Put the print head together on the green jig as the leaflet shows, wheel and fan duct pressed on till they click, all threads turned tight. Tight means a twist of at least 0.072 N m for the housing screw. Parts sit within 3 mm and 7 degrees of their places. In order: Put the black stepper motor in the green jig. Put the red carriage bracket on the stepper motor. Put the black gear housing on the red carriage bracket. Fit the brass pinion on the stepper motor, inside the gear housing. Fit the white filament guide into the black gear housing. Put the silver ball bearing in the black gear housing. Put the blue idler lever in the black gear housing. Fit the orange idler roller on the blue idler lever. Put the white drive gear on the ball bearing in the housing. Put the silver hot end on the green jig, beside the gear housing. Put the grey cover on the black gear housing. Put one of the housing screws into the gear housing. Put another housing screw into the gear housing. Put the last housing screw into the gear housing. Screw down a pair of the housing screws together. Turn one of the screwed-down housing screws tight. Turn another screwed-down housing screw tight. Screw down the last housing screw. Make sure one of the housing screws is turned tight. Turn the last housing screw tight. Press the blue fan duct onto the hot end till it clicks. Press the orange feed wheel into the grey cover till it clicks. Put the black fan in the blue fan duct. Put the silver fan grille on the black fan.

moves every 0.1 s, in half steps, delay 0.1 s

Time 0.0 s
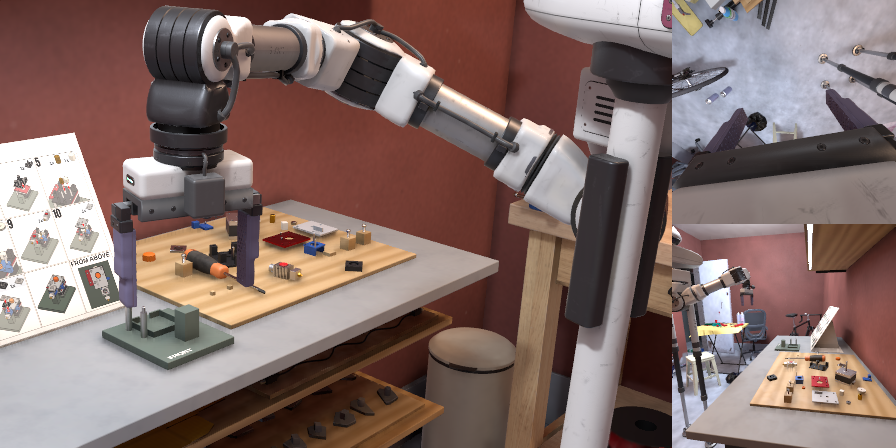C517 R469584462500600500585500553110e509538542

hold
R502500499
R504500495493504498500
R509500488485508494500e504500515
R516498481477514490500e507498522
R522490473468520484500e510498533
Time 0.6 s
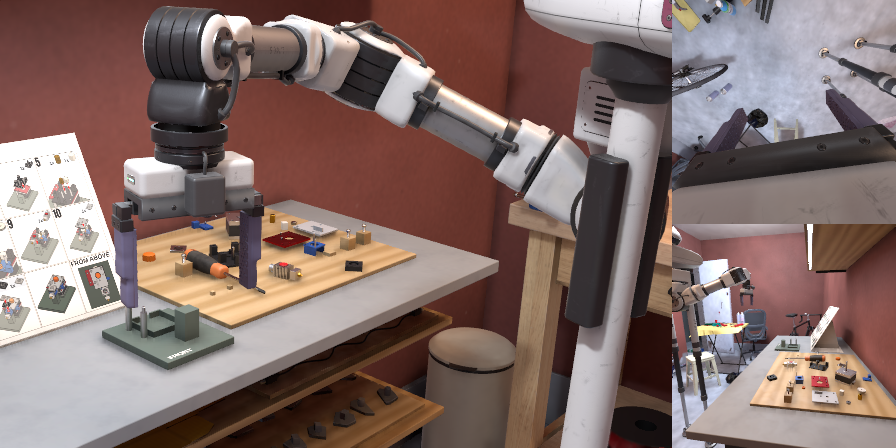C517 R470584461502600495586500551110e509538543

R526480465459528478500e511504542
R527468462452534473500e517502550
R527452460448542467500e522502556
R522432459442550459500e526502561
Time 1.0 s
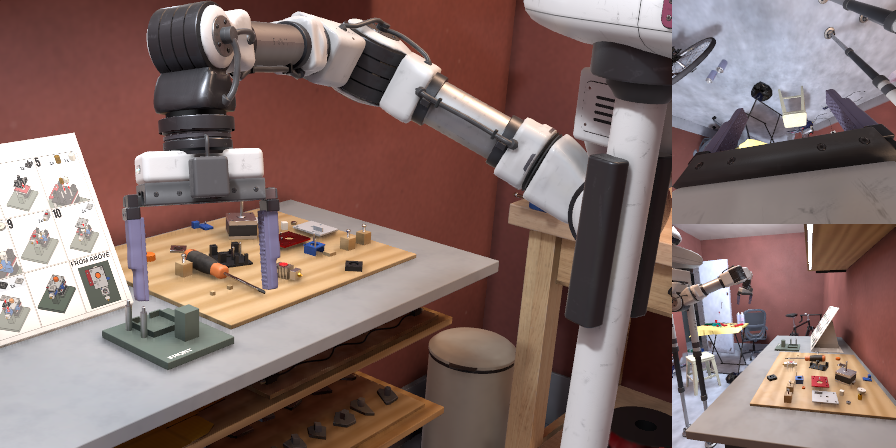C517 R476578453514591461595498530110e513538554

R512412463437556452500e530504567
R498392474435560446500e536504571
R480378490433564440500e540504570
R462370509432568433500e546504571
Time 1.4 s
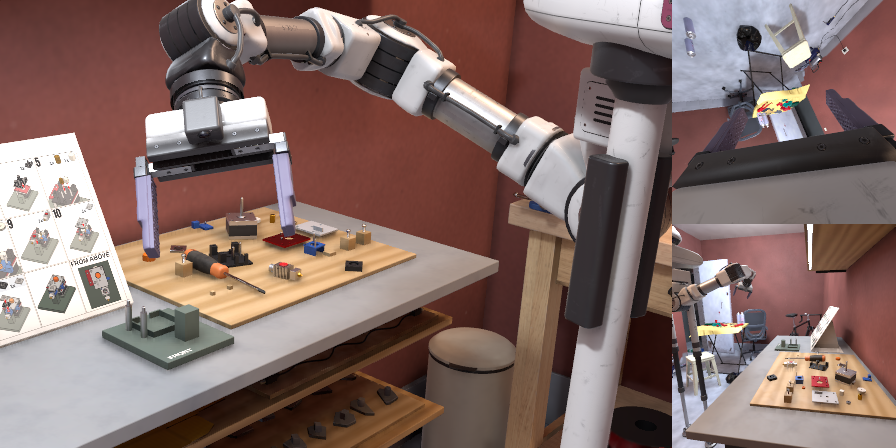C517 R477559446515557420595469495110e521538568

R444368532433568428500e549506568
R428376557435568426500e552506566
R416392578436566425500e553508560
R412412596438562427500e555506556
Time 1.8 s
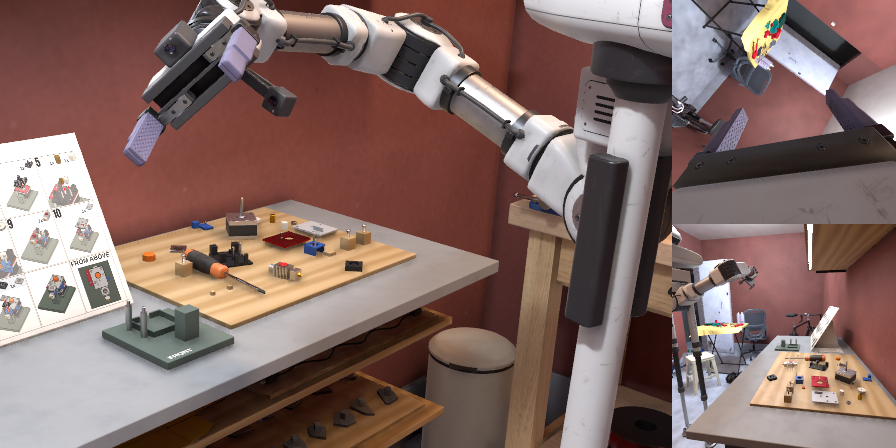C517 R465532454486512402558421482110e532538582

R415436609442558429500e554506549
R424458615446554435500e554504545
R434478612451548442500
R445494604459542448500
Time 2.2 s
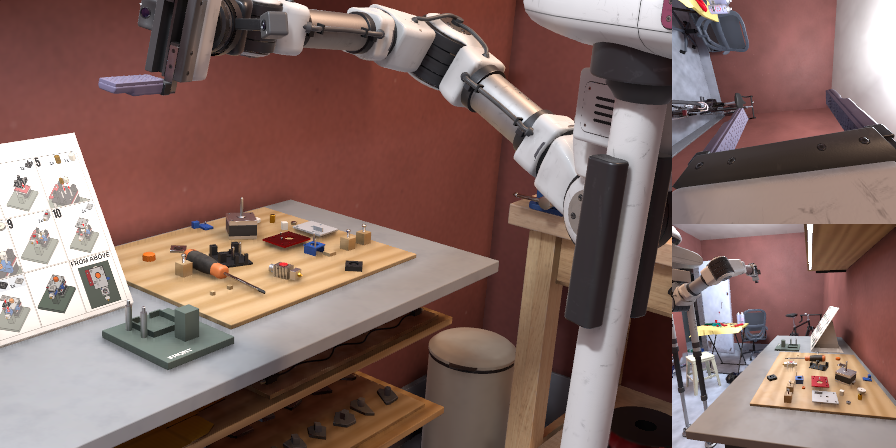C517 R449520475451491413513401503110e541539589

R458504591465534456500
R472508573472528466500
R481510554481520474500
R490508533488512484500
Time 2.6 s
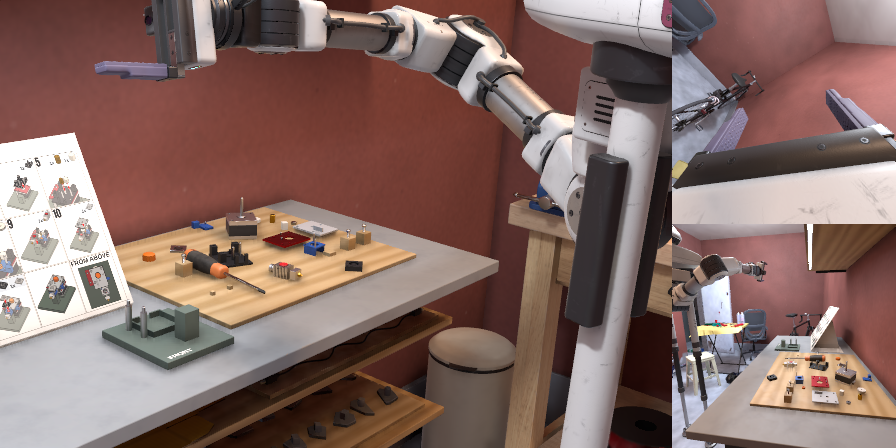C517 R440521496426491434483407532110e550539595

R495504516495506494500
hold
R500500500
hold
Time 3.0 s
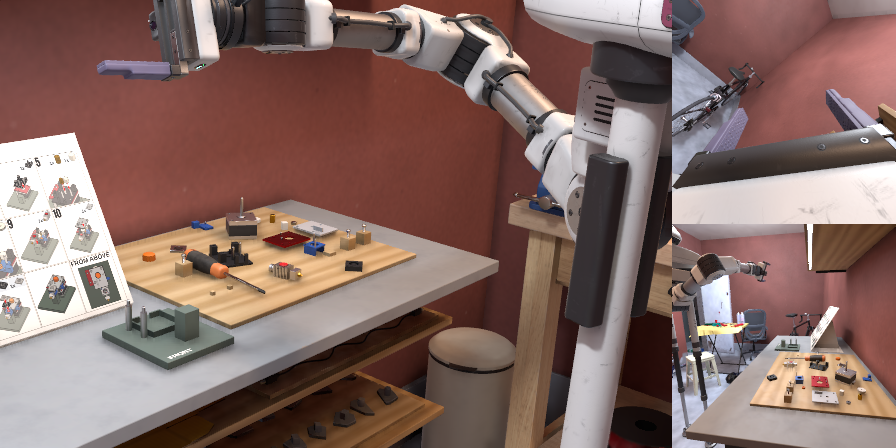C517 R439521499423492437480409536110e551539596

hold
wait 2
R497502510496504495500
R492508526490510487500
R489516548482518479500
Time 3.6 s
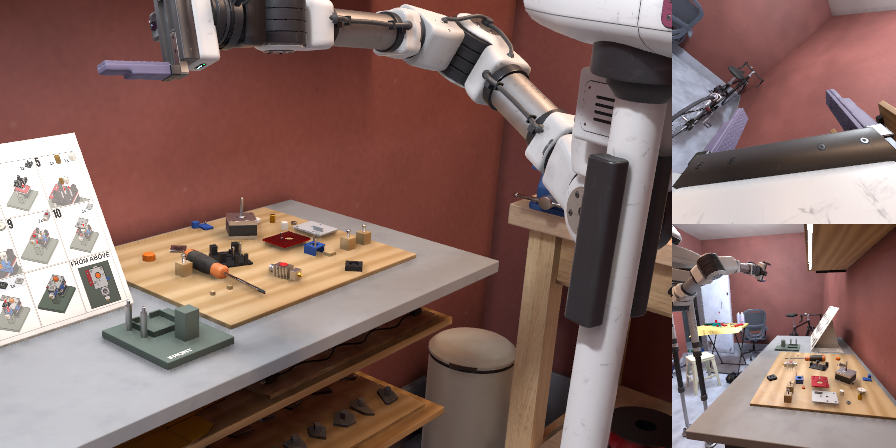C517 R438522501420493440478411540110e552539596

R488526574473526468500e528508517
R489540598466534458500
R497558615459542448500
R512578626456550441500e556500521
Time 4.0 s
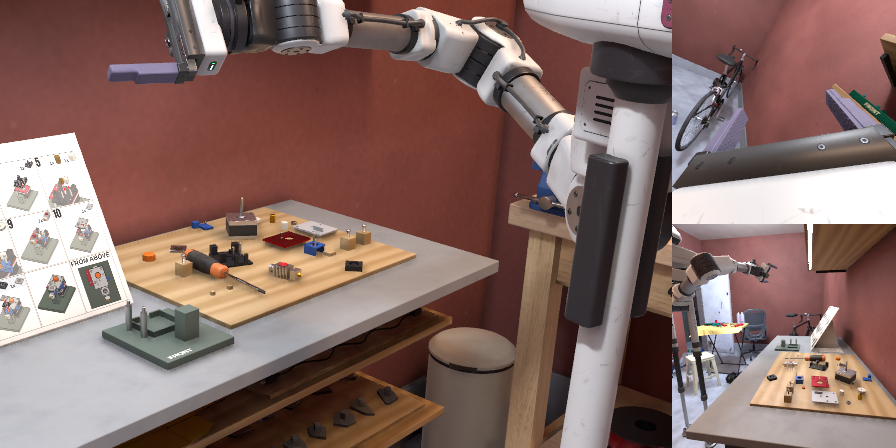C517 R436531521408507461467433566110e560540600

R533596633451556434500
R558614634447560430500
R588626627448562427500
R618630614451564424500e576504515
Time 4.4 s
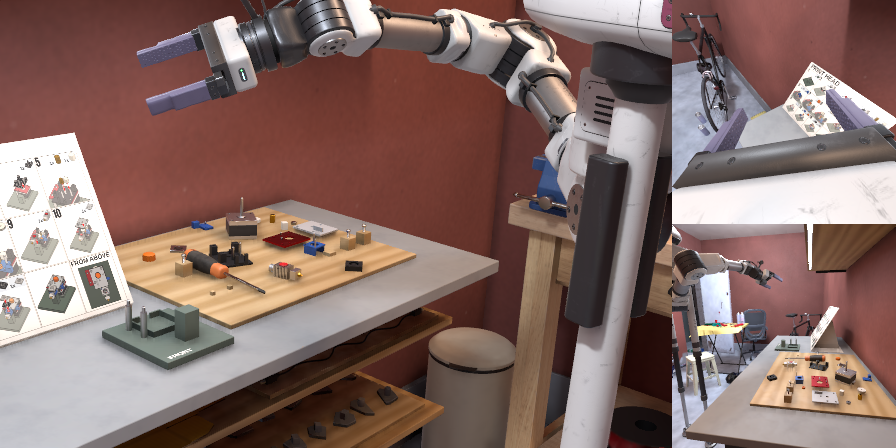C517 R446550546409539488477474594110e570541604

R645626593457566422500e574504512
R664616572462564423500
R674600552466558425500
R678578534472552429500e567502500
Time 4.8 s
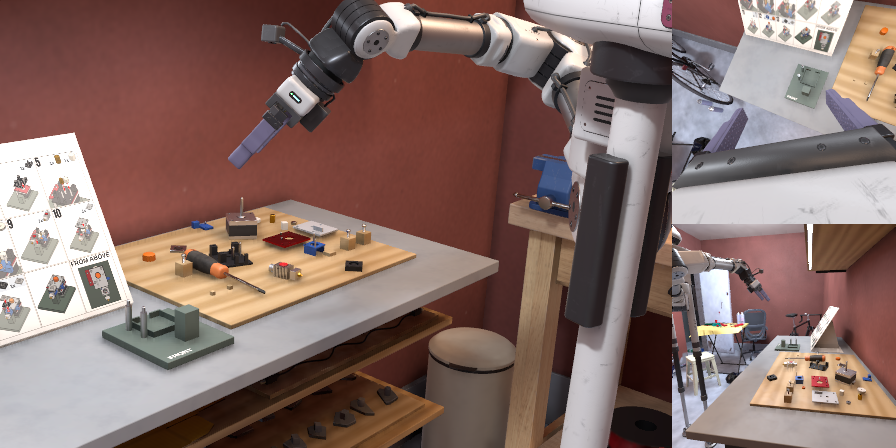C517 R482578565447584505524509597110e591542606

R670558520476546435500e559504498
R653540510484540442500e550502497
R630524503488532451500e541498494
R602512499493522460500e529498496
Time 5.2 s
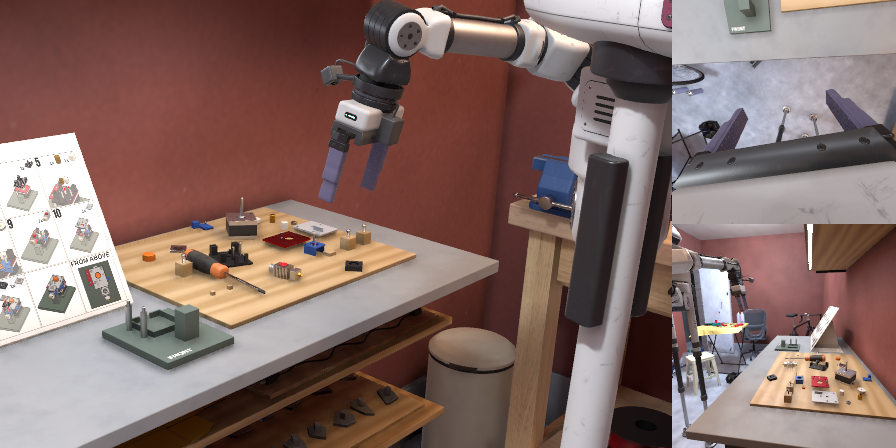C517 R515588567486599502555506584110e603543606

R570506497494514472500e519498496
R539502498498508484500e509500498
Re502498499
hold
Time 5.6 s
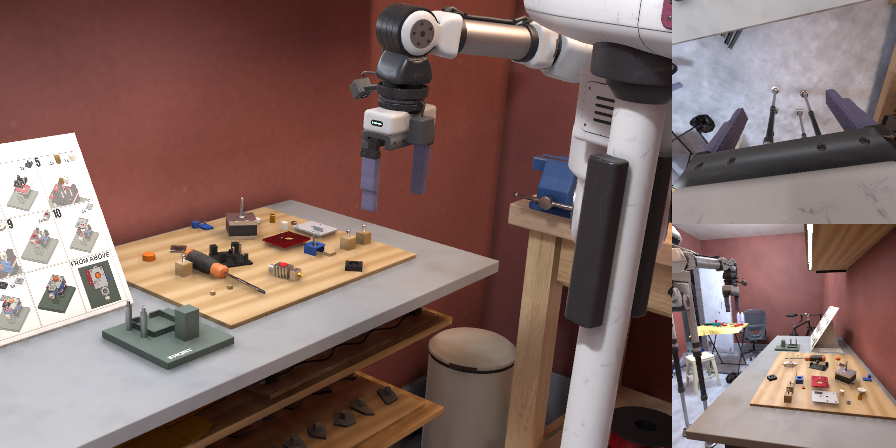C517 R525588567500600500561500579110e606543605

hold
R500500500
hold
B506497503
B515492509
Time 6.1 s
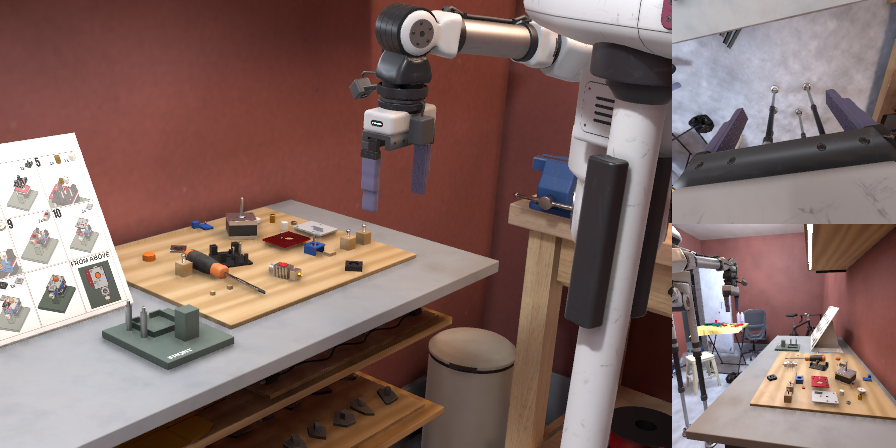C517 R525588567500600501560500580110e605543606

B525487515
B534482520
B543478524
B550475528
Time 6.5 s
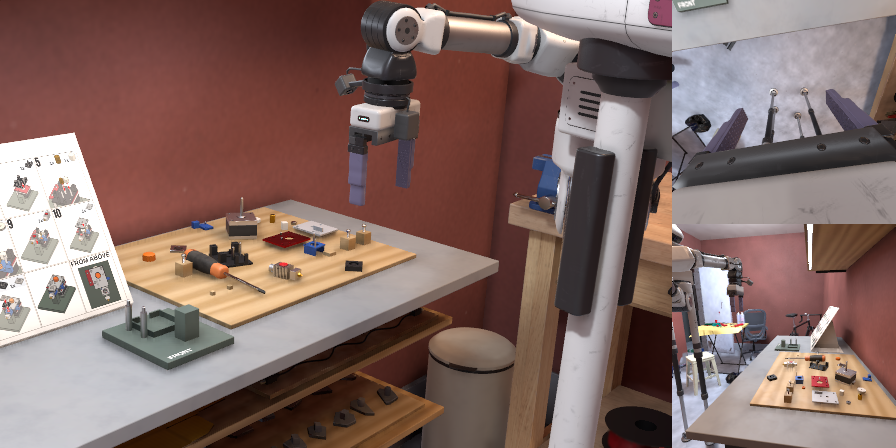C517 R518588577500600501556500583110e596543620

B555473532
B558471534
B560470535
B560470535
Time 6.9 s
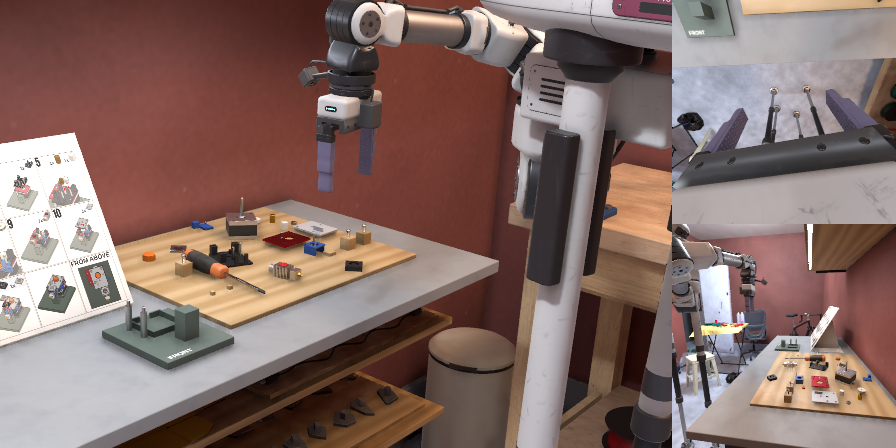C517 R507588592500600501549500587110e583543638

B559471534
B555473532
B550475529
B544478525
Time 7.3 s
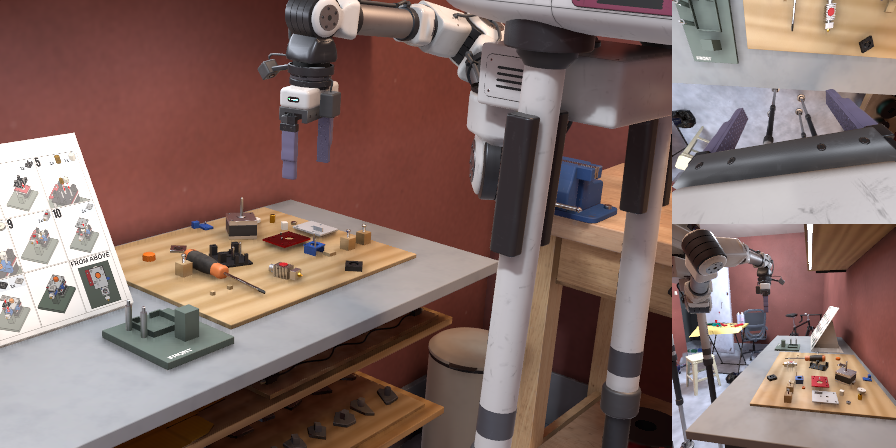C517 R492588607500600500540500592110e563543661

B536482521
B527486516
B517491510
R500498497500500500500
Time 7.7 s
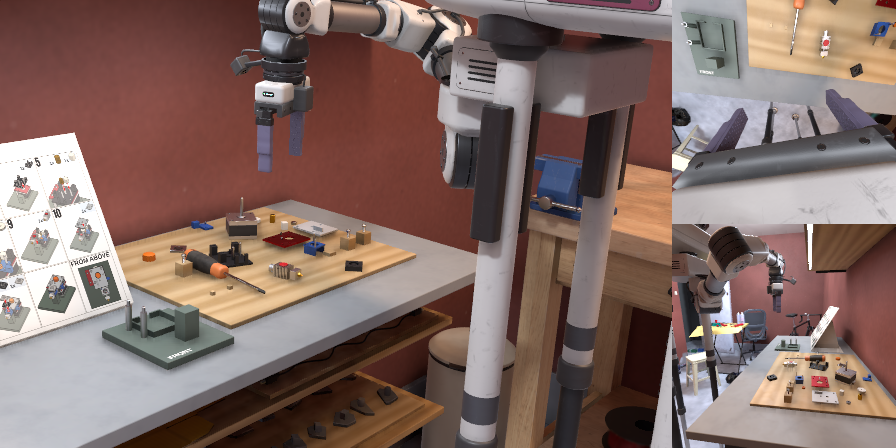C517 R482589615500600500534500594110e549543675

hold
hold
R502500499
hold
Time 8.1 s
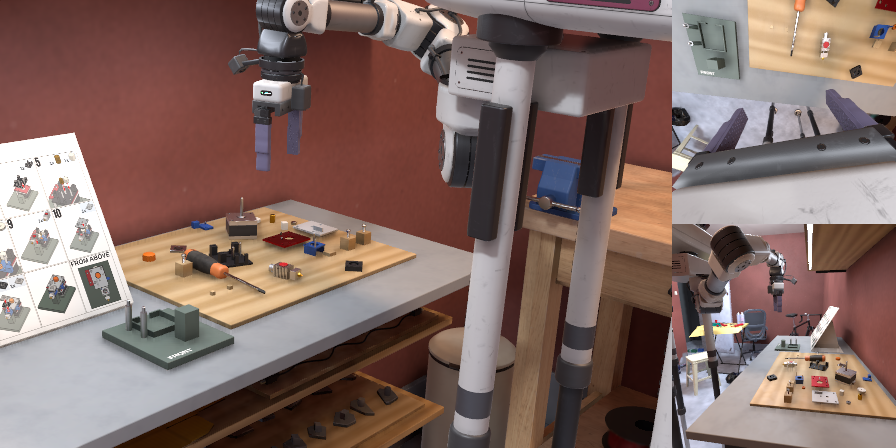C517 R482588615500600500534500594110e547543676

hold
hold
hold
B503505500
B509514499
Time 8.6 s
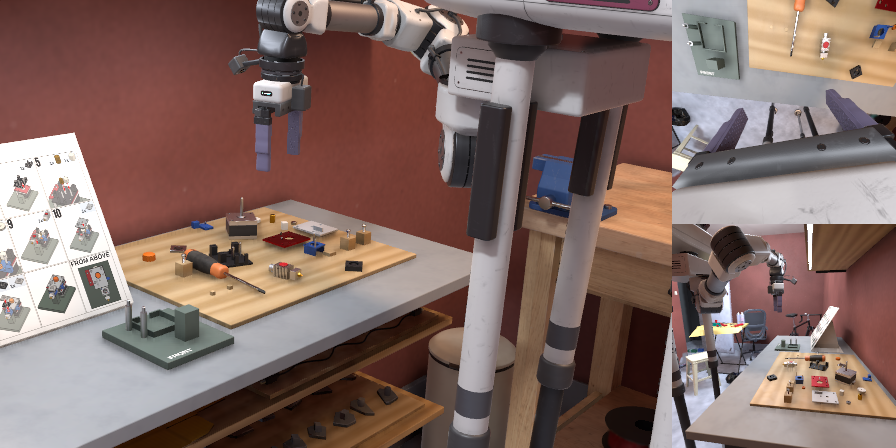C517 R482588615500600500534500594110e547543676

B515524498
B519529498
B519529499
B515523499
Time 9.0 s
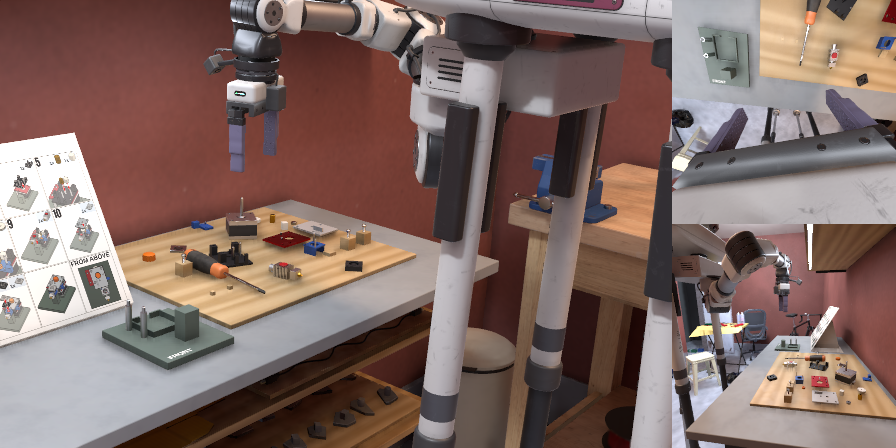C517 R470588612500600500534500594110e538543673

B509514499
hold
hold
hold
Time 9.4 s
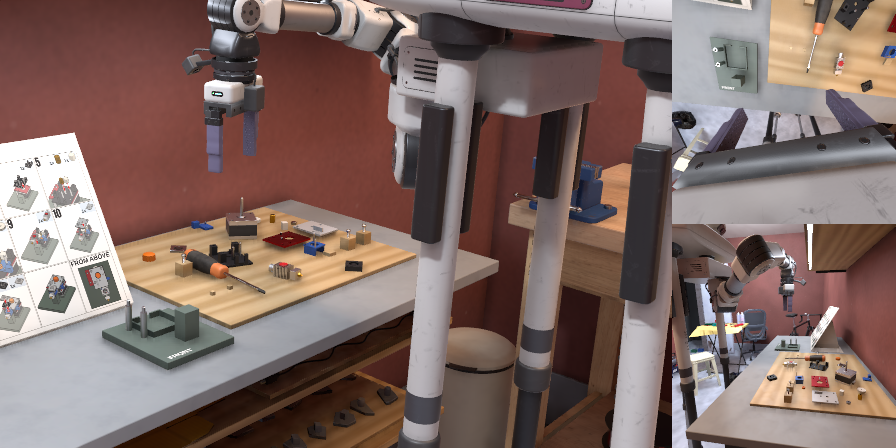C517 R465588611500600500535500594110e530543671

hold
hold
hold
hold
R498504537500494500462
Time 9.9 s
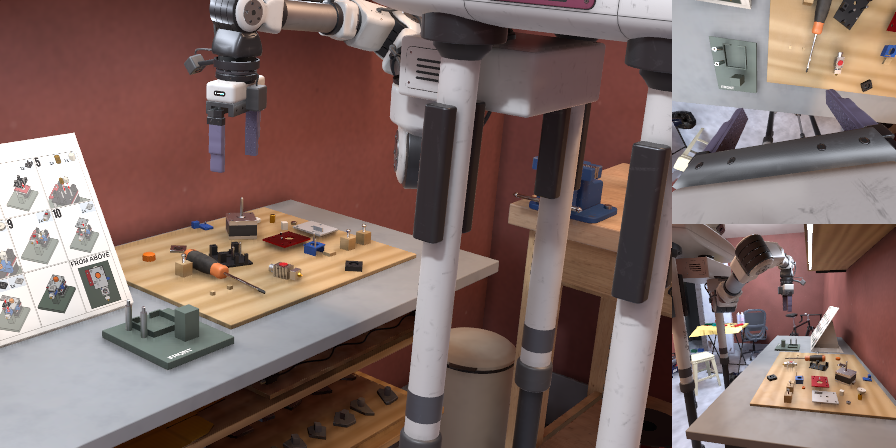C517 R465588611500600500535500594110e531543671

R493508578500486500500
R493512613500480500500e553548518
R492518629500476500500e566524508
R492524636500476500500e560518503
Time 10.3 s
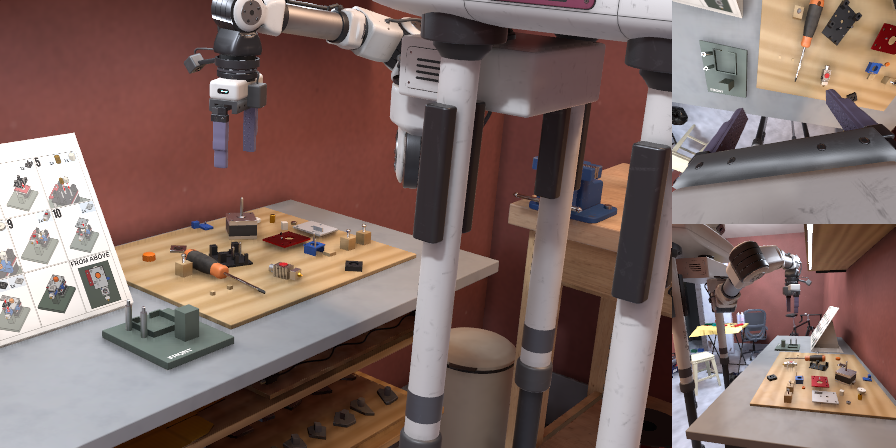C517 R464590625500600500526500597106e538550674

R492530636502476499500e548522504
R489540636502476499500e537510500
R488546634503476500500e528514501
R491550632501476502500e516530505
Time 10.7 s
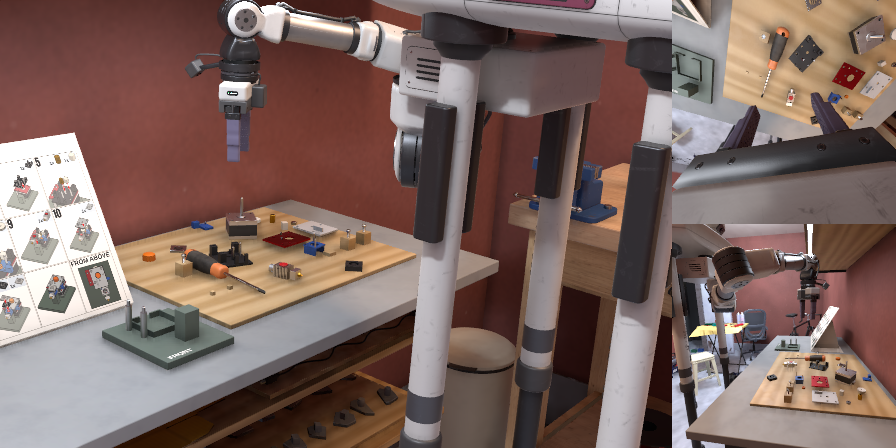C517 R462598657500600499506501600072e550554674

R492558629501478502500e506542508
R491564627503478500500e496542508
R490568623503478500500e486542508
R491570614503478500500e480540507
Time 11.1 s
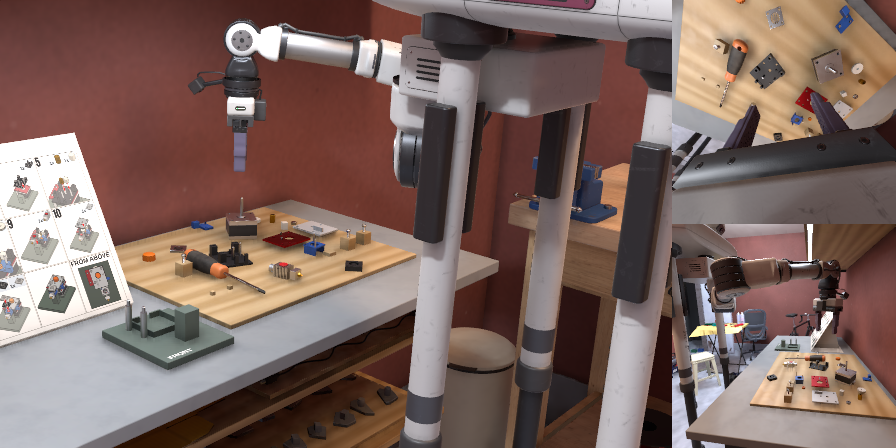C517 R461609681500600499492501600072e550561676

R491568602503480500500e475536506
R494556572501488502500e481530504
R496542538501494502500e491520502
R496524515
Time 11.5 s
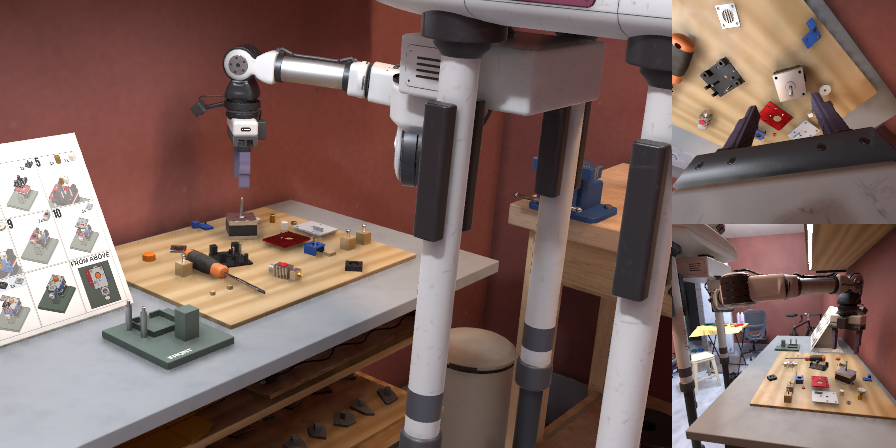C517 R460623702500600499478501598072e546569677

hold
hold
R500500500
hold
hold
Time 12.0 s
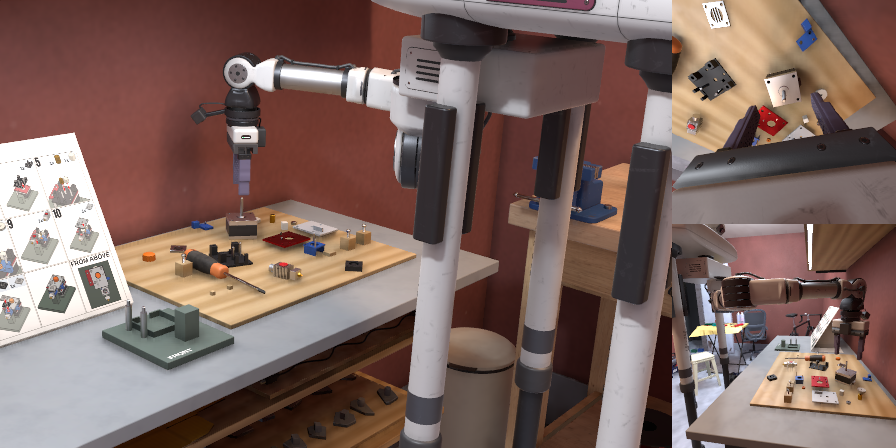C517 R459626704500600500477500597072e545571677

R502512499
R502524499502498499500
R503540500
R500552500
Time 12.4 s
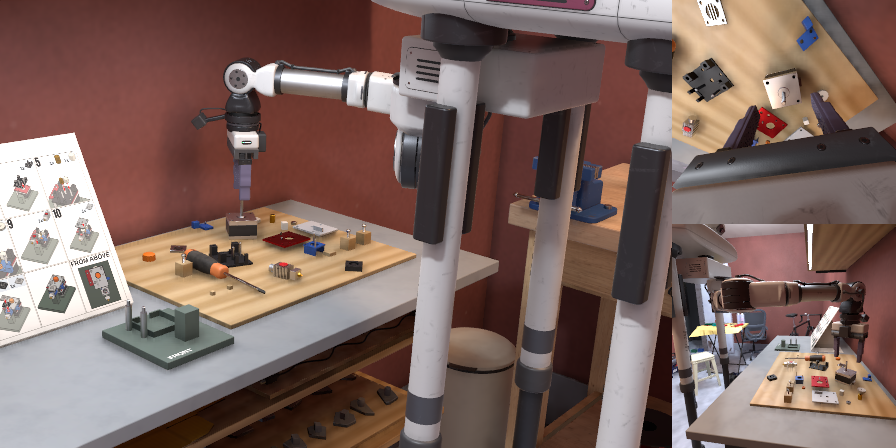C517 R460629704500600501477500597072e546572677

R500558500
R499556498e502528499
R500548500e502520499
R500536500e502516499
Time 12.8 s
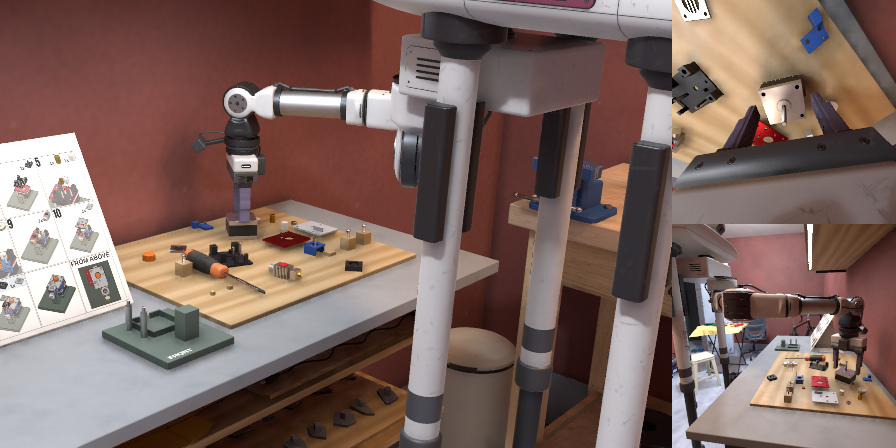C517 R460641704500600500477500597072e546578677

R500520500e502510499
hold
hold
R500500500498500501460
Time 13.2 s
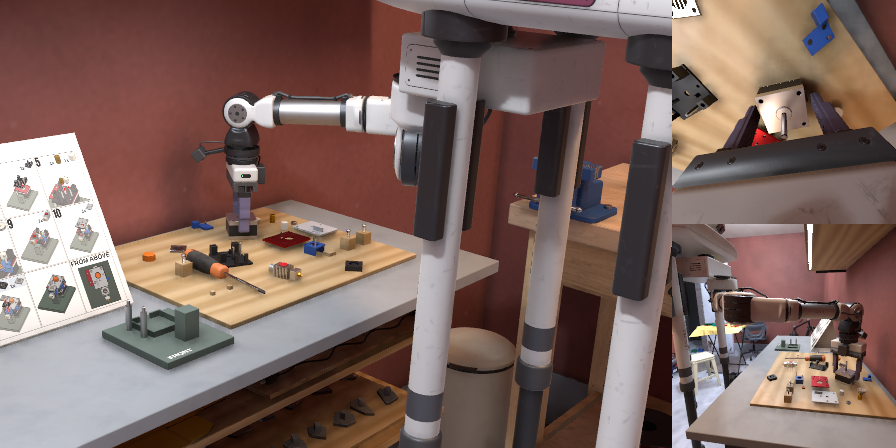C517 R460645704500600501477500597072e546580677

R500500500498500501460
R500500500500500500460
hold
hold
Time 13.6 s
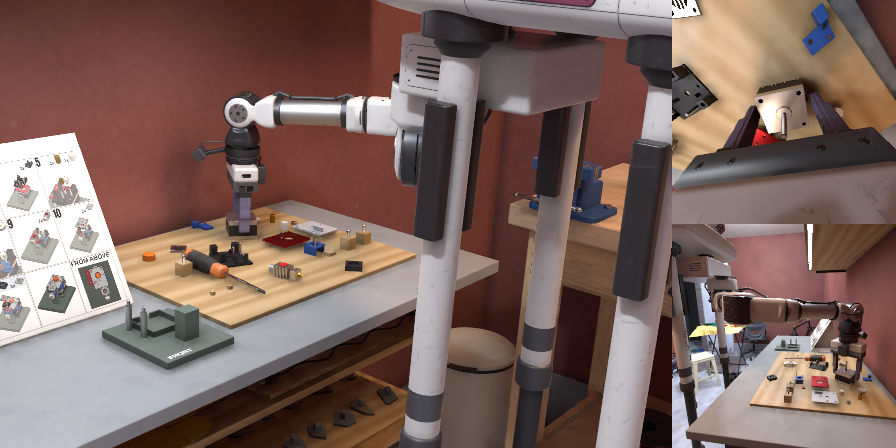C517 R460645704500600500477500597062e546580677

R500500500500500500460
R500500500500500500490
R500500500500500500490
R500500500500500500490
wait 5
R500478500
R499454496
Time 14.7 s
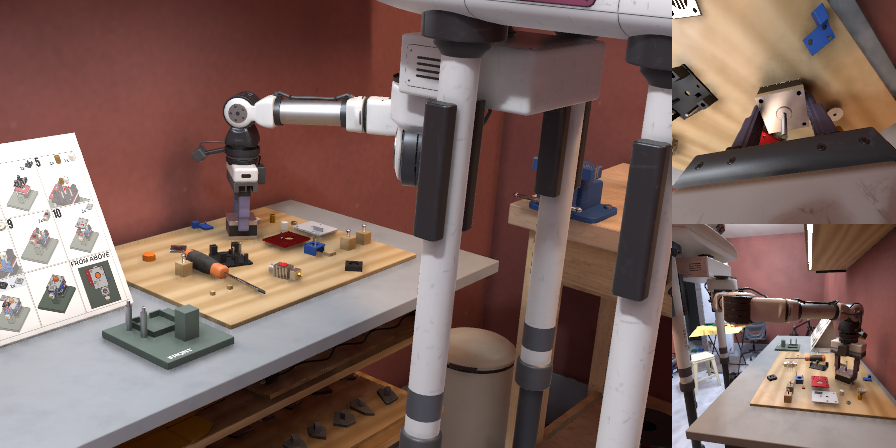C517 R460644704500600500477500597056e546580677

R496430475500496500500e504462502
R492420446500492500500e503458500
R484440409500486500500e500470500
R479470383500482500500e496484501
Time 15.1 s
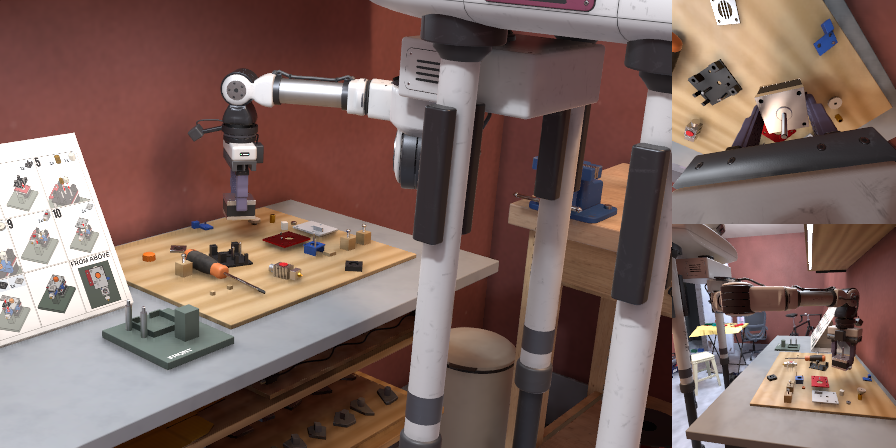C517 R458630693500600500471500596056e547573677

R478486371500480500500e486494501
R477488370500480500500e476494501
R477488370499480498500e466490501
R477488370499480498500e458492501
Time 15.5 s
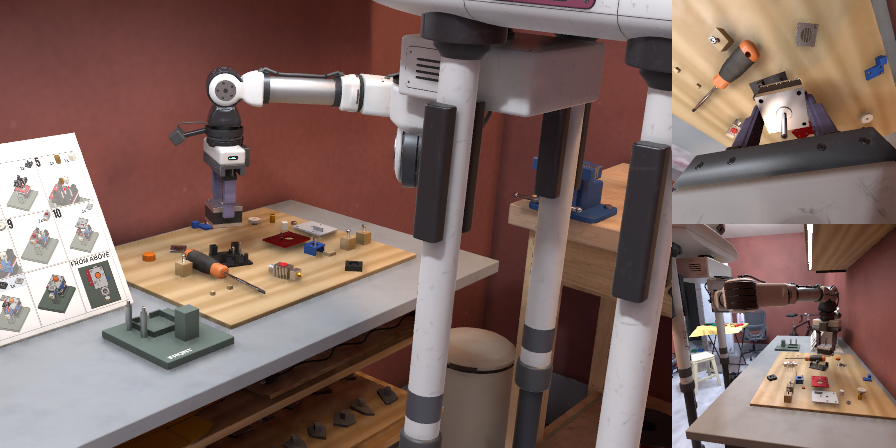C517 R453628669500600501459499591056e544572677

R477488370500480500500e447496500
R476488368498480501500e438496497
R476492368498480501500e427492492
R477492370500480500500e420494490
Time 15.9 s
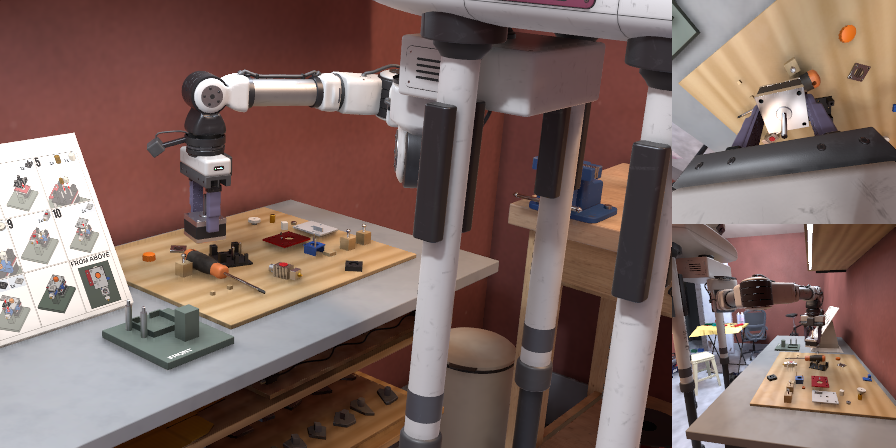C517 R448626638500600500445500583056e529570677

R477492370500480500500e410492483
R477492370498480501500e404492475
R477494370499480498500e399492468
R477494372500482500500e394494459
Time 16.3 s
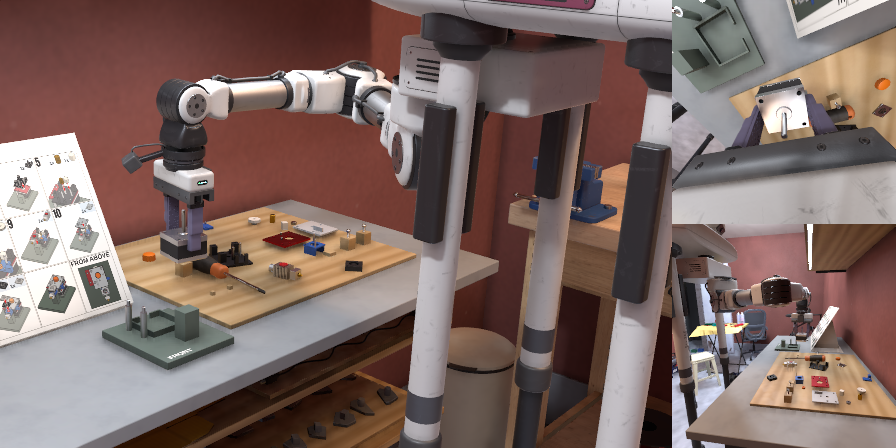C517 R443625613500600500434500575056e514569673

R478496381500482500500e401496454
R482500396498484501500e415498454
R489516428498488501500e442508466
R493532460e467518480
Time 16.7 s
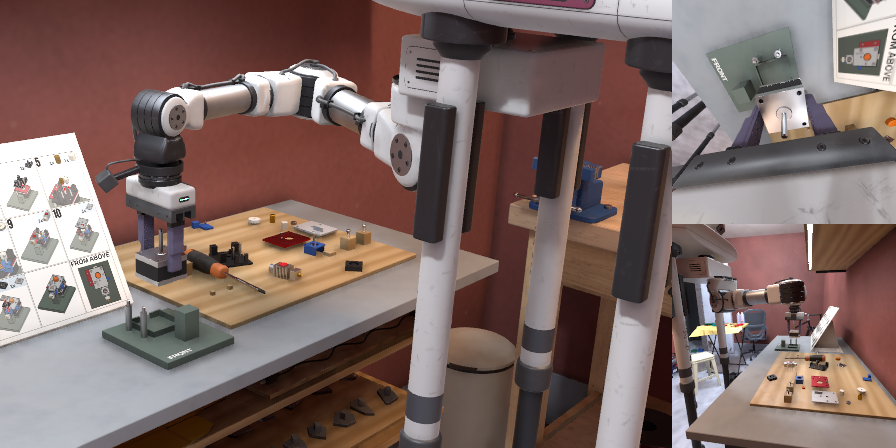C517 R439626589500600500425500566056e493568664

R496544485e486526491
R500548497e496524498
R501542502e499520498
R500534500e498518501
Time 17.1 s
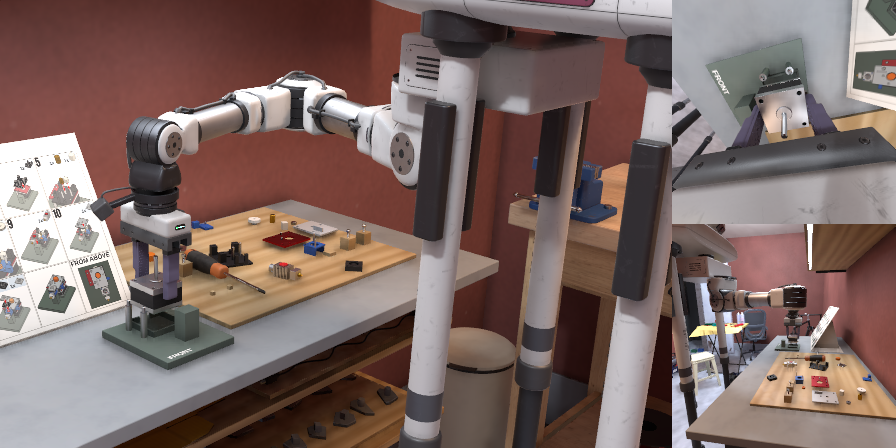C517 R438637586500600500424500566056e488574661

R500516500e500508500
R500502500
hold
hold
hold
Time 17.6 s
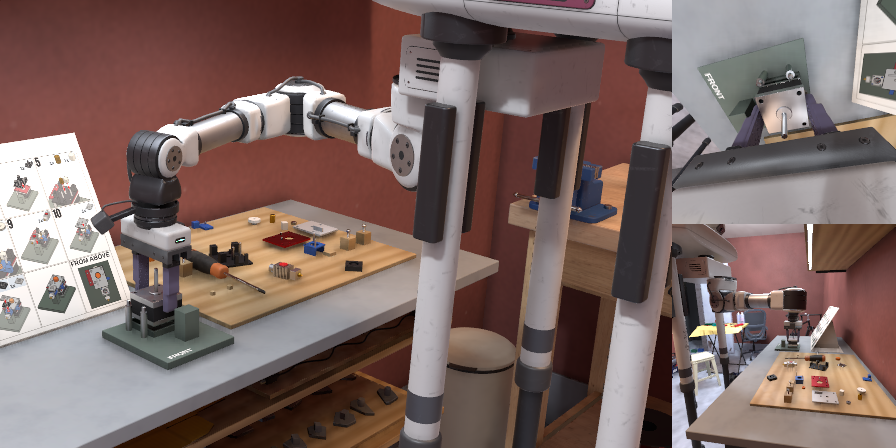C517 R438639586500600500425500566056e488575661

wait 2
R502498499499498498500
R503500498
R503506498
R502508499
R500506500
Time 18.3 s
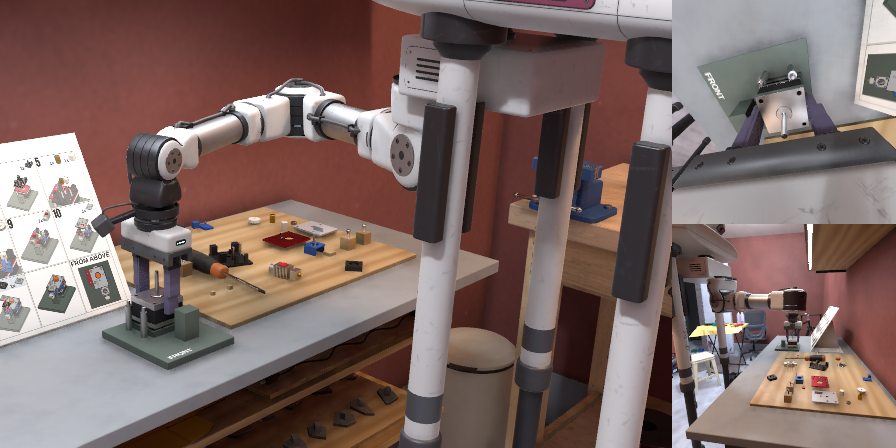C517 R439641586500600499424501565056e488576661

hold
hold
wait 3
R503494500
hold
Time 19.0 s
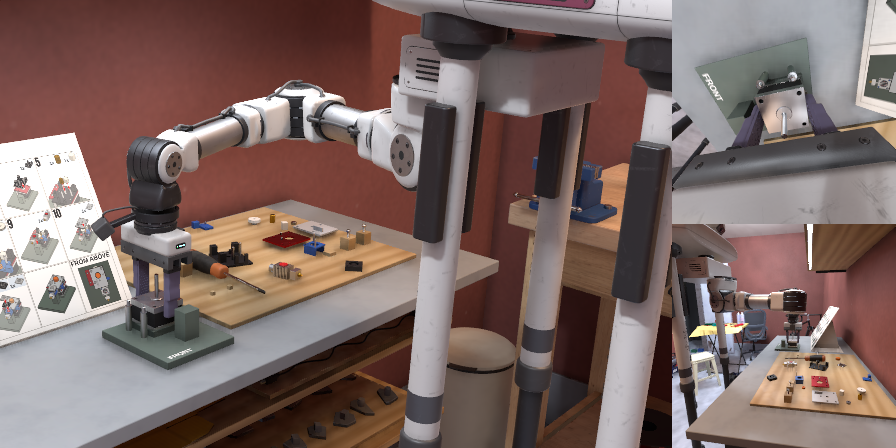C517 R438642586500600499424501565056e488577661

hold
hold
R503502500
R503508500
hold
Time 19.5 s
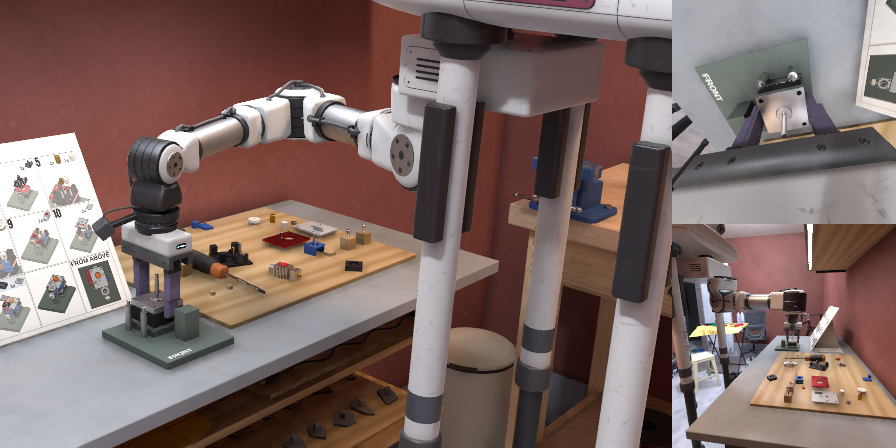C517 R438643586500600499424500565056e488577661

R503502500
hold
hold
R503500500502500499510
R503500500500500497508
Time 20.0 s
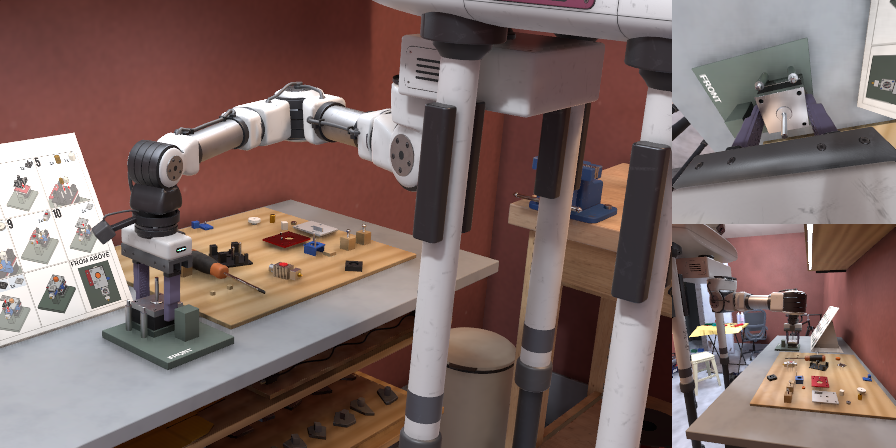C517 R438643586500600499424500565056e488577661

R503498500
hold
hold
hold
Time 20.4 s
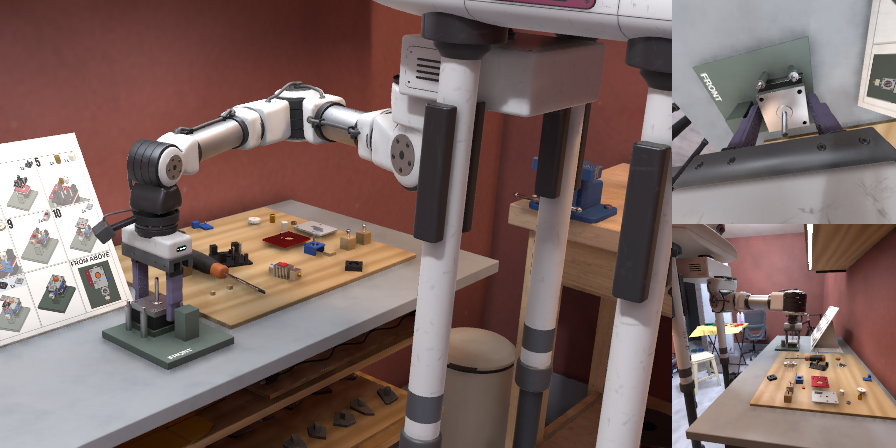C517 R439643586501600500424501565064e488577661

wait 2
R500474500
R500448500
R500434500e500460500
R501432502
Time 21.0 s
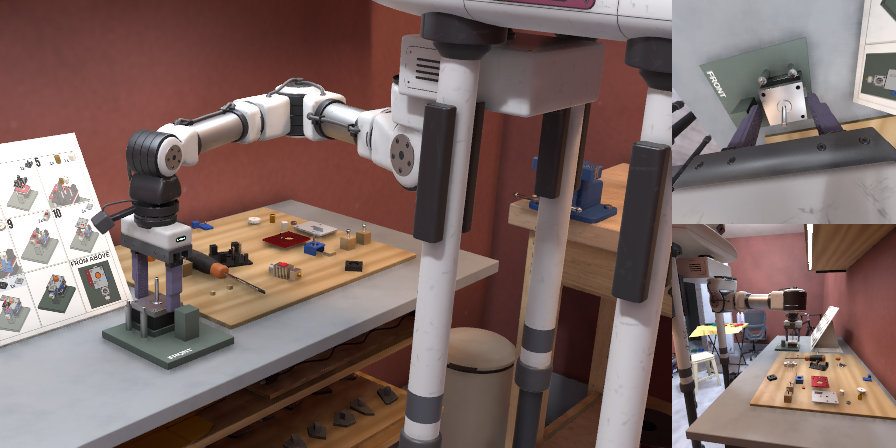C517 R439636586501600500424501565064e488573661

R504434512501504502500
R512444529500512500500
R526468565500528500500
R540492600500542500528e598494551
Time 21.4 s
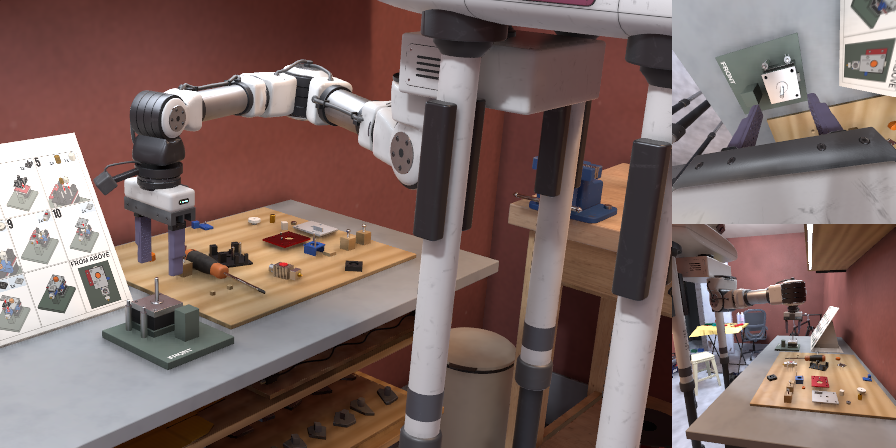C517 R440623590500600500428500569064e495567665

R549504618500550500500e624496555
R550506623502552499500e628500547
R550506623502552499500e626506535
R551510622500550500500e624504522
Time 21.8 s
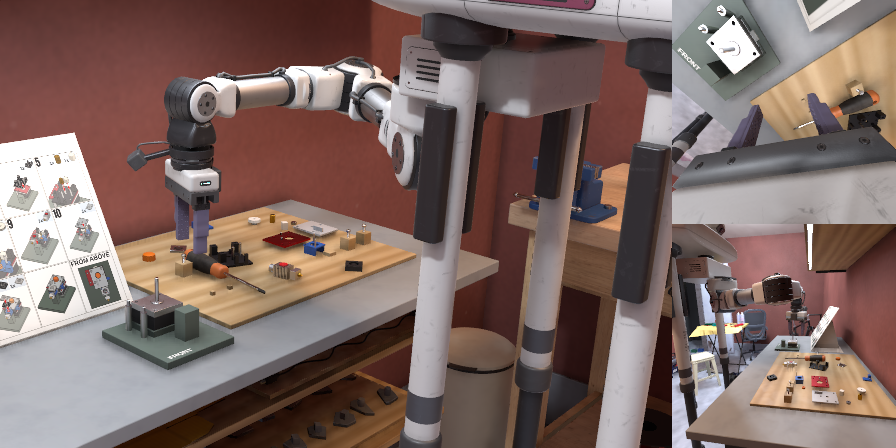C517 R449623612500600500454500589066e515567674

R551512622500550500500
R550512623502552499500
R549514621502552499500e600506497
R549518621502550499500e592506493
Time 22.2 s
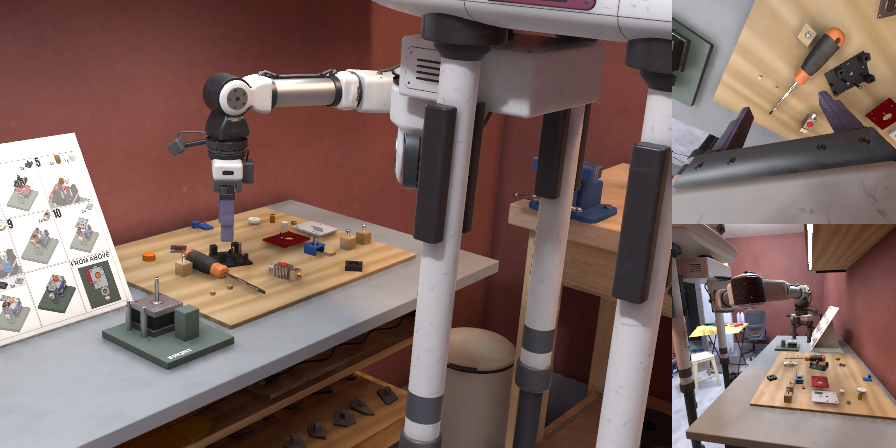C517 R460625638500600500490500600092e542569677

R549520621500550500500e586506488
R550520620500550500500
R549522621502550499500
R547522620502550499500
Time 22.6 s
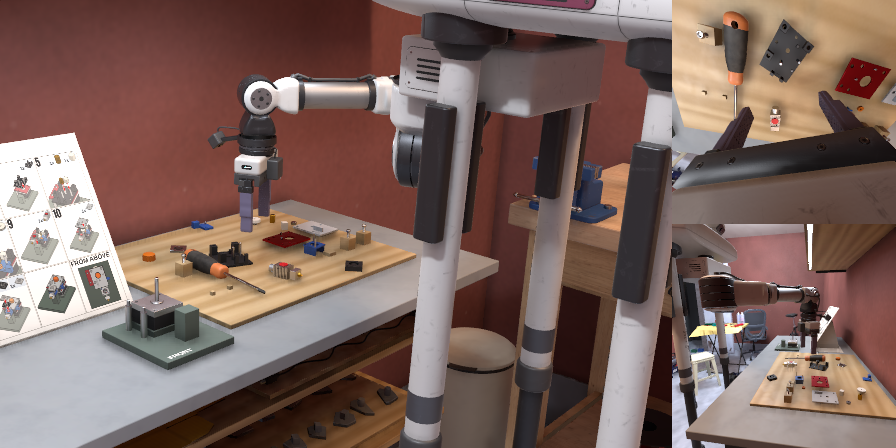C517 R471630664500600499528501596092e561571675

R545526614502550499500e537510490
R540526600501546502500e528506491
R527528570503530500500
R516528538502514499500
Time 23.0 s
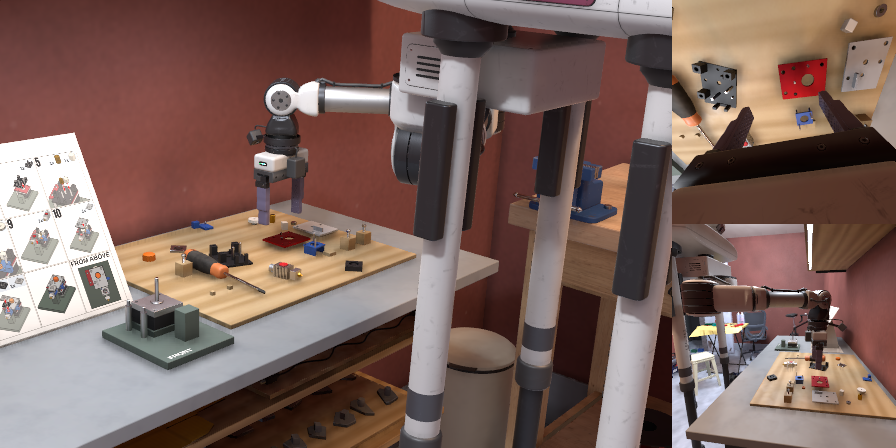C517 R481635688500600499560500580092e569574672

R505516516
R501506504
hold
hold
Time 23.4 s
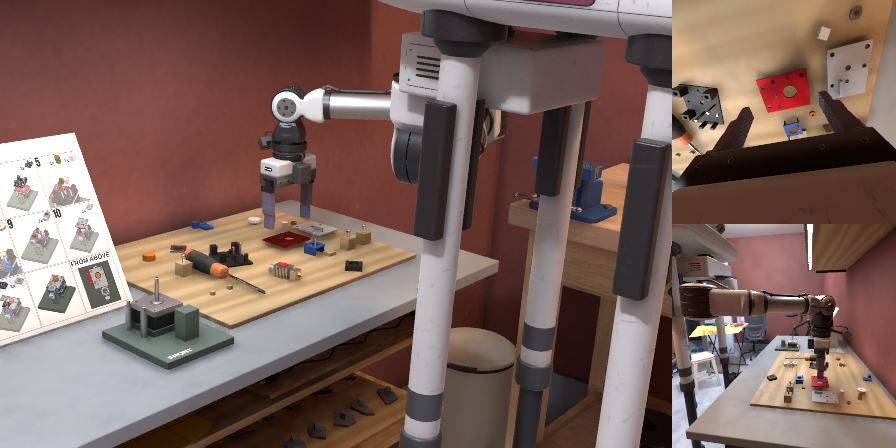C517 R483639693501600500565500576092e570576672

hold
R498510504
R499524508
R499536506
R500540503
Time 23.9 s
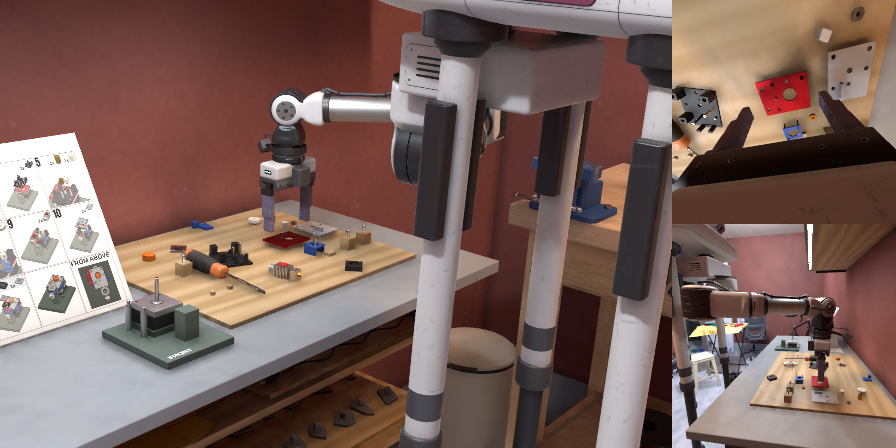C517 R483641694501600500565500576092e570577672

R500536500
R500526500
hold
R500504500
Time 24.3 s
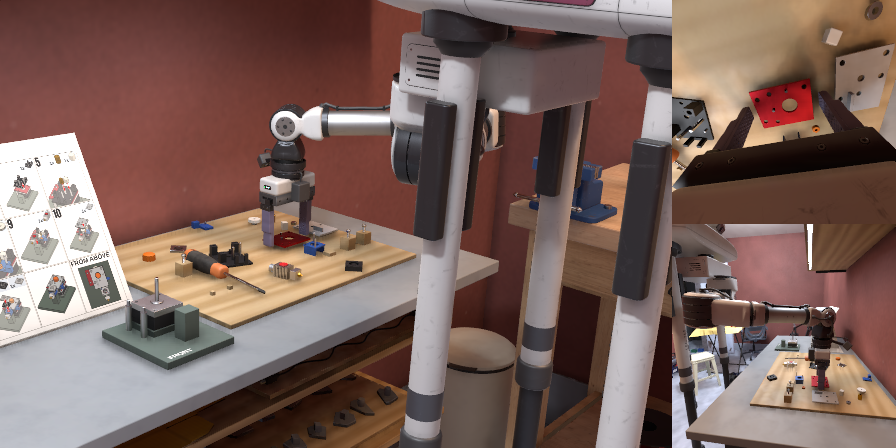C517 R483649694501600500565499576092e569581672

hold
R500500500500500500460
R500500500500500500460
R500500500500500500460
hold
R500500500500500500460
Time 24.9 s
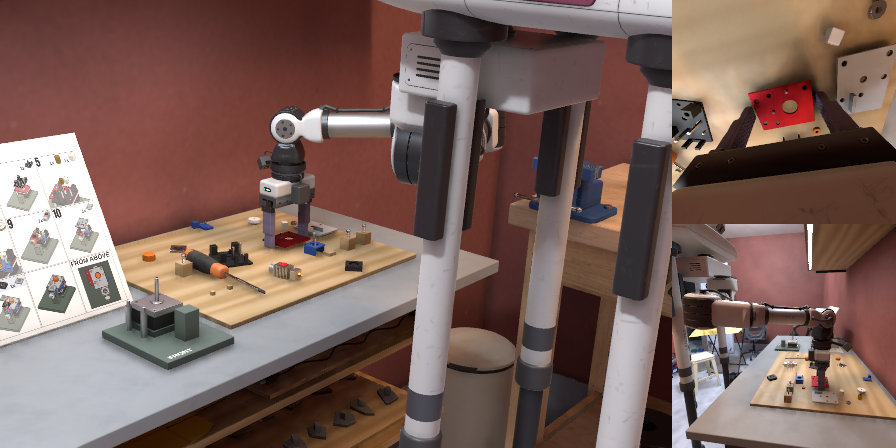C517 R483649694501600500565499576075e569581672

R500500500500500500490
R500500500500500500490
R500500500500500500490
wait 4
R500476500e503484500
R498450494e501472502
R488432467e500460503
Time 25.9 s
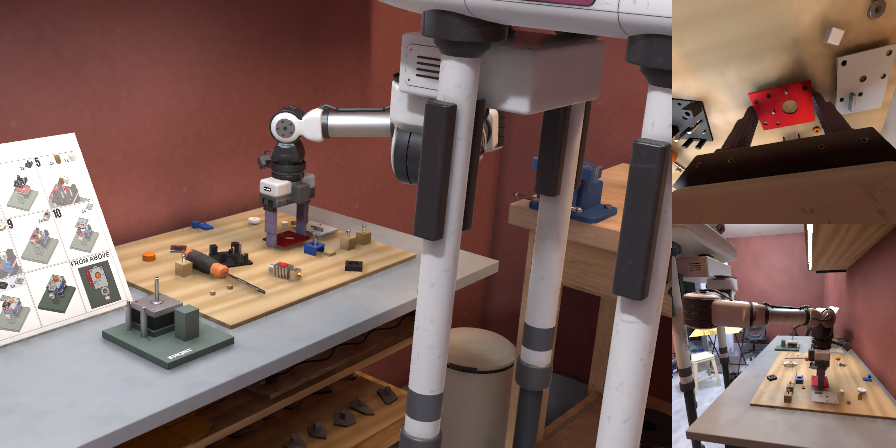C517 R483646694501600500565499576075e570578672

R474428435
R460442403500500500500
R451462382e461484512
R448474374e448482514
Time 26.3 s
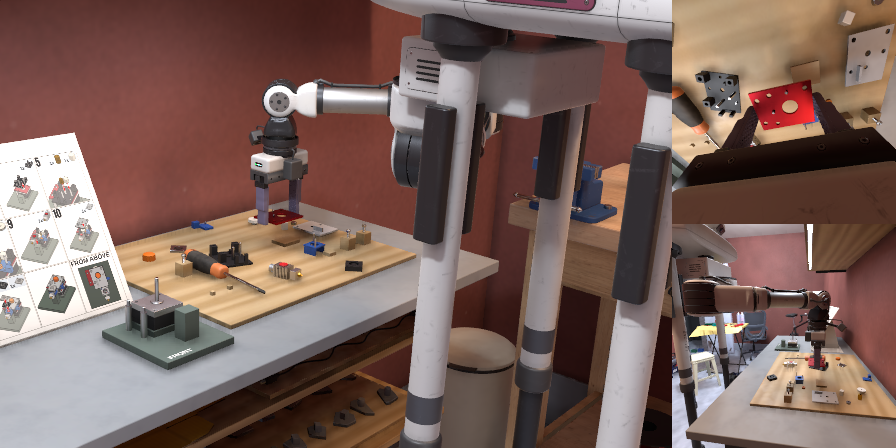C517 R476632679501600500565499576075e565572674

R447476372e434482515
R448480371e425486514
R447480372e411486512
R447482372498500501500e400490507
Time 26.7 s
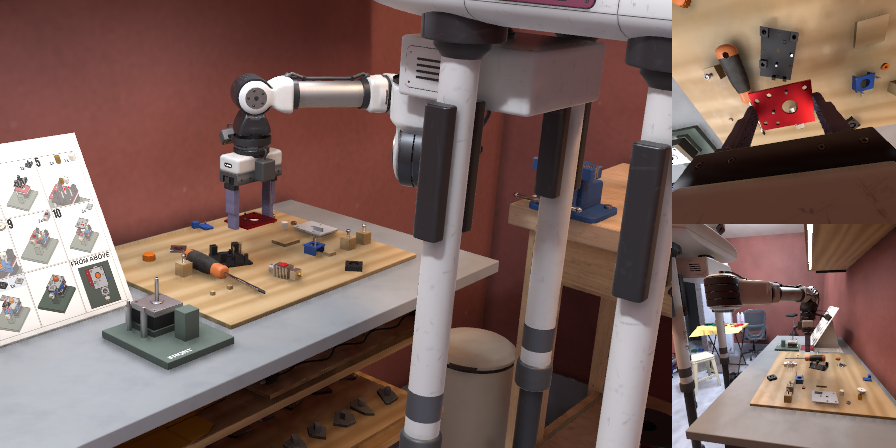C517 R465628651501600501565499576075e549569677

R447484372e391488502
R448488371e382488493
R447488370e371486482
R445490371e368486471
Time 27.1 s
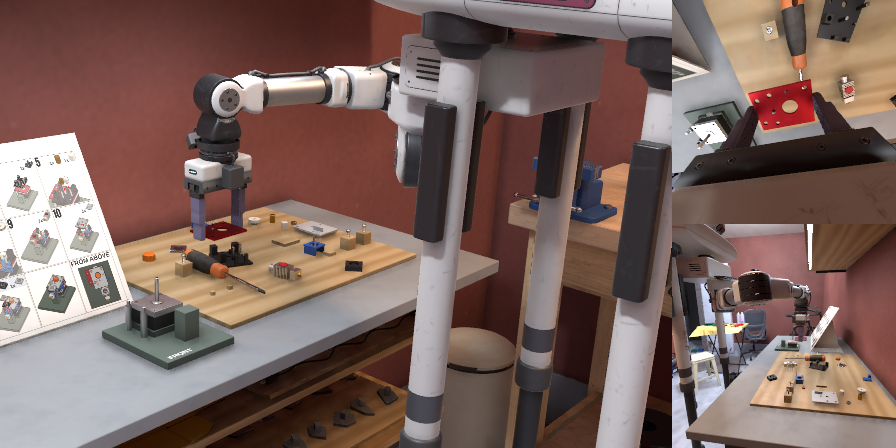C517 R454624624501600500565499576075e523566675

R447490372e371486462
R448492374e373492451
R450496380e382492443
R460510403
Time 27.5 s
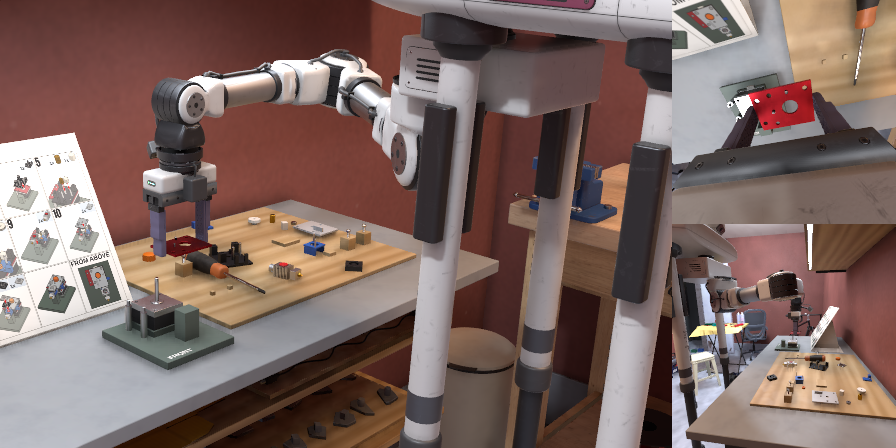C517 R442622597501600500565499576075e496563665

R472522433
R485538466
R494548489
R500548500
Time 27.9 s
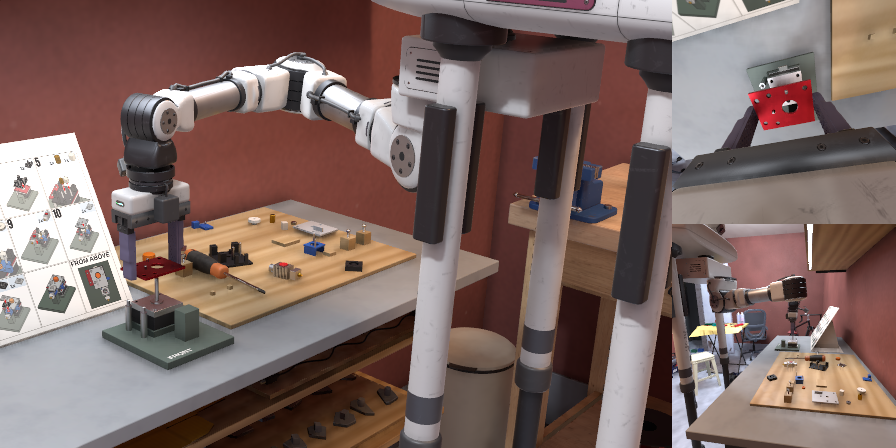C517 R437628584501600500565499576075e486567659

R501540502
R500524500
hold
hold
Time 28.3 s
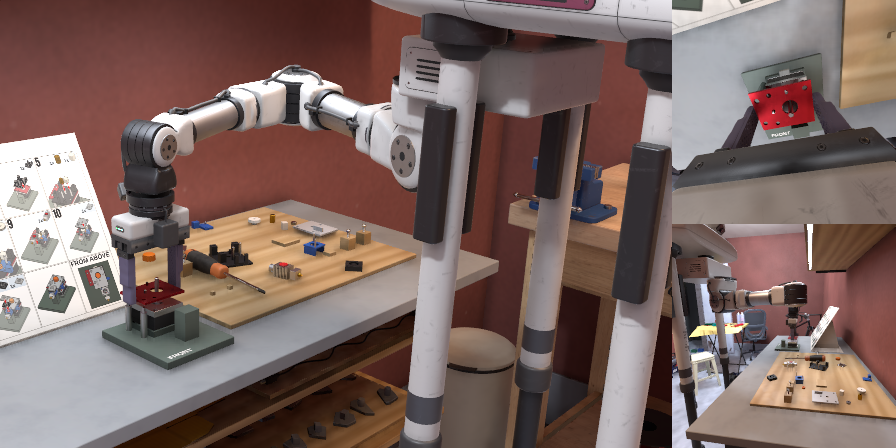C517 R437635584501600500565500576075e486570660

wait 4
R501502502
R500504503e501494502
R498510501
R500514500
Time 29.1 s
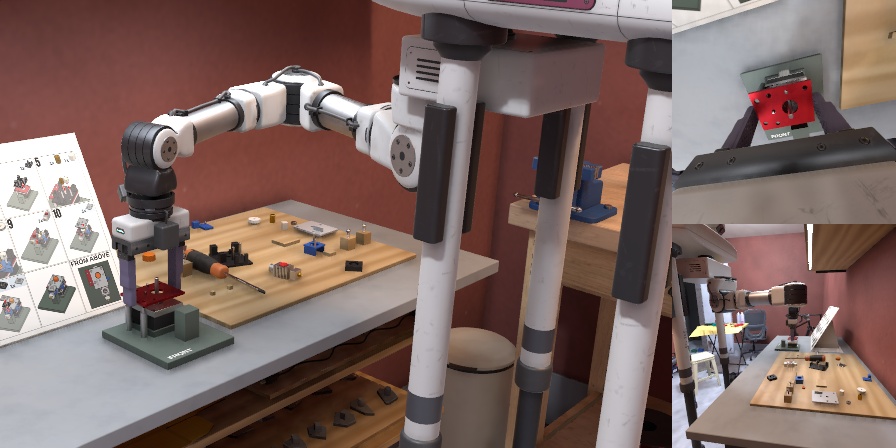C517 R437636585501600500565500576075e486570660

R500512500
R500504500
hold
hold
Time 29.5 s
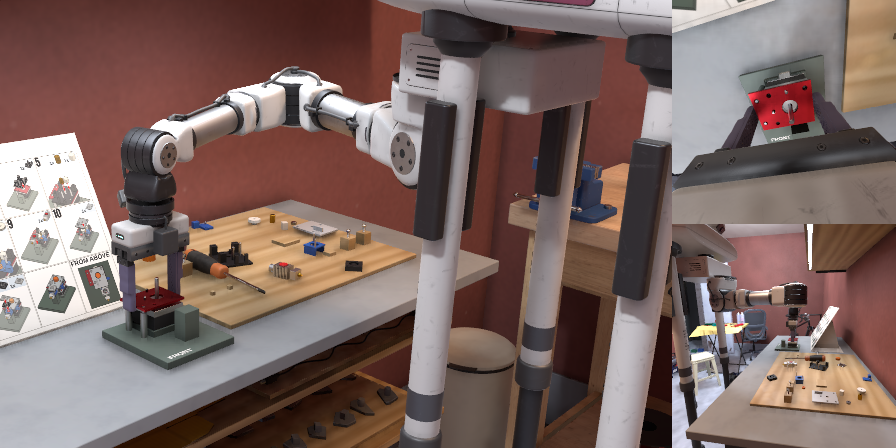C517 R437638585501600500565500576075e486571660

R500504500
R500510500
R500508500
hold
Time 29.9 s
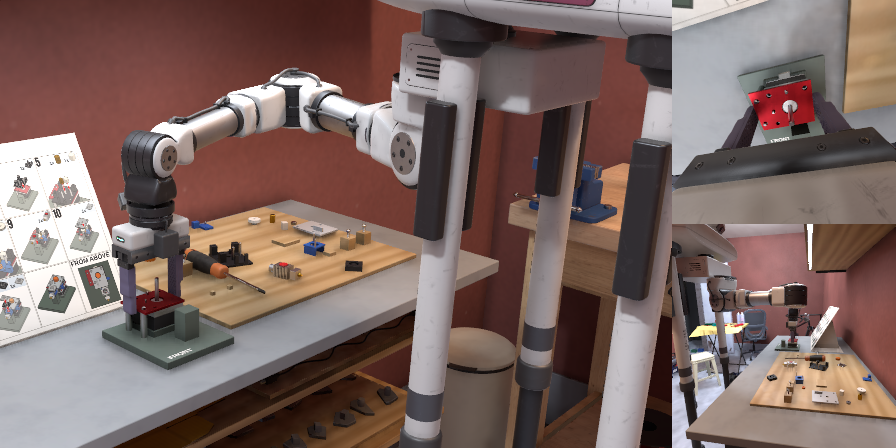C517 R437639585501600500565500576075e486571660

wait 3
R498502501
hold
hold
R500502500500500500510
R500502500500500500508
hold
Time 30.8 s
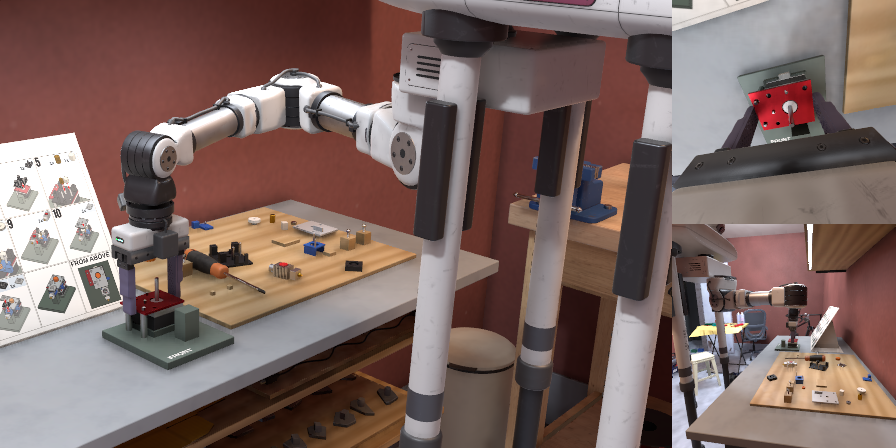C517 R437639585501600500565499576075e486571660

hold
hold
R500498500
hold
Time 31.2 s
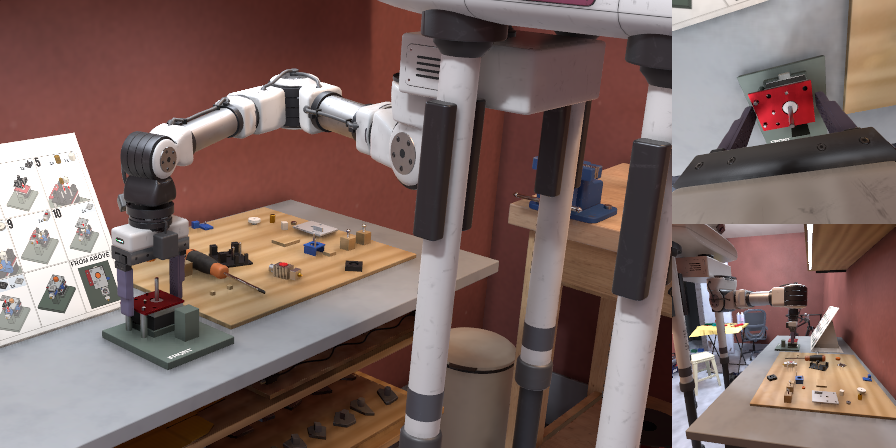C517 R437640585501600500565499576083e486572660

hold
hold
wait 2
R500476500
R500450500
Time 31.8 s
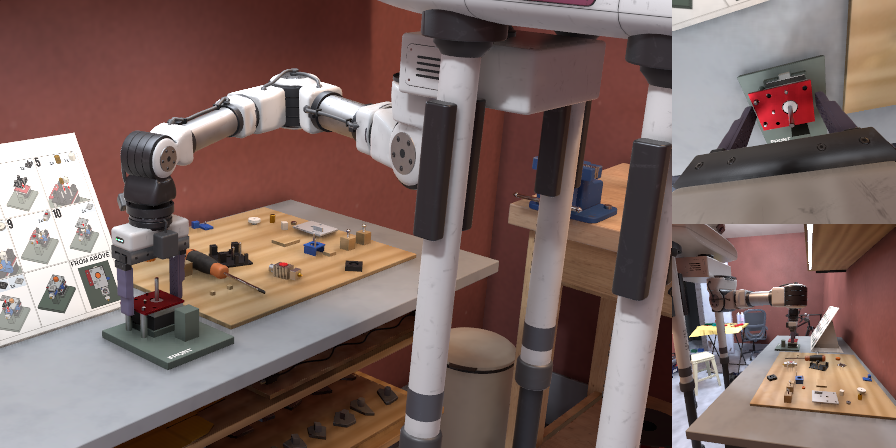C517 R437639585501600500565499576083e486571660

R501436502e504466499
R502436506e510462503
R507448532500504500500
R512466566500508500489
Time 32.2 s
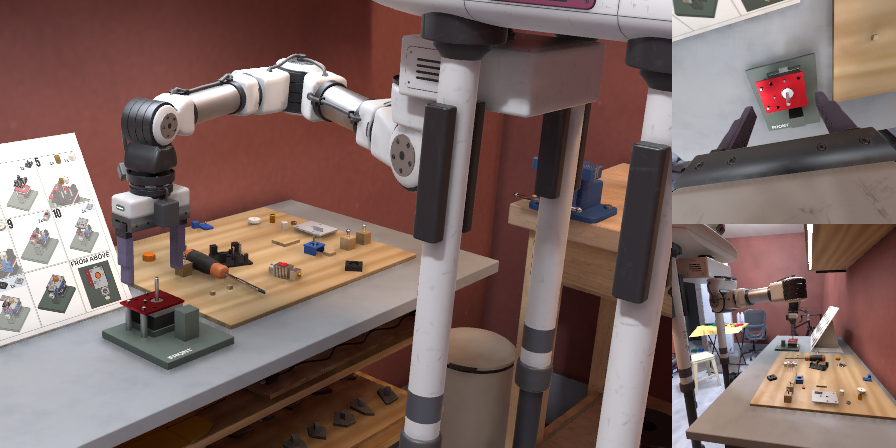C517 R437626586501600500565500576083e487565660

R519486598500510500500
R523500618500512500500e597504550
R525510626500514500500e604506545
R525512626500516500500e603510537
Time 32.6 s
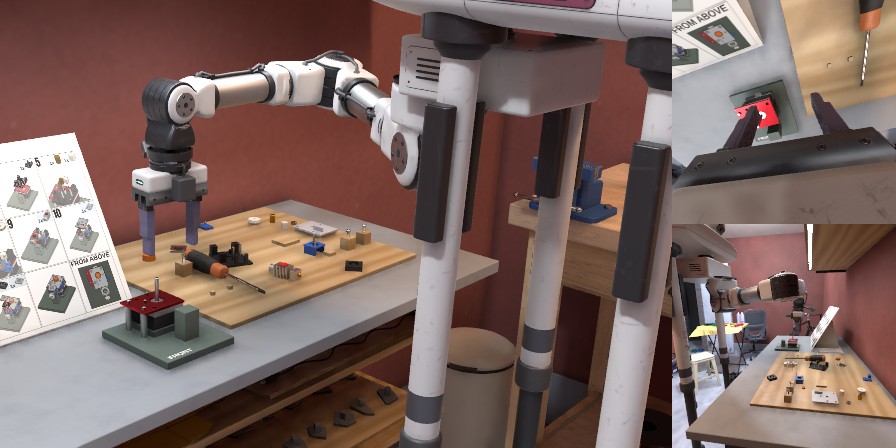C517 R441623608500600500571500570072e503564669

R525516626502514499500e597512530
R523518628502514499500e588514521
R522520626502514499500e585512516
R524522625500514500500e574510509
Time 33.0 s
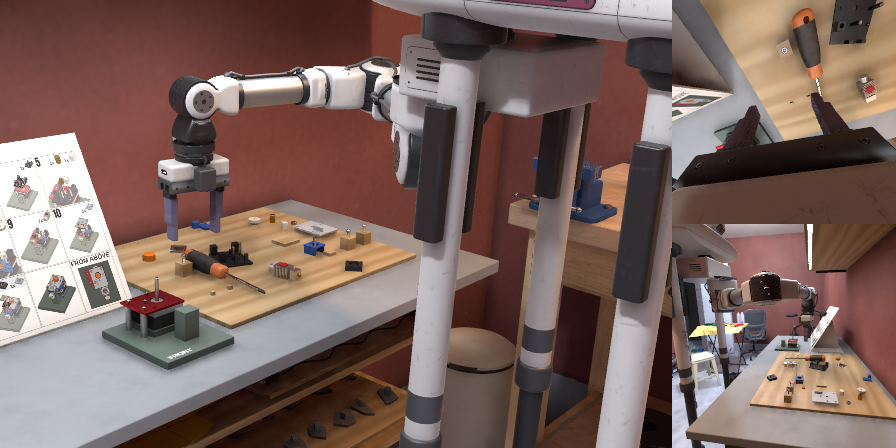C517 R447627635500600500578500562072e525567676

R524526625500514500500
R523528623503514500500
R521530614503514500500
R518530601500512500500e530512500
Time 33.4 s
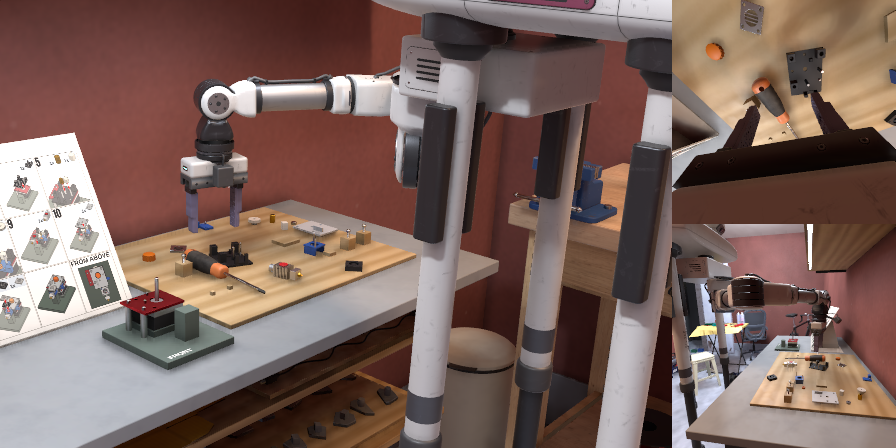C517 R453633664500600500585500553072e542572677

R512530569500508500500
R508528537
R502518513
hold
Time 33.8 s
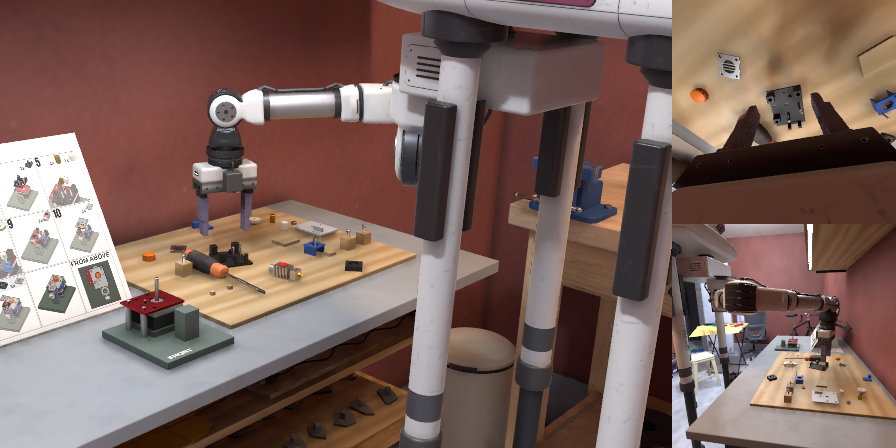C517 R455639674500600500587500550072e544574677

R500500500
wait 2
R499512498500502500500
R499524498500504500500
R500532500
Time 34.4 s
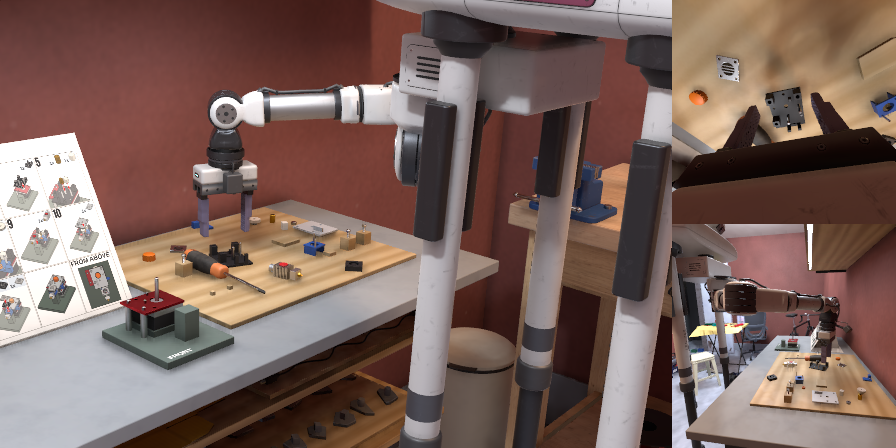C517 R455640674500600500587500549072e544574677

R500534500
R500530500
R500522500
R500512500
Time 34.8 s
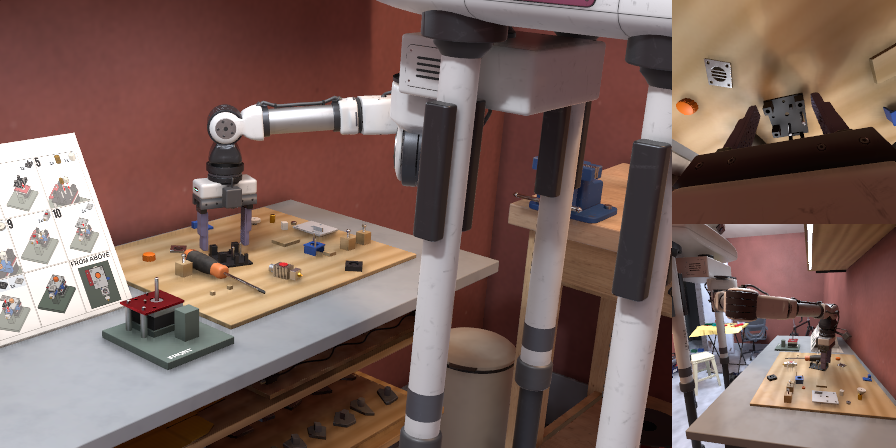C517 R455646674500600500588500548072e544578677

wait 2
R500500500500500500460
R500500500500500500460
R500500500500500500460
hold
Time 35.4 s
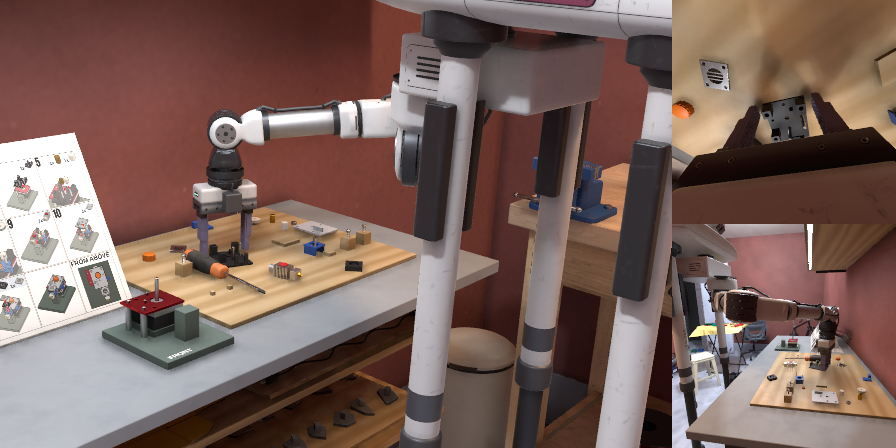C517 R455648674500600500588500548072e544579677

R500500500500500500460
R500500500500500500490
R500500500500500500490
R500500500500500500490
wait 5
R500476500e500480500
R499452496
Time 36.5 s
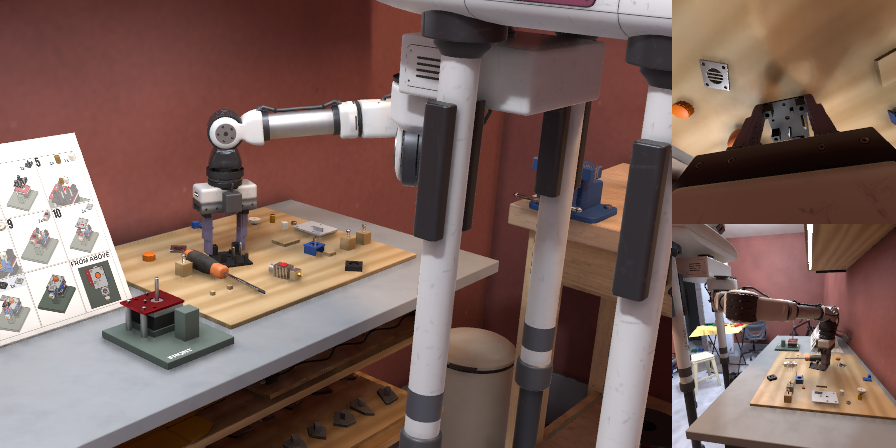C517 R455648674500600500588500548055e544579677

R494430475500498500500
R487422450500494500500
R479434416500490500500e470462500
R476454388499486498500e453466498
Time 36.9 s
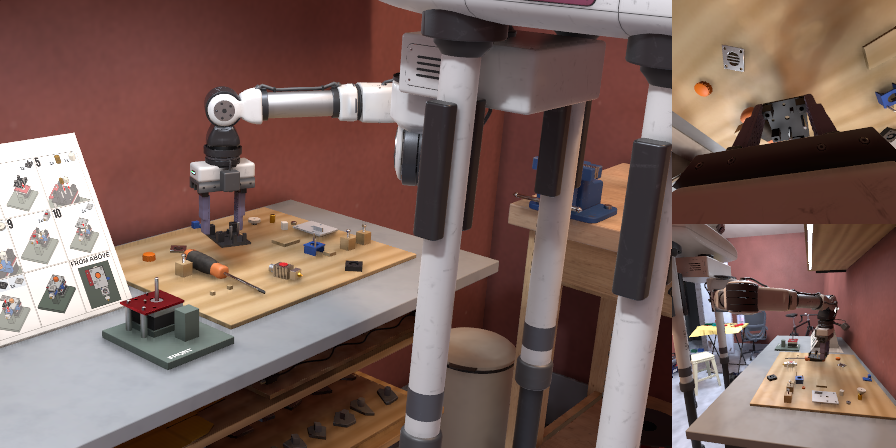C517 R453635669500600500587500550055e543572677

R472466376499484498500
R471472374500484500500
R469474373500484500500e423482490
R471478372499484498500e414482485
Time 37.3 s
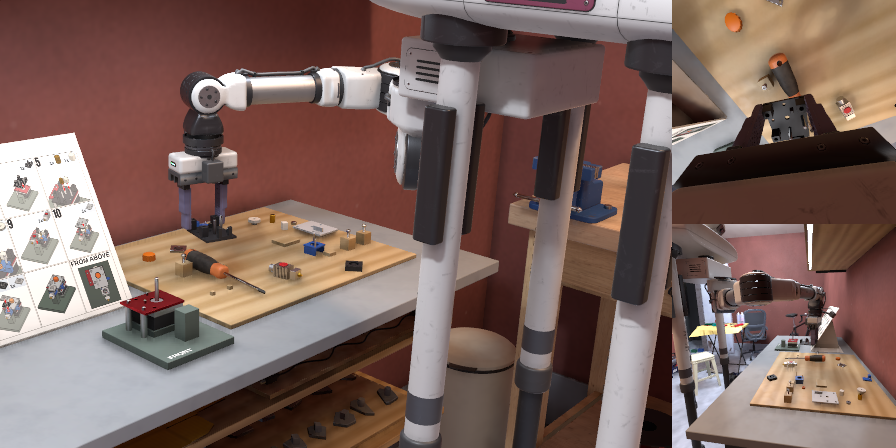C517 R447626644500600501581499559055e531567676

R468480371498484501500e409484478
R468484371498484501500
R471488372498484501500
R471492374500484500500
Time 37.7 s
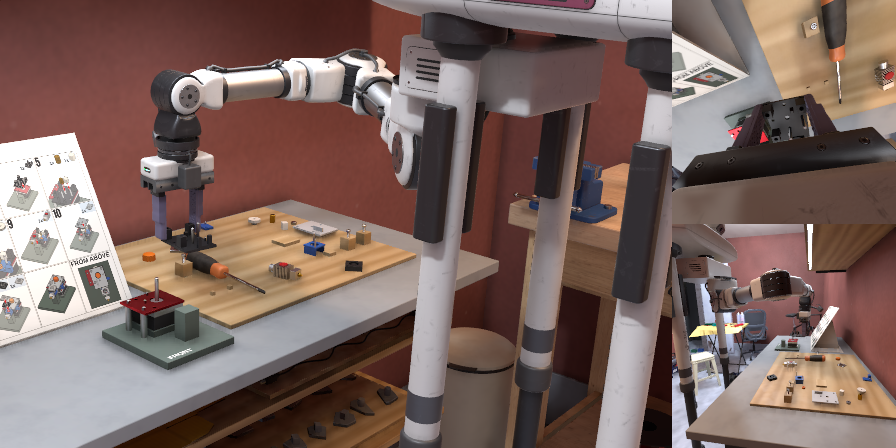C517 R440622616500600500573499568055e511563672

R474498389500486500500e411490454
R478506411497488500500
R488518447
R495528476
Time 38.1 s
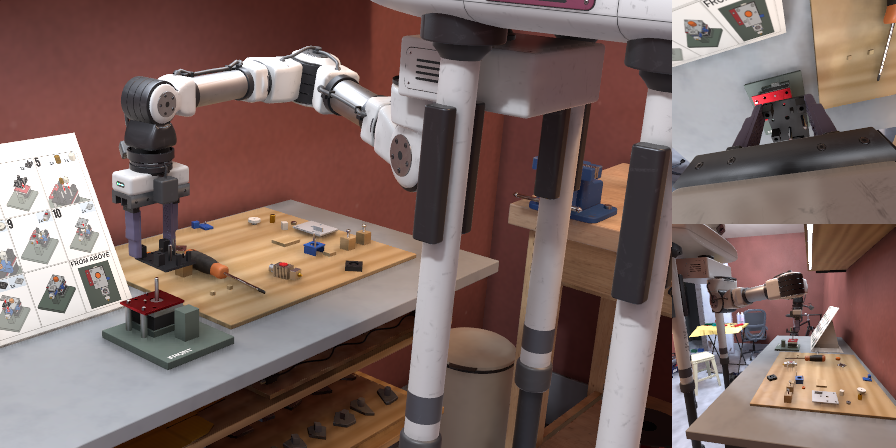C517 R435621593501600500566499575055e492562662

R498520494
hold
R500500500
hold
hold
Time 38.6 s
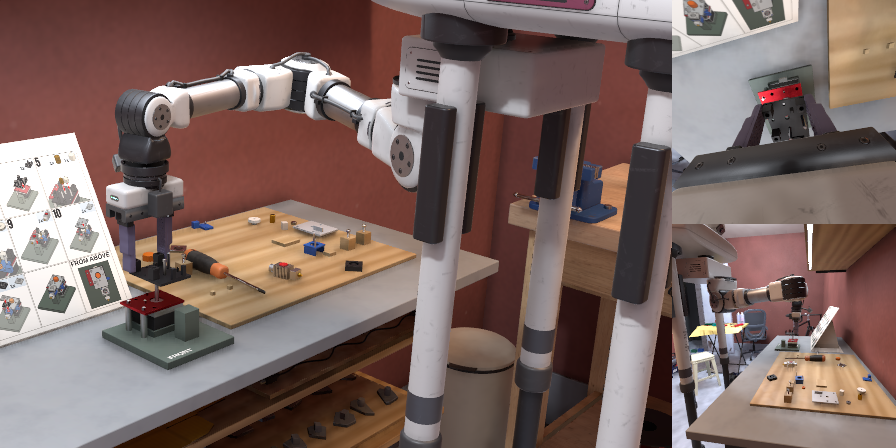C517 R434625589501600500565500576055e489565661

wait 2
R500502503
R500504503
R500510500
R500516500
R500512500
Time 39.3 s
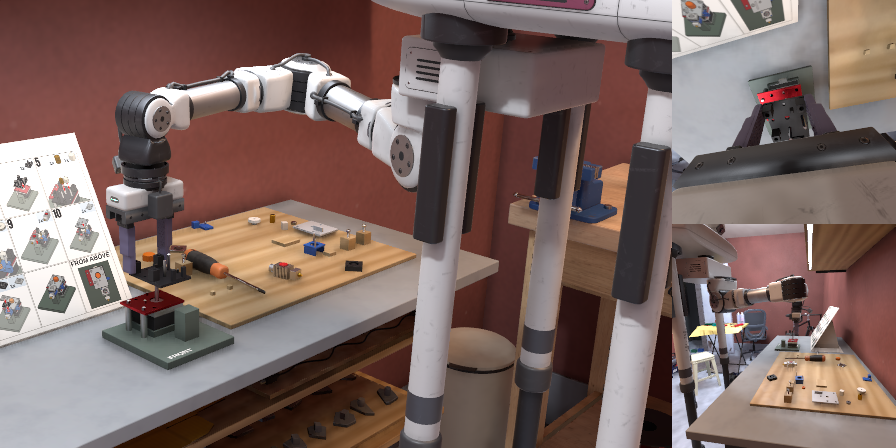C517 R434627590501600500565500576055e489566661

hold
hold
R500512500
R500526500
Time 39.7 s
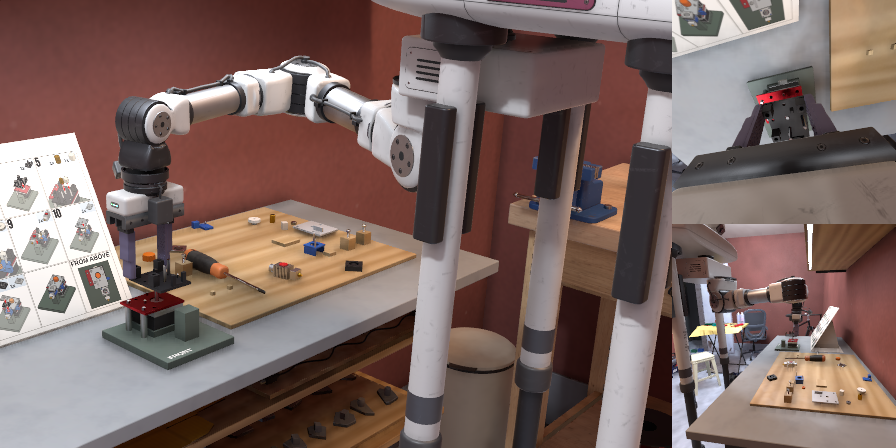C517 R434628590501600500565500576055e489566661

R500534500
R500532500e496512498
R500524500e497504500
R500514500
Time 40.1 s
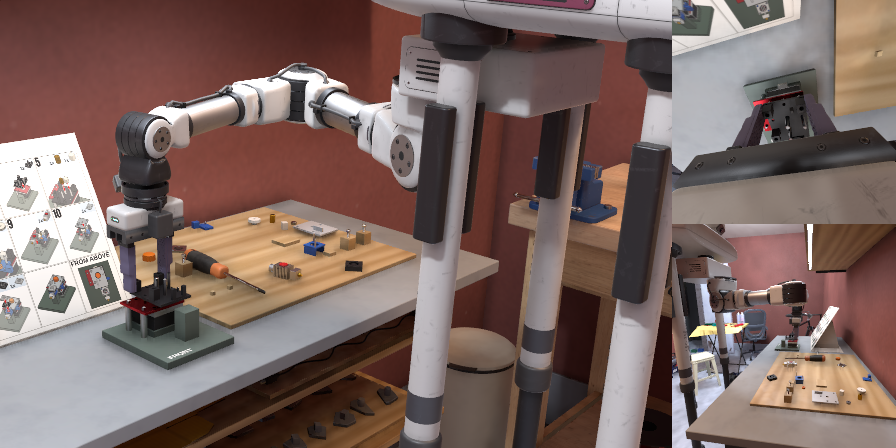C517 R434634590501600500565500576055e489569661

R500506500
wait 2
R500502500500500500510
R500500500500500500508
hold
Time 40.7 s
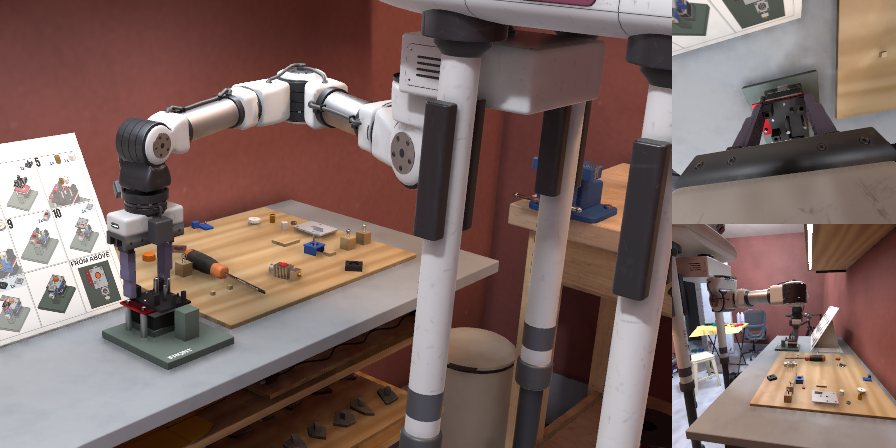C517 R434636590501600500565500576055e488569661

hold
hold
hold
hold
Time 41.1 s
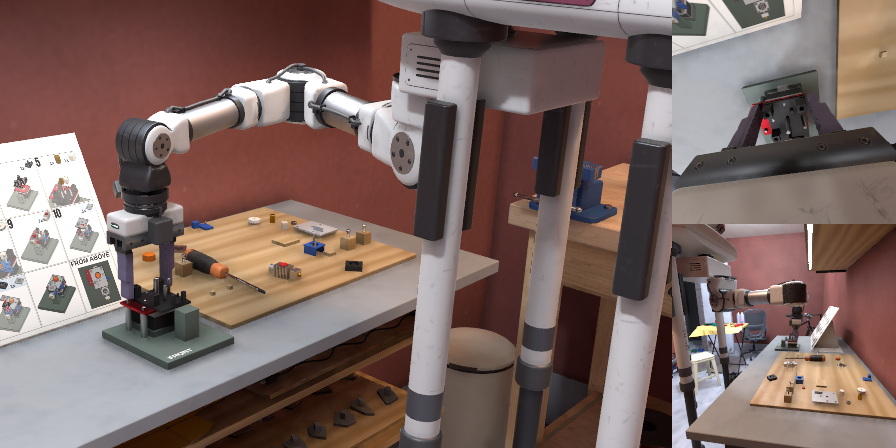C517 R434636590501600500565500576063e488569661

hold
R500474500
R501448502
R503438510500498500500
R508444527
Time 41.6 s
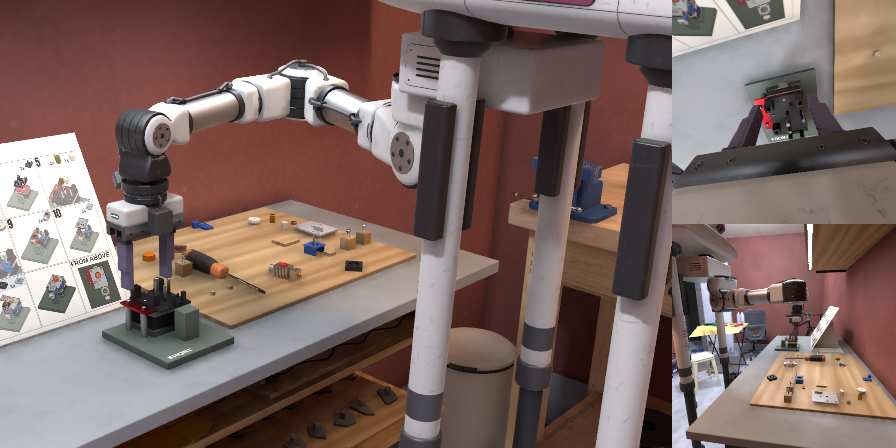C517 R434629590501600500565500576063e490566662

R519464566500494500500e560480533
R530488603500490500465e590492547
R534500622500490500500
R535504626500490500500
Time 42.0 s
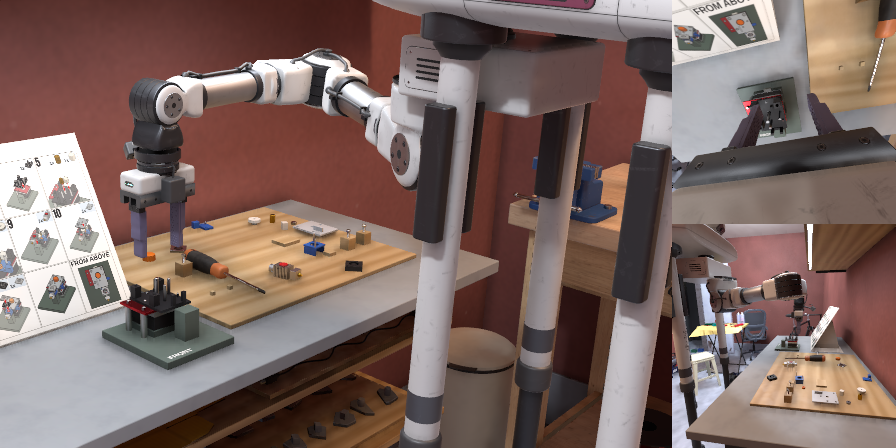C517 R439622606500600500561500579063e507564670

R536506628502488499500
R536506628502488499500e602510526
R535508626502490499500e596504518
R535510626502490499500e586506511
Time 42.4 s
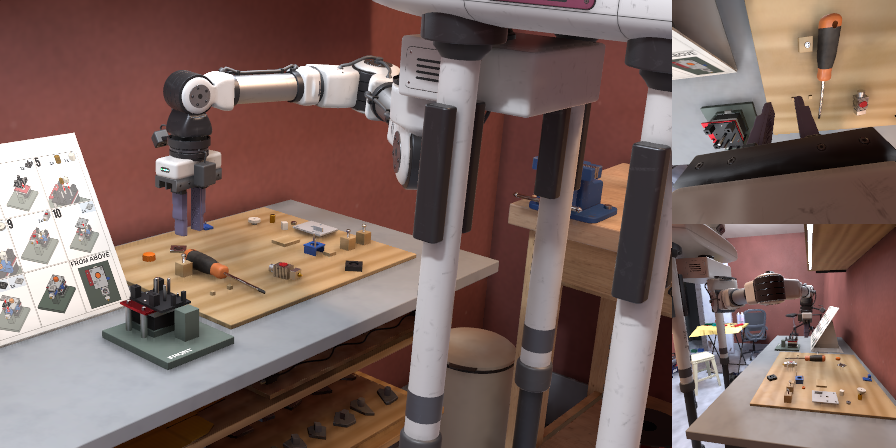C517 R446623630500600499555500584028e524567676

R535510626500490500500e579508506
R538510627500488500500
R538512627502488499500
R535514626502490499500e549512498
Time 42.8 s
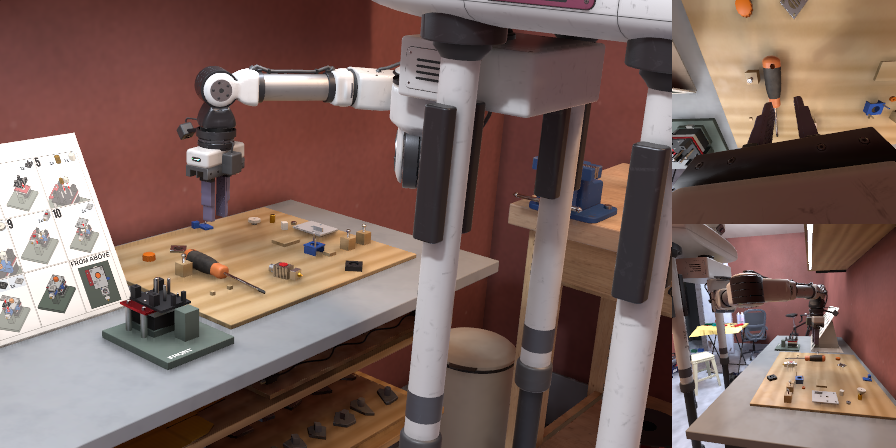C517 R454626657500600499548501588028e542569677

R535514626502490499500e540508497
R535516626501488502500e535506496
R535518626501488502500e523512498
R535516626502490499500e512508499
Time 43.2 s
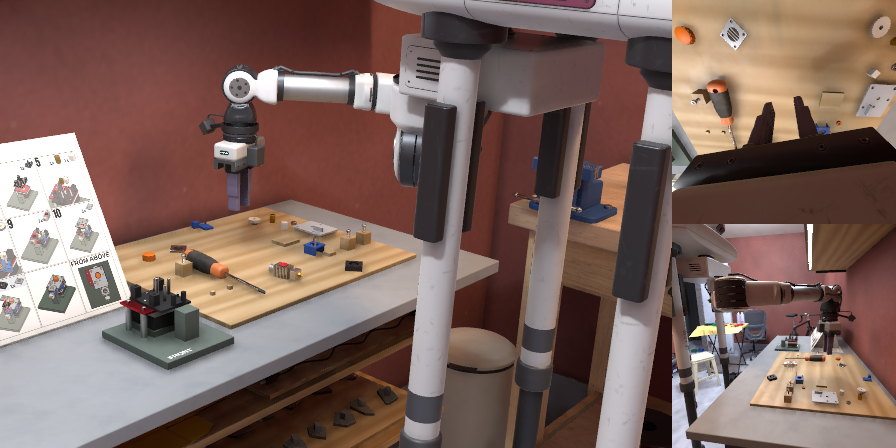C517 R463629688500600499540501592028e552572676

R534518625502490499500e504510499
R533520623500490500500e491510502
R532522619501490502500e485512504
R528522607503490500500e480510503
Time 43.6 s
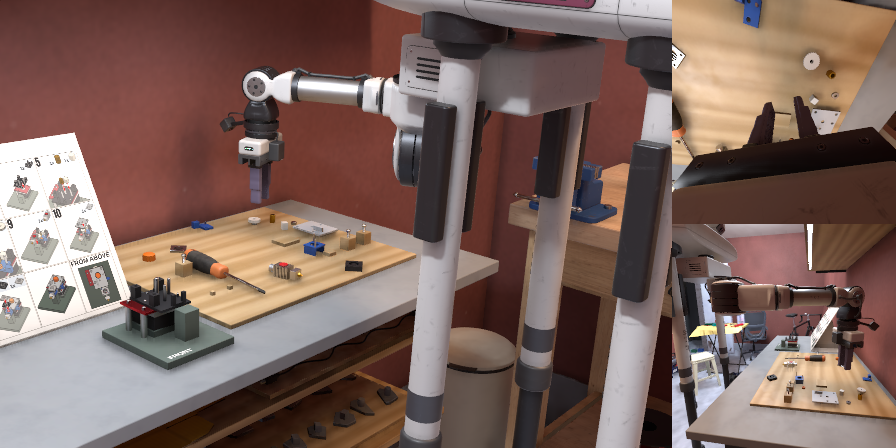C517 R470633715500600499533501595028e551574677

R520526573503492500500
R509526538
R501516514
hold
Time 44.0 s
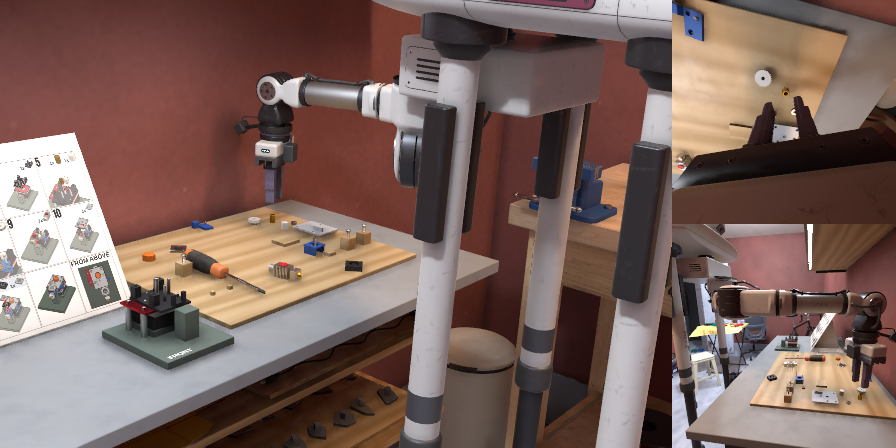C517 R474638728500600499528501596028e549577677

hold
hold
hold
R496512501
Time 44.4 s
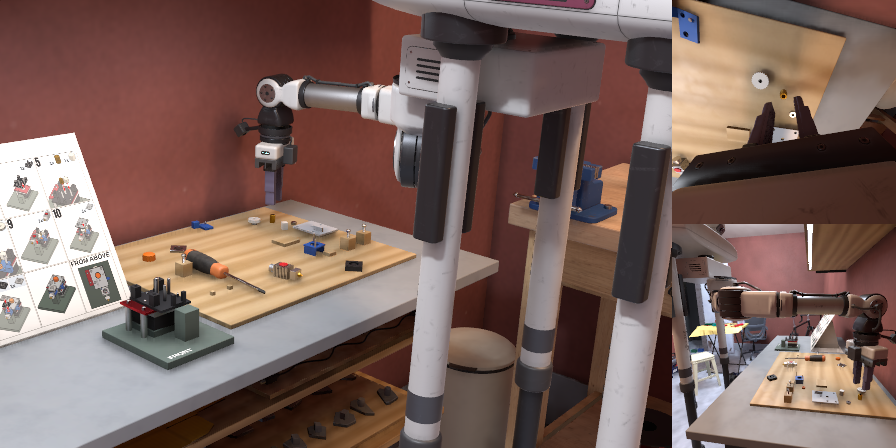C517 R474639728500600500528500596028e548577677

R494524502
R496534501
R500536500
R500530500
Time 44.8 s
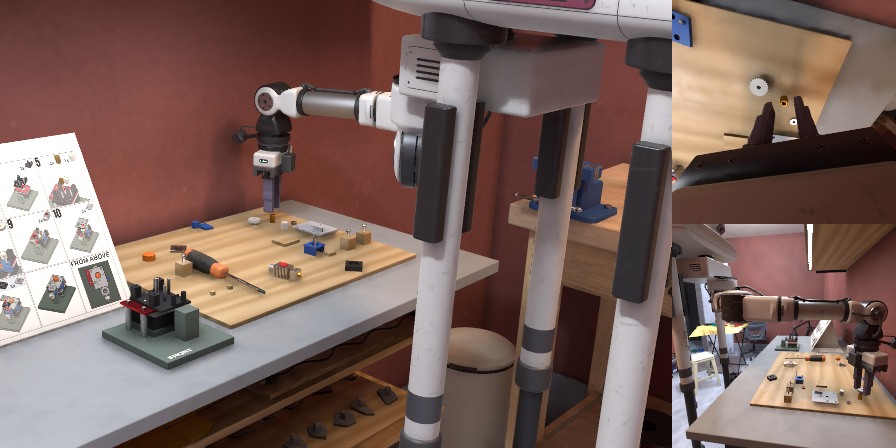C517 R473644728500600500528500596028e547579677

R500520500
R500510500
R500504500
hold
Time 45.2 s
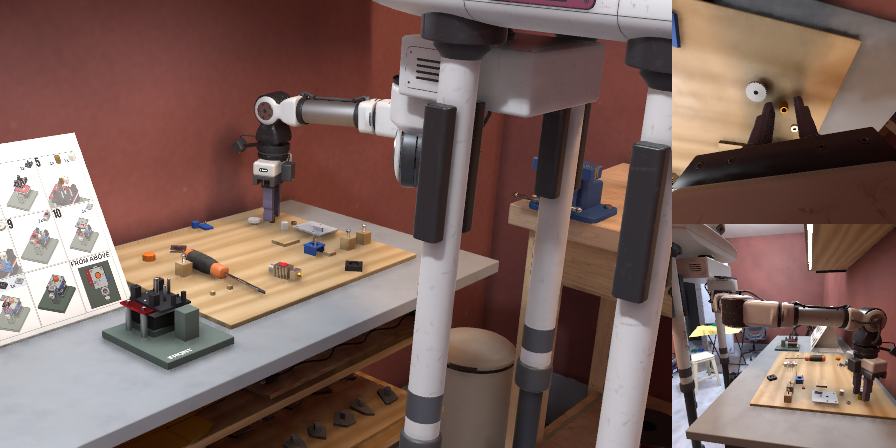C517 R474648728500600500528500596028e547582677

R500500500500500500472
hold
hold
hold
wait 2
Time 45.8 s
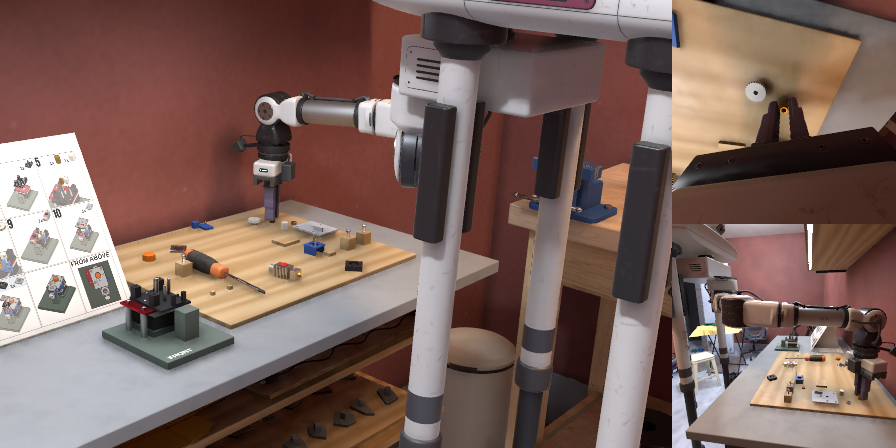C517 R474648728500600500528500596011e547582677

hold
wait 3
R500476500e498482501
R499452496e506468501
R495430474500502500500
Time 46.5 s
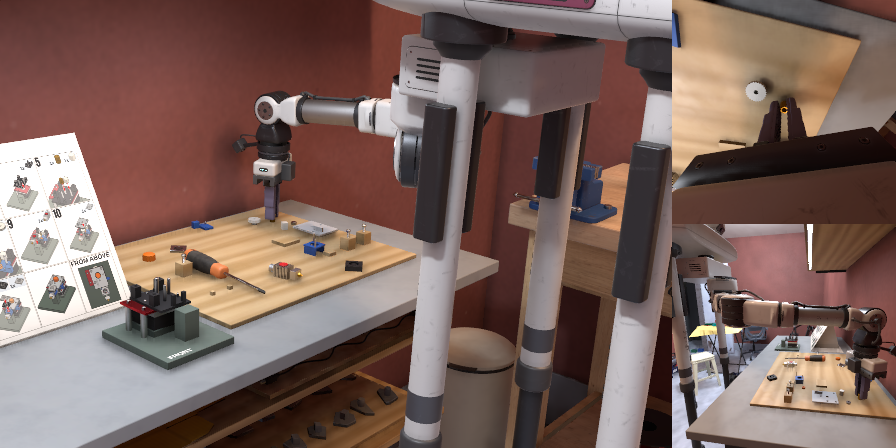C517 R474646728500600500528500596010e547581677

R489426446499506498500
R478440411499510498500e525470496
R471466384500512500500e525480496
R469478373500512500500e516486498
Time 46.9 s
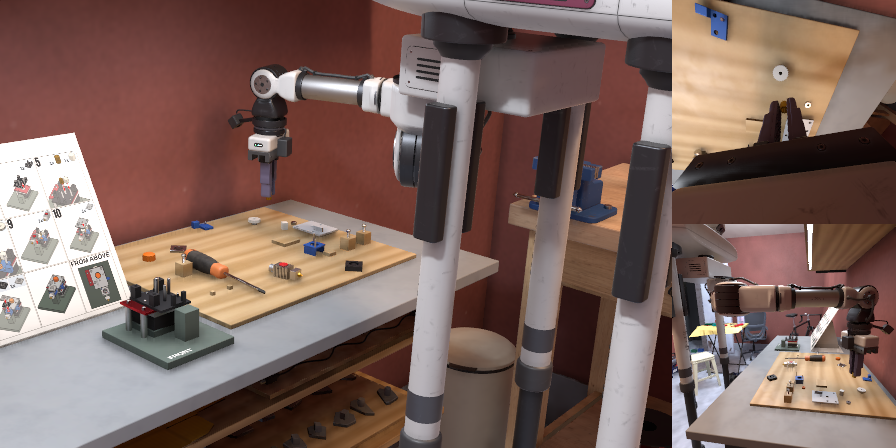C517 R471632718500600500532500595010e551573677

R469480368497514500500e506486498
R469482368497514500500e497486500
R469484368497514500500e484494502
R469482368498514501500e477488502
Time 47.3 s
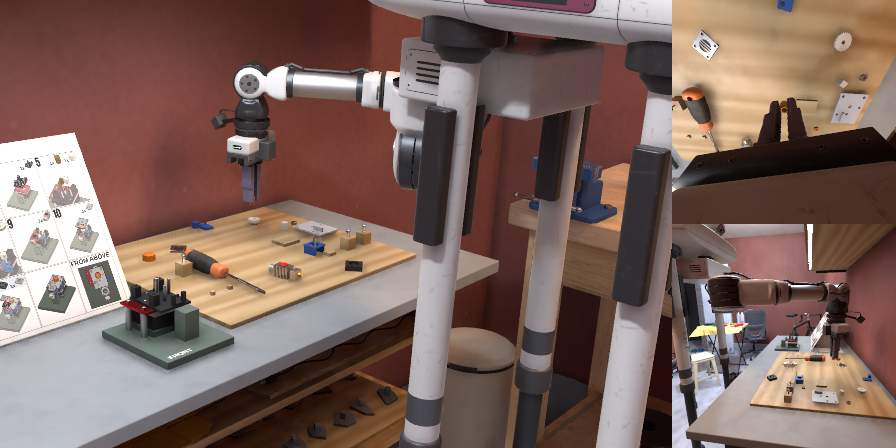C517 R464628690500600500541499591010e553570676

R467486367498514501500e462490503
R467486367500514500500e452488503
R469486368499514498500e442490503
R469490368497514500500e436488501
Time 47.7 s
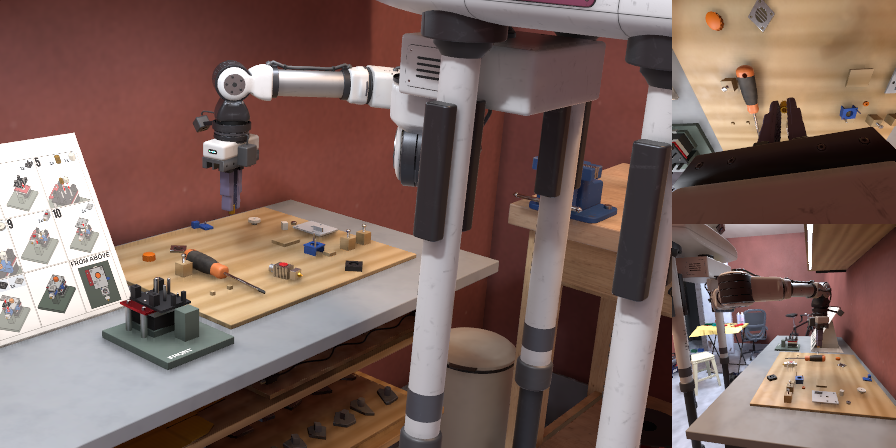C517 R457624662500600501551499586010e546567677

R467490370498514501500e425482496
R467490370500512500500
R467490370498512501500
R469492368498514501500
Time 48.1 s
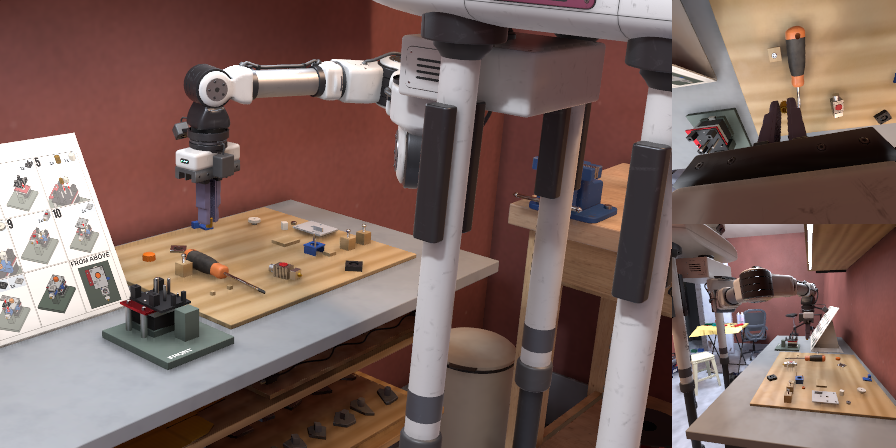C517 R449621631501600501560499580010e525564675

R469496368498514501500e392484469
R469496368500514500500e387480460
R469498373500514500500e388484451
R473502388498512501500e403494450
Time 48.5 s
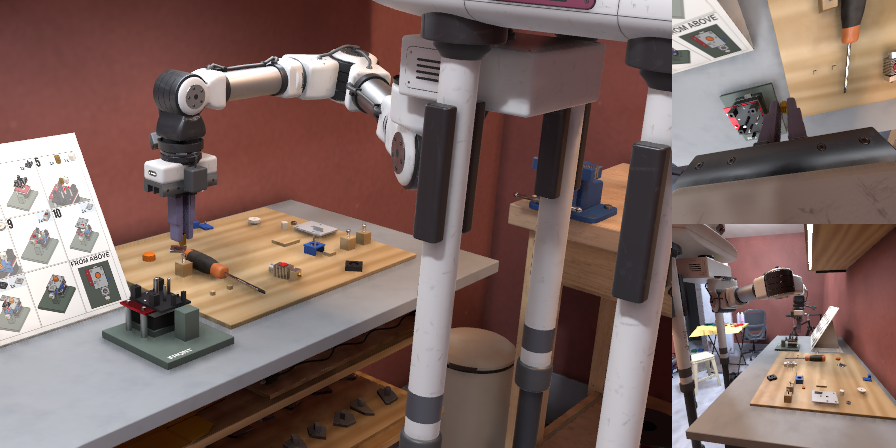C517 R443620603501600501568499573010e501560667

R477508410498510501500e426496458
R486518445
R494526475
R498520494
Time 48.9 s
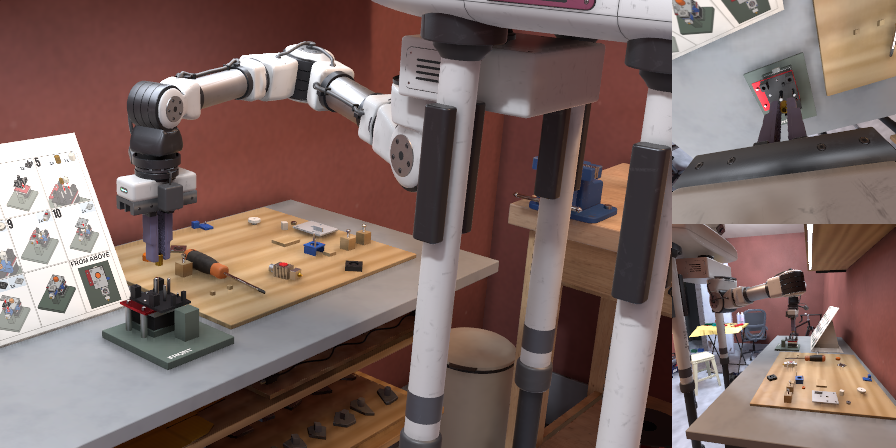C517 R439622587501600501572499569010e490560661

R500508500
hold
R500500500
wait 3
R498502501
R498504501
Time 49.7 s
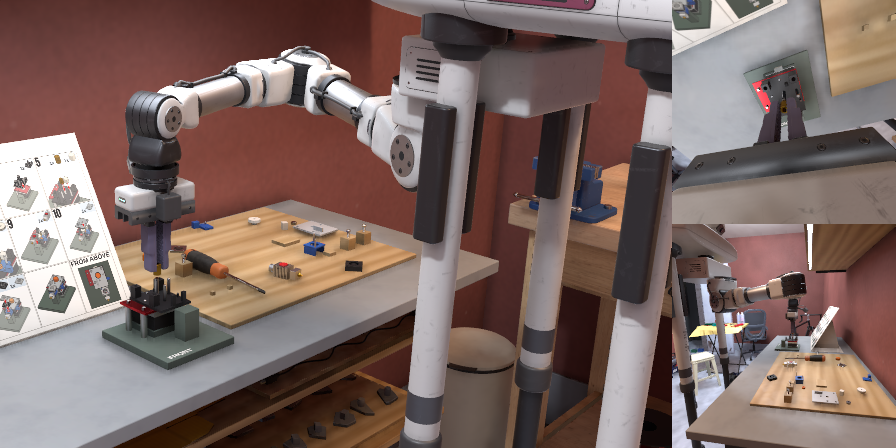C517 R438625586500600500572500569010e489562660

R498510501
R500514500
R500510500
R500504500
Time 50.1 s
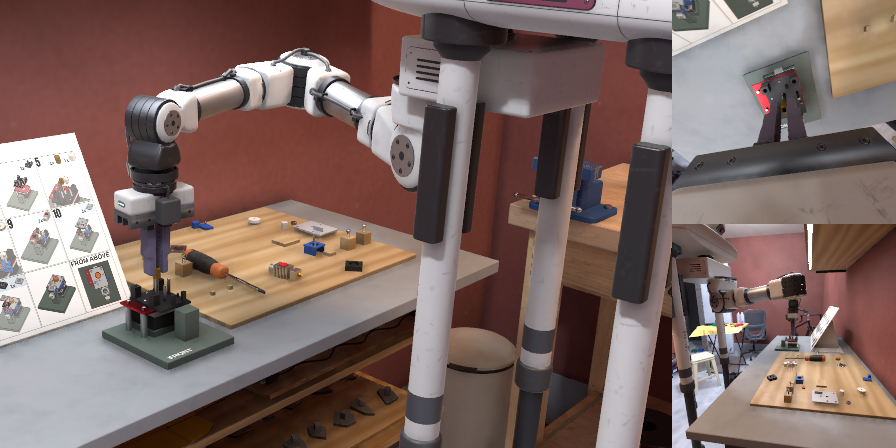C517 R438627586500600500572499569010e489563661

hold
hold
R500512500
R500524500
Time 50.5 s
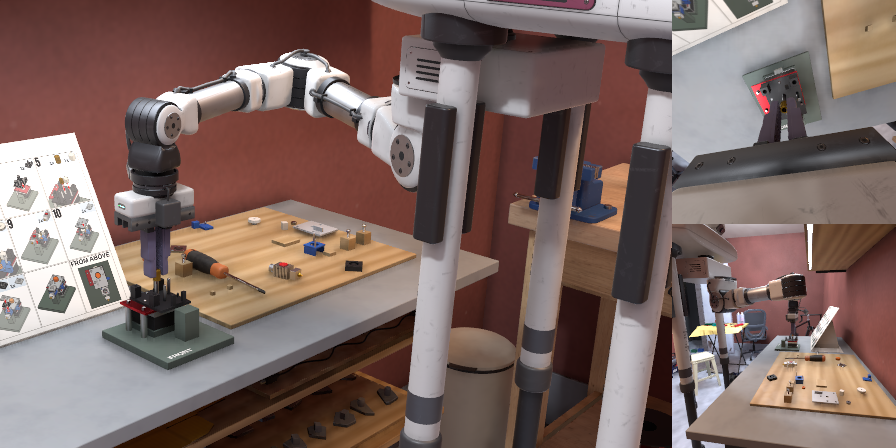C517 R438628586500600500572500569010e489563661

R500528500
R500526500
R500520500
R500514500
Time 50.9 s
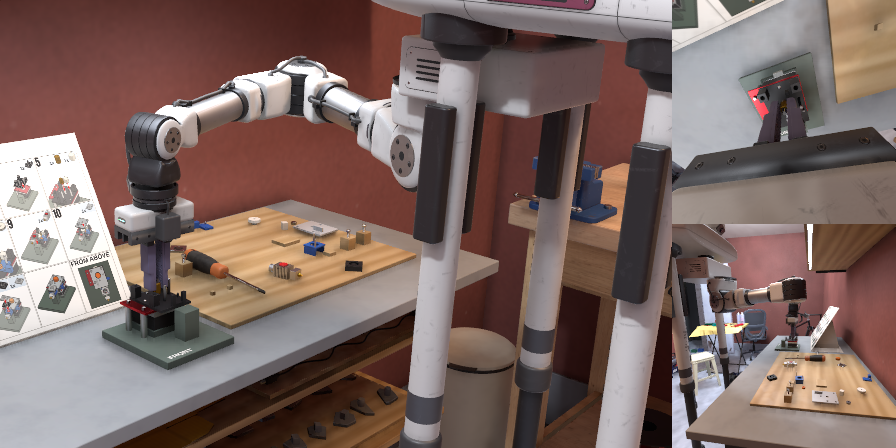C517 R438633586500600500572499569010e488566661

R500508500
hold
hold
R500502500500500500510
R500500500500500500504
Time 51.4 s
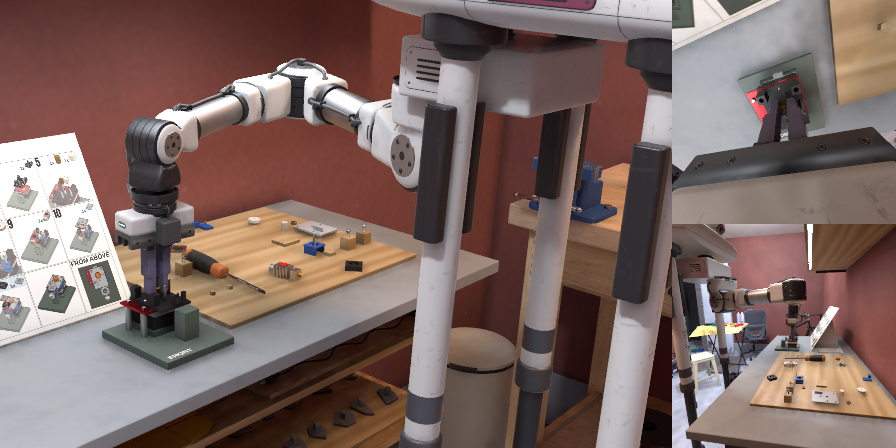C517 R438634586500600500572500569010e488567661

hold
hold
hold
hold
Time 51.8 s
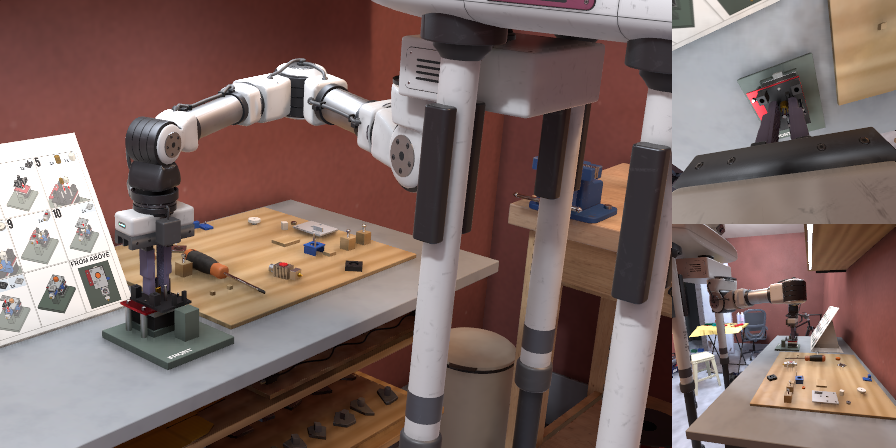C517 R438634586500600500572500569014e488567661

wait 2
R500474500e503482500
R501448502e507472502
R507442520500496500500e524470512
R514452545499490498500e544480525
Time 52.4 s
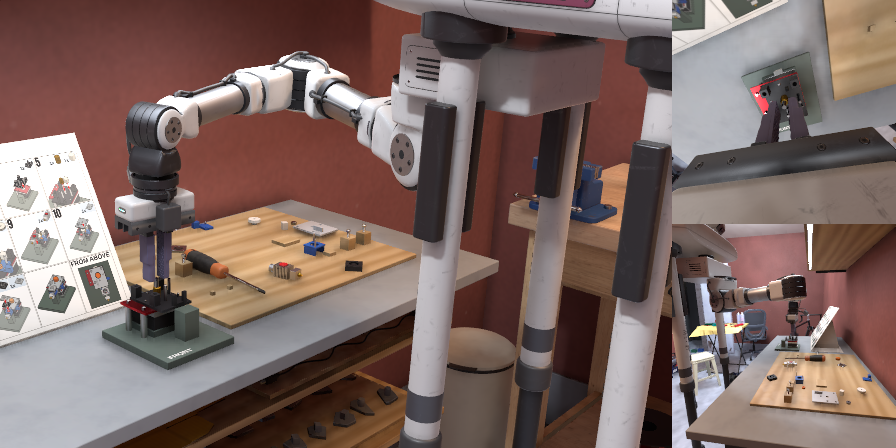C517 R438627587500600500572500570014e489564661

R525472584499480498500e577492542
R535492614500472500513e605506553
R542504629500468500500e618518551
R540506630500466500500e622516543
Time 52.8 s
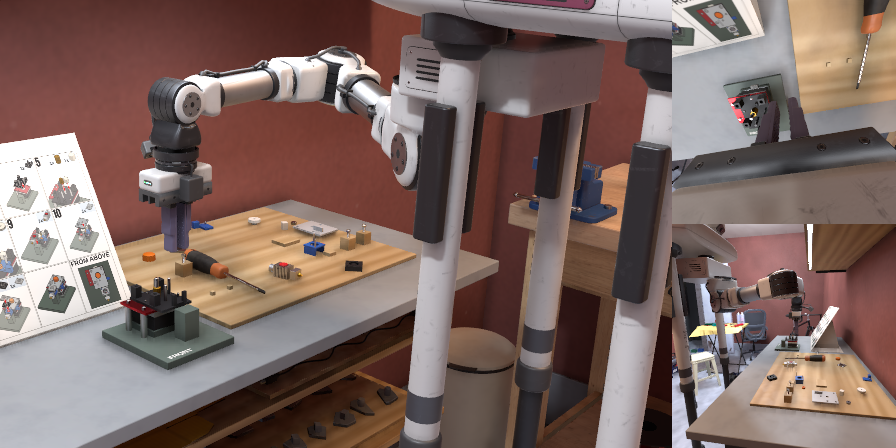C517 R446623610500600499557500582014e511563672

R540508630502466499500e620516533
R542508629502466499500e614516522
R542508629502468499500e604514512
R540510630502468499500e594514505
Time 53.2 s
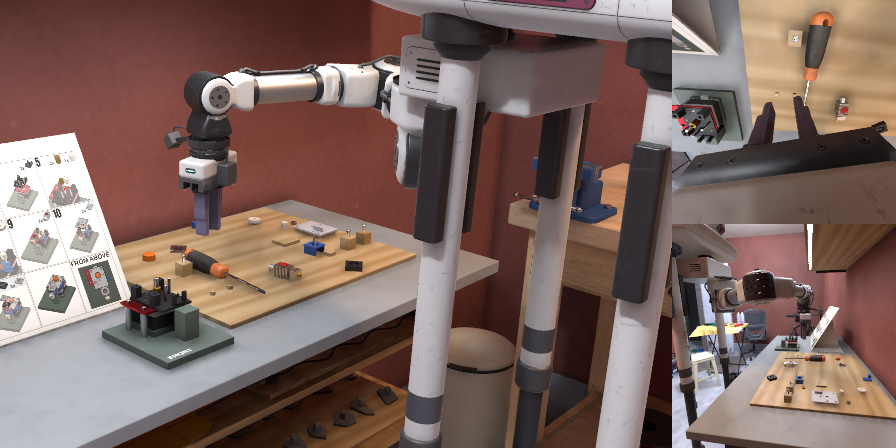C517 R455624637500600499535500594027e536567677

R540514630502466499500e588518501
R540514630500466500500e579514496
R541514627500468500500e562512493
R541516627502468499500e552516493
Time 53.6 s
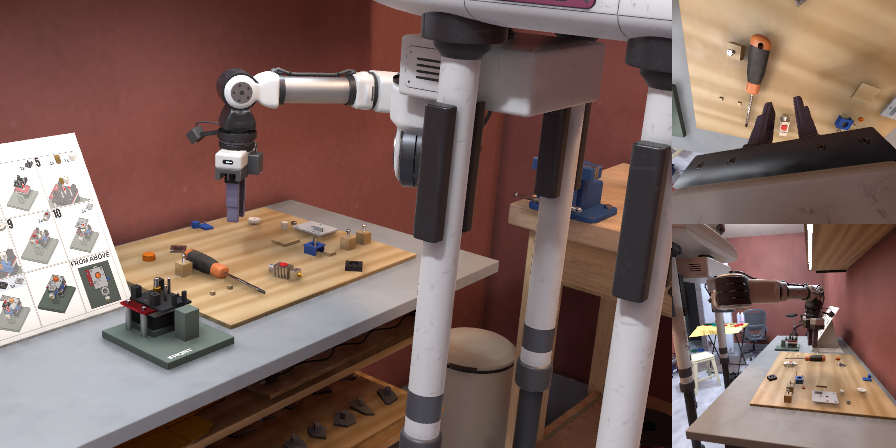C517 R463627665500600499512501599027e553570676

R539516628502466499500e542510493
R540520630502466499500e535510494
R540520630500468500500e522512496
R538522627500468500500e513514498
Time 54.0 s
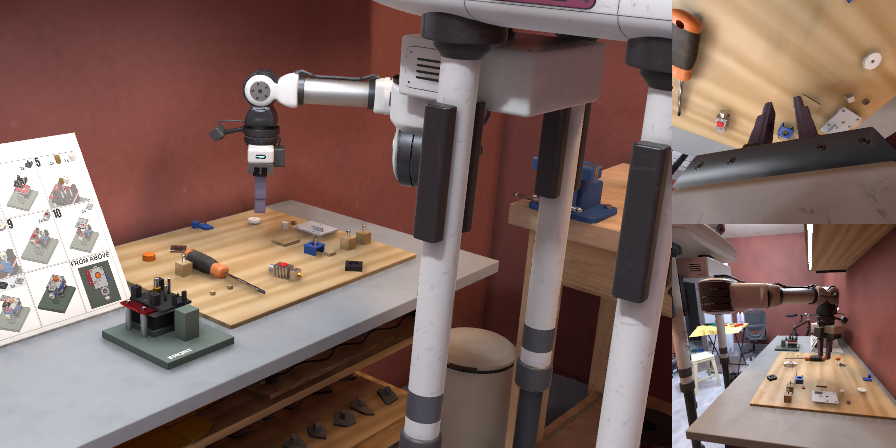C517 R472631693501600499488501599027e560573675

R536524621503468500500e503514500
R532524609503470500500e497508502
R522524576501480502500
R511524542500490500500
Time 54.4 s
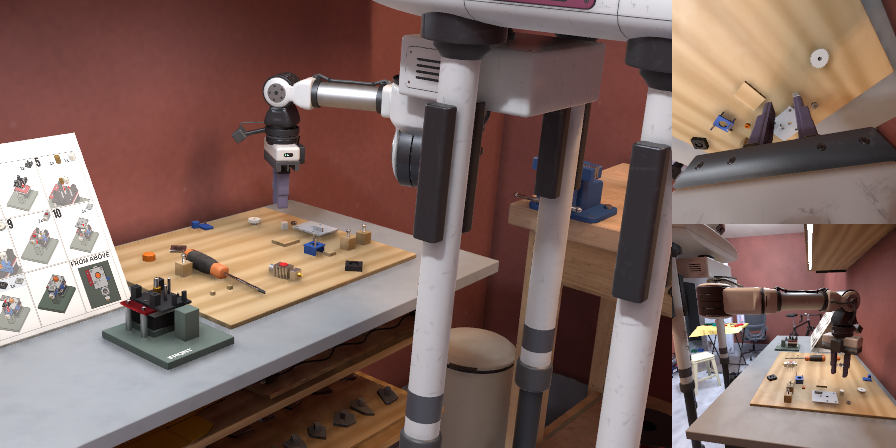C517 R480637715500600499468501595027e560576675

R502518516502496499500
hold
hold
hold
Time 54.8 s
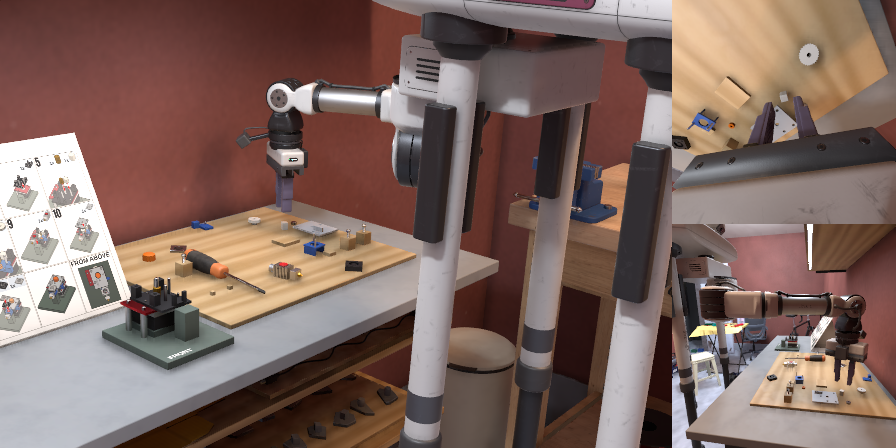C517 R480639717501600500466501594027e560577675

hold
R498504501500492500500
R499510498500484500500
R499524498500488500500
R500536500
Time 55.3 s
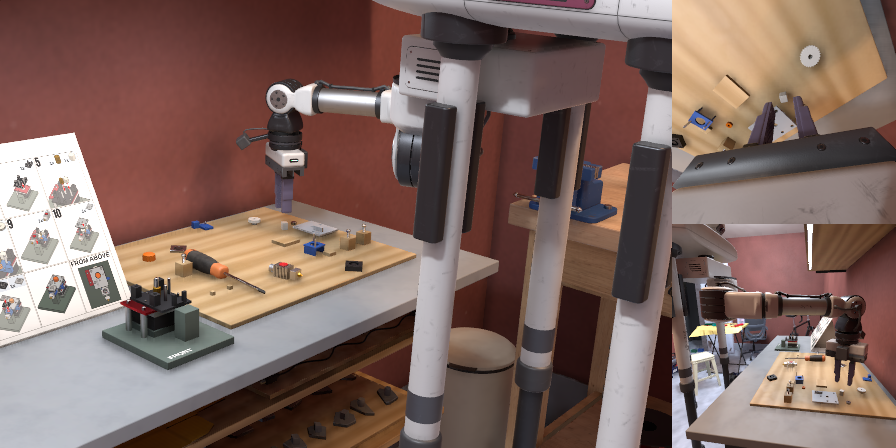C517 R480640717501600500461500592027e559577675

R500536500
R500526500
R500514500
hold
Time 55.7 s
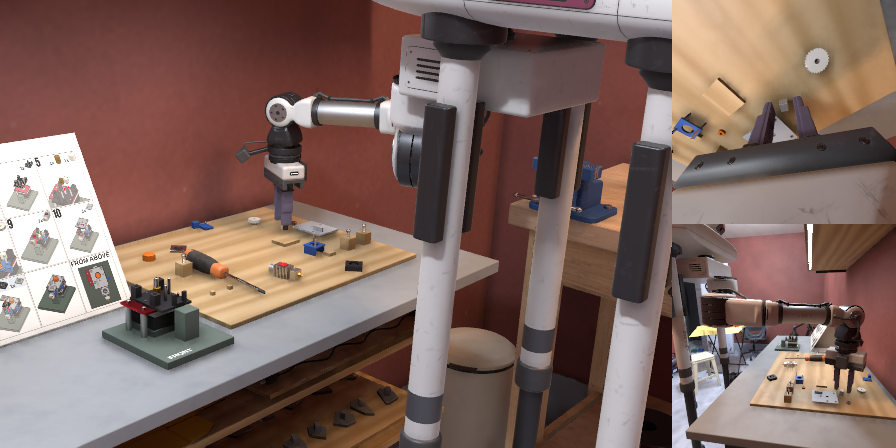C517 R480646717501600500460501591027e559581675

hold
R500500500500498500473
hold
hold
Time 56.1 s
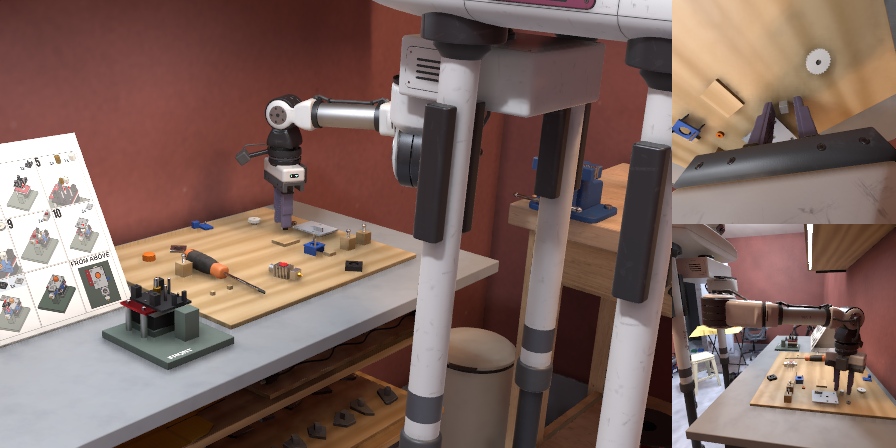C517 R480647717501600500459501591027e559582675

hold
hold
hold
hold
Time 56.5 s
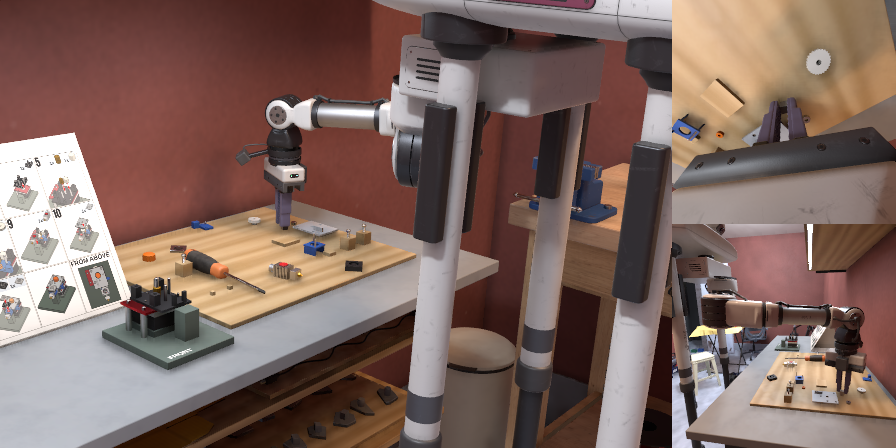C517 R480647717501600500459501591011e559582675

hold
hold
hold
R500476500e504484499
R499452496500502500500e501472502
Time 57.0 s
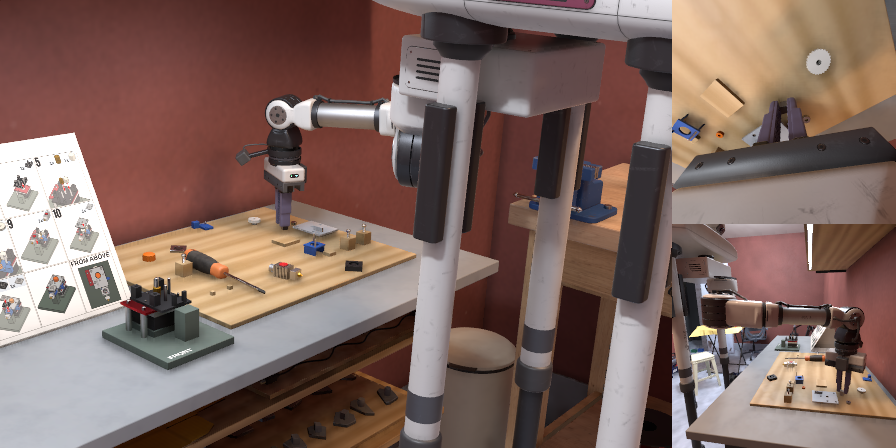C517 R480647717501600500459501591011e559582675

R493432478500506500500e507462500
R484426452500512500500e507462500
R470440417500522500500e506468498
R463462390500528500500e500480500
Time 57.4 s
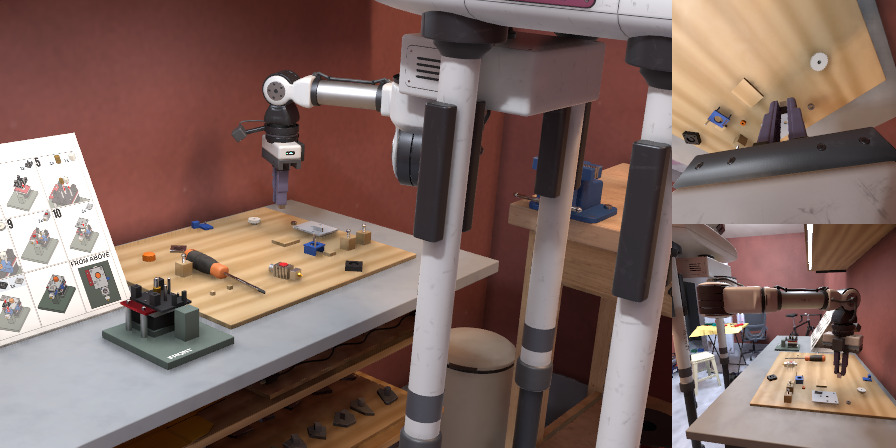C517 R478632710500600500465500594011e560575675

R459476378500530500500e491488502
R456478375498532501500e478486504
R459484373497532500500e469492506
R459482376497532500500e462484506
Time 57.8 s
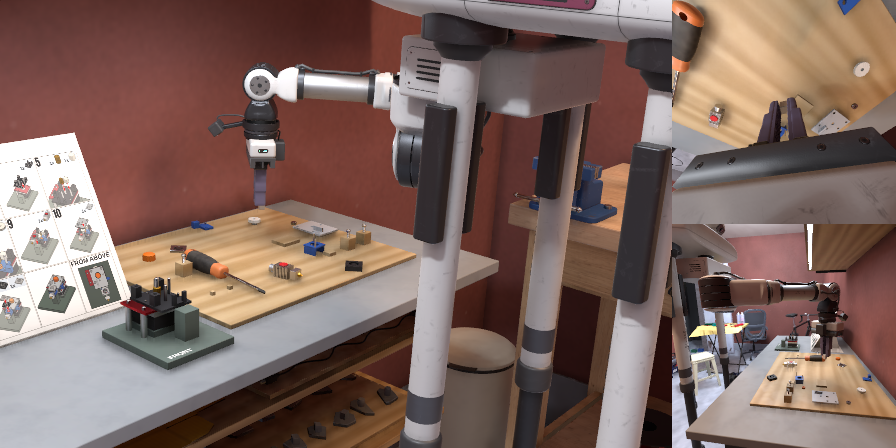C517 R469627684500600501487499599011e559571675

R456482375498532501500e452482506
R457484372498532501500
R458486374500532500500
R458488374500532500500e422484503
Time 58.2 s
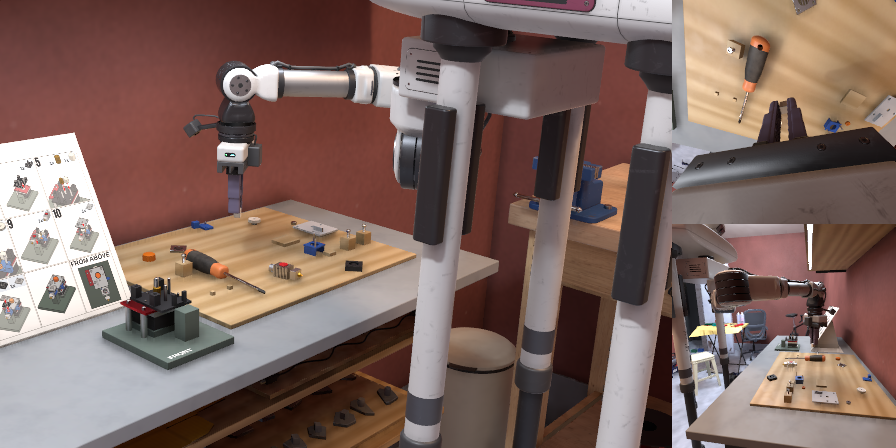C517 R460623657500600500511500599011e549567676

R456488375498532501500e413478498
R456490375498532501500e408482494
R459492376498532501500e399484486
R456492375498532501500e393480478
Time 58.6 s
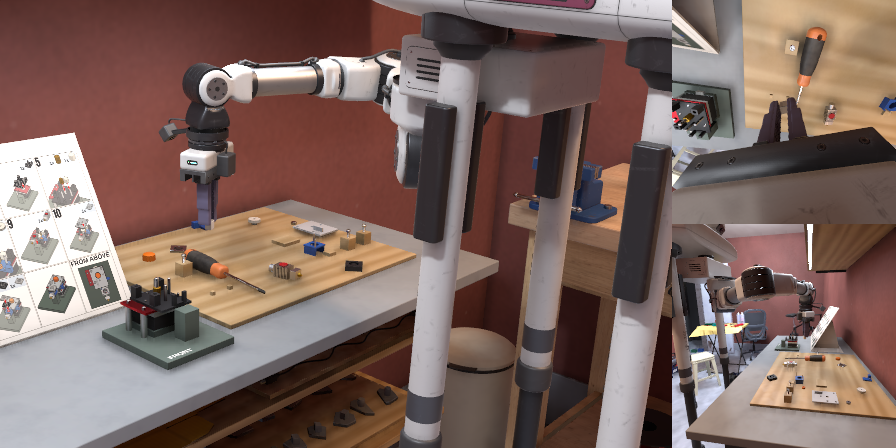C517 R449621627500600501537499593011e525562675

R456494375498532501500e389482469
R459496376498532501500e386484458
R462498383498530501500e395484454
R466500398498528501500
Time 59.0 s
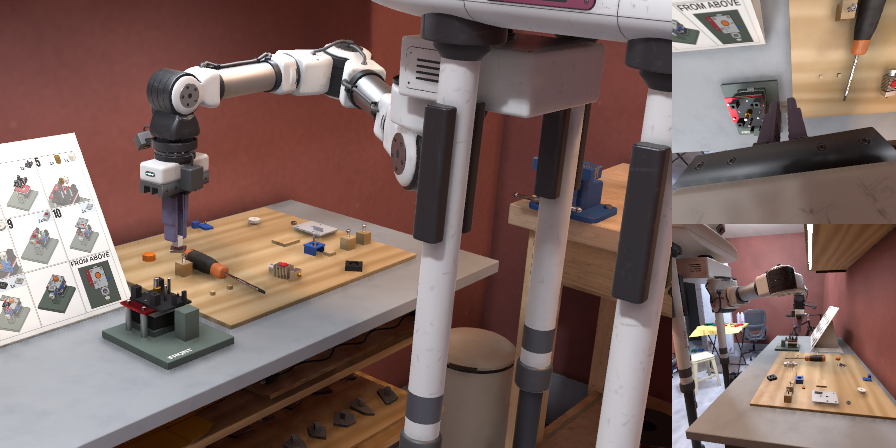C517 R441620604500600500555500583011e507559670

R474516429500520500500
R486534461500510500500
R494542485498504501500
R499536496
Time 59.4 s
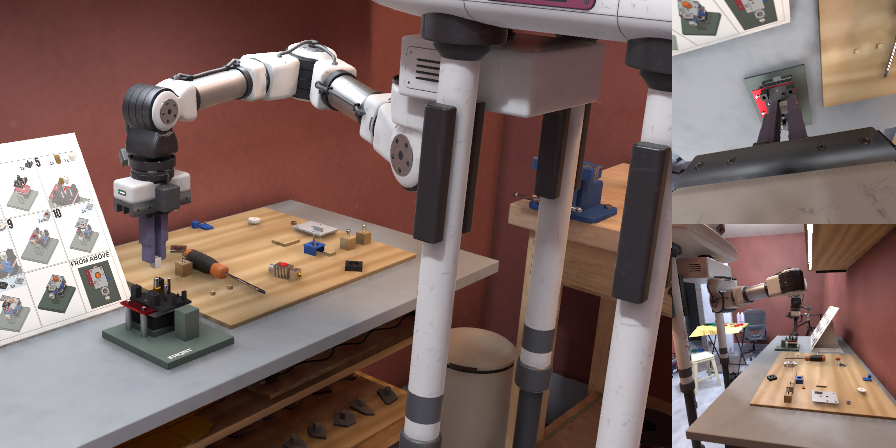C517 R436626591500600500565500576011e491560662

R500520500
R501508502
hold
hold
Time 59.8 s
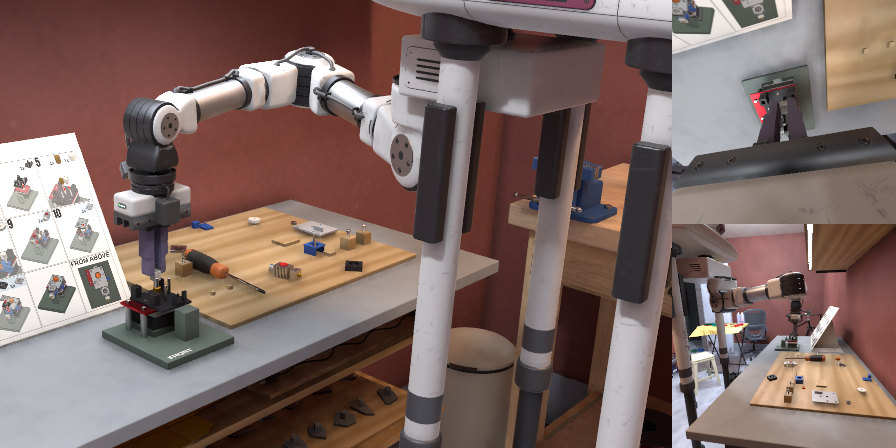C517 R437628591500600500565500576011e491562662

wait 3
R500502500
R500504500
R500512500
R500518500
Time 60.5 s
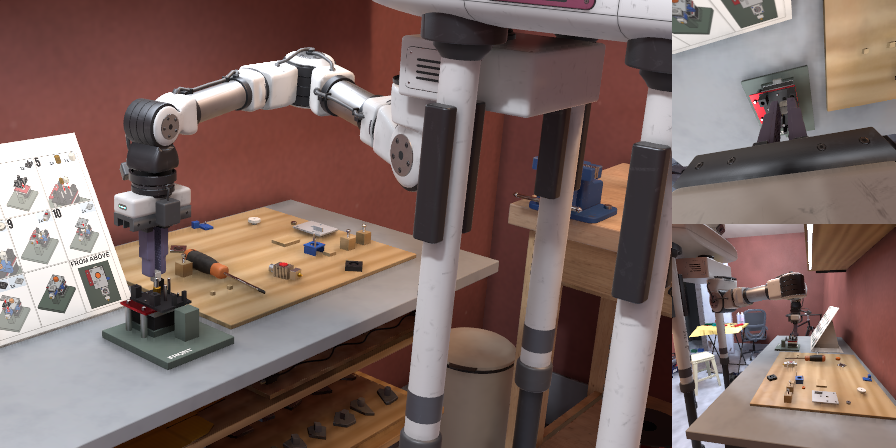C517 R437629591500600500565500576011e491562662

R500518500
R500514500
R500508500
hold
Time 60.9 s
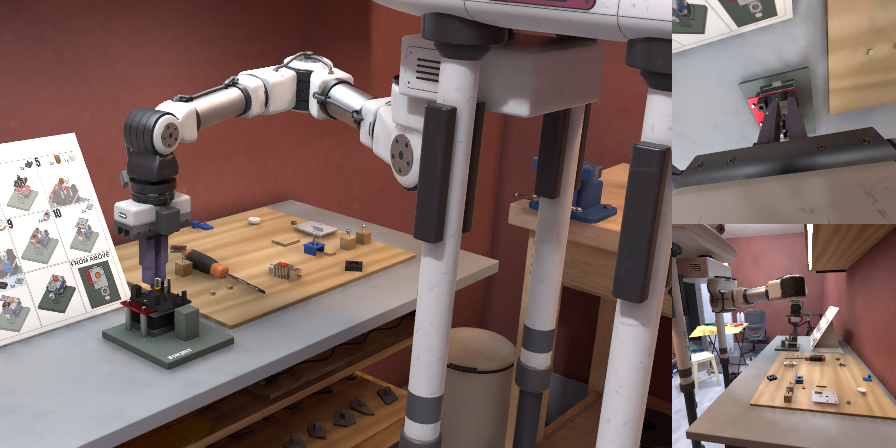C517 R437632591500600500565500576011e491564662

hold
R500500500
R500498500
R502496499
R502498499
R502504499e499496498
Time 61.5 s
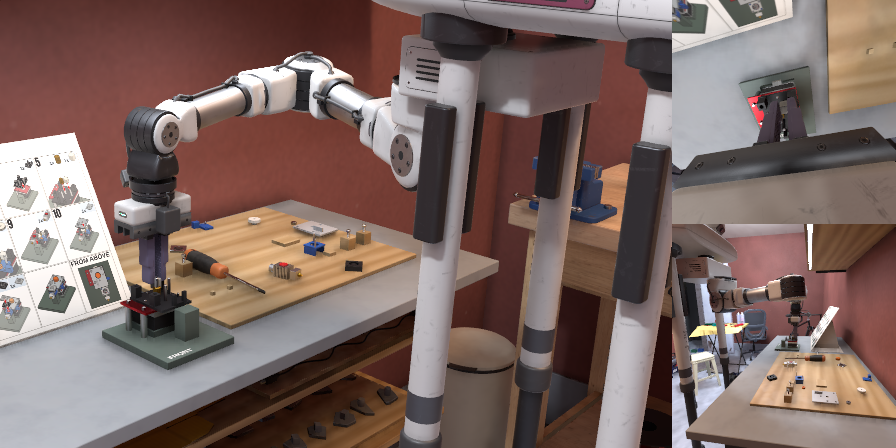C517 R437631591500600500565500576011e491564662

R500508500e500498500
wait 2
R500500500
R500498500
R500496500
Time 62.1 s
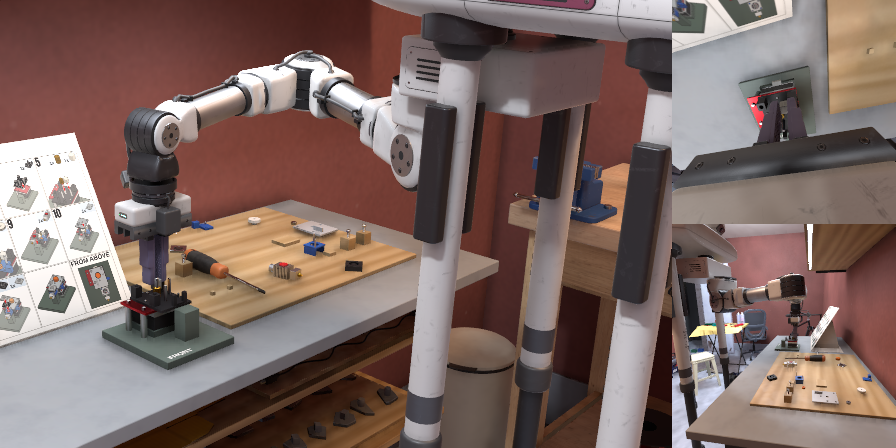C517 R437632591500600500565500576011e491564662

R499498498
R499504498
R499508498
hold
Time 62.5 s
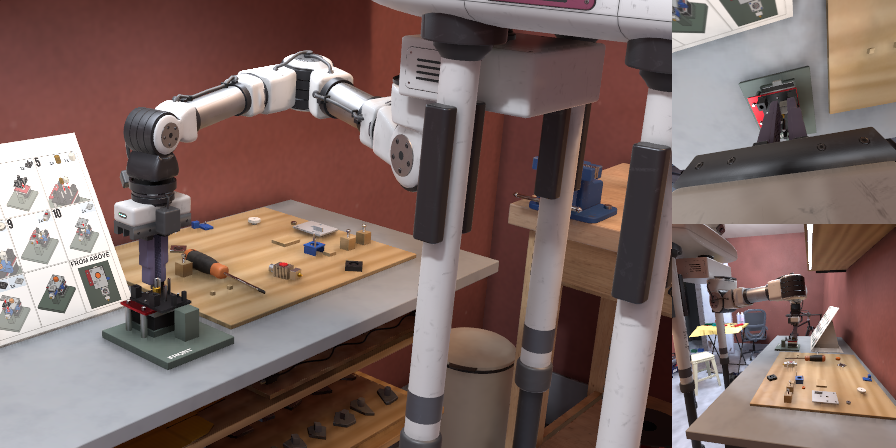C517 R437632590500600500565500576011e491564662

hold
R500500500
R500496500
R501496502
R501500504
R501504504
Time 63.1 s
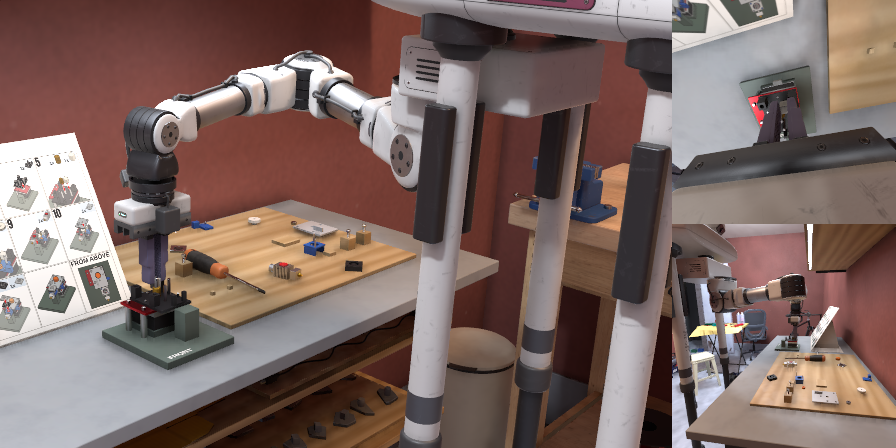C517 R437631591500600500565500576011e491564662

R500508503
hold
hold
R501500502
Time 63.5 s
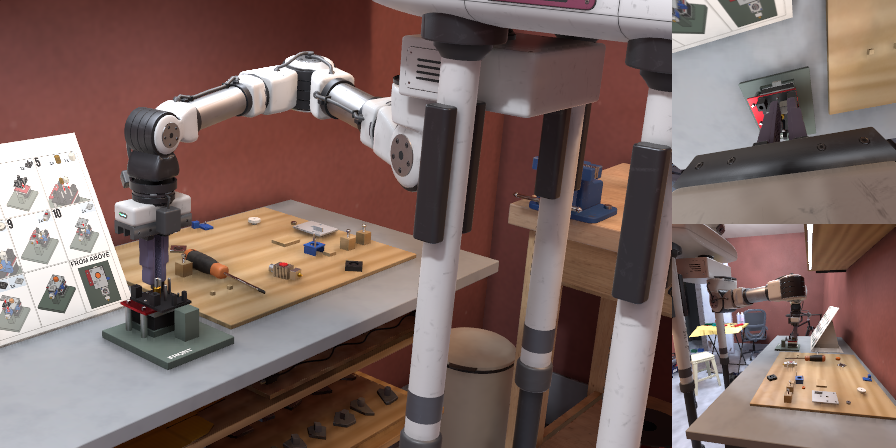C517 R437632591500600500565500576011e491564662

R501498502
R498496501
R497498500
R496504498
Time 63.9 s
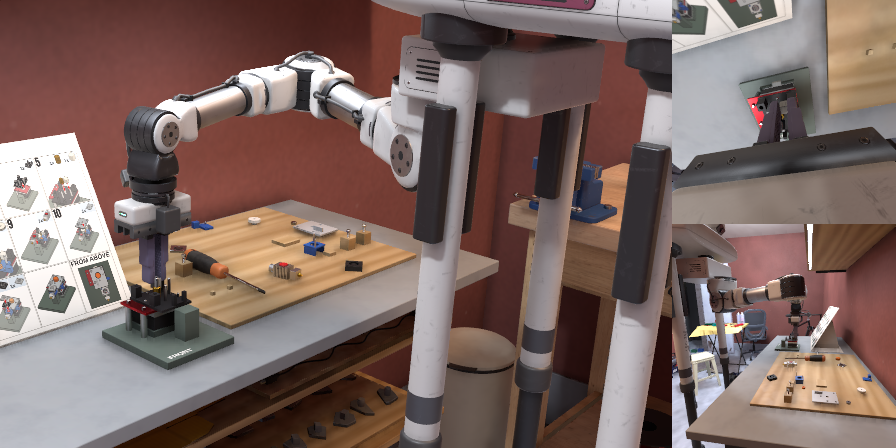C517 R436631591500600500565500576011e491564662

R497508500
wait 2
R500504500
R499500498
hold
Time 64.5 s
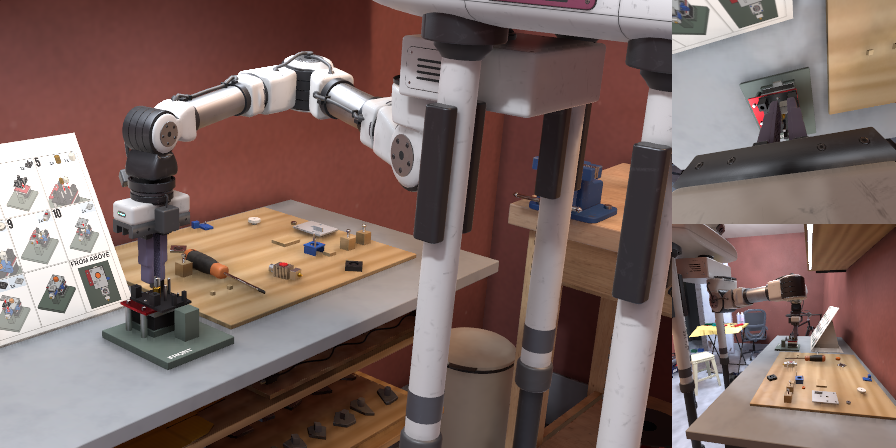C517 R436631591500600500565500576011e491564662

R500502497
R500504497
R502508499
hold
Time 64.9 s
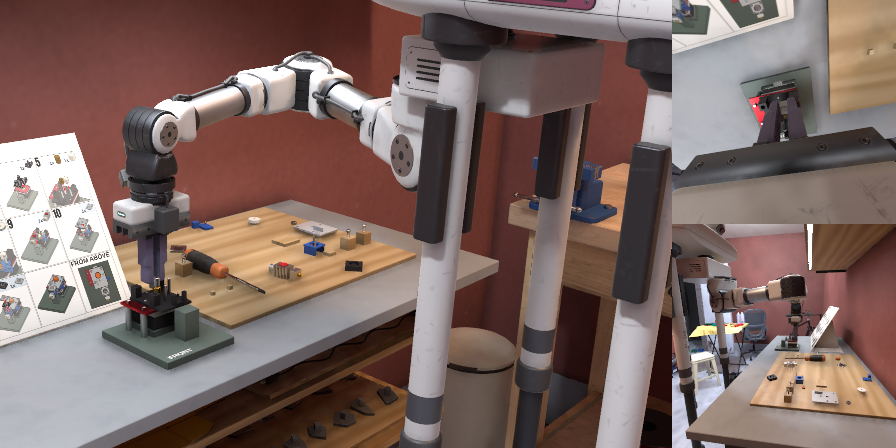C517 R436632591500600500565500576011e490564662

hold
R502504499
R500500500
R501500502e504492502
R501502504
R501504504
R500506503
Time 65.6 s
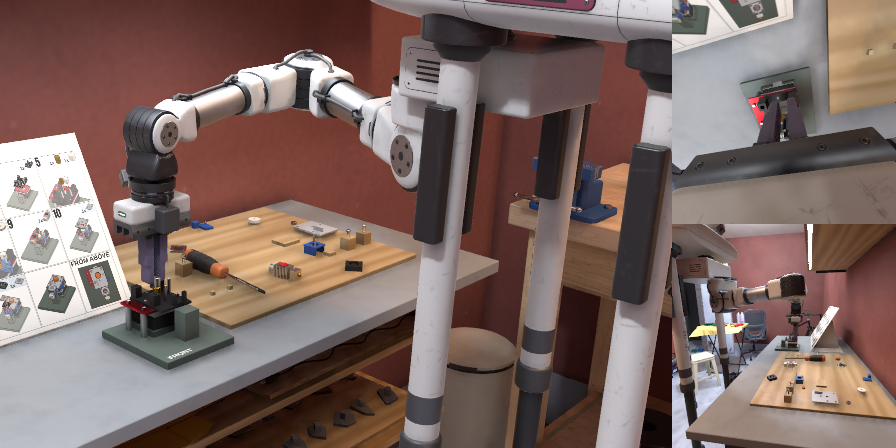C517 R436632591500600500565500576011e491563662

R500506500
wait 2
R500500500
R500498500
R500496500
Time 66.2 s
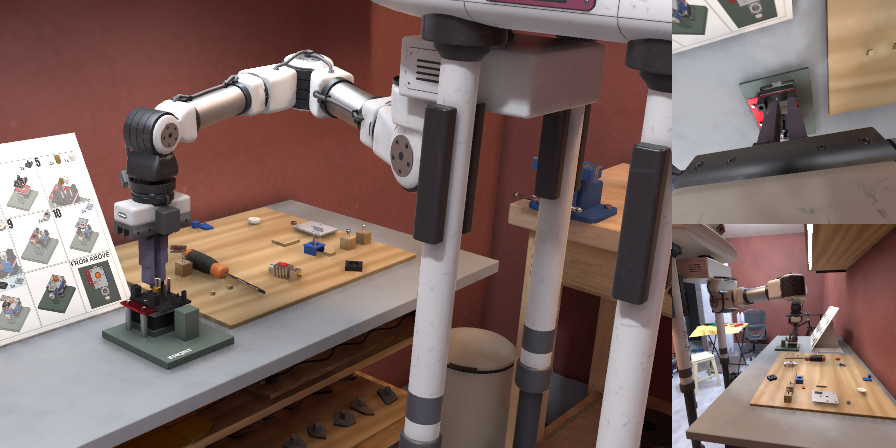C517 R436632591500600500565500576011e491563662

R500498497
R500504497
R500508497
hold
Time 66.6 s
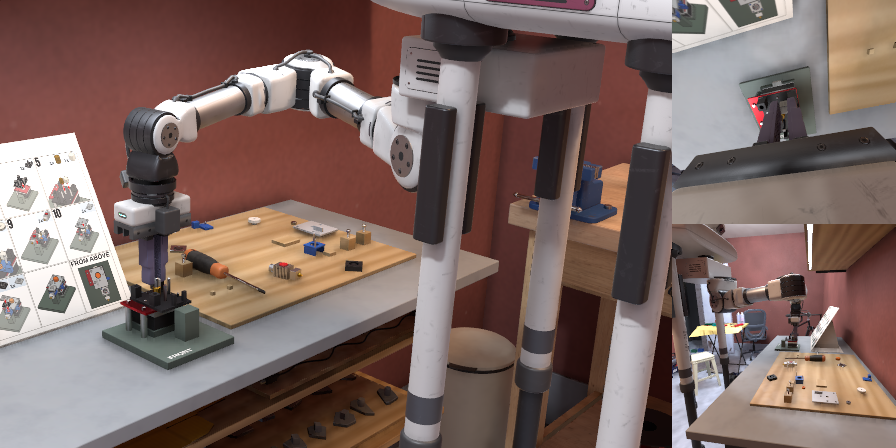C517 R436632591500600500565500576011e491563662

hold
R500500500
R500496500
hold
R501500502
R500504503
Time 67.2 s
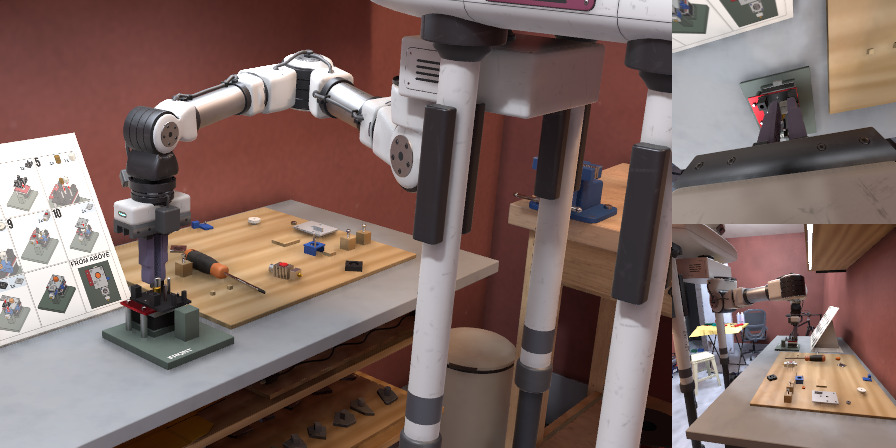C517 R436631591500600500565500576011e491563662

R500508503
R500506500
hold
hold
R500500500
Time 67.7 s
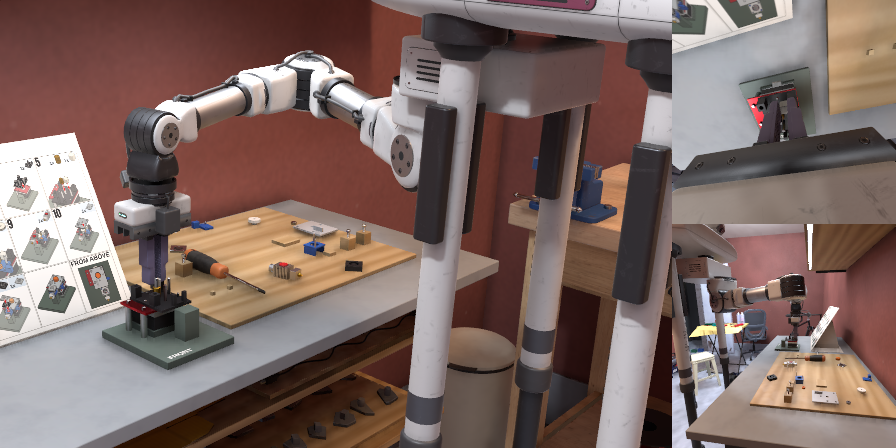C517 R436632591500600500565500576011e491564662

R500498500
hold
R499498498
R499502498
R500506500
R500506500
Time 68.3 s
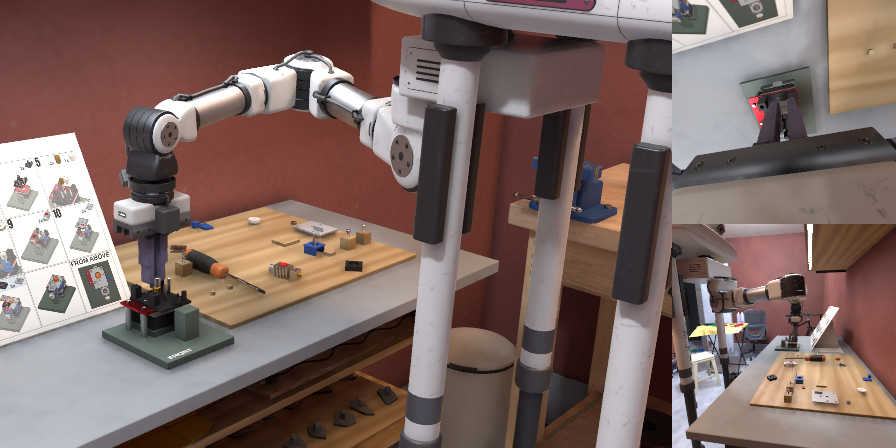C517 R436632591500600500565500576011e491564662

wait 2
R500500500
R500498500
R503496500
R507498500
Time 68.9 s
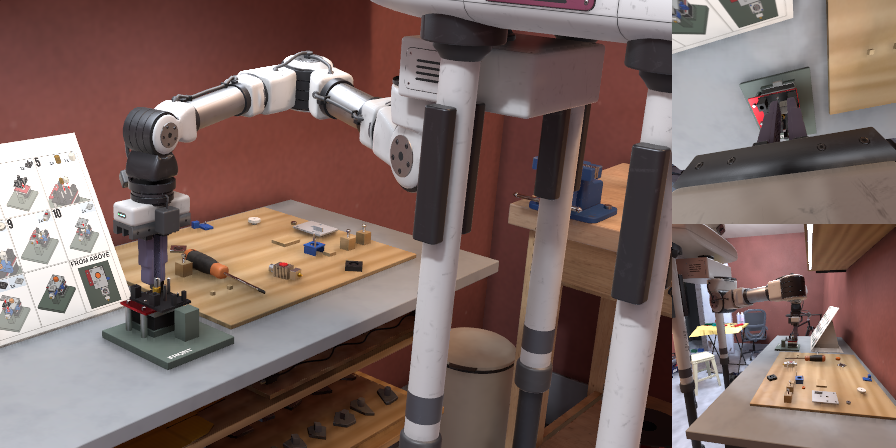C517 R436632591500600500565500576011e491564662

R506504498
R502508499
R500508500
R500508500499500498500
hold
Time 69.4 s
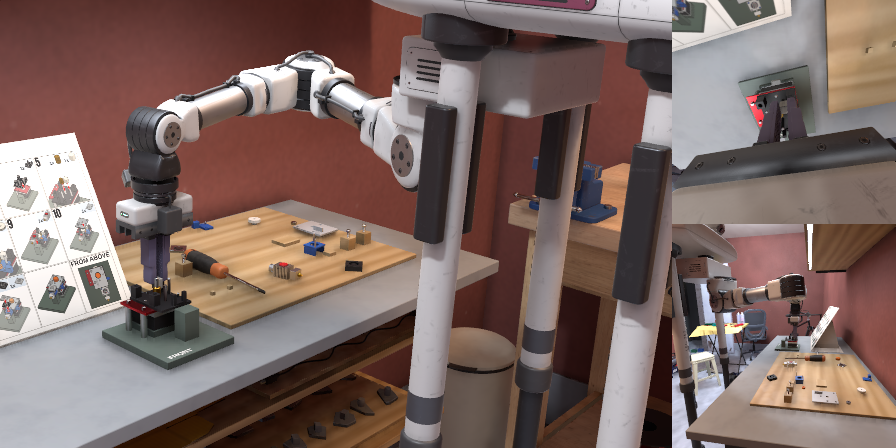C517 R437632591500600500565500576011e491564662

hold
R500504500
R500500500
R499500498
R498500497
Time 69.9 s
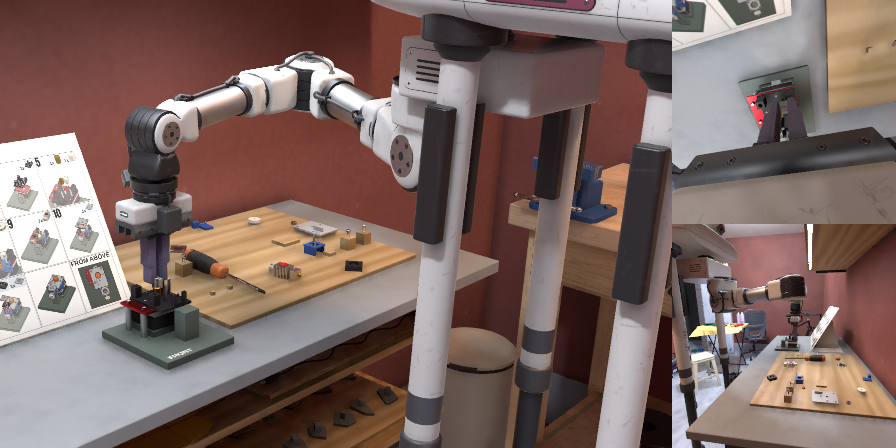C517 R437631591500600500565500576011e491564662

R500504497
R500508500
R500508500
hold
hold
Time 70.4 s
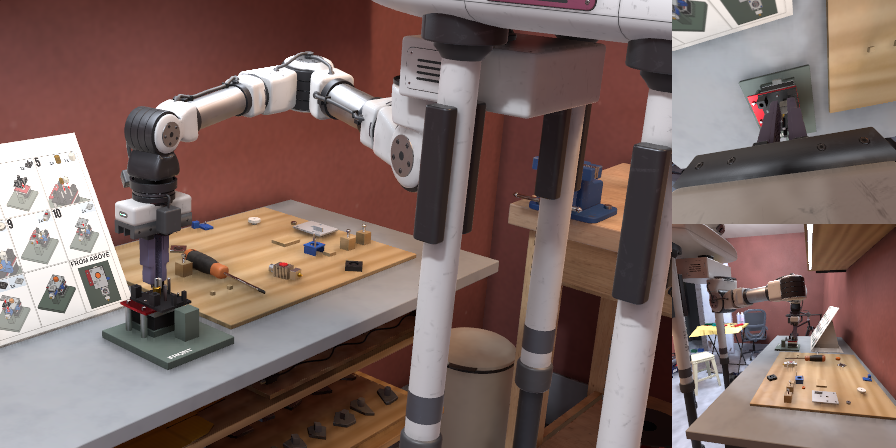C517 R437632590500600500565500576011e491564662

R500504500
R500500500e499494498
R501500504e503492500
R502500506
R502504506
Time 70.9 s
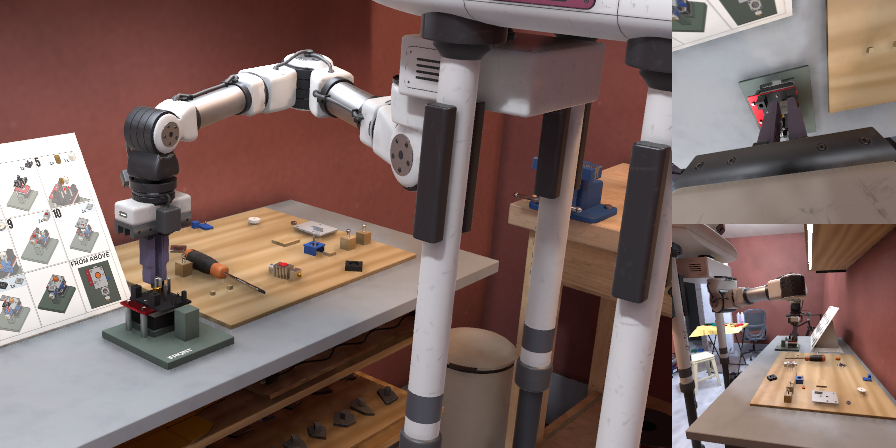C517 R437631591500600499565500576011e491563662

R500508503
hold
hold
R501504502
R501500502
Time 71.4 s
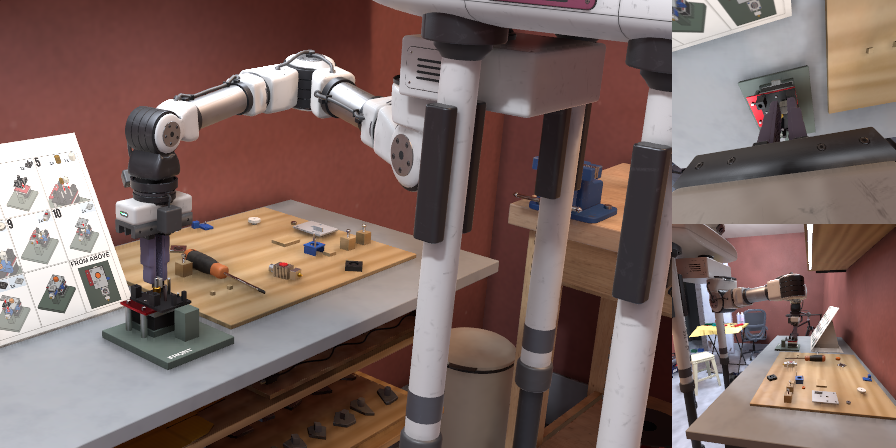C517 R437632591500600499565500576011e491564663

R499500498
R496500495
R495504494
R498508497
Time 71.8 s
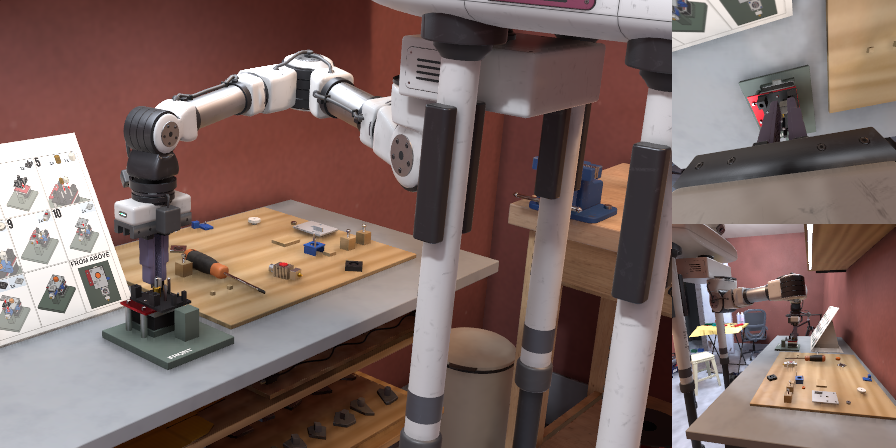C517 R437632590501600500565500576011e491563662

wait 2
R500504500
R500500500
R501500504
R502500509
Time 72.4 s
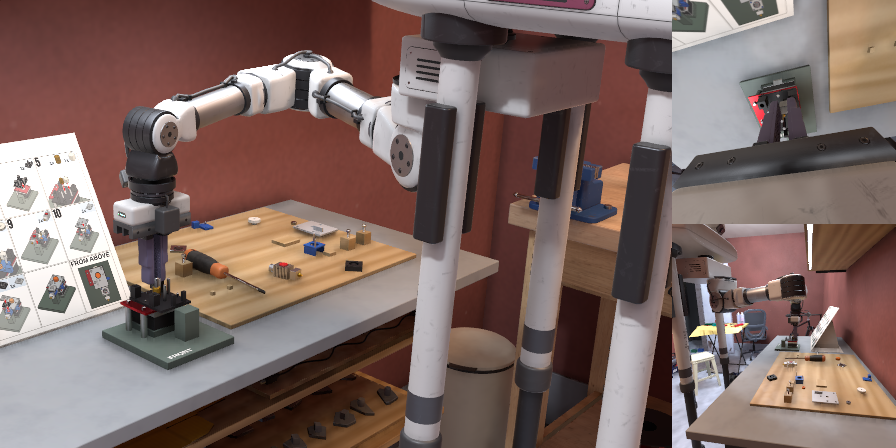C517 R437631590501600500565500576011e491564662

R502504509
R501508504
hold
hold
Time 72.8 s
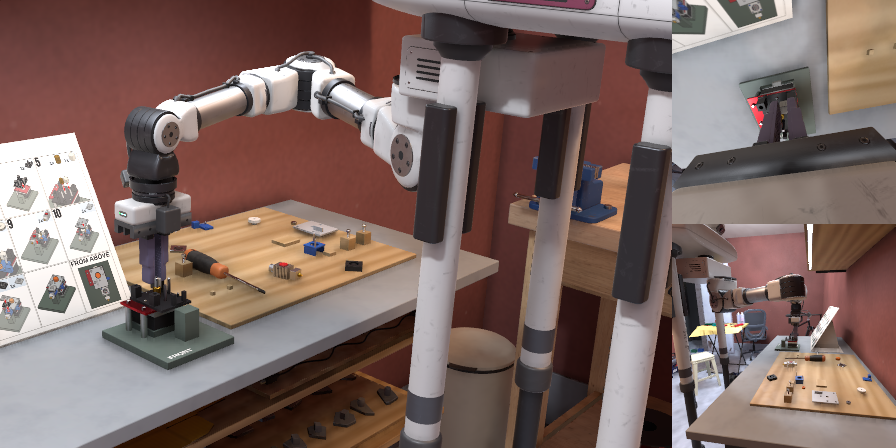C517 R437632591500600499565501576011e492564663

hold
R502502503
R501498502
R499496498
R496498495
R495504494
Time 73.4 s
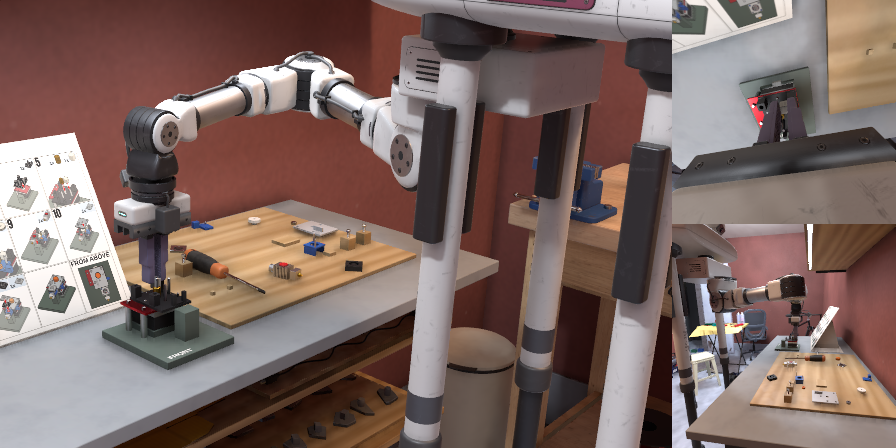C517 R436631591500600499565500576011e491564662

R498508497
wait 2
R500504497
R500500500
R501500504
R502500509
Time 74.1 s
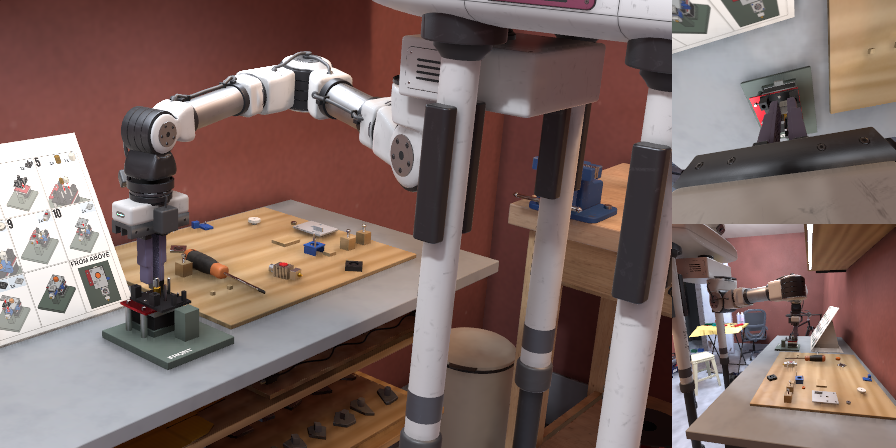C517 R436631590501600500565500576011e491564662

R502504506
R501508502
hold
hold
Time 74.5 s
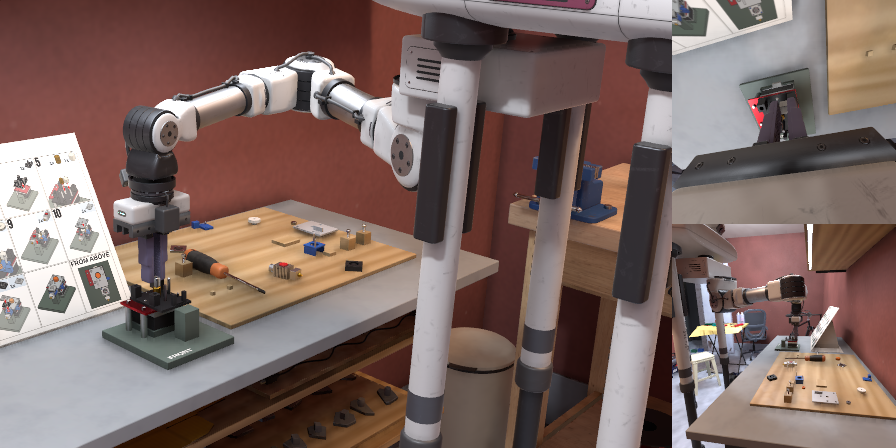C517 R436632591500600499565500576011e491564663

R500504500
R500500500e498494497
R499500498e498490497
R496500495e495496496
R498504494
R498508497
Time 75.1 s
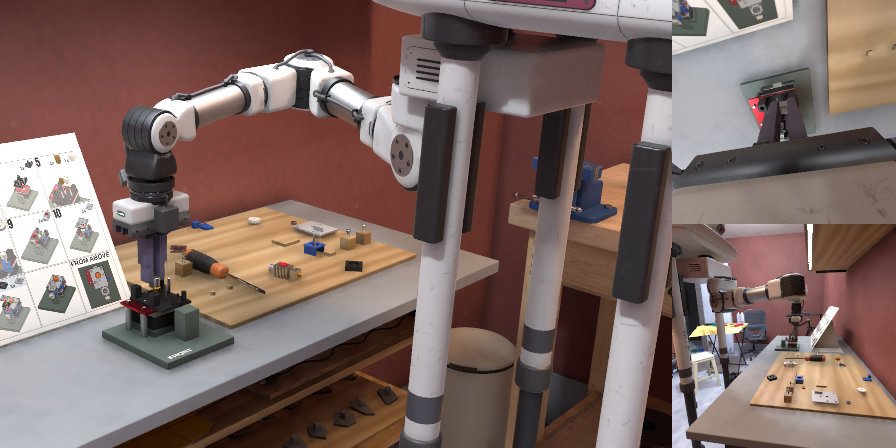C517 R436631591501600500565500576011e491563662

hold
hold
R500504500
R500500500
R501500502
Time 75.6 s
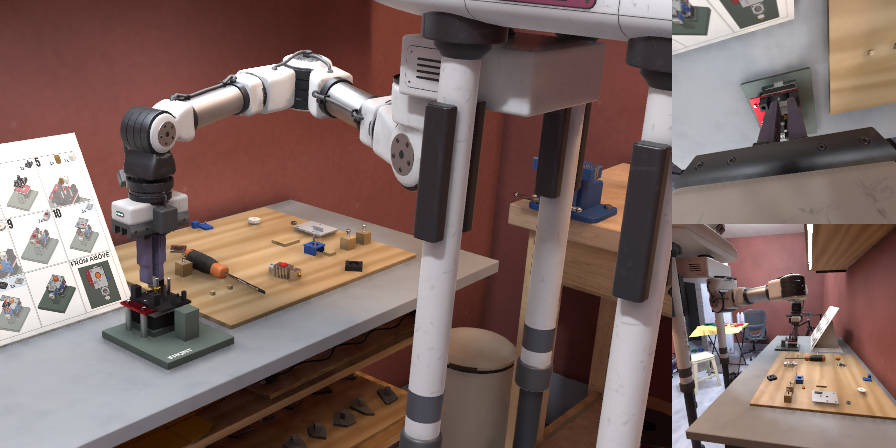C517 R436632591501600500565500576011e490564662

hold
R501504502
R500508503
hold
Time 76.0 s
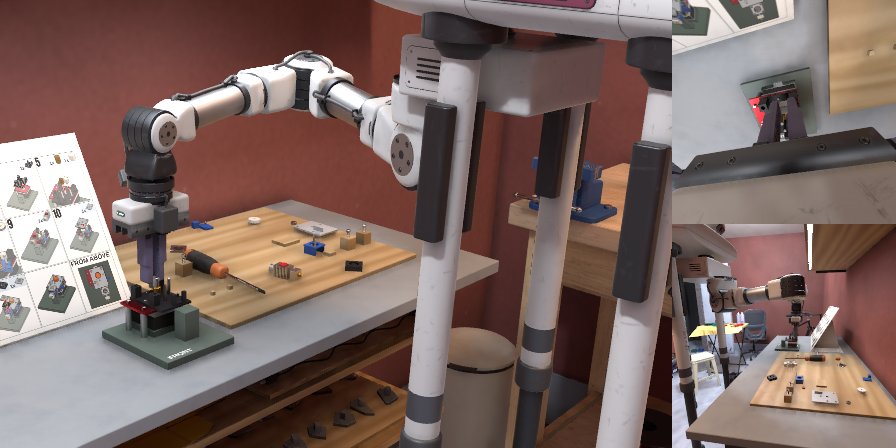C517 R436632591500600499565500576011e491564662

hold
R500504500
R500500500
hold
hold
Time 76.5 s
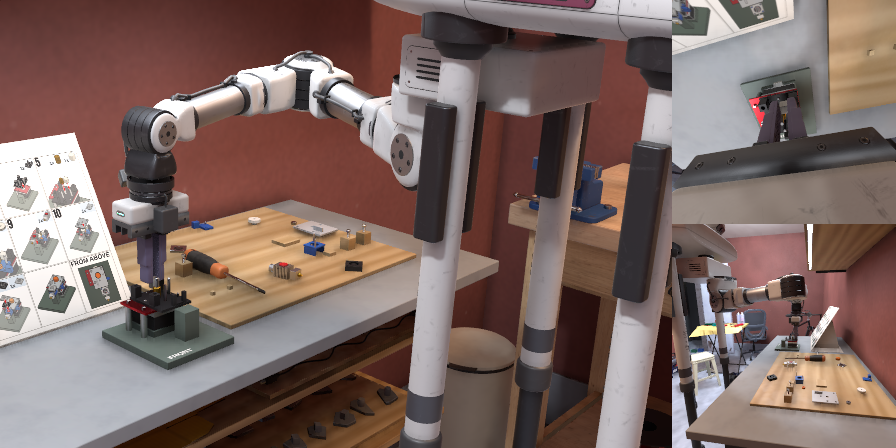C517 R436632591500600500565500576011e491564662

R503496500
R504494499
hold
hold
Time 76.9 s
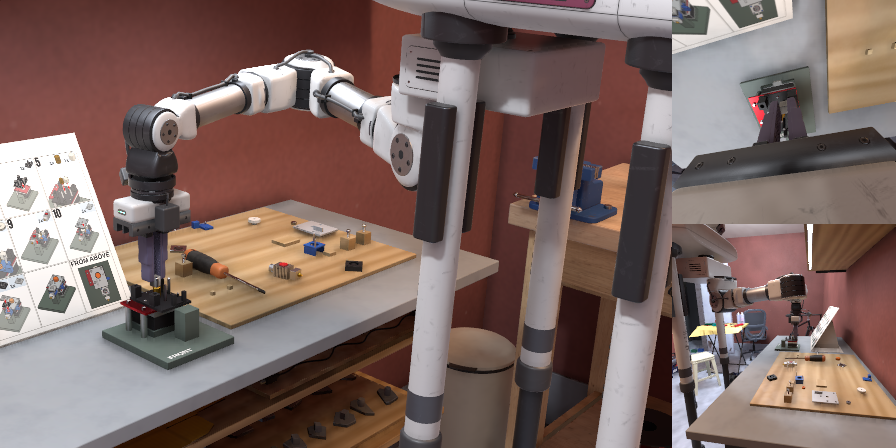C517 R436631591500600500565500576011e491563662

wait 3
R498502501
R497504502
R497508502
R498510501
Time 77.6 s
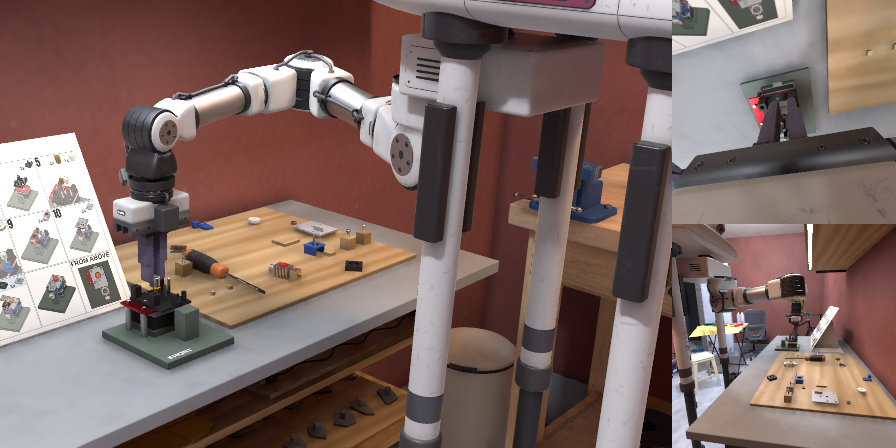C517 R436632591501600500565500576011e491564662

R500508500
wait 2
R500504500
R500500500
R502498499
R503500498
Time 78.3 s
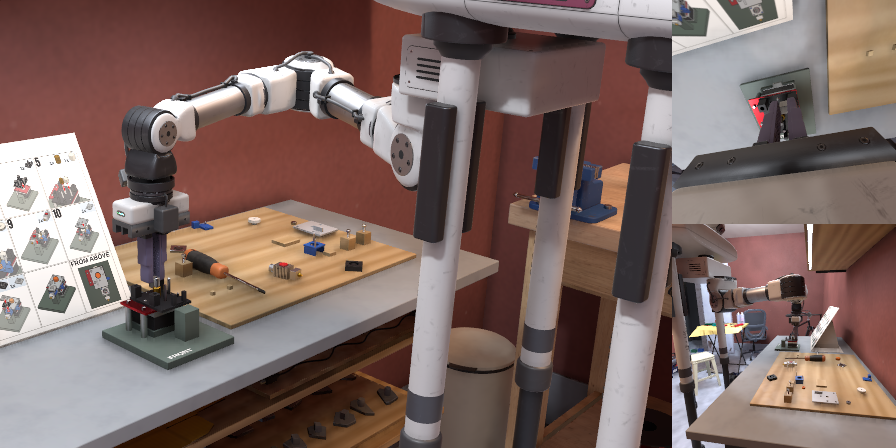C517 R436631591501600500565500576011e491564662

R503504498
R502508499
hold
hold
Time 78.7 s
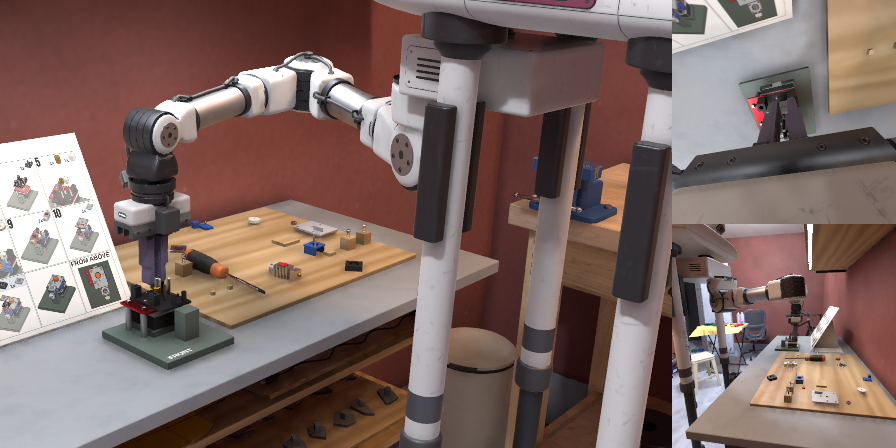C517 R436632591500600500565500576011e491564662

hold
R500502500
R500500500500500500510
R500500500500500500504
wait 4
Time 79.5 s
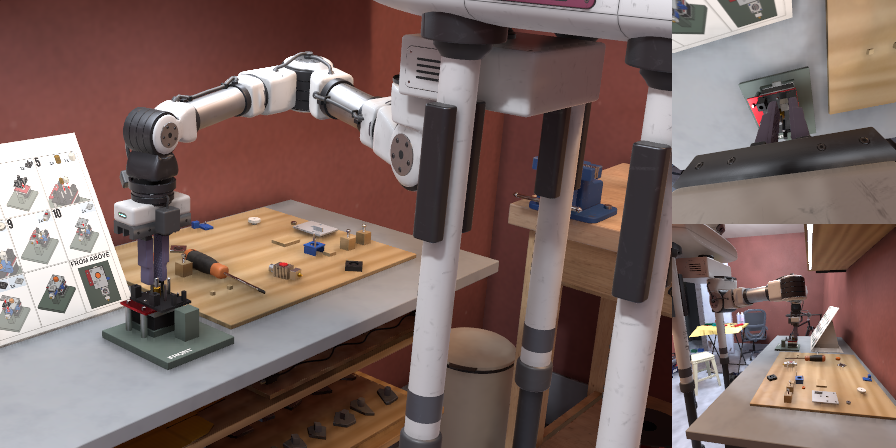C517 R436632591500600500565500576015e491564662

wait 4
R500474500e506478501
R503450508
R516450538
R527468572
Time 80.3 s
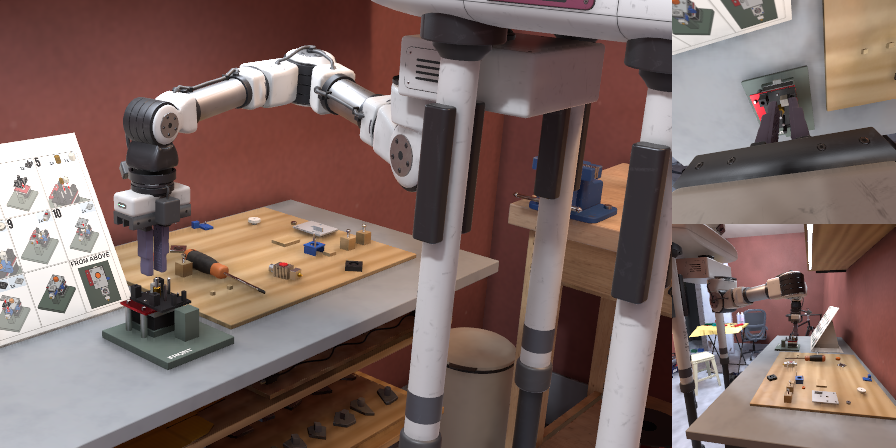C517 R437625592500600500565500576015e495560664

R538486604
R544498622500498500514e616504548
R546504628e623504540
R548506627e620508530
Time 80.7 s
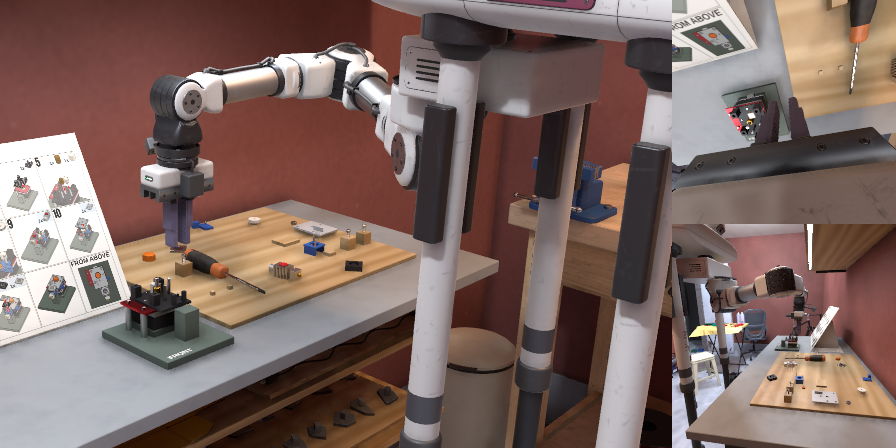C517 R444622612500600499565501576015e512560672

R546508628e613512520
R547508630e606510511
R547510630502498499500e598510504
R547510630e589512498
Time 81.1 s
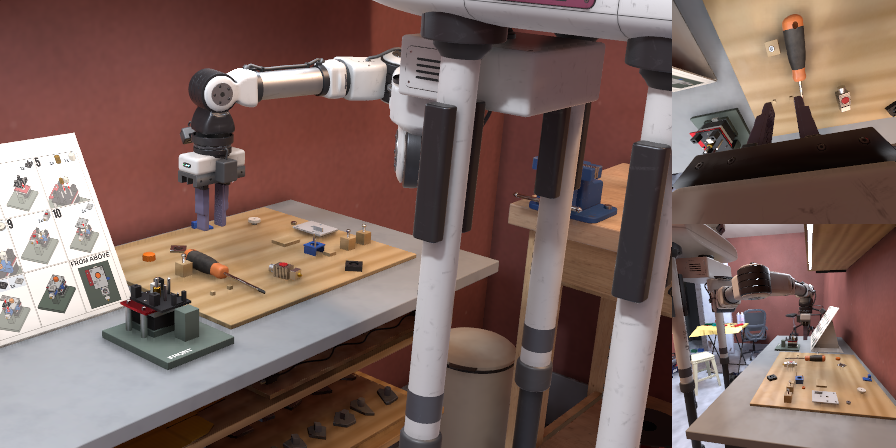C517 R456624643500600499564501577029e542563676

R547512630e579516496
R546514628e570512493
R546516628e554512492
R546516628502498499500e547516492
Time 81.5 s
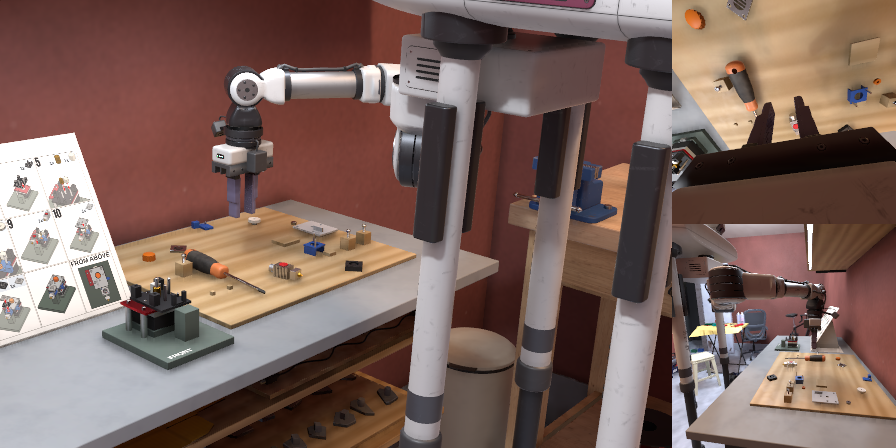C517 R465627667500600499564501577029e555566676

R546516628e535514494
R546518628e524510495
R546520628500500500500e513512498
R545520626e503514500
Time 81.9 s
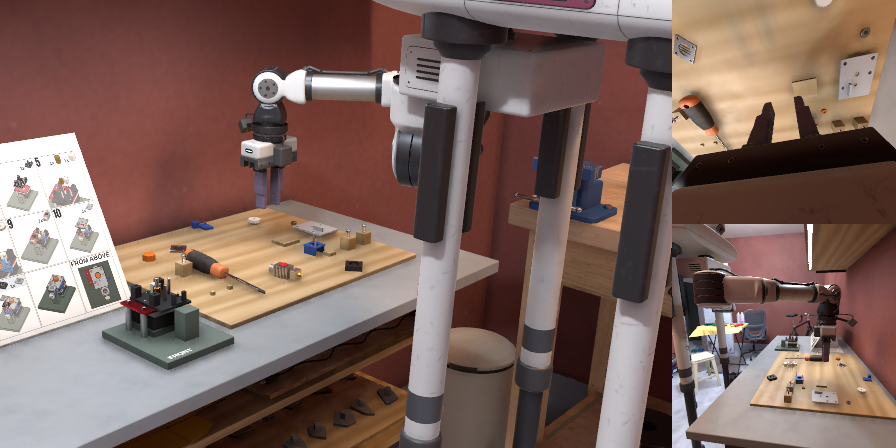C517 R475630694500600499563500578029e563569674

R541522622e492518503
R537524610503498500500e488518504
R526526578e486514505
R514526542
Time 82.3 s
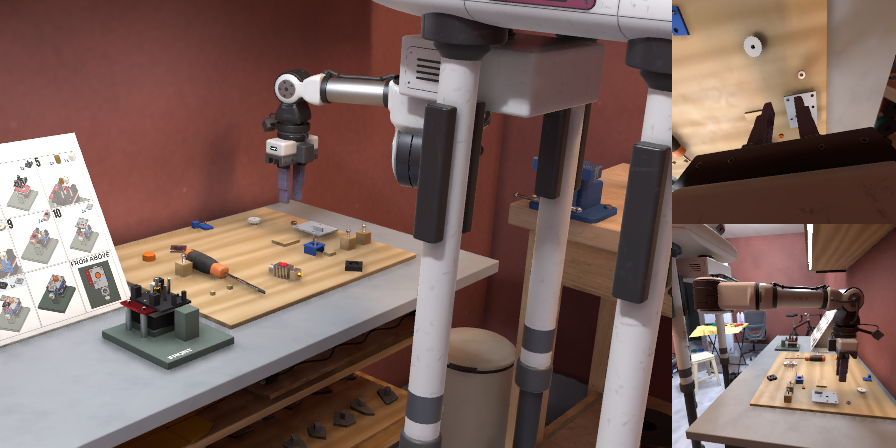C517 R486636722500600499562501578029e562573675

R502516516
R499506506
hold
R499500498500500500500
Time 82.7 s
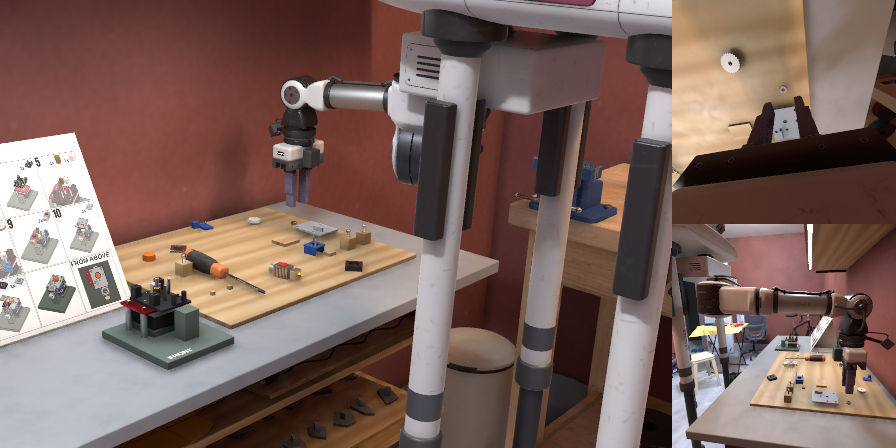C517 R487639726500600500562500578029e561574675

hold
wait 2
R500512500
R500524500
R500538500
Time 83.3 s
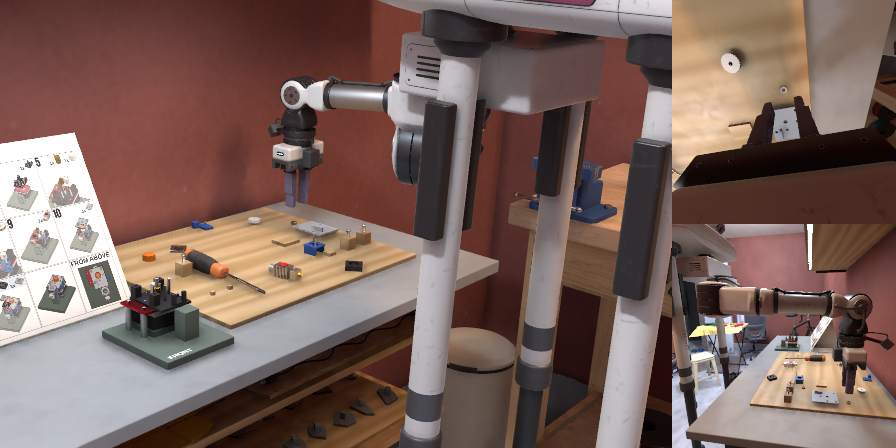C517 R487639725500600500562500578029e561575675

R500544500
R500540500
R500530500
R500514500
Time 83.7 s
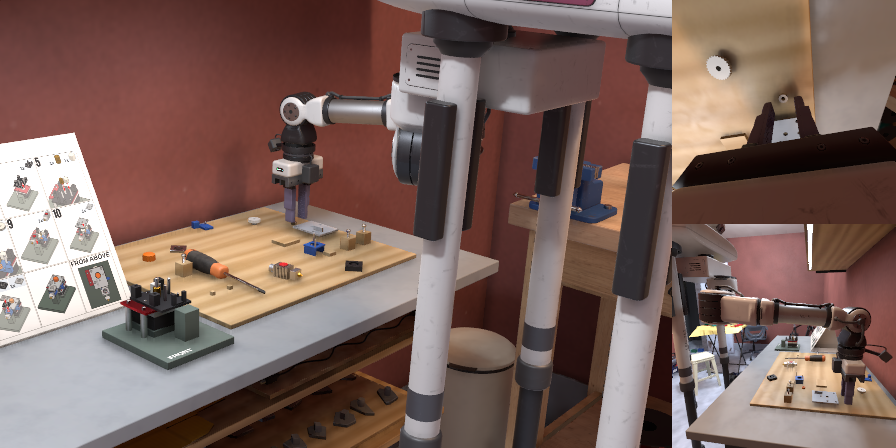C517 R487649725500600499562500578029e560580675

hold
R500500500
R500500500500500500471
hold
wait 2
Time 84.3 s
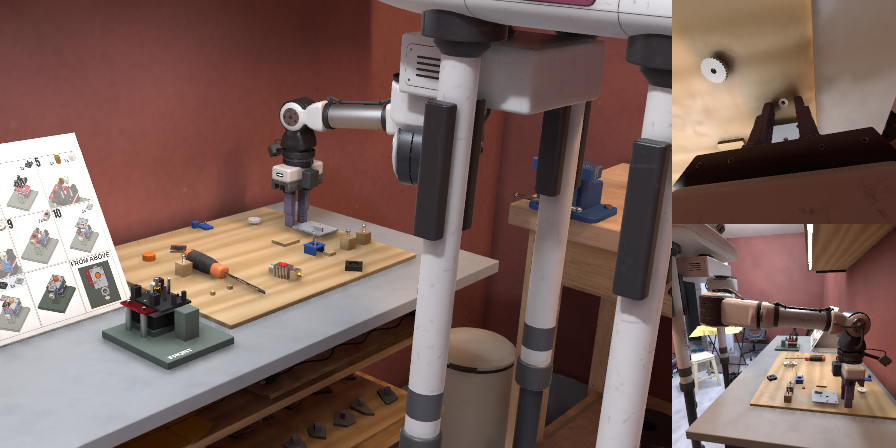C517 R487650725500600500562500578024e560581675

hold
hold
hold
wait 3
R500476500e503480500
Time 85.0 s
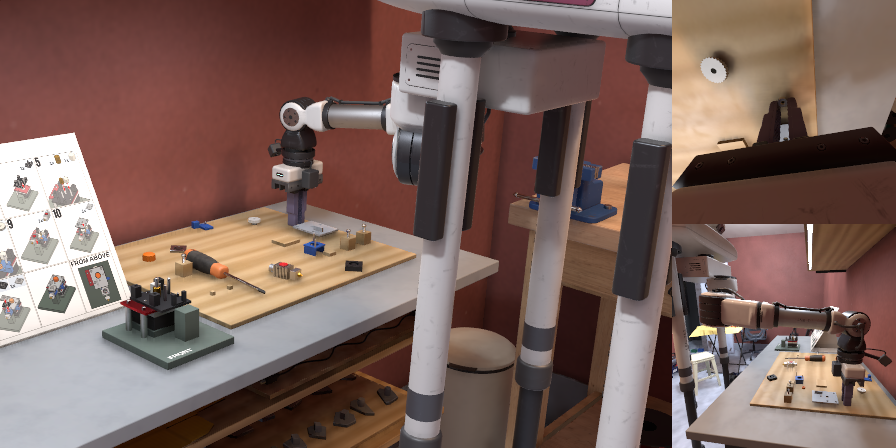C517 R487650725500600500562500578012e560581675

R498450494e503466500
R491430472500494500500e513462500
R484424445500488500500e515458496
R474442409499480498500e516468495
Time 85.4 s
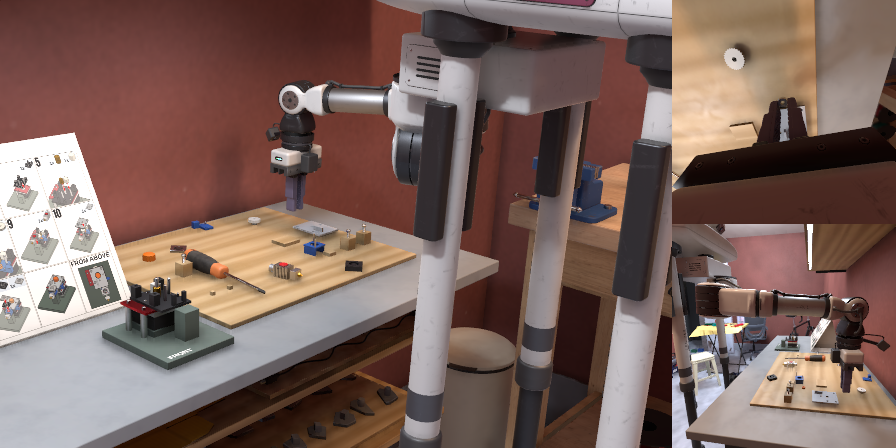C517 R485639721500600500560500580012e562575675

R467464382499476498500e518478494
R461478369500472500500e512486496
R460480367498472501500e502486499
R460480367497472500500e490488503
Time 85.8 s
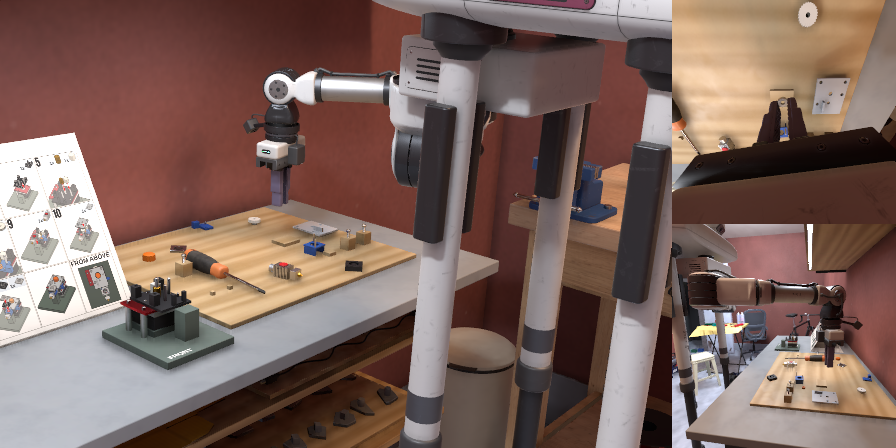C517 R478631697500600501544499590012e565569673

R460482367497472500500e472490506
R460486367497472500500e466492508
R460486367497472500500e454490509
R460486367500472500500e440490510
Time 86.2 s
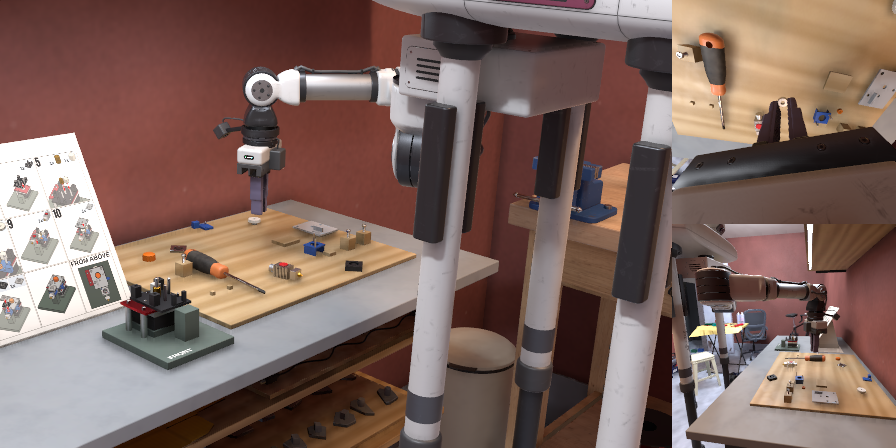C517 R468626665500600500522500597012e558566675

R459488366500472500500e430490510
R460488367498472501500e418492507
R460490367497472500500e405492504
R460490367497472500500e393492498
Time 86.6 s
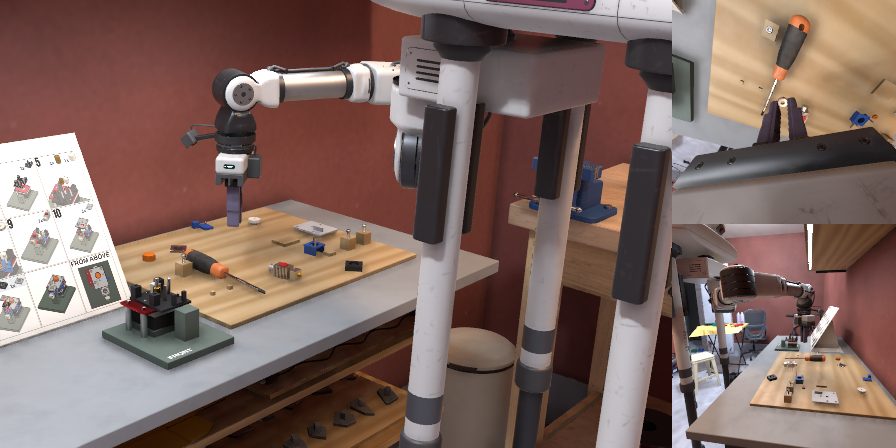C517 R461624640500600500504500600012e546564676

R460492367498472501500e384494489
R459494368498472501500e377492480
R460494367498472501500e372492469
R461496369498472501500e369494456
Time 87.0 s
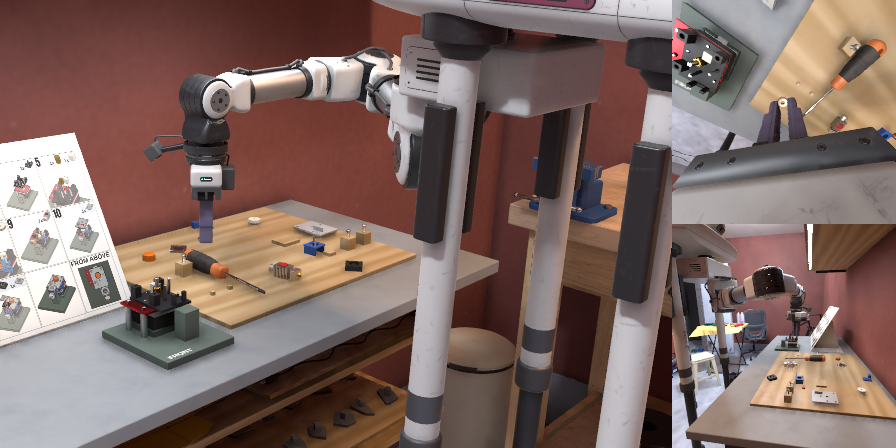C517 R451622608501600500481500598012e514562673

R462498373498472501500e376496448
R469506396500476500500e397500450
R477516422500484500500e424508459
R488528457498492501500e460512477
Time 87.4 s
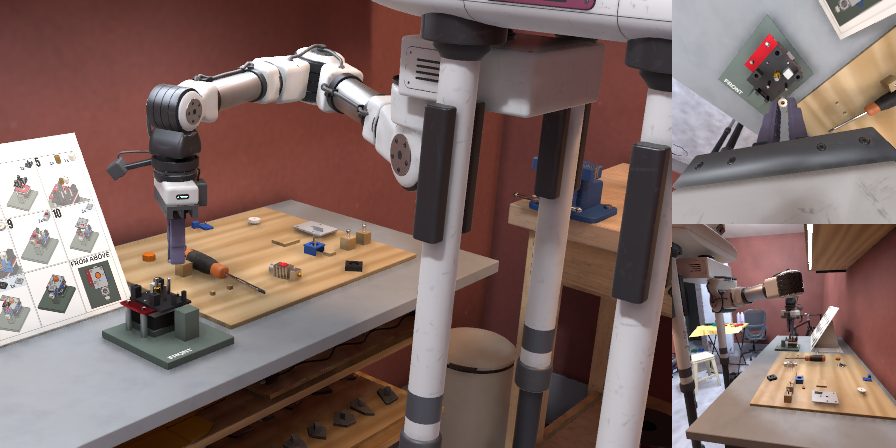C517 R444624586501600500465500594012e492562662

R494532485e485518494
R499522498e497512500
hold
hold
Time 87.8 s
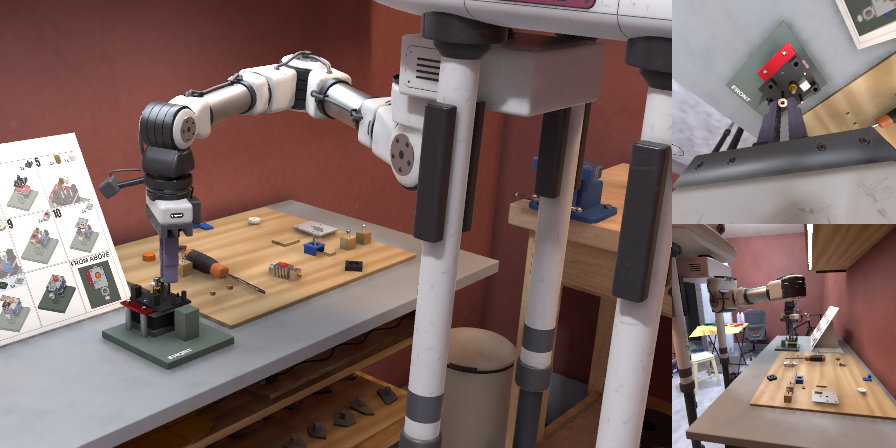C517 R444628584500600500464500593012e489564661

hold
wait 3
R500502500
R500504500
R500510500
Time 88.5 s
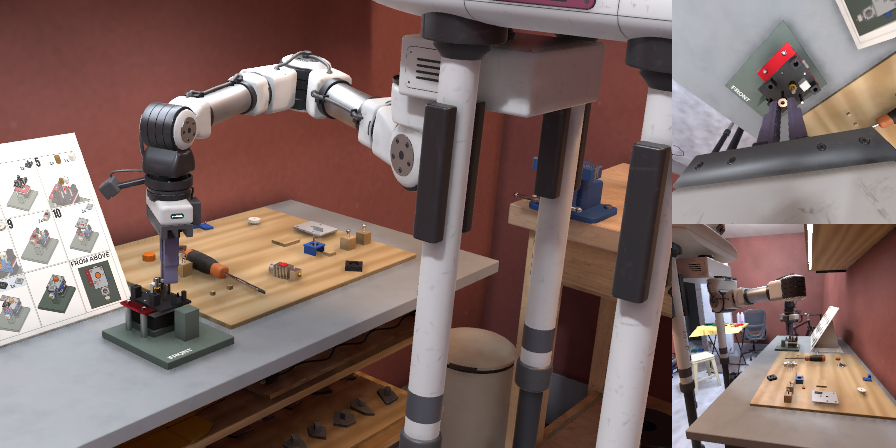C517 R444628584500600500464500593012e490564661

R500516500
hold
R500504500
hold
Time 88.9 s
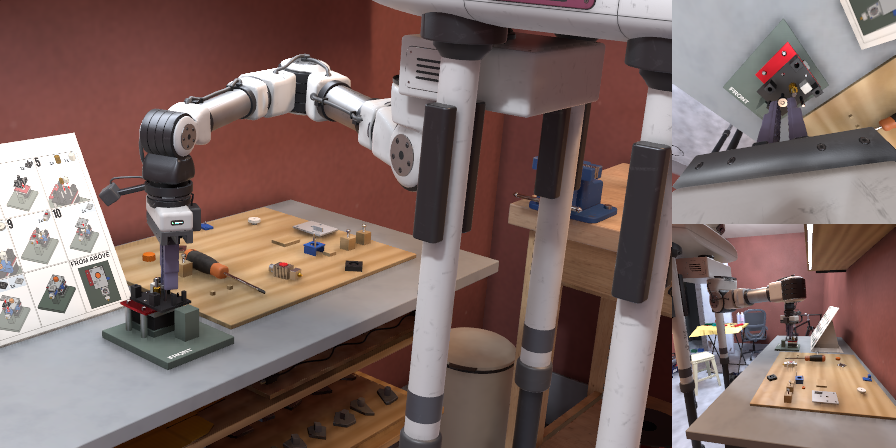C517 R444631584500600500464500593012e489565661

hold
R500514500
R500526500
R500524500
R500516500
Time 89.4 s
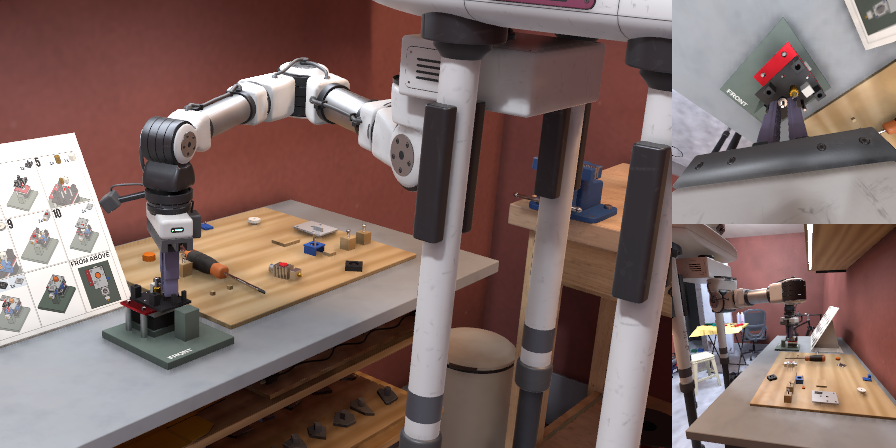C517 R444634584500600500464500593012e489567661

hold
R500502500
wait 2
R500500500500500500510
R500500500500500500503
hold
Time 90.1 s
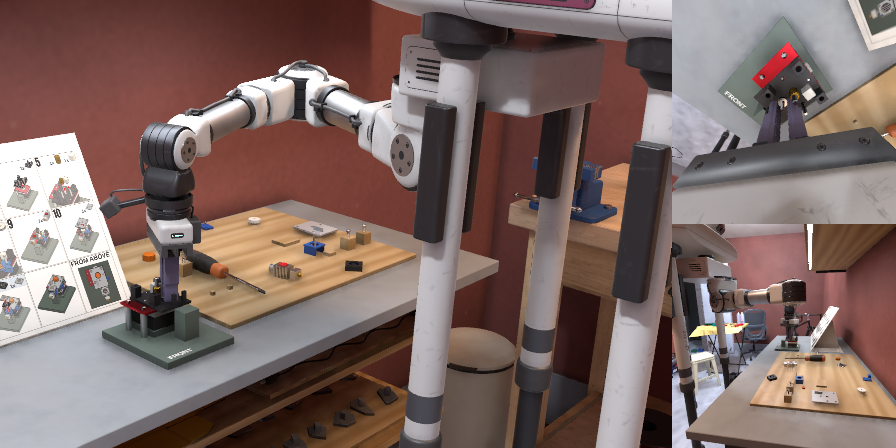C517 R444636584500600500464500593012e489568661

hold
hold
hold
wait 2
R500474500
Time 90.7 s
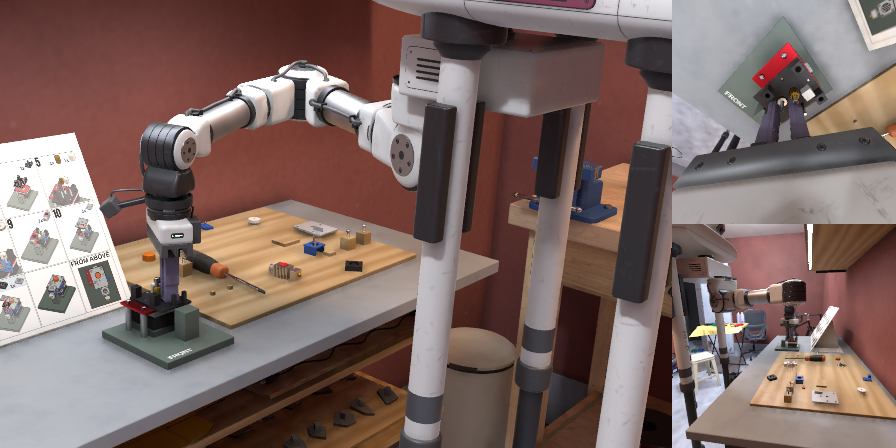C517 R444636584500600500464500593015e489568661

R500448503
R500438510500504500500e512464503
R499444526500516500500
R495464566500540500500
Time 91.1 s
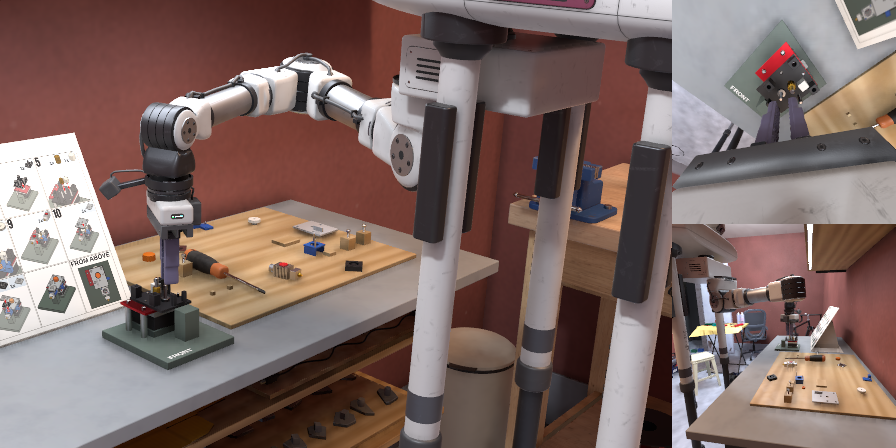C517 R444627585500600500465500594015e490564662

R492488606500566500510
R492502626500578500500e588494541
R493504630500582500500e584492532
R491506632502582499500e578494527
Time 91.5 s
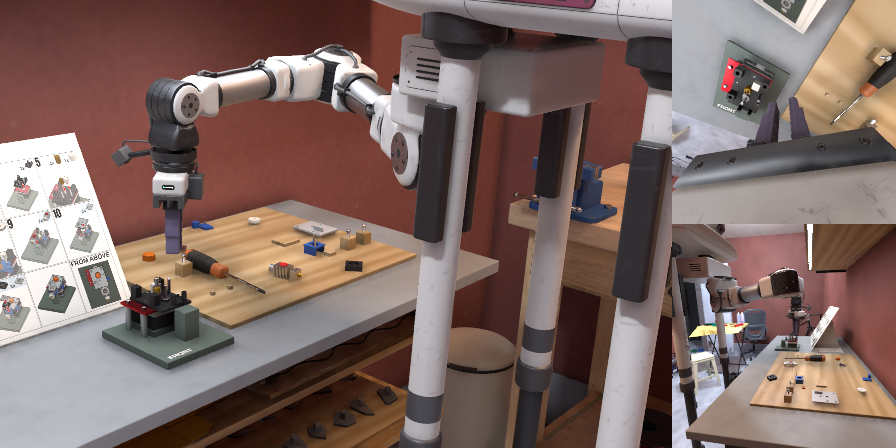C517 R442623608500600500514501599025e510560671

R491508632500582500500e570498520
R491510632500582500500e562500516
R491510632500580500500e551502512
R491510632502580499500e539504508
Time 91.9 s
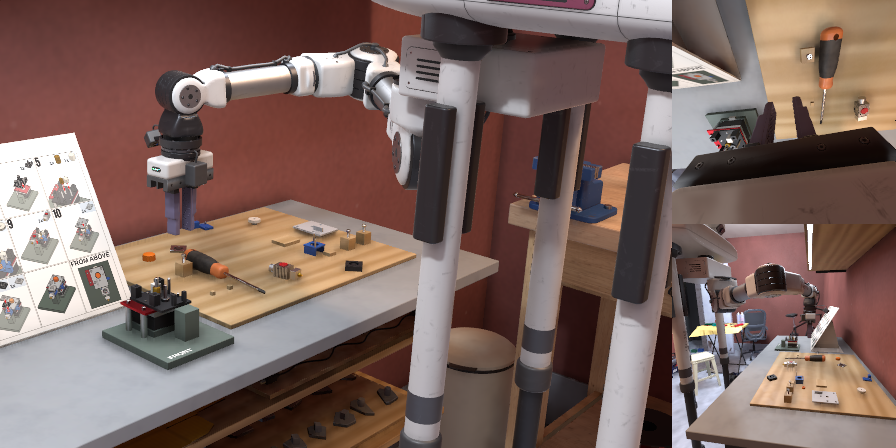C517 R441624636500600499568501573025e523561675

R491514632502580499500e529504506
R490516630503580500500e521508504
R490516630503582500500e512510503
R490518630501582502500e501508502
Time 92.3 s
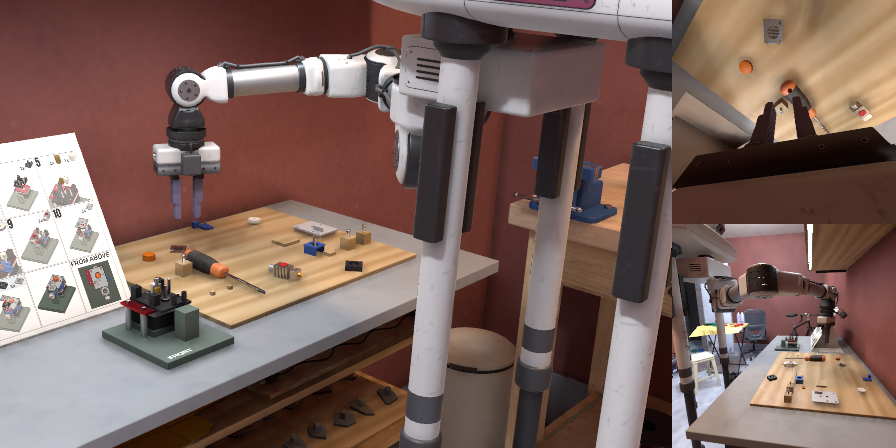C517 R439627661501600499596500529025e528562675

R491518632501580502500e493510500
R490520630503580500500e482514499
R491522627502580499500e470520497
R490524620501576502500e460522497
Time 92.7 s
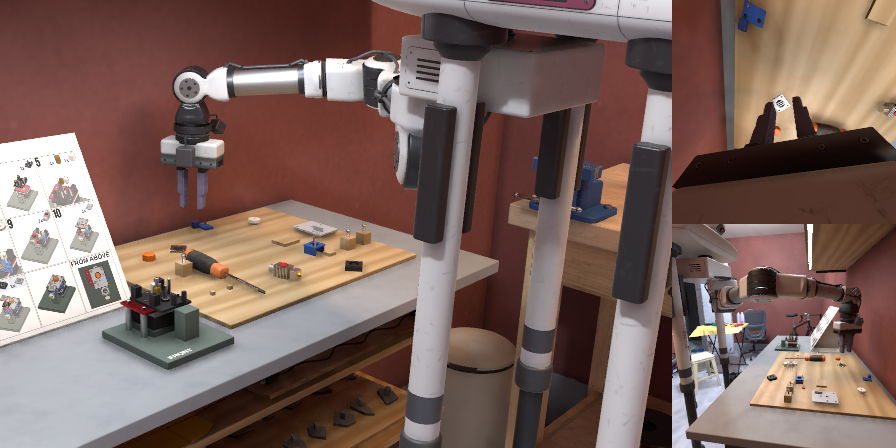C517 R438631689501600499595499469025e526564676

R491526607501570502500e458524494
R492526576503548500500e462518493
R492526543503524500500
R494524539
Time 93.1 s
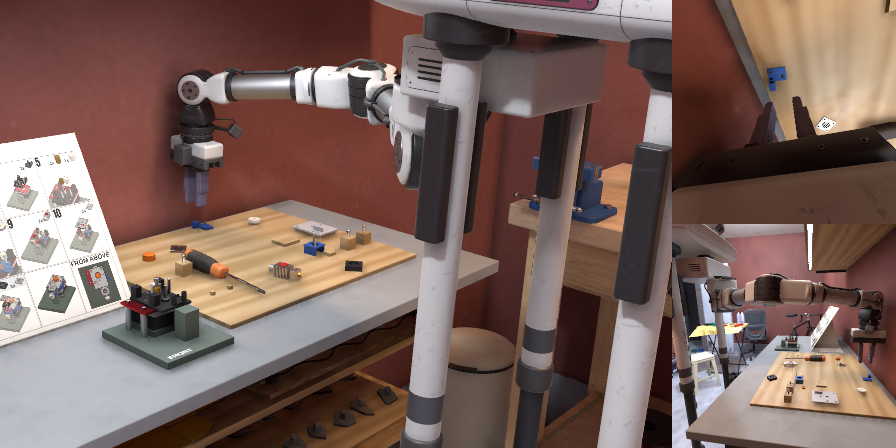C517 R436635708498600501571502430025e521568675

hold
R496510508499500498500 B500500500
hold
R496508498 B499500500
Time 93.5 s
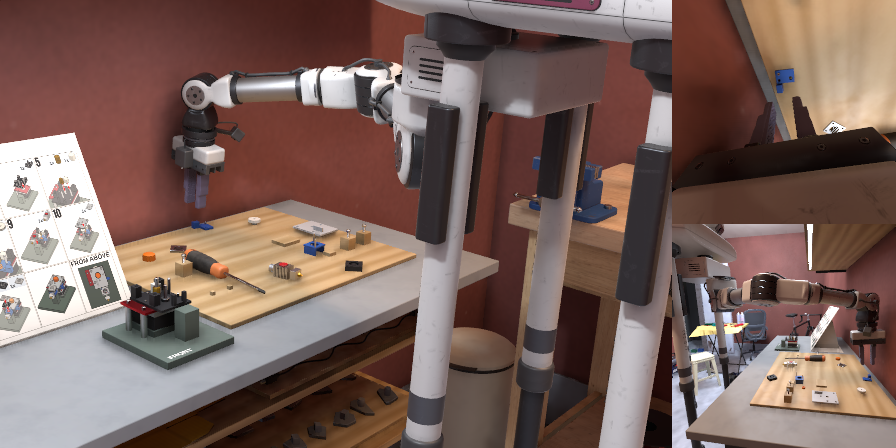C517 R436636710494599508572510431025e524568675

hold
hold
R515498486483490490510
R528500481479468486500
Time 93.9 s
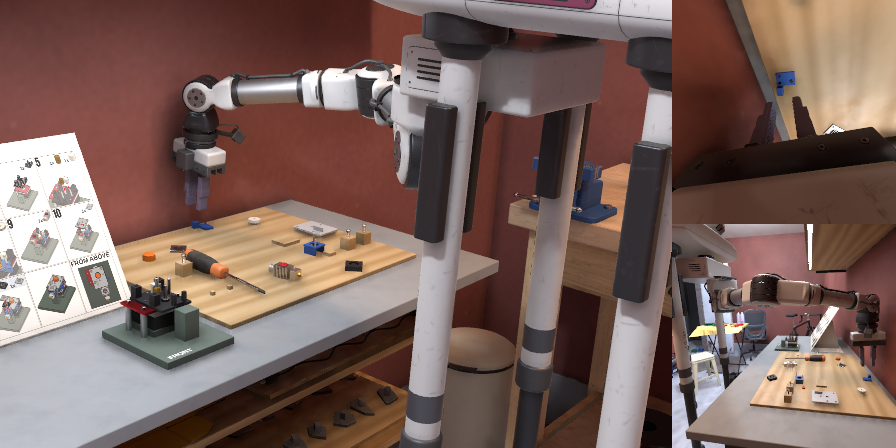C517 R436637710494600507572509431025e524568676

R532506483482450486500
R529504488486438491500e502502499
R520504497490428497500e498502501
R512506506496422501500e503508500
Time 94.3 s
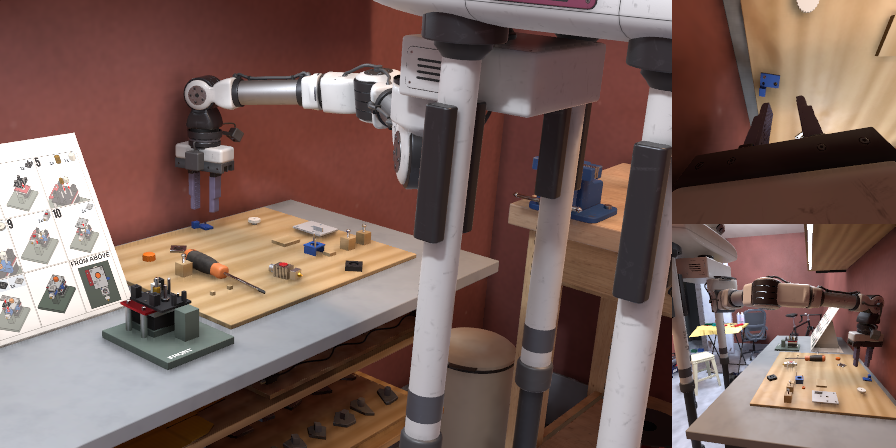C517 R442638706502600495591496459035e524570675

R506508508498418504500e503508500
R503508508496416505500e500510500
R498506514496418505500e492512499
R493510518498422504500e483514498
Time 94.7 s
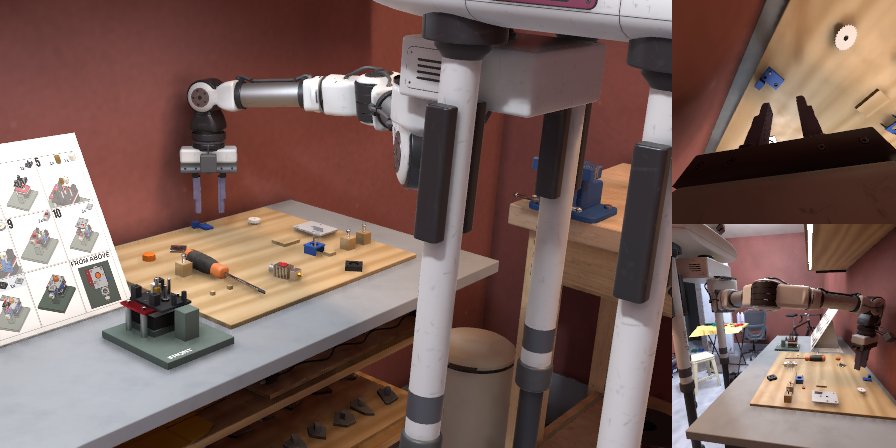C517 R444639707503600493598498518035e524572675

R489512518498438504500e479512496
R488510514498454504500e478506497
R492504509500476503500e489506498
R498498504501492502500e496502501
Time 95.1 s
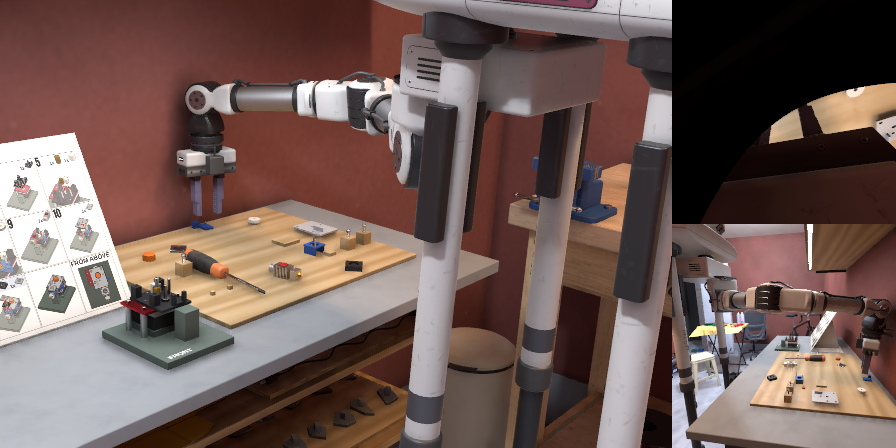C517 R441642711503600493578502563035e520574675

R501500502e498500501
hold
hold
hold
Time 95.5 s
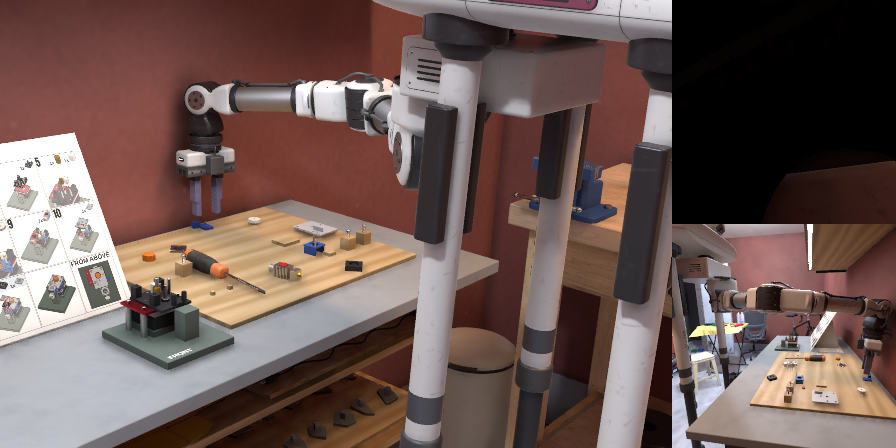C517 R441642711503600493577502563035e520574675

hold
hold
R499500498
hold
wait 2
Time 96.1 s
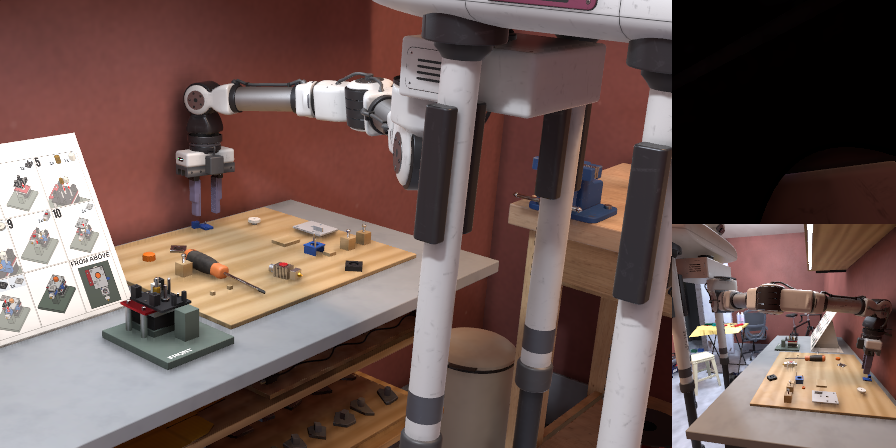C517 R441642711503600493577502563035e520574675

R501508504507498502500
R504518505512496503500
R502528503510496503500
R500534500
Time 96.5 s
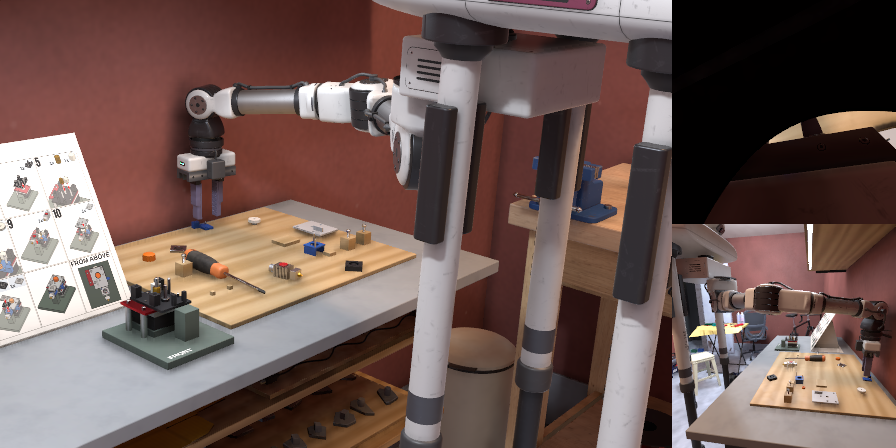C517 R442644712501600499576500565035e522575675

R500530500
R500522500
R500510500
hold
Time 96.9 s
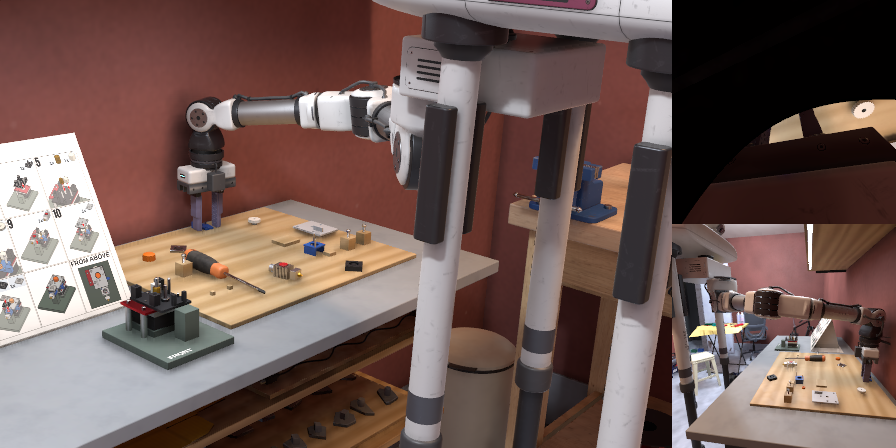C517 R442650712501600499576499565034e522578675

R500500500
R500500500500500500465
hold
hold
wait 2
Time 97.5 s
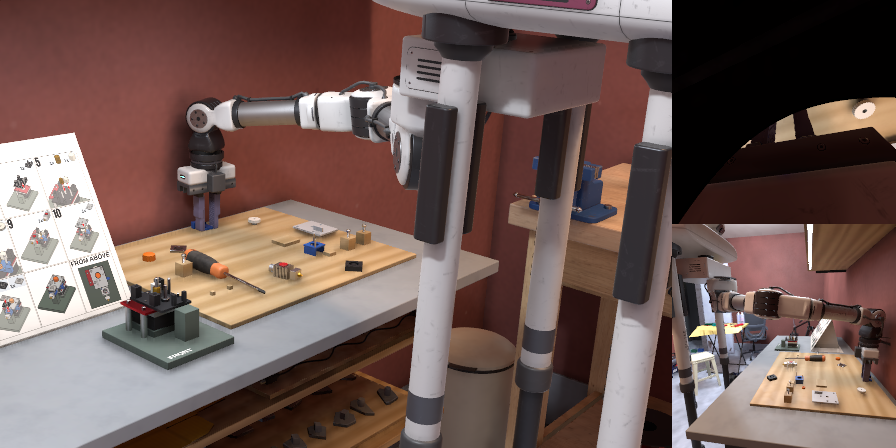C517 R442650712501600500576499565020e522578675

hold
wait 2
R507494492500494500500
R516490481500484500500
R526492468498460501500e540486507
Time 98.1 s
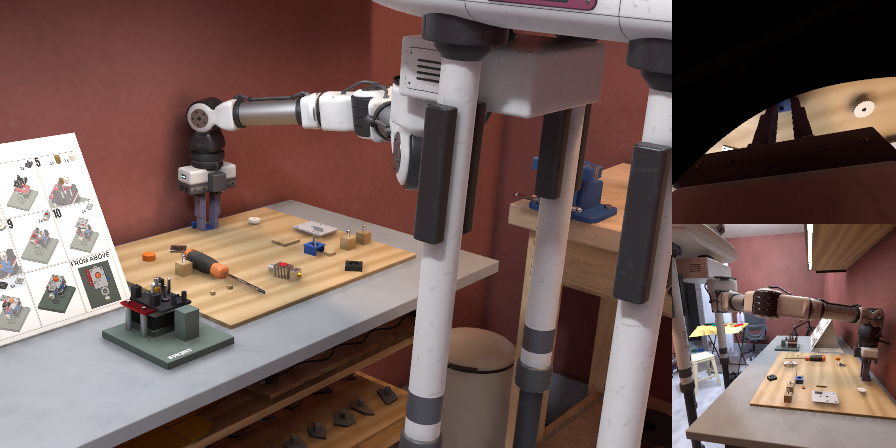C517 R442649711501600500574499568020e523578675

R533496458498436501500e550486507
R536500455500428500500e552490506
R533502458499434498500
R522506473499458498500
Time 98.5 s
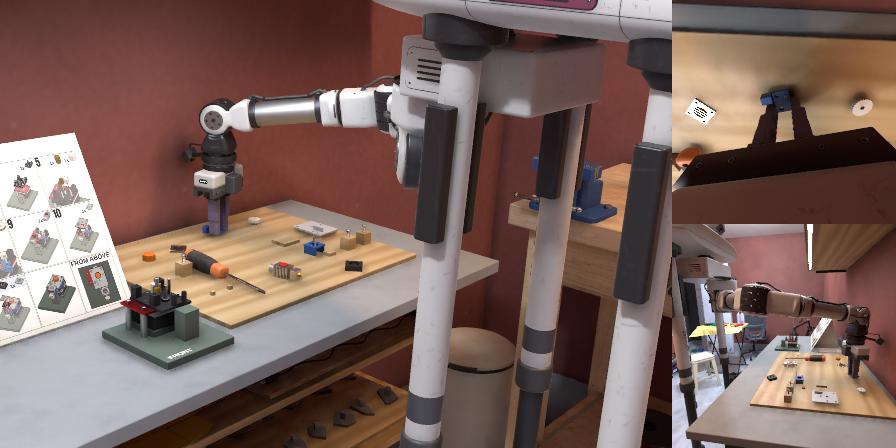C517 R449648702500600500537500593020e533575677

R509512488497484500510
R502510496498496501508
R500504500
hold
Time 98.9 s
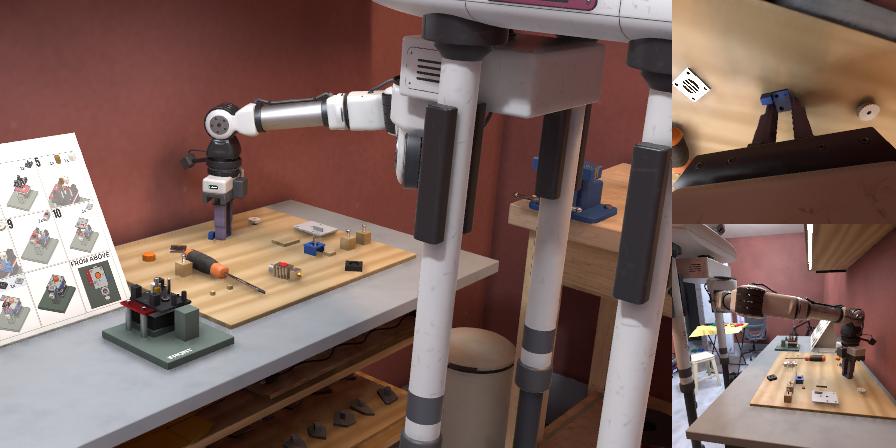C517 R451650699500600499524501597020e537576677

hold
hold
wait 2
R500476500
R499450498499504498500
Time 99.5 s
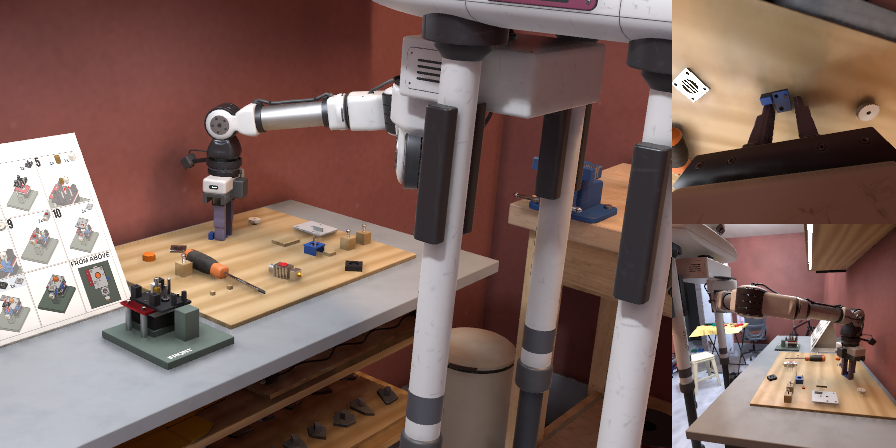C517 R451650699500600499525501597028e537576677

R497442500500518500500e496466501
R495454496502536499500e499470498
R494474495502558499500e494482499
R491492494500576500497e492490499
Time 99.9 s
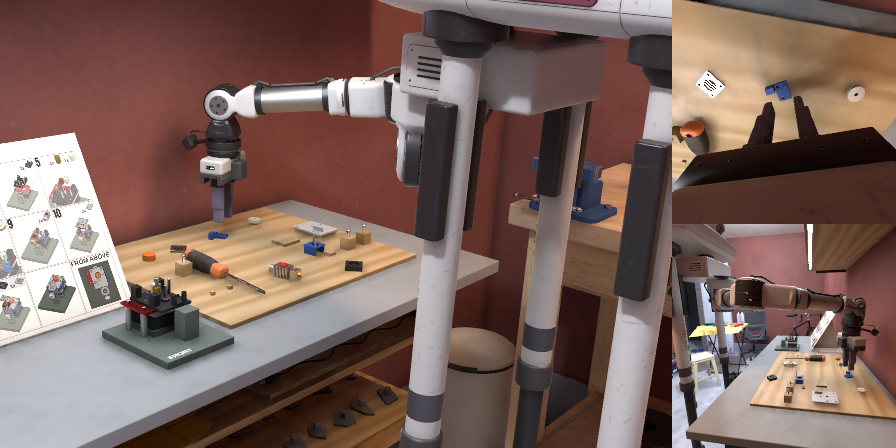C517 R451639699501600500542500591028e537570677

R490498497500584500500e492492499
R491500494500584500500e490500500
R490500493500584500500e490498500
R490502493500584500500e492494499
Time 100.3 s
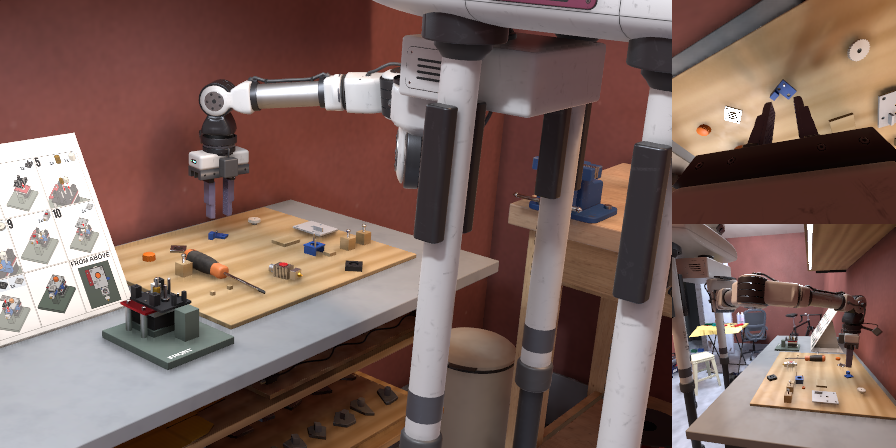C517 R449638698501600499583500556025e535569677

R489502496502584499500e489494498
R491500494502582499500e492498499
R492500496501568502500e494494499
R495500496501548502500e497496500
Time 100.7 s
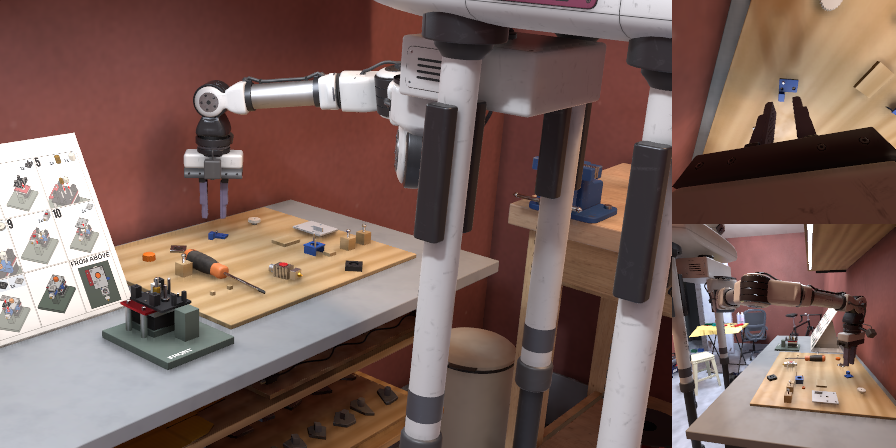C517 R447639697501600499600499498025e533568676

R496500498500526500500
R499500498
hold
hold
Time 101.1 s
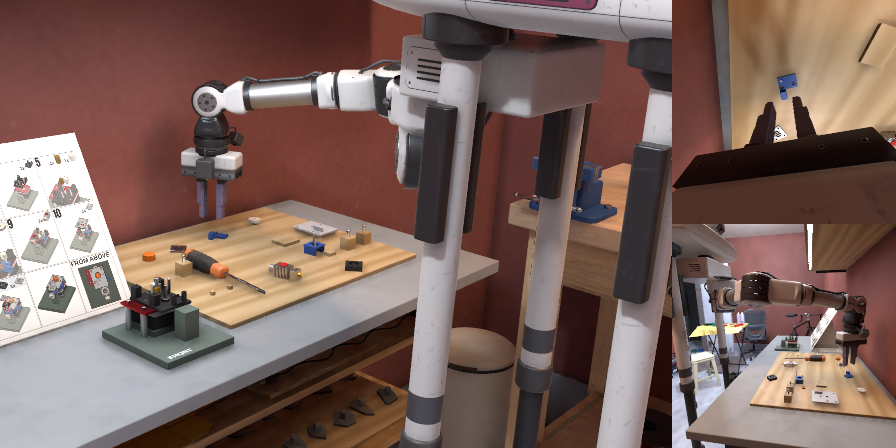C517 R446639696501600499597499475025e532568676

hold
R500512500500502500500
R498524501
R498534501
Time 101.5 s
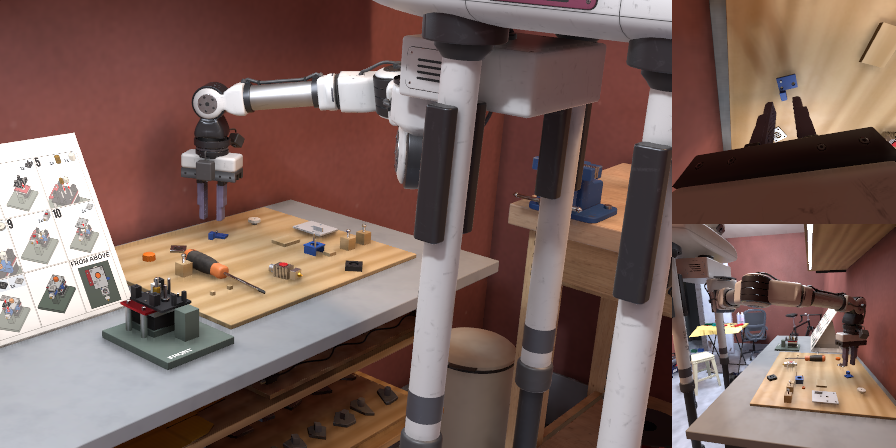C517 R446640696501600499597499474025e533568676

R500538500
R500534500
R500524500
R500512500
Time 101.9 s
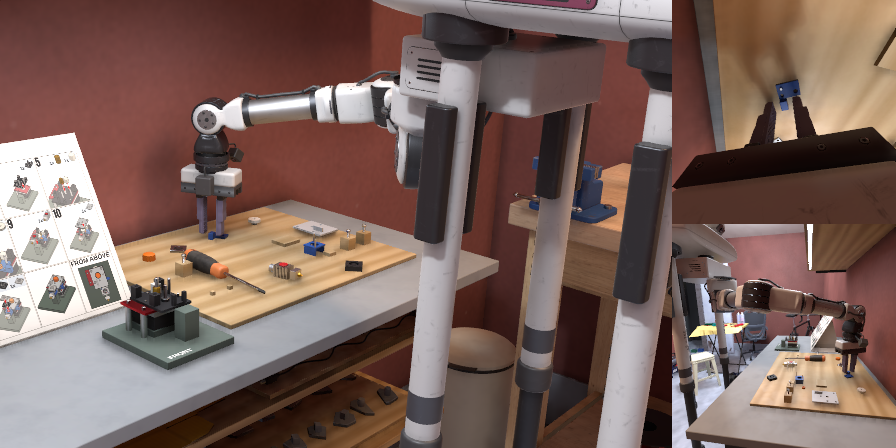C517 R446648696501600499597499474025e532573677

hold
hold
R500500500501500502475
hold
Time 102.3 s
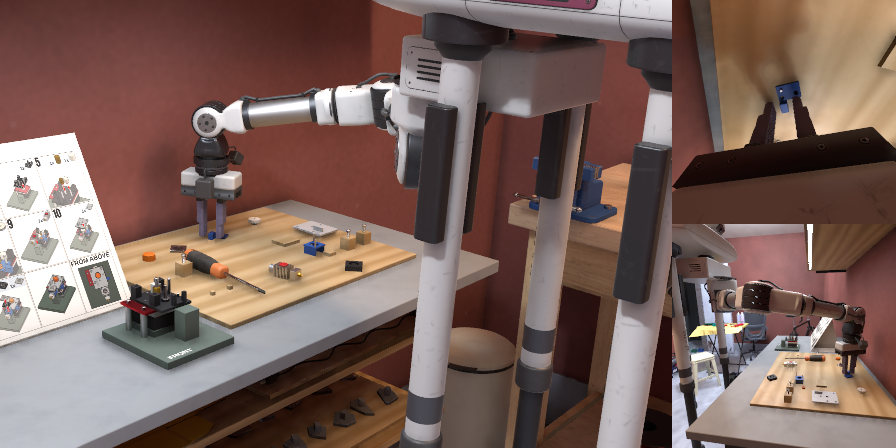C517 R446648696501600500597499474025e532574677

hold
hold
hold
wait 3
R500474500e500482500
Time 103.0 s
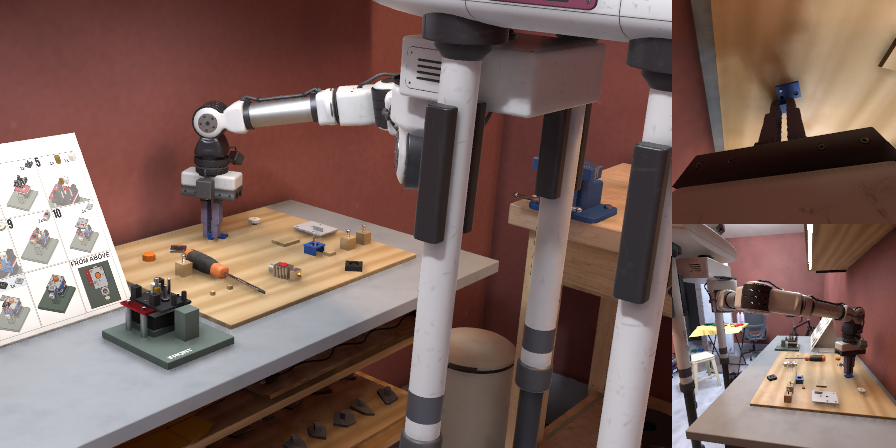C517 R446648696500600500597500474009e532574677

R500448497500498500500e504466499
R502428476500484500500e509456498
R503426450499464498500
R503440418499440498500
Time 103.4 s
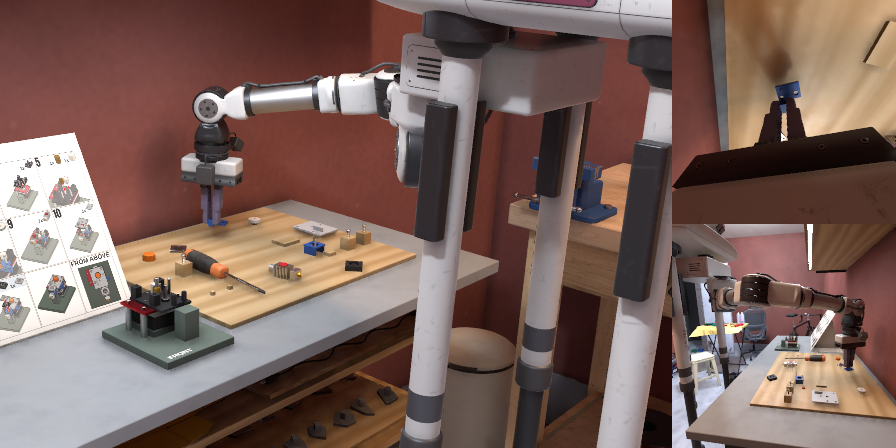C517 R446639694500600500598500479009e533568676

R504462392499422498500e516478498
R503474378499414498500e506482498
R503476375499410498500e496486498
R503478375497410500500e489492498
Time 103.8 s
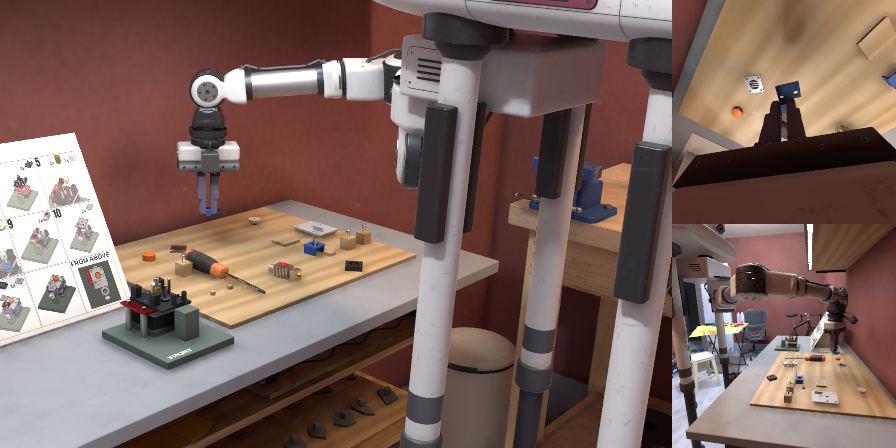C517 R446628670501600500592499539009e536561676

R503480375497410500500e480492497
R502482376497410500500e473494498
R503484378499410498500e462496496
R503486378499410498500e451502494
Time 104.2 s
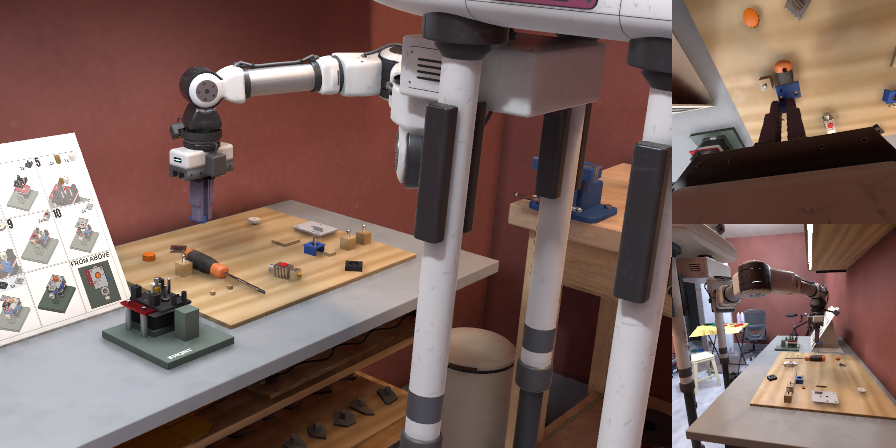C517 R447624644500600500548500588009e530560675

R505488376500412500500e444504492
R505490376498412501500e435502486
R503492378497412500500e427500482
R503494378499412498500e418502477
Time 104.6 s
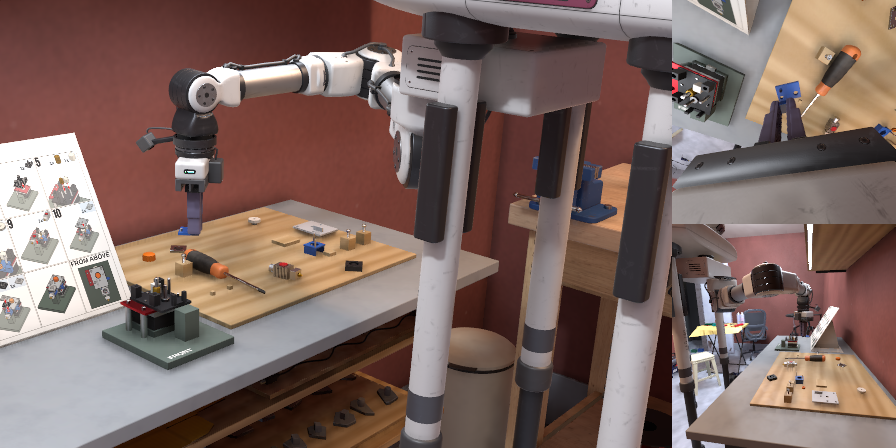C517 R448622621500600500492500600009e520560674

R503498380499414498500e414504472
R502506396498424501500
R502514419498438501500
R502526453500464500500
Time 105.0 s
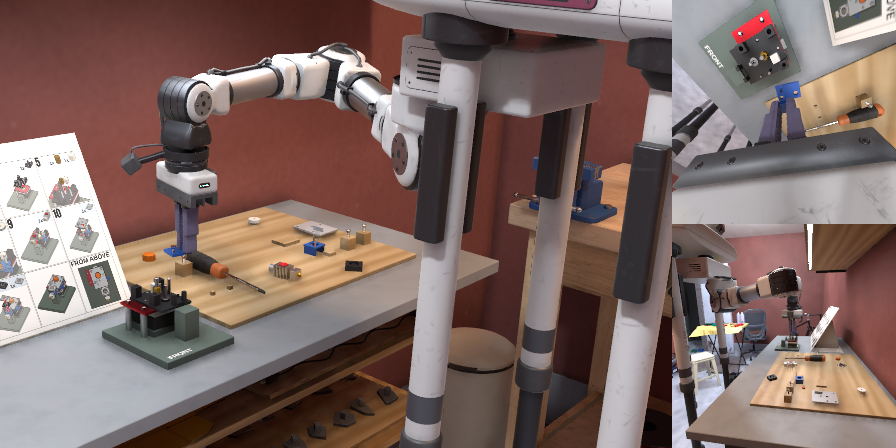C517 R448621596501600500435500576009e502561668

R501532482
R500524497
R500508500
hold
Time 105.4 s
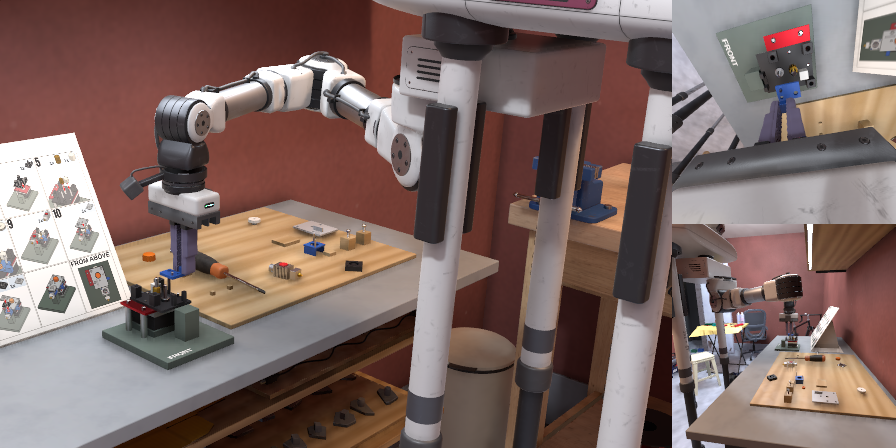C517 R448627590501600500424500565009e497565665

hold
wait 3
R500502500
R499506498
R500510497
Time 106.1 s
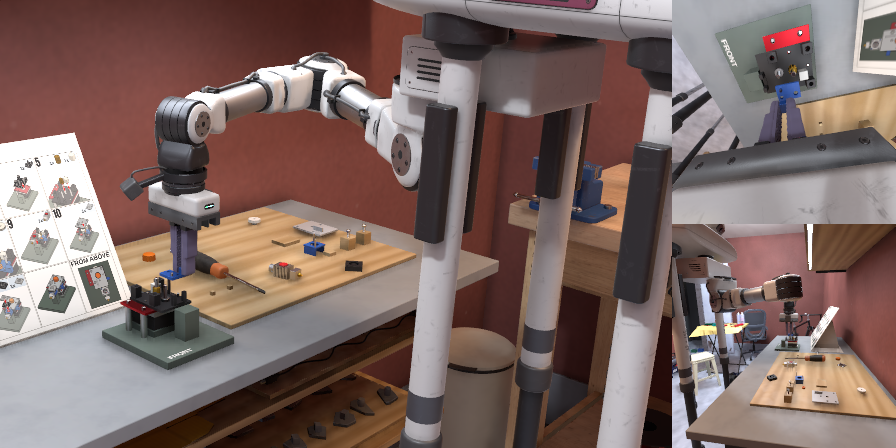C517 R448627589500600500424500565009e497565665

R500514500
R500510500
hold
hold
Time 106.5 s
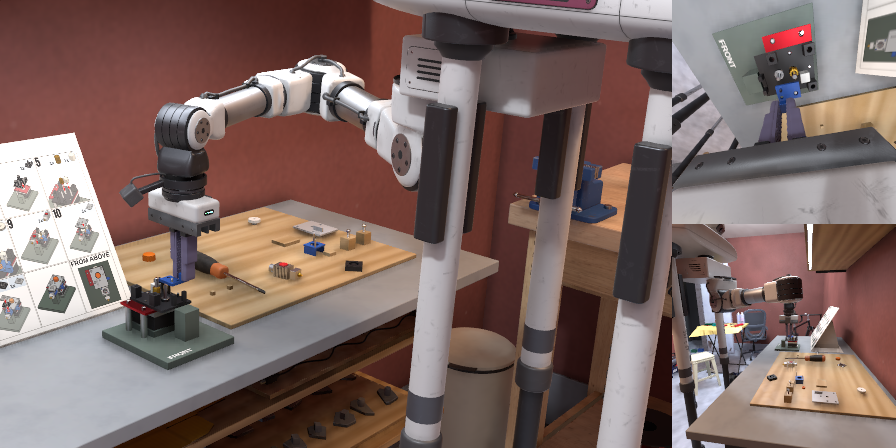C517 R448629589501600500424500565009e496566665

hold
R500518500
R500534500e498512501
R500530500
R500516500
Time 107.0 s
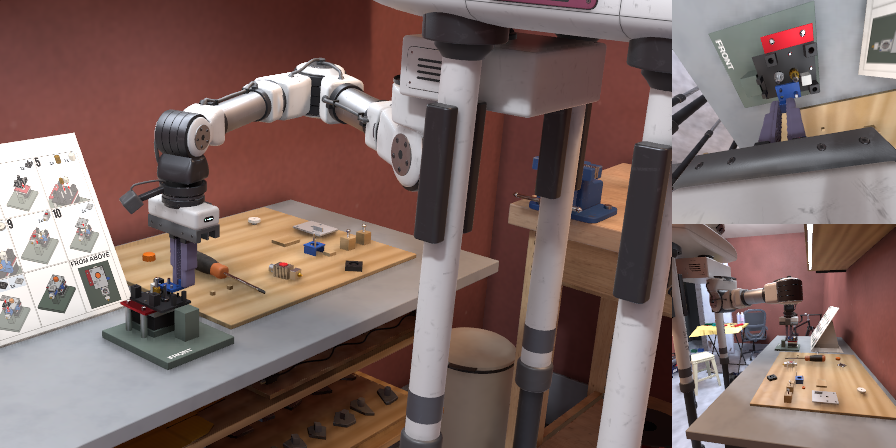C517 R448633589501600500424501565009e496567665

hold
R500502500
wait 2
R500502500500500500510
R500500500500500500504
hold
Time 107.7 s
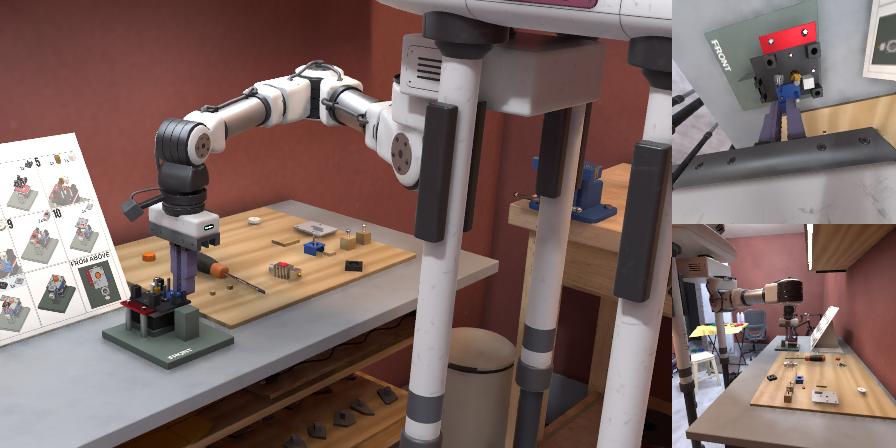C517 R448635589500600500424500565009e496568665

hold
hold
hold
hold
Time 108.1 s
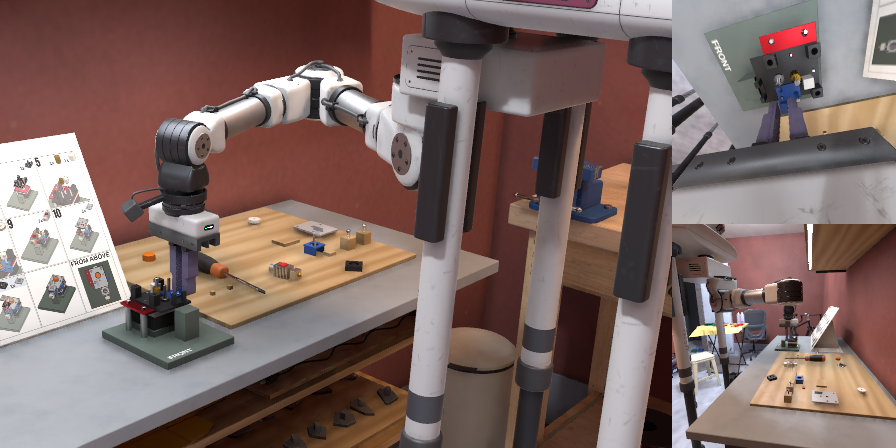C517 R448635589500600500424500565013e496568665

hold
R500474500
R501448502
R507440512
R514448529e538474517
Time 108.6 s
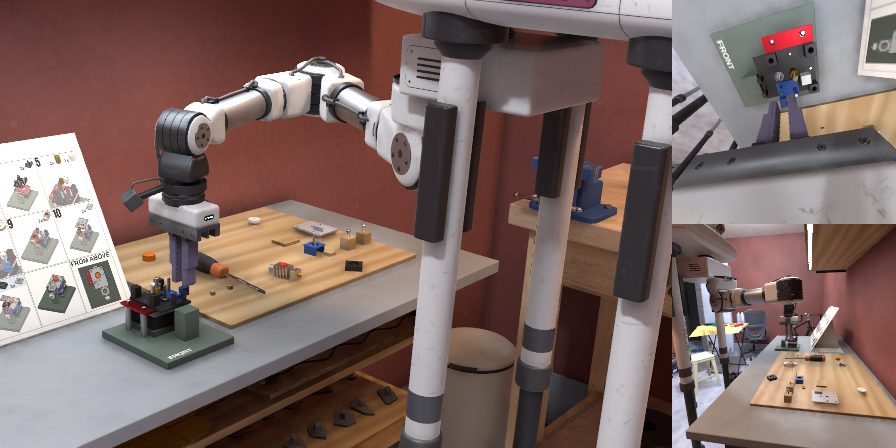C517 R448628590500600500424500565013e498565666

R532468566e578484534
R549490598499498498515e616500545
R557504615e638514544
R559508618e644514532
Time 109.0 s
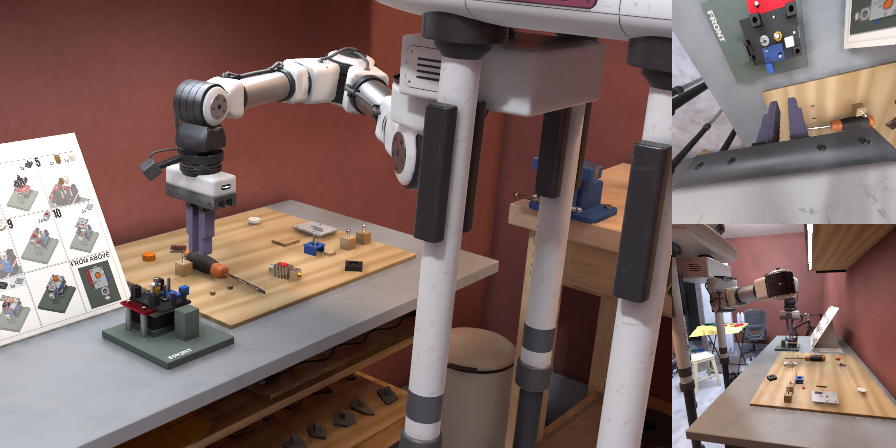C517 R456622606500600499424501565013e520564674

R559508618502498499500
R558510617
R558512617e633520497
R559514618500498500500e624514485
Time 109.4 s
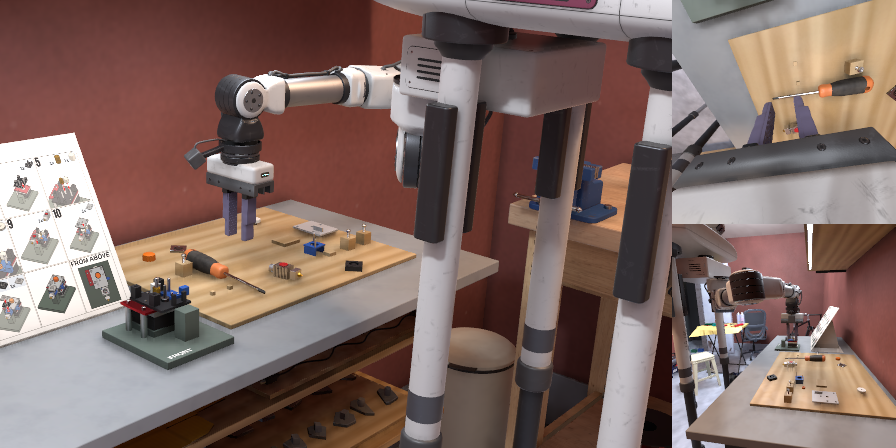C517 R467624628500600499423501564028e543567676

R559514618e613510477
R558516617502498499500e596516475
R558518617502498499500e585514474
R558522617502498499500e570512473
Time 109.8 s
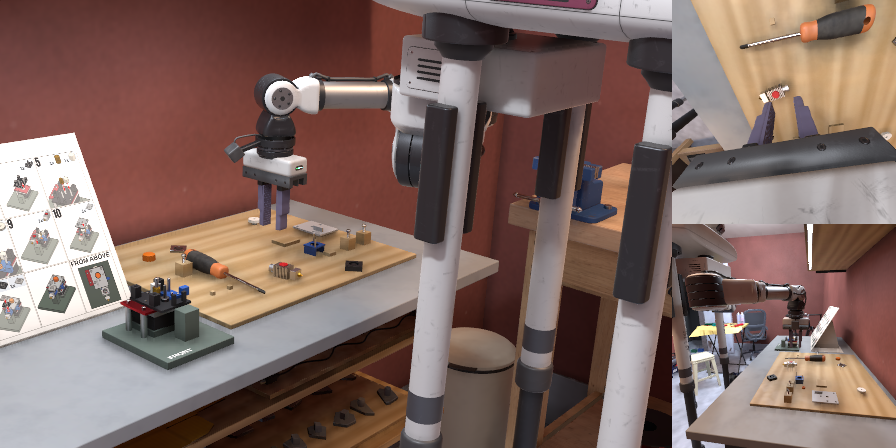C517 R482628656500600499422501563028e573571671

R557524615e561514474
R555524616502498499500e546512478
R553524610e537514482
R546524598501498502500e525510486
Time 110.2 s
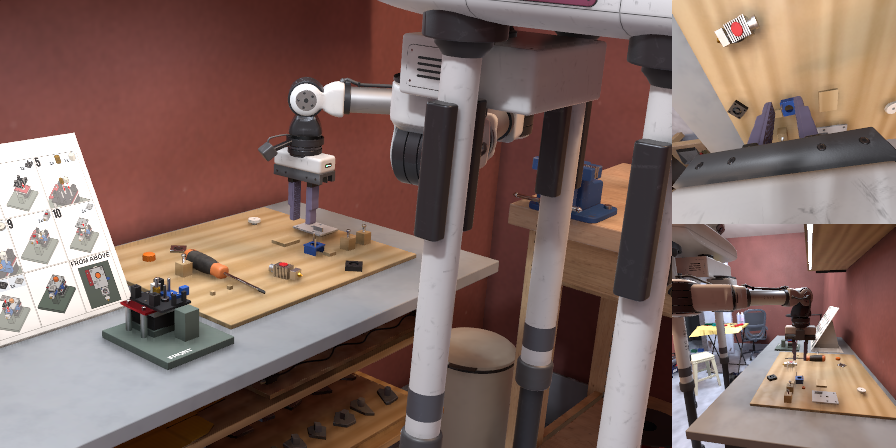C517 R494633681501600499421501562028e583575666

R532526569e514510492
R518528537
R505516514502500499500
R501504504
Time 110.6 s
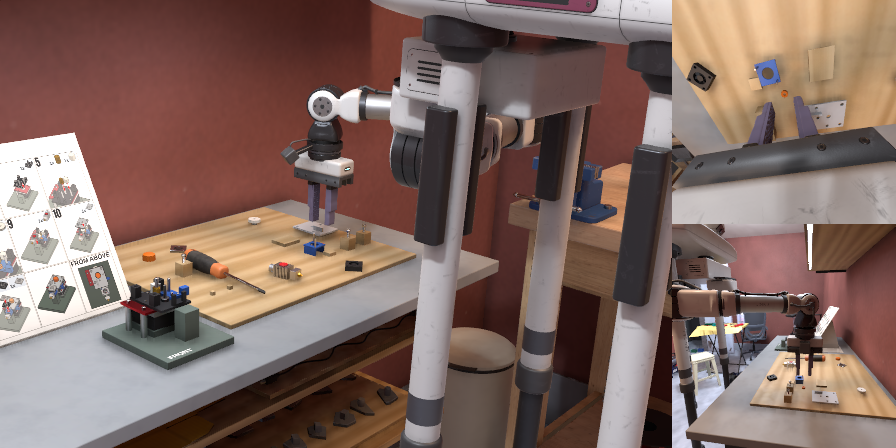C517 R500638693500600499421501561028e586577664

hold
hold
hold
R499512498
R500524497
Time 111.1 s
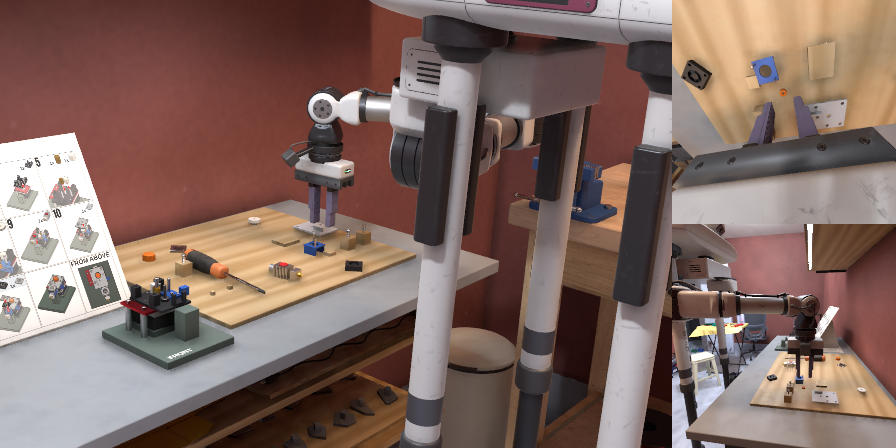C517 R500639693501600500421501561028e585577665

R500538497
R500544500
R500538500
R500528500
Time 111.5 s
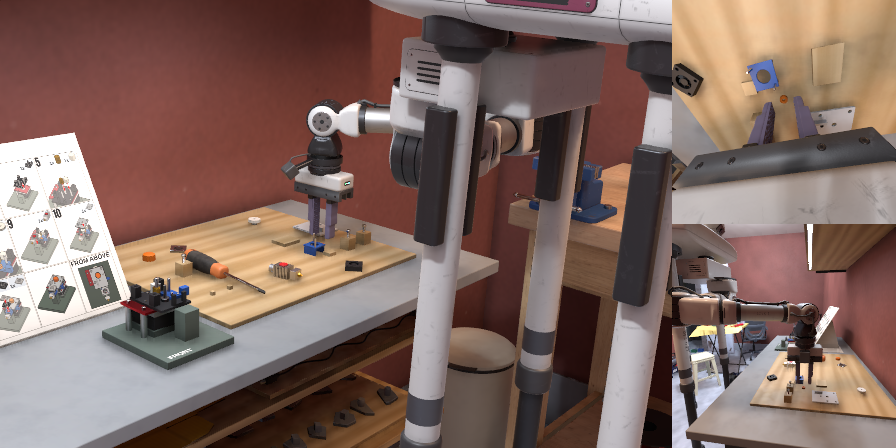C517 R500647693501600499421501561028e585582664

R500514500
hold
hold
R500500500500500500472
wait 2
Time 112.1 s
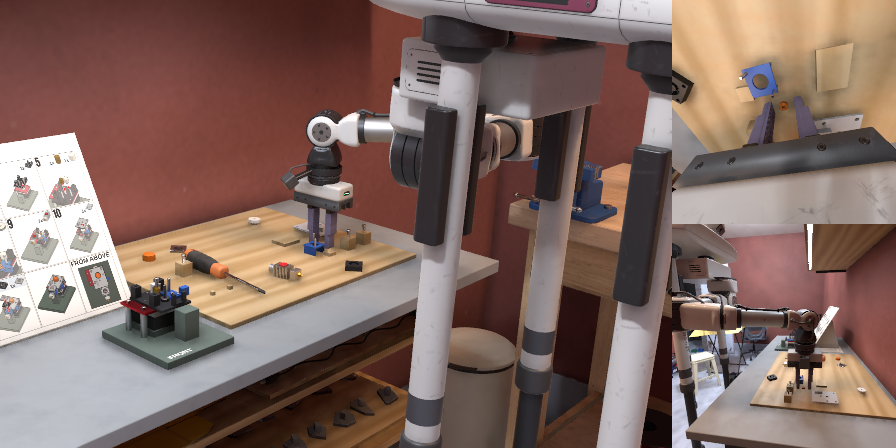C517 R500649693501600500421501561028e585583664

hold
hold
hold
hold
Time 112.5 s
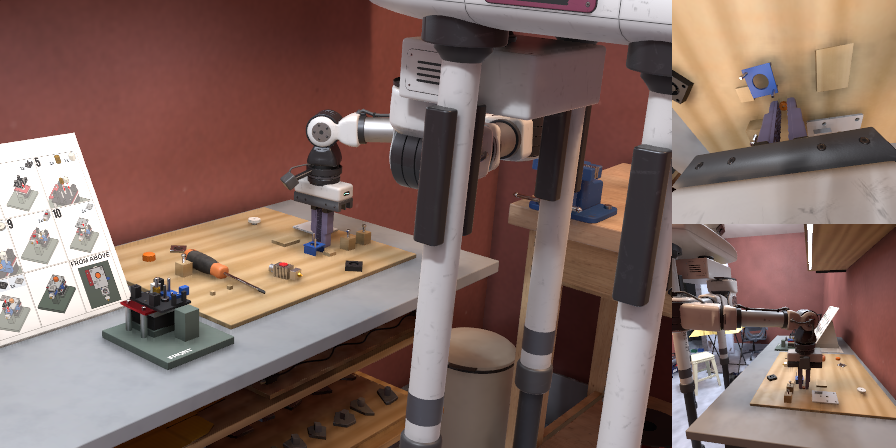C517 R500649693501600500421501561011e585583664

hold
R500476500
R498448497e503470500
R487428472500498500500e500456503
R471424442500494500500
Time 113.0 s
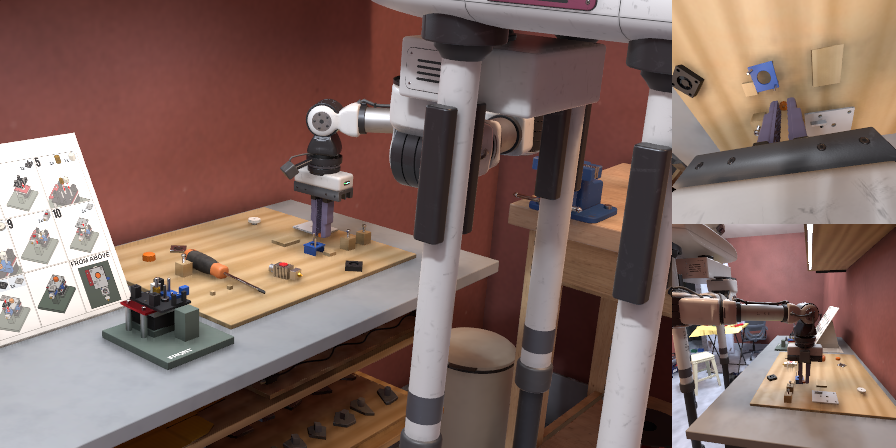C517 R500642692500600500421500561011e585580664

R452442409500490500500
R441462389500490500500e458480521
R437474377497490500500e449482526
R436476375497488500500e434482529
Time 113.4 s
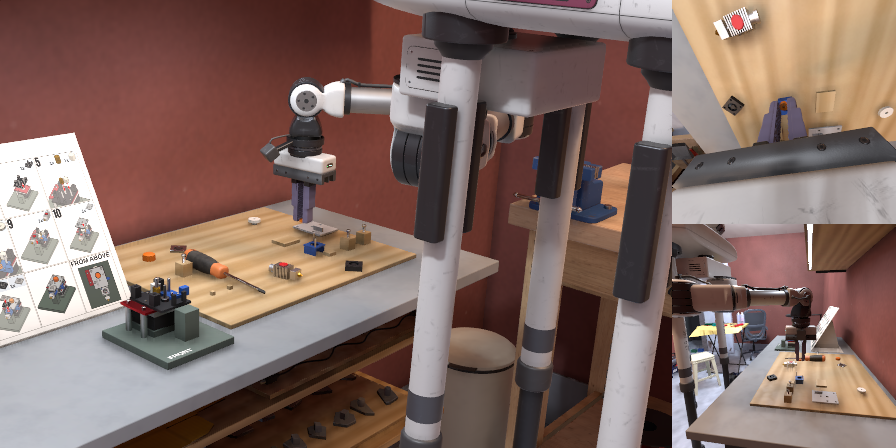C517 R488630669500600500416500555011e578572669

R435480374498488501500
R435480374500488500500
R436482375500488500500e388484527
R435484376498488501500e374482519
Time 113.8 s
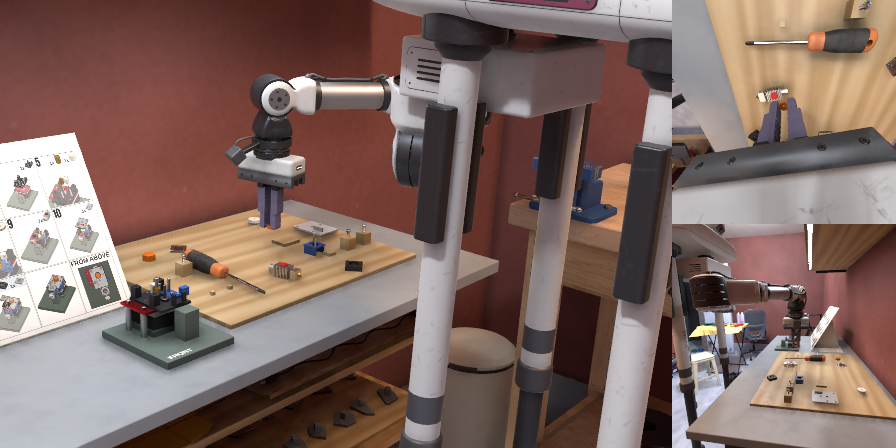C517 R476626645501600500412500548011e564570674

R435486374498488501500e367482513
R435488374498488501500e356488501
R435490374498488501500e350486487
R435490374498488501500e347488473
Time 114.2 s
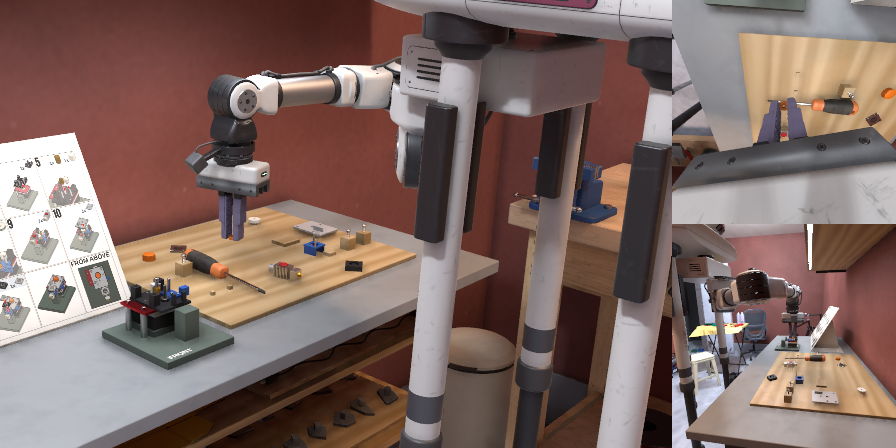C517 R460623615500600500408500539011e527565675

R436492375498490501500e352488459
R437496380498490501500e362488449
R448506401498490501500
R462516426498492501500
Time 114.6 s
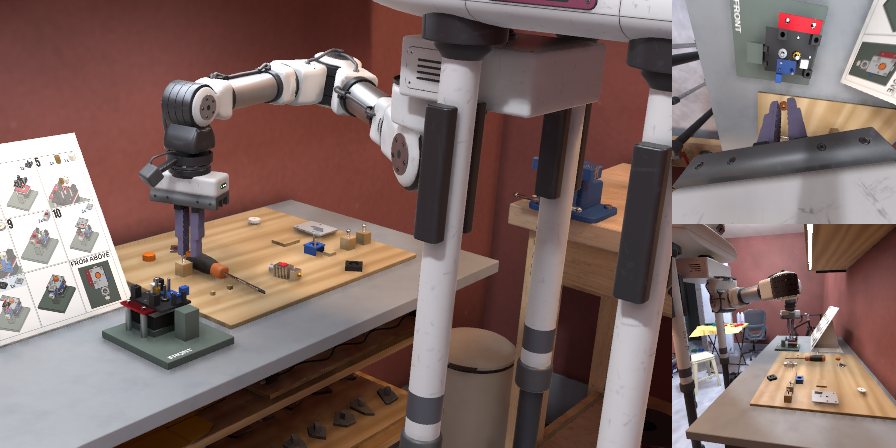C517 R447622590500600500405500532011e497563665

R478530461
R492534486
R499524498500500500500
R500508500
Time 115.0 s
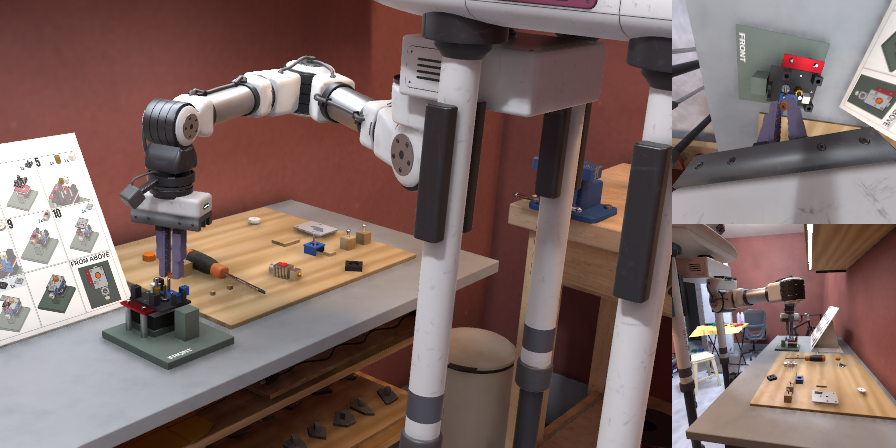C517 R444628585500600500405500530011e491567662

hold
hold
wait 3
R498502501
R500506503
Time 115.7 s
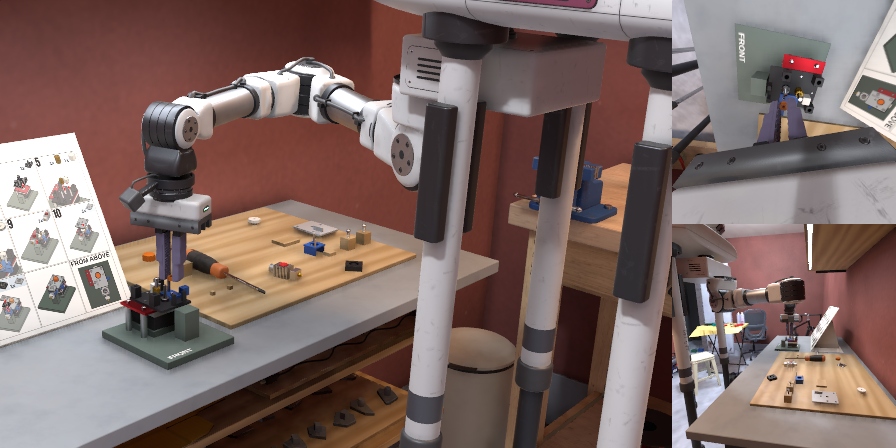C517 R444628585500600500405500530011e491567662

R501512502
R500516500
R500512500
hold
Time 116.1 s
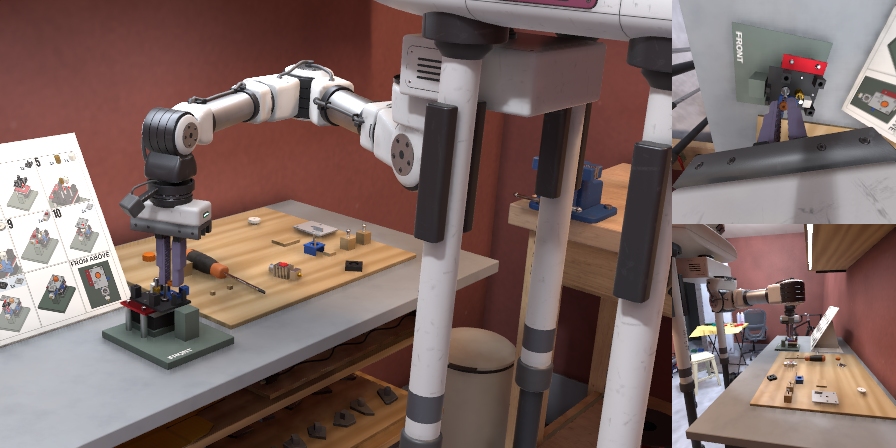C517 R444631585500600500405500530011e491568662

hold
hold
R500510500
R500520500
R500520500e498504501
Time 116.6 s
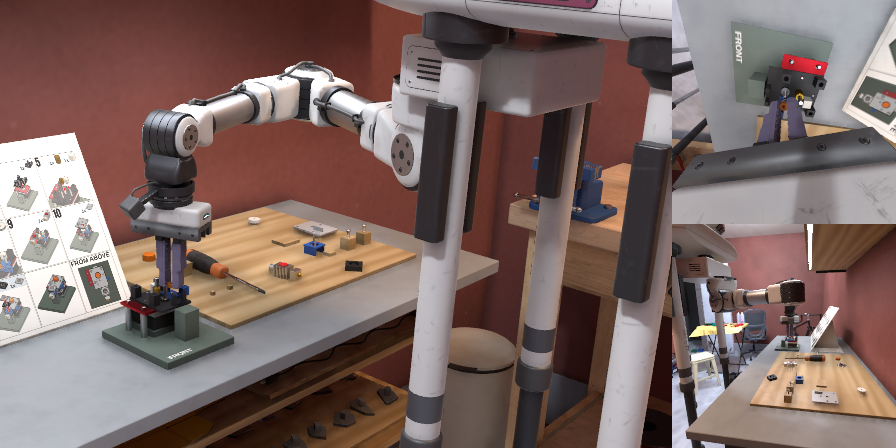C517 R444632585500600500405500530011e491569662

R500514500
hold
hold
R500502500
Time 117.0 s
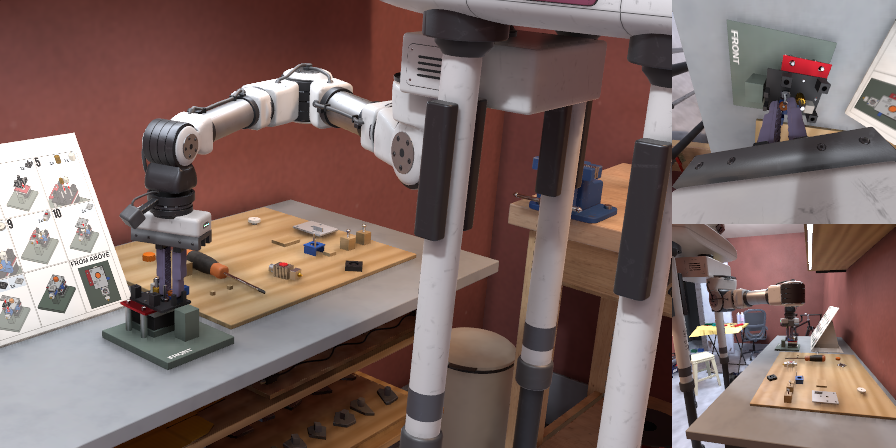C517 R444635585500600500405500530011e491569662

R500500500500500500510
R500500500500500500503
hold
hold
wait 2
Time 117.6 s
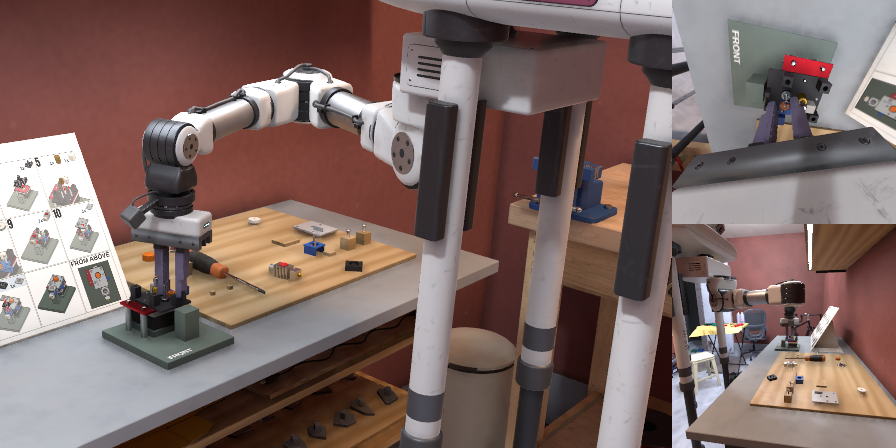C517 R444635585500600500405500530018e491569662

hold
hold
hold
R500472500
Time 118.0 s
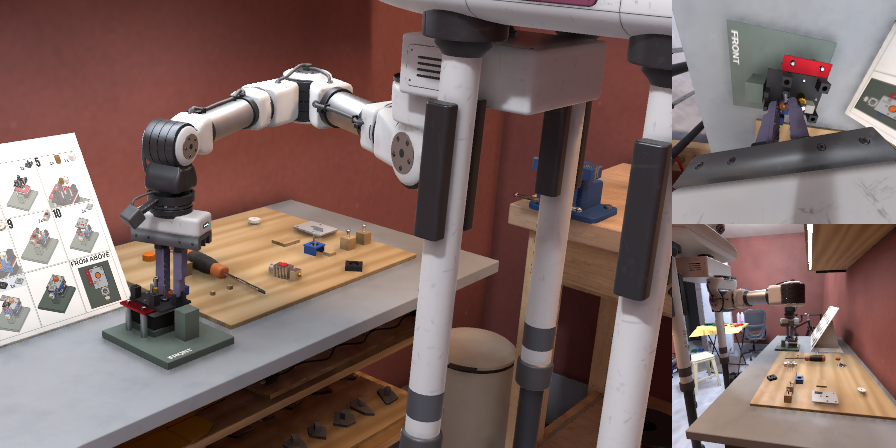C517 R444635585500600500405500530014e491569662

R500446503500502500500
R504440519500510500500
R508450544500520500500e544470522
R511472584500538500500e576480538
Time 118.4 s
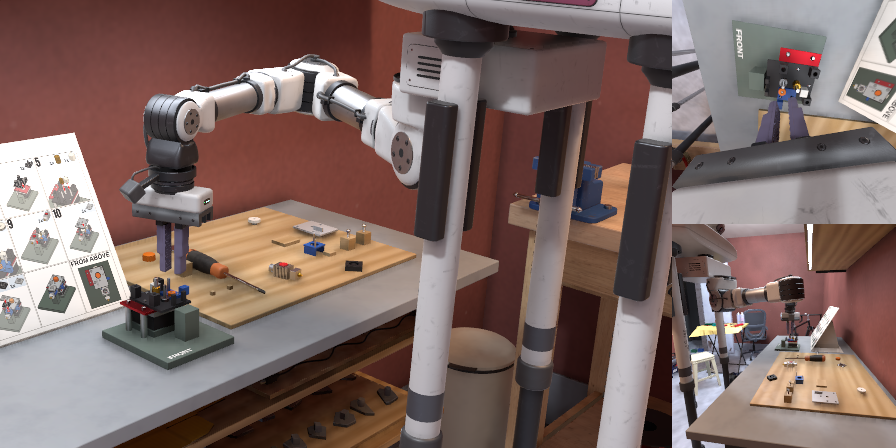C517 R445623590500600500407500537014e496564665

R517492620500554500528e606494548
R519504636500560500500e616500545
R521506637500562500500e614504535
R518506637500562500500e606502525
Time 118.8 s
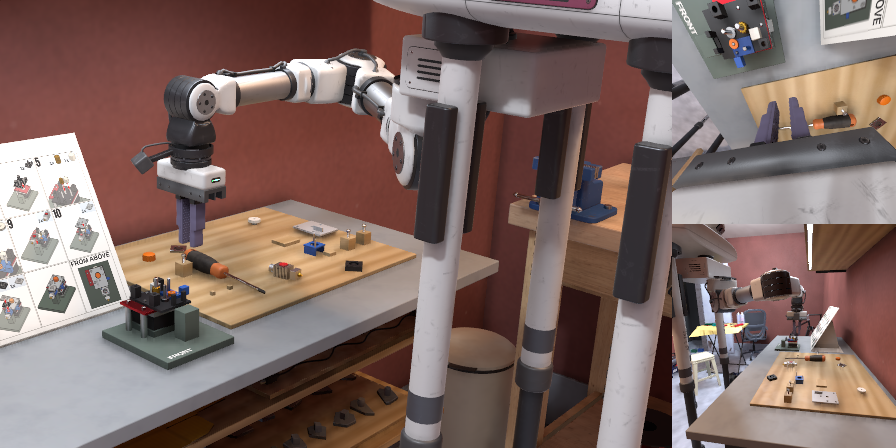C517 R449623617500600499431500572030e519564674

R518508637502562499500e592504516
R521510637502562499500e584502509
R521512637500562500500e579504506
R519512636500562500500e564508502
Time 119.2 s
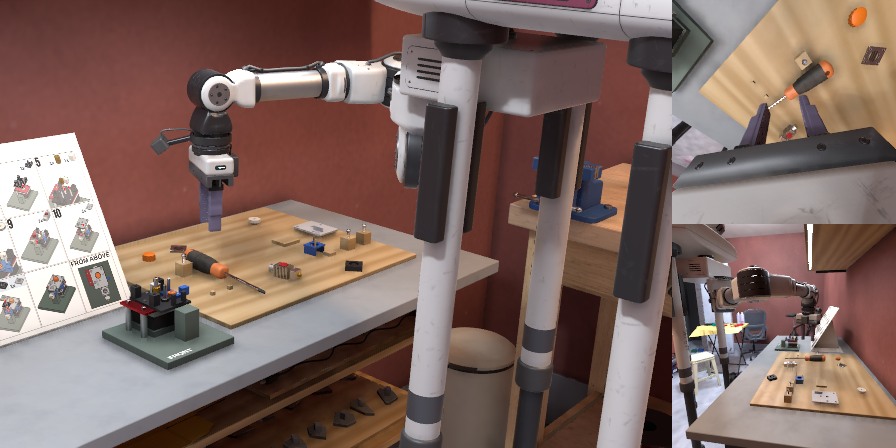C517 R453625647500600499471501596042e539565676

R519514636502560499500e550506500
R518516637502560499500e542506499
R518514637503562500500e532508499
R519516636502562499500e517510500
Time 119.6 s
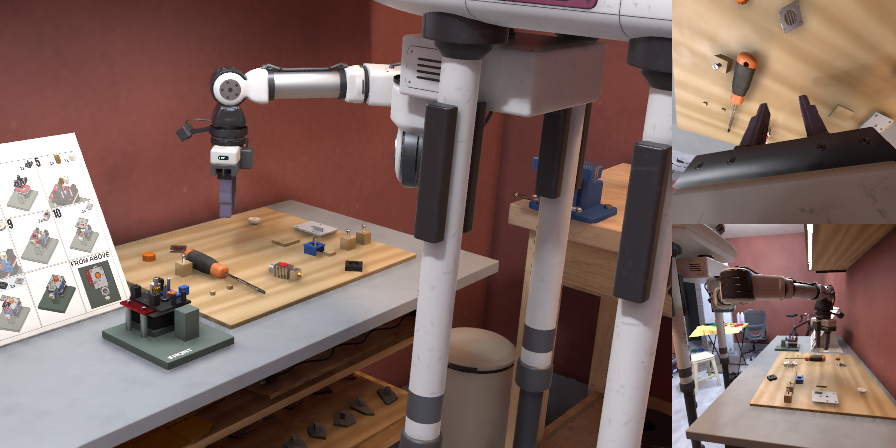C517 R457628672500600499510501599042e546566676

R519520636500560500500e506512501
R517522635501560502500e498514501
R518522634503562500500e488510501
R516522628502560499500
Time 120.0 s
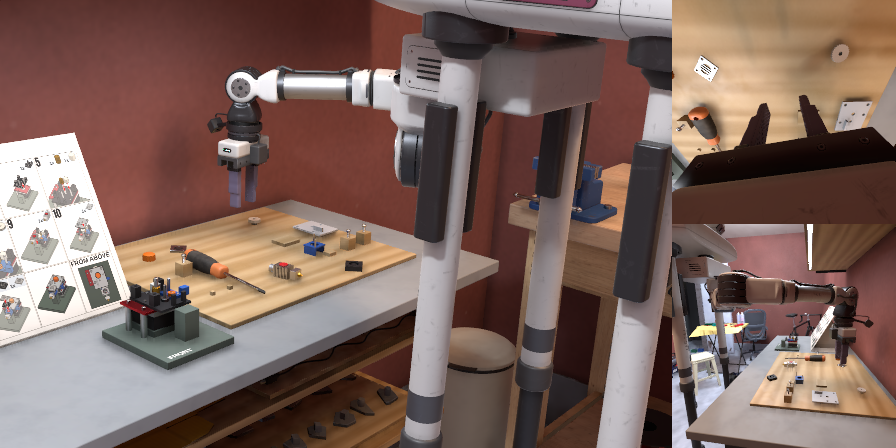C517 R462633705500600499558501581042e547569676

R515522616502554499500
R508526581503536500500
R504528545503518500500
R500518517
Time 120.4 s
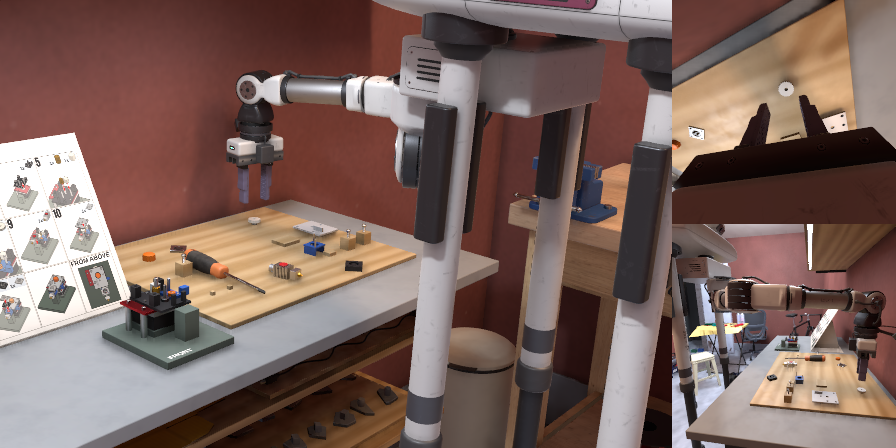C517 R465638723500600499579500561042e542573677

R498506504
R497500500501500502500
hold
hold
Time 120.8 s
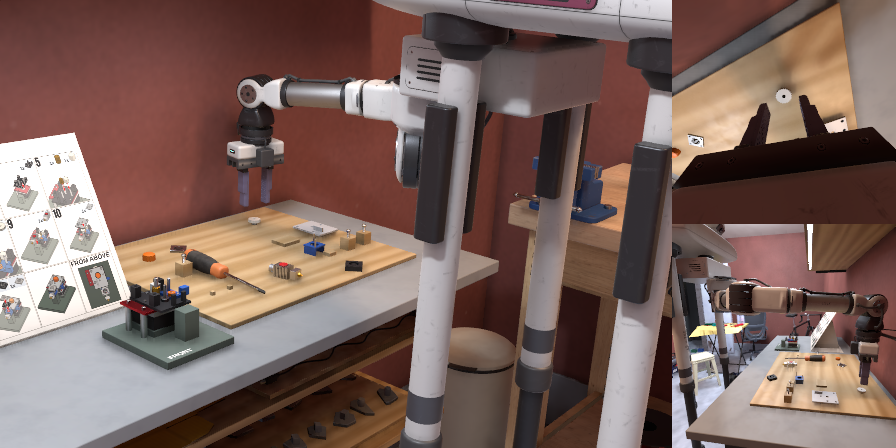C517 R465639724500600500579500561042e542574677

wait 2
R500510500
R499524498
R499534498e496508501
R500536500e496512501
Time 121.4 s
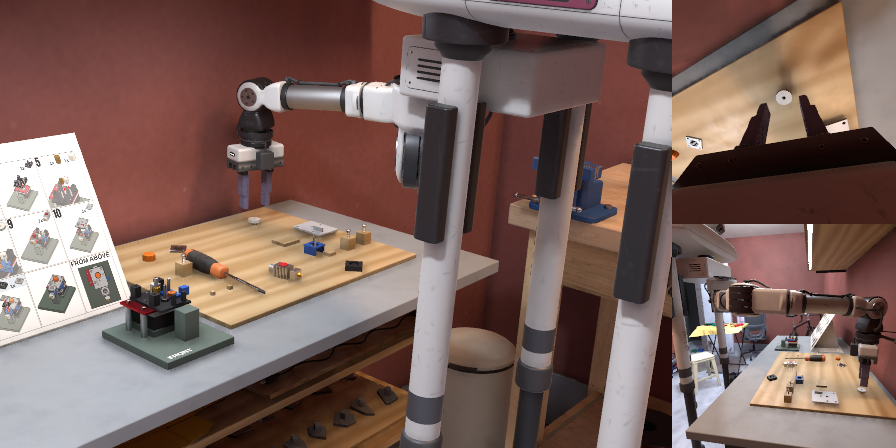C517 R465642724500600500579500561042e541576677

R500530500e496512501
R502524499
R500510500
hold
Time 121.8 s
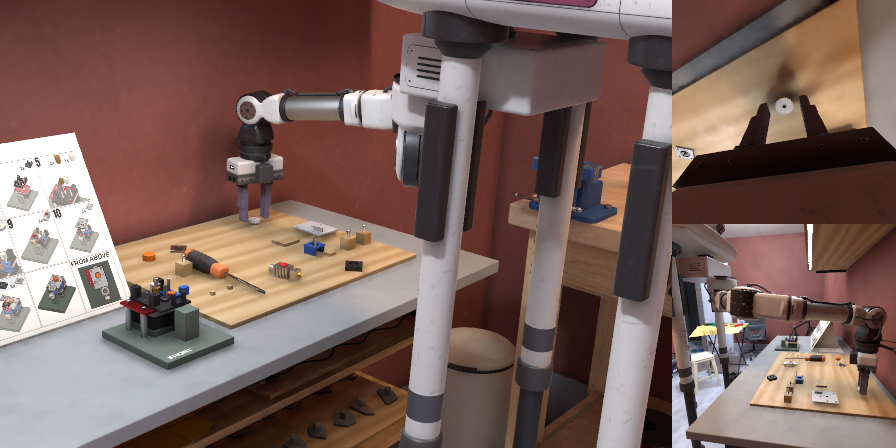C517 R465648724500600500579500561042e541578677

hold
R500500500500500500460
R500500500500500500460
R500500500500500500460
R500500500500500500460
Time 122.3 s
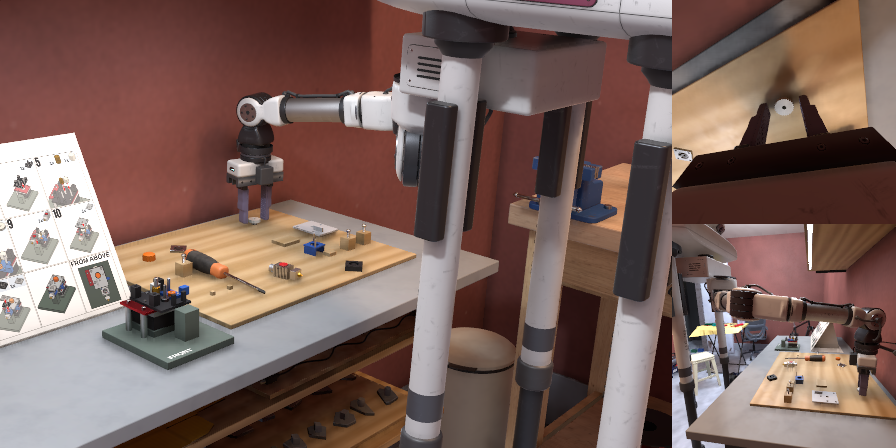C517 R465648724500600500579500561032e541578677

hold
hold
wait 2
R500478500
R499452496
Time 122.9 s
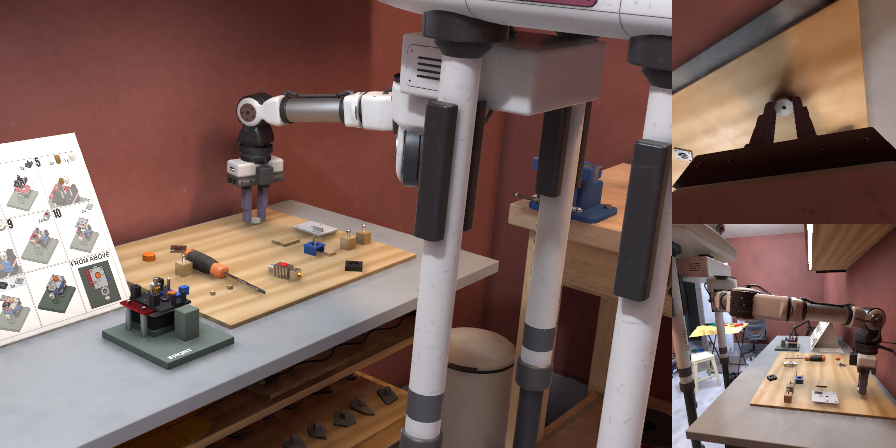C517 R465648723500600500579500561025e541577677

R496430475
R492424446e517454500
R486440411
R482464383499500498500
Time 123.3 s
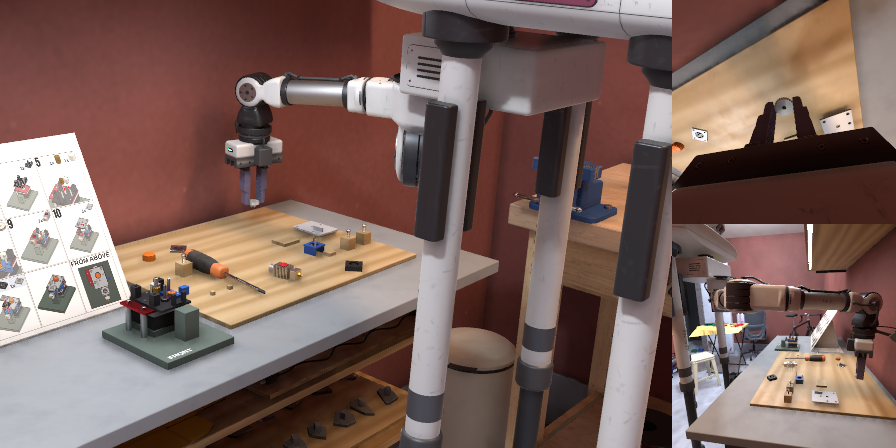C517 R464635718500600500579500561025e544571677

R483478370e516482498
R480480367e510478497
R480482367e499482498
R480484367e492484499
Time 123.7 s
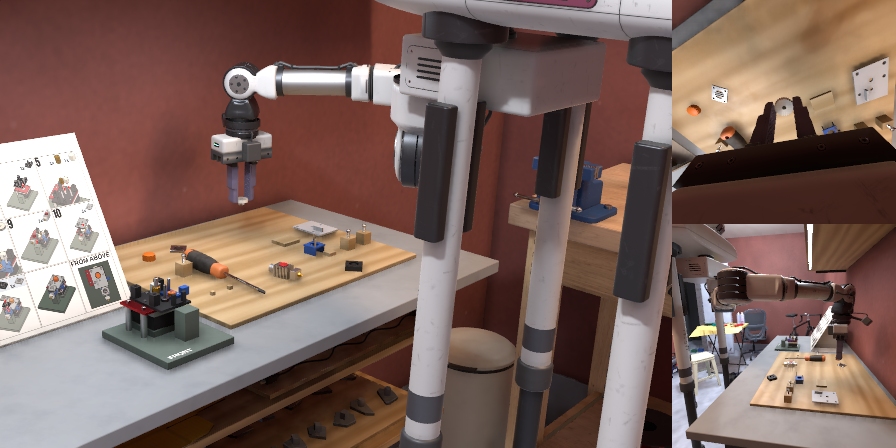C517 R459628688500600500579500561025e548565676

R480484367e477486500
R477484367e467484500
R477486367e457484500
R480488367e449486498
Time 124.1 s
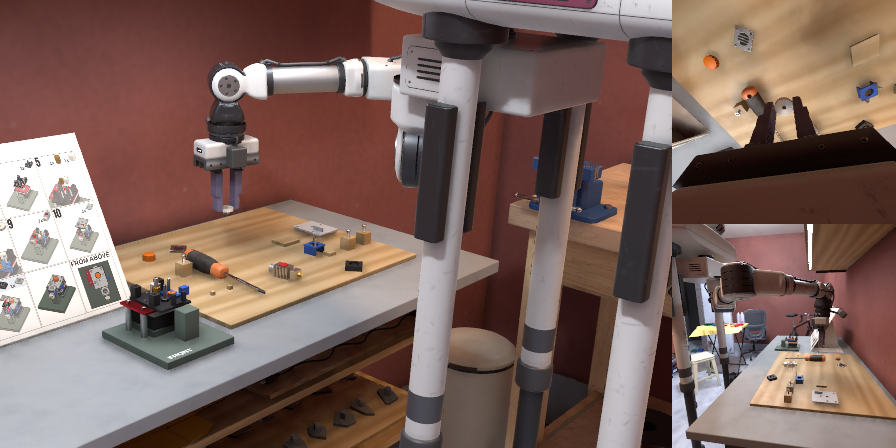C517 R455625664500600500579500561025e544562676

R479488366e438488497
R479490366e427488492
R479492368e419486488
R479492368e408486481
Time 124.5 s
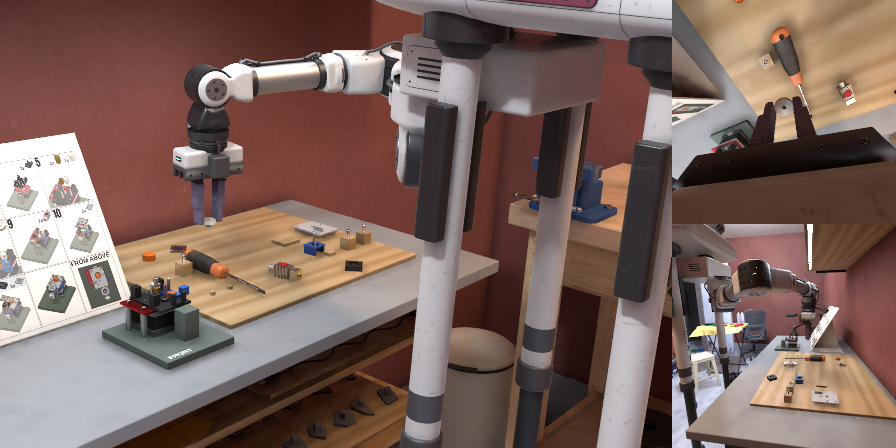C517 R451622635500600500579500561025e531559675

R479492368e400486473
R480494367e398488467
R479496368498502501500e392490456
R481498374e397488450
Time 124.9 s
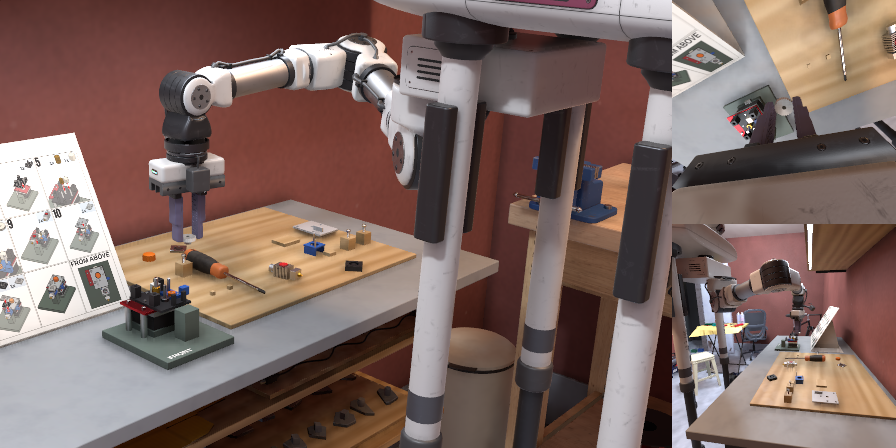C517 R445620604501600500579499561025e504555667

R485508396e415494454
R489518426e437504462
R493528460e463516480
R498530487
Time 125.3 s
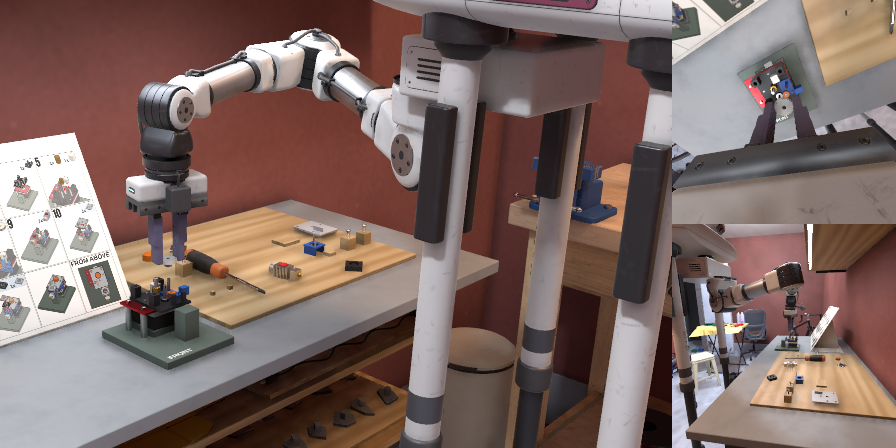C517 R442623584500600500580500560025e490555659

R499520498
R500508500
hold
hold
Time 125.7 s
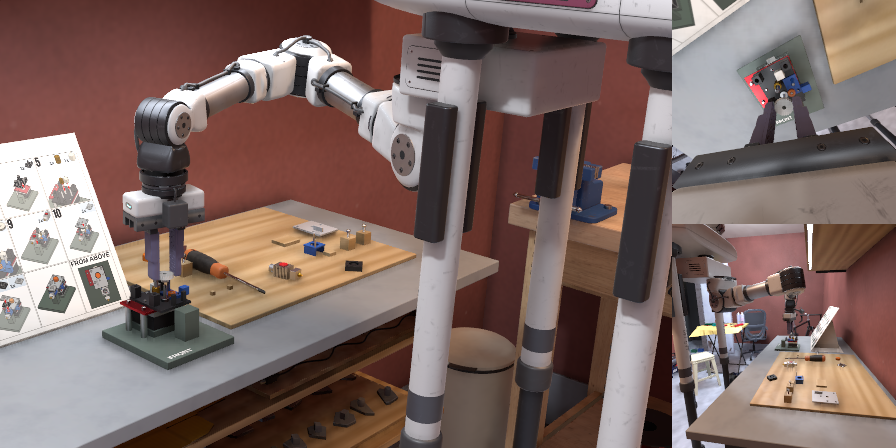C517 R442627583500600499580500560025e489557659

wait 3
R498502501
R500504503
R501510502
R500516500
hold
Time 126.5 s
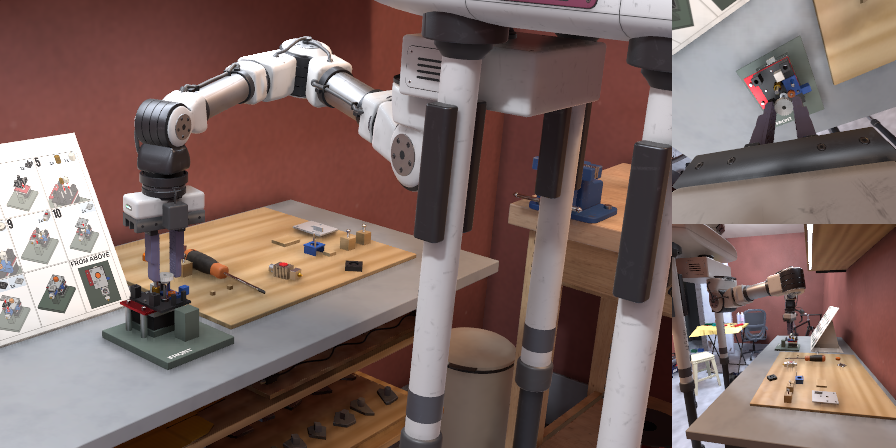C517 R442628583500600499580500560025e489558659

hold
hold
hold
R500508500
R500516500
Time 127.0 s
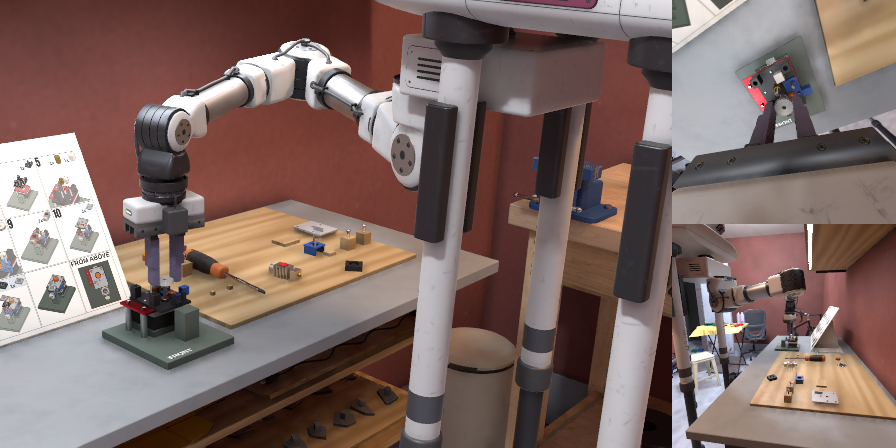C517 R442629583500600499580500560025e489559659

R500518500
R500512500
R500506500
hold
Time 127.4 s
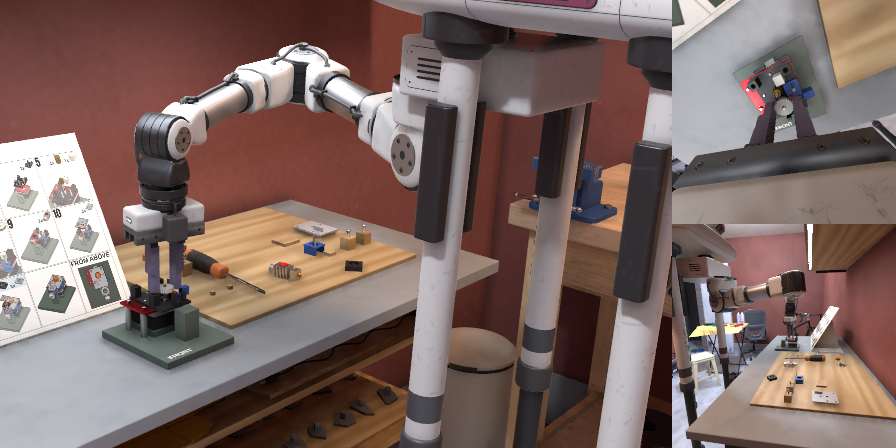C517 R442632583500600499580500560025e489560660

hold
R500502500
R500500500502500499510
R500500500502500499504
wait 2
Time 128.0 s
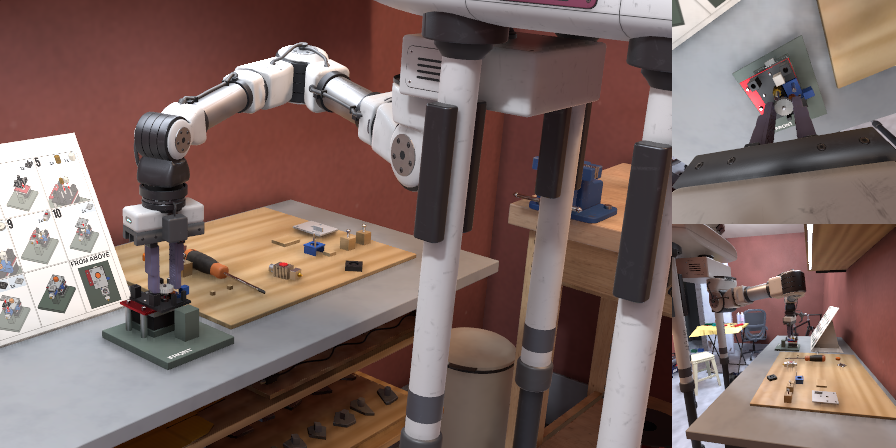C517 R442632583501600500580500560028e488560659

hold
hold
hold
hold
R500476500
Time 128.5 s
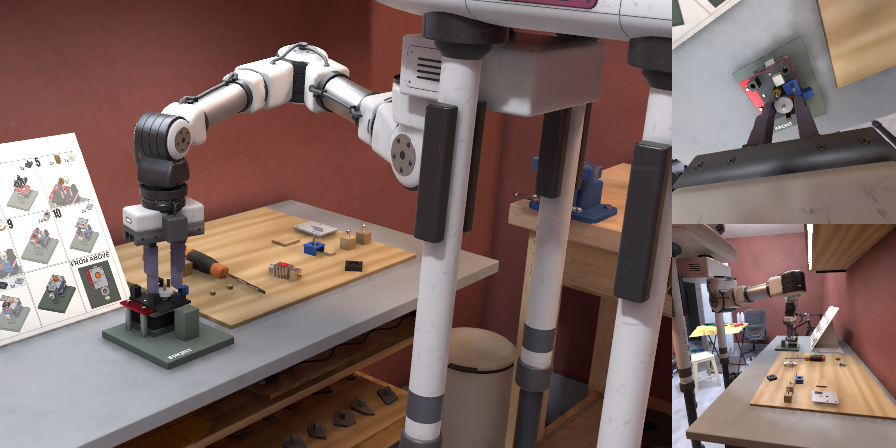C517 R442632583501600500580500560029e488560659

R504452505500498500500e514474505
R519452528500494500500e540470520
R536468558500490500500
R554488585500486500500
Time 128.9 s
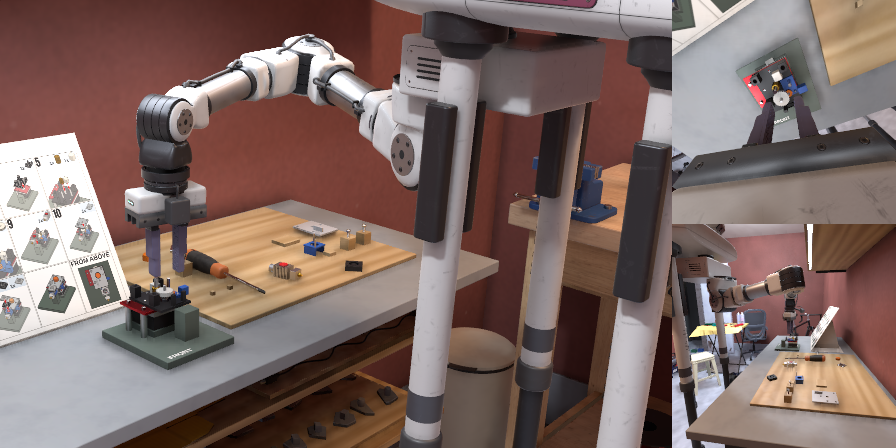C517 R445624587500600500578500563029e497555663

R564502602500484500509
R569512608500482500500e634516549
R569516608500482497500e640514540
R569520608500482497500e643518527
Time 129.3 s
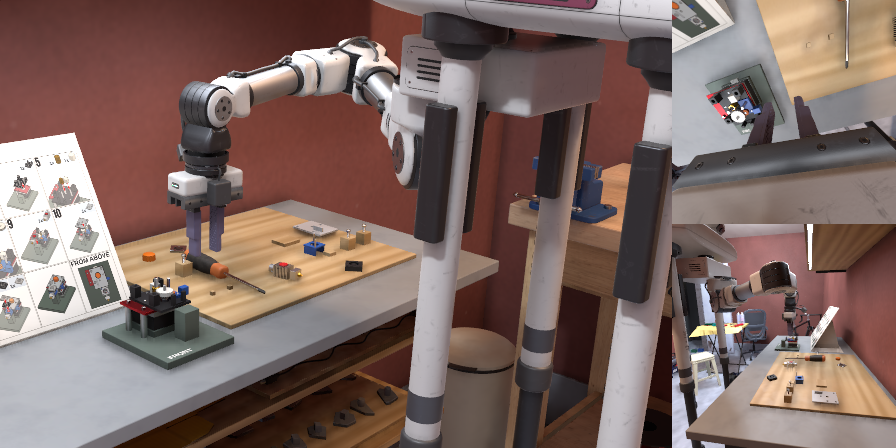C517 R458624609500600499570501572029e525558674

R567524610502480499500e644520515
R567528610500480500500e640522500
R567532605500482500500e632522489
R562534599502484499500e615520483
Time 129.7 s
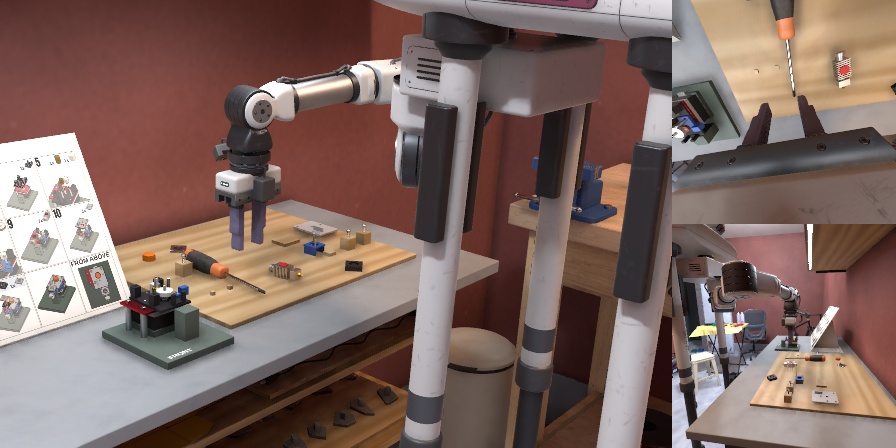C517 R473630632500600499559501581038e555563675

R556534588502484499500e594518479
R538532561502488499500
R520530533
R507518512
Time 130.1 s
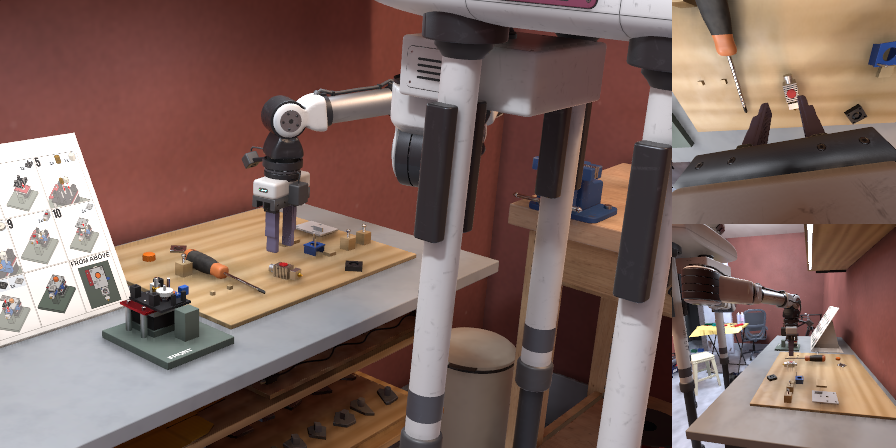C517 R483636647500600499551501586038e569567672

hold
R500500500
hold
hold
R500512500
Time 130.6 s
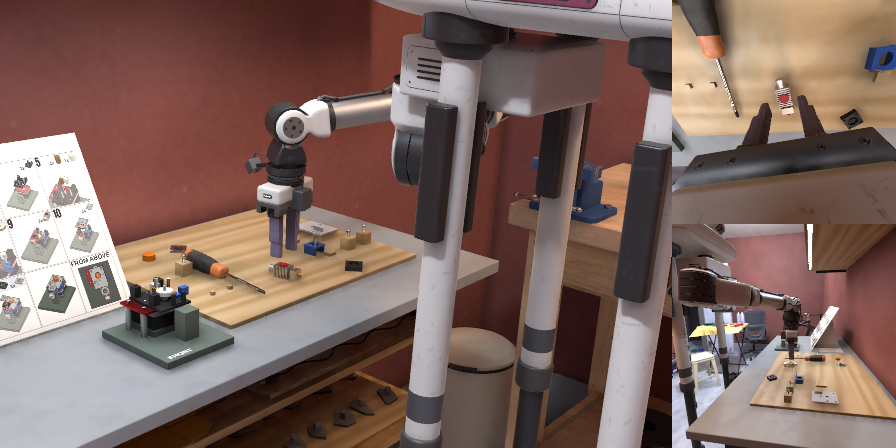C517 R484638649500600500551500586038e570568671

R501524502
R501532502500498500500
R500534500
R500530500
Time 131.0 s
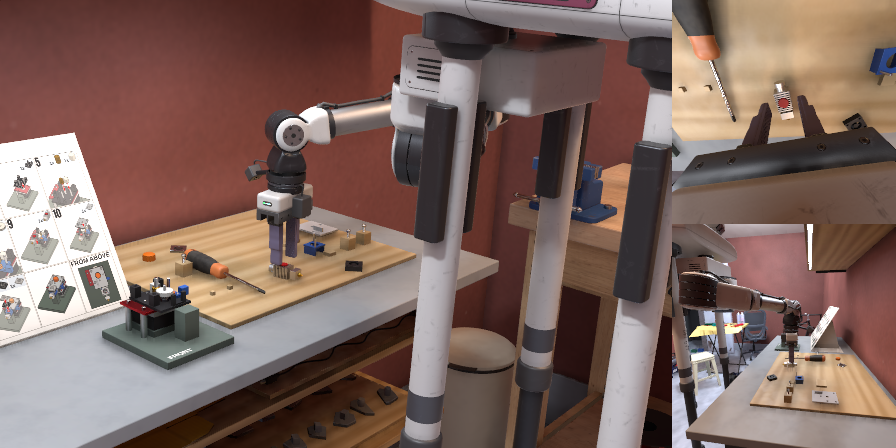C517 R484643649500600500550500586038e570570672

R500520500
R500510500
hold
hold
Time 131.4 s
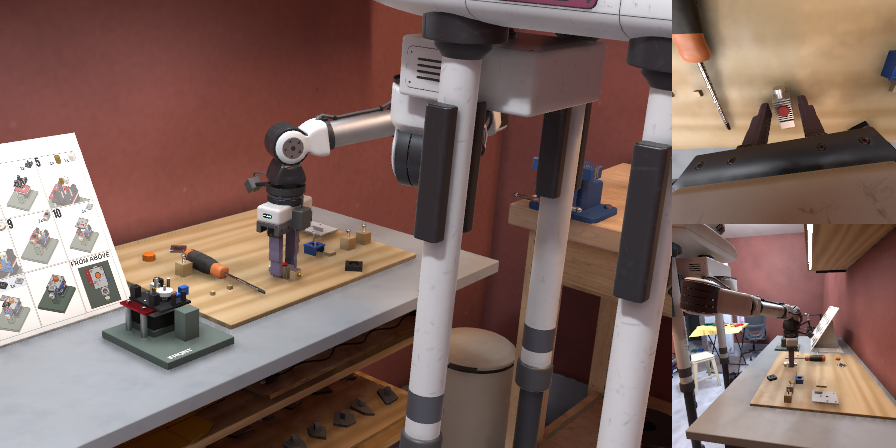C517 R484648649500600500550500587038e569573672

R500500500500500500462
hold
hold
hold
hold
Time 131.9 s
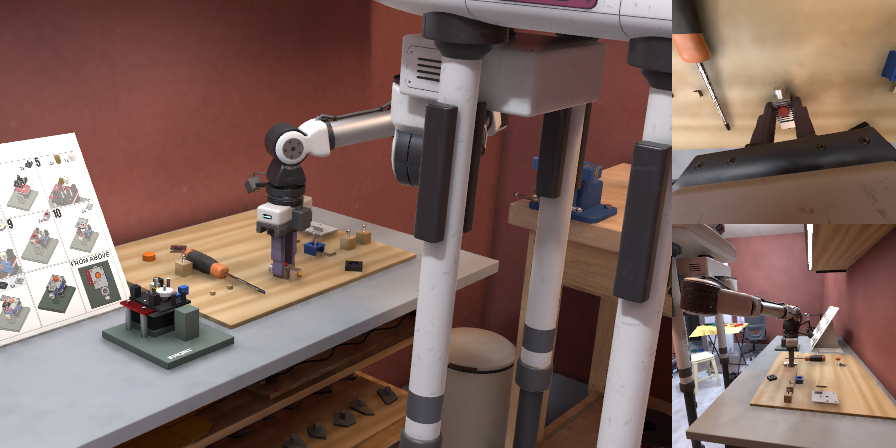C517 R484648649500600500550500587021e569573672

hold
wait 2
R499476498
R496450495e497468500
R486428478500502500500e485460504
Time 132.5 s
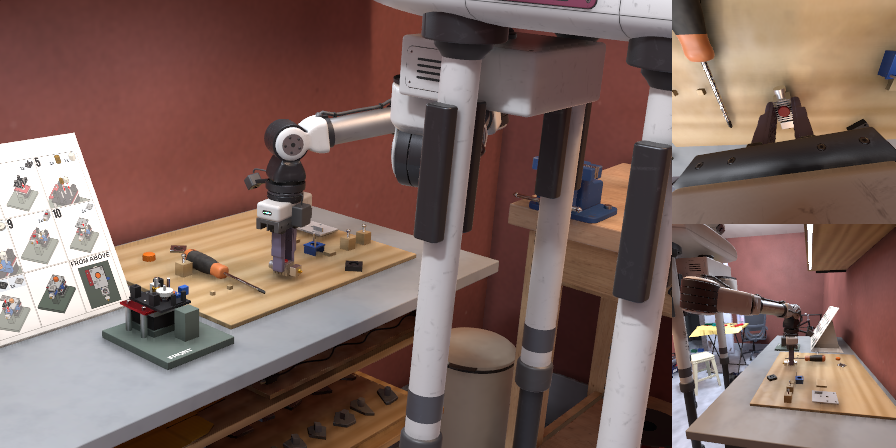C517 R484644649500600500550500587021e569572672

R472420453500504500500e459456508
R456432421500506500500e422464516
R443450398500508500500e389468519
R436464385498510501500e371474515
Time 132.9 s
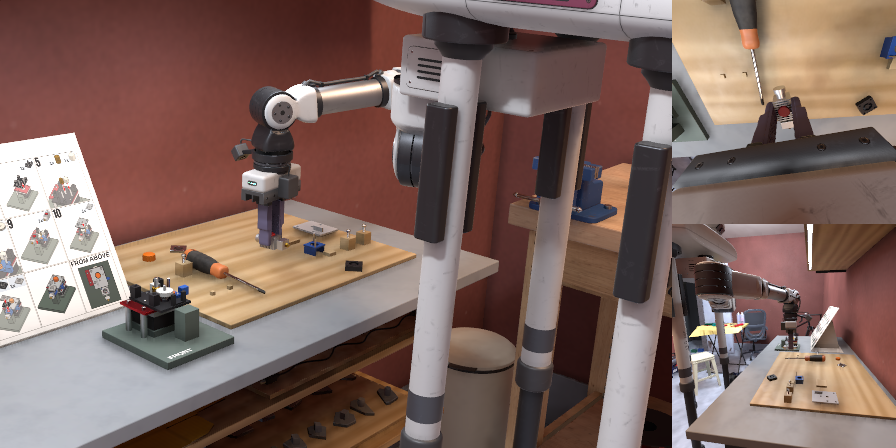C517 R476629636500600500553500585021e561563674

R438470381498508501500e360474503
R443474378497508500500e353478491
R445478376498508501500e349480476
R448482374498510501500e352478463
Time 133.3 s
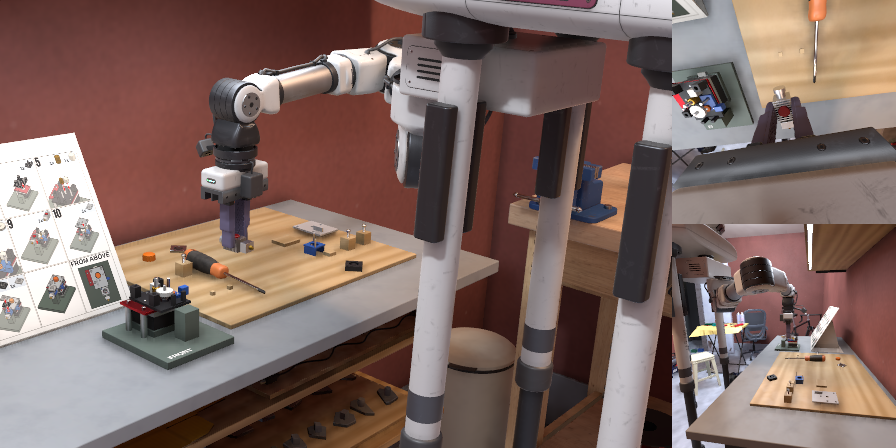C517 R464623611501600500558500581021e531557675

R452486373498510501500e357478450
R458492381498508501500e371482442
R465500396498506501500
R476518431500504500500
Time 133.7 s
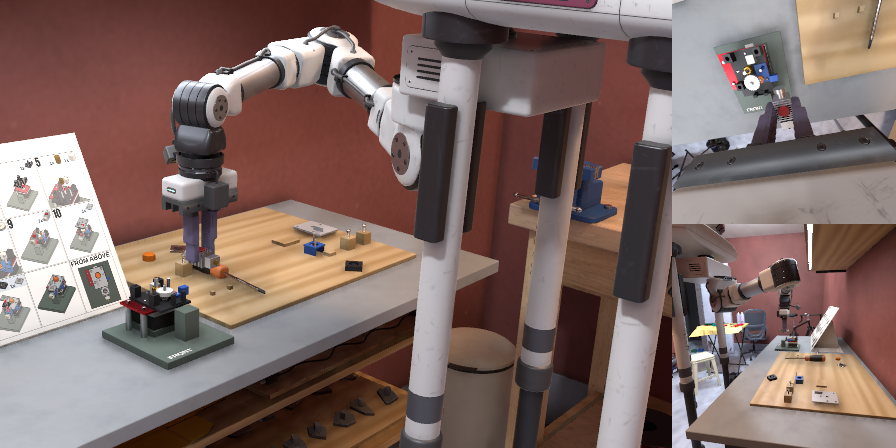C517 R453621582500600500564500577021e495552662

R487536462500502500500
R495542486498502501500
R499538498
R500522500
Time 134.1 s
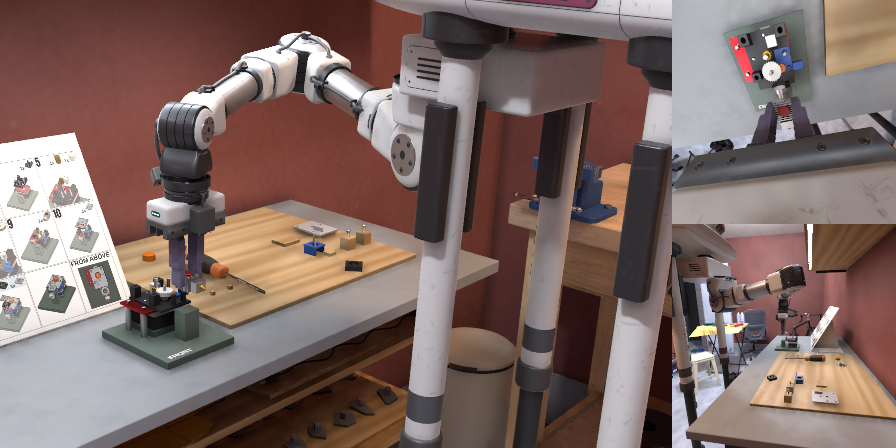C517 R451628577500600500565500576021e489555658

hold
hold
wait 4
R500502500
R500506500
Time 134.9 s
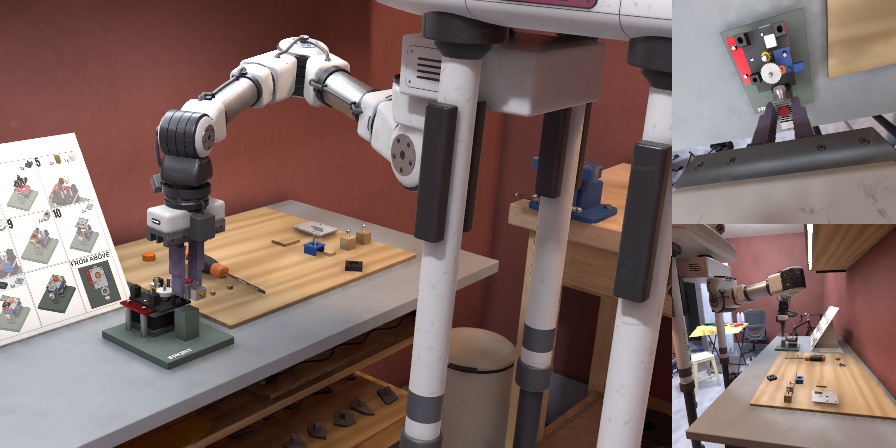C517 R451629577500600500565500576021e488557659

R500512500
R500516500
R500512500
hold
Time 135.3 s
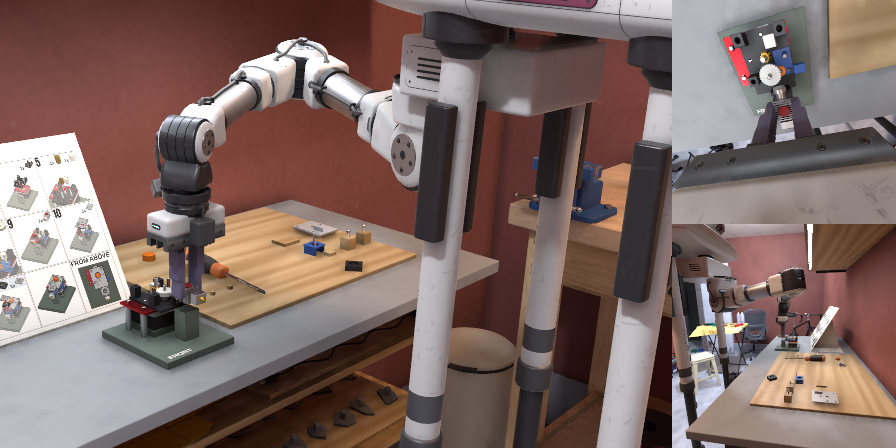C517 R451632577500600500565500576021e488558659

hold
hold
R500506500
R500510500e499498498
R500512500
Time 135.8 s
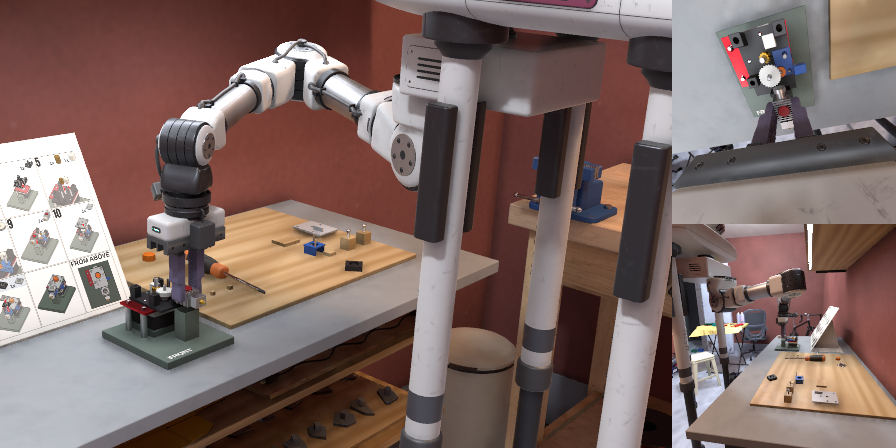C517 R451633577500600500565500576021e488559659

R500510500
R500506500
hold
hold
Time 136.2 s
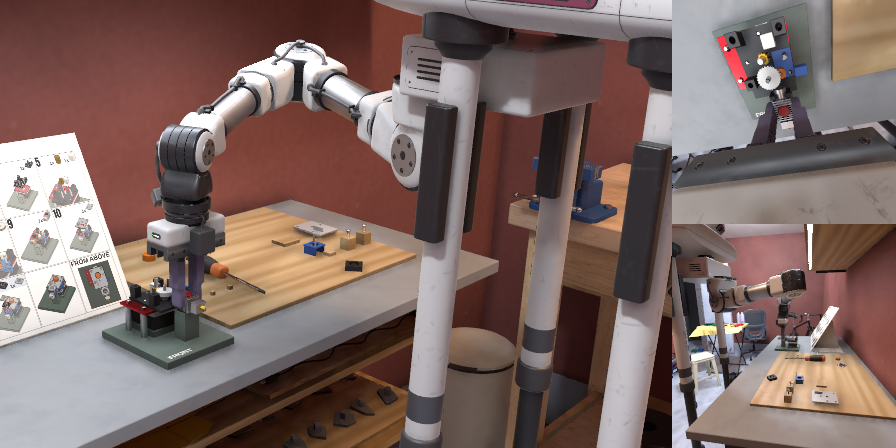C517 R451635577500600500565500576021e487559658

R500502500500502500510
R500502500500502500506
hold
R500500500
hold
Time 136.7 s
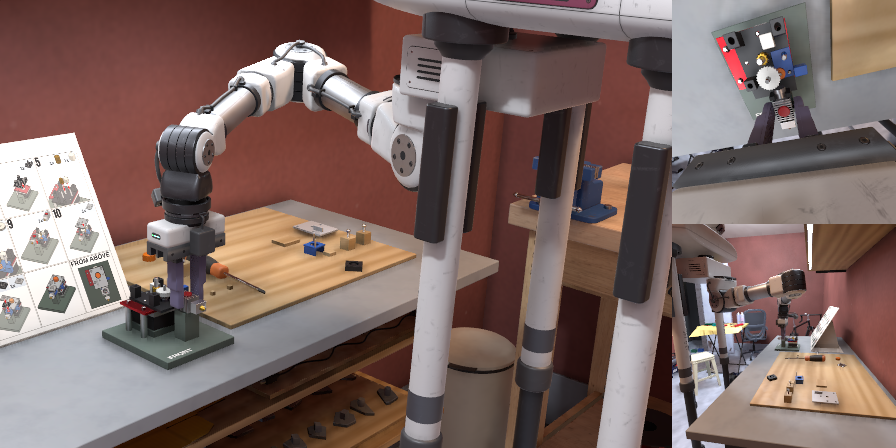C517 R451635577500600500566500575031e487559658

hold
hold
hold
R500476500
R501450502
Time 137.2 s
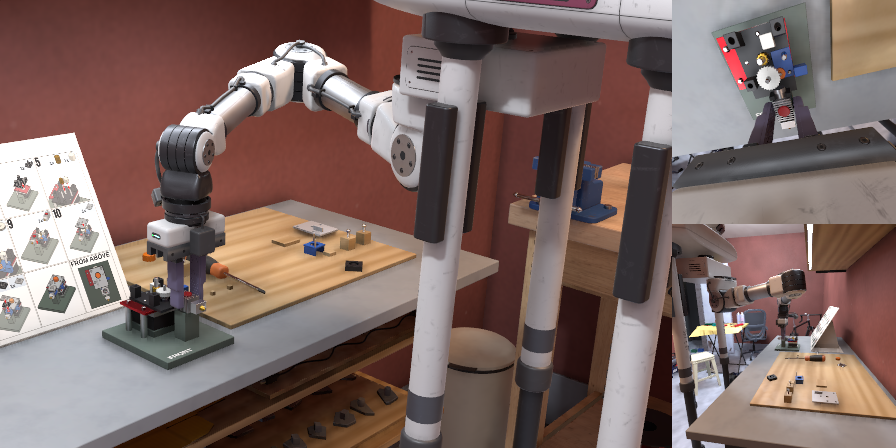C517 R451634577500600500566500575027e487559658

R505440514
R511446534
R523468570e578482541
R534492605499498498540e612496556
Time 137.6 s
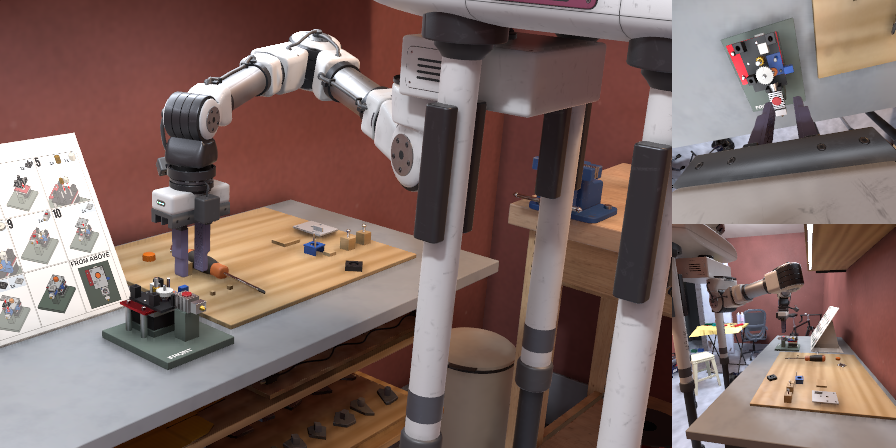C517 R454622585500600500566500575027e498553664

R541502622500498500540
R541504624502500499540
R541506624502500499540
R541508624502500499527e637514522
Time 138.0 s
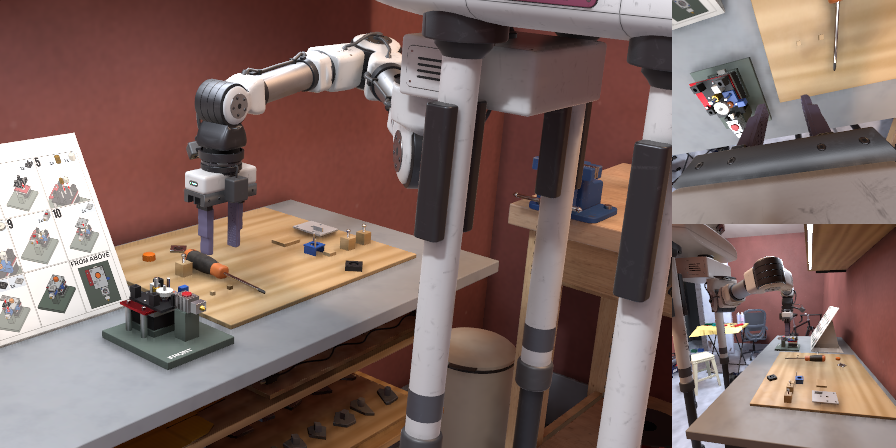C517 R462623612500600499565500576061e527557674

R541508624e630512510
R541508624e620514500
R541510624e612518493
R541512624e598516487
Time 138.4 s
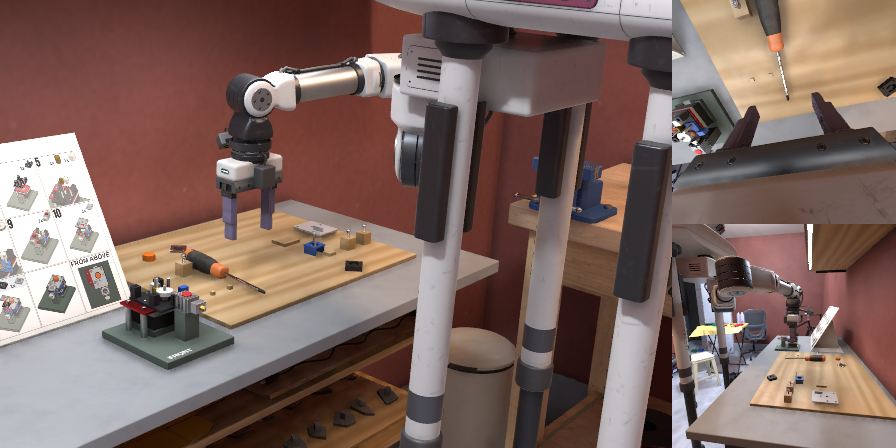C517 R471625638500600500565500576074e554560675

R541512624e585516484
R541514624e571510482
R540514623
R540514623500500500500
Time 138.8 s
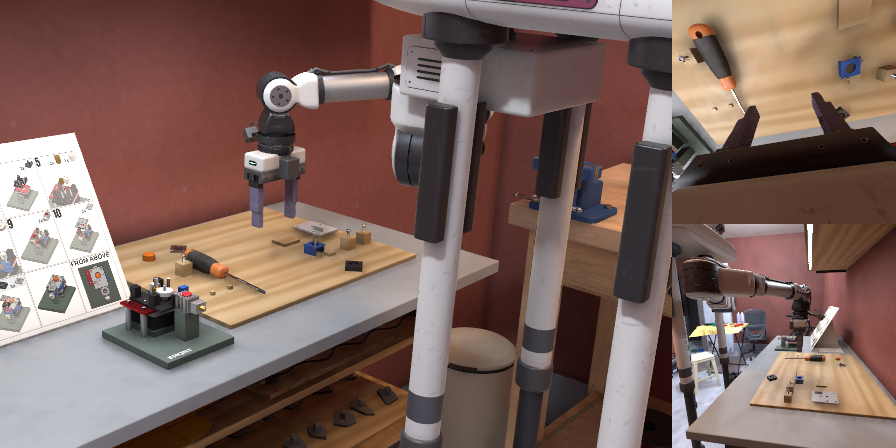C517 R479628661500600500565500576074e567563672

R541516624e538512487
R539518626
R538518624502500499500
R539520621e503516500
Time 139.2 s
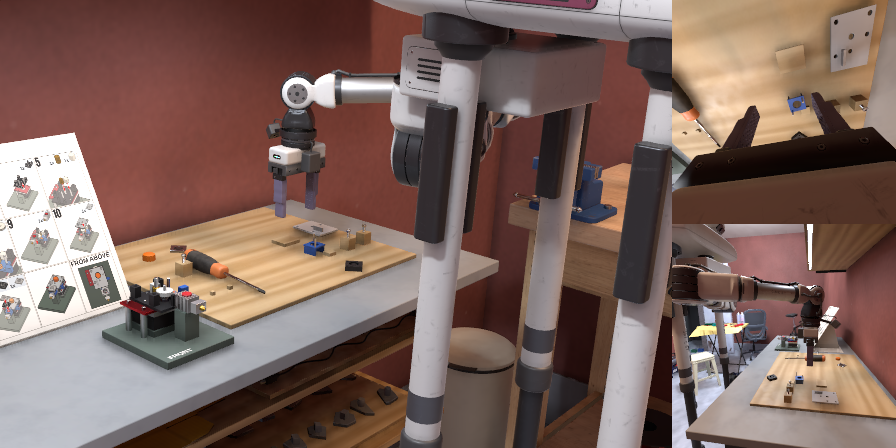C517 R488631688500600499565501576074e576566669

R537522615e497512502
R531522604e489512506
R520524573
R509526538
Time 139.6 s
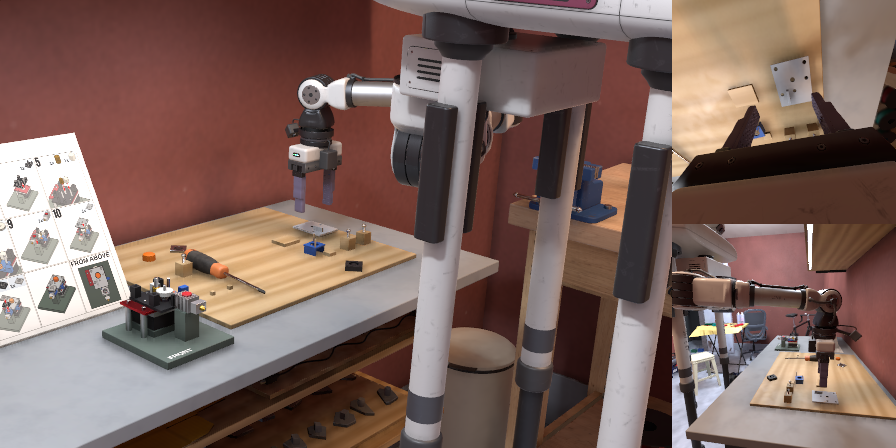C517 R496636711501600499565500576074e576569669

R502518513
hold
hold
hold
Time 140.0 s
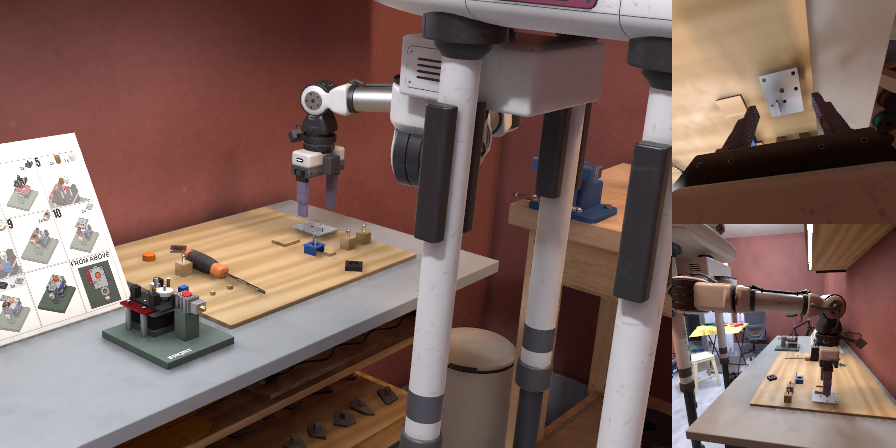C517 R497639714501600500565500576074e575572670

R498500501
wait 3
R500510500
R498524501
R498536501
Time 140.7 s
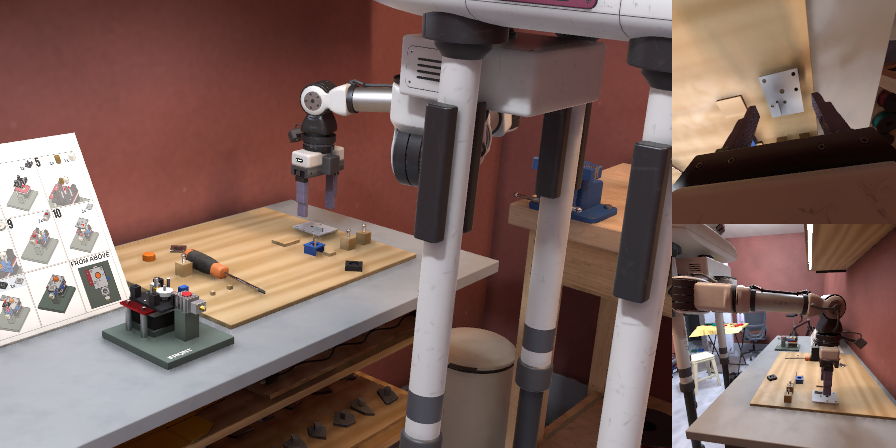C517 R497640714501600500565500576074e574573670

R499540498
R499534498
R500526500
hold
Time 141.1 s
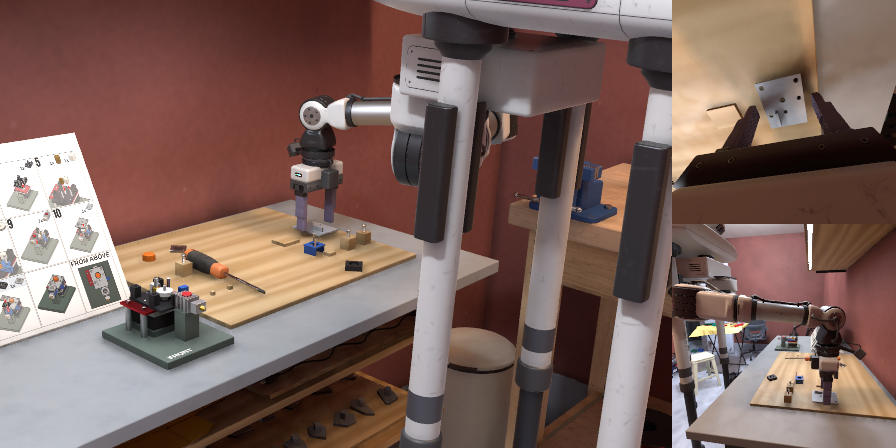C517 R497648714501600500565500576074e574577670

R500504500
hold
R500500500500500500460
R500500500500500500460
R500500500500500500460
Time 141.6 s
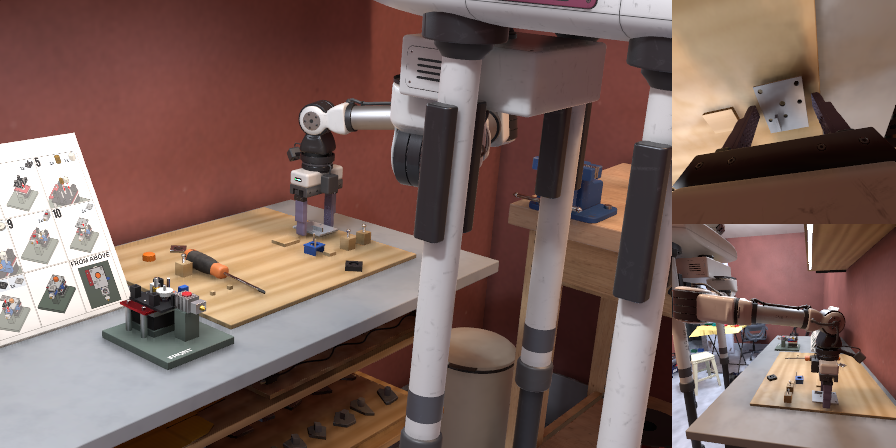C517 R497649714501600500565500576074e574578670

R500500500500500500460
R500500500500500500460
R500500500500500500490
R500500500500500500490
R500500500500500500490
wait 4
R500474500e501478502
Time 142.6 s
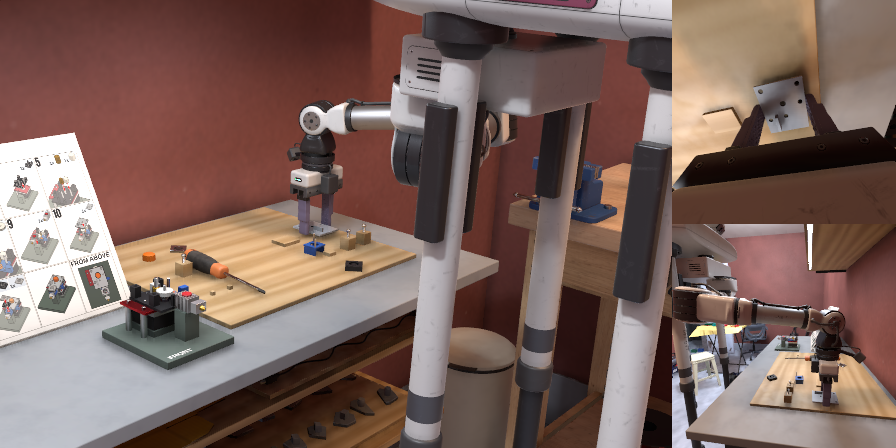C517 R497649714501600500565500576057e574578670

R498448494
R486432465
R471432432
R456448401e499464498
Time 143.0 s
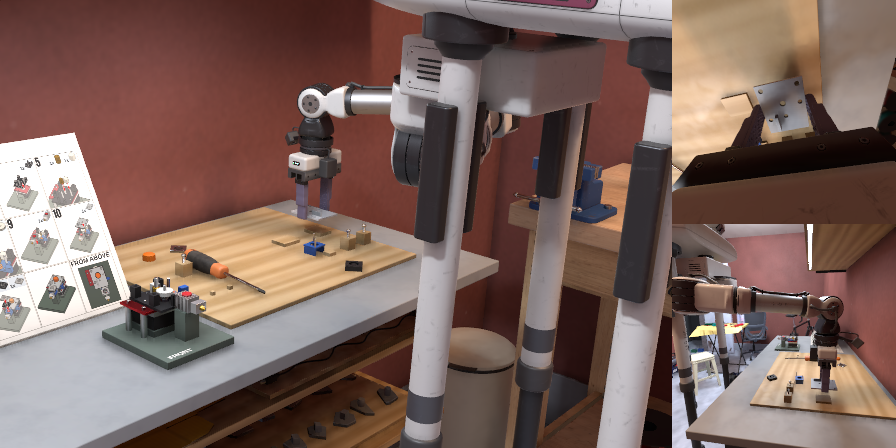C517 R495638710500600500565500576057e575572670

R448466381e491470502
R444476372e482480506
R444478369e470484510
R444482369e458488514
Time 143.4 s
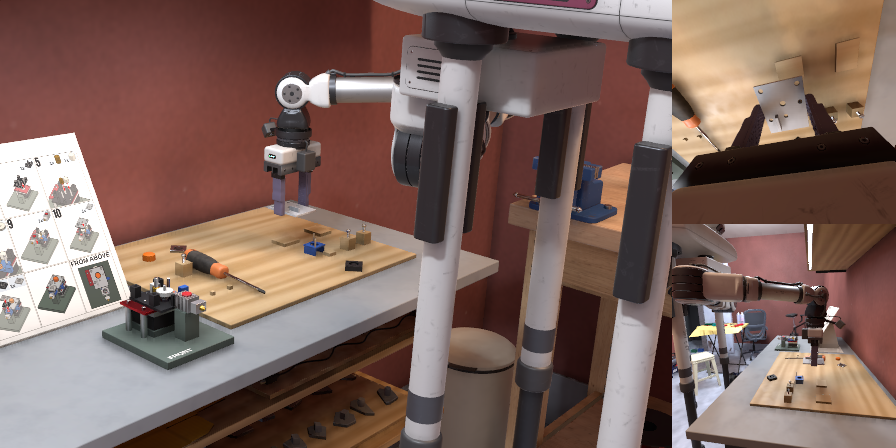C517 R484630684501600500565499576057e573566670

R443484370e445488516
R443484370e433486518
R443484370e420486517
R443484370e405484514
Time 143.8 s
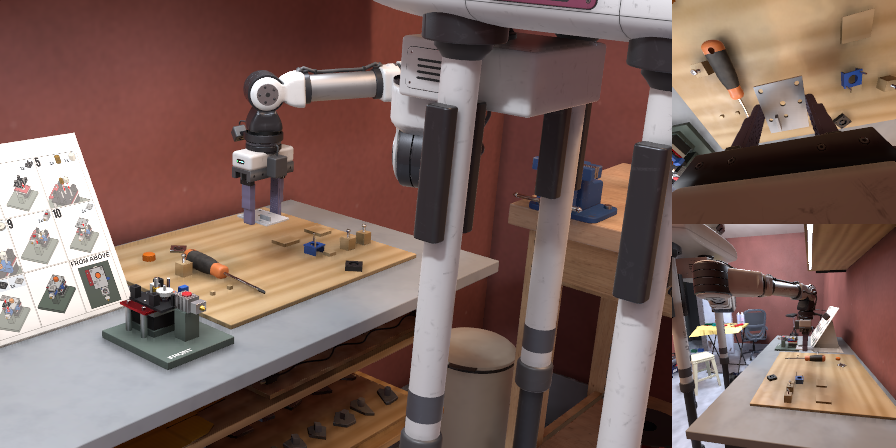C517 R472627657501600500565499576057e562563673

R443488370e392486509
R443490370e385486504
R443490370e376488495
R444492369e368488484
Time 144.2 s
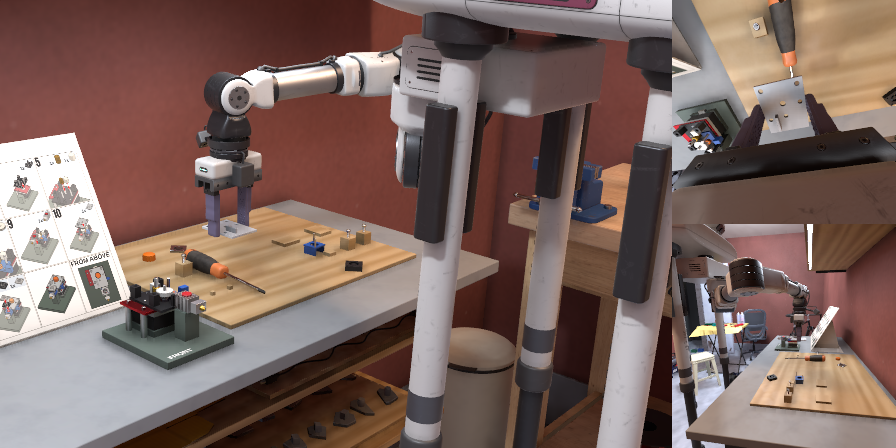C517 R458624626501600500565499576057e532558675

R444492369e364488472
R443494370e363492461
R444496372e367496450
R451502389e386496445
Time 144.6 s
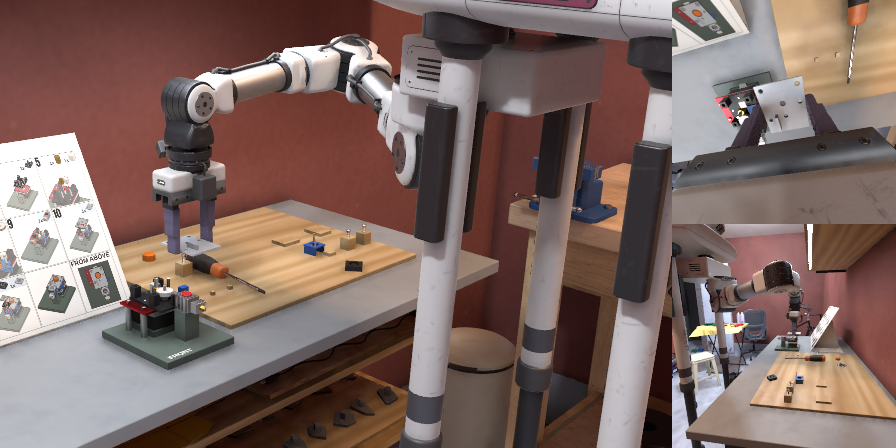C517 R445622598501600500565499576057e503556667

R461510412e414498452
R476522445e447508470
R489530476
R496522495
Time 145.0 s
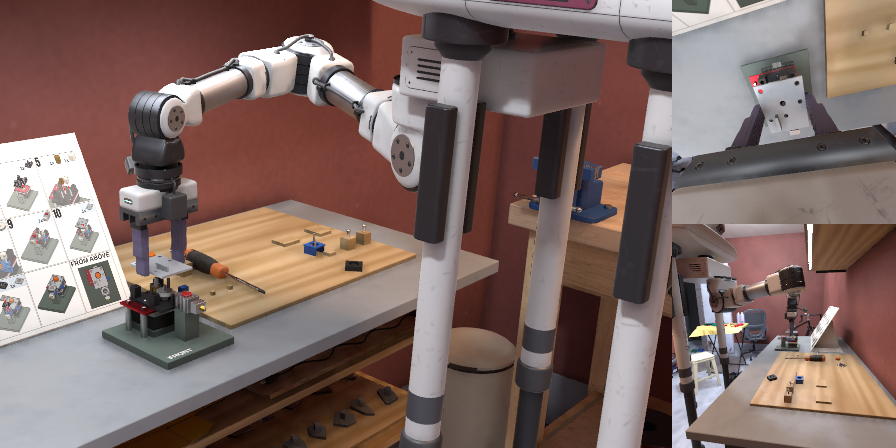C517 R440626585501600500565499576057e490556660

R498508501
hold
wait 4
R500502500
R500504500
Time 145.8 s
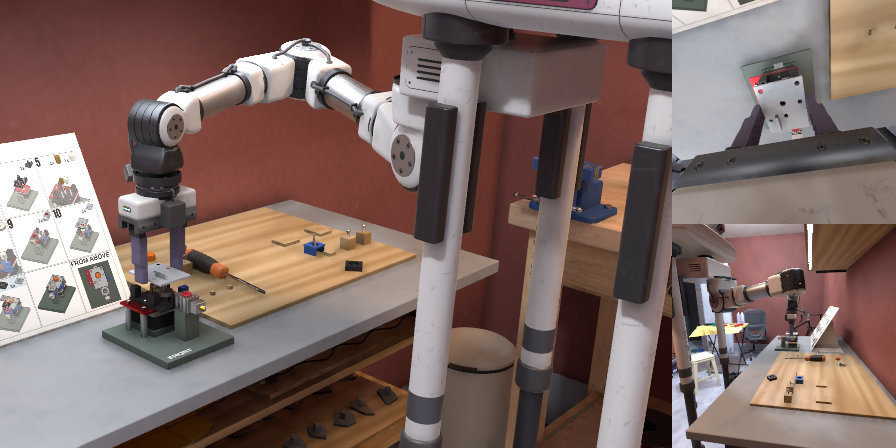C517 R440628585501600500565500576057e489558660

R500510500
R500514500
R500512500
hold
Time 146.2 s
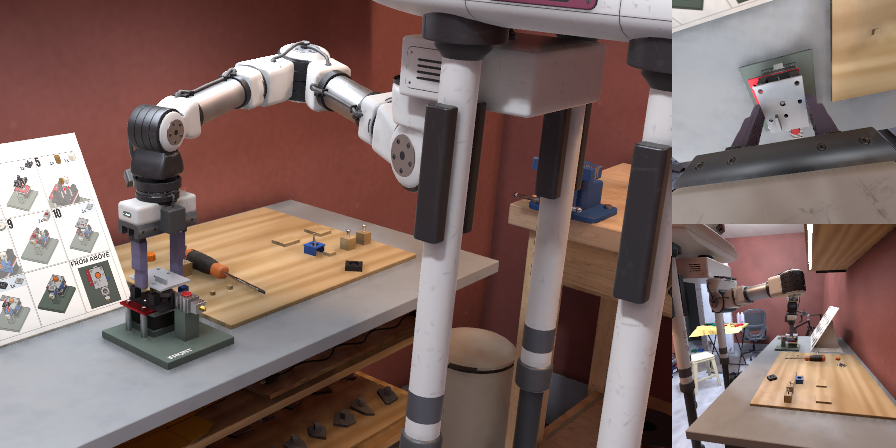C517 R440630585501600500565500576057e489559660

hold
hold
R500504500
R500510500
R500514500
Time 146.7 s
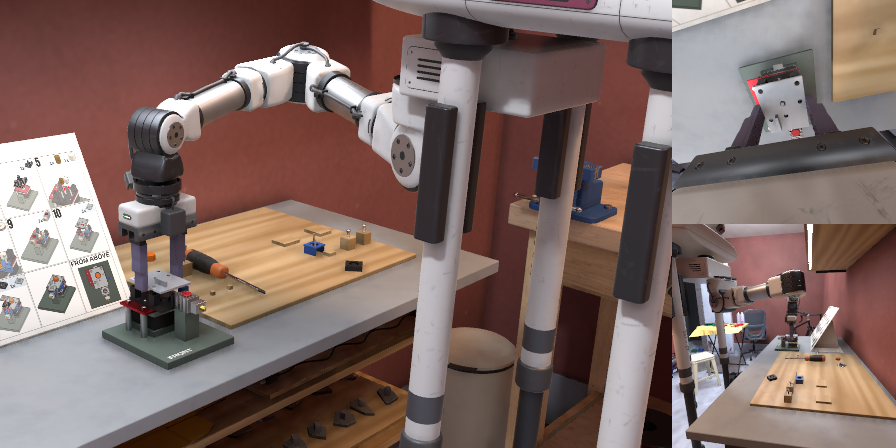C517 R440631585501600500565500576057e489560660

R500512500
hold
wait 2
R500502500501500502510
R500502500501500502508
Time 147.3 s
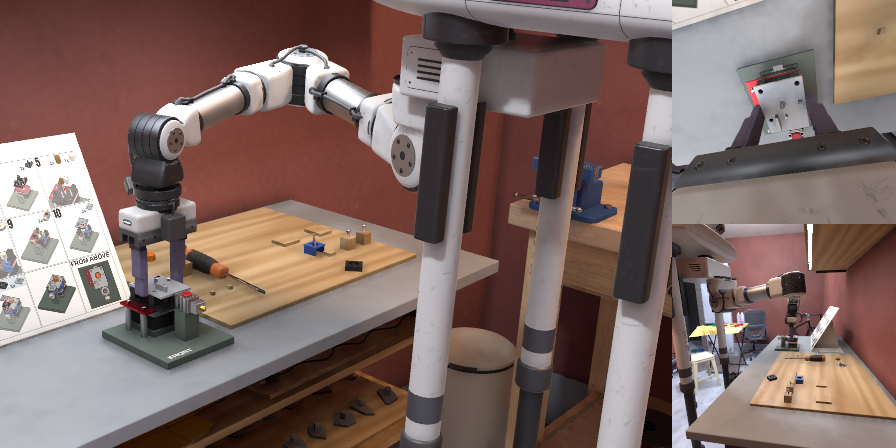C517 R440633585501600500565500576057e488561660

R500500500
hold
hold
R500500500
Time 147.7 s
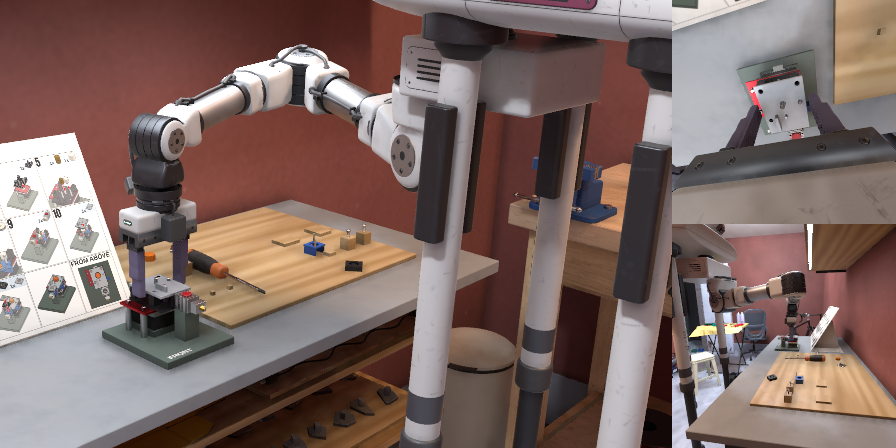C517 R440633585500600500565500576065e488561660

hold
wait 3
R500474500
R504448505500498500500
R520446530500486500500e541472522
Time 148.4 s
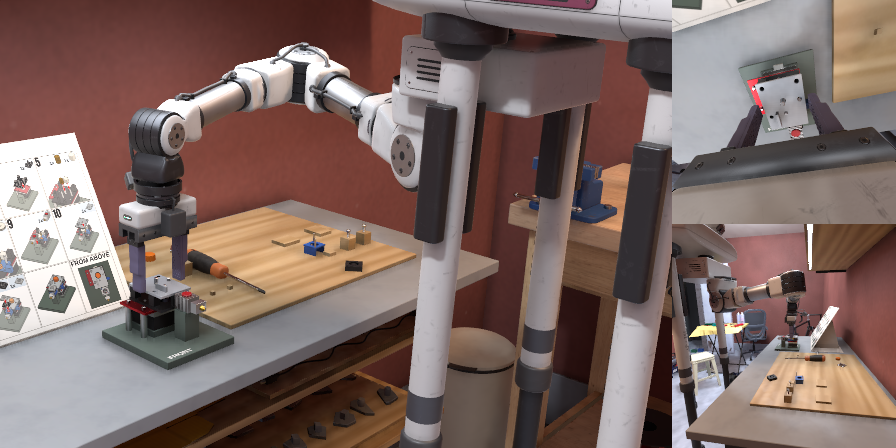C517 R440629585500600500565500576065e489560660

R539464558499474498500e570484540
R559482586499460498500e605498556
R571496604500450500460
R578504614500446500500
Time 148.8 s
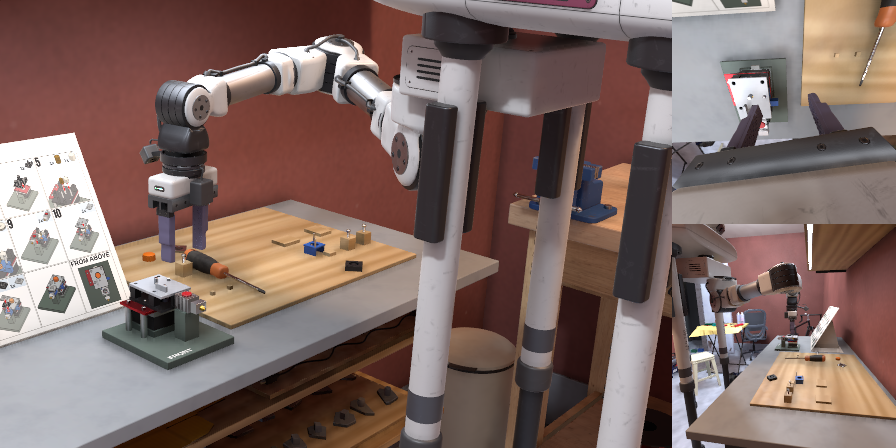C517 R449622599500600499546500589065e503557667

R579506616500446500500e656524541
R578508614502446499500e654520525
R578508614502446499500e652526509
R578510614500446497500e649526495
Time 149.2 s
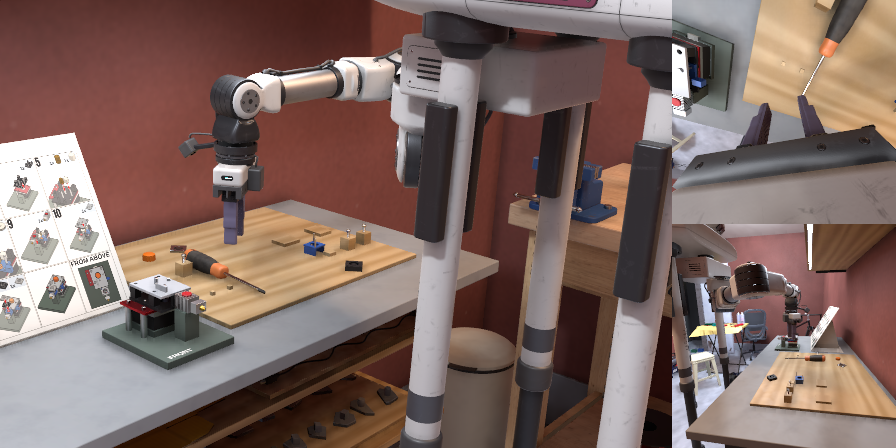C517 R466624623500600499507501600031e536562676

R578510614500446497500e645524483
R578512614502446499500e634526472
R578512614502446499500e625524463
R578514617502446499500e609522458
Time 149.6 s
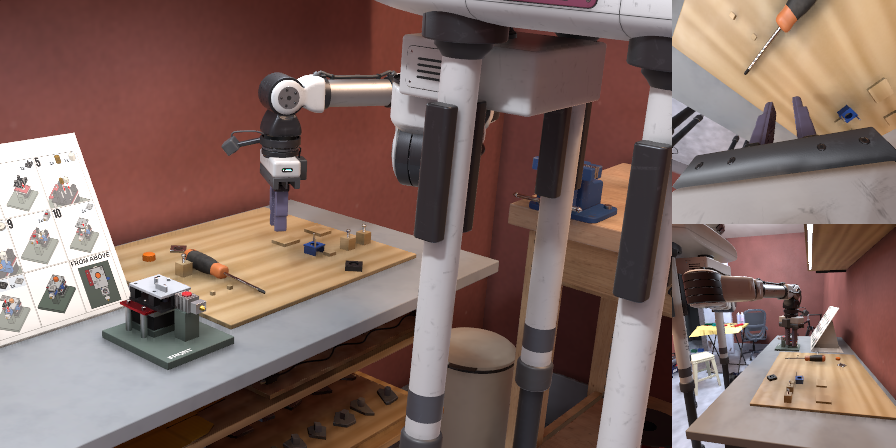C517 R485626650500600499463501593025e573569670

R578516617500446500500e595518456
R577516615500446500500
R577518612502446499500
R575518609502448499500
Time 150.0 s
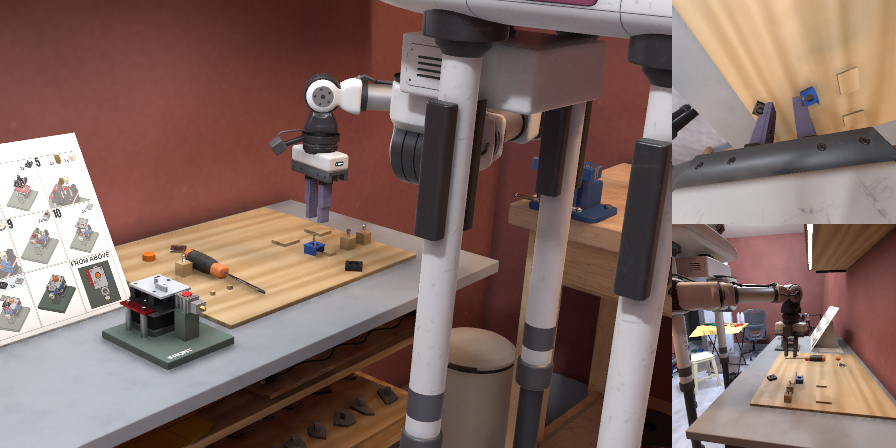C517 R502629675500600499430501571025e591573661

R567520600502452499500e534508475
R546524571502466499500e520504487
R526526541502482499500
R509518518
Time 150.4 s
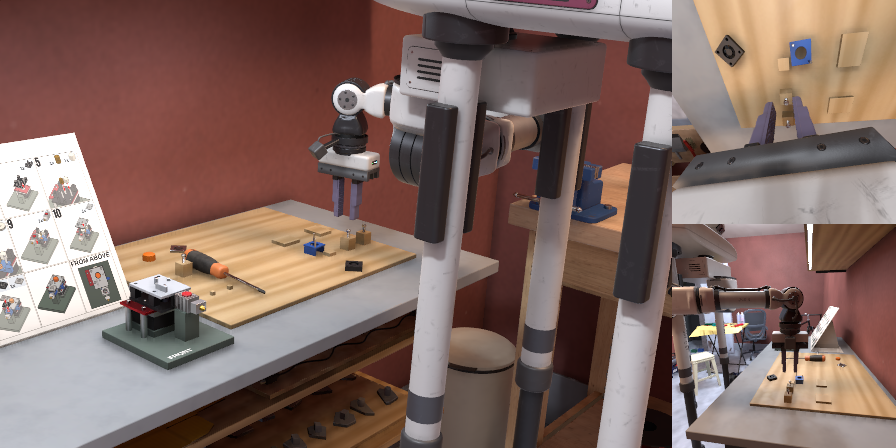C517 R513634690500600499414501551025e596576657

hold
hold
R500500500500500500500
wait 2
R498512501
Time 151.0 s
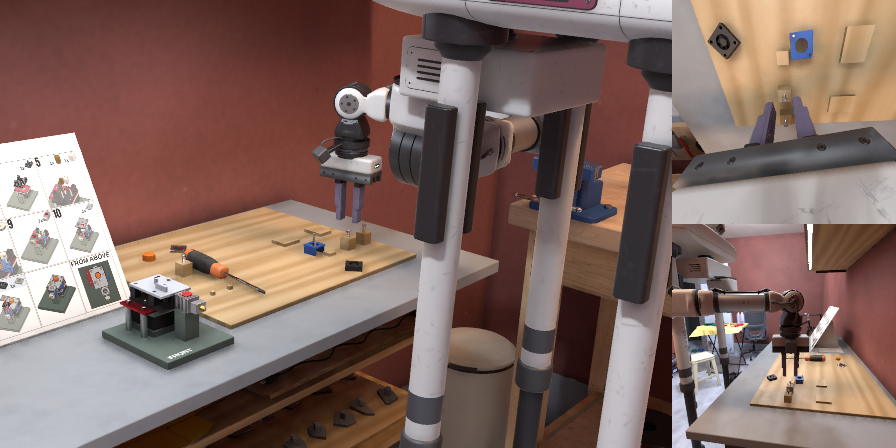C517 R513635691501600499414501551025e596576657

R500522503
R500528503
R500526500
R500516500
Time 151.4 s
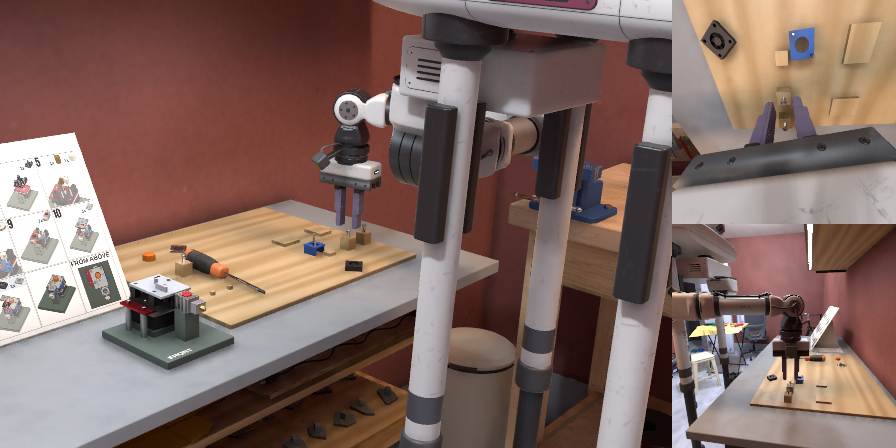C517 R513639691501600499414501551025e596578657

R500506500
hold
R500500500500500500475
hold
hold
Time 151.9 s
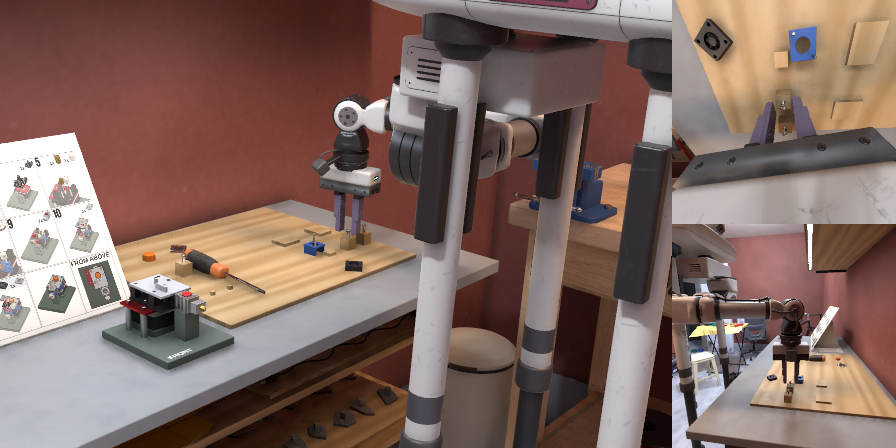C517 R513641691501600499414501551025e596580657

hold
hold
hold
hold
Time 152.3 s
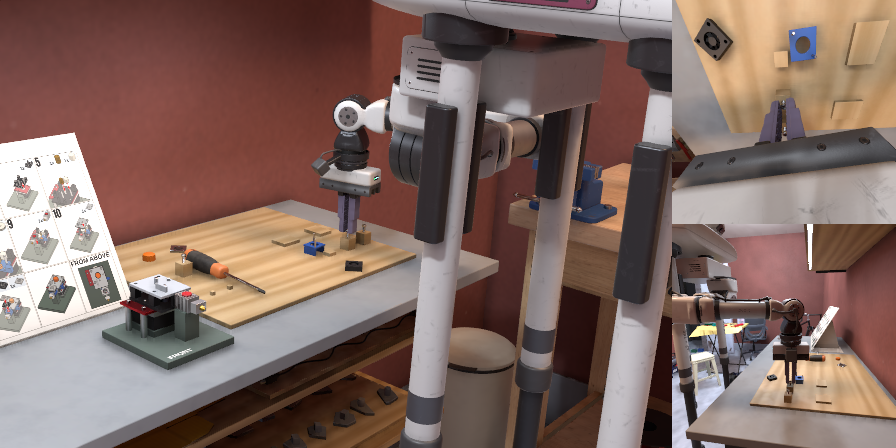C517 R513641691501600499414501551008e596580657

hold
R500482500
R499464498
R500452497
R494448492e497466502
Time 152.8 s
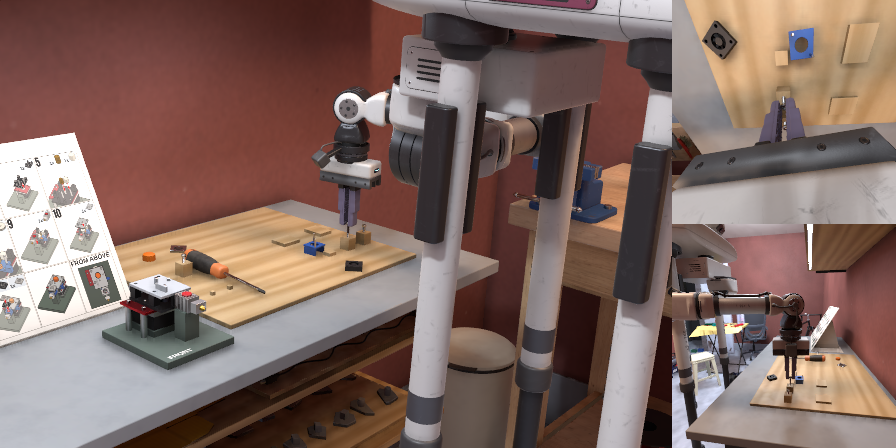C517 R513635691500600500414501551008e596577657

R474444465
R447444432
R428456407e459472528
R418470394e445476536
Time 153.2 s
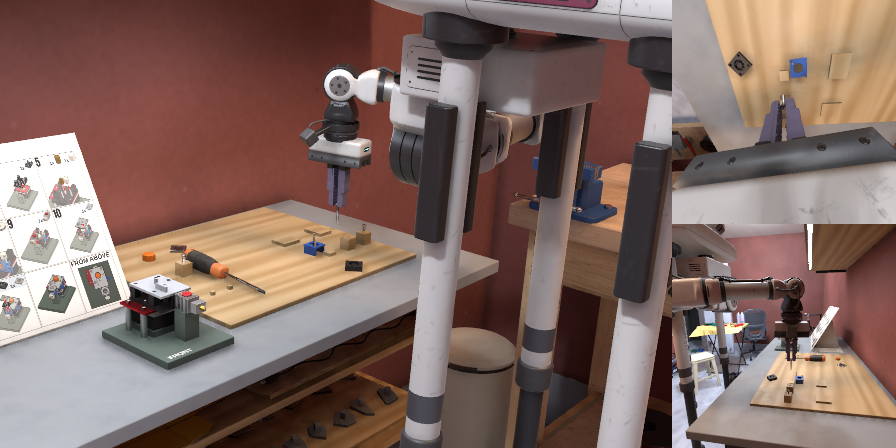C517 R505624681501600500414500551008e594571659

R417476390e428482541
R416478388e417478542
R414482389e400478543
R414482389e387478540
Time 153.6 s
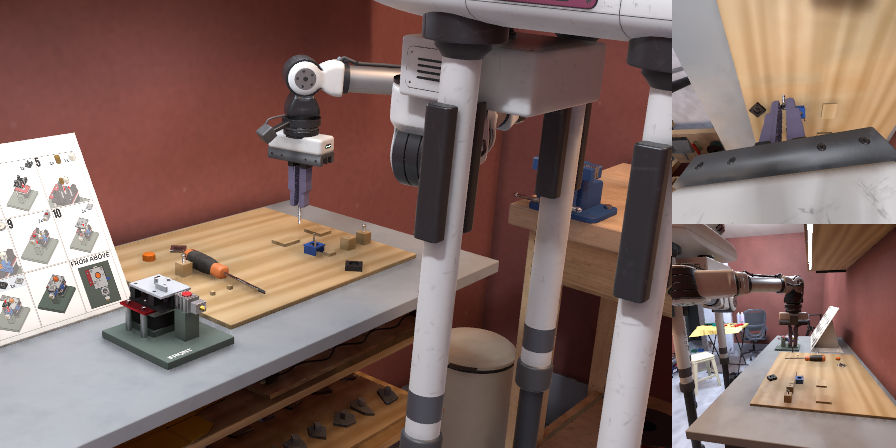C517 R485619655501600500414501551008e573565670

R413484388e378474534
R413486388e365470524
R413488388e354474512
R414488389e353478501
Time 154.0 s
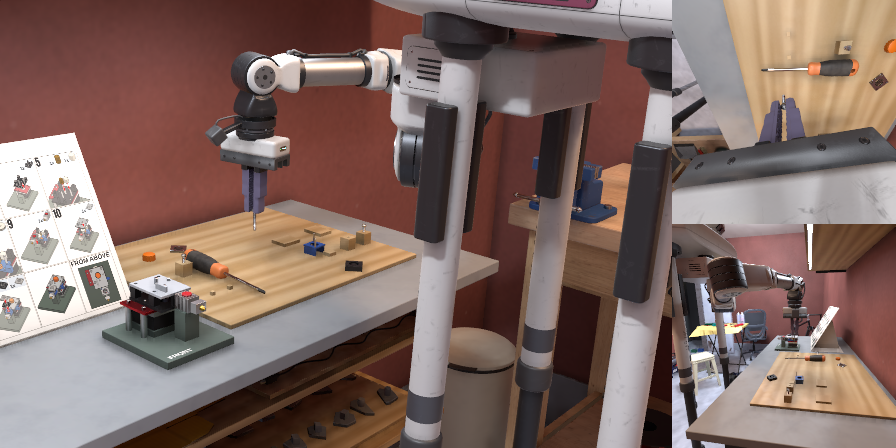C517 R469616634501600500414501551008e552560675

R414490389e350482487
R413492388500500503500e352480473
R414496389e354484459
R419498396e368486451
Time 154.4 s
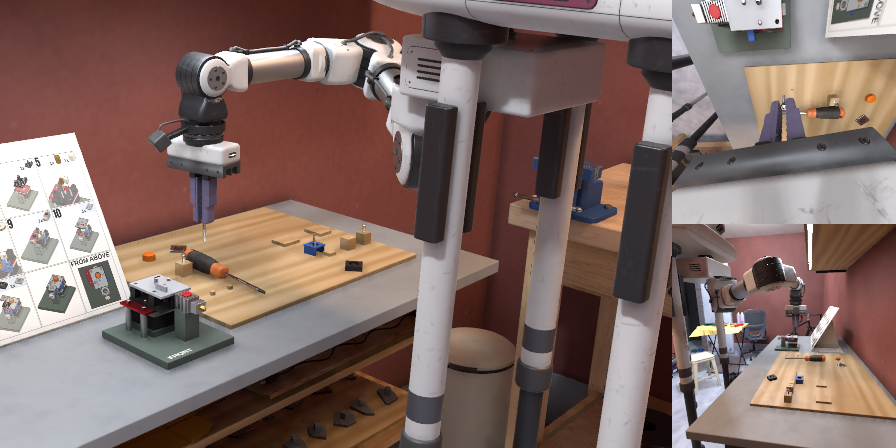C517 R450614610501600500414501551008e520555672

R435510416e398500457
R455522444e430510467
R477532472e466512485
R491536492
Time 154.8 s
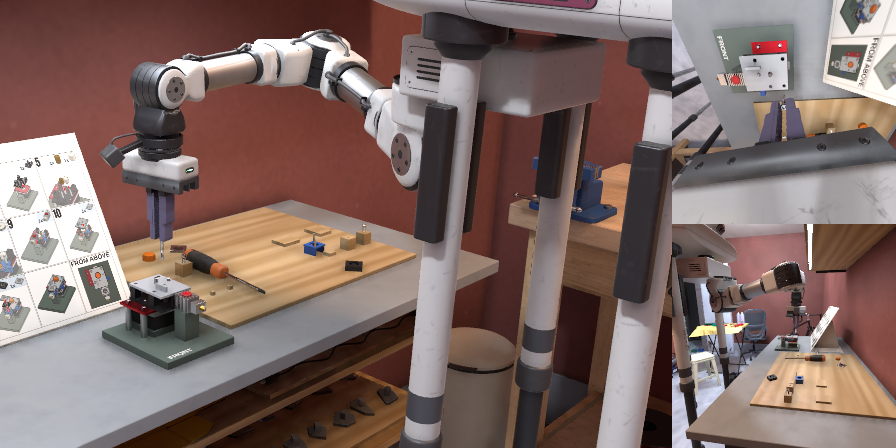C517 R438617594501600500414501551008e497554663

R499524498
hold
hold
hold
hold
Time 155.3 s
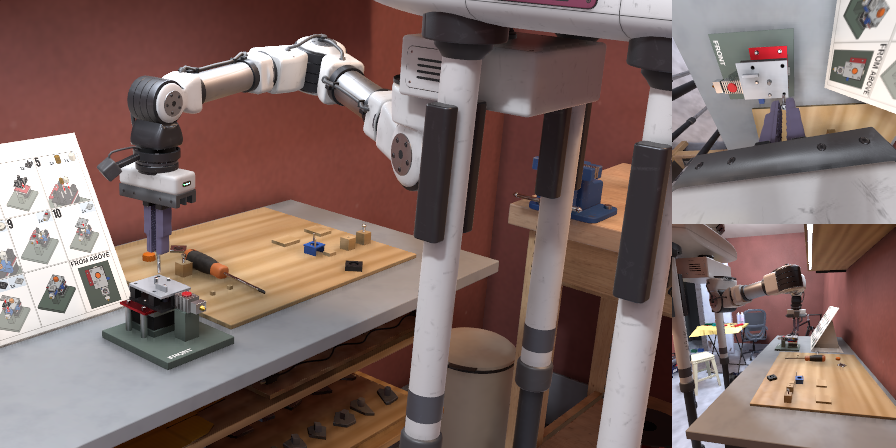C517 R438621594500600500414500551008e495556663

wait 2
R498502501
R498504501
R498504501
R500506500
R500512500
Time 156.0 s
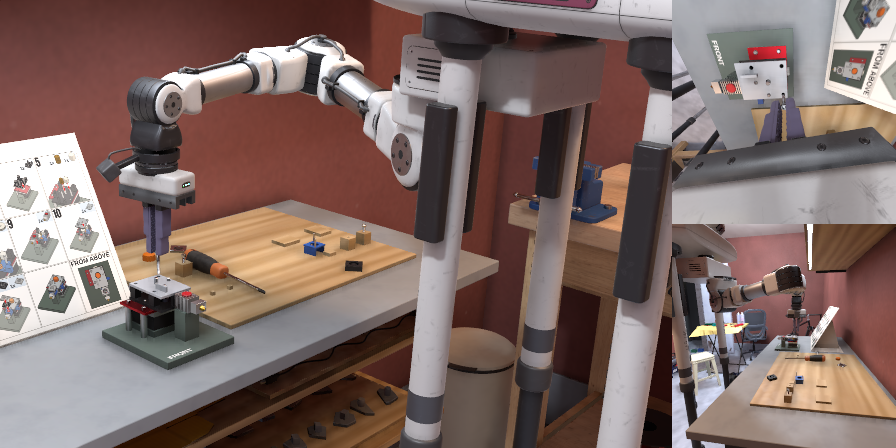C517 R437621594500600500414500551008e495557663

R500516500
R500512500
hold
hold
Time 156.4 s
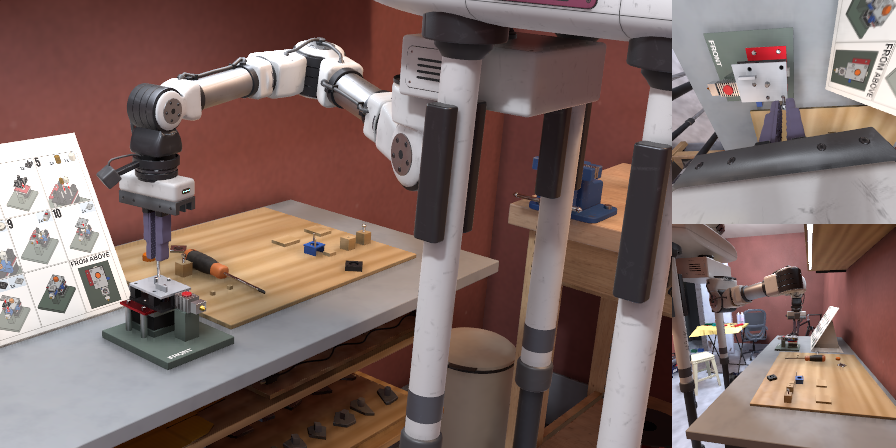C517 R437624594500600500414500551008e495558663

hold
R500514500
R500526500
R500526500
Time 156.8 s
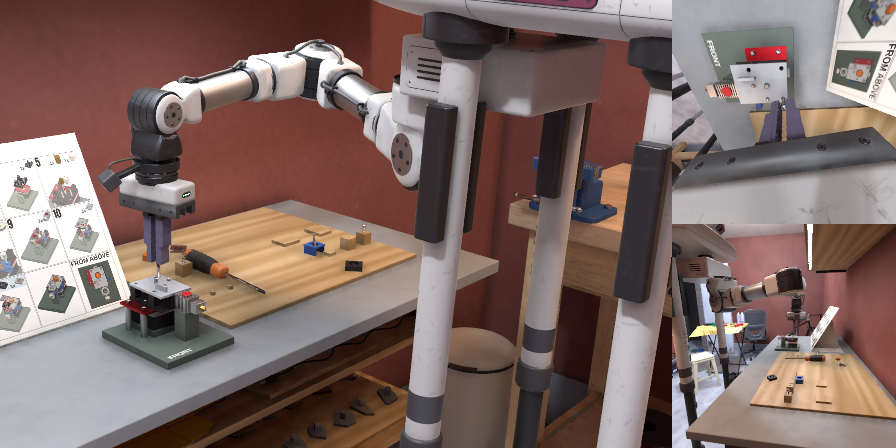C517 R438626594500600500414501551008e495559663

R500520500
R500514500
R501510502
R501506502
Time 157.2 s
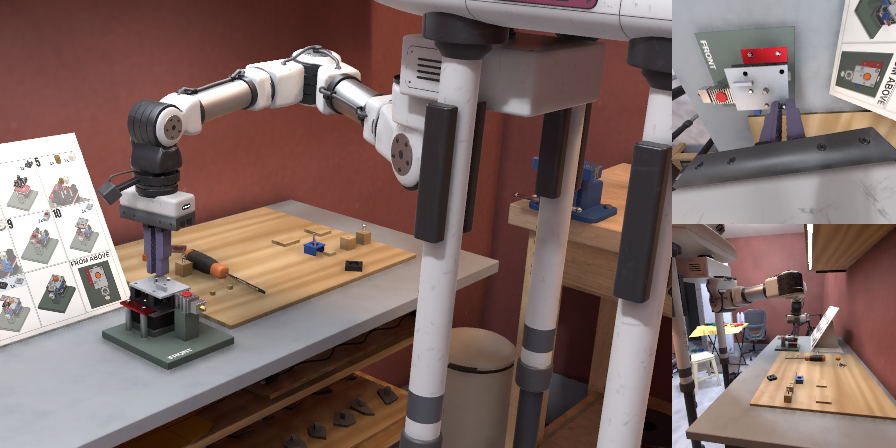C517 R438630594500600500414501551008e494561663

hold
hold
R500502500500546500500e502488499
R500502500500592500500
R500502500500610500500e499482496
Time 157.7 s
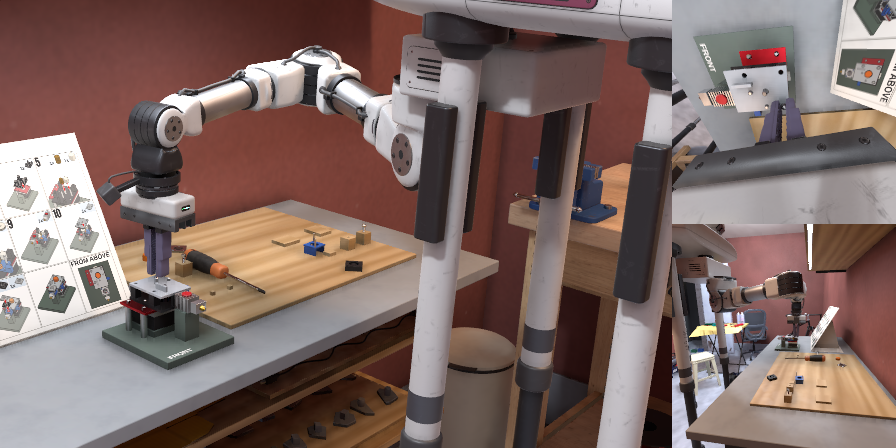C517 R438630594500600500421500561008e494561663

R500502500500612500500
R502502499500614500500e499484496
R502502499500614500500
R502502499500612500500e499482496
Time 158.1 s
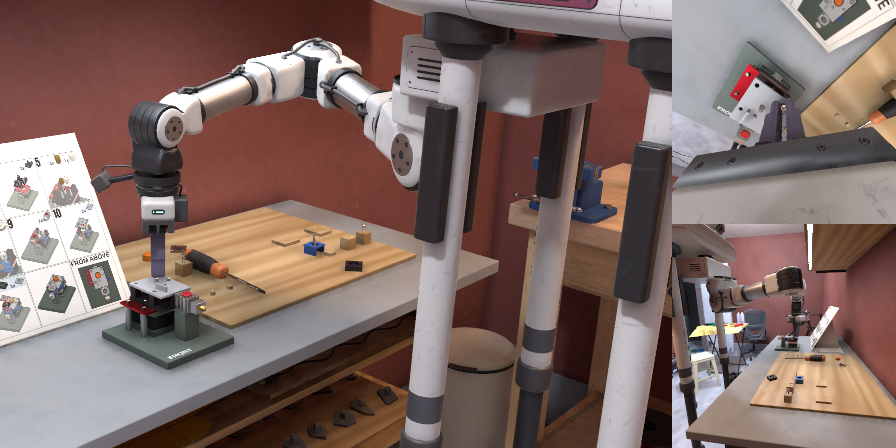C517 R438630594500600500502500600008e494557663

R502502499499604498510
R500502497499566498505
R500502497500524500500
R500500500
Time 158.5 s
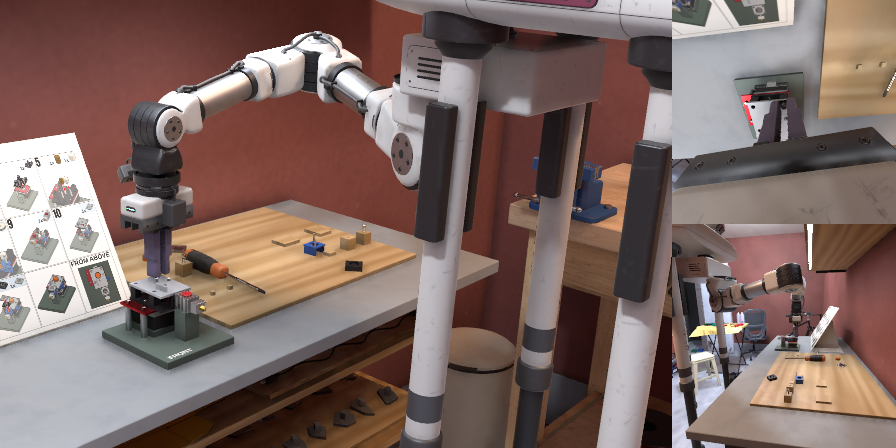C517 R438630594501600499557500582017e494555662

R501498502500500500500
hold
R498500501
hold
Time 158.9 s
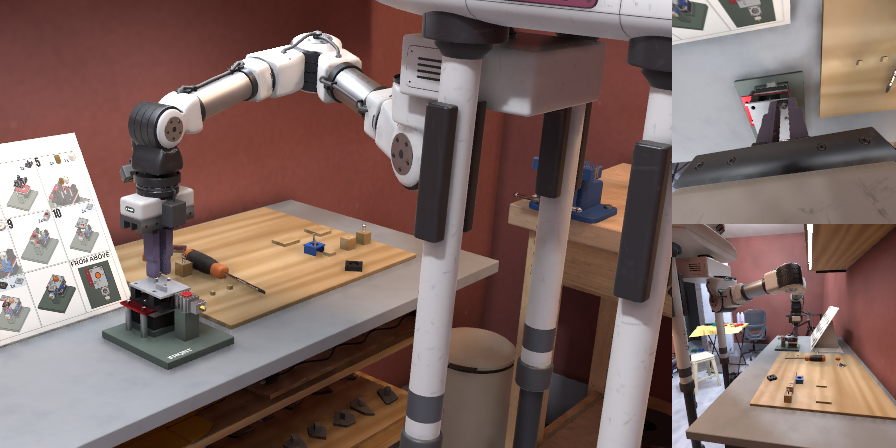C517 R438630594500600500558500581013e494555662

hold
hold
R504474502e509478498
R510452510
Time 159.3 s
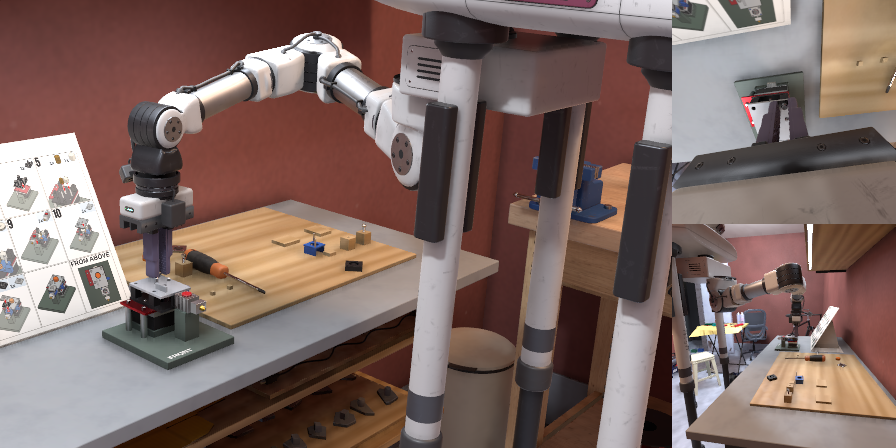C517 R438628594501600500558500581013e495553662

R532456543
R558478577500498500512
R577494600500496500500e627496549
R583502608e641500541
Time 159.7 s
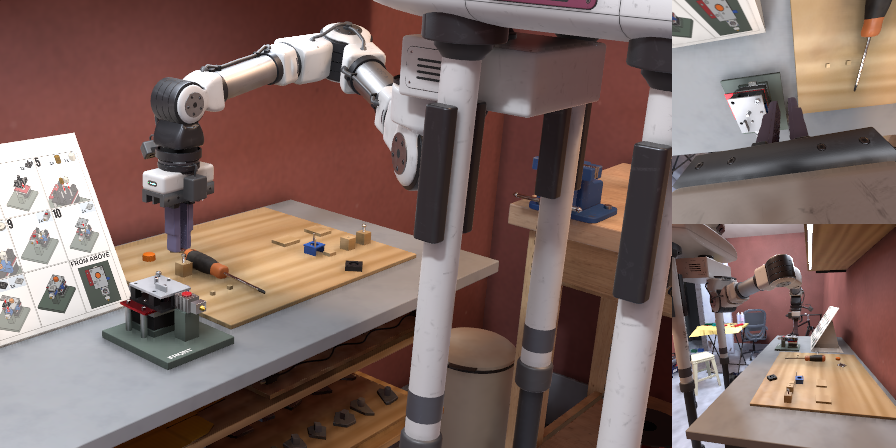C517 R449622608500600499557500582019e514551670

R586504611e648506531
R586506611500498497500e650512520
R586508611500496497500e646512505
R585510609e645516493
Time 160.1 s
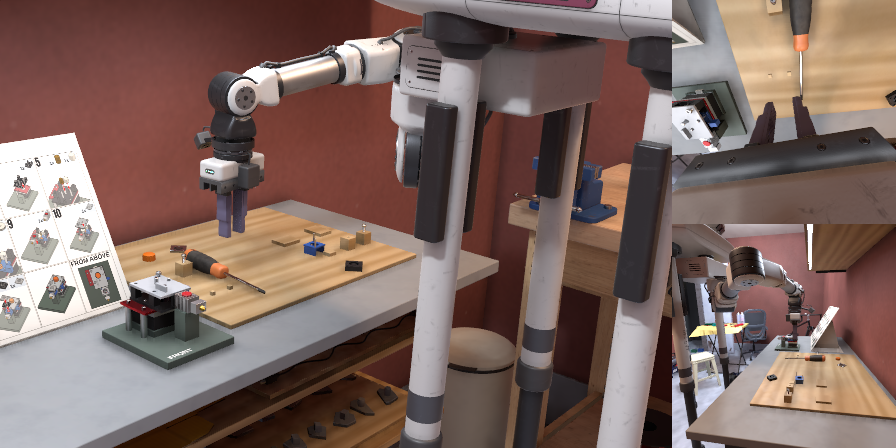C517 R467623632500600499555500583025e546553674

R585508609500498500500e640514480
R586510611e632512469
R586512611502498499500
R585512609502496499500
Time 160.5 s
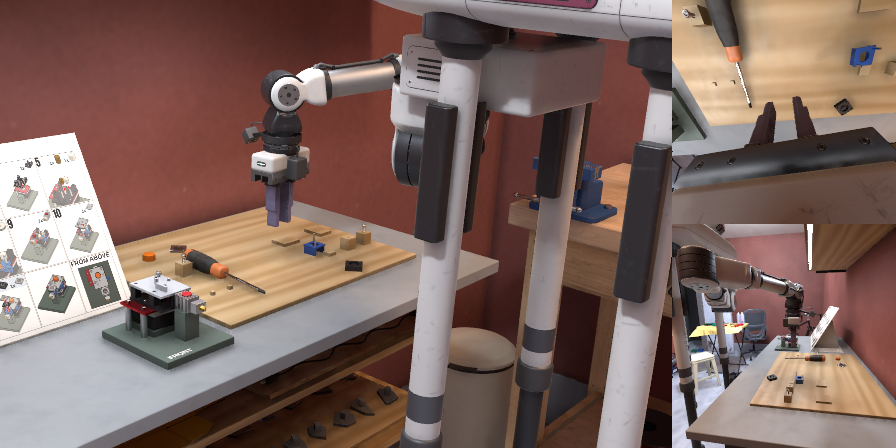C517 R486626655500600499554501584025e575556668

R585512609e589516458
R583514610502498499500e573512460
R583516610502498499500e562514463
R585518609e550516467
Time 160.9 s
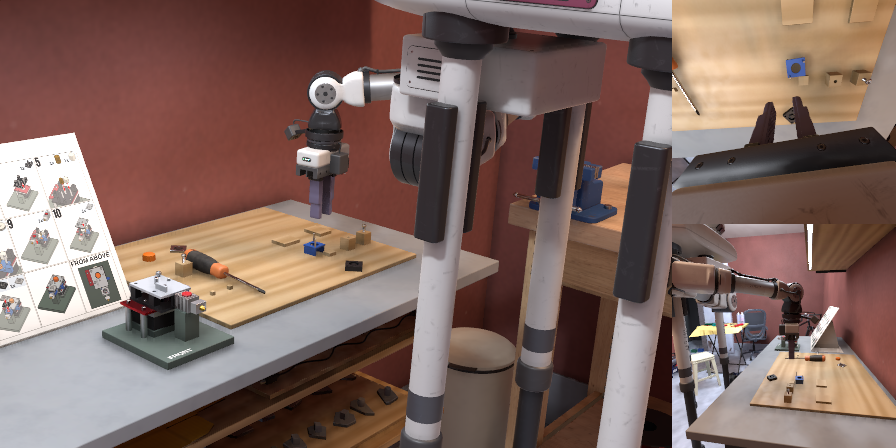C517 R502628676500600499552501585025e588559661

R579518606502498499500e536516475
R572518596502496499500e527518482
R550522567e514518492
R529526538e504512499
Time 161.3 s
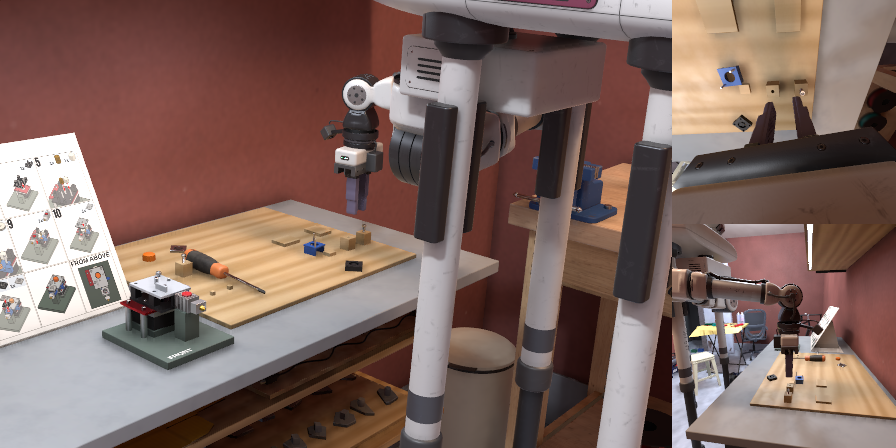C517 R519633698500600499551501586025e598564655

R509518516
hold
R498500501500500500500
hold
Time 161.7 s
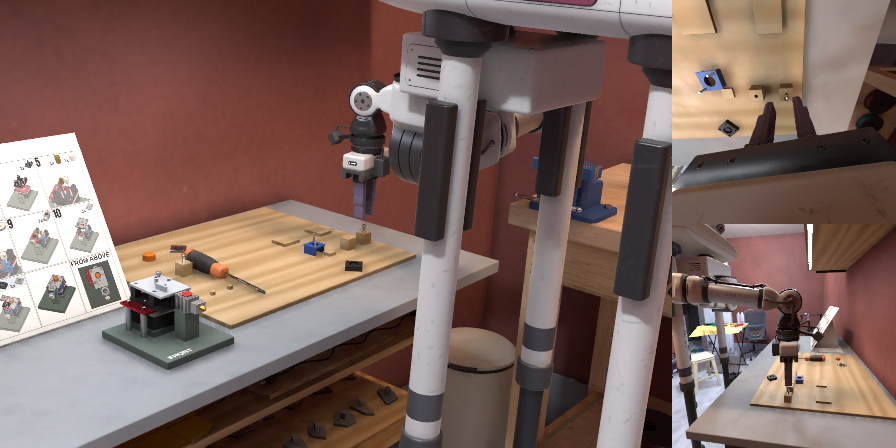C517 R521635700500600500551500586025e598565655

R499500498
hold
hold
hold
R501512504
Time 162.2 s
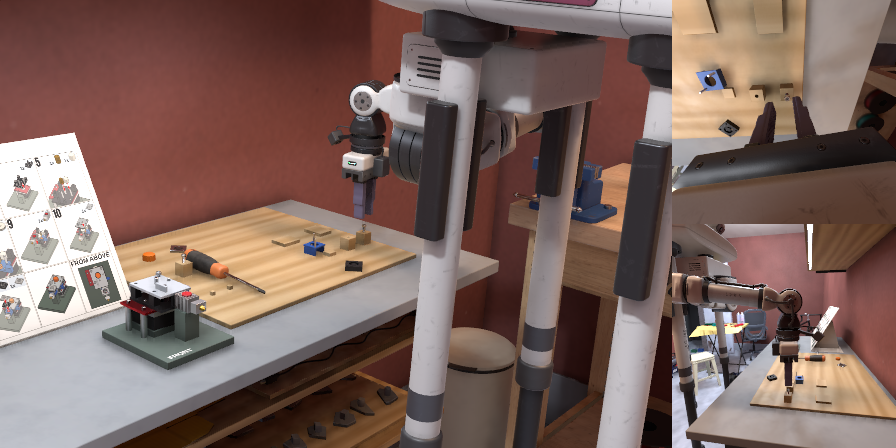C517 R521635700500600500551500586025e598565655

R503522508
R504528505
R501526502
R500516500
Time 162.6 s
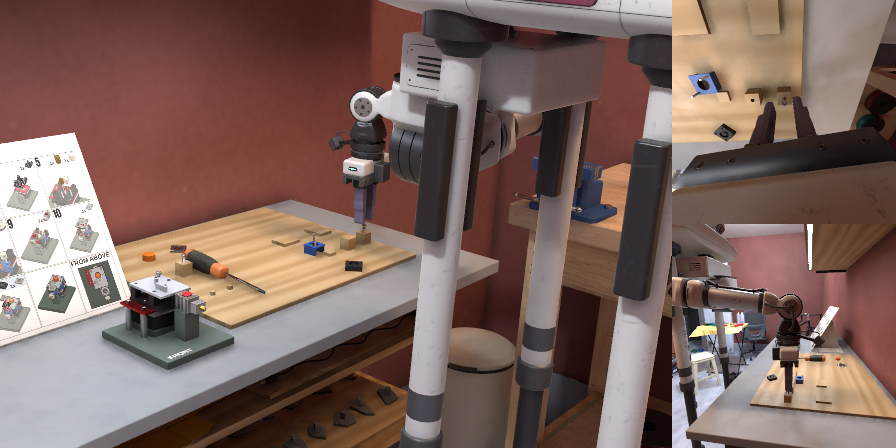C517 R521640701500600500551500586025e598568656

hold
hold
R500500500500500500475
hold
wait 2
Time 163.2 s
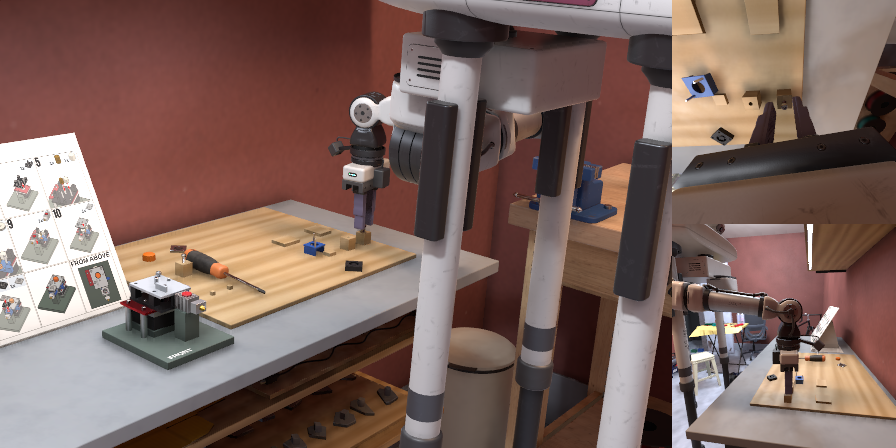C517 R521641701500600500551500586018e598569656

hold
hold
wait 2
R500484500
R500466500
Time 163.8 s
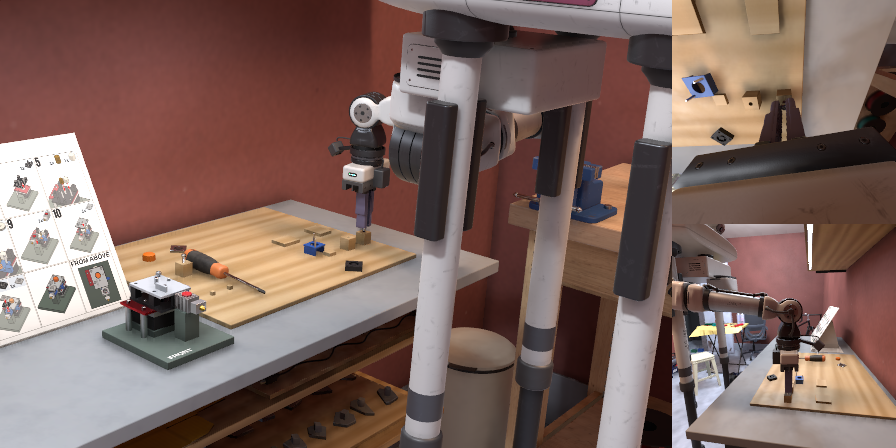C517 R521641701500600500551500586008e598569656

R500456497
R495452494500498500500e498470497
R474446469500488500500e494466499
R452444439499476498500e486466505
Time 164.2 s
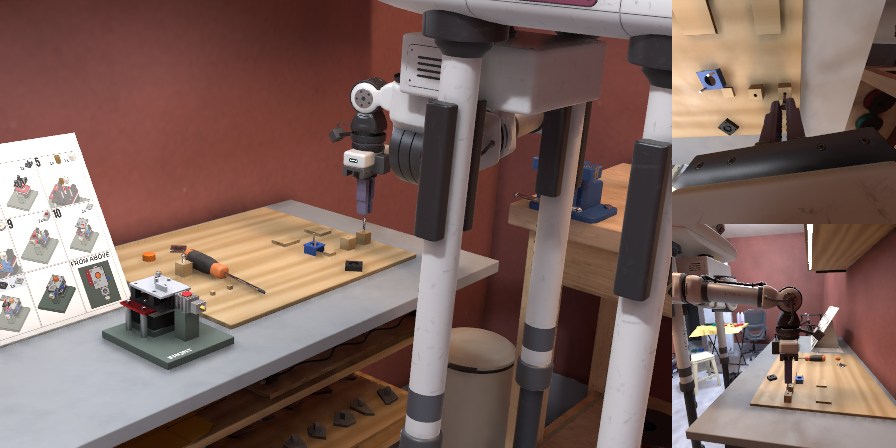C517 R520631700500600500549500587008e598562655

R432456413499466498500e480472513
R422472399498460501500e468484521
R418478394498458501500e456484528
R417480392498458501500e445486534
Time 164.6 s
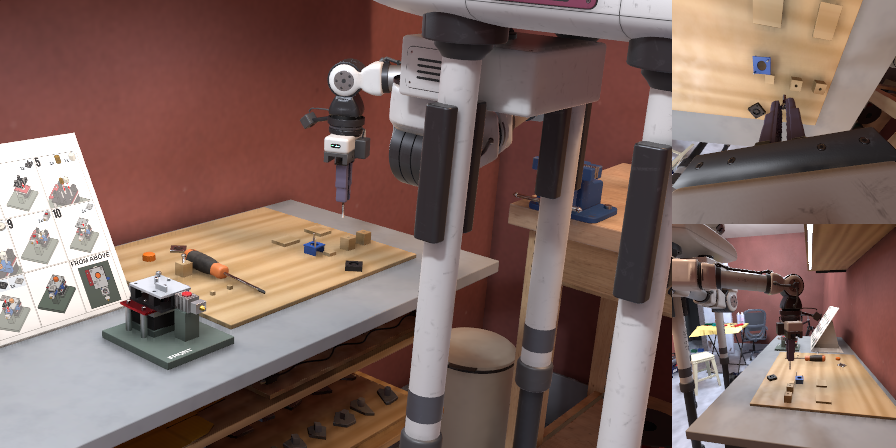C517 R505622681500600500525500597008e591557659

R417482392500460500500e434490539
R417484392500460500500e421488542
R418486394498458501500e406490541
R416486395497458500500e394488539
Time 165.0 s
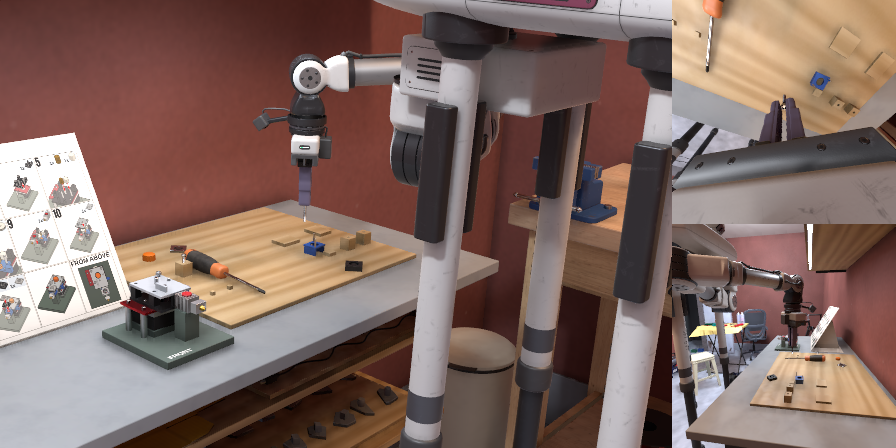C517 R487618658501600501495500600008e574554668

R415486394497458500500e381488535
R415488394498458501500e372488526
R417490392498458501500e366490518
R417490392498458501500e359492506
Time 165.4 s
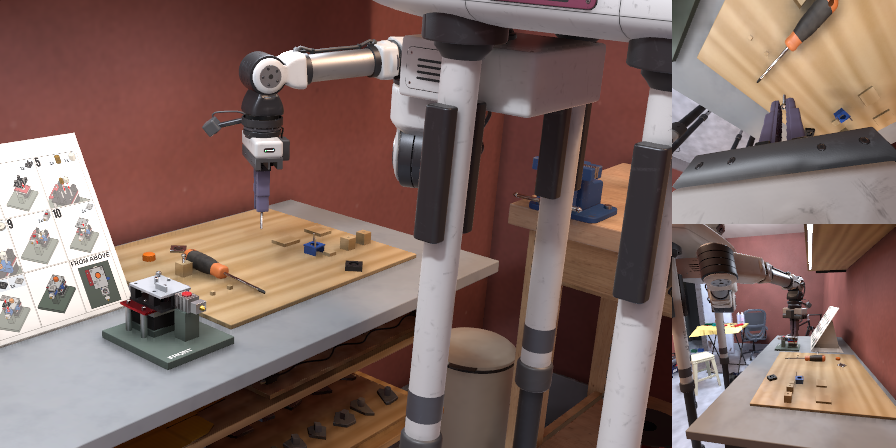C517 R471616638501600500468501595008e554552673

R417492392498458501500e355496494
R417494392498458501500e356496481
R417494392500458503500e356500468
R418494394500458503500e362502456
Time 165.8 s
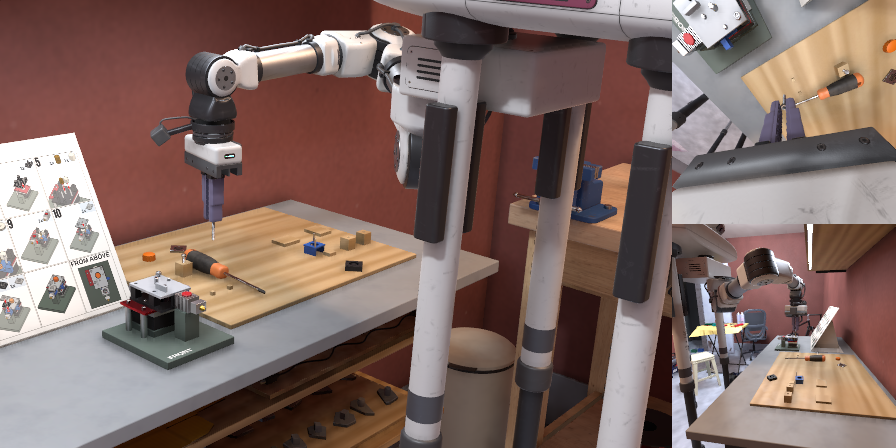C517 R453614615501600499440501580008e523551672

R417496397498460501500e369504446
R421498402500462500500e384502442
R440510423501470502500
R459524448500480503500
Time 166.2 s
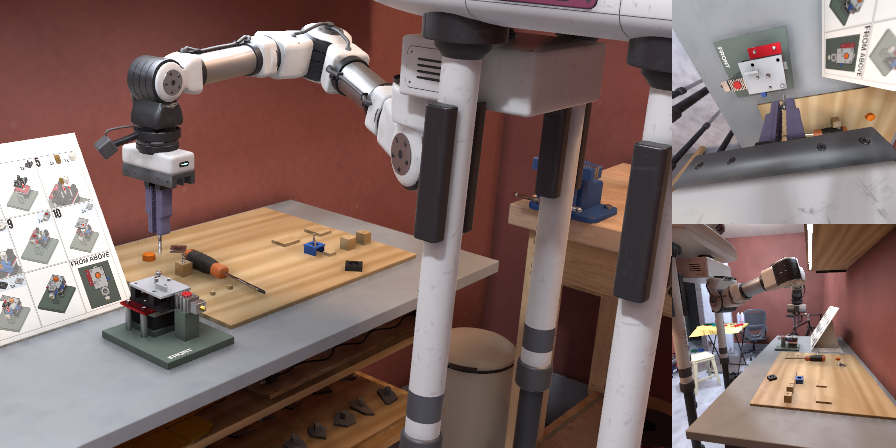C517 R434614590501600500417501556008e490551658

R479534476498490501500
R492534493
R498522501
R501508502
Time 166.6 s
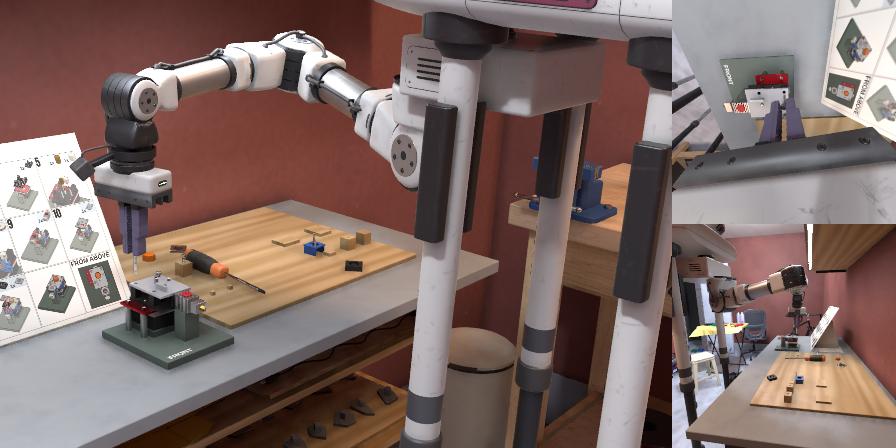C517 R430620585501600500414501551008e486555656

hold
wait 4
R500502500
R500504500
R500504500
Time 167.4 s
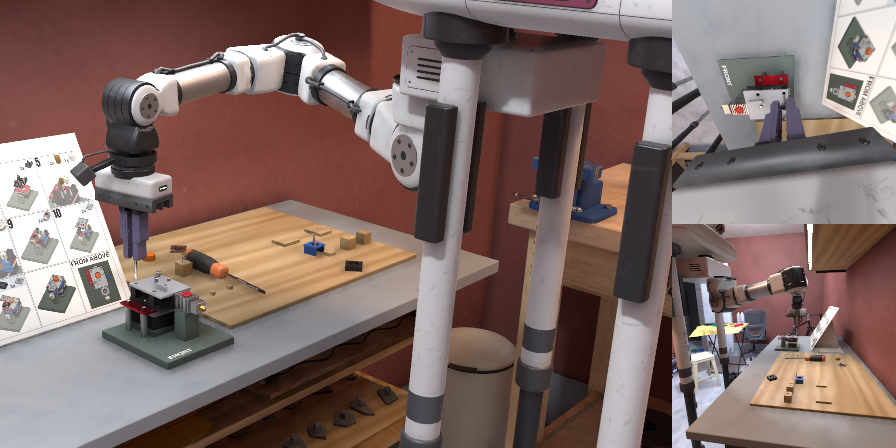C517 R431621586501600500414501551008e486556656

R500506500
R500512500
R502516499
R500512500
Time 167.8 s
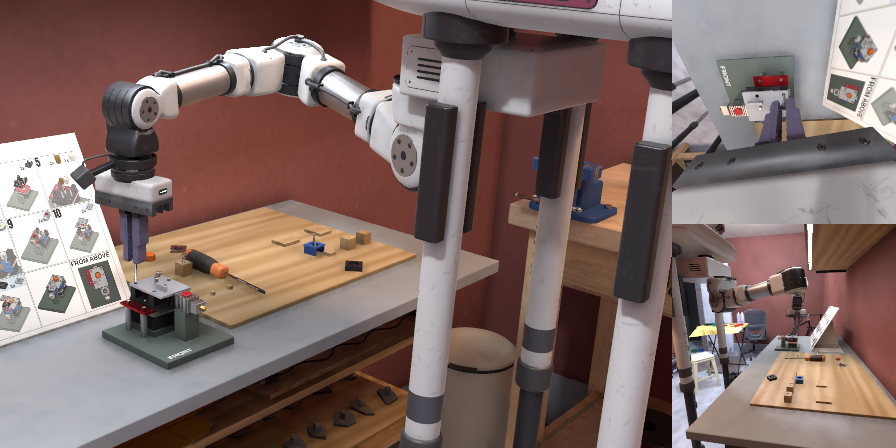C517 R431623586501600500414501551008e485557657

R500504500
Re502492499
hold
hold
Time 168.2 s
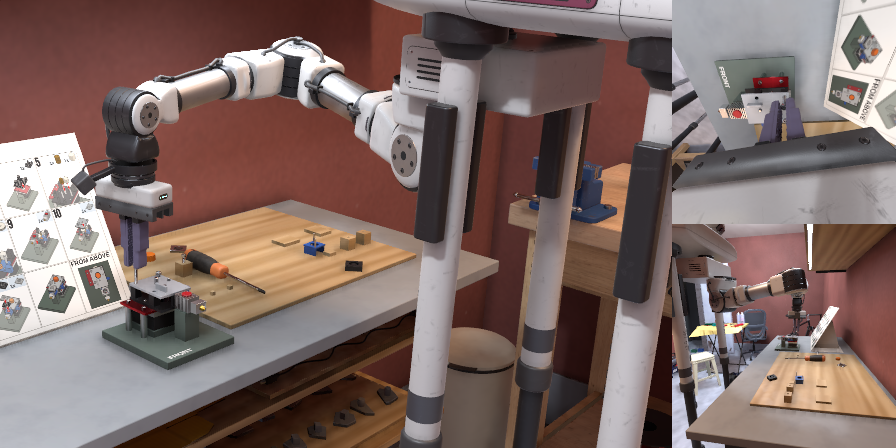C517 R431624585501600500414501551008e486556656

R498514501
R498526501
R500528500
R500520500
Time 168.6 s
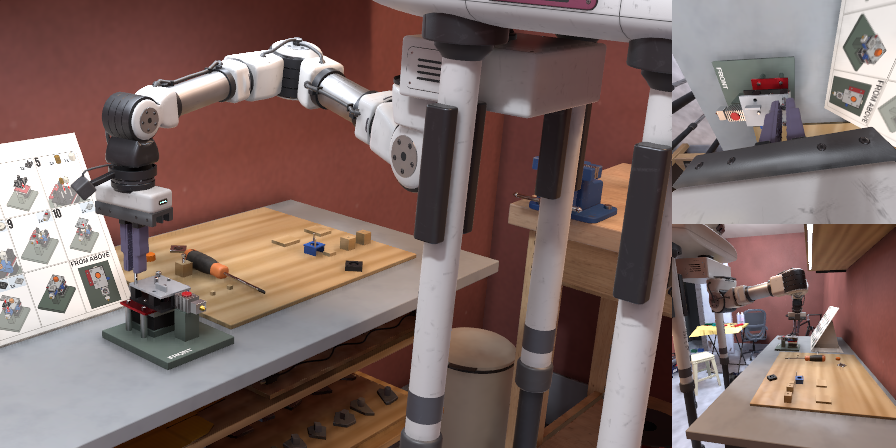C517 R430627586501600500414501551008e485559657

R500514500
R500510500
R500506500
hold
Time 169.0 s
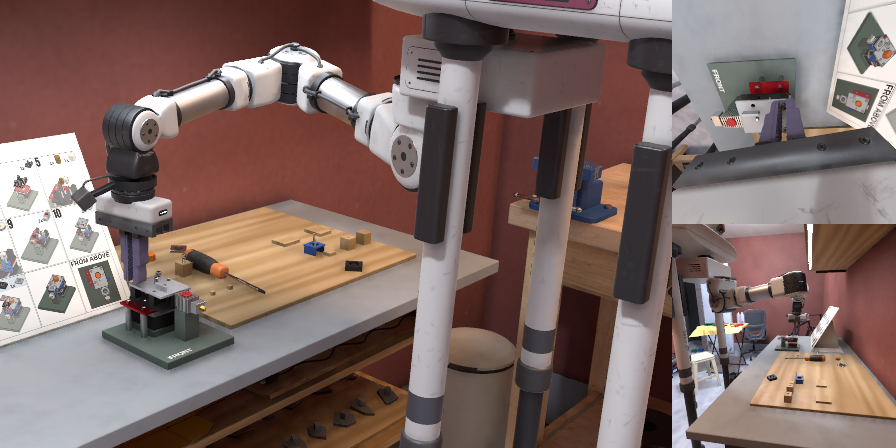C517 R430630585501600500414501551008e485560657

hold
R500502500500546500500e503488500
R500502500500592500500
R500502500500612500500e500484497
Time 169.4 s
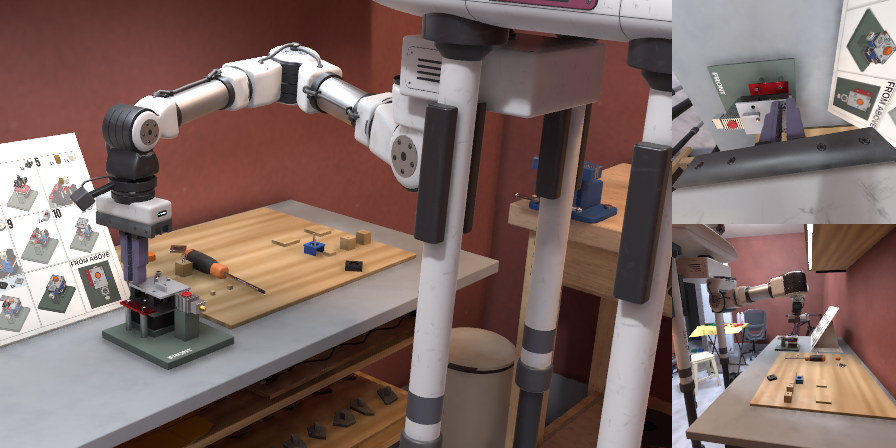C517 R430630585501600499421501561008e485559657

R500502500500612500500
R500502500500612500500e501480494
R500502500500612500500
R500502500500612500500e501480494
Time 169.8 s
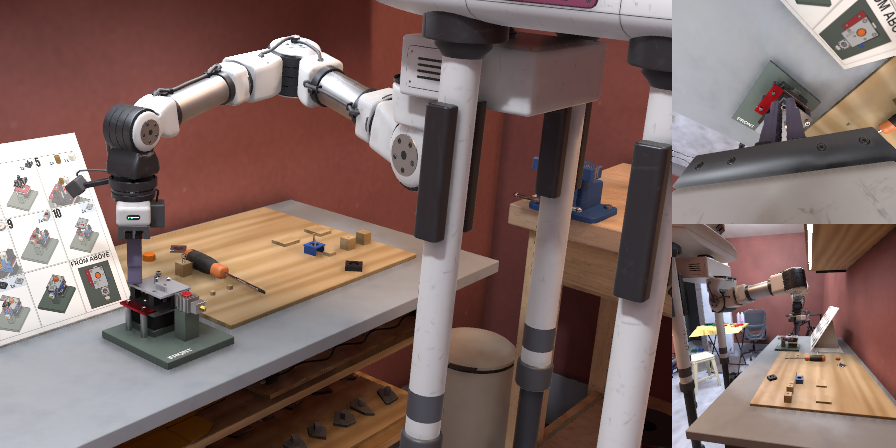C517 R430630586500600499491501600008e485556656

R500502500500604500510
R500502500500566500505
hold
R500502500500504500500
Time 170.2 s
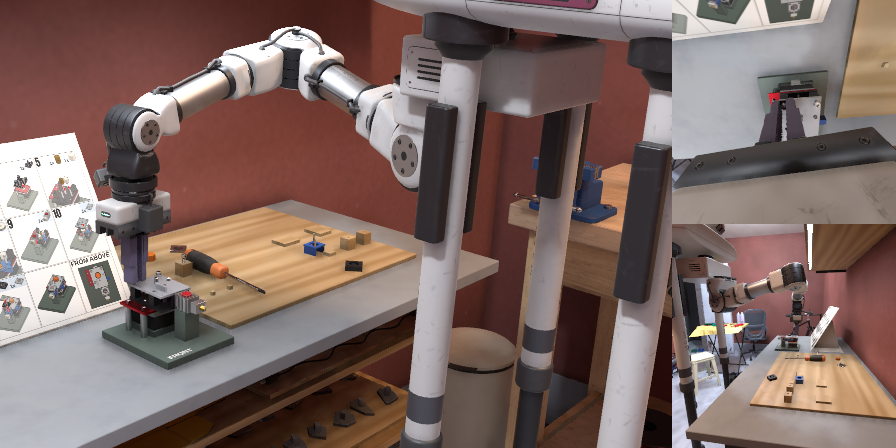C517 R430630586500600500558500581008e485553655

hold
hold
hold
hold
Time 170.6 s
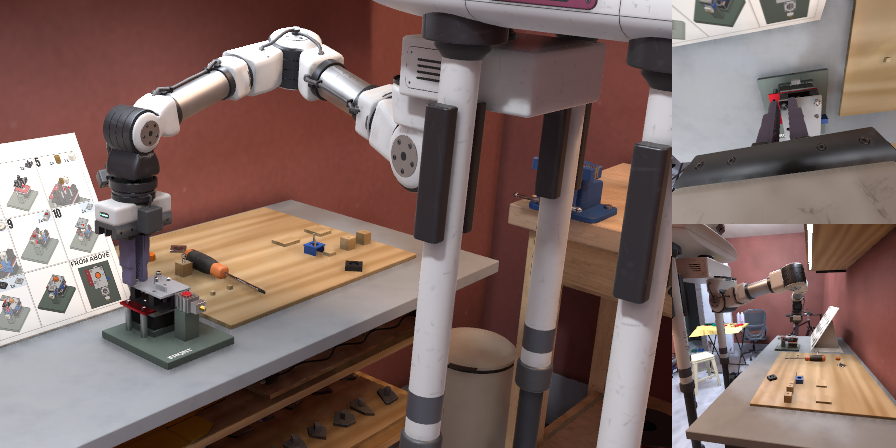C517 R430630586500600500558500581013e485553655

R501472504
R502450516500494500500e519472506
R508458557500466500500e546484528
R514484599499434498512e570510550
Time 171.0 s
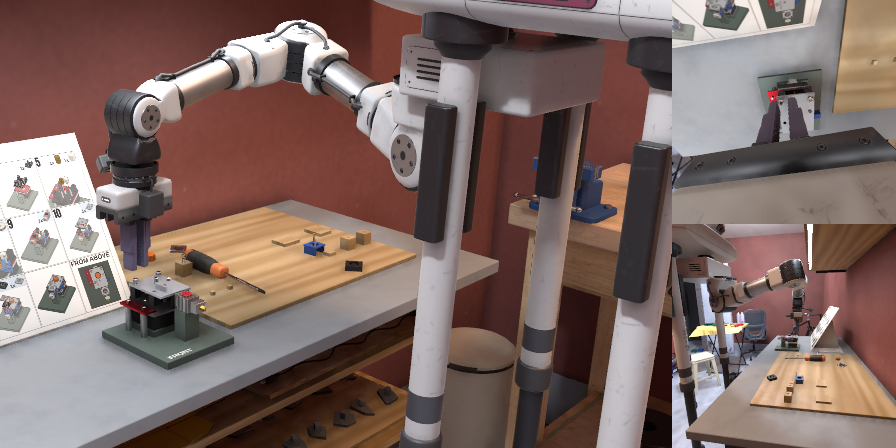C517 R431624588500600500555500584013e487550656

R516504628499416498500e583528558
R517514635500412500500e588532554
R518522637500412500500e588534547
R518526637502414499500e584532539
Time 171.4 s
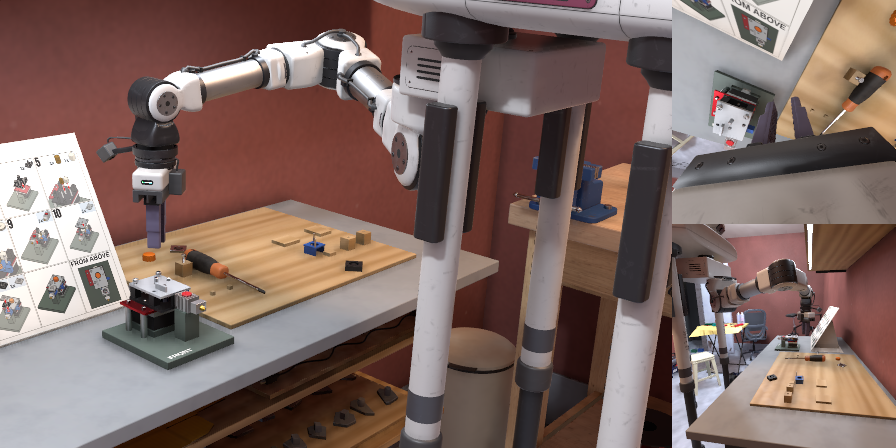C517 R435625619500600499489501599025e509556669

R517532632502416499500e573536530
R515534619501422502500e561534522
R511536582501444502500
R506532545502470499500
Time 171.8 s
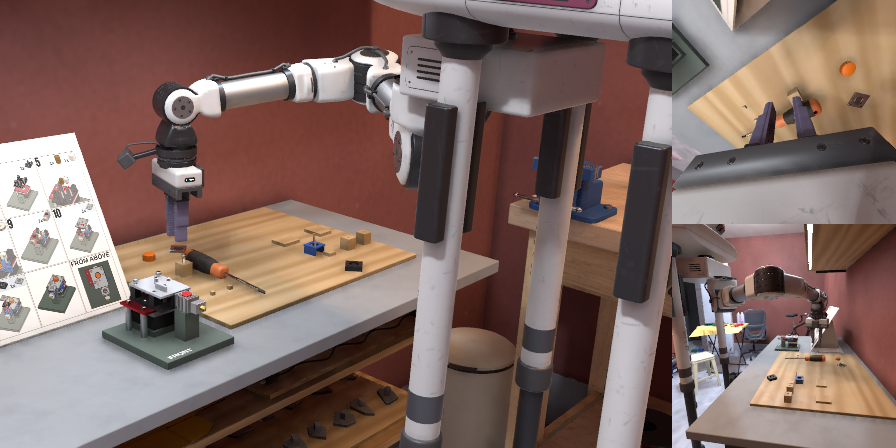C517 R438632642500600499443501582025e520562674

R502518519
R499506506
hold
hold
hold
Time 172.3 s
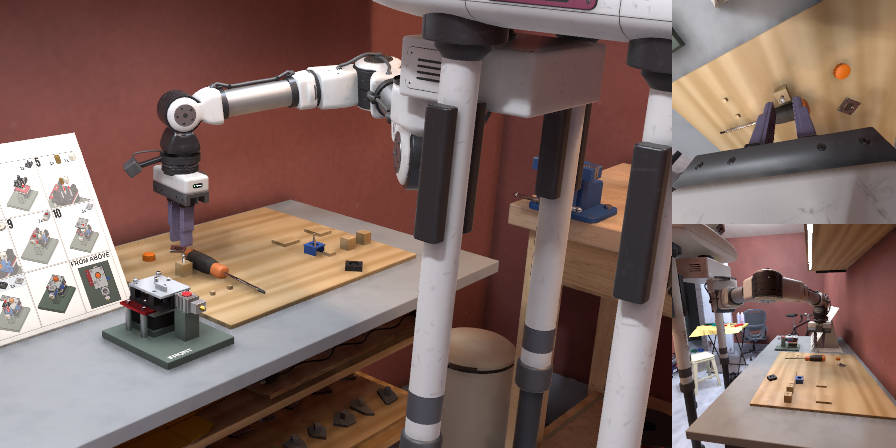C517 R438635646501600500436501577025e523565675

R499512496
R501524494
R499530496
R499526498
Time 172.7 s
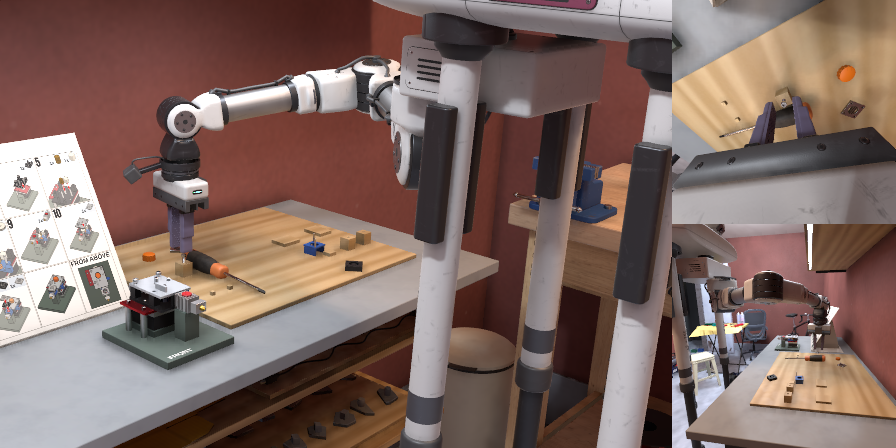C517 R439638645501600500437501577025e522566675

R500516500
hold
hold
R500500500498500501475
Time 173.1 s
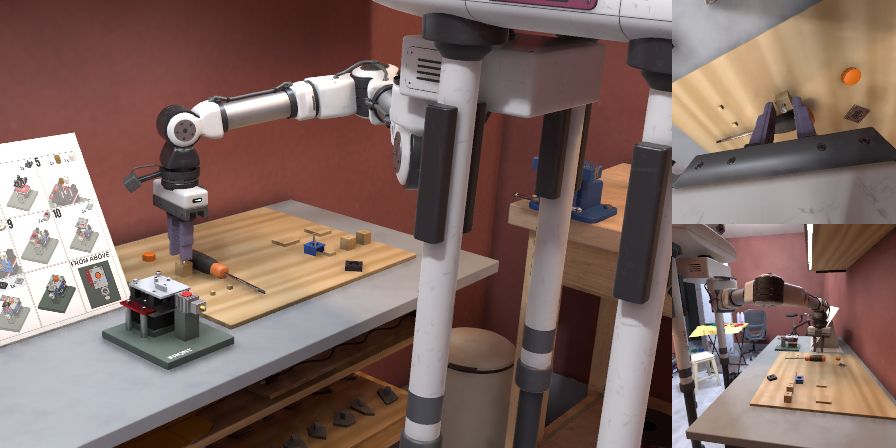C517 R438641645501600500437501577025e522568675

hold
hold
hold
hold
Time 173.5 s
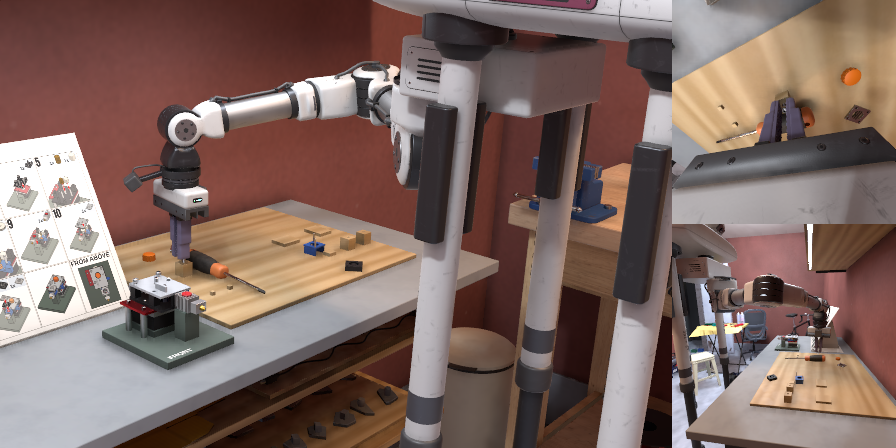C517 R438641645500600499437501577008e522568675

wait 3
R500484500e499484498
R500466500
R500456500
R501454494500498500500
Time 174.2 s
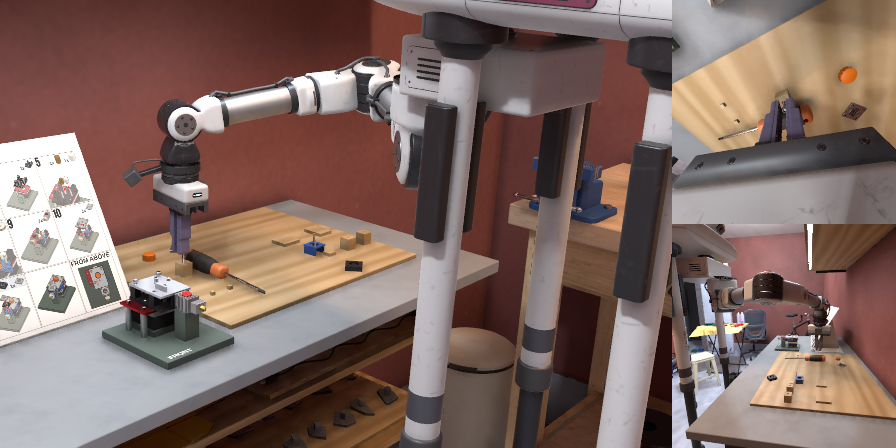C517 R438638645500600499437501577008e522566675

R502442469502494499500
R500434437500492500500e479458488
R499440406500488500500
R499454383500484500500
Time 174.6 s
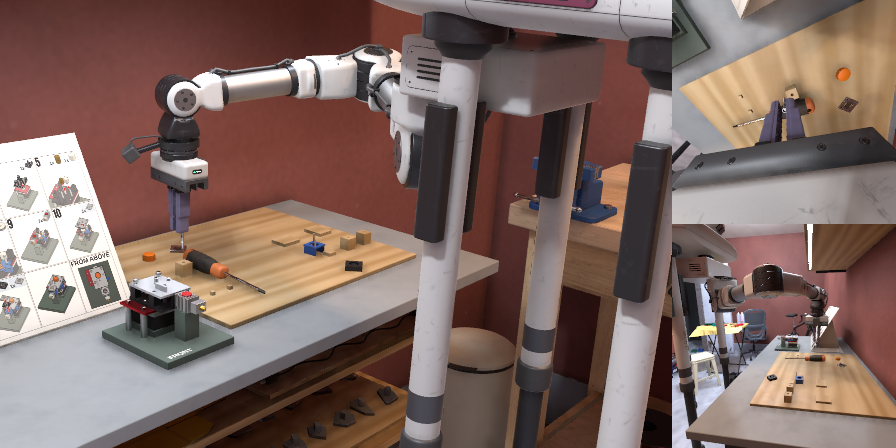C517 R439626638500600500434500575008e521559674

R501466374500480500500e438480477
R499472373499480498500e431478472
R500476370499482498500e424480465
R500480370500482500500e419482458
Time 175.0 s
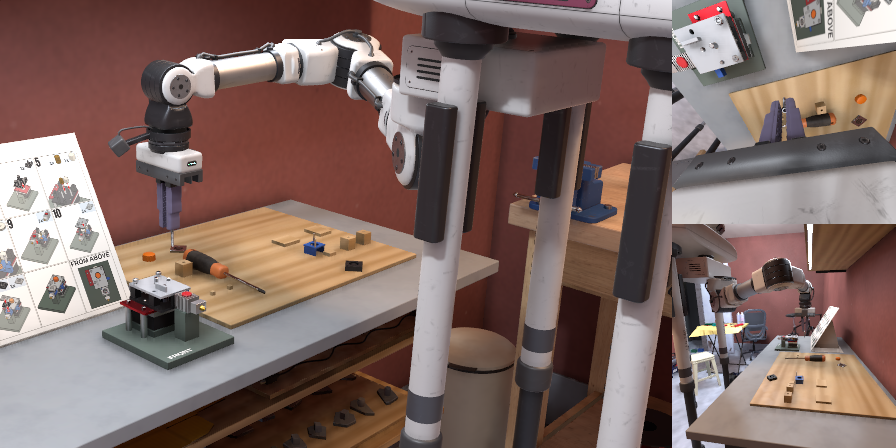C517 R438617609501600500423501564008e504553666

R501486374498480501500e420486453
R501492382497482500500e423492450
R500506410498486501500e438500457
R498522441500492500500
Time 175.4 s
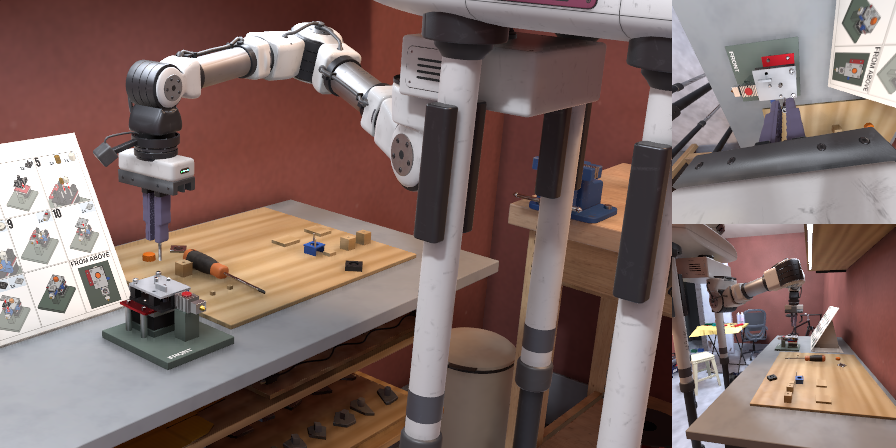C517 R438614585501600500416501555008e491551659

R501534472
R500534490
R499522498498498501500
hold
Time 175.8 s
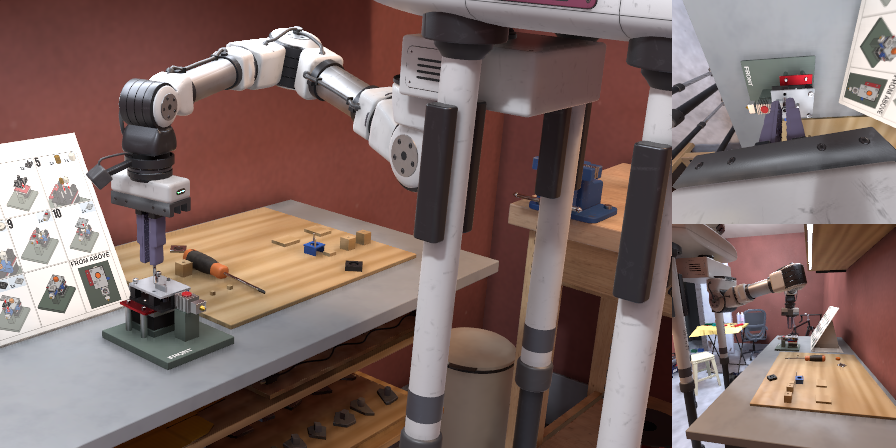C517 R438620577501600500414501552008e484553654

hold
hold
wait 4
R498502501
R500504503
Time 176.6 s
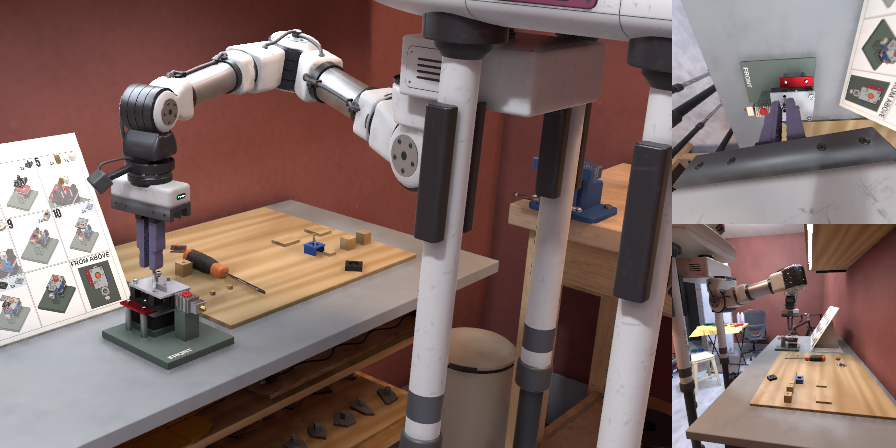C517 R438621577500600499414501551008e484554655

R500506500
R500512500
R500516500
R500512500
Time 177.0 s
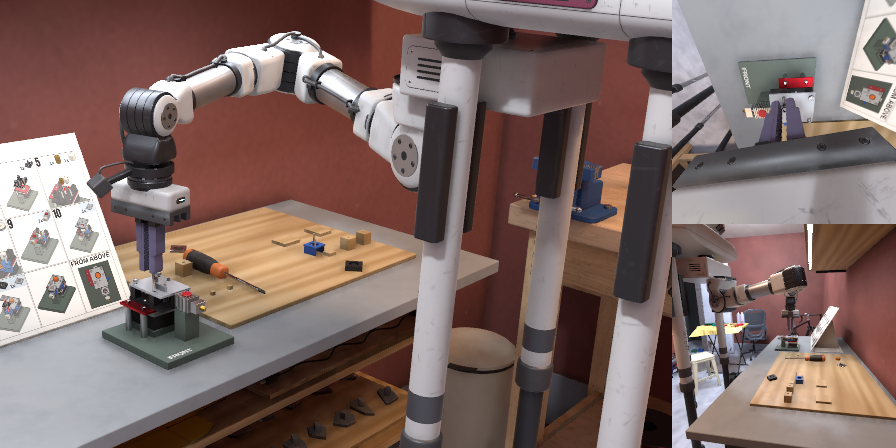C517 R438623578500600500414500551008e484555655

hold
hold
hold
R500514500
R502528499e496506498
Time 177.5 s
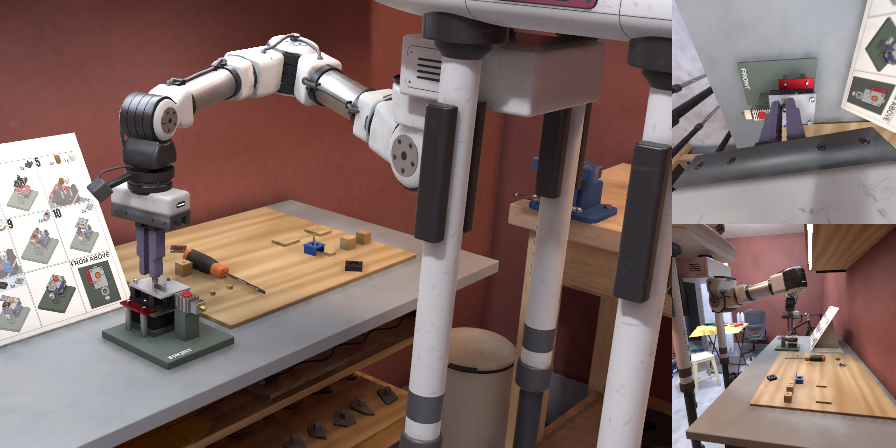C517 R438624578500600499414501551008e484556655

R502528499
R500518500
R500512500
R500510500
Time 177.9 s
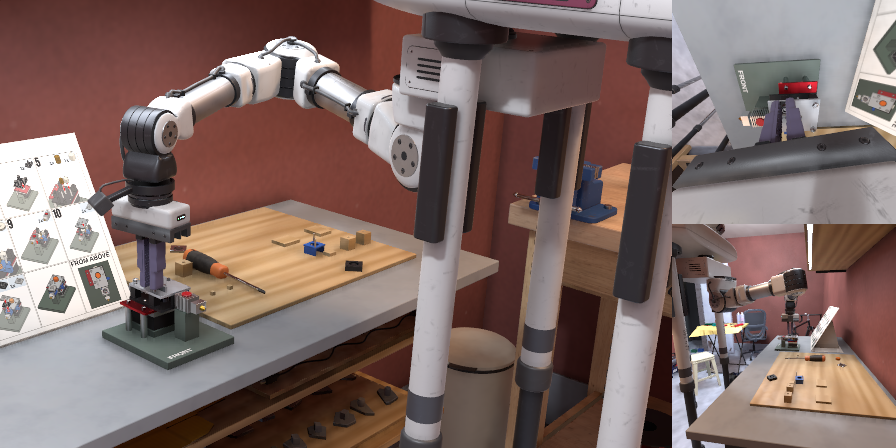C517 R438629577500600500414501551008e483558655

R500506500
hold
hold
R498502501500528500500
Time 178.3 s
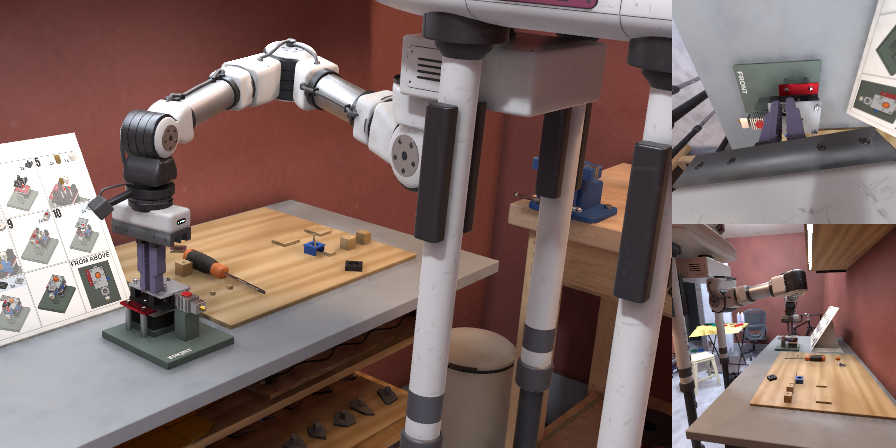C517 R438630577500600499414501551008e483558655

R497502502500558500500e500490497
R497502502500568500500
R497502502500564500510
R498502501500540500505
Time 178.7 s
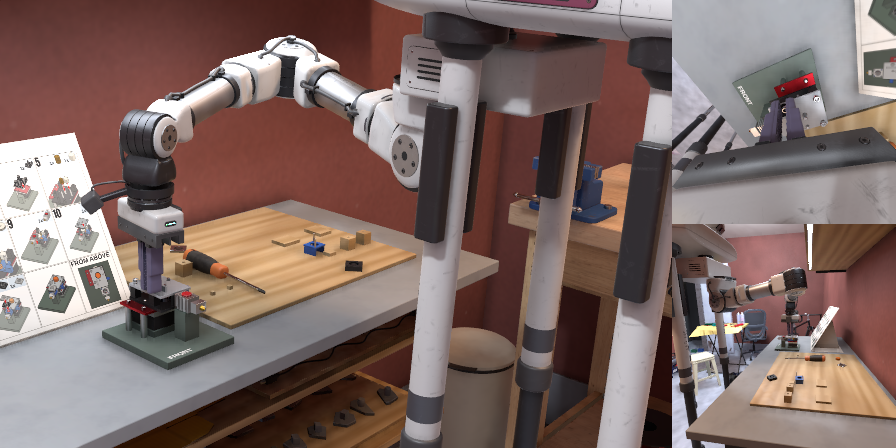C517 R438630578500600499444501583008e483557655

R498502501500516500500
hold
hold
R500500500
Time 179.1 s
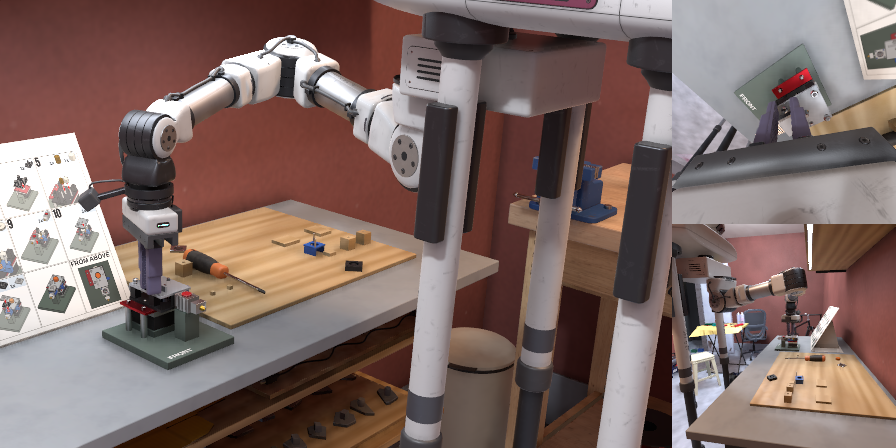C517 R438630578501600499450501587013e483557655

hold
hold
R500486500
R500474503500504500540
R495480516500532500540e512478503
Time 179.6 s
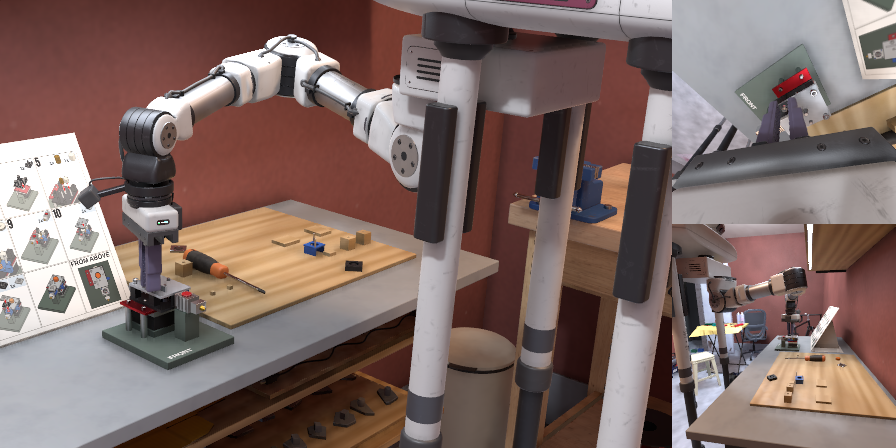C517 R438628578500600499451501587013e484555655

R491496532502566499540e519478508
R485502544502588499540e522484513
R485504546500594500540e524490515
R489502538500578500530e521488512
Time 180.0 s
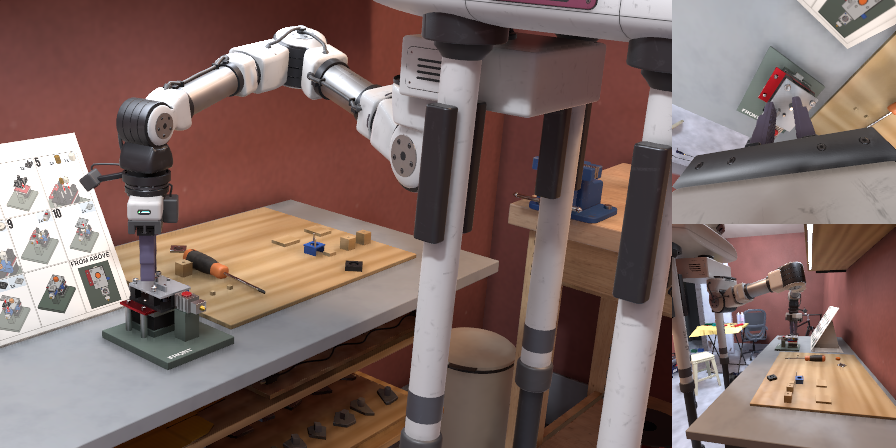C517 R435627585501600500498500600031e487552656

R492504526500554500500e516488508
R495512514500528500500e505500504
R498520504
R500520500
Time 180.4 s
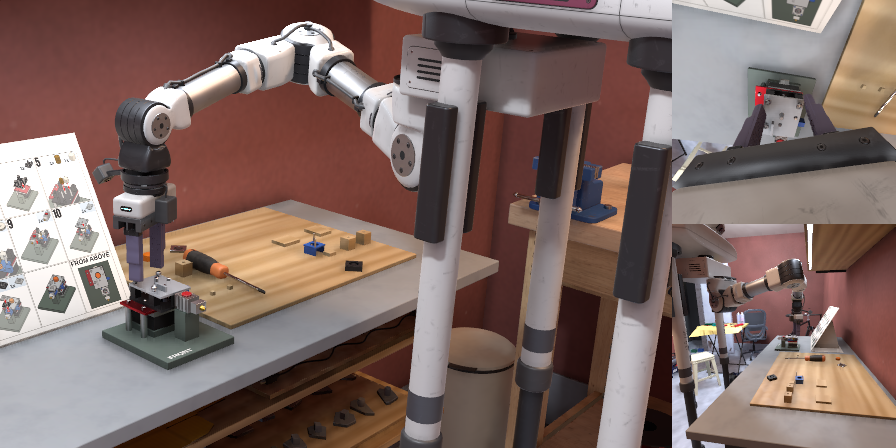C517 R434630590501600499532500595054e490552658

R500514500
hold
R500506500
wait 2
R500502500500500500503
R500498500500500500488
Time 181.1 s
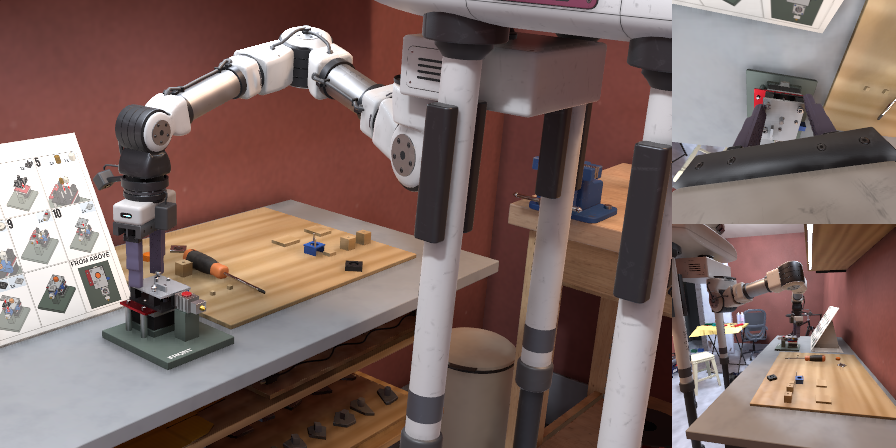C517 R434631590501600499532501595054e490552658

R500498500500508500500
R500500500502520499500
R500500500502550499500e499486496
R501500502501580502500
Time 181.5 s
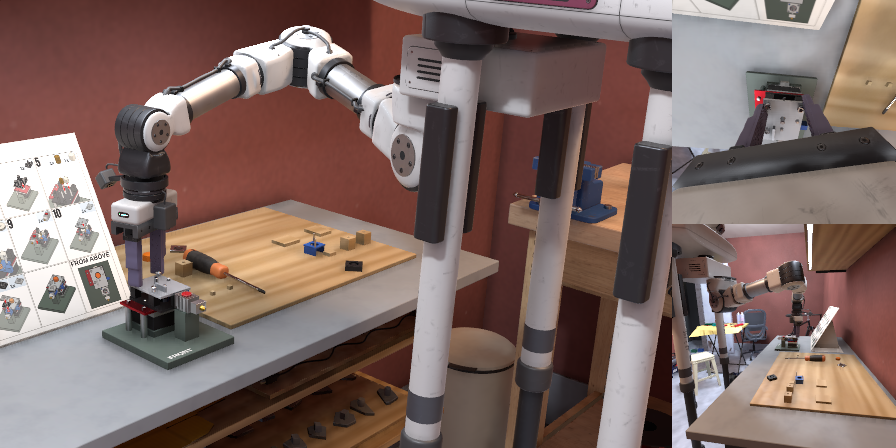C517 R434631590501600499541500591050e489552658

R501500502501596502500e502476493
R501500502500590500504
R500500500500554500500
R500500500500508500500
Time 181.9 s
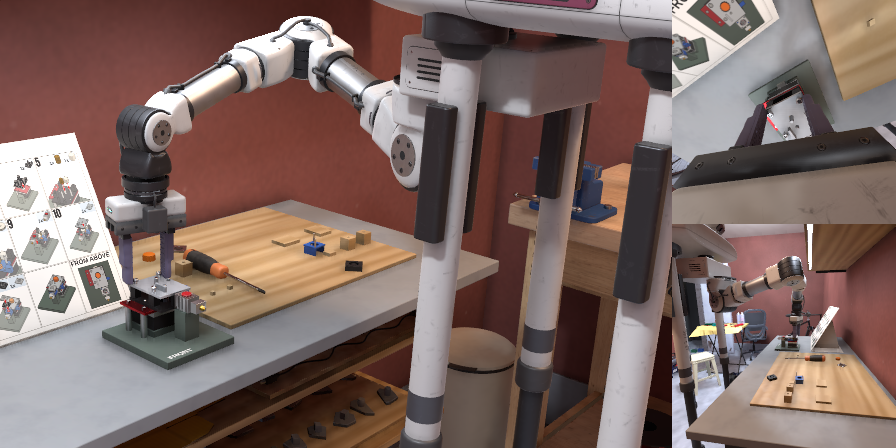C517 R434631590500600499587500550050e490548657

R500498500500456500500e498506501
R500498500500418500500
R500500500500402500500e499518506
R500500500500408500486
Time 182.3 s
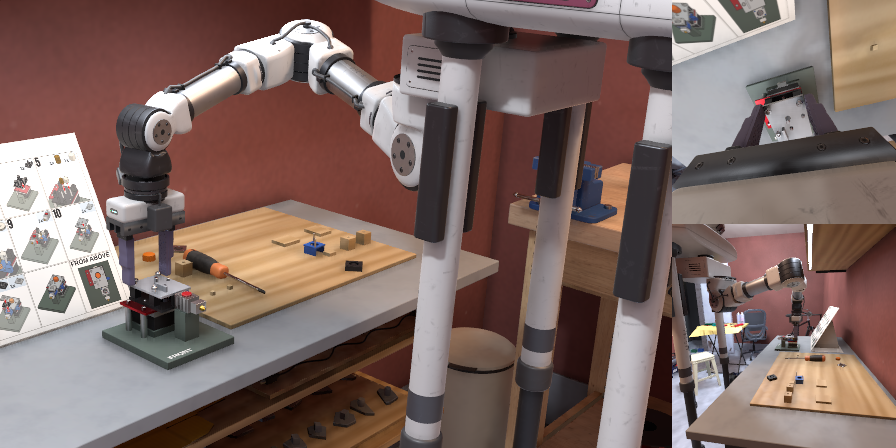C517 R434631590500600500555500584056e490551658

R500500500
R500502500500500500500
R498500501502546499500e499486496
R500500500500578500500
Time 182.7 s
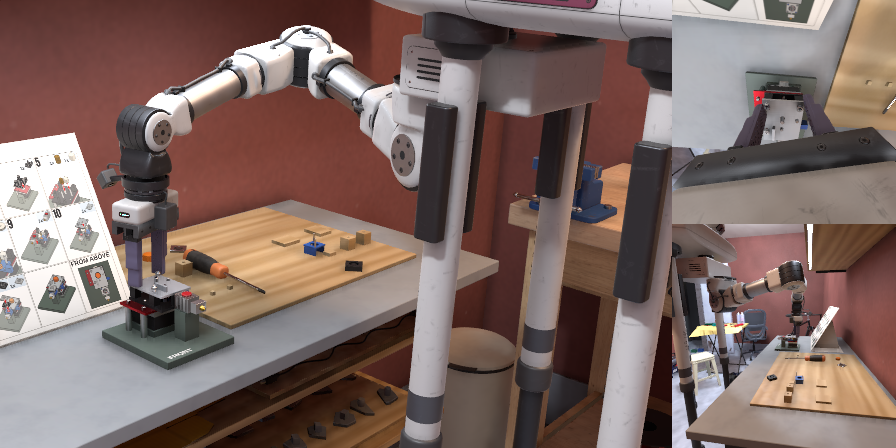C517 R434631590500600499542500591050e490552658

R500500500500596500500e501480494
R500500500500592500504
R498500501500552500500
R500498500500506500500
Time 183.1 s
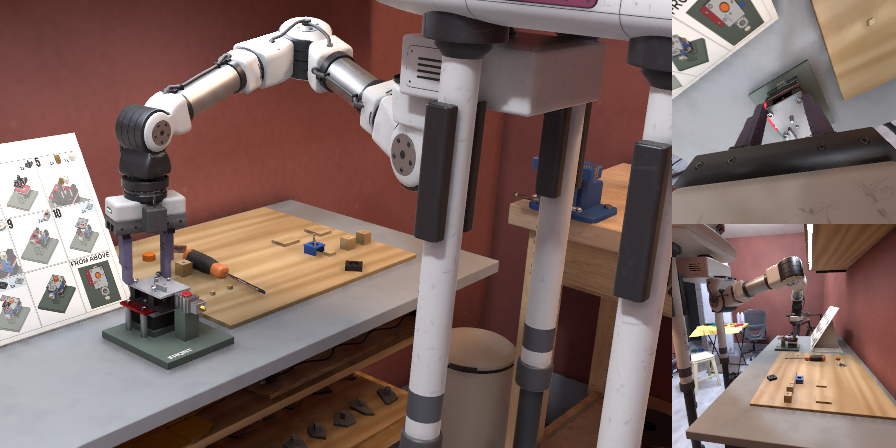C517 R434631590500600500587500549050e490549657

R500498500500456500500e500504500
R500500500500420500500
R500500500500404500500e499518506
R500500500500408500486
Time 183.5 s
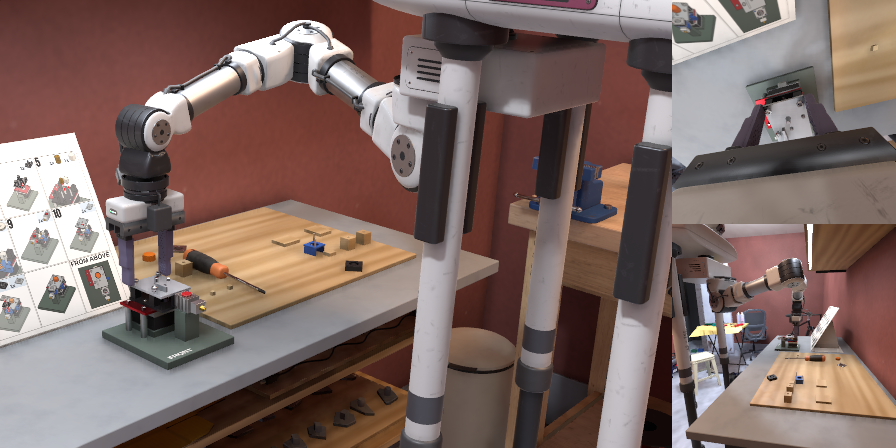C517 R434631590500600499562500578056e490550658

hold
R500502500500500500500
R500500500500548500500e498488494
R500500500500578500500
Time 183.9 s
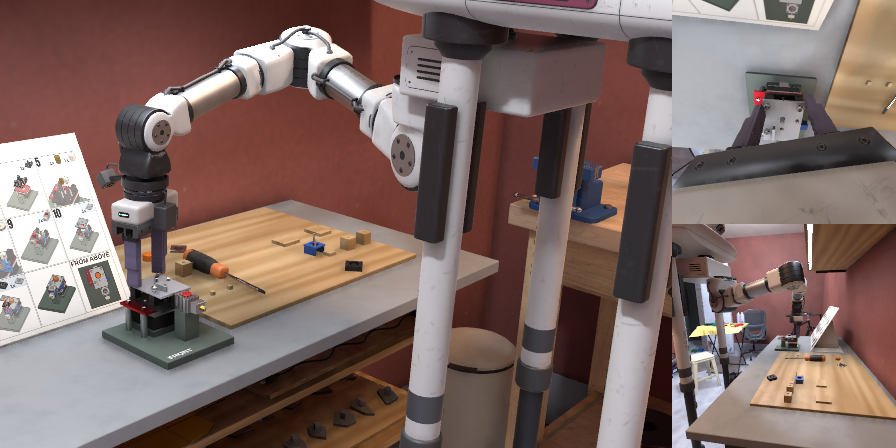C517 R434631590500600499542501591051e490552658

R501500502500594500500e501478492
R501500502500592500504
R500500500502554499500
R500500500500506500500
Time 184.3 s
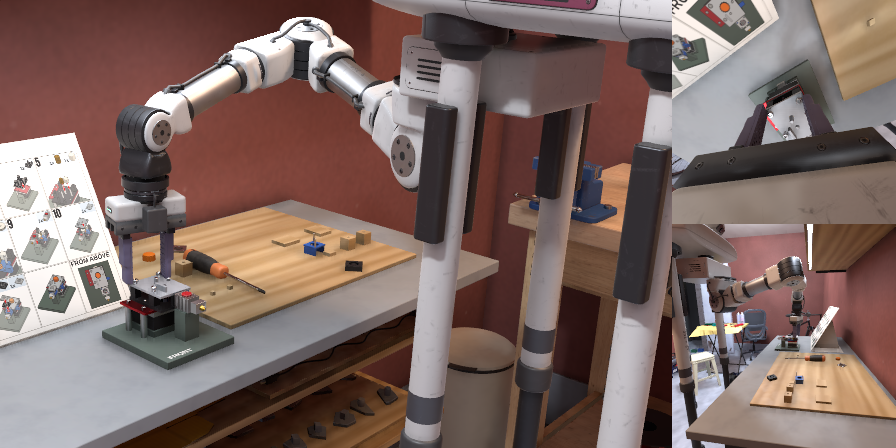C517 R434631590500600499587500549050e490549657

R500498500500456500500e500504503
R500498500500418500500
R500500500500402500500e499518506
R500502500500408500486
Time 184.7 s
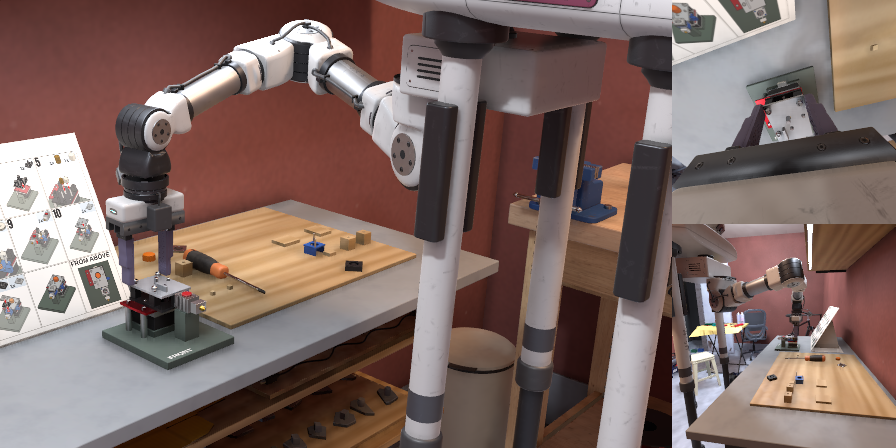C517 R434631590500600499555500584056e490551658

hold
R500500500500500500500
R501500502500546500500e501484494
R501500502500580500500
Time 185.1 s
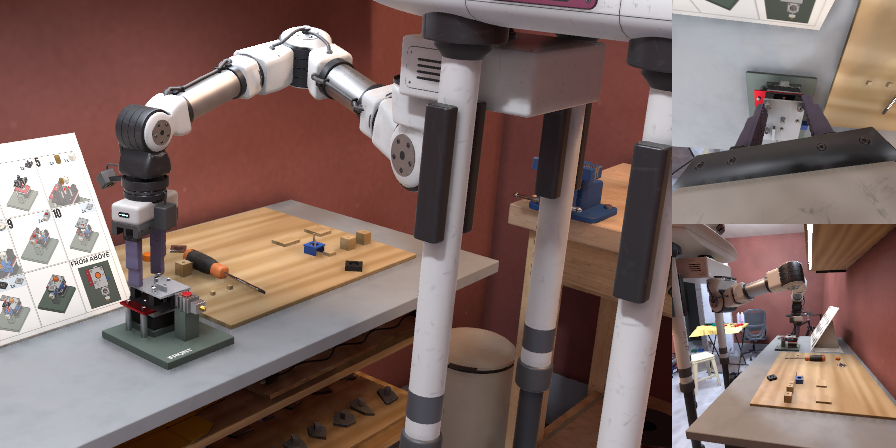C517 R434631590500600499547501588051e490551658

R501500502502596499500
R498500501502592499504e498484494
R498500501500554500500
R500500500500508500500
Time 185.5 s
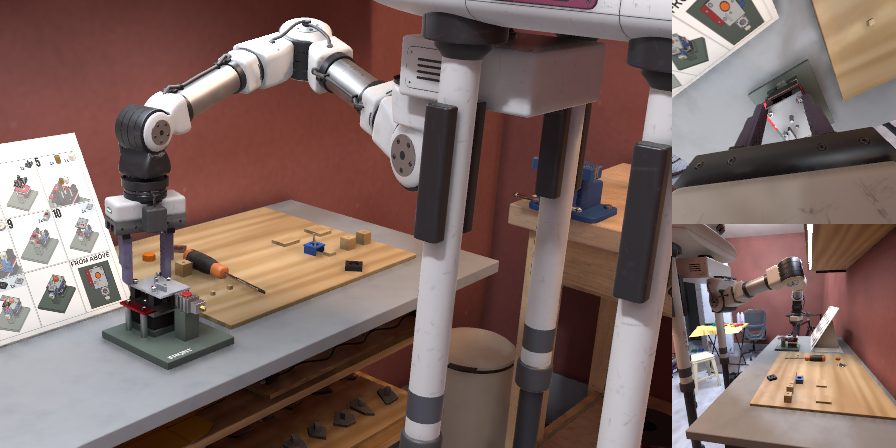C517 R434631590500600499588500548049e490548657

R500500500500456500500e500502500
R500498500500418500500
R500498500500400500500
R503500500500404500490e499518506
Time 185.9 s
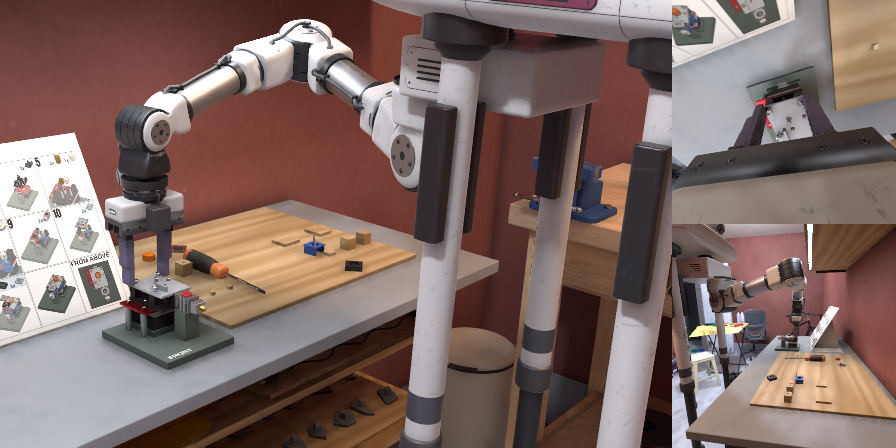C517 R434631590500600499564500577052e490550657

R503500500
R501500502500498500500
R500502500500546500500
R498502501502580499500e499486496
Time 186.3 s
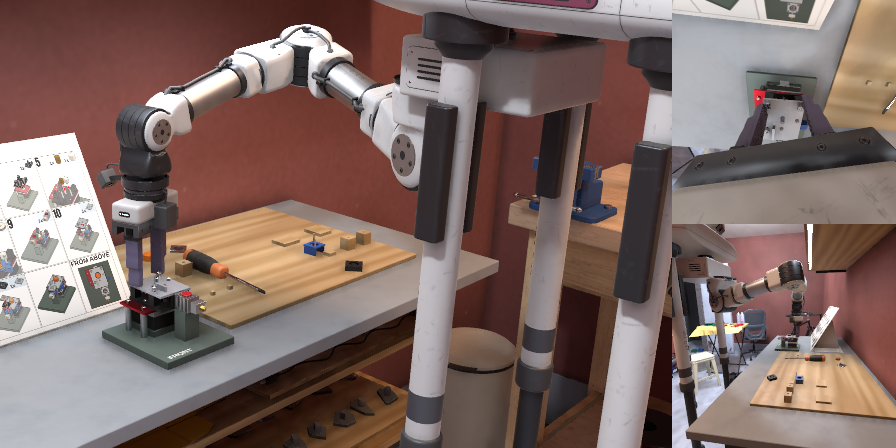C517 R434631590500600499541501591050e490552658

R500502500502596499500
R500502500500592500504e500480493
R500500500500554500500
R500500500500506500500
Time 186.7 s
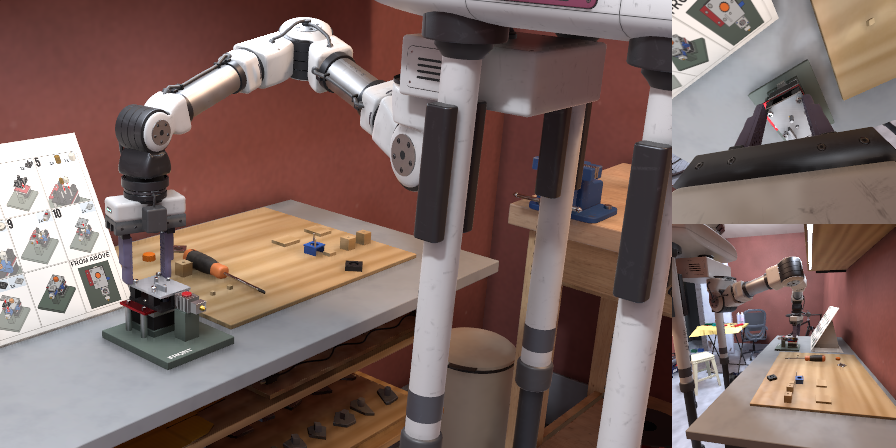C517 R434631590501600499588500548056e490548657

R500500500500456500500
R500498500500420500500e499518506
R500498500500402500500
R500500500500408500486e502512506
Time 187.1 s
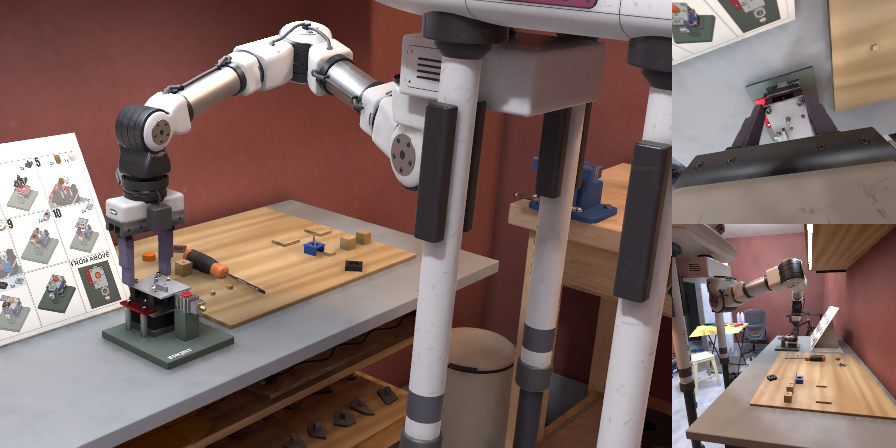C517 R434631590501600500555500584056e490551658

R500502500500450500500
R500500500500500500500
R500500500500548500500
R501502502500574500500
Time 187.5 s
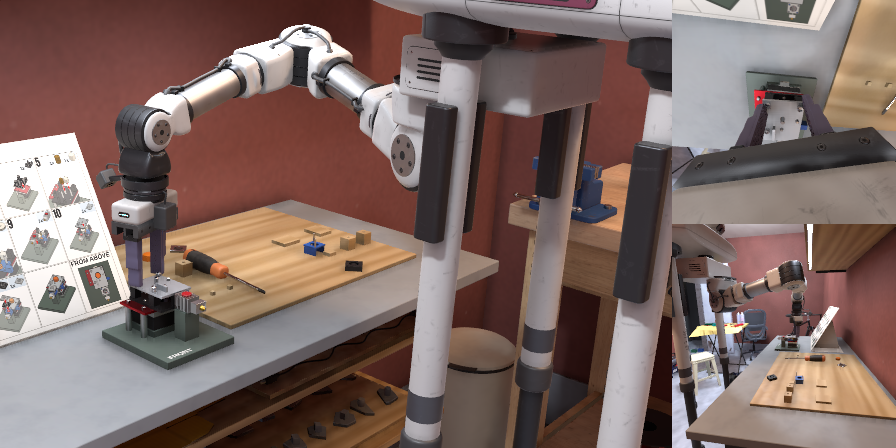C517 R434631590500600499541500591050e490552658

R500502500500556500500e499488496
R500502500500524500500
hold
hold
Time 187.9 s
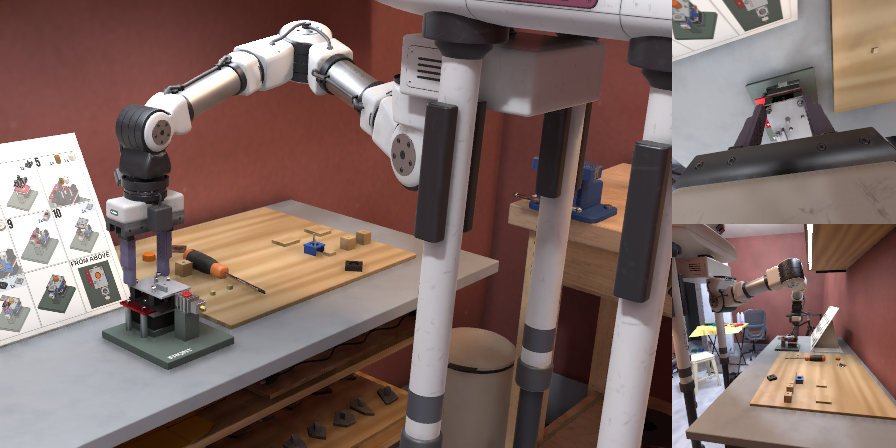C517 R434631590500600499568500574052e490550658

hold
hold
hold
hold
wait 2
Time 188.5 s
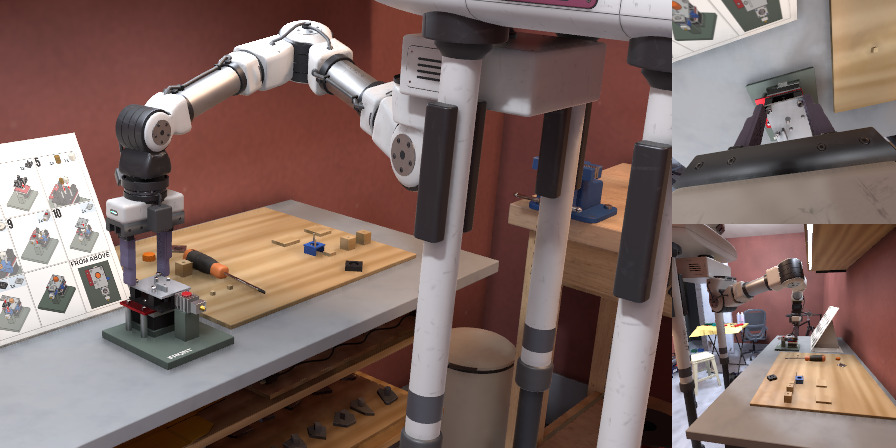C517 R434631590500600499568500573052e490550658

hold
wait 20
R500502500500540500500
R500502500500572500510e501484494
R500502500500550500504
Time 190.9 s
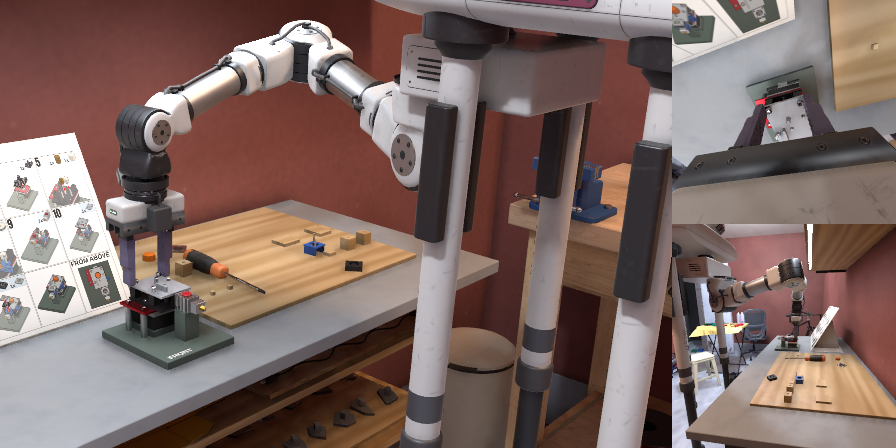C517 R434631590500600499575500566052e490550657

R500500500500504500500
R500498500500456500500
R500498500500420500500
R500500500500402500500e499518506
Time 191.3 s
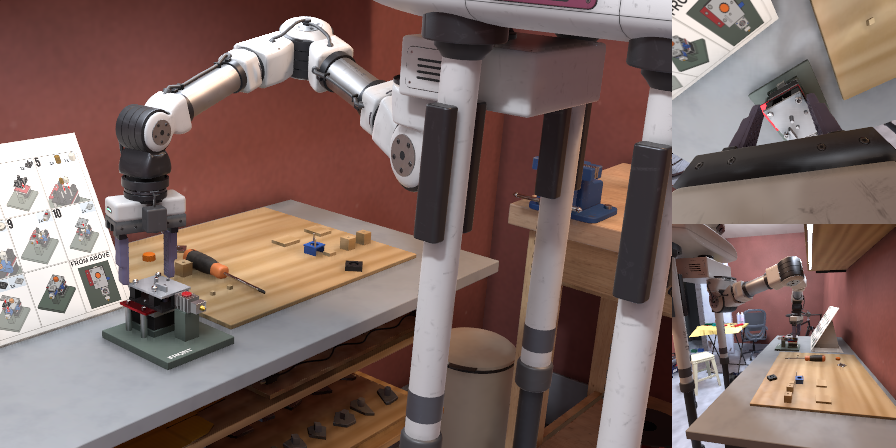C517 R434631590500600499576500565056e490550658

R500500500500408500486
R500500500500450500500
R500502500500500500500
R498502501500548500500e499488496
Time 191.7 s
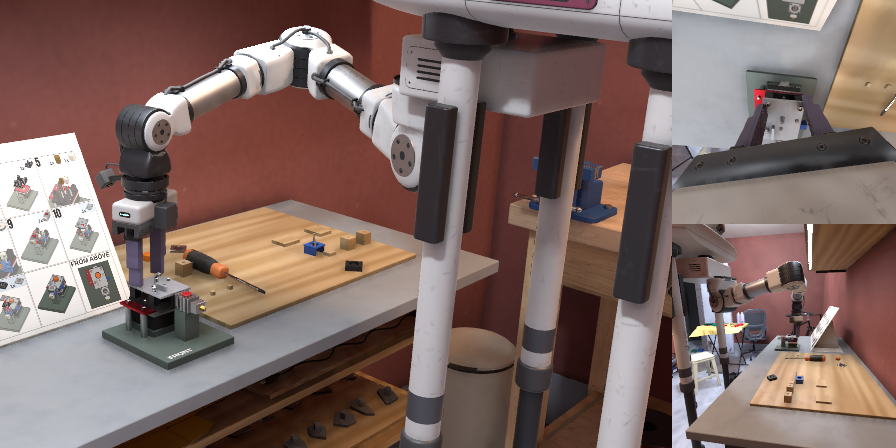C517 R434631590500600499535500594049e490552658

R500504503500580500500
R501504502500596500500
R503504500500592500504e500482493
R500502500502556499500
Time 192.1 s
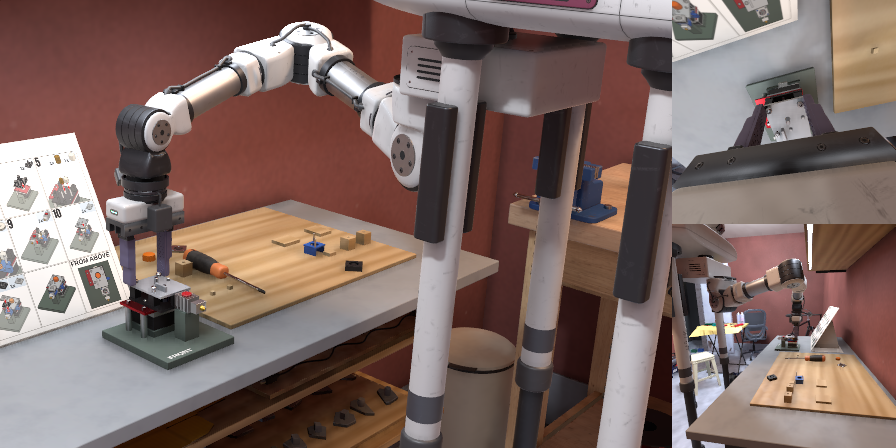C517 R434631590500600499574500567052e490550658

R500500500500508500500
R500498500500456500500
R501498502500418500500e498518504
R500498500500400500500
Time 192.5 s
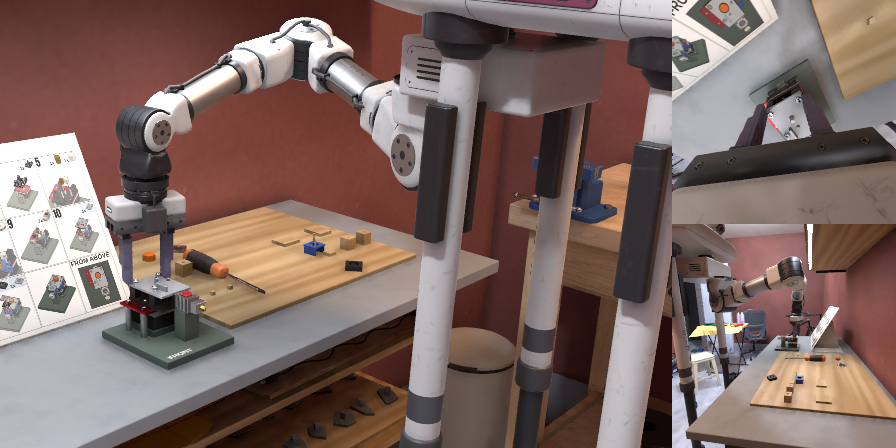C517 R434631590500600500581500559051e490549657

R500500500500406500486e500512503
hold
R500500500500500500500
R500502500500548500500
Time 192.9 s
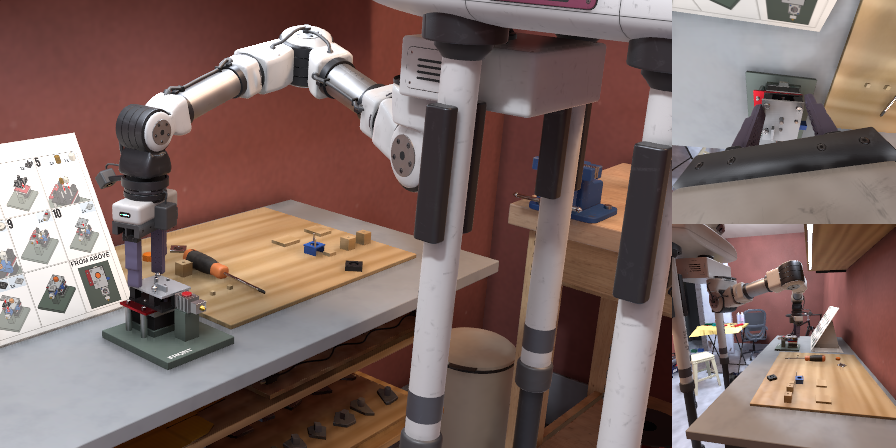C517 R434631590500600499536500593050e490552658

R500504500500580500500
R500504500500596500500e500480493
R500504500500590500504
R502502499500554500500
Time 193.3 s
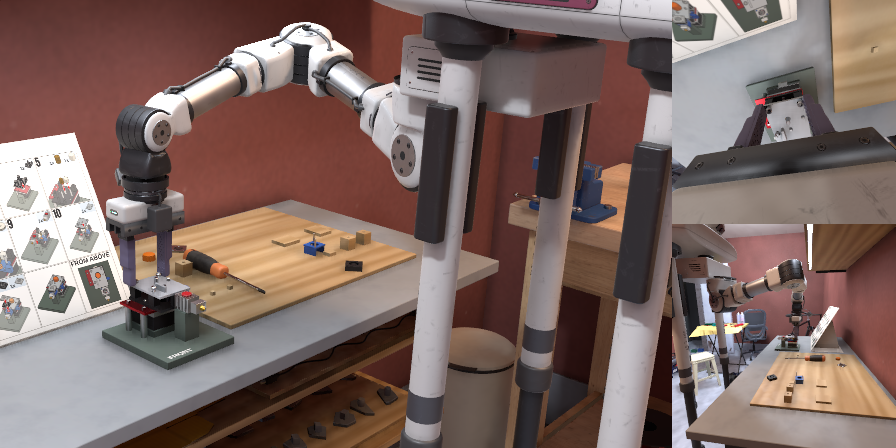C517 R434631590500600500580500560051e490549657

R500500500500508500500
R500498500500456500500
R500498500500418500500e499514506
R500500500500402500500
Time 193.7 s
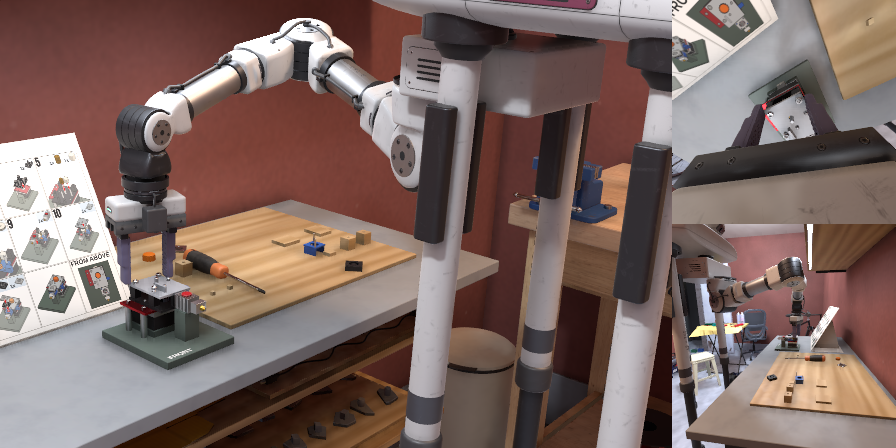C517 R434631590500600499575500566056e490550658

R500500500500408500486e497518502
hold
R500500500500500500500
R500502500500548500500
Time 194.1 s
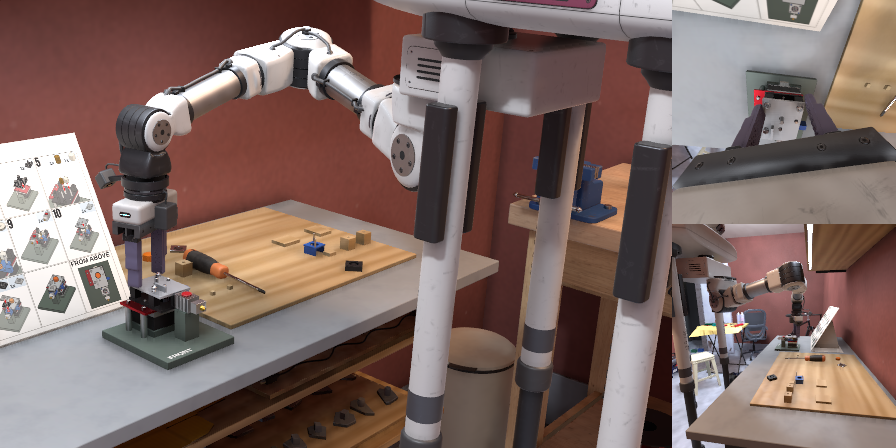C517 R434631590500600499535500594056e490553658

R500504500500574500500e497486492
R500502500500554500500
R500502500500520500500
hold
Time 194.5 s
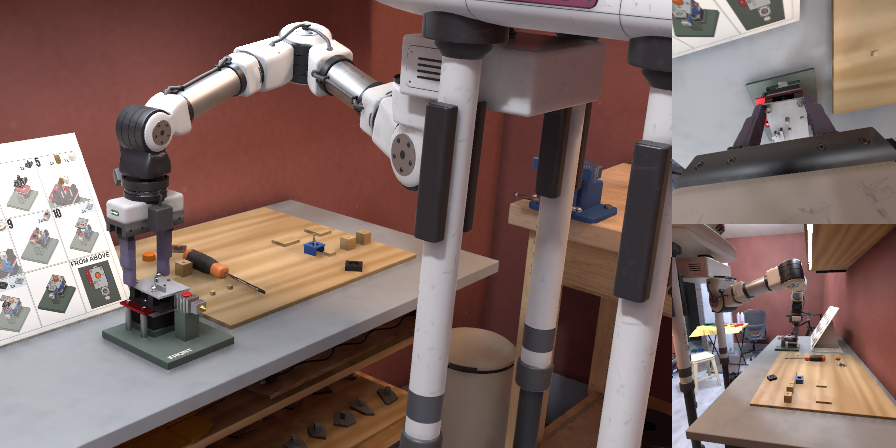C517 R434631590500600500567500574052e490550658

hold
hold
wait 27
R500504500500540500500
R500506500500572500510e499488496
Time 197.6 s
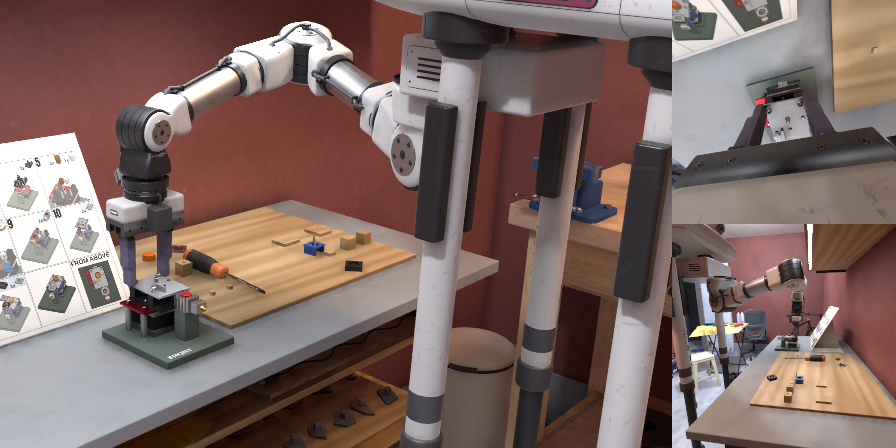C517 R434631590500600500570500572052e490550658

R500502500500552500504
R500500500500508500500
R498498501500458500500
R498498501500420500500e501514504
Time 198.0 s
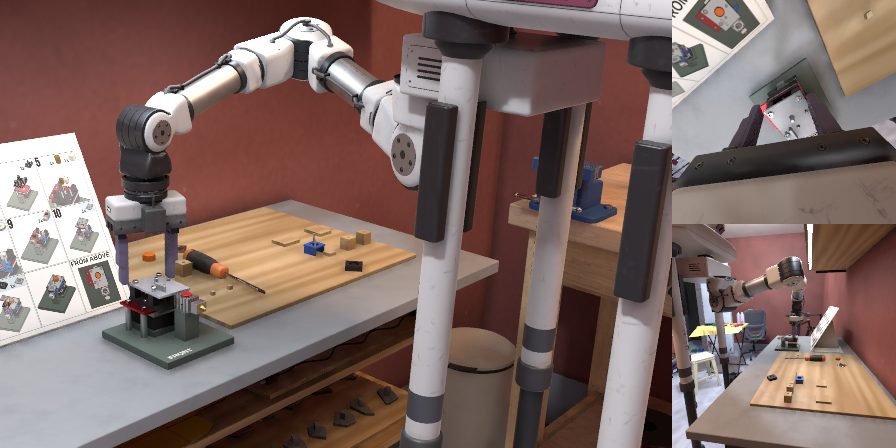C517 R434631590500600500587500550062e490549657

R500500500500402500500
R500500500500408500486e498516504
R500500500500450500500
R500502500500500500500
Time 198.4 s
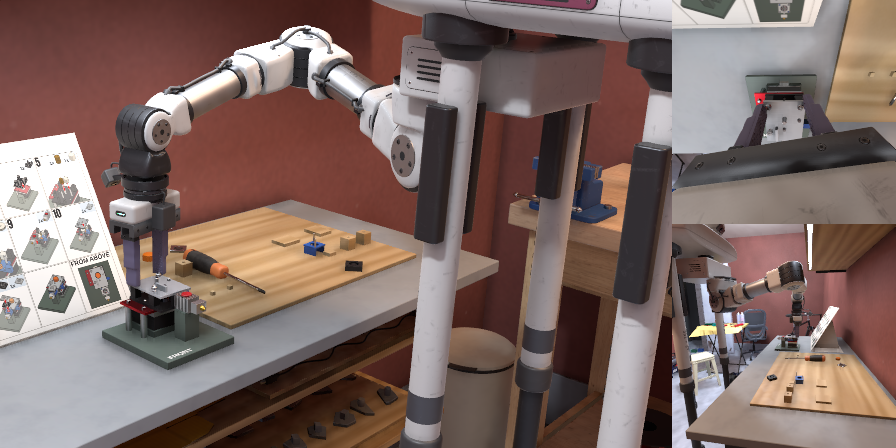C517 R434631590500600499536500593050e490553658

R501502502500548500500
R501504502500574500500e501486494
R501504502502558499500
hold
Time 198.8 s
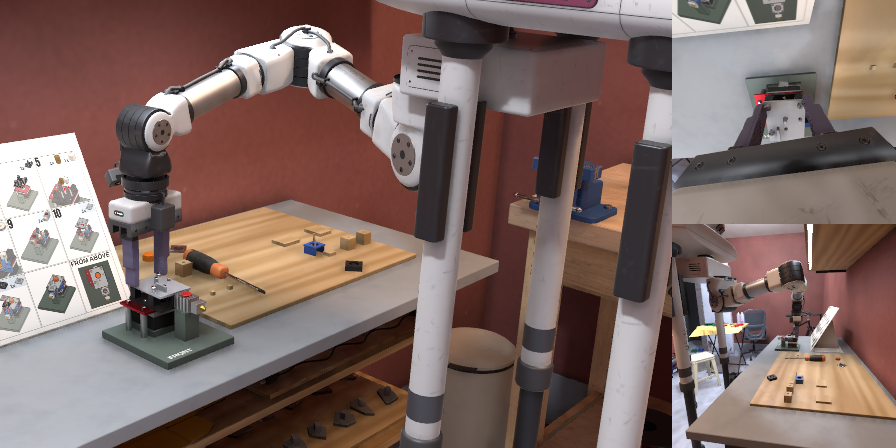C517 R434631590500600499564500577052e490551658

hold
hold
hold
R500504500500502500500
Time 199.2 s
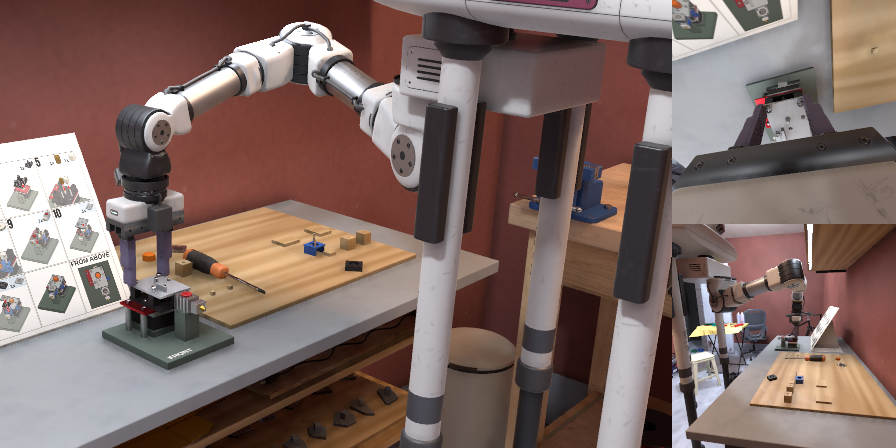C517 R434631590500600500567500574052e490551658

hold
hold
hold
hold
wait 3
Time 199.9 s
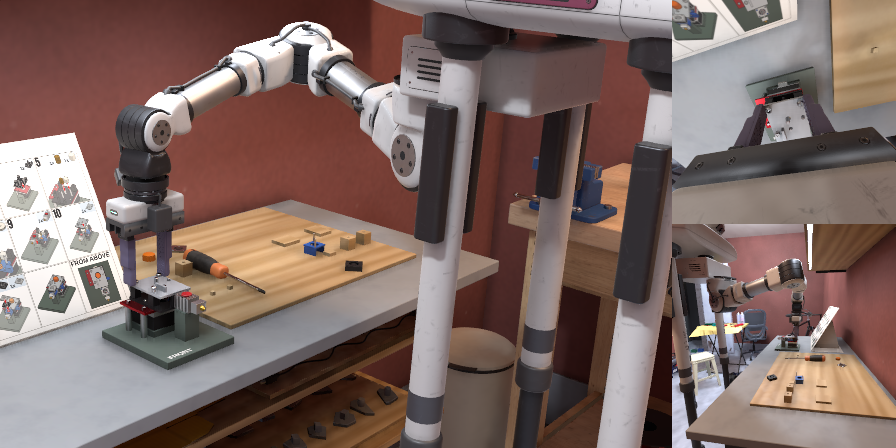C517 R434631590500600500568500574052e490551658

hold
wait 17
R500504500500540500500
R500506500500572500510e499488496
R500502500500552500504
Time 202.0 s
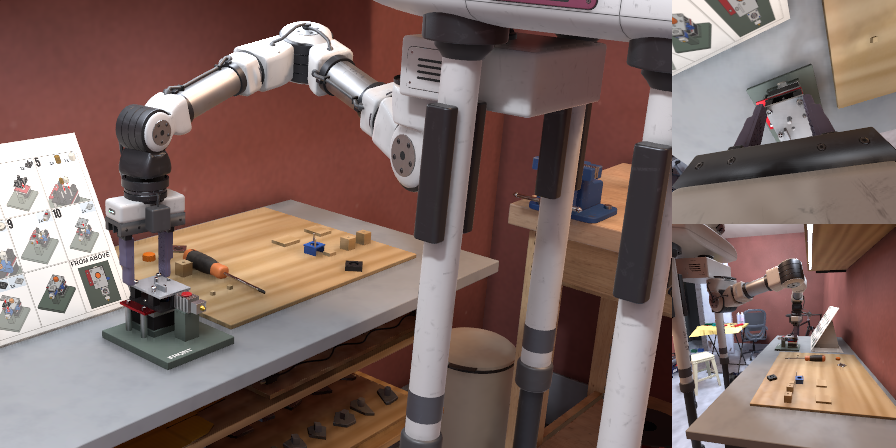C517 R434631590500600500580500560051e490550658

R500500500500508500500
R500498500500458500500
R500498500500420500500e497516502
R500500500500404500500
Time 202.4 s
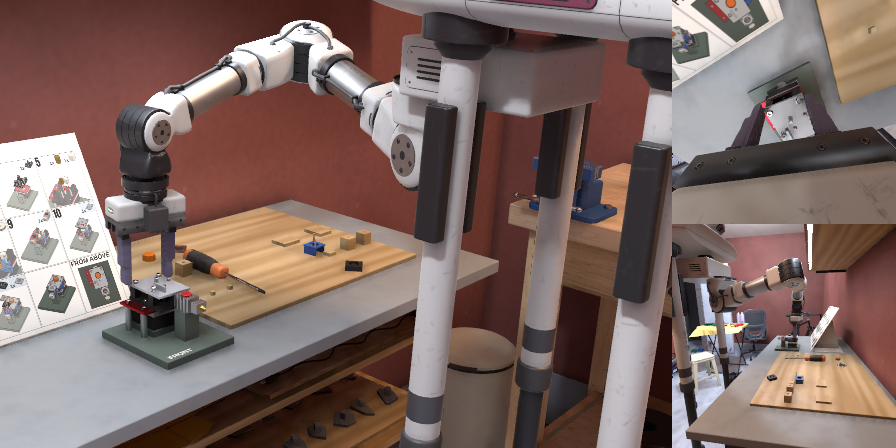C517 R434631590500600499575500566056e490550658

R500500500500408500486e500512503
hold
R500500500500500500500
R500502500500548500500
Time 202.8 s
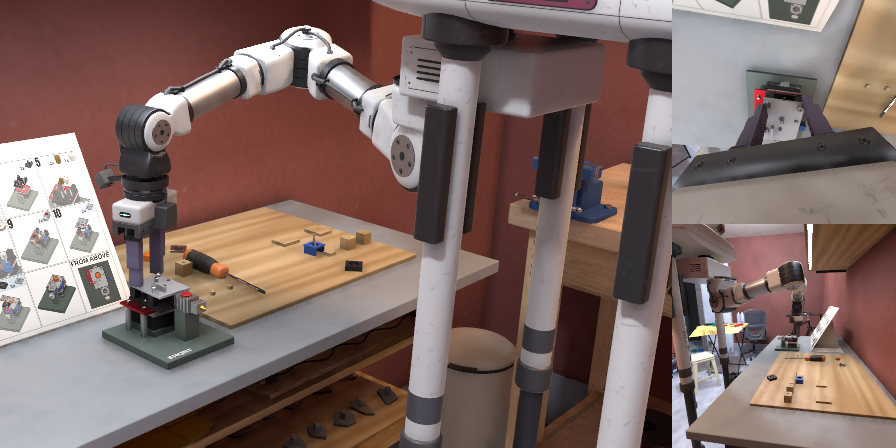C517 R434631590500600499535500594049e490552658

R501504502502574499500
R501504502502558499500
hold
R500504500500506500500
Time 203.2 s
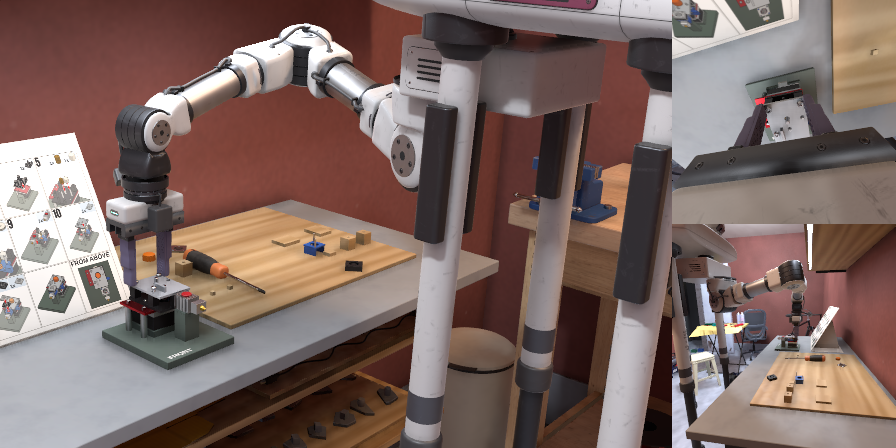C517 R434631590500600500567500574052e490552658

hold
hold
hold
hold
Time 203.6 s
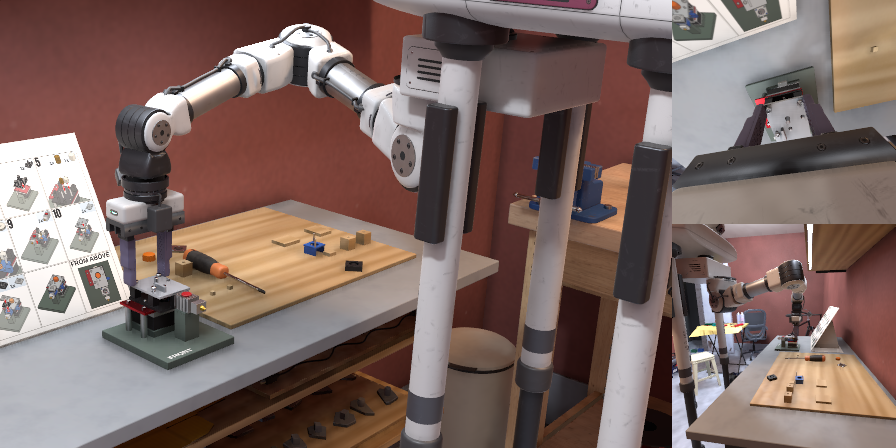C517 R434631590500600500568500573052e490551658

hold
hold
hold
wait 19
R498504501500506500500e502490499
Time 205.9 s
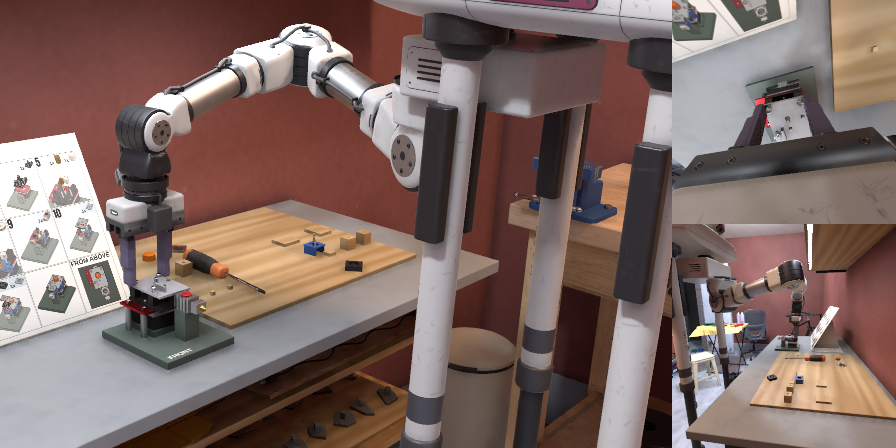C517 R434631590500600500568500573052e490551658

R498504501500538500500
R498506501500568500510
R500504500500548500504
R500500500500506500500
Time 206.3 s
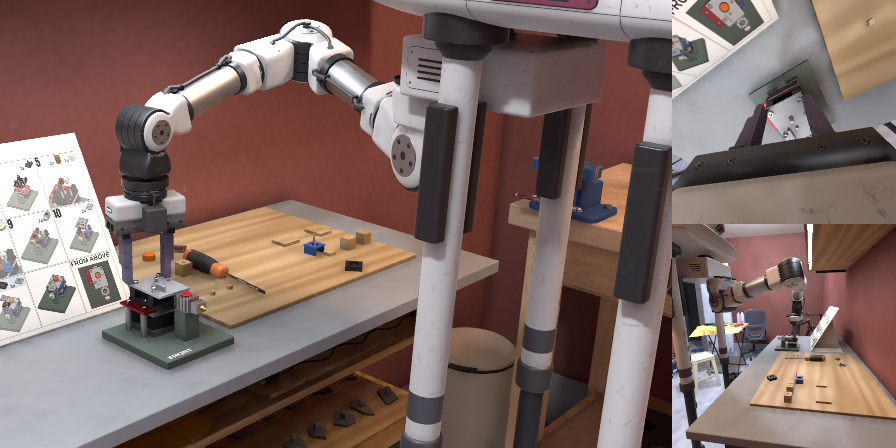C517 R434631590500600499587500549050e490550657

R500498500500456500500e501502502
R500498500500420500500
R500500500500402500500e498516504
R500502500500408500486
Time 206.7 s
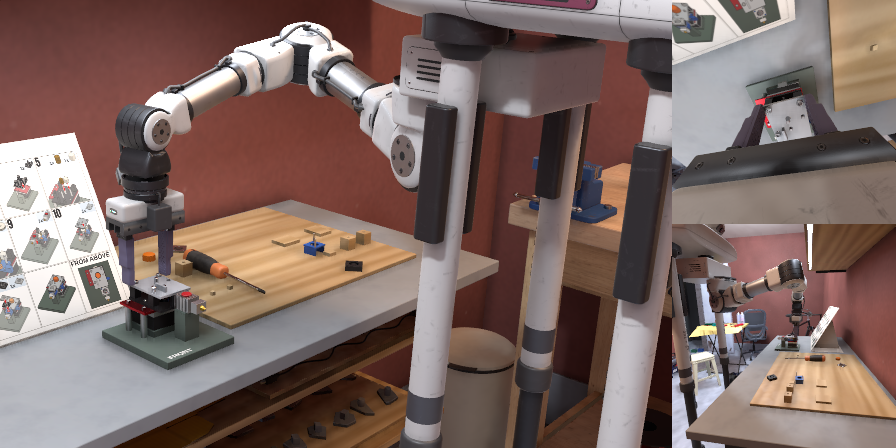C517 R434631590501600499555500584056e490552658

R500500500500450500500
R501500502500500500500
R501502502500548500500
R500504500500574500500e498484494
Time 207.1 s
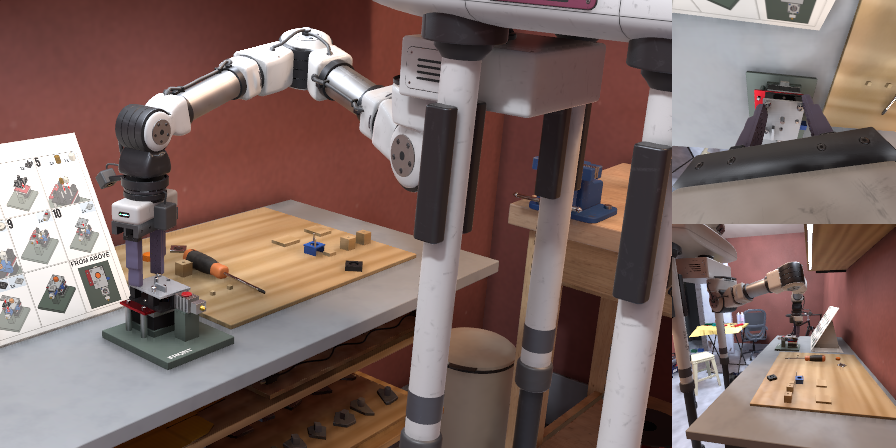C517 R434631590500600499547501588051e490553658

R498504501502558499500
hold
hold
R501502502500502500500
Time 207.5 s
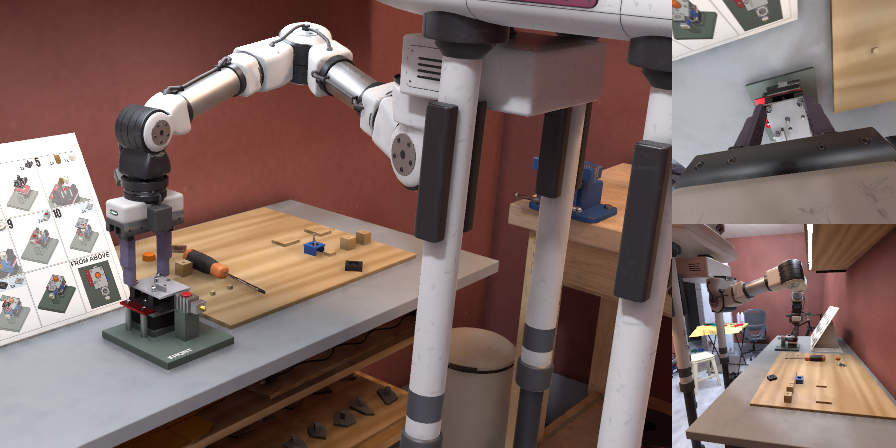C517 R434631590501600499568500574052e489551658

hold
hold
hold
R500502500
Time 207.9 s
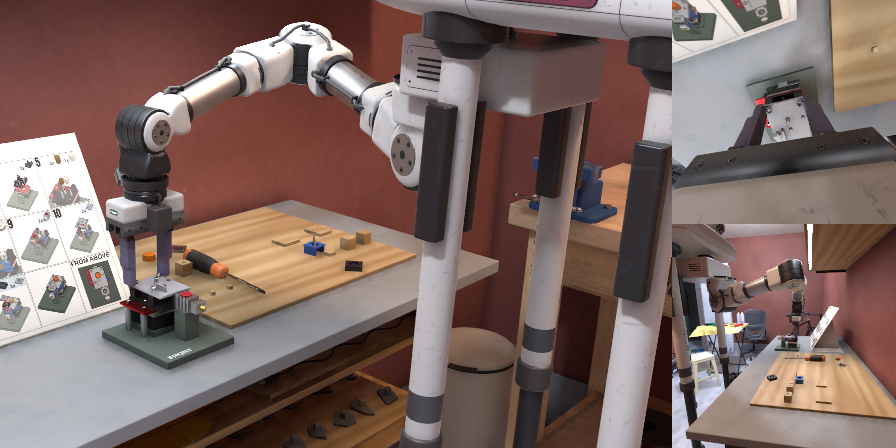C517 R434631590500600499568500573052e490551658

hold
hold
hold
hold
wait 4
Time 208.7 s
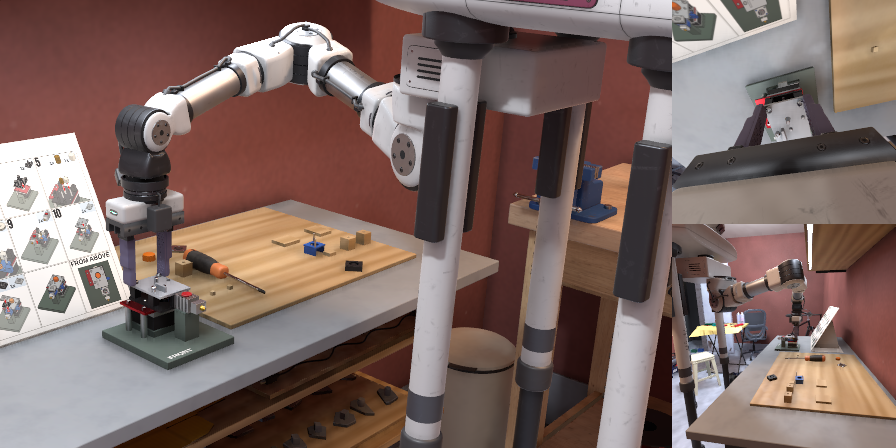C517 R434631590501600499568500573052e490551658

hold
hold
hold
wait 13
R500504500500538500500
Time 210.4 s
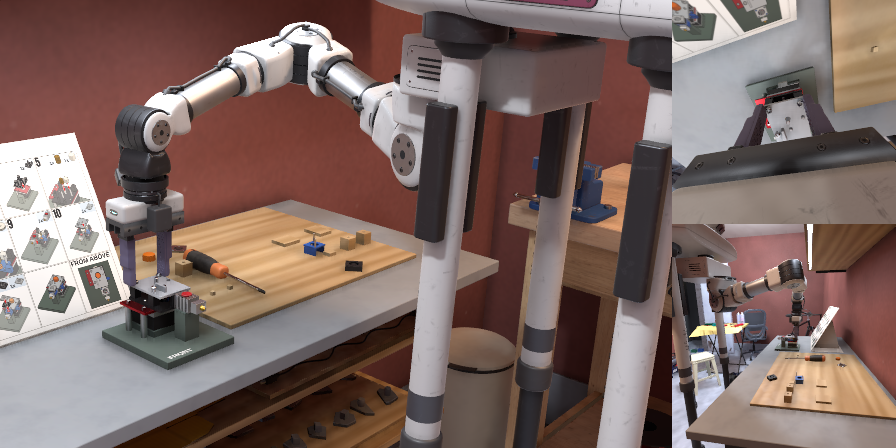C517 R434631590501600499568500573052e490551658

R500506500500570500510e499490496
R500502500500552500504
R500500500500508500500
R500498500500456500500
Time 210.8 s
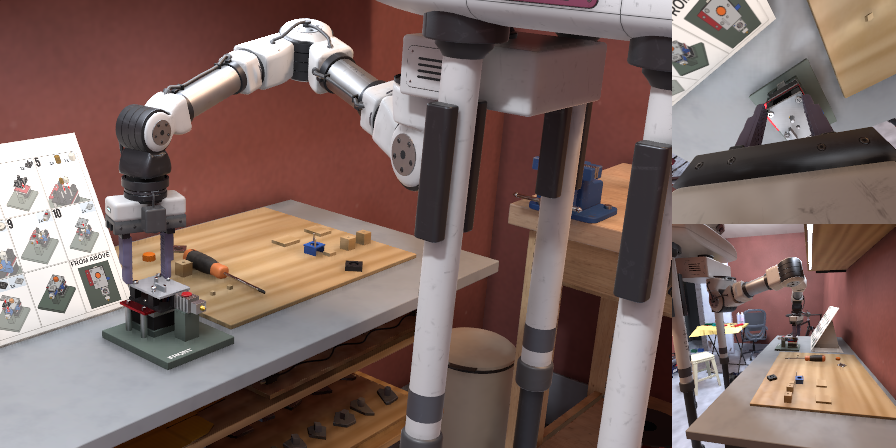C517 R434631590500600499588500548049e490549657

R500498500500420500500e501512504
R500500500500404500500
R500500500500408500486
hold
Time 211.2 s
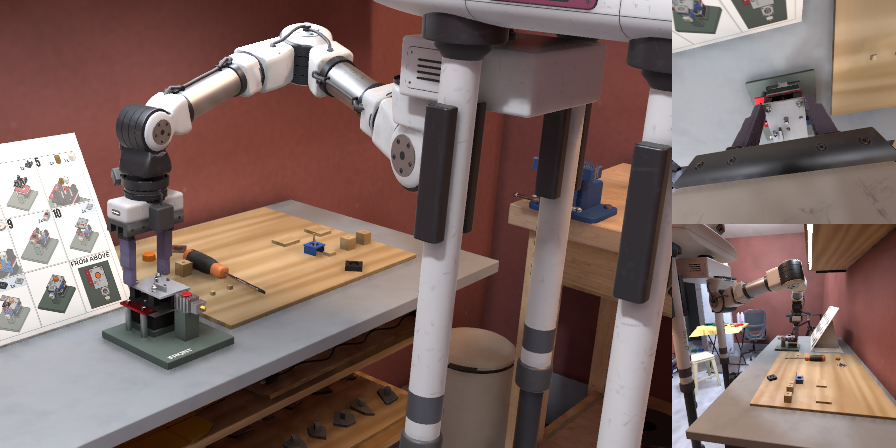C517 R434631590500600499547501588052e490553659

R498502501500500500500e498494497
R498502501500548500500e498484494
R498504501502576499500
R501504502502558499500
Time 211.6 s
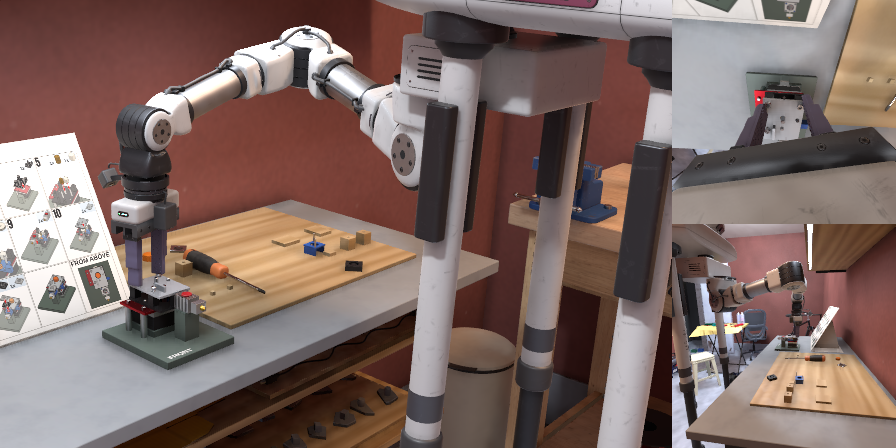C517 R434631590500600499547501588051e490552658

hold
hold
R498504501500504500500
hold
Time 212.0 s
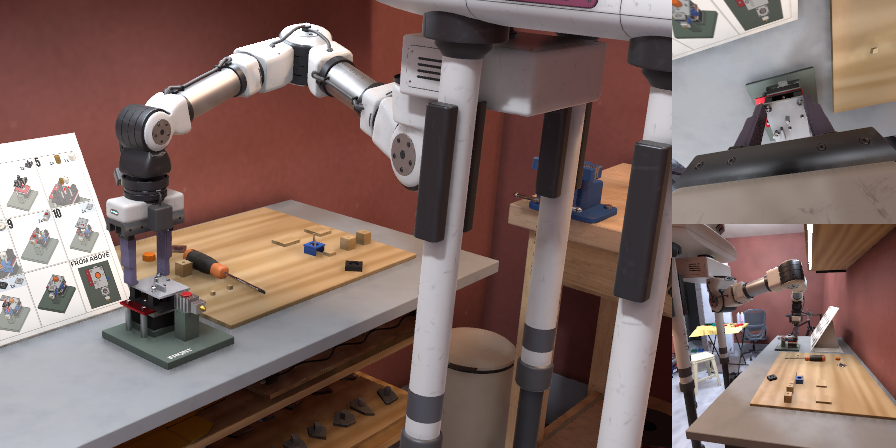C517 R434631590501600500567500574051e490551658

hold
hold
hold
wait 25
R500506500500540500500e499490496
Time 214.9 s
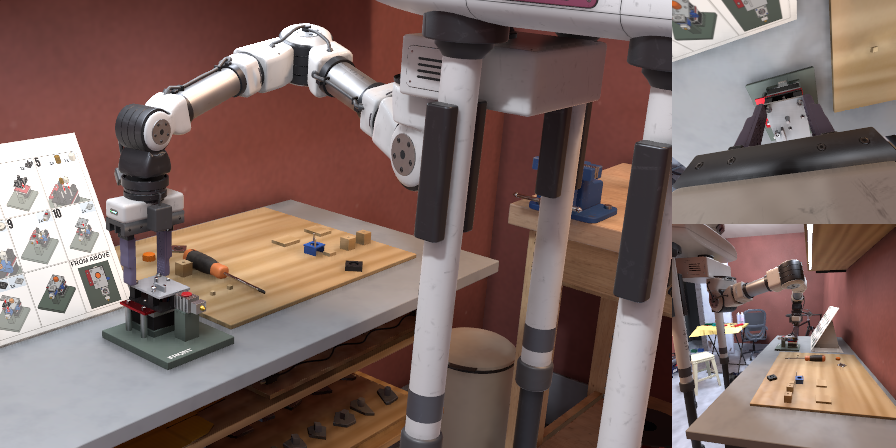C517 R434631590501600499568500574051e490551658

R500508500500572500510
R502504499500552500504
R498502501500506500500
R498500501500456500500
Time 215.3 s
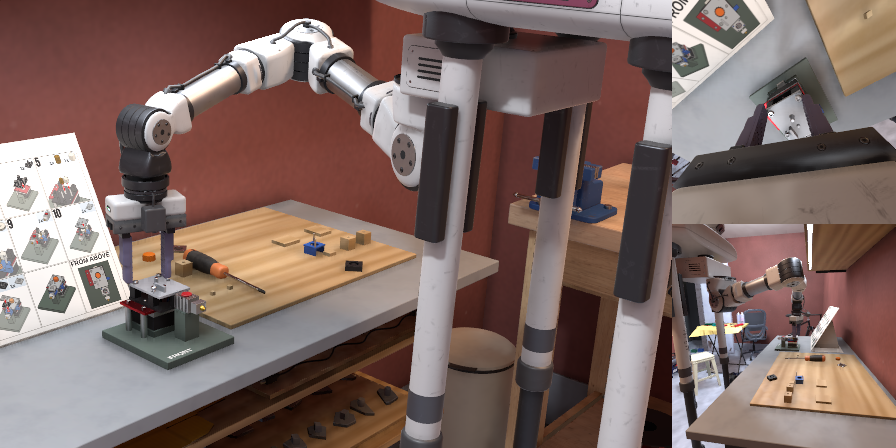C517 R434631590500600499588500548049e490549657

R500500500500420500500e500512503
R502500499500404500500
R502500499500410500486e497516502
R500500500500450500500
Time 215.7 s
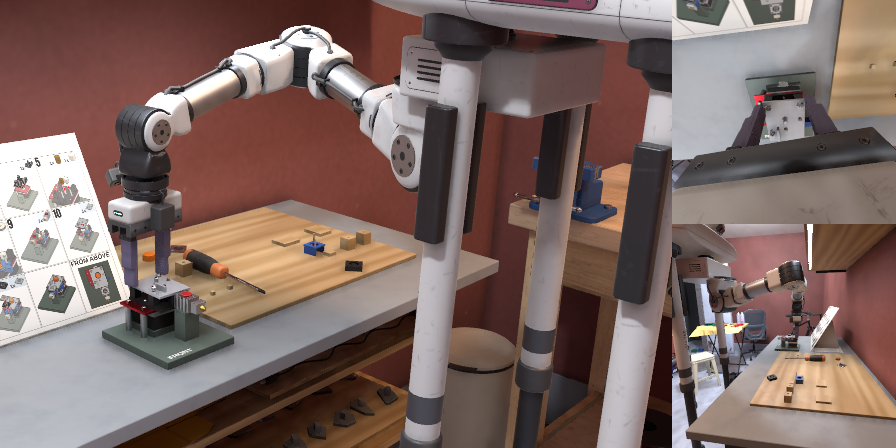C517 R434631590501600499541500591051e490553658

R498500501500498500500
R500502500500548500500
R500504503500576500500e501484494
R501504502500558500500
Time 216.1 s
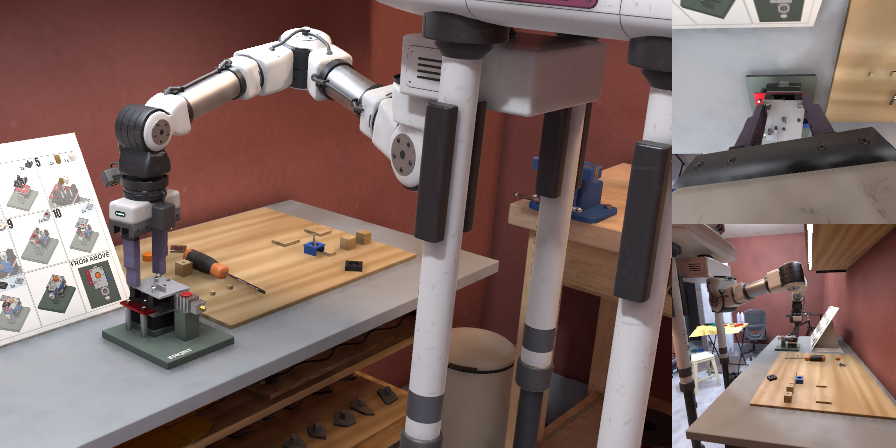C517 R434631590501600499554500584051e489553658

hold
hold
hold
hold
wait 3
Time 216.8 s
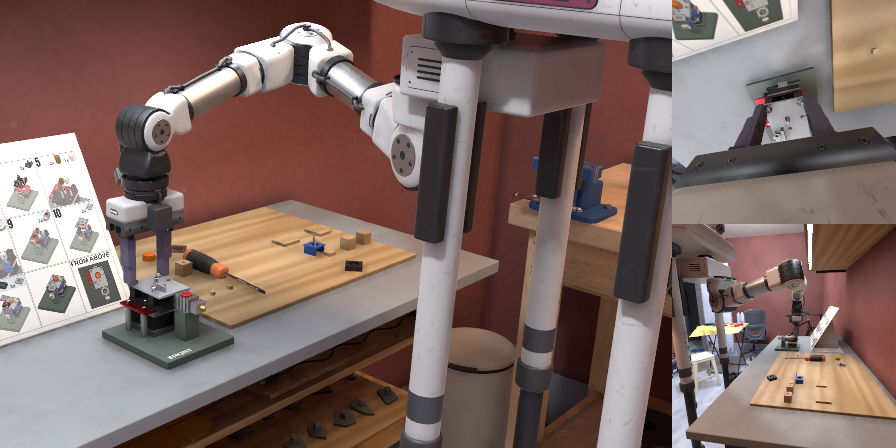C517 R434631590500600499567500574051e490551658

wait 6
R500504500500502500510
R500504500500502500505
hold
hold
hold
hold
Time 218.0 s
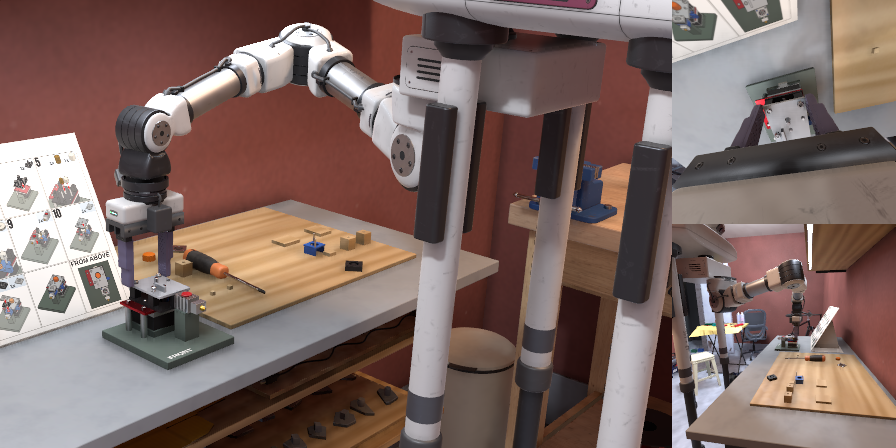C517 R434631590500600499568500574058e490551658

hold
R500488500
R500472500500500500490
R499472498500476500460
R495486496500442500466
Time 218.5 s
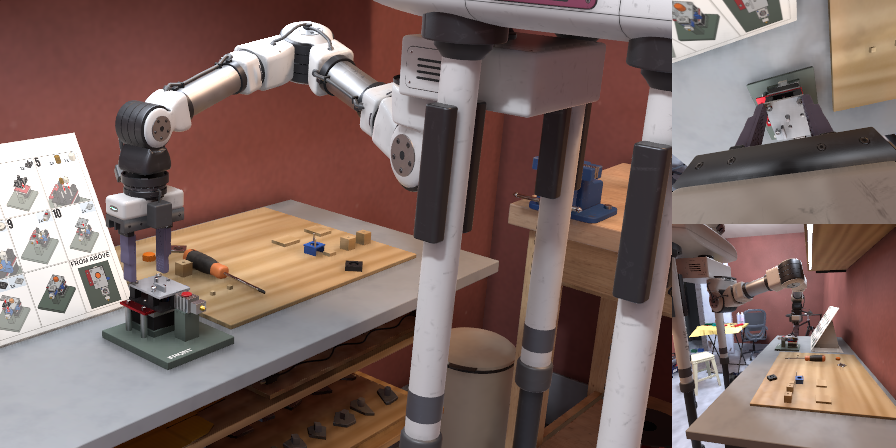C517 R434628590500600499568500573048e490550658

R492500496500416500500e490514497
R490502493500400500500e488516497
R491500492500392500500e489520498
R491500492500390500500e488522497
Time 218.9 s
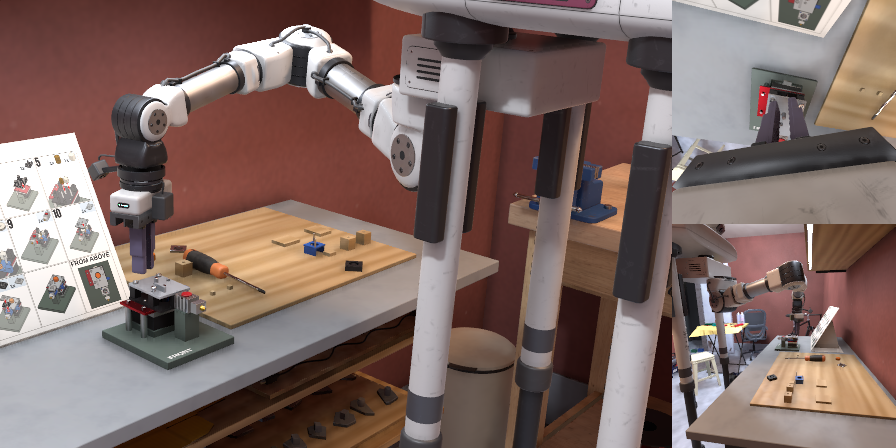C517 R432627589500600499508501600014e488554658

R490502493500390500500e488522497
R490502493500390500500e486522495
R491502492500390500500e485522494
R491502492500390500500e489516496
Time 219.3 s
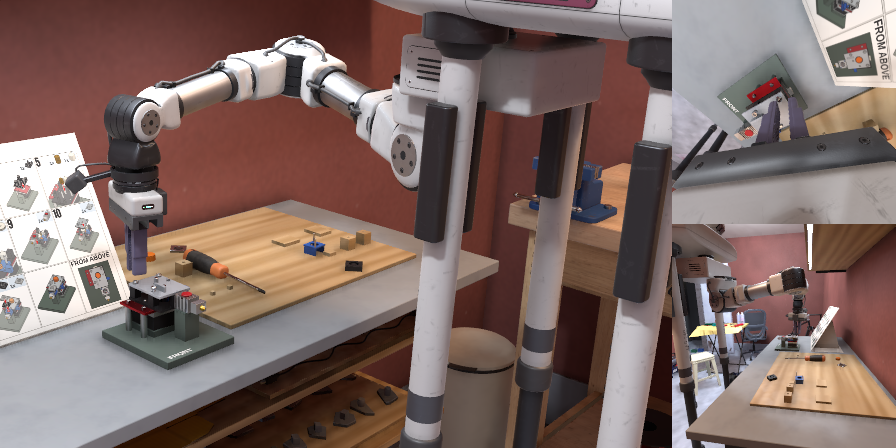C517 R430627587501600499433501574014e486559657

R488502491500392500500e489516496
R490502493500394500500e488518494
R494500495500410500500e492512496
R495500496498436501500e496508498
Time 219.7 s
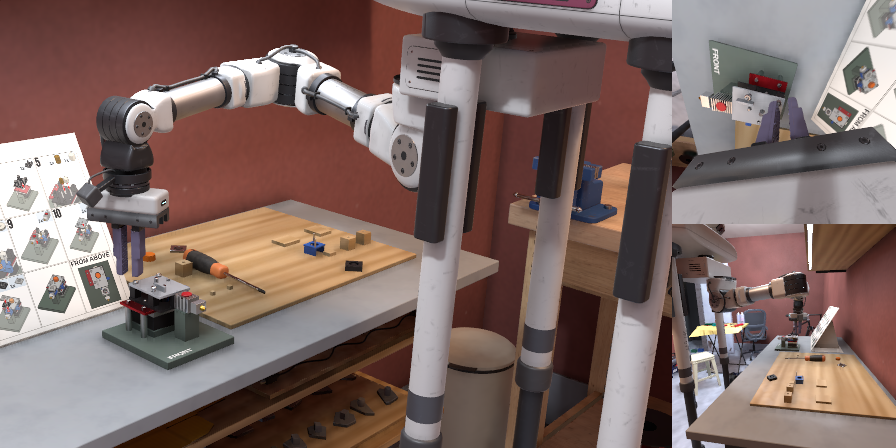C517 R428627586501600500401501514014e484561656

R496504498498464501500
R499512498500486500500
R500516500
R500514500
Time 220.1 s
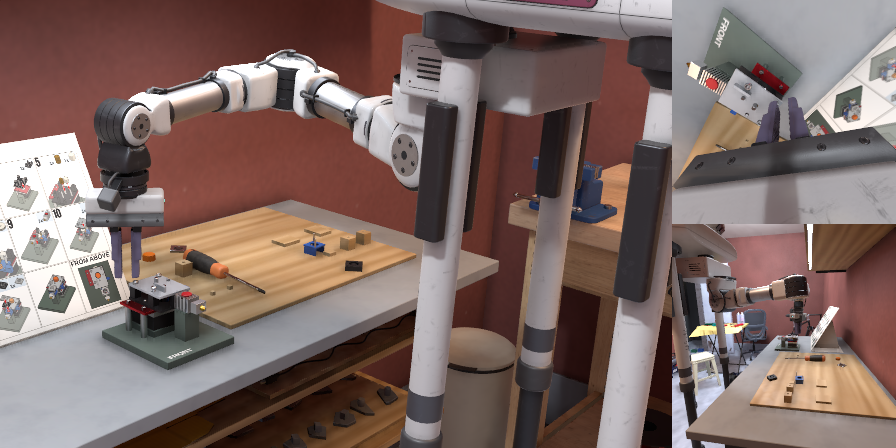C517 R428629585501600499402501482014e483564656

R500510500
hold
hold
R503500500500500500500
R506498501
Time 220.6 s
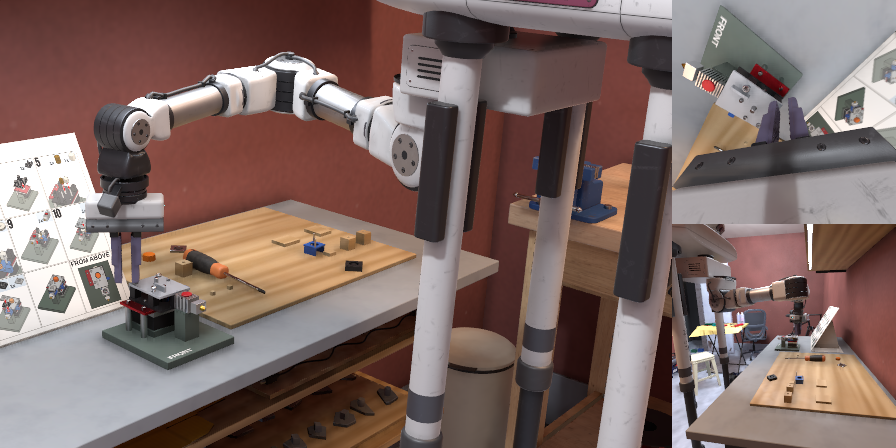C517 R427630585501600500402501482014e483564656

R512496503
R517498502
R513504500
R506508501
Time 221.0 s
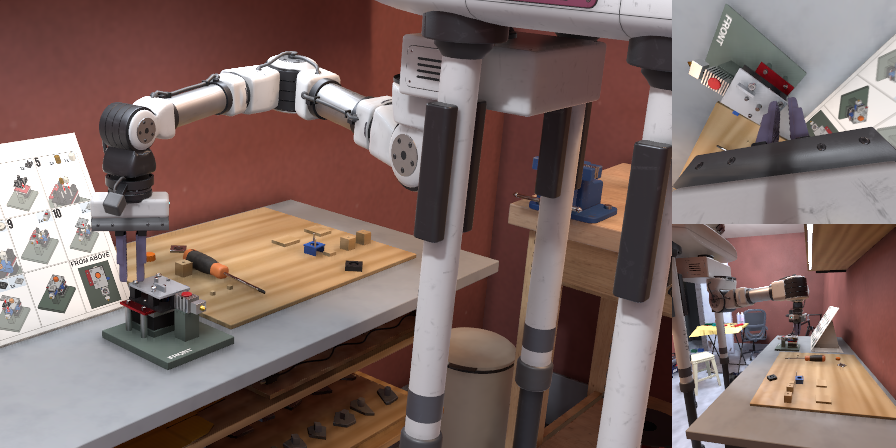C517 R430630585501600500402500482014e484564657

R501510502
R500510500
hold
R500506500500500500486
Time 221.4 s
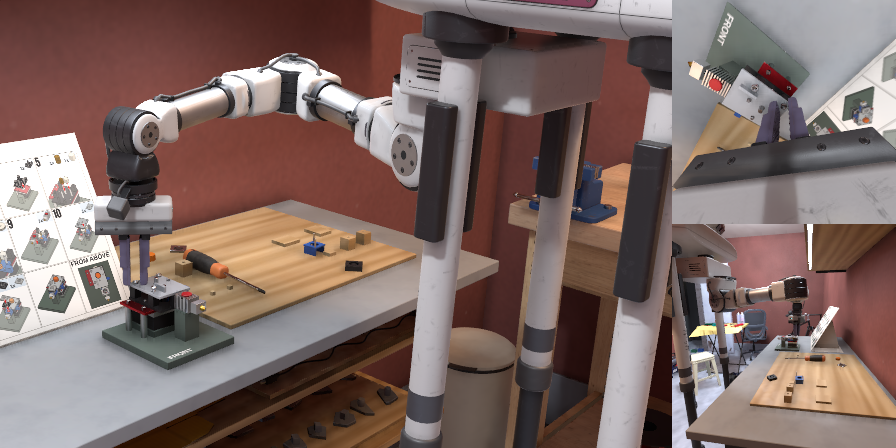C517 R431631585500600500402500482014e484565657

hold
hold
hold
hold
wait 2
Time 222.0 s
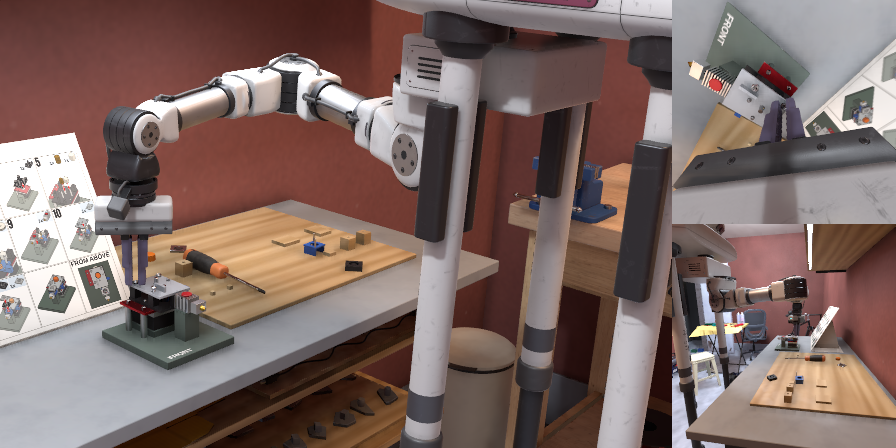C517 R431631585500600500402500482008e485565657

hold
R500506500500546500500e499492498
R499506498500592500500
R500506500500612500500e502488499
R498506501500614500500
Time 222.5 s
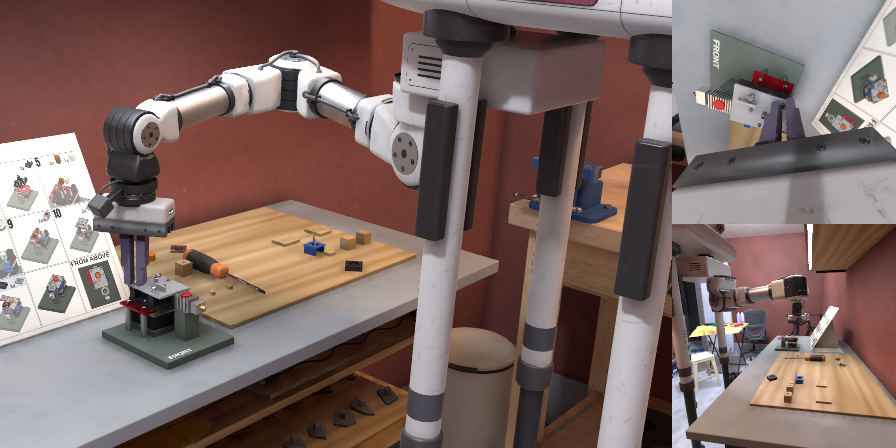C517 R431631585500600500406500534008e485563657

R498506501500614500500e500488497
R497506500500614500500
R497506500500614500500e496490495
R498506501500614500500
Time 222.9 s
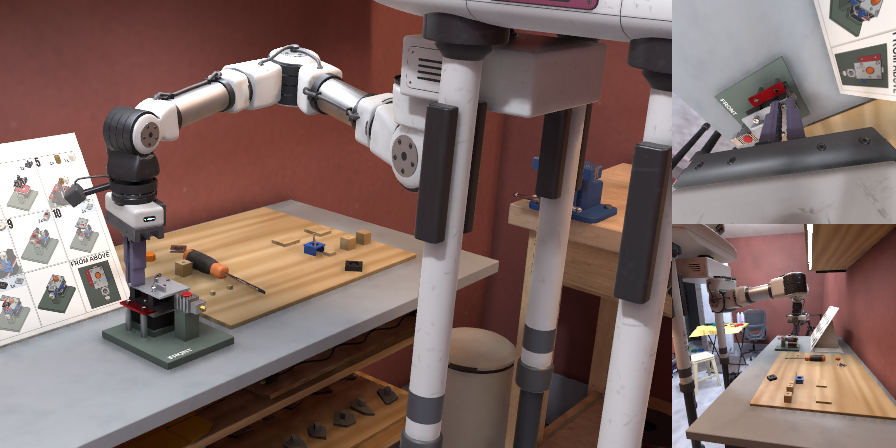C517 R430631585500600500462501592008e485560657

R500506500500614500500e499486496
R500506500500614500500
R500506500500614500500e501480494
R500506500500616500500
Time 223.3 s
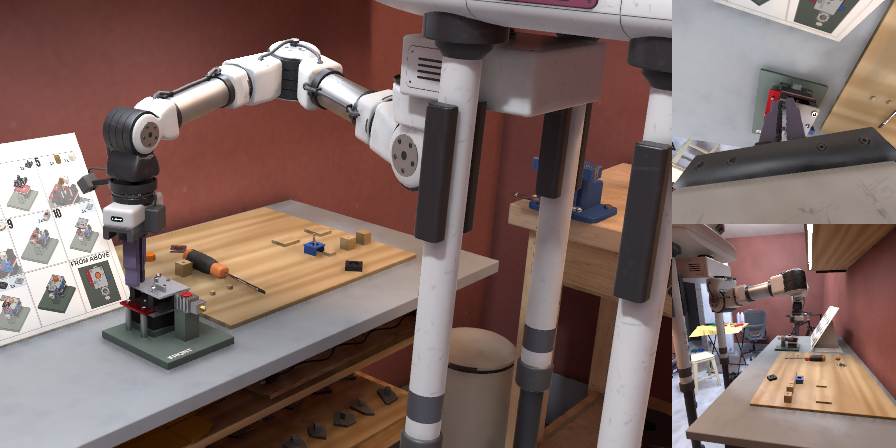C517 R430631586500600499533500595008e485558656

R500506500500616500500e499484496
R500506500500614500500
R500506500500614500500e500480493
R500506500500606500510
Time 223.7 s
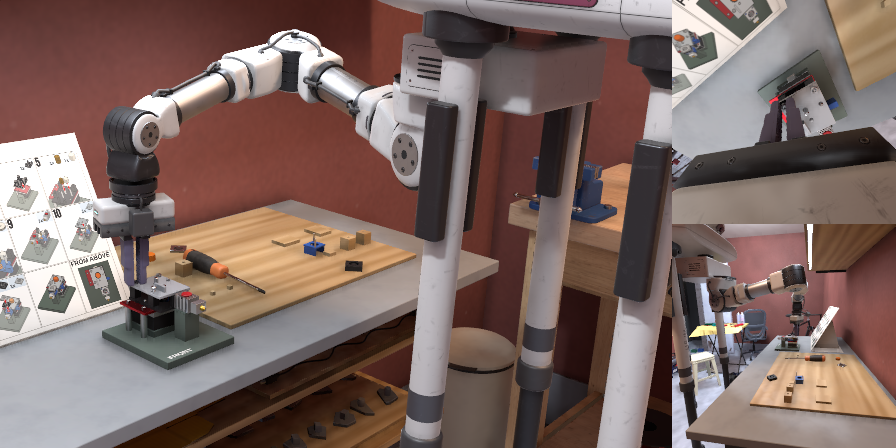C517 R430631586500600500592500539008e485554655

R500506500500568500506
R499506498500526500500
hold
hold
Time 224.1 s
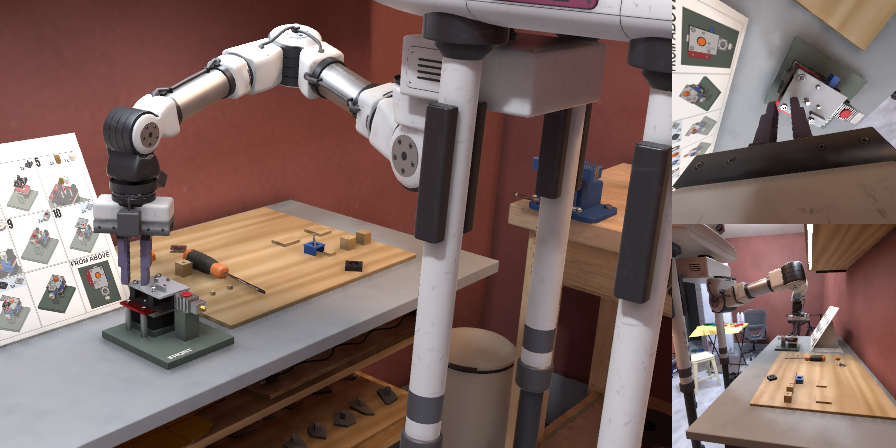C517 R430631586500600500600500500015e485551654

hold
R500502500
R500486500
R500470500500494500500
R504474502500468500500e507490502
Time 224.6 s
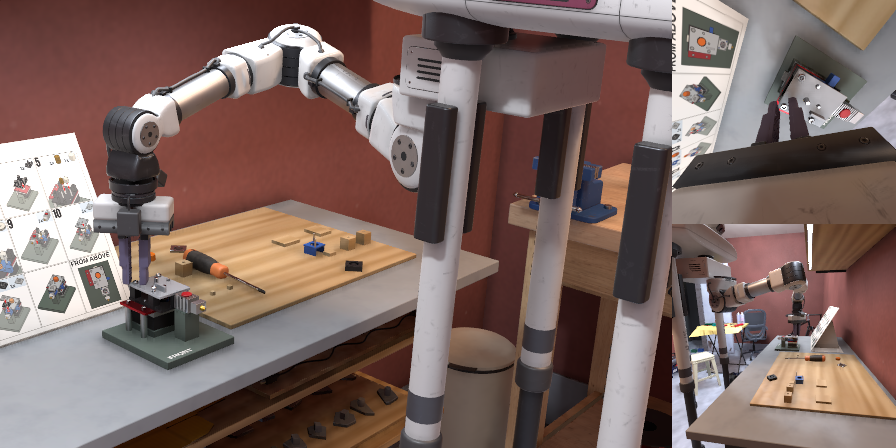C517 R430630586501600500600499500014e485551655

R506490505500436500500e508502507
R509500508500412500500e510514513
R510502510500398500500e512518516
R512502509500394500500e511518514
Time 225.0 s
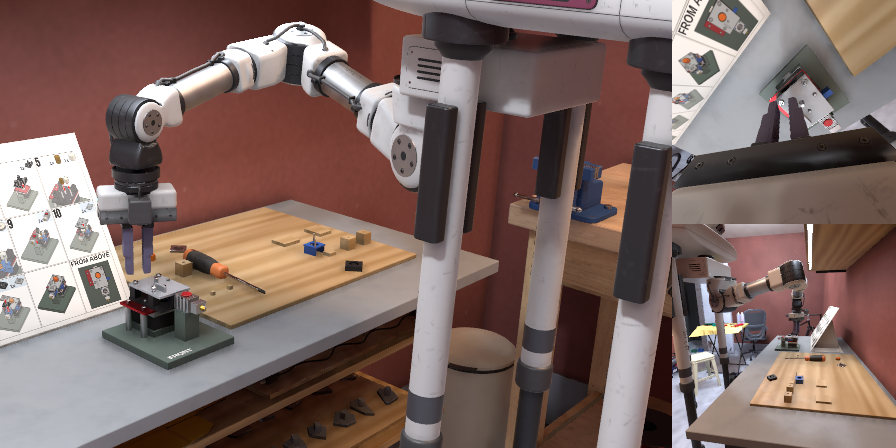C517 R432627587500600500592500540014e487551656

R510500510500392500500e511522514
R510502510500392500500e511522514
R513502510500392500500e511516512
R512500509500392500500e511516512
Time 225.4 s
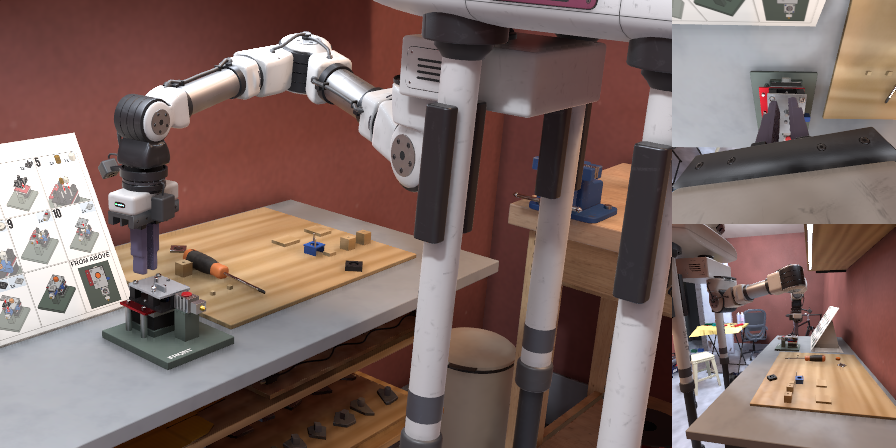C517 R434627589500600500536500593014e489556659

R512500509500392500500e511520512
R513502510502392499500e511516512
R513502510500394500500e509518508
R510500510500394500500e510518510
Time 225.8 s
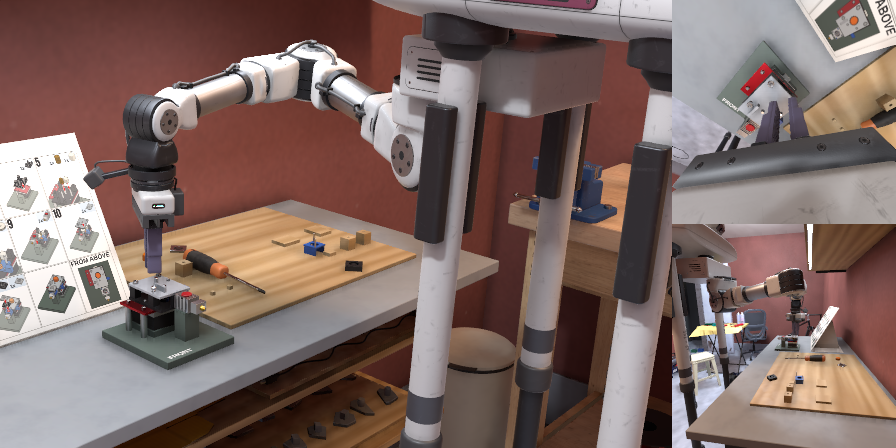C517 R437627591500600500458501591014e492559662

R510502510500392500500e512512509
R512502509500392500500e510514507
R512500509500400500500e512514509
R509500508500422500500e510510507
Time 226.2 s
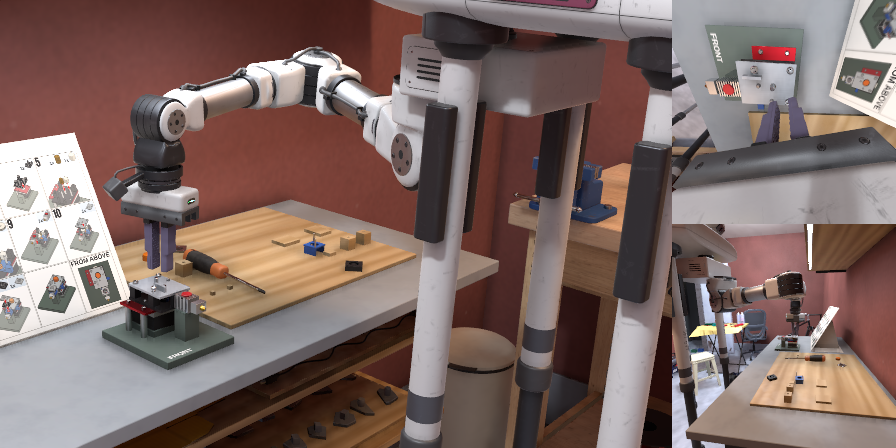C517 R439627593500600499406500534014e495563664

R506502505500446500500e504508502
R504508502500472500500e500508500
R501514502500490500500e500506500
R500516500
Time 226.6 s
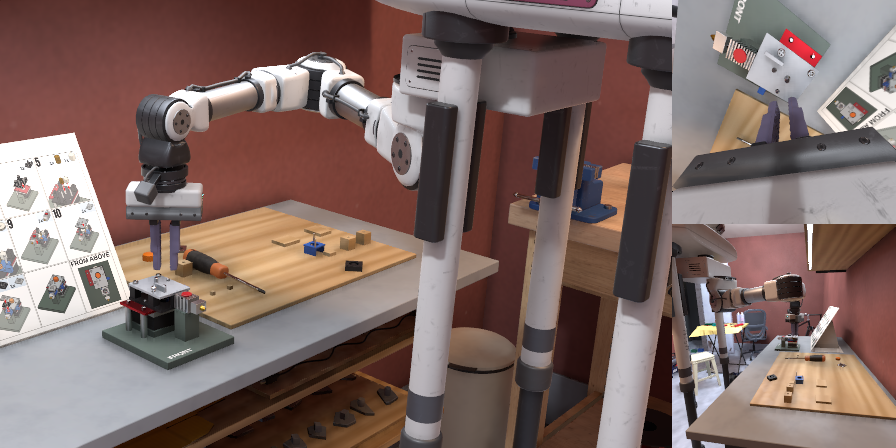C517 R441628594500600499400500491014e496565665

R500512500
R500508500
hold
hold
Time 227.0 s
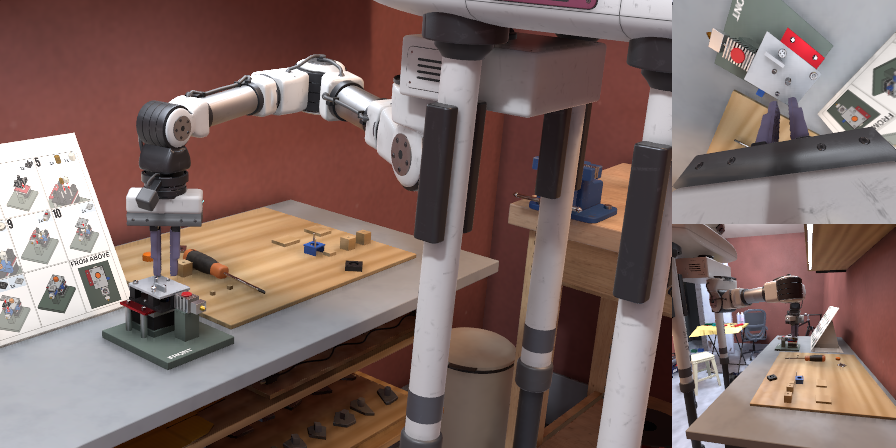C517 R441630594500600499400500491014e496566665

R497500500
R494496499
R487496500
R484500499
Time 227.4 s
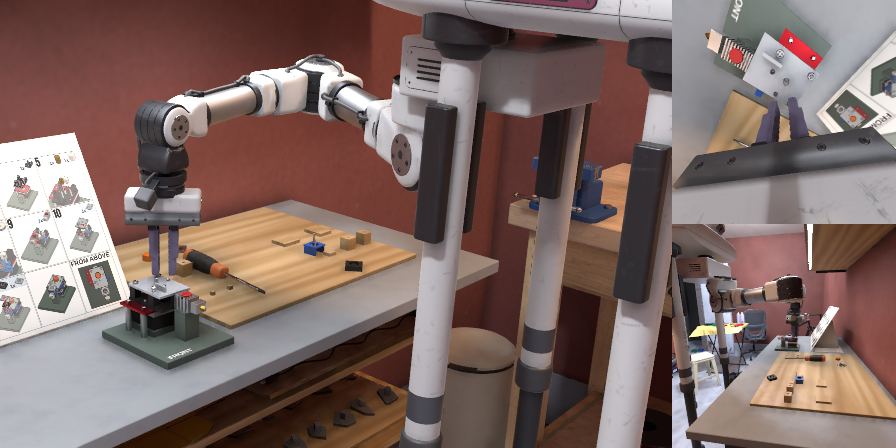C517 R440630594500600499400500491014e496566665

R487506500
R494508499
R499508498
R500508500
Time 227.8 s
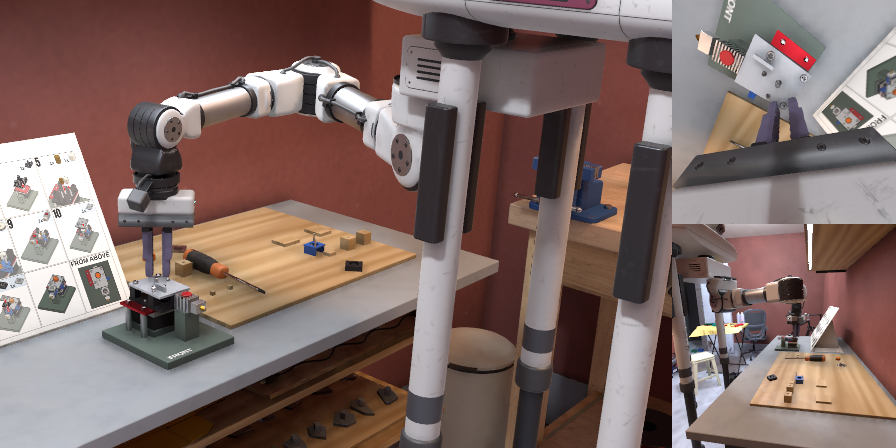C517 R438631594501600499400501491014e494566664

R500506500
hold
R500506500500500500486
hold
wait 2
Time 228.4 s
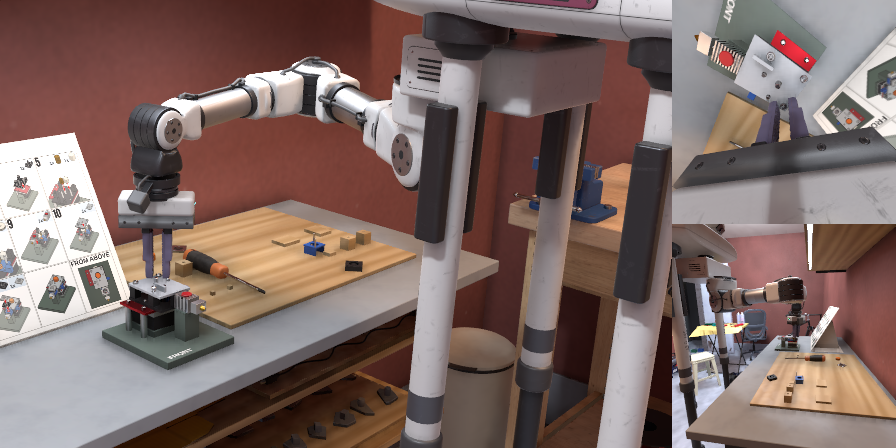C517 R438631594500600499400500491009e494567664

hold
hold
R500506500500546500500e498494497
R500506500500592500500
R500506500500612500500e498494497
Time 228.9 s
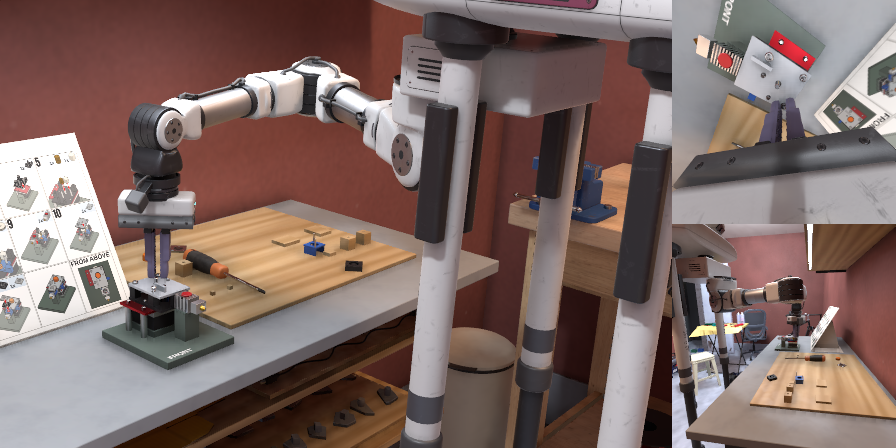C517 R438631594500600499400500503008e494566664

R500506500500614500500
R500506500500614500500e499490498
R500506500500616500500
R498506501500616500500e502486499
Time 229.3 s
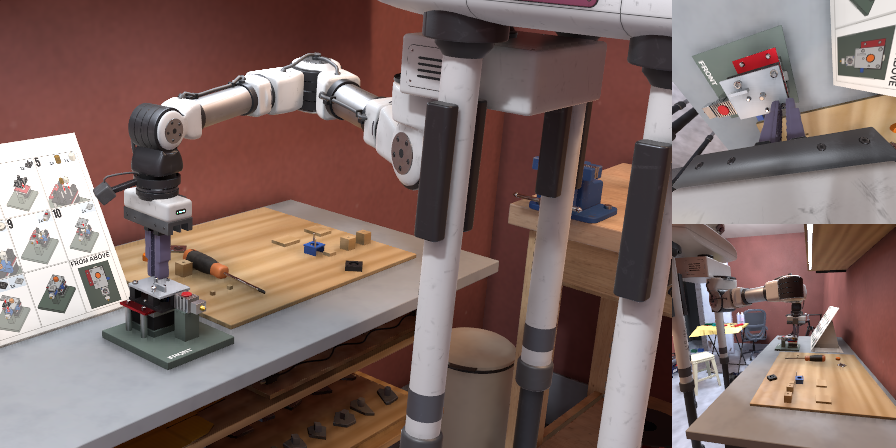C517 R438631594500600500442501582008e494564664

R498506501500614500500
R498506501500614500500e500488497
R498506501502616499500
R500506500502616499500e498488497
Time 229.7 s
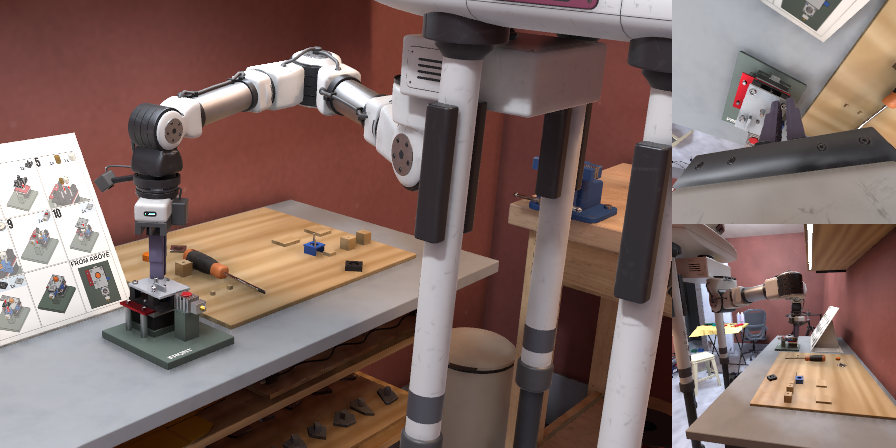C517 R438631594500600499511501599008e494562663

R500506500500614500500
R500506500500614500500e502486499
R498506501500614500500
R500506503500616500500e502480496
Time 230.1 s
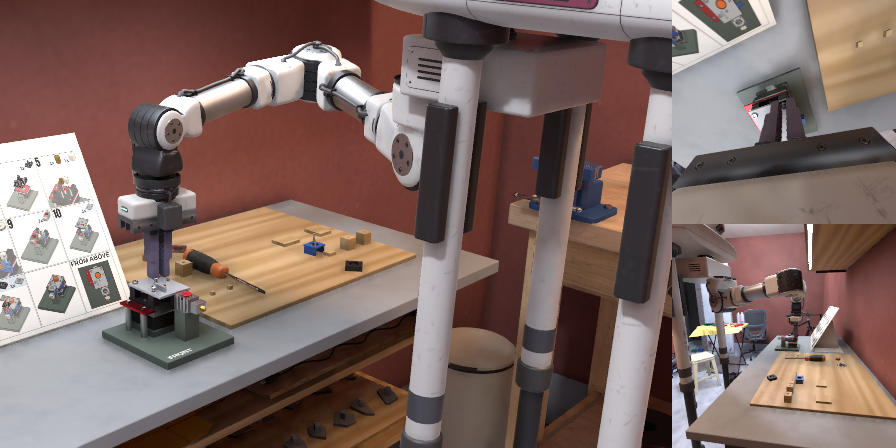C517 R438631594500600499587500550008e494558663

R500506503500608500510
R500506503502568499506
R500506500502526499500
hold
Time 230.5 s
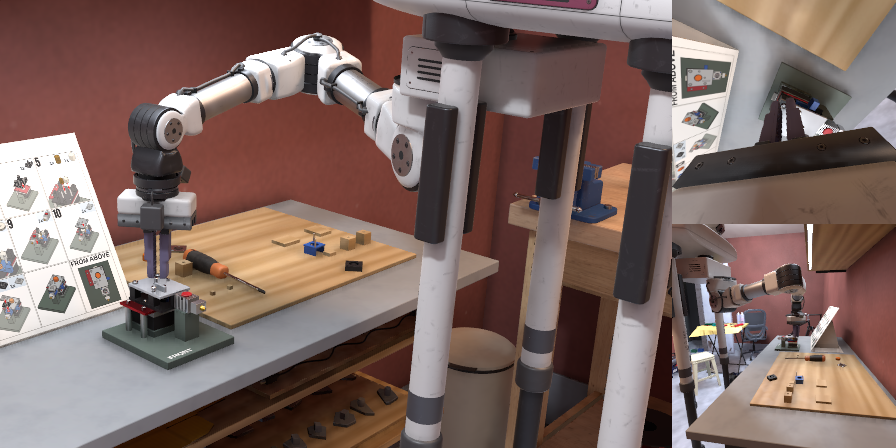C517 R438631594500600499600500491008e494556662

R498506501500502500500
R498506501
R501504502500494500500
R500502500500456500500
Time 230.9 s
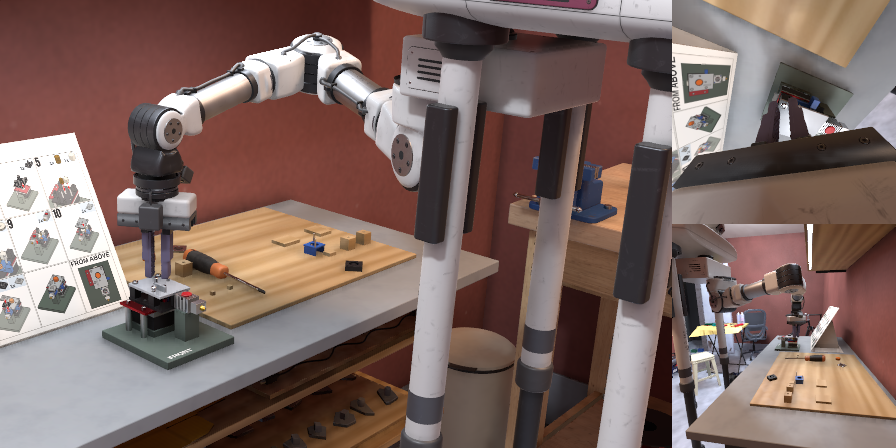C517 R438631594500600499599500490014e494556662

R500498500500416500500e500510503
R500498500500396500500
R500498500500392500500e500512503
R500500500500392500500
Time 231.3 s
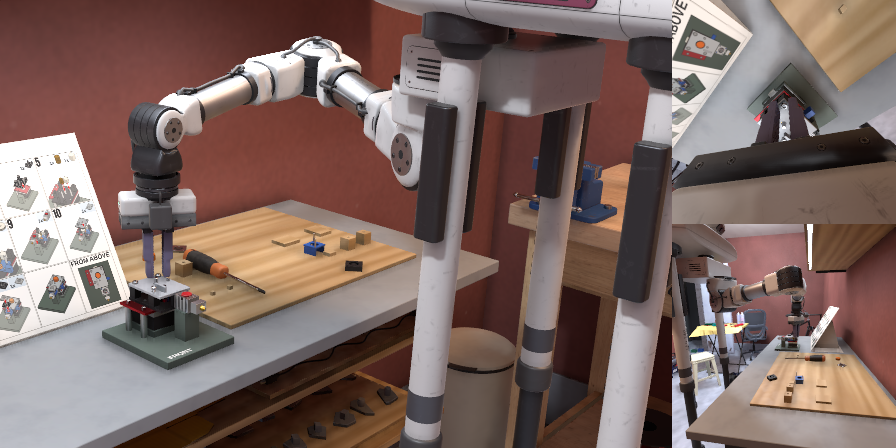C517 R438631594500600499587500549014e494559663

R500500500500392500500e498512501
R500500500500392500500
R500498500500392500500
R500500500500392500500e497512500
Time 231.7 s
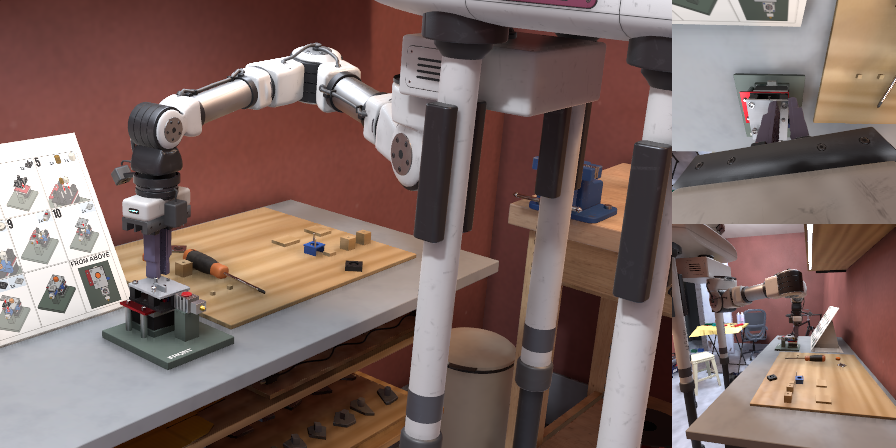C517 R438631594500600499535500594014e494561663

R500500500500392500500
R500500500500392500500e500506500
R500500500500392500500
R500500500500392500500e497512500
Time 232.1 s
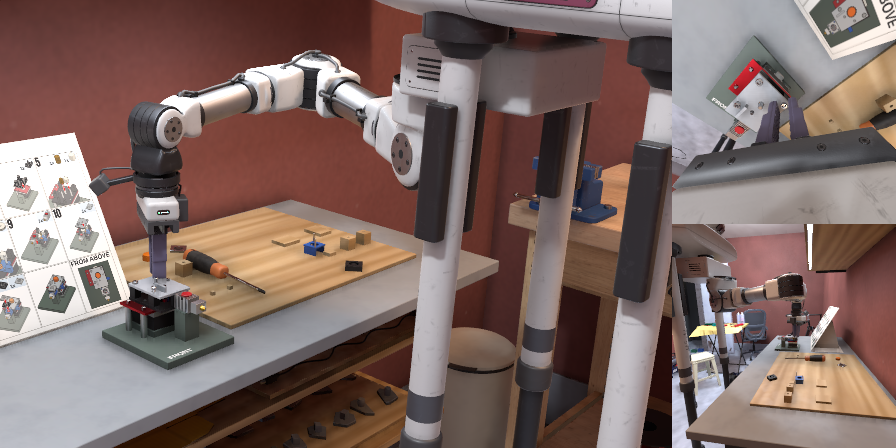C517 R438630594500600499458501591014e494564664

R500500500500392500500
R500502500500392500500e498506501
R500502500500392500500
R500504500500392500500
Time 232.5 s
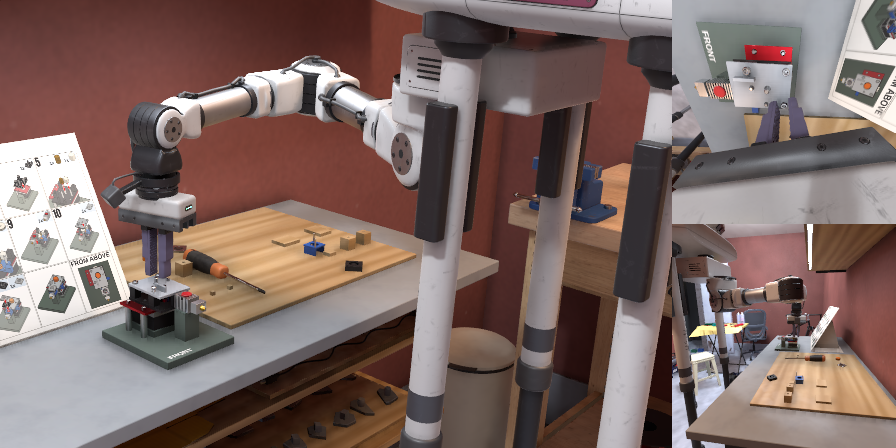C517 R438631594501600500403501523014e494566664

R500508500500398500486e501508502
R500506500500436500500e500502500
R502506499500476500500
hold
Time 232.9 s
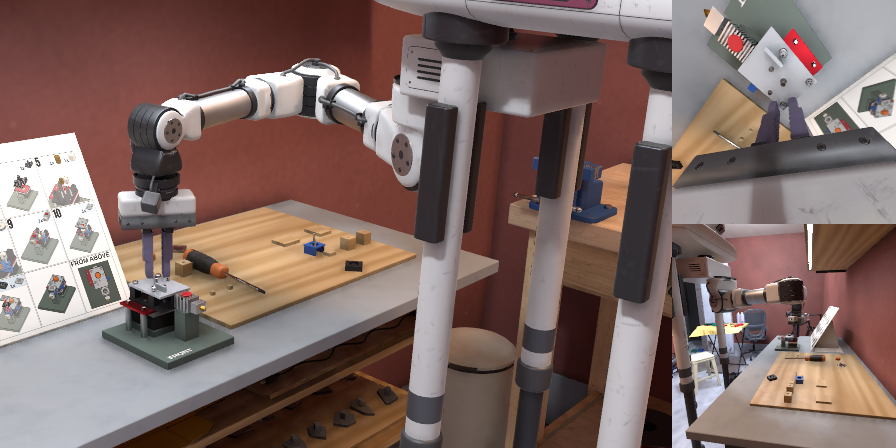C517 R437631594500600500406500466014e494568664

hold
R500506497
R500506497500508500500
R500506497500544500500
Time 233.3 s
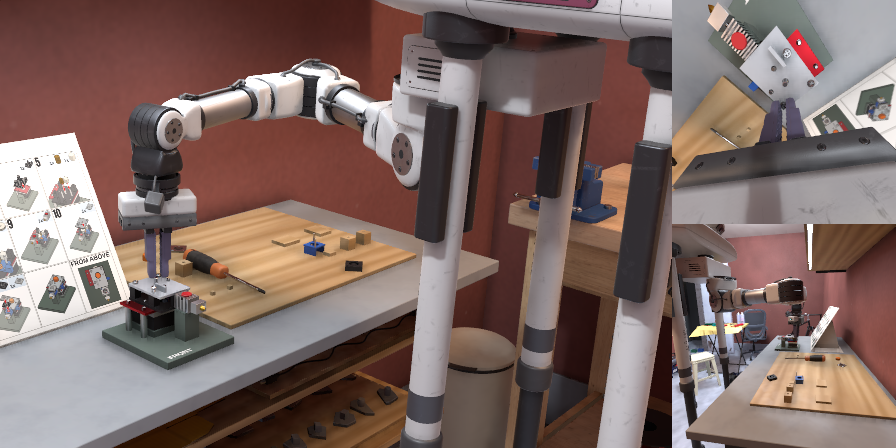C517 R438631594500600500406500466008e494568664

R500506497499586498500e500496500
R500506497499606498500
R499506498500610500500e499492498
R498506501500612500500
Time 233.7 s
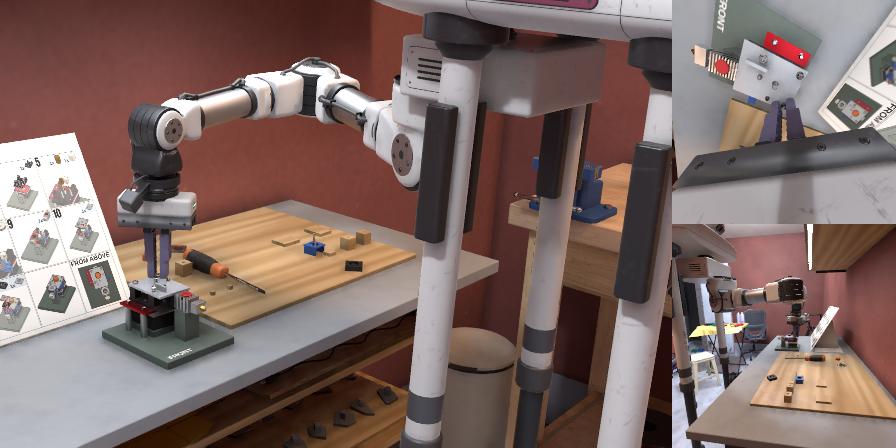C517 R438631594501600500403501524008e494566664

R498506501500612500500e499494498
R498506501500612500500
R498506501502612499500e499488498
R501506502502612499500
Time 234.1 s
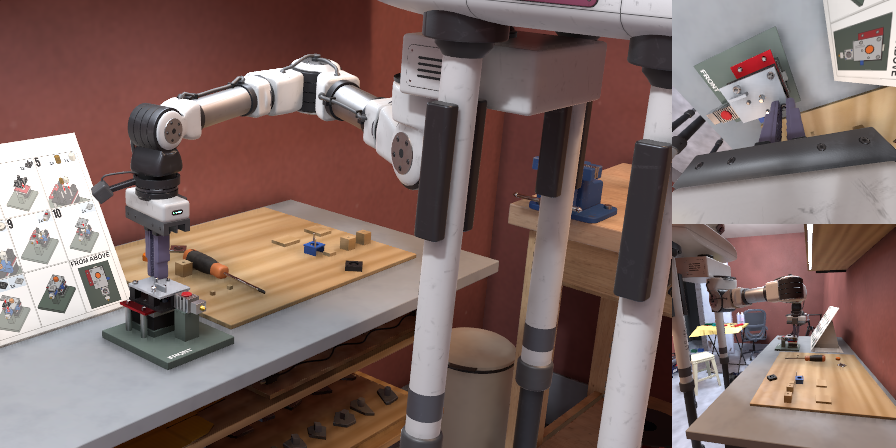C517 R438631594500600499450501587008e494565664

R501506502500610500500e500488497
R500506500500610500500
R500506500500612500500e500486497
R498506501500612500500
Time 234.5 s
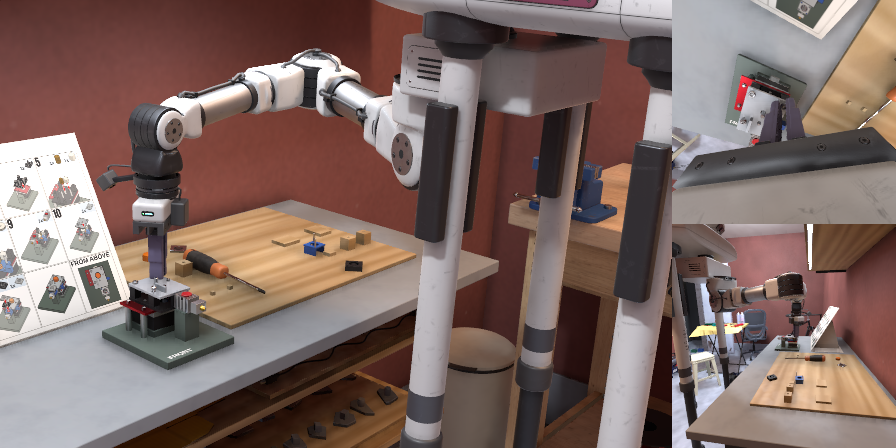C517 R438631594500600499527501596008e494562664

R498506501502612499500
R498506501502612499500e498486497
R500506500500610500500
R500506500500610500500e500484497
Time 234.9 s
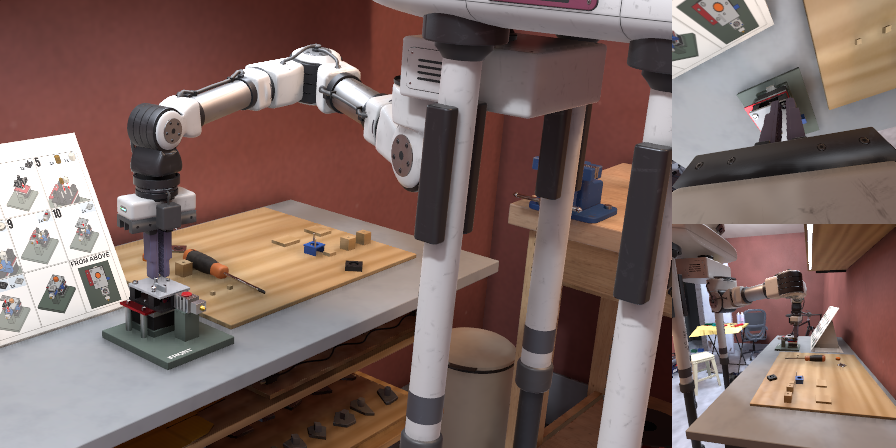C517 R438631594501600499583500556008e494560663

R500506503500604500500
R500506503502568499500
R500506503502528499500
hold
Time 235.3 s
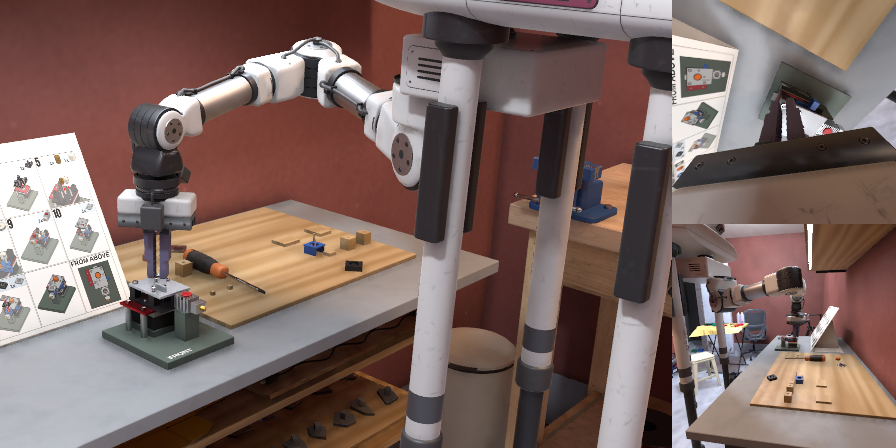C517 R438631594500600499600500493008e494558663

hold
R500506503500502500510
R500506503500502500506
hold
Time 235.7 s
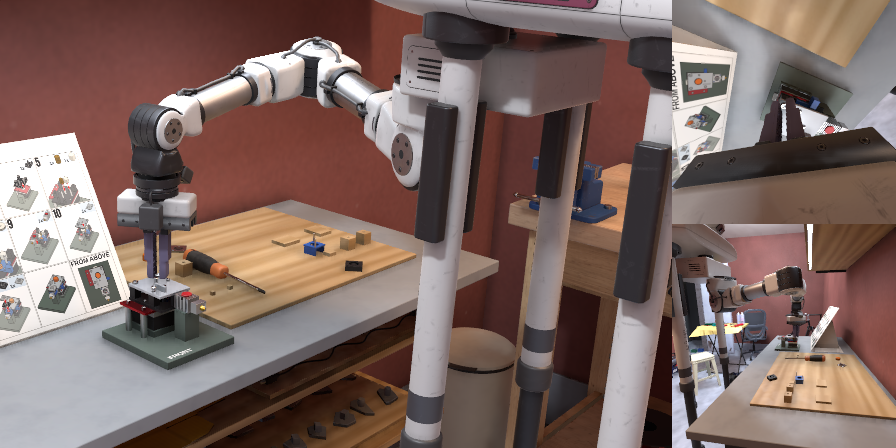C517 R438631594500600499600500490008e494558663

hold
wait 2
R498502501
R498486501
R500470500502496499540
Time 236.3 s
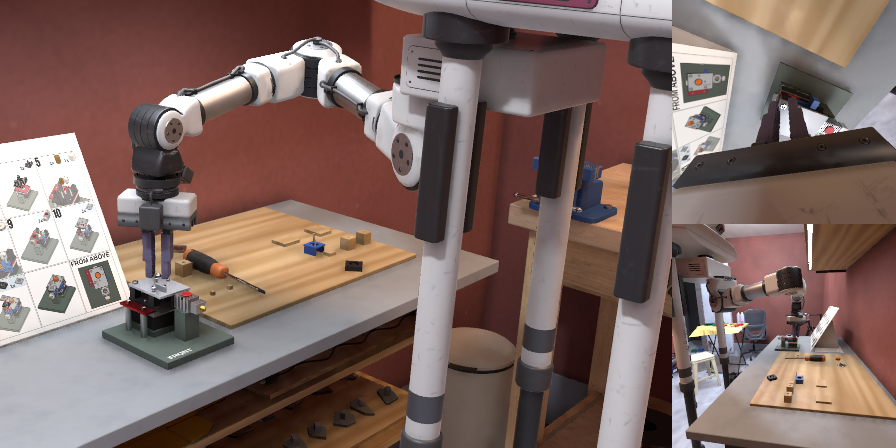C517 R438631594501600499600499490014e494557663

R506476495500464500540e500490497
R510492487500428500540e497504500
R512502483500402500540e496512501
R513504480500394500533e492516499
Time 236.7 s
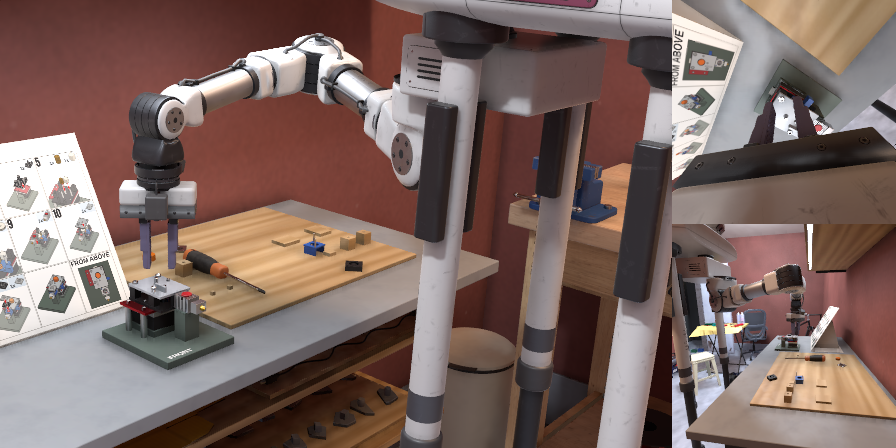C517 R439627593501600499599500517033e494556663

R511502482500412500500e492514499
R508504487500438500500e494510499
R505512494500466500500
R502518499
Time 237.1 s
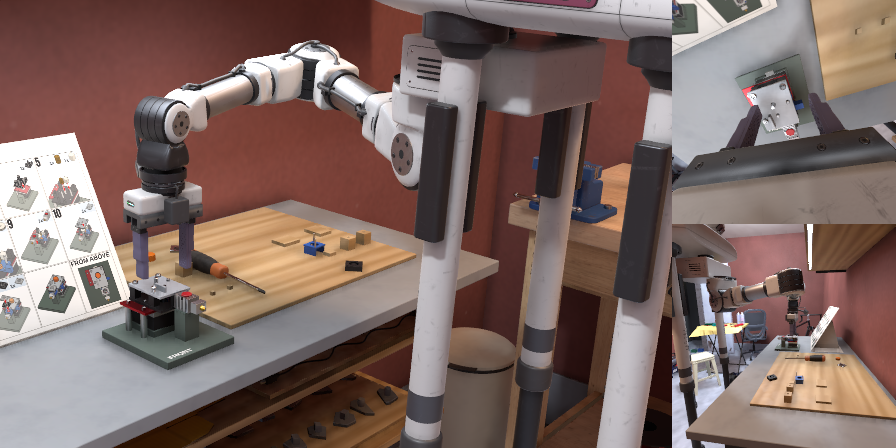C517 R441627589500600500569500572066e493559662

R500518500
R500516500
hold
R500504500
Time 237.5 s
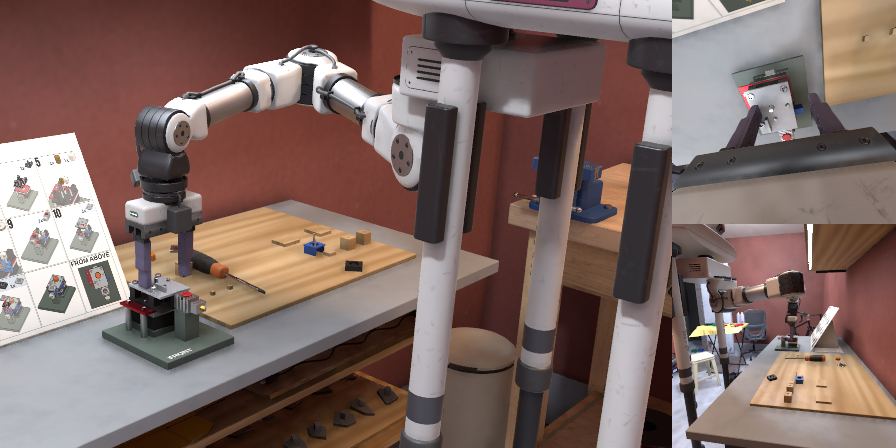C517 R441631589500600500565500576066e492561662

hold
hold
R494500492
R490496483
R495496474
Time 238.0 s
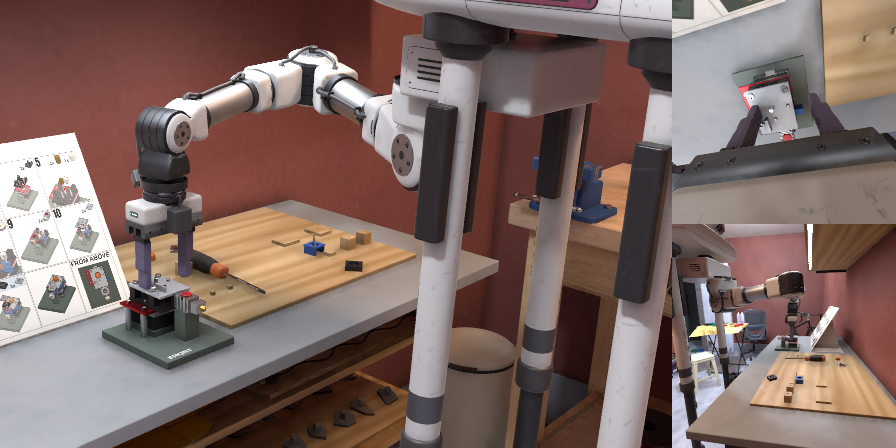C517 R441631588500600499565500576066e492562662

R508496474
R523500478
R534502485
R526502505
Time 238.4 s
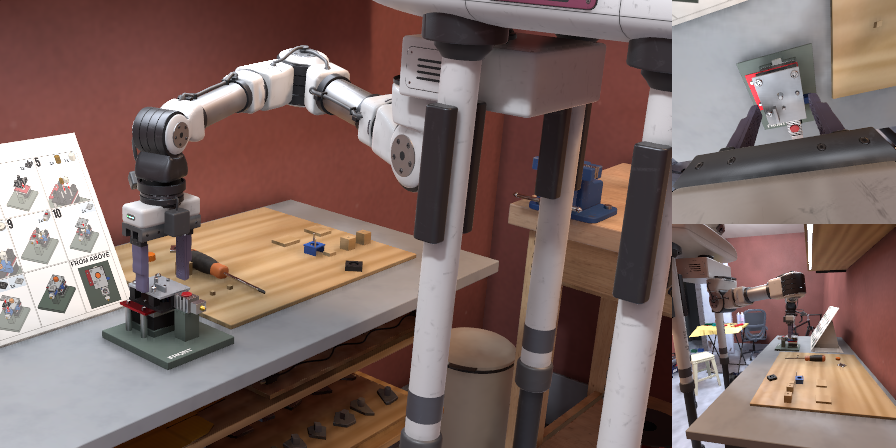C517 R442630583501600500566500575066e489561660

R509502526e525496516
R486502531e516498511
R474502529e504496502
R479500508
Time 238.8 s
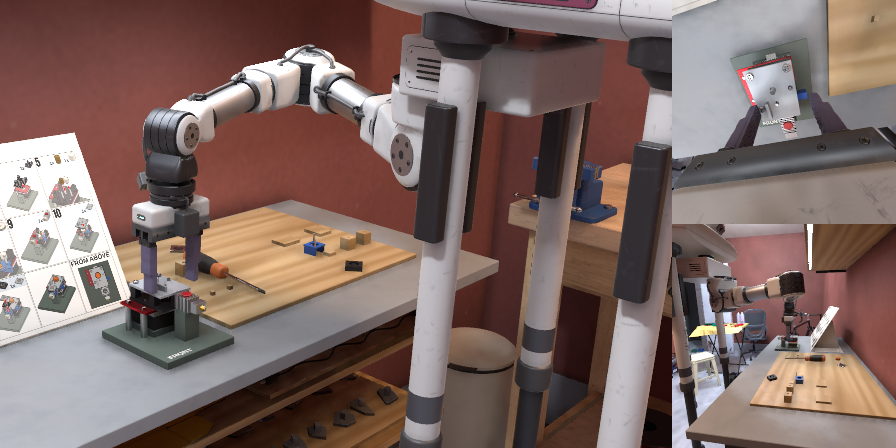C517 R444630584500600499565501576068e491561662

R492498486
R514498475
R530500480
R524502505
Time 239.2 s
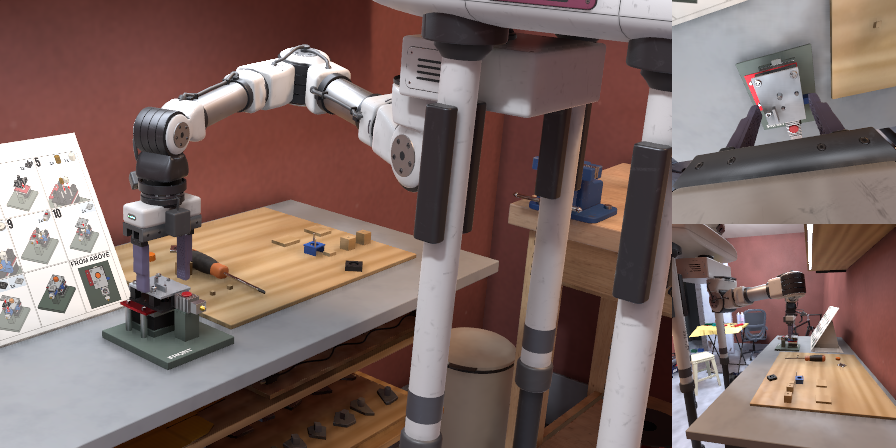C517 R442630583501600500566500575066e489561660

R508504527
R487504532
R476502528
R480500507
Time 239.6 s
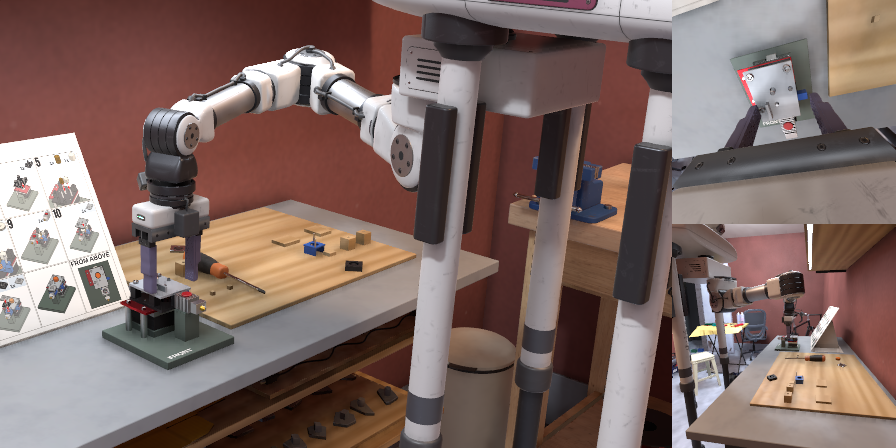C517 R443631585500600498565501576068e491562662

R494498485
R514498475e486486488
R528500481e499490498
R525502504e514496509
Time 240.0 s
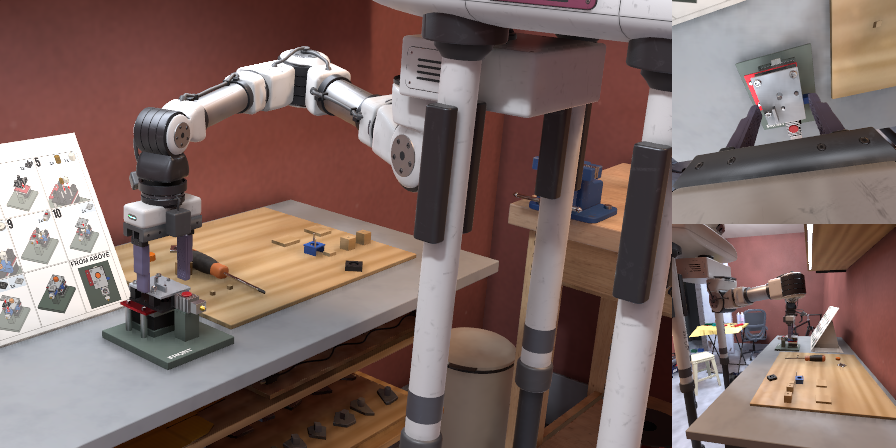C517 R442630583501600500566500575066e489561660

R509502526
R487502532
R473502530
R479500508
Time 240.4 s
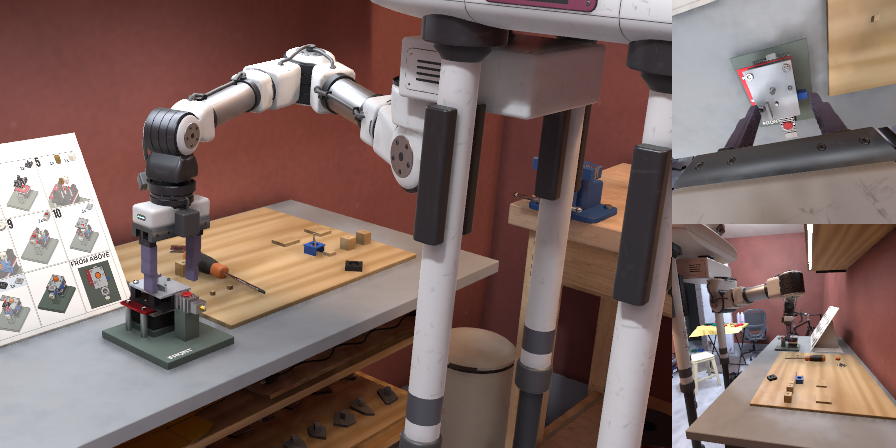C517 R444630584500600498565501576069e492561662

R492498486
R512498473
R530500480
R526502505
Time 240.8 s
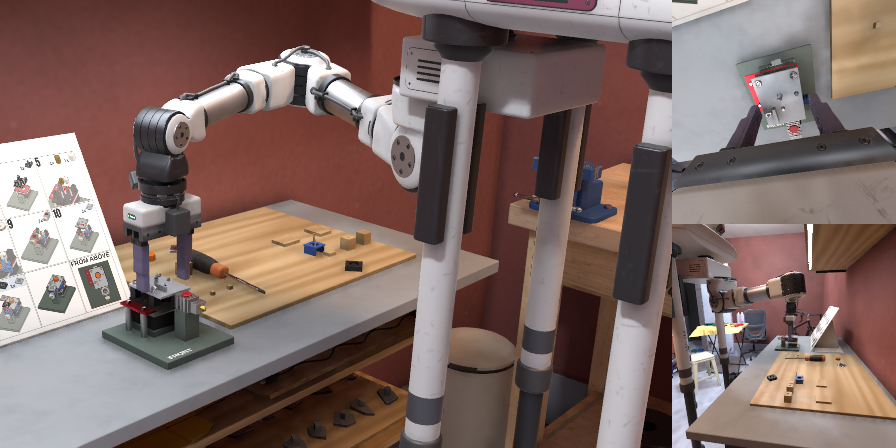C517 R442630583501600500566500575066e489561660

R509504526
R486504531e516496511
R474502529
R479500508
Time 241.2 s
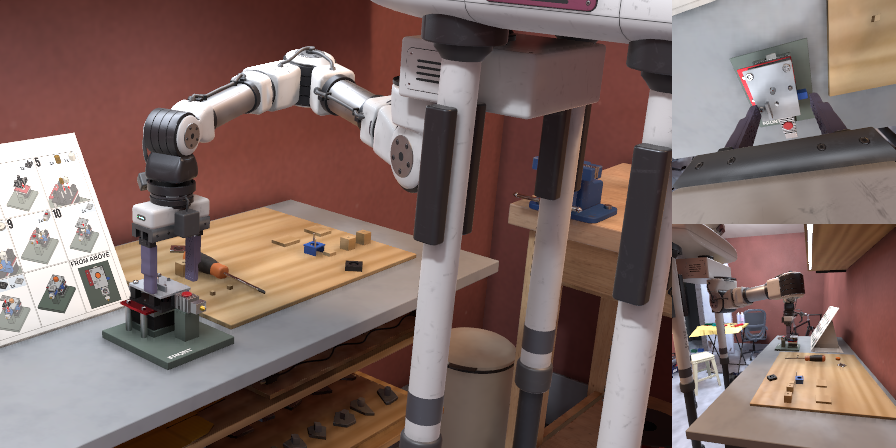C517 R444631584500600498565501576069e491561662

R494498485
R514498475
R528500481
R524502505
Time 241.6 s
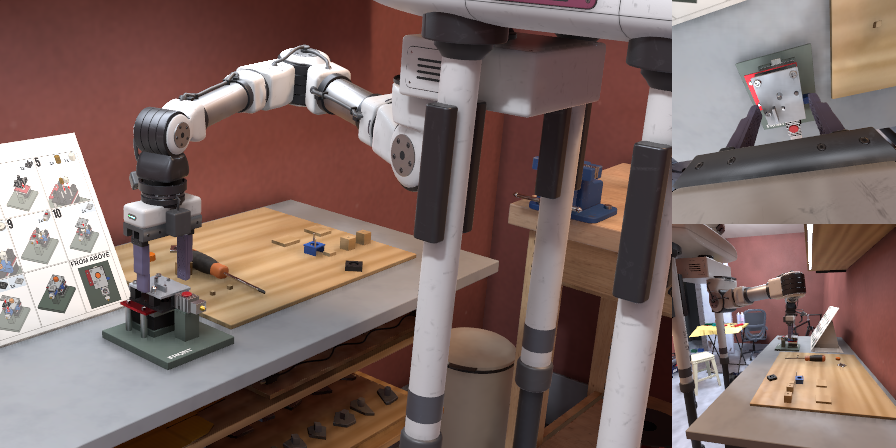C517 R443630583501600500566500575066e489561660

R509502526
R488504531
R474502529
R479500508e488490491
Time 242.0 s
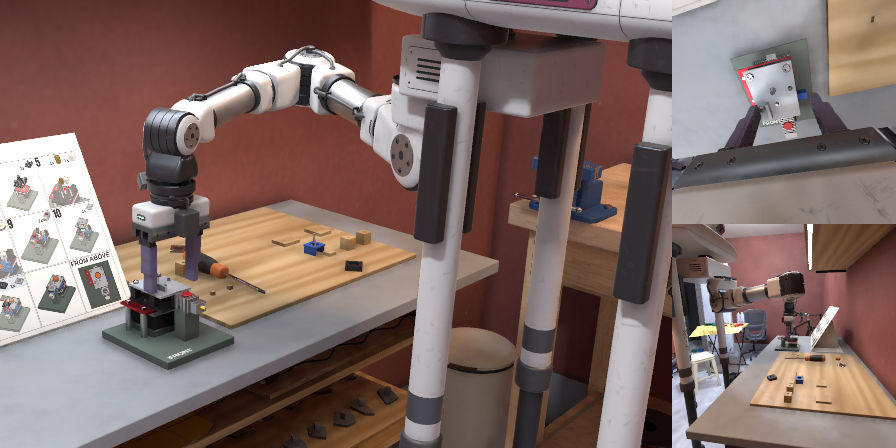C517 R444631584500600498565501576069e492562662

R494498485e478490484
R512498473e484494489
R528500481
R526502505
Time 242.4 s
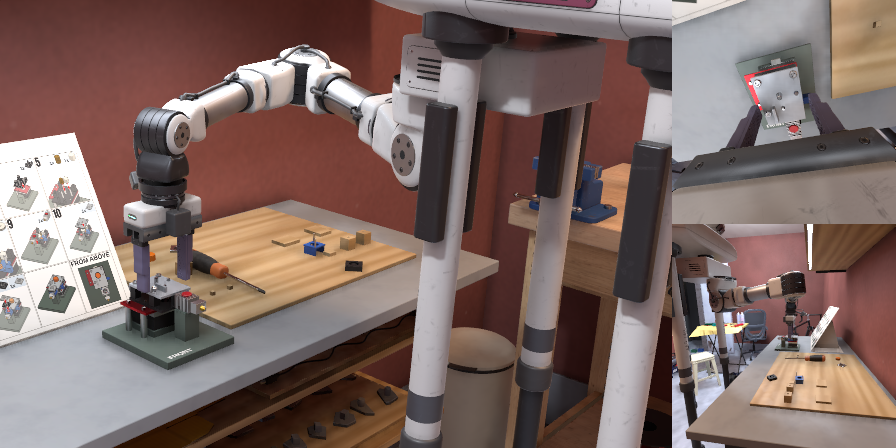C517 R443630583501600500566500575066e489561660

R509502526
R486502531
R474502529
R479500508
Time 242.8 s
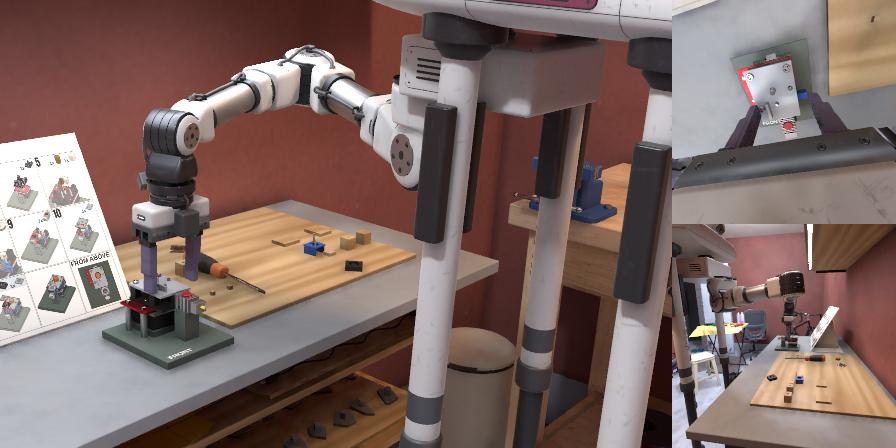C517 R443631585500600498565501576068e491562662

R494498485
R512498473
R528500481e498492497
R526502505e514494509
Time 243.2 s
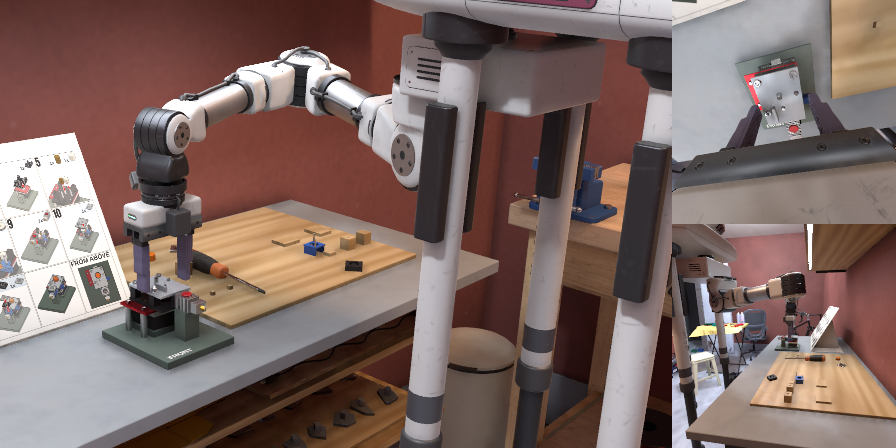C517 R443630583501600500566500575066e489561660

R509504526e525496516
R486504531
R474504529
R479500508
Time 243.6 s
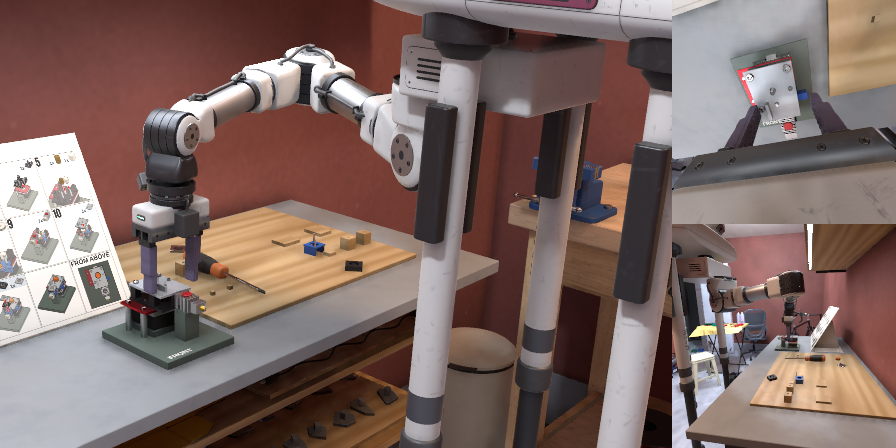C517 R443631585500600499565501576068e491561662

R492496486
R496496481
hold
R499500498
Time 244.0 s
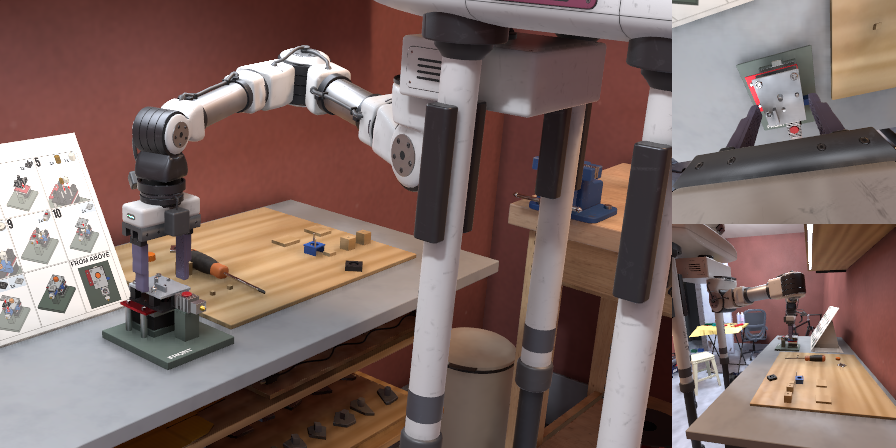C517 R441630584501600500566500575066e488561660

hold
hold
R517500492500498500500
R532502489
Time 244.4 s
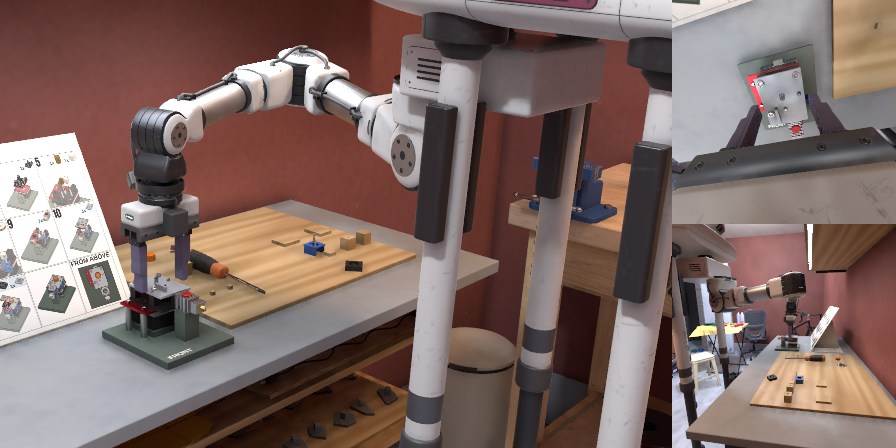C517 R441630583501600500566500575066e488561660

R526502505
R508504524
R487504530e516500511
R475504526e504494502
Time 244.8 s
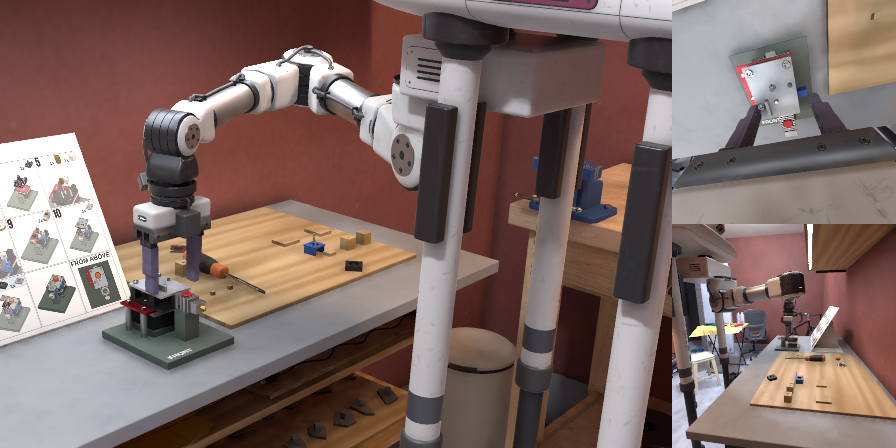C517 R444631584500600499564501576069e491562662

R479500508e488494491
R492496483
R512496473
R528500481
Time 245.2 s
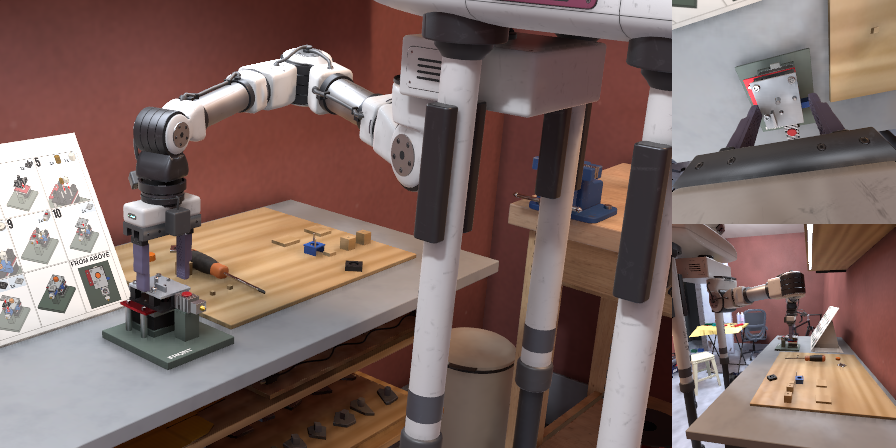C517 R441630584501600499565500576066e489561660

R525502506
R509504526
R487504530
R473504528
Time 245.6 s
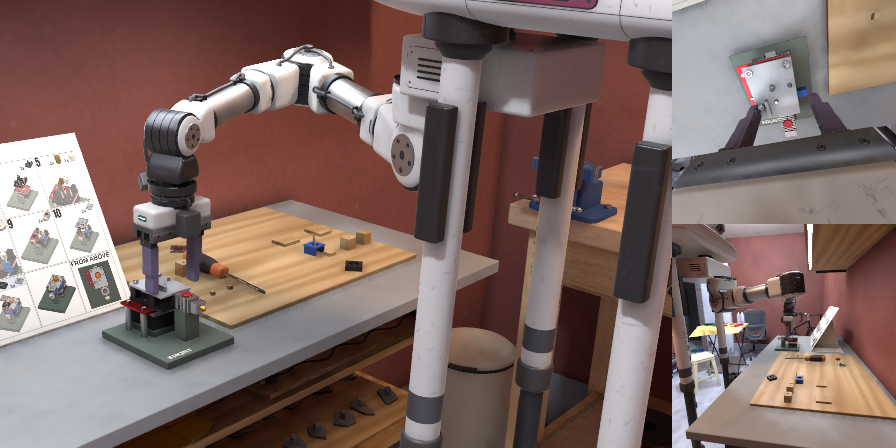C517 R445631583500600499565501576069e491561661

R479500508
R492496483
R514496472e485486486
R530500480
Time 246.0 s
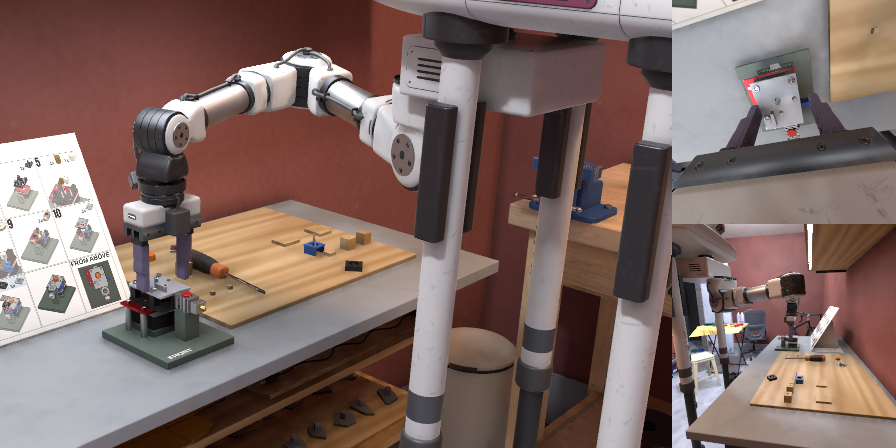C517 R441630584501600499565500576066e489561660

R526502505
R508502527
R486504531
R473504528
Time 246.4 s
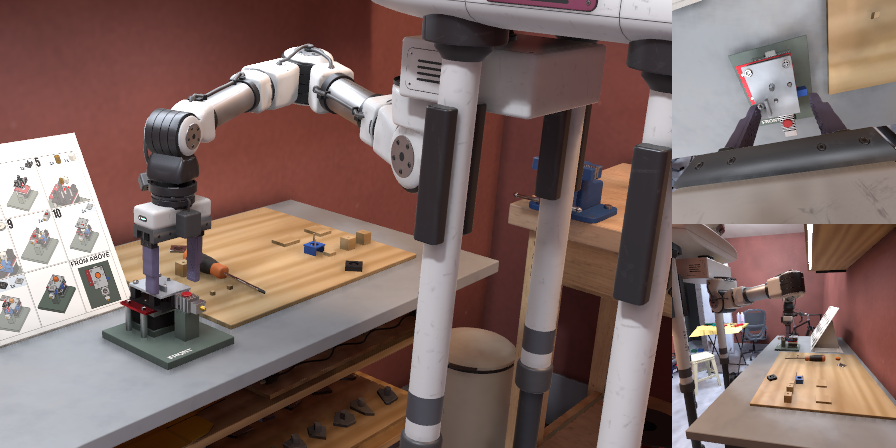C517 R444631584500600499565501576069e491561662

R480500507
R492496483
R512496473
R528500481
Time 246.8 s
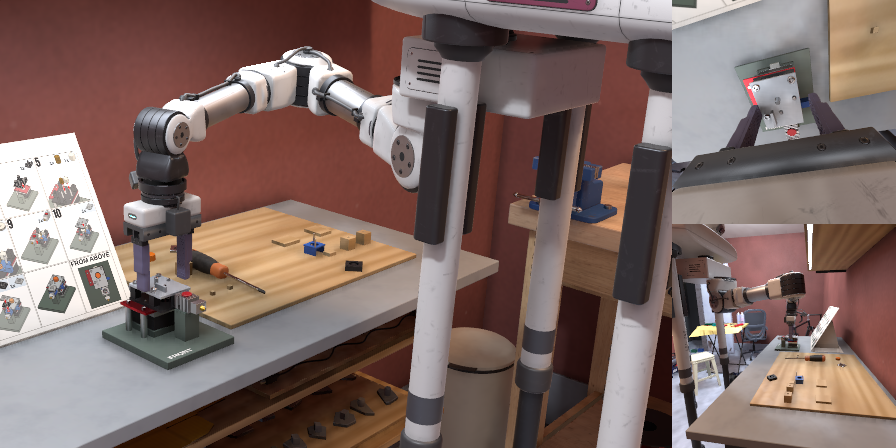C517 R441630585501600499565500576066e489562660

R526502505e514494509
R509504526e524492515
R486506531e516500511
R473506528
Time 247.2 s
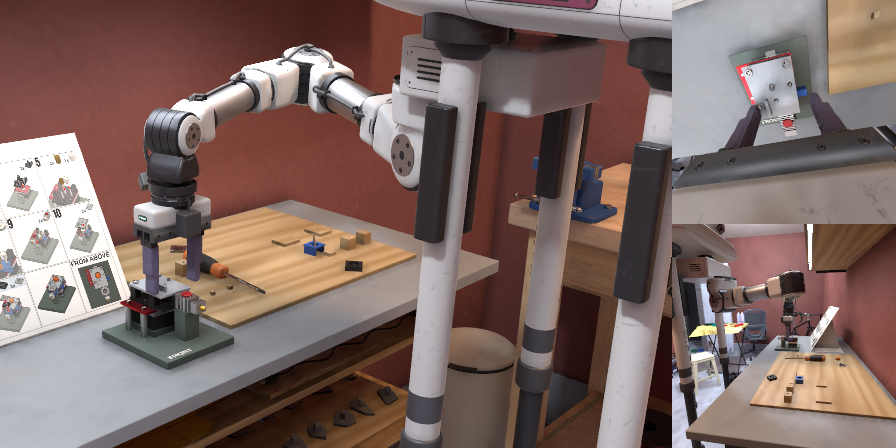C517 R445630583500600499565501576069e491561661

R479500508
R492496483
R514496472
R530500480
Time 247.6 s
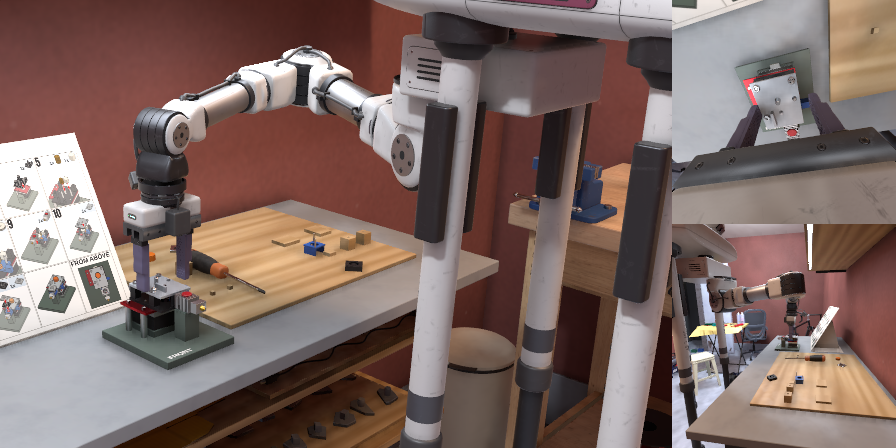C517 R441631585500600499565500576066e489561660

R525502506
R508502527
R486504531
R475506526e501500502
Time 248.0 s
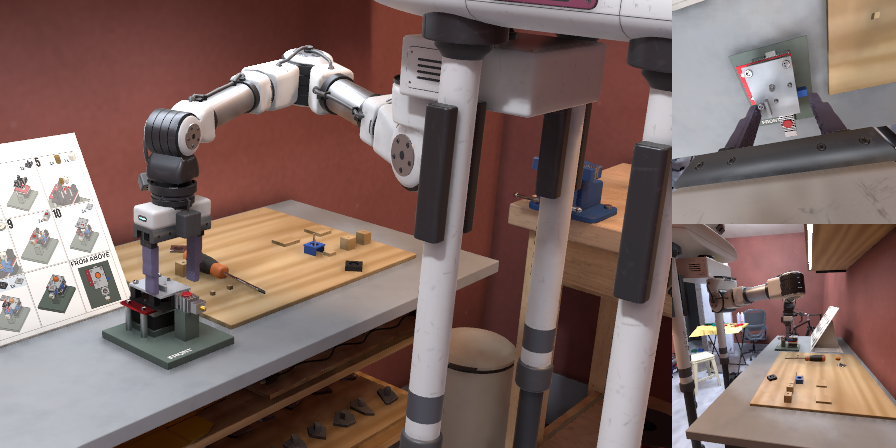C517 R445630584500600499565501576069e491562661

R481500504e486496491
R492496483e478490484
R512496473
R528498481
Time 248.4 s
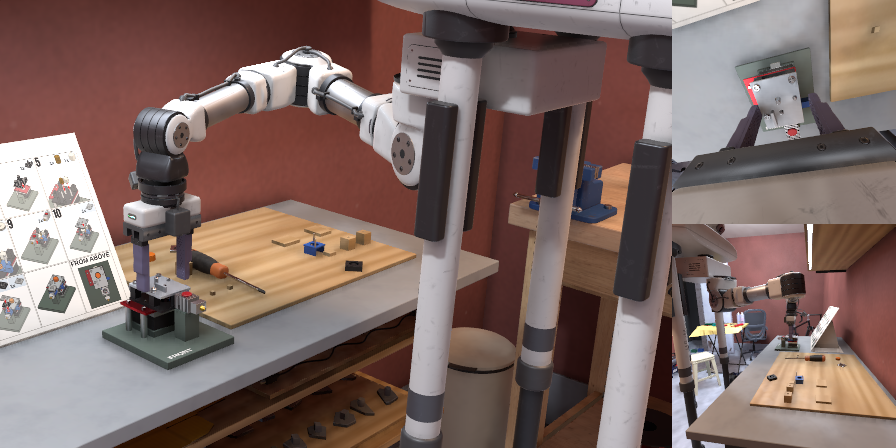C517 R441631584500600499565500576066e489561660

R526502505
R509504526
R486506531
R473506528
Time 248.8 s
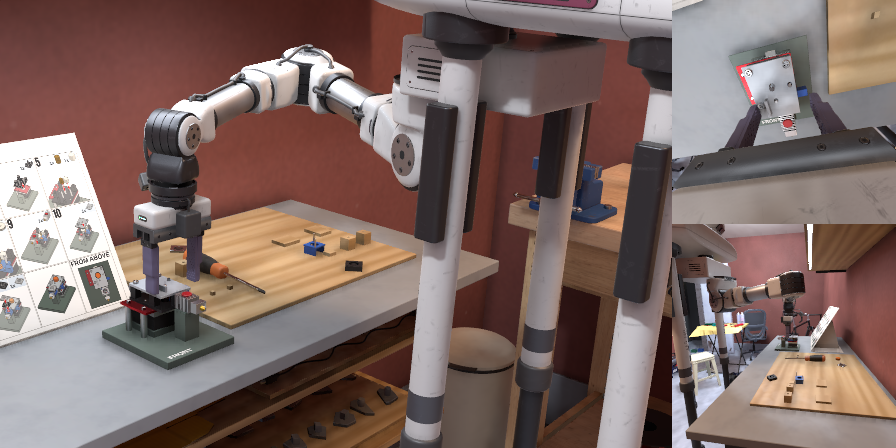C517 R445630583500600499565501576069e491561661

R480500507
R491494484
R500488480
R510484493e500482497
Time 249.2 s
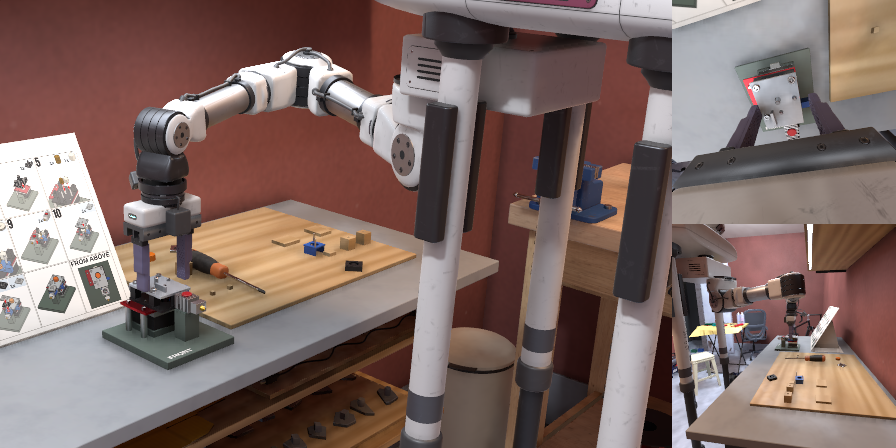C517 R441630585500600499565500576066e489562660

R519488508
R522498513
R514508509
R504514502
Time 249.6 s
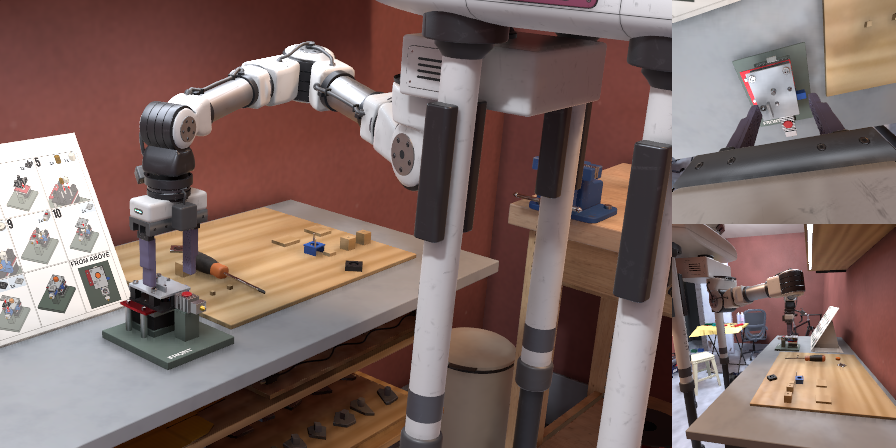C517 R445629585500600500565500576066e492560662

R500510500
hold
hold
R498500497
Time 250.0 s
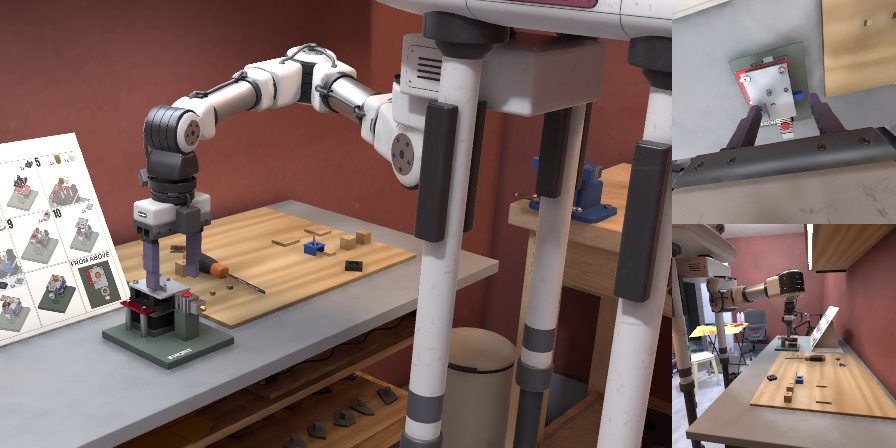C517 R445630585500600499565500576066e492561662

R495496494
R490496487
R488498481
R495504484
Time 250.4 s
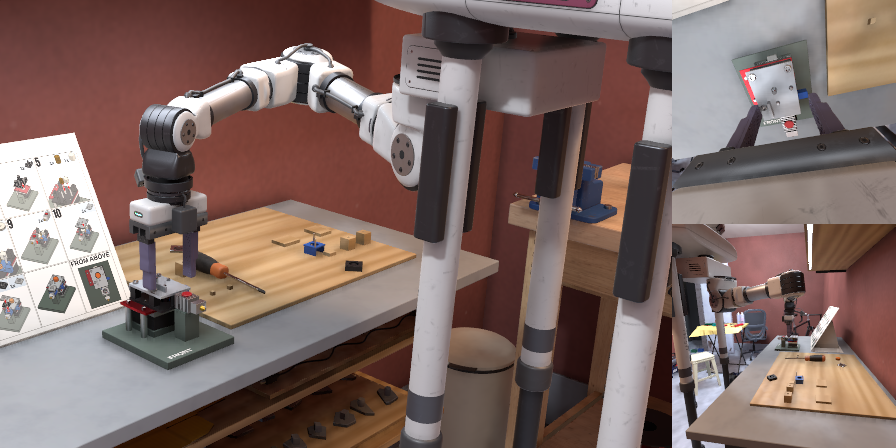C517 R443629583501600500565500576066e489560660

R506508491
R508506497
hold
hold
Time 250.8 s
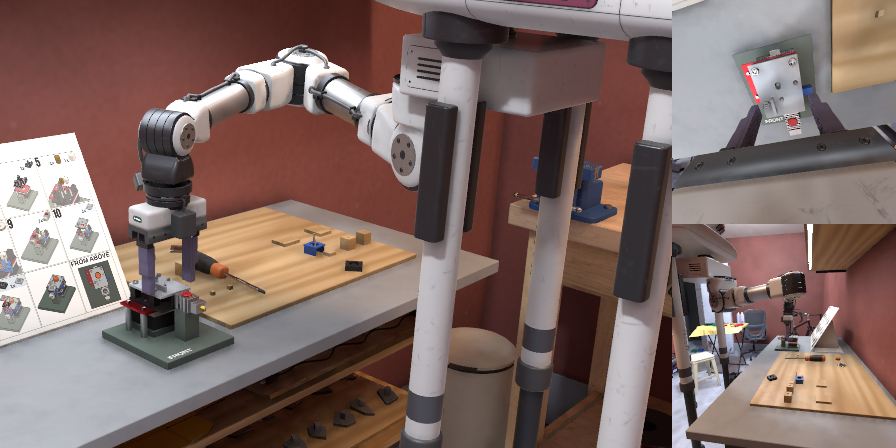C517 R444630582501600500565500576066e488561659

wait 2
R506502501
R511502504
R510502517
R502502529
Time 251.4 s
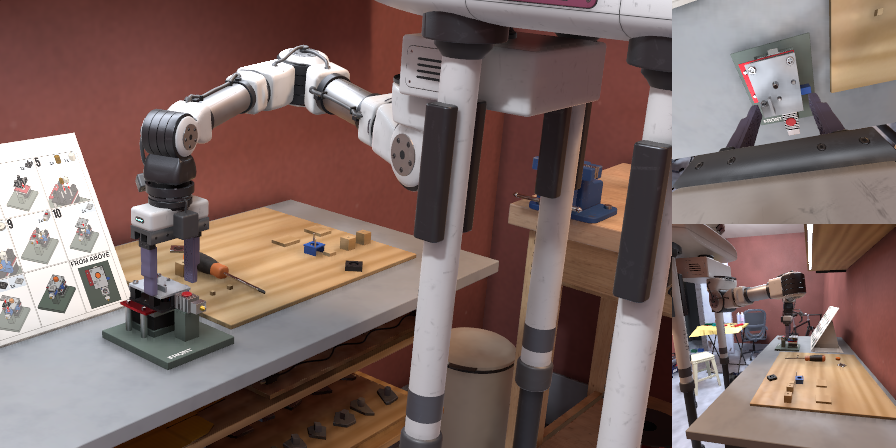C517 R445630582501600500565500576066e489561660

R486504531e516500511
R474506529e504496502
R480500507
R494496485
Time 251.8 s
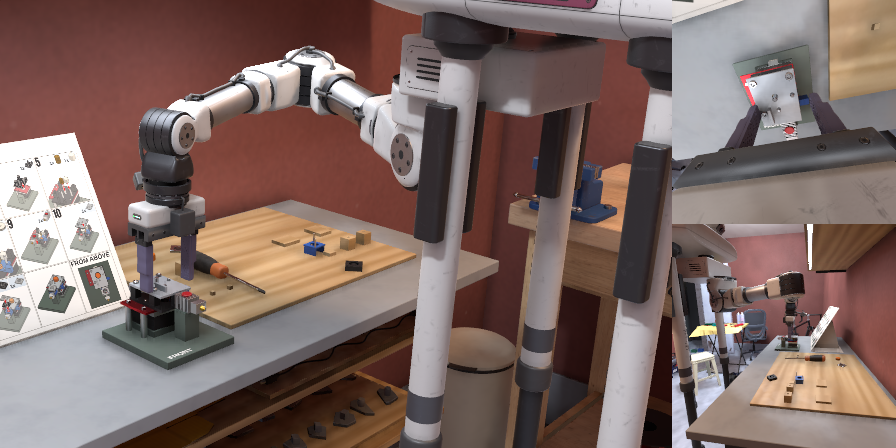C517 R441631586500600498565501576067e491561661

R514496475
R531500482
R526502505
R509502526
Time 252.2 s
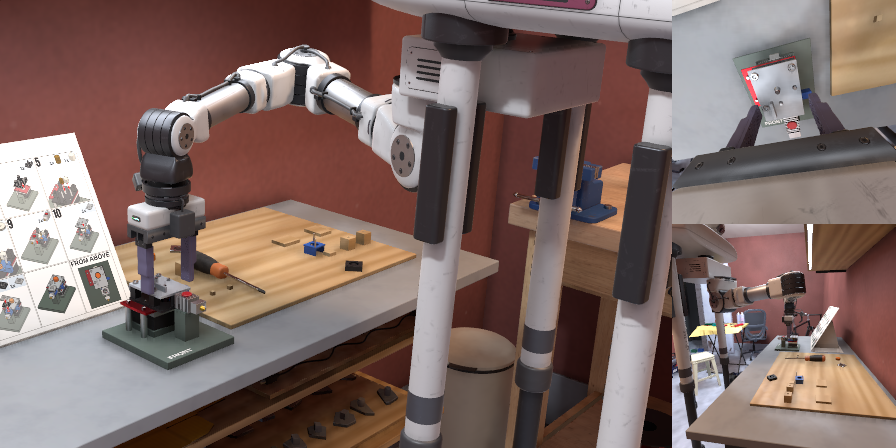C517 R444630582501600500565500576066e489561660

R487504532
R474506529
R479500508e486496491
R492496486e478488484
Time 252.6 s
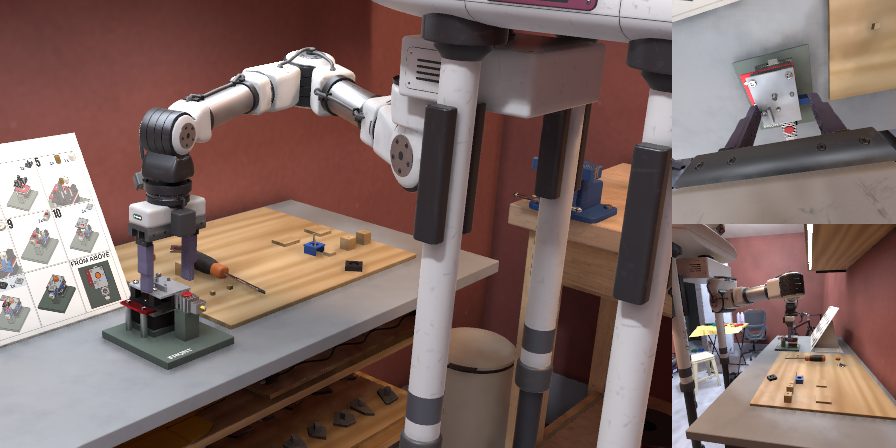C517 R441631586500600499565501576067e491562661

R514496475e486486488
R530500480e499494498
R526502505
R509504526
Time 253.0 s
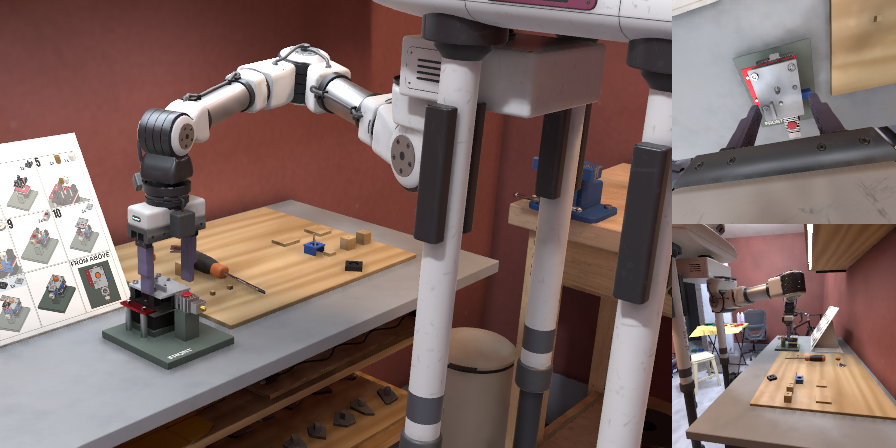C517 R445630582500600500565500576066e490561661

R487506532
R473506530
R479502508
R492498486
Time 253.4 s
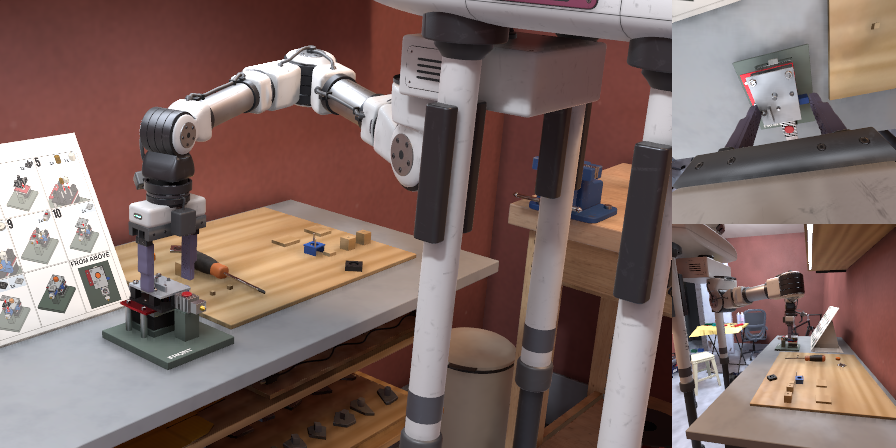C517 R442631585500600498564502576068e492562662

R514498475
R530500480
R526502505e514494509
R509504526e524494515
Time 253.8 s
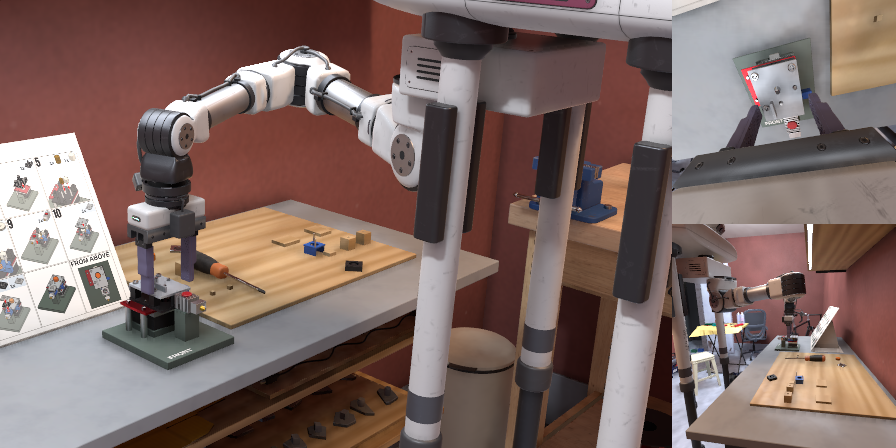C517 R444630582500600500565500576066e489562660

R487504532
R474506529
R479502508
R494496485
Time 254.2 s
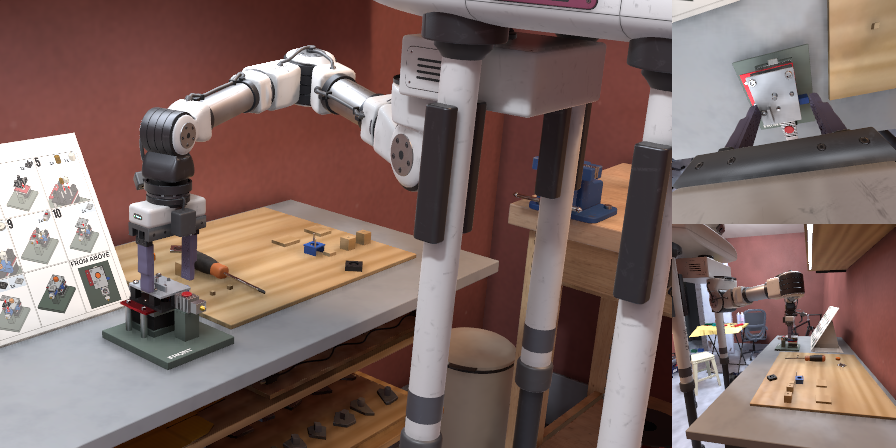C517 R442631586500600498565501576068e491562662

R514496475
R528498481
R525502506
R509504526
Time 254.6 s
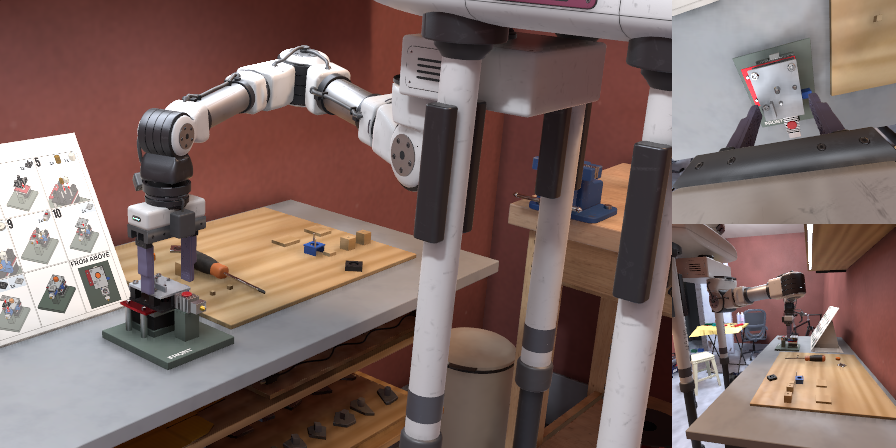C517 R444630582500600500565500576066e489561660

R487506530e516498511
R474506529
R478502511
R492496486
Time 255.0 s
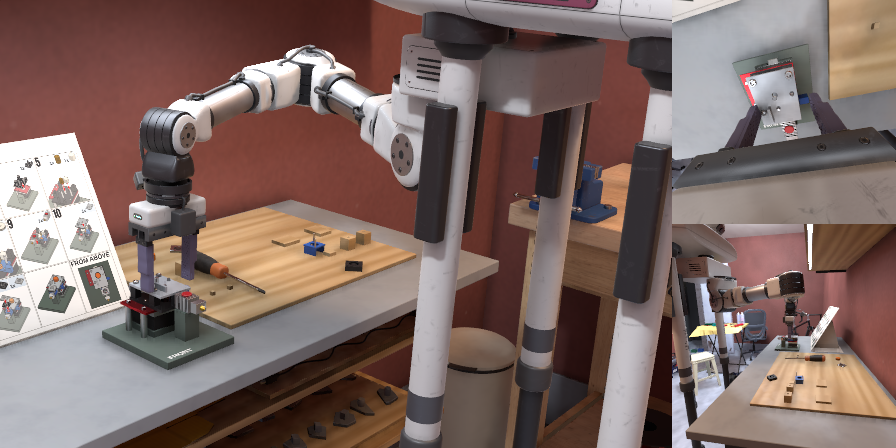C517 R442631586500600498565501576068e491561662

R514496472
R530500480
R525502506
R509504526
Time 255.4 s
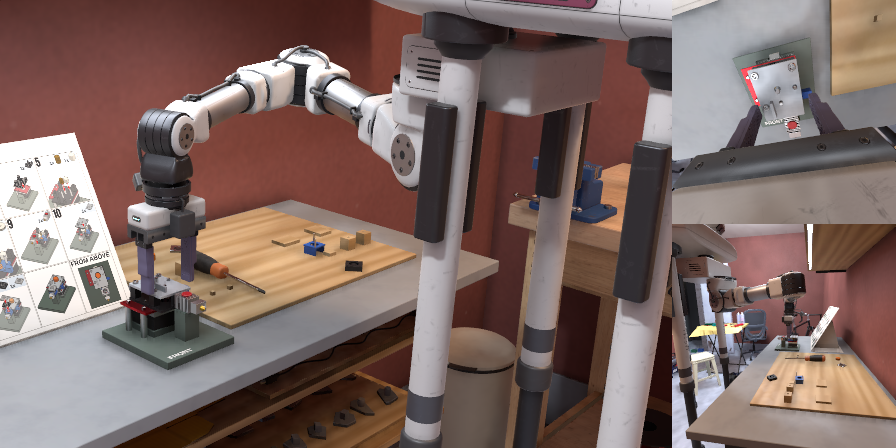C517 R445630582500600500565500576066e490561661

R487506530e516498511
R474506529
R478502511
R490496487
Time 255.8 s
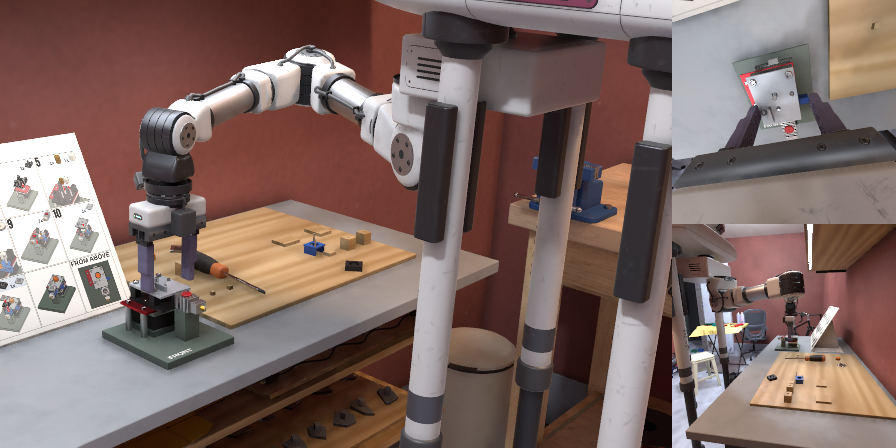C517 R442631586500600498564502576068e492561662

R501488482
R510482493
R518490507
R522500513
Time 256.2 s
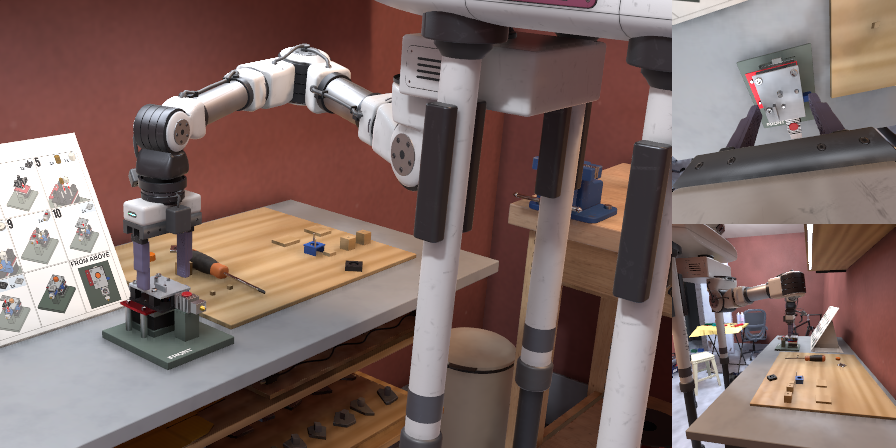C517 R442628584500600500565500576066e490560661

R514508509
R505514504
hold
hold
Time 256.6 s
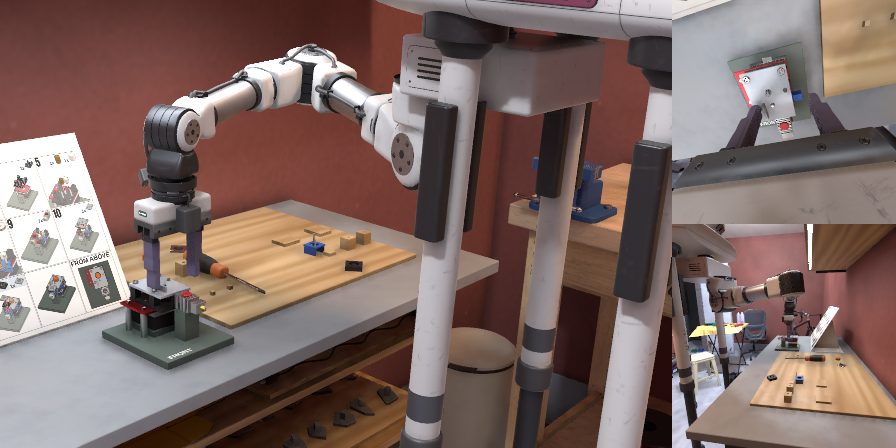C517 R445630586500600500565500576066e492561662

R498500497
R495496494
R491496484
R488498481e481490484
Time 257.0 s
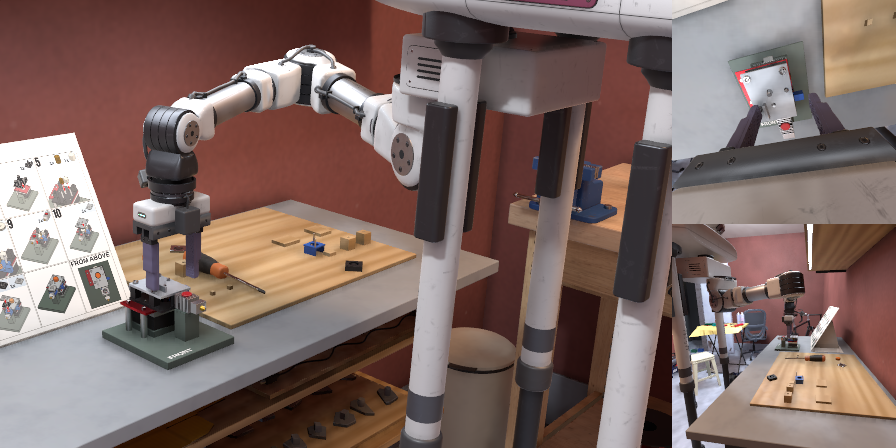C517 R445630585500600500565500576066e491561662

R495504484e487492490
R507506492e496502498
R513504498e502504503
R511504502
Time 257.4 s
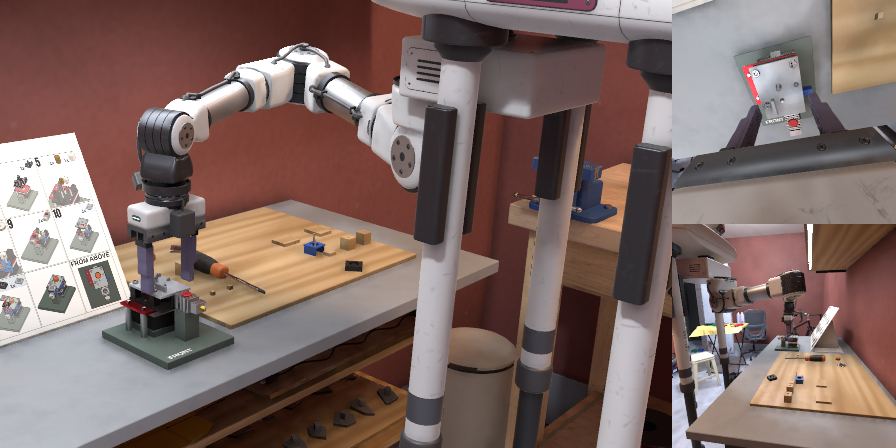C517 R444630582501600500565500576066e489560660

R506504515
R502504529
R487504532
R476504528
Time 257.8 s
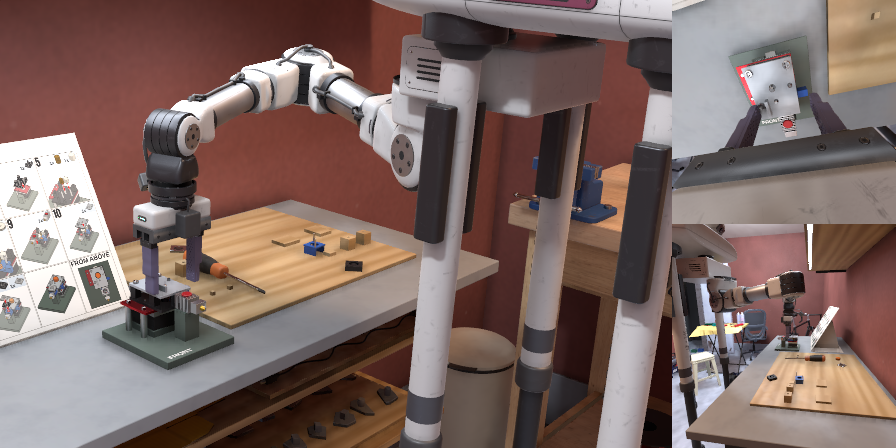C517 R444631584500600498564501576069e492562662

R480502507
R494498485
R514496475
R530498480e498488497
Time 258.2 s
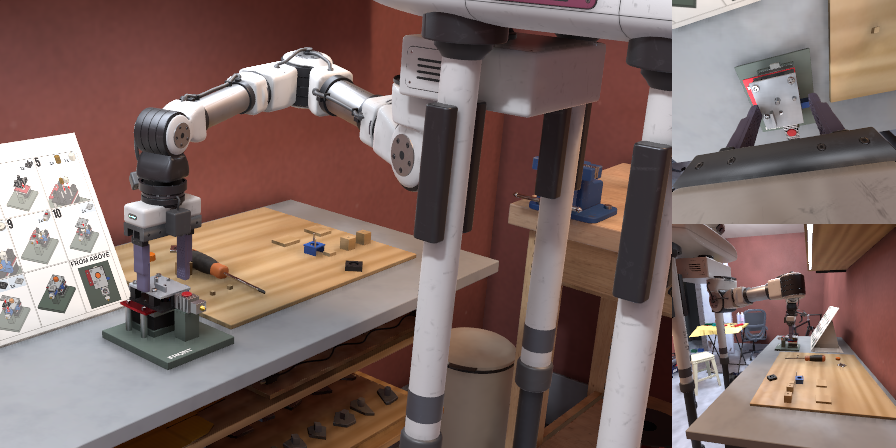C517 R441630584500600499565500576066e489562660

R525502504
R509504526
R487506532
R474506529
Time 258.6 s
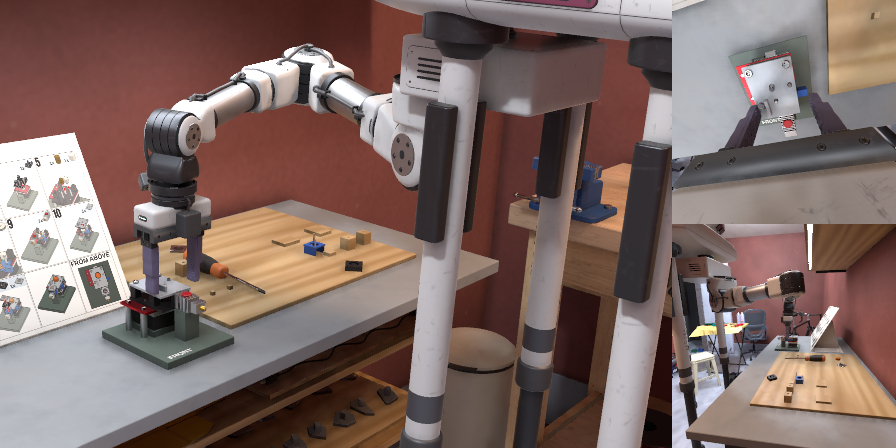C517 R445631583500600499565501576069e491561661

R480502507
R494498485
R514496475
R528498481
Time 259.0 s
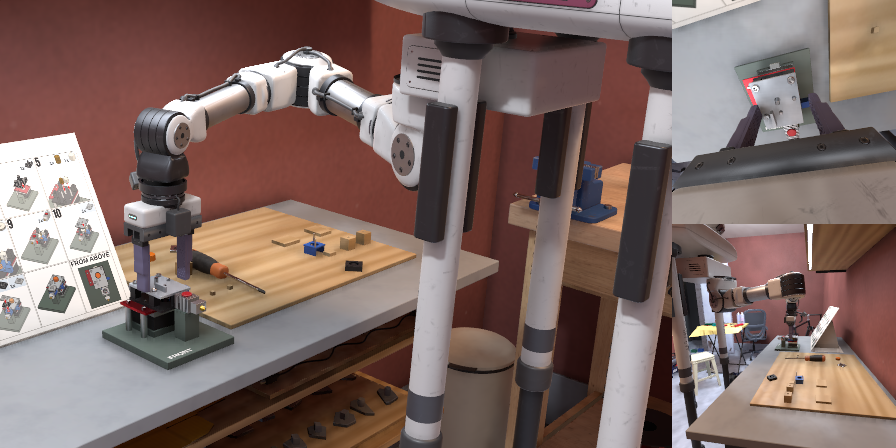C517 R441631585500600499565500576066e490562661

R526502505e514494509
R509504526e524494515
R486506531
R474504529
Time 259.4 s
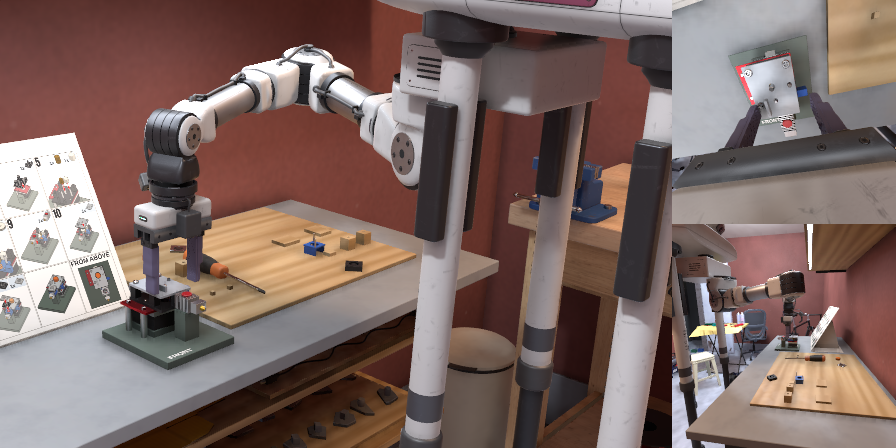C517 R445631583500600499564501576069e491561661

R480502510
R489496488
R496482481
R497474490502496499460
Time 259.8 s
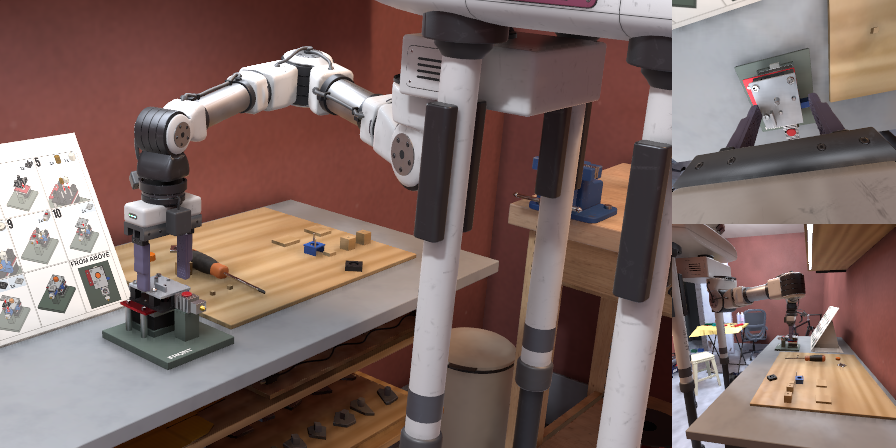C517 R441630584500600499565500576066e489561660

R500480503500468500460
R500494510500436500460e508504507
R499502516500414500460e510506507
R499502516500402500464e513510510
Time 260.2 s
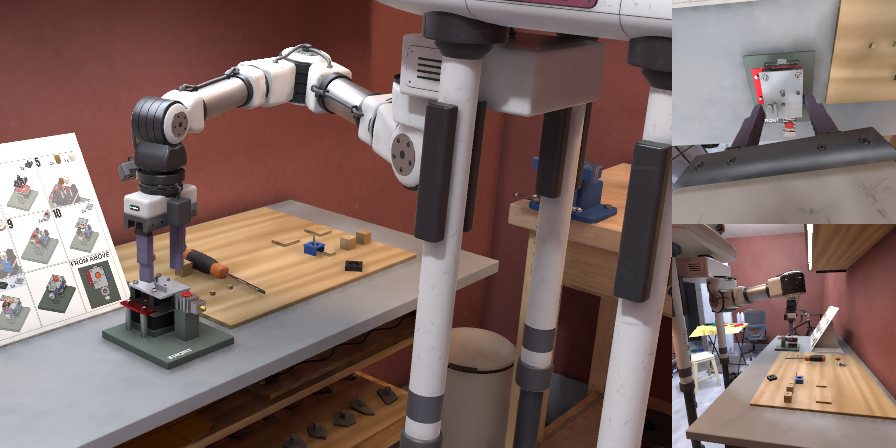C517 R441627585500600500545500589050e489561660

R499500516500396500500e510516510
R499500516500394500500e509516508
R499502516500396500500e508516507
R499502516500396500500e512512509
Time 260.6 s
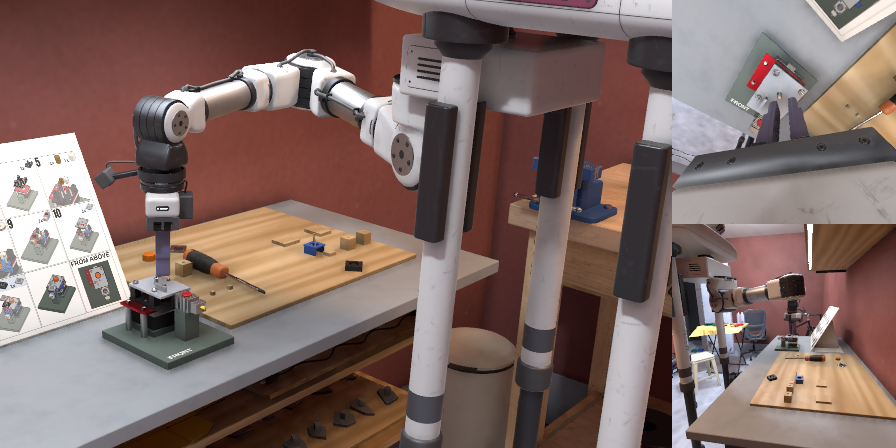C517 R441627588500600500473501596014e492563662

R499500516500394500500e512510509
R499502516500394500500e512512509
R499502516500396500500e512510509
R501502514500402500500
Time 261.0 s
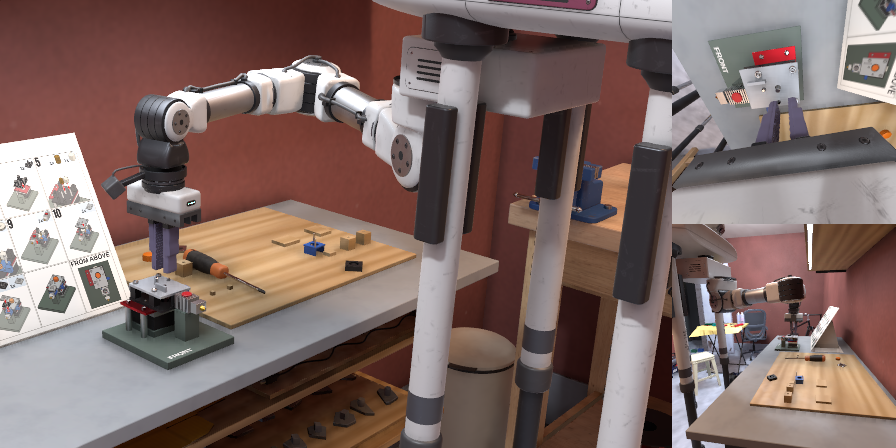C517 R440627592500600499409501541014e495567664

R501500512500424500500
R500502507500448500500
R500506503500474500500
R498512501500492500500
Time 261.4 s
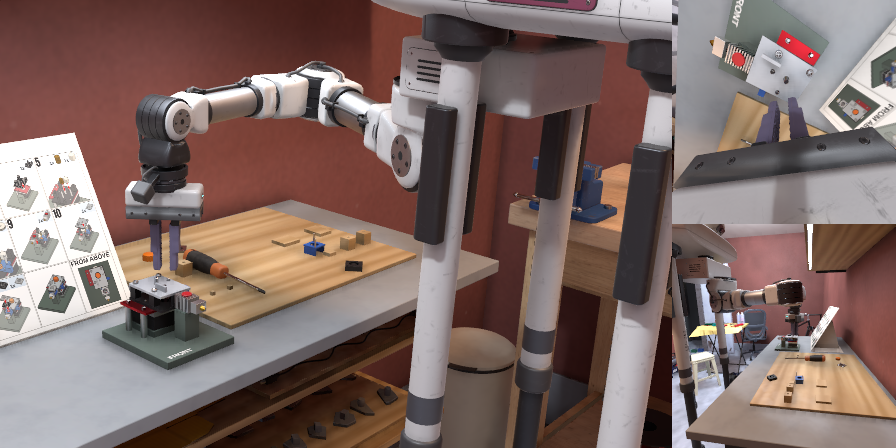C517 R441628594501600499400501492014e496569665

R500516500
R500514500
R500508500
hold
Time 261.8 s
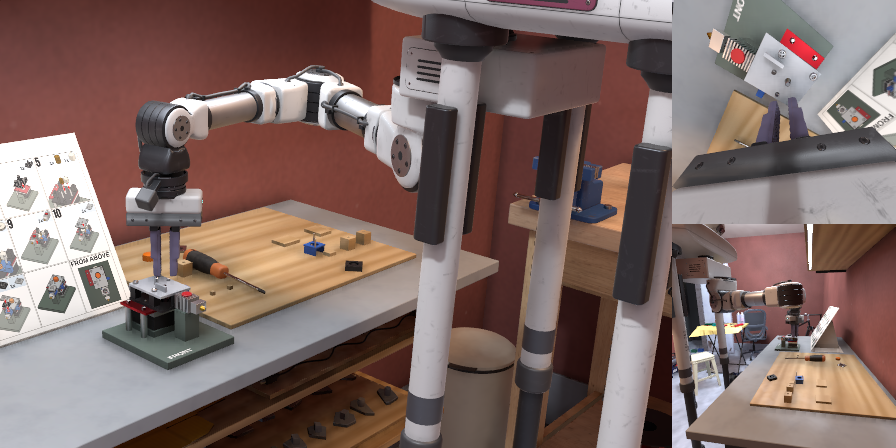C517 R441630594501600499400500491013e496571665

hold
R498502501
R496498501
R487496500
R483498498
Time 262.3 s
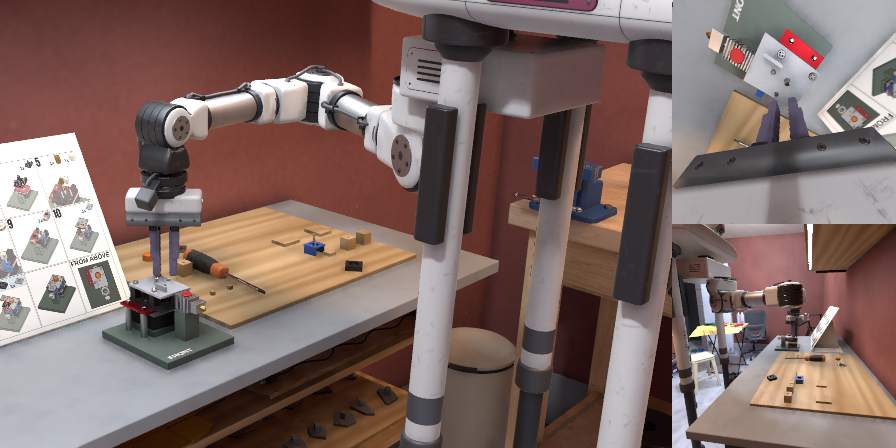C517 R440630594501600499400501491014e495571665

R489504498
R494508499
R498510501e500496500
R500508500
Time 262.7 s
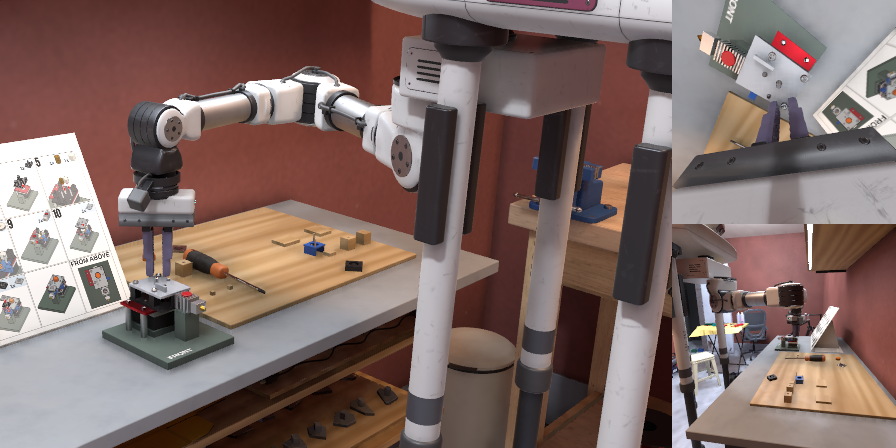C517 R438631594501600499400501491014e494571664

R500506500
hold
R500506500500500500486
hold
hold
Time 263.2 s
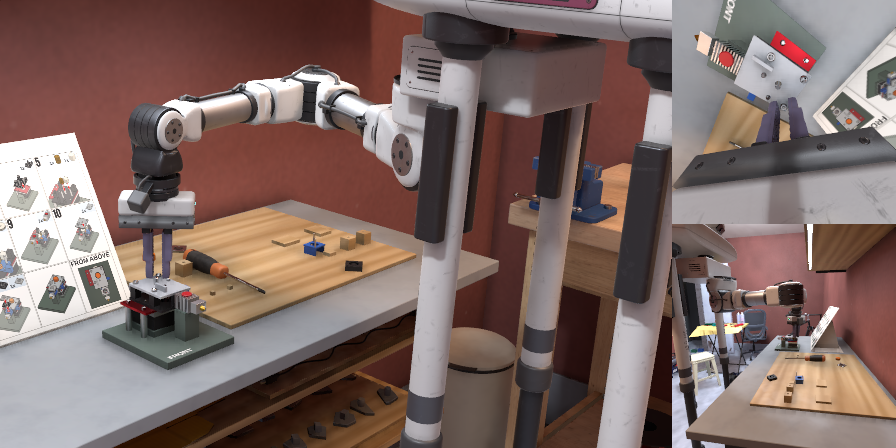C517 R438631594500600499400500491013e494570664

hold
hold
hold
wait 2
R500506500500546500500
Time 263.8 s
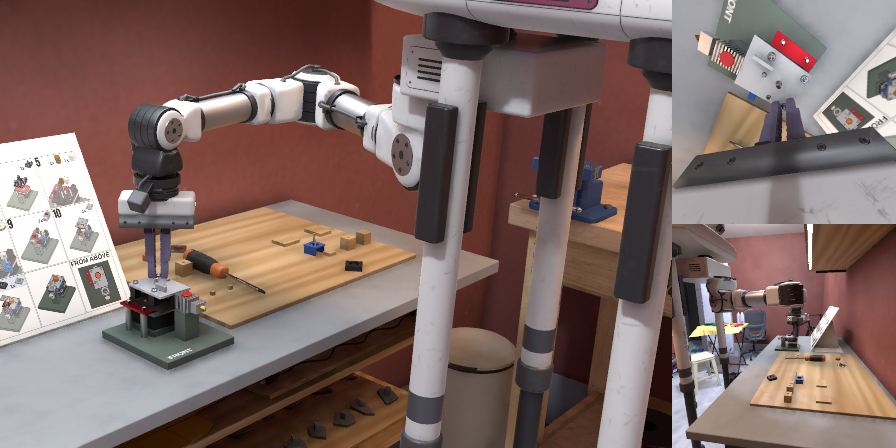C517 R438631594500600499400500491008e494570664

R500506500500592500500e499498498
R500506500502612499500
R500506500502614499500e497494500
R500506500500614500500
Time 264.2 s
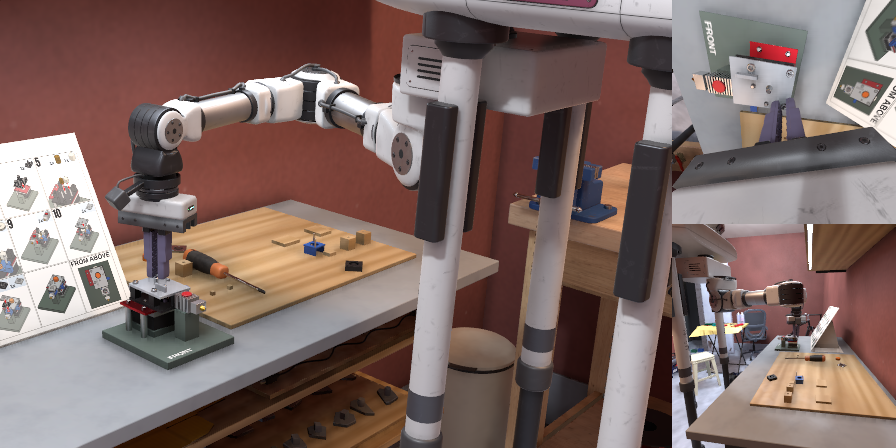C517 R438631594500600500414501551008e494569664

R500506500500614500500e500494500
R500506500500614500500
R500506500500616500500e500492500
R500506500500616500500
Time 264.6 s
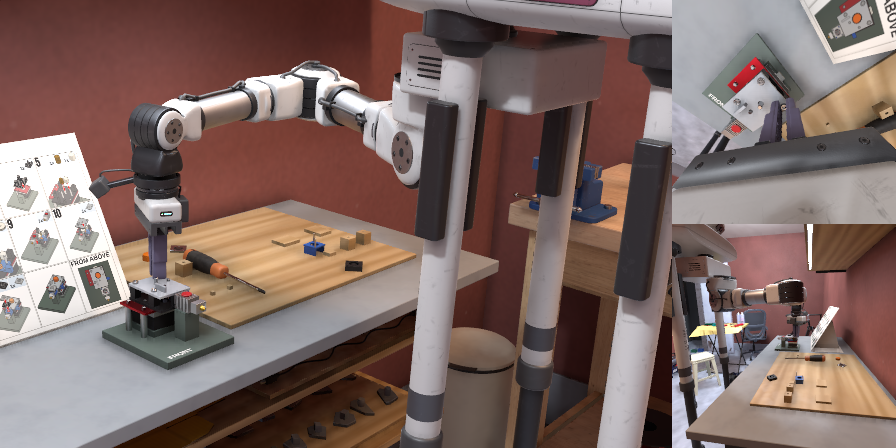C517 R438631594500600500480500598008e494568664

R500506500500614500500e498496497
R500506500500614500500e499492498
R500506500500614500500
R498506501500616500500e499492498
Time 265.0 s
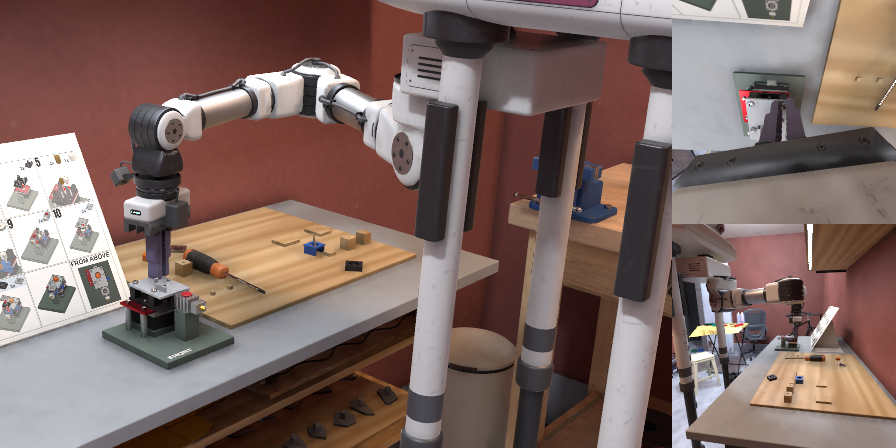C517 R438631594500600500550500586008e494567664

R498506501500616500500
R498506501500614500500e502490499
R500506500500606500510
R498506501502568499505
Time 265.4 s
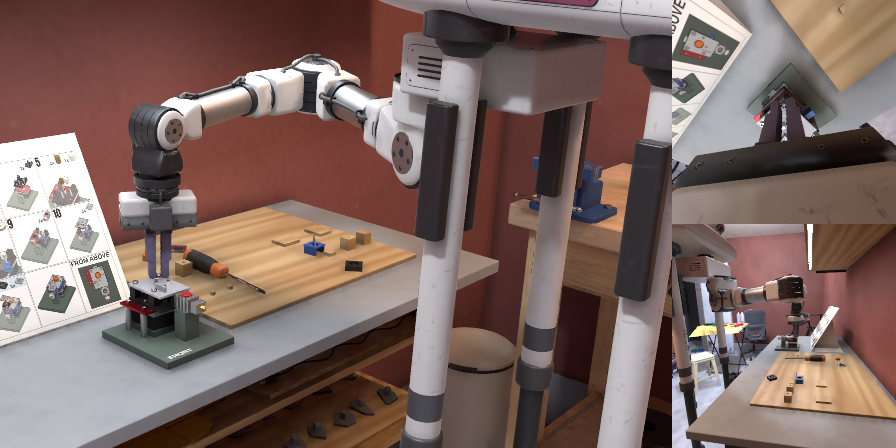C517 R438631594500600499599500511008e494564664

R500506500502528499500
R500506500500506500500
R498504501500494500500
R500502500500456500500e501498502
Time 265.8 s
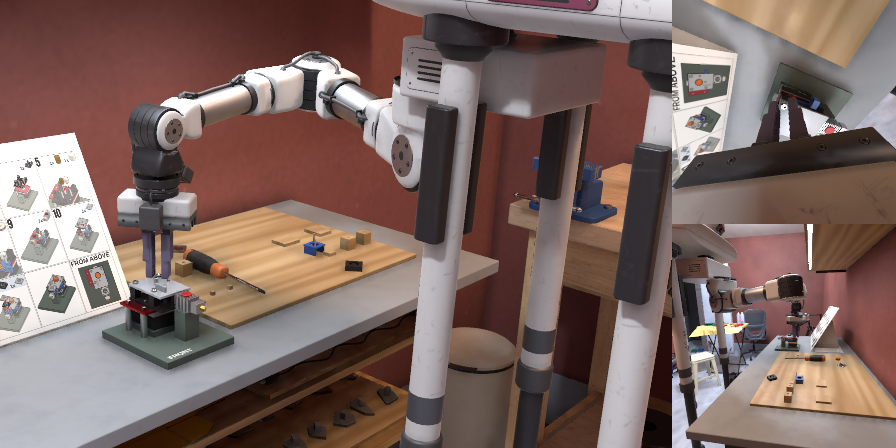C517 R438631594500600500600500491013e494564664

R500498500500418500500
R502498499500398500500
R500498500500394500500e498510501
R498502501500394500500
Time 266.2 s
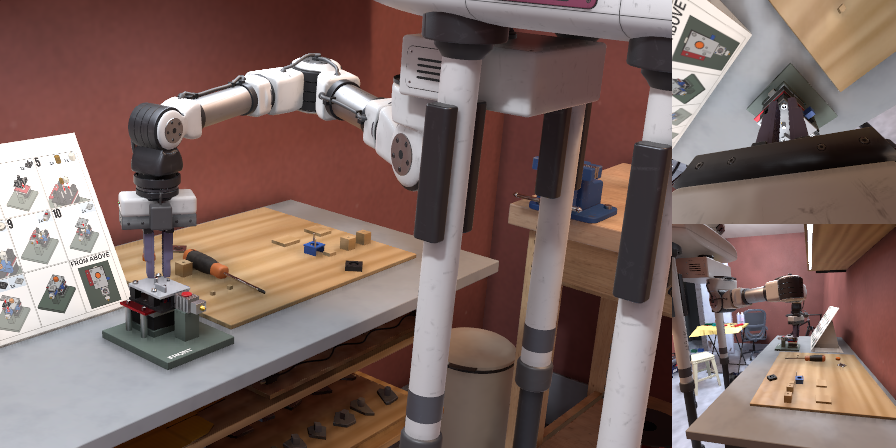C517 R438631594500600500592500539013e494565664

R500506500500402500487
R500506500500438500500e499504498
R502506499500476500500
hold
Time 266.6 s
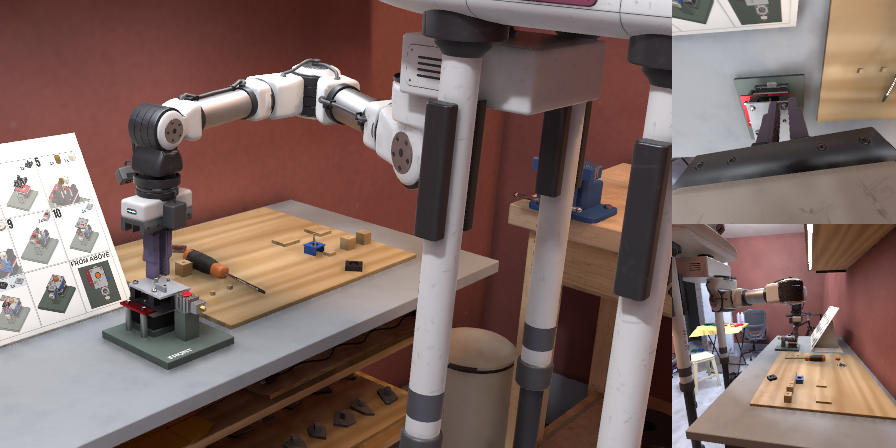C517 R437631594500600499549501587013e494567664

hold
hold
R502506499500508497500
R502506499500544497500
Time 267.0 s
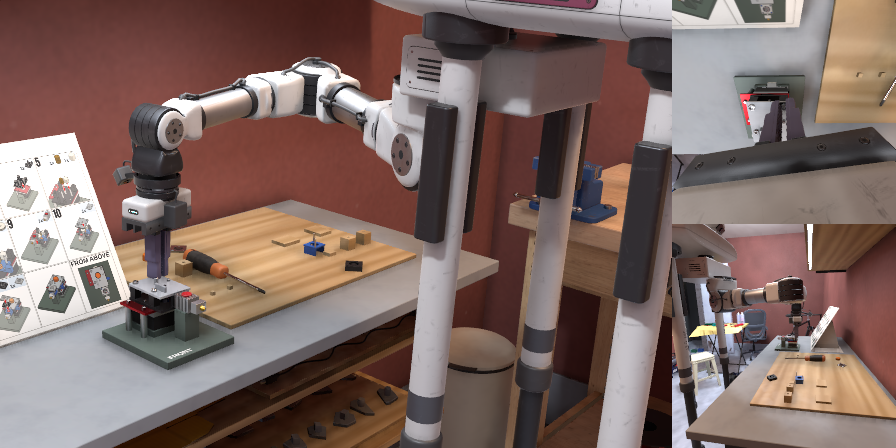C517 R437631594500600500549500587008e494567664

R502506499500584500500
R500506500500604500500e499494498
R500506500500608500500
R500506500500610500500e499488498
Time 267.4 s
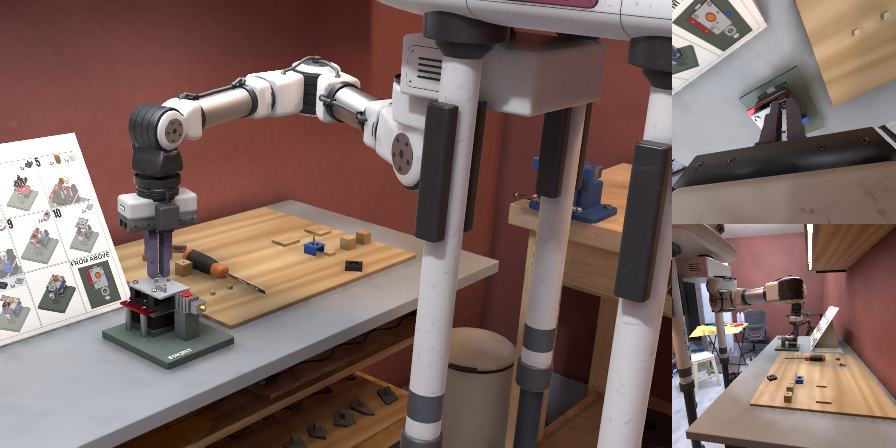C517 R438631594500600499588500547008e494566664

R498506501500602500500
R498506501500566500500
hold
hold
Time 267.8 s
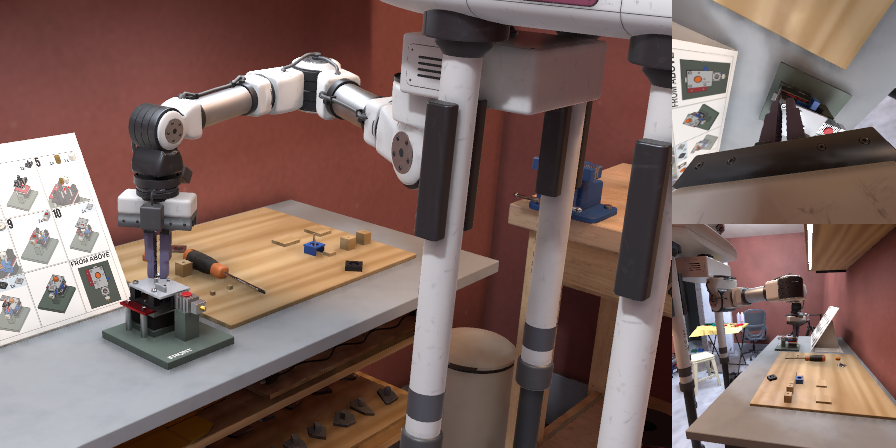C517 R438631594500600499600500492008e494565664

hold
hold
R498506501502504499510
R498506501502504499506
R498506501500502500500
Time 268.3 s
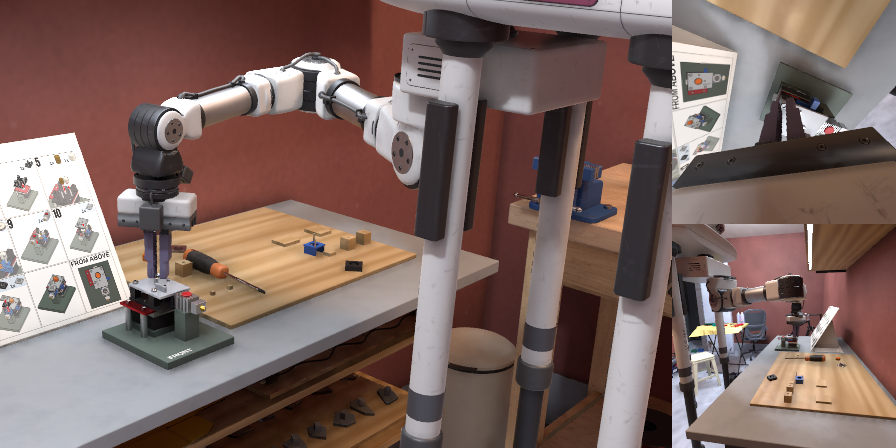C517 R438631594501600500600499491008e494565664

hold
hold
hold
R498494501
R498476501
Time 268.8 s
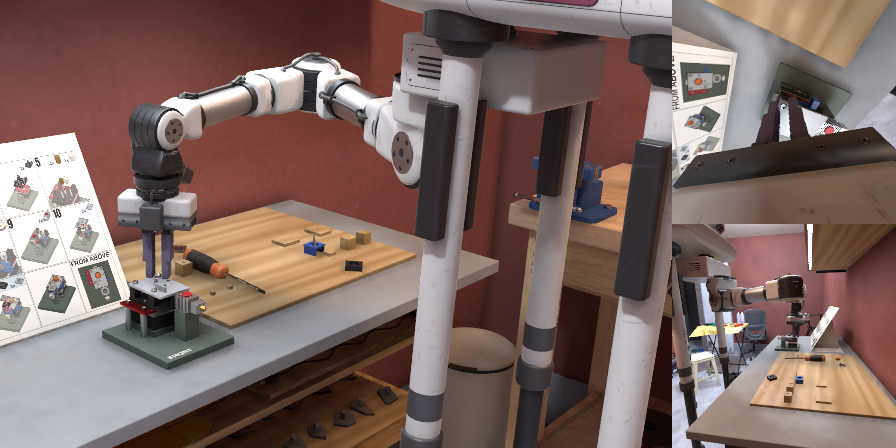C517 R438631594500600499600500491014e494565664

R500470497500486500500
R503482490500456500500e495488494
R501498484500428500500
R500502480500410500500
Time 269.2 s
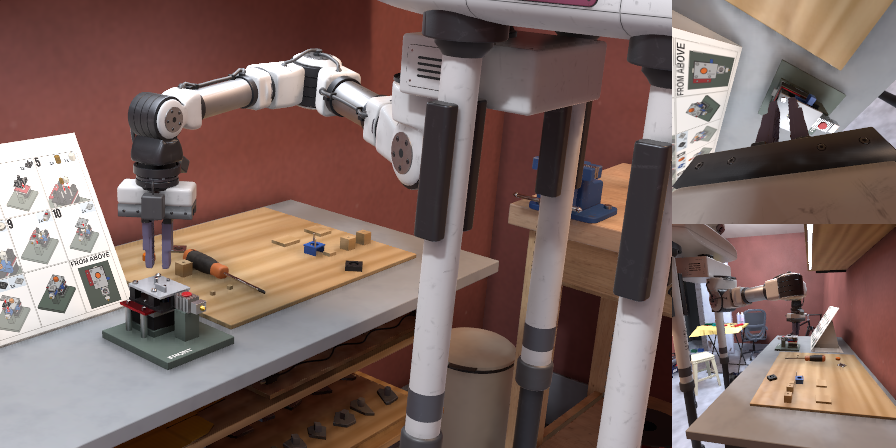C517 R438627593500600500599500512014e493563663

R499500478500402500500e484510492
R500500477500400500500e483506490
R500502477500400500500e483510490
R500502477500400500500e483514490
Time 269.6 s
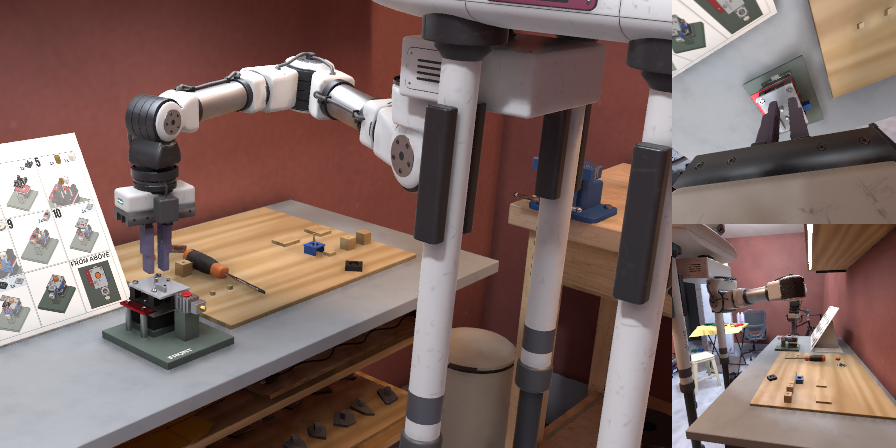C517 R438627588500600500567500575014e490565661

R500502477500400500500e482514489
R500500477500400500500e483510490
R500502477500398500500e484506489
R502502479500398500500e484510489
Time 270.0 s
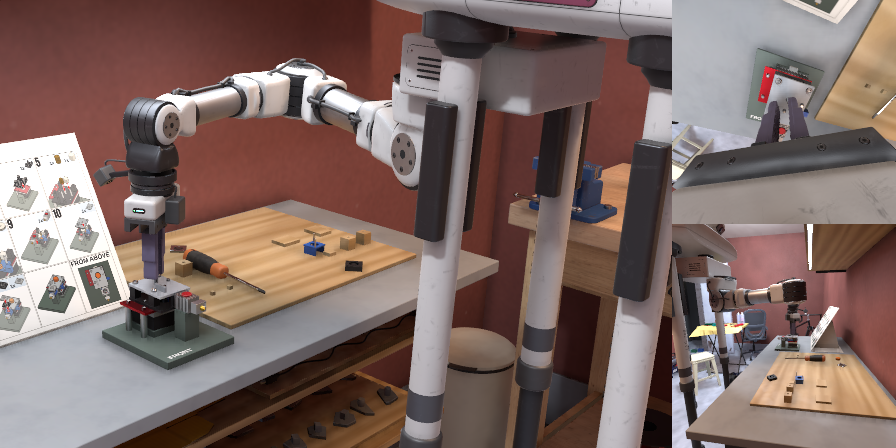C517 R438627584500600500508500600014e487567659

R500500480500400500500e486512491
R500500480500404500500e483506488
R501502482500418500500e486506488
R502502486500440500500e490504493
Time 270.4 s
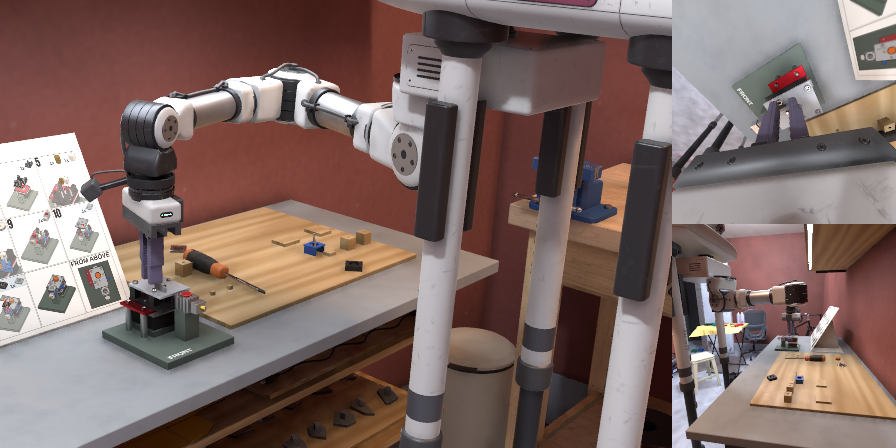C517 R438627579500600500439501579014e484569657

R501500492500464500500
R499500496500484500500
hold
hold
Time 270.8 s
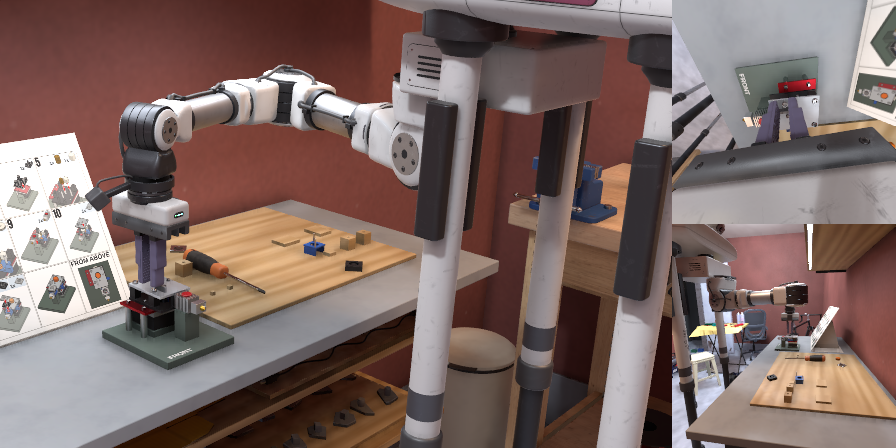C517 R438627577500600500417501556014e482570656

hold
hold
R500510500
R500520500
R500516500
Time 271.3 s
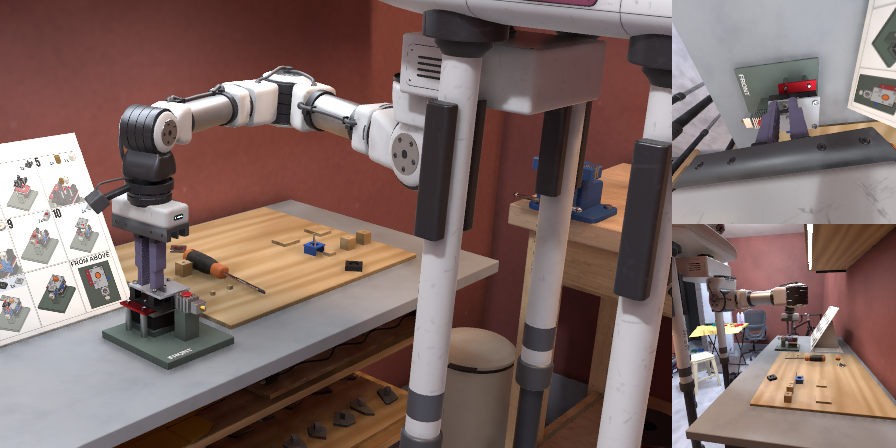C517 R438630577500600500418501557014e482571656

R500508500500498500500
R502506499500482500500
R502508499500470500486
R500506500500476500500
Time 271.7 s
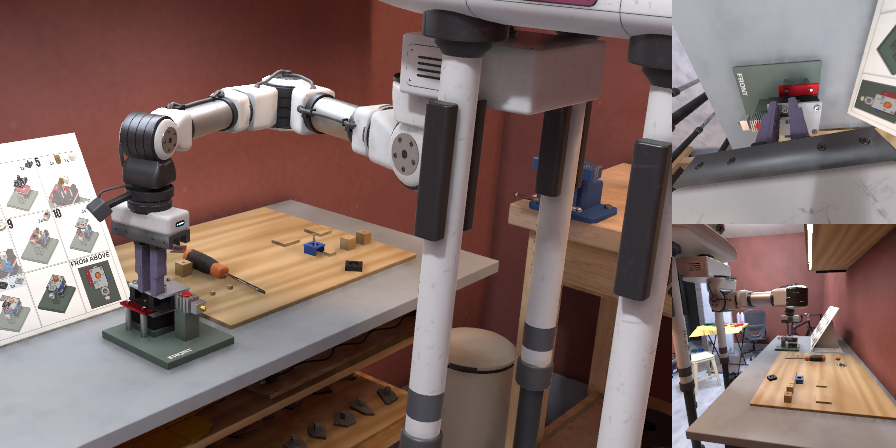C517 R438631577500600500413501550014e482572656

hold
hold
R501506502500506500500
R500506503500536500500e501496502
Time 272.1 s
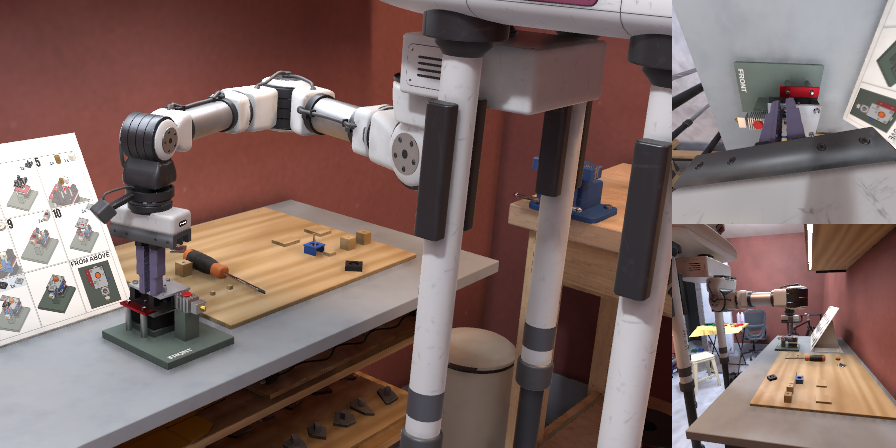C517 R438631577500600500410500544008e482572656

R498506504500566500500
R498506504500582500500
R498506504500582500500e501498502
R498506501500554500500
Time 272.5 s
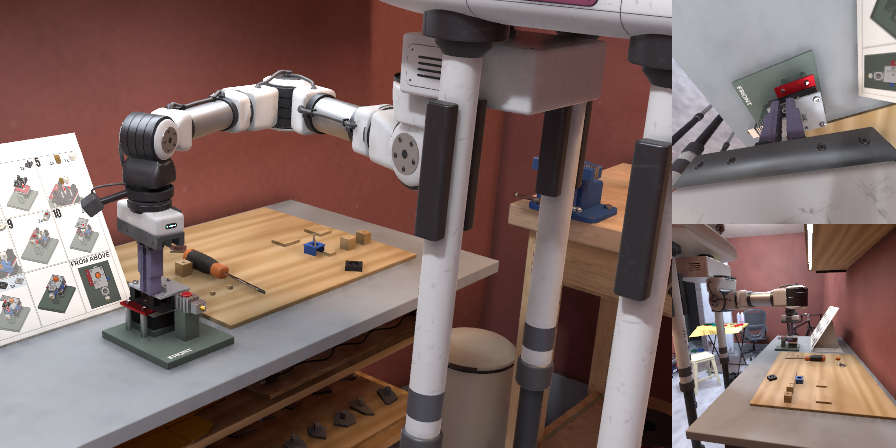C517 R438631578500600500445500583008e482572656

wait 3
R500506500500502500510
R500506500500502500505
hold
hold
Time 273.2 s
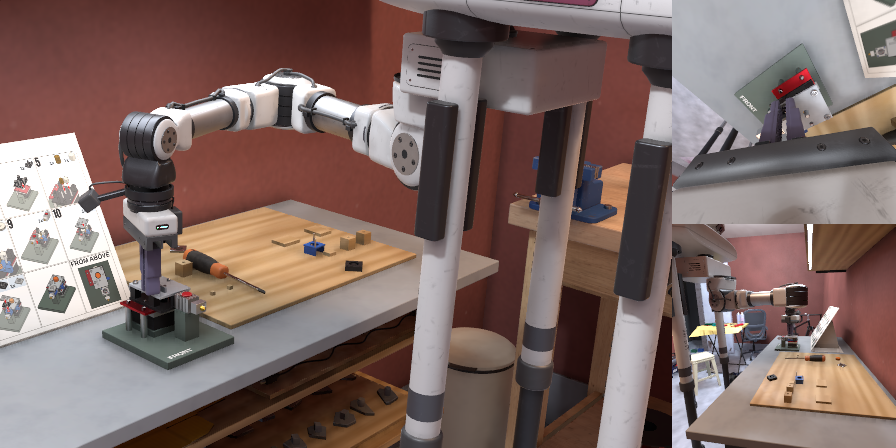C517 R438631578500600500452500588008e482571656

hold
hold
hold
R500506500
R500502500500482500500
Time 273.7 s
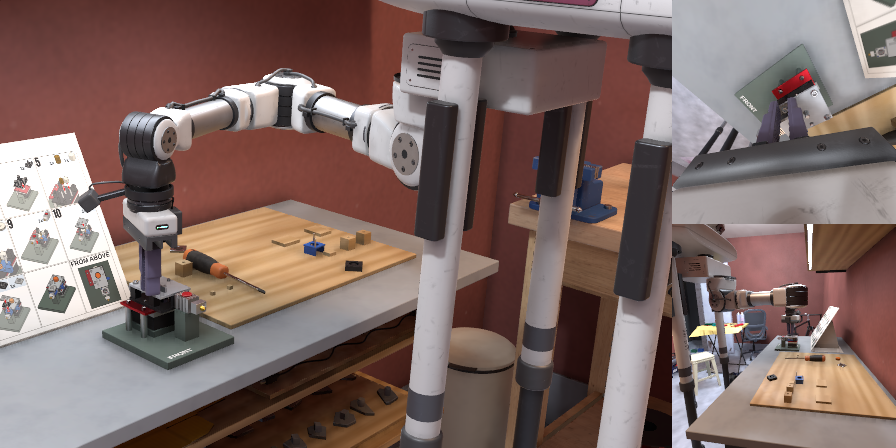C517 R438631578500600500452500588012e482571656

R500498497500448500500
R503500498500424500500e500502500
R503504498500416500500
R502504499500434500487
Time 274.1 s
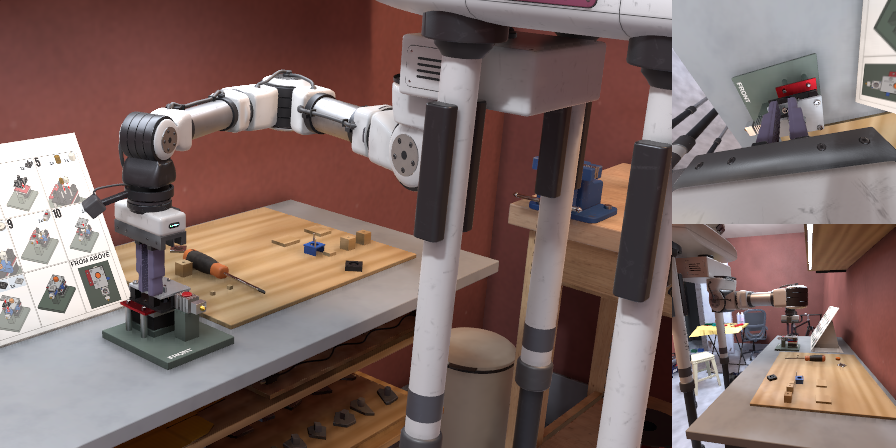C517 R438631577500600499417501556013e482572656

R502506499500468500500
hold
hold
hold
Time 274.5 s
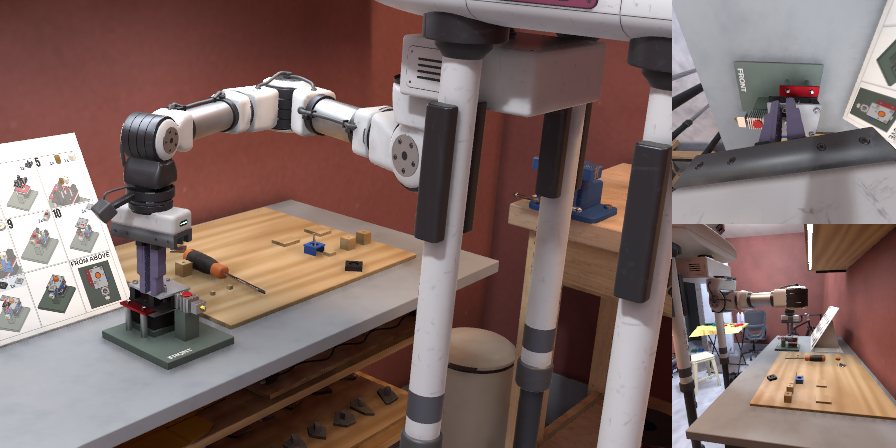C517 R438631577500600500410500543008e482573656

hold
R498506501500518500500
R498506501500552500500e500494500
R497506502500578500500
R497506502500586500500
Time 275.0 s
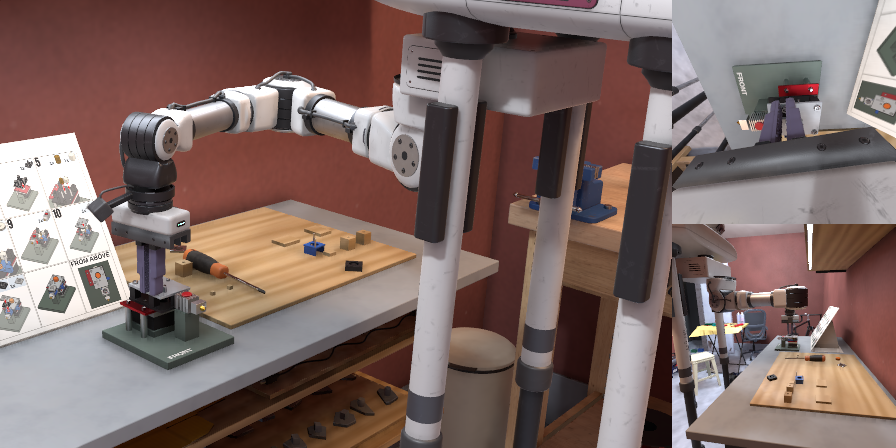C517 R438631577500600500418500557008e482572656

R497506502500570500500e500498500
R498506501500536500500
R498506501500512500510
R500506500500504500505
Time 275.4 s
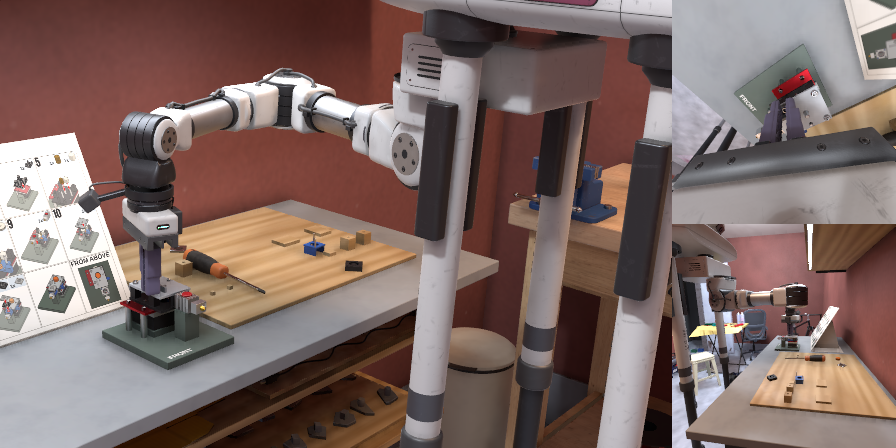C517 R438631578500600500451500587008e482571656

hold
hold
hold
hold
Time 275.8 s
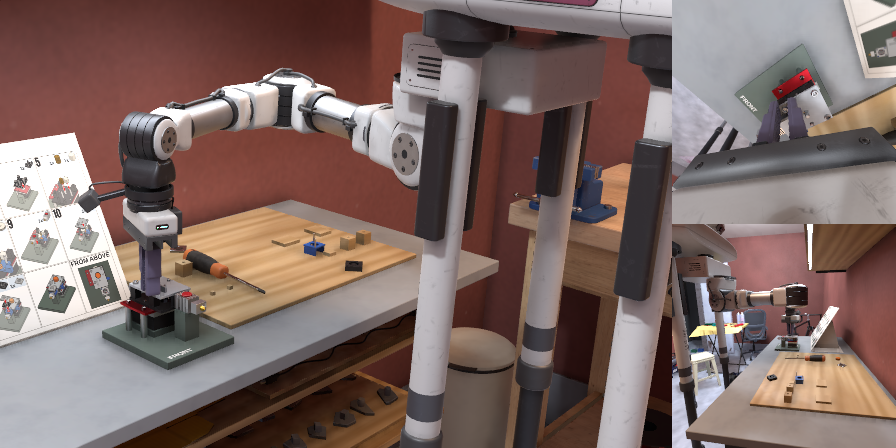C517 R438631578500600500452501588012e482571656

R500502500500482500500
R500498497500450500500
R503500498500426500500
R503504498500416500500e499500498
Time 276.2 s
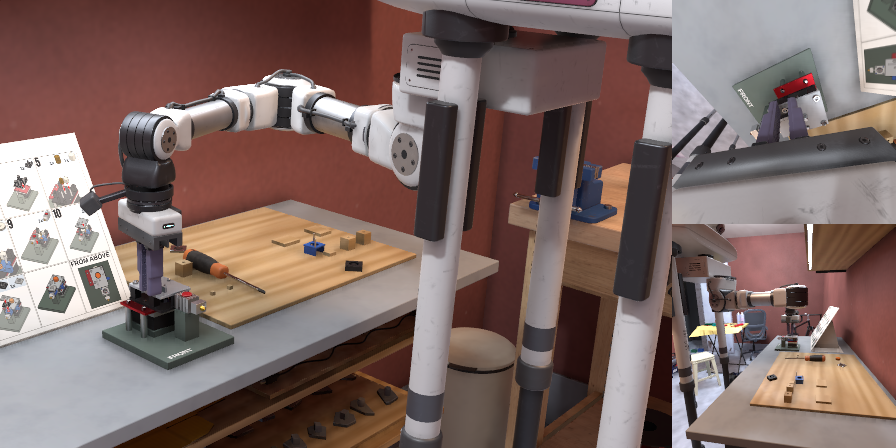C517 R438631577500600499432501574013e482572656

R502506499500434500487
R500506497500466500500
hold
hold
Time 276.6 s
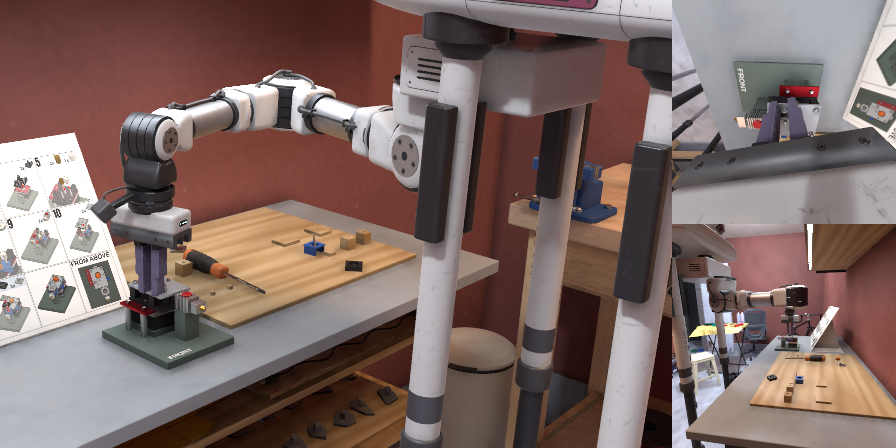C517 R438631577500600500410501543008e482572656

hold
hold
R498506501500520500500
R497506502500554500500
R497506502500578500500
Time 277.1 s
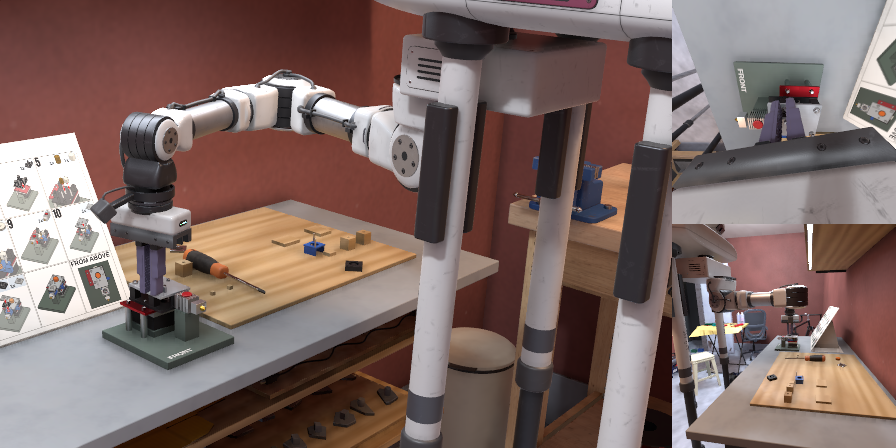C517 R438631577500600500412500547008e482572656

R497506502500586500500e502498503
R497506502500570500500
R498506501500536500500
R498506501500512500510
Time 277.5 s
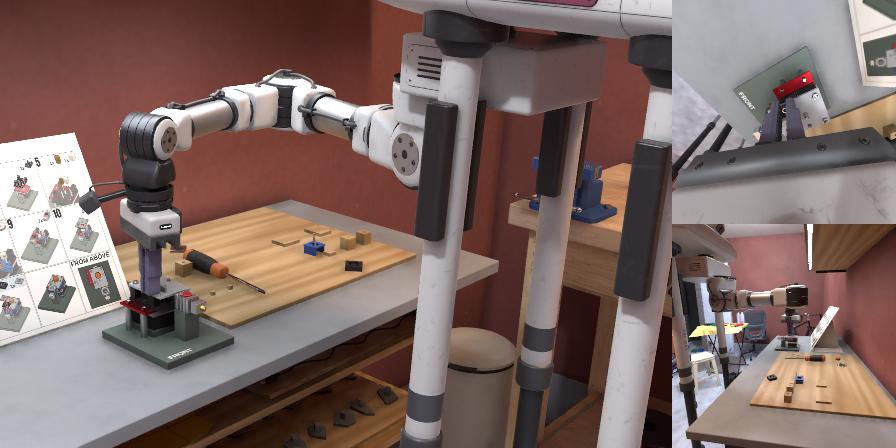C517 R438631577500600500450501587008e482572656

R500506500500504500505
hold
hold
hold
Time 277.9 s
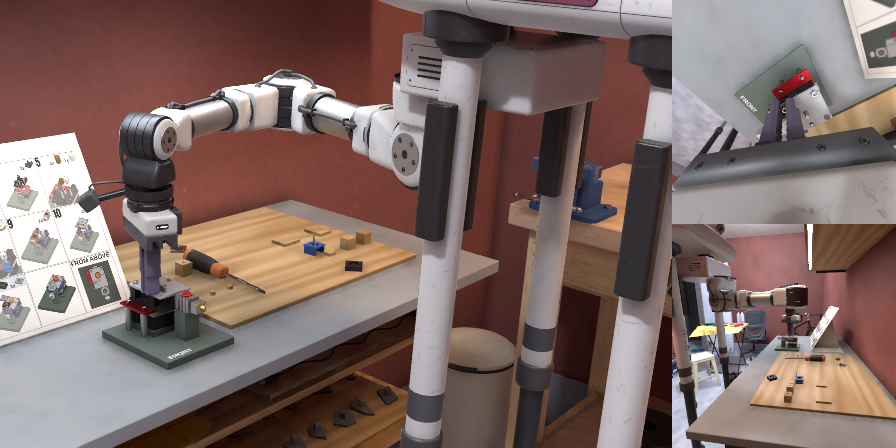C517 R438631578500600500452500588009e482572656

hold
hold
hold
R498502501500482500500
R500498500500450500500
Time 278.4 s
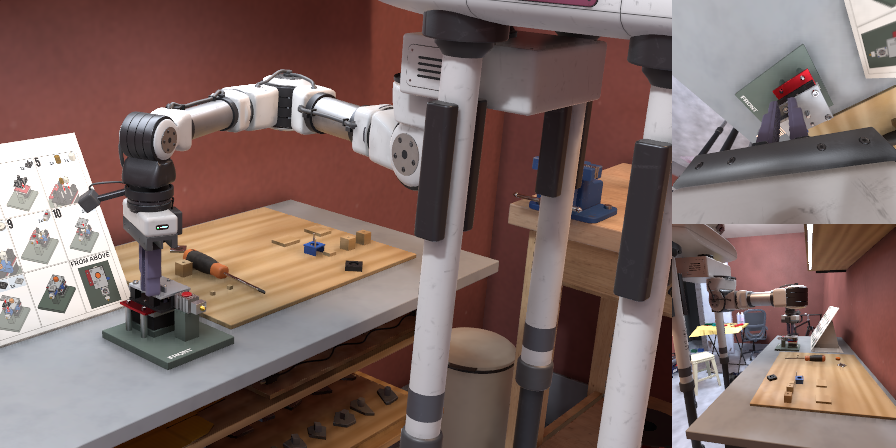C517 R438631577500600499452501588013e482572656

R502500499500426500500e500500500
R503504498500416500500
R503504498500434500487
R500506497500466500500
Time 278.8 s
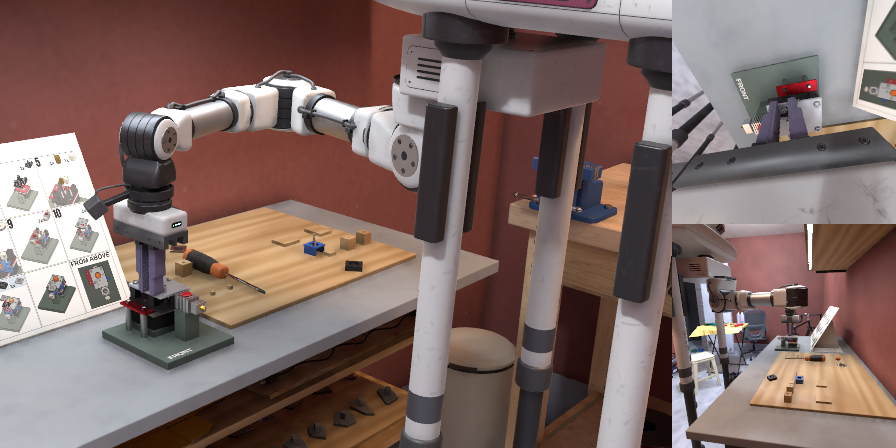C517 R438631577500600500414501550013e482573656

hold
hold
hold
hold
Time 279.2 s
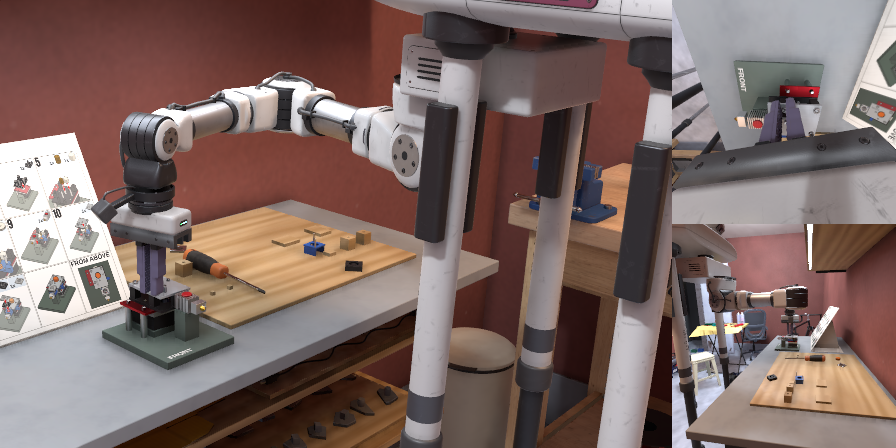C517 R438631577500600500410500543008e482573656

R498506501500520500500e500496500
R497506502500554500500
R497506502500578500500e501496502
R497506502500586500500
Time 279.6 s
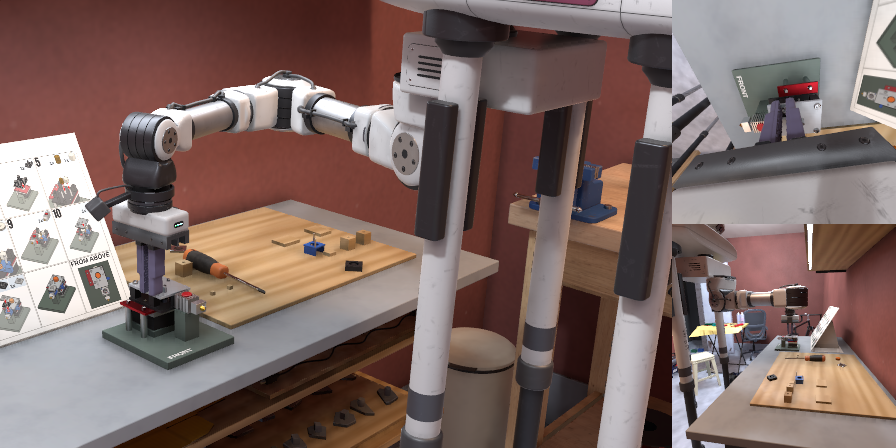C517 R438631577500600500423500563008e482572656

R497506502500568500500
R498506501500536500500
R498506501500512500510
R500504500500502500505
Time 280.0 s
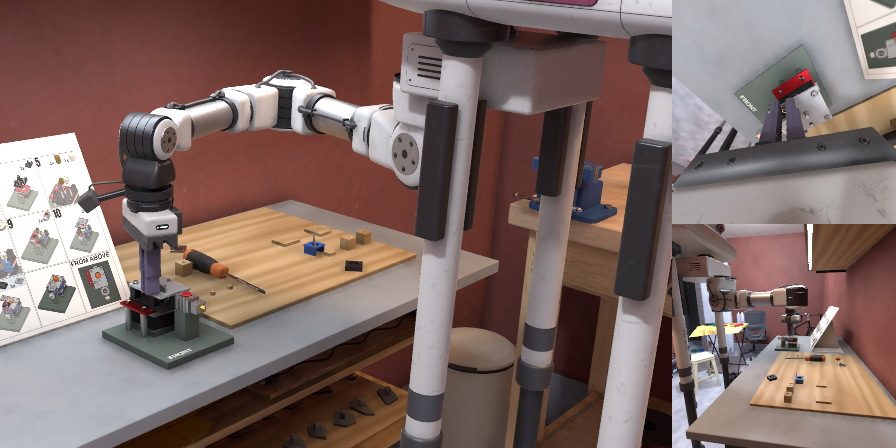C517 R438631578500600500452500588008e482572656

hold
R500506500500502500500
hold
hold
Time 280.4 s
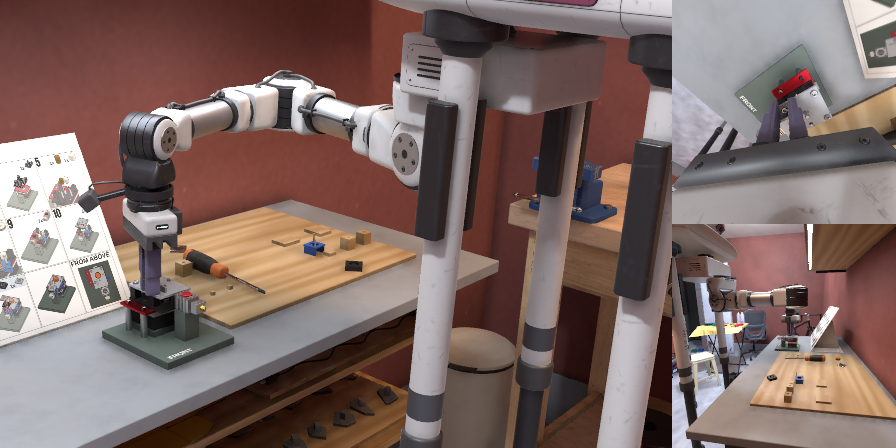C517 R438631578500600500452500588012e482572656

R500502500500482500500
R500498497500448500500e499496498
R503500498500424500500
R503502498500416500500
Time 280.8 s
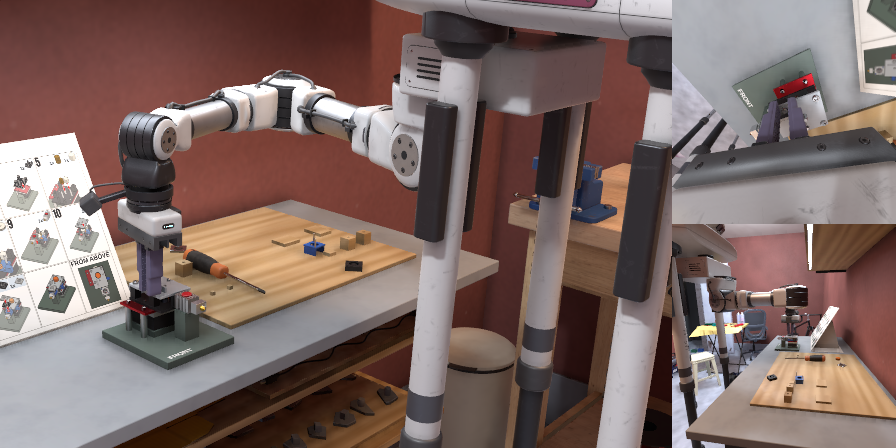C517 R438631577500600500426500568013e482572656

R503504498500434500487e499500498
R502506499500468500500
hold
hold
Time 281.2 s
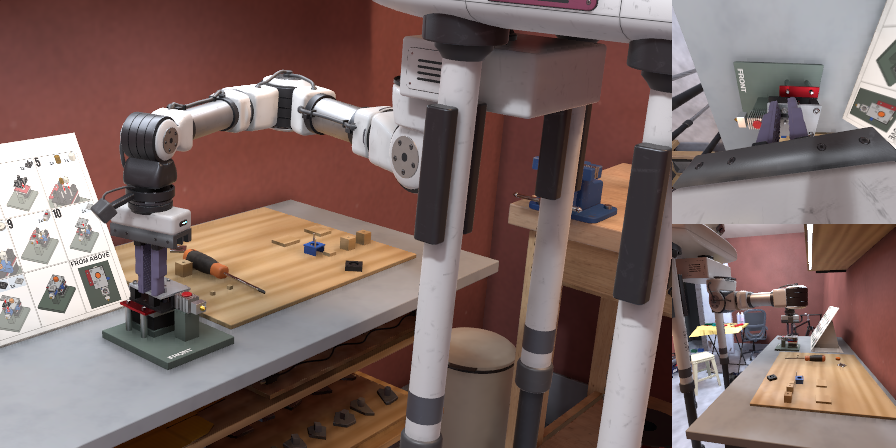C517 R438631577500600499410500543009e482572656

hold
hold
R498506501500520500500
R497506502500552500500
R497504502500578500500
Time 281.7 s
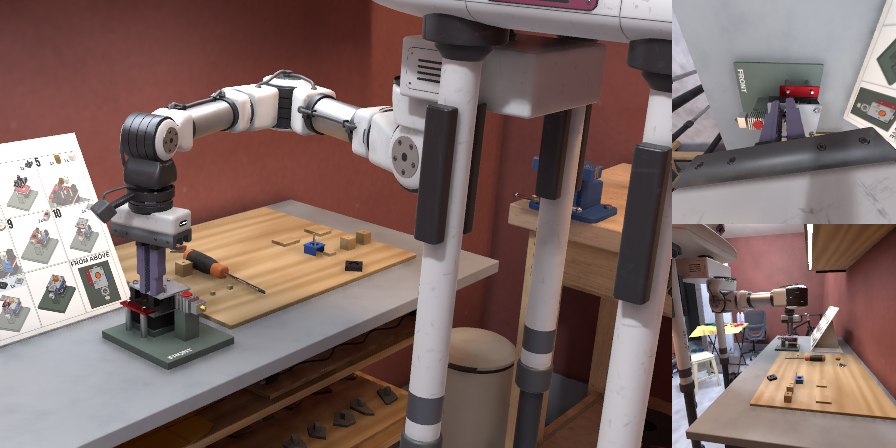C517 R438631577500600499414500552008e482572656

R498506504500586500500e500498500
R497506502500568500500
R498506501500536500500
hold
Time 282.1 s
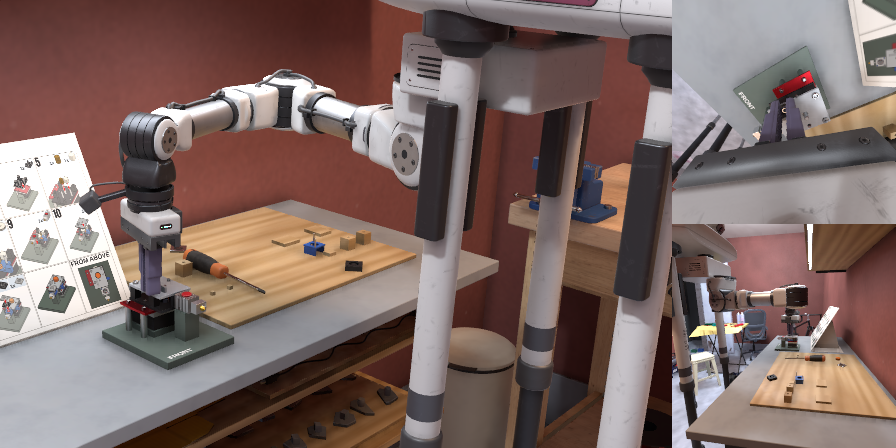C517 R438631578500600500448500585008e482572656

hold
R500504500500502500510
R500504500500502500505
hold
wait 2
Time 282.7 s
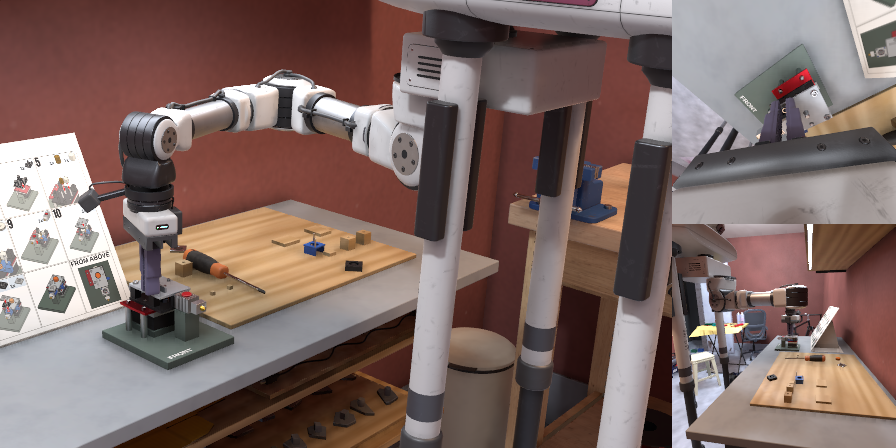C517 R438631578500600500452500588008e482572656

hold
hold
hold
R500478503
R504452509500502500500
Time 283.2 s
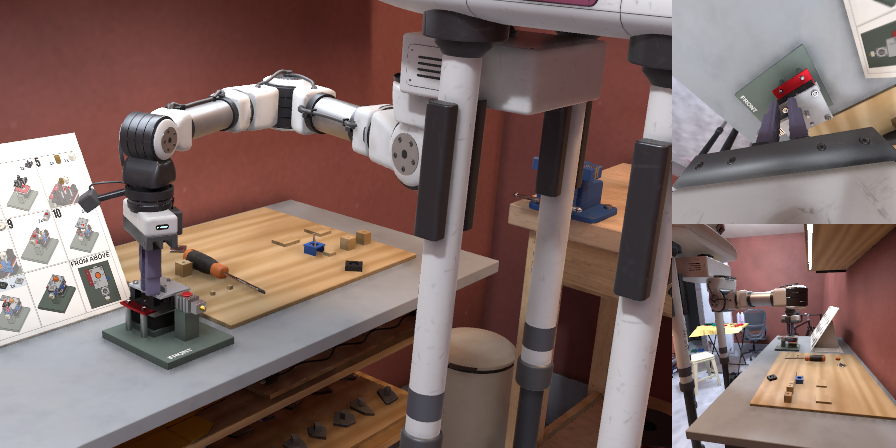C517 R438631577500600499452501588013e482571656

R523452540500512500500e539472528
R544470575500524500535e576480551
R558488604500532500500e610494567
R565502619502534499500e632502569
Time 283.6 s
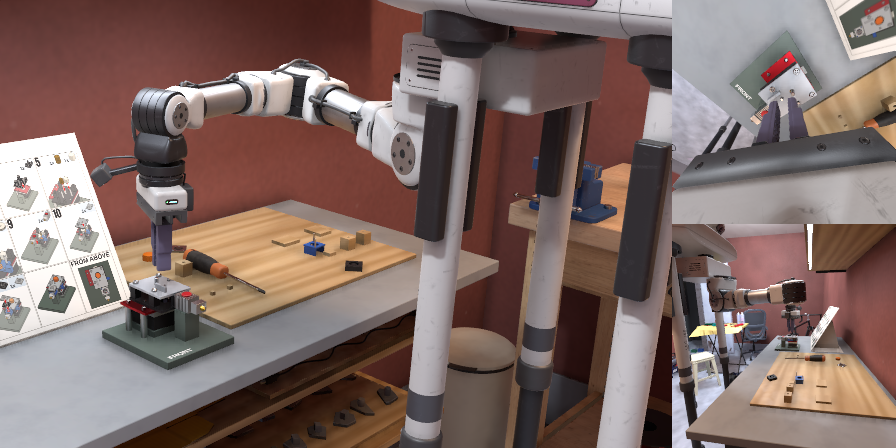C517 R444622589500600499463501593013e497568666

R568506624502536499500e646506561
R570510623499538498500e652512546
R570512623499538498500e657512532
R569514626502536499500
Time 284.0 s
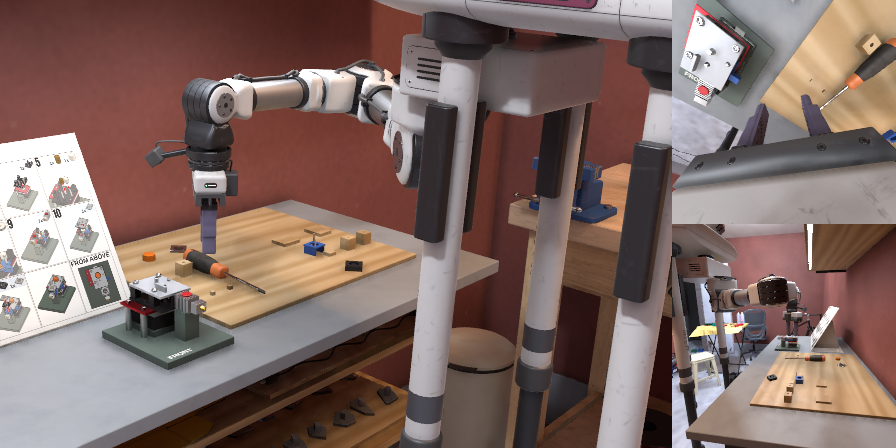C517 R457623611500600499486501599048e521569675

R569514626502536499500
R570516623502536499500e643514490
R570520623502536499500e630510480
R570522623502536499500e617510472
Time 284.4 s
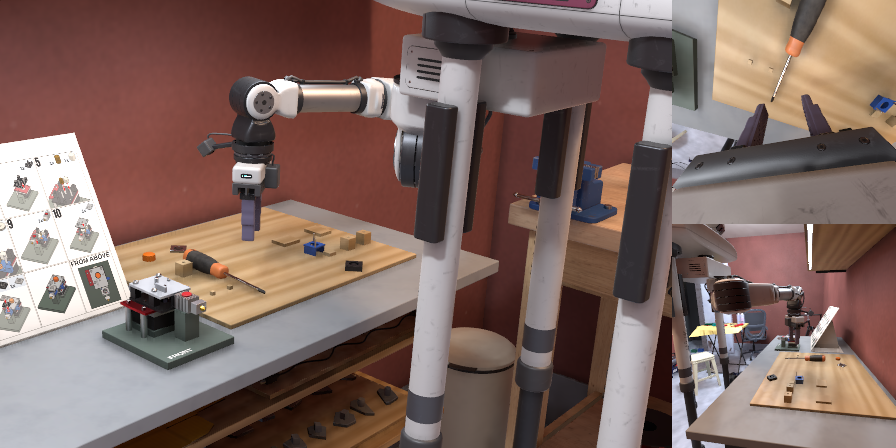C517 R472627638500600499513501599048e554572676

R567522622502536499500e604514469
R567524622502536499500e589510468
R565526616500536500500e570512467
R559526606500532500500e552512473
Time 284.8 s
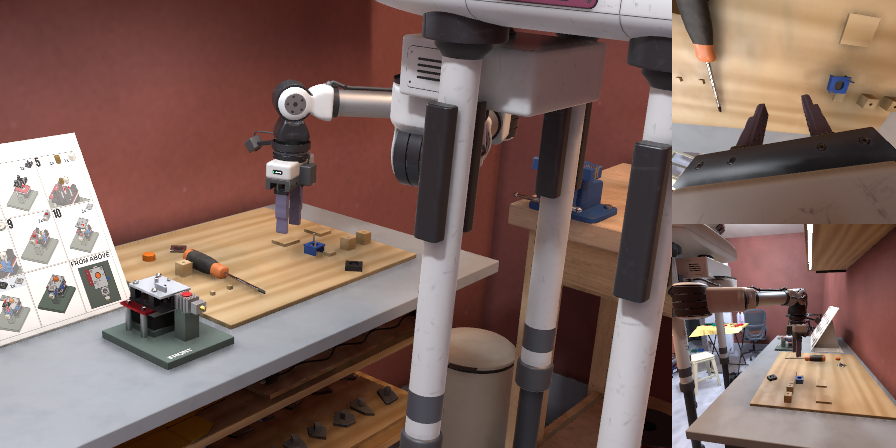C517 R489632667500600499542501591048e580576667

R541528574502522499500
R522528543502512499500
R509518518
hold
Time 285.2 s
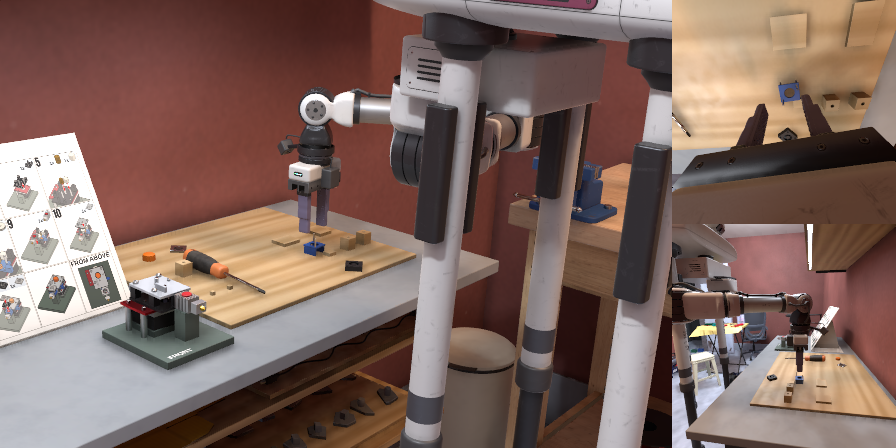C517 R497638681500600499554501584048e585579665

hold
hold
hold
hold
R500512503500508500500
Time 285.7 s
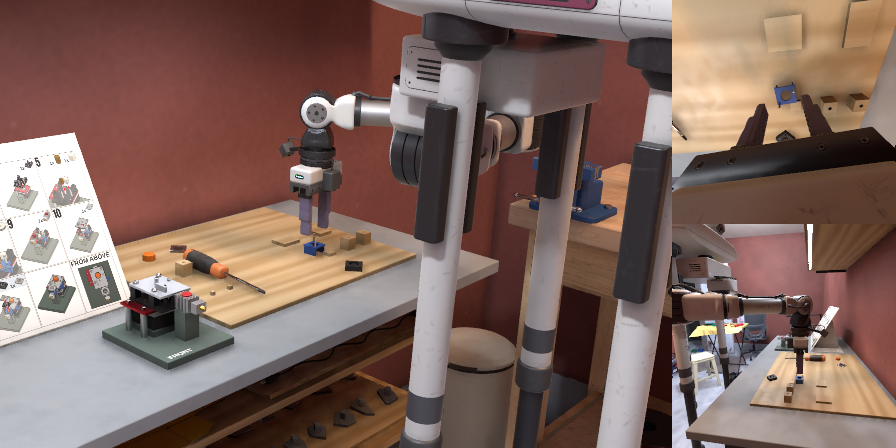C517 R497638681500600499554500584048e585579665

R500524507500514500500
R502532506500510500500
R501532502
R500526500
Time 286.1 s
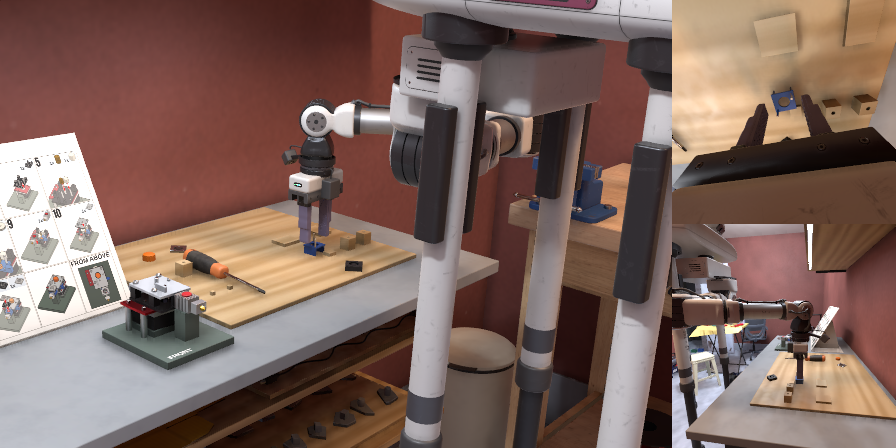C517 R497644682500600499560500580048e585582665

R500518500
R500510500
hold
hold
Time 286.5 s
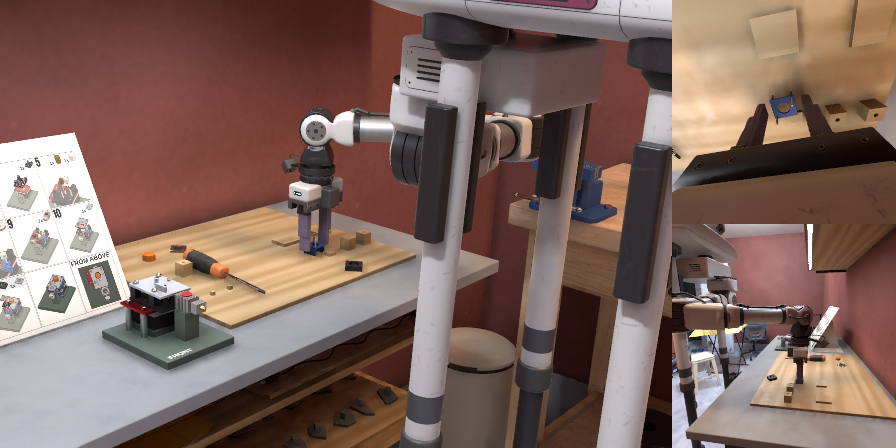C517 R497647682501600499560500580048e585583664

R500500500500500500460
R500500500500500500460
R500500500500500500460
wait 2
R500500500500500500464
hold
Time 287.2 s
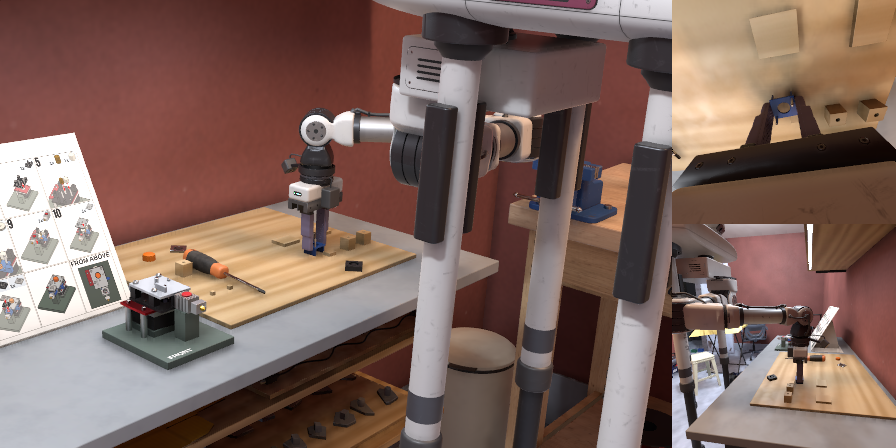C517 R497647682501600499560500580031e585583664

hold
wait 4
R500476500e501478502
R498450497e500470503
R488428474e492464506
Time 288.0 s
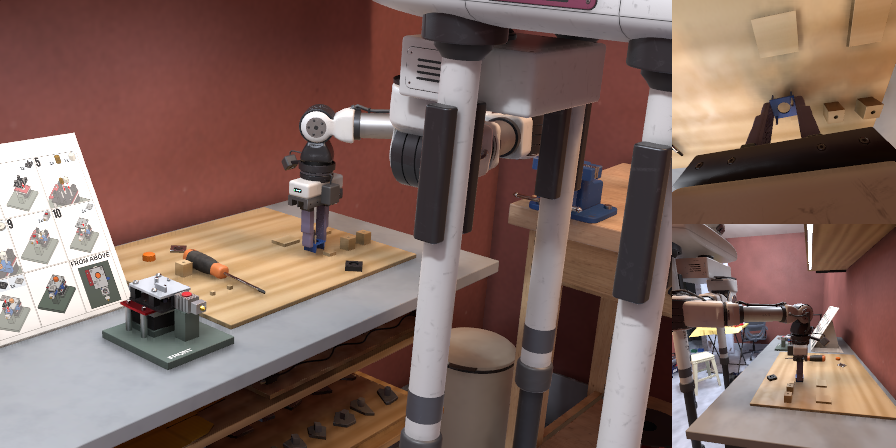C517 R497643682500600500560500580031e585582665

R475424444500502500500e483462510
R460440413e469472518
R450460390500502500500e451480524
R444474379e434482529
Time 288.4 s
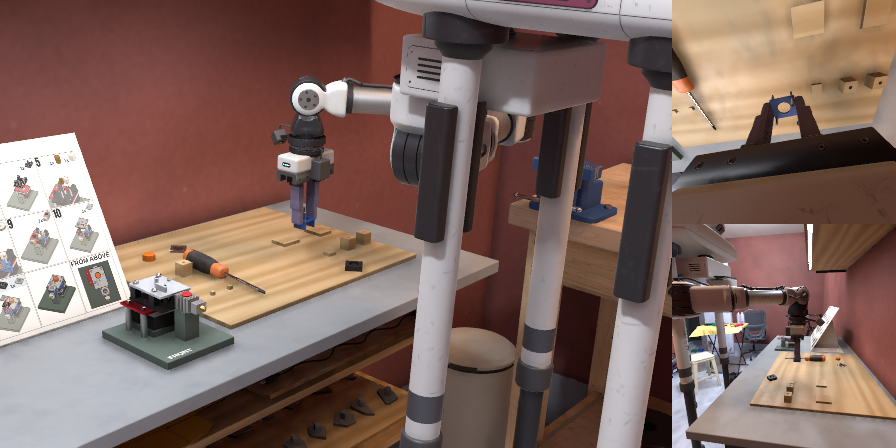C517 R490629668500600500561500580031e582575667

R443478375498502501500e420480530
R443478375
R443478375497502500500
R445482374
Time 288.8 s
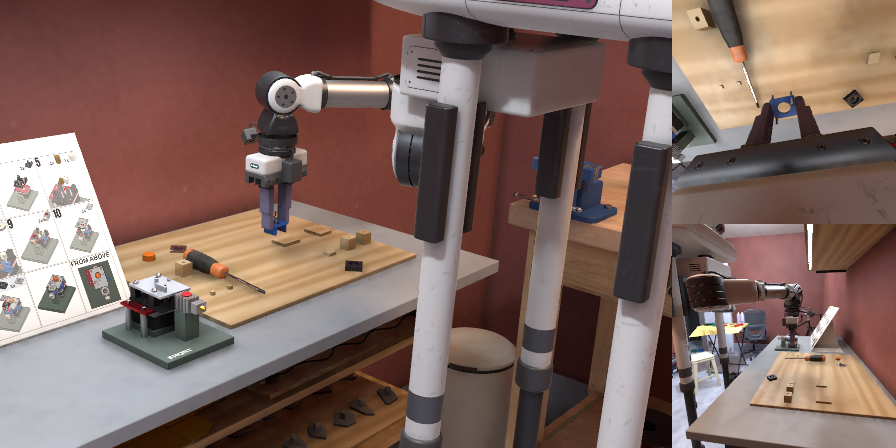C517 R478624642500600500562500579031e565570673

R445484374500504500500e366476515
R445486374e358472504
R445488374498502501500e352472489
R445490371498502501500
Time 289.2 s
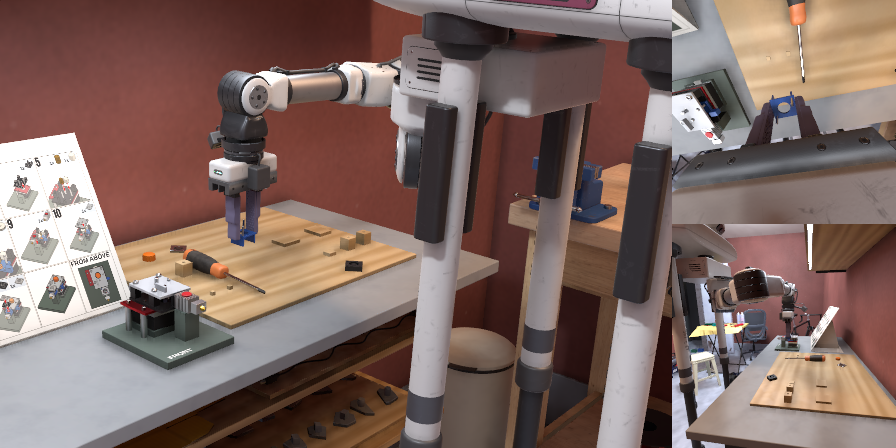C517 R466621615501600500563499577031e536565676

R447492372498502501500
R449494376498502501500
R454498382498502501500e370482437
R464512409498502501500
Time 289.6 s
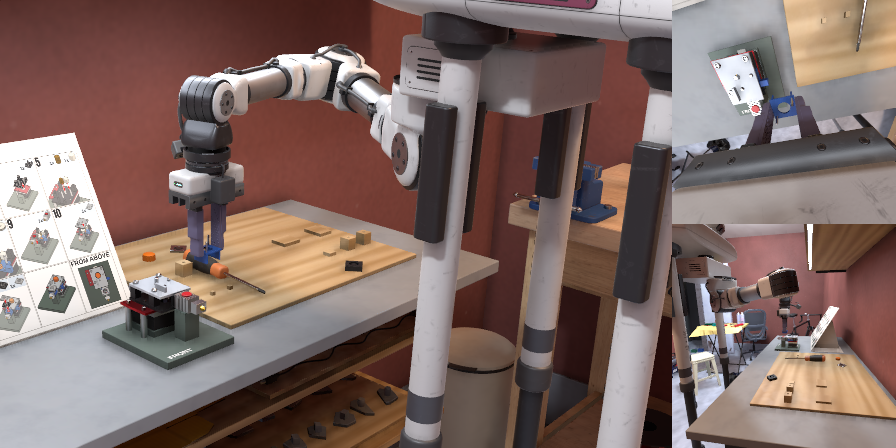C517 R456619588501600500564499576031e504561668

R476526441
R487534472
R496536491
R500524500
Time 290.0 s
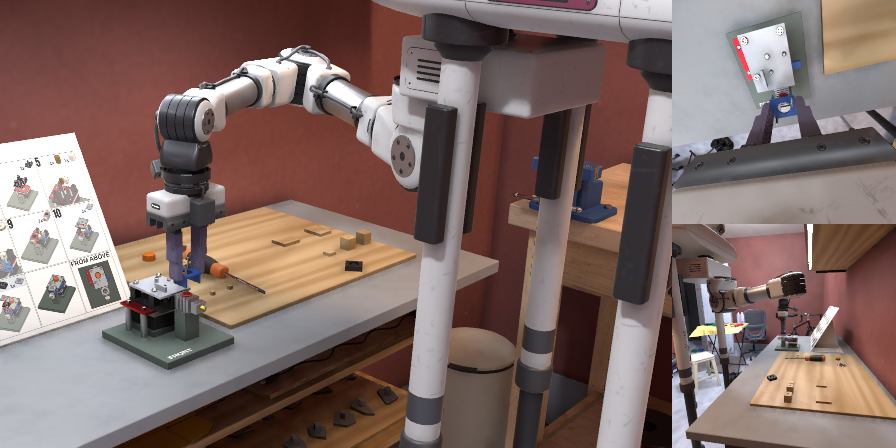C517 R451625577501600500565500576031e488561660

hold
hold
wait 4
R499502498
R500504497500502500500
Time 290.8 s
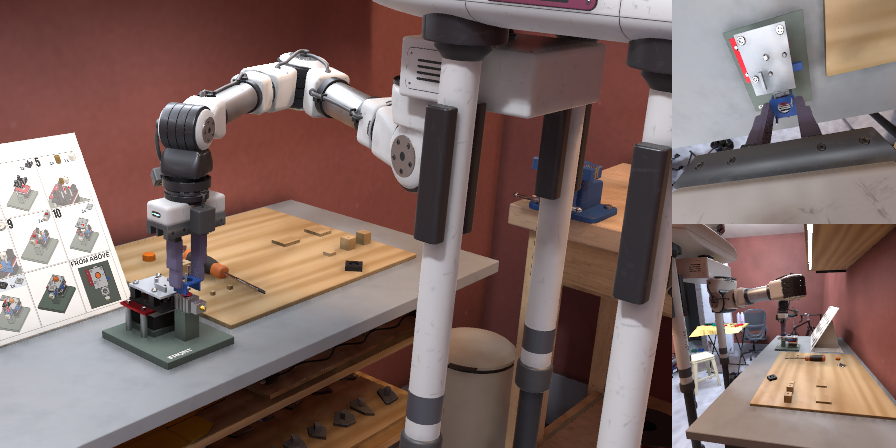C517 R451627578500600500565500576031e488563660

R502510499
R500514500
R500512500
hold
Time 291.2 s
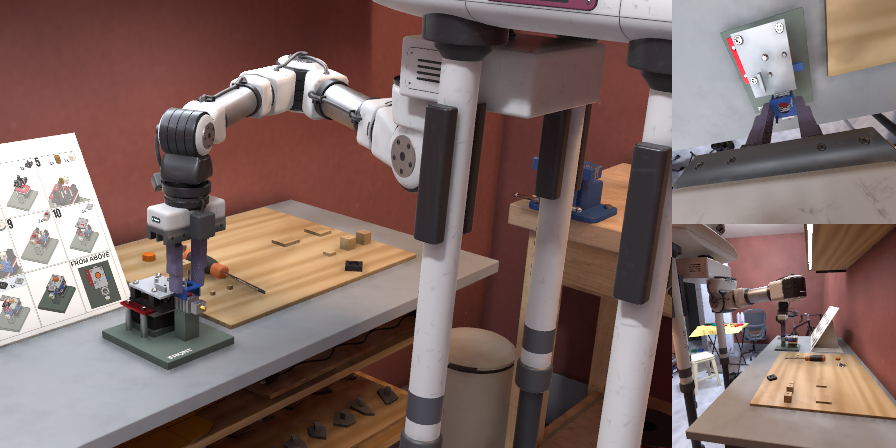C517 R451629577500600500566500575031e488564660

hold
hold
R500508500
R500516500
R500512500
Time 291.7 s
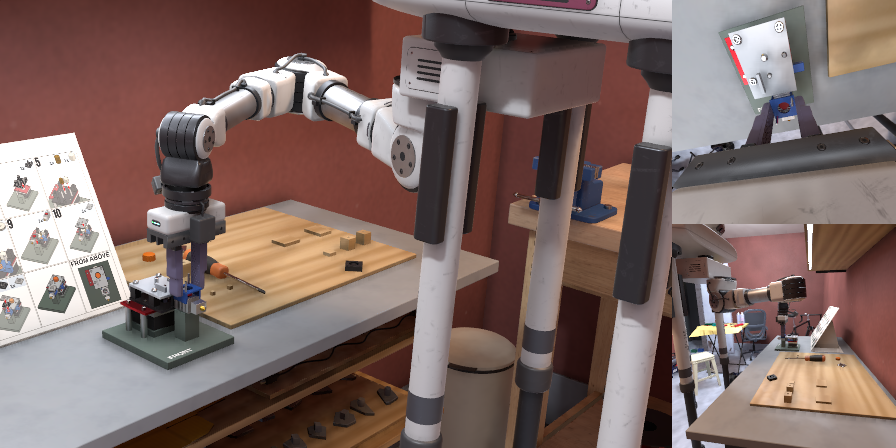C517 R451631577500600500566500575031e488565660

hold
hold
R500504500
R498510501
R500512500
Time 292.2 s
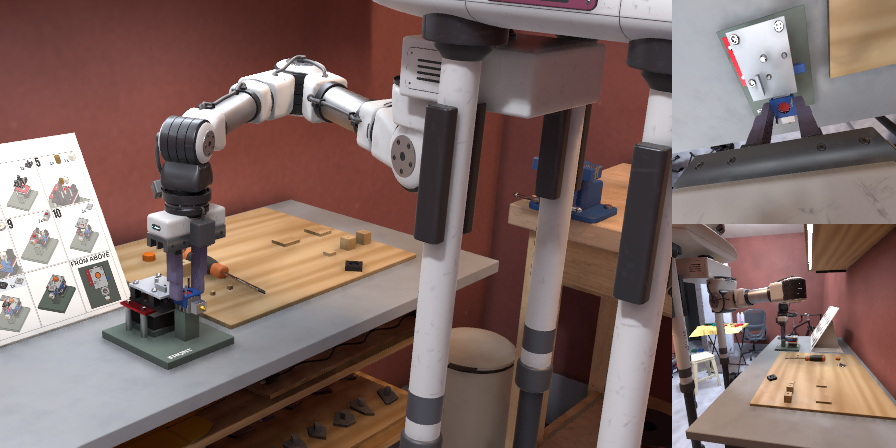C517 R451632577500600500566500575031e488566660

R500516500
R500518500
hold
hold
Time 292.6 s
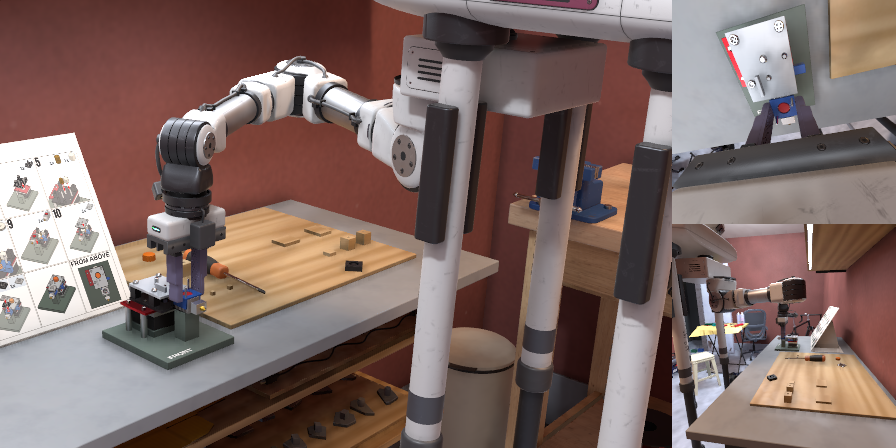C517 R451632577500600500566500575031e487566660

R500508500
R500502500
R500498500e501494502
R500496500e501492502
R500496500e501496502
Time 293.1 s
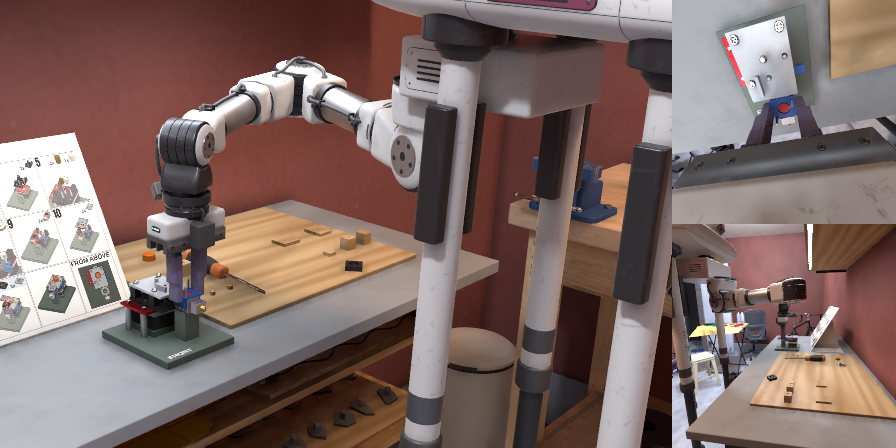C517 R451632577500600500566500575031e487566660

Re500498500
hold
hold
R500500500
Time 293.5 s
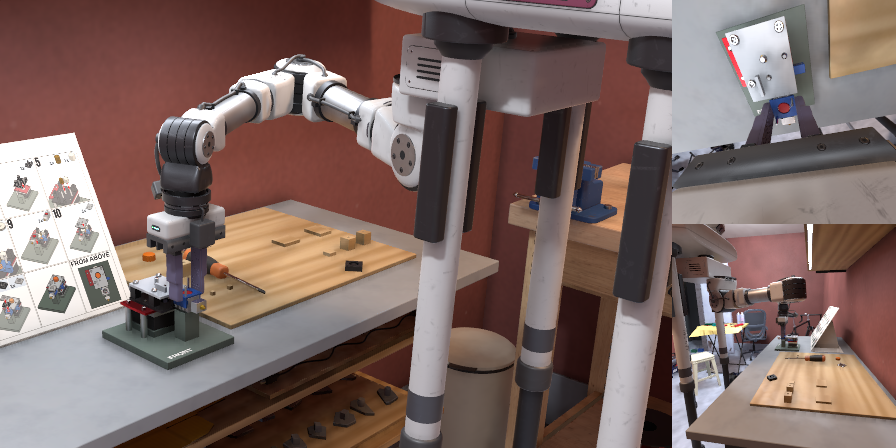C517 R451632577500600500566500575031e488565660

R500502500
hold
R500502500
hold
hold
R500500500500500500510
R500500500500500500508
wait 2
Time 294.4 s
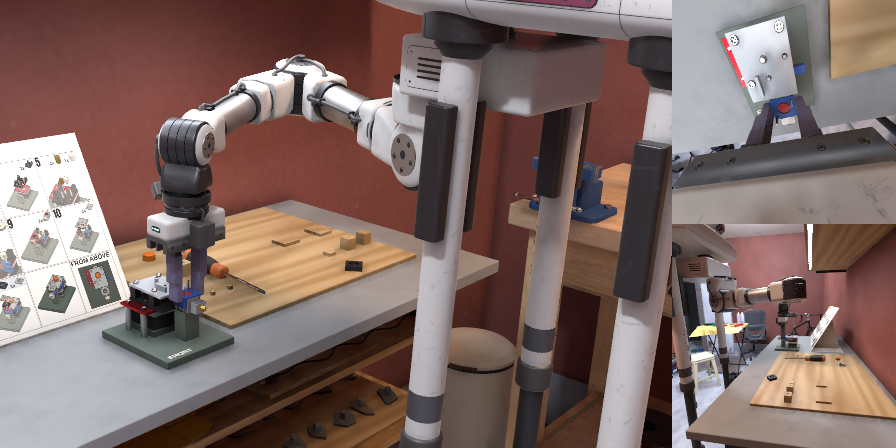C517 R451632577500600500566500575031e487565660

hold
hold
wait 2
R500474500
R500448503
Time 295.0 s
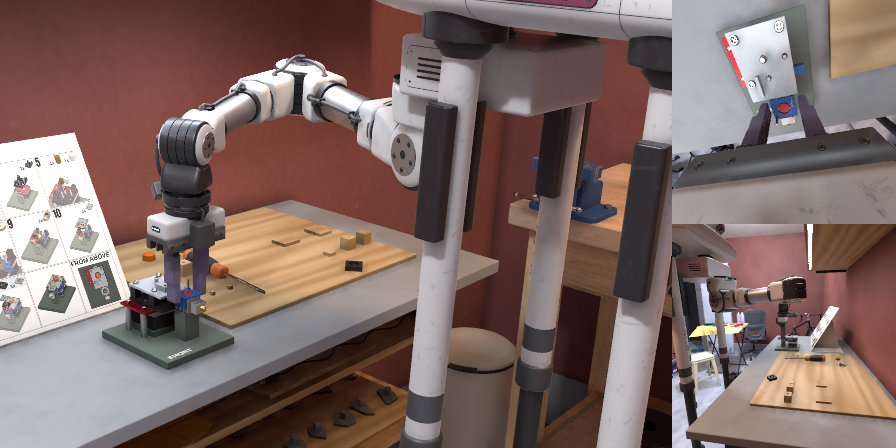C517 R451632577500600500566500575039e487565660

R493442518
R486452541
R472474579e553492530
R460496610e569502538
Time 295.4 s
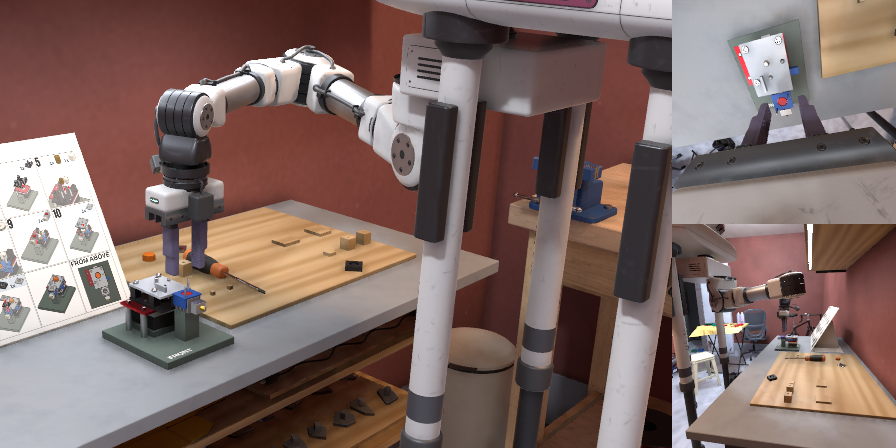C517 R450621581500600500566500575039e491561662

R455508624e568516537
R454512625e561518532
R454516625e550514523
R455522626e540518517
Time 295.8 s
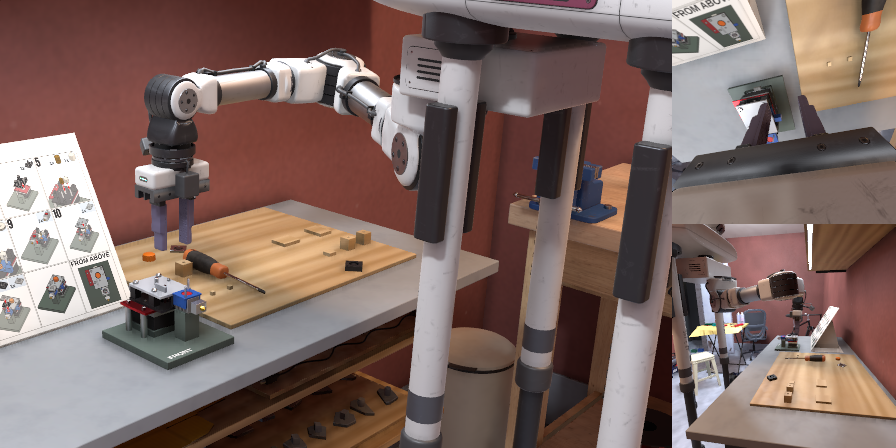C517 R441622606500600499566501575039e505563669

R455524626502498499500e530518513
R454526625e519518508
R453530623e512520506
R454534622e498522501
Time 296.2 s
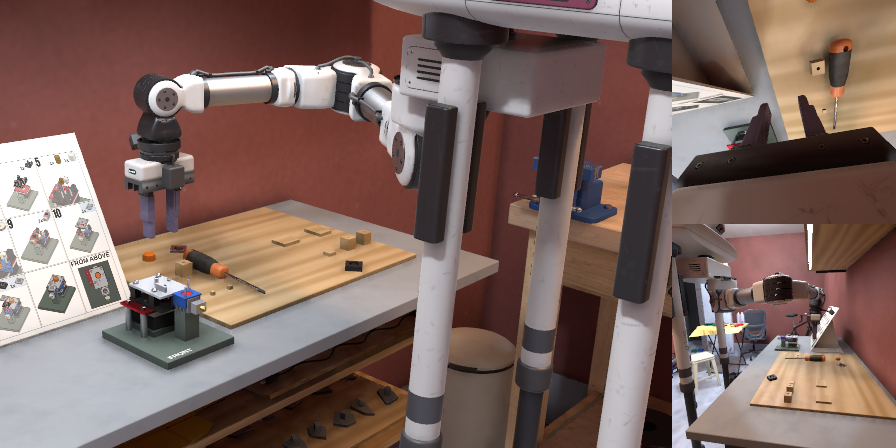C517 R431627633501600499565500576039e512567672

R457536615e494520499
R461538602e488520497
R472534569
R483532538
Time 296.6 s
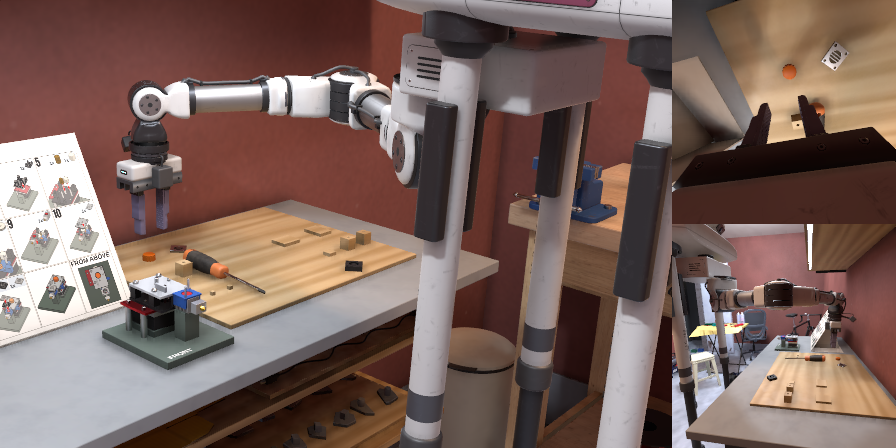C517 R422635660501600499565500576039e510573672

R492520513
hold
hold
hold
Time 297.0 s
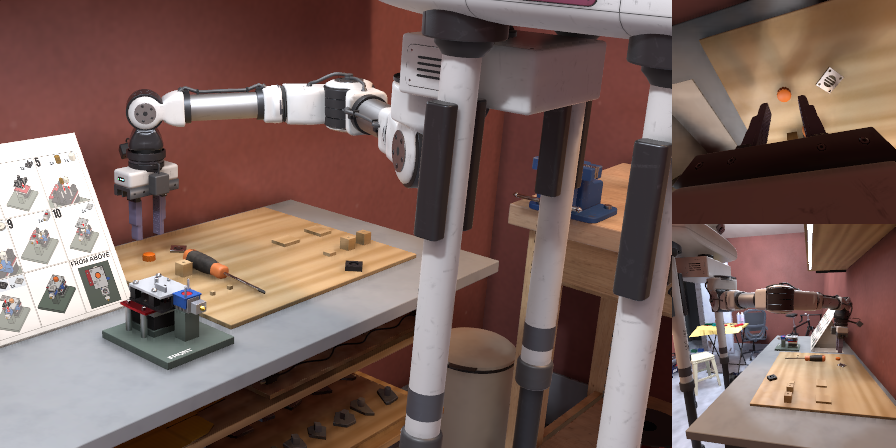C517 R421639663501600500565500576039e510574672

hold
R500512500
R502524499
R502536499
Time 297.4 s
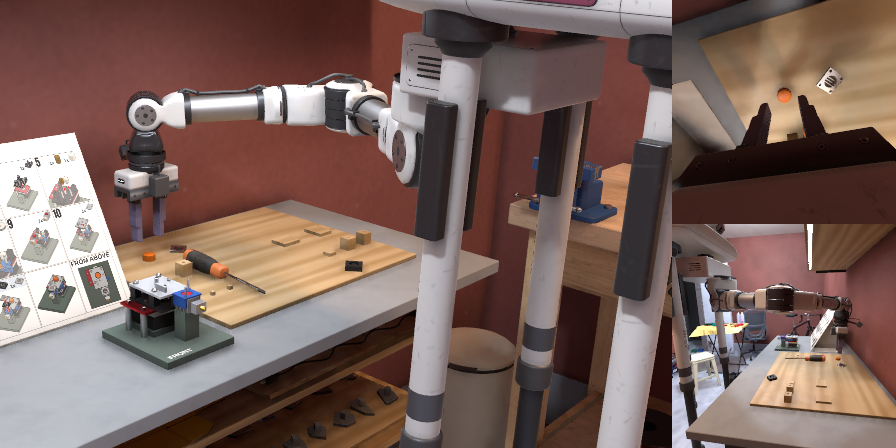C517 R421640663501600500565500576039e510575672

R500540500
R500536500
R500526500
R500512500
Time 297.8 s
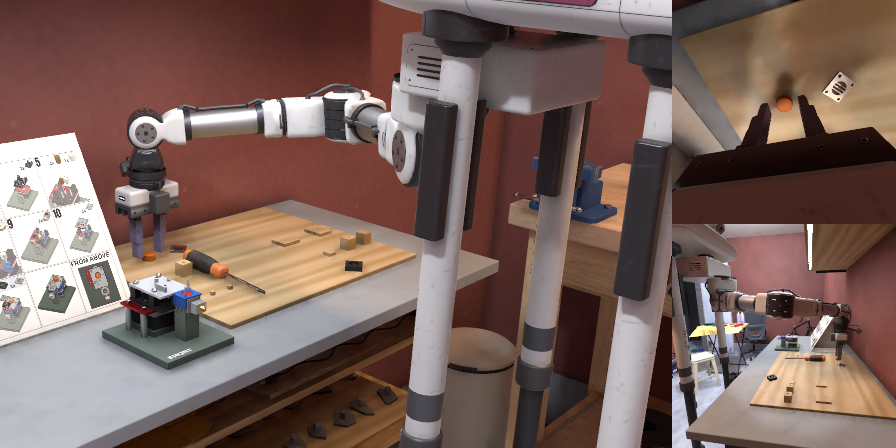C517 R421648663501600500565500576039e510580672

R500504500
Re501494502
R500500500500500500461
hold
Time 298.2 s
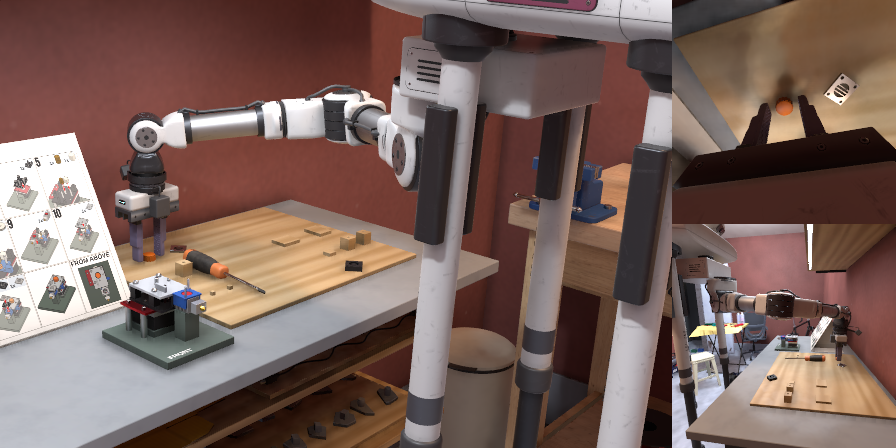C517 R421649663501600500565500576039e510580672

hold
hold
hold
hold
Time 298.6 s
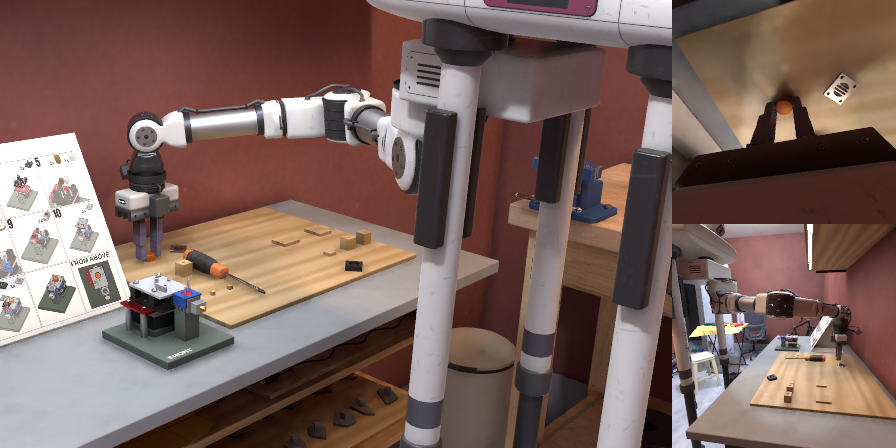C517 R421649663501600500565500576023e510579672

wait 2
R500478500
R502454496
R510430480
R522422456e515454504
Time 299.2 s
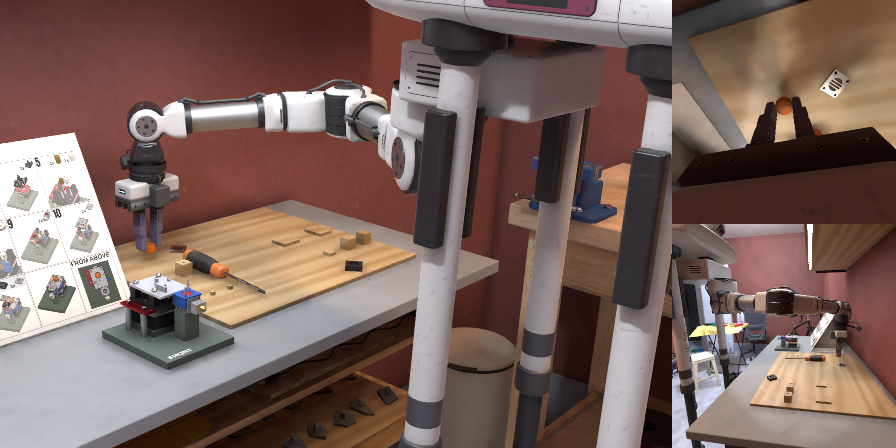C517 R421642662501600500565500576023e510577672

R536436425
R549456398
R552468383e515478504
R550470380e502476499
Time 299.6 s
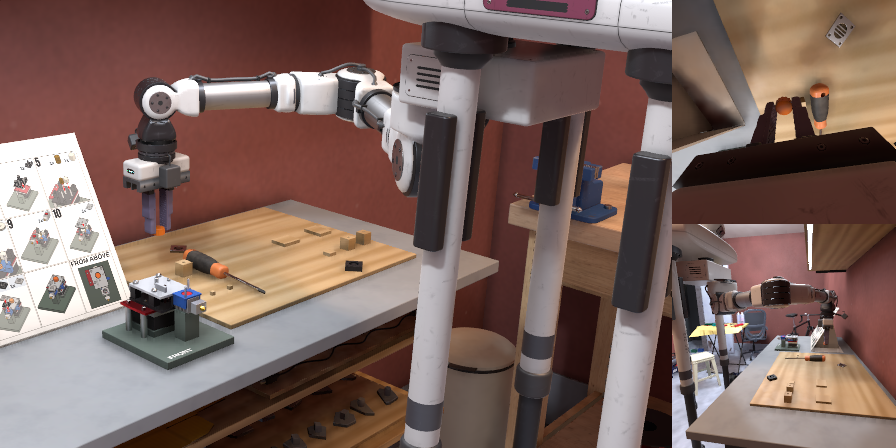C517 R431629641500600500565500576023e515568673

R544472379e488476494
R537472377
R531474374
R525476371
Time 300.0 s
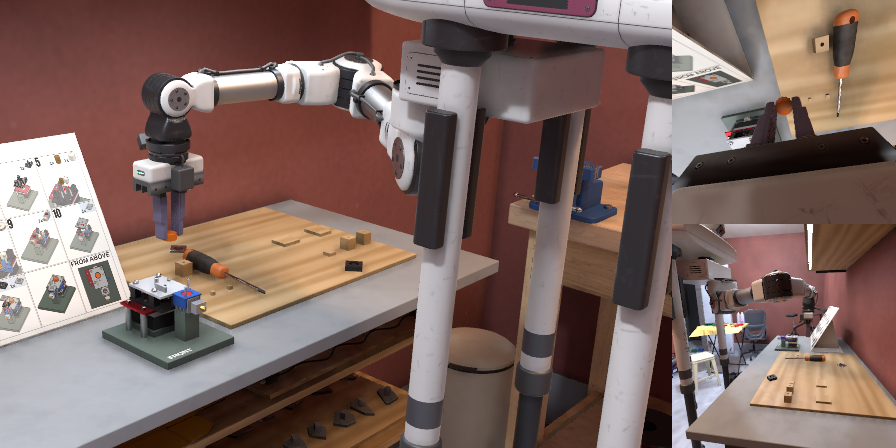C517 R439623615501600500565499576023e510564671

R514480372e430476467
R499486378
R490502403
R486518435498500501500
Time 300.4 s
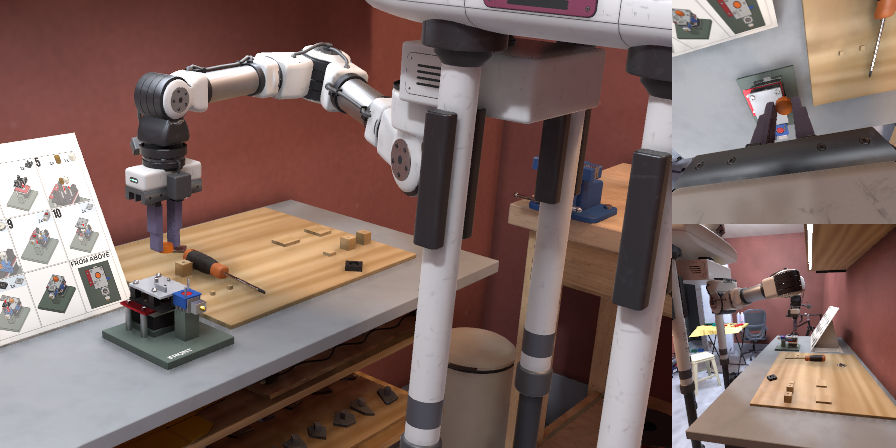C517 R440620592501600500565499576023e497560665

R490530467
R496530488
R499520498
R500508500
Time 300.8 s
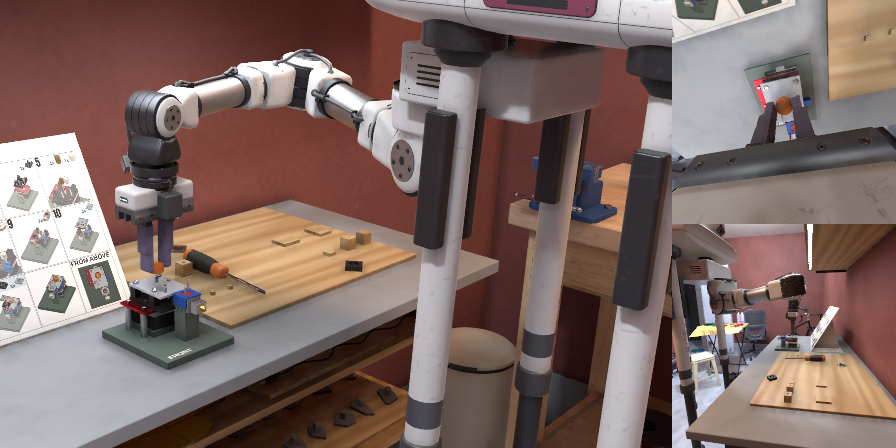C517 R438625586500600500565500576023e489563660

hold
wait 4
R500502500
R500504500
R500510500
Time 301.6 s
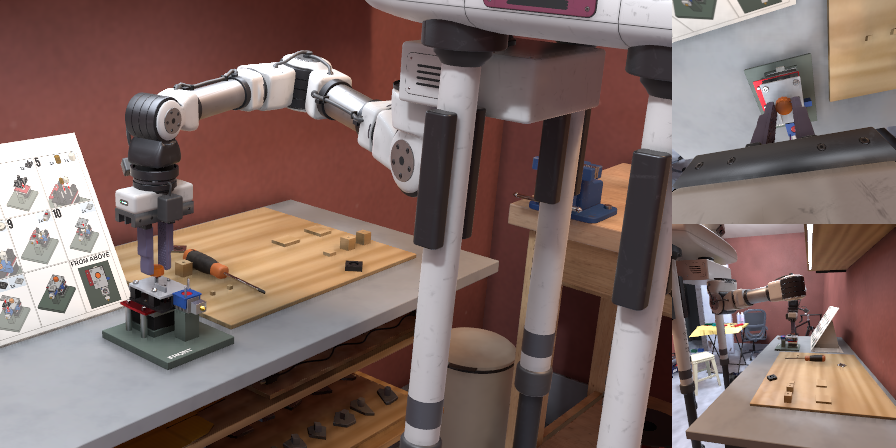C517 R438626586500600500565500576023e489564660

R500514500
R500512500
hold
hold
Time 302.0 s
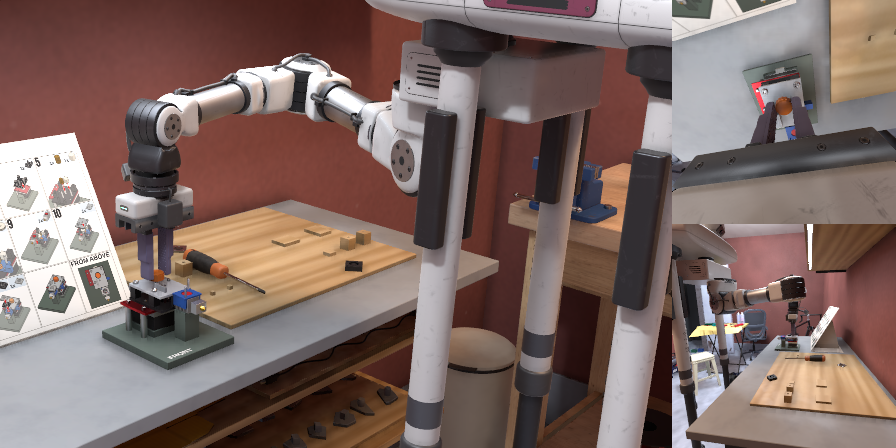C517 R438628586500600500565500576022e489565661

hold
R500502500
R500504500
hold
hold
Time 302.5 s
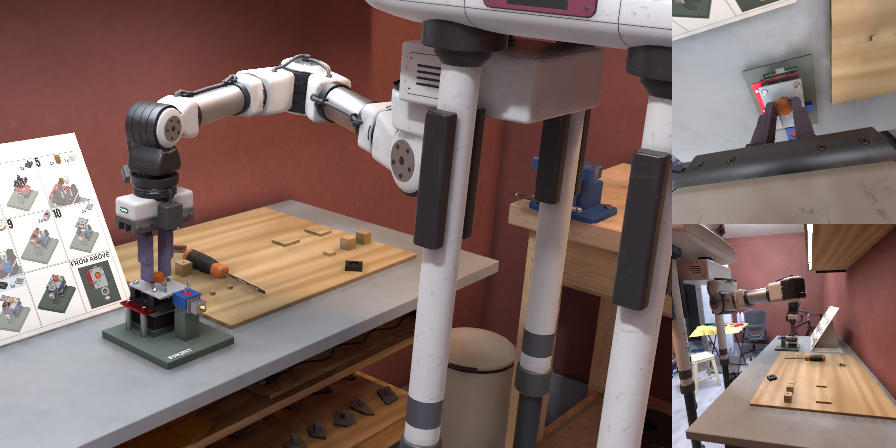C517 R438629586500600500565500576022e489565661

hold
R500506500
R500510500e499498498
R500512500
R500518500
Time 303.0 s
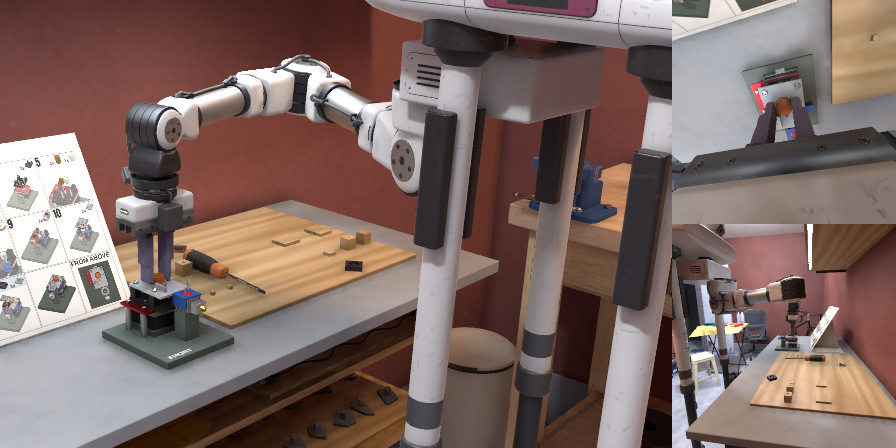C517 R438629586500600500565500576022e489565660

hold
hold
hold
R500508500
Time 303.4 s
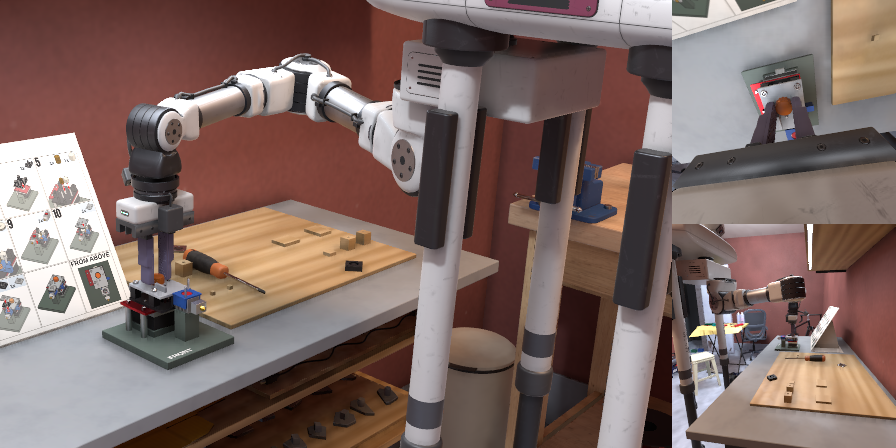C517 R438630586500600500565500576022e489565660

R500500500
R500496500
R500494500
hold
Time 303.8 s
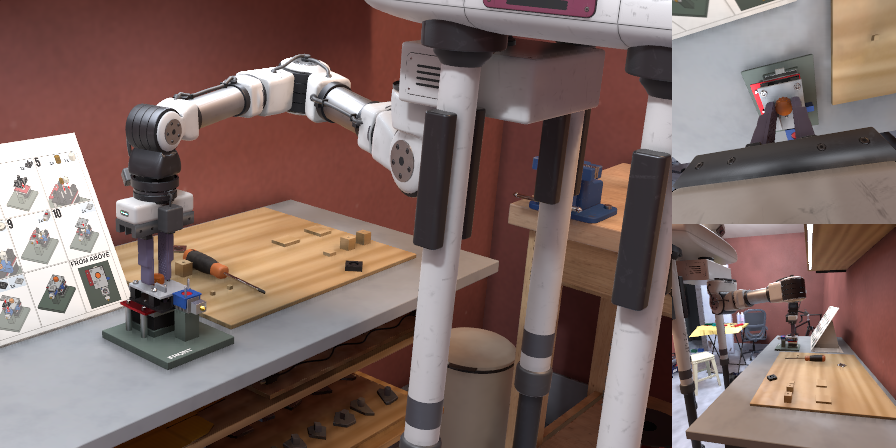C517 R438630586500600500565500576022e489565661

hold
hold
R500498500
hold
R500498500
hold
hold
R500500500500500500510
R500500500500500500506
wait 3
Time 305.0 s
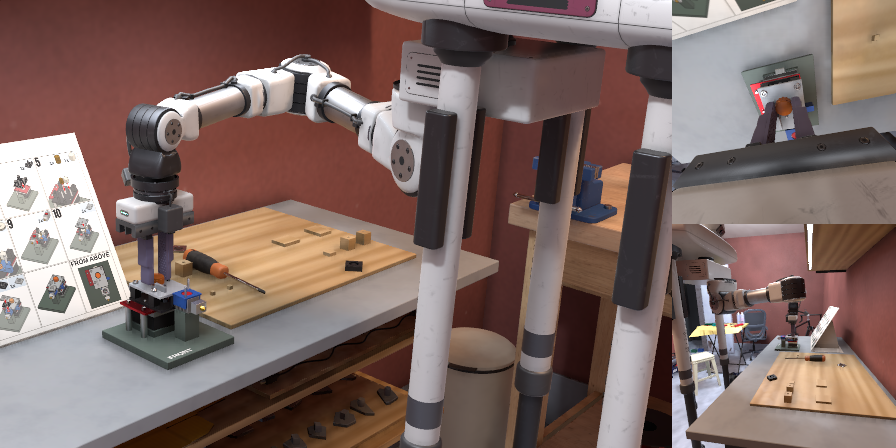C517 R438630586500600499565500576028e489565661

hold
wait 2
R500474500
R505450506
R521452532500494500500e536476518
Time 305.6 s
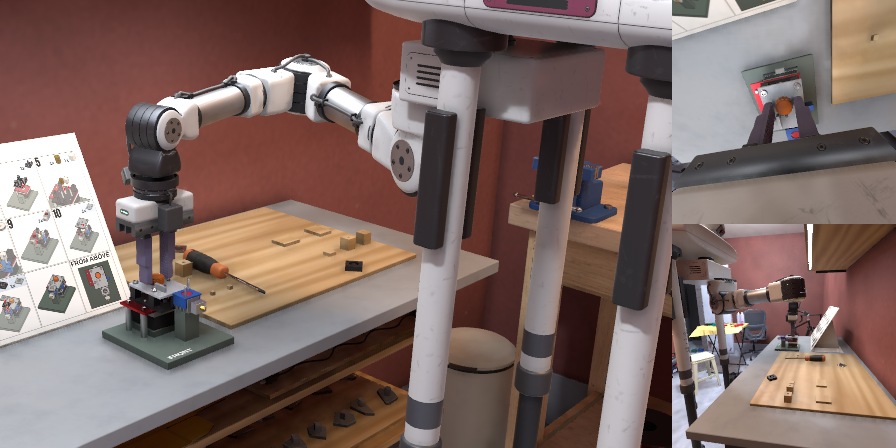C517 R438626586500600499565500576028e490563661

R541470562500486500500e568486537
R559488588500480500500e602500553
R573502603499476498518e624516555
R579508608500476497500e637524549
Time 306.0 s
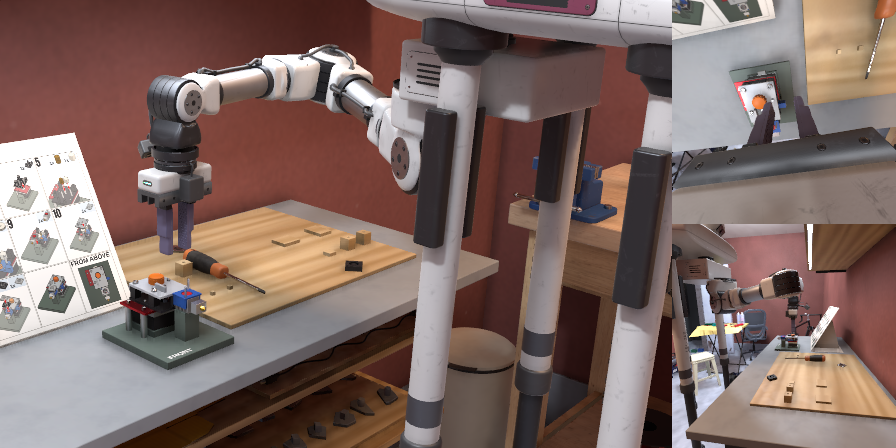C517 R448621601500600500556500583028e511563671

R581510607502476499500e646520538
R584514605500478500500e652522523
R587516602500478500500e654526509
R592518596502478499500e654524495
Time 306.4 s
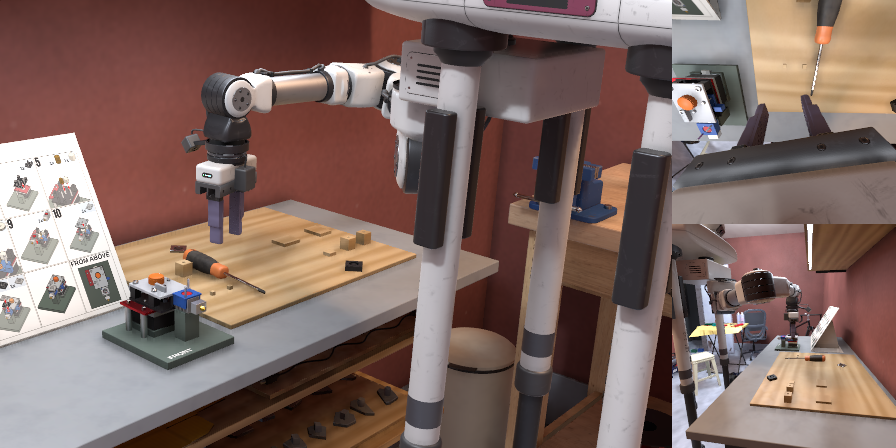C517 R463623621500600499543501590046e535566676

R597520592500478497500e656526481
R599522588500480497500e652526466
R601522584502480499500e644528452
R604526582502478499500e639524438
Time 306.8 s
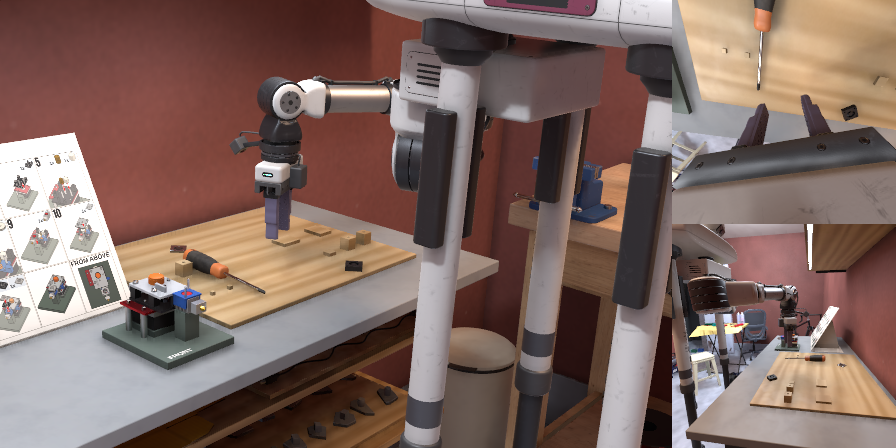C517 R487628643500600499526501597046e576574669

R605528576502478499500e629520428
R602532569500478497500
R591530562499480498500
R565530544500486500500
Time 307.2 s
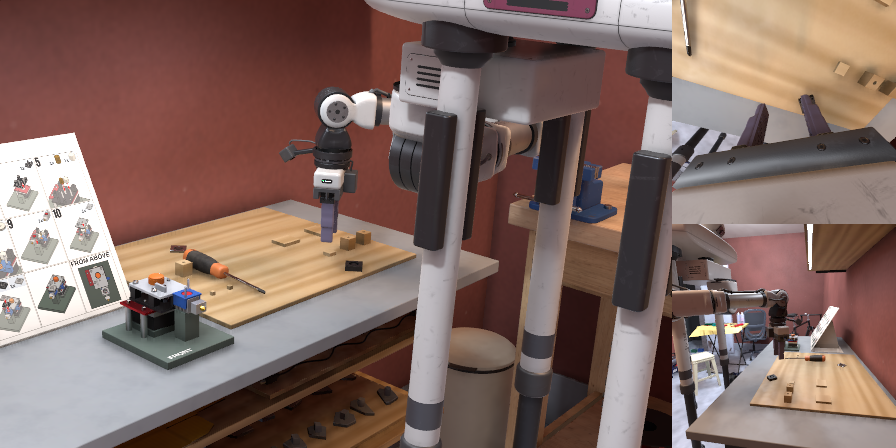C517 R506633657500600500512500599046e596578657

R535528524
R513518508502498499500
R502506503
hold
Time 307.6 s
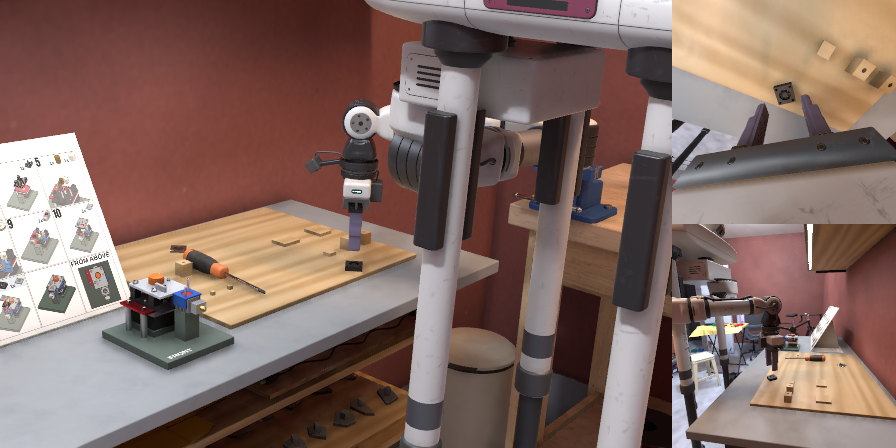C517 R516638663500600499506501600046e605582649

R500500500
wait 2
R500512500
R500524500500498500500e502504499
R500536503
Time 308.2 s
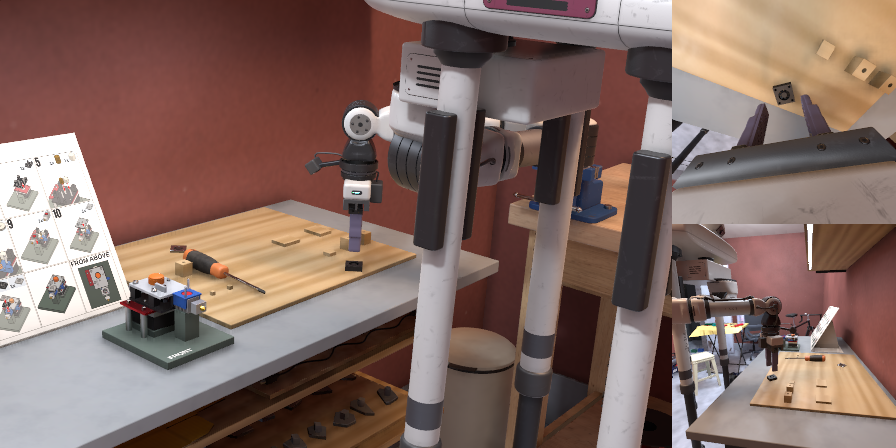C517 R516640663500600500505500600046e605582649

R501542502
R500538500
R500526500
R500514500
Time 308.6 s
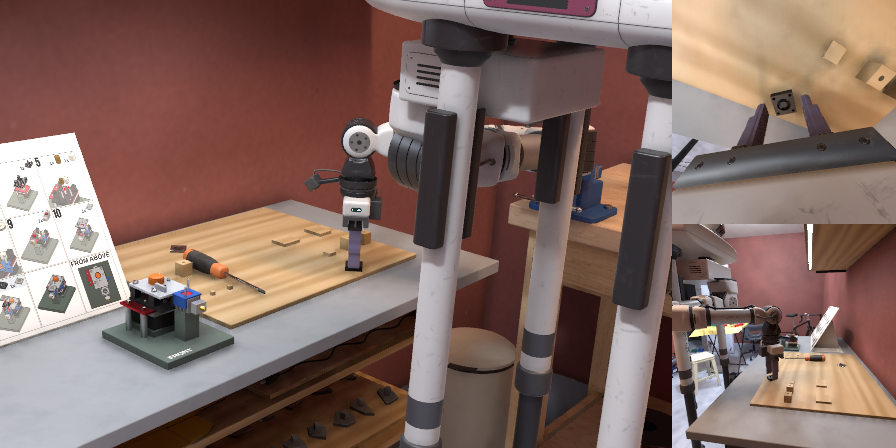C517 R516647663500600500505500600046e605585649

hold
hold
R500500500500500500460
R500500500500500500460
R500500500500500500460
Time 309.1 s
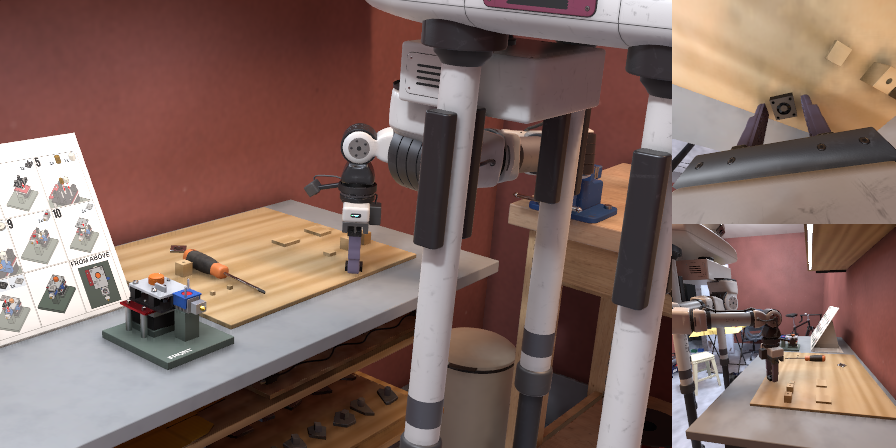C517 R516649663500600500505500600046e605586649

R500500500500500500460
hold
hold
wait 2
R500478500
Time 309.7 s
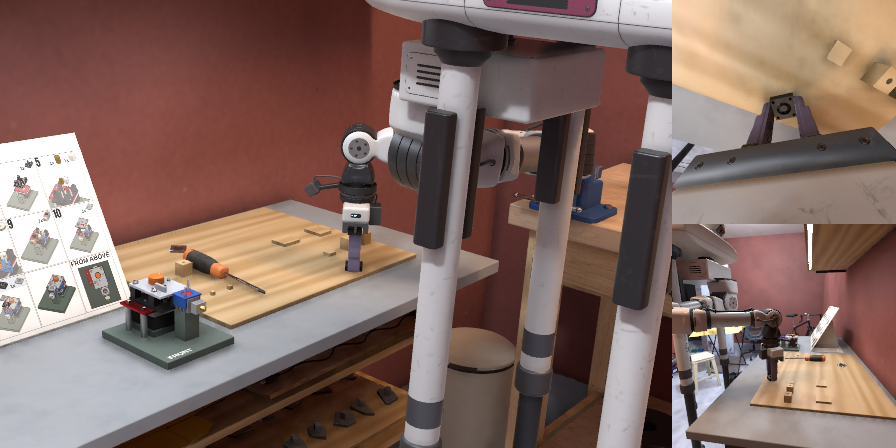C517 R516649663500600500505500600029e605586649

R496454498
R482432489500494500500
R459422476500488500500e465458536
R430436457499478498500e436460561
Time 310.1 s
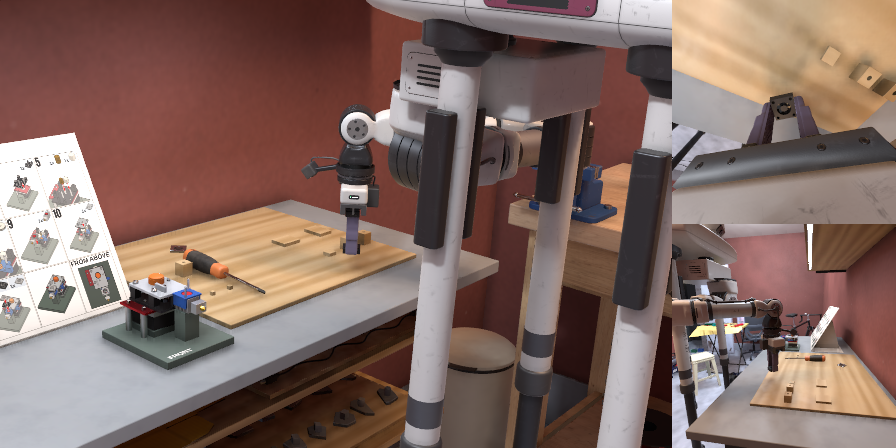C517 R512636661500600500501500600029e601580653

R406456441499472498500
R397468430500470500500
R400472423498470501500
R404476415498472501500e369482559
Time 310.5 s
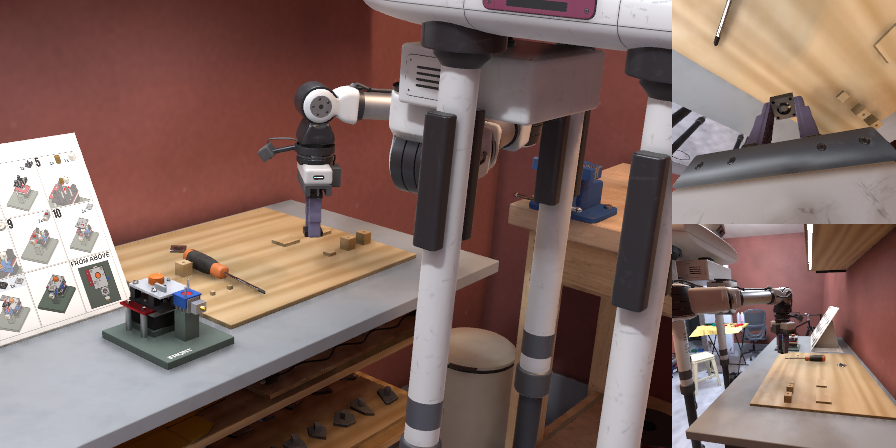C517 R491628647501600500479500598029e578575669

R407480412498474501500e359476546
R412482406498474501500e358478534
R418484401498472501500e352482519
R426484395500472503500
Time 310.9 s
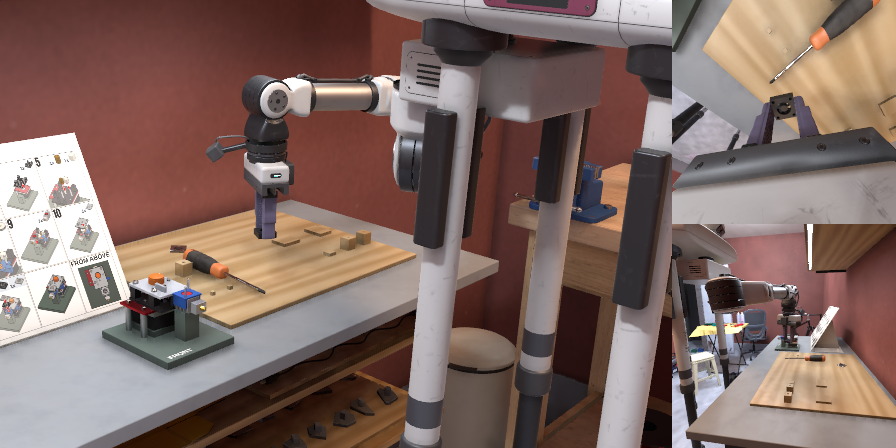C517 R474624629501600499463501593029e554571676

R434486389500472503500
R442486386498472501500
R447488382500472500500e356478468
R454490379500470500500e362476456
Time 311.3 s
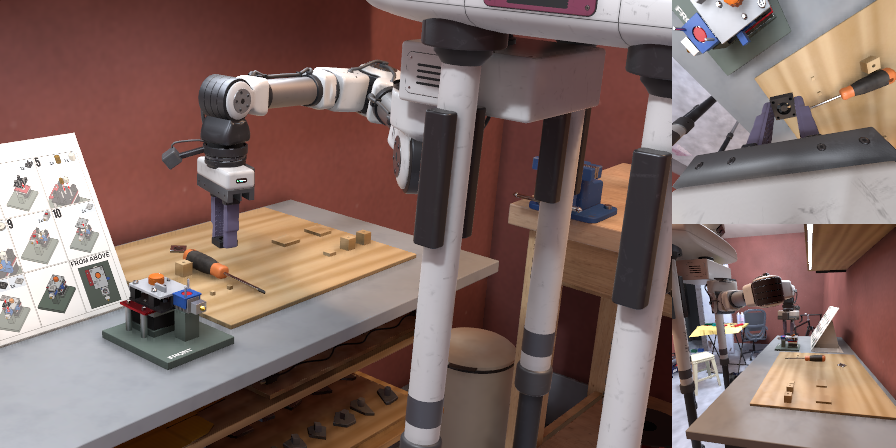C517 R460621606501600500444501583029e522568675

R463494380498468501500
R471500394498470501500
R478508417498474501500
R487520450498484501500
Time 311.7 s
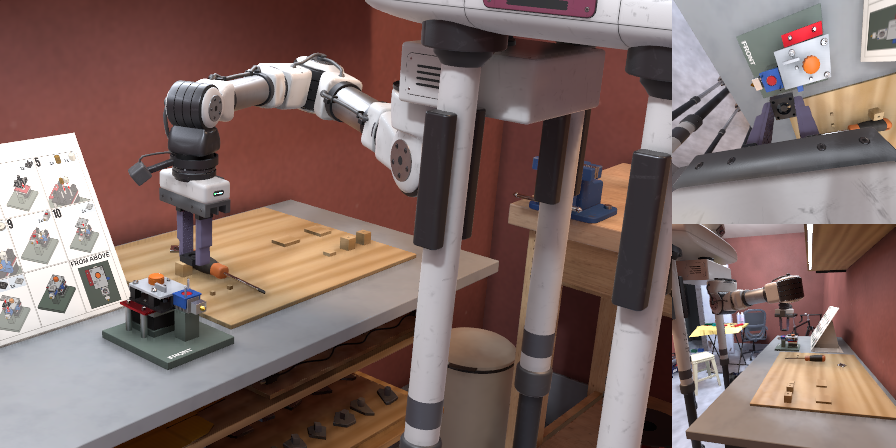C517 R452621580501600500426500567029e490565661

R493526478
R498518494
hold
hold
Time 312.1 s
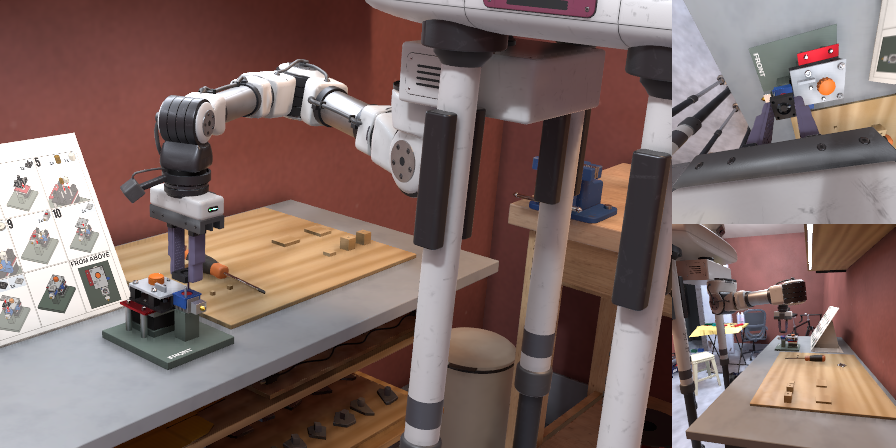C517 R451624577500600500424500565029e488567660

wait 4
R501502502
R500506503
R500512500
R500514500
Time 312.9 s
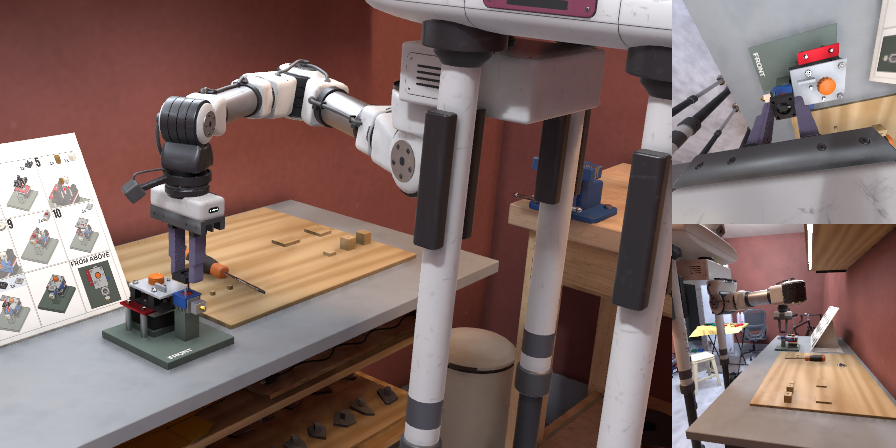C517 R451625577500600500424500565029e488568660

R500510500
R500504500e501496502
Re500494500
hold
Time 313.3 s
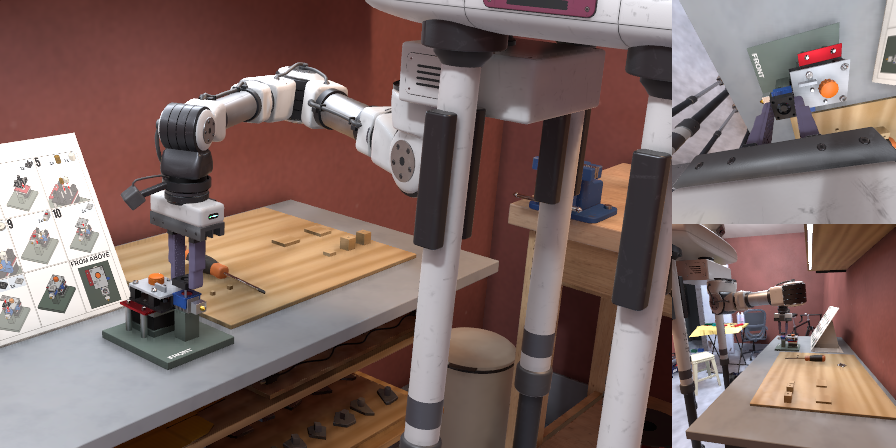C517 R451627577500600499424500565029e488568660

R500502500
R500508500
R500516500
R500516500
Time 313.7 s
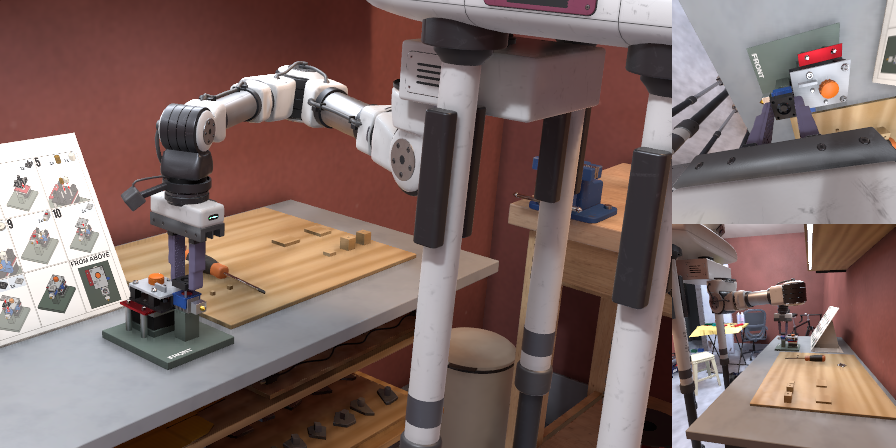C517 R451628577500600500424500565029e488569660

R500512500
R500506500
hold
R500502500
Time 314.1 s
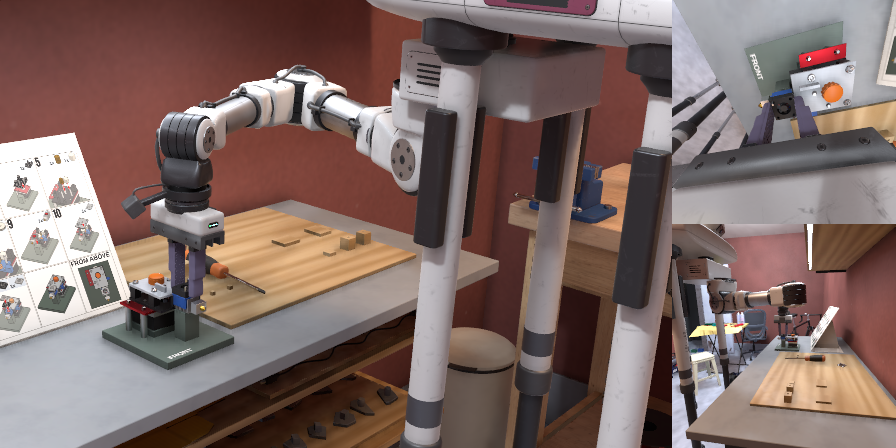C517 R451630577500600500424500565029e488570660

hold
R500502500499500498510
R500502500499500498506
R500500500
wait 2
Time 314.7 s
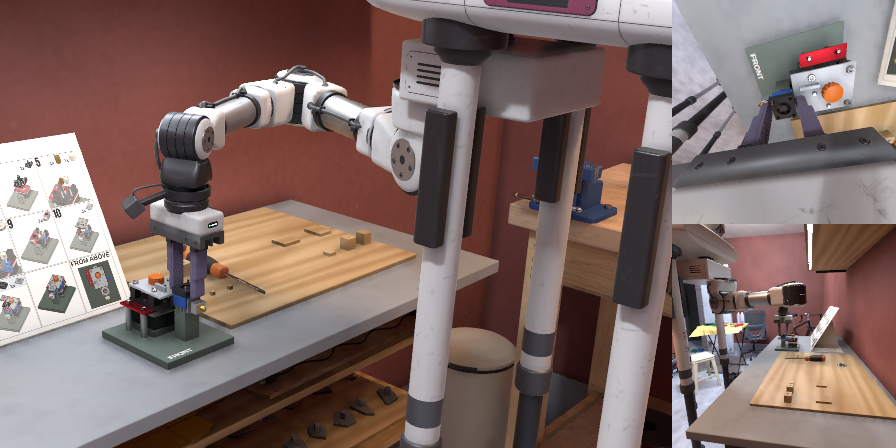C517 R451630577501600499424501565039e488570660

hold
hold
hold
hold
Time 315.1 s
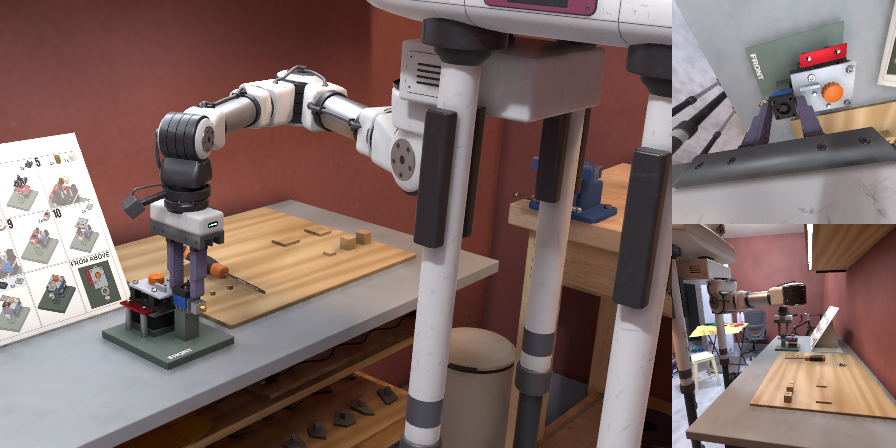C517 R451630577501600499424501565035e488570660

hold
R500472500
R499448508
R493450540503508500500e532472519
R484468579502518499500e559484536
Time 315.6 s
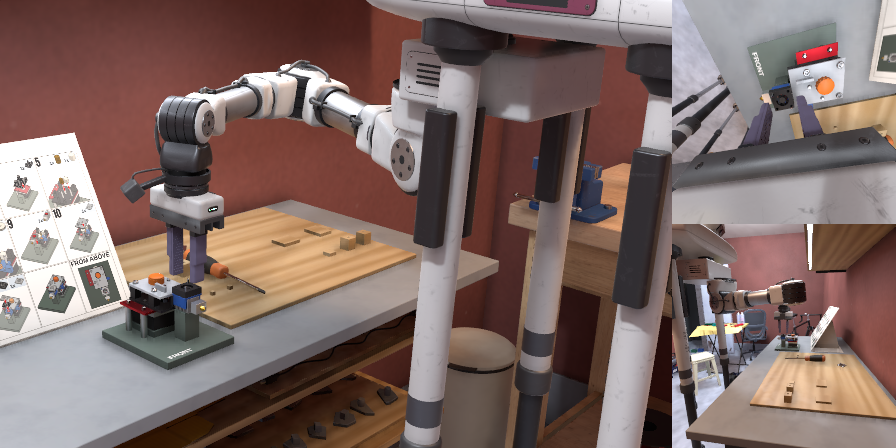C517 R451622581500600500426500567035e490566662

R477488612500526500500e583500548
R474502632500530500513e593506548
R475510639500530500500e589510538
R475514639500530500500e580512530
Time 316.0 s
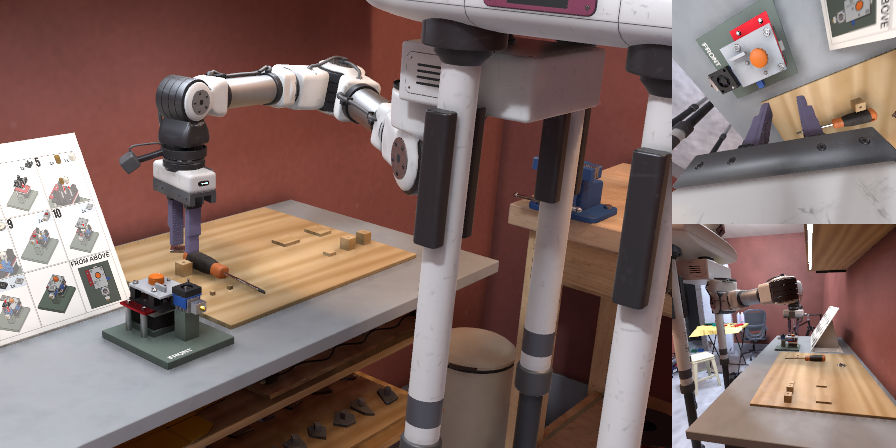C517 R446621603501600499439501579035e504567669

R473518638500532500500e566512521
R472520639502532499500
R472522639503530500500
R473524638503530500500e530514507
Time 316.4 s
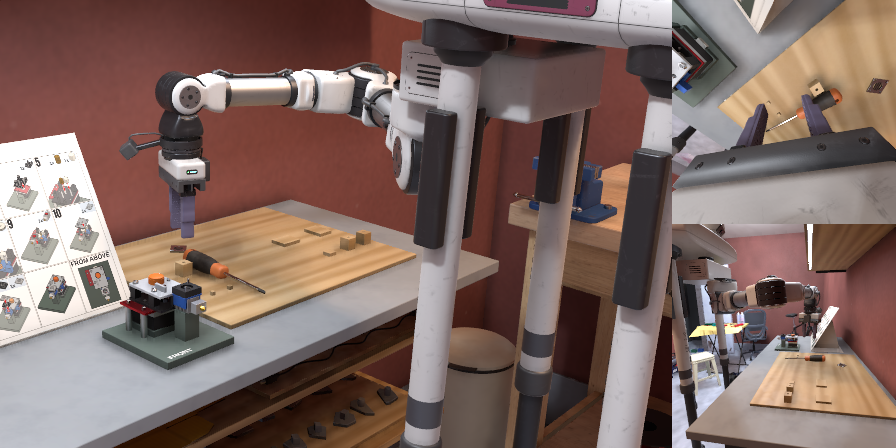C517 R441625633501600499458502591048e519570674

R472528636501532502500e518512504
R472532636501532502500e510516503
R473534630501530502500e500514500
R476536618503526500500
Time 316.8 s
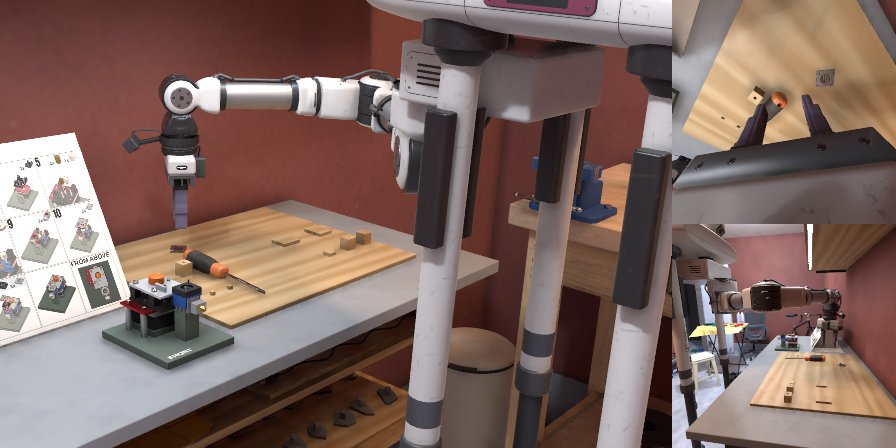C517 R435631662501600499480501598048e524573676

R481534582503518500500
R488530544503510500500
R493520518
hold
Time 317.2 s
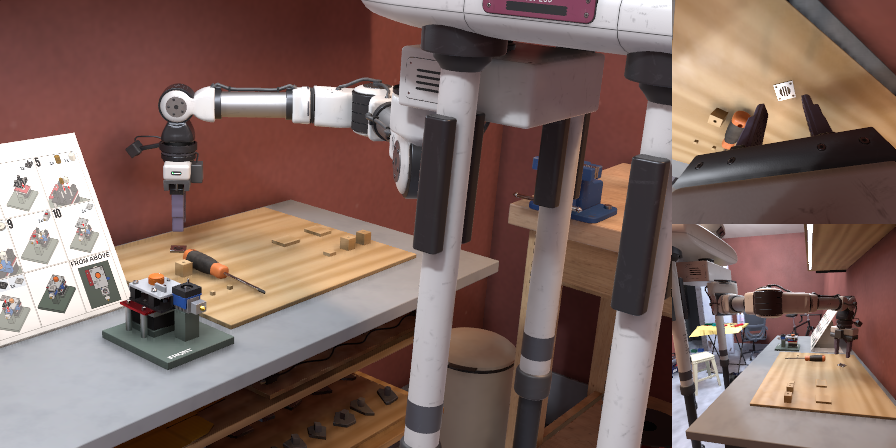C517 R433638678501600499492501600048e522577675

R499500498500500500500
hold
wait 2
R499512498
R499524498500498500500
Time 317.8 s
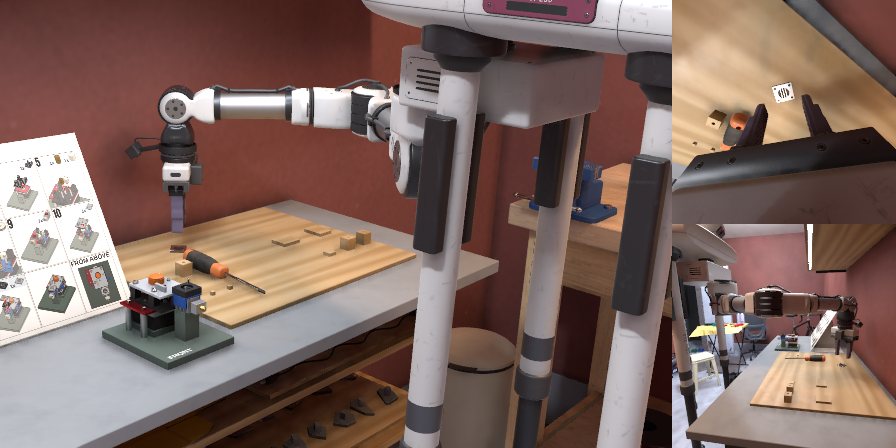C517 R432639678501600500492500600048e522578675

R499538498
R499546498
R500544500
R500532500
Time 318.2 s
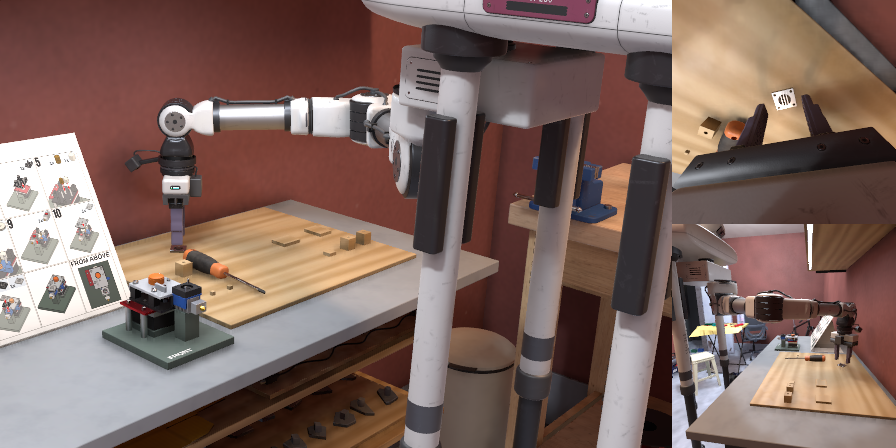C517 R432646678501600499491501600048e522582675

R500516500
R500506500
hold
R500504500500500500460
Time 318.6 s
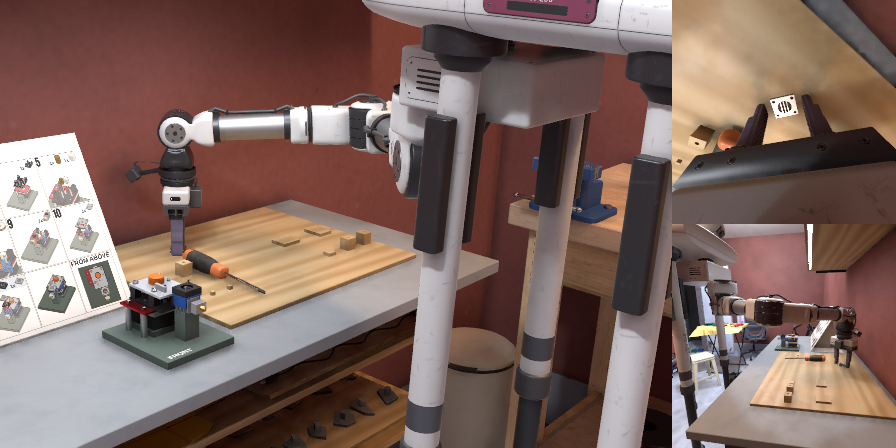C517 R432650678501600500491500600048e522584675

R500504500500500500460
R500504500500500500460
hold
R501504502500500500461
hold
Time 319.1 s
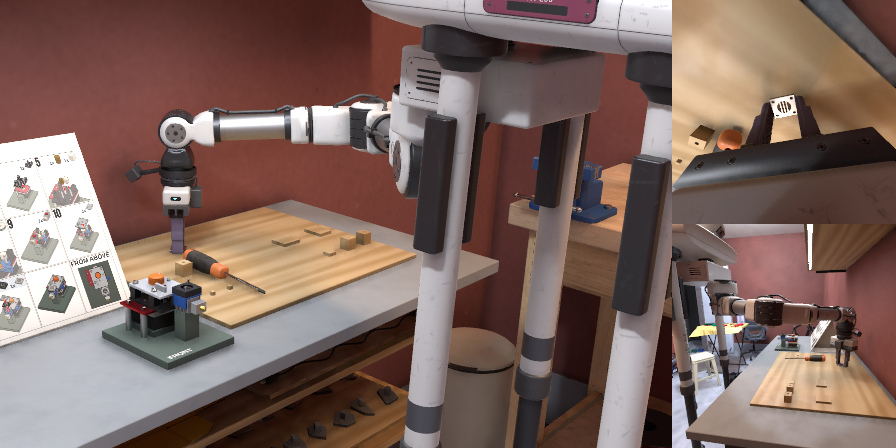C517 R432650678500600499491501600031e522584675

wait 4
R500480500e498480501
R502454496
R505428476500504500500
R510416453500512500500
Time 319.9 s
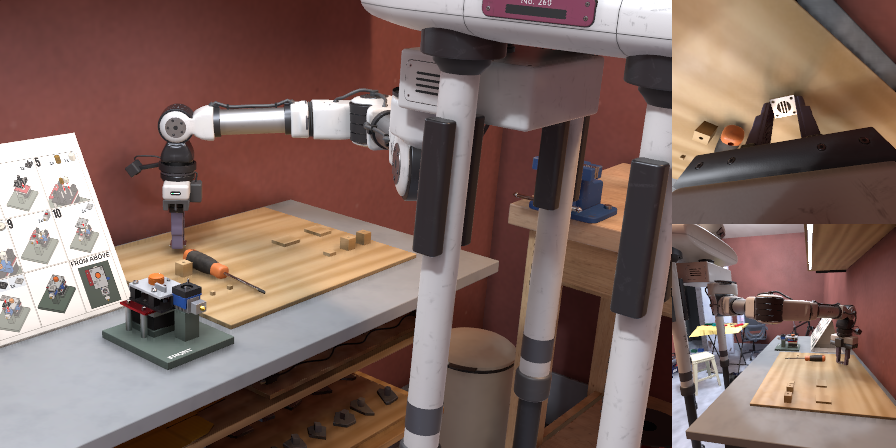C517 R432646677500600500491500600031e522581675

R518432417500520500500e508464501
R523454388499526498500e507466500
R524466372499528498500
R524470369499530498500
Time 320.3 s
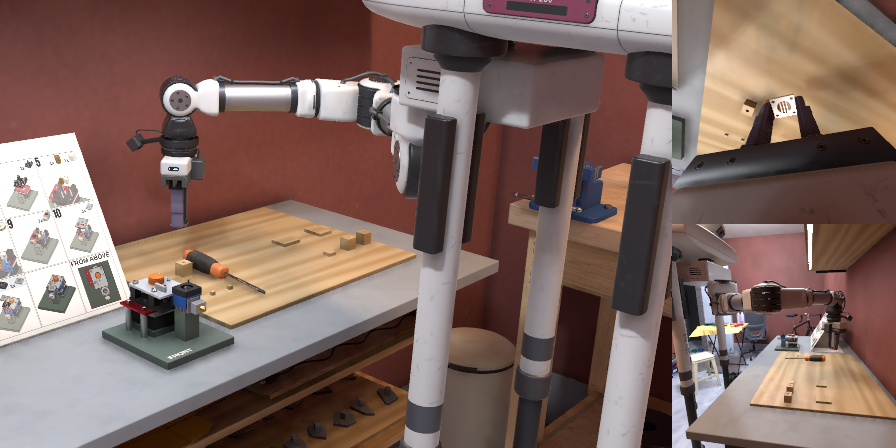C517 R435631661500600500505500600031e524573675

R524472369500530500500
R526476368500530500500e472478493
R526478368497530500500e462474489
R525480366497530500500e451476484
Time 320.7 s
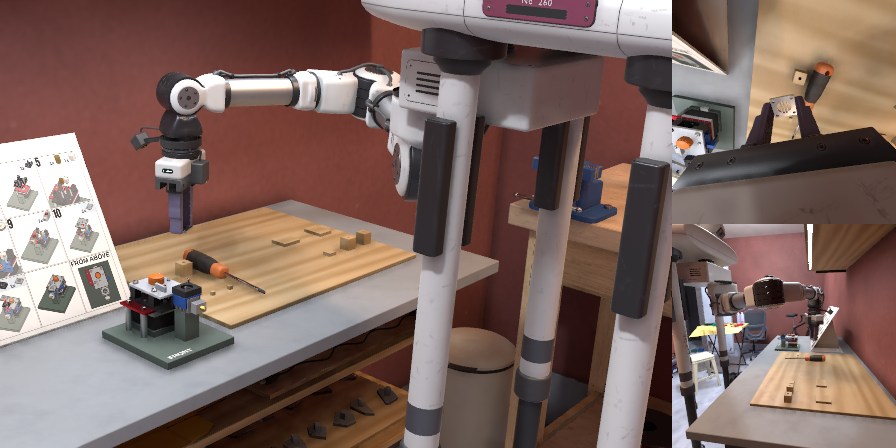C517 R441624630500600501529499596031e518567674

R525484366499530498500e440478480
R525488366500530500500e430476473
R525490366498530501500e424474465
R526492368497530500500e418478457
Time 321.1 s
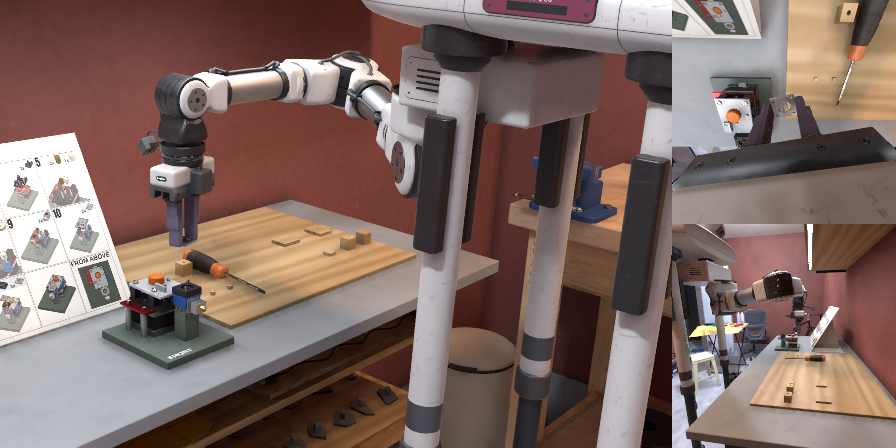C517 R446621605500600501547499588031e508563670

R523498385497528500500e424480455
R518506407498524501500
R510520443500514500500
R504528472
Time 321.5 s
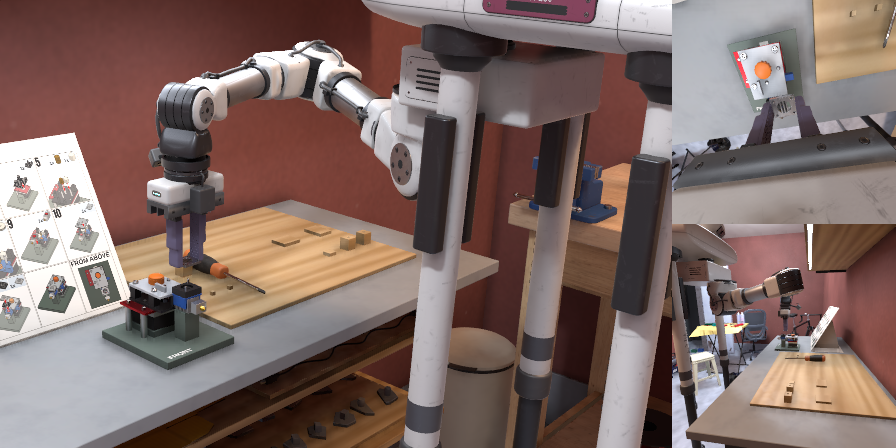C517 R451621579500600500565500576031e490559659

R501520492
hold
hold
hold
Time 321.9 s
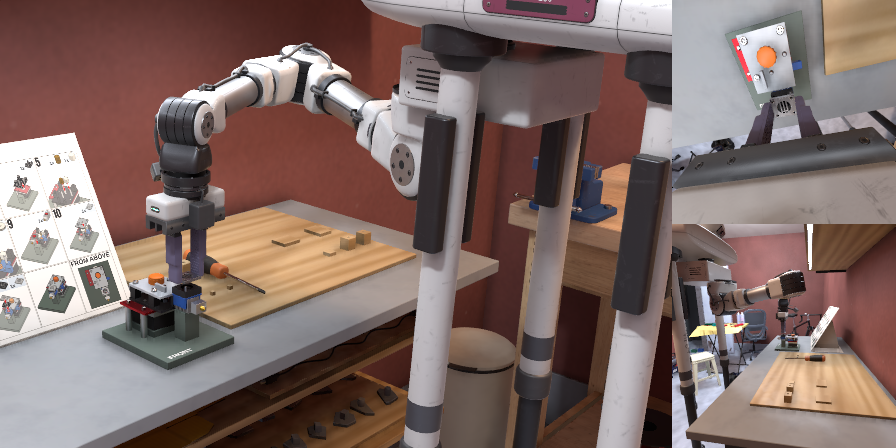C517 R451625577500600500565500576031e489560659

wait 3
R500502500
R500506500
R500512500
R500514500
R500510500
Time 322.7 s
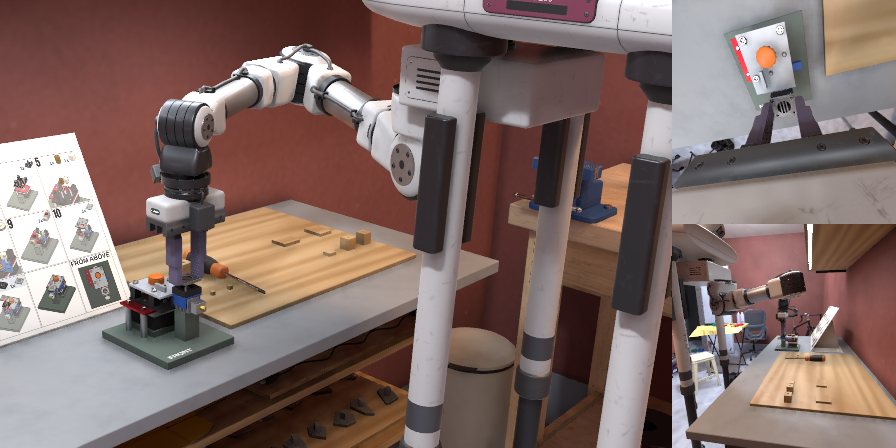C517 R451626577501600500565500576031e489561659

hold
hold
hold
R500504500
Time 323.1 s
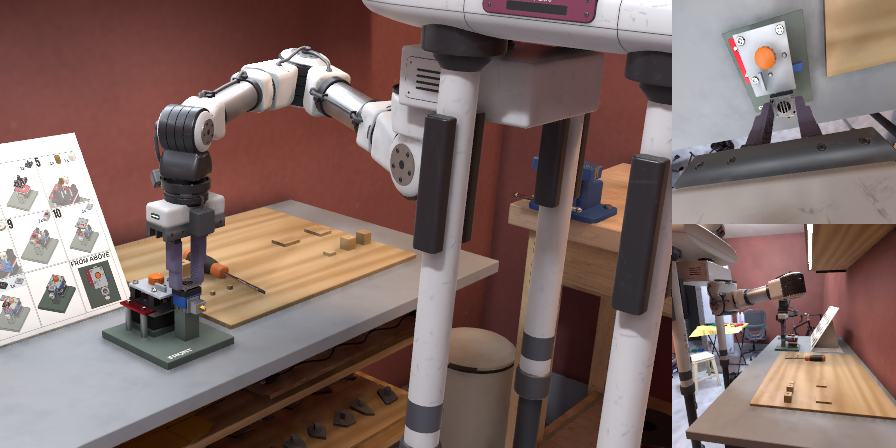C517 R451627577501600500565500576031e489561659

R500508500
hold
hold
R500502500499500498510
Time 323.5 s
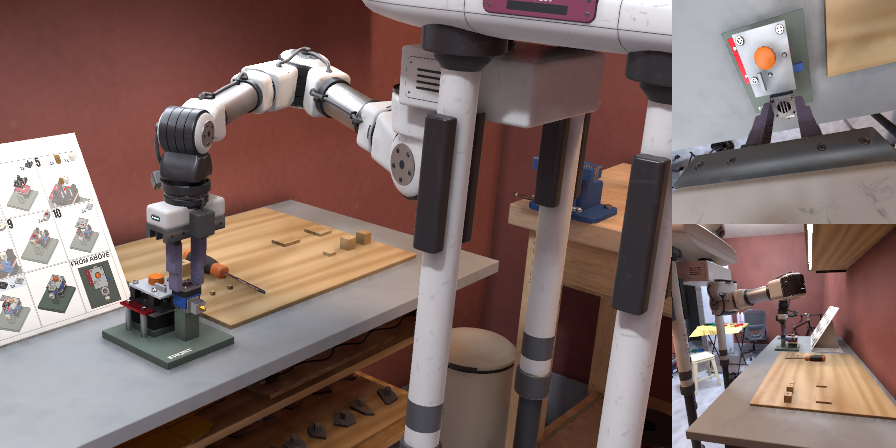C517 R451628577500600500565500576031e488562659

R500500500499500498506
R500500500500500500500
hold
hold
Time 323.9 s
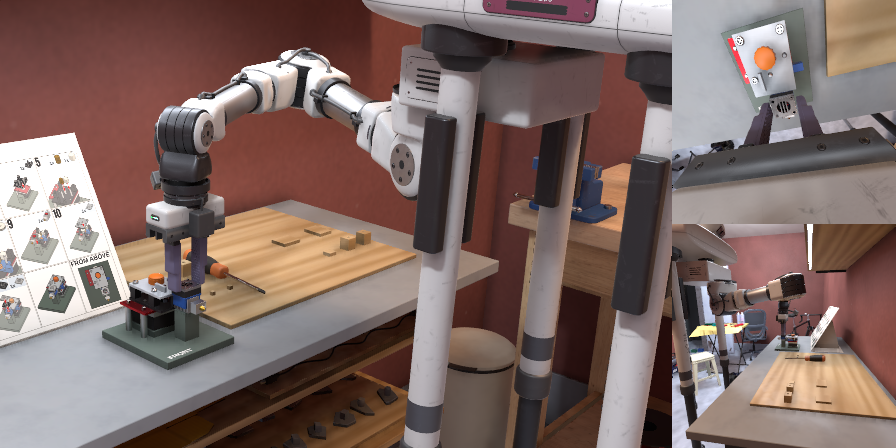C517 R451628577501600500565500576041e489562659

hold
hold
hold
R502476499
R505452496
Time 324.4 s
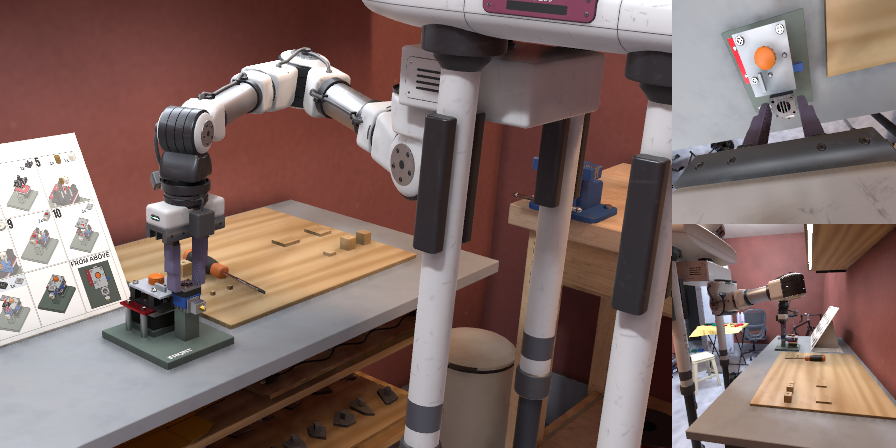C517 R451628577501600500565500576037e489562659

R513432488e505462494
R524424479500500500540e504454489
R534418472500500500540
R537420470500500500540
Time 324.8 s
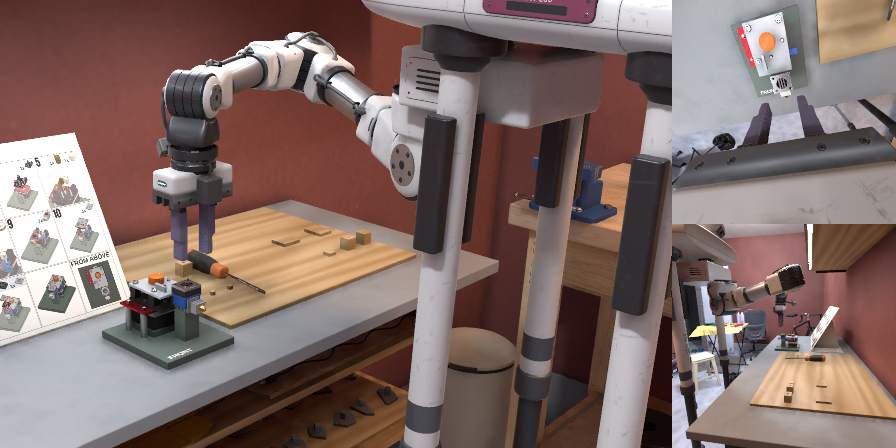C517 R455613574500600499565500576037e490555658

R531438474500500500540
R520460483500500497540
R508482491500500497540
R503494498500500500540
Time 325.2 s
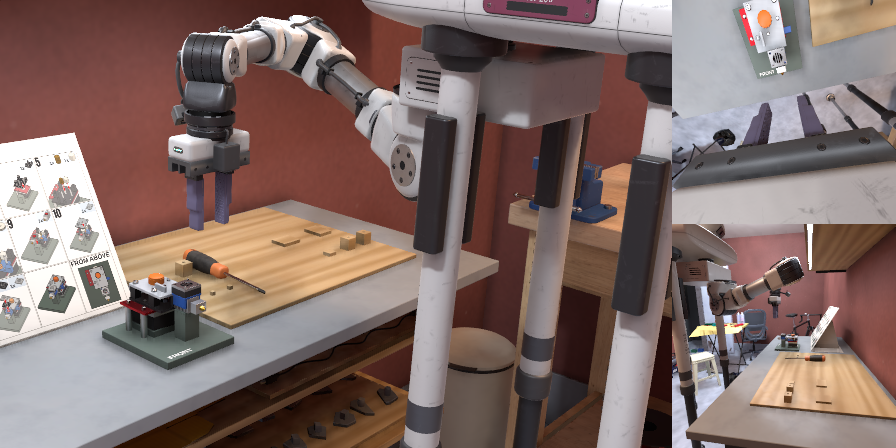C517 R460601569501600500565500576048e489547655

R500500500500500500540
R500500500500500500540
R500500500500500500534
hold
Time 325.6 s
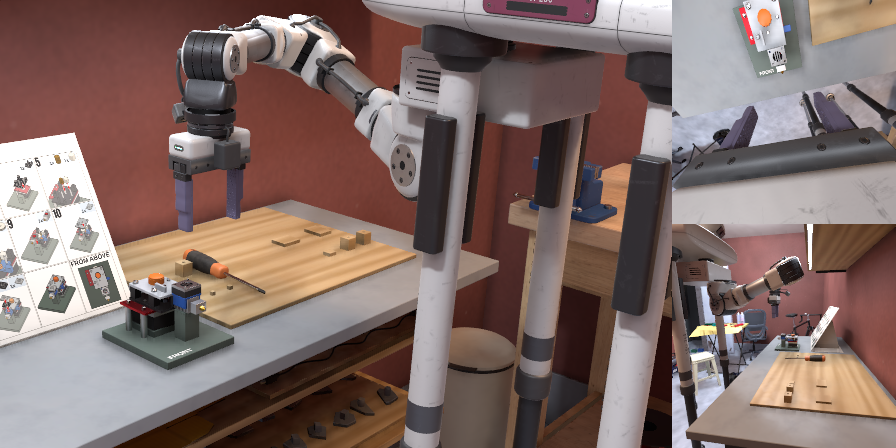C517 R461600569501600500565500576094e489547655

hold
hold
hold
hold
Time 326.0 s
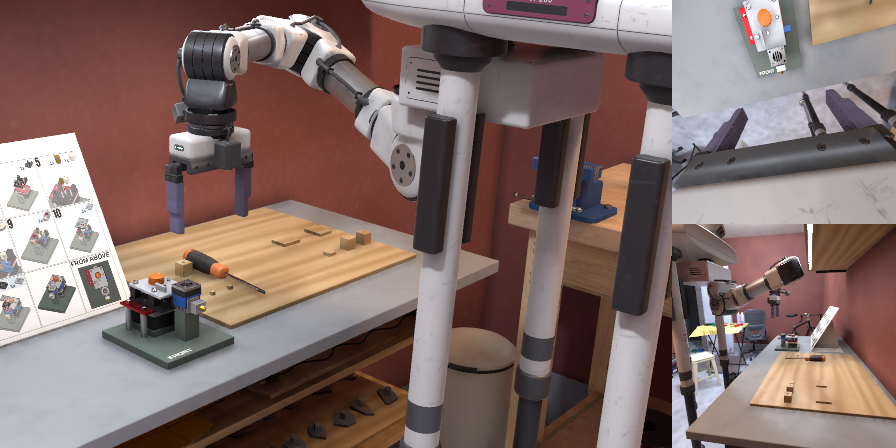C517 R461600569501600500565500576110e489547655

hold
hold
hold
hold
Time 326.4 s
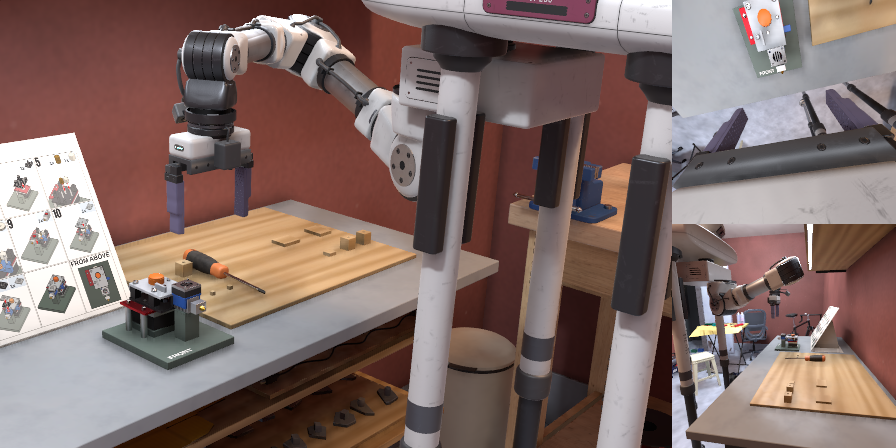C517 R461600569501600500565500576110e489547655

hold
hold
hold
hold
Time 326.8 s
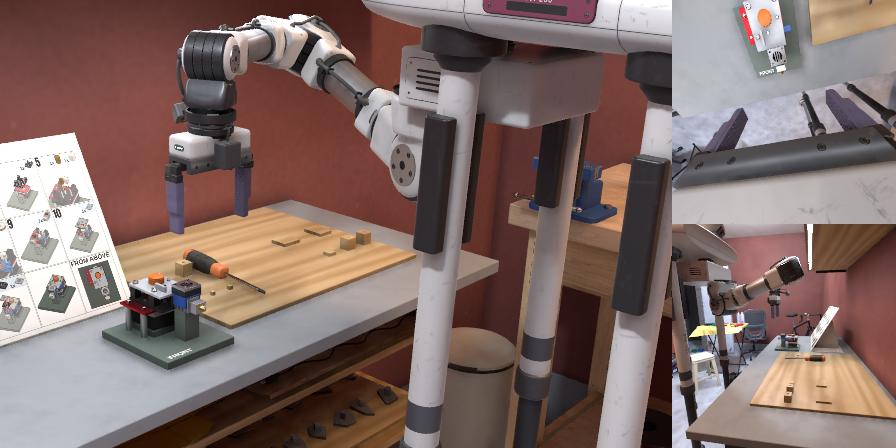C517 R461600569501600500565500576110e489547655

done
